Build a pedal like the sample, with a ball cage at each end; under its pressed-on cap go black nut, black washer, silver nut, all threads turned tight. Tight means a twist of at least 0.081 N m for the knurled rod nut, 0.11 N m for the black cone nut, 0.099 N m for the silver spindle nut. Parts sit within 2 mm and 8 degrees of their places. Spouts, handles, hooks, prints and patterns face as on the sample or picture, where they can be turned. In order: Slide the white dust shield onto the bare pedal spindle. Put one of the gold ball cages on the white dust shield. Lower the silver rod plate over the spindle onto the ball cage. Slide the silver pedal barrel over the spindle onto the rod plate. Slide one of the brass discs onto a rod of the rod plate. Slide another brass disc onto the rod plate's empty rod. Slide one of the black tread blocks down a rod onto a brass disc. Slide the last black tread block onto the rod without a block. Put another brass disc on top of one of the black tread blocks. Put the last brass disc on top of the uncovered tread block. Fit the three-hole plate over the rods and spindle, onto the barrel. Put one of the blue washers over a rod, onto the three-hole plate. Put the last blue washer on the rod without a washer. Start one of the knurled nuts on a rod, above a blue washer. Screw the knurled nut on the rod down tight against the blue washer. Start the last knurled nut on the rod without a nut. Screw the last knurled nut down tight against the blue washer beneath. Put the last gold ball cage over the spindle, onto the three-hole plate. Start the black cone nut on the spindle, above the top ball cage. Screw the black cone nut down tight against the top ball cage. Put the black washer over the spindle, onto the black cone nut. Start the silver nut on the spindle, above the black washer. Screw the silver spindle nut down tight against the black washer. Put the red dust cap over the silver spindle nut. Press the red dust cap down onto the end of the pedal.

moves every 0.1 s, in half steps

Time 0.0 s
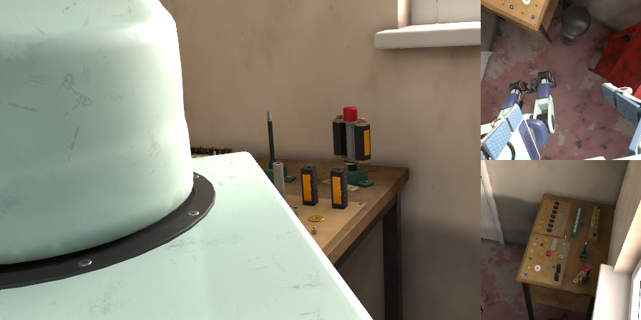C515 R541491367500600500599500516138e511405286

hold
B502500503
B506499511
B512499521
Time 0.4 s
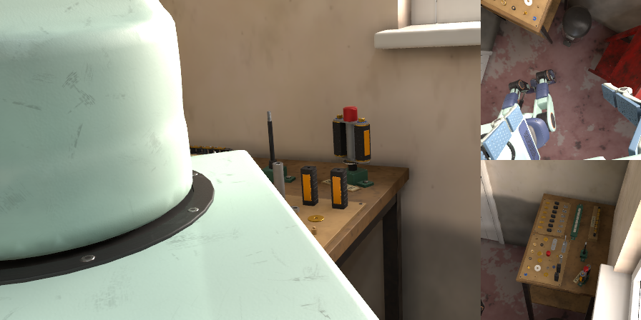C515 R540491370500600500598500518138e511405288

B519498532
B525498543
B530498552
B535498559
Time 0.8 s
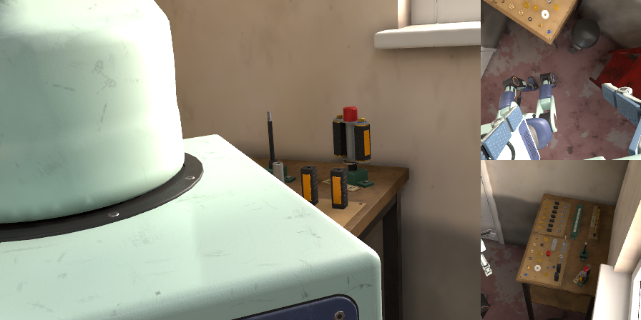C515 R529491389500600500595500532138e512405302

B538498565
B541498571
B545498577
B546498579
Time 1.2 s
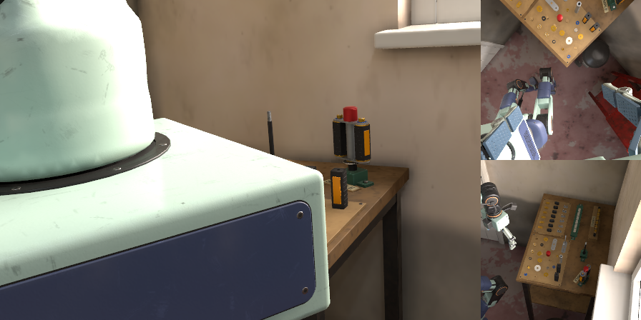C515 R510491413500600500587500549138e509405327

B546499579
B546499579
B546498579
B543498575
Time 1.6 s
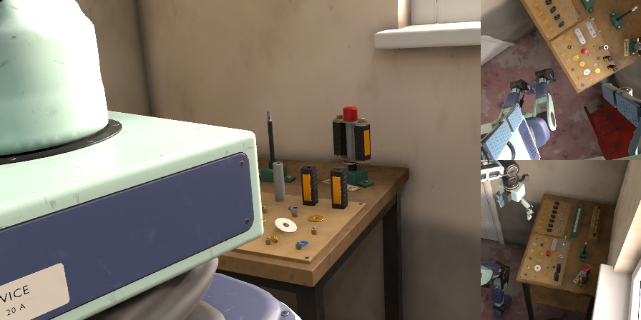C515 R480491437501600500573499568138e499405353

B541498570
B536498562
B532498555
B527499547
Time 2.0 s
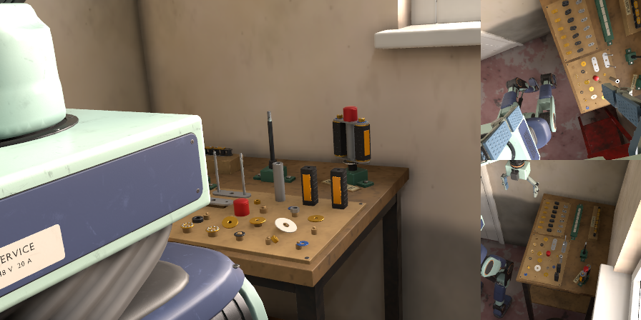C515 R449491452501600500557499582138e487405372

B522499539
B516499529
B510499518
hold
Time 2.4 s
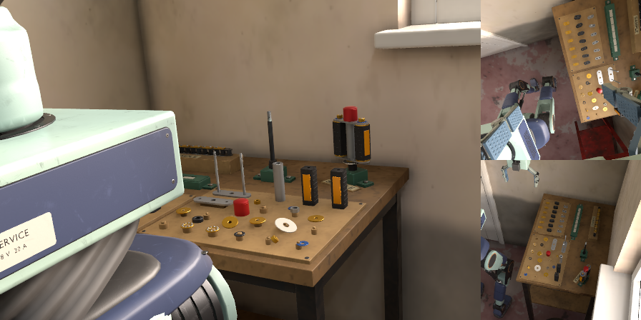C515 R437491455501600500551499586138e480405380

hold
hold
R500504500 B501500501
R499514502e499514502
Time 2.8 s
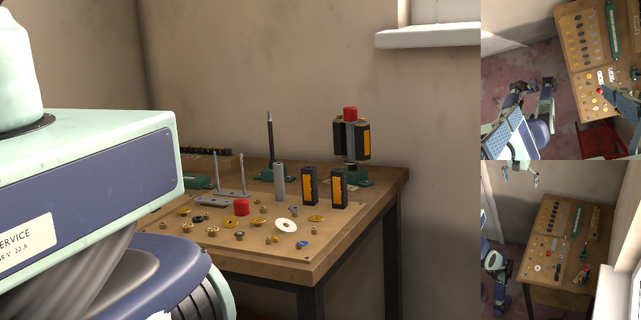C515 R438491455500600500551500586138e480405380

R499530502e497532500
R500542500e500542500
R501552498e499542502
R500552500e499540502
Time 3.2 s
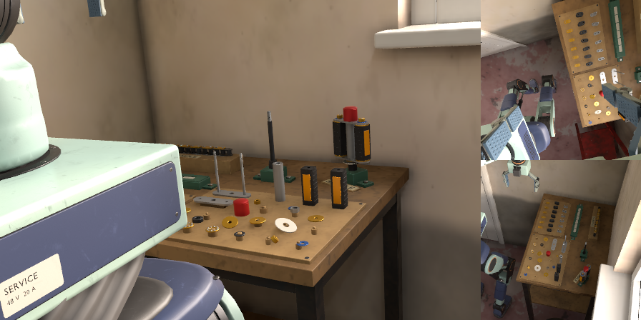C515 R437502455500600500551500586138e479413380

R500544500e500542500
R500540500e500542500
R500538500e500542500
R500540500e500542500
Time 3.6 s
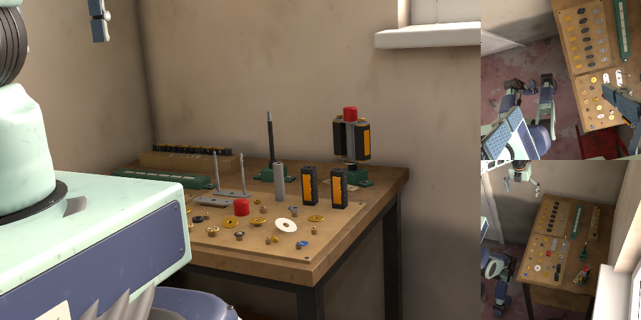C515 R437511455500600500551500586138e479422380

R500540500e500542500
R500538500e500542500
R500528500e501540498
Re501522498
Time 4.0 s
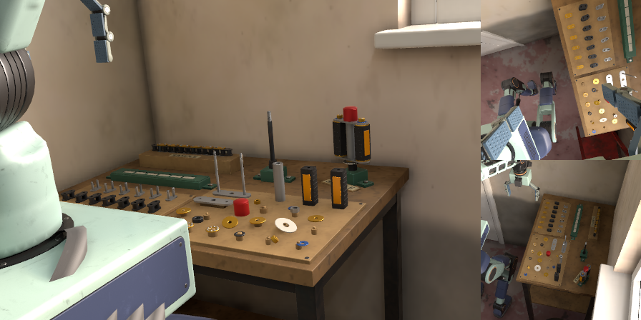C515 R437517455500600500551500586138e480431380

hold
hold
hold
hold
R516508500
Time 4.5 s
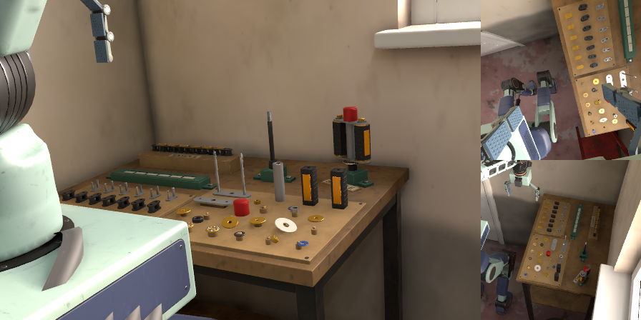C515 R437517455500600500551500586138e480432380

R535514498
R557522497
R574530499
R588536497
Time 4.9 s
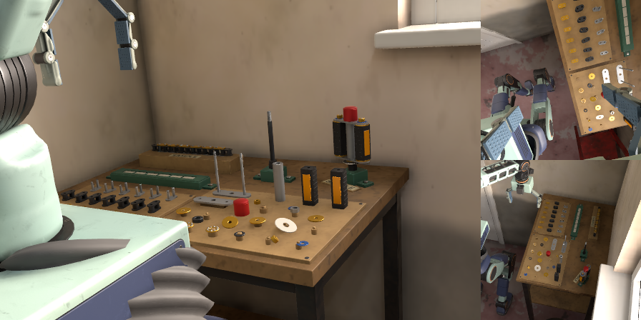C515 R448522455500600500551500586138e485434377

R596538496e543528479
R601540497e544530482
R601542497e538528482
R598540498e535528482
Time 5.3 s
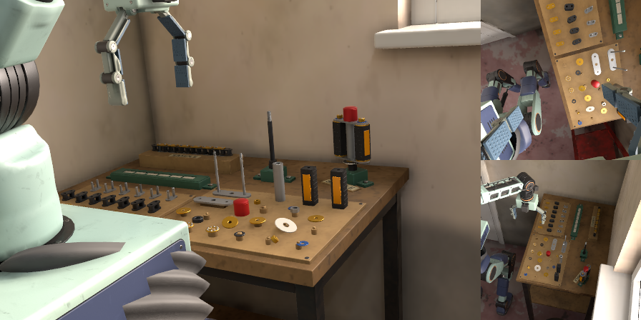C515 R470531454500600500551500586138e495441372

R598538498
R598538498
R598540498
R589536498
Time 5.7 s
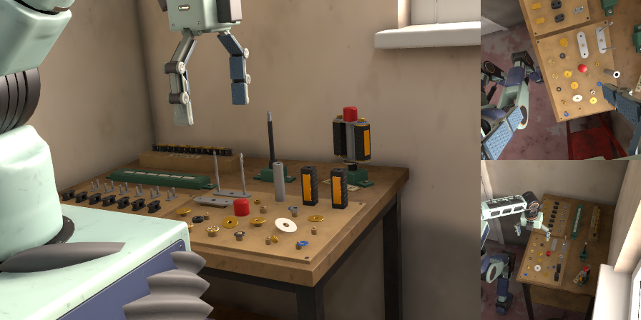C515 R491539453499600500551500586138e502447369

R578530500
R558522499
R540516499
R520508501
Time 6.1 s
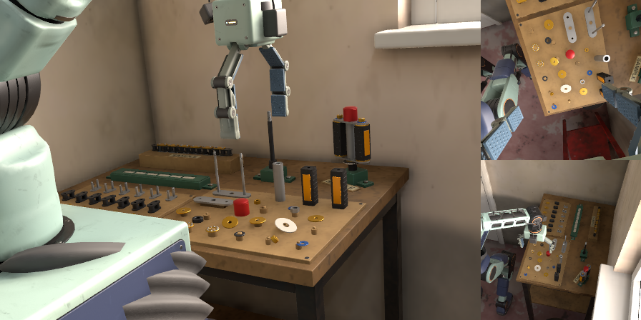C515 R504544453500600500551500586138e507452368

hold
R500500500
hold
hold
hold
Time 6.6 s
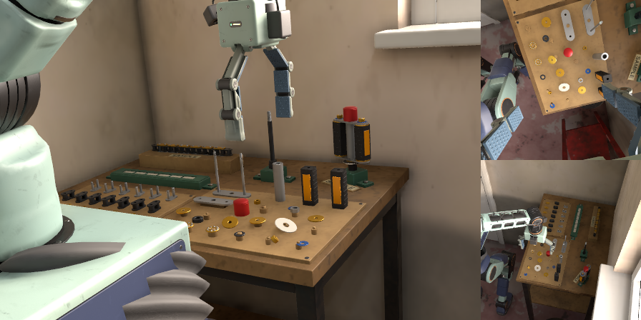C515 R505545453500600500551500586138e507452368

R504504498
R512514495500500500460
R520542491500500500460
R523572491500500500460
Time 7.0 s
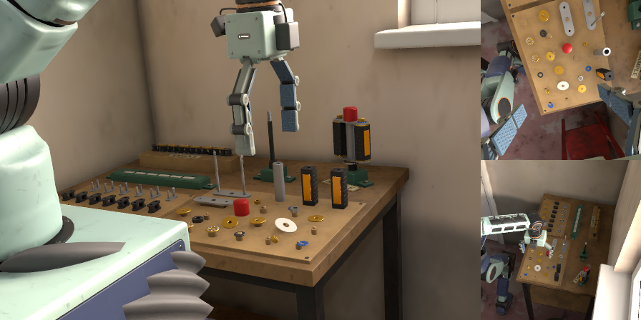C515 R507549452500600500551500586128e508454368

R522592492500500500460e531542510
R516596493500500500460e533544514
R509578495501500498460e524534512
R504554498501500498460
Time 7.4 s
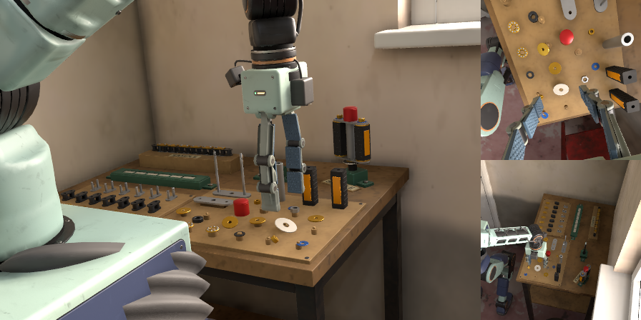C515 R511569450500600500550500586064e514462370

R501526498501500498473
hold
hold
hold
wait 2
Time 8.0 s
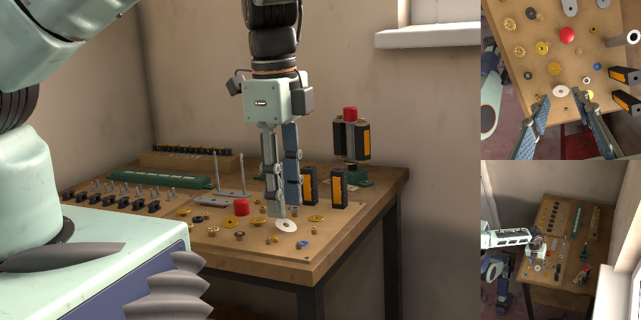C515 R511571450501600500550499586045e515464371

R499514502
R499528502
R499534502
R500528500
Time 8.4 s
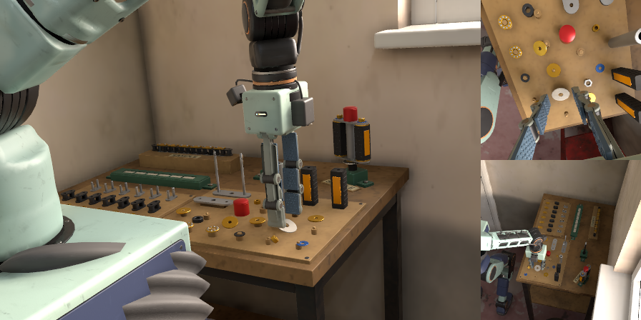C515 R511576450501600500550499586045e516466373

R500516500
hold
R500500500
R500500500500500500483
hold
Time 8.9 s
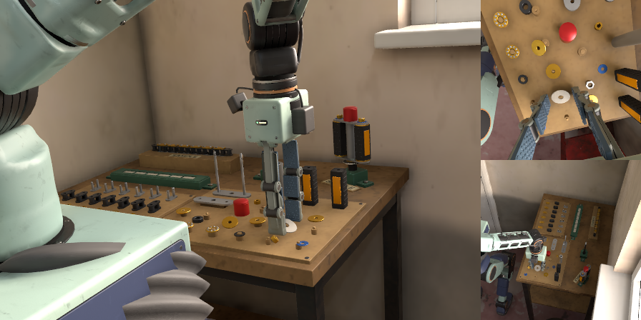C515 R511578450501600500550499586045e517467373

hold
hold
hold
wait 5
R503500500
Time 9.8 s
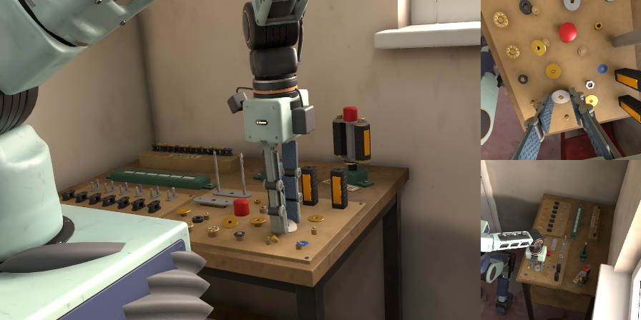C515 R511578450501600500550499586032e517467373

hold
hold
hold
R499482502
R499462507
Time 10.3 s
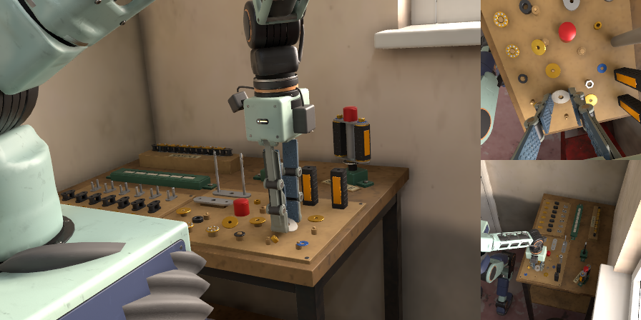C515 R511577450501600500550499586032e517466373

R500444526
R500434547
R498432568
R497436586
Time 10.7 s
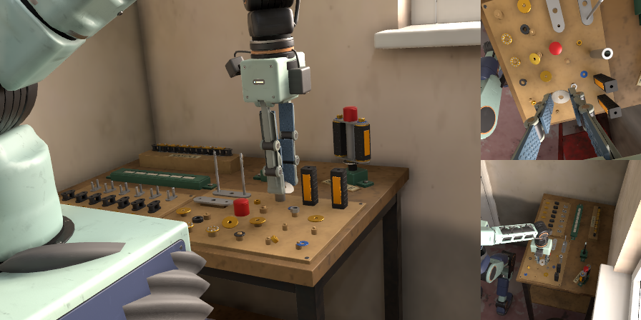C515 R511563459501600500551500586032e514463378

R498444597
R500452598
R499456602
R499460602
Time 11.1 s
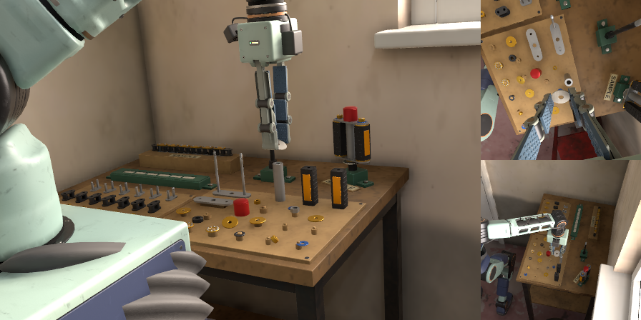C515 R511552480500600499551500586032e512465395

R499464605
R499468605
R500472607
R499476602
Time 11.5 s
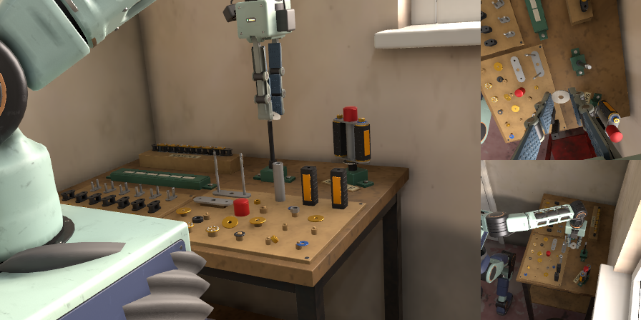C515 R511545503500600499551501586032e505471417

R500486588
R501494568503498497500
R503506541
R502514520
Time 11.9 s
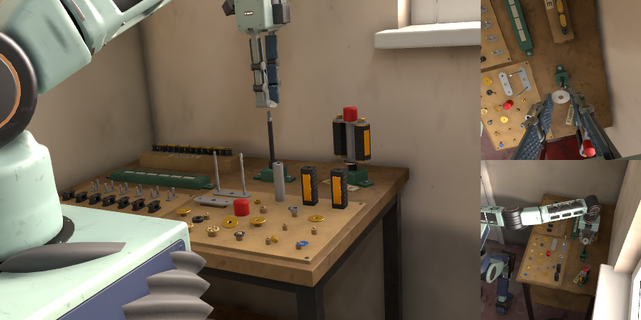C515 R511544518501600499550500587032e496479432

R502512507
hold
hold
hold
R500502500
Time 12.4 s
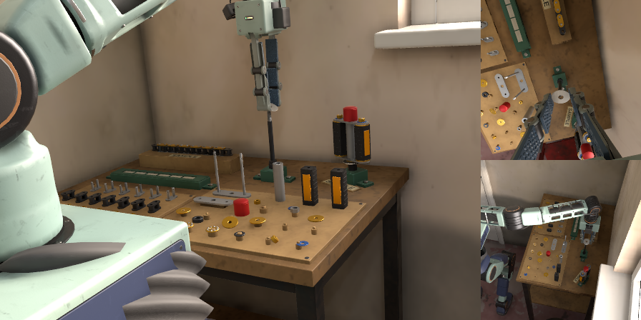C515 R511545519501600500550500587032e496479433

R500508500
R498512499499500502500
R498512499
R500510500
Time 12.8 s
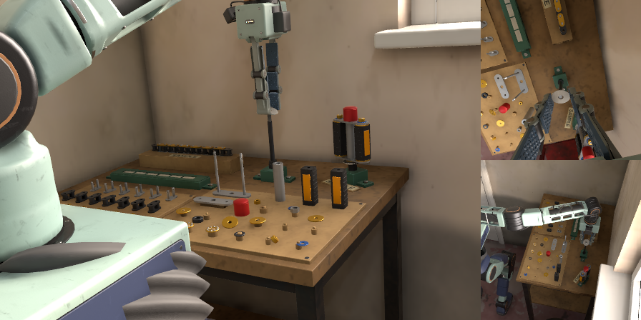C515 R511547519500600499550500587032e496480433

R500508500
R500510500
R500510500
R500510500
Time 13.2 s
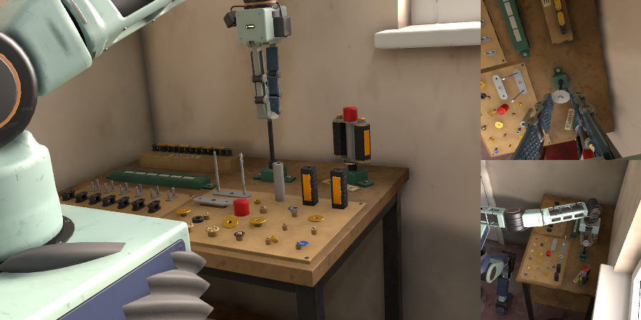C515 R511549519500600499550500587032e496481433

R500510500
R500512500
R500510500
R500510500
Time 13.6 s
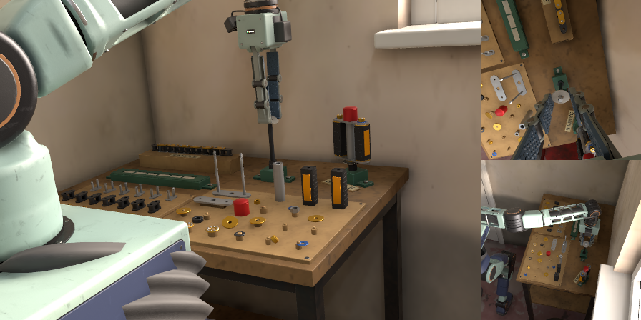C515 R511551519500600499550500587032e497482433

R500510500
R500500500
hold
hold
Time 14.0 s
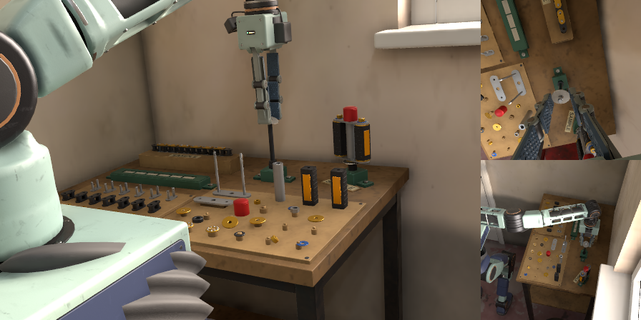C515 R511552519500600499550500587032e497482433

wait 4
R500502500
R498502499
hold
R500500497
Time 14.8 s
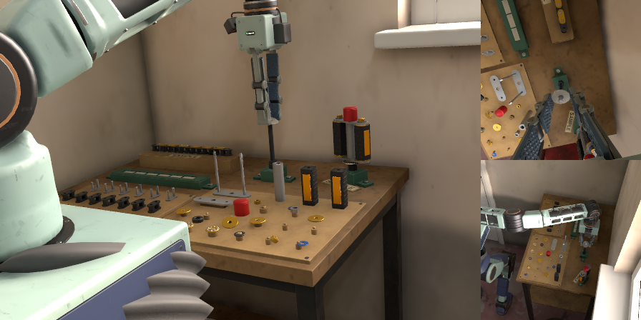C515 R510552519500600499550500587032e497482432

R503500497
R504500498
R506500499500502500500
hold
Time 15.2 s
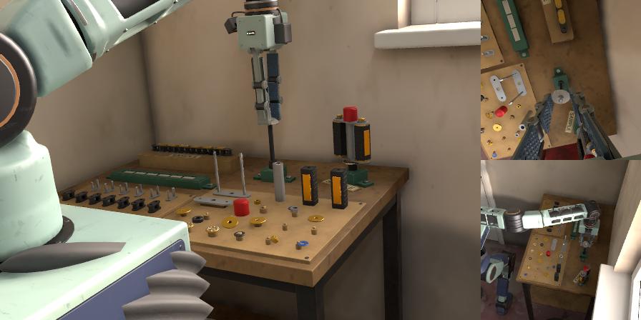C515 R511552519500600500550500587032e498482432

R506500502
hold
R503500503
hold
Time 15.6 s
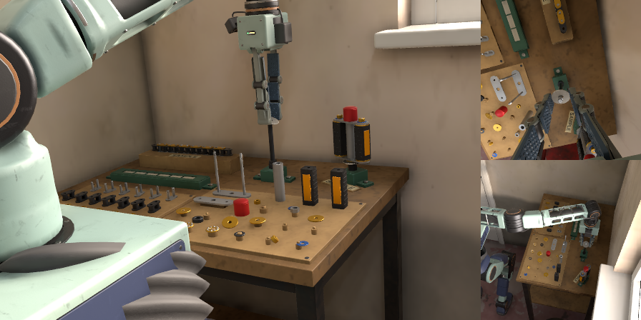C515 R511552519500600499551501586032e497482433

R502500501
hold
R501502498
hold
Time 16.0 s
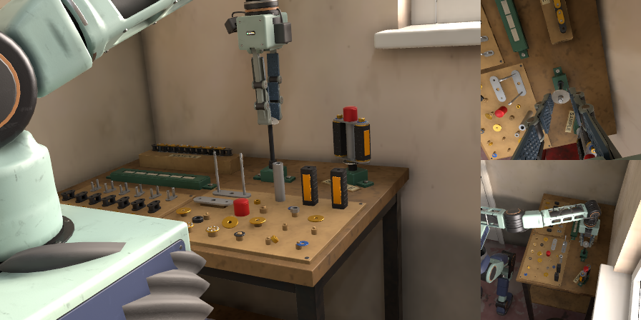C515 R511552519500600500551500586032e497482433

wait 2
R503502500
R503506500
R503508500
R500500500
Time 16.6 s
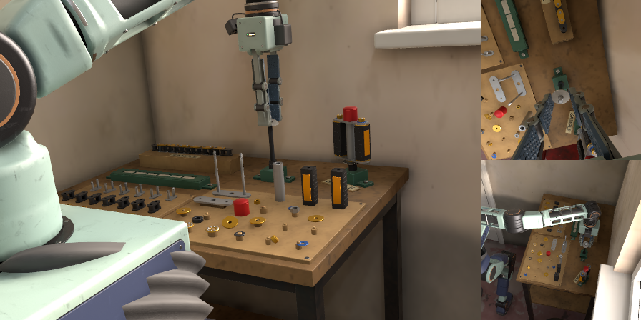C515 R511553519500600500551500586032e498482432

hold
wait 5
R499502502
R497502500
R498502499
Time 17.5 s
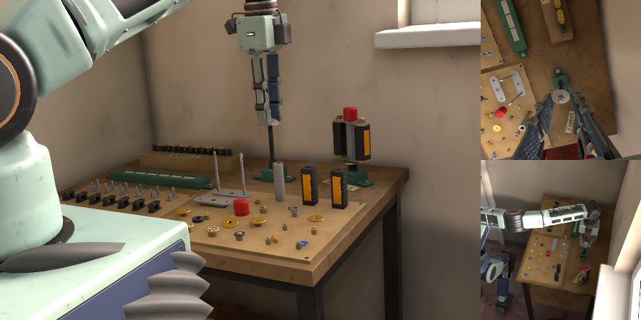C515 R511552519500600499551500586032e497482432

R500500497
R501500496
R503500497
R504500495
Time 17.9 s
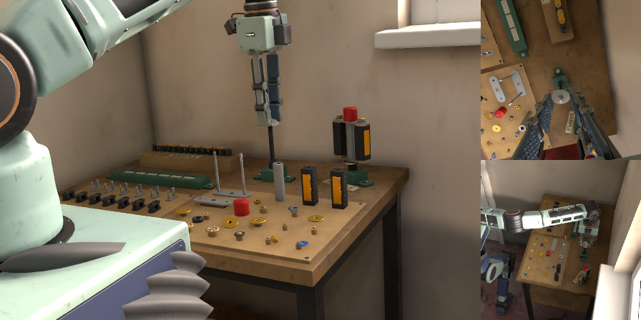C515 R511552519500600500551500586032e498482432

R505500497
R507500498
hold
R507500501
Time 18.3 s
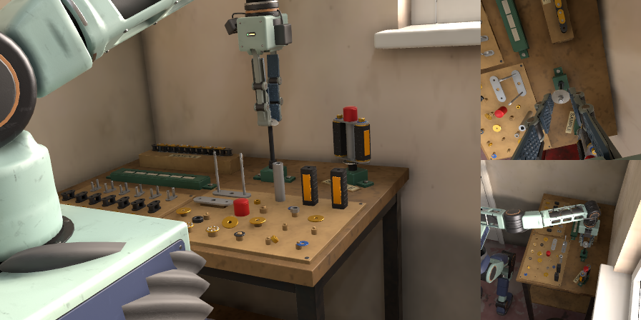C515 R511552519500600500550500586032e498482432

R507500504
hold
R505500504
R503500505
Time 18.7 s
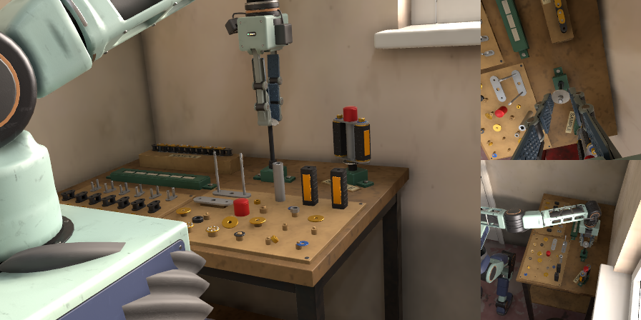C515 R511552519500600499550501586032e497483433

R502500504
R500500503
R502500501
R503502500
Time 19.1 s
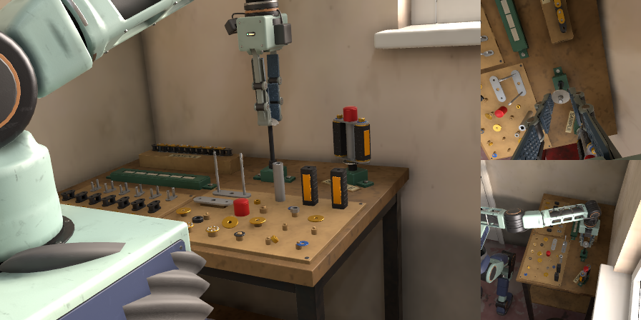C515 R511552519500600499551501586032e497482433

hold
hold
R503520500
R503542500
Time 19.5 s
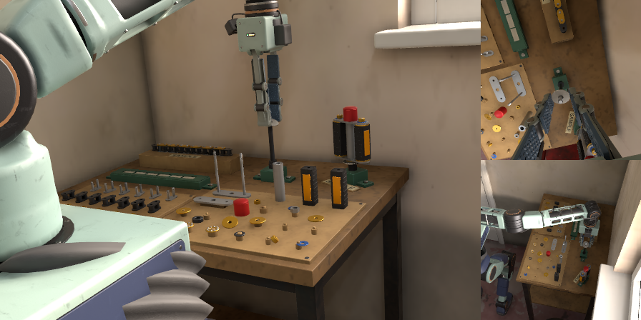C515 R511553519500600500551500586032e498483432

R503566500
R503572500
R502566501
R499552502
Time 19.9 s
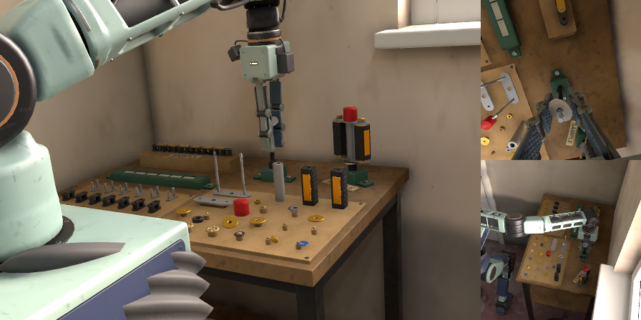C515 R511567518500600500551500586028e500488432

R502528501
R502508501
hold
R500500500500500500514
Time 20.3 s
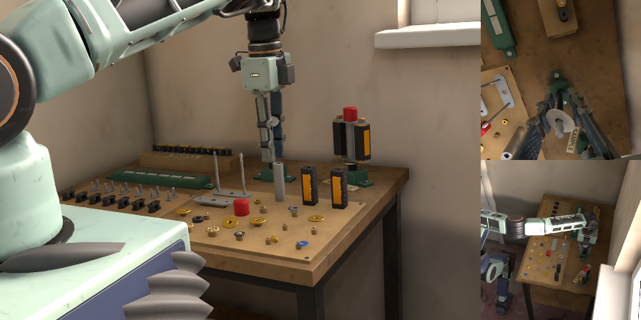C515 R511571519501600500551500586028e501490432

hold
hold
hold
R498492499
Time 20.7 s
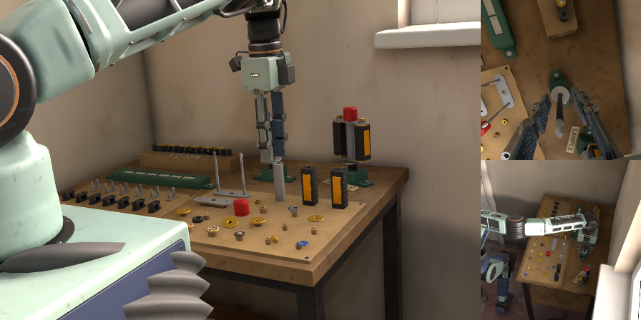C515 R511571519501600500551500586042e501490432

R500474500
R500448500
R500422500
R500406500
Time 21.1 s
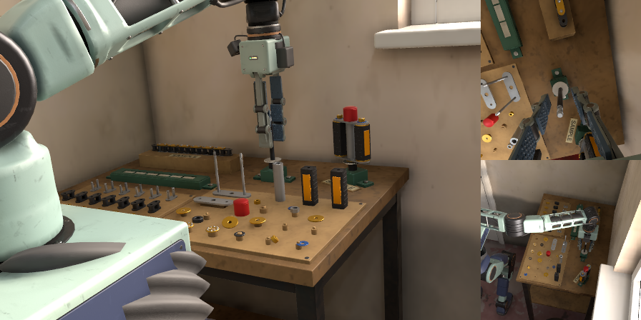C515 R511563519501600500551500586042e499485432

R499408502
R495422493500500500489
R487440479
R476462457
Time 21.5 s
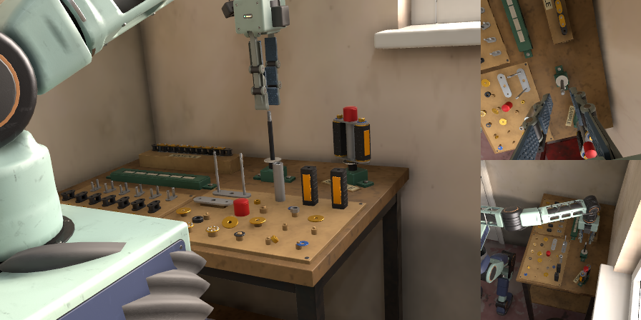C515 R510543517501600500551499586032e497477430

R461484434
R449498414
R442512403
R439524401
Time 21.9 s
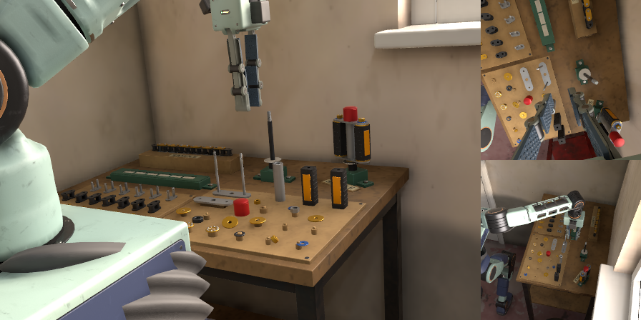C515 R499542500501600501550498586031e504465412

R440532404
R441538405
R443542406
R444548407
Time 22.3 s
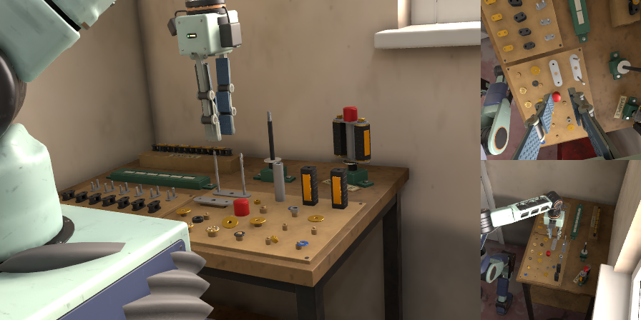C515 R486550479501600501550498586031e506457396

R446554411
R451560418
R455564429
R466564444
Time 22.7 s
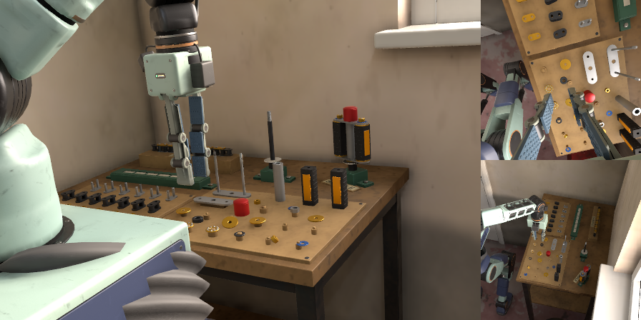C515 R475562462501600501550499586031e506454389

R480554468
R492538488
hold
R500504500
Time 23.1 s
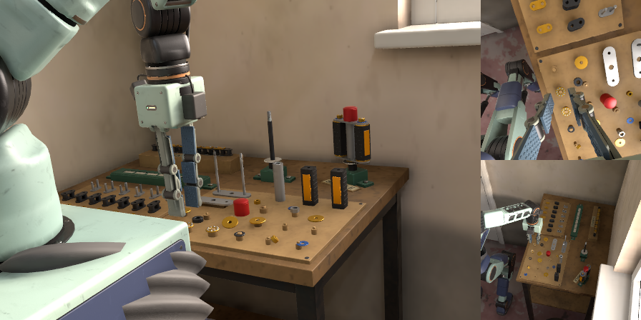C515 R473571457500600501550499586031e507456390

hold
hold
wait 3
R499500502
hold
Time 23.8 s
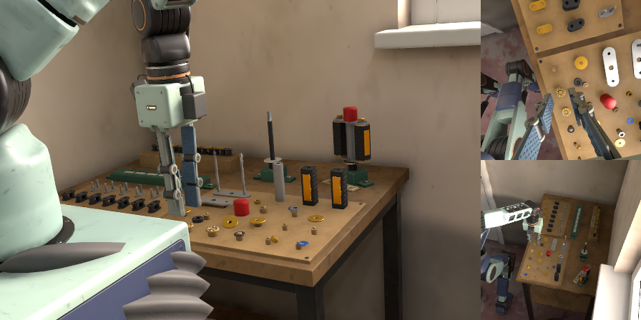C515 R472571458500600501550499586031e507456390

hold
hold
R500514497
R500528497
R500534500
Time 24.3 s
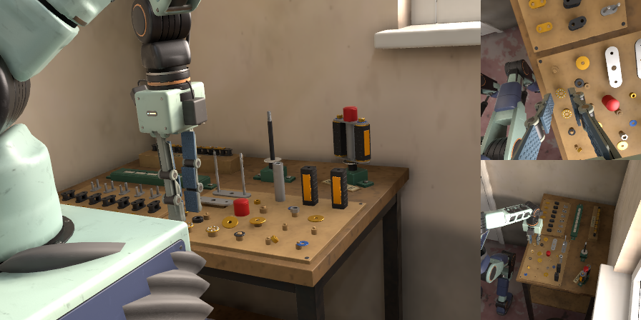C515 R472574457500600501550499586031e507457392

R500528500
R500516500
hold
hold
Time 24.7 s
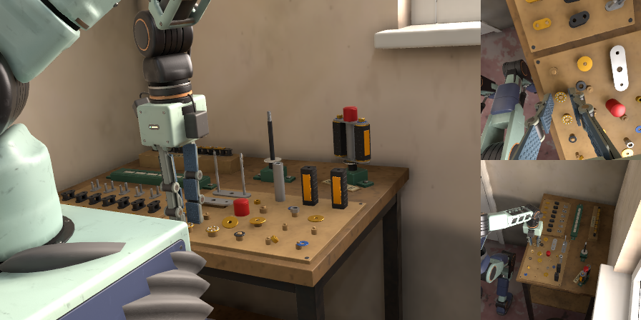C515 R472578457500600501550499587031e508459394

R500500500500500500483
hold
hold
hold
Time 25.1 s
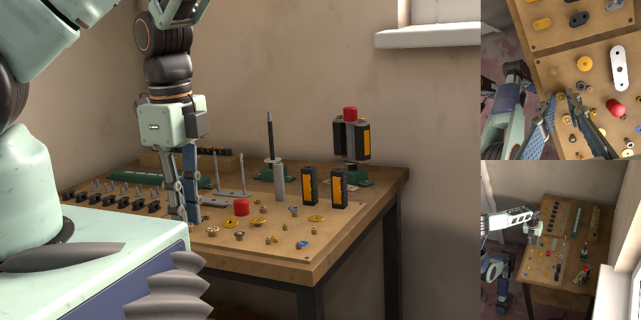C515 R472578457500600501550499587021e508459394

hold
hold
R502480501
R503460505
R514442524
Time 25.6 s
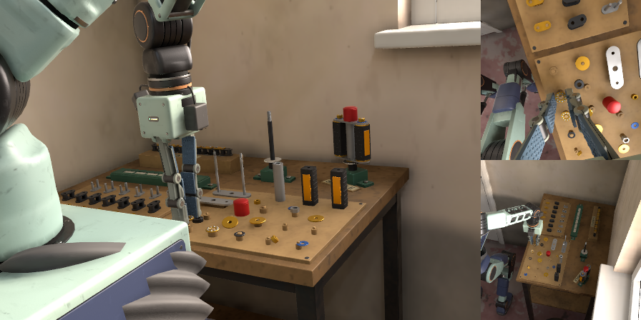C515 R473573458500600501550499586021e507457392

R526432544
R539432566
R547438578
R551446586
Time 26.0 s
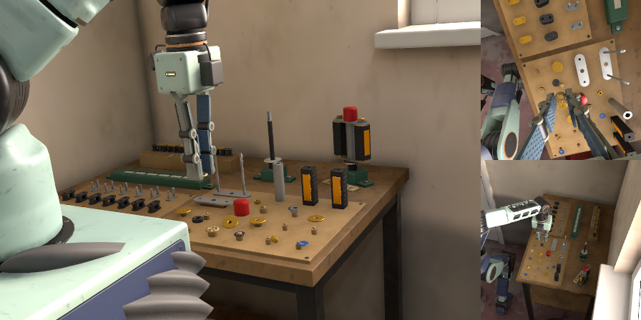C515 R481559470500600500550500586021e507457393

R554452589
R554458591
R554462591
R556466593501500498500
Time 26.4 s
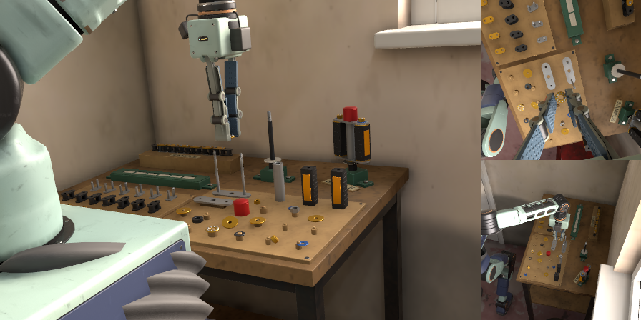C515 R491551487499600500550501586021e506462405

R556468593
R556474595
R554478591
R549486582
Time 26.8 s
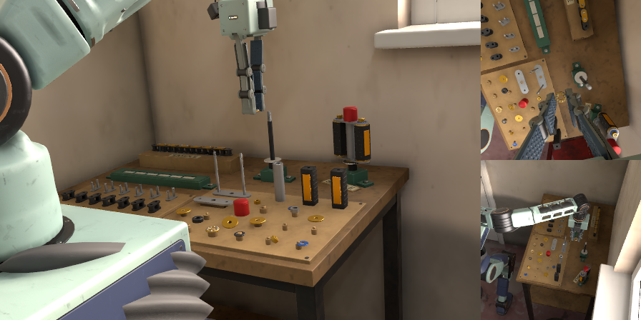C515 R505544509499600499550501586021e501472422

R537496565
R524508540
R513516519
R505512507
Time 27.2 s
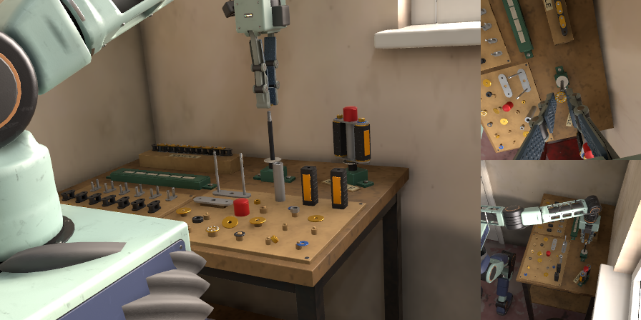C515 R510544518500600499551501586021e496479433

hold
hold
hold
R503502500
R503504500
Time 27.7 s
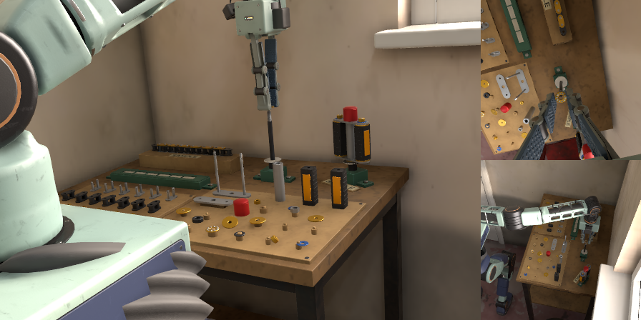C515 R510545519500600500551500586021e496479432

R503508500
R500510500
R500510500
R500510500
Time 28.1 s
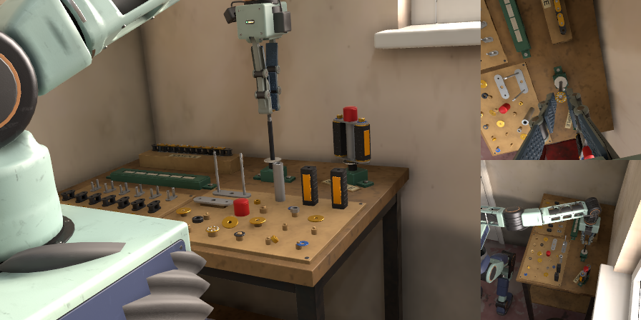C515 R511547519500600500550500586021e496480432

R500500500
hold
hold
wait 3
R499500502
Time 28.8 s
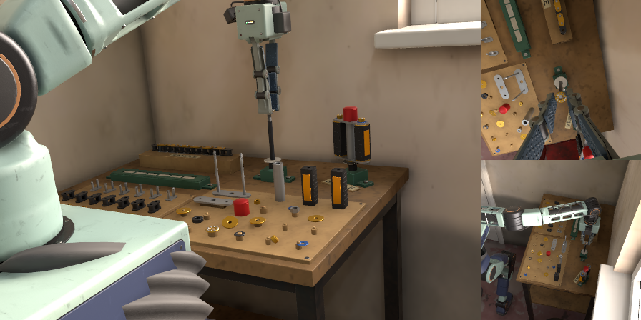C515 R511547519500600500551500586021e496480432

R499502502
hold
R498502499
R500500497
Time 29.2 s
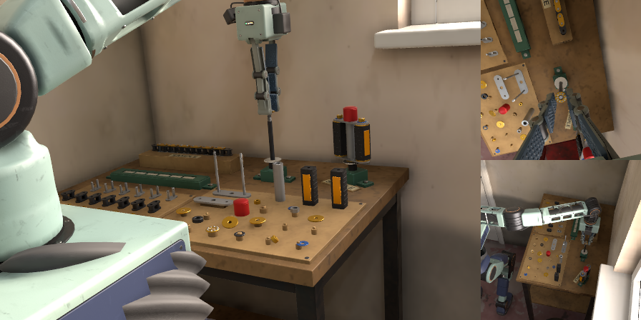C515 R510548519500600500551500586021e496480432

R503498497
hold
R504500498
R504500501
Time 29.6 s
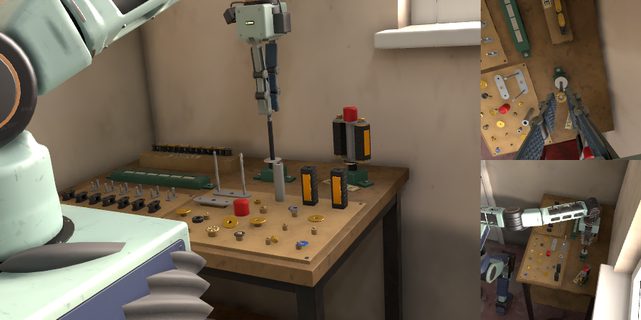C515 R511547519500600500550500586021e497480432

hold
R503500503
hold
R502502501
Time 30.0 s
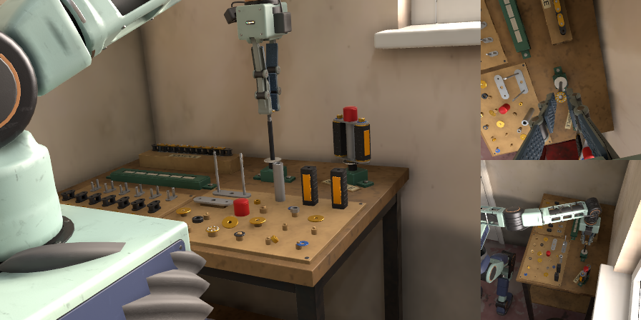C515 R511547519500600500551500586021e496480433

R500502503
R500502500
hold
R501500498
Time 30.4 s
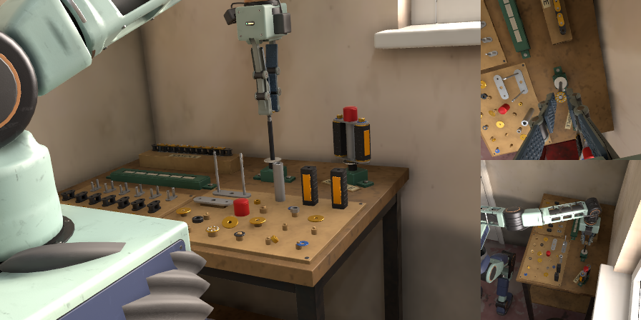C515 R511548519500600500551500586021e496480433

hold
hold
R501502498
R500506500
R500508500
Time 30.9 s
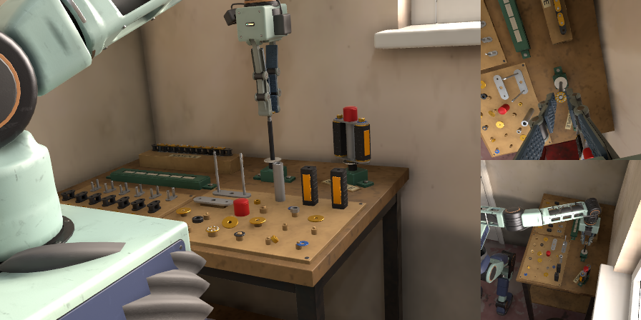C515 R511548519500600500551500586021e497480432

R500510500
R500510500
R500510500
R500510500
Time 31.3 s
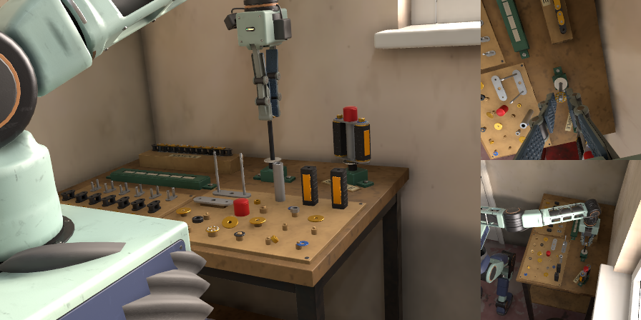C515 R511550519500600500551500586021e497481432

R501510498
R501510498
R500510500
R502508501
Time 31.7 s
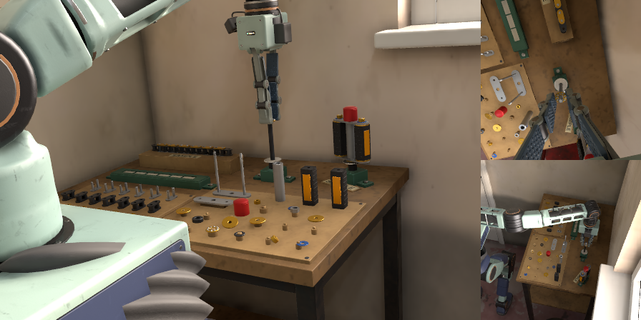C515 R511552519500600500551500586021e498481432

R500500500
hold
hold
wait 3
R499500502
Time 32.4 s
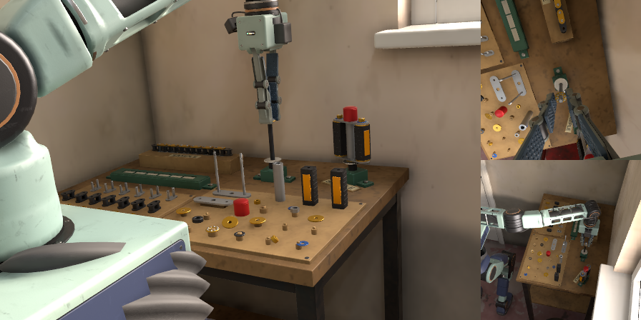C515 R511552519500600500551500586021e497482432

R497502503
R496502502
R497502497
hold
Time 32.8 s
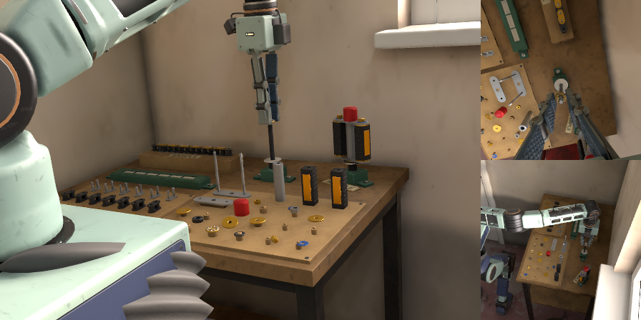C515 R510552519501600500551500586021e497481432

R501500496
hold
R504500495
hold
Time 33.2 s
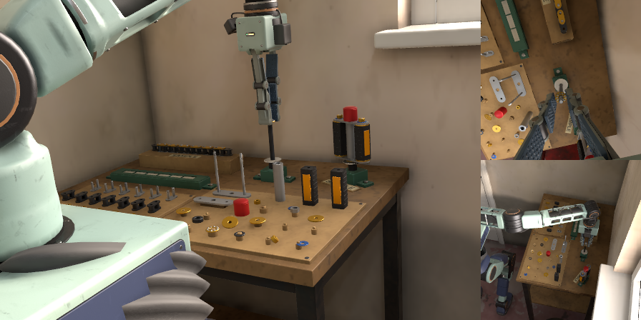C515 R510552519500600500550500586021e498481432

R505500497
R507500498
hold
R507500501
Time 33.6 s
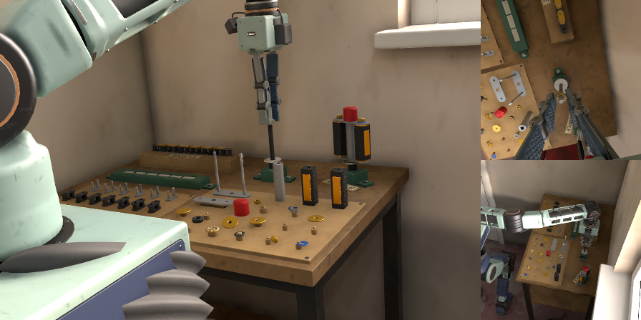C515 R511552519500600500550500586021e498482432

R506500502
R505500504
hold
R502500504
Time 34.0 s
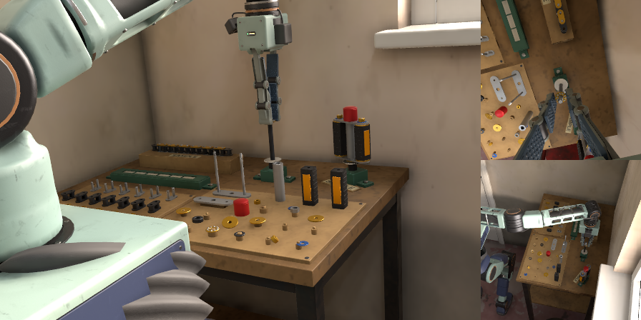C515 R511552519500600499550501586021e497482433

R500500503
R502500501
R501500498
hold
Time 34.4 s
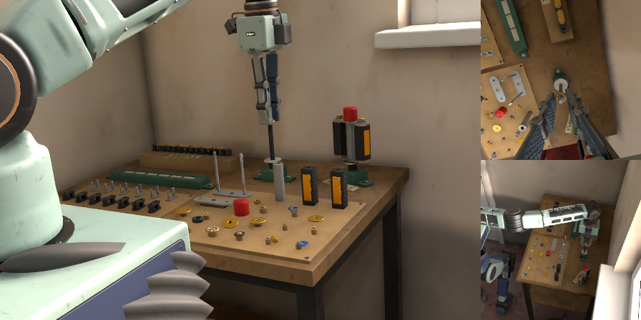C515 R511552519500600500550500586021e497482432

R501500498
hold
hold
R503520500
R503540500
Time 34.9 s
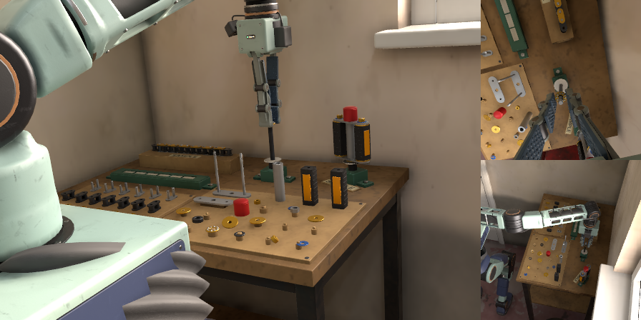C515 R511553519500600500550500586021e498482432

R500560500
R500564500500500500504
R500560500
R500548500
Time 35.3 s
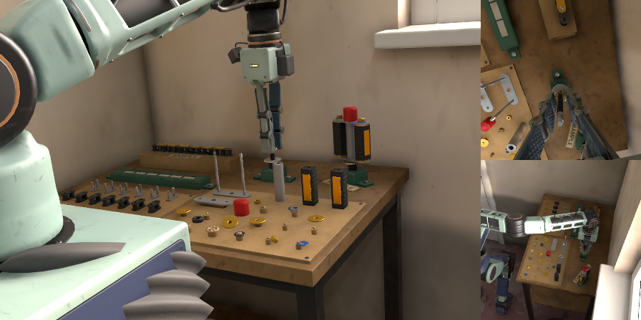C515 R511566519500600499550500586021e500488433

R498530499
R499514502
R500504500
hold
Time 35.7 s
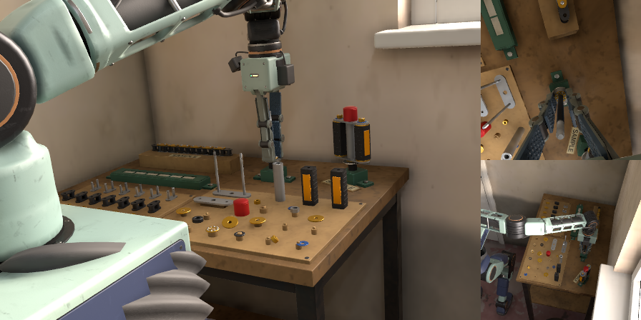C515 R511571519500600500550500586021e501490433

hold
hold
R500500500500500500510
R500500500500500500508
hold
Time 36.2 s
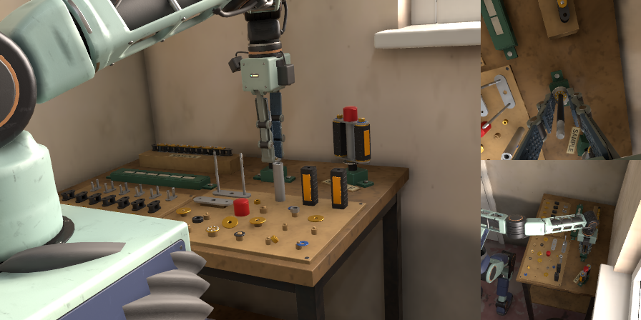C515 R511571519500600500550500586026e501489432

hold
R499490502
R499470502
R500442500
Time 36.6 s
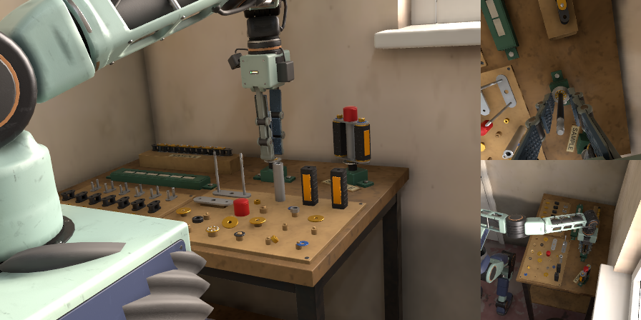C515 R510568519500600500550500586029e500488432

R500416500
R500408500
R500410500
R494424492500500500505
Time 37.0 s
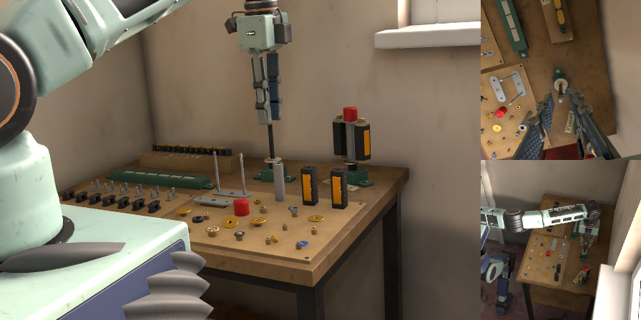C515 R511550519500600500551500586029e497481432

R482446480
R468470463
R448494444
R432518428
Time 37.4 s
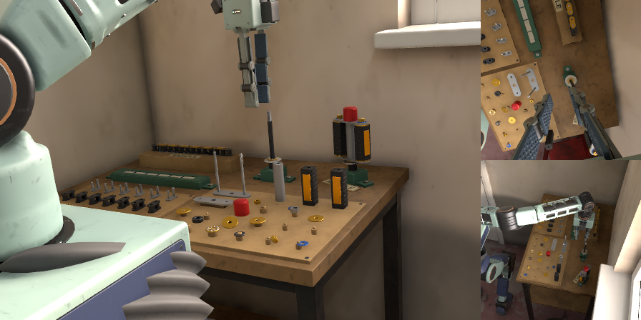C515 R505542513501600500551499586034e500472424

R430540424499502502500
R441562436
R457578454
R475588474
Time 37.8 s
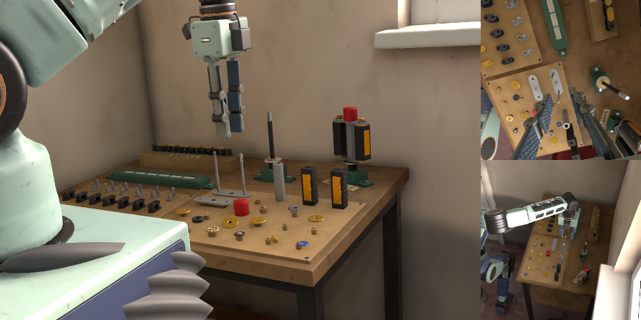C515 R491554498501600501551499586034e505467413

R489592488499500502500
R497584497
R499562502
R500536500
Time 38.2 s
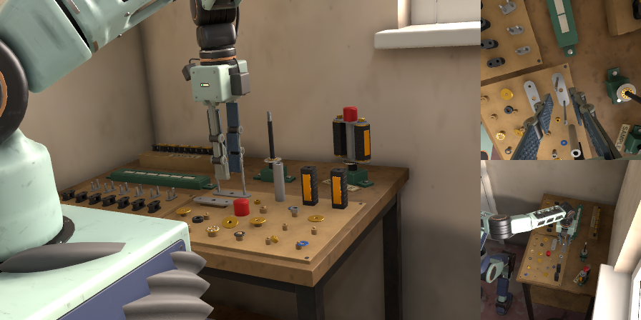C515 R489571497500600500551500586034e507474416

R501514498
hold
hold
R499514502
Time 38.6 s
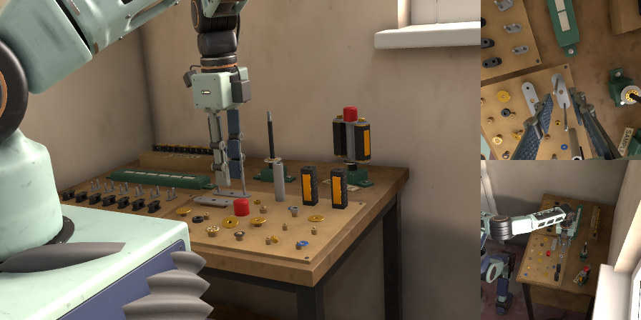C515 R489573497500600500551500586034e508475416

R500528503
R499532502
R500526500
R500516500
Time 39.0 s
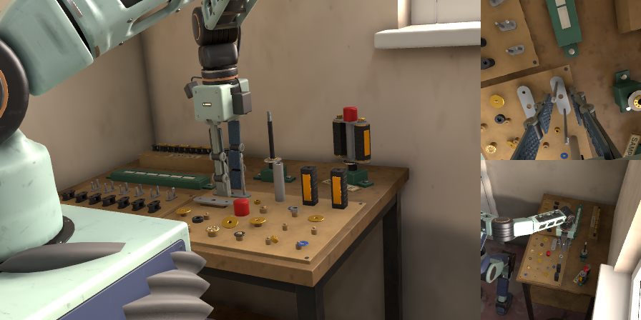C515 R489579497500600500551500586034e508478417

R500506500
hold
hold
R500502500500500500490
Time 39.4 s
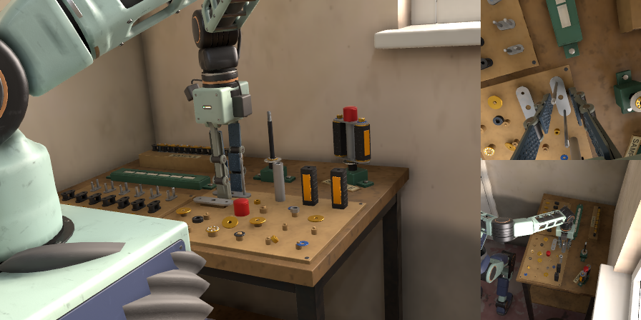C515 R489579497500600500551500586034e508478417

R500502500500500500490
R500502500500500500490
R500502500500500500487
hold
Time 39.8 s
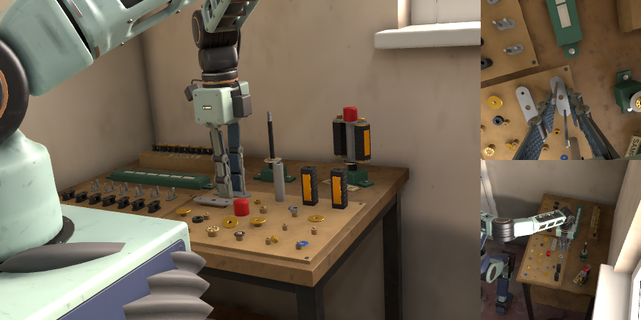C515 R489580497500600500551500586024e508478417

hold
hold
hold
R500484500
R502466501
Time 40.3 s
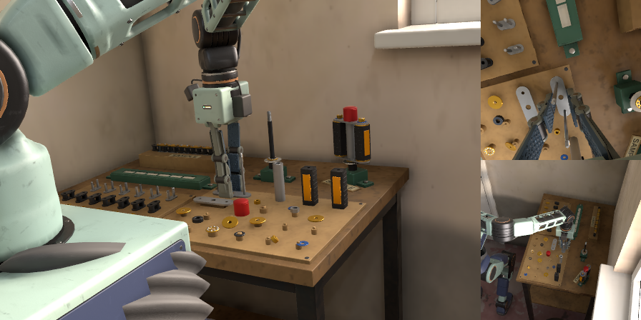C515 R489579497500600500551500586024e508478417

R506442508
R516428516
R527416527
R535414536
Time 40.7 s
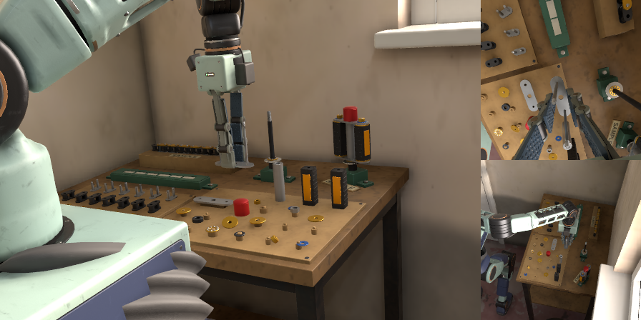C515 R492566499500600500551500586024e506473416

R540420546
R548426552
R551438555
R551448555
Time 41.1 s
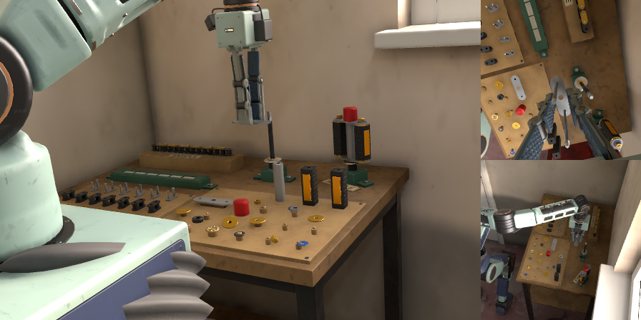C515 R503548511499600499551501586024e501474424

R544464547
R535480536
R521500522
R511512512
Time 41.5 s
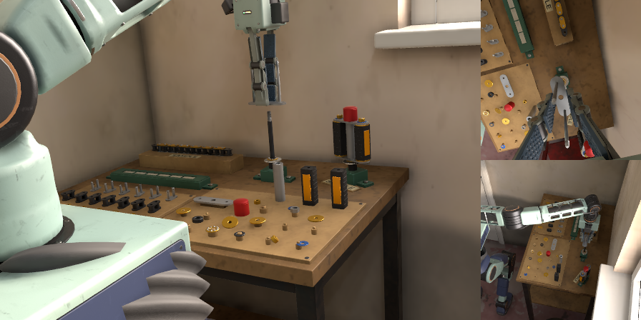C515 R510543518500600499551501586024e495479433

R505512504
hold
hold
hold
R500502500
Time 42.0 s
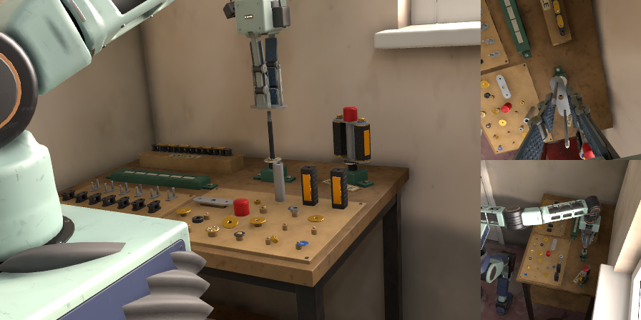C515 R511545519500600500551500586024e496479433

R500506500
R500508500
R500510500
R498510499
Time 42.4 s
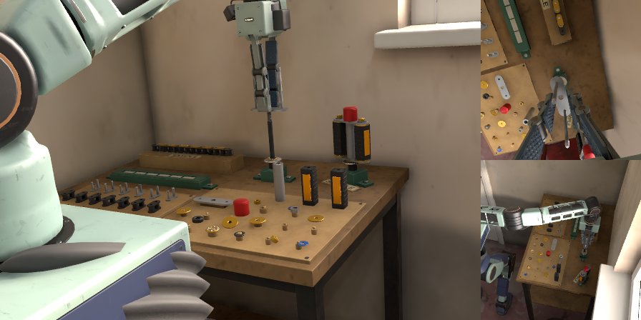C515 R511546519500600500551500586024e496480433

R498510499
R500508500
R500510500
R500510500
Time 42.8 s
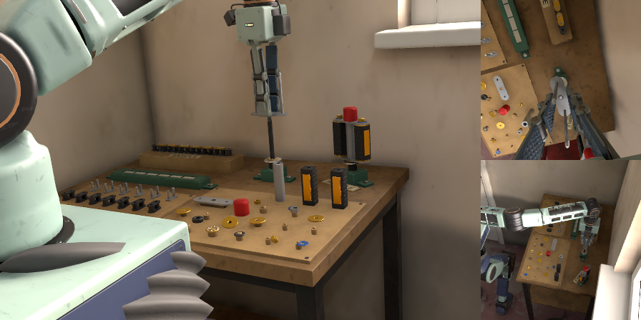C515 R510549519500600500551500586024e497481432

R500510500
R500510500
R500510500
R500508500
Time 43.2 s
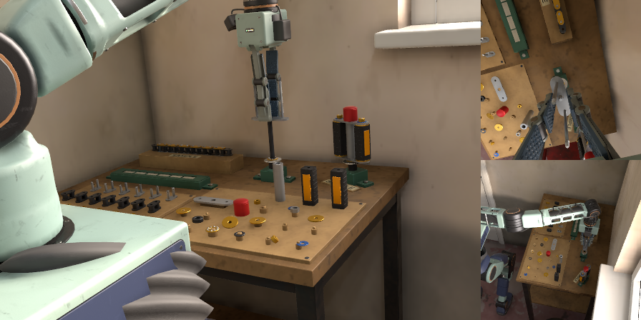C515 R511551519500600500551500586024e497481432

R500510500
R500508500
R500498500
hold
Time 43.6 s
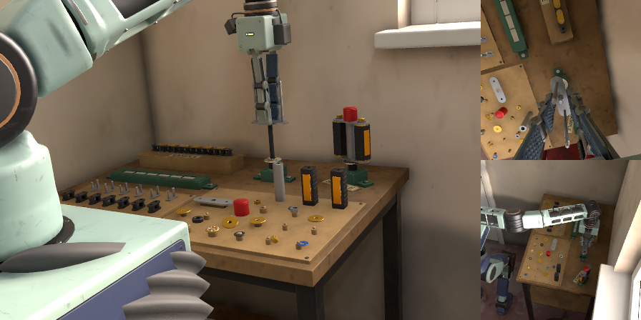C515 R510552519500600500551500586024e497482432

hold
hold
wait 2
R500500497
R500502497
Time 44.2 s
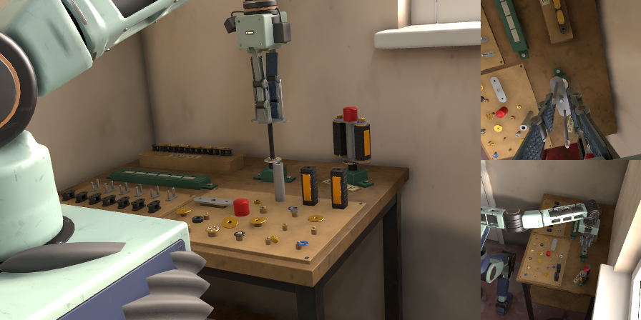C515 R510552519500600500551500586024e497481432

hold
R503500497
hold
R504500498
R504500501
hold
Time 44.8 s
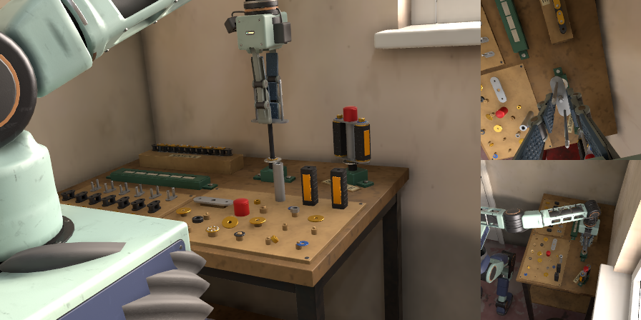C515 R510552519500600500551500586024e497482432

R502500501
R502500501
R500500503
R499500502
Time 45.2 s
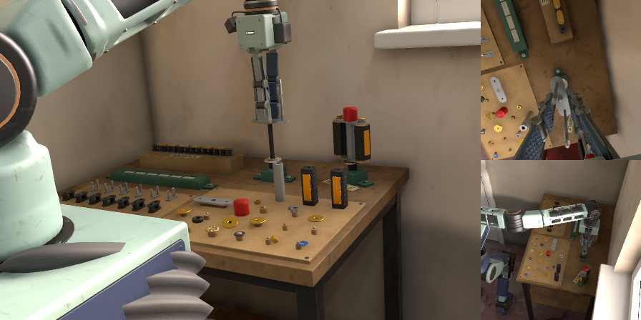C515 R510552519500600499551500586024e497482433

R497500500
R498500499
hold
R503500500
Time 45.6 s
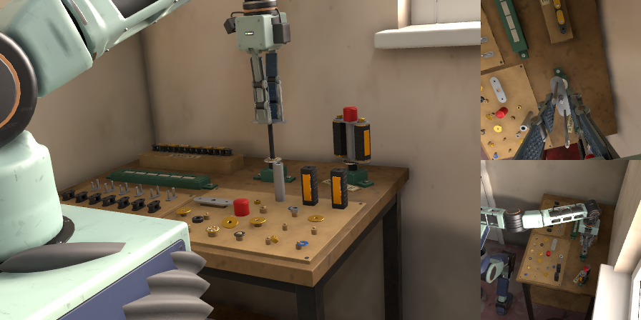C515 R510552519500600500551500586024e497482432

hold
hold
R500518500
R500538500
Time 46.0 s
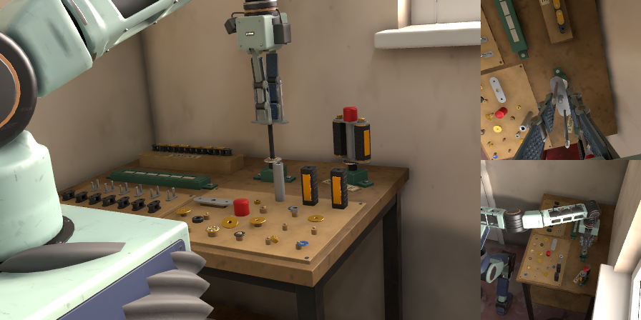C515 R510553519500600500551500586024e498482432

R500556500
R501562498
R500558500
R500546500
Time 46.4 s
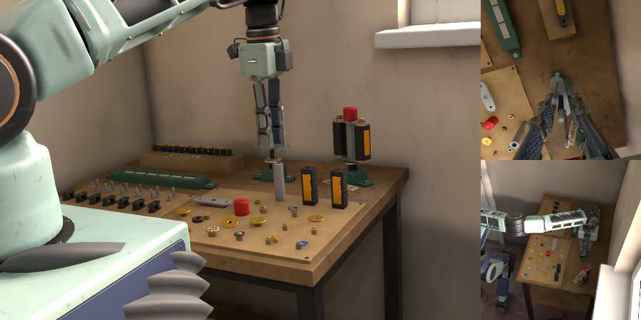C515 R510566519500600500551500586024e500487432

R500528500
R500514500
hold
hold
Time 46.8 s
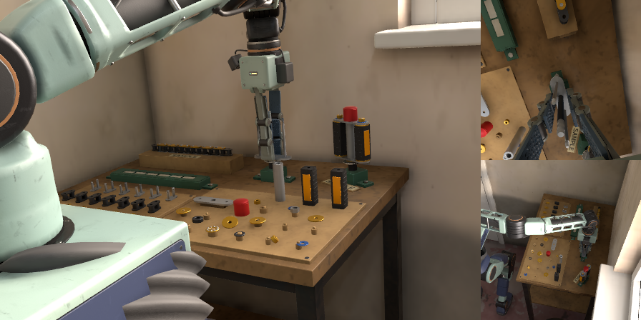C515 R510570519500600500551500586024e500489432

hold
R500500500500500500510
R500500500500500500508
hold
hold
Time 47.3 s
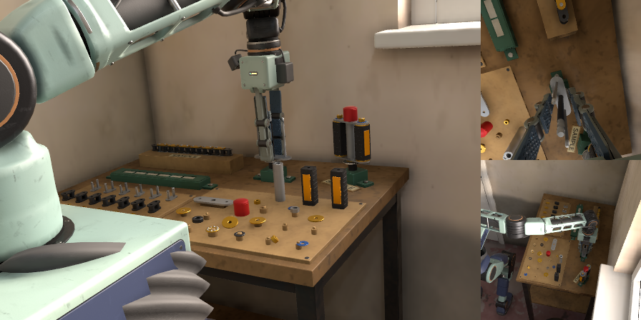C515 R510570519500600500551500586032e500489432

R500490500
R500472500
R500444500
R500420500
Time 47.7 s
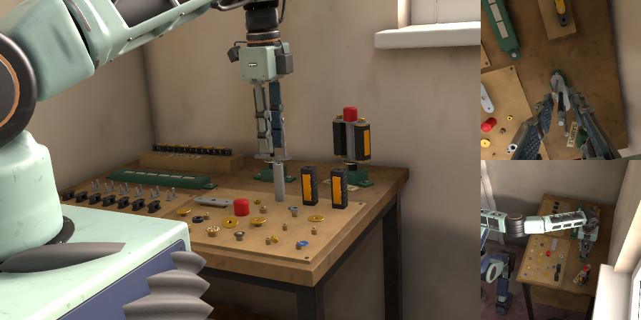C515 R511564519500600500551500586032e500486432

R500410500
R500414500
R499430492500500500496
R501452477
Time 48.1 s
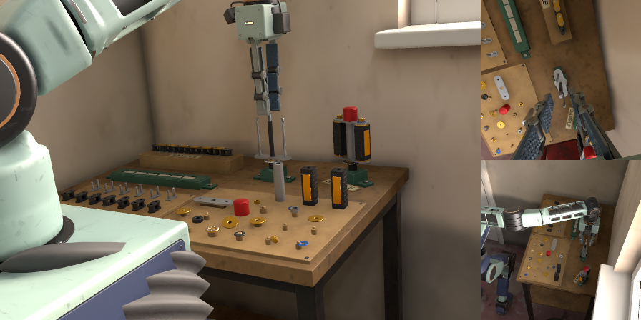C515 R510546518500600500551500586031e497479431

R503472453
R504492426
R504510404
R501526395
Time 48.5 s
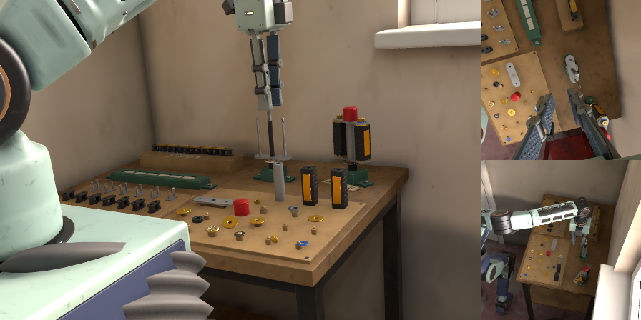C515 R511543504501600501551499586028e505470416

R500540402
R502550413
R502552437
R501544467
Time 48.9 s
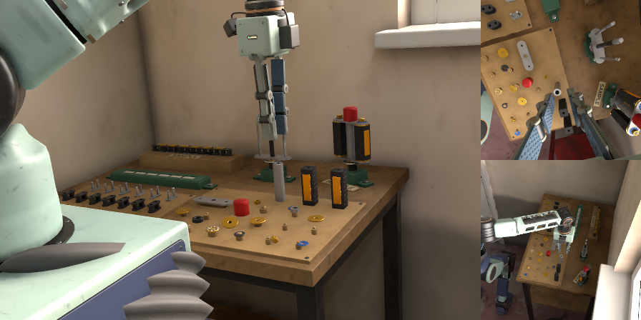C515 R511553485501600501551499586028e512467399

R500532487
R500514497
hold
hold
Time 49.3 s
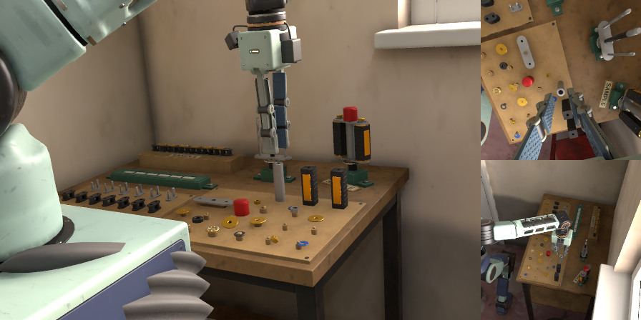C515 R511557484500600501551499586028e513468398

R500514500
R500528500
R500536500
R499536502
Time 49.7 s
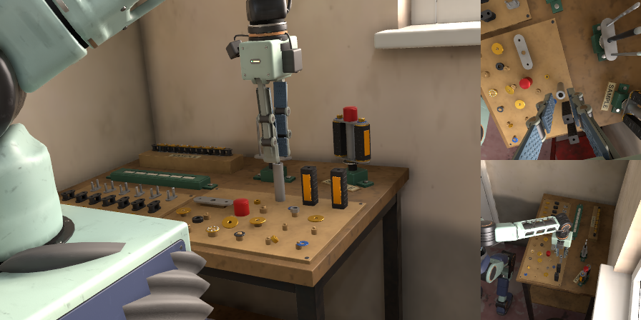C515 R511562484500600500551500586028e514470399

R500534500
R500528500
R500516500
hold
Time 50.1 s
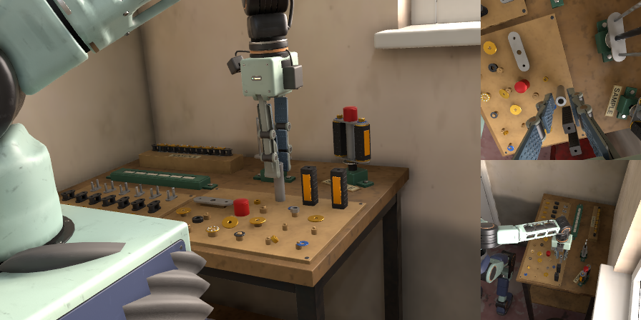C515 R511568484500600500551500586028e515473400

hold
R501500498500500500472
hold
R500500500
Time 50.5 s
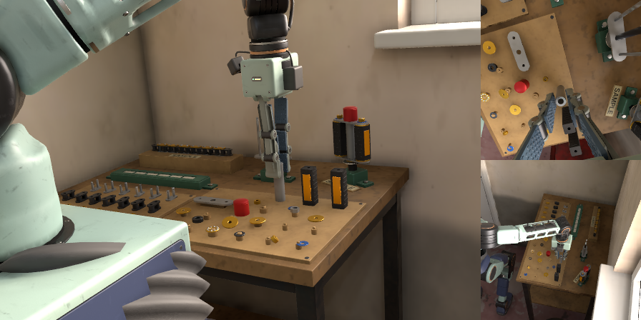C515 R511568484500600500551500586018e515473400

hold
hold
hold
R500482500
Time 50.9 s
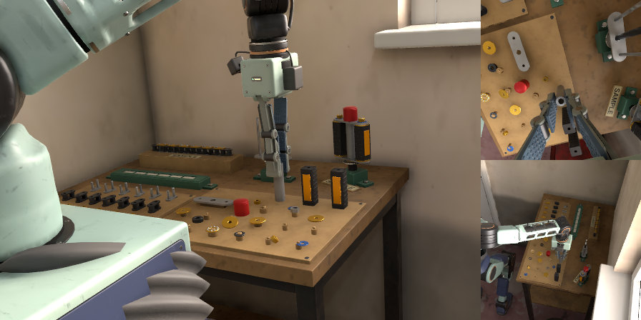C515 R511568484500600500551500586017e515473400

R500462503
R501438511
R499424523
R498416543
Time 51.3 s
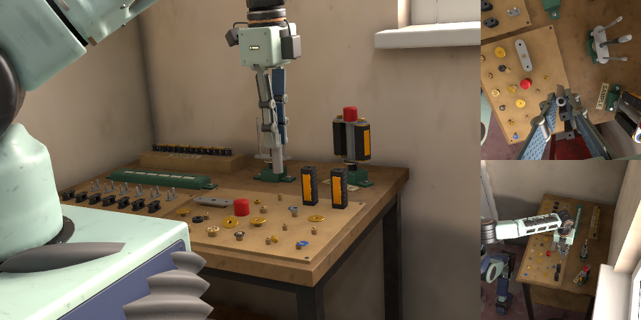C515 R511553487500600500551500586017e512468400

R497416560
R497422573
R498432581
R497442586
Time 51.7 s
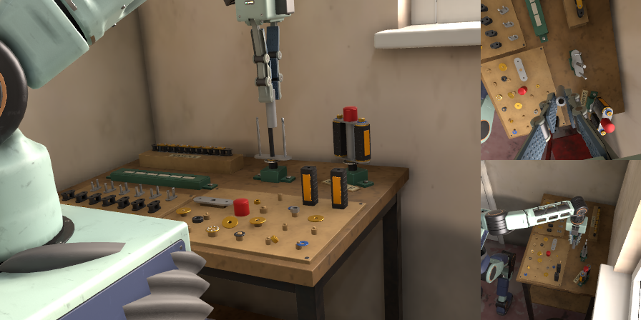C515 R511537503499600500551501586017e505468414

R498452584
R499466574
R499484558
R501502537
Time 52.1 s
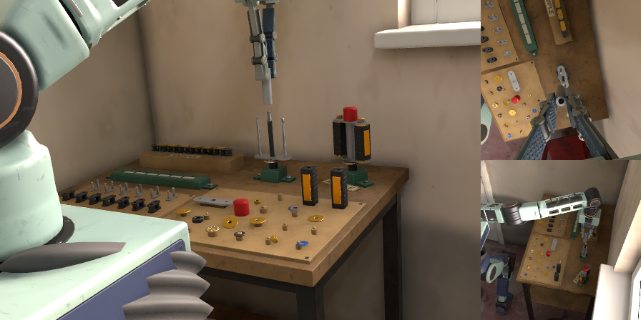C515 R510531518500600499551501586017e493474432

R502514517
R502512504
R500506500500500500500
R500500500
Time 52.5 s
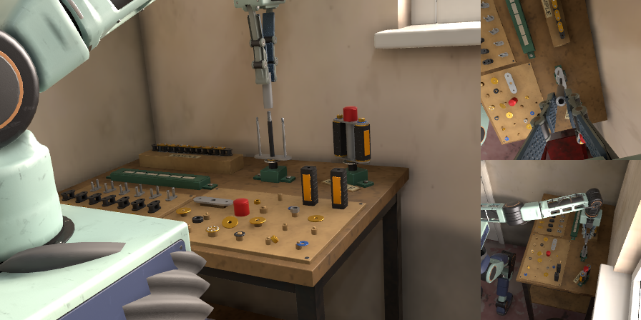C515 R510533519500600500551500586017e492476434

hold
hold
R500504500
R500508500
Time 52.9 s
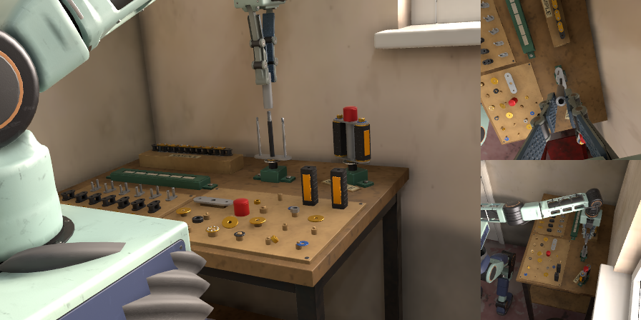C515 R510534519500600500551500586017e492476435

R500510500
R500510500
R501510498
R501510498
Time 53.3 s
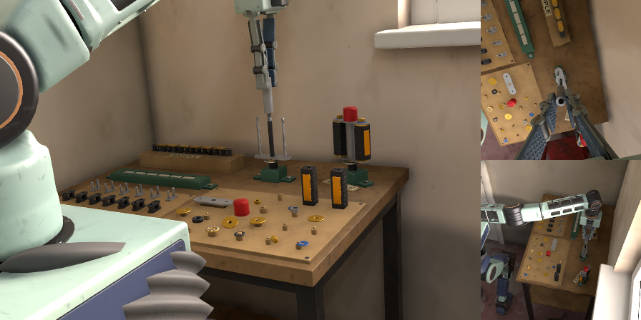C515 R510536519500600500551500586017e493477434

R500510500
R500510500
R500510500
R500510500
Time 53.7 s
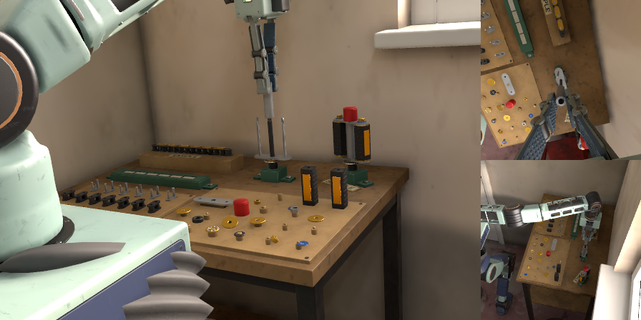C515 R511538519500600500551500586017e494478434

R500510500
R500508500
R500508500
R500510500
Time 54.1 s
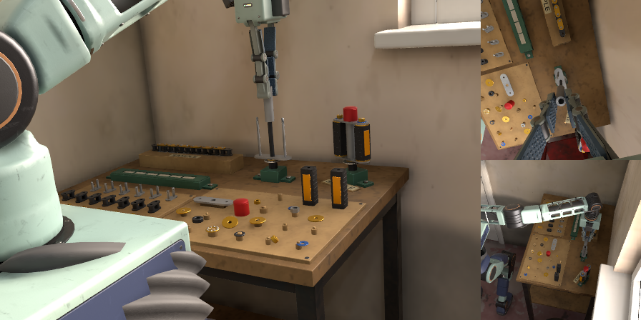C515 R511540519500600500551500586017e494478433

hold
hold
hold
R500516500
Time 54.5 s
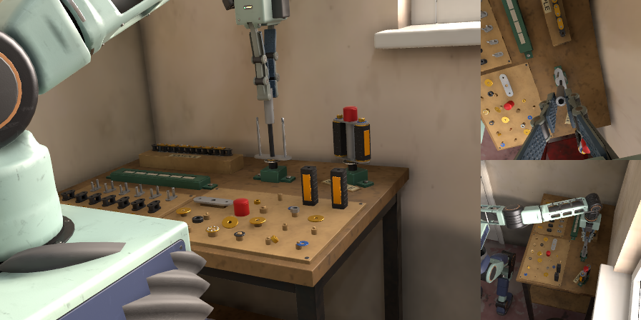C515 R511541519500600500551500586017e495478433

R500534500
R500552500
R500560500
R500554500
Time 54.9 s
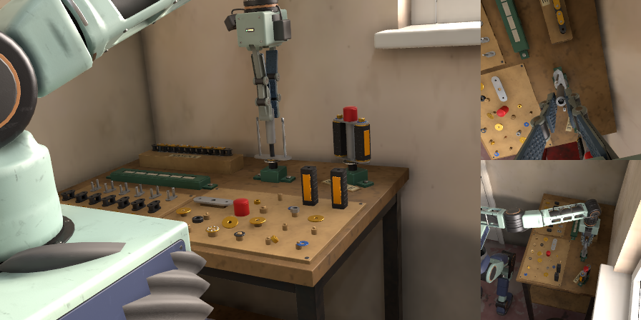C515 R511552519500600499551500586017e497482433

R500542500
R500526500
R500514500
R500506500
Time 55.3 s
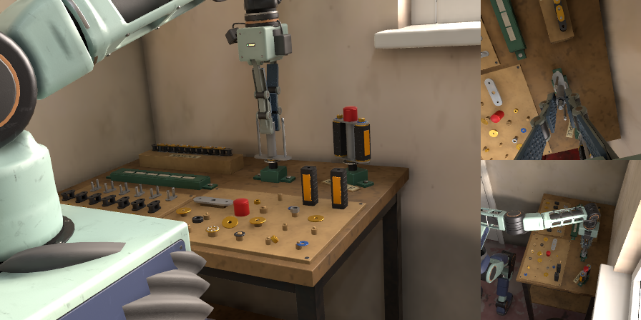C515 R510557519500600500551500586017e499484432

hold
hold
hold
R500500500500500500510
R500500500500500500508
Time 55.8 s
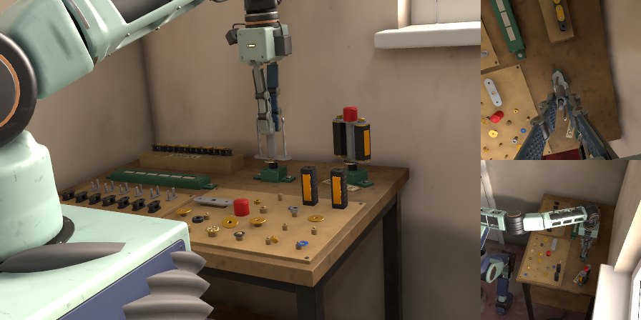C515 R510557519500600500551500586018e499484432

hold
hold
R500488500
R500470500
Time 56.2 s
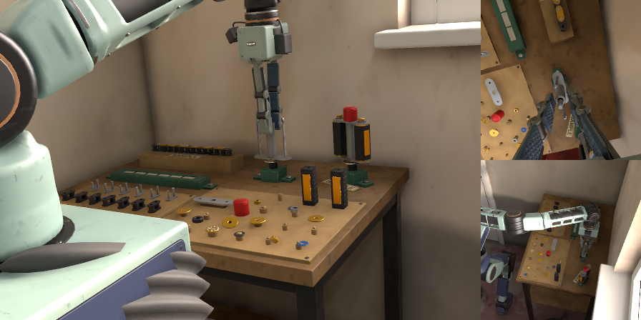C515 R511557519500600500551500586025e499484432

R500452500
R500442500
R492448491500500500510
R479464478
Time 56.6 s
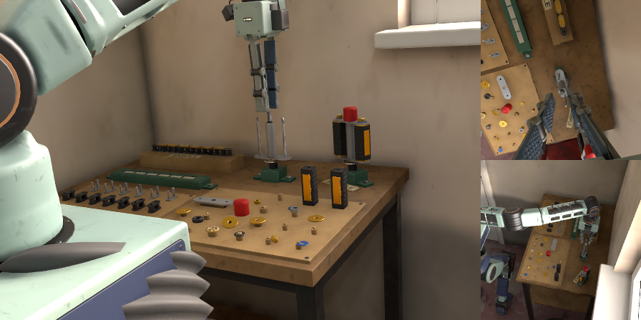C515 R509545518500600500551500586029e497479432

R462482458
R444500439
R430514424
R424526416e519450430
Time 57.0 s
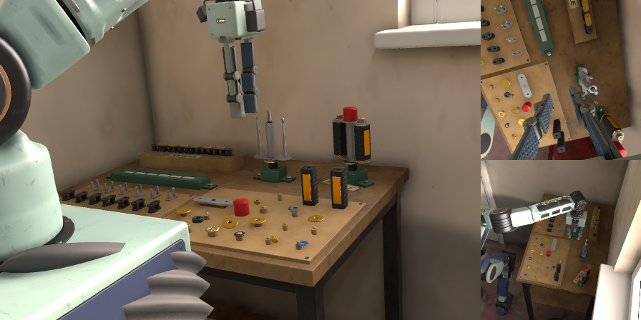C515 R496546504501600501551499586035e502470419

R424534416e513458441
R425540418
R427546422
R429552423
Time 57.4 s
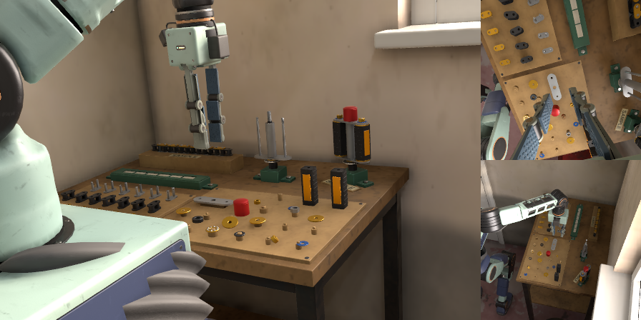C515 R480555487501600501551499586035e504461407

R434562430
R445566441
R462564458
R481552479
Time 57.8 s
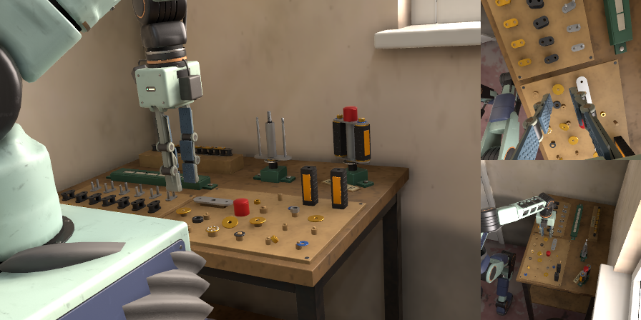C515 R470567476501600501551499586035e505460404

R494534492
hold
R498502499
hold
hold
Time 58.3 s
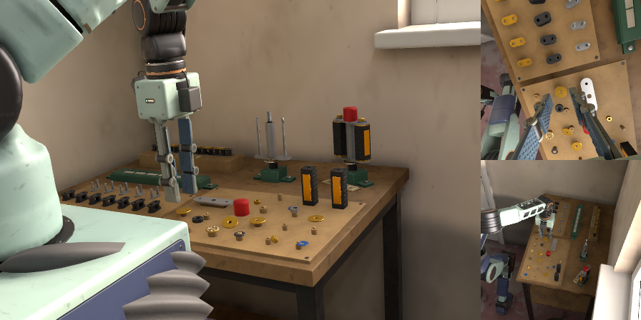C515 R469571475500600500551500586035e505462406

R502514501
R502530501
R500534500
R498528499
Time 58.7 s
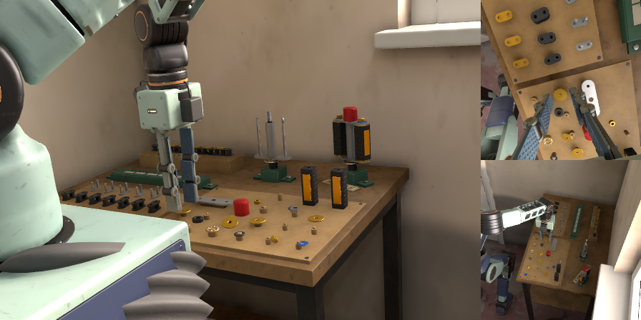C515 R469576475500600500551500586035e506464407

R500516500
hold
hold
R500500500500500500478
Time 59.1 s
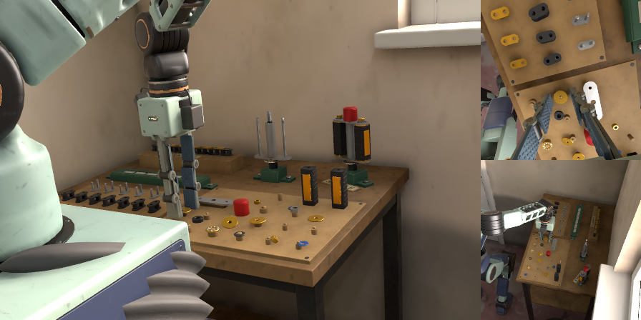C515 R469578475500600500551500586035e506465408

hold
hold
hold
hold
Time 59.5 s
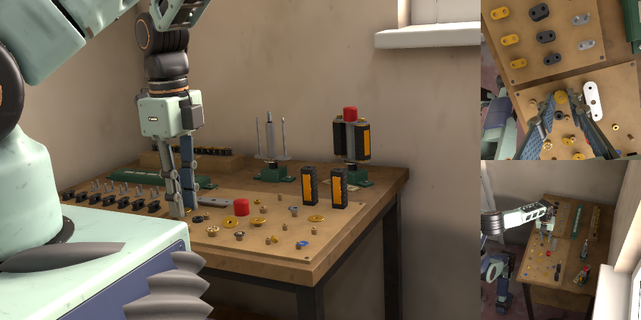C515 R469578475500600500551500586025e506465408

hold
R502480501
R505458507
R518438522
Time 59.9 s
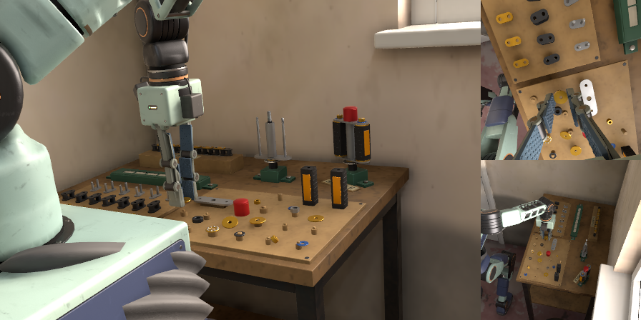C515 R470572476500600500551500586025e506463407

R531430541
R543430561
R553434574
R558442581
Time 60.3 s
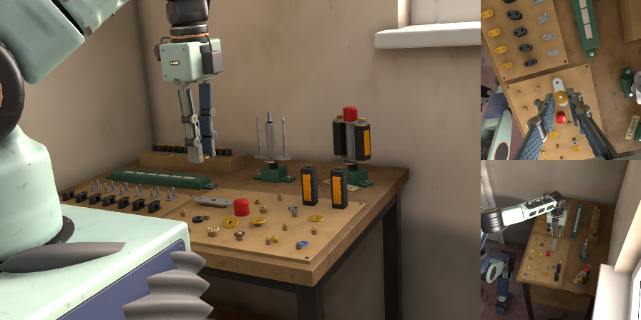C515 R480557490499600500551501586025e504463408

R561450584
R562458588
R566462590
R564470589
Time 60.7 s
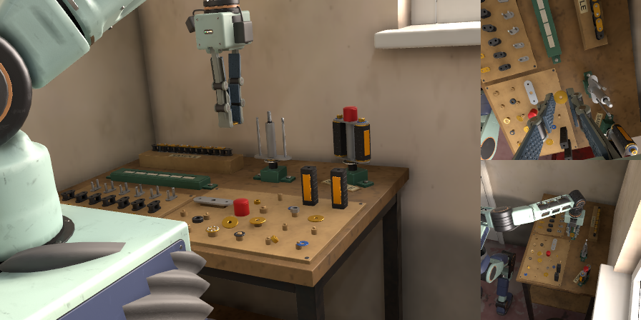C515 R492549506499600499551501586025e501469420

R562474585
R549486569
R539498553
R524512530
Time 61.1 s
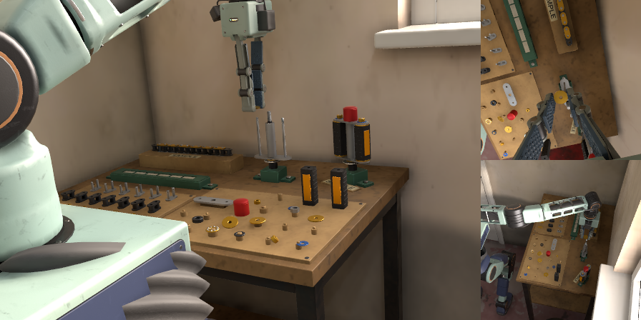C515 R503546521499600499551501586025e493479435

R510522513
R502516504
hold
hold
R500500500
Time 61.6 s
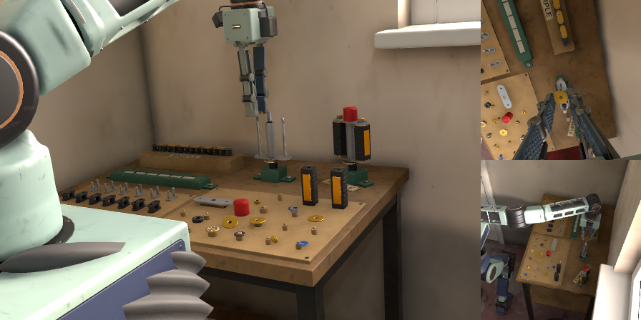C515 R505549522500600499551500586025e493481436

R500504500
R500508500
R501510498
R501510498
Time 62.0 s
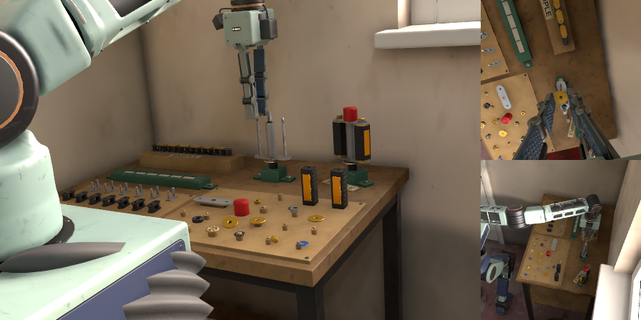C515 R505550522500600500551500586025e493481436

R500510500
R500510500
R500510500
R500510500
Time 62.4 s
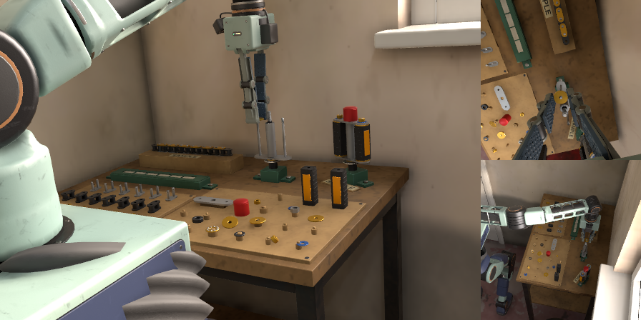C515 R505552522500600500551500586025e494482436

hold
hold
hold
R500516500
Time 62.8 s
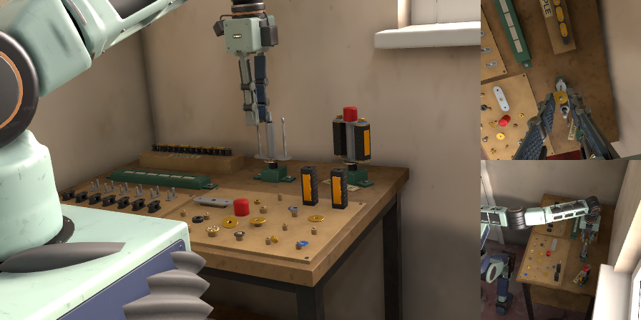C515 R505553522500600500551500586025e494482436

R500536500
R500554500
R500560500
R500556500
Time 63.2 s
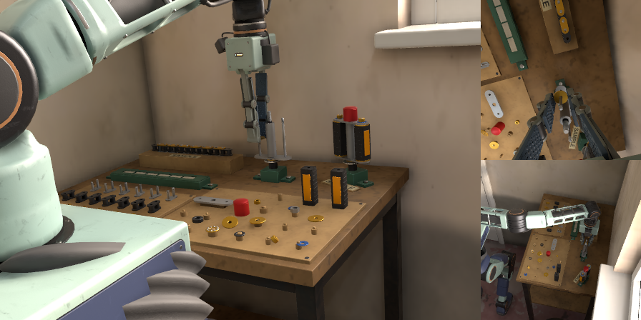C515 R505563522500600499551500586025e496487436

R500544500
R500526500
R500514500
hold
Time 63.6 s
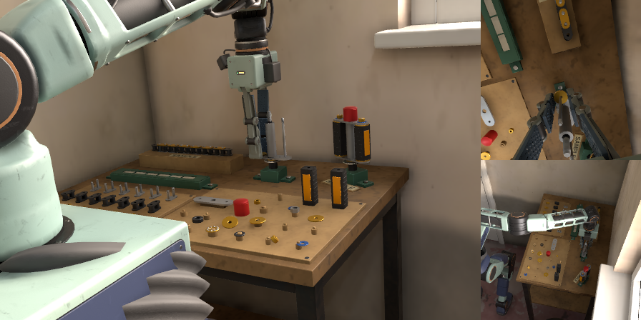C515 R505570522500600500551500586025e497489436

hold
hold
R500500500500500500510
R500500500500500500508
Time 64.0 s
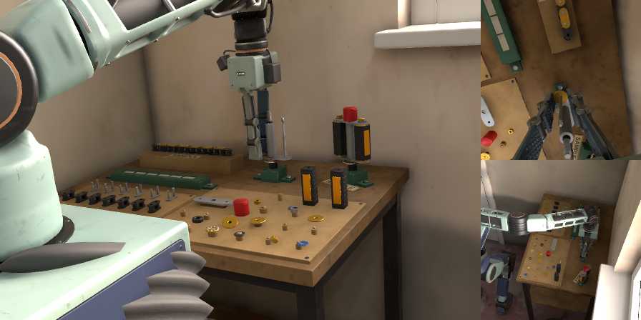C515 R505570522500600500551500586029e497489436

hold
hold
R500490500
R500472500
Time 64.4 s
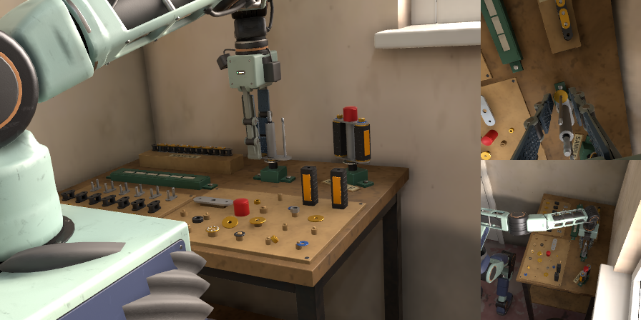C515 R505569522500600500551500586033e497489436

R500446500
R499422502
R500410500
R500412500
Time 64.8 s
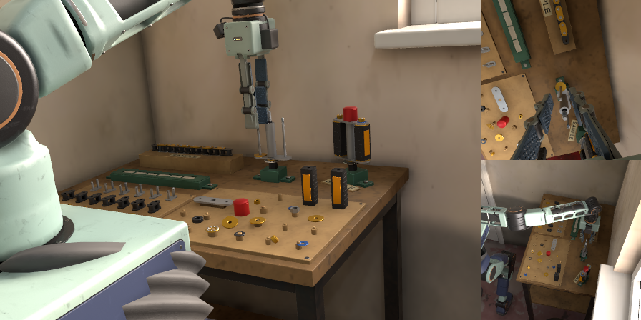C515 R505552522500600500551500586033e495483435

R499426492500500500503
R498444477
R500464453
R497484425
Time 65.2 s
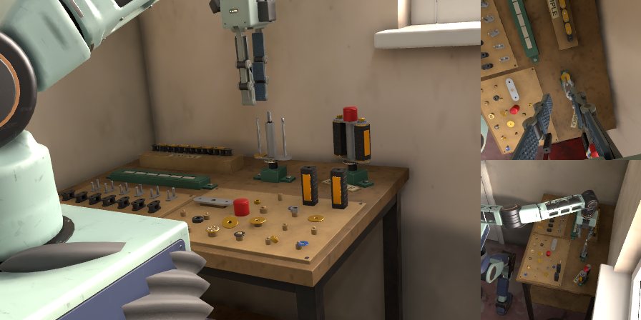C515 R504541515501600500551499586036e496475430

R495500402
R495514392
R494528391
R492534393
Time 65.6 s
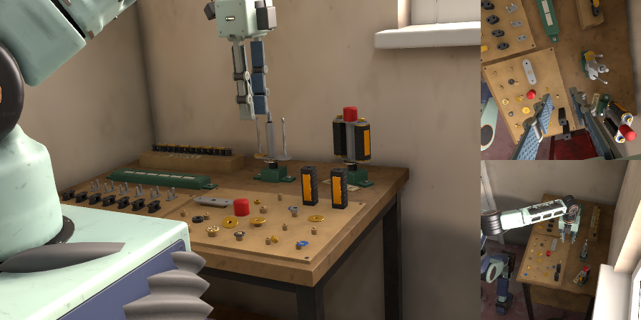C515 R503545493501600501551499586036e506465408

R493540396
R494546397
R496552401
R495556402
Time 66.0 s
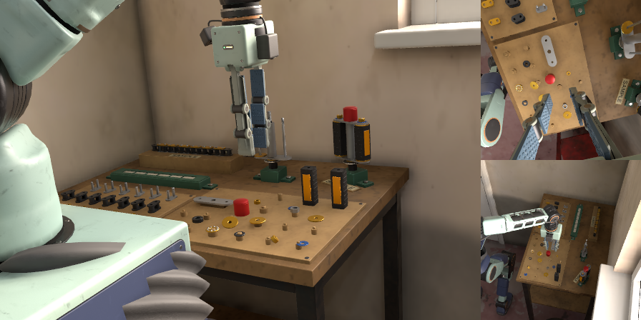C515 R501555471501600501551499586036e510460389

R496562414
R497566428
R497562451
R496550473
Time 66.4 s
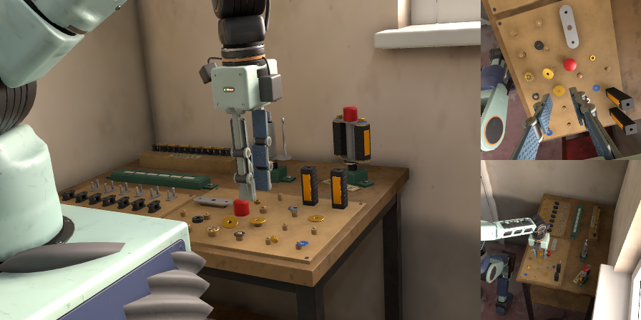C515 R500568457500600501551499586036e513460379

R499532492
R500514497
hold
hold
hold
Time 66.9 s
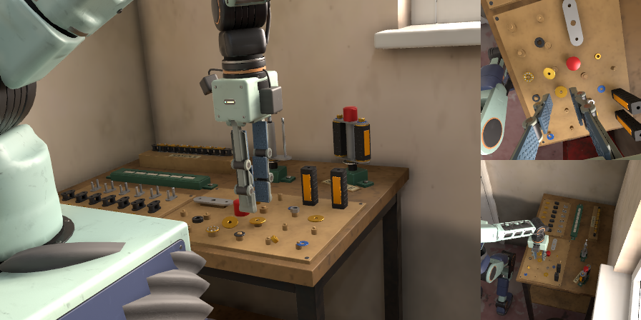C515 R500571456500600501551500586036e513462379

R502514501
R500530503
R499534502
R500528500
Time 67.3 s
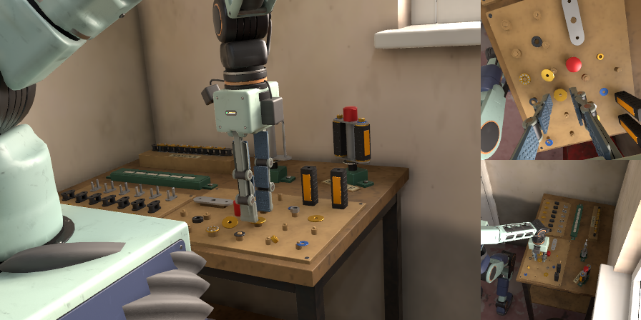C515 R500576457500600500551500586036e515464381

R500516500
R500506500
R500500500
R500500500498502499478
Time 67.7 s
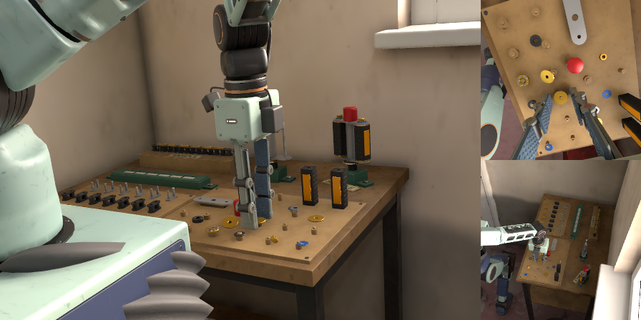C515 R500578457500600500551500586036e515465382

hold
R500500500500500500500
hold
hold
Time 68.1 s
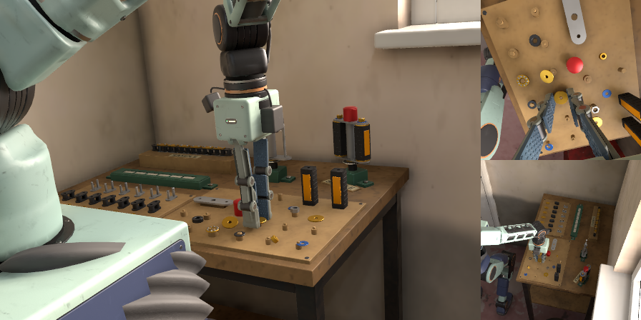C515 R500578457500600500551500586025e515465382

hold
R500480503
R502458507
R508438528
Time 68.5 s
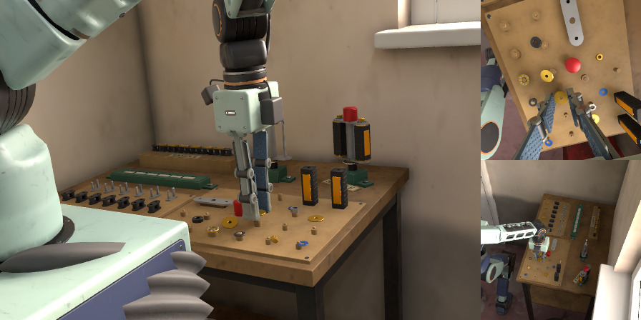C515 R500574457500600500551500586025e514463381

R515428554
R519428578
R523434592
R527444600
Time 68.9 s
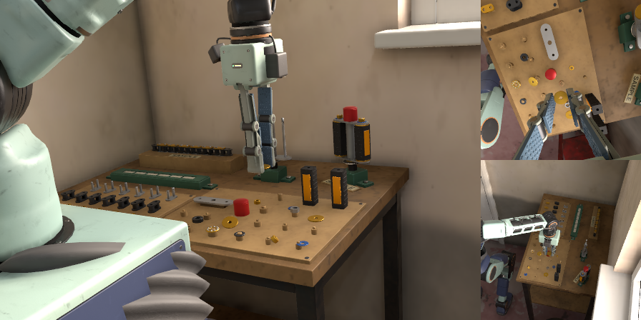C515 R505559472500600499552501586025e512462390

R527450605
R527460605
R529464607
R530468608
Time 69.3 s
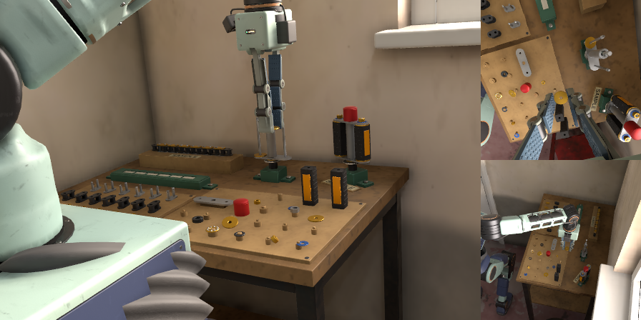C515 R511549495499600499552501586025e508469409

R530476602
R523486586
R518498564
R512512539
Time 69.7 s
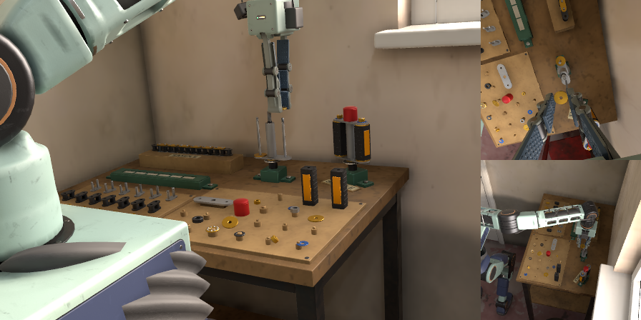C515 R516546513500600499552501586025e500478428

R506522515
R503518503
hold
hold
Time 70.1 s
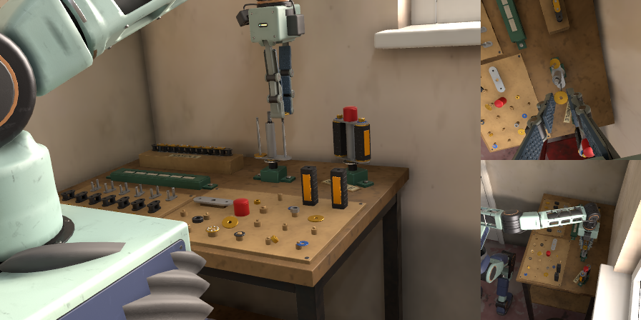C515 R517549515500600499552500586025e499480430

hold
R500502500
R499506502500498500500
R499508502
R500510500
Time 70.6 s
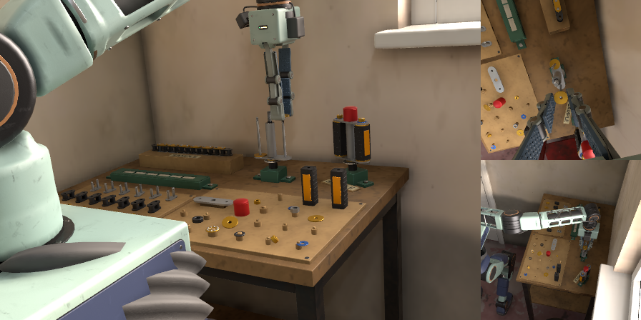C515 R516550515500600499551500586025e499481430

R500510500
R500510500
R500510500
R501510498
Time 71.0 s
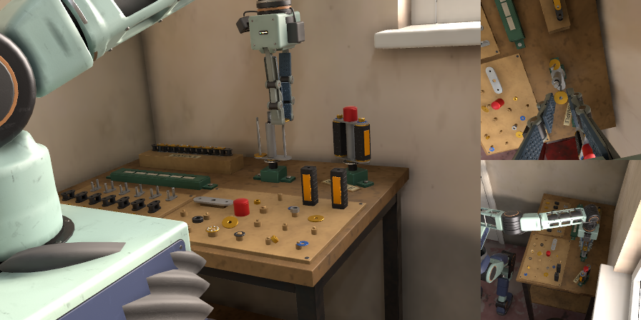C515 R516552515501600499551500586025e500481430

R500508500
hold
hold
hold
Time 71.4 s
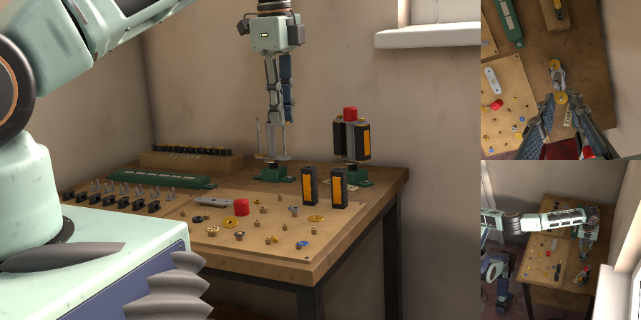C515 R516553515501600499551500586025e500482430

R500516500
R500536500
R501554498
R500560500
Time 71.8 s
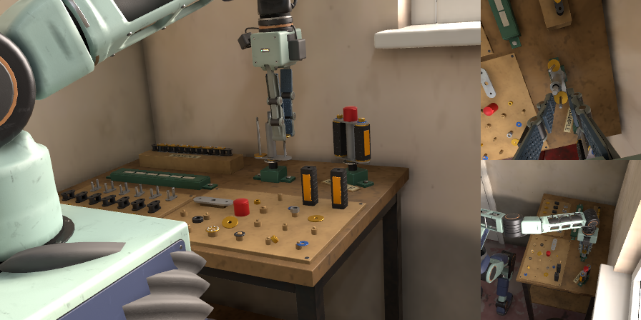C515 R516561515500600499551500586025e501484429

R500556500
R500544500
R500526500
R500514500
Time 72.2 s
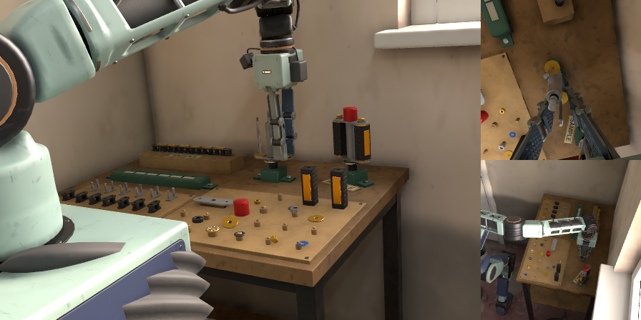C515 R516570515500600499551500586025e503489430

hold
hold
hold
R500500500500500500510
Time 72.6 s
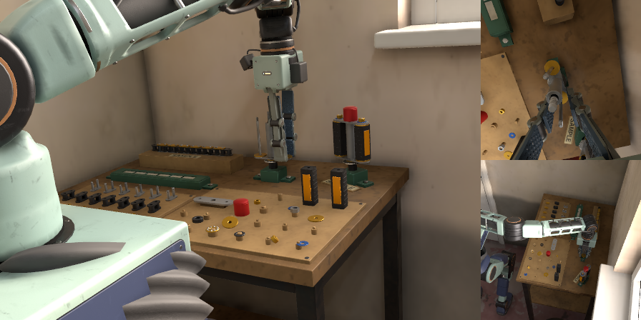C515 R516570515500600499551500586025e503489430

R500500500500500500508
hold
hold
R500490500
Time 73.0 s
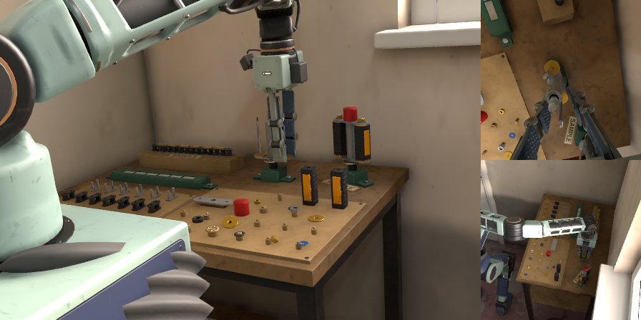C515 R516570515500600499551500586033e503489430

R500470500
R500444500
R500420500
R500410500
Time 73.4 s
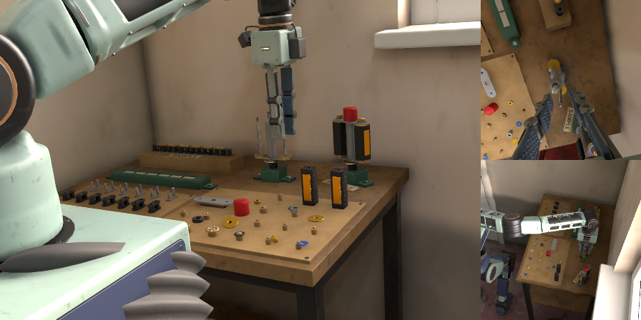C515 R517556515501600500551500586033e502484429

R500414500
R501430493500504500497
R504452480500512500497
R508472462500528500500
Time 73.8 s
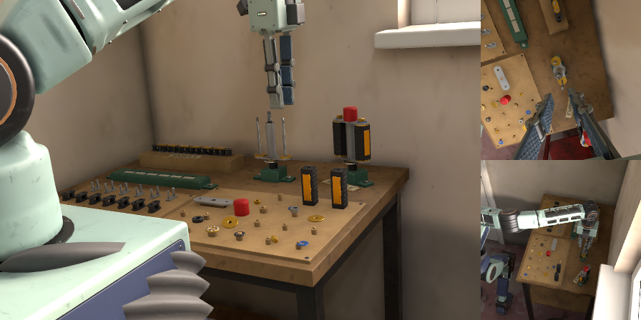C515 R517543512501600500557500582030e500477427

R509486451500546500500
R510498446499558502500
R512506445499564502500
R510510444500568500500
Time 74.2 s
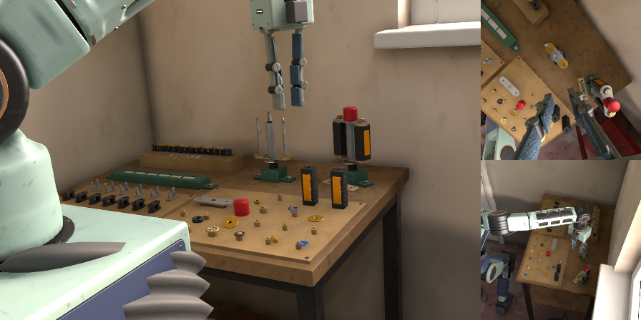C515 R519543501501600500586499551030e505470416

R511512442500570500500
R510516444499572502500
R510518446499570502500
R509522448500570500500
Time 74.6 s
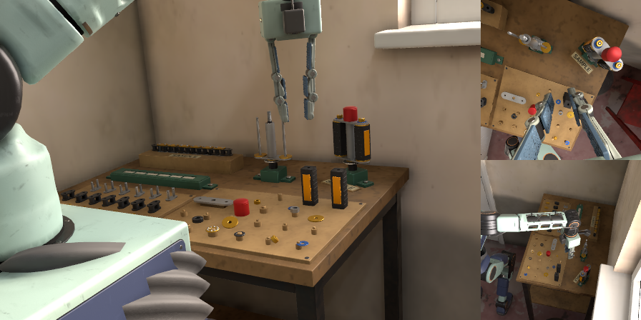C515 R521546489501600500600499500030e507463405

R509524448500570500500
R509528451499562502500
R508534455499554502500e496480473
R508538465500540500500e498488480
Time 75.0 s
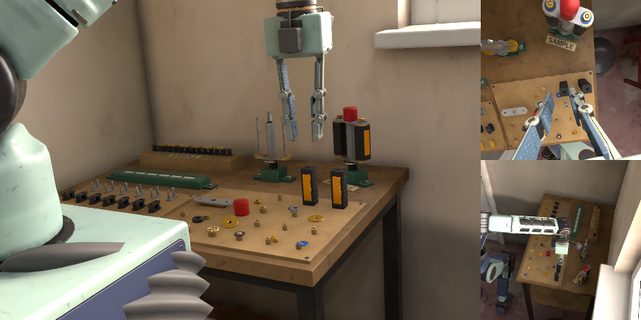C515 R523552479501600499592499460030e506458397

R504536480500520500500e502498488
R503530490500508500500
R501514496
hold
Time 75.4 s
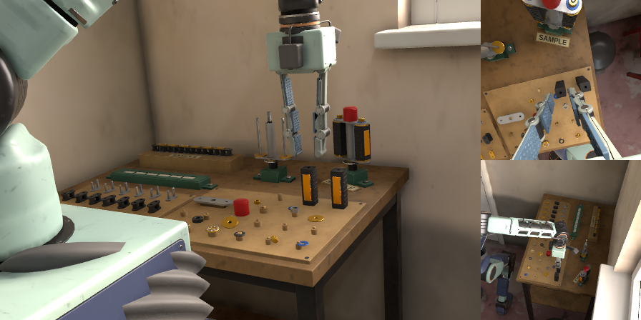C515 R524558476501600500587499452030e507458396

hold
hold
R499514502499502502500
R499528502
R500538500
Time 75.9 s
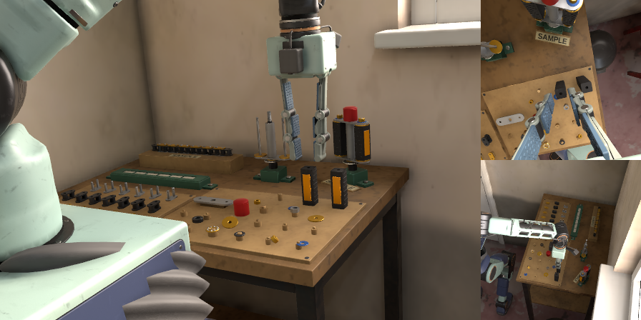C515 R523561476500600499587500451030e507459397

R500536500
R500532500
R500528500
R500514500
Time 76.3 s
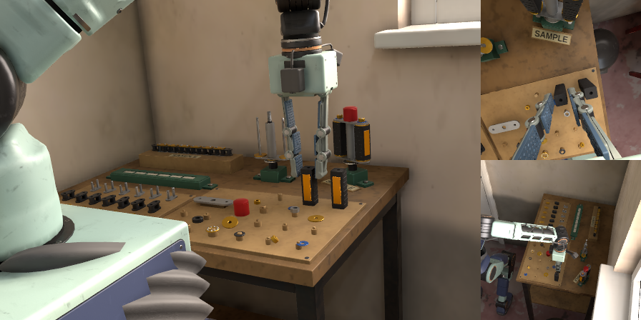C515 R523568476500600499587500451030e509462398

hold
R500500500
R500500500500500500470
hold
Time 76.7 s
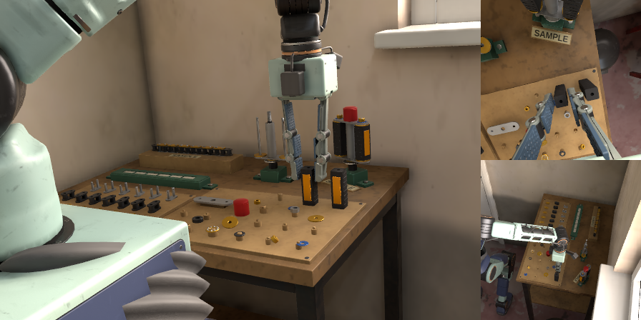C515 R523569476500600499587500451025e509463398

hold
hold
hold
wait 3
R500482500
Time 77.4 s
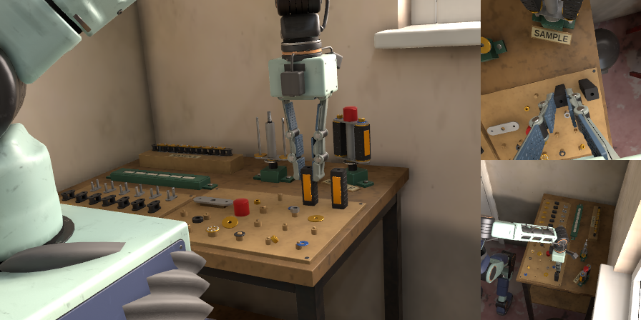C515 R523569476500600499587500451020e509463398

R500460503500498500500
R500444510500488500500
R496438520500476500500
R495440532500458500500
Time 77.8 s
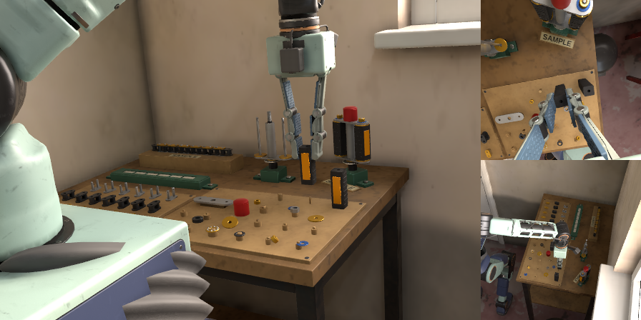C515 R523558478500600500591500459020e507460397

R494444539500442500500
R492450545500434500500
R489454551500430500500
R488458555500428500500
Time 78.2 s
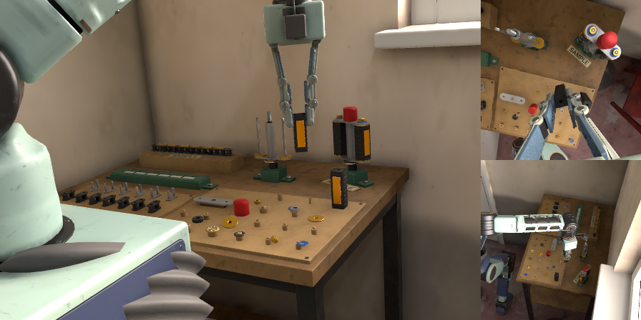C515 R521547488500600499600500505020e507463403

R490462556500428500500
R491464558500430500500
R490466559501430498500
R488472562501430498500
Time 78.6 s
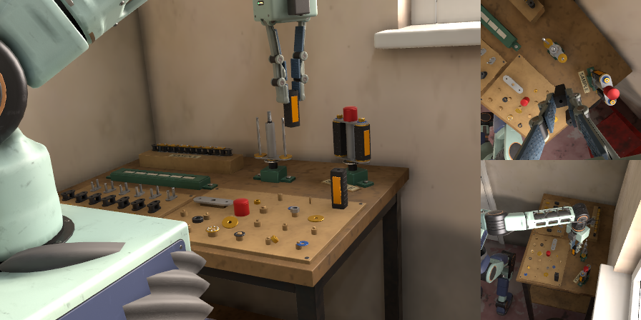C515 R520539499500600499587501549020e505469415

R488476562501434498500
R489482561501446498500
R491490555500460500500
R495504535500476500500
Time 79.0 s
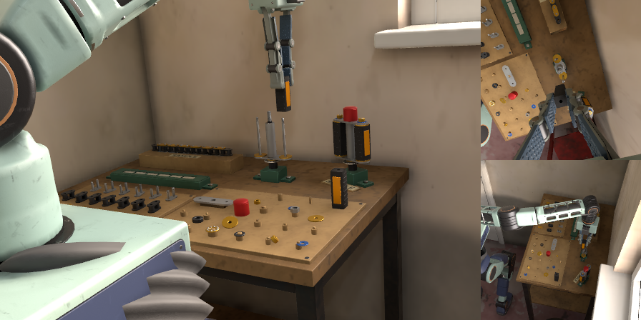C515 R517535512500600499558501582020e497476430

R497516516501490498500
R502512504
hold
hold
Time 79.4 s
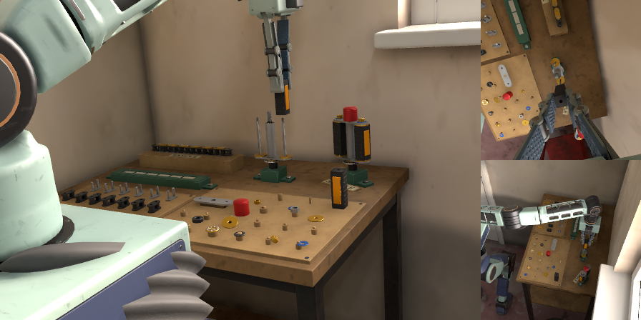C515 R517537515501600499551500586020e496477431

hold
R500502500
R498506499
R498508499500498500500
R500508500
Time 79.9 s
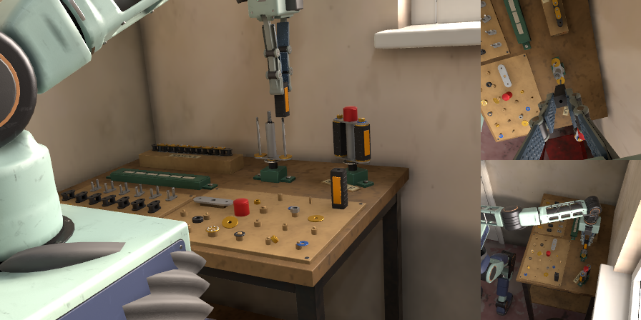C515 R517538515501600499550500586020e497477431

R500510500
R500510500
R500510500
R500510500
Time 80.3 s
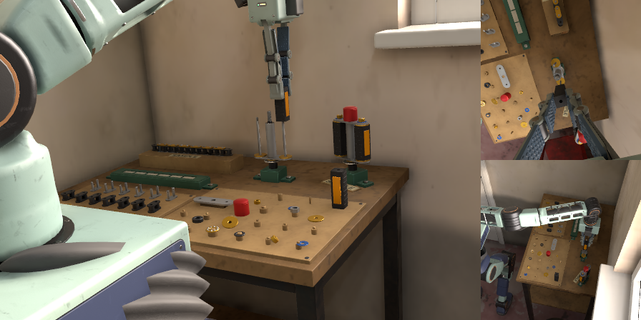C515 R517540515501600499550500586020e497478431

R500508500
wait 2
R500500500
hold
R500508500
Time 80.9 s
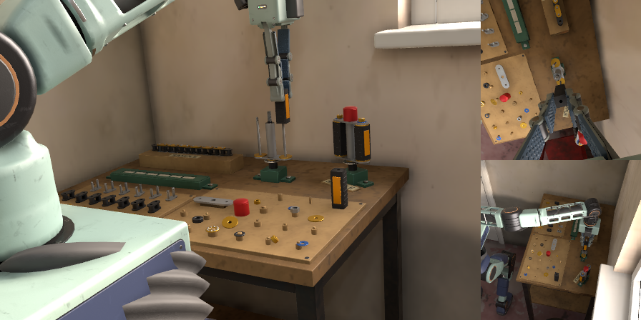C515 R517541515501600499550500586020e498478430

R500524500
R500544500
R500556500
R500556500
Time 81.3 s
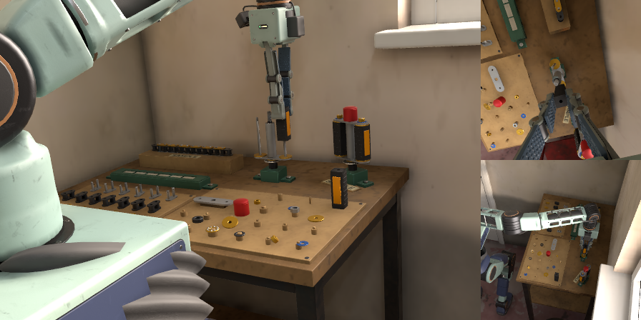C515 R517551515501600499550500586020e500481430

R500548500
R500534500
R500518500
R500508500
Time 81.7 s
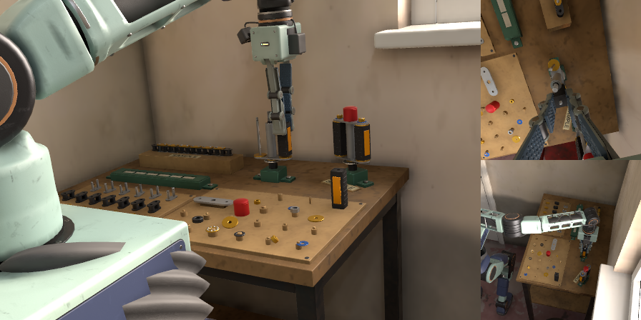C515 R517557515501600499550500586020e501484429

R500504500
hold
hold
R500500500500500500510
R500500500500500500508
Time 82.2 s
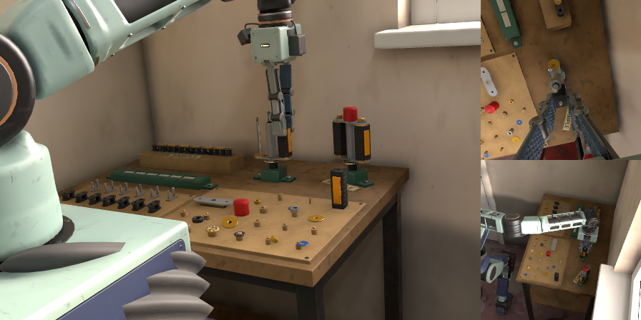C515 R517558515501600499550500586021e502484429

hold
hold
R500496500
R500480500
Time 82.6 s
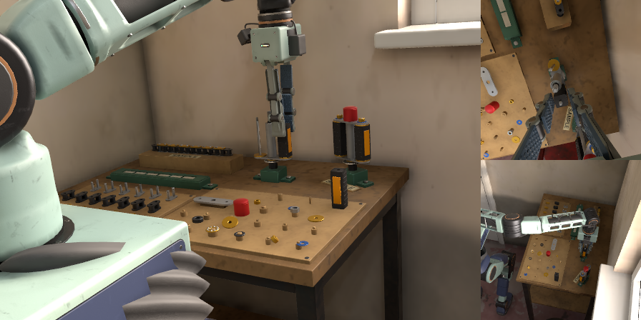C515 R517557515501600499550500586029e502484429

R500462500
R500446500
R500440497500502500503
R507450482500510500500
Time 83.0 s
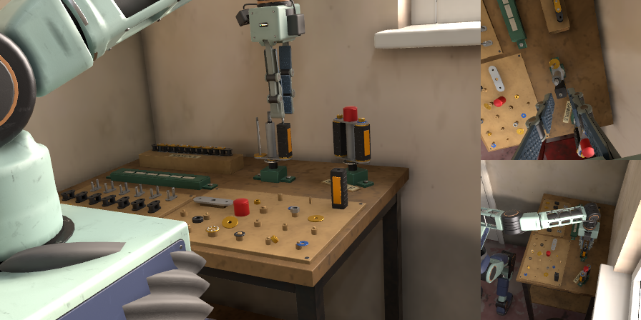C515 R517547515501600500551500586029e500480429

R515466466500522500500
R522482451500538500500
R524492439499554502500
R527502436499562502500e524464437
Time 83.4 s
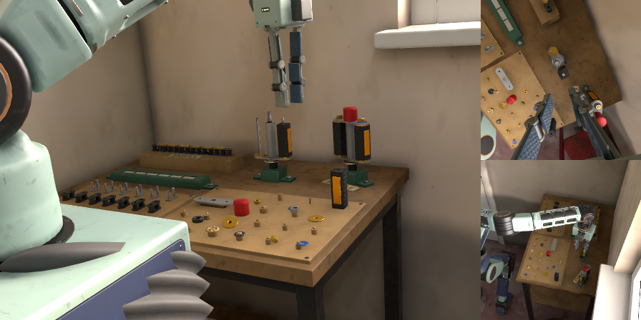C515 R521542505501600500572500569032e504473419

R527508436500566500500
R525510435500570500500
R525514435499570502500
R527516436499570502500
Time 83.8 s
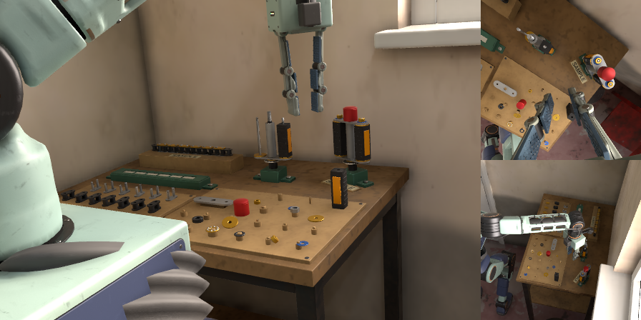C515 R526544491501600500597499525032e508466406

R525520438500570500500
R525522438500570500500
R526526441499568502500
R524532442499560502500
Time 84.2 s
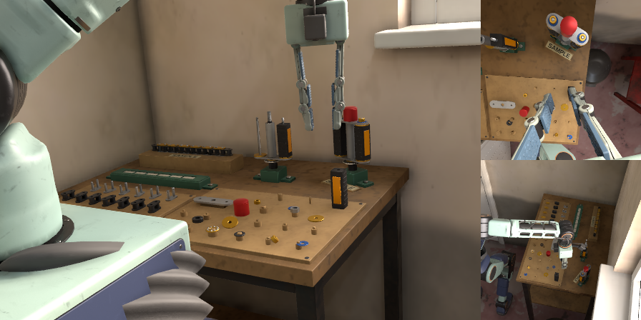C515 R532549478500600500596499473032e509461395

R521536450500546500500
R515538463500528500500
R508536481500514500500
R504522493
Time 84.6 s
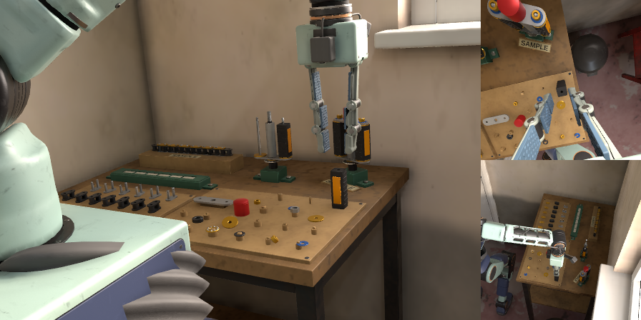C515 R535556470500600500588500452032e510460390

hold
R500500500
hold
R500502500
R500514500
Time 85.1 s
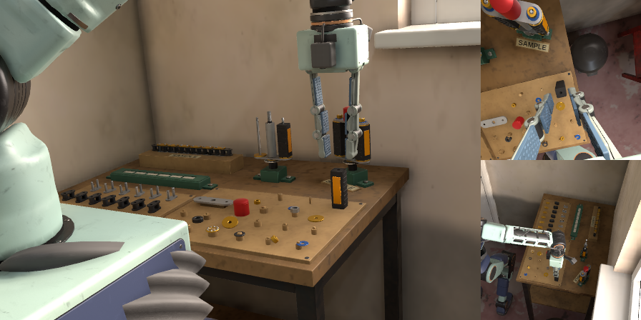C515 R535558470500600500587500451032e510460390

R500526500
R499534502
R500536500
R498534499
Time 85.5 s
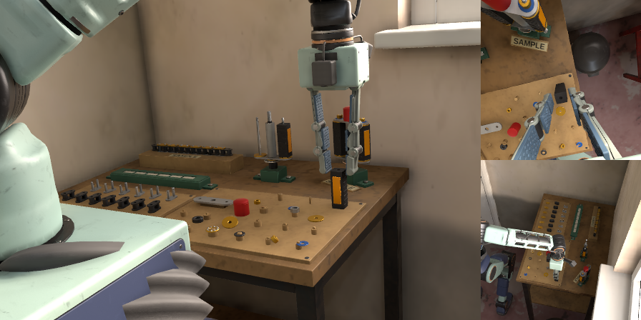C515 R535566469500600500587500451032e512463391

R500528500
R500516500
hold
hold
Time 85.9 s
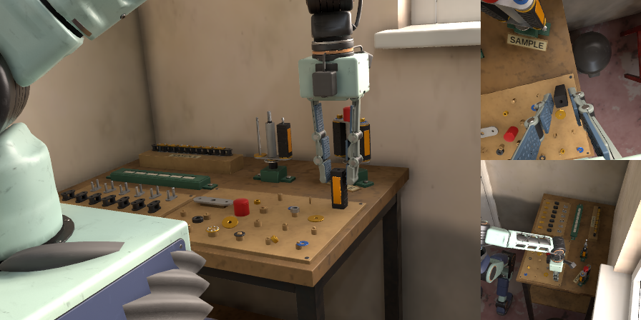C515 R535569469500600500587500451032e513465392

R500498500500502500468
hold
hold
hold
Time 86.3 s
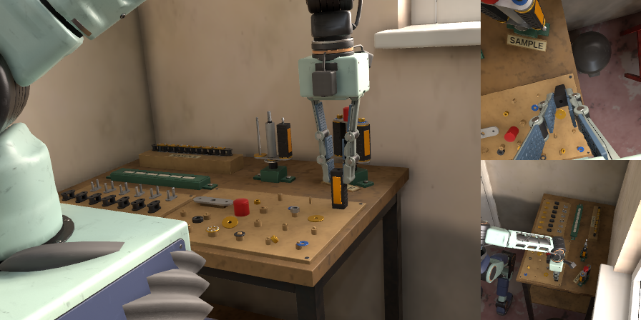C515 R535569469500600500587500451020e513465392

hold
hold
R499482502
R497460503500502500500
R490436518500512500500
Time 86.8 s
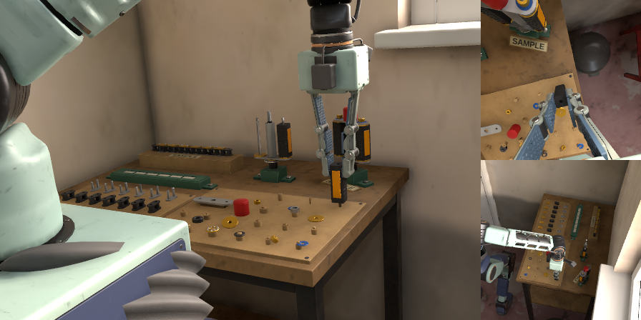C515 R534565470500600500587499450020e512463391

R481426536500524500500
R471428551499542502500
R463436560499558502500
R460444568500568500500
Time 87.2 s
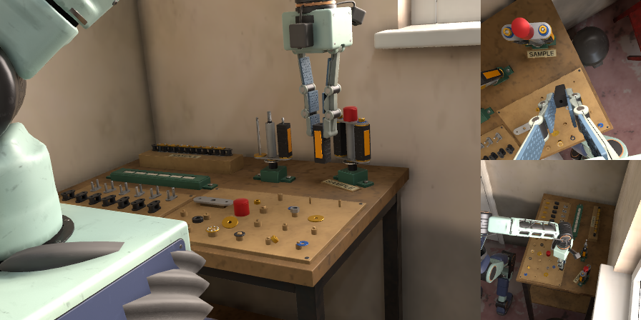C515 R529549480500600499568500427020e506458399

R457448574501570498500
R456454575500570500500e469504560
R456458575500570500500e471514564
R454464578500572500500e471522567
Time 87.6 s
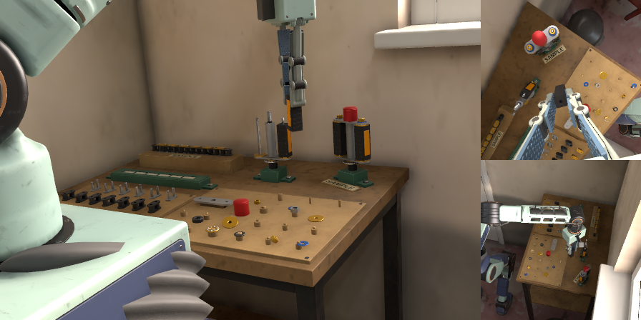C515 R520539496500600499521499402020e498458412

R452468580501570498500e471528570
R454474581501570498500e469536573
R454480581501568498500e462544578
R459492572500558500500
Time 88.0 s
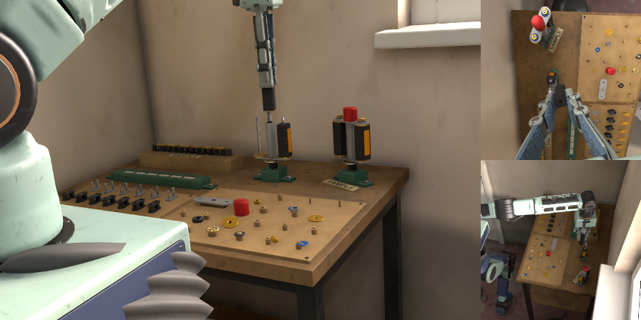C515 R510533514500600499470499405020e491466429

R464504559500542500500
R481516536501524498500e485530531
R493524515501510498500e505518507
R500516503
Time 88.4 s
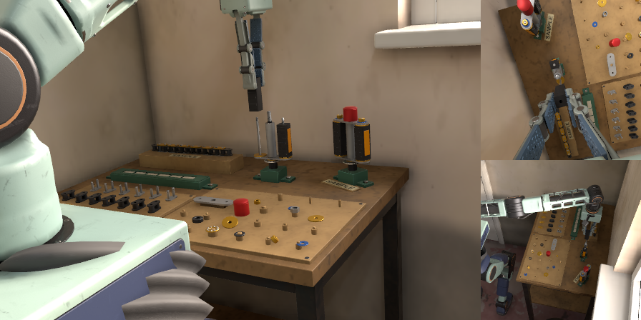C515 R505535522501600499450499413020e486473437

R500506500
hold
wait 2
R500502500
R500506500
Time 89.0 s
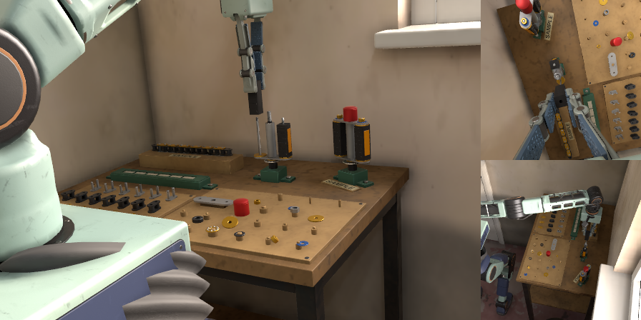C515 R505537522500600499450499413020e487474437

R500510500
R500510500
R500510500
R500510500
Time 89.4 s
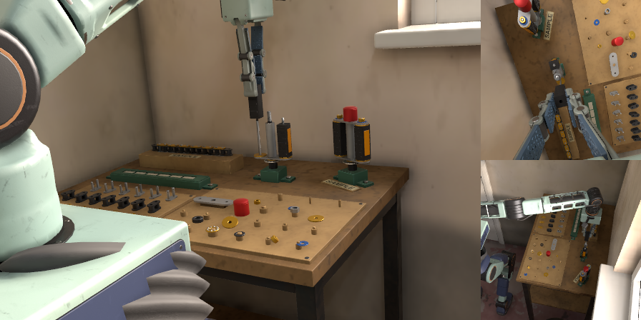C515 R505539522500600499450499413020e487474437

R500510500
R500508500
R500506500
hold
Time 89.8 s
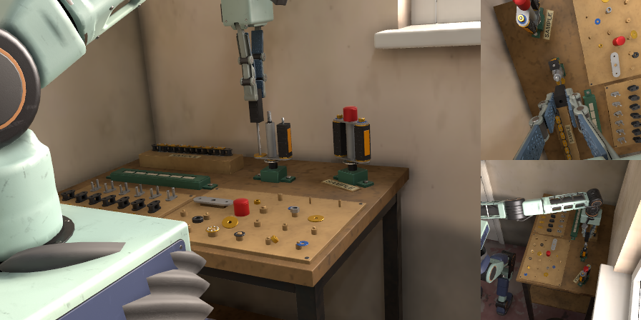C515 R505541522500600499450499413020e488474437

hold
hold
R500516500
R500534500
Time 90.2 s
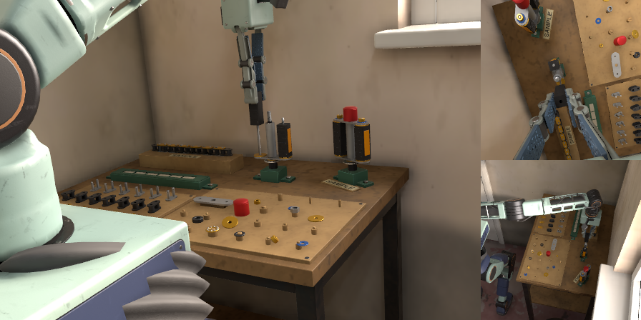C515 R505543522500600499450499413020e488475437

R500552500
R500558500
R500554500
R500540500
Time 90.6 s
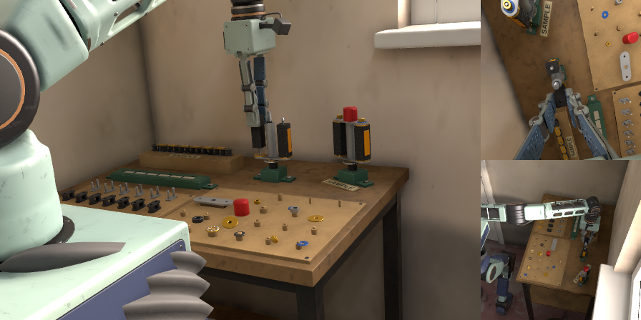C515 R505554522500600499450499413020e491478436

R500526500
R500514500
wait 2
R500500500
hold
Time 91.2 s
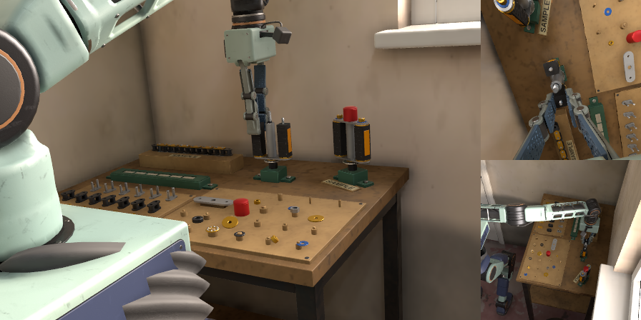C515 R504558522500600499450499413020e492479436

R500500500500498500510
R500500500500498500508
hold
hold
R500496500
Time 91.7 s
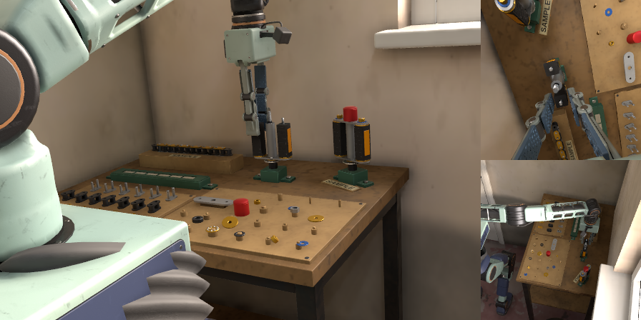C515 R504558522500600499451499413029e492479436

R500480500
R500460500
R501442498
R501436496502500501507
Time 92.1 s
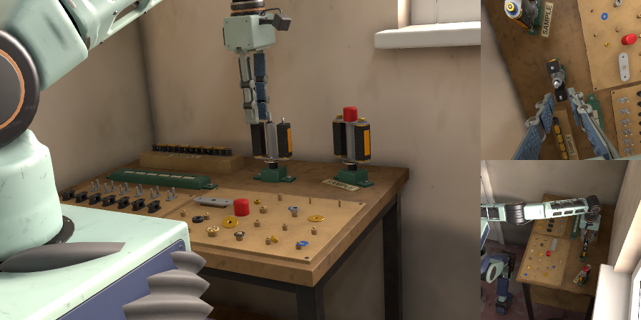C515 R505550522500600499451500413029e490477436

R505444481505500507500
R513462459507500514500
R526484431512502523500
R533500410517500532500
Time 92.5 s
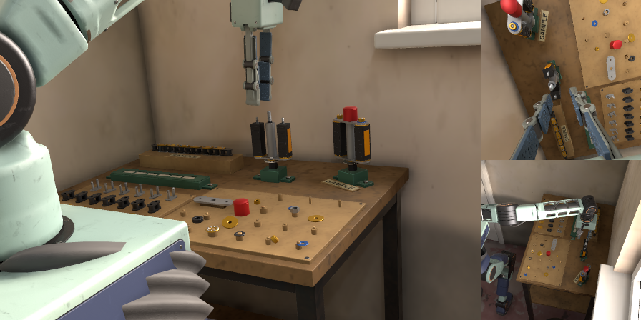C515 R507542514491599505451500413036e498469424

R536514397519500537500
R534526396519500539500
R534536396519500539500
R534540396521500541500
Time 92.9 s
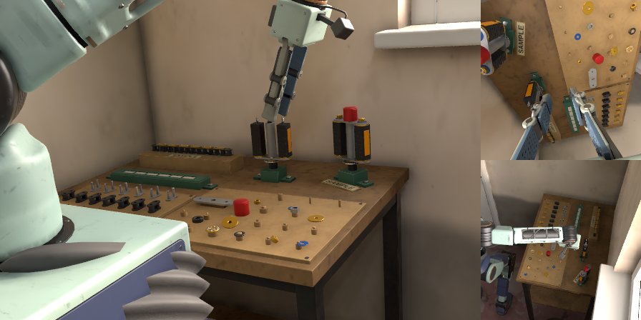C515 R514546492466592520451500413036e516471394

R533546400521500541500
R532550405521500538500
R529556408521498538500e530576410
R528562412519498537500e518562434
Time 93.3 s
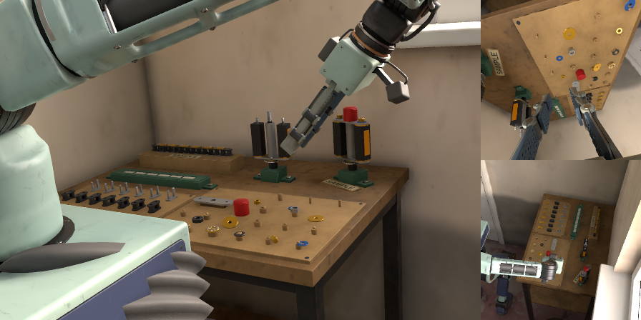C515 R521557471442574534451501413036e525486370

R527568424516500534500e512550463
R521568440512500526500e508542484
R512558466509500515500e507536498
R504544485
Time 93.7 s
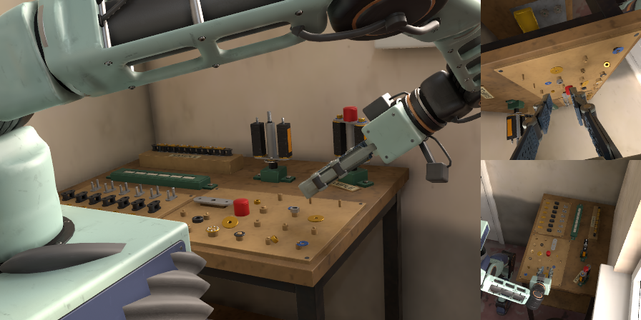C515 R525571458429557541450500413036e527496364

R501524496499498502500
hold
R500502500500500500500
hold
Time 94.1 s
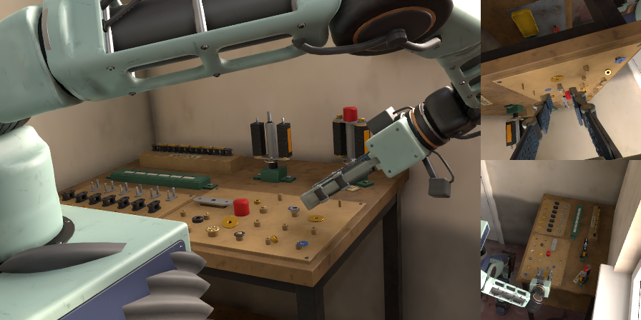C515 R525574457428556541451500413036e528499365

R500502500
R498512499
R498526499
R498532499
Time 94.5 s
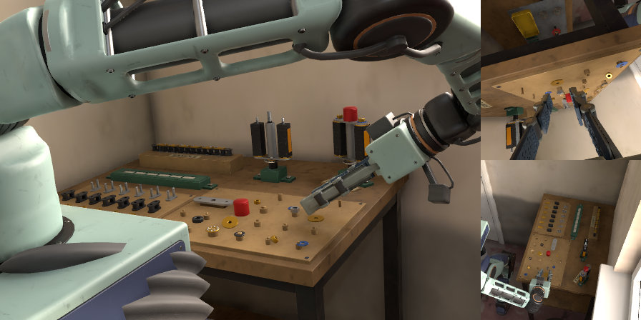C515 R525576457428556541451500413036e528500365

R500528500e502510510
R502516501e499498507
hold
hold
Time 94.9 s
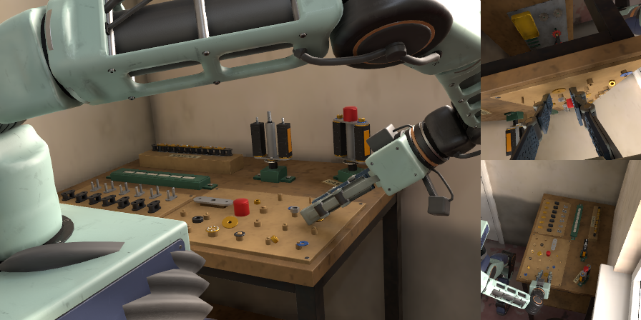C515 R525580457428555541451500413036e528501366

hold
R502504501498500499490
R502504501498500499490
R500504500498500499490
R498504499498500499493
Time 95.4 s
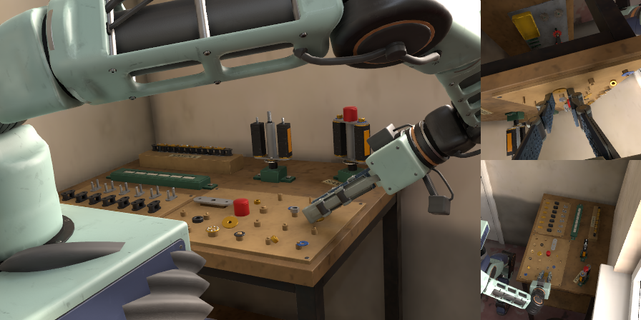C515 R525580457428556541451500413026e528501366

hold
R498504499
hold
hold
R500486500
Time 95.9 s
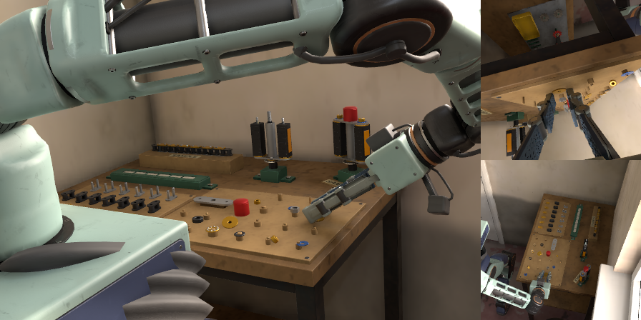C515 R525580457428556541451500413024e528501366

R499464502
R494438516
R490428534
R483426558
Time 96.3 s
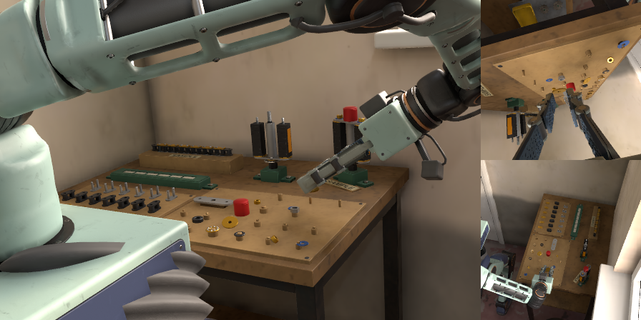C515 R524567462428557540451500413024e527494367

R476430579
R472438588
R472444594502502501500
R471452598
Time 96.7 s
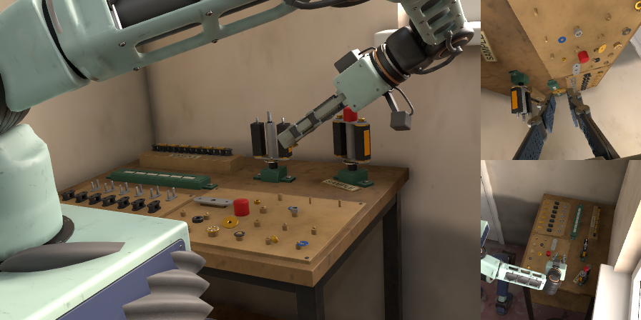C515 R519555479428556540451499413024e526489380

R470458600
R469462601
R469466604
R469474604
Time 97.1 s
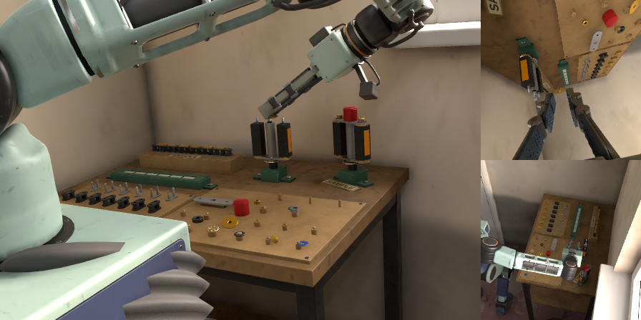C515 R511546504428556540451499413024e522489397

R471482598
R475494583
R481508564
R489518538
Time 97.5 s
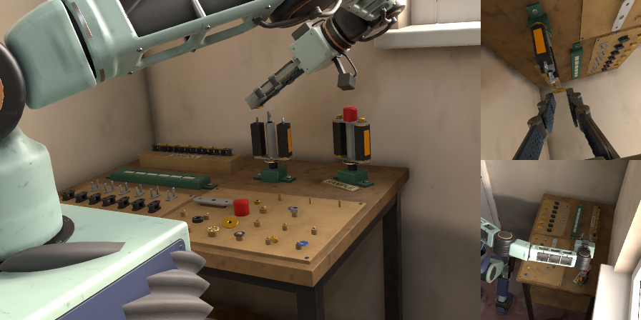C515 R506545520428556540451499413024e516494415

R496524515
R500516503
hold
hold
hold
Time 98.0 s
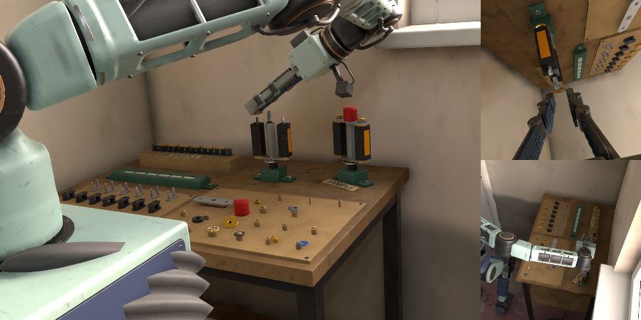C515 R506548521428556541450500413024e515496416

R501502498
R501506498500498500500
R500510497
R498508499500498500500
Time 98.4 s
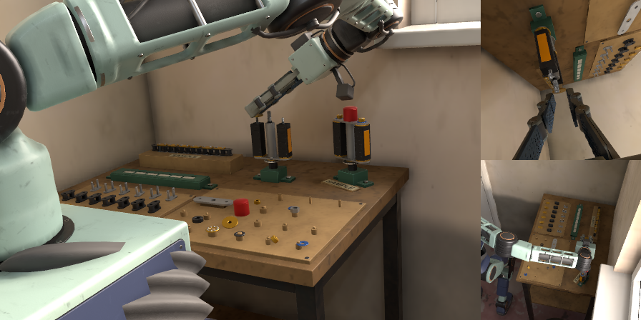C515 R506550521428556540451500413024e515497416

R501504498
hold
R502502501
R500504500
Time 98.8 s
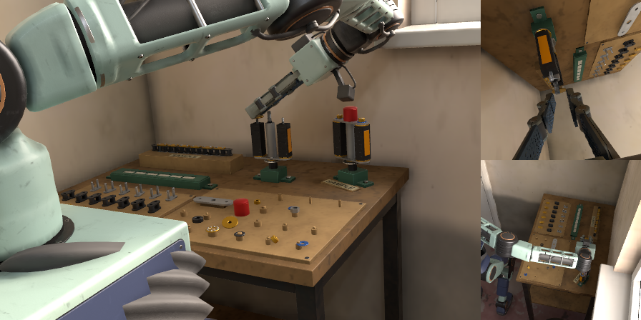C515 R506550521428556540451500413024e515497417

R500506500
R500508500
R500510500
R500512500
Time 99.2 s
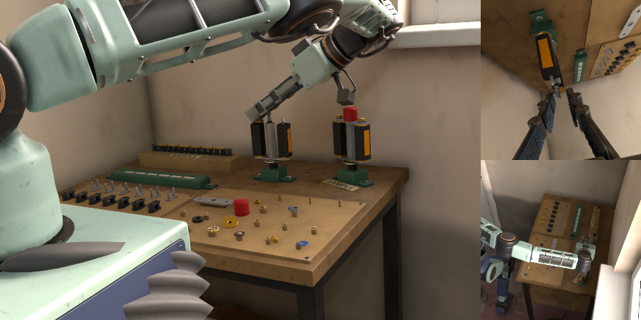C515 R506552521428556540451500413024e515498417

R500512500
R500510500
R500508500
R500500500
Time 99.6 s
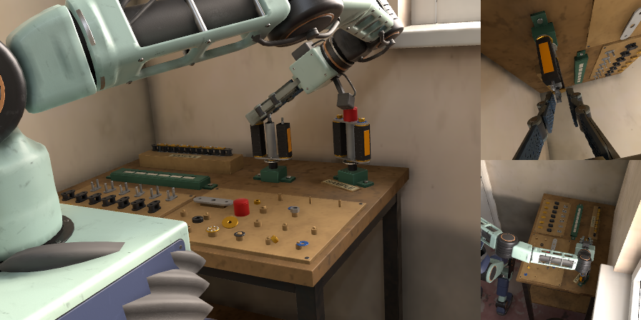C515 R506553521428556540451500413024e515499417

hold
hold
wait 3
R500500500500500500510
R501500498500500500509
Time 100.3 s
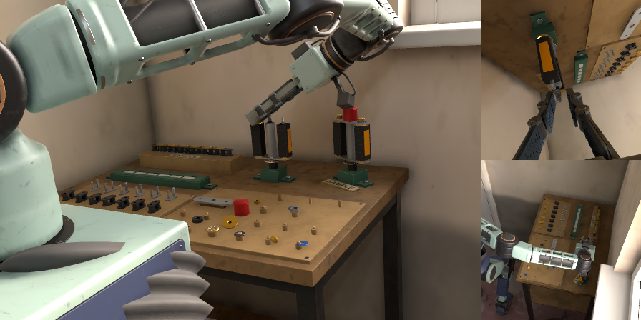C515 R506553521428556540451500413024e515499417

hold
hold
hold
R499486502
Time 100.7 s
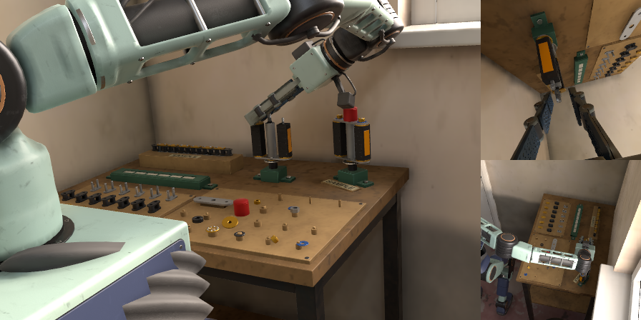C515 R506553521428556540451500413033e515499417

R500470500
R498464496498498499500
R499468489498498496500
R492480472495490488500
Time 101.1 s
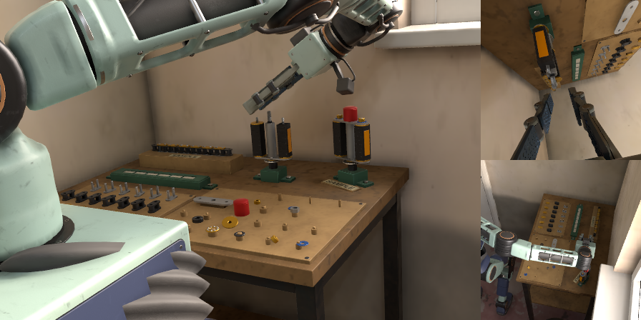C515 R506547520428557539452500412033e515495416

R487494450489480478500
R481506438485470464500
R481512432484460456500
R482514431487454450500
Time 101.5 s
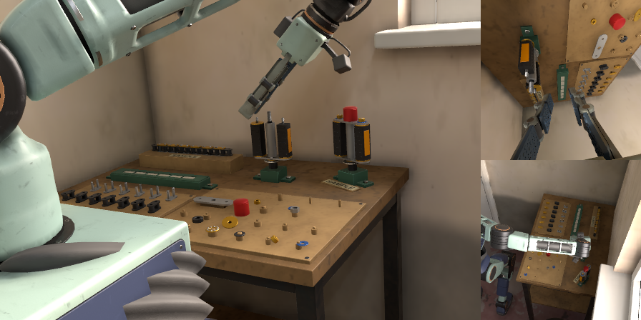C515 R503546509436573523467501406033e512482414

R483516432489450450500
R485516433494446454500
R484518435499444457500
R482520436505440463500
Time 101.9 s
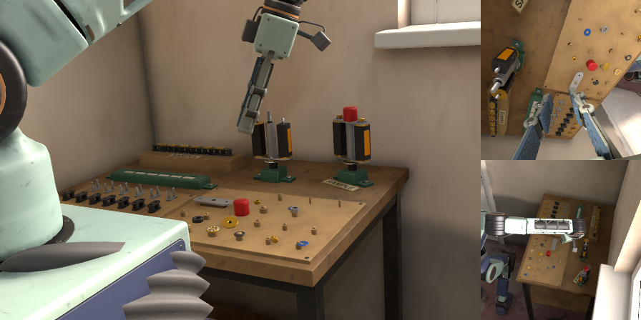C515 R499550493466594496511500401033e505466411

R482520436508438468500
R484522438510438472500
R484522438512438473500
R483524439516438474500
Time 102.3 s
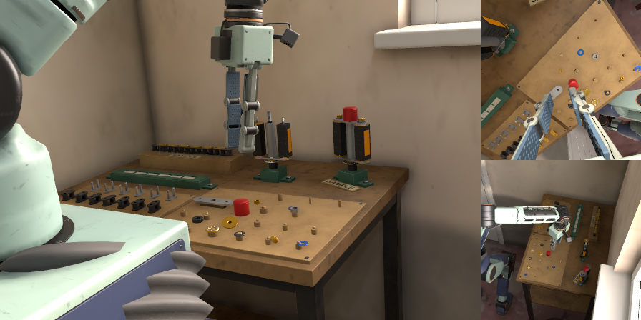C515 R496554481488599494550500413033e501454402

R483528439520438475500
R485532443526440478500
R485534446529442480500
R484540448530450483500
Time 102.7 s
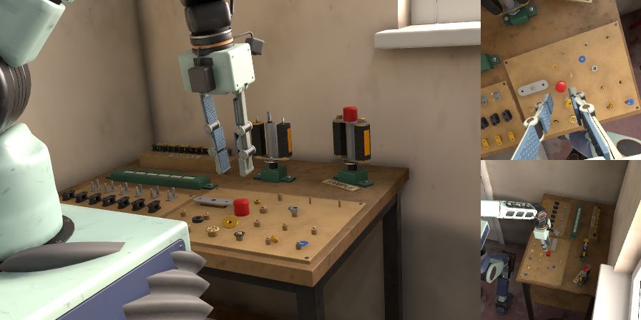C515 R492561467508599514586500449033e495443386

R484546453527460486500
R485546467519474492500
R490542484510486498500
R497530495
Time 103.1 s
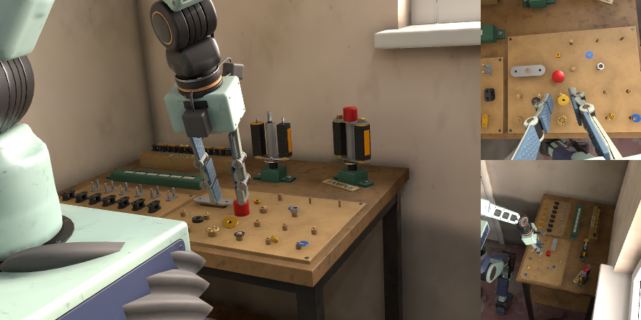C515 R489570460510595530595500468033e490438382

R498512499
R501500498500500500500
hold
R500500500
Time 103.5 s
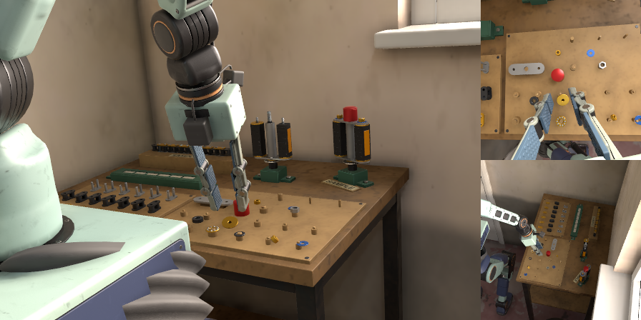C515 R489572460510595531595500470033e491439382

R500510500
R500522500
R500528500
R500526500
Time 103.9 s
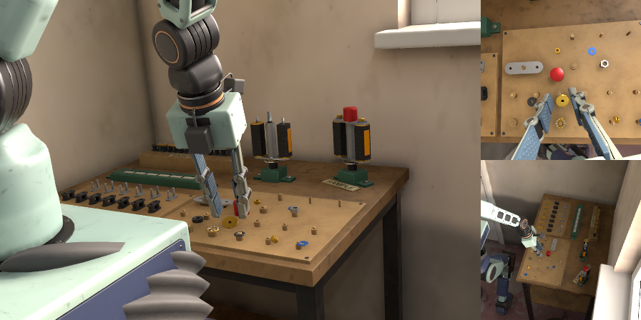C515 R489576460510595531595500470033e493441385

R500518500
Re499502507
hold
hold
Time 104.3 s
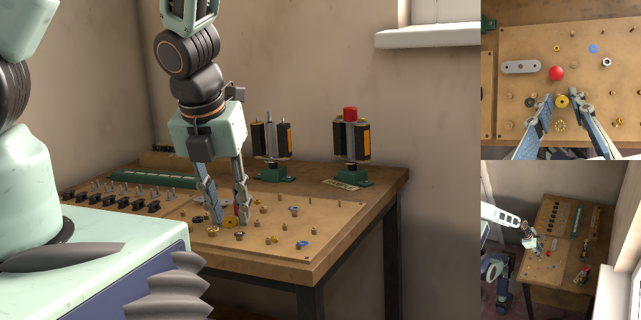C515 R489578460510595531595500470033e493442387

R500500500500500500482
hold
hold
hold
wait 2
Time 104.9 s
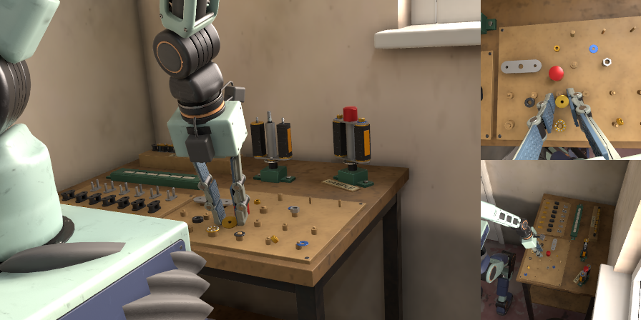C515 R489578460510595531595500470025e493442387

hold
hold
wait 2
R500482500
R502460501
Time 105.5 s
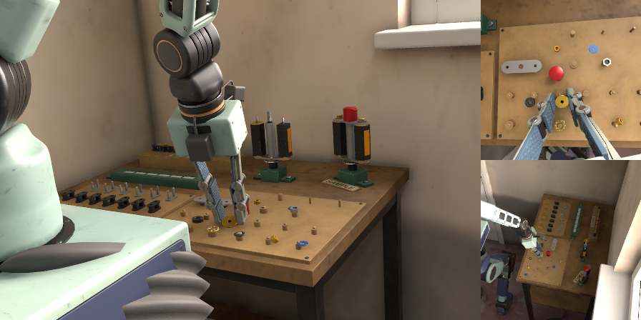C515 R489577460510595531595500470024e492441386

R507442511500494500500
R512434526497486500500
R520434548493470502500
R528438570487454503500
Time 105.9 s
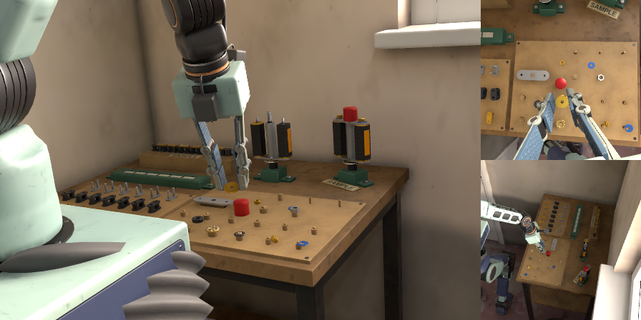C515 R491565464508595530597499477024e494441378

R535444583486442501500
R536452589484434500500
R539458591484432497500
R539466591487432494500
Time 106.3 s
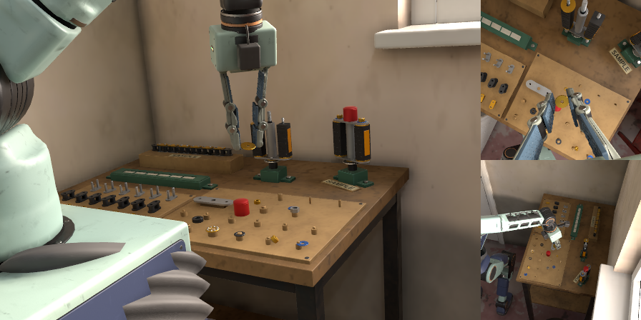C515 R500552483495598518596500526024e510459387

R540470596486430491500
R543474595486430489500
R542480594487434487500
R540482590491438485500
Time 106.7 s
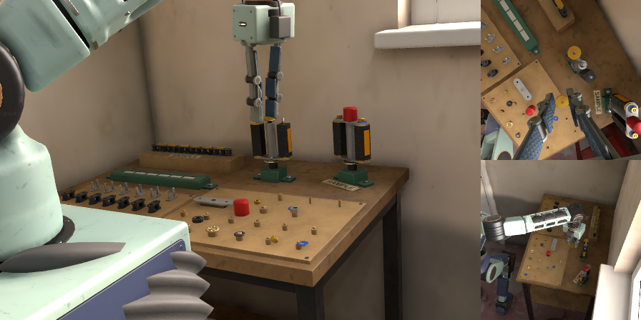C515 R509546503494600504571501570024e508472413

R535492578495450488500
R527500558496464489500
R516512534499480492500
R507520516
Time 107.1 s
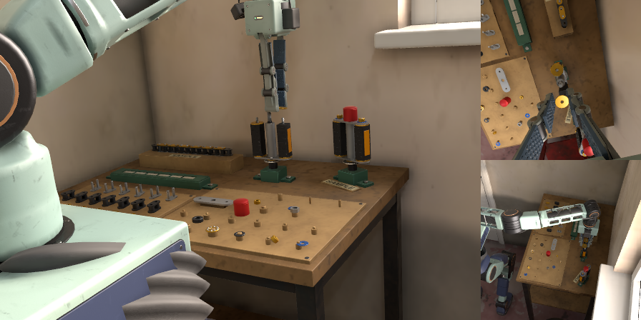C515 R514546516500600499549501587024e499481430

R505516504
hold
hold
hold
R500504500
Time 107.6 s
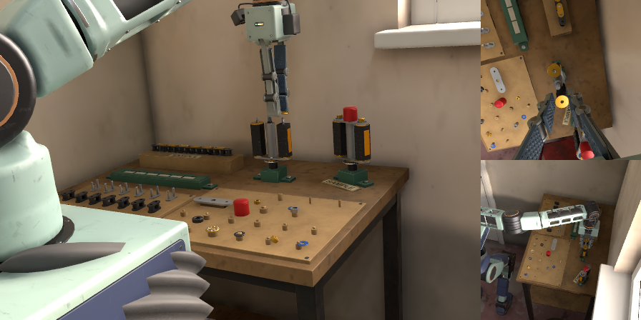C515 R515548516501600500549500587024e499481430

R500508500
R500508500500502500500
R500506500
R500506500
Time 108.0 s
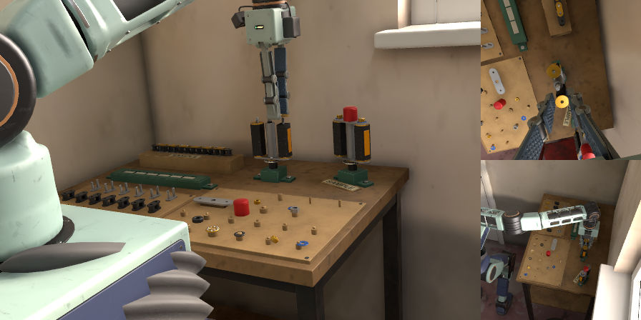C515 R515550516501600500549500587024e500482430

hold
R502502501
R500502500
R500506500
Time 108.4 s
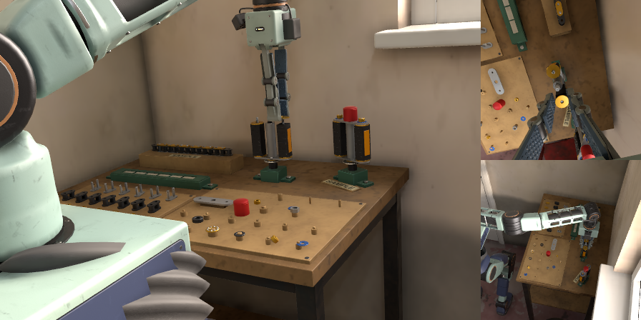C515 R515550516501600500549500587024e500482430

R500508500
R500510500
R500510500
R500510500
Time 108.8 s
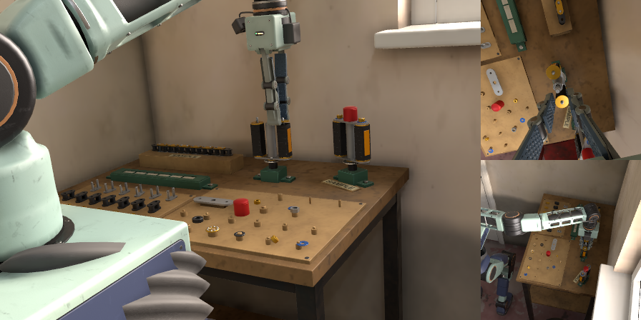C515 R515552516501600500549500587024e500483430

R500512500
R501510498
R500500500
hold
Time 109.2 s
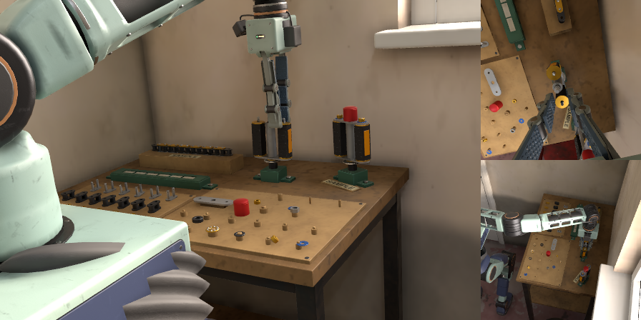C515 R515554516501600500549500587024e501483430

hold
hold
hold
hold
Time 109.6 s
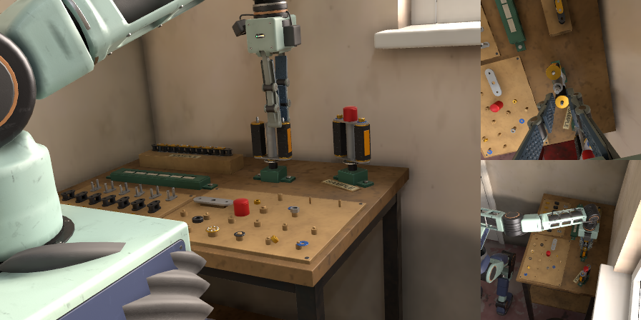C515 R515553516501600500549500587024e500483430

R500500500500500500510
R500500500500500500509
hold
hold
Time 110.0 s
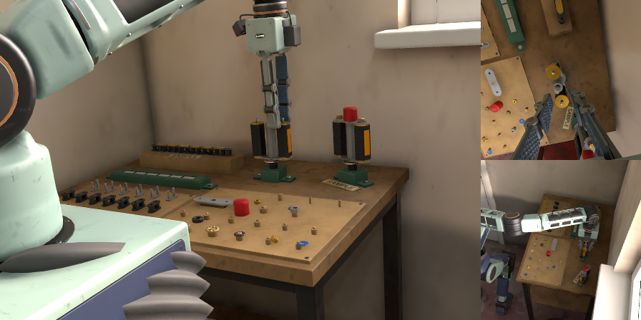C515 R515553516501600500549500587033e500483430

R500496500
R500482500
R500464500
R497456497
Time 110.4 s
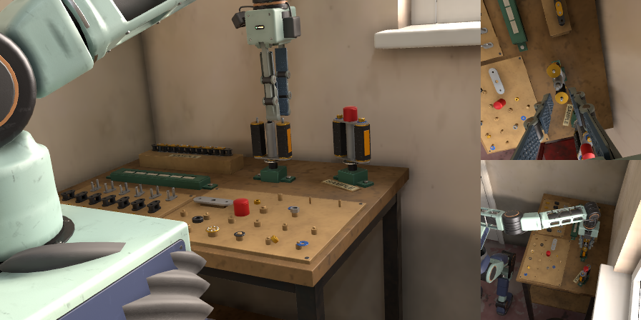C515 R515548516501600500549500587033e500482430

R491456492
R476472475
R459490458
R443510440
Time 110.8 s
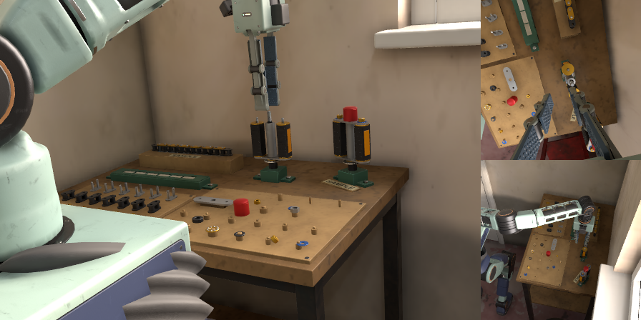C515 R508544510501600500549499587033e502476424

R432526431499502502500
R429538429
R429546429
R432556431499502502500
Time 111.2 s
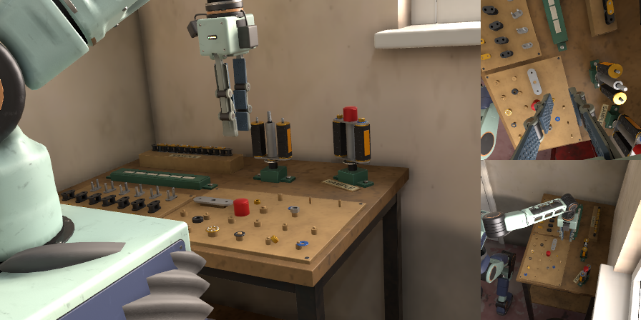C515 R493552495501600500550499586033e507468411

R436564437
R447568448
R459570458
R476560475
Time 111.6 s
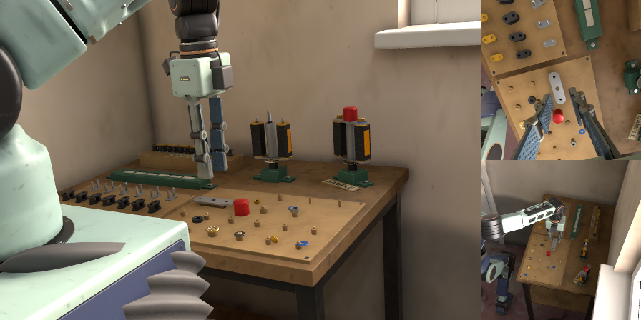C515 R482567484501600500551499586033e509468406

R490542490
R497522497
R500506500
hold
hold
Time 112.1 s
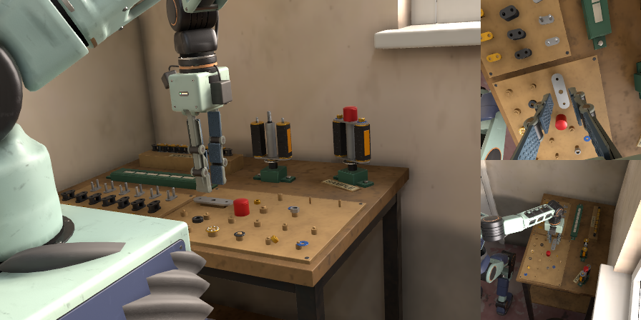C515 R482571484500600500551500586033e510470407

R500514500
R499530502
R499536502
R500530500
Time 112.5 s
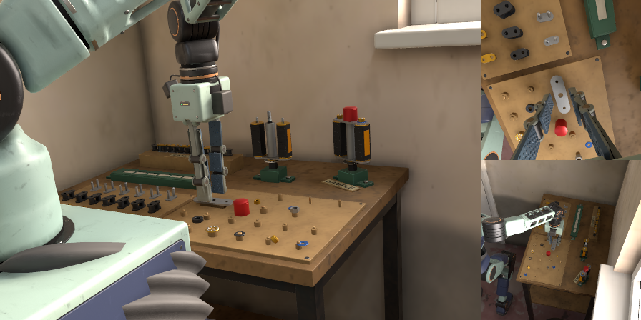C515 R481576484500600500551500586033e510472409

R501516498
hold
hold
R500500500500500500479
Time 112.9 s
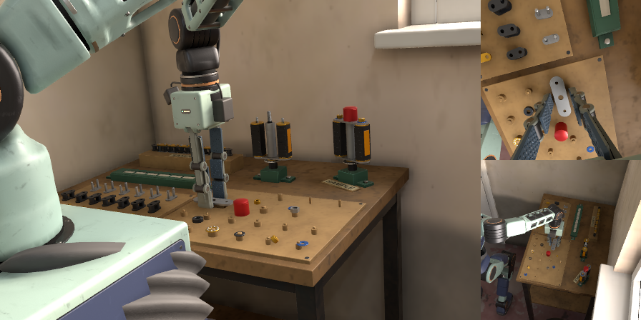C515 R481578484500600500551500586033e511473409

hold
hold
hold
hold
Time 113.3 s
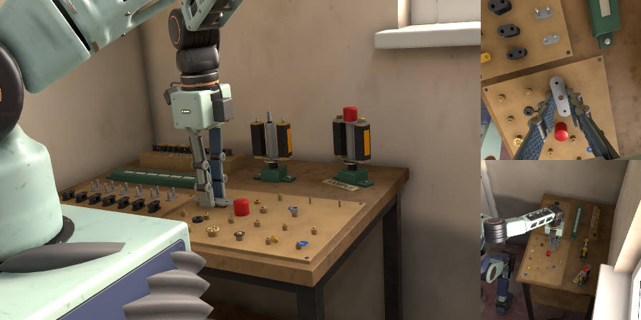C515 R481578484500600500551500586023e511473409

hold
R502480501
R503458505
R514434517
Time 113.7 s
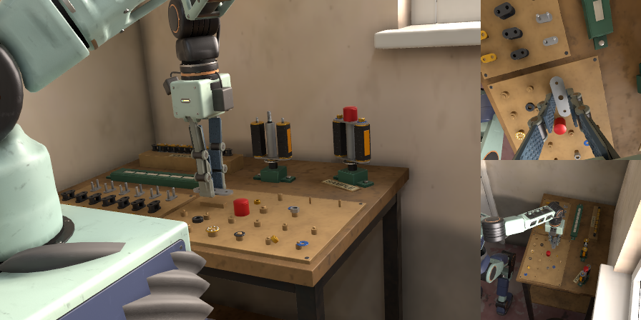C515 R482572485500600500551500586023e510471408

R527422533
R540418552
R549424563500498500500
R558432571
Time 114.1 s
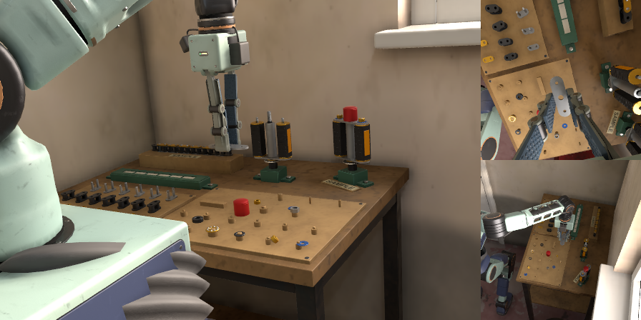C515 R492555496500600499550501587023e507469411

R561440576501498498500
R563448581501498498500
R563458578501498498500
R556472570
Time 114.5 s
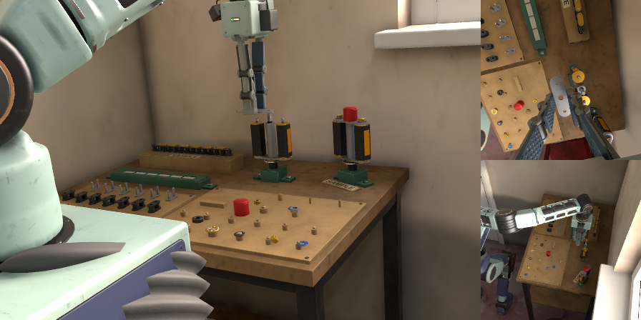C515 R504545511499600499549502587023e501475424

R545484555503498497500
R529502534
R514514517
R505514507
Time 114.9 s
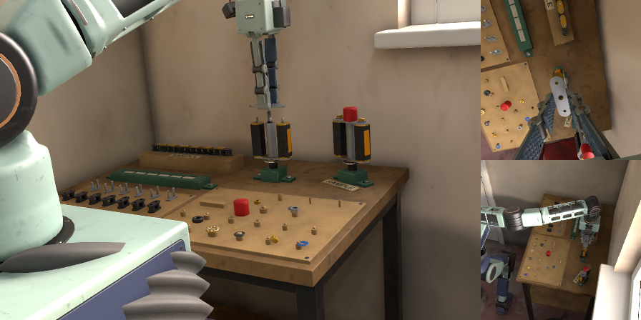C515 R511545519500600500548500588023e496480433

hold
hold
hold
R502502501
R503506500
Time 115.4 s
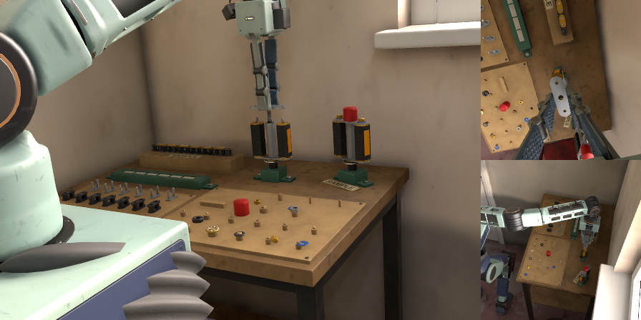C515 R511546519500600500548500588023e496480433

R501510498
R501510498
R500512500
R500512500
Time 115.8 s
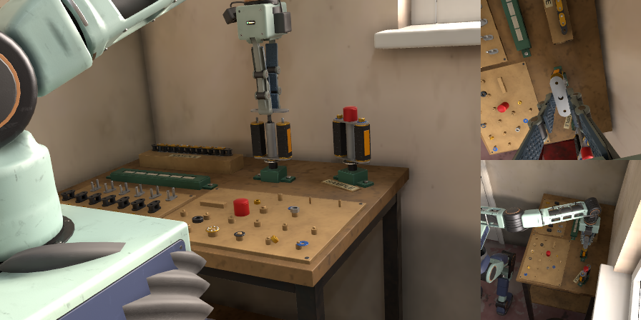C515 R511548519500600500548500588023e497481432

R500498500
hold
hold
hold
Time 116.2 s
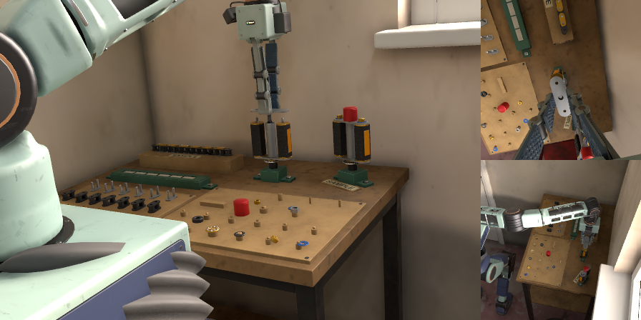C515 R511547519500600500548500588023e497481432

hold
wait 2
R498502499
R500502497
R503500497
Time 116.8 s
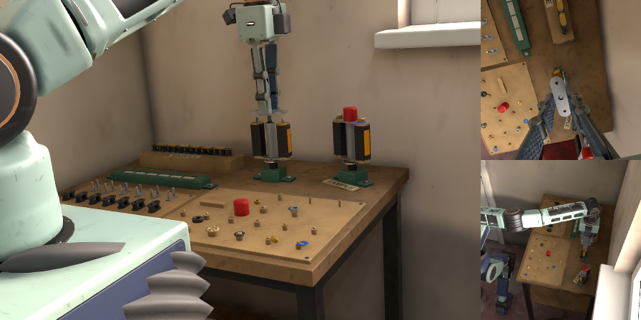C515 R511548518500600500548500588023e497481432

hold
R506500499
R504500501
R503500503
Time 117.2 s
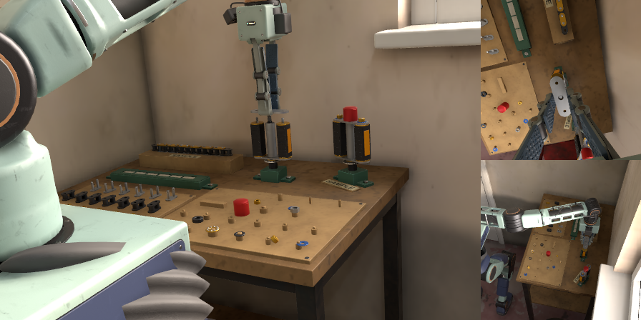C515 R511548519500600500548500588023e497481432

hold
R502500501
R500500503
R499500502
hold
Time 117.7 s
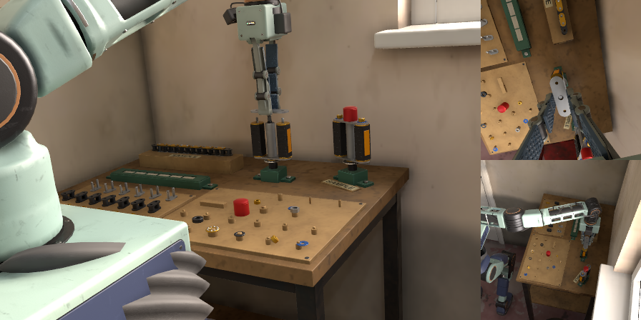C515 R511548519500600500548500588023e497481433

R498500499
hold
R501500498
hold
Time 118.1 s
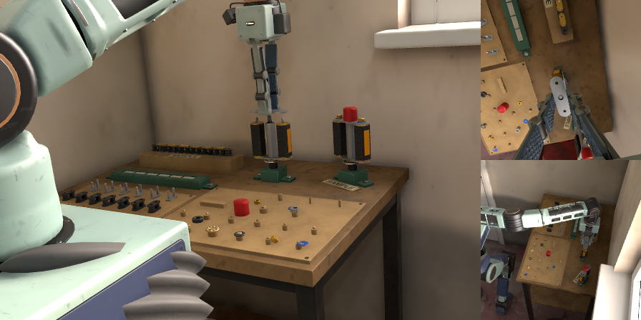C515 R511548519500600500548500588023e497481432

hold
R500502500
R500506500
R500510500
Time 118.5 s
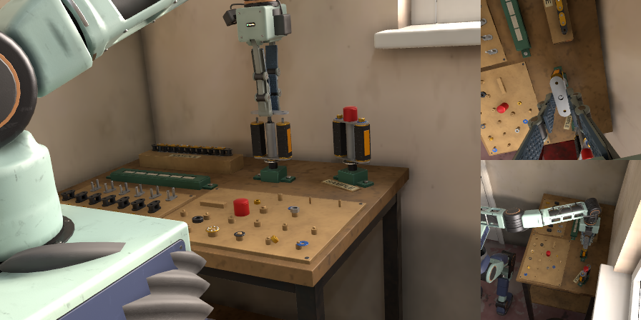C515 R511548519500600500548500588023e497481432

R500510500
R501510498
R501512498
R500512500
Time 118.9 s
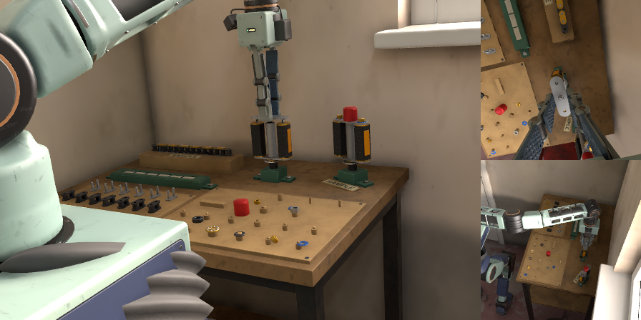C515 R511551519500600500548500588023e498482432

R502512501
R500510500
R501510498
R500500500
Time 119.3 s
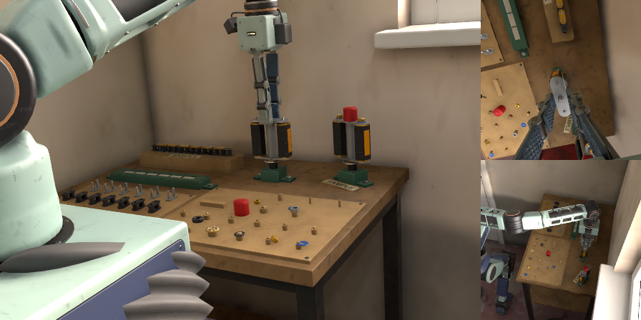C515 R511552519500600500548500588023e498483432

hold
hold
hold
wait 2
R500502497
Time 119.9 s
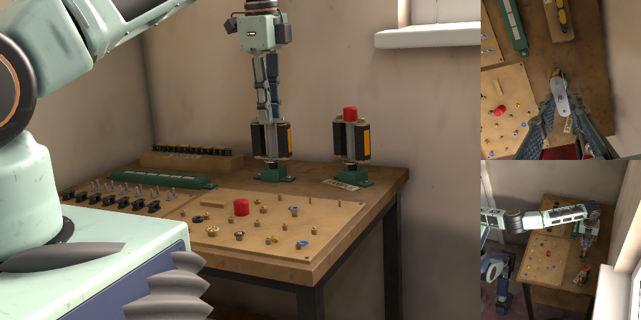C515 R511552519500600500548500588023e498483432

R498502496
hold
R503502497
hold
R505502497
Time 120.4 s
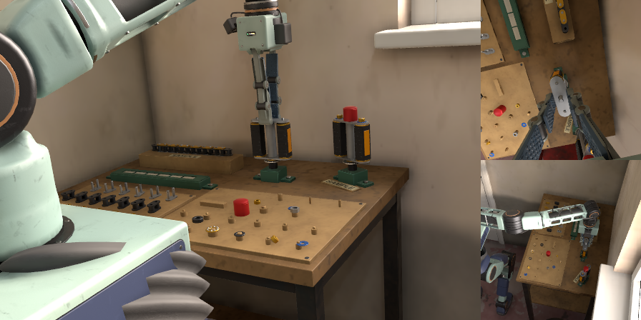C515 R511552518500600500548500588023e499482431

R506502499
R507502501
hold
R506502502
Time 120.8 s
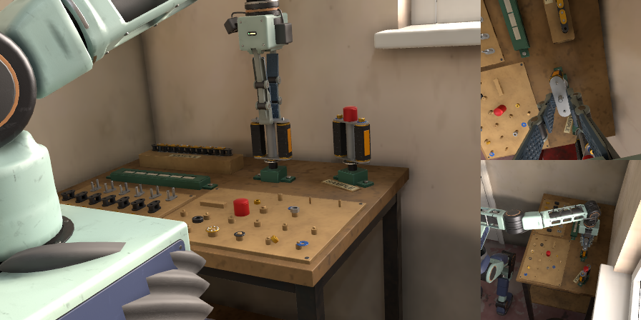C515 R511552519500600500548500588023e498483432

R505502504
R503502505
R502502504
R500502503
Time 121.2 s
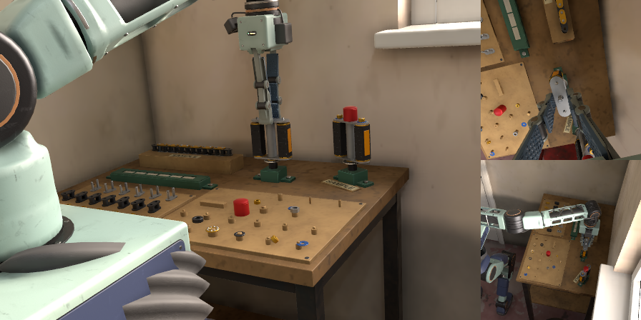C515 R511552519500600499548501588023e498483433

R499502502
R497502500
hold
R497502497
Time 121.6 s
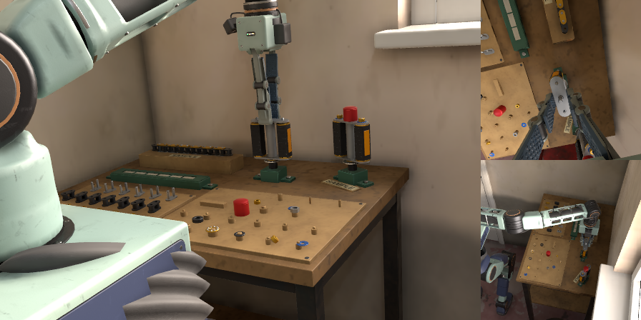C515 R510552519500600500548500588023e498483432

R501502498
R503500500
R503500500
R503500500
hold
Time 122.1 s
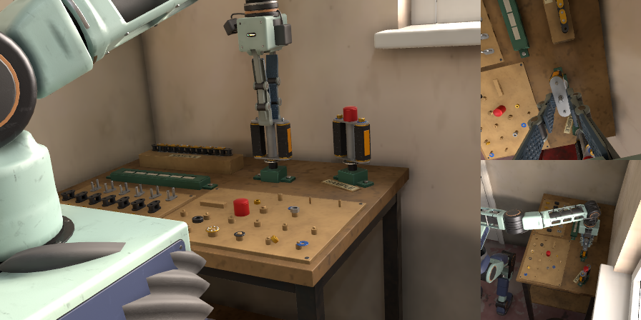C515 R511553519500600500548500588023e498483432

hold
R503502500
R503506500
R503508500
R500500500
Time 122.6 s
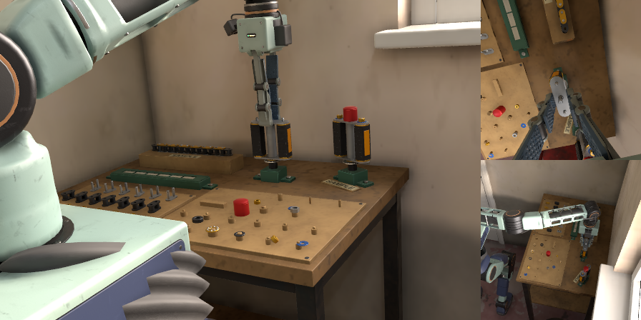C515 R511553519500600500548500588023e498483432

hold
hold
R503500500
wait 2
R501500498500500500510
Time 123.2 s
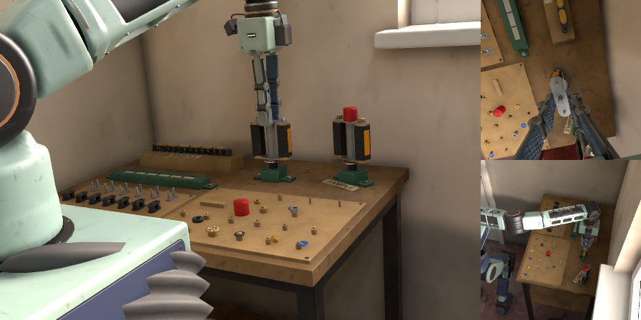C515 R511553519500600500548500588023e498483432

R503500500500500500508
hold
hold
hold
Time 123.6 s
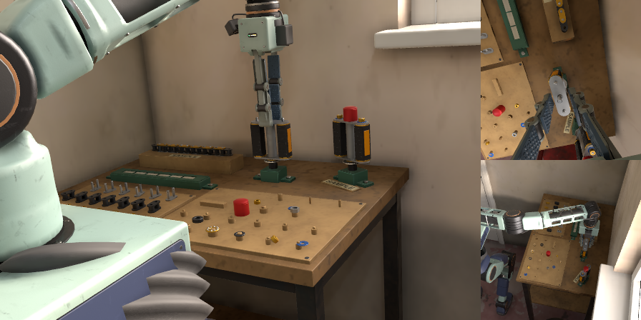C515 R511553519500600500548500588032e498483432

R498488499
R498468499
R500456497498498499500
R502458491498496496493
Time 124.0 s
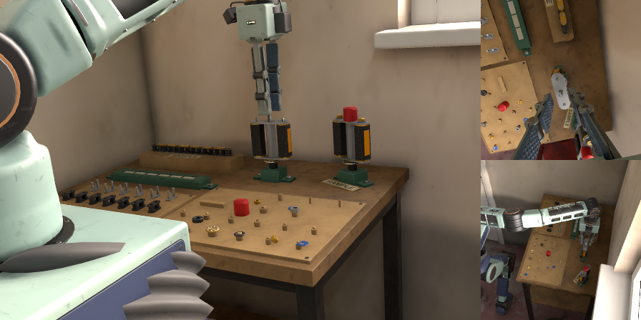C515 R511546518501600499547500588032e497481432

R503472471496488492500
R505488444495478488500
R508510421493468484500
R512528404492460478500
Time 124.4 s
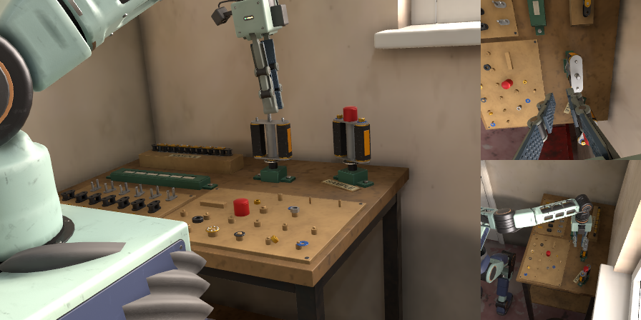C515 R512545505512599497530499595025e502473422

R511540398493456474500
R511550398493454474500
R509558404496456473500
R507566410499458473500
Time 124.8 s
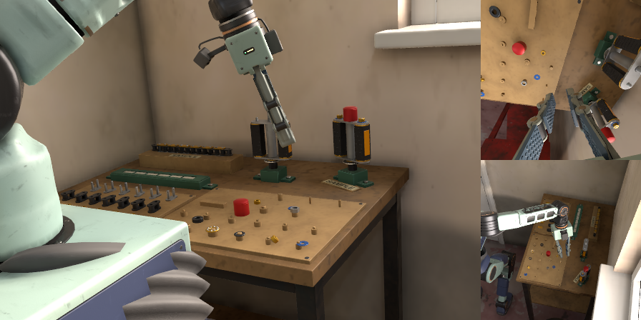C515 R515556484534594502497499600025e507463403

R505572421500462474500
R504576439499468479500
R502568460500478487500
R498550483501490493500
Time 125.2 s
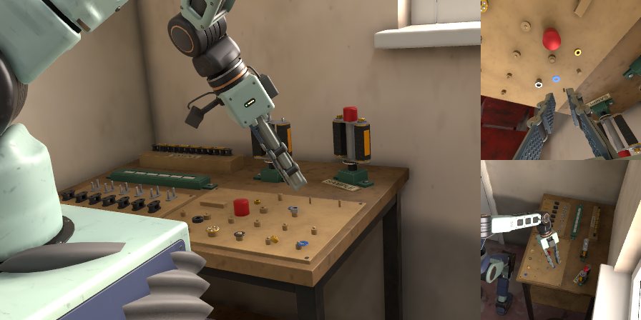C515 R515571473545589511476500597025e509461396

R499528494
hold
R500502500
hold
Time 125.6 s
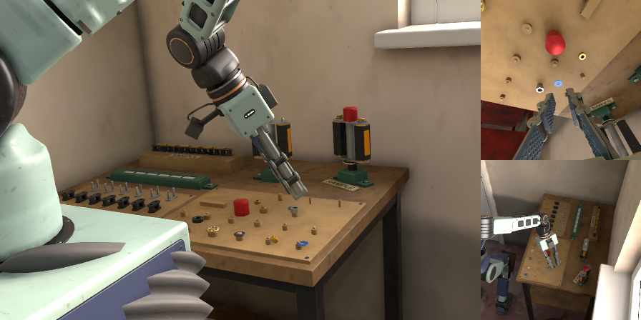C515 R515574472546588511476500597025e509462397

hold
R501498498493498499500
R502496494484498497500
R502498491474500494500
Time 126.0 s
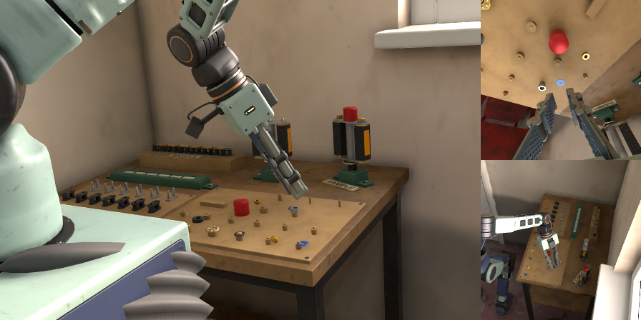C515 R516573472547588505475508596025e509462399

R505500488466500490500
R503504490462500489500
R502504494462500489500
R500508500464500491500
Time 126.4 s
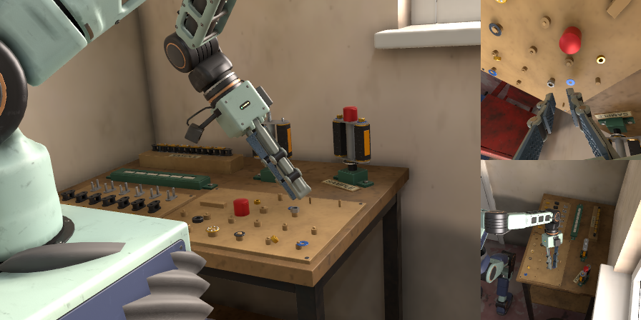C515 R516574470552584484476533592025e505467413

R500512503466500490500
R499514504475500492500
R497514503488500495500
R500510500497500497500
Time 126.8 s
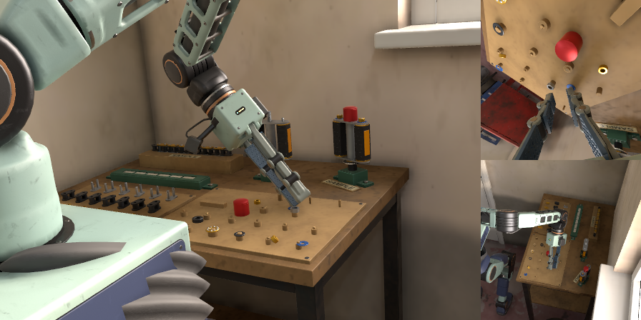C515 R516577471556576469479550584024e501474424

R501508498
R508506496
R517506488
R531506487
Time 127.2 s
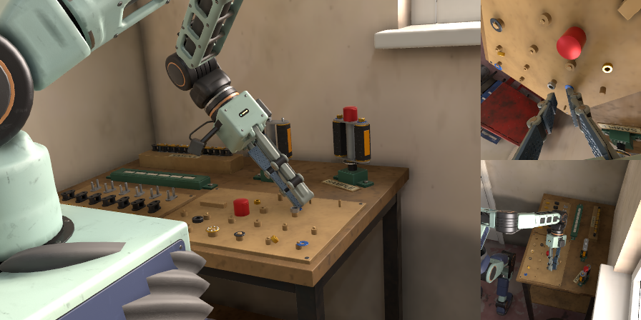C515 R518577469557576469479550584024e502474423

R542504496
R547502505
R548502511
R546502517
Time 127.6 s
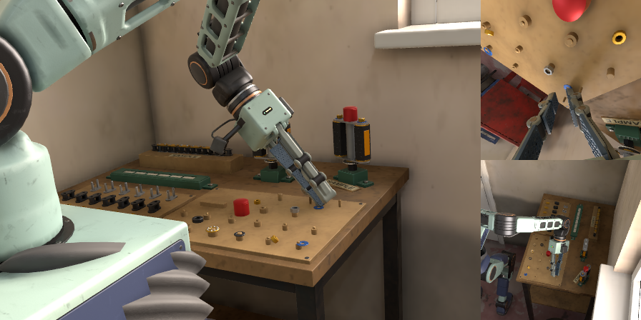C515 R528578471557576469479550584024e504475421

R545502521
R544502513
R546502501
R545502490
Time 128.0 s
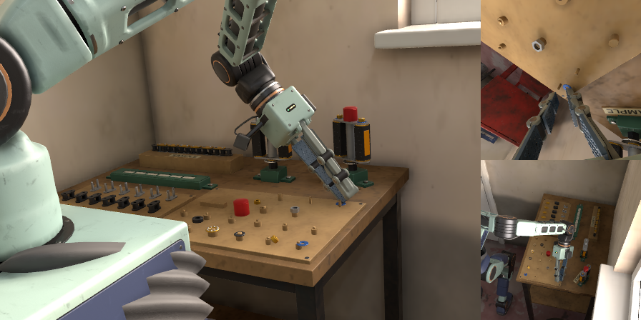C515 R536578473556576468479550584023e506478421

R542502483
R538500485
R534500494500500500500
R521500499
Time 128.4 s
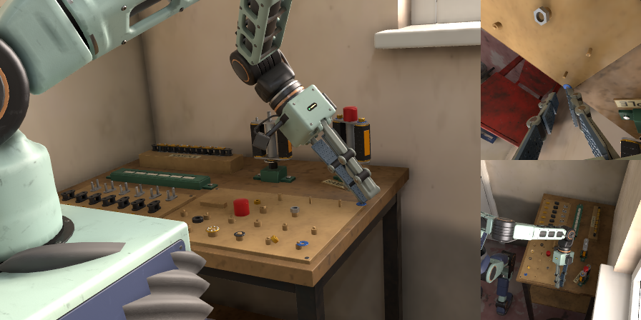C515 R545578470556576468479550584024e508478418

R508500499
R503492500
R500482500
R499478502509500502500
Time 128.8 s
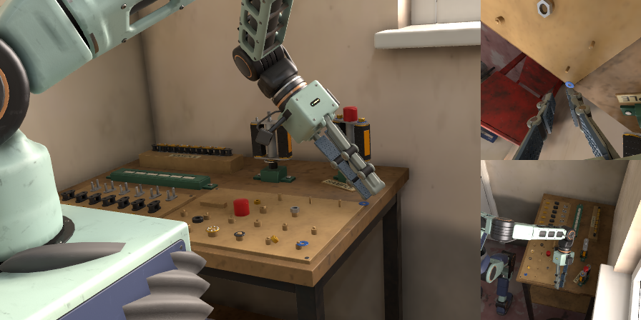C515 R546576470556576468479550584025e508477417

R499480502519500505500
R499488502529500509500
R497496503536500509500
R497502503541500510500
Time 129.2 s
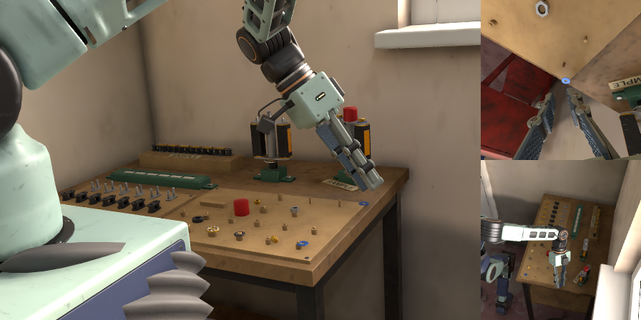C515 R545573471552585488476528593025e511470405

R497504503541500510500
R497504503536500509500
R499506504531500510500
R499504504521500507500
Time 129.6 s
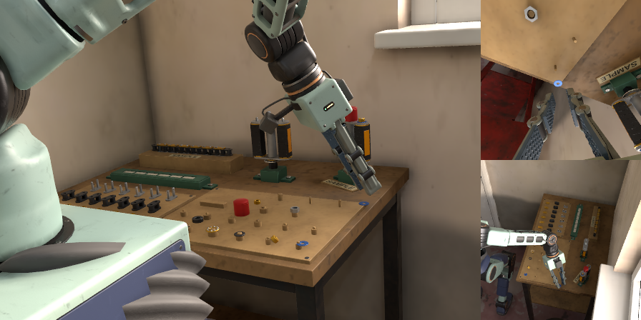C515 R545574471546588510475502597025e514467391

hold
hold
hold
hold
hold
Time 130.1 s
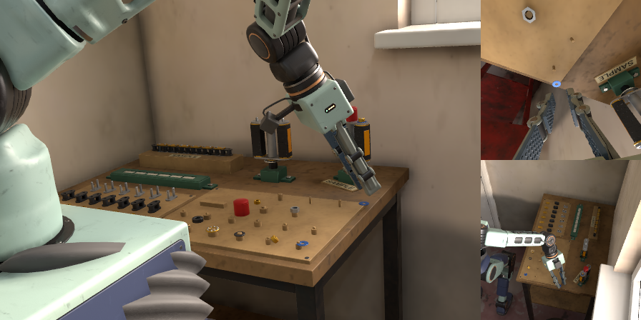C515 R545574472546588512475500597025e515466389

R500512497
R498524499
R498528499
R498524499
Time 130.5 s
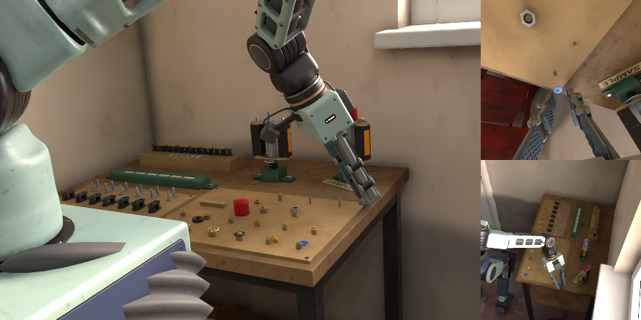C515 R545579471546588511475500597025e516469390

R498514499
hold
hold
R500500500500500500485
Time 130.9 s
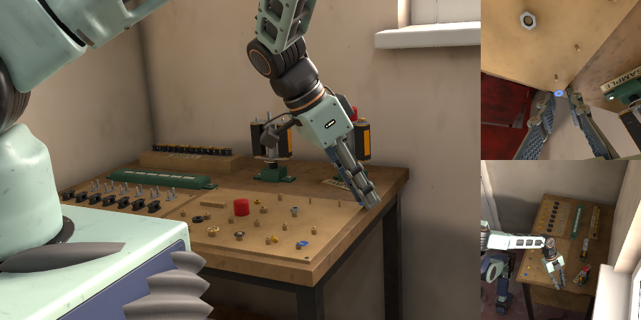C515 R544580471546588511475500597025e516470390

hold
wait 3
R500500500500500500493
hold
hold
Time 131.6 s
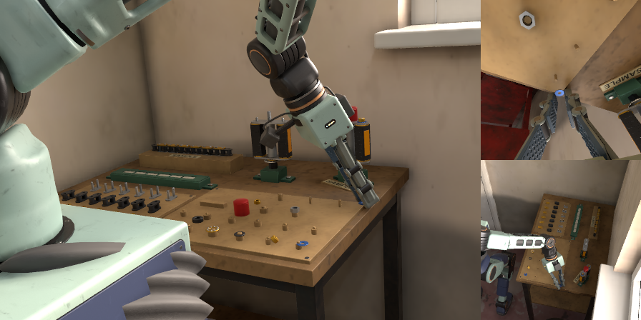C515 R544580471546588512475500597016e516470390

R500482500
R497460503500502500500
R487436515500508500500
R477424531500516500500
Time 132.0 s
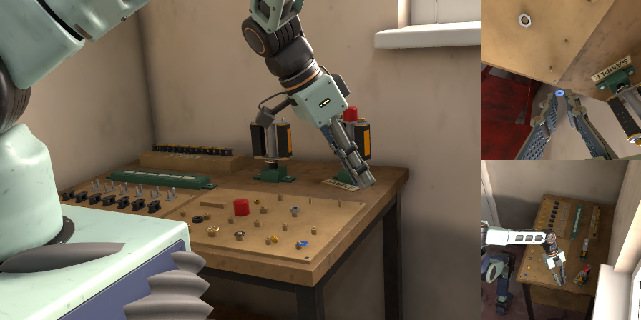C515 R543572472546588511478500598016e514465390

R462422549498524499500
R451426563498530499500
R443434572500532500500
R439442577500534500500
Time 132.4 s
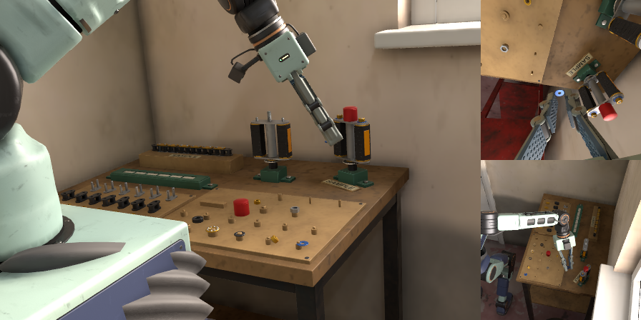C515 R532554487547588499502500600016e506462403

R438452578500534500500
R435458582500534500500
R435462582501532498500
R433468585500532497500
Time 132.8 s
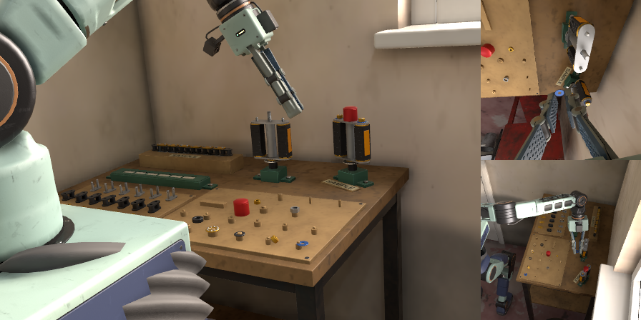C515 R520546502545588488524501597016e495467425

R433478585500532497500
R439488580501530498500
R451500566501524498500
R465512546501516498500
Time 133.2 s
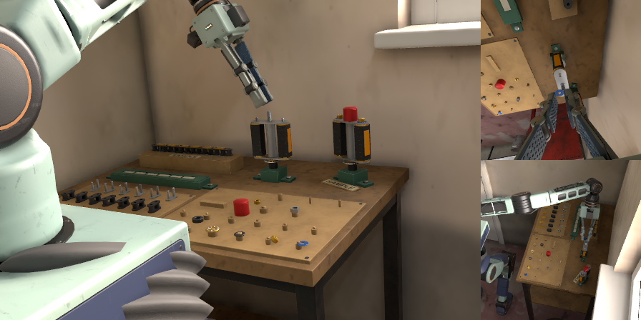C515 R506544520541588477546501589016e476481447

R481524526
R495528509501502498500
R502518501
hold
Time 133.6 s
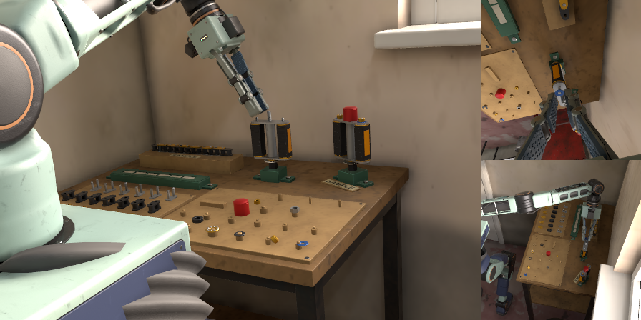C515 R504548522542588477548501588016e472486451

R502500501
hold
hold
R500504500
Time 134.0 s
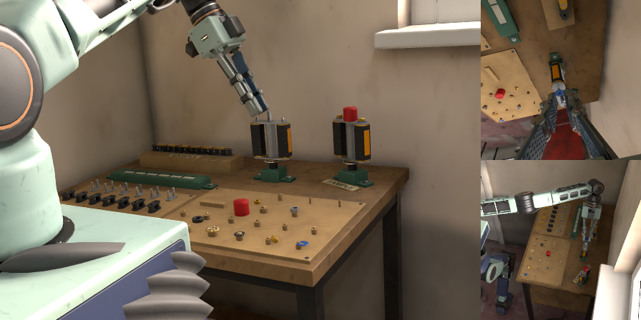C515 R504548522541588477548501588016e472486451

R502506501
R502508501
R500506500
hold
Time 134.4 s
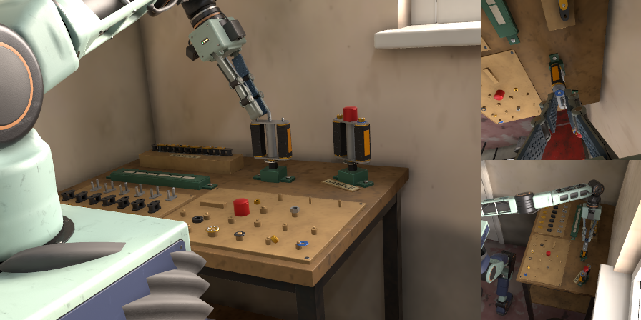C515 R504550522541588477548501588016e472487451

R500502500
R500502500
R500504500
R500504500
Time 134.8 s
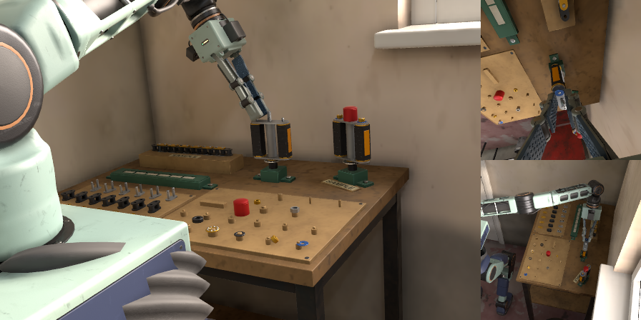C515 R504550522541588477548500588016e472487451

R500506500
R500506500
R500506500
hold
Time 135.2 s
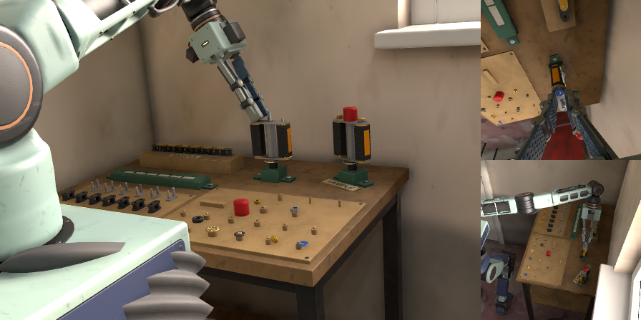C515 R504551522542588477548500588016e472487451

R500500500
hold
hold
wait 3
R501500498500500500510
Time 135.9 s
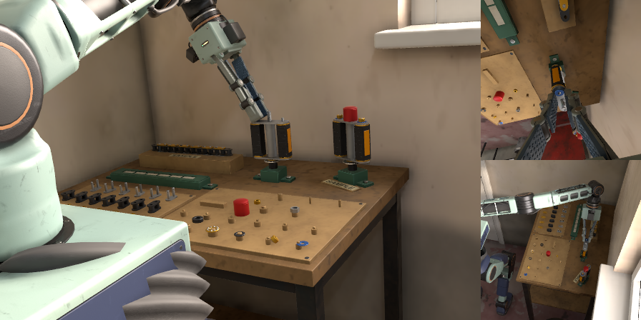C515 R504551522541588477548500588016e472488451

R501500498500500500508
hold
hold
R500496500
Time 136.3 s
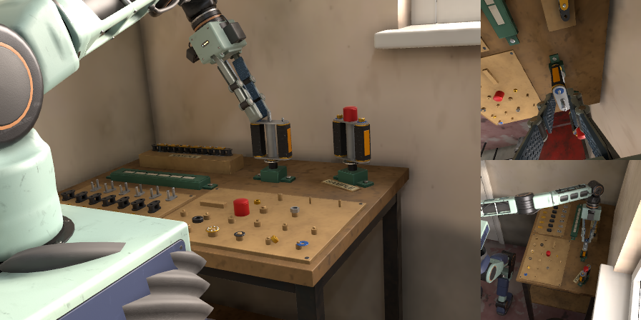C515 R505551522541588477548500588024e473487451

R500480500
R500466497
R502468488502500501500
R506480474503498503500
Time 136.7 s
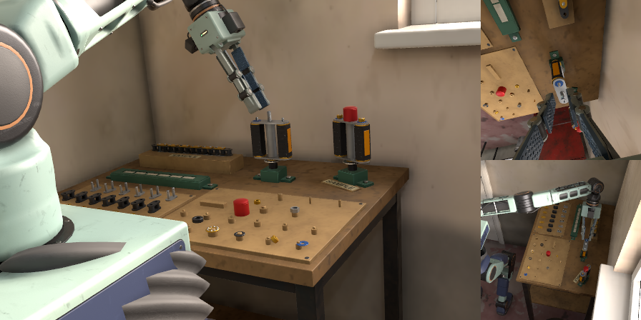C515 R504546521541588477548500588024e473484449

R511492449503496505500
R512500422504496511500
R515508403506494515500
R517514392507492516500
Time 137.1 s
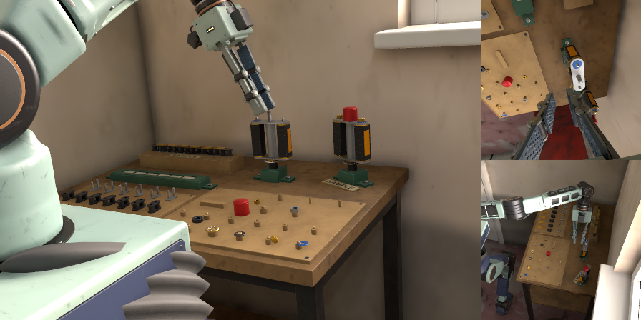C515 R507545509538591481545500589024e490470432

R515518388506492518500
R516520386506492518500
R516522389506492518500
R518524387505492519500
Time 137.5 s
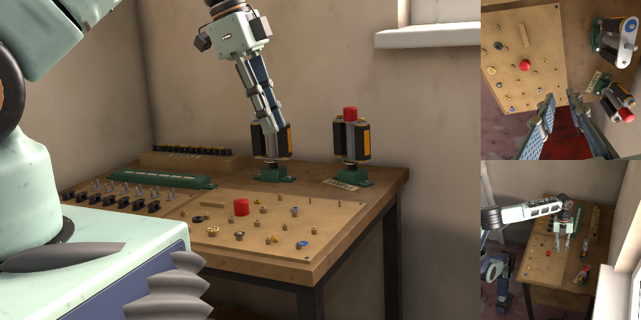C515 R510549482527596490538499592024e504460405

R516526389505492519500
R517528392505492519500
R517532392503492518500
R517536392504490517500
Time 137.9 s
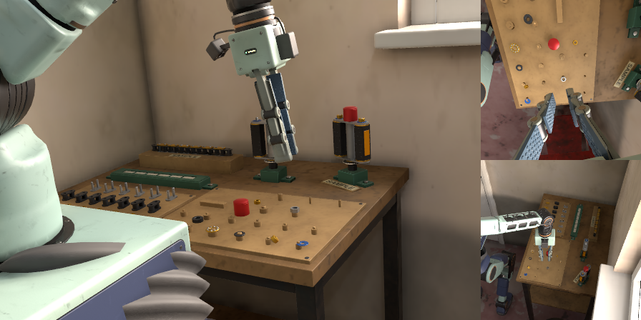C515 R514555458515599496532500595024e510457379

R517540395504490517500
R516544399504492517500
R514552413503494515500
R509554432501494511500
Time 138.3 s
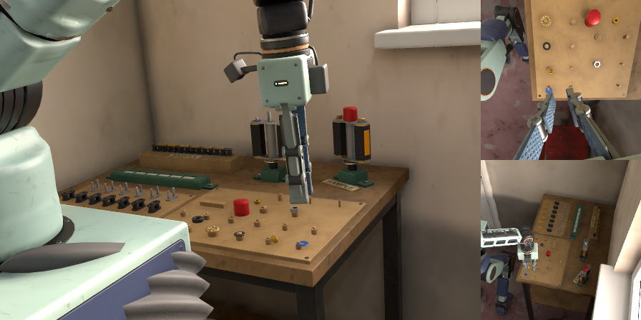C515 R516563439505600500527499596024e513462356

R505550460
R503536484499500502500
R500518497499500502500
R501506498
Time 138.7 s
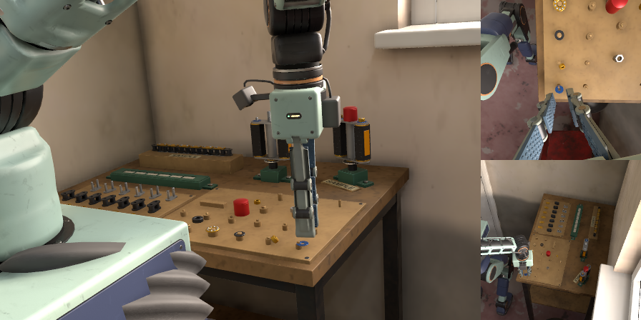C515 R517573432500600500525500597024e514466352

hold
hold
R500510500500502500500e506510502
R500524500e510516503
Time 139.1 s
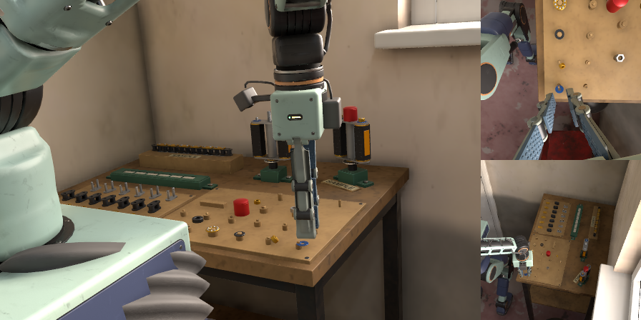C515 R517573432500600500525500597024e515467352

R500530500500504500500e511516506
R500526500
R498514499
R500504500
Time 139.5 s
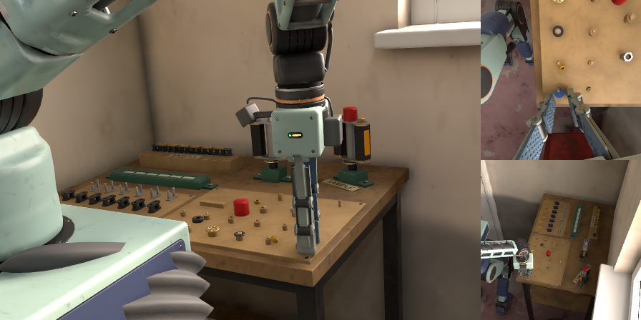C515 R517579432500600500527500596024e517470353

hold
R500500500500500500476
R500500500
hold
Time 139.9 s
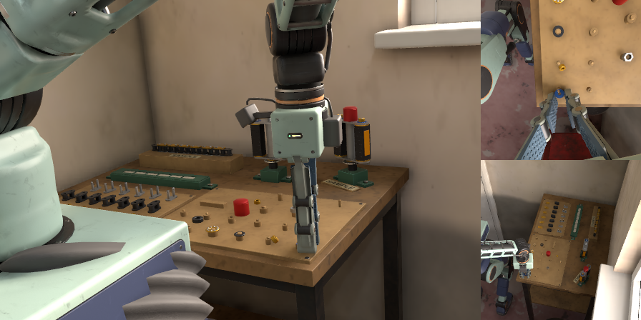C515 R517579432500600500527500596016e517470353

hold
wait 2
R501500498
R500500497
hold
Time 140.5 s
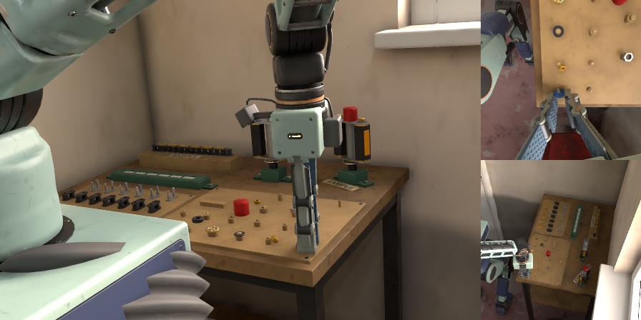C515 R517579431500600501527499596015e517470353

R499500494
hold
R499500492
hold
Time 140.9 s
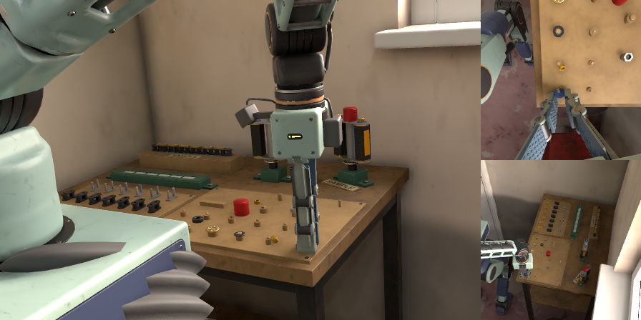C515 R517579431500600501527499596015e516469353

R498500490
R497500487
hold
R497500485
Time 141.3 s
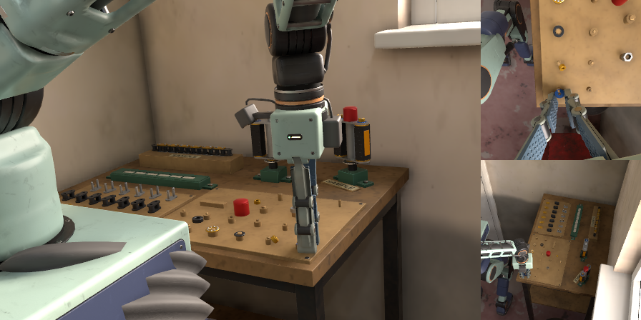C515 R517579431500600502527498596015e516469352

hold
hold
R496500483
hold
R495500481
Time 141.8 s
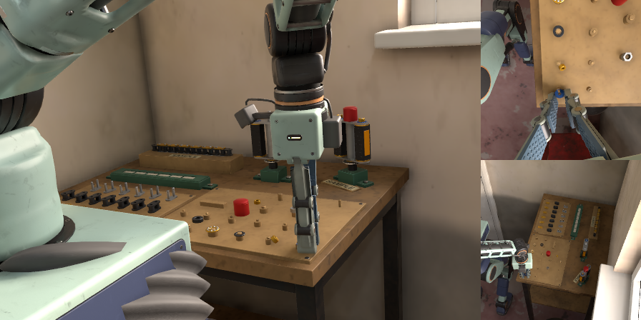C515 R517579431501600502527498596015e516469351

R495500478
hold
R493500476
R495500475
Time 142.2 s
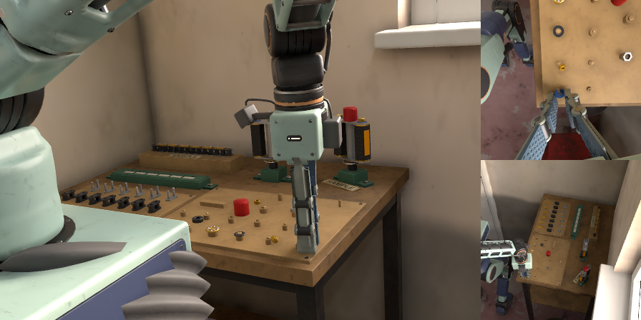C515 R517579431501600503527497596015e516469351

R493500474
hold
R493500471
hold
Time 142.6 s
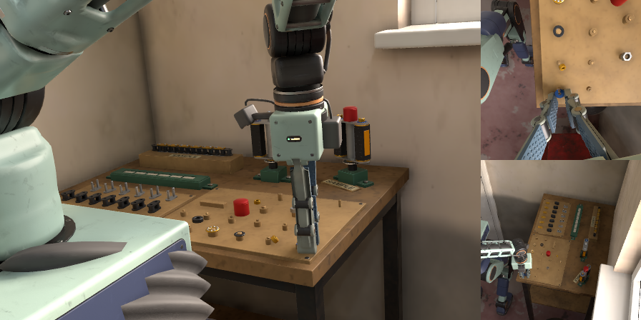C515 R517579431501600504527496596015e516469350

R491500470
hold
hold
R493500468490500502500
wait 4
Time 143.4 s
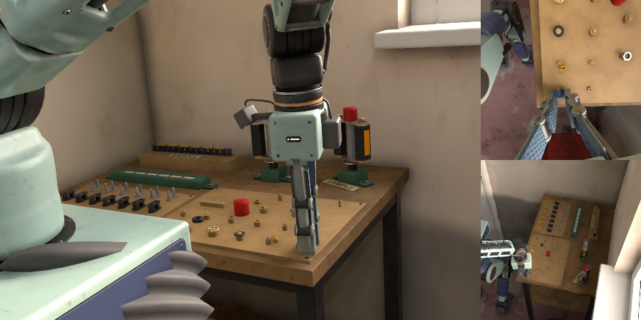C515 R517579431501600504527496596015e515469350

hold
hold
hold
R493500468
hold
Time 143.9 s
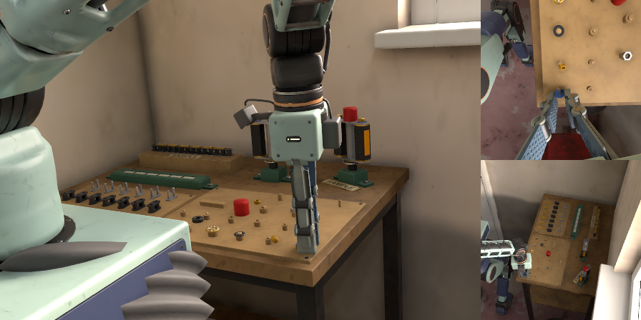C515 R517579431501600504527496596015e515469350

hold
hold
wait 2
R491500467
hold
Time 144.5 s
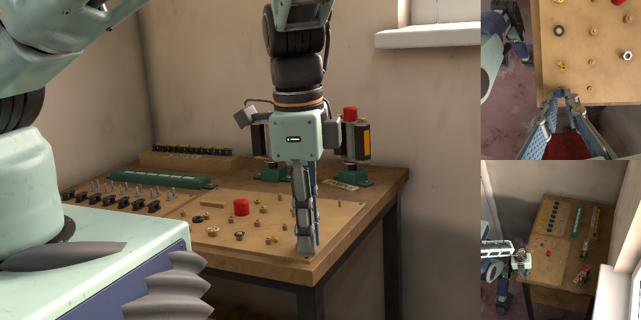C515 R517579431501600504527496596015e515469350

hold
hold
hold
hold
hold
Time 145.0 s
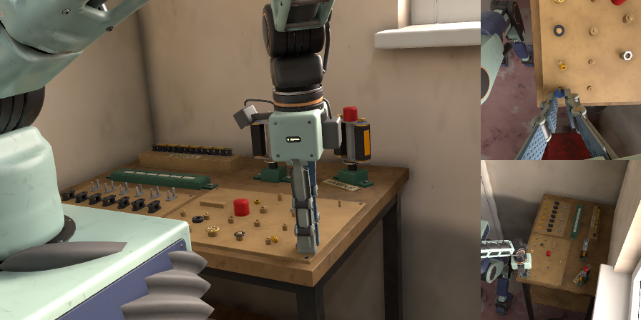C515 R517579431501600504527496596015e515469350

hold
hold
R491500467
hold
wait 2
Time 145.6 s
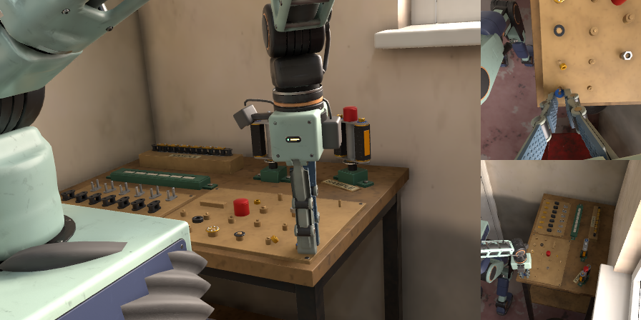C515 R517579431501600504527496596015e515468350

R491500467
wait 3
R491500467
hold
hold
R490500465
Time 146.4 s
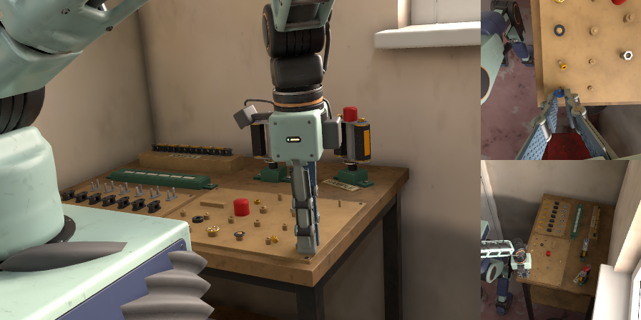C515 R517579431502600504527496596015e515468350

hold
hold
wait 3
R490500465
hold
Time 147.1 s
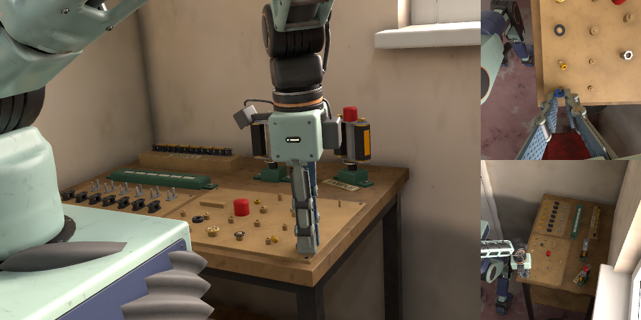C515 R517579430502600504528495596015e515468349

hold
hold
R491500464
hold
hold
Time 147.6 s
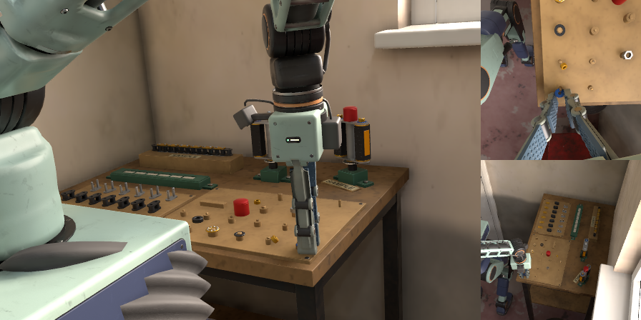C515 R517579430502600505527495596015e515468349

hold
hold
hold
hold
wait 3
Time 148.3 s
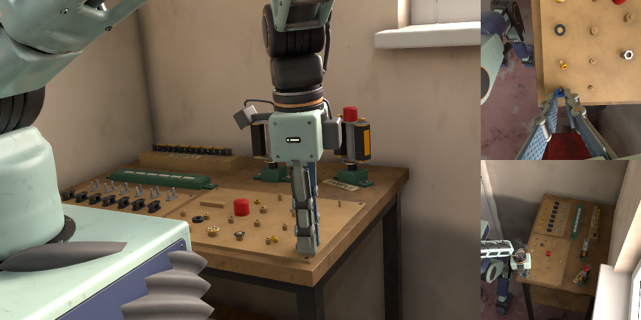C515 R517579430502600504528495596015e515468349

hold
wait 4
R490500465
hold
hold
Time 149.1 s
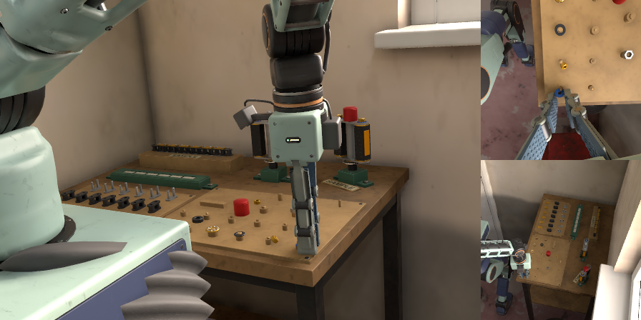C515 R517579430502600504528495596015e515468349

hold
R490500465
hold
hold
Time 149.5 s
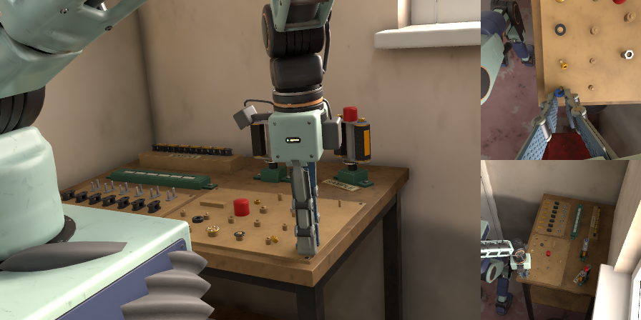C515 R517579430502600504528495596015e515468349

R490500465
hold
hold
R490500465
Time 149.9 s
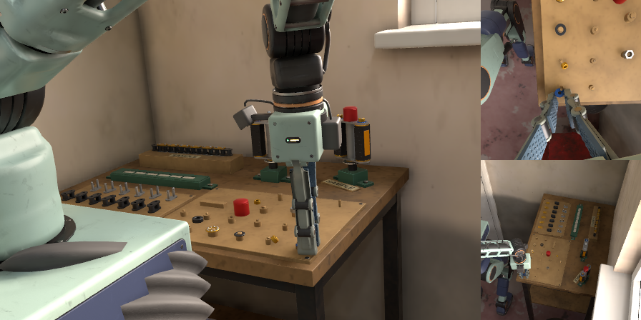C515 R517579430502600504528495596015e515468349

hold
hold
R490500465
hold
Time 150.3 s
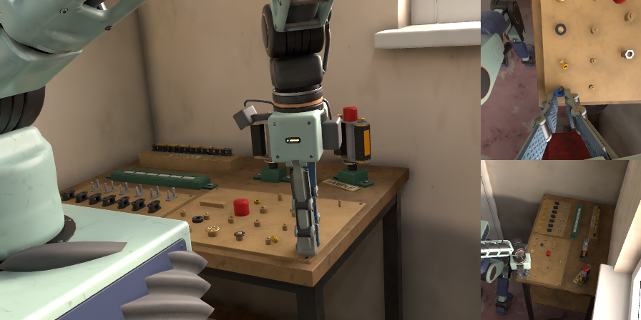C515 R517579430502600504528495596015e515468349

hold
R490500465
hold
hold
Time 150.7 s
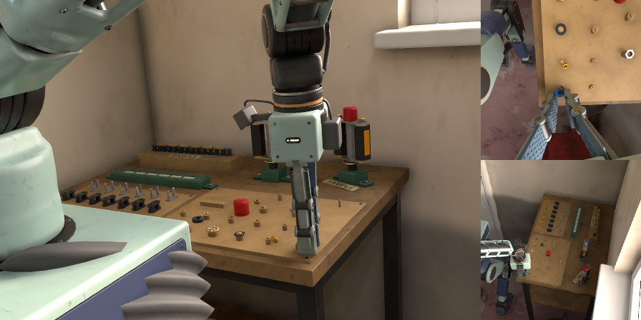C515 R517579430502600504528495596015e515468349

R490500465
hold
hold
hold
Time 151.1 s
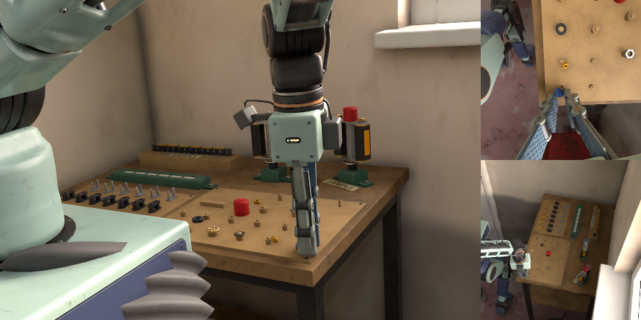C515 R517579430502600504528495596015e515468349

hold
hold
hold
R490500465
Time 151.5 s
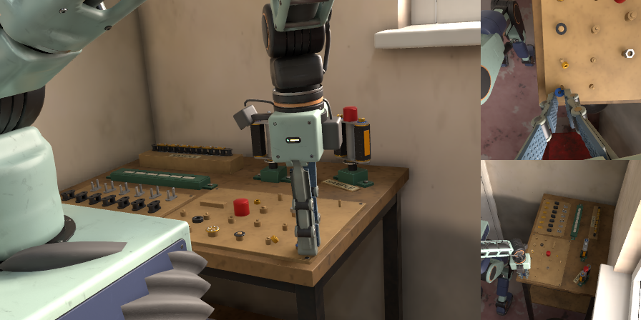C515 R517579430502600504528495596015e515468349

hold
hold
hold
hold
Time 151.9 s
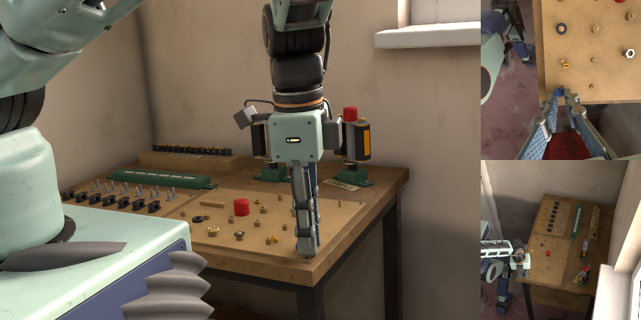C515 R517579430502600504528495596015e515468349

hold
hold
hold
R487502466
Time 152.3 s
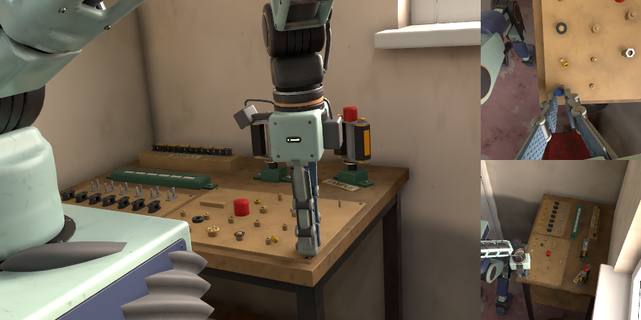C515 R517579429502600504528495596015e514468348

hold
hold
hold
hold
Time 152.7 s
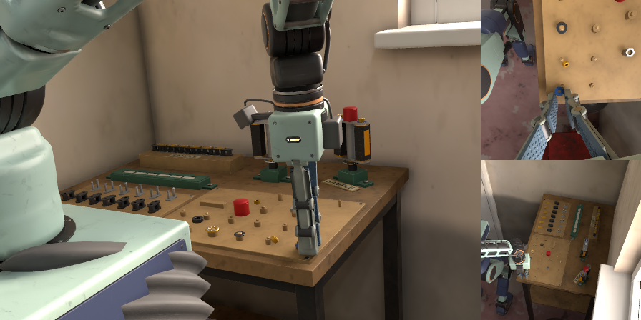C515 R517579429502600504528495596015e514468348

hold
hold
hold
R502500501
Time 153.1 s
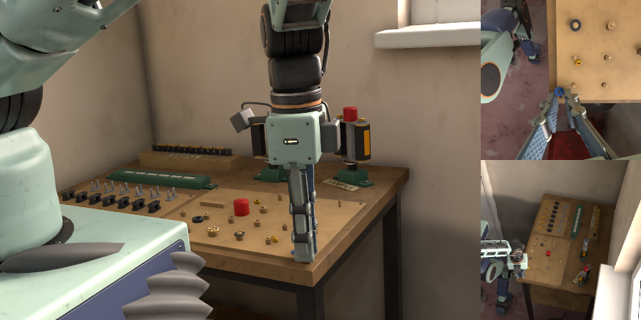C515 R515579425500600500527500596015e514468348

hold
hold
R498500499
hold
hold
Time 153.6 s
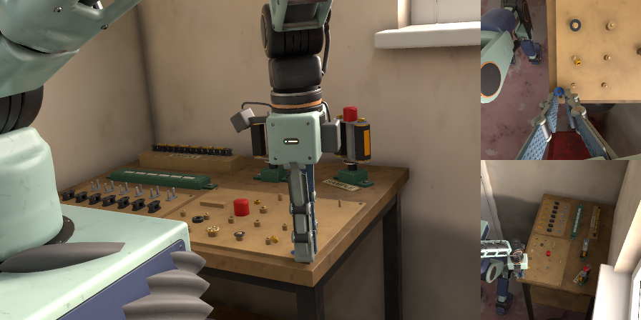C515 R516579425500600500527500596015e514468348

hold
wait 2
R500484500
R501472506
R502476523
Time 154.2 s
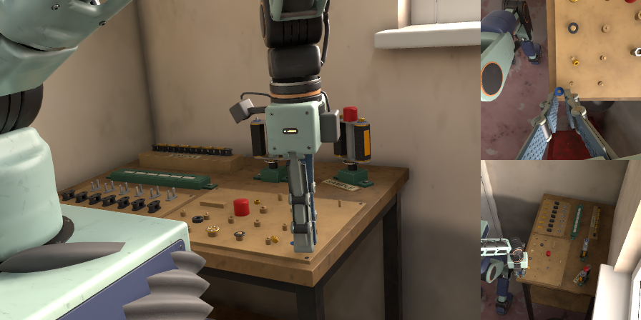C515 R516576425500600500527500596015e513466347

R505490538
R505508535
R503520518
R501518506
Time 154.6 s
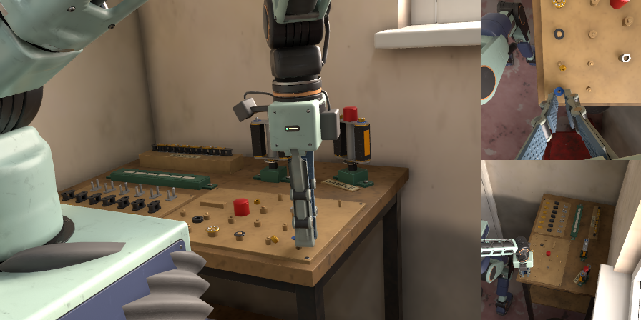C515 R517577432500600500527500596015e516468354

hold
hold
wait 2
R502502501
R502504501
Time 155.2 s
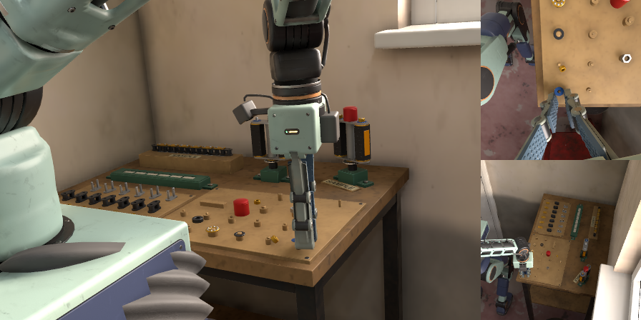C515 R517578432500600500527500596015e516468354

R500506500
hold
R500504500
R500502500
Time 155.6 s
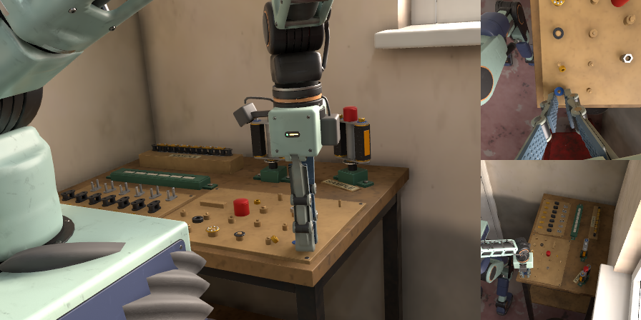C515 R517579432500600500527500596015e516469354

hold
hold
R500500500500500500512
hold
hold
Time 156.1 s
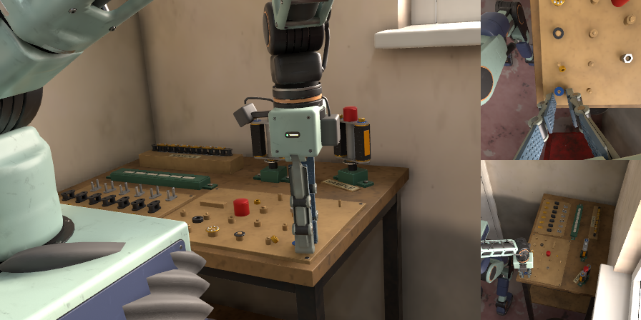C515 R517579432500600500527500596026e516469354

hold
R494500501
R483496504
R482496506
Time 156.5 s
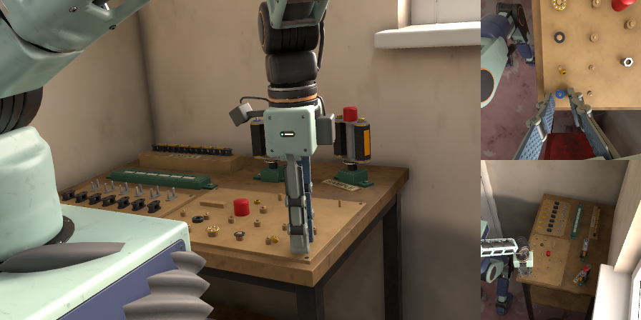C515 R515579432500600500527500596027e516468355

R490498502
hold
hold
hold
R500500500500500500480
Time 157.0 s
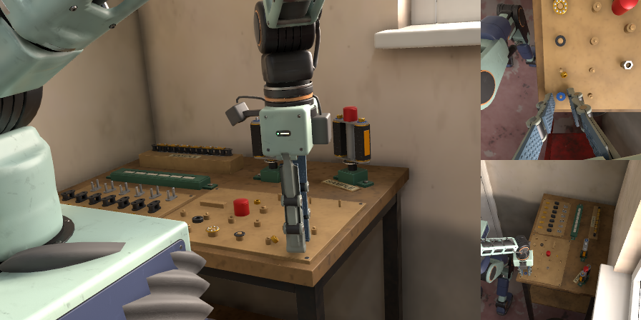C515 R514578432500600500527500596027e516468355

hold
hold
hold
hold
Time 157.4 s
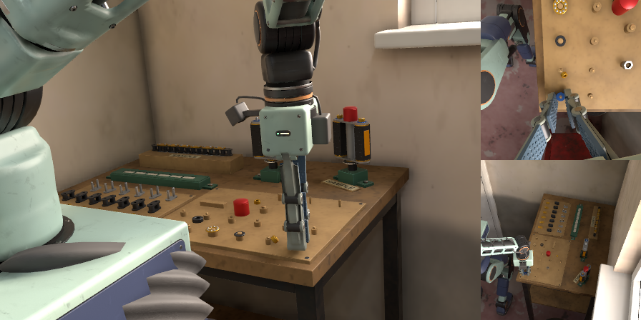C515 R514578432500600500527500596015e516468355

R500480503
R500460510
R500444531500502500500
R501438555500504500500e499488533
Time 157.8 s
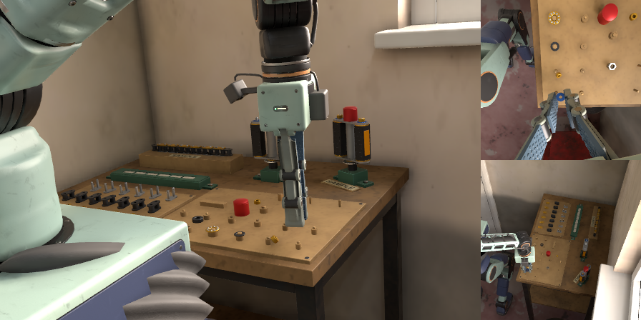C515 R514569437500600500528500596015e514464356

R502440579500506500500
R503444593500508500500
R504452602500508500500
R503458603501508498500
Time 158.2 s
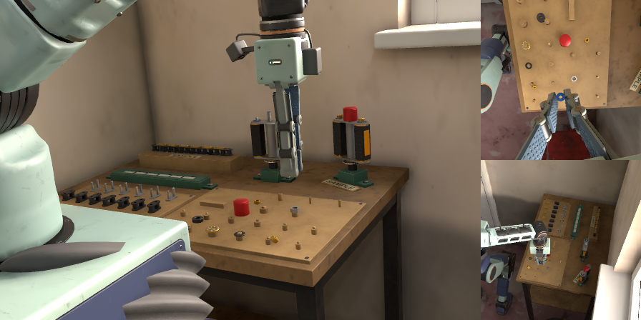C515 R515558457500600499533501594015e515463371

R503464606503508500500
R503468606503508500500
R503470606501510498500
R502472608501510498500
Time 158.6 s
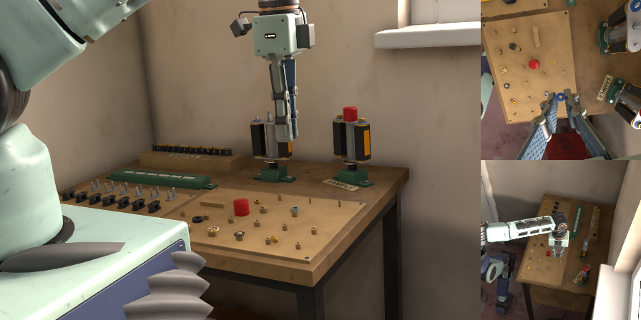C515 R516551480500600499540501592015e514466392

R503476609501508498500
R505478610501508498500
R503482609501508498500
R504486602501508498500
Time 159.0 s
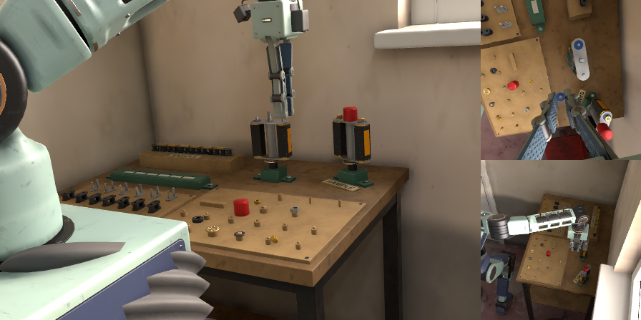C515 R516546504499600499545501589015e507473415

R504494583503506497500
R503502562503504497500
R504512537
R503520515
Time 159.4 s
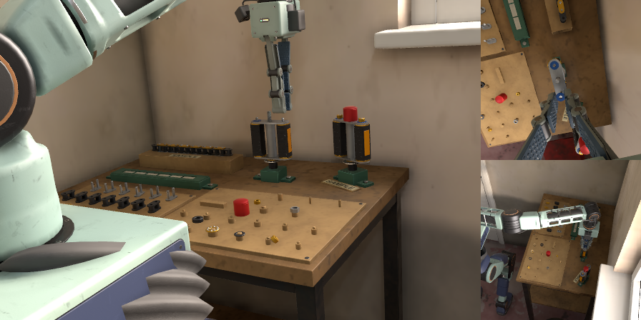C515 R517548515500600499548501588015e499480430

R503514503
R501506498
hold
hold
R500500500500502500500
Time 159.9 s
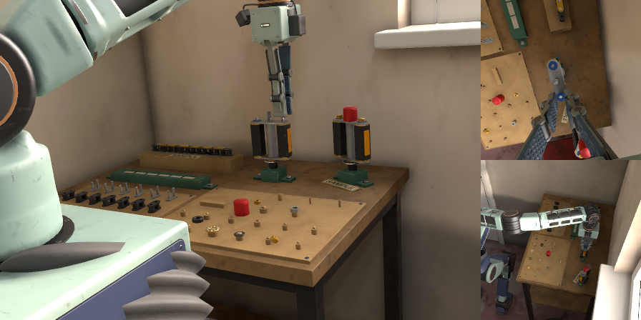C515 R517549515500600500548500588015e500481429

R500502500
R499506502500504500500
R499508502
R500508500
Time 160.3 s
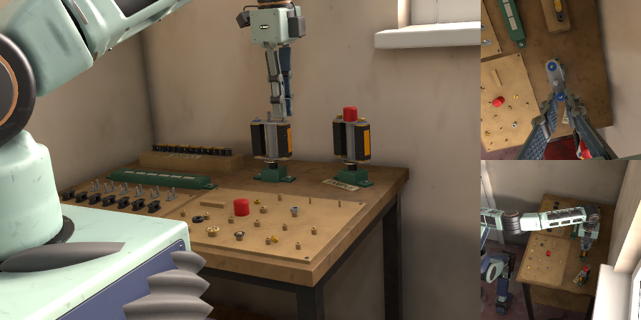C515 R517550515500600500550500587015e500481430

hold
R501504498
hold
R500504500
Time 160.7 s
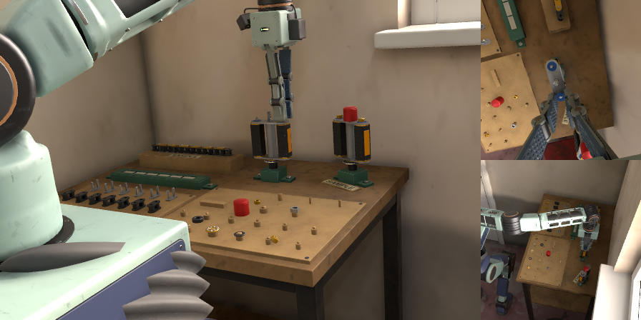C515 R517551515500600500550500587015e500481429

R500504500
R500506500
R500506500
R500506500
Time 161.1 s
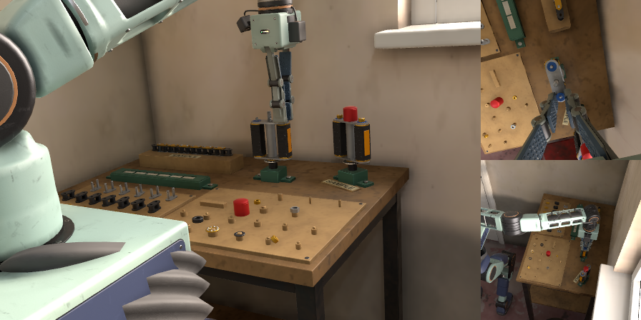C515 R517552515500600500550500587015e500482429

hold
R500500500
hold
hold
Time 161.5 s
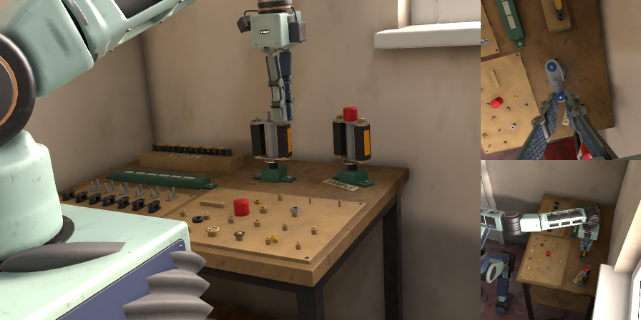C515 R517552515500600500550500587015e500482429

hold
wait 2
R500500500500500500510
R500500500500500500509
hold
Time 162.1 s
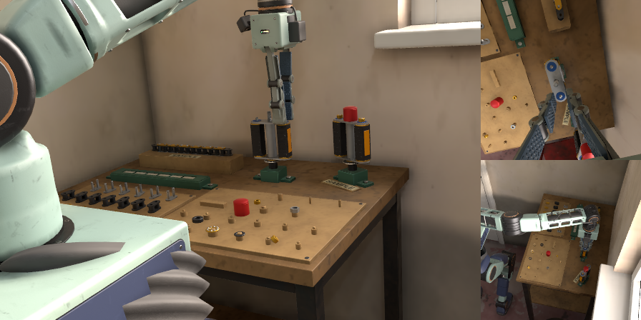C515 R517552515500600500550500587024e500482429

hold
hold
R500488500
R500470500
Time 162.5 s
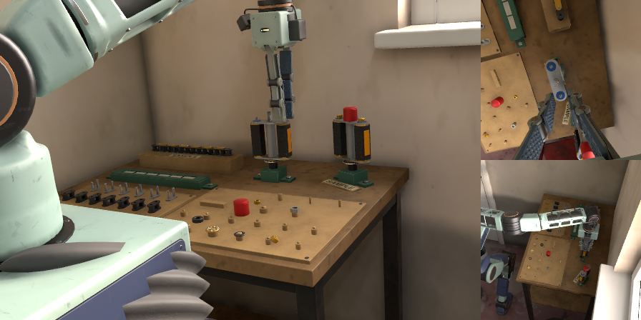C515 R517551515500600500550500587024e500481429

R497464495
R493472486500500500497
R485490467
R474508447
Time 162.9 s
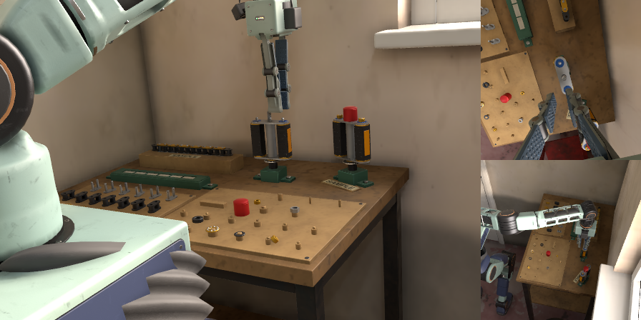C515 R514546510501600500550500587021e502477425

R467526426
R460540413
R459554412
R459564417
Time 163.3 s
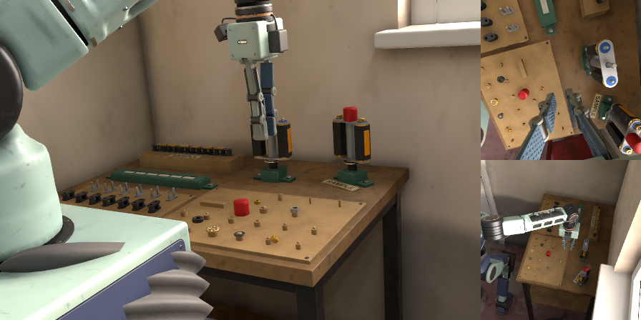C515 R507554495501600501550499587021e509470408

R468572429
R475576443
R482568465
R491550485
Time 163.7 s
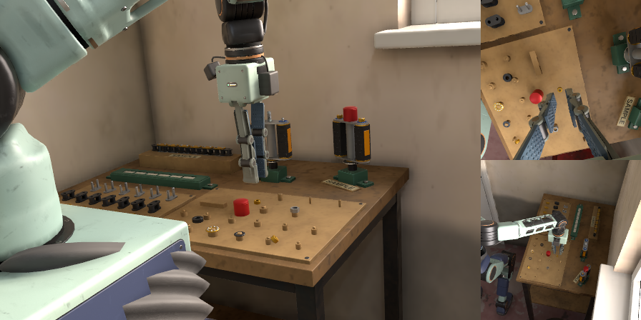C515 R501570482501600500549499587021e513470401

R497528497
R498512499
R500502500
hold
hold
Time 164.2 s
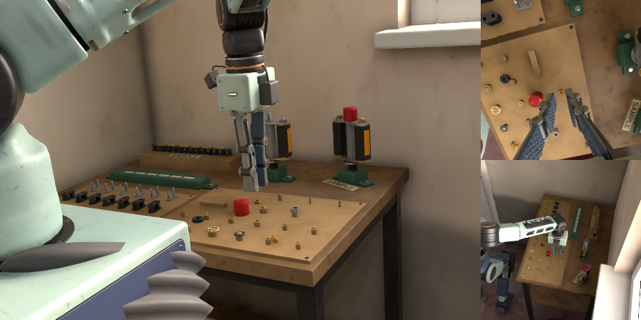C515 R501573482500600500549500587021e514472401

R500510500
R502524501
R502532501
R500530500
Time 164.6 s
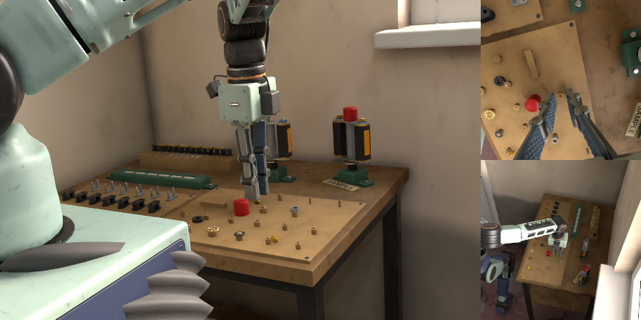C515 R501578482500600500549500587021e514474402

R500522497
hold
hold
R502500501500500500479
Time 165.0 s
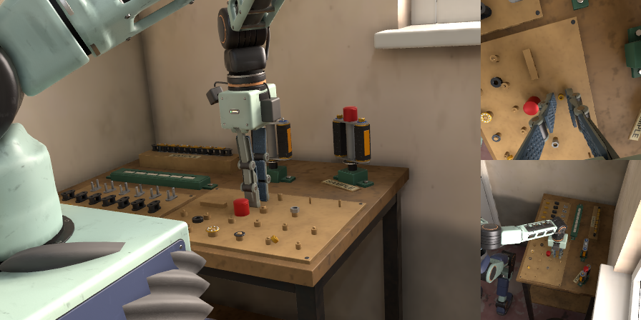C515 R501580482500600500549500587021e515475403

hold
hold
hold
hold
hold
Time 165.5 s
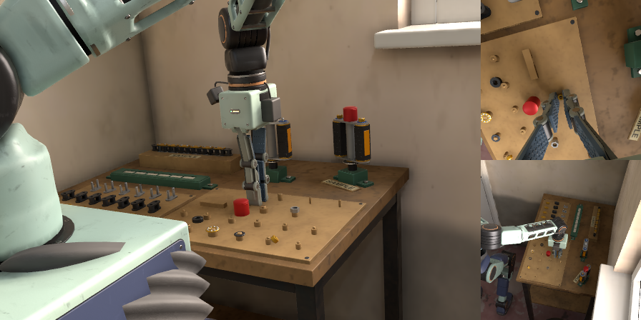C515 R501580482500600500549500587011e515475403

R500482500500498500500
R499460504500496500500
R500438518500488500500
R502426535500476500500
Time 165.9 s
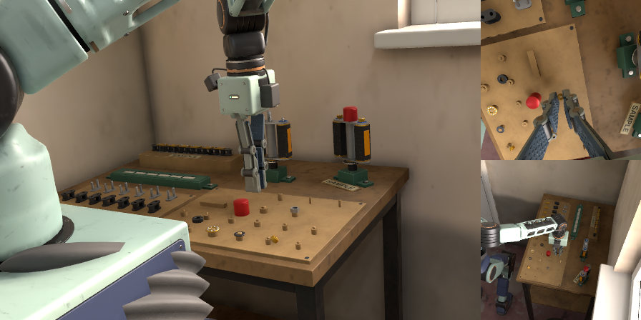C515 R501572484500600500546500589010e514473402

R504418558500464500500
R507422573498454499500
R508432584498450499500
R506438593500448500500
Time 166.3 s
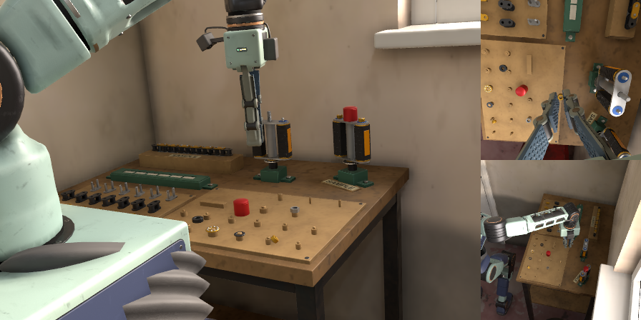C515 R503555499500600499515501599010e509473413

R506450593501450498500
R508458594501452498500
R506474580501460498500
R506488562501470498500
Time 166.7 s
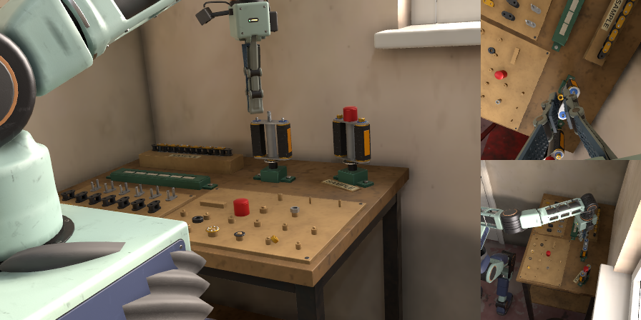C515 R504546518499600498481501598010e498480431

R505504535503484497500
R502518517
R502514504501498498500
hold
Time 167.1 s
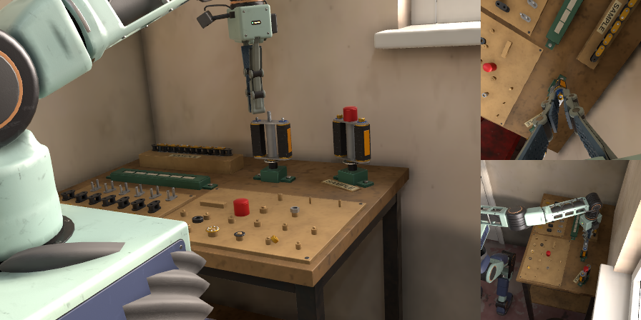C515 R505548522501600499474501596010e494483436

hold
R500502500
R500506500
R500508500
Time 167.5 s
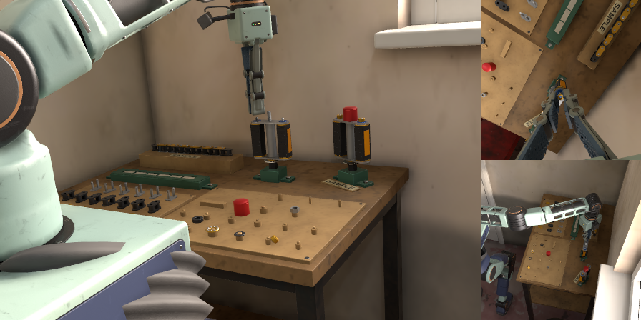C515 R505549522501600499473501596010e494484436

R501508498
R501508498
R500508500
R500508500
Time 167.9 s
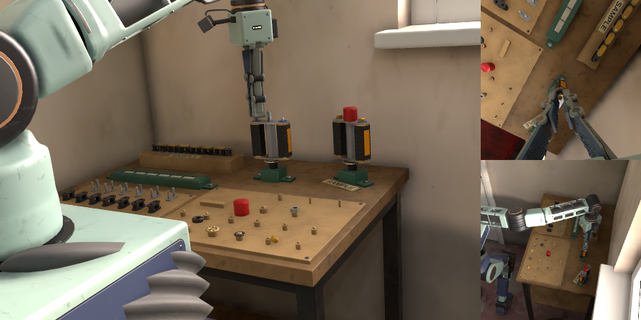C515 R505550522501600499473501596010e495484436

R500500500
hold
hold
hold
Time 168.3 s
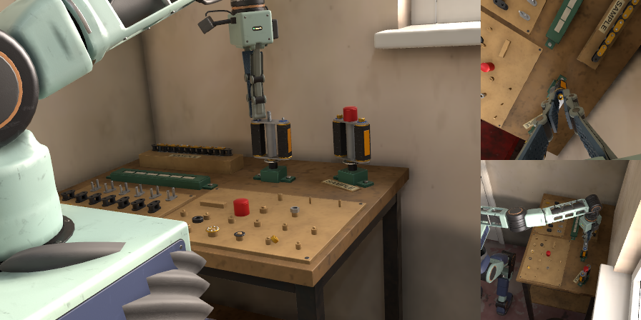C515 R505550522501600499473501596010e495484436

hold
hold
R497502500
hold
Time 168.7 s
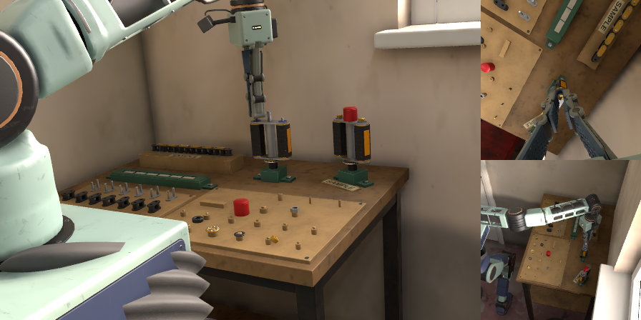C515 R504550522501600499473501596010e495484436

hold
R498500499
R500500497
R503500497
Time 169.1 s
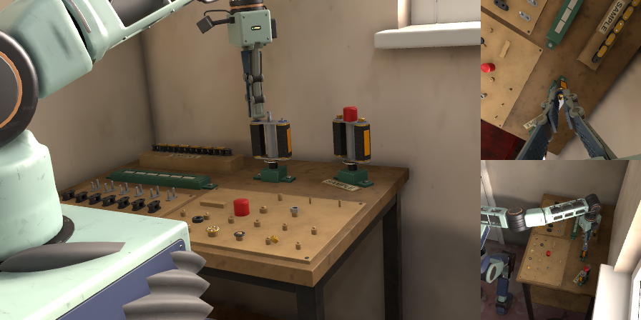C515 R504550522501600499473501596010e495484435

R504500498
R504500501
hold
R503500503
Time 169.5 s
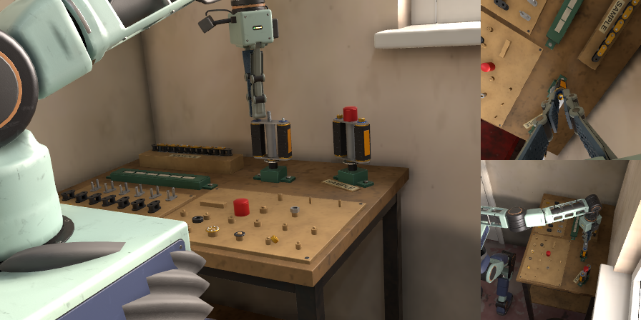C515 R505550522500600499473501596010e495484435

R500500503
R500500503
R499500502
R497500500
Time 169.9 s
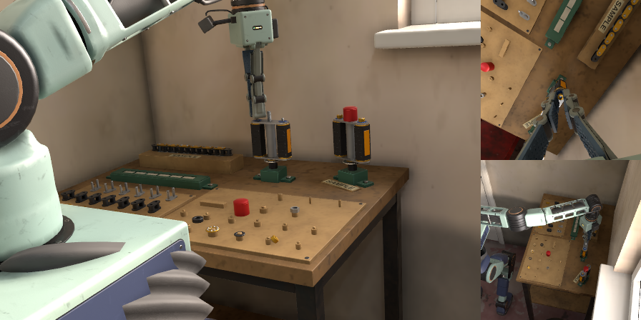C515 R505550523501600499473501596010e495484436

R498500499
R500500497
hold
R500502500
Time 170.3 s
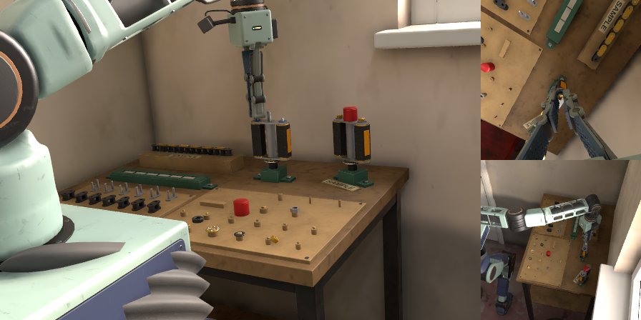C515 R505550522501600499473501596010e495484436

hold
hold
hold
R500504500
R500508500
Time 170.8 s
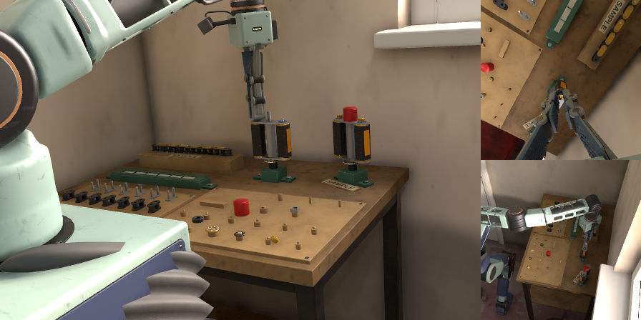C515 R505551522501600499473501596010e495484436

hold
R501500498
hold
R500500500
hold
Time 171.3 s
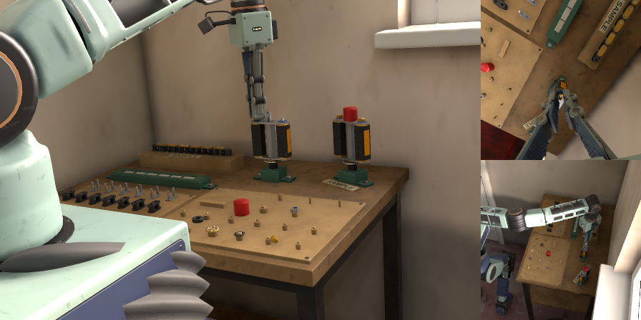C515 R505550522501600499473501596010e495484436

hold
hold
R500500500500530500500
R500500500500564500500
R500500500500590500500
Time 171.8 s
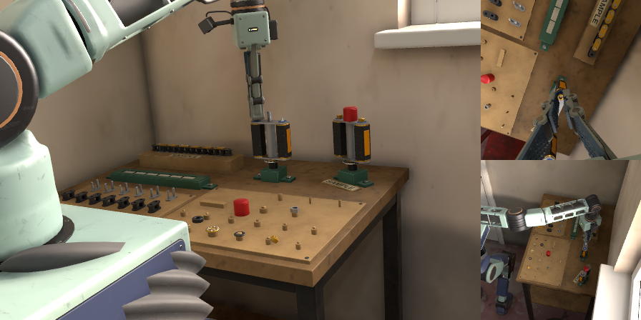C515 R505551522501600499496501600010e495484436

R500500500500608500500
R498500499500616500500
R500500500500618500500
R500500500500620500500
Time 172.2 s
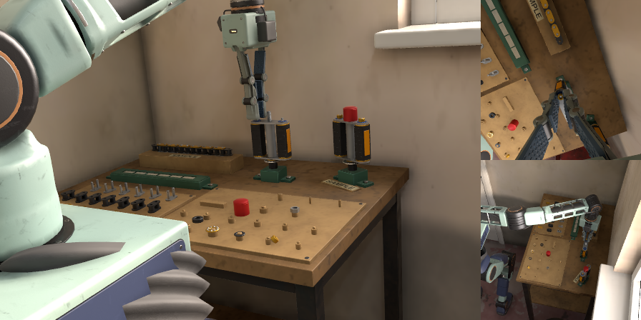C515 R504551522500600499571500570010e494482436

R500500500500618500500
R500500500500618500500
R500500500500620500500
R501500498500620500500
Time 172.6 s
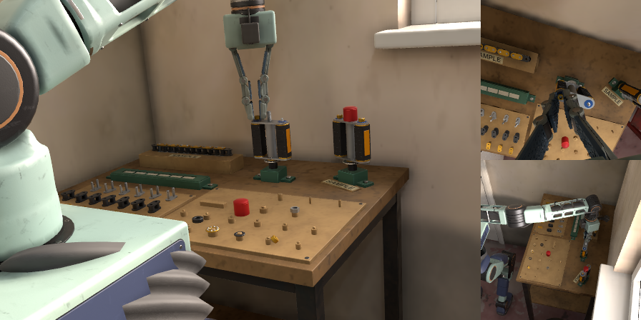C515 R505551522500600500599500489010e493480436

R500500500500618500500
R500500500498618499500
R500500500498618499500
R501500498500620500500
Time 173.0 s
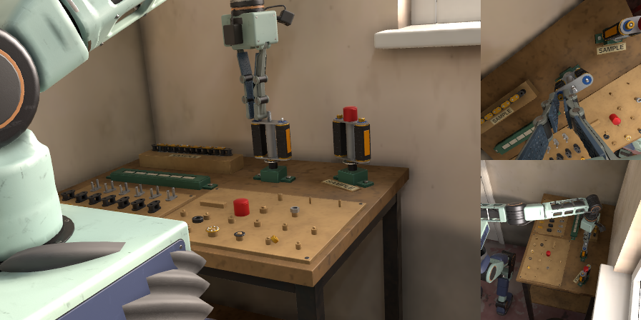C515 R504551522500600499564499423010e491478436

R501500498500620500500
R501502498500620500500
R501502498498620499500
R501502498498618499500e500500497
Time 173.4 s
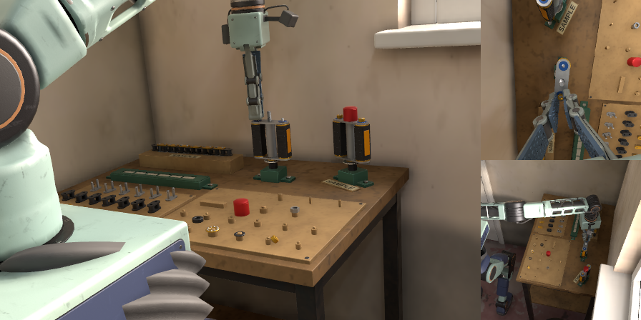C515 R504551522500600499469499405010e489476436

R501502498498614499500
R501502498500600500500
R501502498500572500510
R501500498500496500507
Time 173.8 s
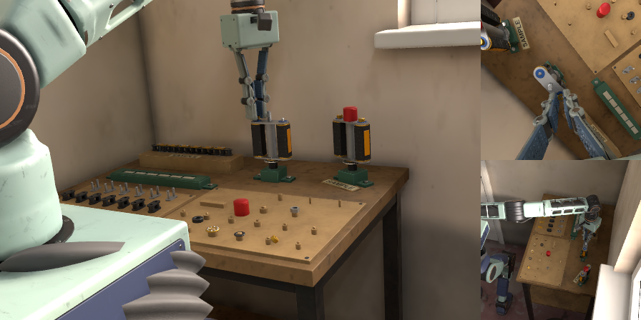C515 R504551522500600499415500448012e489475436

R500500500501422498500
R500500500501388498500
R500500500500382500500
R499500502500382500500
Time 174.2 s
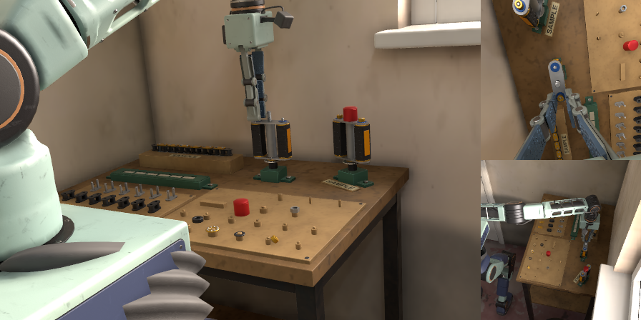C515 R505551522500600500468500405018e491477435

R500500500500380500500
R500500500500380500500
R499500502500380500500
R500500500500380500500
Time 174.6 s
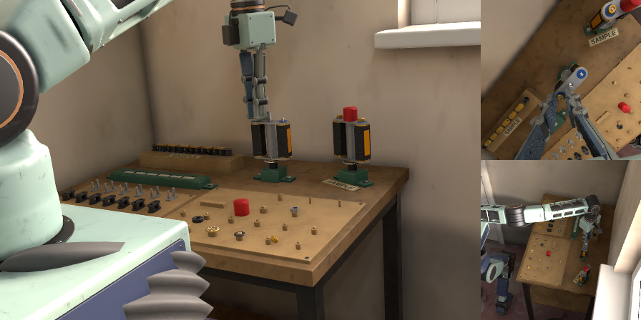C515 R504551522500600500554500416018e493480435

R503500500500380500500
R502500501500382500500
R502500501500382500500
R501502498500378500500
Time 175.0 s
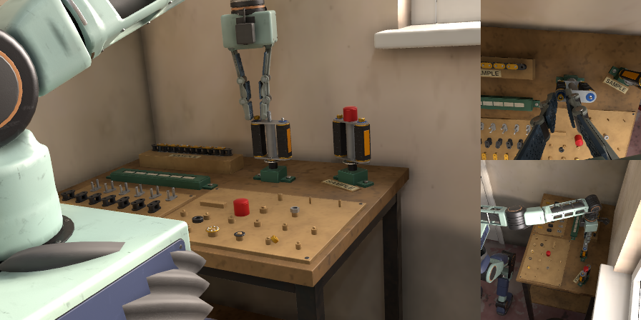C515 R504551522500600500599500490018e494482435

R500502500500380500500
R500500500500380500500
R499500502500380500500
R500500500500380500500
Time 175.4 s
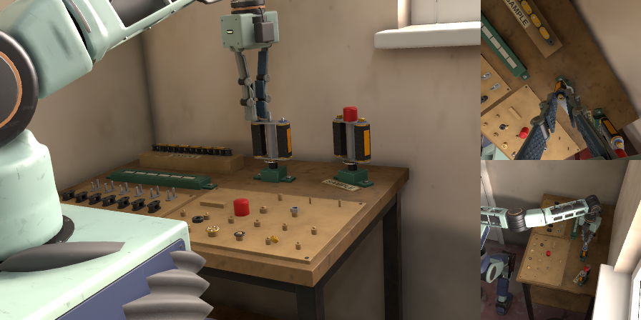C515 R505551522500600500578500563018e496485435

R500500500500382500500
R500500500500380500500
R498500499500378500500
R500500500500382500500
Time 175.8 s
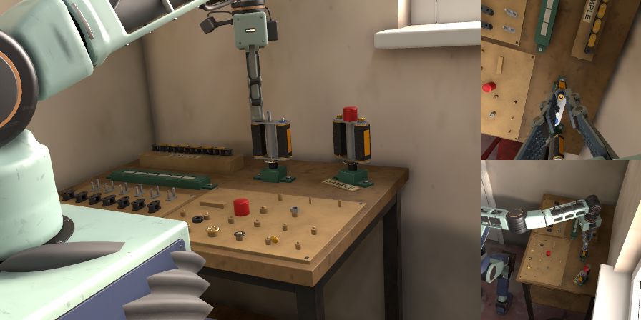C515 R505551522500600499489501599018e496486435

R500500500500398500482
R500500500500480500500
R502500501501566498500
R500500500500610500500
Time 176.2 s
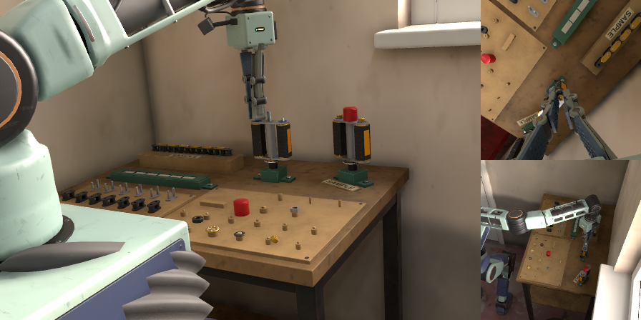C515 R504551522500600499471501596011e496487435

R500500500500620500500
R500500500500622500500
R501500498500620500500
R501500498500618500500
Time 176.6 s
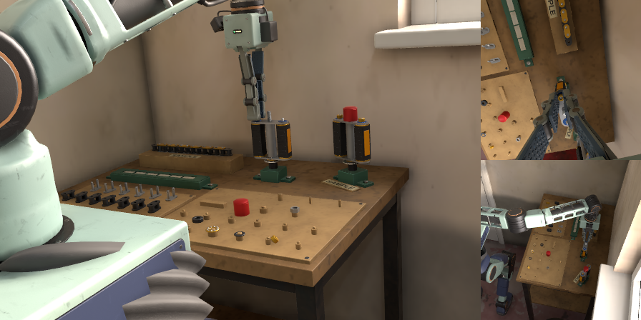C515 R504551522500600500556500583010e496485435

R502500501498620499500
R500500500498620499500
R500500500500620500500
R501500498500620500500
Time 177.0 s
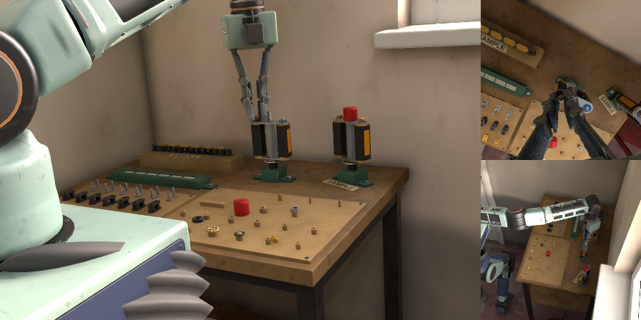C515 R504551522501600499598500519010e495483435

R501500498500620500500
R500500500500620500500
R500500500500620500500
R500500500500620500500
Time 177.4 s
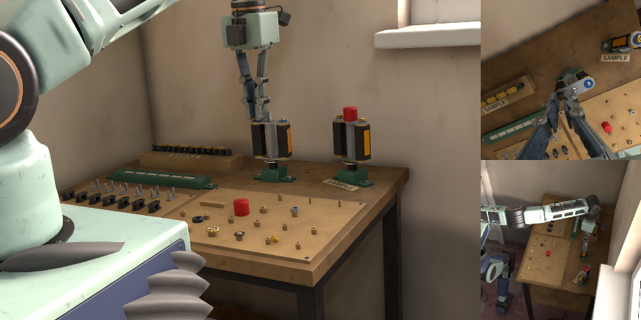C515 R504551522500600500576500435010e493480435

R500500500498618499500
R500500500500620500500
R500500500500622500500
R500500500500620500500
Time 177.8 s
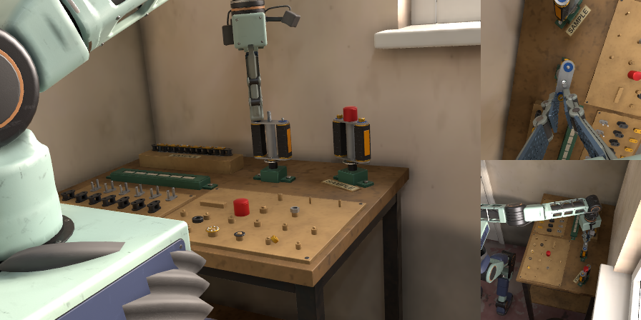C515 R505551522500600500497500400010e492478436

R500500500500618500500
R500500500500620500500
R500500500500610500500
R500500500498570499500
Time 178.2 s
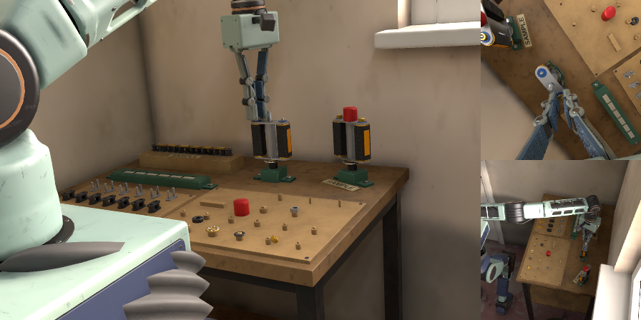C515 R505551522500600500416500446010e490476436

hold
hold
hold
R500500500500452500510
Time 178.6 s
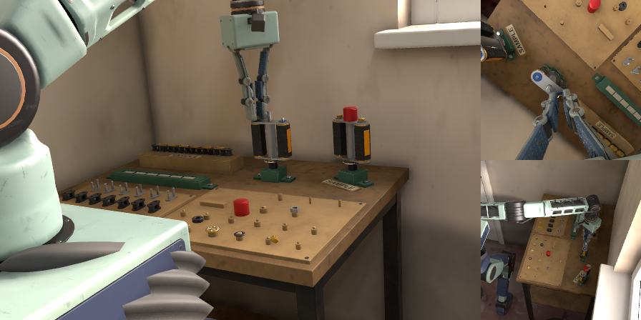C515 R504551522500600499410500456010e489476436

R500500500500402500507
R500500500502384501500
R500500500500382500500
R500500500500380500500
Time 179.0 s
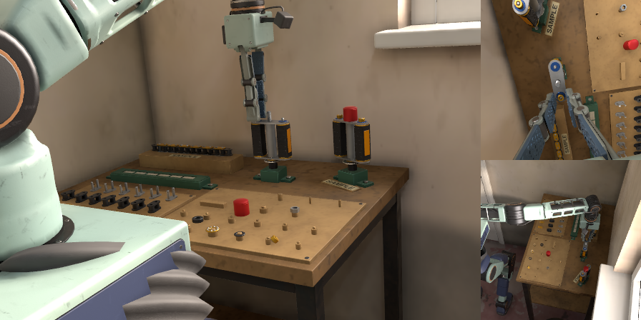C515 R505551522501600500468500405021e491478436

R500502500500378500500
R501500498500380500500
R500500500500380500500
R500500500500380500500
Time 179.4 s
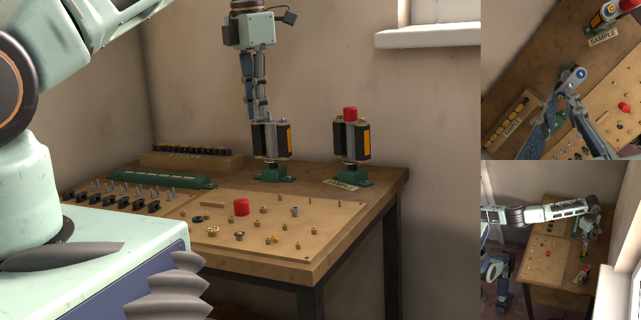C515 R504551522500600500554500416018e493480435

R503500503500378500500
R500500500500382500500
R502502501500380500500
R501502498500378500500
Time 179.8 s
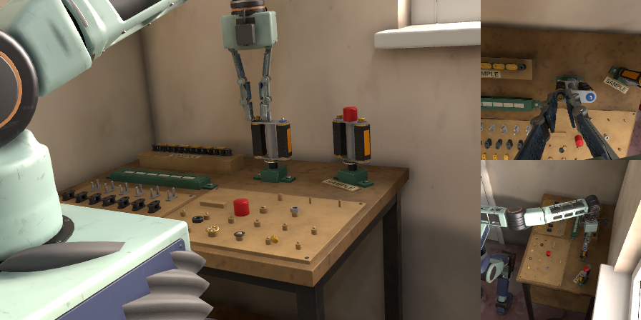C515 R505551522500600500599500489017e495483435

R500500500500378500500
R500500500500382500500
R499500502500382500500
R500500500500380500500
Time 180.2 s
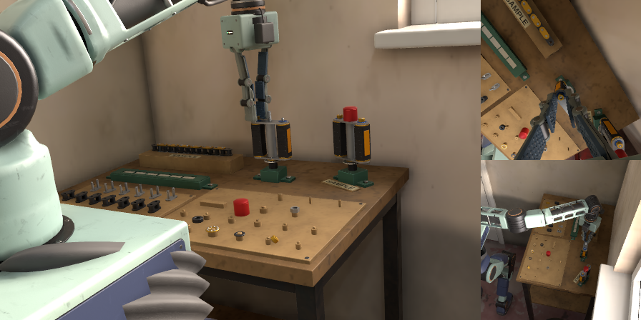C515 R505551522500600500570500571018e496485435

R500500500500380500500
R500502500500380500500
R500500500500380500500
R500500500501382498500
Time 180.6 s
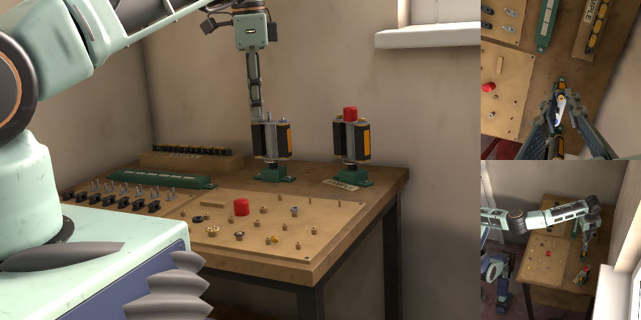C515 R505551522500600499488501599018e496487436

R500500500501400498482
R500500500500480500500
R502500501500568500500
R500500500500610500500
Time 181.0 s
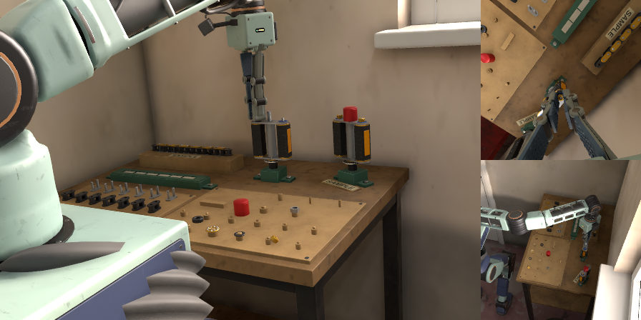C515 R504551522500600500471500596010e497487435

R500500500500620500500
R500500500500620500500
R500500500500620500500
R500500500500620500500
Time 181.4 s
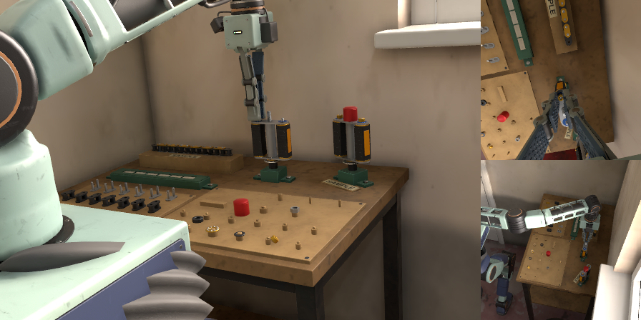C515 R504551522501600500556500583010e496485435

R500500500500622500500
R500500500500620500500
R500500500500620500500
R500500500500620500500
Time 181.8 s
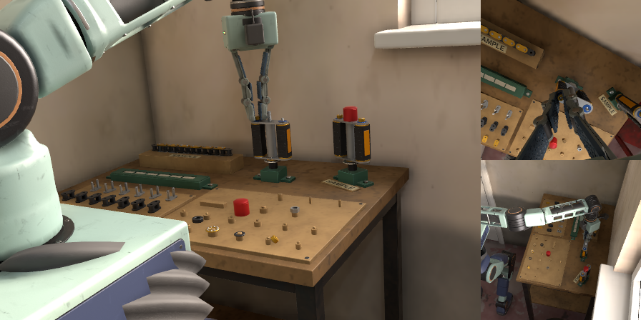C515 R504551522501600500600499508010e495483435

R500500500500620500500
R501500498500622500500
R501500498500620500500
R500500500500618500500
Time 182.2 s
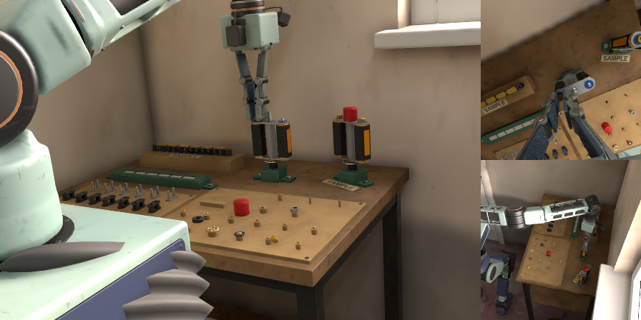C515 R504551522500600500569500427010e494481435

R500500500500620500500
R500500500500620500500
R500500500500620500500
R500500500500620500500
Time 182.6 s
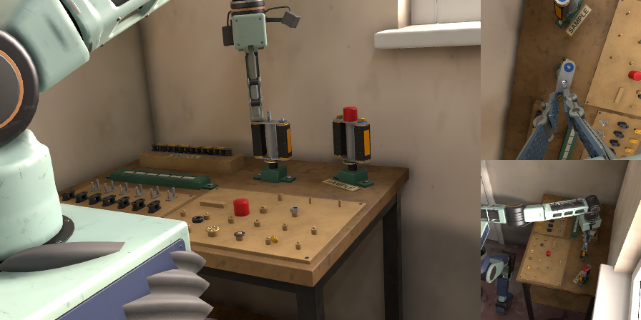C515 R504551522500600500497500400010e492478435

R500500500500620500500
R500500500500618500500
R500500500500610500500
R500500500500570500500
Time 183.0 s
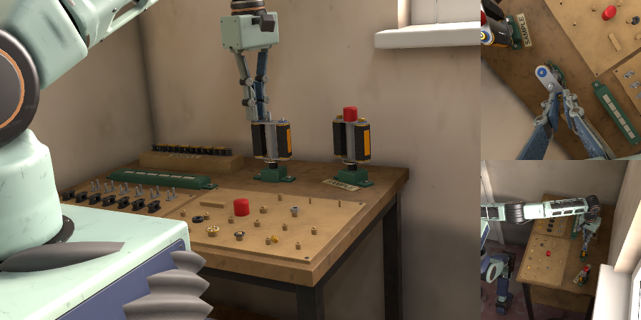C515 R504551522500600500416500446010e490476436

R500500500500524500500
hold
hold
R500500500500452500510
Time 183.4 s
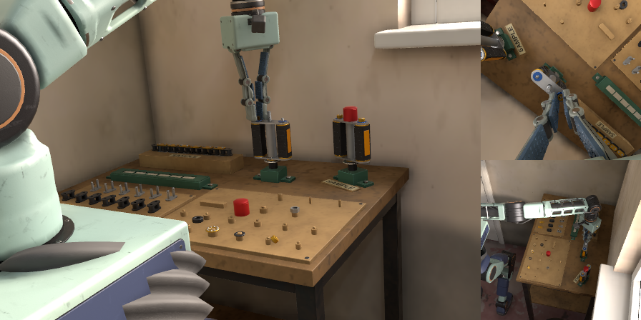C515 R504551522500600500410500456010e490476436

R500500500500402500507
R500500500500382500500
R500500500500380500500
R501500498500380500500
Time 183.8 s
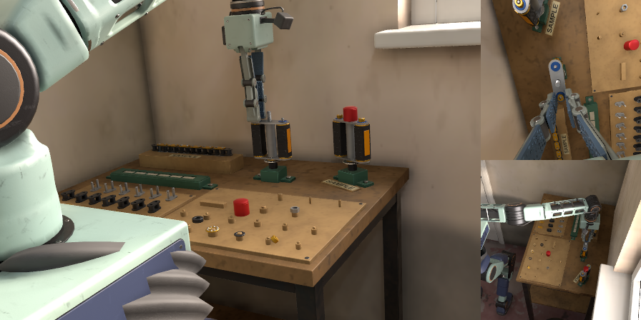C515 R504551522500600500469500405017e492478436

R501500498500382500500
R500500500500380500500
R500502500500380500500
R500500500500380500500
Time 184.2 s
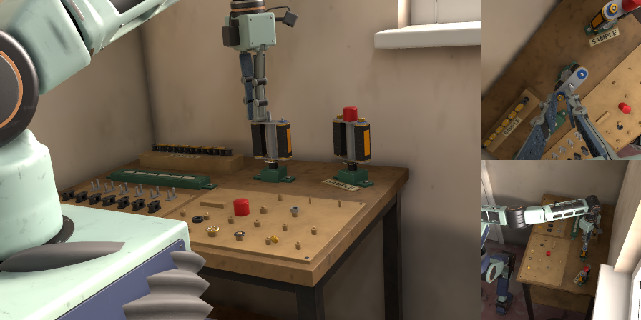C515 R504551522500600500555500416017e494481435

R503500500500380500500
R500502500500380500500
R503502500500382500500
R502500501500380500500
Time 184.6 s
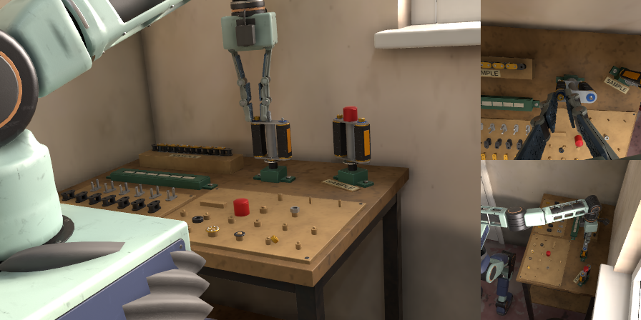C515 R505551522500600499599500489017e495483435

R500500500500380500500
R500500500500380500500
R500500500500380500500
R499500502500380500500
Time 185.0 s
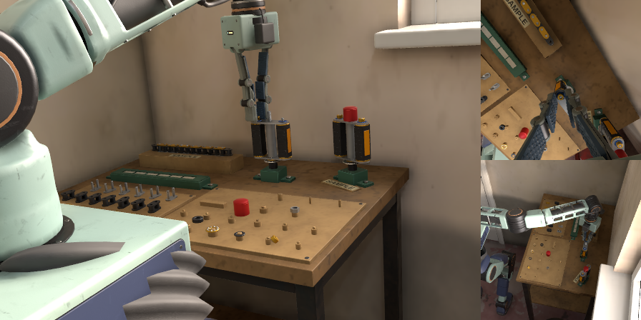C515 R505551522500600499570500571017e496485435

R498500499500380500500
R498500499500380500500
R500500500500382500500
R502500501500380500500
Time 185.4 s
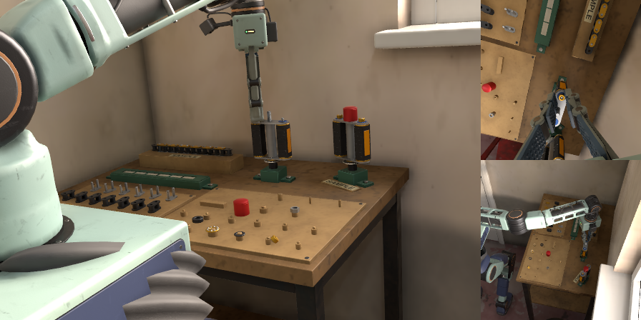C515 R504551522500600499489501599017e497487436

R500500500502398501483
R500500500500480500500
R502500501500568500500
R500500500500610500500
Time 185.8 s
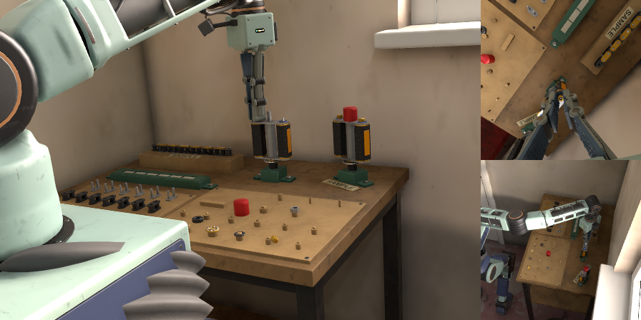C515 R504551522500600499472501596010e497488436

R501500498500618500500
R501500498500620500500
R501500498498622499500
R501500498498620499500
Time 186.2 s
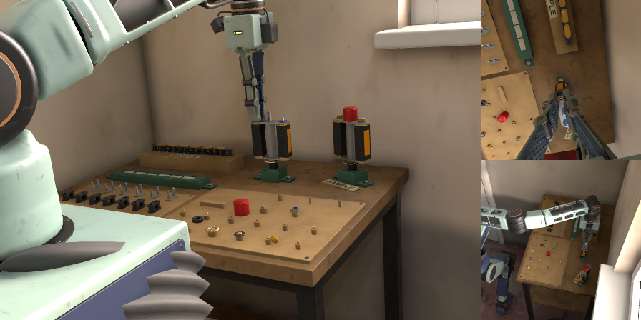C515 R504551522500600500556500583010e496485435

R500500500500622500500
R500500500500620500500
R500500500500620500500
R500500500498620499500
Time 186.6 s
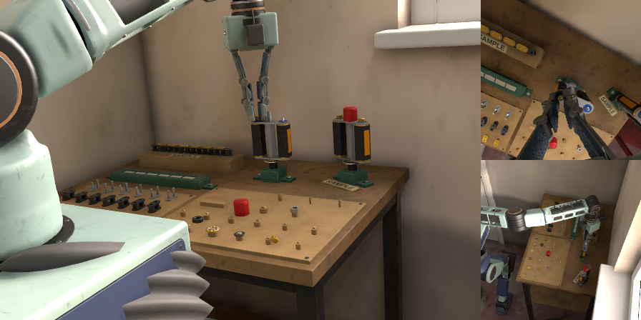C515 R504551522500600500598500519010e495483435

R500500500500620500500
R500500500500622500500
R501500498500620500500
R500500500500620500500
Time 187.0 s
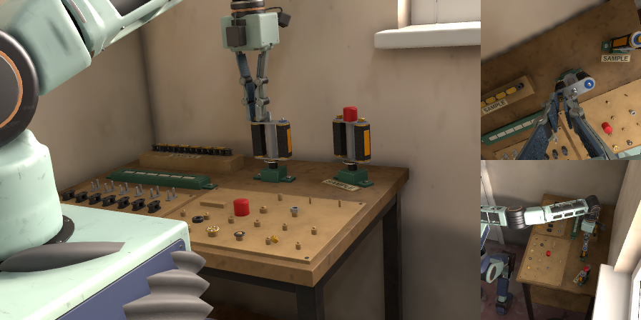C515 R504551522500600500569500427010e494481435

R500500500500620500500
R500500500500620500500
R500500500500620500500
R500500500500620500500
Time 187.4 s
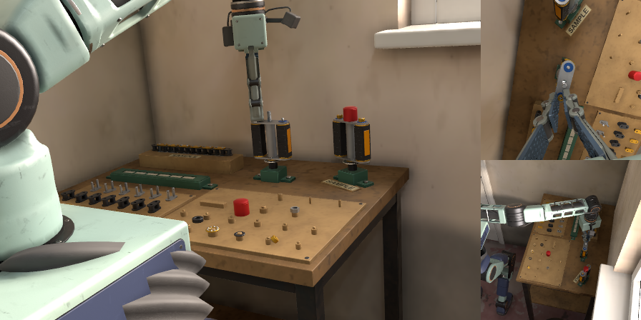C515 R505551522500600500486500401010e492479435

R500500500500618500500
R500500500500620500500
R500500500500610500500
R500500500500570500500
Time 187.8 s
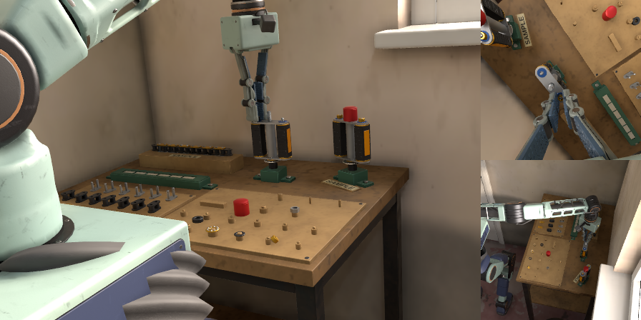C515 R505552522500600500416500446010e491476436

R500500500498526499500
hold
hold
R500500500500450500510
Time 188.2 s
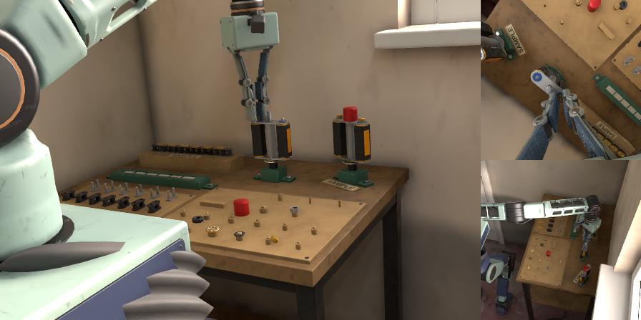C515 R504552522501600499410500456010e490476436

R500500500500402500507
R500500500500384500500
R500500500500380500500
R500502500499380502500
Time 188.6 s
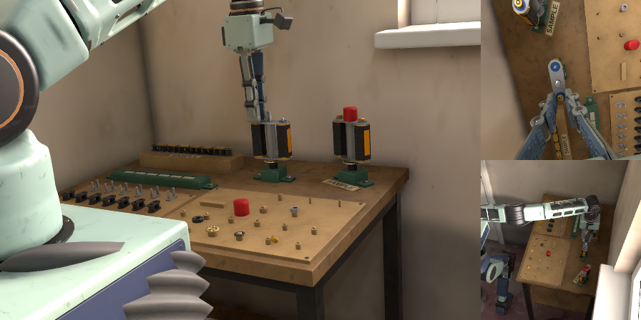C515 R504551522501600500469500405017e492478435

R500500500500380500500
R500500500500380500500
R501500498500380500500
R500502500500380500500
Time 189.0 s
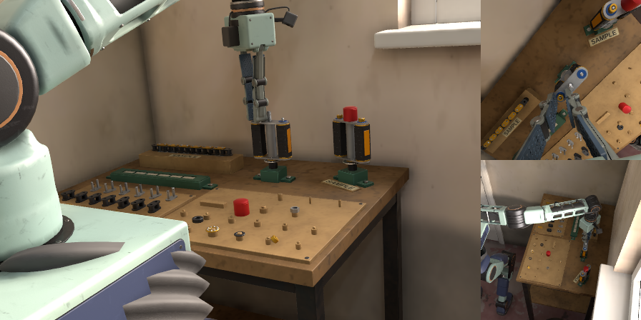C515 R504552522500600500554499416017e494481435

R502500501500380500500
R500500500500378500500
R503502500500380500500
R501500498500380500500
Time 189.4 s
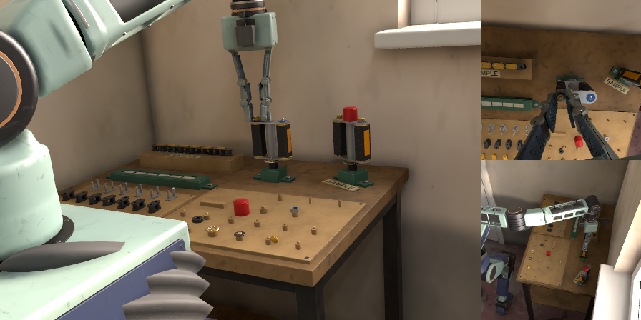C515 R505552522500600500599500490017e495483435

R499500502500380500500
R500500500500378500500
R500500500500380500500
R500500500500382500500
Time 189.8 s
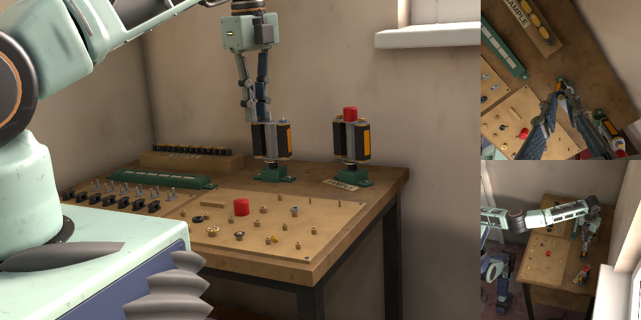C515 R505551522500600500571500571017e496485435

R500502500500380500500
R500502500500380500500
R500500500500380500500
R500500500500380500500
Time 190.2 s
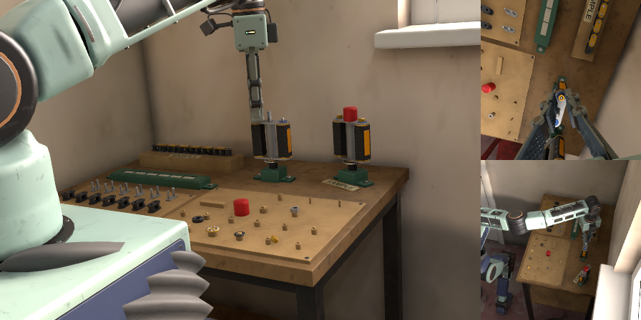C515 R504552522500600499500501600017e497488435

R500500500500398500483
R500500500500480500500
R502500501501566498500
R500500500500610500500
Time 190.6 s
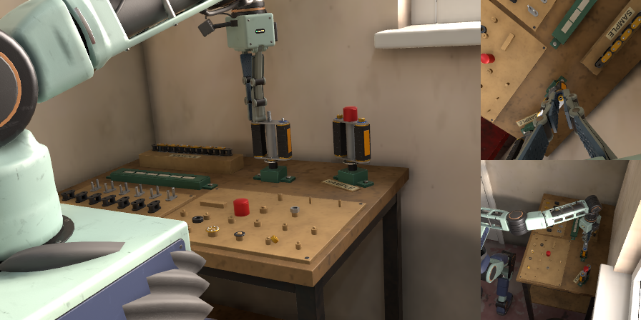C515 R504552522500600500471501596010e497488435

R500500500500620500500
R500500500500620500500
R501500498500620500500
R501500498500622500500
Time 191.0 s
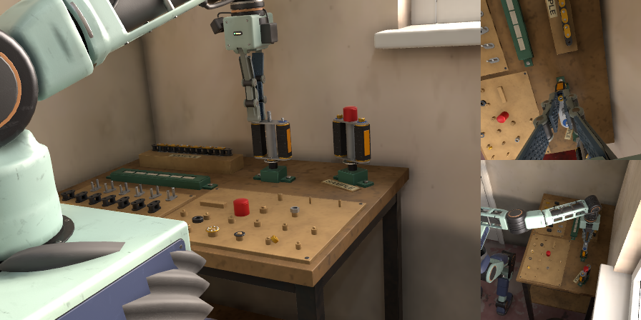C515 R504552522500600500546500589010e497486435

R501500498498616499500
R500500500498586499500
R500500500500558500500
R501500498500542500500
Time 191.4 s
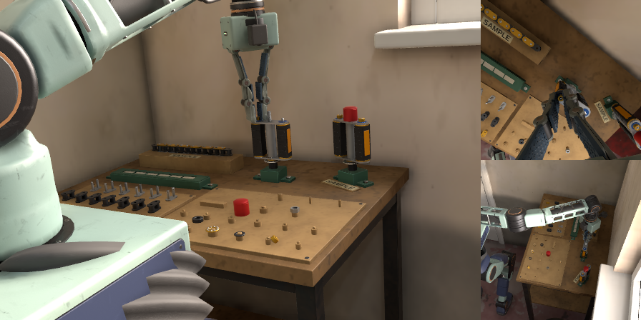C515 R504552522501600500595499531010e496484435

R501500498500540500500
R500500500500540500500
R500500500500546500500
R500500500500572500500
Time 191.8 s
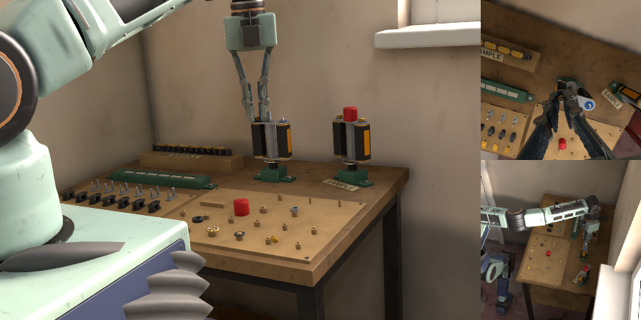C515 R504552522500600500600500500010e495483435

R500502500500602500500
R500502500499616502500
R501502498499618502500
R501502498500620500500
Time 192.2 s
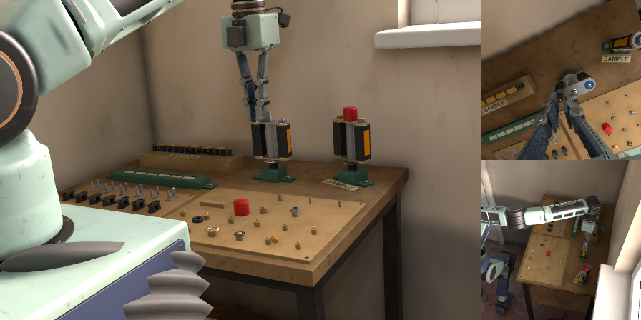C515 R505552522500600500569500428010e494481435

R500502500498622499500
R500502500497620500500
R500502500500618500500
R500502497500620500500
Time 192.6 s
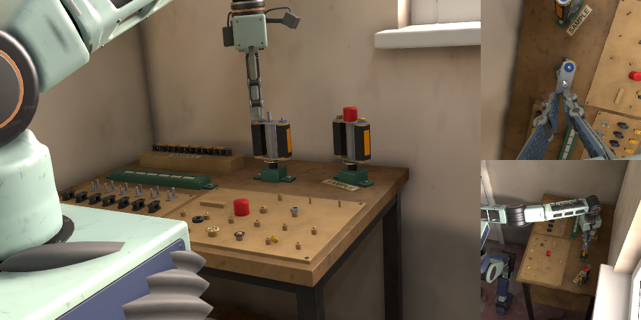C515 R505552522500600500487500401010e492479436

R501502498500622500500
R500502500500618500500
R500502500500610500500
R500502500500570500500
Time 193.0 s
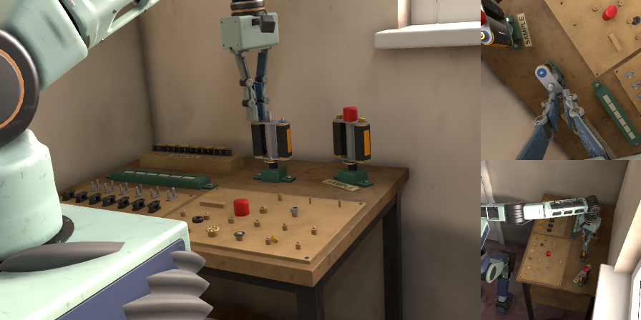C515 R504552522500600500416500446010e491476436

hold
hold
hold
R500502500500452500510
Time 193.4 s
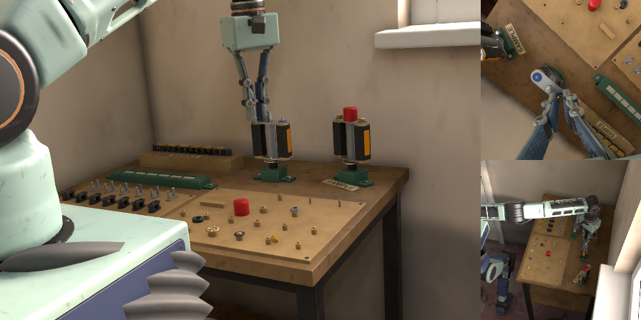C515 R504552522500600500410500456010e490476436

R500502500500402500507
R500502500500382500500
R500502500500378500500
R500500500500380500500
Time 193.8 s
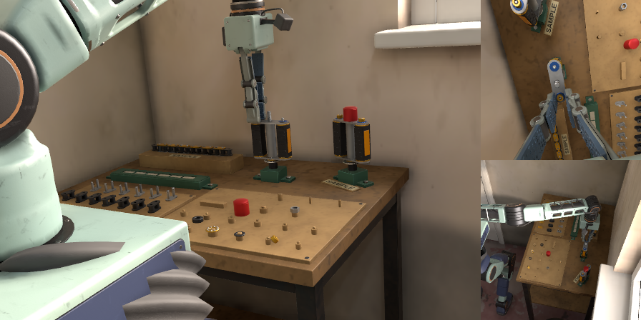C515 R504552522500600500468500405017e492478435

R502500501500378500500
R502502501500380500500
R500502500500380500500
R502502501501382498500
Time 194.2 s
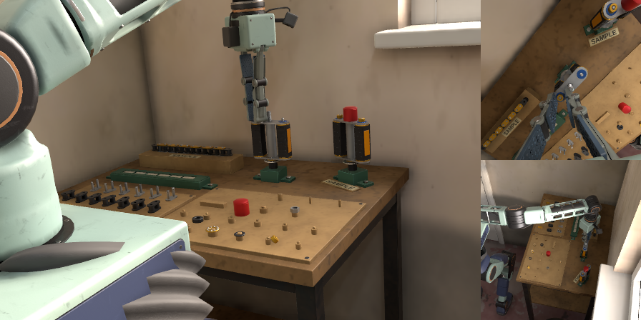C515 R504552522500600499554499416018e494481435

R503502503501380498500
R500502500500380500500
R503502500500380500500
R502502501500378500500
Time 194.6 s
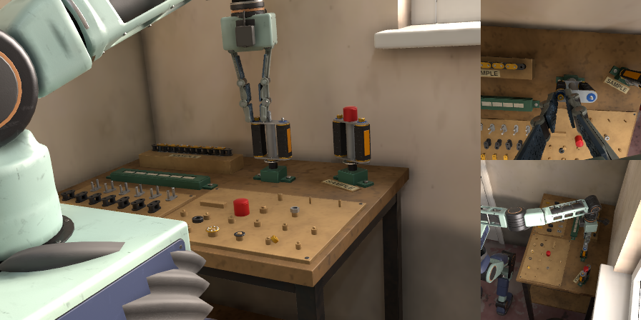C515 R504552522500600500598500478017e495483435

R500502503500380500500
R500502500500378500500
R499502502500380500500
R499502502500382500500
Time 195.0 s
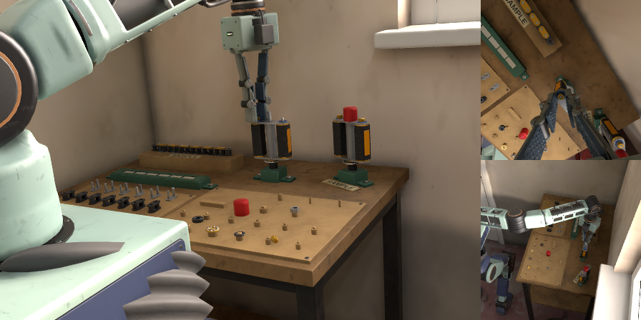C515 R505552522501600500571500571017e496486435

R500502500500378500500
R501502498500378500500
R502502501500380500500
R502502501500380500500
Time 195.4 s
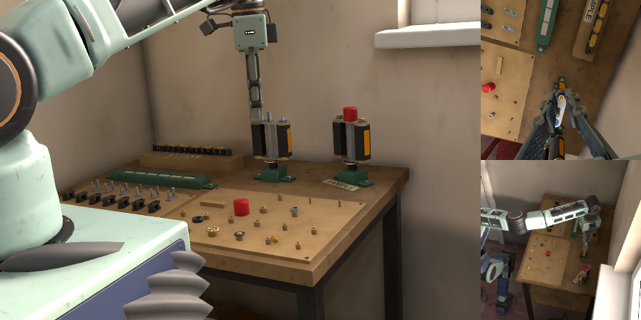C515 R504552522500600499489501599017e497488435

R500502500500398500483
R500502500500480500500
R502502501500568500500
R503502500500610500500
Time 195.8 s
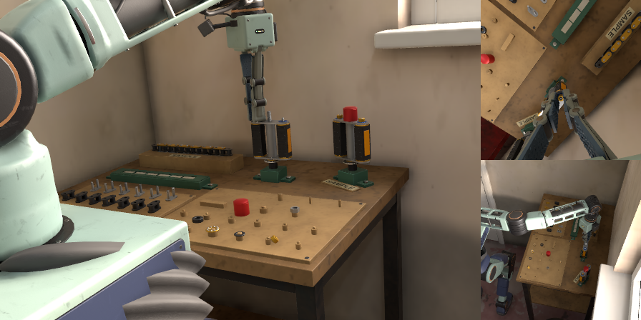C515 R504552522500600499471501596010e497488436

R503502500500620500500
R501502498500620500500
R501502498498622499500
R501502498498620499500
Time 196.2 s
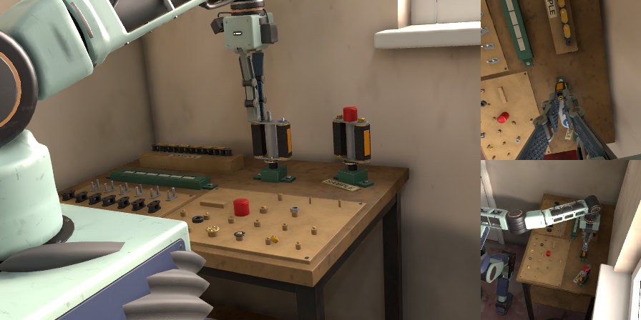C515 R504552522500600500556500583010e496486435

R501502498500620500500
R501502498500620500500
R501502498499622502500
R500502500497622500500
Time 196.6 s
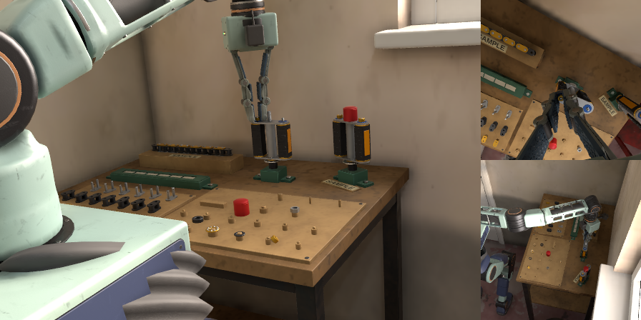C515 R504552522500600500600500508010e496483435

R500504500498614499500
R500504500500588500500
R501502498500558500500
R501502498499542502500
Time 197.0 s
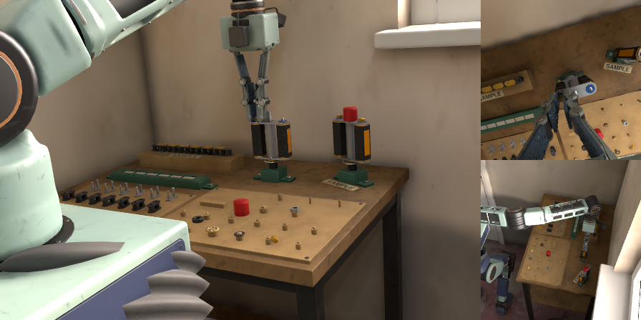C515 R504552522500600500584500445010e495482435

R500502500500540500500
R500502500500540500500
R500502500500540500500
R500502500500538500500
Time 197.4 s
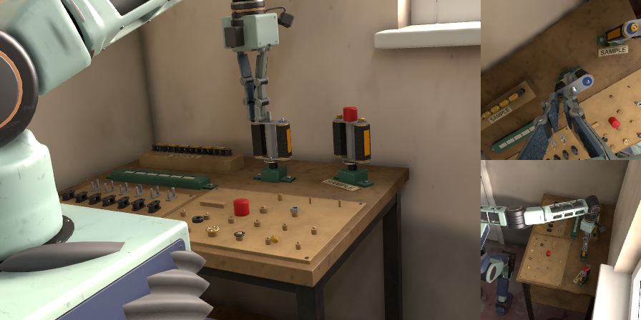C515 R505552522500600500567500425010e494481435

R500502497500540500500
R500502497499540502500
R500500500500498500500
hold
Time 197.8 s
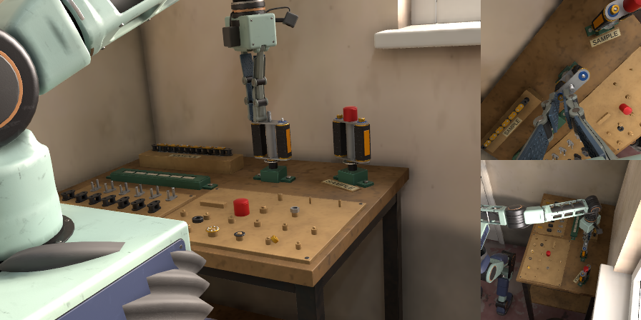C515 R505552522500600500549500413010e494481435

hold
hold
hold
R500500500500518500500
R500498500499540502500
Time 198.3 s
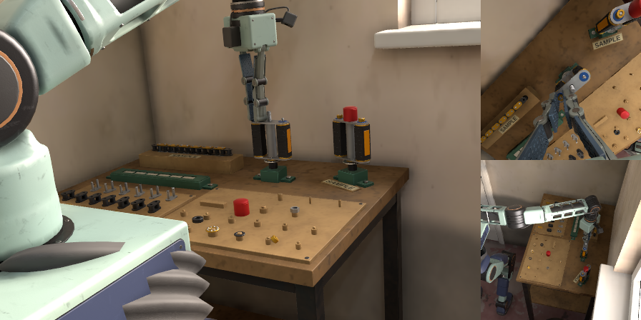C515 R505552522501600501548500412010e494480435

R498498499497558500500
R498498499498566499500
R498498499500562500500
R497500497500550500500
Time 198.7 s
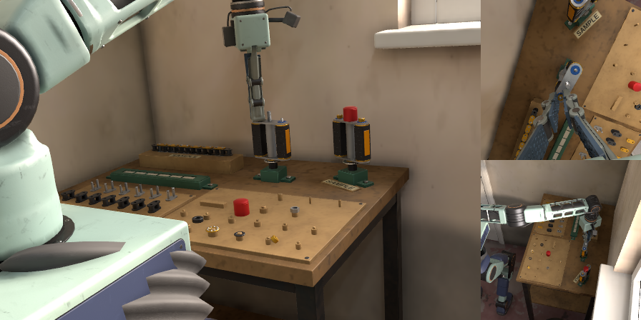C515 R505551523501600500511500401010e493479436

R497500497499528502500
R498500499499510502500
hold
hold
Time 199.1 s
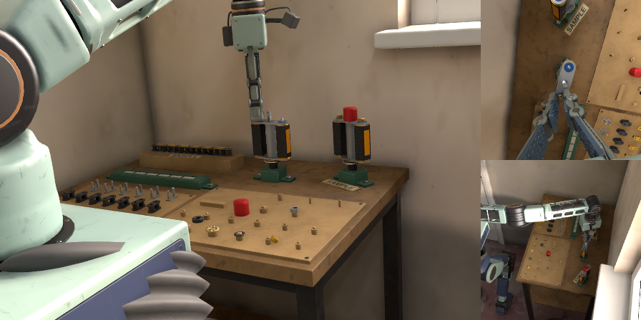C515 R505551522500600500493500400010e492479436

R498500499500522500500
R498500499500546500500
R500500497500554500500
R501500498498552499500
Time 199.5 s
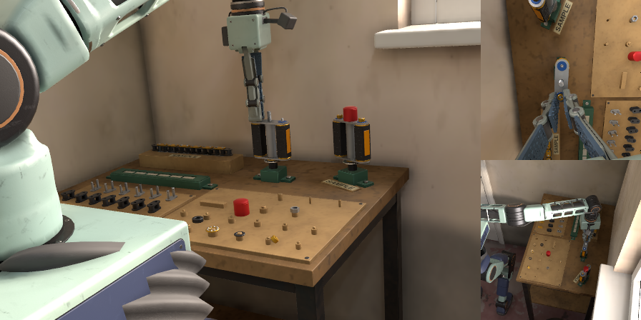C515 R504552523500600500468500405011e492478436

R501500498498534499500
hold
R501500498500502500500
hold
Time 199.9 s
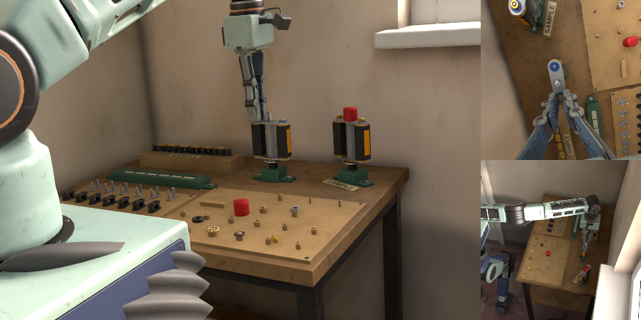C515 R504551522501600500454500411010e491478436

hold
R500500500500536500500
R500500500500570500500
R500500500500582500500
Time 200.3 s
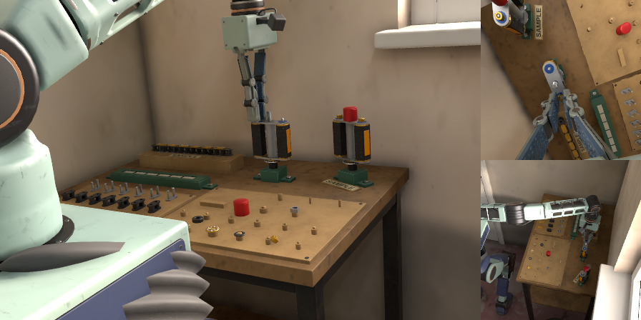C515 R505552522501600500433500426010e491477436

R498500499500578500500
R497498497500550500500
R500500500500488500500
R500500500
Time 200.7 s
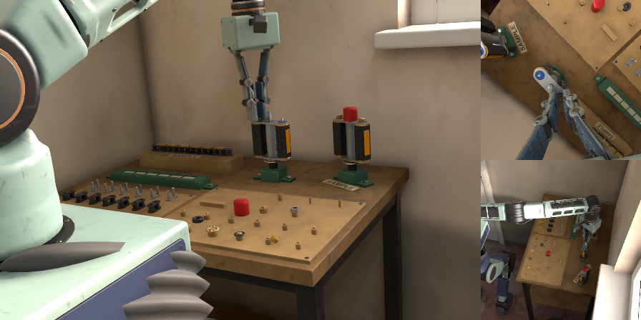C515 R505552522501600500415501448010e490477436

hold
hold
hold
R500500500500500500510
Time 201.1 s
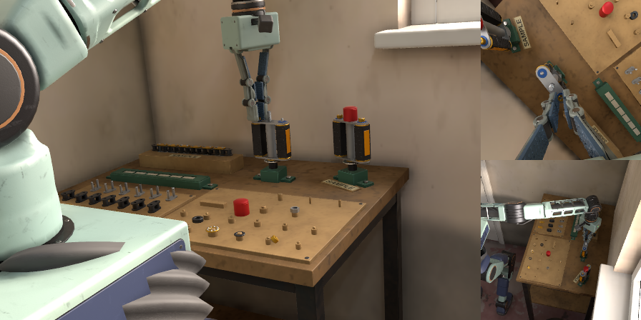C515 R505552522501600500418501443010e490477436

R500500500500500500507
hold
hold
R499500502500494500500
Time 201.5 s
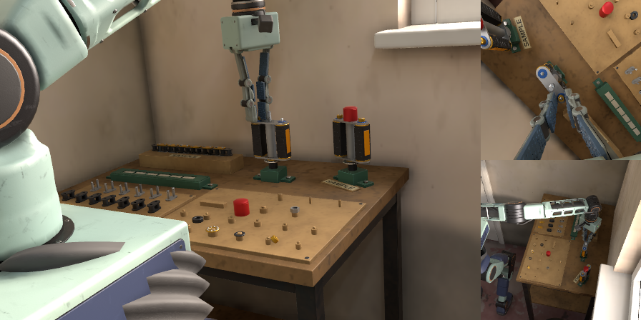C515 R505552522501600500418501443017e490477436

R497498500500462500500
R497498497499426502500
R497500497497402500500
R500502500500388500500
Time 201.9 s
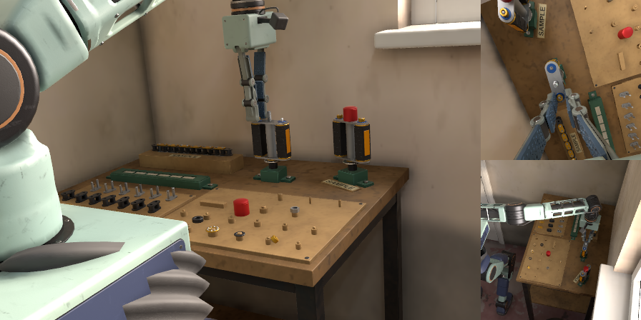C515 R504551522500600499452499412017e491478436

R500500500500380500500
R501500498500384500500
R498500499500392500500
R500500500500408500483
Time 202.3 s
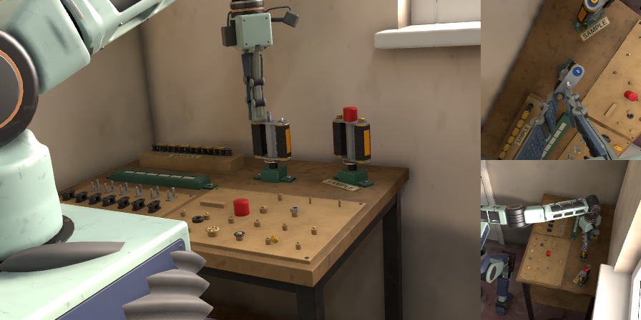C515 R504551522501600499526499403017e493480435

R500500500500444500500
hold
hold
R501500498500506500500
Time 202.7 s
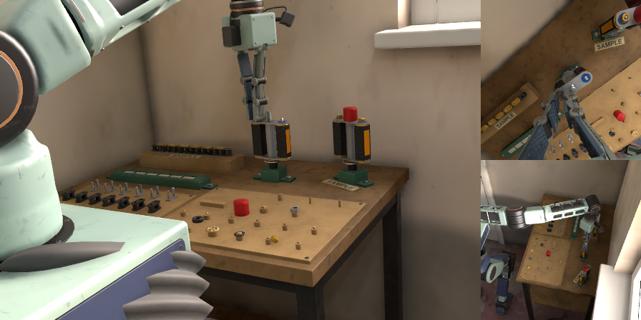C515 R504551522501600500557499418010e494481435

R501500498500526500500
R501500498500550500500
R501500498500562500500
R501500498498558499500
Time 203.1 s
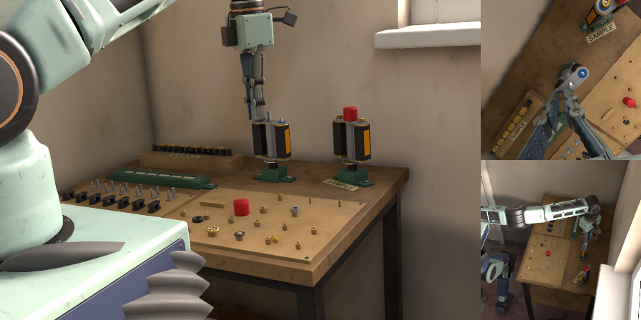C515 R504551523500600500531500405011e493480435

R501500496497538500500
R501500496497516500500
R504500495
hold
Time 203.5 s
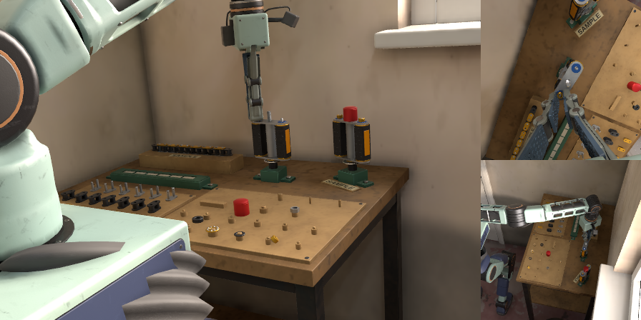C515 R504551523500600500514500401010e493480436

R504500495500508500500
R504500495498546499500
R503500497498586499500
R504500498500610497500
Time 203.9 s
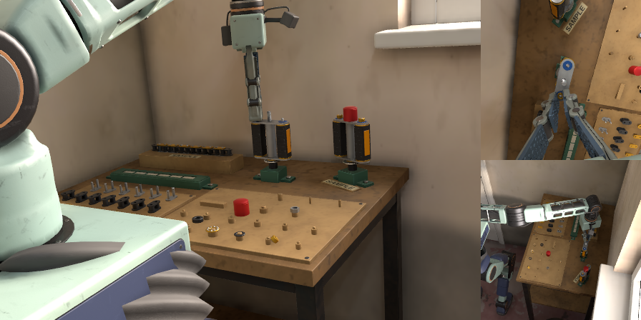C515 R504551523500600500492500400010e492479436

R501500496498618499500
R500500500500480500500
hold
hold
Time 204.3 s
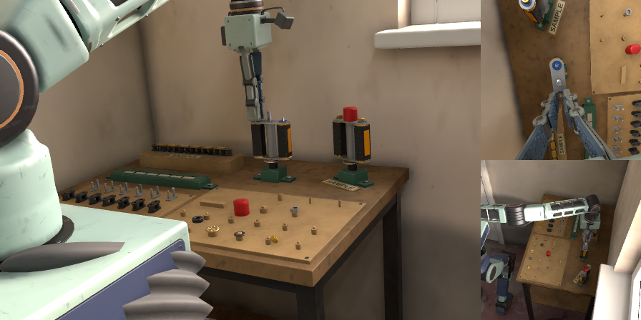C515 R504551523500600500469500405011e492479436

hold
R500498500
R500498500500504500500
R500498497500520500500
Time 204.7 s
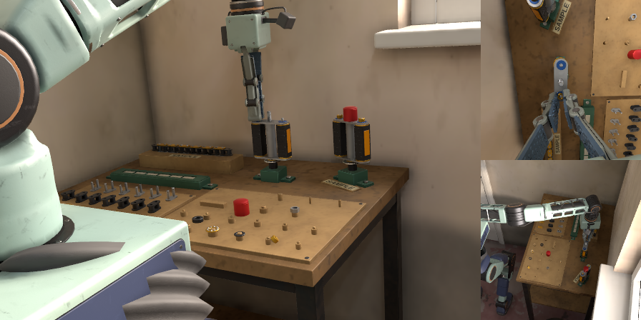C515 R504551523500600500471500404010e492479436

R501500496500538500500
R501500496499556502500
R501500496497568500500
R500500497498562499500
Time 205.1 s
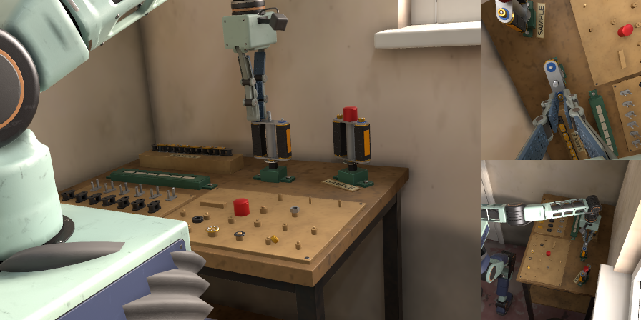C515 R504551523500600500442500418011e491478436

R498500499500548500500
R498500499500528500500
hold
hold
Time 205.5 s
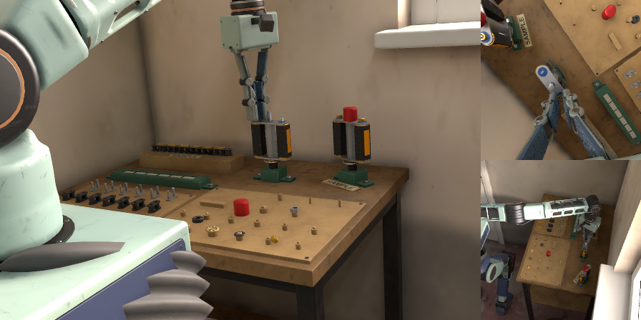C515 R505551522501600500420501439010e491477436

R498500499499516502500
R498500499499534502500
R497500497500540500500
R497500497500538500500
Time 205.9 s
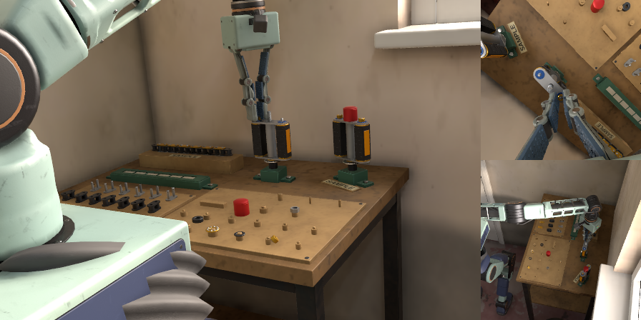C515 R505551522501600500410501456010e490477436

R497500497499524502500
hold
hold
R496500499500500500510
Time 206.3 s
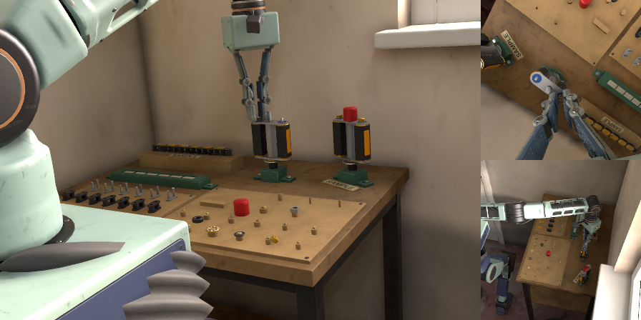C515 R505551522500600500406500466010e490476436

R496500499500500500507
hold
hold
R500500500500490500500
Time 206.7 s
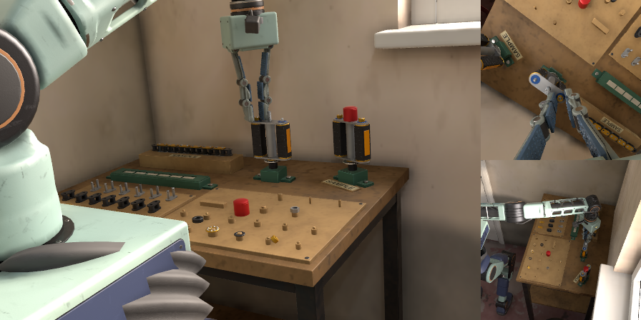C515 R504551522501600500406500466018e490476436

R500500500500452500500
R500500500500410500500
R500500500500390500500
R500500500500382500500
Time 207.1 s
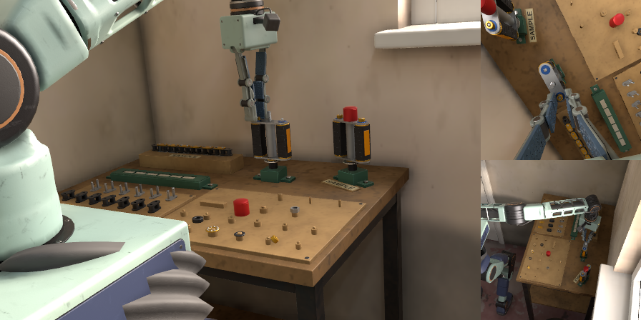C515 R504551522501600500438500422018e492478435

R500500500500382500500
R500500500500392500482
R500500500500434500500
R500502500500476500500
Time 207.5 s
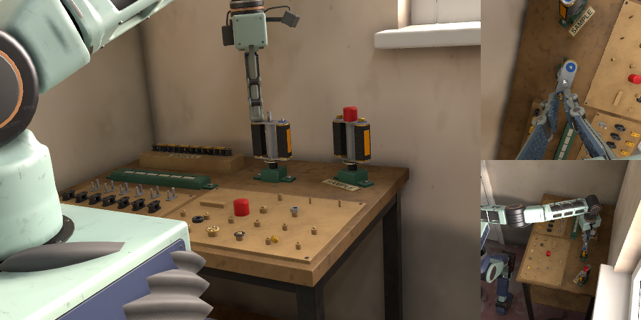C515 R504551522500600500503500400012e493480435

hold
hold
hold
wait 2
R502500501500514500500
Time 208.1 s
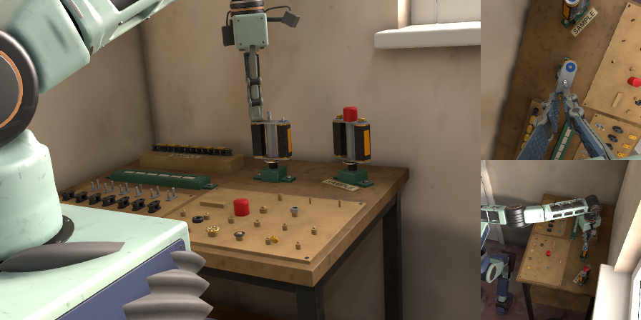C515 R504551522500600500507500400010e493480435

R502500501500526500500
R500500500500534500500
R500500500500536500500
R500500497500536500500
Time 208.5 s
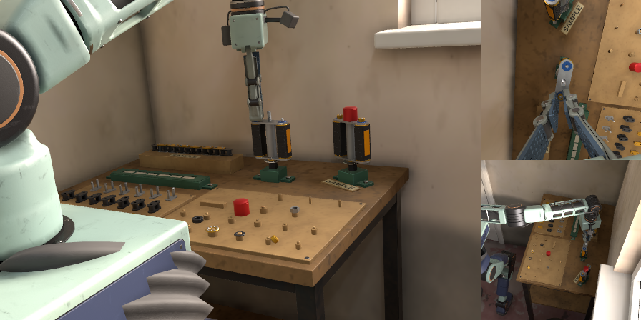C515 R504551523500600500484500401010e493479435

R500500497498536499500
R500500497497528500500
R500500500500486500500
hold
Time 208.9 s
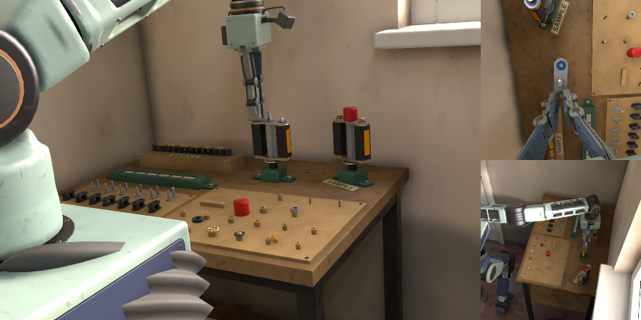C515 R504551523501600500473500404010e492479436

hold
hold
hold
R500500500500500500510
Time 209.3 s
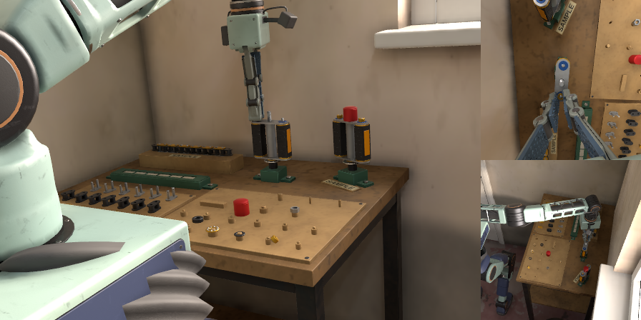C515 R504551523501600500477501403010e493479435

R500500500500500500508
hold
hold
R500490500
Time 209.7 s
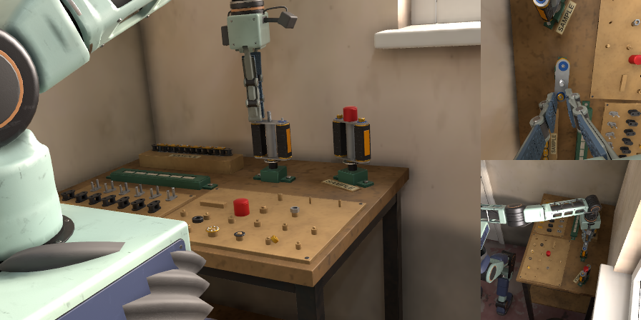C515 R504551523501600500477500403018e493479435

R500472500
R499462492499500502500
R501466480497498500500
R504480457498496499503
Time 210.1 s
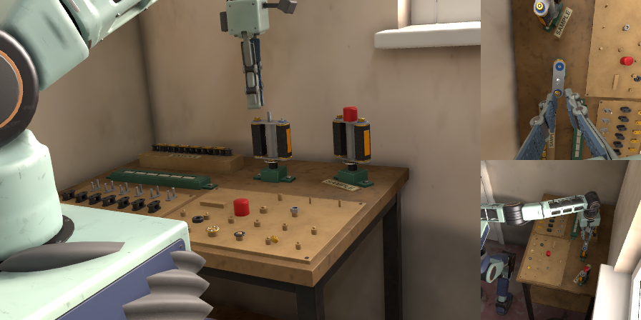C515 R504544520500600500478500402018e492476434

R503490427500494497503
R505500403500492497500
R503510389498490499500
R504518384498488499500
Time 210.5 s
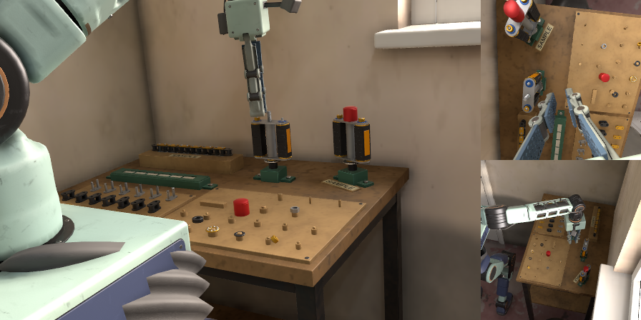C515 R505545499503600500484500401021e501464415

R506522383498488499500
R506526383498488499500
R504530384498490499500
R505534387498490499500
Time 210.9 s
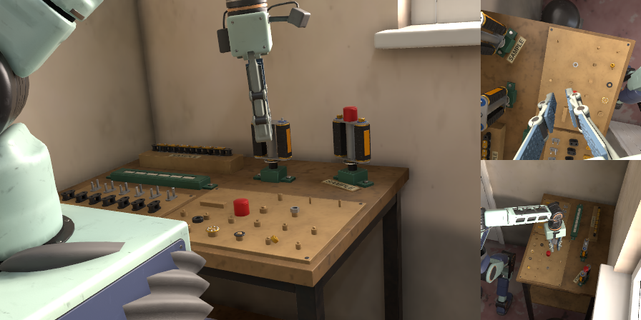C515 R506551474505600501493501400021e504454393

R505538387497488497500e504478413
R505542393497488497500e502484419
R504546394500490497500e495486424
R503552402500490497500e495492434
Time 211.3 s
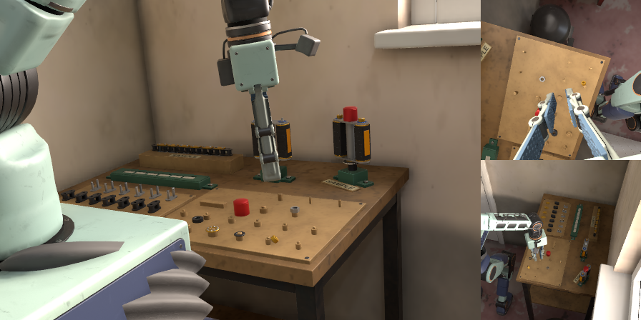C515 R507560450508600501501501400021e504449374

R503558414498492499500
R504558439498494499500
R502550466
R500532487
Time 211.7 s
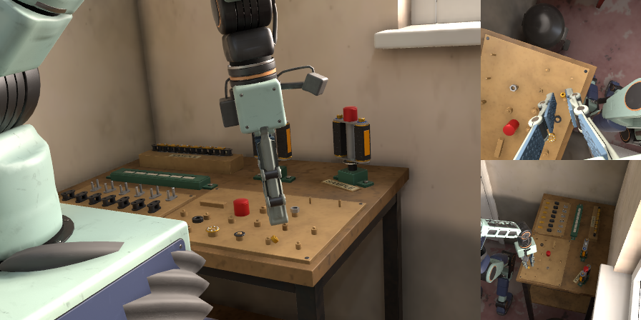C515 R507572439509600501505501400021e505450367

R500516497
hold
hold
R500498500
R500506500
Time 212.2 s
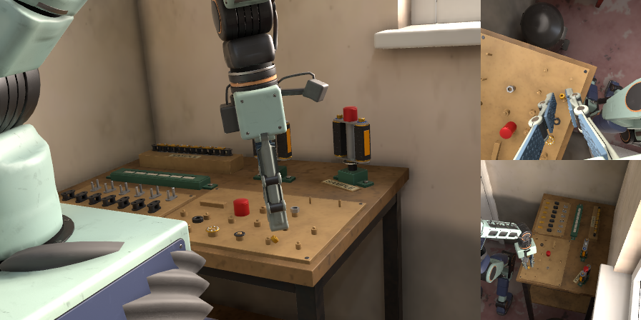C515 R507573439509600501505501400021e505451368

R500520500
R499528502
R500528500498498499500
R498520499
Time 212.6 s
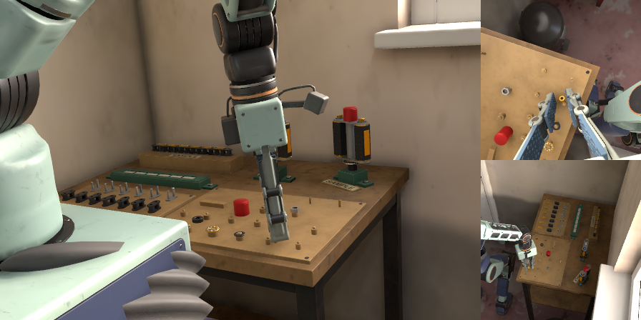C515 R507578439509600501506500400021e507453371

R500510500500500500500
R500502500
hold
R500500500500500500479
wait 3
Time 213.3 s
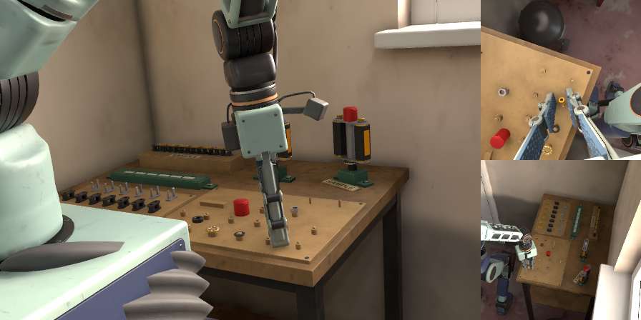C515 R507579439509600501506500400021e508454371

hold
hold
hold
hold
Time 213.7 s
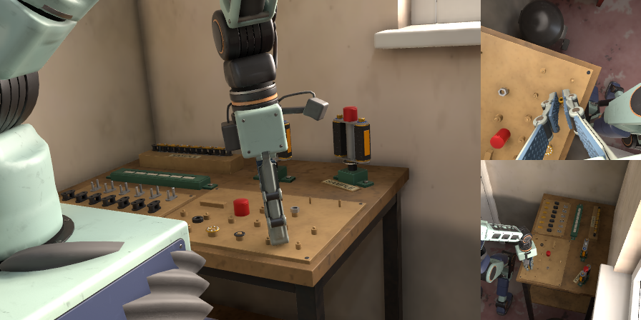C515 R507579439509600501506500400010e508453371

hold
hold
R500488500
R500478500
R502478501499500494500
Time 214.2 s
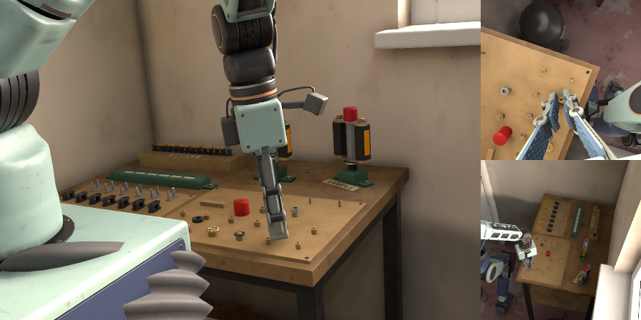C515 R507576439509600501506500400010e507452370

R506488502500500487500
R511494506500500474500e473472532
R511498506501500467500e469472547
R509502508501500470500
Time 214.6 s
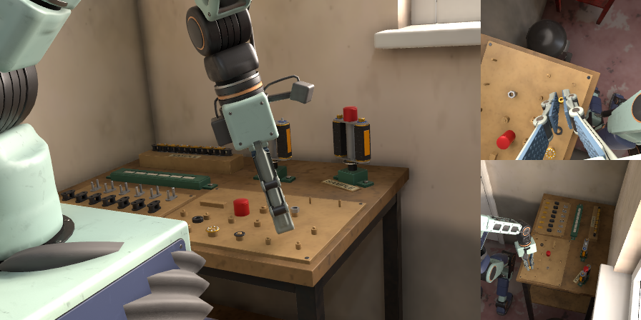C515 R509575440525597501506500400010e501447377

R506508505501500480500
R505516504
R502520501
R501514498
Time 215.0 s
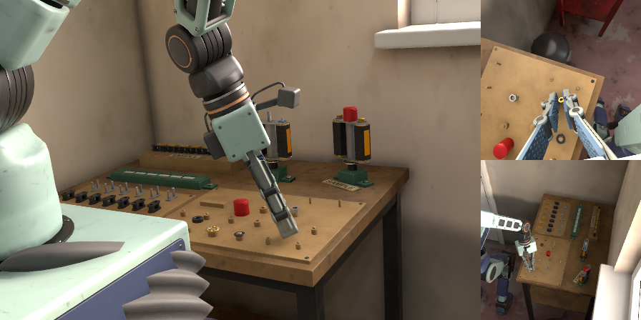C515 R510578441534594501506499400010e501447382

R498506499501500498500
hold
R500500500
hold
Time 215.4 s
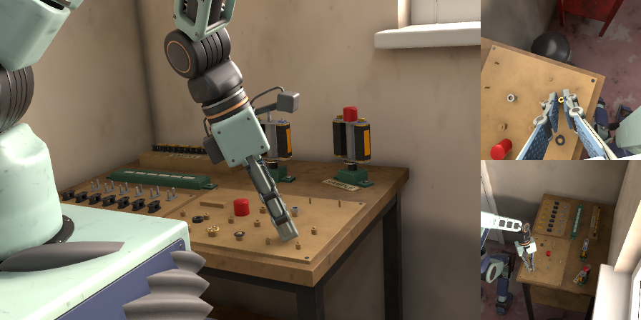C515 R509578441534594502506500400010e502448383

hold
R500500500500500500510
hold
hold
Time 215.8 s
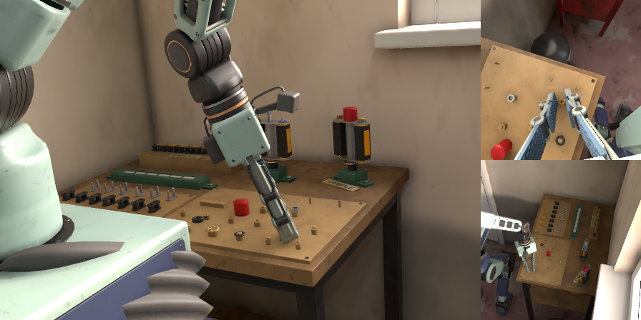C515 R509578441534594502506500400017e502448383

hold
R500494500
R500482500
R500478500500498503500
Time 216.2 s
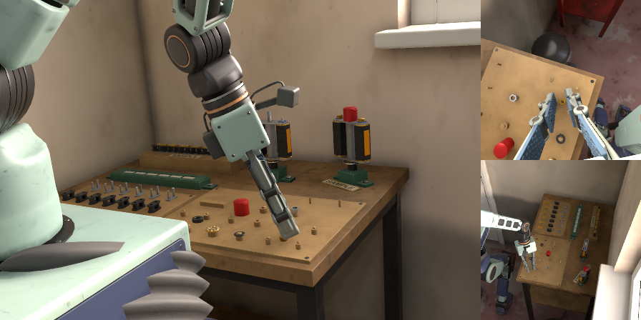C515 R509576441534594502506500400020e500447382

R500484500499494504500
R500490500498484509500
R497492503497472516500
R500492500496460520500
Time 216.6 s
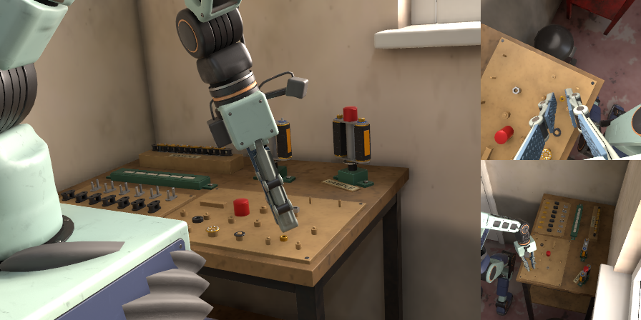C515 R509574441525597505521499402020e500446376

R500492500494450523500
R497492500491444524500
R497492500488444524500
R497492500488450521500
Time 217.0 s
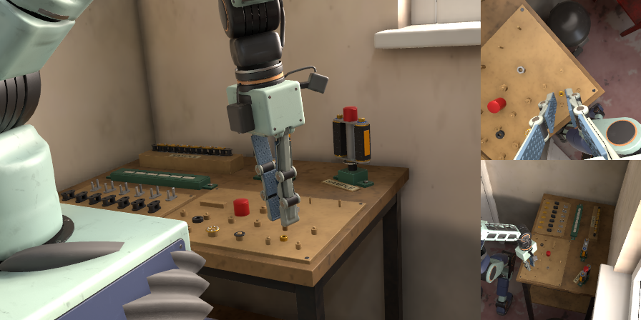C515 R509572441506600504557500418020e507453365

R497492500490460515500
R498496499494474508500
R498506499495488503500
R500508500497496500500
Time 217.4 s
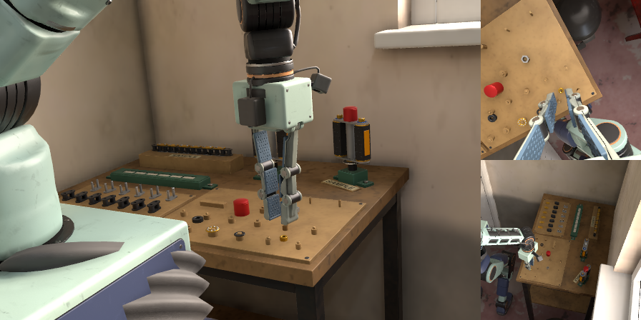C515 R509572441500600500570500428020e511458365

hold
hold
R500516500
R502532501
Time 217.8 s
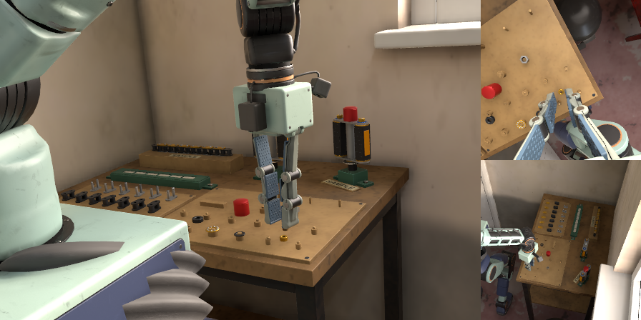C515 R509573441500600500570500429020e512459365

R502536501
R501528498
R500516500
R500506500
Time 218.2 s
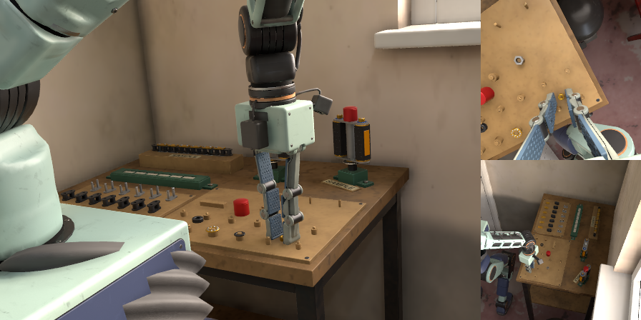C515 R509579441500600500570500429020e514462368

hold
R501500498500500500480
hold
hold
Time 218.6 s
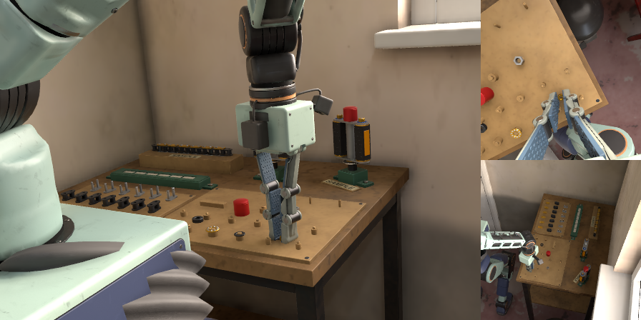C515 R509579441500600500570500429010e514462368

hold
hold
hold
R499480502
R501458506500496500500e491488485
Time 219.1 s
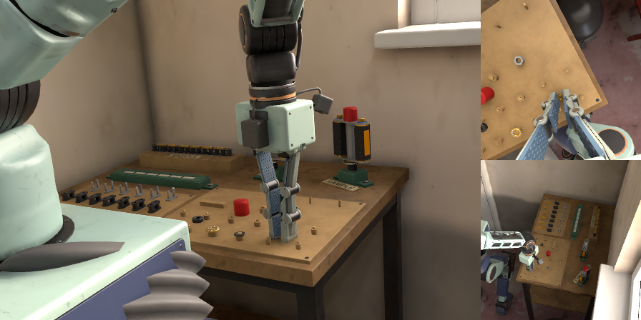C515 R509578441500600500570500429010e513461367

R501440527500486500500
R505430553500474500500
R508432579500456500500
R508438594500442500500
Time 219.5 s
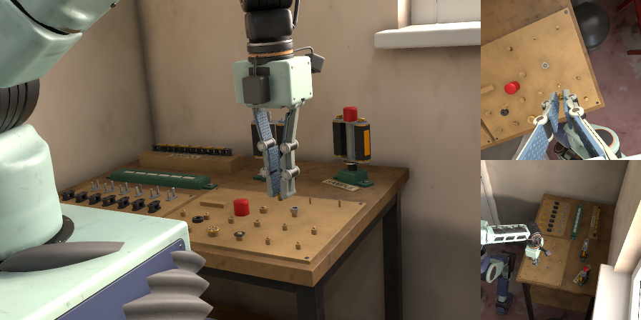C515 R510564451500600500583500444010e513460370

R509448603500434500500
R508456607500432500500
R509460611501430498500
R511464613501430498500
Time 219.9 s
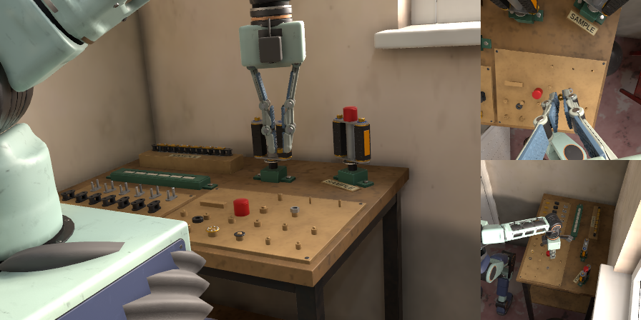C515 R512553474500600499600500491010e515467389

R511468613503430500500
R510470614503432500500
R511474613503432497500
R511480610503434497500
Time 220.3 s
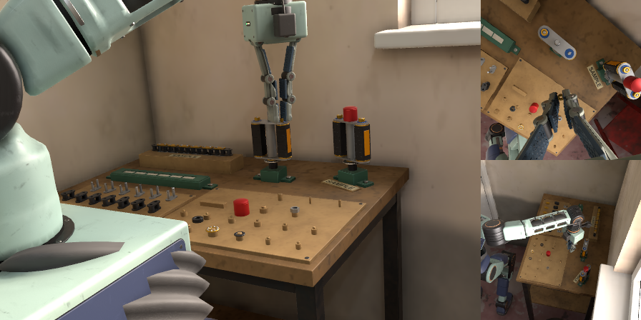C515 R515547498499600499591501541010e511476412

R511490594503446497500
R507498573503460497500
R506508546503476497500
R505516522501490498500
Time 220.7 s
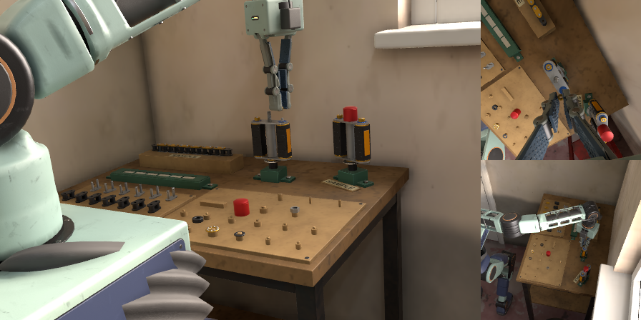C515 R516546514500600499574501567010e502483429

R502514507
hold
R500500500501500498500
hold
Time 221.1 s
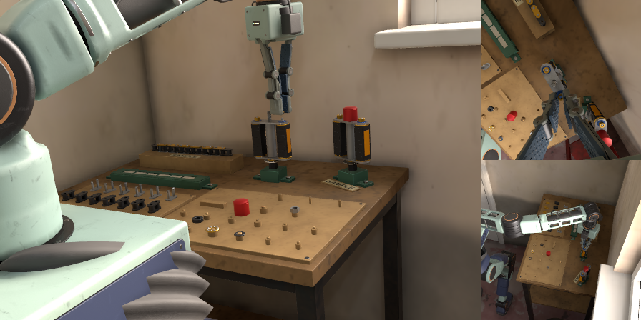C515 R516548515500600500573500568010e502484429

hold
hold
R503504500
R504508501
R502510501
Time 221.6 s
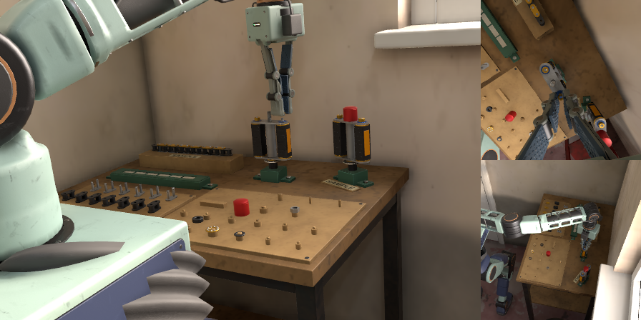C515 R517549515500600500573500568010e502484429

R500508500
R500506500
R500506500
R500508500
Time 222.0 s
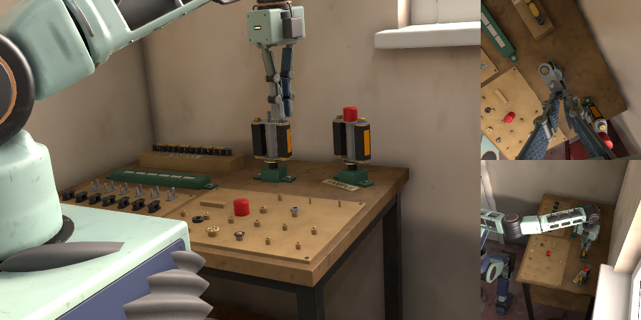C515 R517550515500600500573500568010e502485429

R500500500
hold
hold
hold
hold
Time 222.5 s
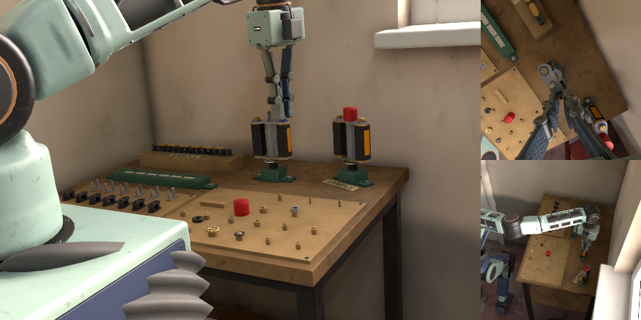C515 R516550515500600500573500568010e502485429

hold
R500498500500544500500
R500498500500590500500
R500500500500610500500
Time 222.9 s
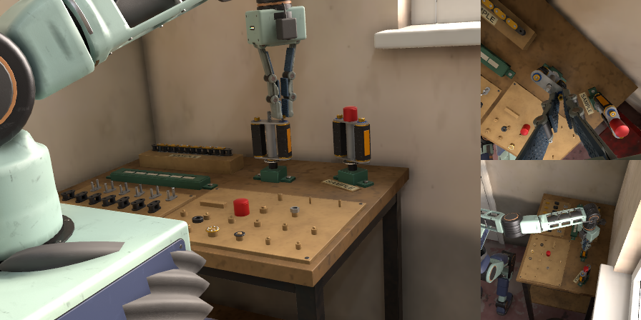C515 R517550515501600500595499532010e502484429

R500500500500616500500
R500502500500620500500
R500500500500620500500
R500500500500618500500
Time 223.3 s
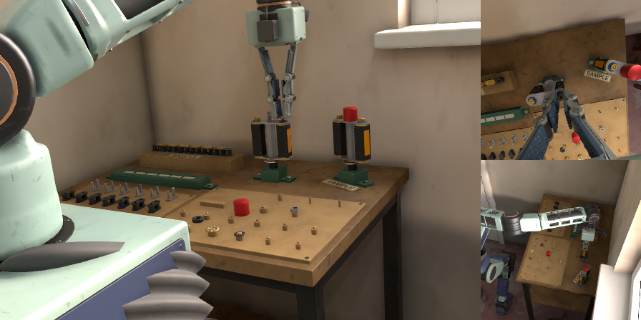C515 R517550515501600499585499447010e500482429

R500500500500618500500
R502502501500620500500
R500500500500620500500
R500498500500620500500
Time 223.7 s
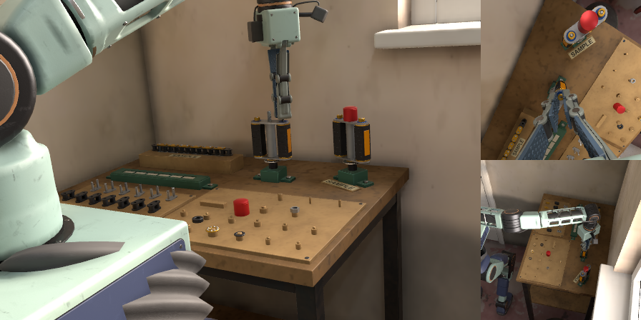C515 R517550515500600499512499401010e499480430

R500500500500622500500
R500500500500620500500
R500500500501620498500
R500500500501614498500
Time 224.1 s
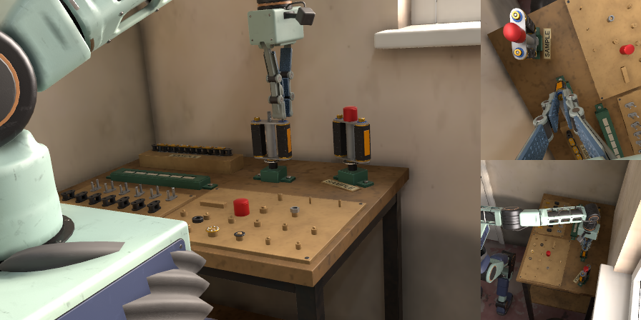C515 R517550515500600499438500422010e497477430

R500500500500594500510
R500500500500516500507
R500500500500432500500
R500500500500390500500
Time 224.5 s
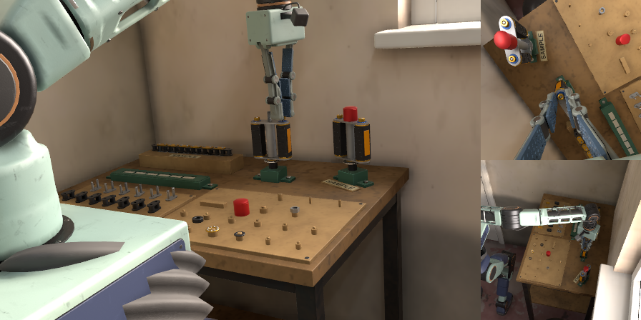C515 R517550515501600500427500431017e497477430

R502500501500382500500
R500500500500380500500
R500500500500380500500
R500500500500380500500
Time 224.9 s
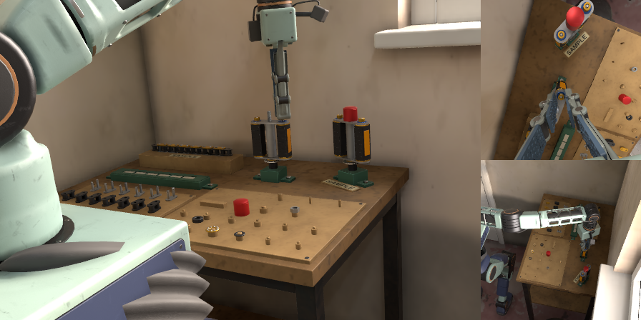C515 R517550515501600500518500402017e499479430

R500502500500380500500
R500502500500378500500
R500500500500378500500
R500500500500380500500
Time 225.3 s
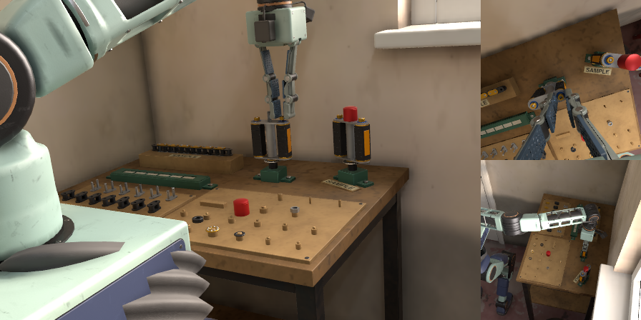C515 R517550515500600500588500452017e500482429

R500500500500380500500
R500500500500378500500
R500500500498378499500
R500500500498382499500
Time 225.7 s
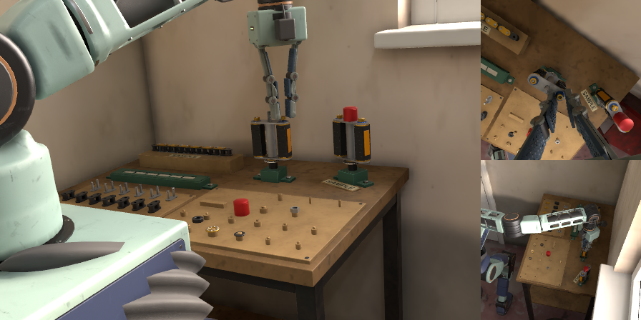C515 R517550515500600500596500529017e501484429

R499500502500382500500
R500500500500380500500
R500500500500378500500
R500500500500380500500
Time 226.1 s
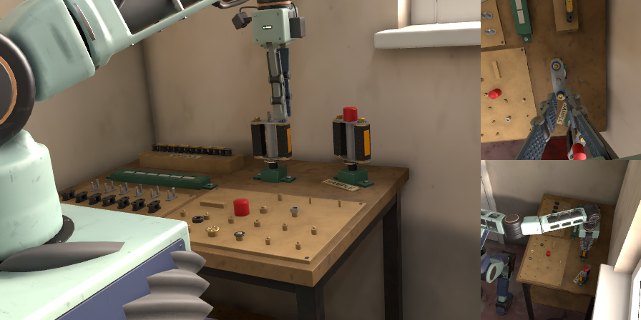C515 R517550516500600499527500596017e502486430

R500500500500380500500
R501500498500380500500e500496497
R500500500500380500500
R500500500500382500500
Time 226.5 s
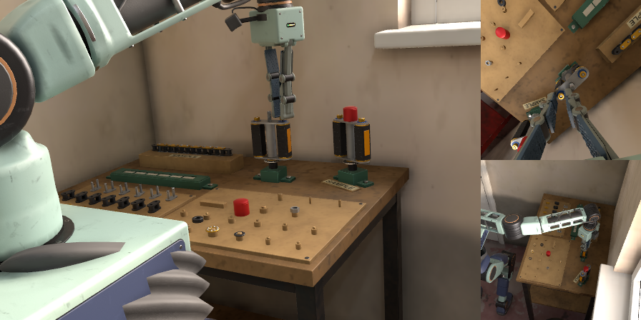C515 R517550515501600500443501582017e502486430

R500502500500398500483
R500500500500478500500
R500498500500566500500
R500500500500610500500
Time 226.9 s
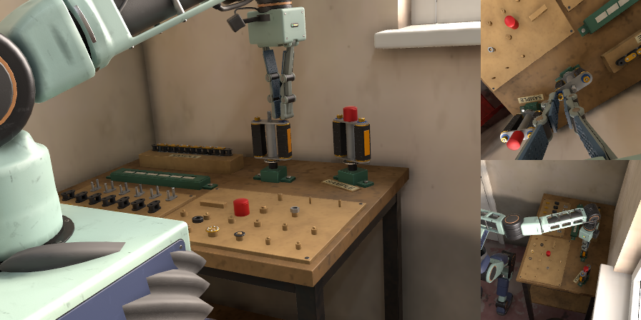C515 R517550515500600499445501584011e502487430

R500500500500620500500
R500500500500620500500
R500500500500620500500
R500500500500620500500
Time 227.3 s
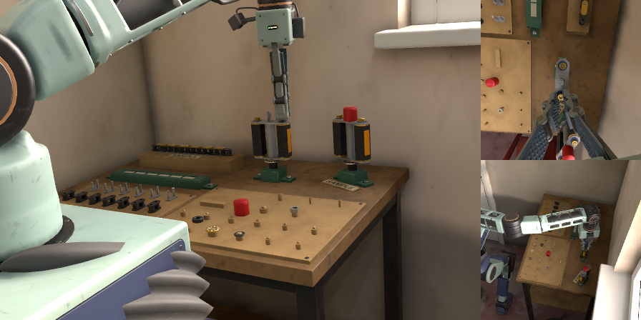C515 R517550515500600499530501595010e502485430

R499500502500620500500
R499500502500622500500
R500500500500620500500
R500500500500620500500
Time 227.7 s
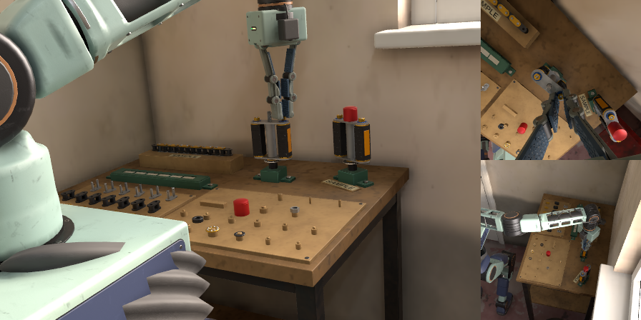C515 R517550515500600500594500535010e501483429

R500500500498620499500
R500500500498620499500
R502500501500620500500
R502500501500622500500
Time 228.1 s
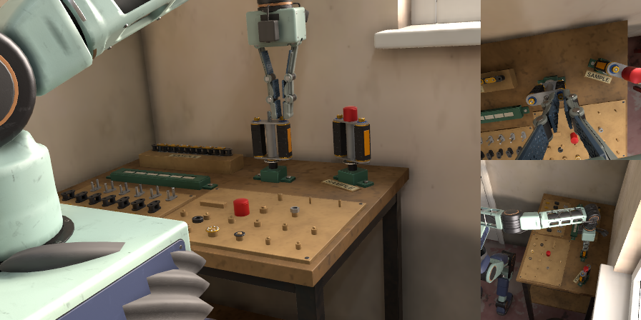C515 R517550515500600499586500449010e499480430

R500500500500620500500
R500500500501618498500
R500500500500620500500
R500500500500620500500
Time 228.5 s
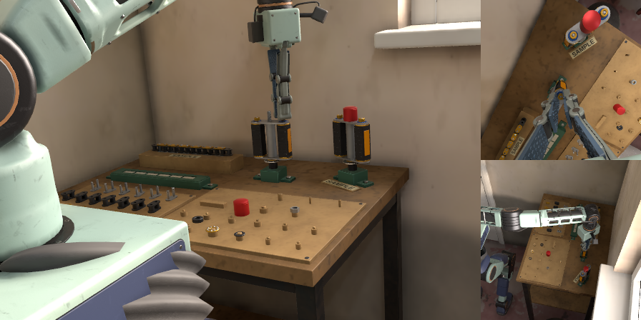C515 R517550515500600500515500401010e498478430

R502500501498620499500
R500500500498620499500
R500500500500618500500
R501500498500618500500
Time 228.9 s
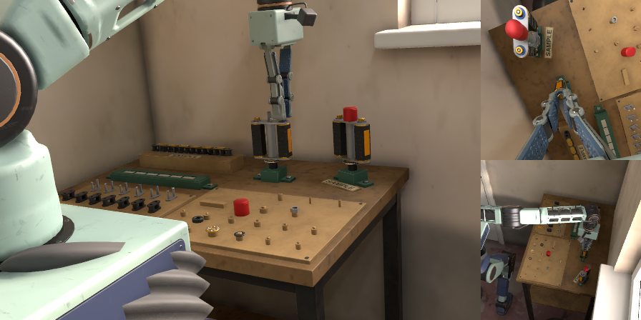C515 R517550515500600499441500419010e496475431

R500500500500610500500e497496500
R500500500500570500500
R500500500500526500500
hold
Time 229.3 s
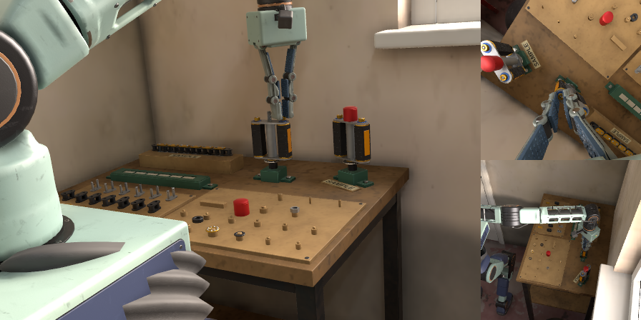C515 R517550515500600500408500460010e495475431

hold
R500500500500452500510
R501500498500404500507
R501500498500382500500
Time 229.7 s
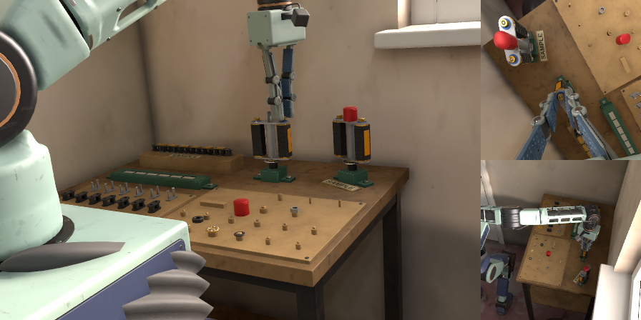C515 R517550515500600499435500424018e496476430

R500500500500380500500
R500500500500378500500
R500500500500380500500
R500500500500380500500
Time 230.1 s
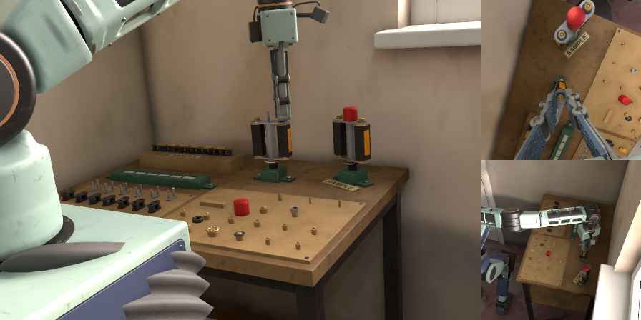C515 R517550515500600500519500402018e498479430

R500500500500382500500
R500502500500380500500
R500502500500380500500
R500500500500380500500
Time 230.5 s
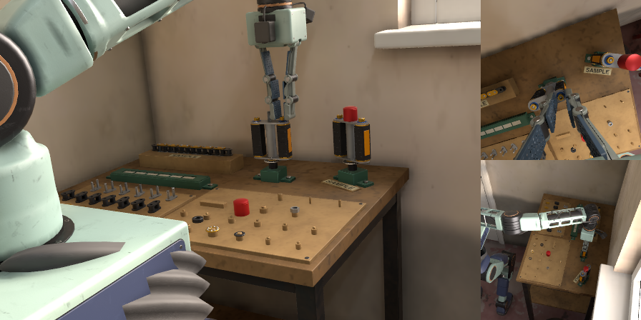C515 R517550515500600500582500443018e500481429

R500500500500380500500
R500500500500382500500
R500500500500380500500
R500500500500380500500
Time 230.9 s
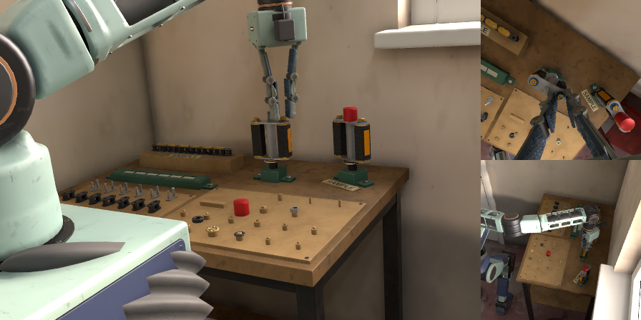C515 R517550515500600500592500539018e501483429

R500500500500378500500
R500500500500380500500
R500500500500380500500
R500500500500380500500
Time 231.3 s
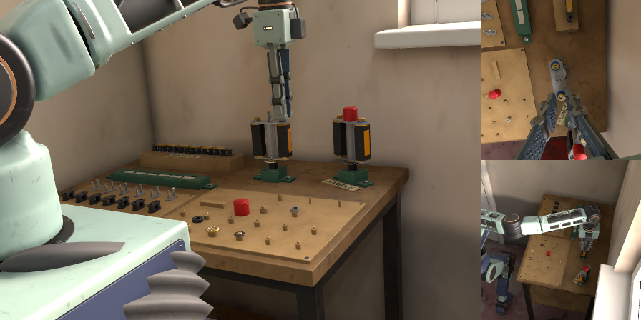C515 R517550515500600499527501596018e502486430

R500500500500380500500
R500500500500380500500
R500500500501378498500
R500500500500382500500e498494496
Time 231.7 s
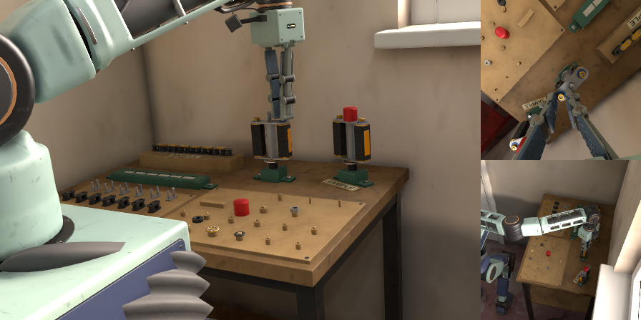C515 R517550515500600500451501587018e503487429

R500500500500400500482
R499500502500480500500
R500500500500566500500
R500500500500610500500
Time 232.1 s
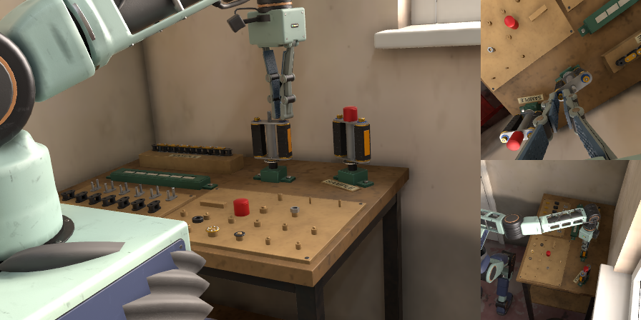C515 R517550515500600499445501584010e502486430

R500500500500620500500
R500500500500620500500
R500500500500620500500
R500500500500620500500
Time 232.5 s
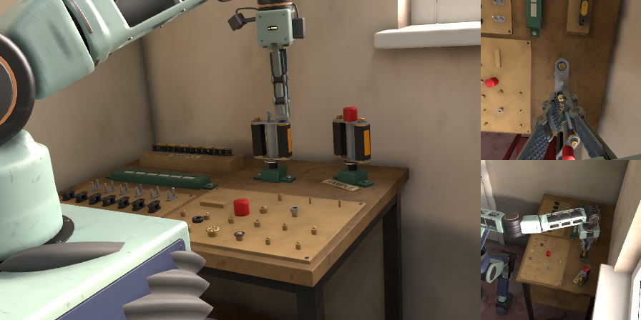C515 R517550515500600500520500598010e501484429

R500500500500620500500
R500500500498620499500
R500500500498620499500
R502500501500620500500
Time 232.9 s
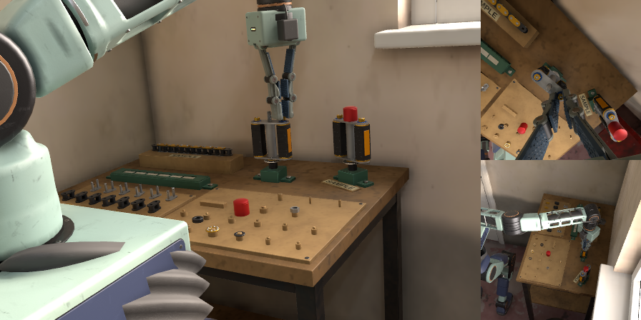C515 R517550515500600499593500536010e500482430

R502500501500620500500
R500500500500620500500
R500500500500620500500
R500500500500620500500
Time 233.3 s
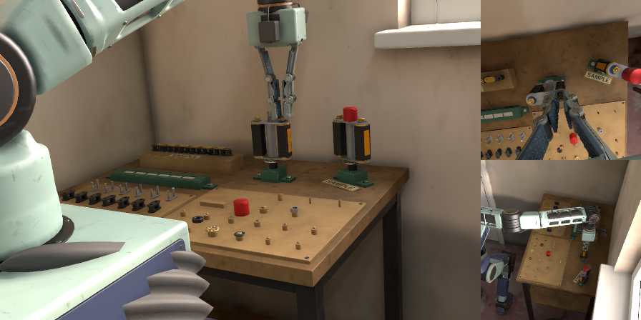C515 R517550515500600500586500449010e499479430

R500500500500622500500
R500500500500620500500
R500500500500620500500e486482504
R500500500500620500500
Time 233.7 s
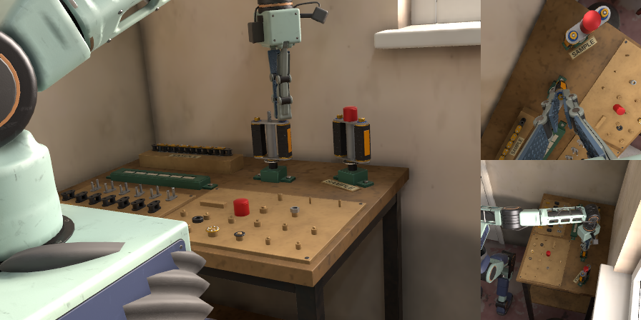C515 R517550515500600500514500401010e497477430

R500500500498620499500
R500500500498620499500e499500502
R502500501500622500500
R502502501500618500500e500502497
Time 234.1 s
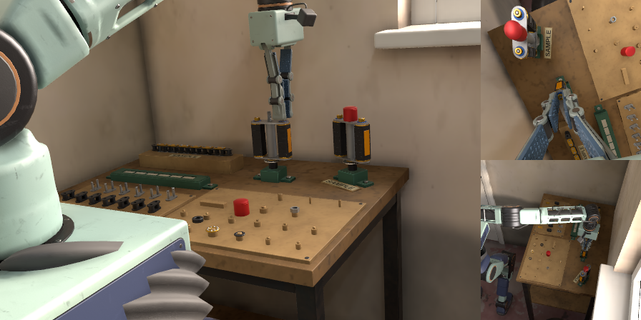C515 R517550515500600500432500427010e496475431

R500500500500608500500
R500500500500568500500
R500500500500524500500
hold
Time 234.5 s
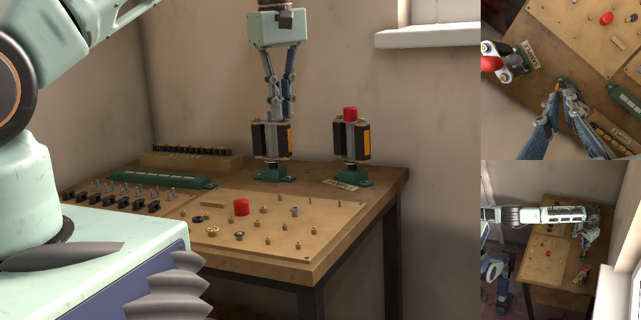C515 R517550515500600499408500460010e495475431

hold
R500500500500452500510
R500500500500404500507
R500500500500382500500
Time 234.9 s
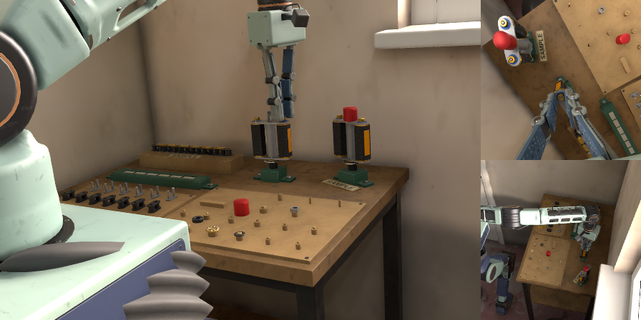C515 R517550515500600499435500424017e496476431

R500500500500380500500
R500500500500380500500
R500502500500380500500
R500502500500380500500
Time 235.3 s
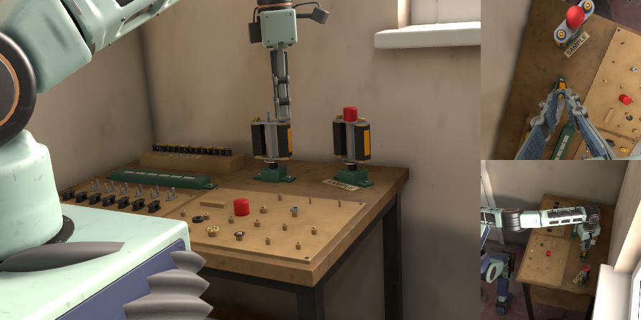C515 R517551515501600499507499400017e498479430

R500500500500378500500
R500500500500380500500
R500500500500380500500
R500500500500382500500
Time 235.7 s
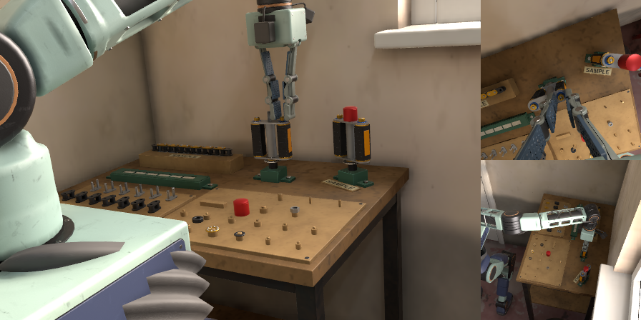C515 R517550516501600500588499453017e500481430

R500500500500380500500
R500502500500380500500
R500500500500378500500
R500500500500380500500
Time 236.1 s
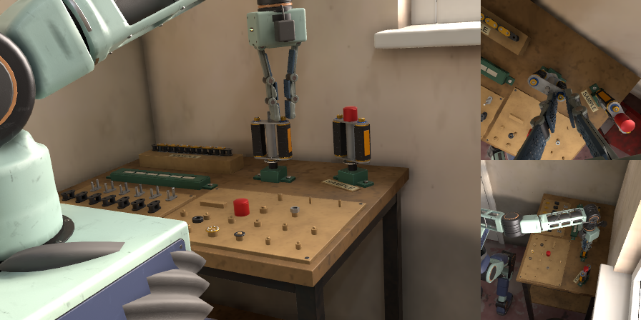C515 R517550515500600500592500539017e501483429

R500500500500382500500
R500500500500380500500
R500500500500380500500
R500500500500380500500
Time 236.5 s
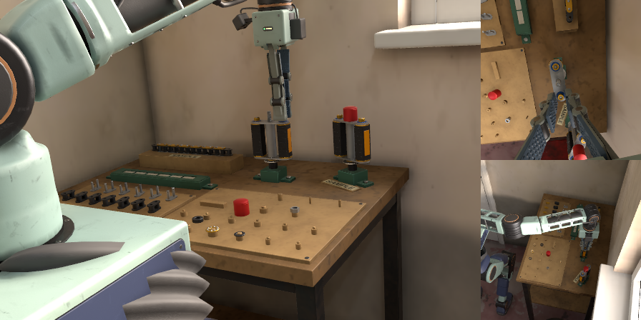C515 R517550515500600500538500593017e502486429

R500500500500380500500
R500500500500380500500
R500500500501378498500e501496498
R500500500500382500500
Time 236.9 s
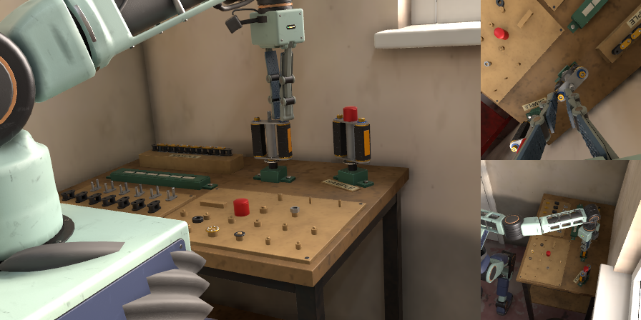C515 R517551515500600500452500588017e502487430

R500500500500398500483
R500502500500478500500
R500500500500566500500
R500498500500610500500
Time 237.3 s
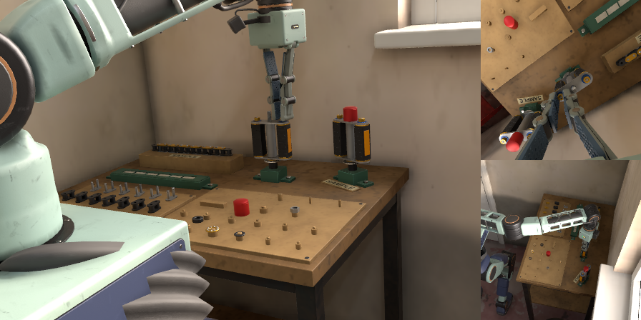C515 R517551515500600499445501584011e502487430

R500498500500620500500
R500498500500620500500
R500498500500620500500
R500498500498620499500
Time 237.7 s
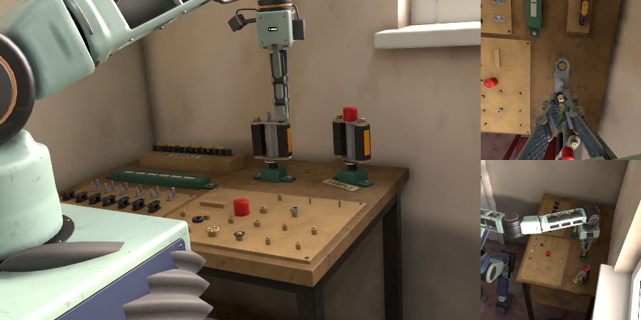C515 R517551515500600500531500595010e502485429

R500498500498622499500
R500498500500620500500
R500498500500620500500
R500498500500620500500
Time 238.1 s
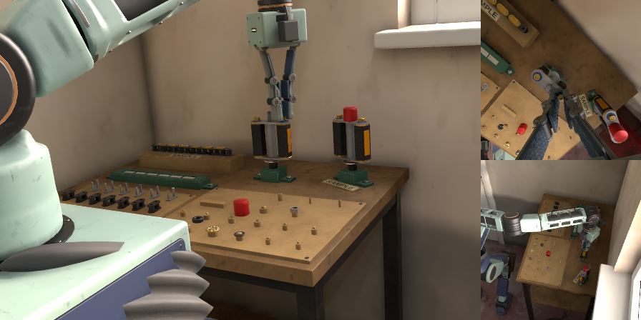C515 R517551515500600500594500535010e501482429

R500498500500620500500
R500498500500620500500
R500500500500620500500
R500498500500620500500
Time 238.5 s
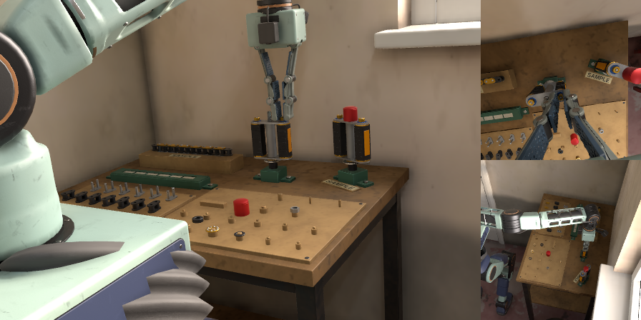C515 R517551515500600500586500449010e499480430

R500498500500618500500
R500498500500620500500e486482504
R500498500500622500500
R500498500500620500500
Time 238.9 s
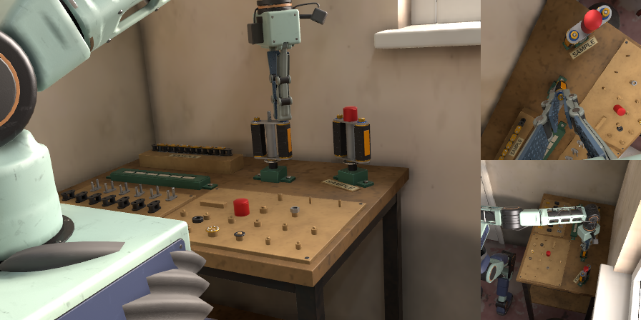C515 R517551515500600500526500403010e497477430

R501500498500620500500
R501500498500620500500e497496503
R500498500500620500500
R500498500500620500500
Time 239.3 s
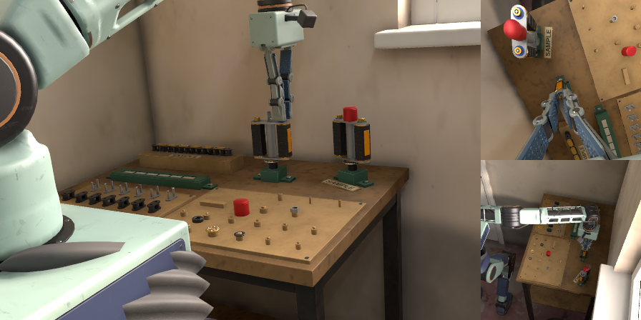C515 R517551515500600500432500427010e496475430

R500498500500608500500
R500498500500570500500
hold
hold
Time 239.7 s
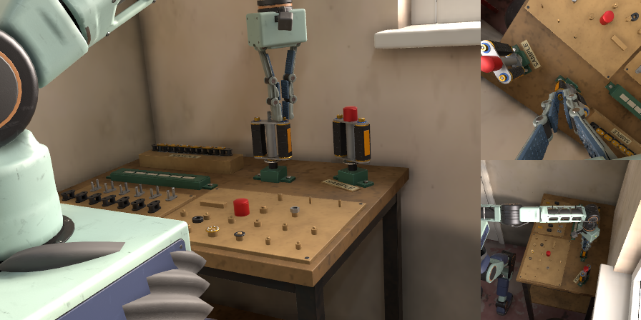C515 R517551515500600500408500460010e494474431

R500498500500500500500
hold
R500500500500492500510
R500500500500452500507
R501500498500408500500
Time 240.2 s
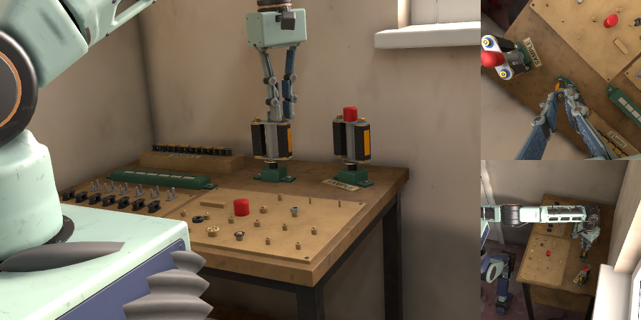C515 R517551515500600500415500448017e495474431

R501500498500386500500
R500500500500380500500
R497502500500380500500
R500500500500380500500
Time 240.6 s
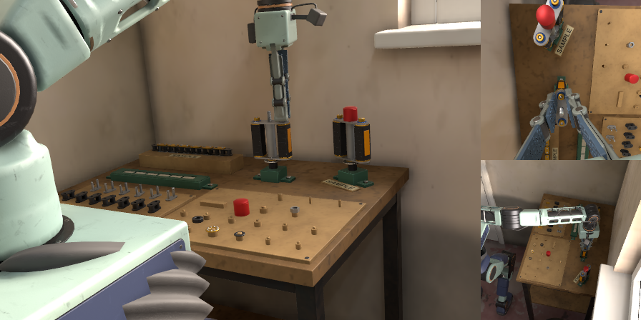C515 R517551515500600500486500401018e497477430

R501500498500382500500
R500500500500380500500
R499500502500380500500
R500500500500378500500
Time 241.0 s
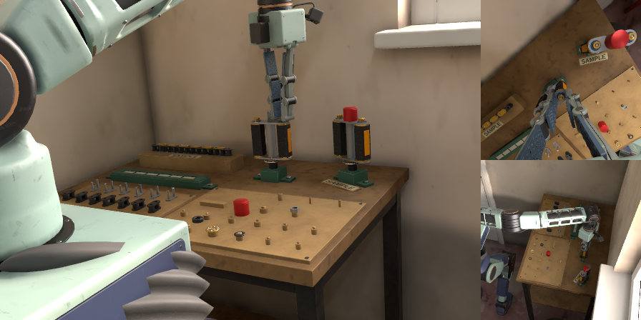C515 R517551515500600500559500419018e499480430

R501502498500380500500
R500500500500380500500
R500500500500380500500
R500502500500380500500
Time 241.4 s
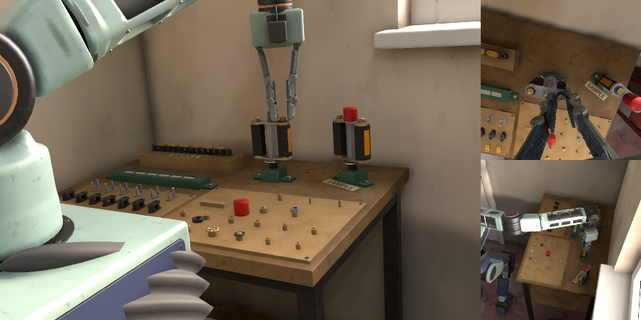C515 R517551515500600500600500496018e500482430

R500500500500380500500
R499500502501380498500
R498500499500380500500
R500500500500380500500
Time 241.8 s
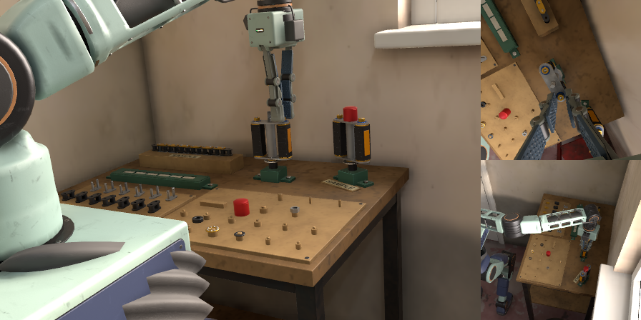C515 R517551515500600499558500582018e502485429

R500500500500378500500
R500500500500380500500
R500500500500380500500
R500500500500398500482
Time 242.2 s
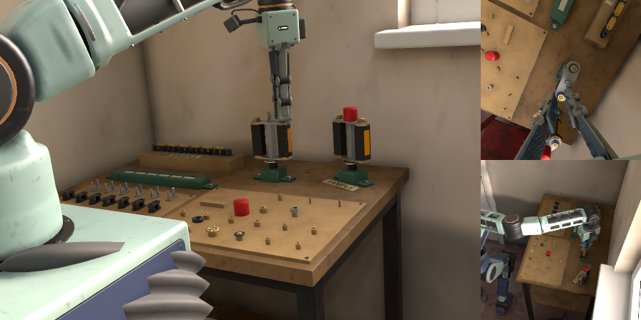C515 R517551515500600499472501596018e502487430

R500500500500482500500
R500500500500568500500
R500500500501610498500
R500500500501618498500
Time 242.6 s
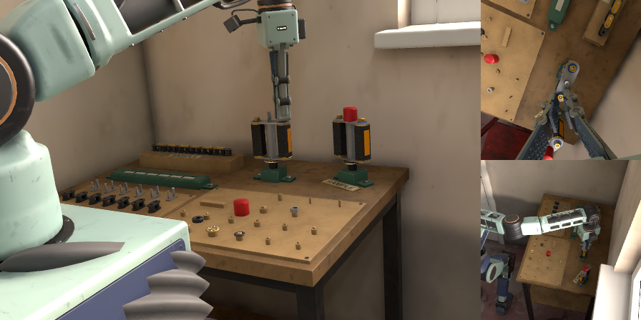C515 R517551515500600500497500600011e502486429

R500500500500622500500
R502500501500620500500
R500500500500620500500
R500500500500622500500
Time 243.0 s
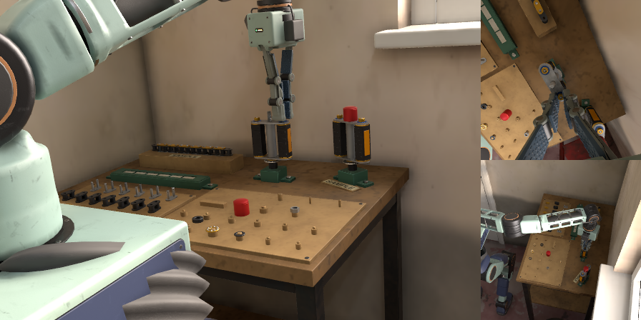C515 R517551515500600500576500565010e501484429

R500500500500620500500
R500500500500620500500
R500500500500620500500
R500500500500618500500
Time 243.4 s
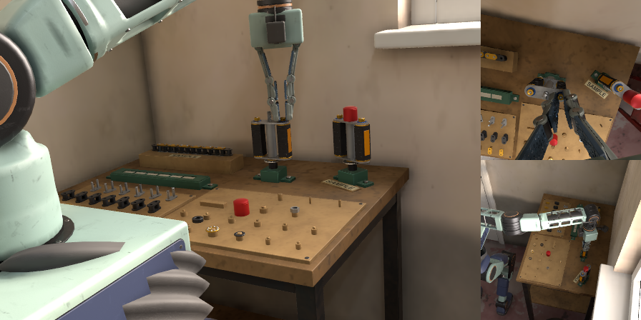C515 R517551515500600500598500481010e500481429

R502500501500622500500
R502500501500622500500
R500500500500618500500
R500500500500618500500
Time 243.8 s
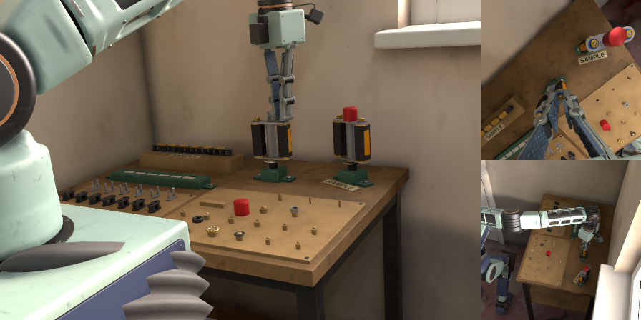C515 R517551515500600500546500411010e498479430

R500500500500620500500
R500500500500620500500
R500500500500618500500
R500500500500620500500
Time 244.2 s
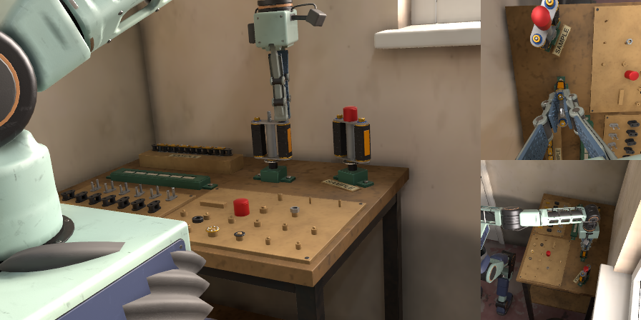C515 R517551515500600500460500408010e497477430

R500500500498618499500
R500500500498610499500
R500500500500570500500
hold
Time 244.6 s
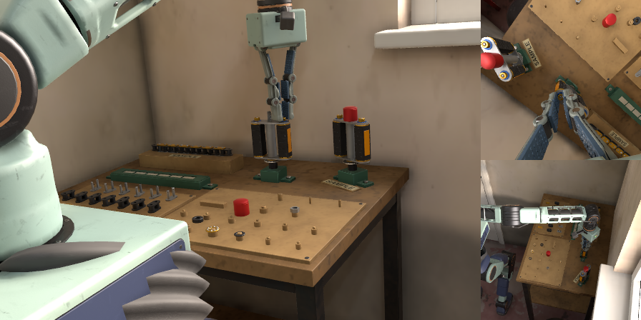C515 R517551515500600499410500456010e495475431

hold
hold
R500500500500452500510
R500500500500404500507
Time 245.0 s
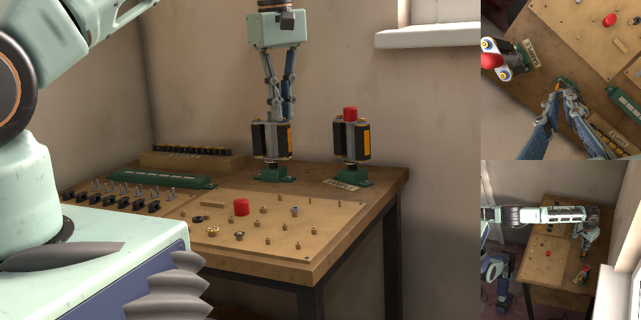C515 R517551515500600500415500448011e495475431

R500500500500384500500
R500502500500380500500
R500502500500380500500
R500500500500378500500
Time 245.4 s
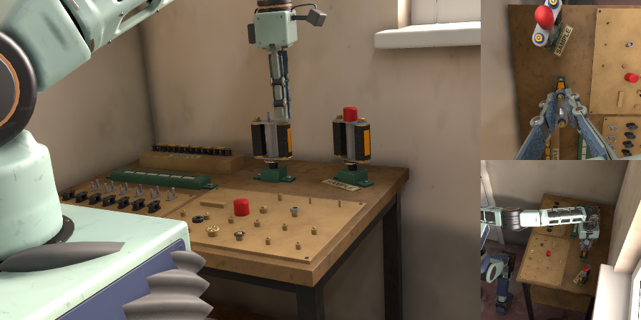C515 R517551515500600500485500401018e498478430

R500500500500378500500
R500500500500380500500
R500500500500380500500
R500500500500382500500
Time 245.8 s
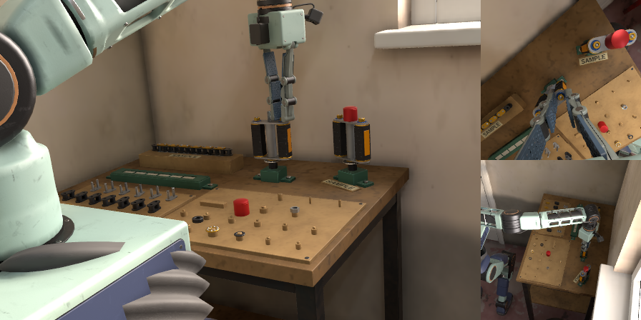C515 R517551515500600500568499426018e499480430

R500500500500380500500
R500500500500378500500
R500502500500380500500
R500500500500380500500
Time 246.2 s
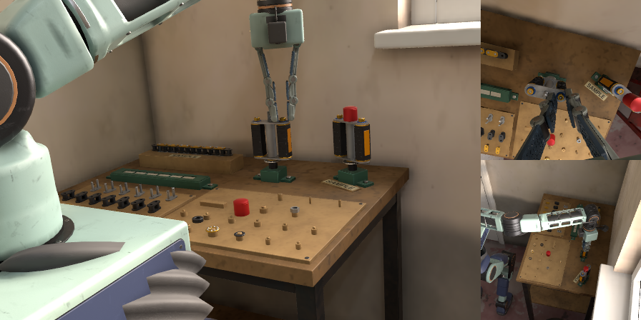C515 R517551515500600500600500496018e501483429

R500500500500380500500
R500500500500378500500
R500502500500380500500
R500500500500382500500
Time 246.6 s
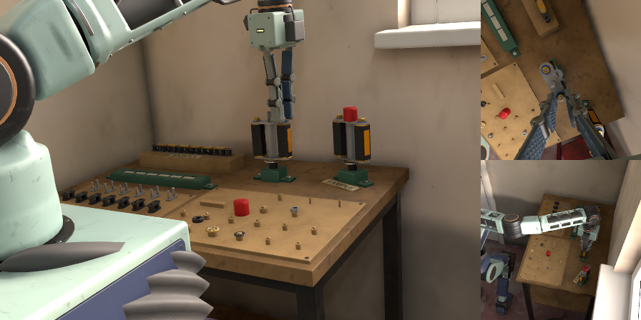C515 R517551515500600500566500575018e502485429

R500500500500380500500
R500500500500380500500
R500500500500380500500
R500500500500398500482
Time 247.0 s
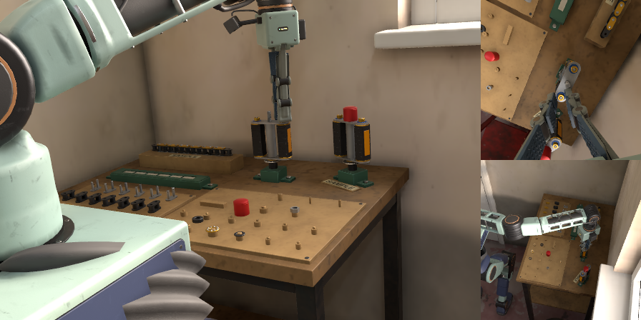C515 R517551515500600499472501596018e502487430

R500500500500480500500
R500500500500566500500
R500500500501610498500
R500500500501620498500
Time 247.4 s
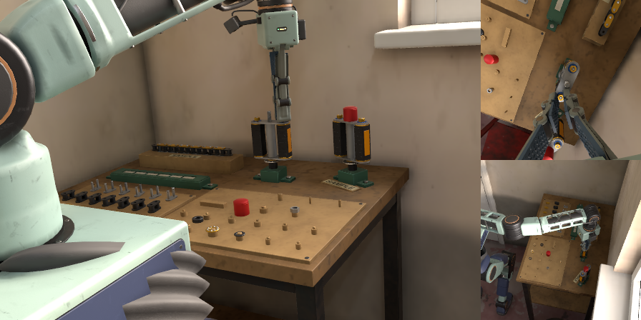C515 R517551515500600500498500600011e502486429

R500500500500620500500
R500500500499614502500
R500500500500586500500
R500500500500558500500
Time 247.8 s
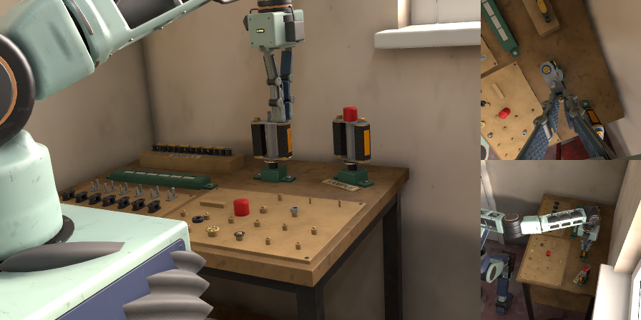C515 R517551515500600500570500572010e502484429

R502500501500544500500
R502500501500540500500
R500500500500538500500
R500500500500544500500
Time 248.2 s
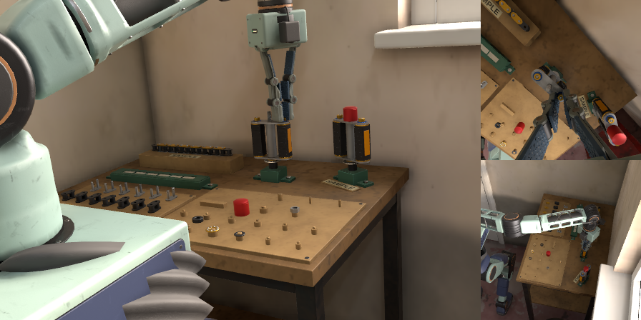C515 R517551515500600500589500547010e501484429

R500500500500572500500
R500500500498602499500
R500500500498616499500
R500500500500614500500
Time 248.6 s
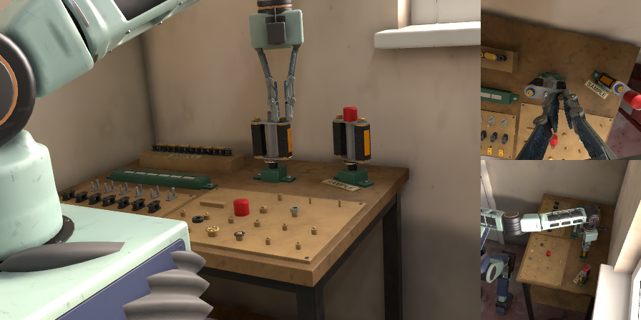C515 R517551515500600499600500492010e500482430

R500500500500588500500
R500500500500558500500
R500500500500544500500
R500500500500540500500
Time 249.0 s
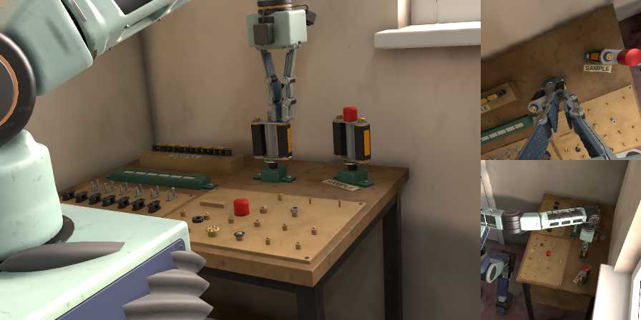C515 R517551515500600499576500435010e499481430

R500500500500538500500
R500500500500544500500
R500500500500572500500
R500500500500602500500
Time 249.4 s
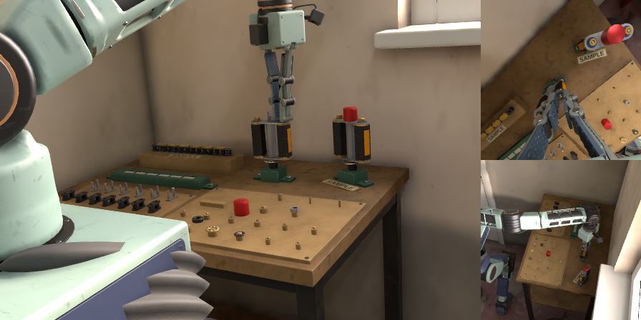C515 R517551515500600500553500415010e499480430

R500500500500616500500
R500500500498620499500
R500498500498620499500
R500498500500618500500
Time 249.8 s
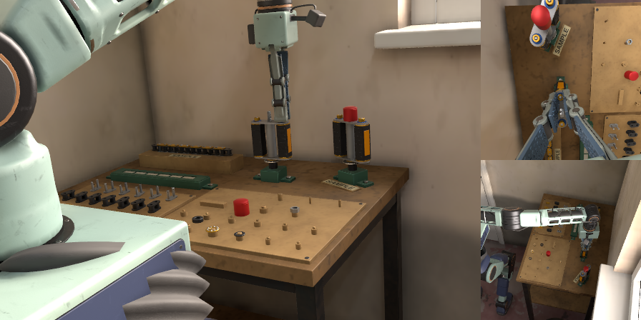C515 R517551515500600499460499408010e497477431

R502500501500620500500
R502500501500610500500
R500498503501568498500
R500498500501526498500
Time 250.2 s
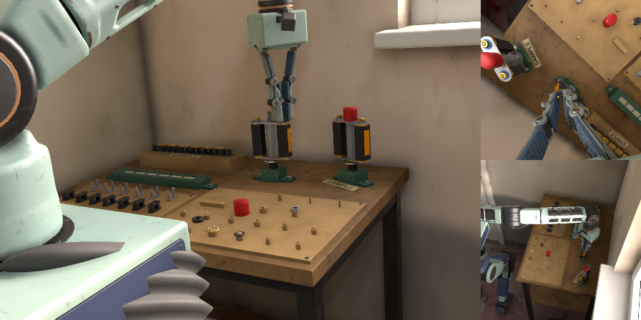C515 R517551515500600500409500458010e495475431

hold
hold
hold
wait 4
R500498500500450500510
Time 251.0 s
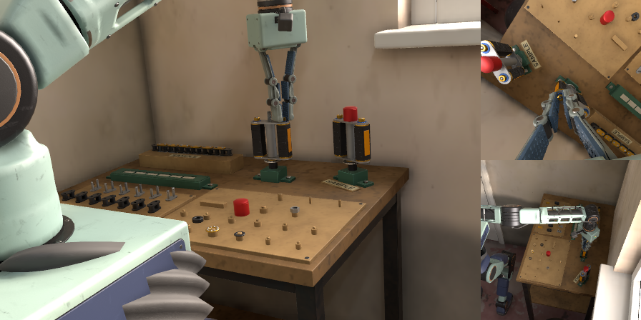C515 R517551515500600500408500461010e495475430

R500498500500402500507
R501500498500384500500
R500502500500382500500
R500500500500382500500
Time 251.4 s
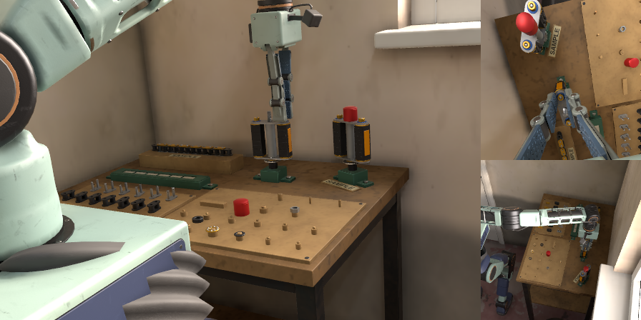C515 R517551515500600500454500411017e497477430

R500500500500378500500
R500500500500380500500
R498500499500380500500
R498502499500380500500
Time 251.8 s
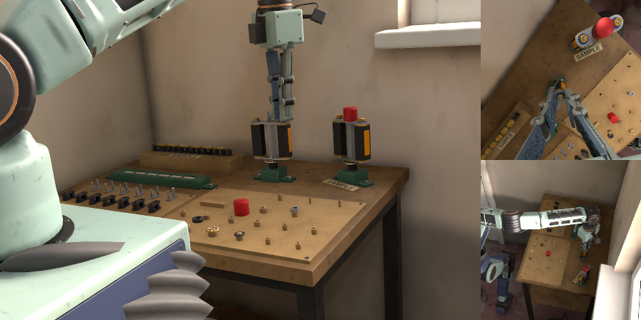C515 R517551515500600500540500409017e499480430

R500502500500380500500
R502500501500380500500
R500500500500382500500
R500500500500382500500
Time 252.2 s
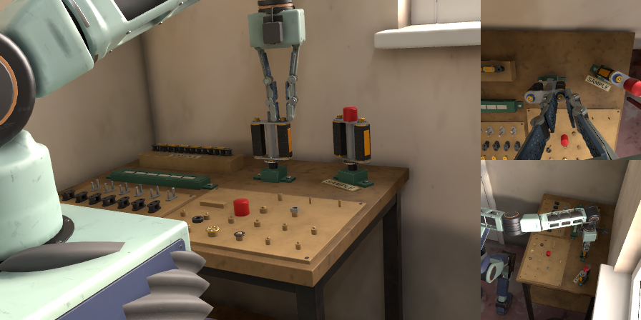C515 R517551515500600500597500474017e501483429

R500500500500380500500
R500500500500380500500
R500500500500398500483
R500500500500478500500
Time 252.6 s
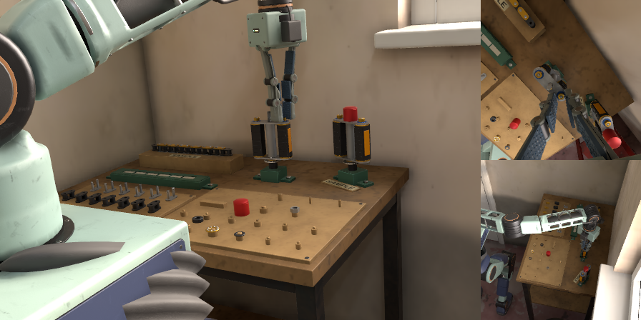C515 R517551515500600499577500564014e502485430

R500500500500568500500
R500500500500610500500
R499500502500618500500
R500500500500620500500
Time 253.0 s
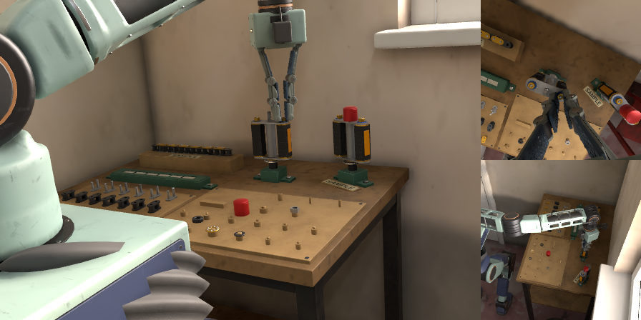C515 R517551515500600500599500514010e501483429

R500500500500620500500
R502500501498622499500
R502500501500454500500
hold
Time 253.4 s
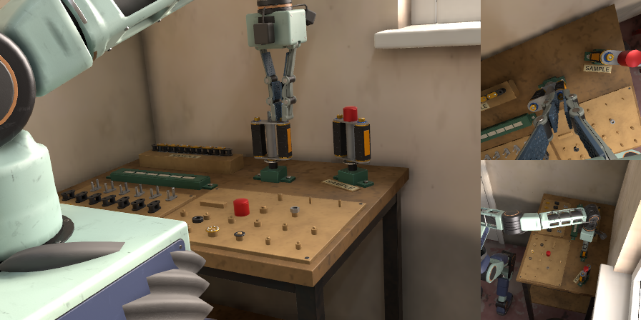C515 R517551516500600499587500451010e500482430

hold
hold
hold
R498500496498514499500
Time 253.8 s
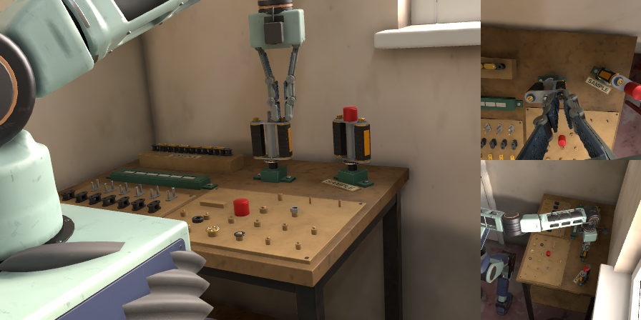C515 R517551516500600500598500479010e501482429

R498500496498530499500
R498500496498536499500
R500500500498538499500
R502500501500538500500
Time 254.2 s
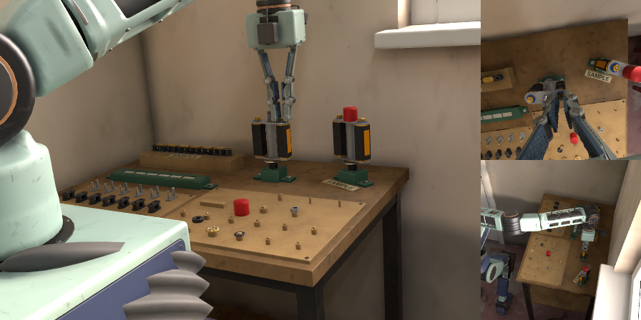C515 R516551515500600499591499459010e500481429

R502500501500536500500
R502500501501528498500
R502500501501518498500
R502500501500514500500
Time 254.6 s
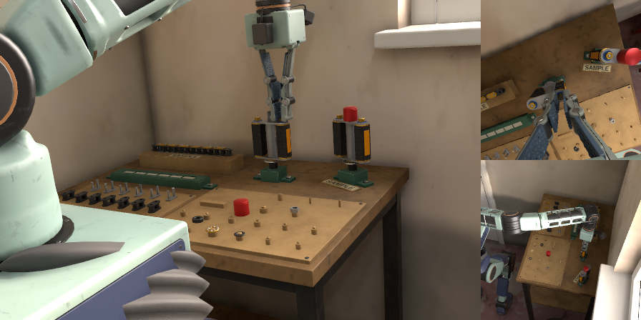C515 R516551515501600499579499439010e500481429

R502500501500512500500
R500500500500500500500
hold
hold
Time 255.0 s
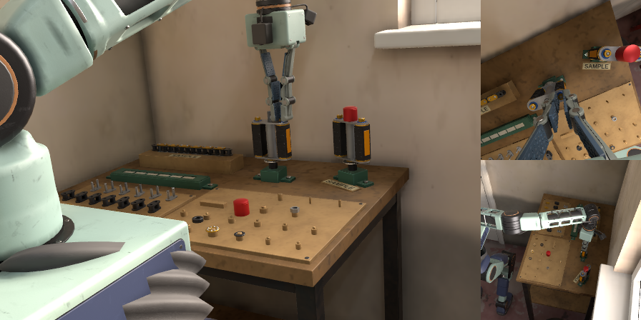C515 R516551515500600499577499436010e500481429

hold
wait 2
R502500504500496500500
R503500505500492500500
R505500507503490500500
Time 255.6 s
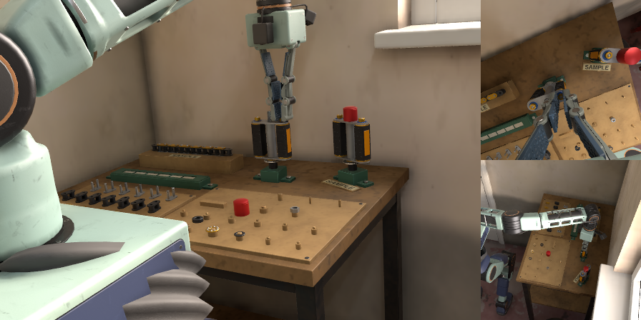C515 R516551515500600498579499439010e499481430

R503500505503490500500
hold
hold
R500500503500500500510
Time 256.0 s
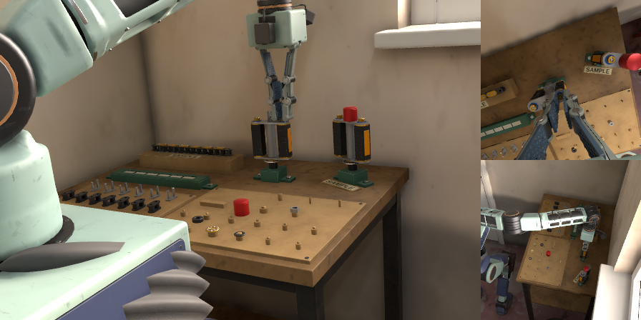C515 R517551516500600499582499442010e500482430

R500500503500500500507
hold
R500500500
R500500500501508498500
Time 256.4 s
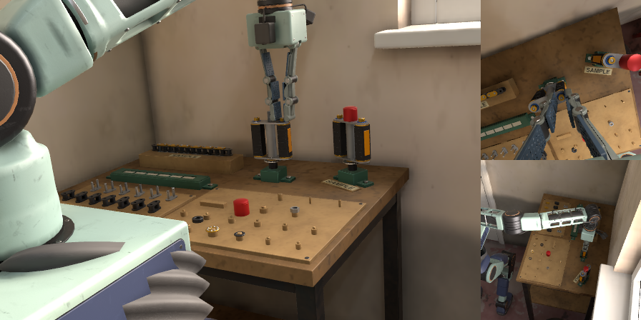C515 R517551516500600499582499442017e499482431

R500500497501544498500
R498502496500584500500
R498502499500602500500
R500500500500598500483
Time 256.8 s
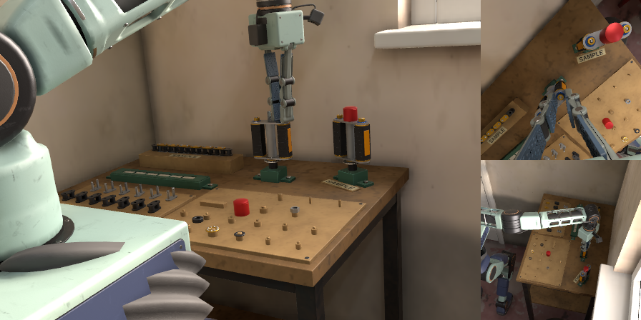C515 R517551515501600499542499409017e499480430

R500498500500562500500
hold
hold
R500500500500500500500
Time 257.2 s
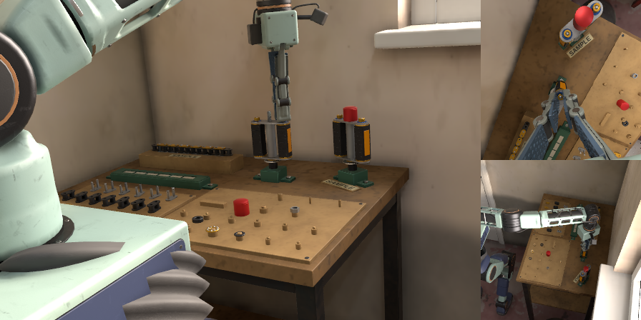C515 R516551515501600499516499401010e498479430

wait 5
R500502500
hold
hold
R500502500500516500500
R500502500500530500500
R500502503500538500500
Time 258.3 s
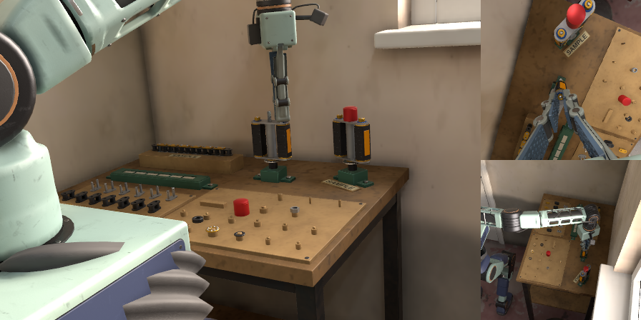C515 R516551515500600499505499400010e498479430

R500502503500536500500
R500502503501528498500
R500500500500494500500
hold
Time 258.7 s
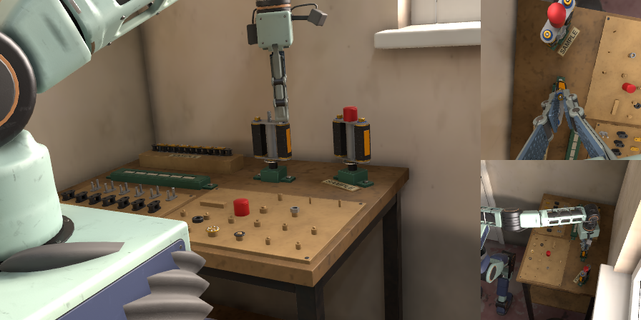C515 R516551515501600499492499400010e498478430

hold
hold
hold
R502500501500498500500
R500500503503494500500
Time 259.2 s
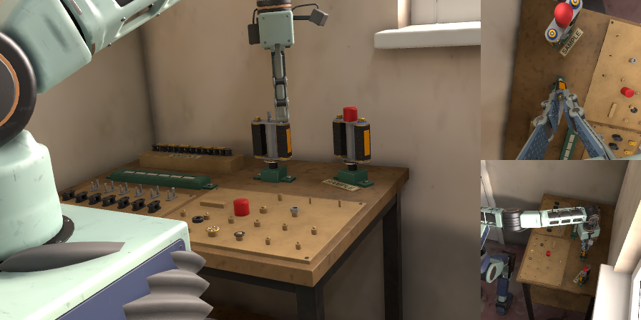C515 R516551515500600499496499400010e498479430

R502500504503490500500
R502500504500490500500
hold
hold
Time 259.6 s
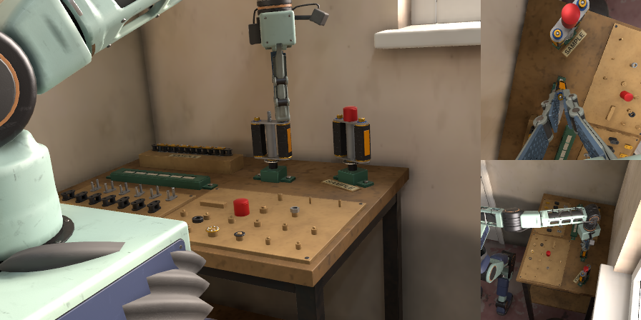C515 R517551515500600499502499400010e498479431

hold
R502502501503500500510
R502502501503500500509
hold
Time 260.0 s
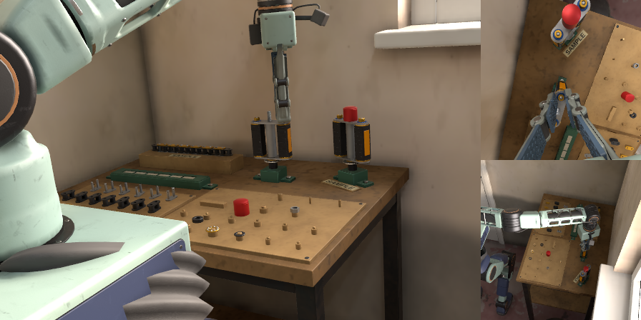C515 R517551516500600500502500400019e498479430

hold
R498490499
R500472500
R495466493500500500512
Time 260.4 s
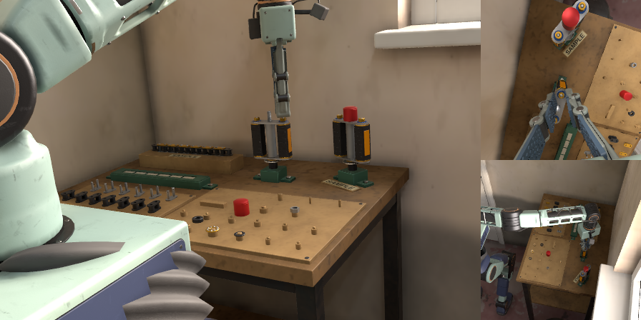C515 R517548516500600500502500400019e498478430

R490476481
R482488459
R468498435
R456508415
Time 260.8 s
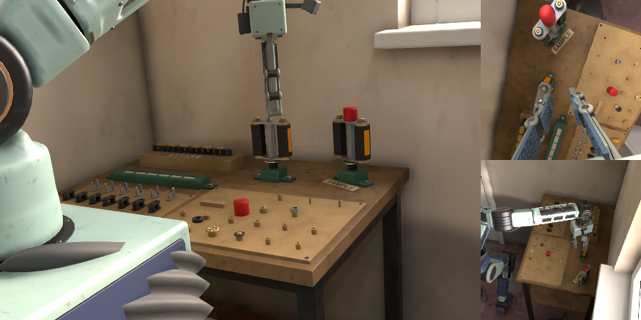C515 R511546505501600500502500400031e501470421

R449516401
R447520397
R447524394
R446528396
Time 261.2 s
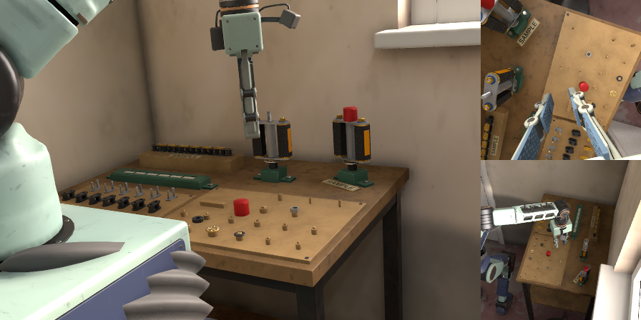C515 R500550483501600501502501400031e504457401

R447532397
R449538398e494468435
R449542401e493476442
R454548411e493482455
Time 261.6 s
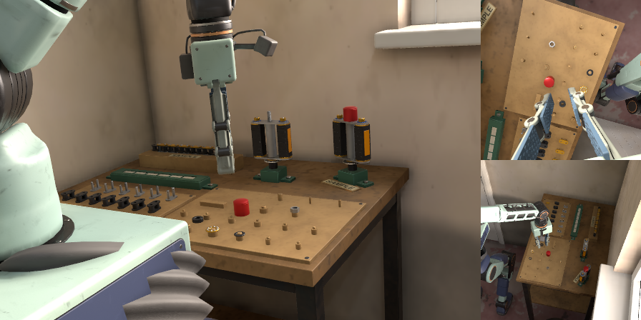C515 R488559462501600501502501400031e502449386

R458556419
R472554443
R484550469
R493534489
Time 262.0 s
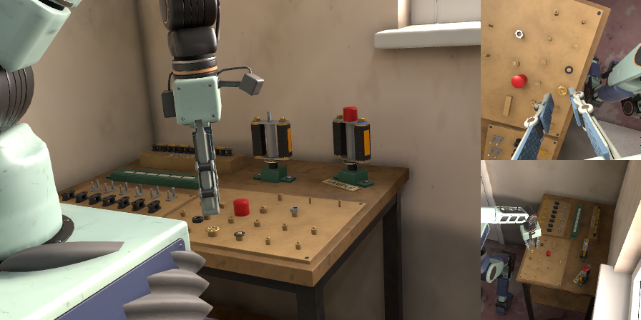C515 R483570451500600501502501400031e501447383

R497514497
hold
hold
hold
R500514500
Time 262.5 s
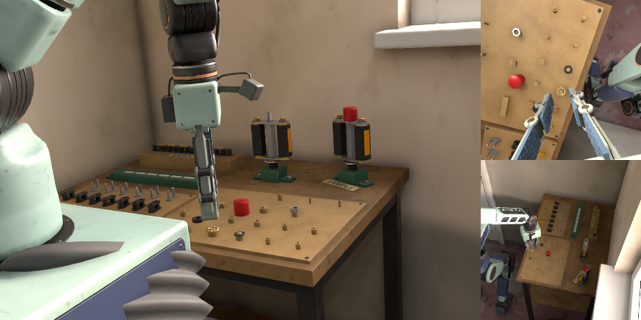C515 R483571451500600501502501400031e501448384

R501528498
R501532498
R500528500
R500516500
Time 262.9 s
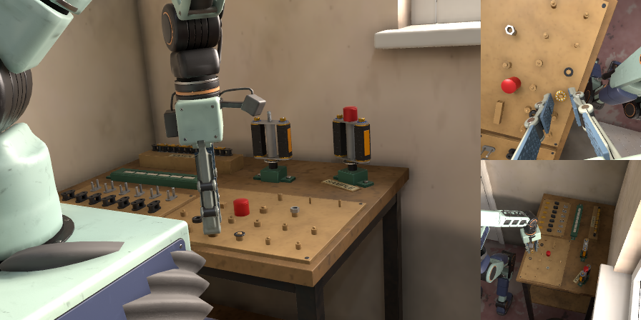C515 R483576451500600500502500400031e503451387

hold
hold
R500500500499500502478
hold
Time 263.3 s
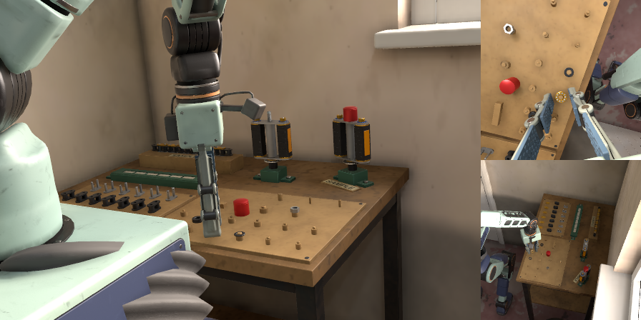C515 R483578451500600500502500400031e504451387

hold
hold
hold
hold
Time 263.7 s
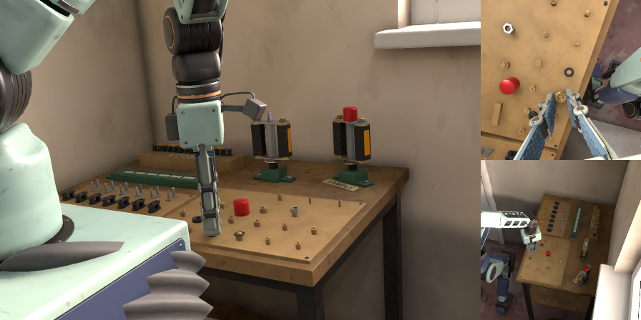C515 R483578451499600500502500400020e504451387

R502482501
R502460507501502498500
R510440526500506500500e489486488
R520432548498512499500e494494501
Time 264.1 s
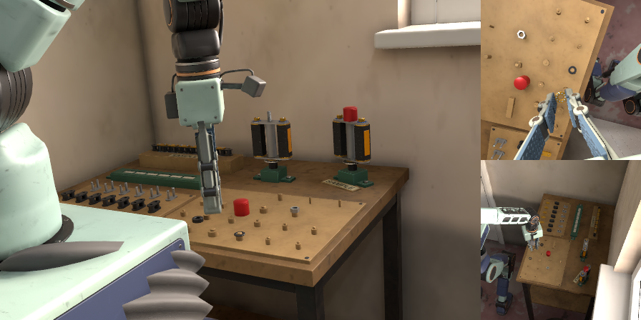C515 R484568455500600500499500400020e502448385

R530432571497518500500
R532440586500520500500
R536446597500522500500
R538452596501522498500
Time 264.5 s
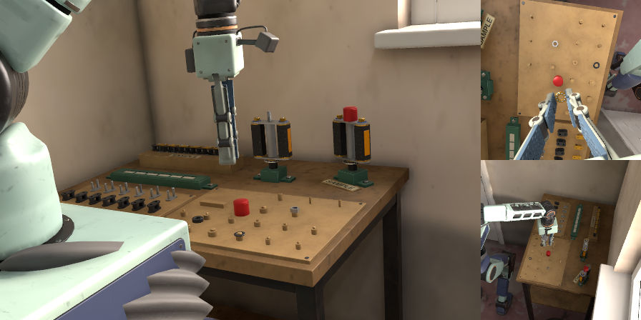C515 R492555473500600499483499401020e501450392

R538458599501524498500
R539462600501524498500
R541466601501522498500
R543468602501522498500
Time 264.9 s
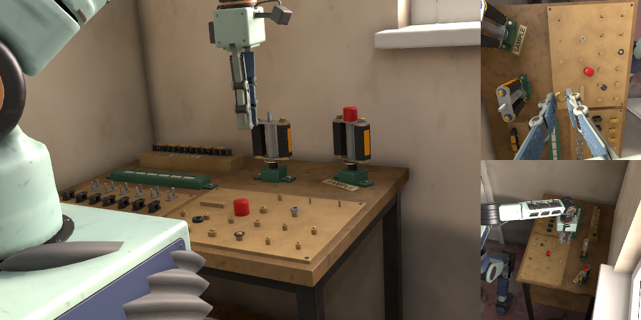C515 R500548492499600499468498405020e500457408

R541474604503524497500
R541478601503522497500
R536486589503518497500
R528494570501514498500
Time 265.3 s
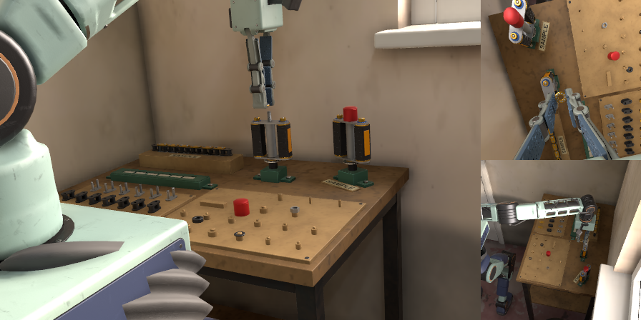C515 R508543513499600499454498411020e495469427

R518506544501508498500
R511516522503504497500
hold
R502504501
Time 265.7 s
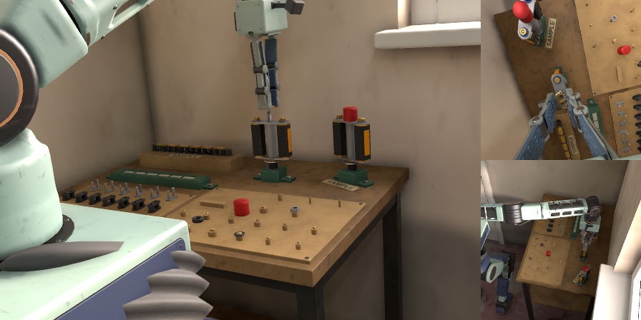C515 R511545519501600499450500413020e492475434

hold
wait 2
R498502499500498500500
R497506500500494500500
R499508502
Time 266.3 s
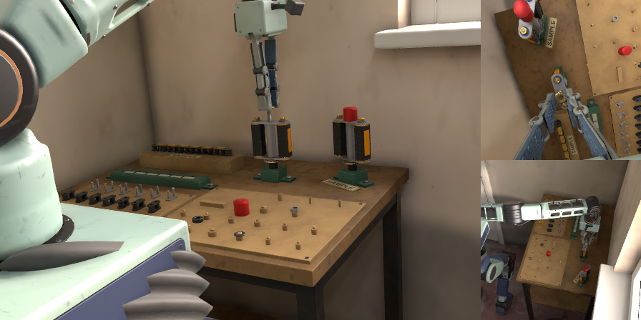C515 R511546519501600500452500412020e492475433

R500510500
R500510500
R500510500
R500510500
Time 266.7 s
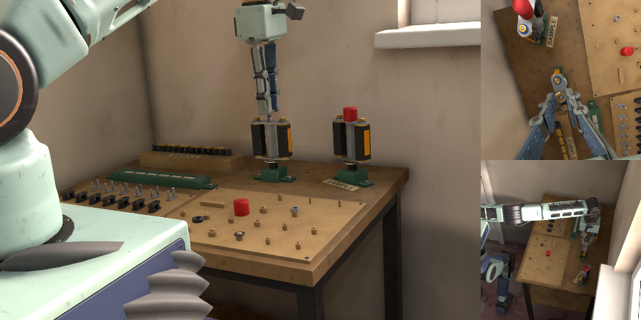C515 R510548519501600499452500412020e493475433

R501510498
R501510498
R500510500
R500510500
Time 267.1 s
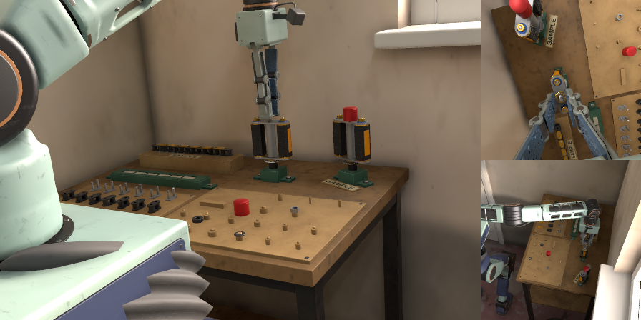C515 R511550519501600500452500412020e493476433

R500508500
R500508500
R500508500
R500506500
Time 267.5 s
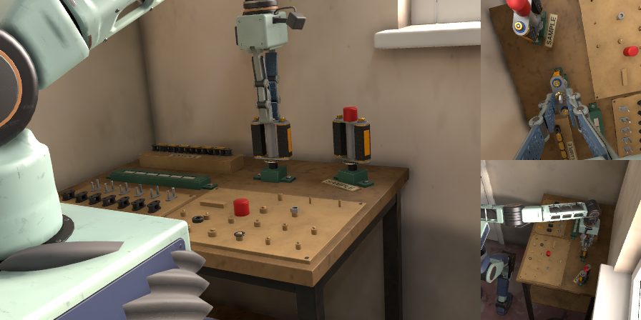C515 R511552519501600499452500412020e494476433

R500500500
hold
hold
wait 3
R499500502500500500510
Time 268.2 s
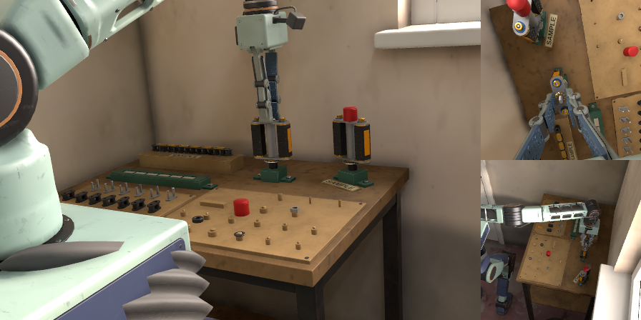C515 R511552519501600500452500412020e494476433

R499500502500500500508
R500500500
hold
R500494500
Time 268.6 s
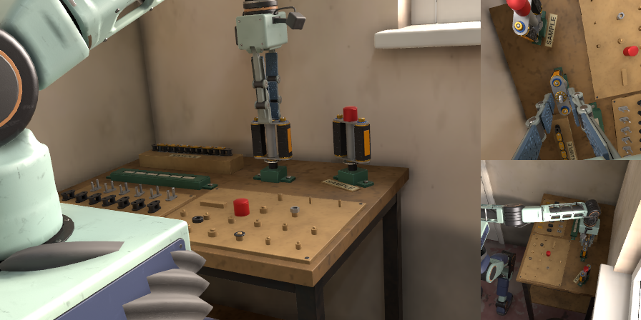C515 R511552519501600499452500412028e494476433

R500478500
R498464499
R495462491500496500500
R485472477500490500500
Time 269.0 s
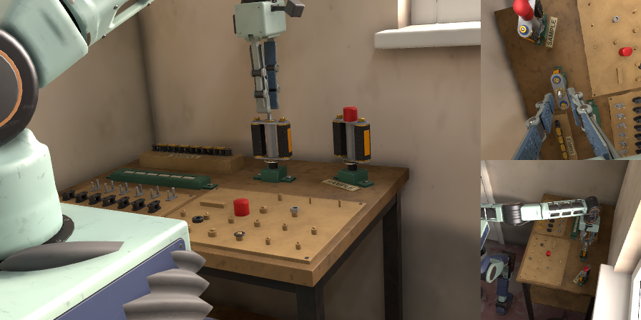C515 R510545518501600500453500412028e493474432

R472484456499482502500
R458498434499472502500
R448512418500464500500
R442522410500460500500
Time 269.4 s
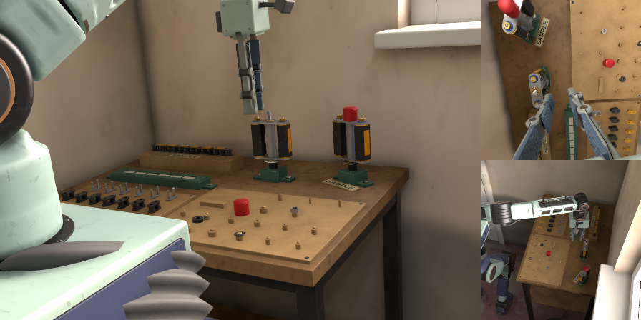C515 R502545505501600500472500404028e497462419

R440530409499458502500
R442536410499458502500
R443540412499458502500
R445546416497458503500
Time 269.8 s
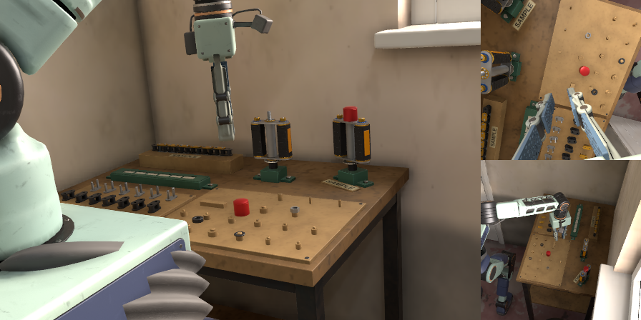C515 R489552486501600501503501400028e500454404

R447552420497458503500
R450560425499460502500
R457564436499466502500e517510483
R470562455499476502500
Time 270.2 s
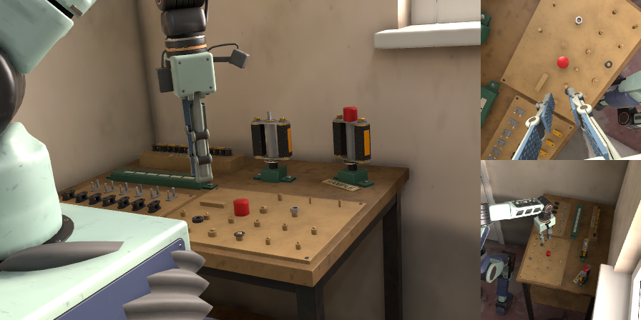C515 R478564471501600501531500405028e502453397

R483550476499486502500
R493534489
R498518496
hold
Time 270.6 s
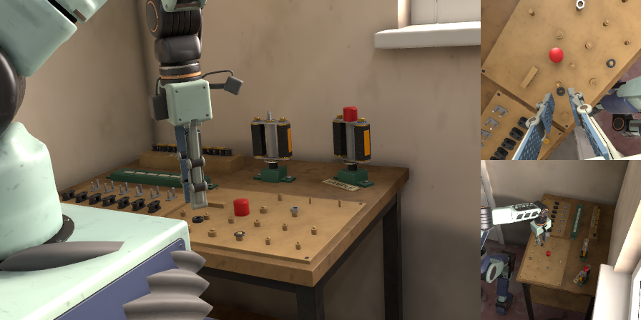C515 R476572467500600500537500407028e504455398

hold
R500514503
R500528503
R500534500
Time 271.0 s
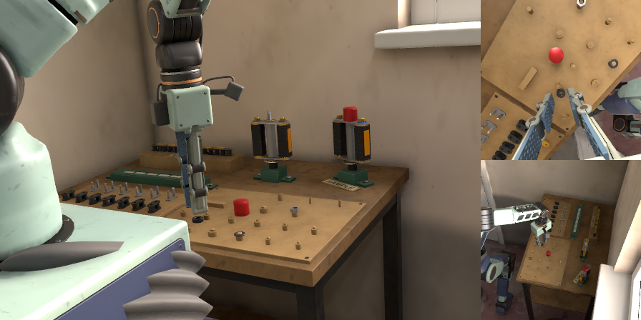C515 R476575467500600500537500407028e504457400

R500528500
R500516500
hold
hold
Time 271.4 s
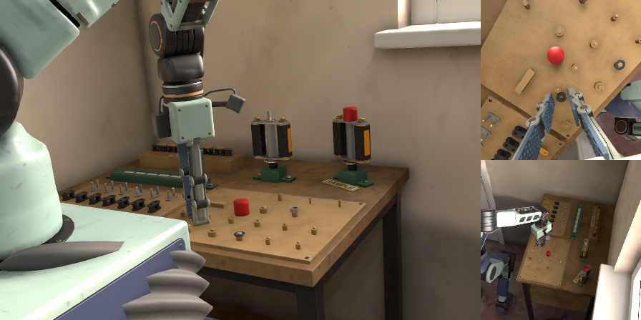C515 R476579467500600500537500407028e505459402

R500500500500500500472
hold
hold
hold
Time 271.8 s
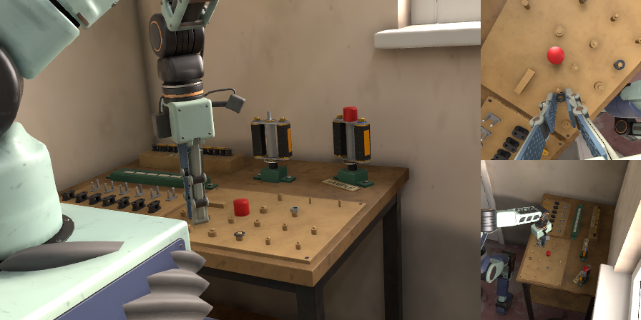C515 R476579467500600500537500407018e505459402

hold
hold
R500482500
R502464504
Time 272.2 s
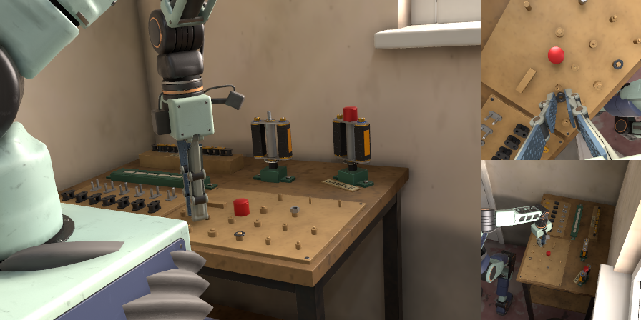C515 R476577467500600500537500407018e505458401

R510444513
R518432528
R530428548500502500500e498498499
R542432563500504500500
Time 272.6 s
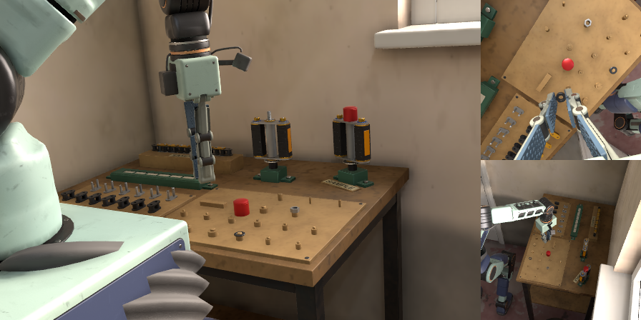C515 R480564473500600500536500407018e504455398

R547442572500506500500
R549446576
R552454579498504499500
R555456581500506497500
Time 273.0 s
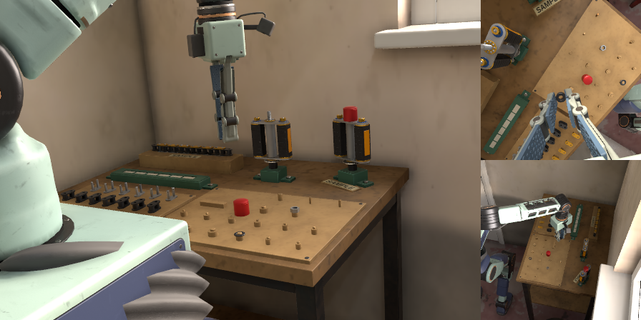C515 R492551491499600499532499405018e503459406

R555462584501506498500
R555466584501504498500
R555472584501504498500
R552476582503506497500
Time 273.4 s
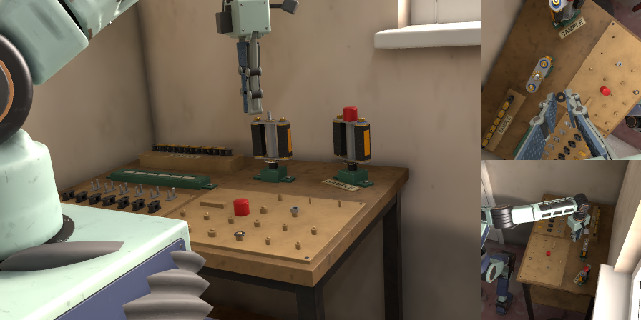C515 R503545507499600499529499404018e500467421

R545484568
R535494552
R523506532501502498500
R512514517
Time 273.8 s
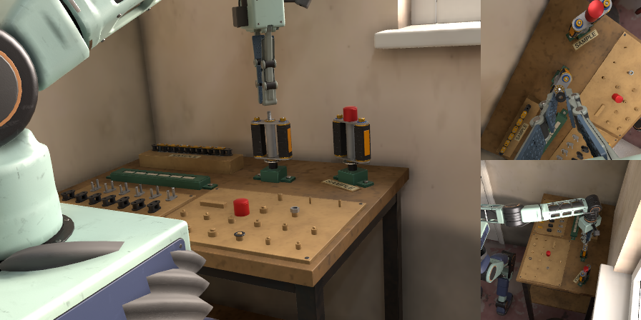C515 R510544519500600499527499404018e494476433

R505512507
hold
hold
hold
R500504497
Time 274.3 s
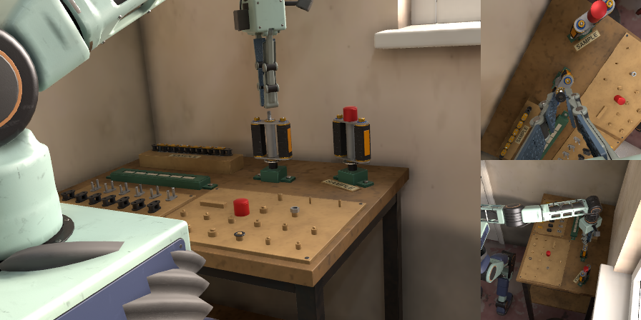C515 R511545519500600499527499404018e494477434

R500508497501502498500
R498510499
R500510500
R500512500
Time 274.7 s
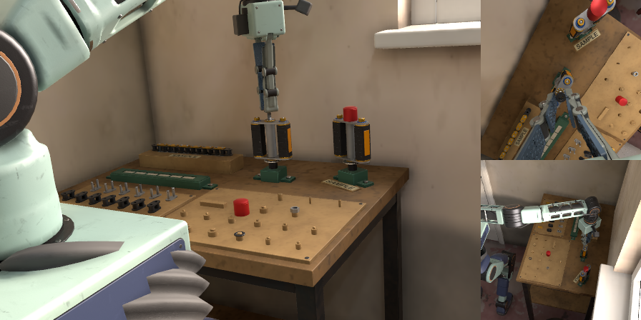C515 R511547519501600500526499403018e495477433

R500512500
R500510500
R500510500
R500510500
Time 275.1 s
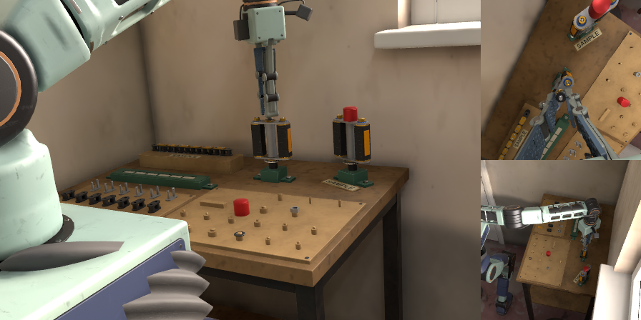C515 R511549519501600500526500403018e495478432

R500510500
R500500500
hold
hold
hold
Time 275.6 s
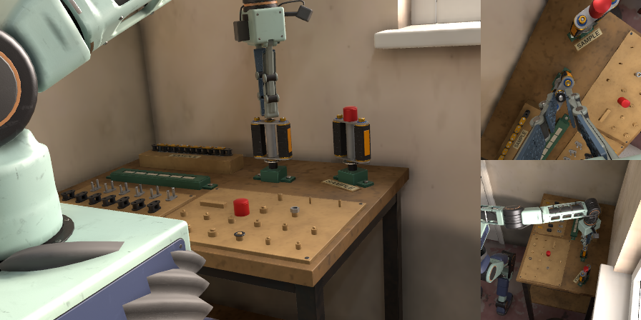C515 R511549519501600500526500403018e495478432

hold
hold
R500500500500536500500
R500500500500574500500
R500500500500598500500
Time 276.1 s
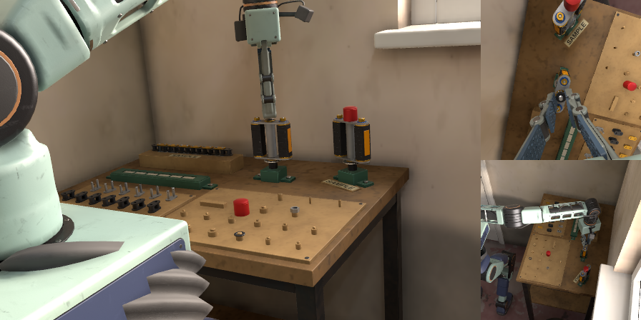C515 R511549519501600500500500400018e495477433

R500500500500612500500
R500500500500618500500
R500500500500618500500
R500500500500604500500
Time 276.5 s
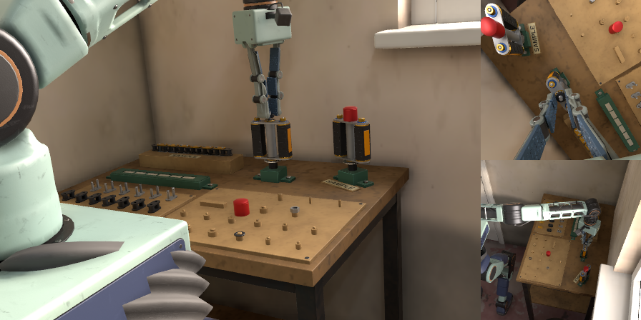C515 R510549519501600499419500442018e493475433

R500500500500582500510
R500500500500518500505
R502500501500450500500
R500500500500406500500
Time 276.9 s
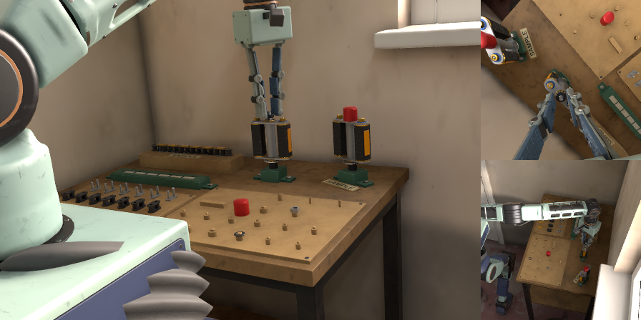C515 R511549519501600500420500439023e492475433

R500500500500386500500
R500500500500382500500
R500500500500382500500
R500500500500394500500
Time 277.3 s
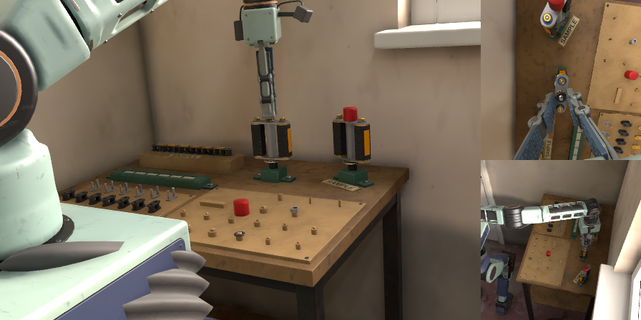C515 R511549519501600500484500401023e495477433

R500502500500418500477
R500500500500484500500
R500500500500552500500
R500500500500596500500
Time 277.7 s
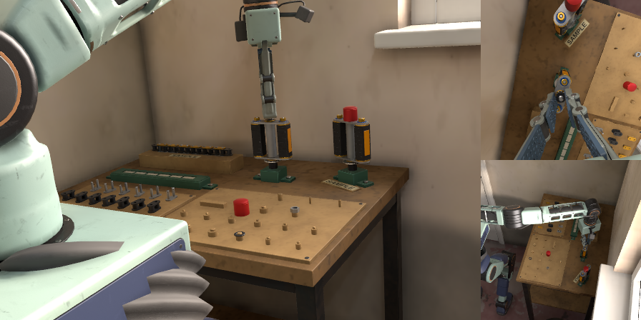C515 R511549519501600500490500400017e495478433

R500500500500614500500
R500500500500618500500
R500500500500618500500
R499500502500606500500
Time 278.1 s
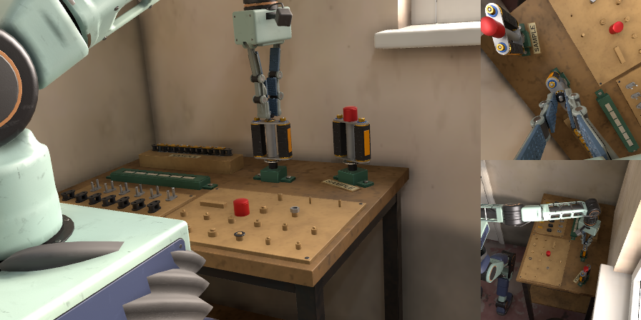C515 R511550519500600500419500442017e493476433

R499500502500582500510
R500500500500516500506
R502500501500448500500
R501500498500406500500
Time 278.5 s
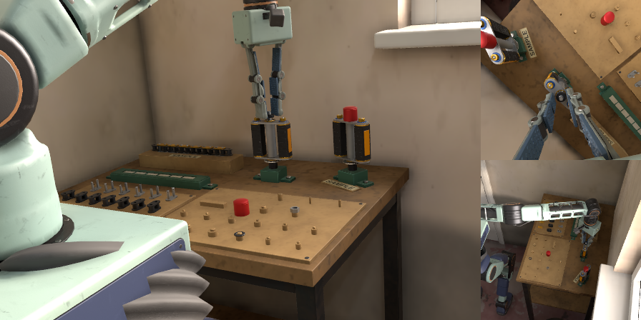C515 R510549519500600500420500440023e493475433

R500500500500388500500
R500500500500380500500
R500500500500382500500
R500500500500394500500
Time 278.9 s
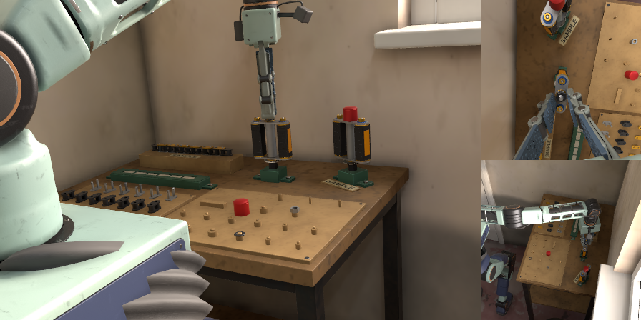C515 R511549519500600500495500400023e495478433

R501500498500418500477
R500500500500486500500
R500500500500552500500
R500500500500594500500
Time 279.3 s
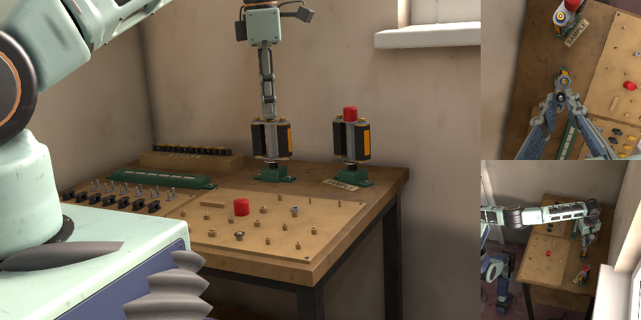C515 R511549519500600500491500400018e495478432

R500500500500612500500
R500500500500620500500
R500500500500618500500e486484504
R500500500500604500500
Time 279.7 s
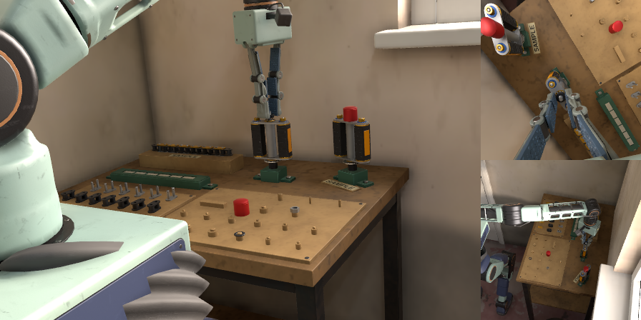C515 R511549519500600500419500442018e493475433

R500500500498580499510
R500500500500518500505
R500500500500450500500
R500500500500406500500
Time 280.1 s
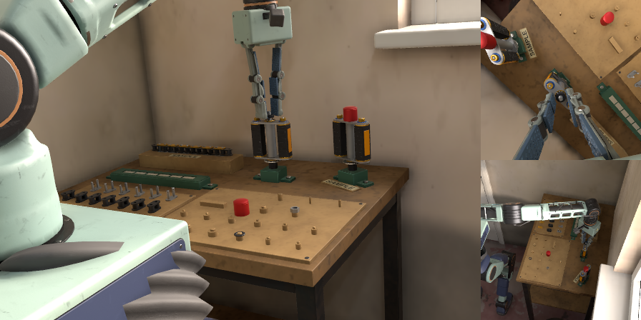C515 R511549519501600500420500439023e493475433

R502502501500388500500
R500502500500382500500
R500500500500382500500
R500500500500394500500
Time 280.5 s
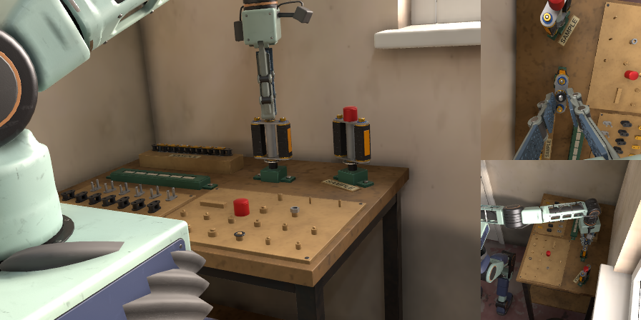C515 R510549519500600500494500400023e495477433

R500500500500418500477
R500500500500484500500
R500500500500552500500
R500500500500594500500
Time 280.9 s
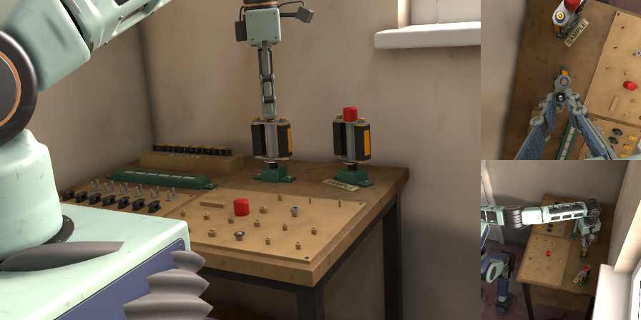C515 R511550519500600500491500400018e495478433

R500500500500612500500
R500500500500620500500
R500500500500618500500
R500500500498604499500
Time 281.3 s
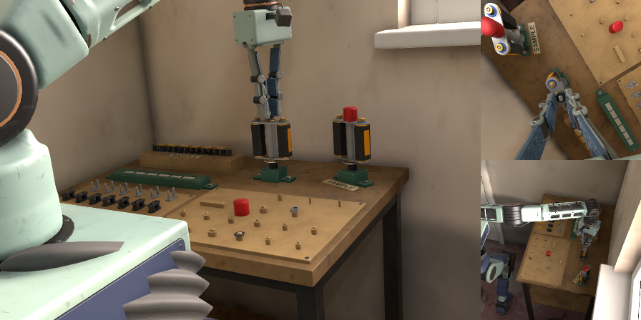C515 R510550519500600500419500442018e493476433

R500500500498580499510
R500500500500516500505
R500500500500450500500
R500500500500408500500
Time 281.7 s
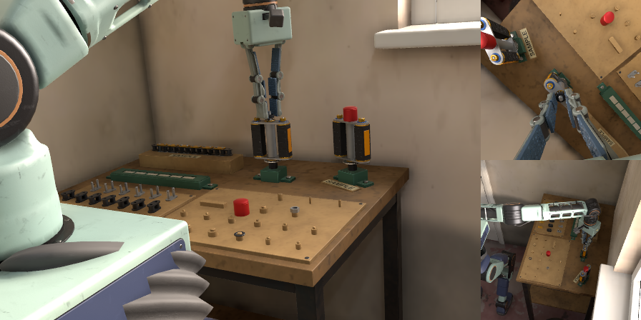C515 R510550519501600499420500440019e493475433

R500500500500386500500
R501500498500380500500
R500500500500382500500
R500500500500394500500
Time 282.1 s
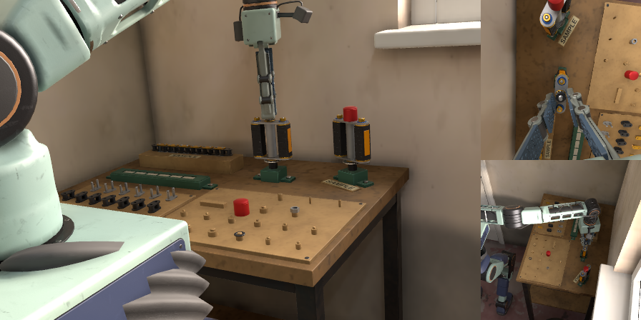C515 R510550519501600500494500400023e495478432

R500502500500418500477
R500500500499484502500
R500500500499550502500
R500500500500594500500
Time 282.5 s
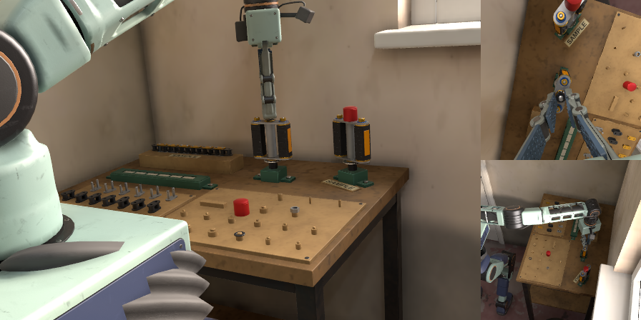C515 R511550519500600500491500400017e495479433

R500500500500614500500
R500500500500620500500
R500500500498616499500e483484504
R500500500498606499500
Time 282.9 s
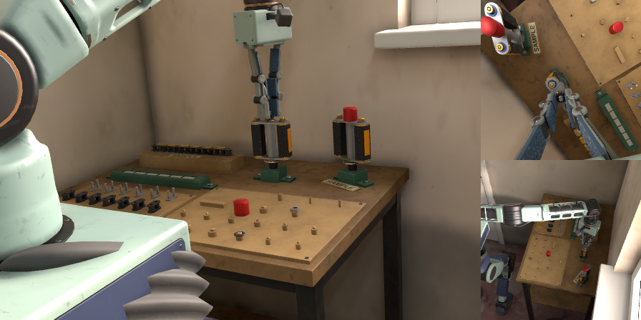C515 R511550519500600499425500434017e493476433

R500500500500588500500
R500500500501552498500
R500500500501520498500
hold
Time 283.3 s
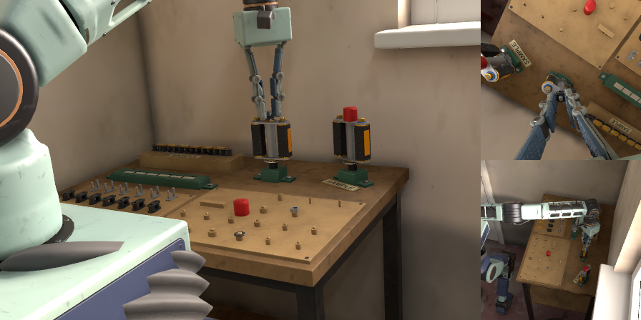C515 R510550519501600500404501471017e492474433

hold
R502500501500464500510
R502500501500426500506
R500500500500400500500
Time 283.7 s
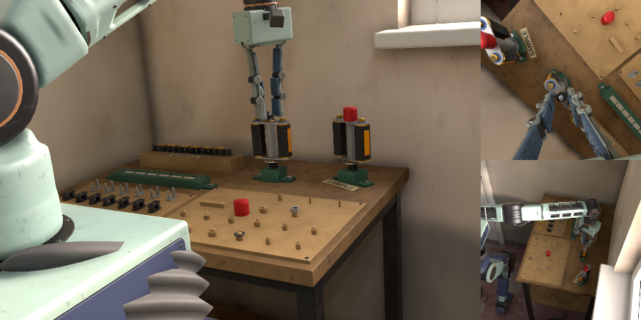C515 R511550519501600500421500439025e493475433

R500500500500386500500
R500500500500382500500
R500500500500382500500
R498500499498396499500
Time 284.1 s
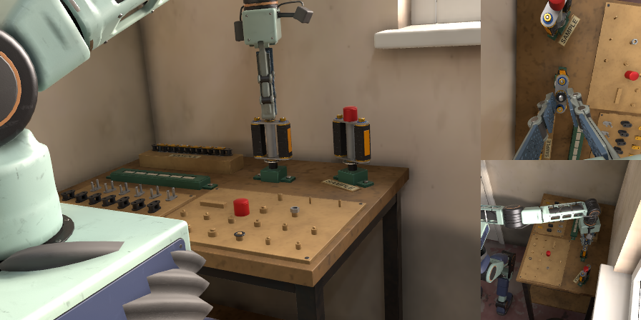C515 R511549519500600500494500400023e495477432

R500502500498418499477
R500500500500484500500
R501500498500552500500
R500500500500594500500
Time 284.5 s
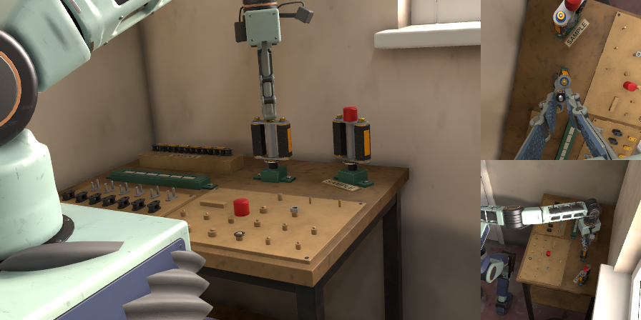C515 R510550519501600500492500400018e495478433

R500500500500614500500
R500500500500620500500
R500500500500618500500
R500500500500606500500
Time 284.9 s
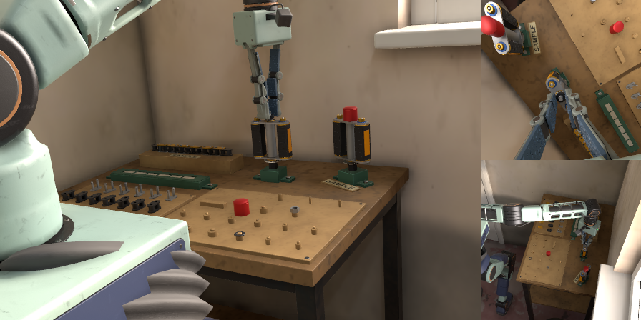C515 R510550519500600500419500442017e493476433

R500500500500584500510
R500500500500516500506
R500500500500448500500
R500500500500406500500
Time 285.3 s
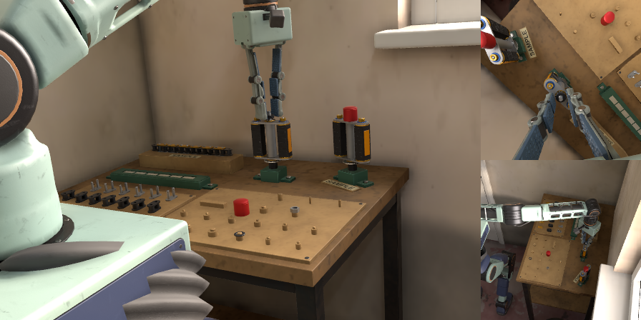C515 R510550519500600500421500439024e493475433

R500500500500388500500
R500500500500382500500
R500500500500382500500
R500500500500392500500
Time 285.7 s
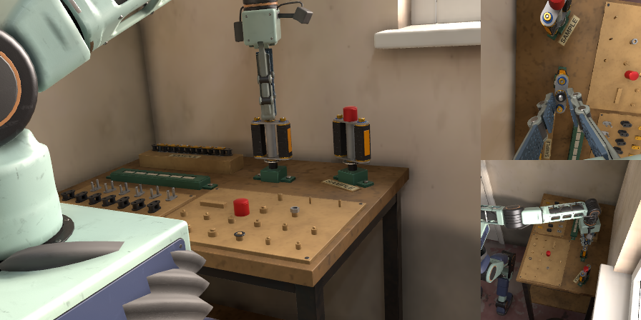C515 R510550519500600500485500401024e495478433

R501500498500418500476
R500500500500486500500
R500500500500552500500
R500500500500594500500
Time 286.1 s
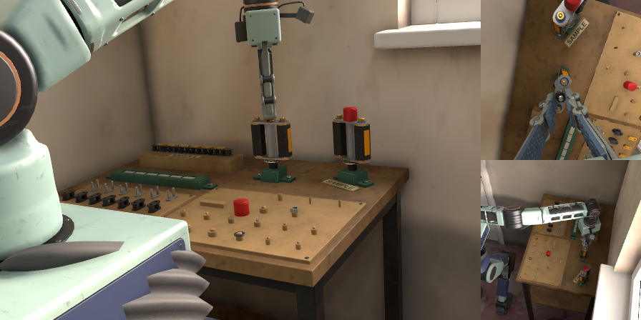C515 R511550519500600500491500400018e496478432

R500500500500612500500
R500500500500620500500
R500500500500620500500
R500500500500606500500
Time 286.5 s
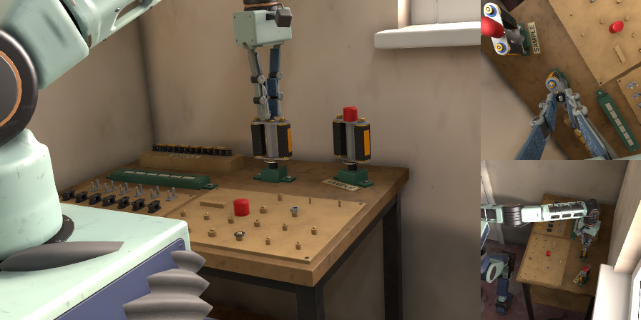C515 R510550519500600500418500442018e494476433

R500500500498582499510
R500500500498516499505
R500500500500448500500
R500500500500404500500e504504498
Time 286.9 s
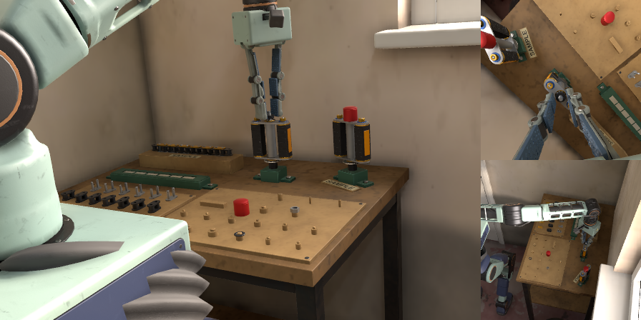C515 R511550519501600500421500439023e493475433

R500500500500388500500
R499500502500382500500
R501500498500384500500
R500500500499394502500
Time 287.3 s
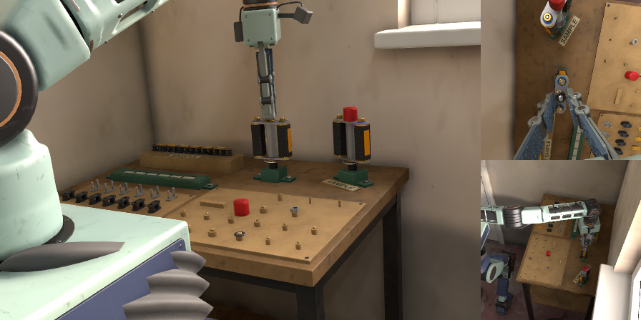C515 R510550519501600500494500400023e495477432

R500500500500420500477
R500502500500484500500
R501500498500550500500
R500500500500596500500
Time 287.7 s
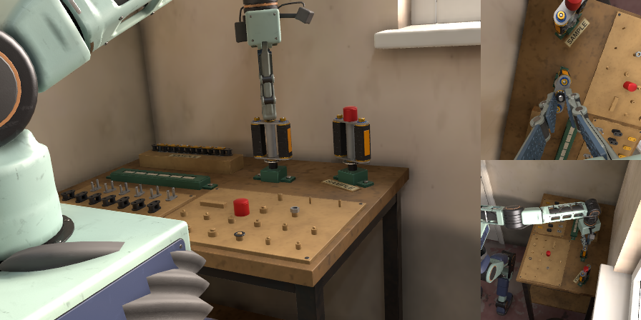C515 R510550519500600500492500400017e495478433

R500500500500614500500
R500500500500620500500
R500500500500618500500
R500500500500604500500
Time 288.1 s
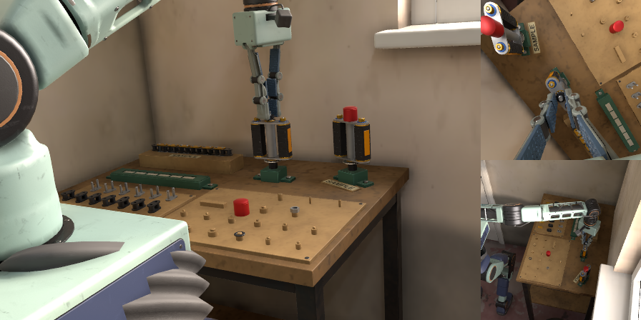C515 R510550519500600500418500442017e493476433

R500500500500582500510
R500500500500516500506
R500500500498448499500
R501500498498406499500
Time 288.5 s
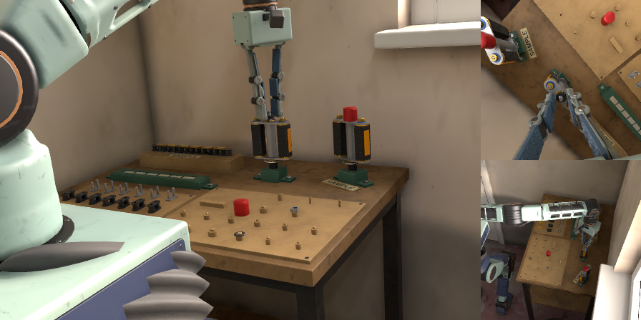C515 R510550519501600499420500440023e493475433

R500500500500388500500
R501500498500380500500
R500500500500382500500
R500500500499394502500
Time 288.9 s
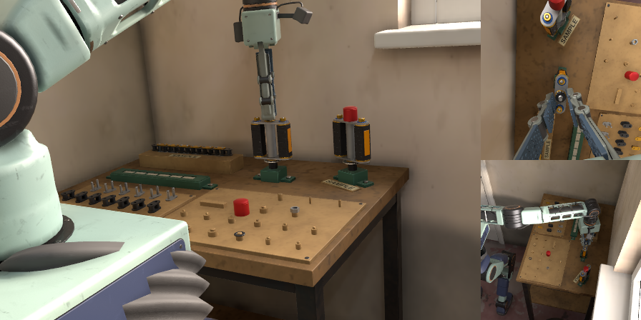C515 R510550519501600500494500400023e495478432

R500500500500420500477
R500500500500484500500
R500500500500552500500
R500500500500594500500
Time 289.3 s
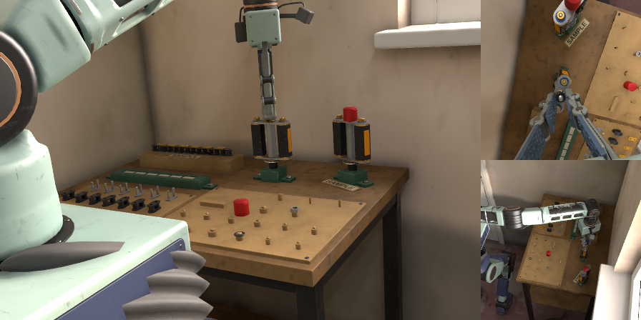C515 R510550519500600500500500400018e496478432

R500500500500614500500
R500500500500618500500
R500500500500618500500
R500500500500606500500
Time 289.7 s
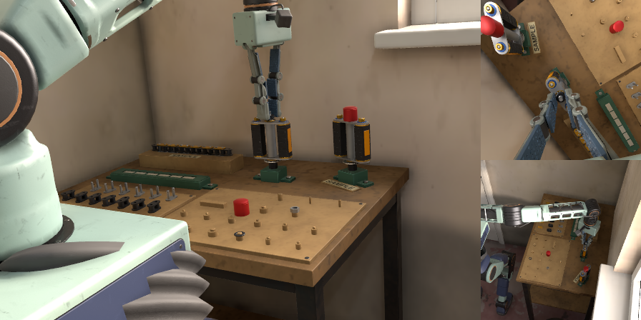C515 R510550519500600500419500442018e494476433

R500500500500588500500
R500500500500552500500
R500500500500518500500
hold
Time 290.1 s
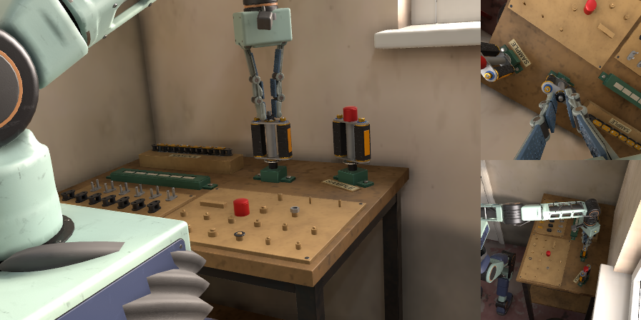C515 R510550519500600500404500471018e493475433

hold
R500500500500464500510
R500500500498426499506
R500500500500402500500
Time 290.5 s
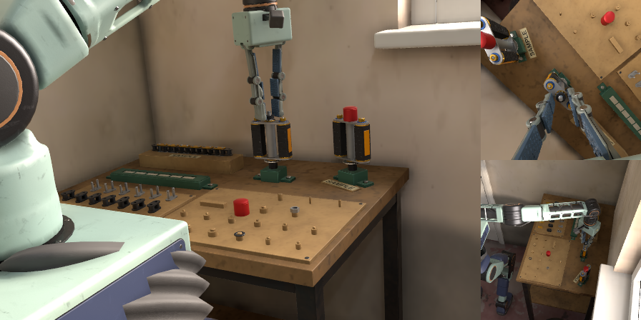C515 R510550519501600500421500439025e493476433

R500500500500388500500
R501500498500382500500
R500500500500380500500
R500500500500392500500
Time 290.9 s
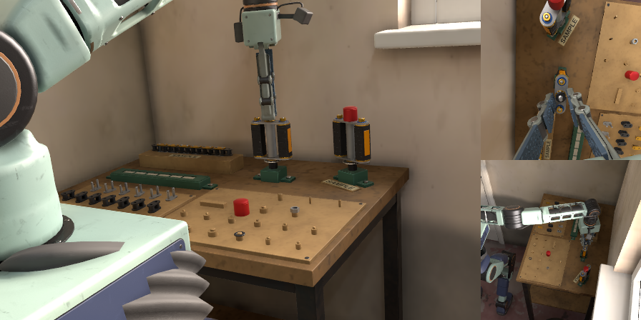C515 R510550519501600500484500401024e495478432

R500500500500418500476
R500500500500484500500
R500500500500552500500
R500500500498594499500
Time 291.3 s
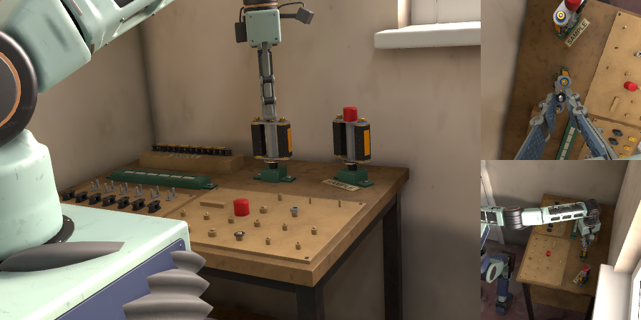C515 R510550519501600500491500400018e496478432

R500500500500614500500e486484507
R500500500500618500500
R500500500500618500500
R500500500500606500500
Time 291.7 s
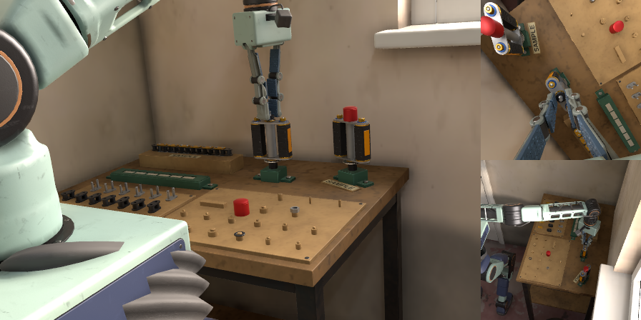C515 R510550519500600500418500442018e493476433

R500500500500582500510
R500500500500516500505
R500500500500448500500
R500500500500406500500
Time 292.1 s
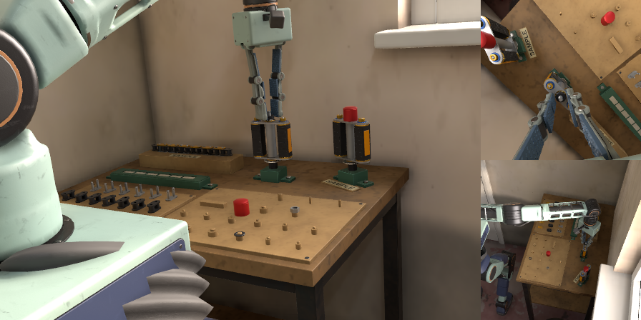C515 R510550519500600500421500439023e493475433

R500500500500388500500
R501500498500382500500
R500500500500384500500
R500500500500394500500
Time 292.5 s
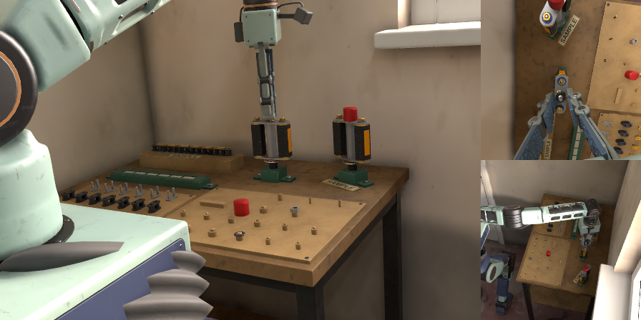C515 R510550519500600500484500401023e495478432

R500500500500418500477
R500500500500482500500
R500502500500552500500
R500500500498596499500
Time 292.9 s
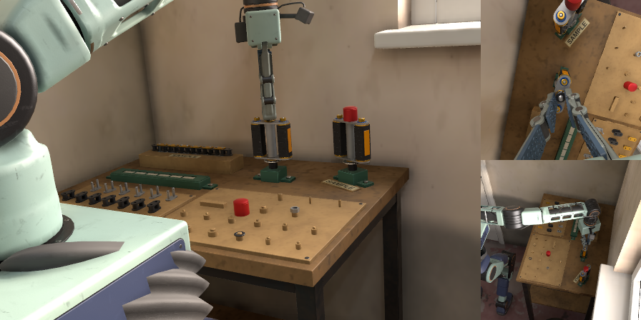C515 R510550519500600500501500400017e496478432

R500500500500614500500
R500500500500620500500
R500500500500618500500
R500500500500606500500
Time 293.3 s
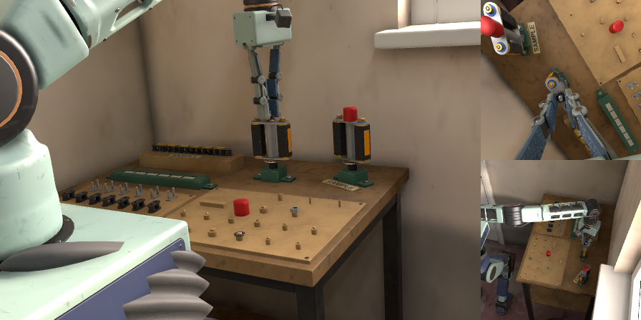C515 R510550519500600500418500442017e494476433

R500500500500582500510
R500500500500516500506
R500500500500448500500
R501500498500406500500
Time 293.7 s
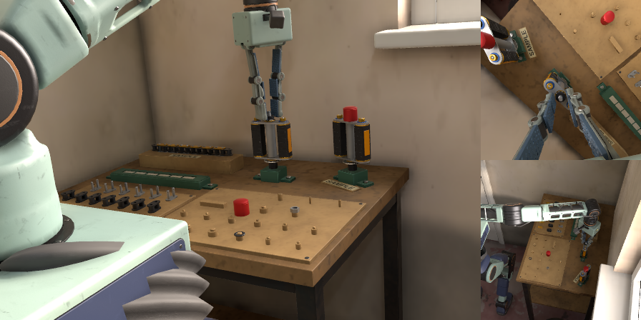C515 R510550519500600500415500447023e493476433

R500500500500386500500
R500500500500380500500
R500500500500384500500
R500502500500396500500
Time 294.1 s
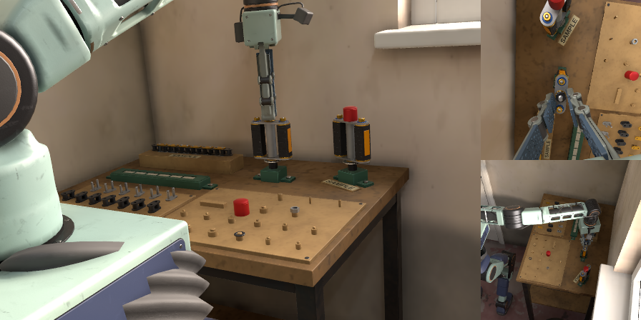C515 R511550519500600500494500400023e495478432

R500500500500418500477
R500500500500484500500
R500500500500552500500
R500500500498596499500
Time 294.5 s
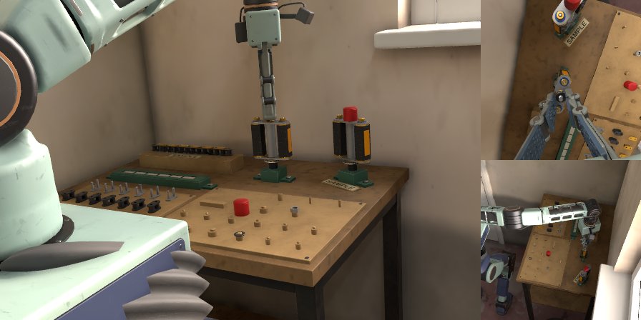C515 R510550519500600500500500400018e496479432

R500500500498612499500
R500500500500618500500
R500500500500616500500
R500500500500606500500e486482501
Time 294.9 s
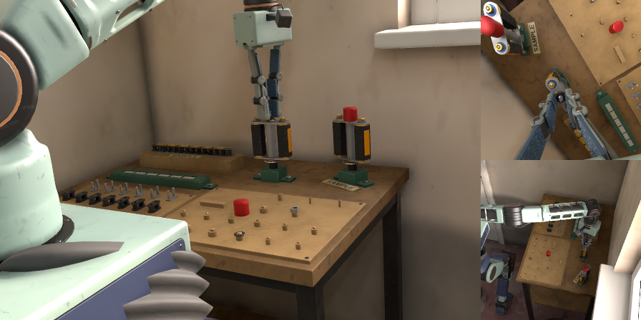C515 R510550519500600499419500442018e494477433

R500500500500582500510
R500500500501516498506
R500500500500448500500
R500500500498406499500
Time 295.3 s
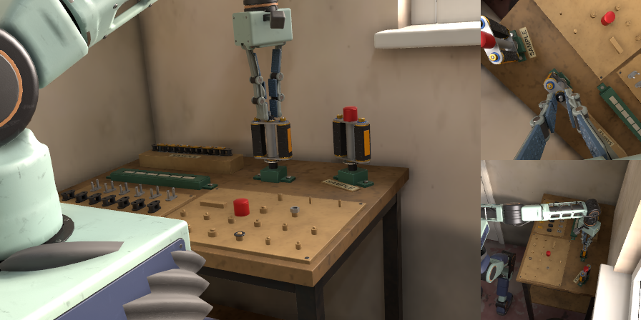C515 R510550519500600499420500440018e493475433

R500500500500388500500
R500500500500380500500
R500500500500382500500
R500502500500394500500
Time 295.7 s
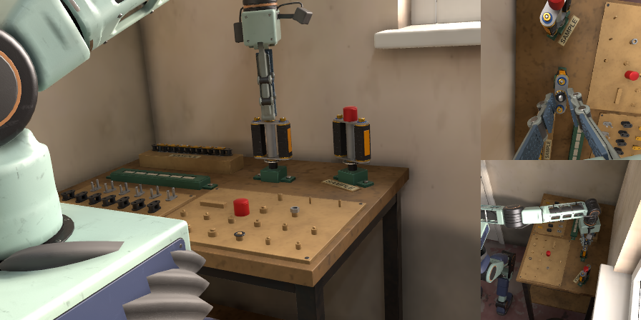C515 R510550519501600500495500400024e495477433

R500502500500418500476
R500500500500484500500
R500500500500552500500
R500500500500596500500
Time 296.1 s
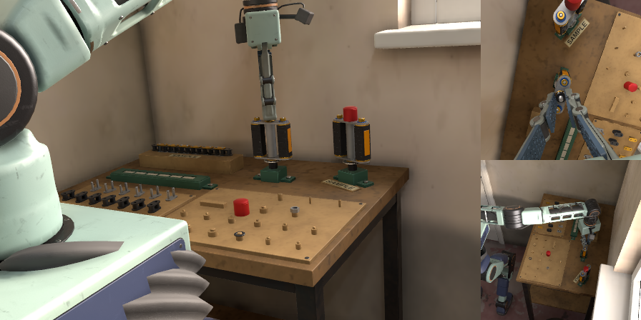C515 R511550519501600500500500400018e495478433

R500498500500614500500
R500498500500618500500
R500498500500618500500
R500498500500606500500
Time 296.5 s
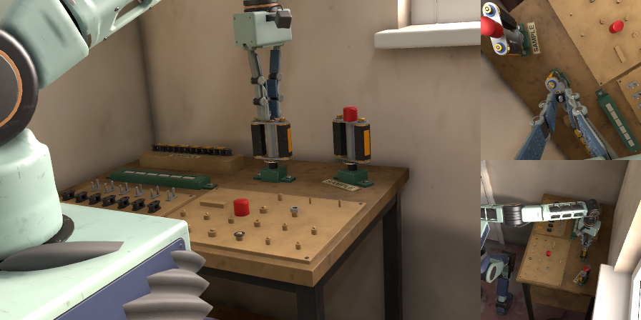C515 R510550519500600499424500435017e493476433

R500498500500586500500
R500498500500552500500
hold
hold
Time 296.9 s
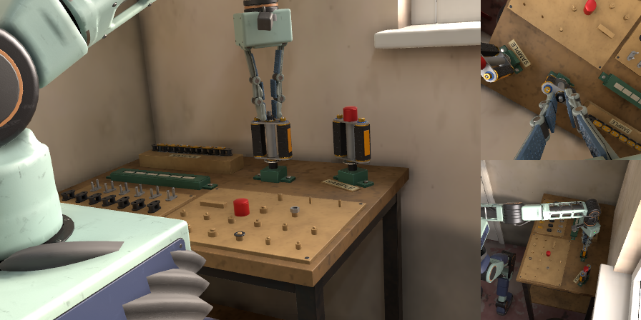C515 R510550519500600499404500470017e492475433

hold
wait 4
R500496500500466500510
R500496500500428500506
R500498500500402500500
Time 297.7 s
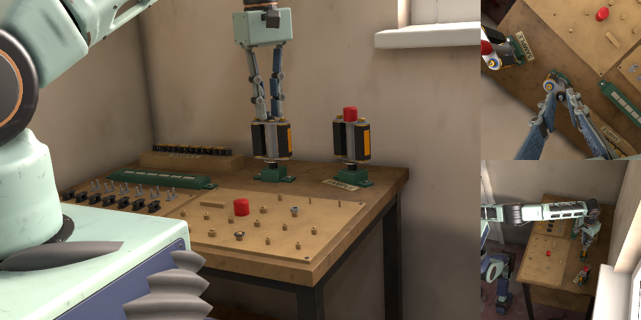C515 R510550519500600499415500447024e493475433

R500502500500388500500
R501502498500380500500
R501500498500382500500
R500502500500394500500
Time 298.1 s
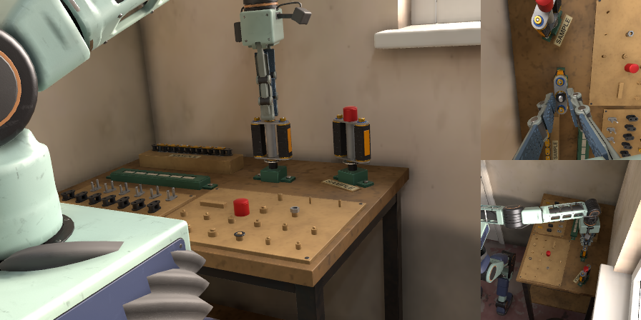C515 R511550519501600500484500401024e495478433

R500502500500418500476
R500500500500484500500
R500500500500552500500
R498500499500596500500
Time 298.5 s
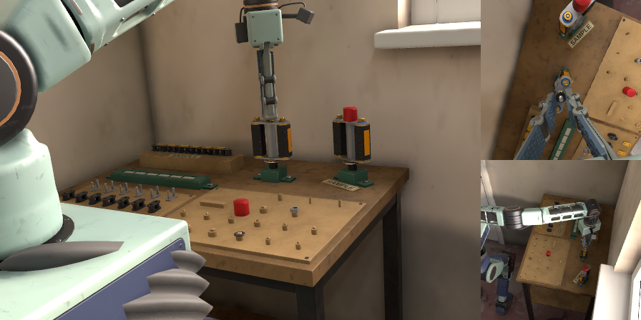C515 R511550519501600500500500400018e496478432

R498500499500612500500
R500500500500618500500
R500500500500618500500
R500500500500606500500
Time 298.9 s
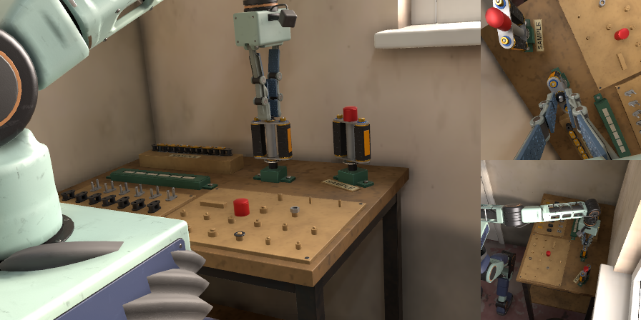C515 R511550519501600500425500434018e494476433

R500500500500588500500
R500500500500552500500
hold
hold
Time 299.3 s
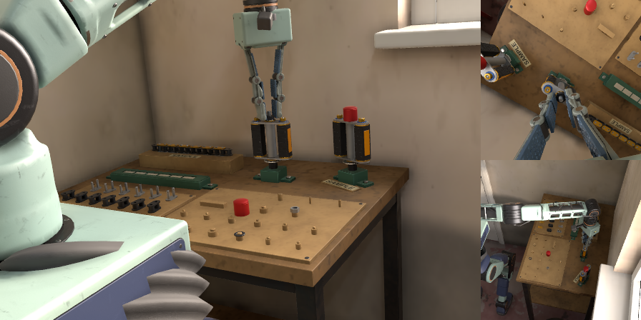C515 R510550519501600500404500471018e493475433

R502498501500500500500
hold
hold
R500498500500464500510
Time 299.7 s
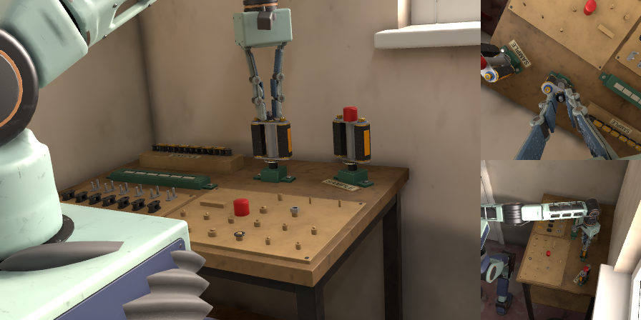C515 R510550519500600499404500471018e493475433

R500498500500426500505
R500498500500400500500
R500502500500388500500
R500502500500382500500
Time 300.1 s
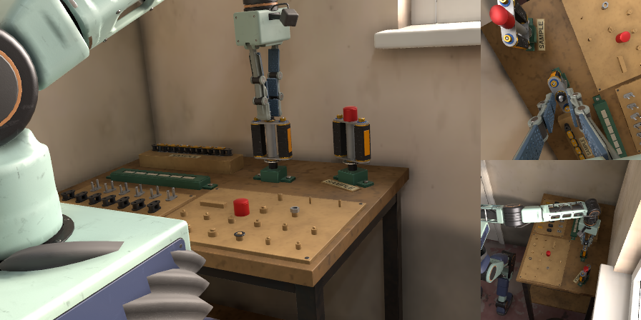C515 R511550519501600500444500417023e494477433

R500500500500384500500
R500500500500394500500
R500500500500418500477
R500500500500482500500
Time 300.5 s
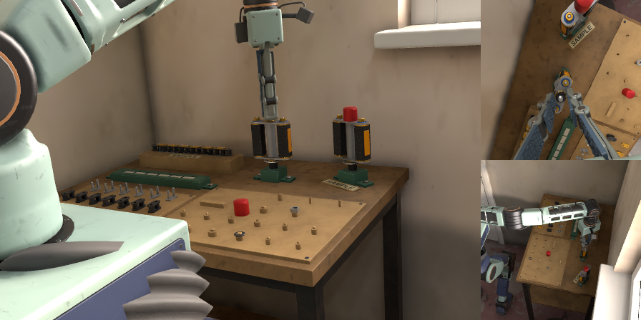C515 R511550519501600500516500401022e496479432

R500500500499550502500
R498500499499594502500
R498500499500614500500
R500500500500620500500
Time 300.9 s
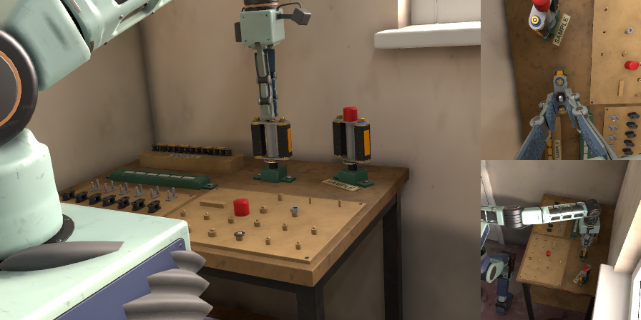C515 R511550519500600500460500408018e495477433

R500500500500618500500
R500500500498606499500
R500500500498588499500
R500500500500552500500
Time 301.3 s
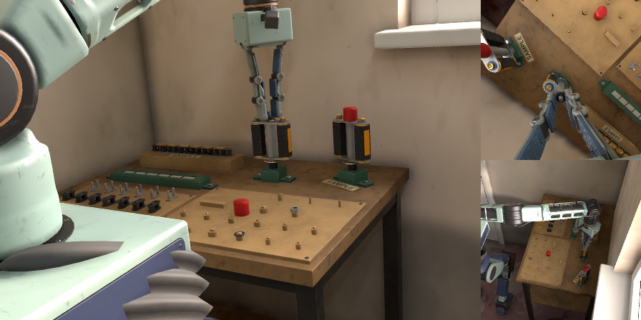C515 R510550519500600499407500464018e493476433

hold
R500500500500502500500
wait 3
R500502500
hold
hold
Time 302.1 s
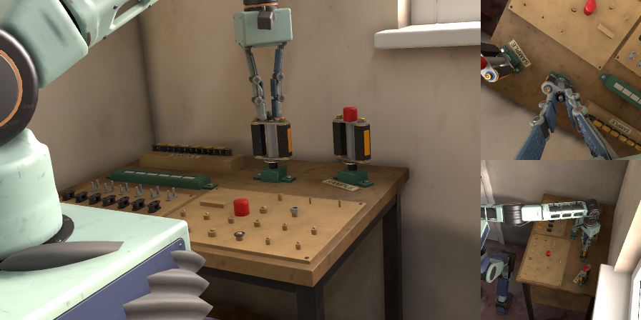C515 R510550519500600499404500471018e493475433

R500502500500464500510
R500502500500426500506
R500502500500400500500
R500500500500388500500
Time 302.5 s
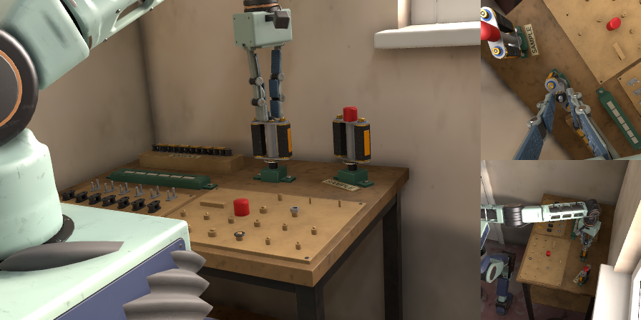C515 R510550519500600499421500439024e494477433

R500500500500384500500
R500500500500382500500
R500500500500394500500
R500500500500420500476
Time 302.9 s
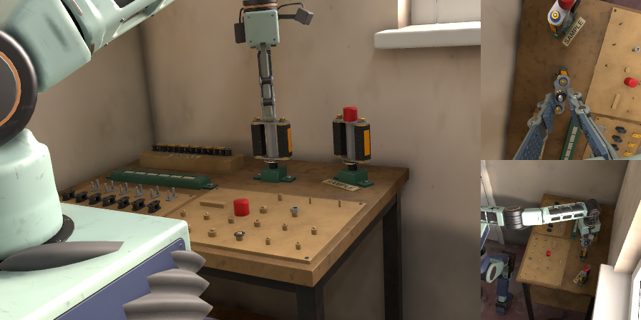C515 R510550519501600500503499400024e496479432

R500502500500484500500
R500500500500552500500e492490501
R501500498500594500500
R501500498500612500500
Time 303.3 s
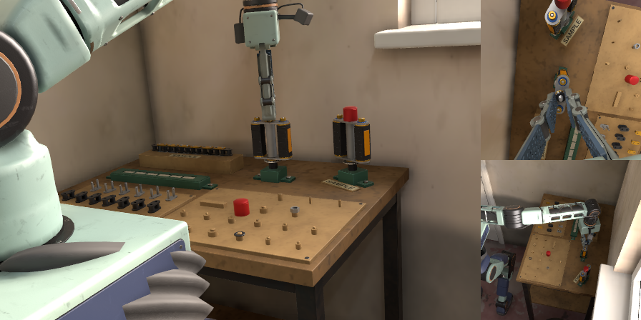C515 R510550519500600500481500402018e495478433

R501500498500618500500
R499500502500456500500
R497500500500406500500
hold
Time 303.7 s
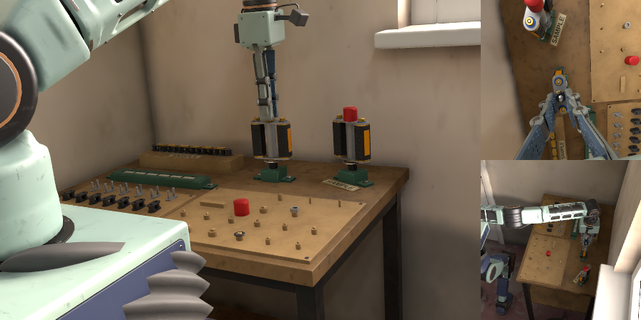C515 R510550519501600500464500407018e495477432

R500500500
hold
R500500500500514500500
R500498500499534502500
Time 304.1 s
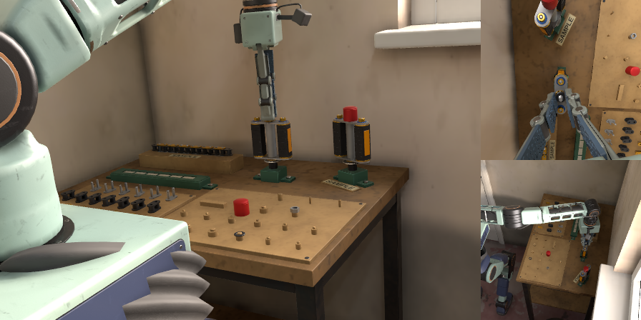C515 R510550519501600500476500403017e495478432

R500498500499550502500
R500498500500556500500
R500498500500542500500
R500498500500520500500
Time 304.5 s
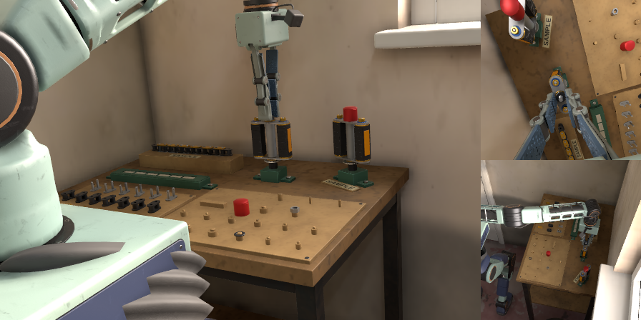C515 R510550519500600500446500416018e494477433

hold
hold
hold
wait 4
R500496500500536500500
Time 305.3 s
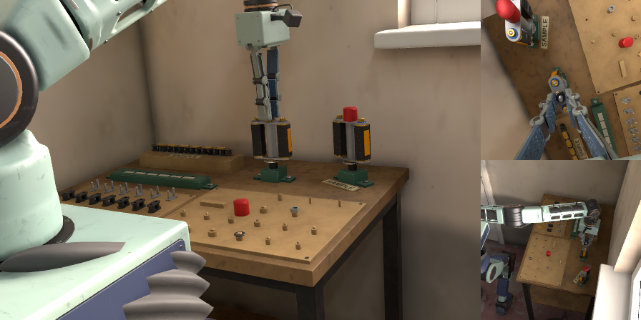C515 R510550519500600499440500420018e494477433

R500496500500572500500
R500498500498588499500
R500498500498582499500
R500500500500486500500
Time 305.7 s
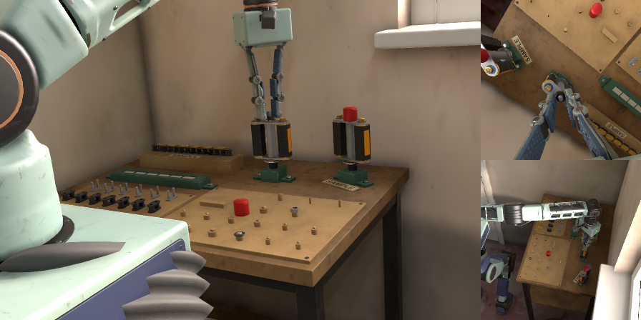C515 R510550519500600499407500462018e492476434

hold
hold
hold
R501500498500500500500
R501500498500500500510
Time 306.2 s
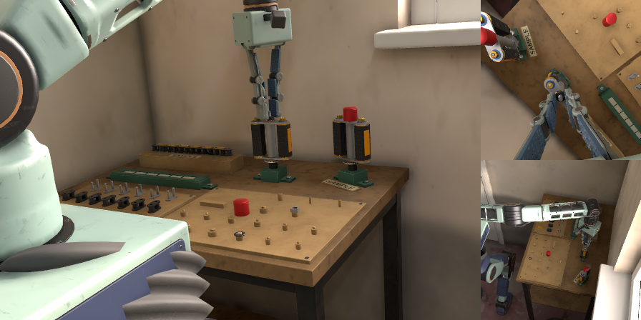C515 R510550519500600499417500444017e493476433

R501500498500500500506
hold
hold
R499500502500494500500
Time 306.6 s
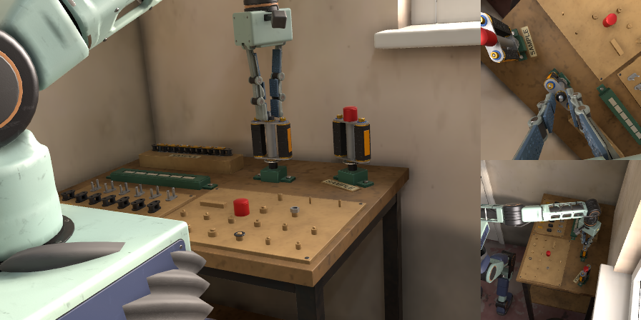C515 R511550519500600499417500444023e493476433

R500500500500456500500
R500502500500416500500
R501502498500400500500
R500502500500402500477
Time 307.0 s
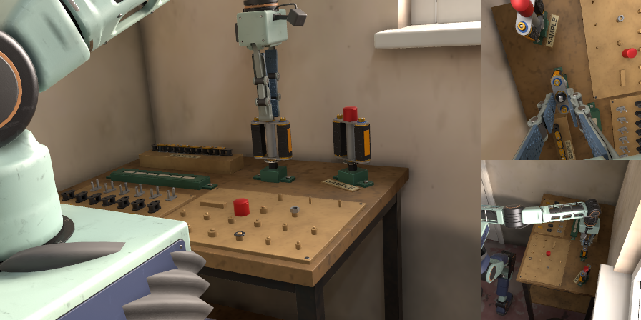C515 R511550519500600499463500407023e495478433

R500500500500438500500
R500500500500478500500
hold
R500500500500504500500
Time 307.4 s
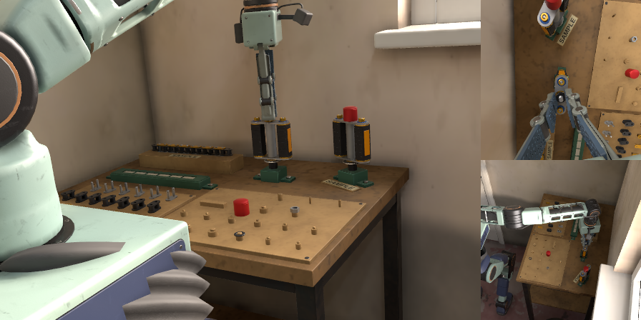C515 R511550519500600499481500402017e495478433

R500498500500522500500
R500498500500542500500
R500500500500550500500
R500500500500548500500
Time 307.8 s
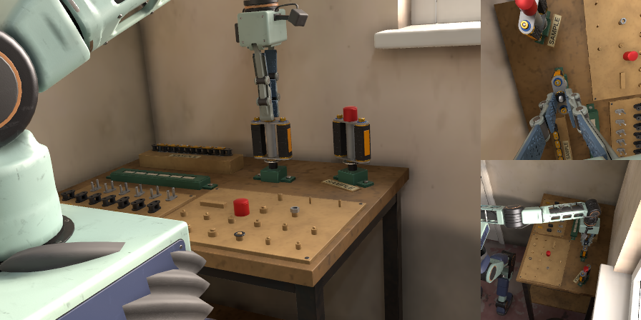C515 R511550519500600499458500409018e495478433

R498500499500530500500
hold
R500500500
hold
R500500500500504500500
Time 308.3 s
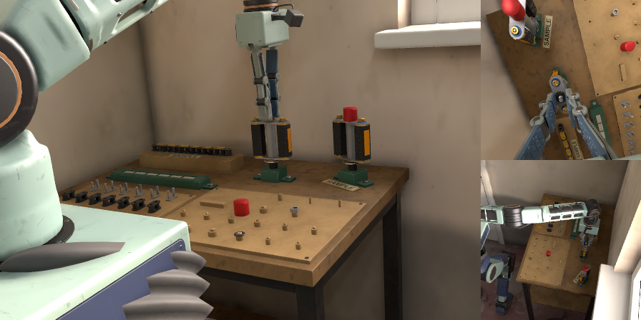C515 R511550519500600500446500416018e494477433

R500500500500522500500
R500500500500540500500
R500500500500550500500
R500500500500548500500
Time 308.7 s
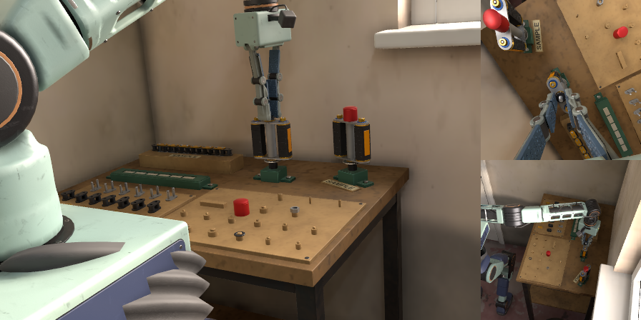C515 R511550519500600500427500432017e494477433

R500498500500530500500
hold
hold
R500498500500502500510
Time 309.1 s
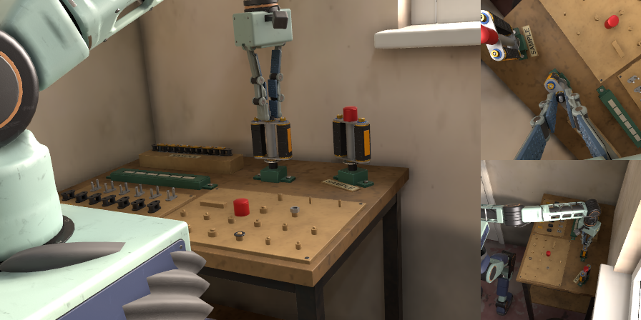C515 R511550519500600499419500442017e494476433

R500498500500502500509
hold
hold
R500498500
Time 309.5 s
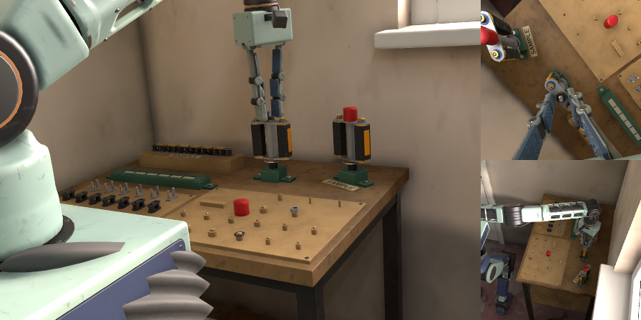C515 R511550519500600499418500442026e493476433

R500486500
R498472499
R497468487500498500500
R494474472500496500500
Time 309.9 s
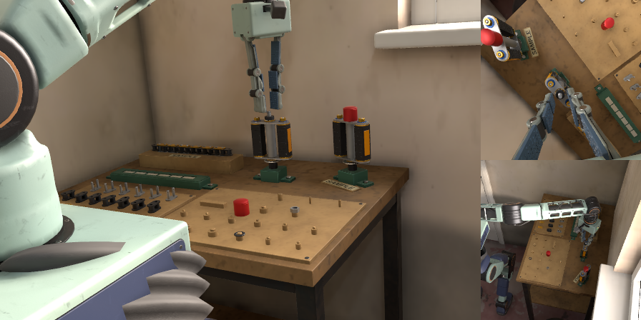C515 R510545518500600499419500442026e493474432

R490484446500494500500
R484496422500492500500
R479506405500490500500
R477514398499490502500
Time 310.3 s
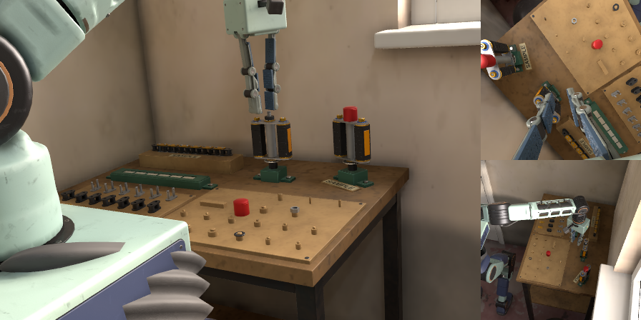C515 R507544502501600500422501437026e499461416

R476520397499490502500
R476524394499488502500
R476528397499488502500
R476532397499488502500
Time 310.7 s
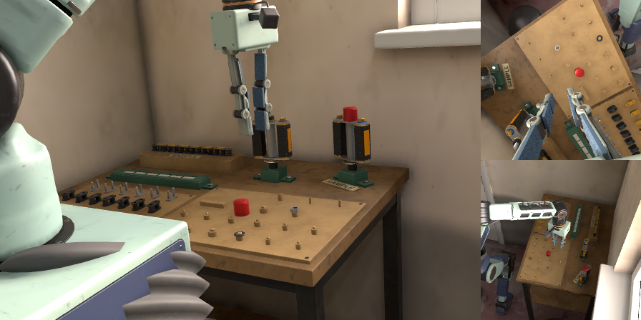C515 R502549480501600501428501431026e500451397

R477536398499488502500
R478538401499490502500
R478544404497490503500
R480550408497488503500
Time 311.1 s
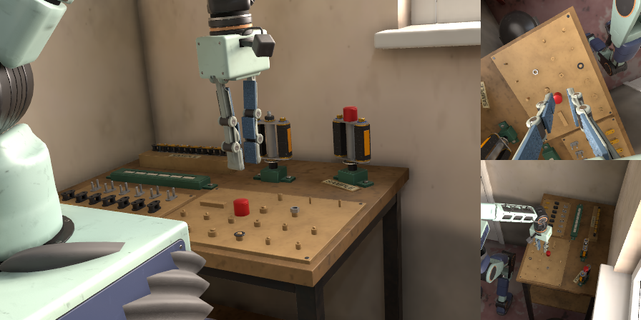C515 R496557459501600501434501425026e497444382

R482554421499490502500e502496460
R486554439500494500500e506502477
R491550461499496502500
R496538483
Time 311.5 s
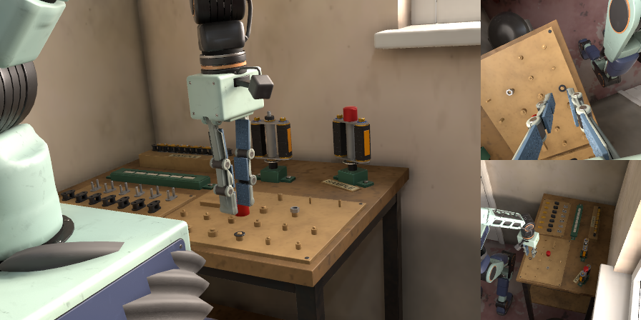C515 R493569445500600501438501422026e498444376

R498522496
R500508500498500499500
hold
hold
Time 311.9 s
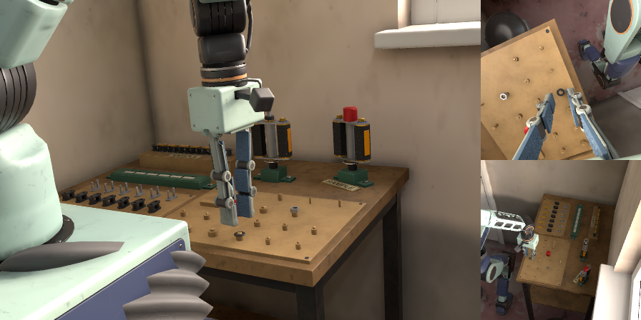C515 R493572445500600500438500421026e499445378

R500498500
hold
R500508500
R500522500
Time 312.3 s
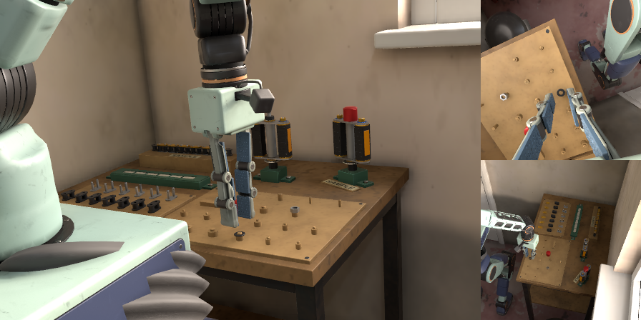C515 R493572445500600500438500421026e499445378

R500530500
R500530500
R498522499
hold
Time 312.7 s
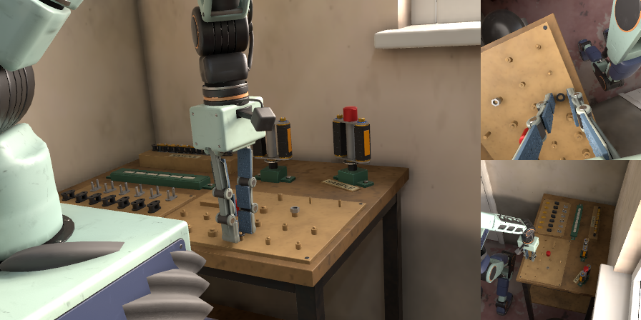C515 R493578445500600500438500421026e502448382

hold
hold
R500500500500500500481
hold
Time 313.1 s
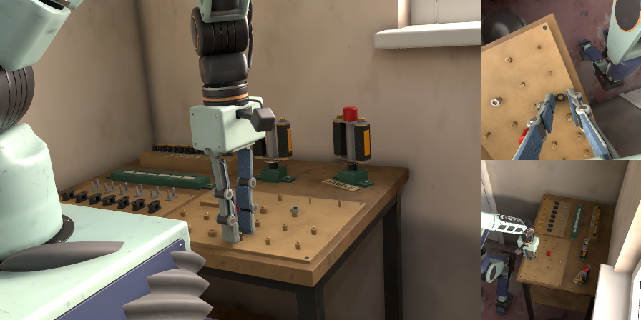C515 R493578445500600500438500421022e502448382

hold
hold
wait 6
R502500501
hold
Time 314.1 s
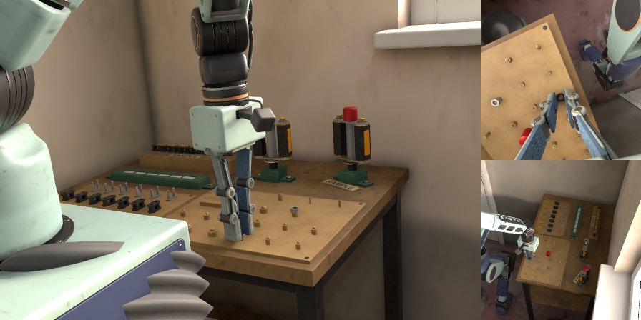C515 R493578445500600500438500421016e502448382

hold
hold
R500482503
R502460510
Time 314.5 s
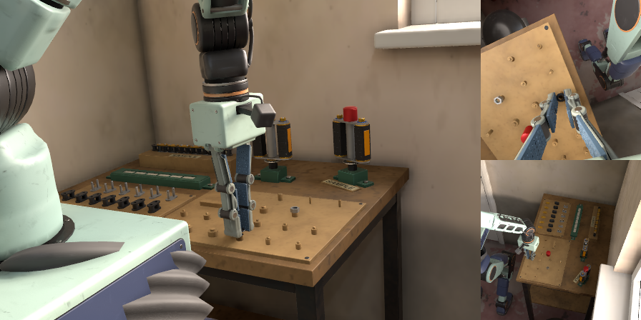C515 R493576445500600500438500421016e501447381

R507440529500498500500
R512432554500496500500
R519434578500494500500
R522438593500494500500e514522543
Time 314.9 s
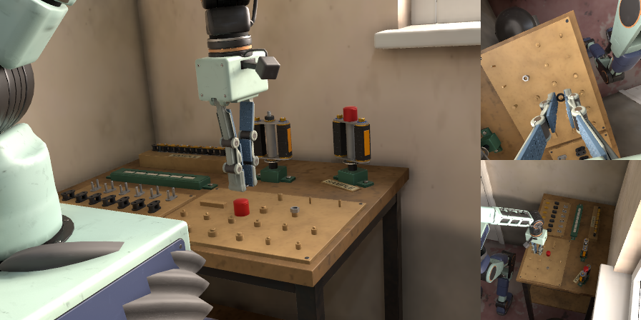C515 R496561458500600500441500419016e499445382

R523446602500494500500
R524452606500494500500
R523458610500494500500
R522464609501492498500
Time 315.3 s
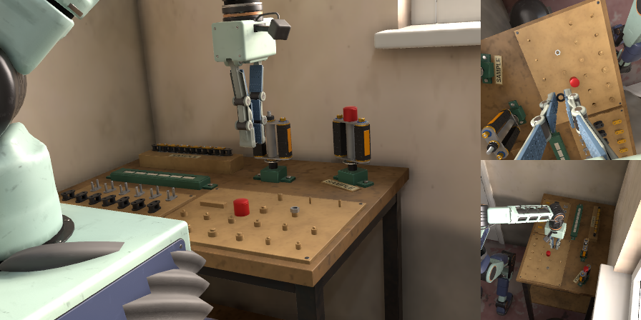C515 R502551481499600499444499417016e502453396

R525466608501492498500
R526468610501494498500
R526474613503494497500
R525478608503494497500
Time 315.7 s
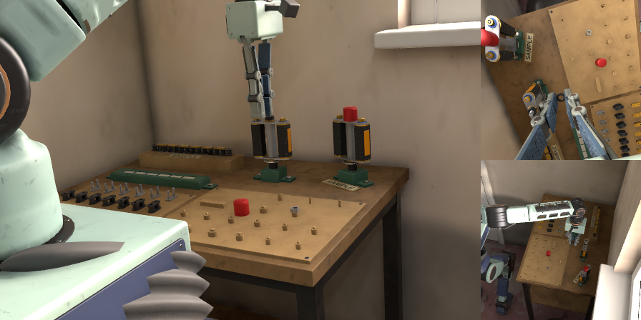C515 R507545504499600499449499414016e500463416

R523484594503494497500
R519494578
R512508549
R507516524501500498500
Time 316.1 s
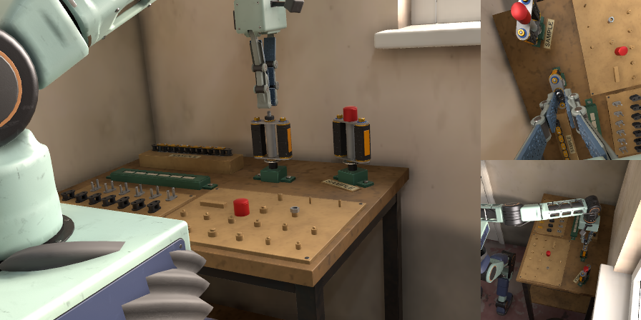C515 R510544518500600499450499413016e493475432

R505512507
R502504501
hold
hold
hold
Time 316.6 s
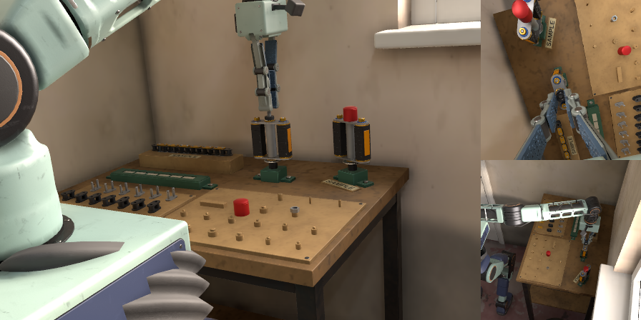C515 R511546519500600499451500413016e493476433

R499504502500498500500
R499508502500496500500
R500510503
R502508501
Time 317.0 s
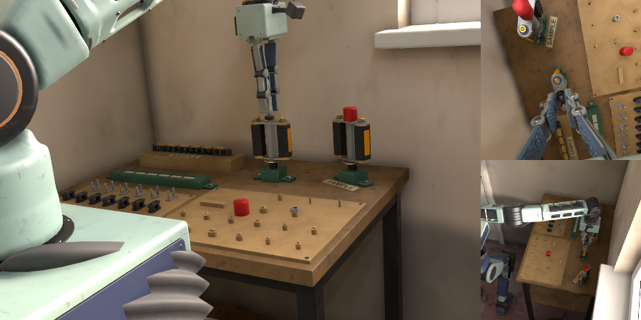C515 R511547519500600499452499412016e493477433

R500510500
R501510498
R500500500
hold
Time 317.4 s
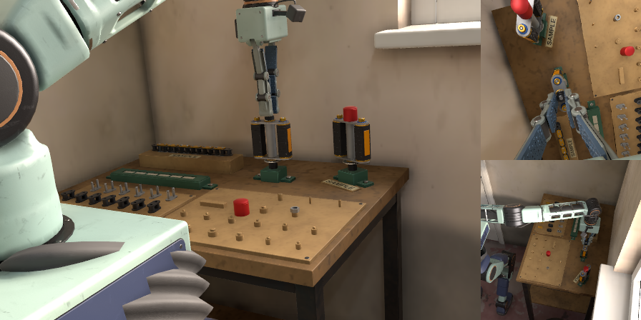C515 R511548519500600499452499412016e494477433

R500494500
hold
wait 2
R500502497
hold
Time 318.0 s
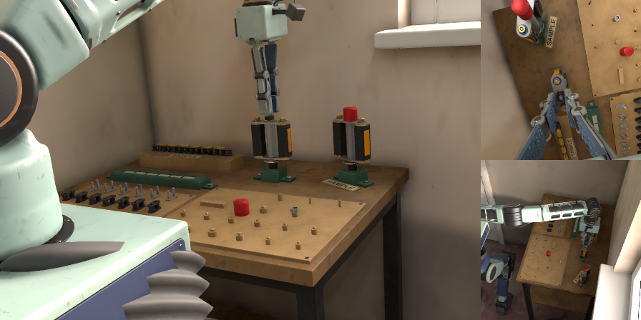C515 R511548519500600499452500412015e494477433

R501502498
R503500500
hold
R504500501
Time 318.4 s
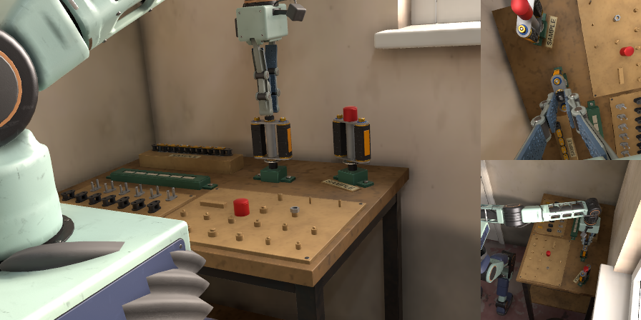C515 R511548519500600499452499412015e494477433

R503500503
R499500504
R497502503
R496502502
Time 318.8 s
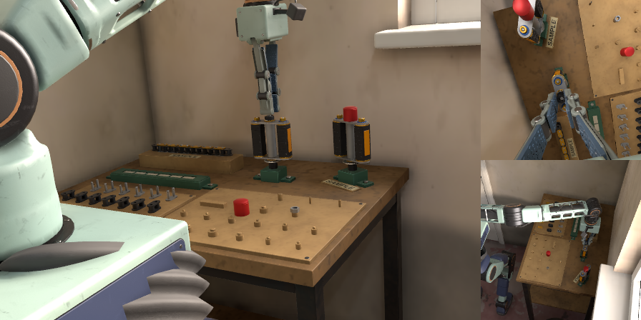C515 R511548519501600499452499412015e493477434

R494502501
hold
R496502499
R497502497
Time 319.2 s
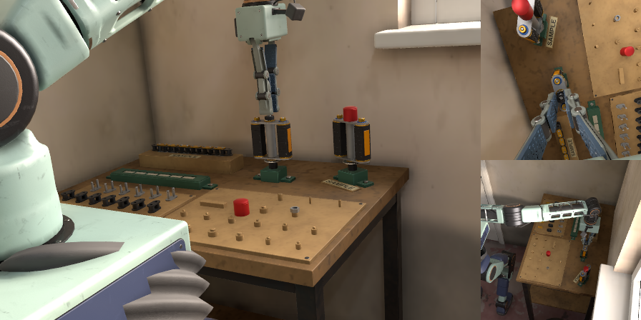C515 R511548519501600499452500412015e494477433

R498502499
R500502500
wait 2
R500502500
R500502497
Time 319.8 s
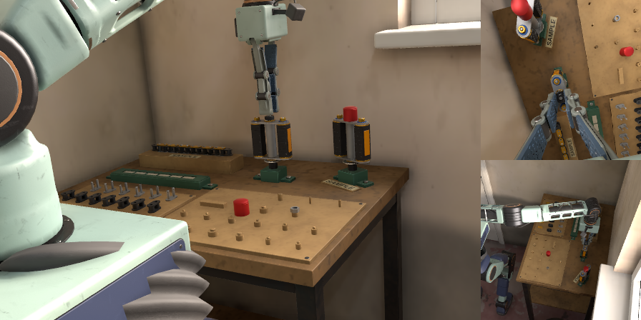C515 R511548519500600499452500412015e494477433

R501502496
R503502497
R503502500500500500500
R504502501
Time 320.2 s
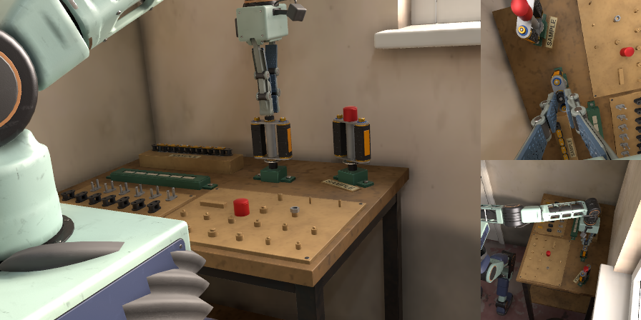C515 R511548518500600500452500412015e494476432

R503502503
R502500504
R501500506
hold
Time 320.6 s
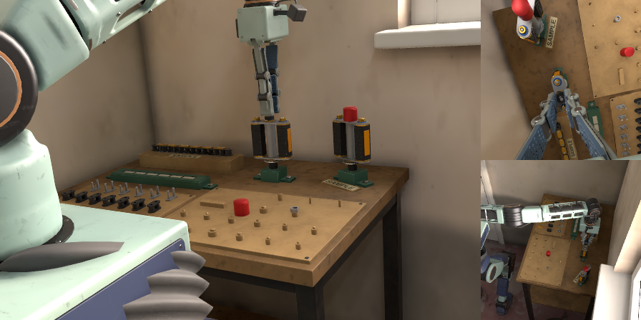C515 R511548519500600499452499412015e494477433

R498500506
R496500505
R496500505
R495500503
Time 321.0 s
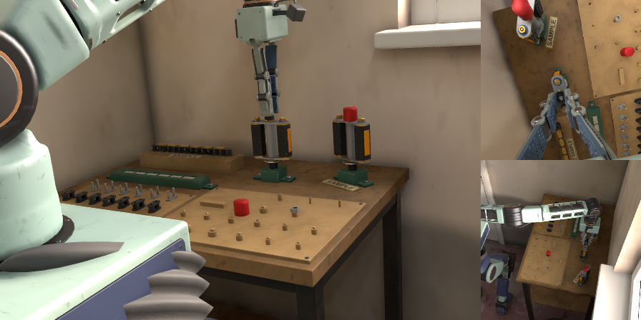C515 R511548519501600499452500412015e494477433

R493500502
R494500501
R496498499
R496498499
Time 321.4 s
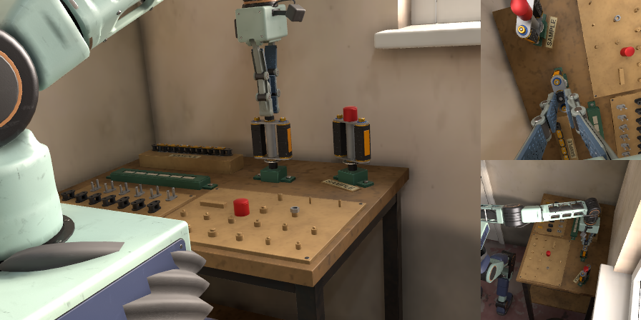C515 R511548518501600500452500412015e494476433

R497500500
R499500502
hold
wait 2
R499504502
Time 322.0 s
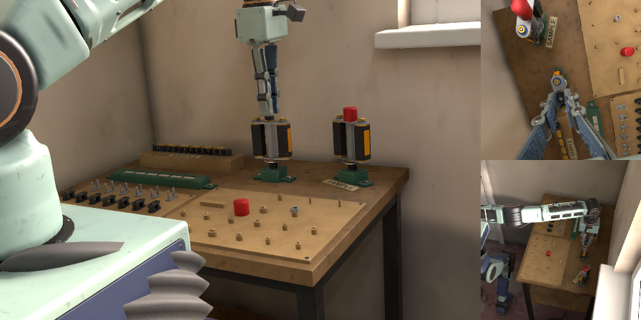C515 R511548519501600500452500412015e494476433

R499506502
R499508502
R499508502
hold
R500500500
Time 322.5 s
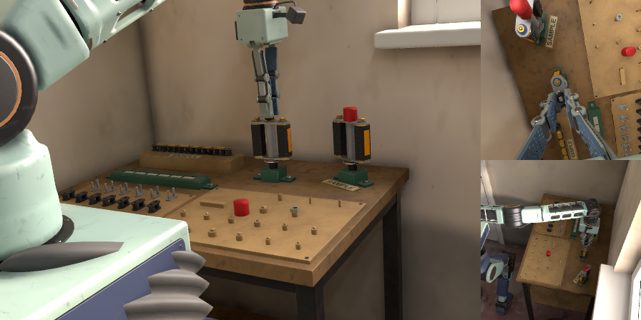C515 R511549519501600500452500412015e494477433

hold
hold
hold
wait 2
R499500502500500500510
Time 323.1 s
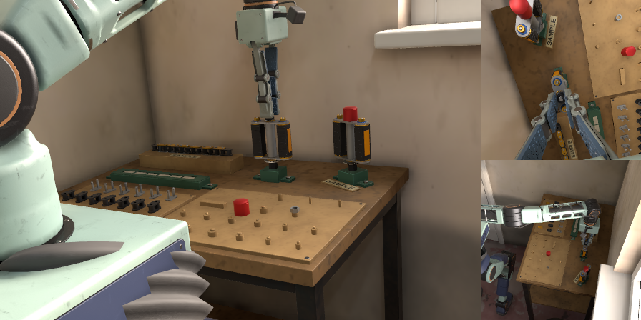C515 R511549519501600500452500412015e494477433

R499500502500500500509
hold
hold
R501492498
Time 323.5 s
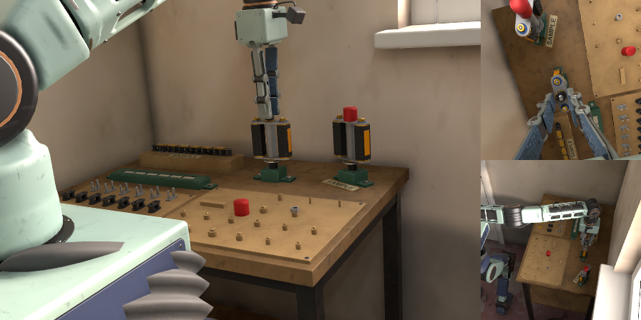C515 R511549519501600500452500412024e494477433

R501476498
R502468488500494500500
R502474473500484500500
R505486450500468500500
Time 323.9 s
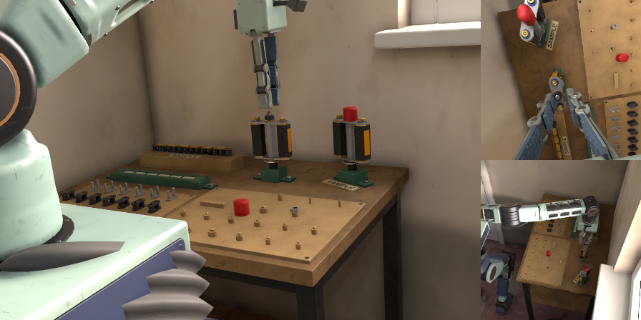C515 R511544516501600500457500410024e495473430

R507498428500452500500
R509510417499440502500
R509518414499434502500
R509524414499432502500
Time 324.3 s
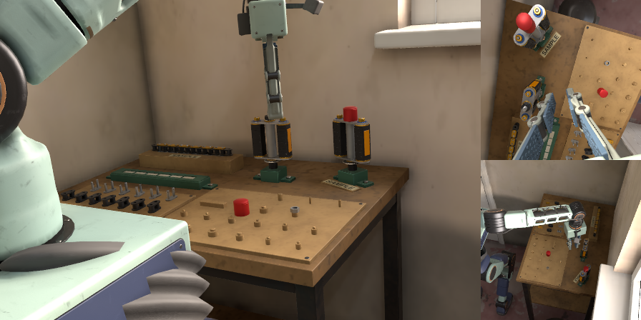C515 R513546497501600500505500400024e504466412

R509528417499432502500
R509532420499432502500
R508536421499432502500
R507540423499432502500
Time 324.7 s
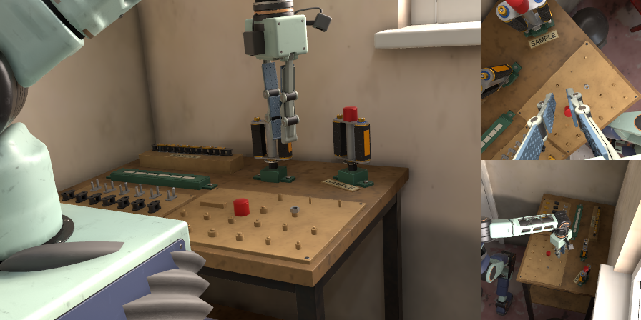C515 R514552481501600501548500412024e511464396

R507544425499432502500
R508552431499438502500e528526440
R506558440500450500500e527530452
R504558454498462499500e521528468
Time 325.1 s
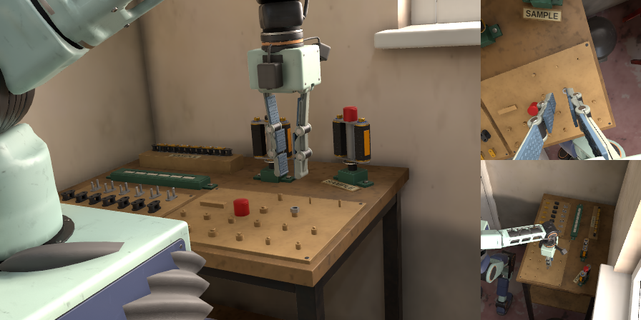C515 R515565465500600501584500445024e517469382

R502546476498480499500
R501532493499492502500
R501514498
hold
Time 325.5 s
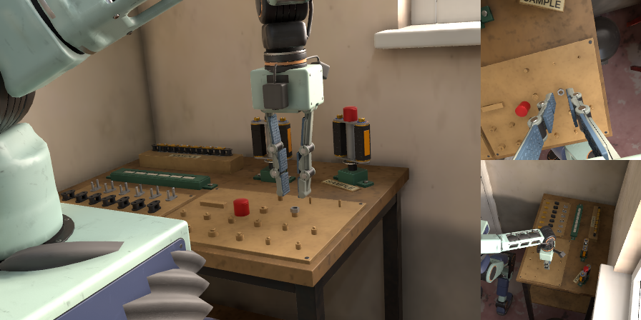C515 R516570463500600500587500451024e519472380

hold
R500514500
R500528500498500499500
R500534500
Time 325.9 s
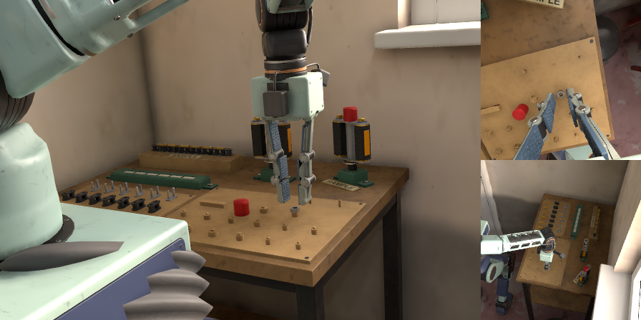C515 R516574463500600500587500451024e520473381

R500528500
R500516500
hold
hold
R500500500500500500476
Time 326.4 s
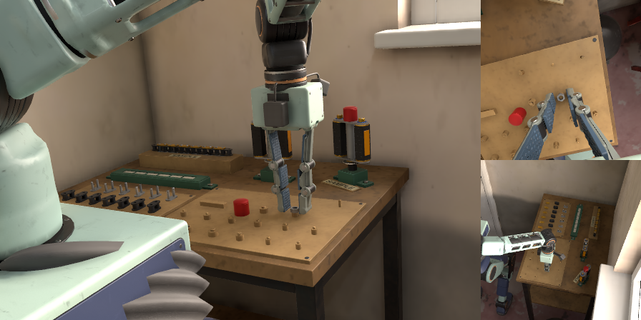C515 R515577463500600500587500451024e520475383

hold
hold
hold
hold
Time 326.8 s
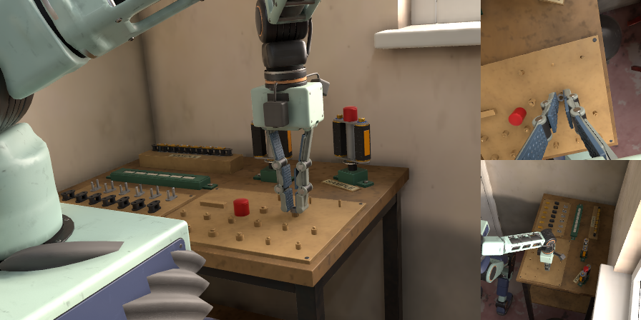C515 R515577463500600500587499451012e520475383

hold
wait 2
R500482500500498500500
R501462506500494500500
R499442520500482500500
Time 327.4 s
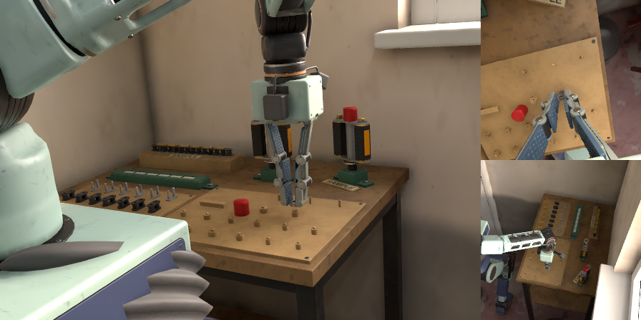C515 R515575464500600500587500452012e520473382

R495434537500468500500
R492434553500452500500
R493442565500440500500
R494448570500434500500e494518557
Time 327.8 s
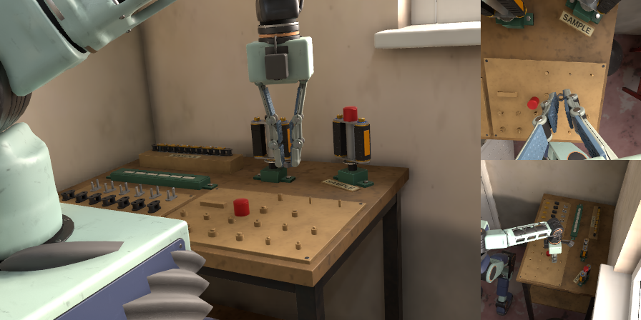C515 R515561473500600500597500478012e518472389

R493452575500432500500e492522563
R493458577501430498500
R492460582501430498500
R491466580501432498500
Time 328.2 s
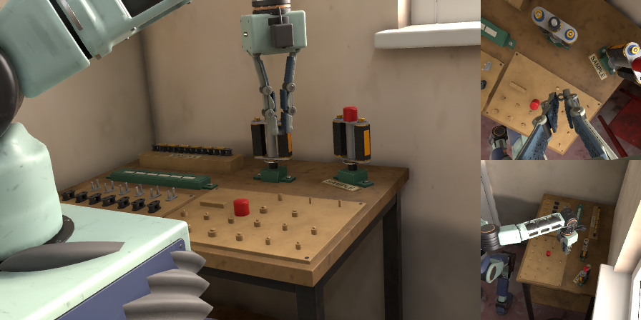C515 R513550491500600499594500534012e515476404

R491468583501430498500
R490472585501430498500
R491476583501434498500
R492482576501446498500
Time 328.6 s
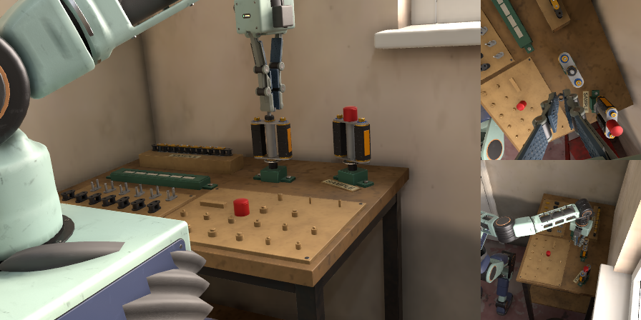C515 R511544507500600499570501572012e506481423

R495490566501458498500
R497504542501476498500
R501516521501490498500
R502512507
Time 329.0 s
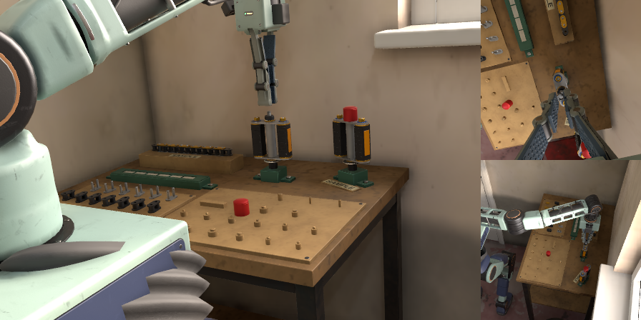C515 R510544519500600499548501588012e498485433

hold
hold
hold
R500502500
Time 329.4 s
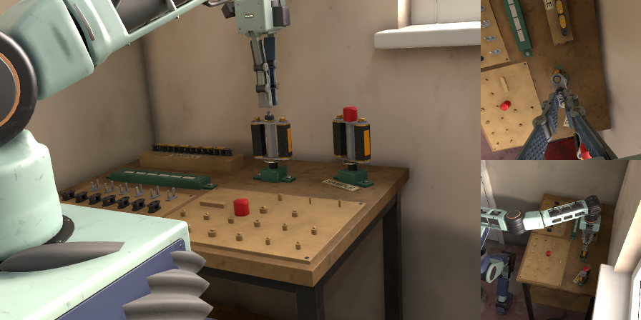C515 R511544519501600499548500588012e498485433

R500506500
R501510498
R501510498
R500508500
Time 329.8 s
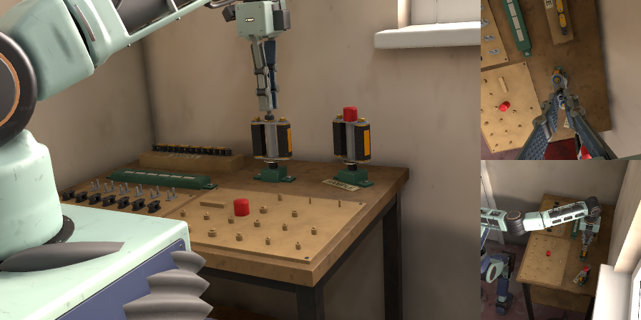C515 R511546519500600499548500588012e498486433

R500508500
R500510500
R500510500
R500500500
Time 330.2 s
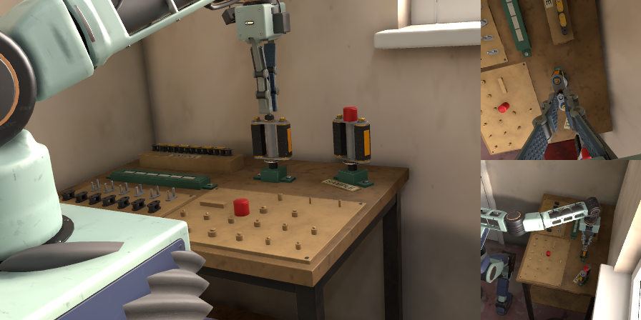C515 R510547519501600499548500587012e499486433

hold
hold
hold
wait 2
R501500498500534500500
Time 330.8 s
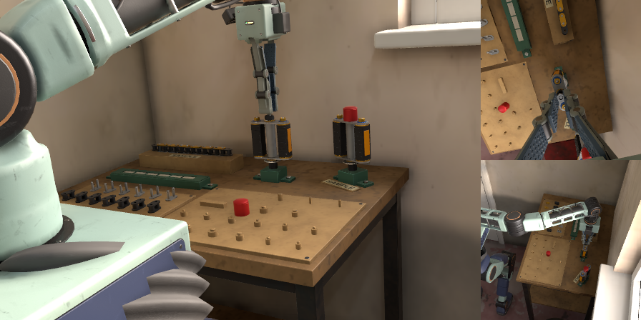C515 R510547519500600499548500587012e499486433

R501500498500572500500
R501500498500598500500
R501500498500614500500
R501500498500620500500
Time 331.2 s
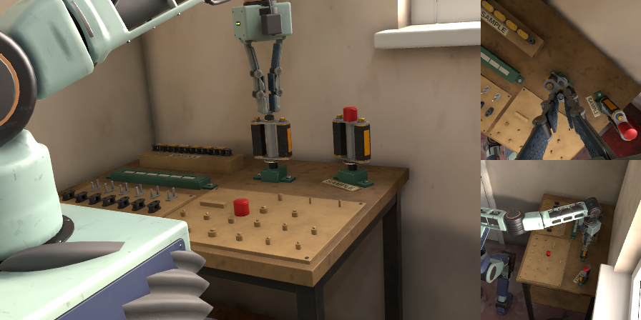C515 R510547519500600500596500528012e499485433

R500500500500620500500
R500500500498620499500
R500500500498620499500
R501500498500620500500
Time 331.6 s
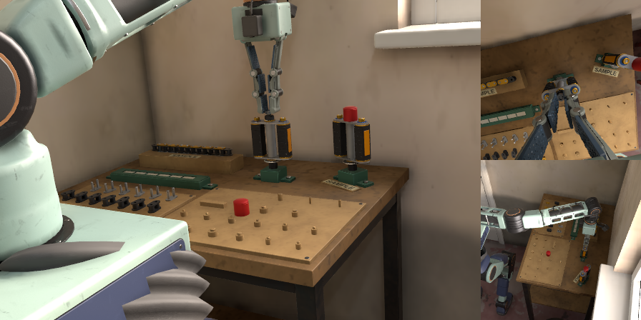C515 R510547519500600499582499443012e497483433

R501500498501620498500
R500500500500620500500
R500500500500620500500
R500500500500620500500
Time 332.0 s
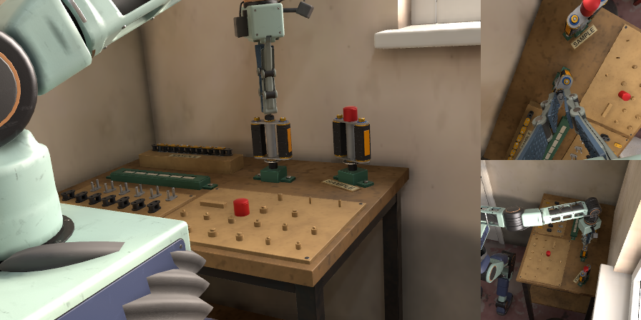C515 R510548519500600500517500402012e496480433

R500500500500618500500
R500500500500620500500
R500500500498618499500
R500500500498606499500
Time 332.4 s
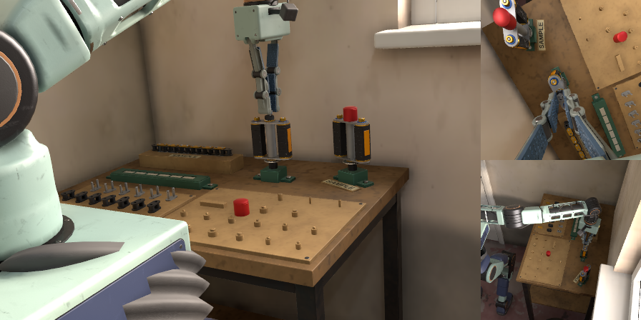C515 R510548519500600499428500431012e495478433

R500500500500586500510
R500500500501552498507
hold
R500500500500502500500
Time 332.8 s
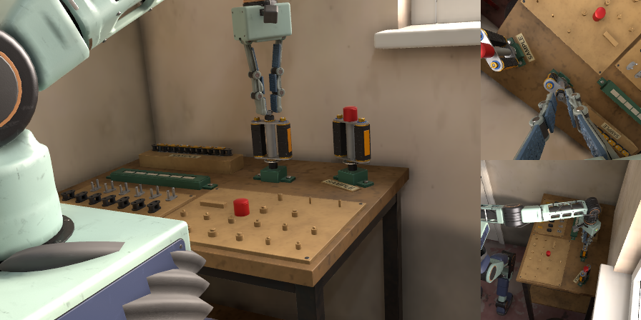C515 R510548519501600500410501457019e494476433

R502500501500494500500
R500500500500466500500
R500500500500432500500
R500500500500404500500
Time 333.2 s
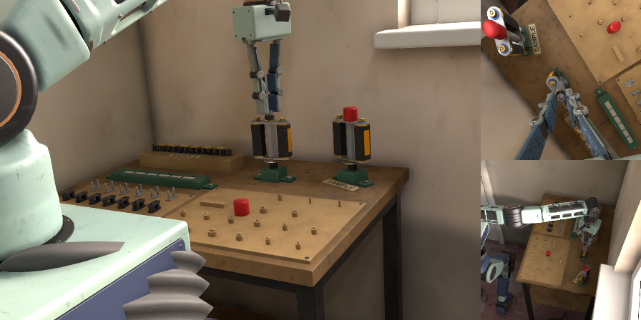C515 R511548519501600500429500429019e495477433

R500500500500390500500
R500500500500380500500
R501500498500380500500
R500500500500382500500
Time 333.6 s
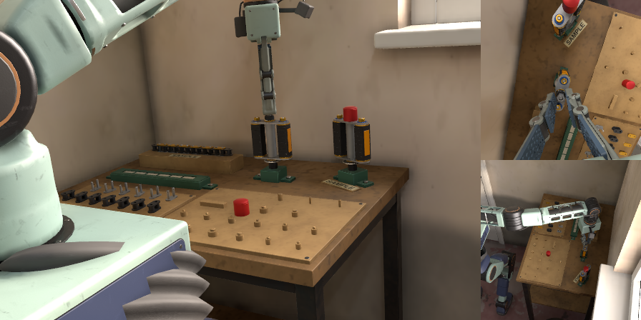C515 R511548519500600500509500400019e496479432

R500500500500380500500
R500500500498378499500
R500500500498380499500
R499502502499380502500
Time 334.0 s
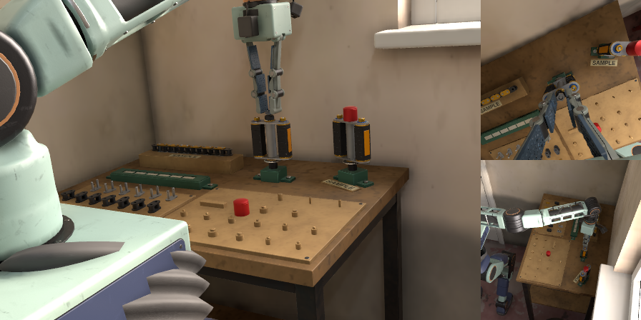C515 R510547519501600500584499445019e497482432

R500502500500380500500
R500500500500380500500
R500500500500380500500
R500500500500382500500
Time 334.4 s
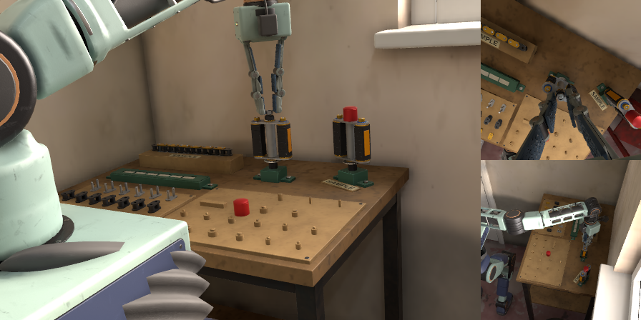C515 R511548519500600500595500531019e498484433

R500500500500380500500
R500500500500380500500
R500500500500382500500
R501500498500398500500
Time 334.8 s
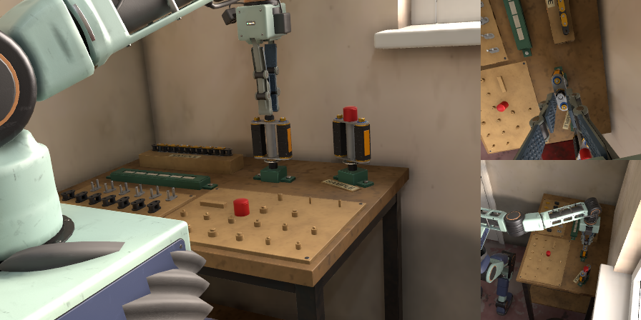C515 R511548519500600500538500593019e499486433

R500500500500416500480e497494500
R499500502500450500500
R499498502500482500500
R500500500
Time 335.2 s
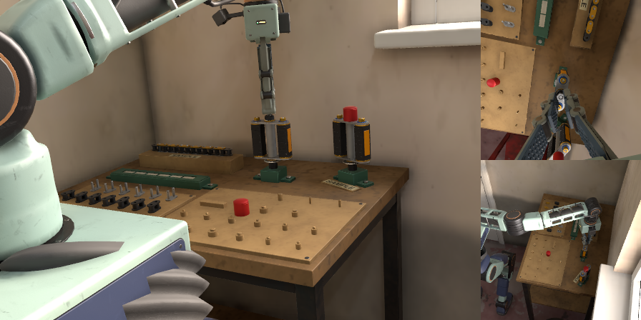C515 R511548519500600499508501600013e499485433

hold
hold
R500500500500506500500
R500500500500534500500
R500500500500568500500
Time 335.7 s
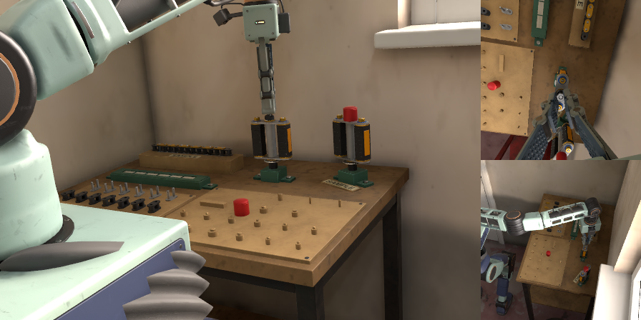C515 R511548519500600500518500598012e499485433

R500500500500596500500
R500500500498610499500
R500500500498616499500
R500500500501620498500
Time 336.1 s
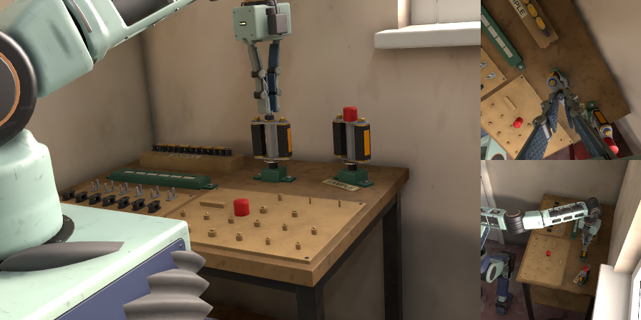C515 R510548519500600499582500557012e498483433

R500500500501622498500
R502500501500622500500
R502500501500622500500
R502500501500618500500
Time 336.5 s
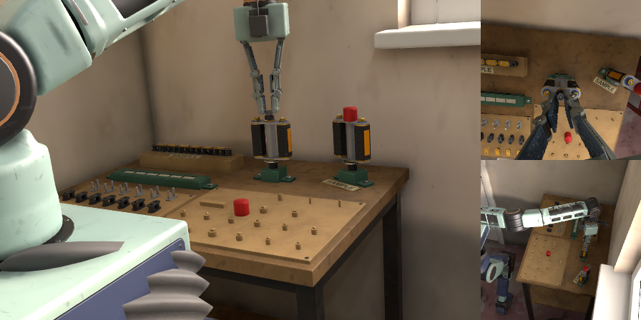C515 R510548519500600499596499471012e497481433

R502500501500618500500
R502500501500622500500
R502500501501620498500
R502500501501620498500
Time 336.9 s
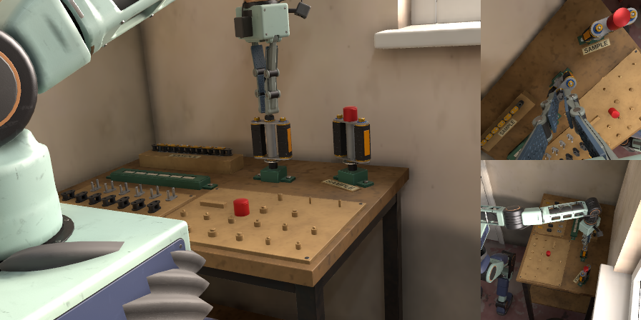C515 R510548519500600499538499408012e495479433

R502500501500620500500
R502500501500620500500
R502500501498620499500
R502500501500618497500
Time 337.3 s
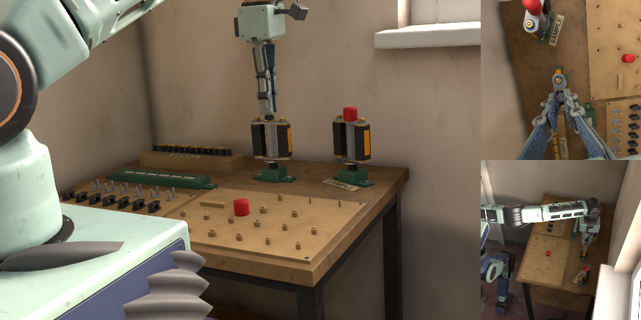C515 R510548519500600499452499412012e493477433

R503500500501604498500
R503500500501586498500
R503500500500550500500
hold
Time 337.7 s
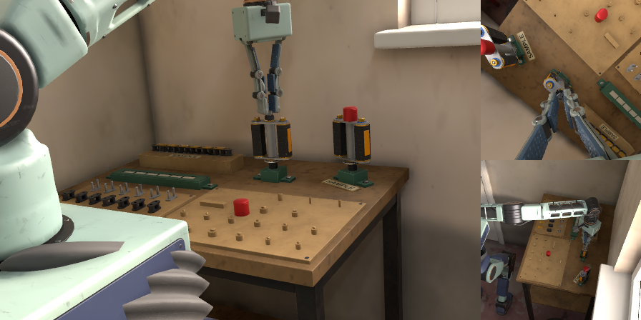C515 R510548519500600500411500454012e492475433

hold
hold
R501500498500500500510
R501500498500500500507
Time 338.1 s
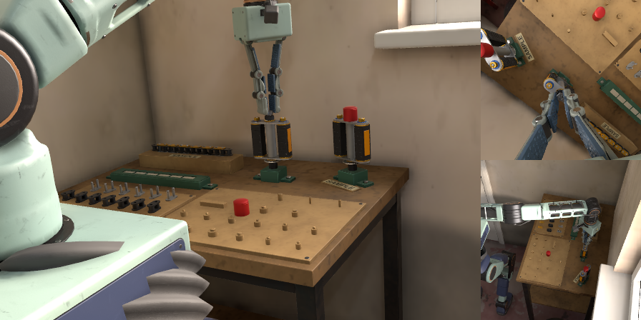C515 R511548519500600500410500457015e492475433

R500500500
hold
R499500502500480500500
R500500500500448500500
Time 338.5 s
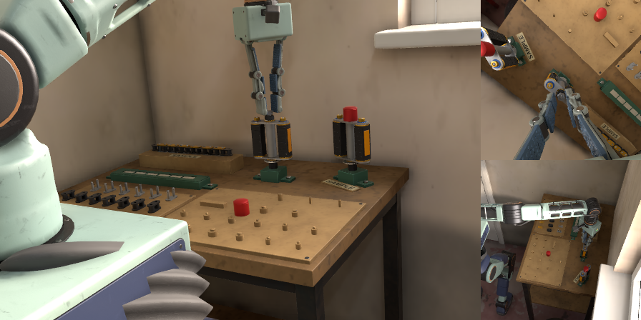C515 R511548519500600500410500456020e492475433

R500502500500418500500
R501502498500396500500
R500500500500384500500
R500500500500380500500
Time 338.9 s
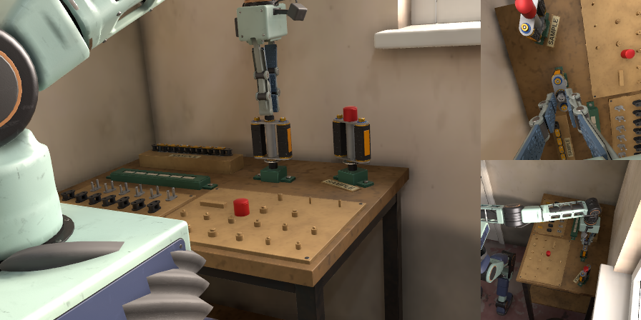C515 R511548519500600500466500406019e494477433

R500500500500380500500
R500500500500382500500
R500500500500382500500
R498502499500380500500
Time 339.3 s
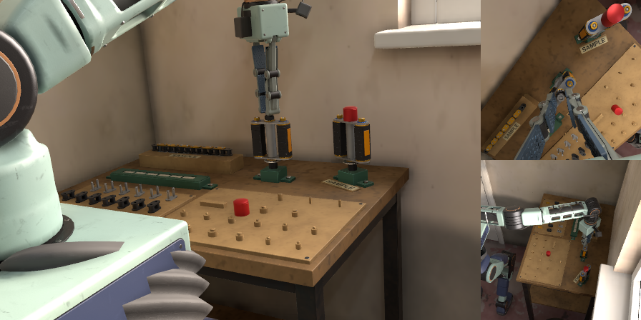C515 R511548519500600500551499414019e496479433

R500500500500380500500
R500498500500380500500
R500500500500378500500
R500502500500378500500
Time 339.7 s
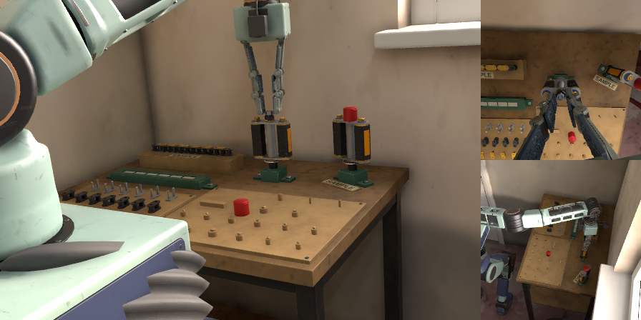C515 R511548519500600500599500486019e497482432

R500500500500380500500
R500500500500382500500
R501500498500382500500
R500502500500382500500
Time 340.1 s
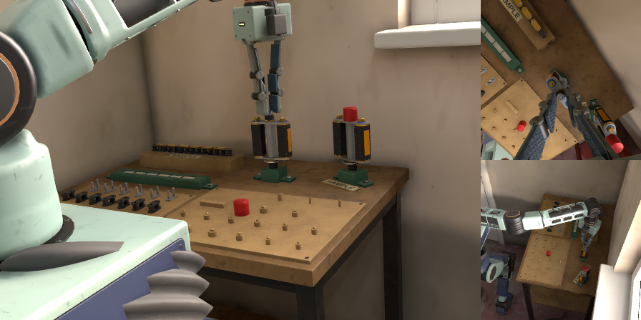C515 R511548519500600500580500560019e498484432

R500500500500388500500
R499500502500404500500
R500500500500432500480
R500500500500466500500
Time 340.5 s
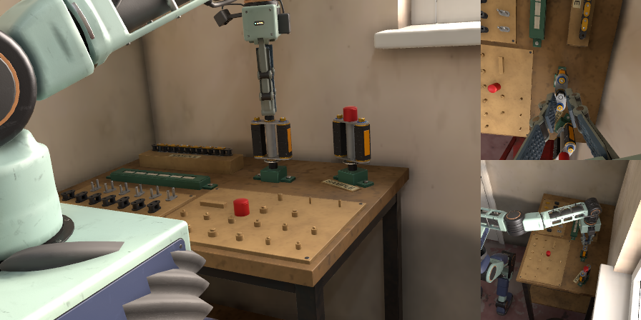C515 R511548519500600499512501599019e499485433

hold
hold
hold
R500500500
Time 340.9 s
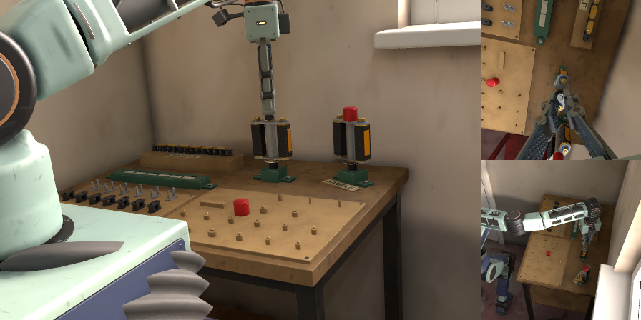C515 R511548519500600499508501600012e499485433

R500500500500520500500
R500500500500552500500
R500500500500582500500
R500500500500604500500
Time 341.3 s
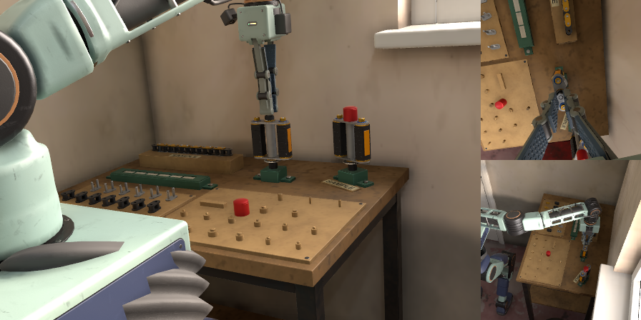C515 R511548519500600500542500591012e499485433

R500500500500614500500
R500500500498620499500
R500500500498618499500
R500500500500620500500
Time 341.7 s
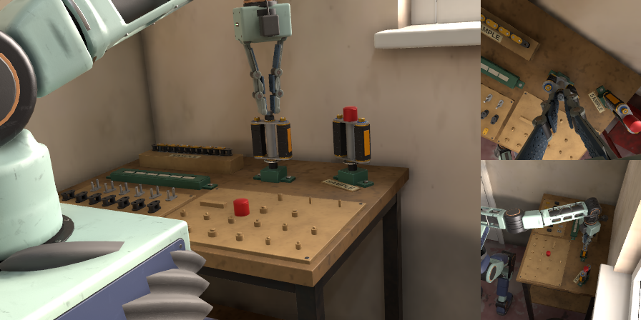C515 R510548519500600499599500516012e498483433

R502500501501620498500
R502500501500620500500
R502500501500620500500
R502500501500622500500
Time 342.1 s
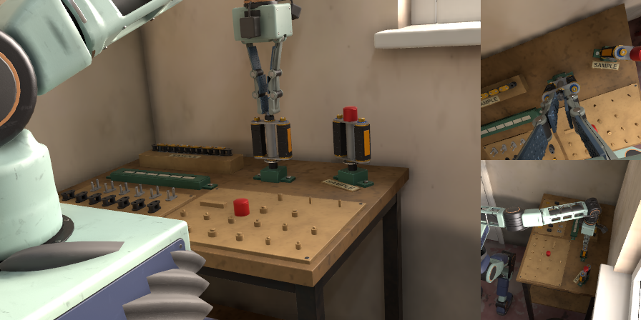C515 R510548519500600499574500433012e496481433

R502500501500620497500
R502500501500620497500
R502500501501620498500
R503500500500620500500
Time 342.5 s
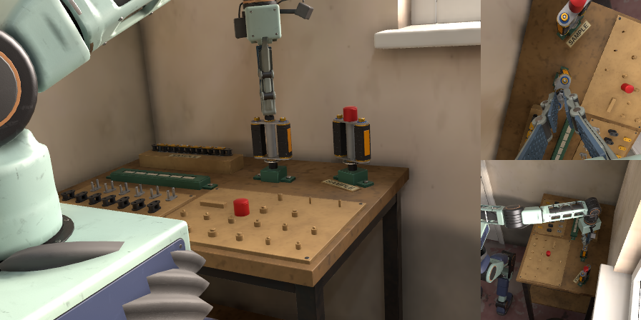C515 R510548519500600499505499400012e495478433

R503500500500618500500
R503500500501620498500
R503500500501612498500
R503500500498596499500
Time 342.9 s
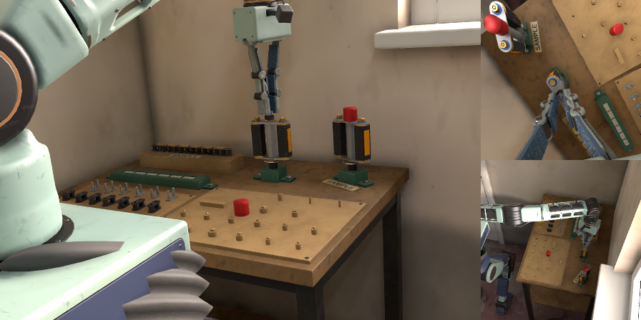C515 R510548519500600500421500438012e494476433

R503500500498568499500
R501500498500532500500
hold
hold
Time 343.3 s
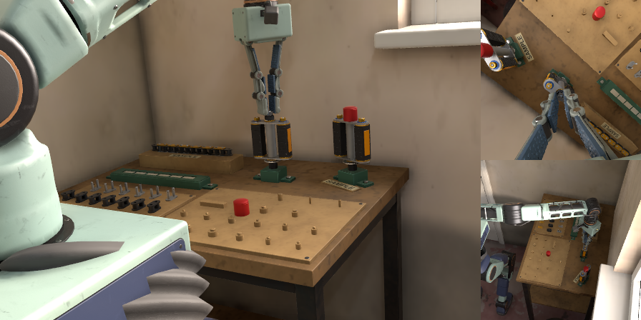C515 R510548519500600500410500457012e493475433

R501500498498498499510
R501500498498500499507
R500500500500500500500
hold
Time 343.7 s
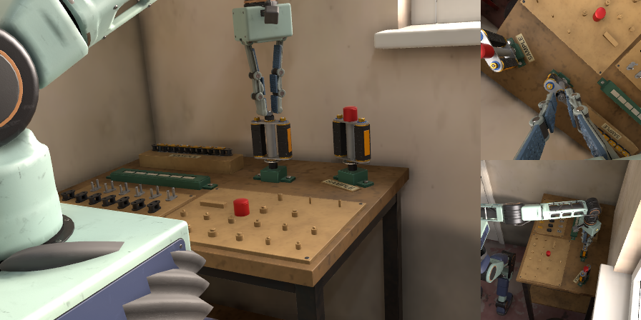C515 R511548519500600499410500457019e493475433

R499500502500494500500
R500500500500466500500
R500500500500432500500
R500500500500404500500
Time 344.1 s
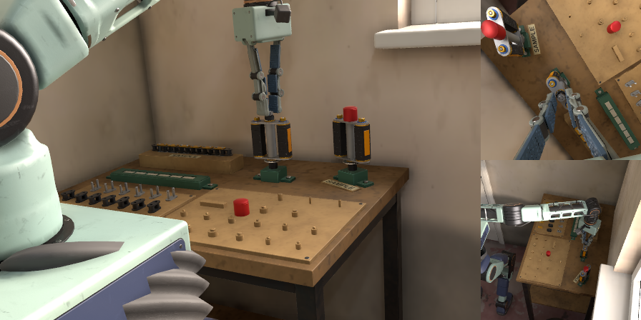C515 R511548519500600499430500429019e493476433

R500500500500388500500
R500500500500382500500
R500500500500382500500
R500502500500380500500
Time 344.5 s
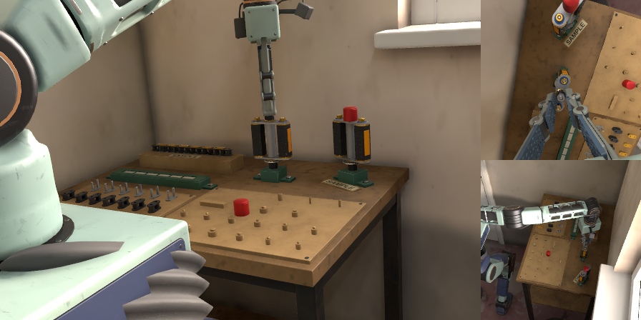C515 R511548519501600500509500400019e495478433

R500500500500380500500
R500500500499378502500
R500500500499382502500
R499500502500380500500
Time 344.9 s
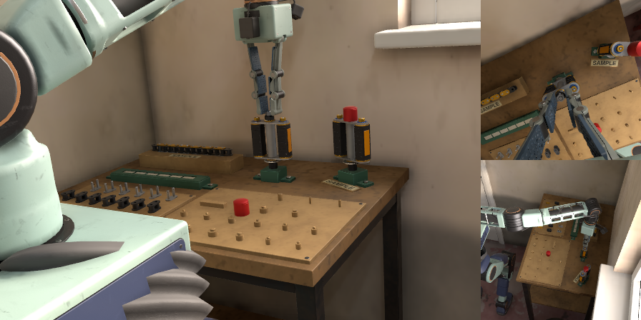C515 R511548519500600500584500445019e497481433

R498500499500380500500
R500502500500382500500
R502502501500380500500
R500500500500380500500
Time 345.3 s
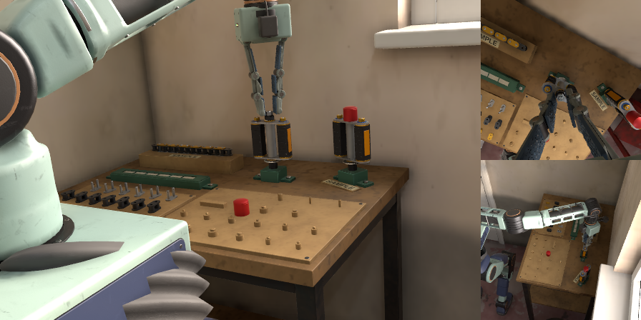C515 R511548519500600500595500531019e498483433

R500500500500380500500
R500500500500380500500
R501500498500384500500
R500500500500396500500
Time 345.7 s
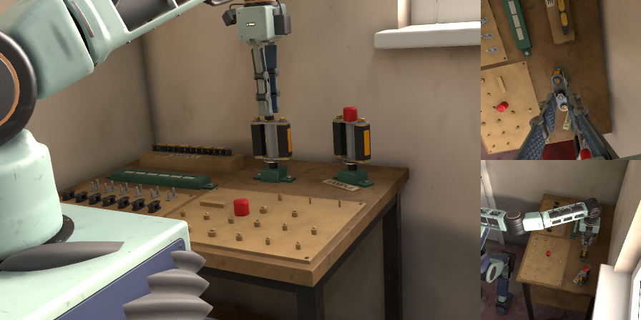C515 R511548519500600499538500592019e499485433

R500500500500416500480
R497500500500450500500
R500500500500482500500
hold
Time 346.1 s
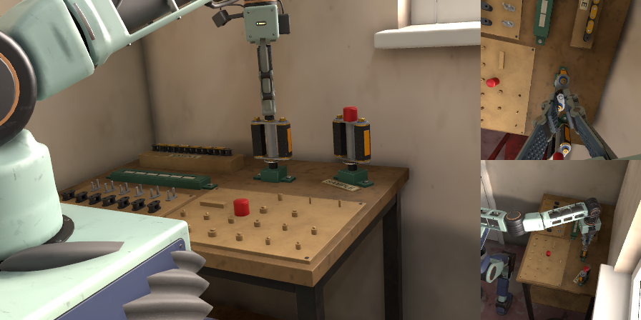C515 R511548519500600499507501600012e499486433

R500500500500506500500
R500500500500536500500
R500500500500568500500
R500500500500594500500
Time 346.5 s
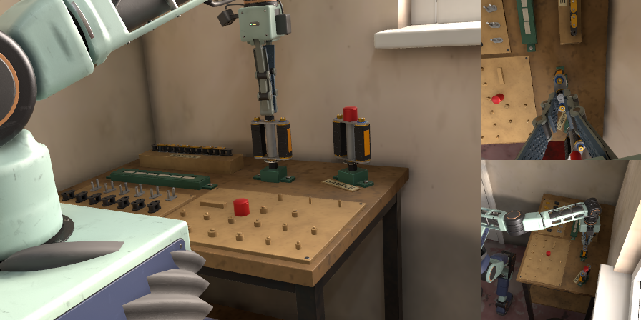C515 R511548519500600500541500591012e499485433

R500500500500610500500
R500500500500618500500
R500500500500620500500
R500500500498620499500
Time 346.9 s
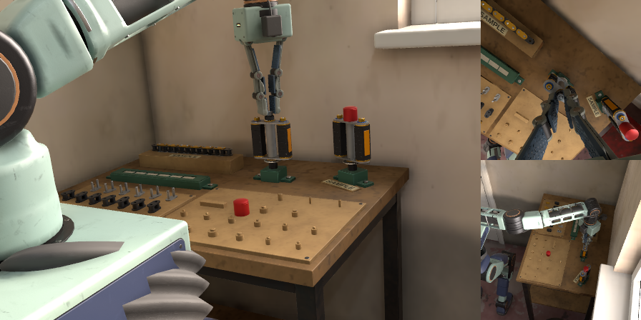C515 R510548519500600500596500527012e498483432

R500500500498622499500
R500500500500620500500
R502500501500620500500
R502500501500620500500
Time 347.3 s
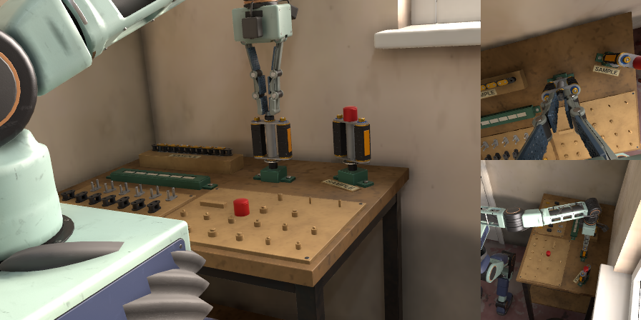C515 R510548519500600499581500442012e497481433

R502500501501620498500
R502500501501620498500
R502500501500620500500
R502500501500620500500
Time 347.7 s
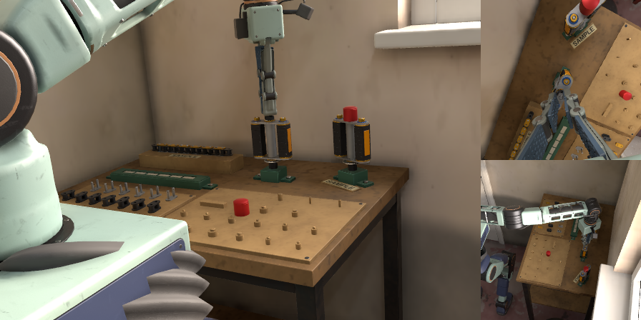C515 R510548519500600499505499400012e495479433

R502500501500618500500
R503500500498618499500
R502500501498618499500
R500500500500606497500
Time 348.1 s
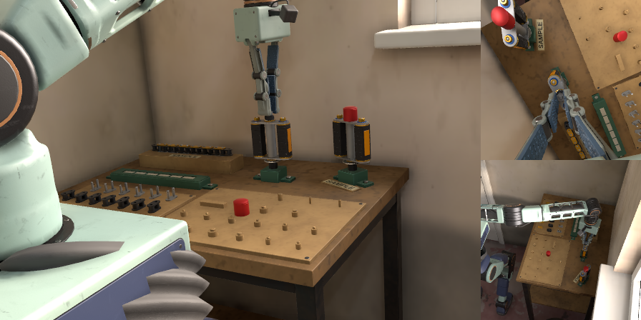C515 R510548519500600499427499431012e493477434

R501500498501586498500
R501500498501550498500
R503500500500518500500
hold
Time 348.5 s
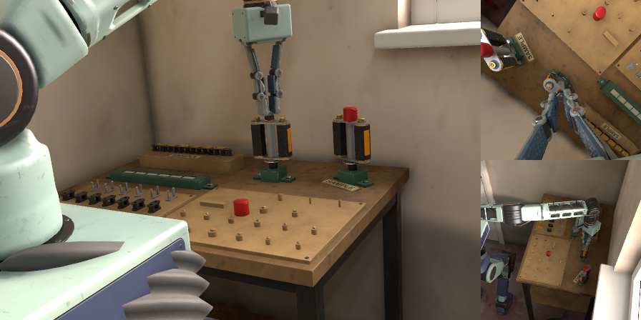C515 R510548519500600500410500457012e493475433

hold
R500500500500500500510
R500500500500500500507
R500500500
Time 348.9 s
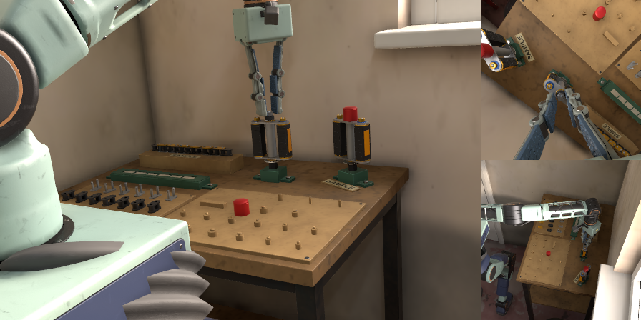C515 R511548519500600500410500457019e493475433

R500500500
R500500500500494500500
R500500500500466500500
R500500500500432500500
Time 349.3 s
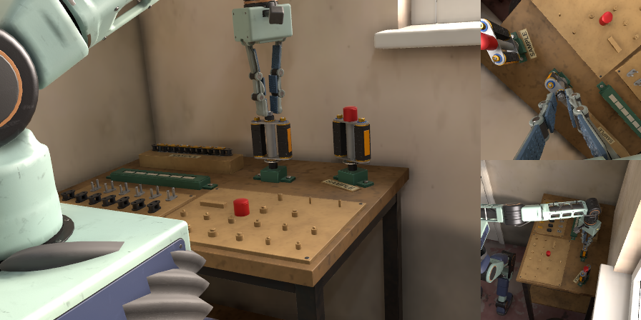C515 R511548519500600500419500442019e493475433

R500500500500404500500
R500500500500390500500
R500500500500380500500
R500502500500380500500
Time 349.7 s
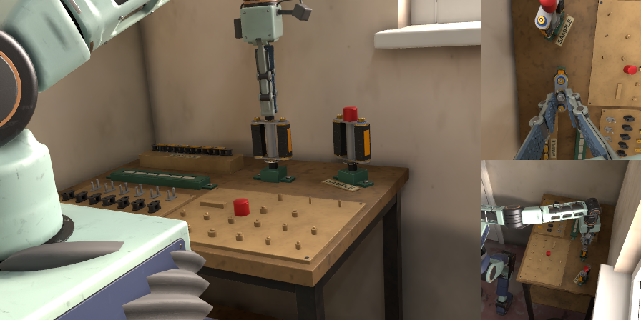C515 R511548519500600500488500401019e495478433

R500500500500382500500
R500500500500380500500
R500500500500380500500
R500502500500380500500
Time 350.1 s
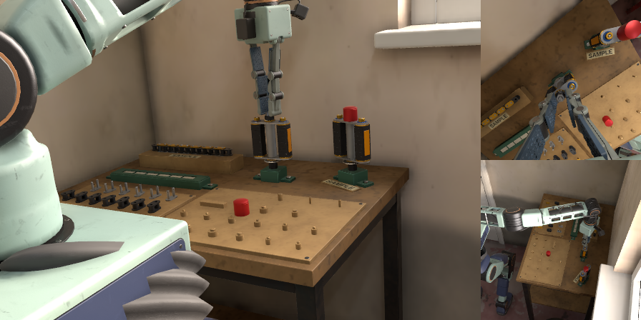C515 R511548519500600500561500421019e497480432

R500500500500380500500
R498500499500378500500
R500500500500382500500
R500500500498380499500
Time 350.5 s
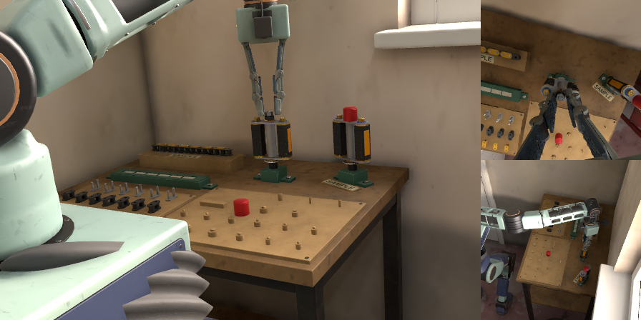C515 R511548519500600500600500509019e498482432

R500500500500380500500
R500500500500380500500
R500500500500380500500
R499500502500382500500
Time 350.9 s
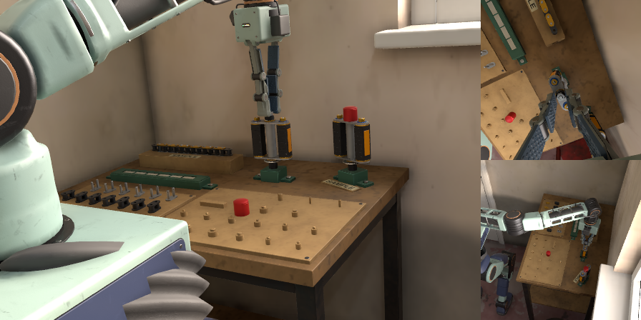C515 R510548519500600500555500583019e499485432

R500500500500396500500
R501500498500416500480
R500500500500450500500
hold
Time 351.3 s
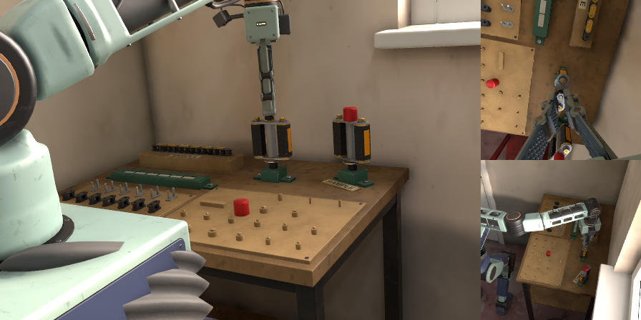C515 R511548519500600500508500600013e499486433

hold
R500502500500508500500
R500502500500542500500
R500502500500580500500
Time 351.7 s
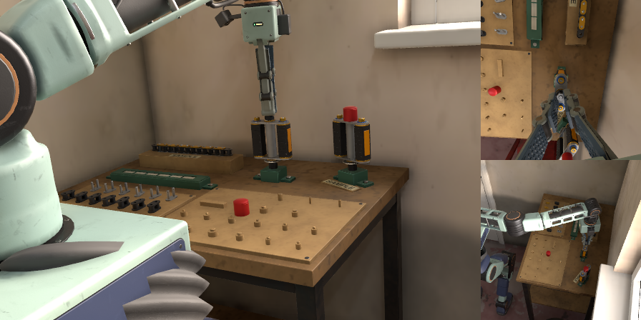C515 R511548519500600500529500596012e499486433

R500502500500604500500
R500502500500614500500
R500502500500618500500
R499502502500618500500
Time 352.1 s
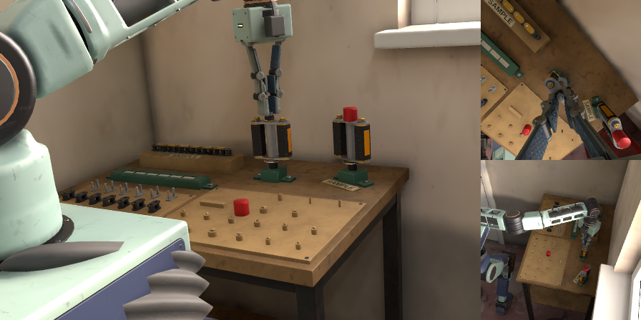C515 R511548519500600500591500541012e499483432

R500502500498612499500
R502502501500598500500
R502502501500564500500
R502500501500530500500
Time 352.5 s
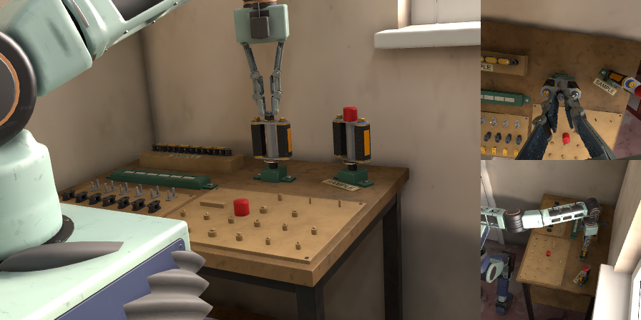C515 R510548519500600499599500483012e497482432

R502500501500514500500
R502500501500510500500
R502500501500510500500
R502500501500510500500
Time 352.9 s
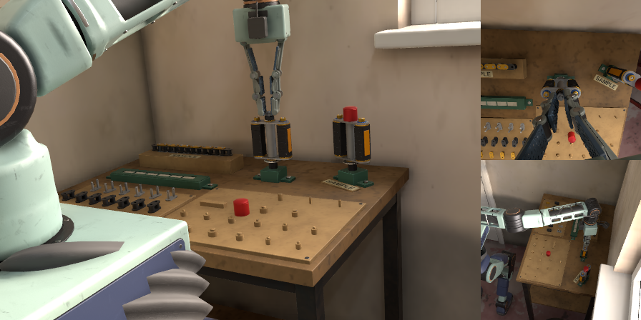C515 R510548519500600499597500475012e497482433

R502500501501518498500
R502500501501528498500
R502500501500532500500
R502500501500532500500
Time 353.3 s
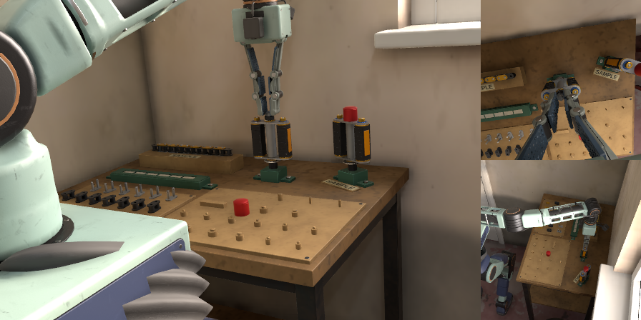C515 R510548519500600499590499456012e497481433

R502500501500532500500
R502500501500532500500
R502500501501532498500
R502500501501532498500
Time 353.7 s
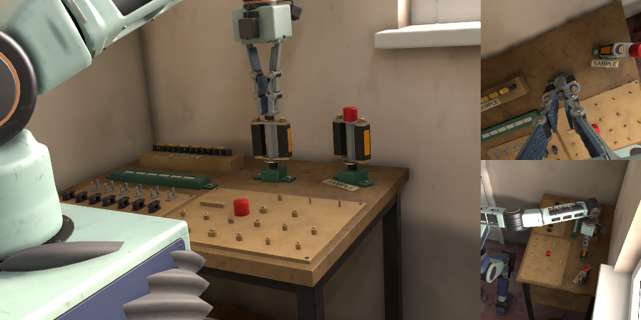C515 R510548519501600500577499436012e497481433

R502500501500532500500
R502500501500534500500
R502500501500534500500
R502500501501532498500
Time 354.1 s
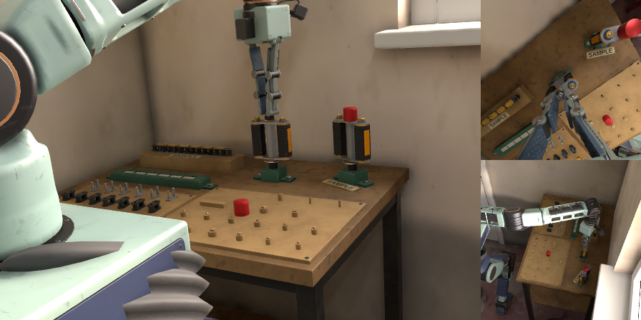C515 R510548519500600499558499419012e496480433

R502500501501532498500
R503500500500532500500
R503500500500532500500
R503500500500532500500
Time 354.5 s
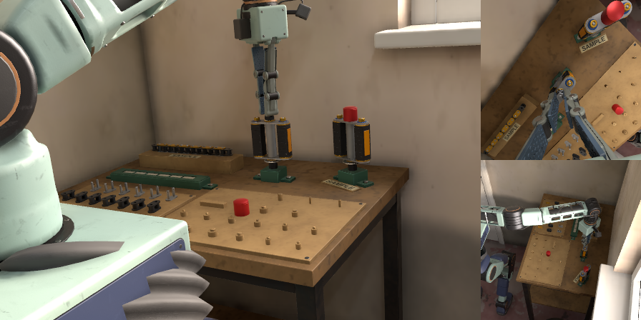C515 R510548519500600499537499407012e496479433

R503500500500532500500
R503500500500532500500
R503500500501532498500
R503500500501534498500
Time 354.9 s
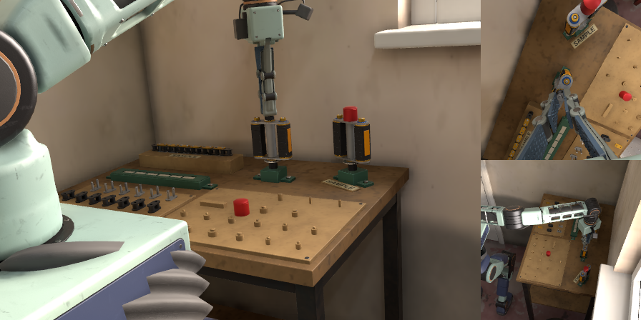C515 R510548519500600500514500401012e496479433

R503500500500534500500
R503500500500532500500
R500500500500498500500
hold
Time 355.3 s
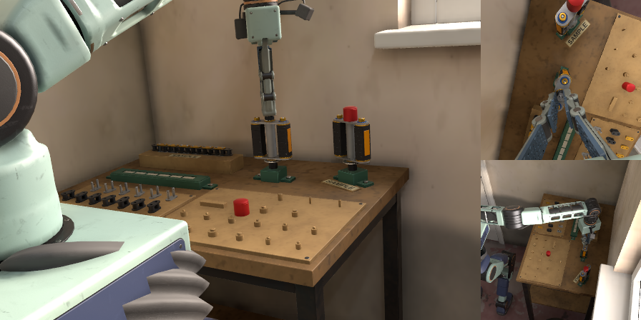C515 R510548519500600500505500400013e495478432

hold
hold
hold
R500500500500514500500
R500500500500528500500
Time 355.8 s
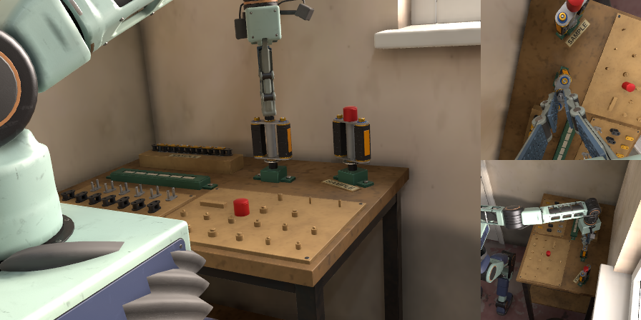C515 R510548519500600500502500400013e495478432

R500500500498522499500
hold
R500500500500502500500
hold
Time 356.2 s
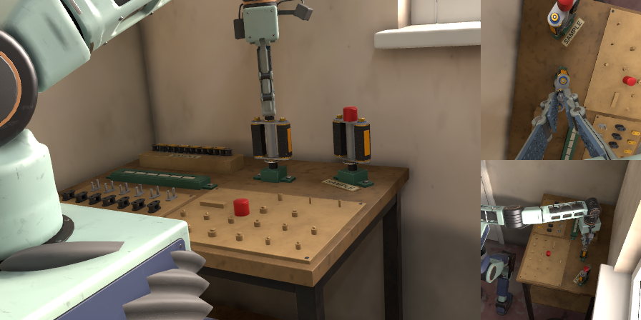C515 R510548519501600499493499400013e495478433

R500500500500502500500
R500500500500508500500
R500500500500512500500
R500500500500510500500
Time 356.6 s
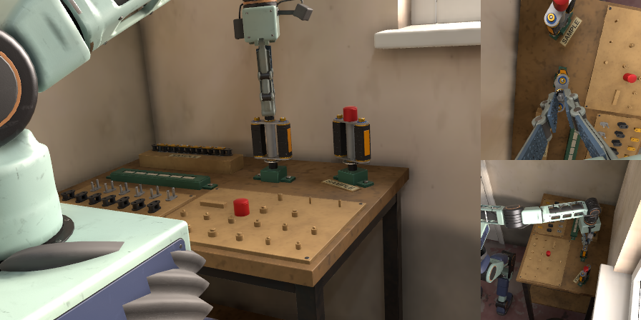C515 R510548519501600499489500401013e495478433

hold
hold
R500500500500500500510
R500500500500500500507
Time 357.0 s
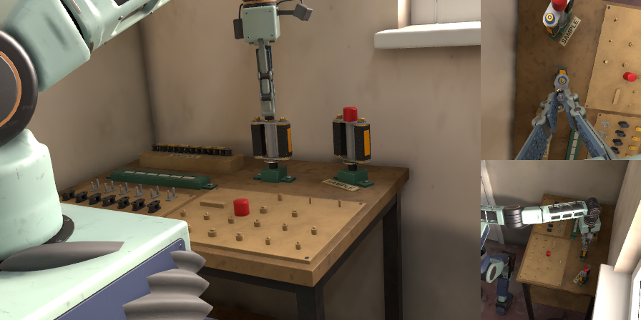C515 R510548519501600499487499401016e495478433

hold
hold
R500498500
R498486499
R497476495500500500515
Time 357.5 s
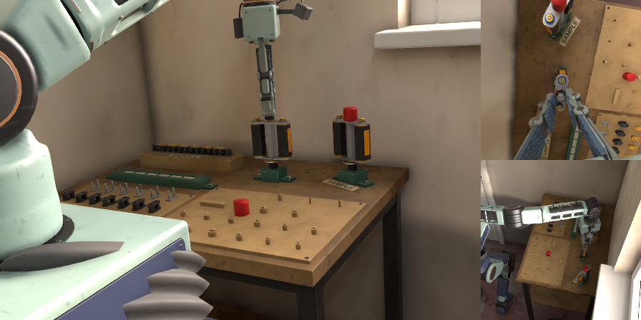C515 R510548519501600499487499401020e495477433

R493480476
R487492453
R477504427
R468516406
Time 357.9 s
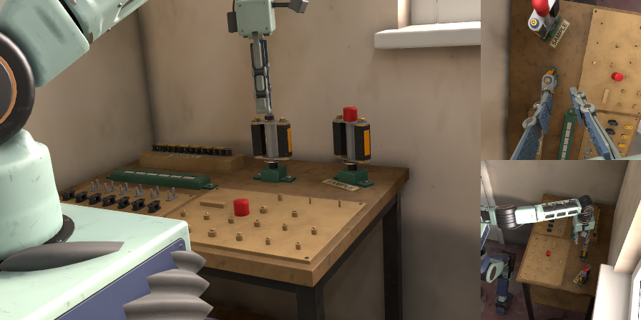C515 R507545509501600500487500401035e499469422

R464526395499502502500
R464534393
R466542394
R466548400
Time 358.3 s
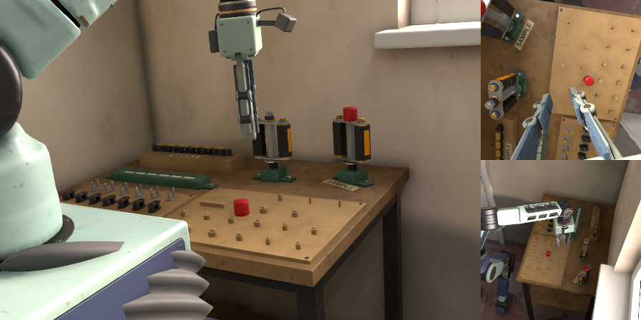C515 R500551489501600500486500401035e504458403

R472556415
R476564428
R486556457499502502500
R492544481e514516499
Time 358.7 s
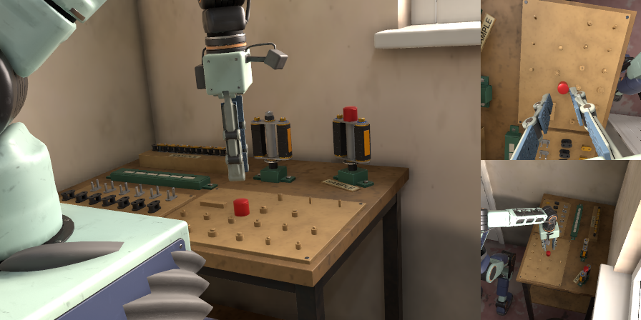C515 R494564472501600500486500401035e505455394

R498524496
R500508497
R500500500
hold
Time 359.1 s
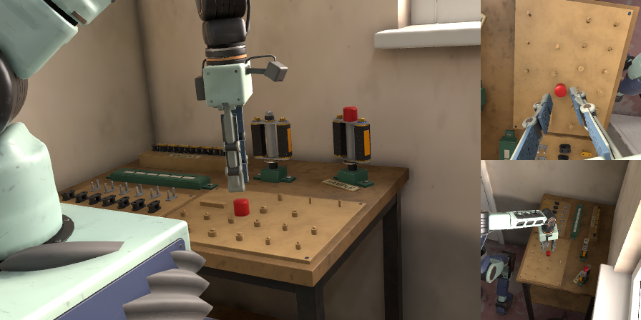C515 R494568471500600500486500401035e507457395

R500502500
R500512500
R500522500
R502530501
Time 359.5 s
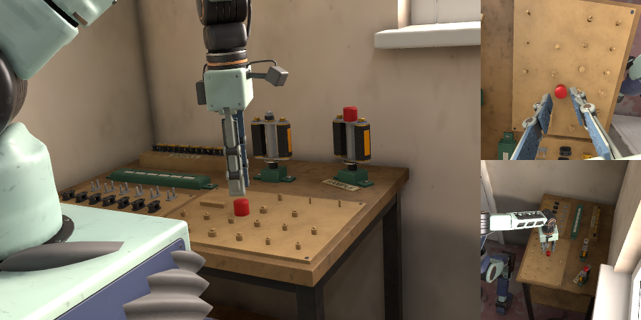C515 R494570471500600500486500401035e507458396

R500530500
R500528500
R500522500
R500512500
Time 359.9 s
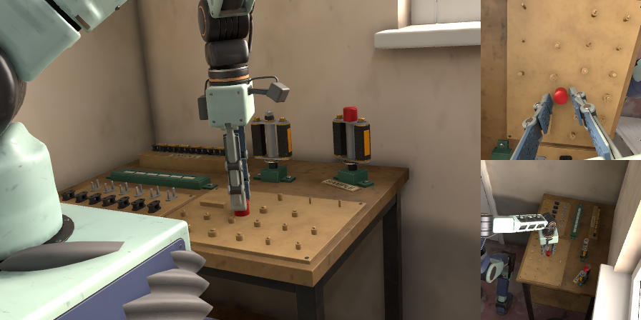C515 R494576471500600500486500401035e508461398

hold
hold
R502500501500498500465
hold
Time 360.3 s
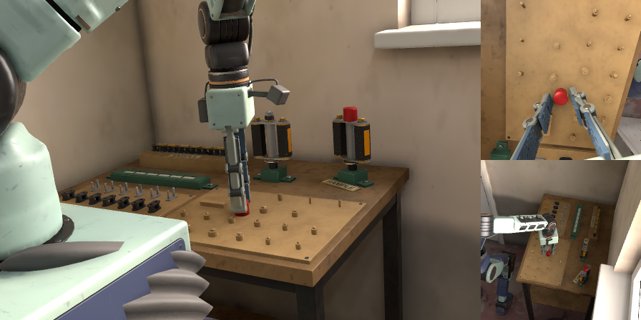C515 R494576471500600500486500401032e508461398

R500500500
hold
hold
hold
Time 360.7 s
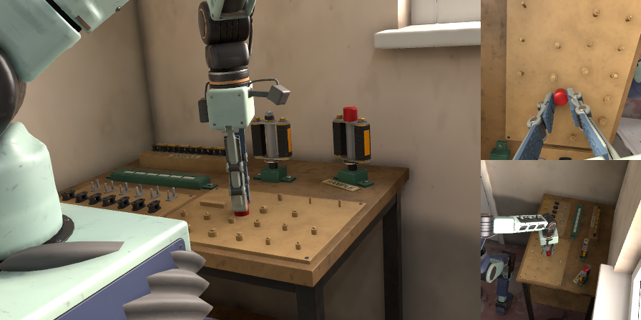C515 R494576471500600500487500401025e508461398

R500482500
R500462503500502500500
R506440515500504500500
R511428530500508500500
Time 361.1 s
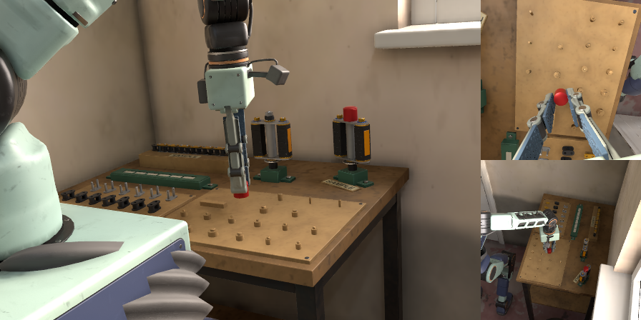C515 R495567473500600500484500401024e507458396

R518424551500512500500
R521428566500516500500
R525432580500518500500
R527440584500518500500
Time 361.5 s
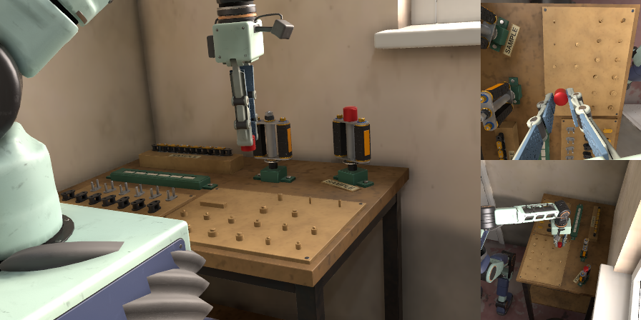C515 R500551488500600500473500404024e503457403

R530448589500520500500
R530454592501520498500
R532460594501520498500
R530468589503518497500
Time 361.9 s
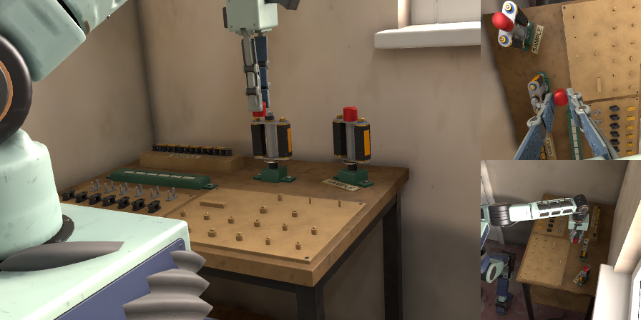C515 R507542508499600499459499409024e499464419

R525478577503516497500
R520490561503512497500
R514504537501506498500
R507514516
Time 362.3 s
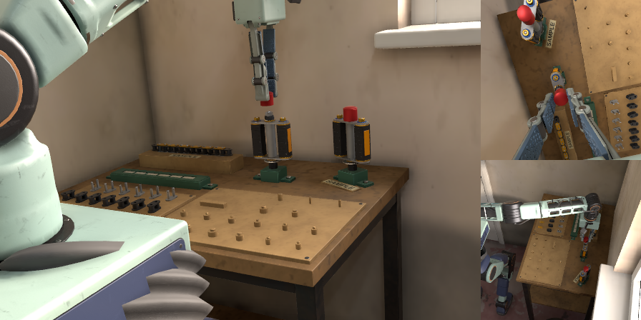C515 R510541518500600499452499412024e492473433

R503512505501502498500
hold
hold
hold
R500502500
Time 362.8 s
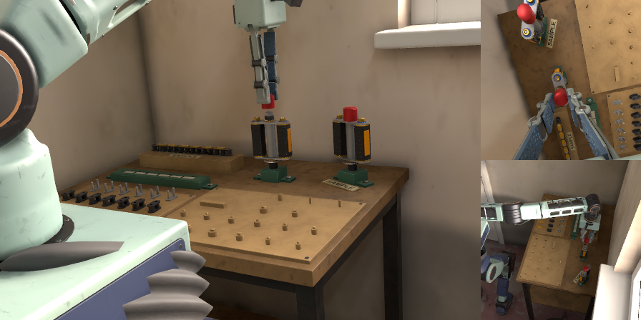C515 R510542519500600500451500413024e492474433

R502504501500498500500
R502508501
R500510500
R501510498
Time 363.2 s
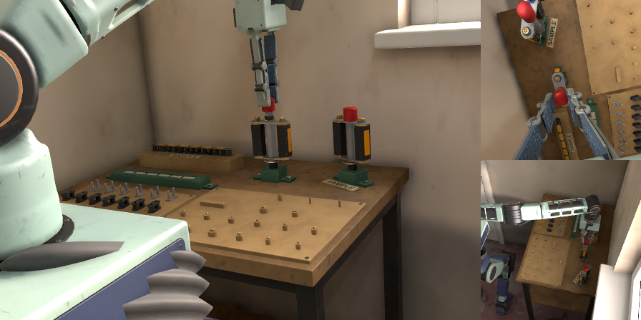C515 R510544519500600500452500412024e492475433

R501510498
R500510500
R499510502
R500510500
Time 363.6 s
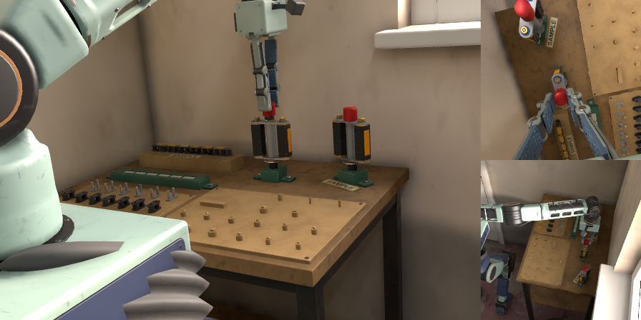C515 R511546519500600500452500412024e493475433

R500510500
R500508500
R500508500
R500510500
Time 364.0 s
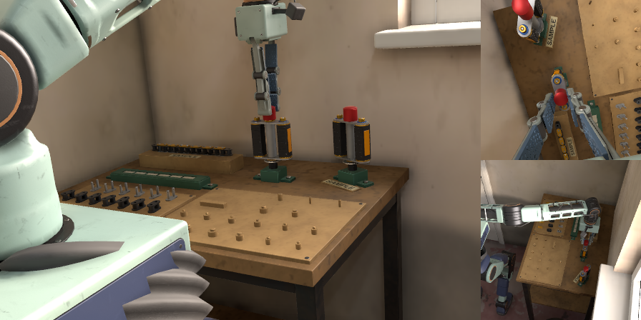C515 R511548519500600500452500412024e493476433

R500510500
R500506500
R500500500
hold
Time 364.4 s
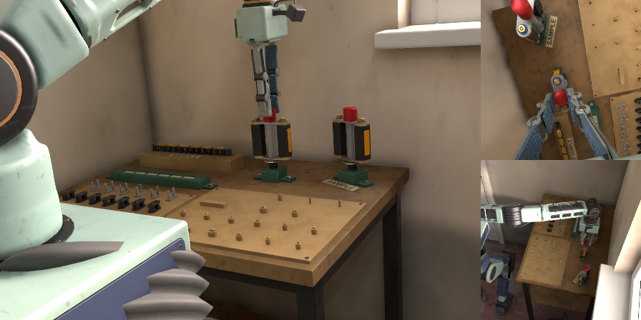C515 R511548519500600500452500412024e494476433

hold
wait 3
R500500500500500500510
R500500500500500500509
hold
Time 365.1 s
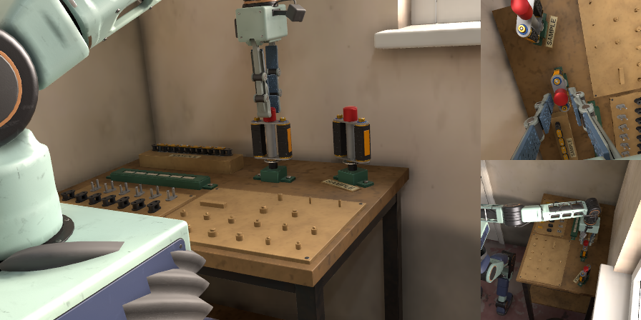C515 R511548519500600500452500412032e494476433

hold
R500494500
R499480502
R499476502500500500475
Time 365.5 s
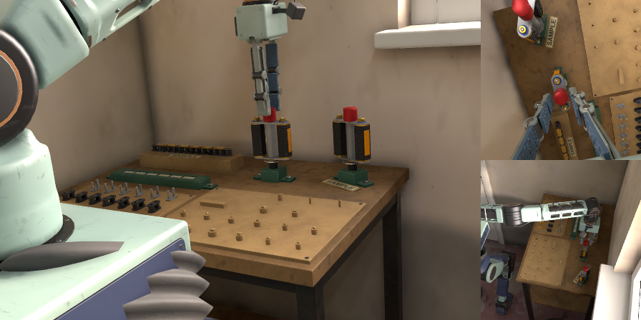C515 R511546519500600500452500412034e493475433

R500486500
hold
hold
hold
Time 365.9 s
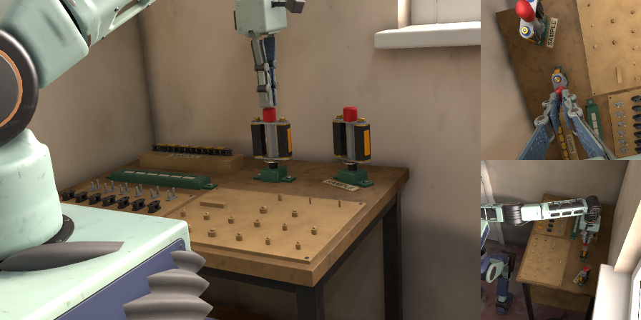C515 R511545519500600500452500412007e493475433

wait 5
R500502500
R500506500
R500510500
R500510500
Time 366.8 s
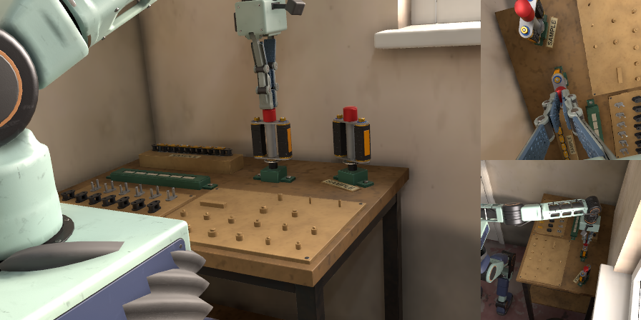C515 R511545519501600500452500412007e493475433

R500514500
R500518500
R500522500
R500524500
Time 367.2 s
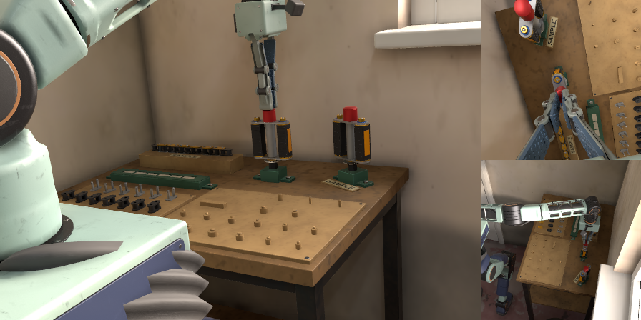C515 R510546519501600500452501412007e493475433

R500528500
R500532500
R500536500
R500540500
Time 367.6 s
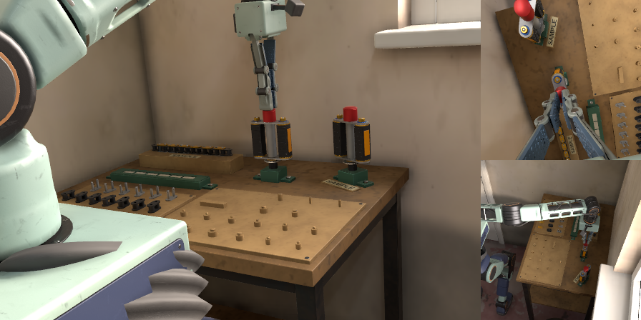C515 R510546519501600501452501412008e493475433

R500544500
R502506504499500502500
R502504501497500500500
hold
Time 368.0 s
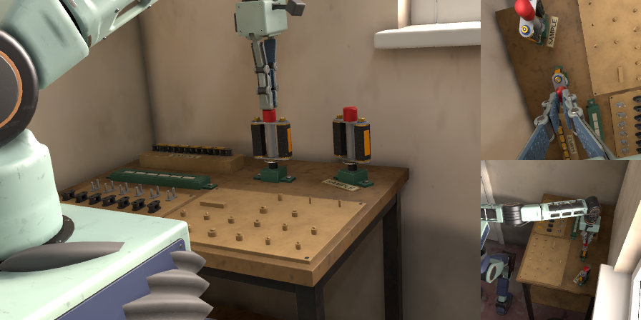C515 R511546519501600500452501412008e493475433

R500506500
hold
hold
R498502499499500502500
R498498499499500502527
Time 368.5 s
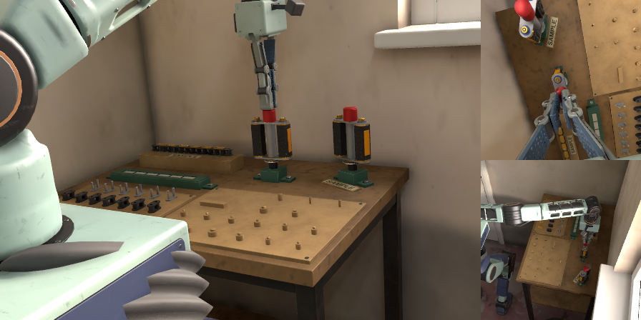C515 R511546519501600500452500412007e493475433

hold
R500498500
hold
hold
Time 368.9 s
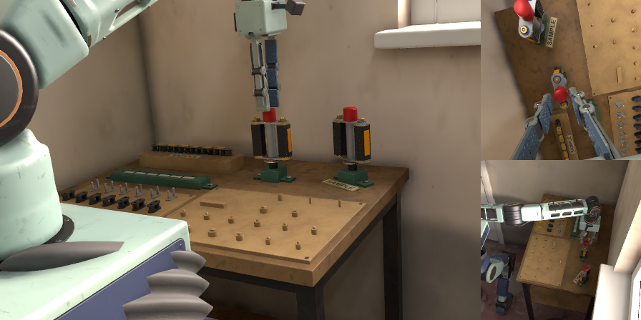C515 R510545519500600500452500412034e493475433

hold
R500502500
R500514500
R500526500
R500522500
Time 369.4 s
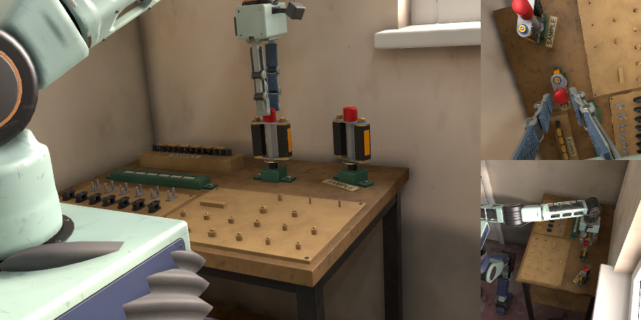C515 R510548519500600499452500412034e494476433

hold
R500500500
hold
R500500500500500500466
hold
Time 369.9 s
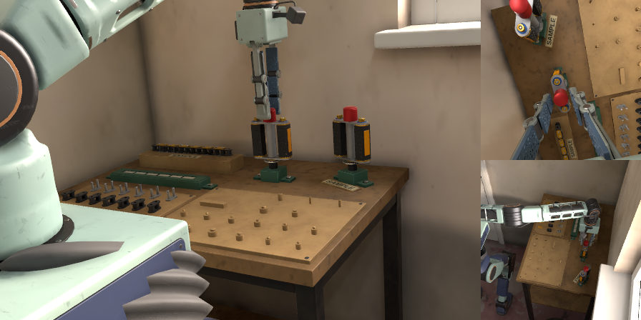C515 R511549519500600500452500412033e494476433

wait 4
R500498500
R500496500
hold
hold
hold
R500500500
hold
hold
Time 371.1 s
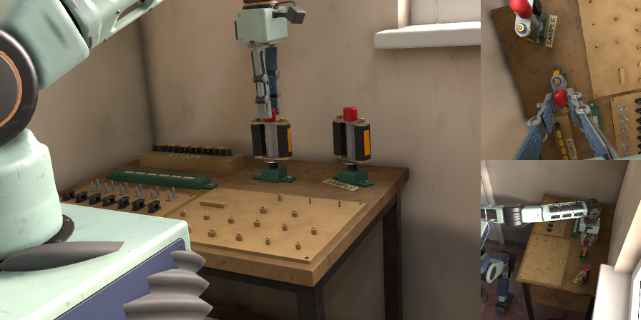C515 R511549519500600499452500412024e494476433

hold
R500500500500500500519
hold
hold
hold
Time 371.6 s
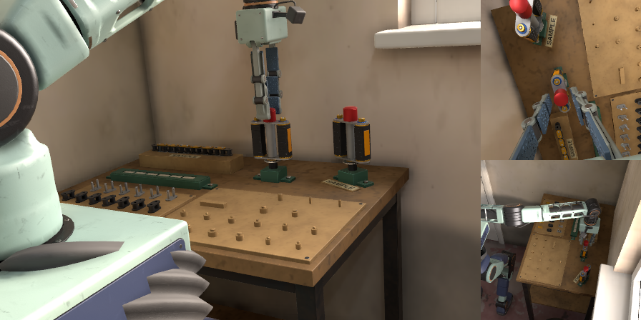C515 R511549519500600499452500412043e494476433

hold
hold
R500492500
R500472500
R497452495500500500536
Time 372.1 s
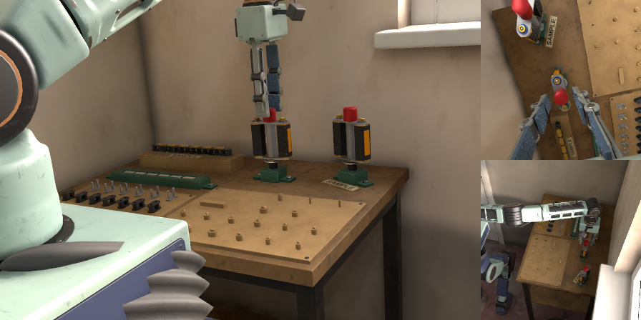C515 R511547519500600500452500412044e493476433

R487442479
R478444461
R467454442
R464472437
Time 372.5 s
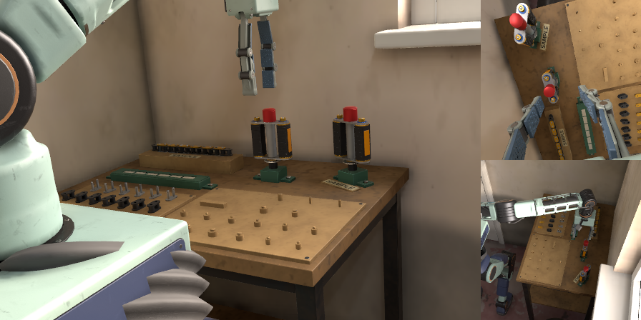C515 R506535511501600500452500412076e494465424

R471494450
R481508469
hold
hold
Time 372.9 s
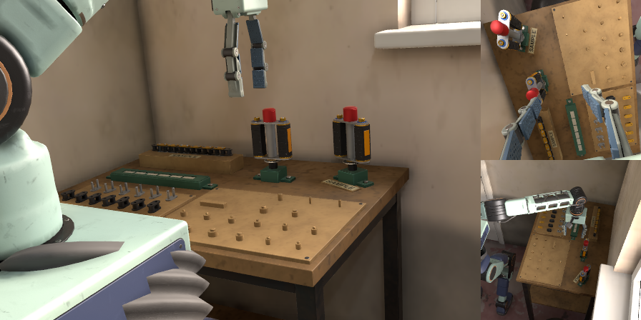C515 R502535504501600500452500412080e496459417

hold
hold
hold
hold
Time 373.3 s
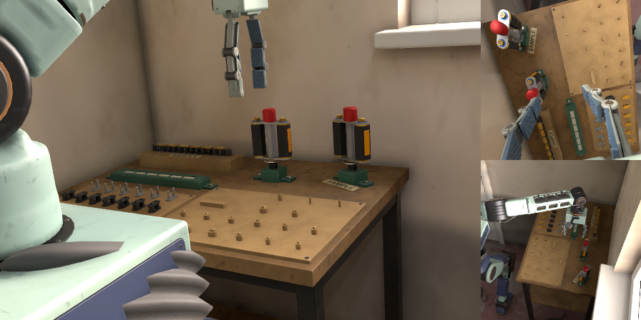C515 R502535504500600500452500412080e496459417

hold
hold
hold
hold
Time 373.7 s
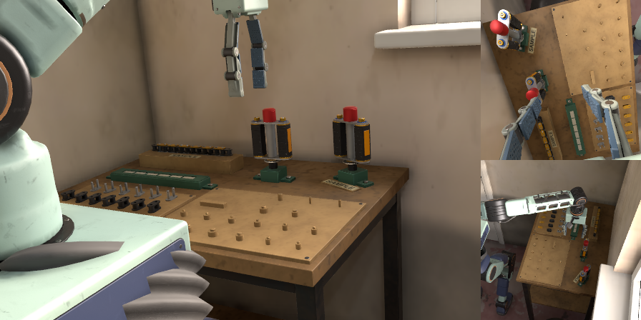C515 R502535504500600500452500412080e496459417

hold
hold
hold
hold
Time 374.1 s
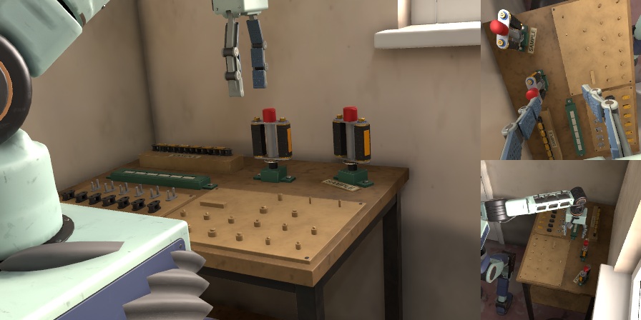C515 R502535504500600500452500412080e496459417

done
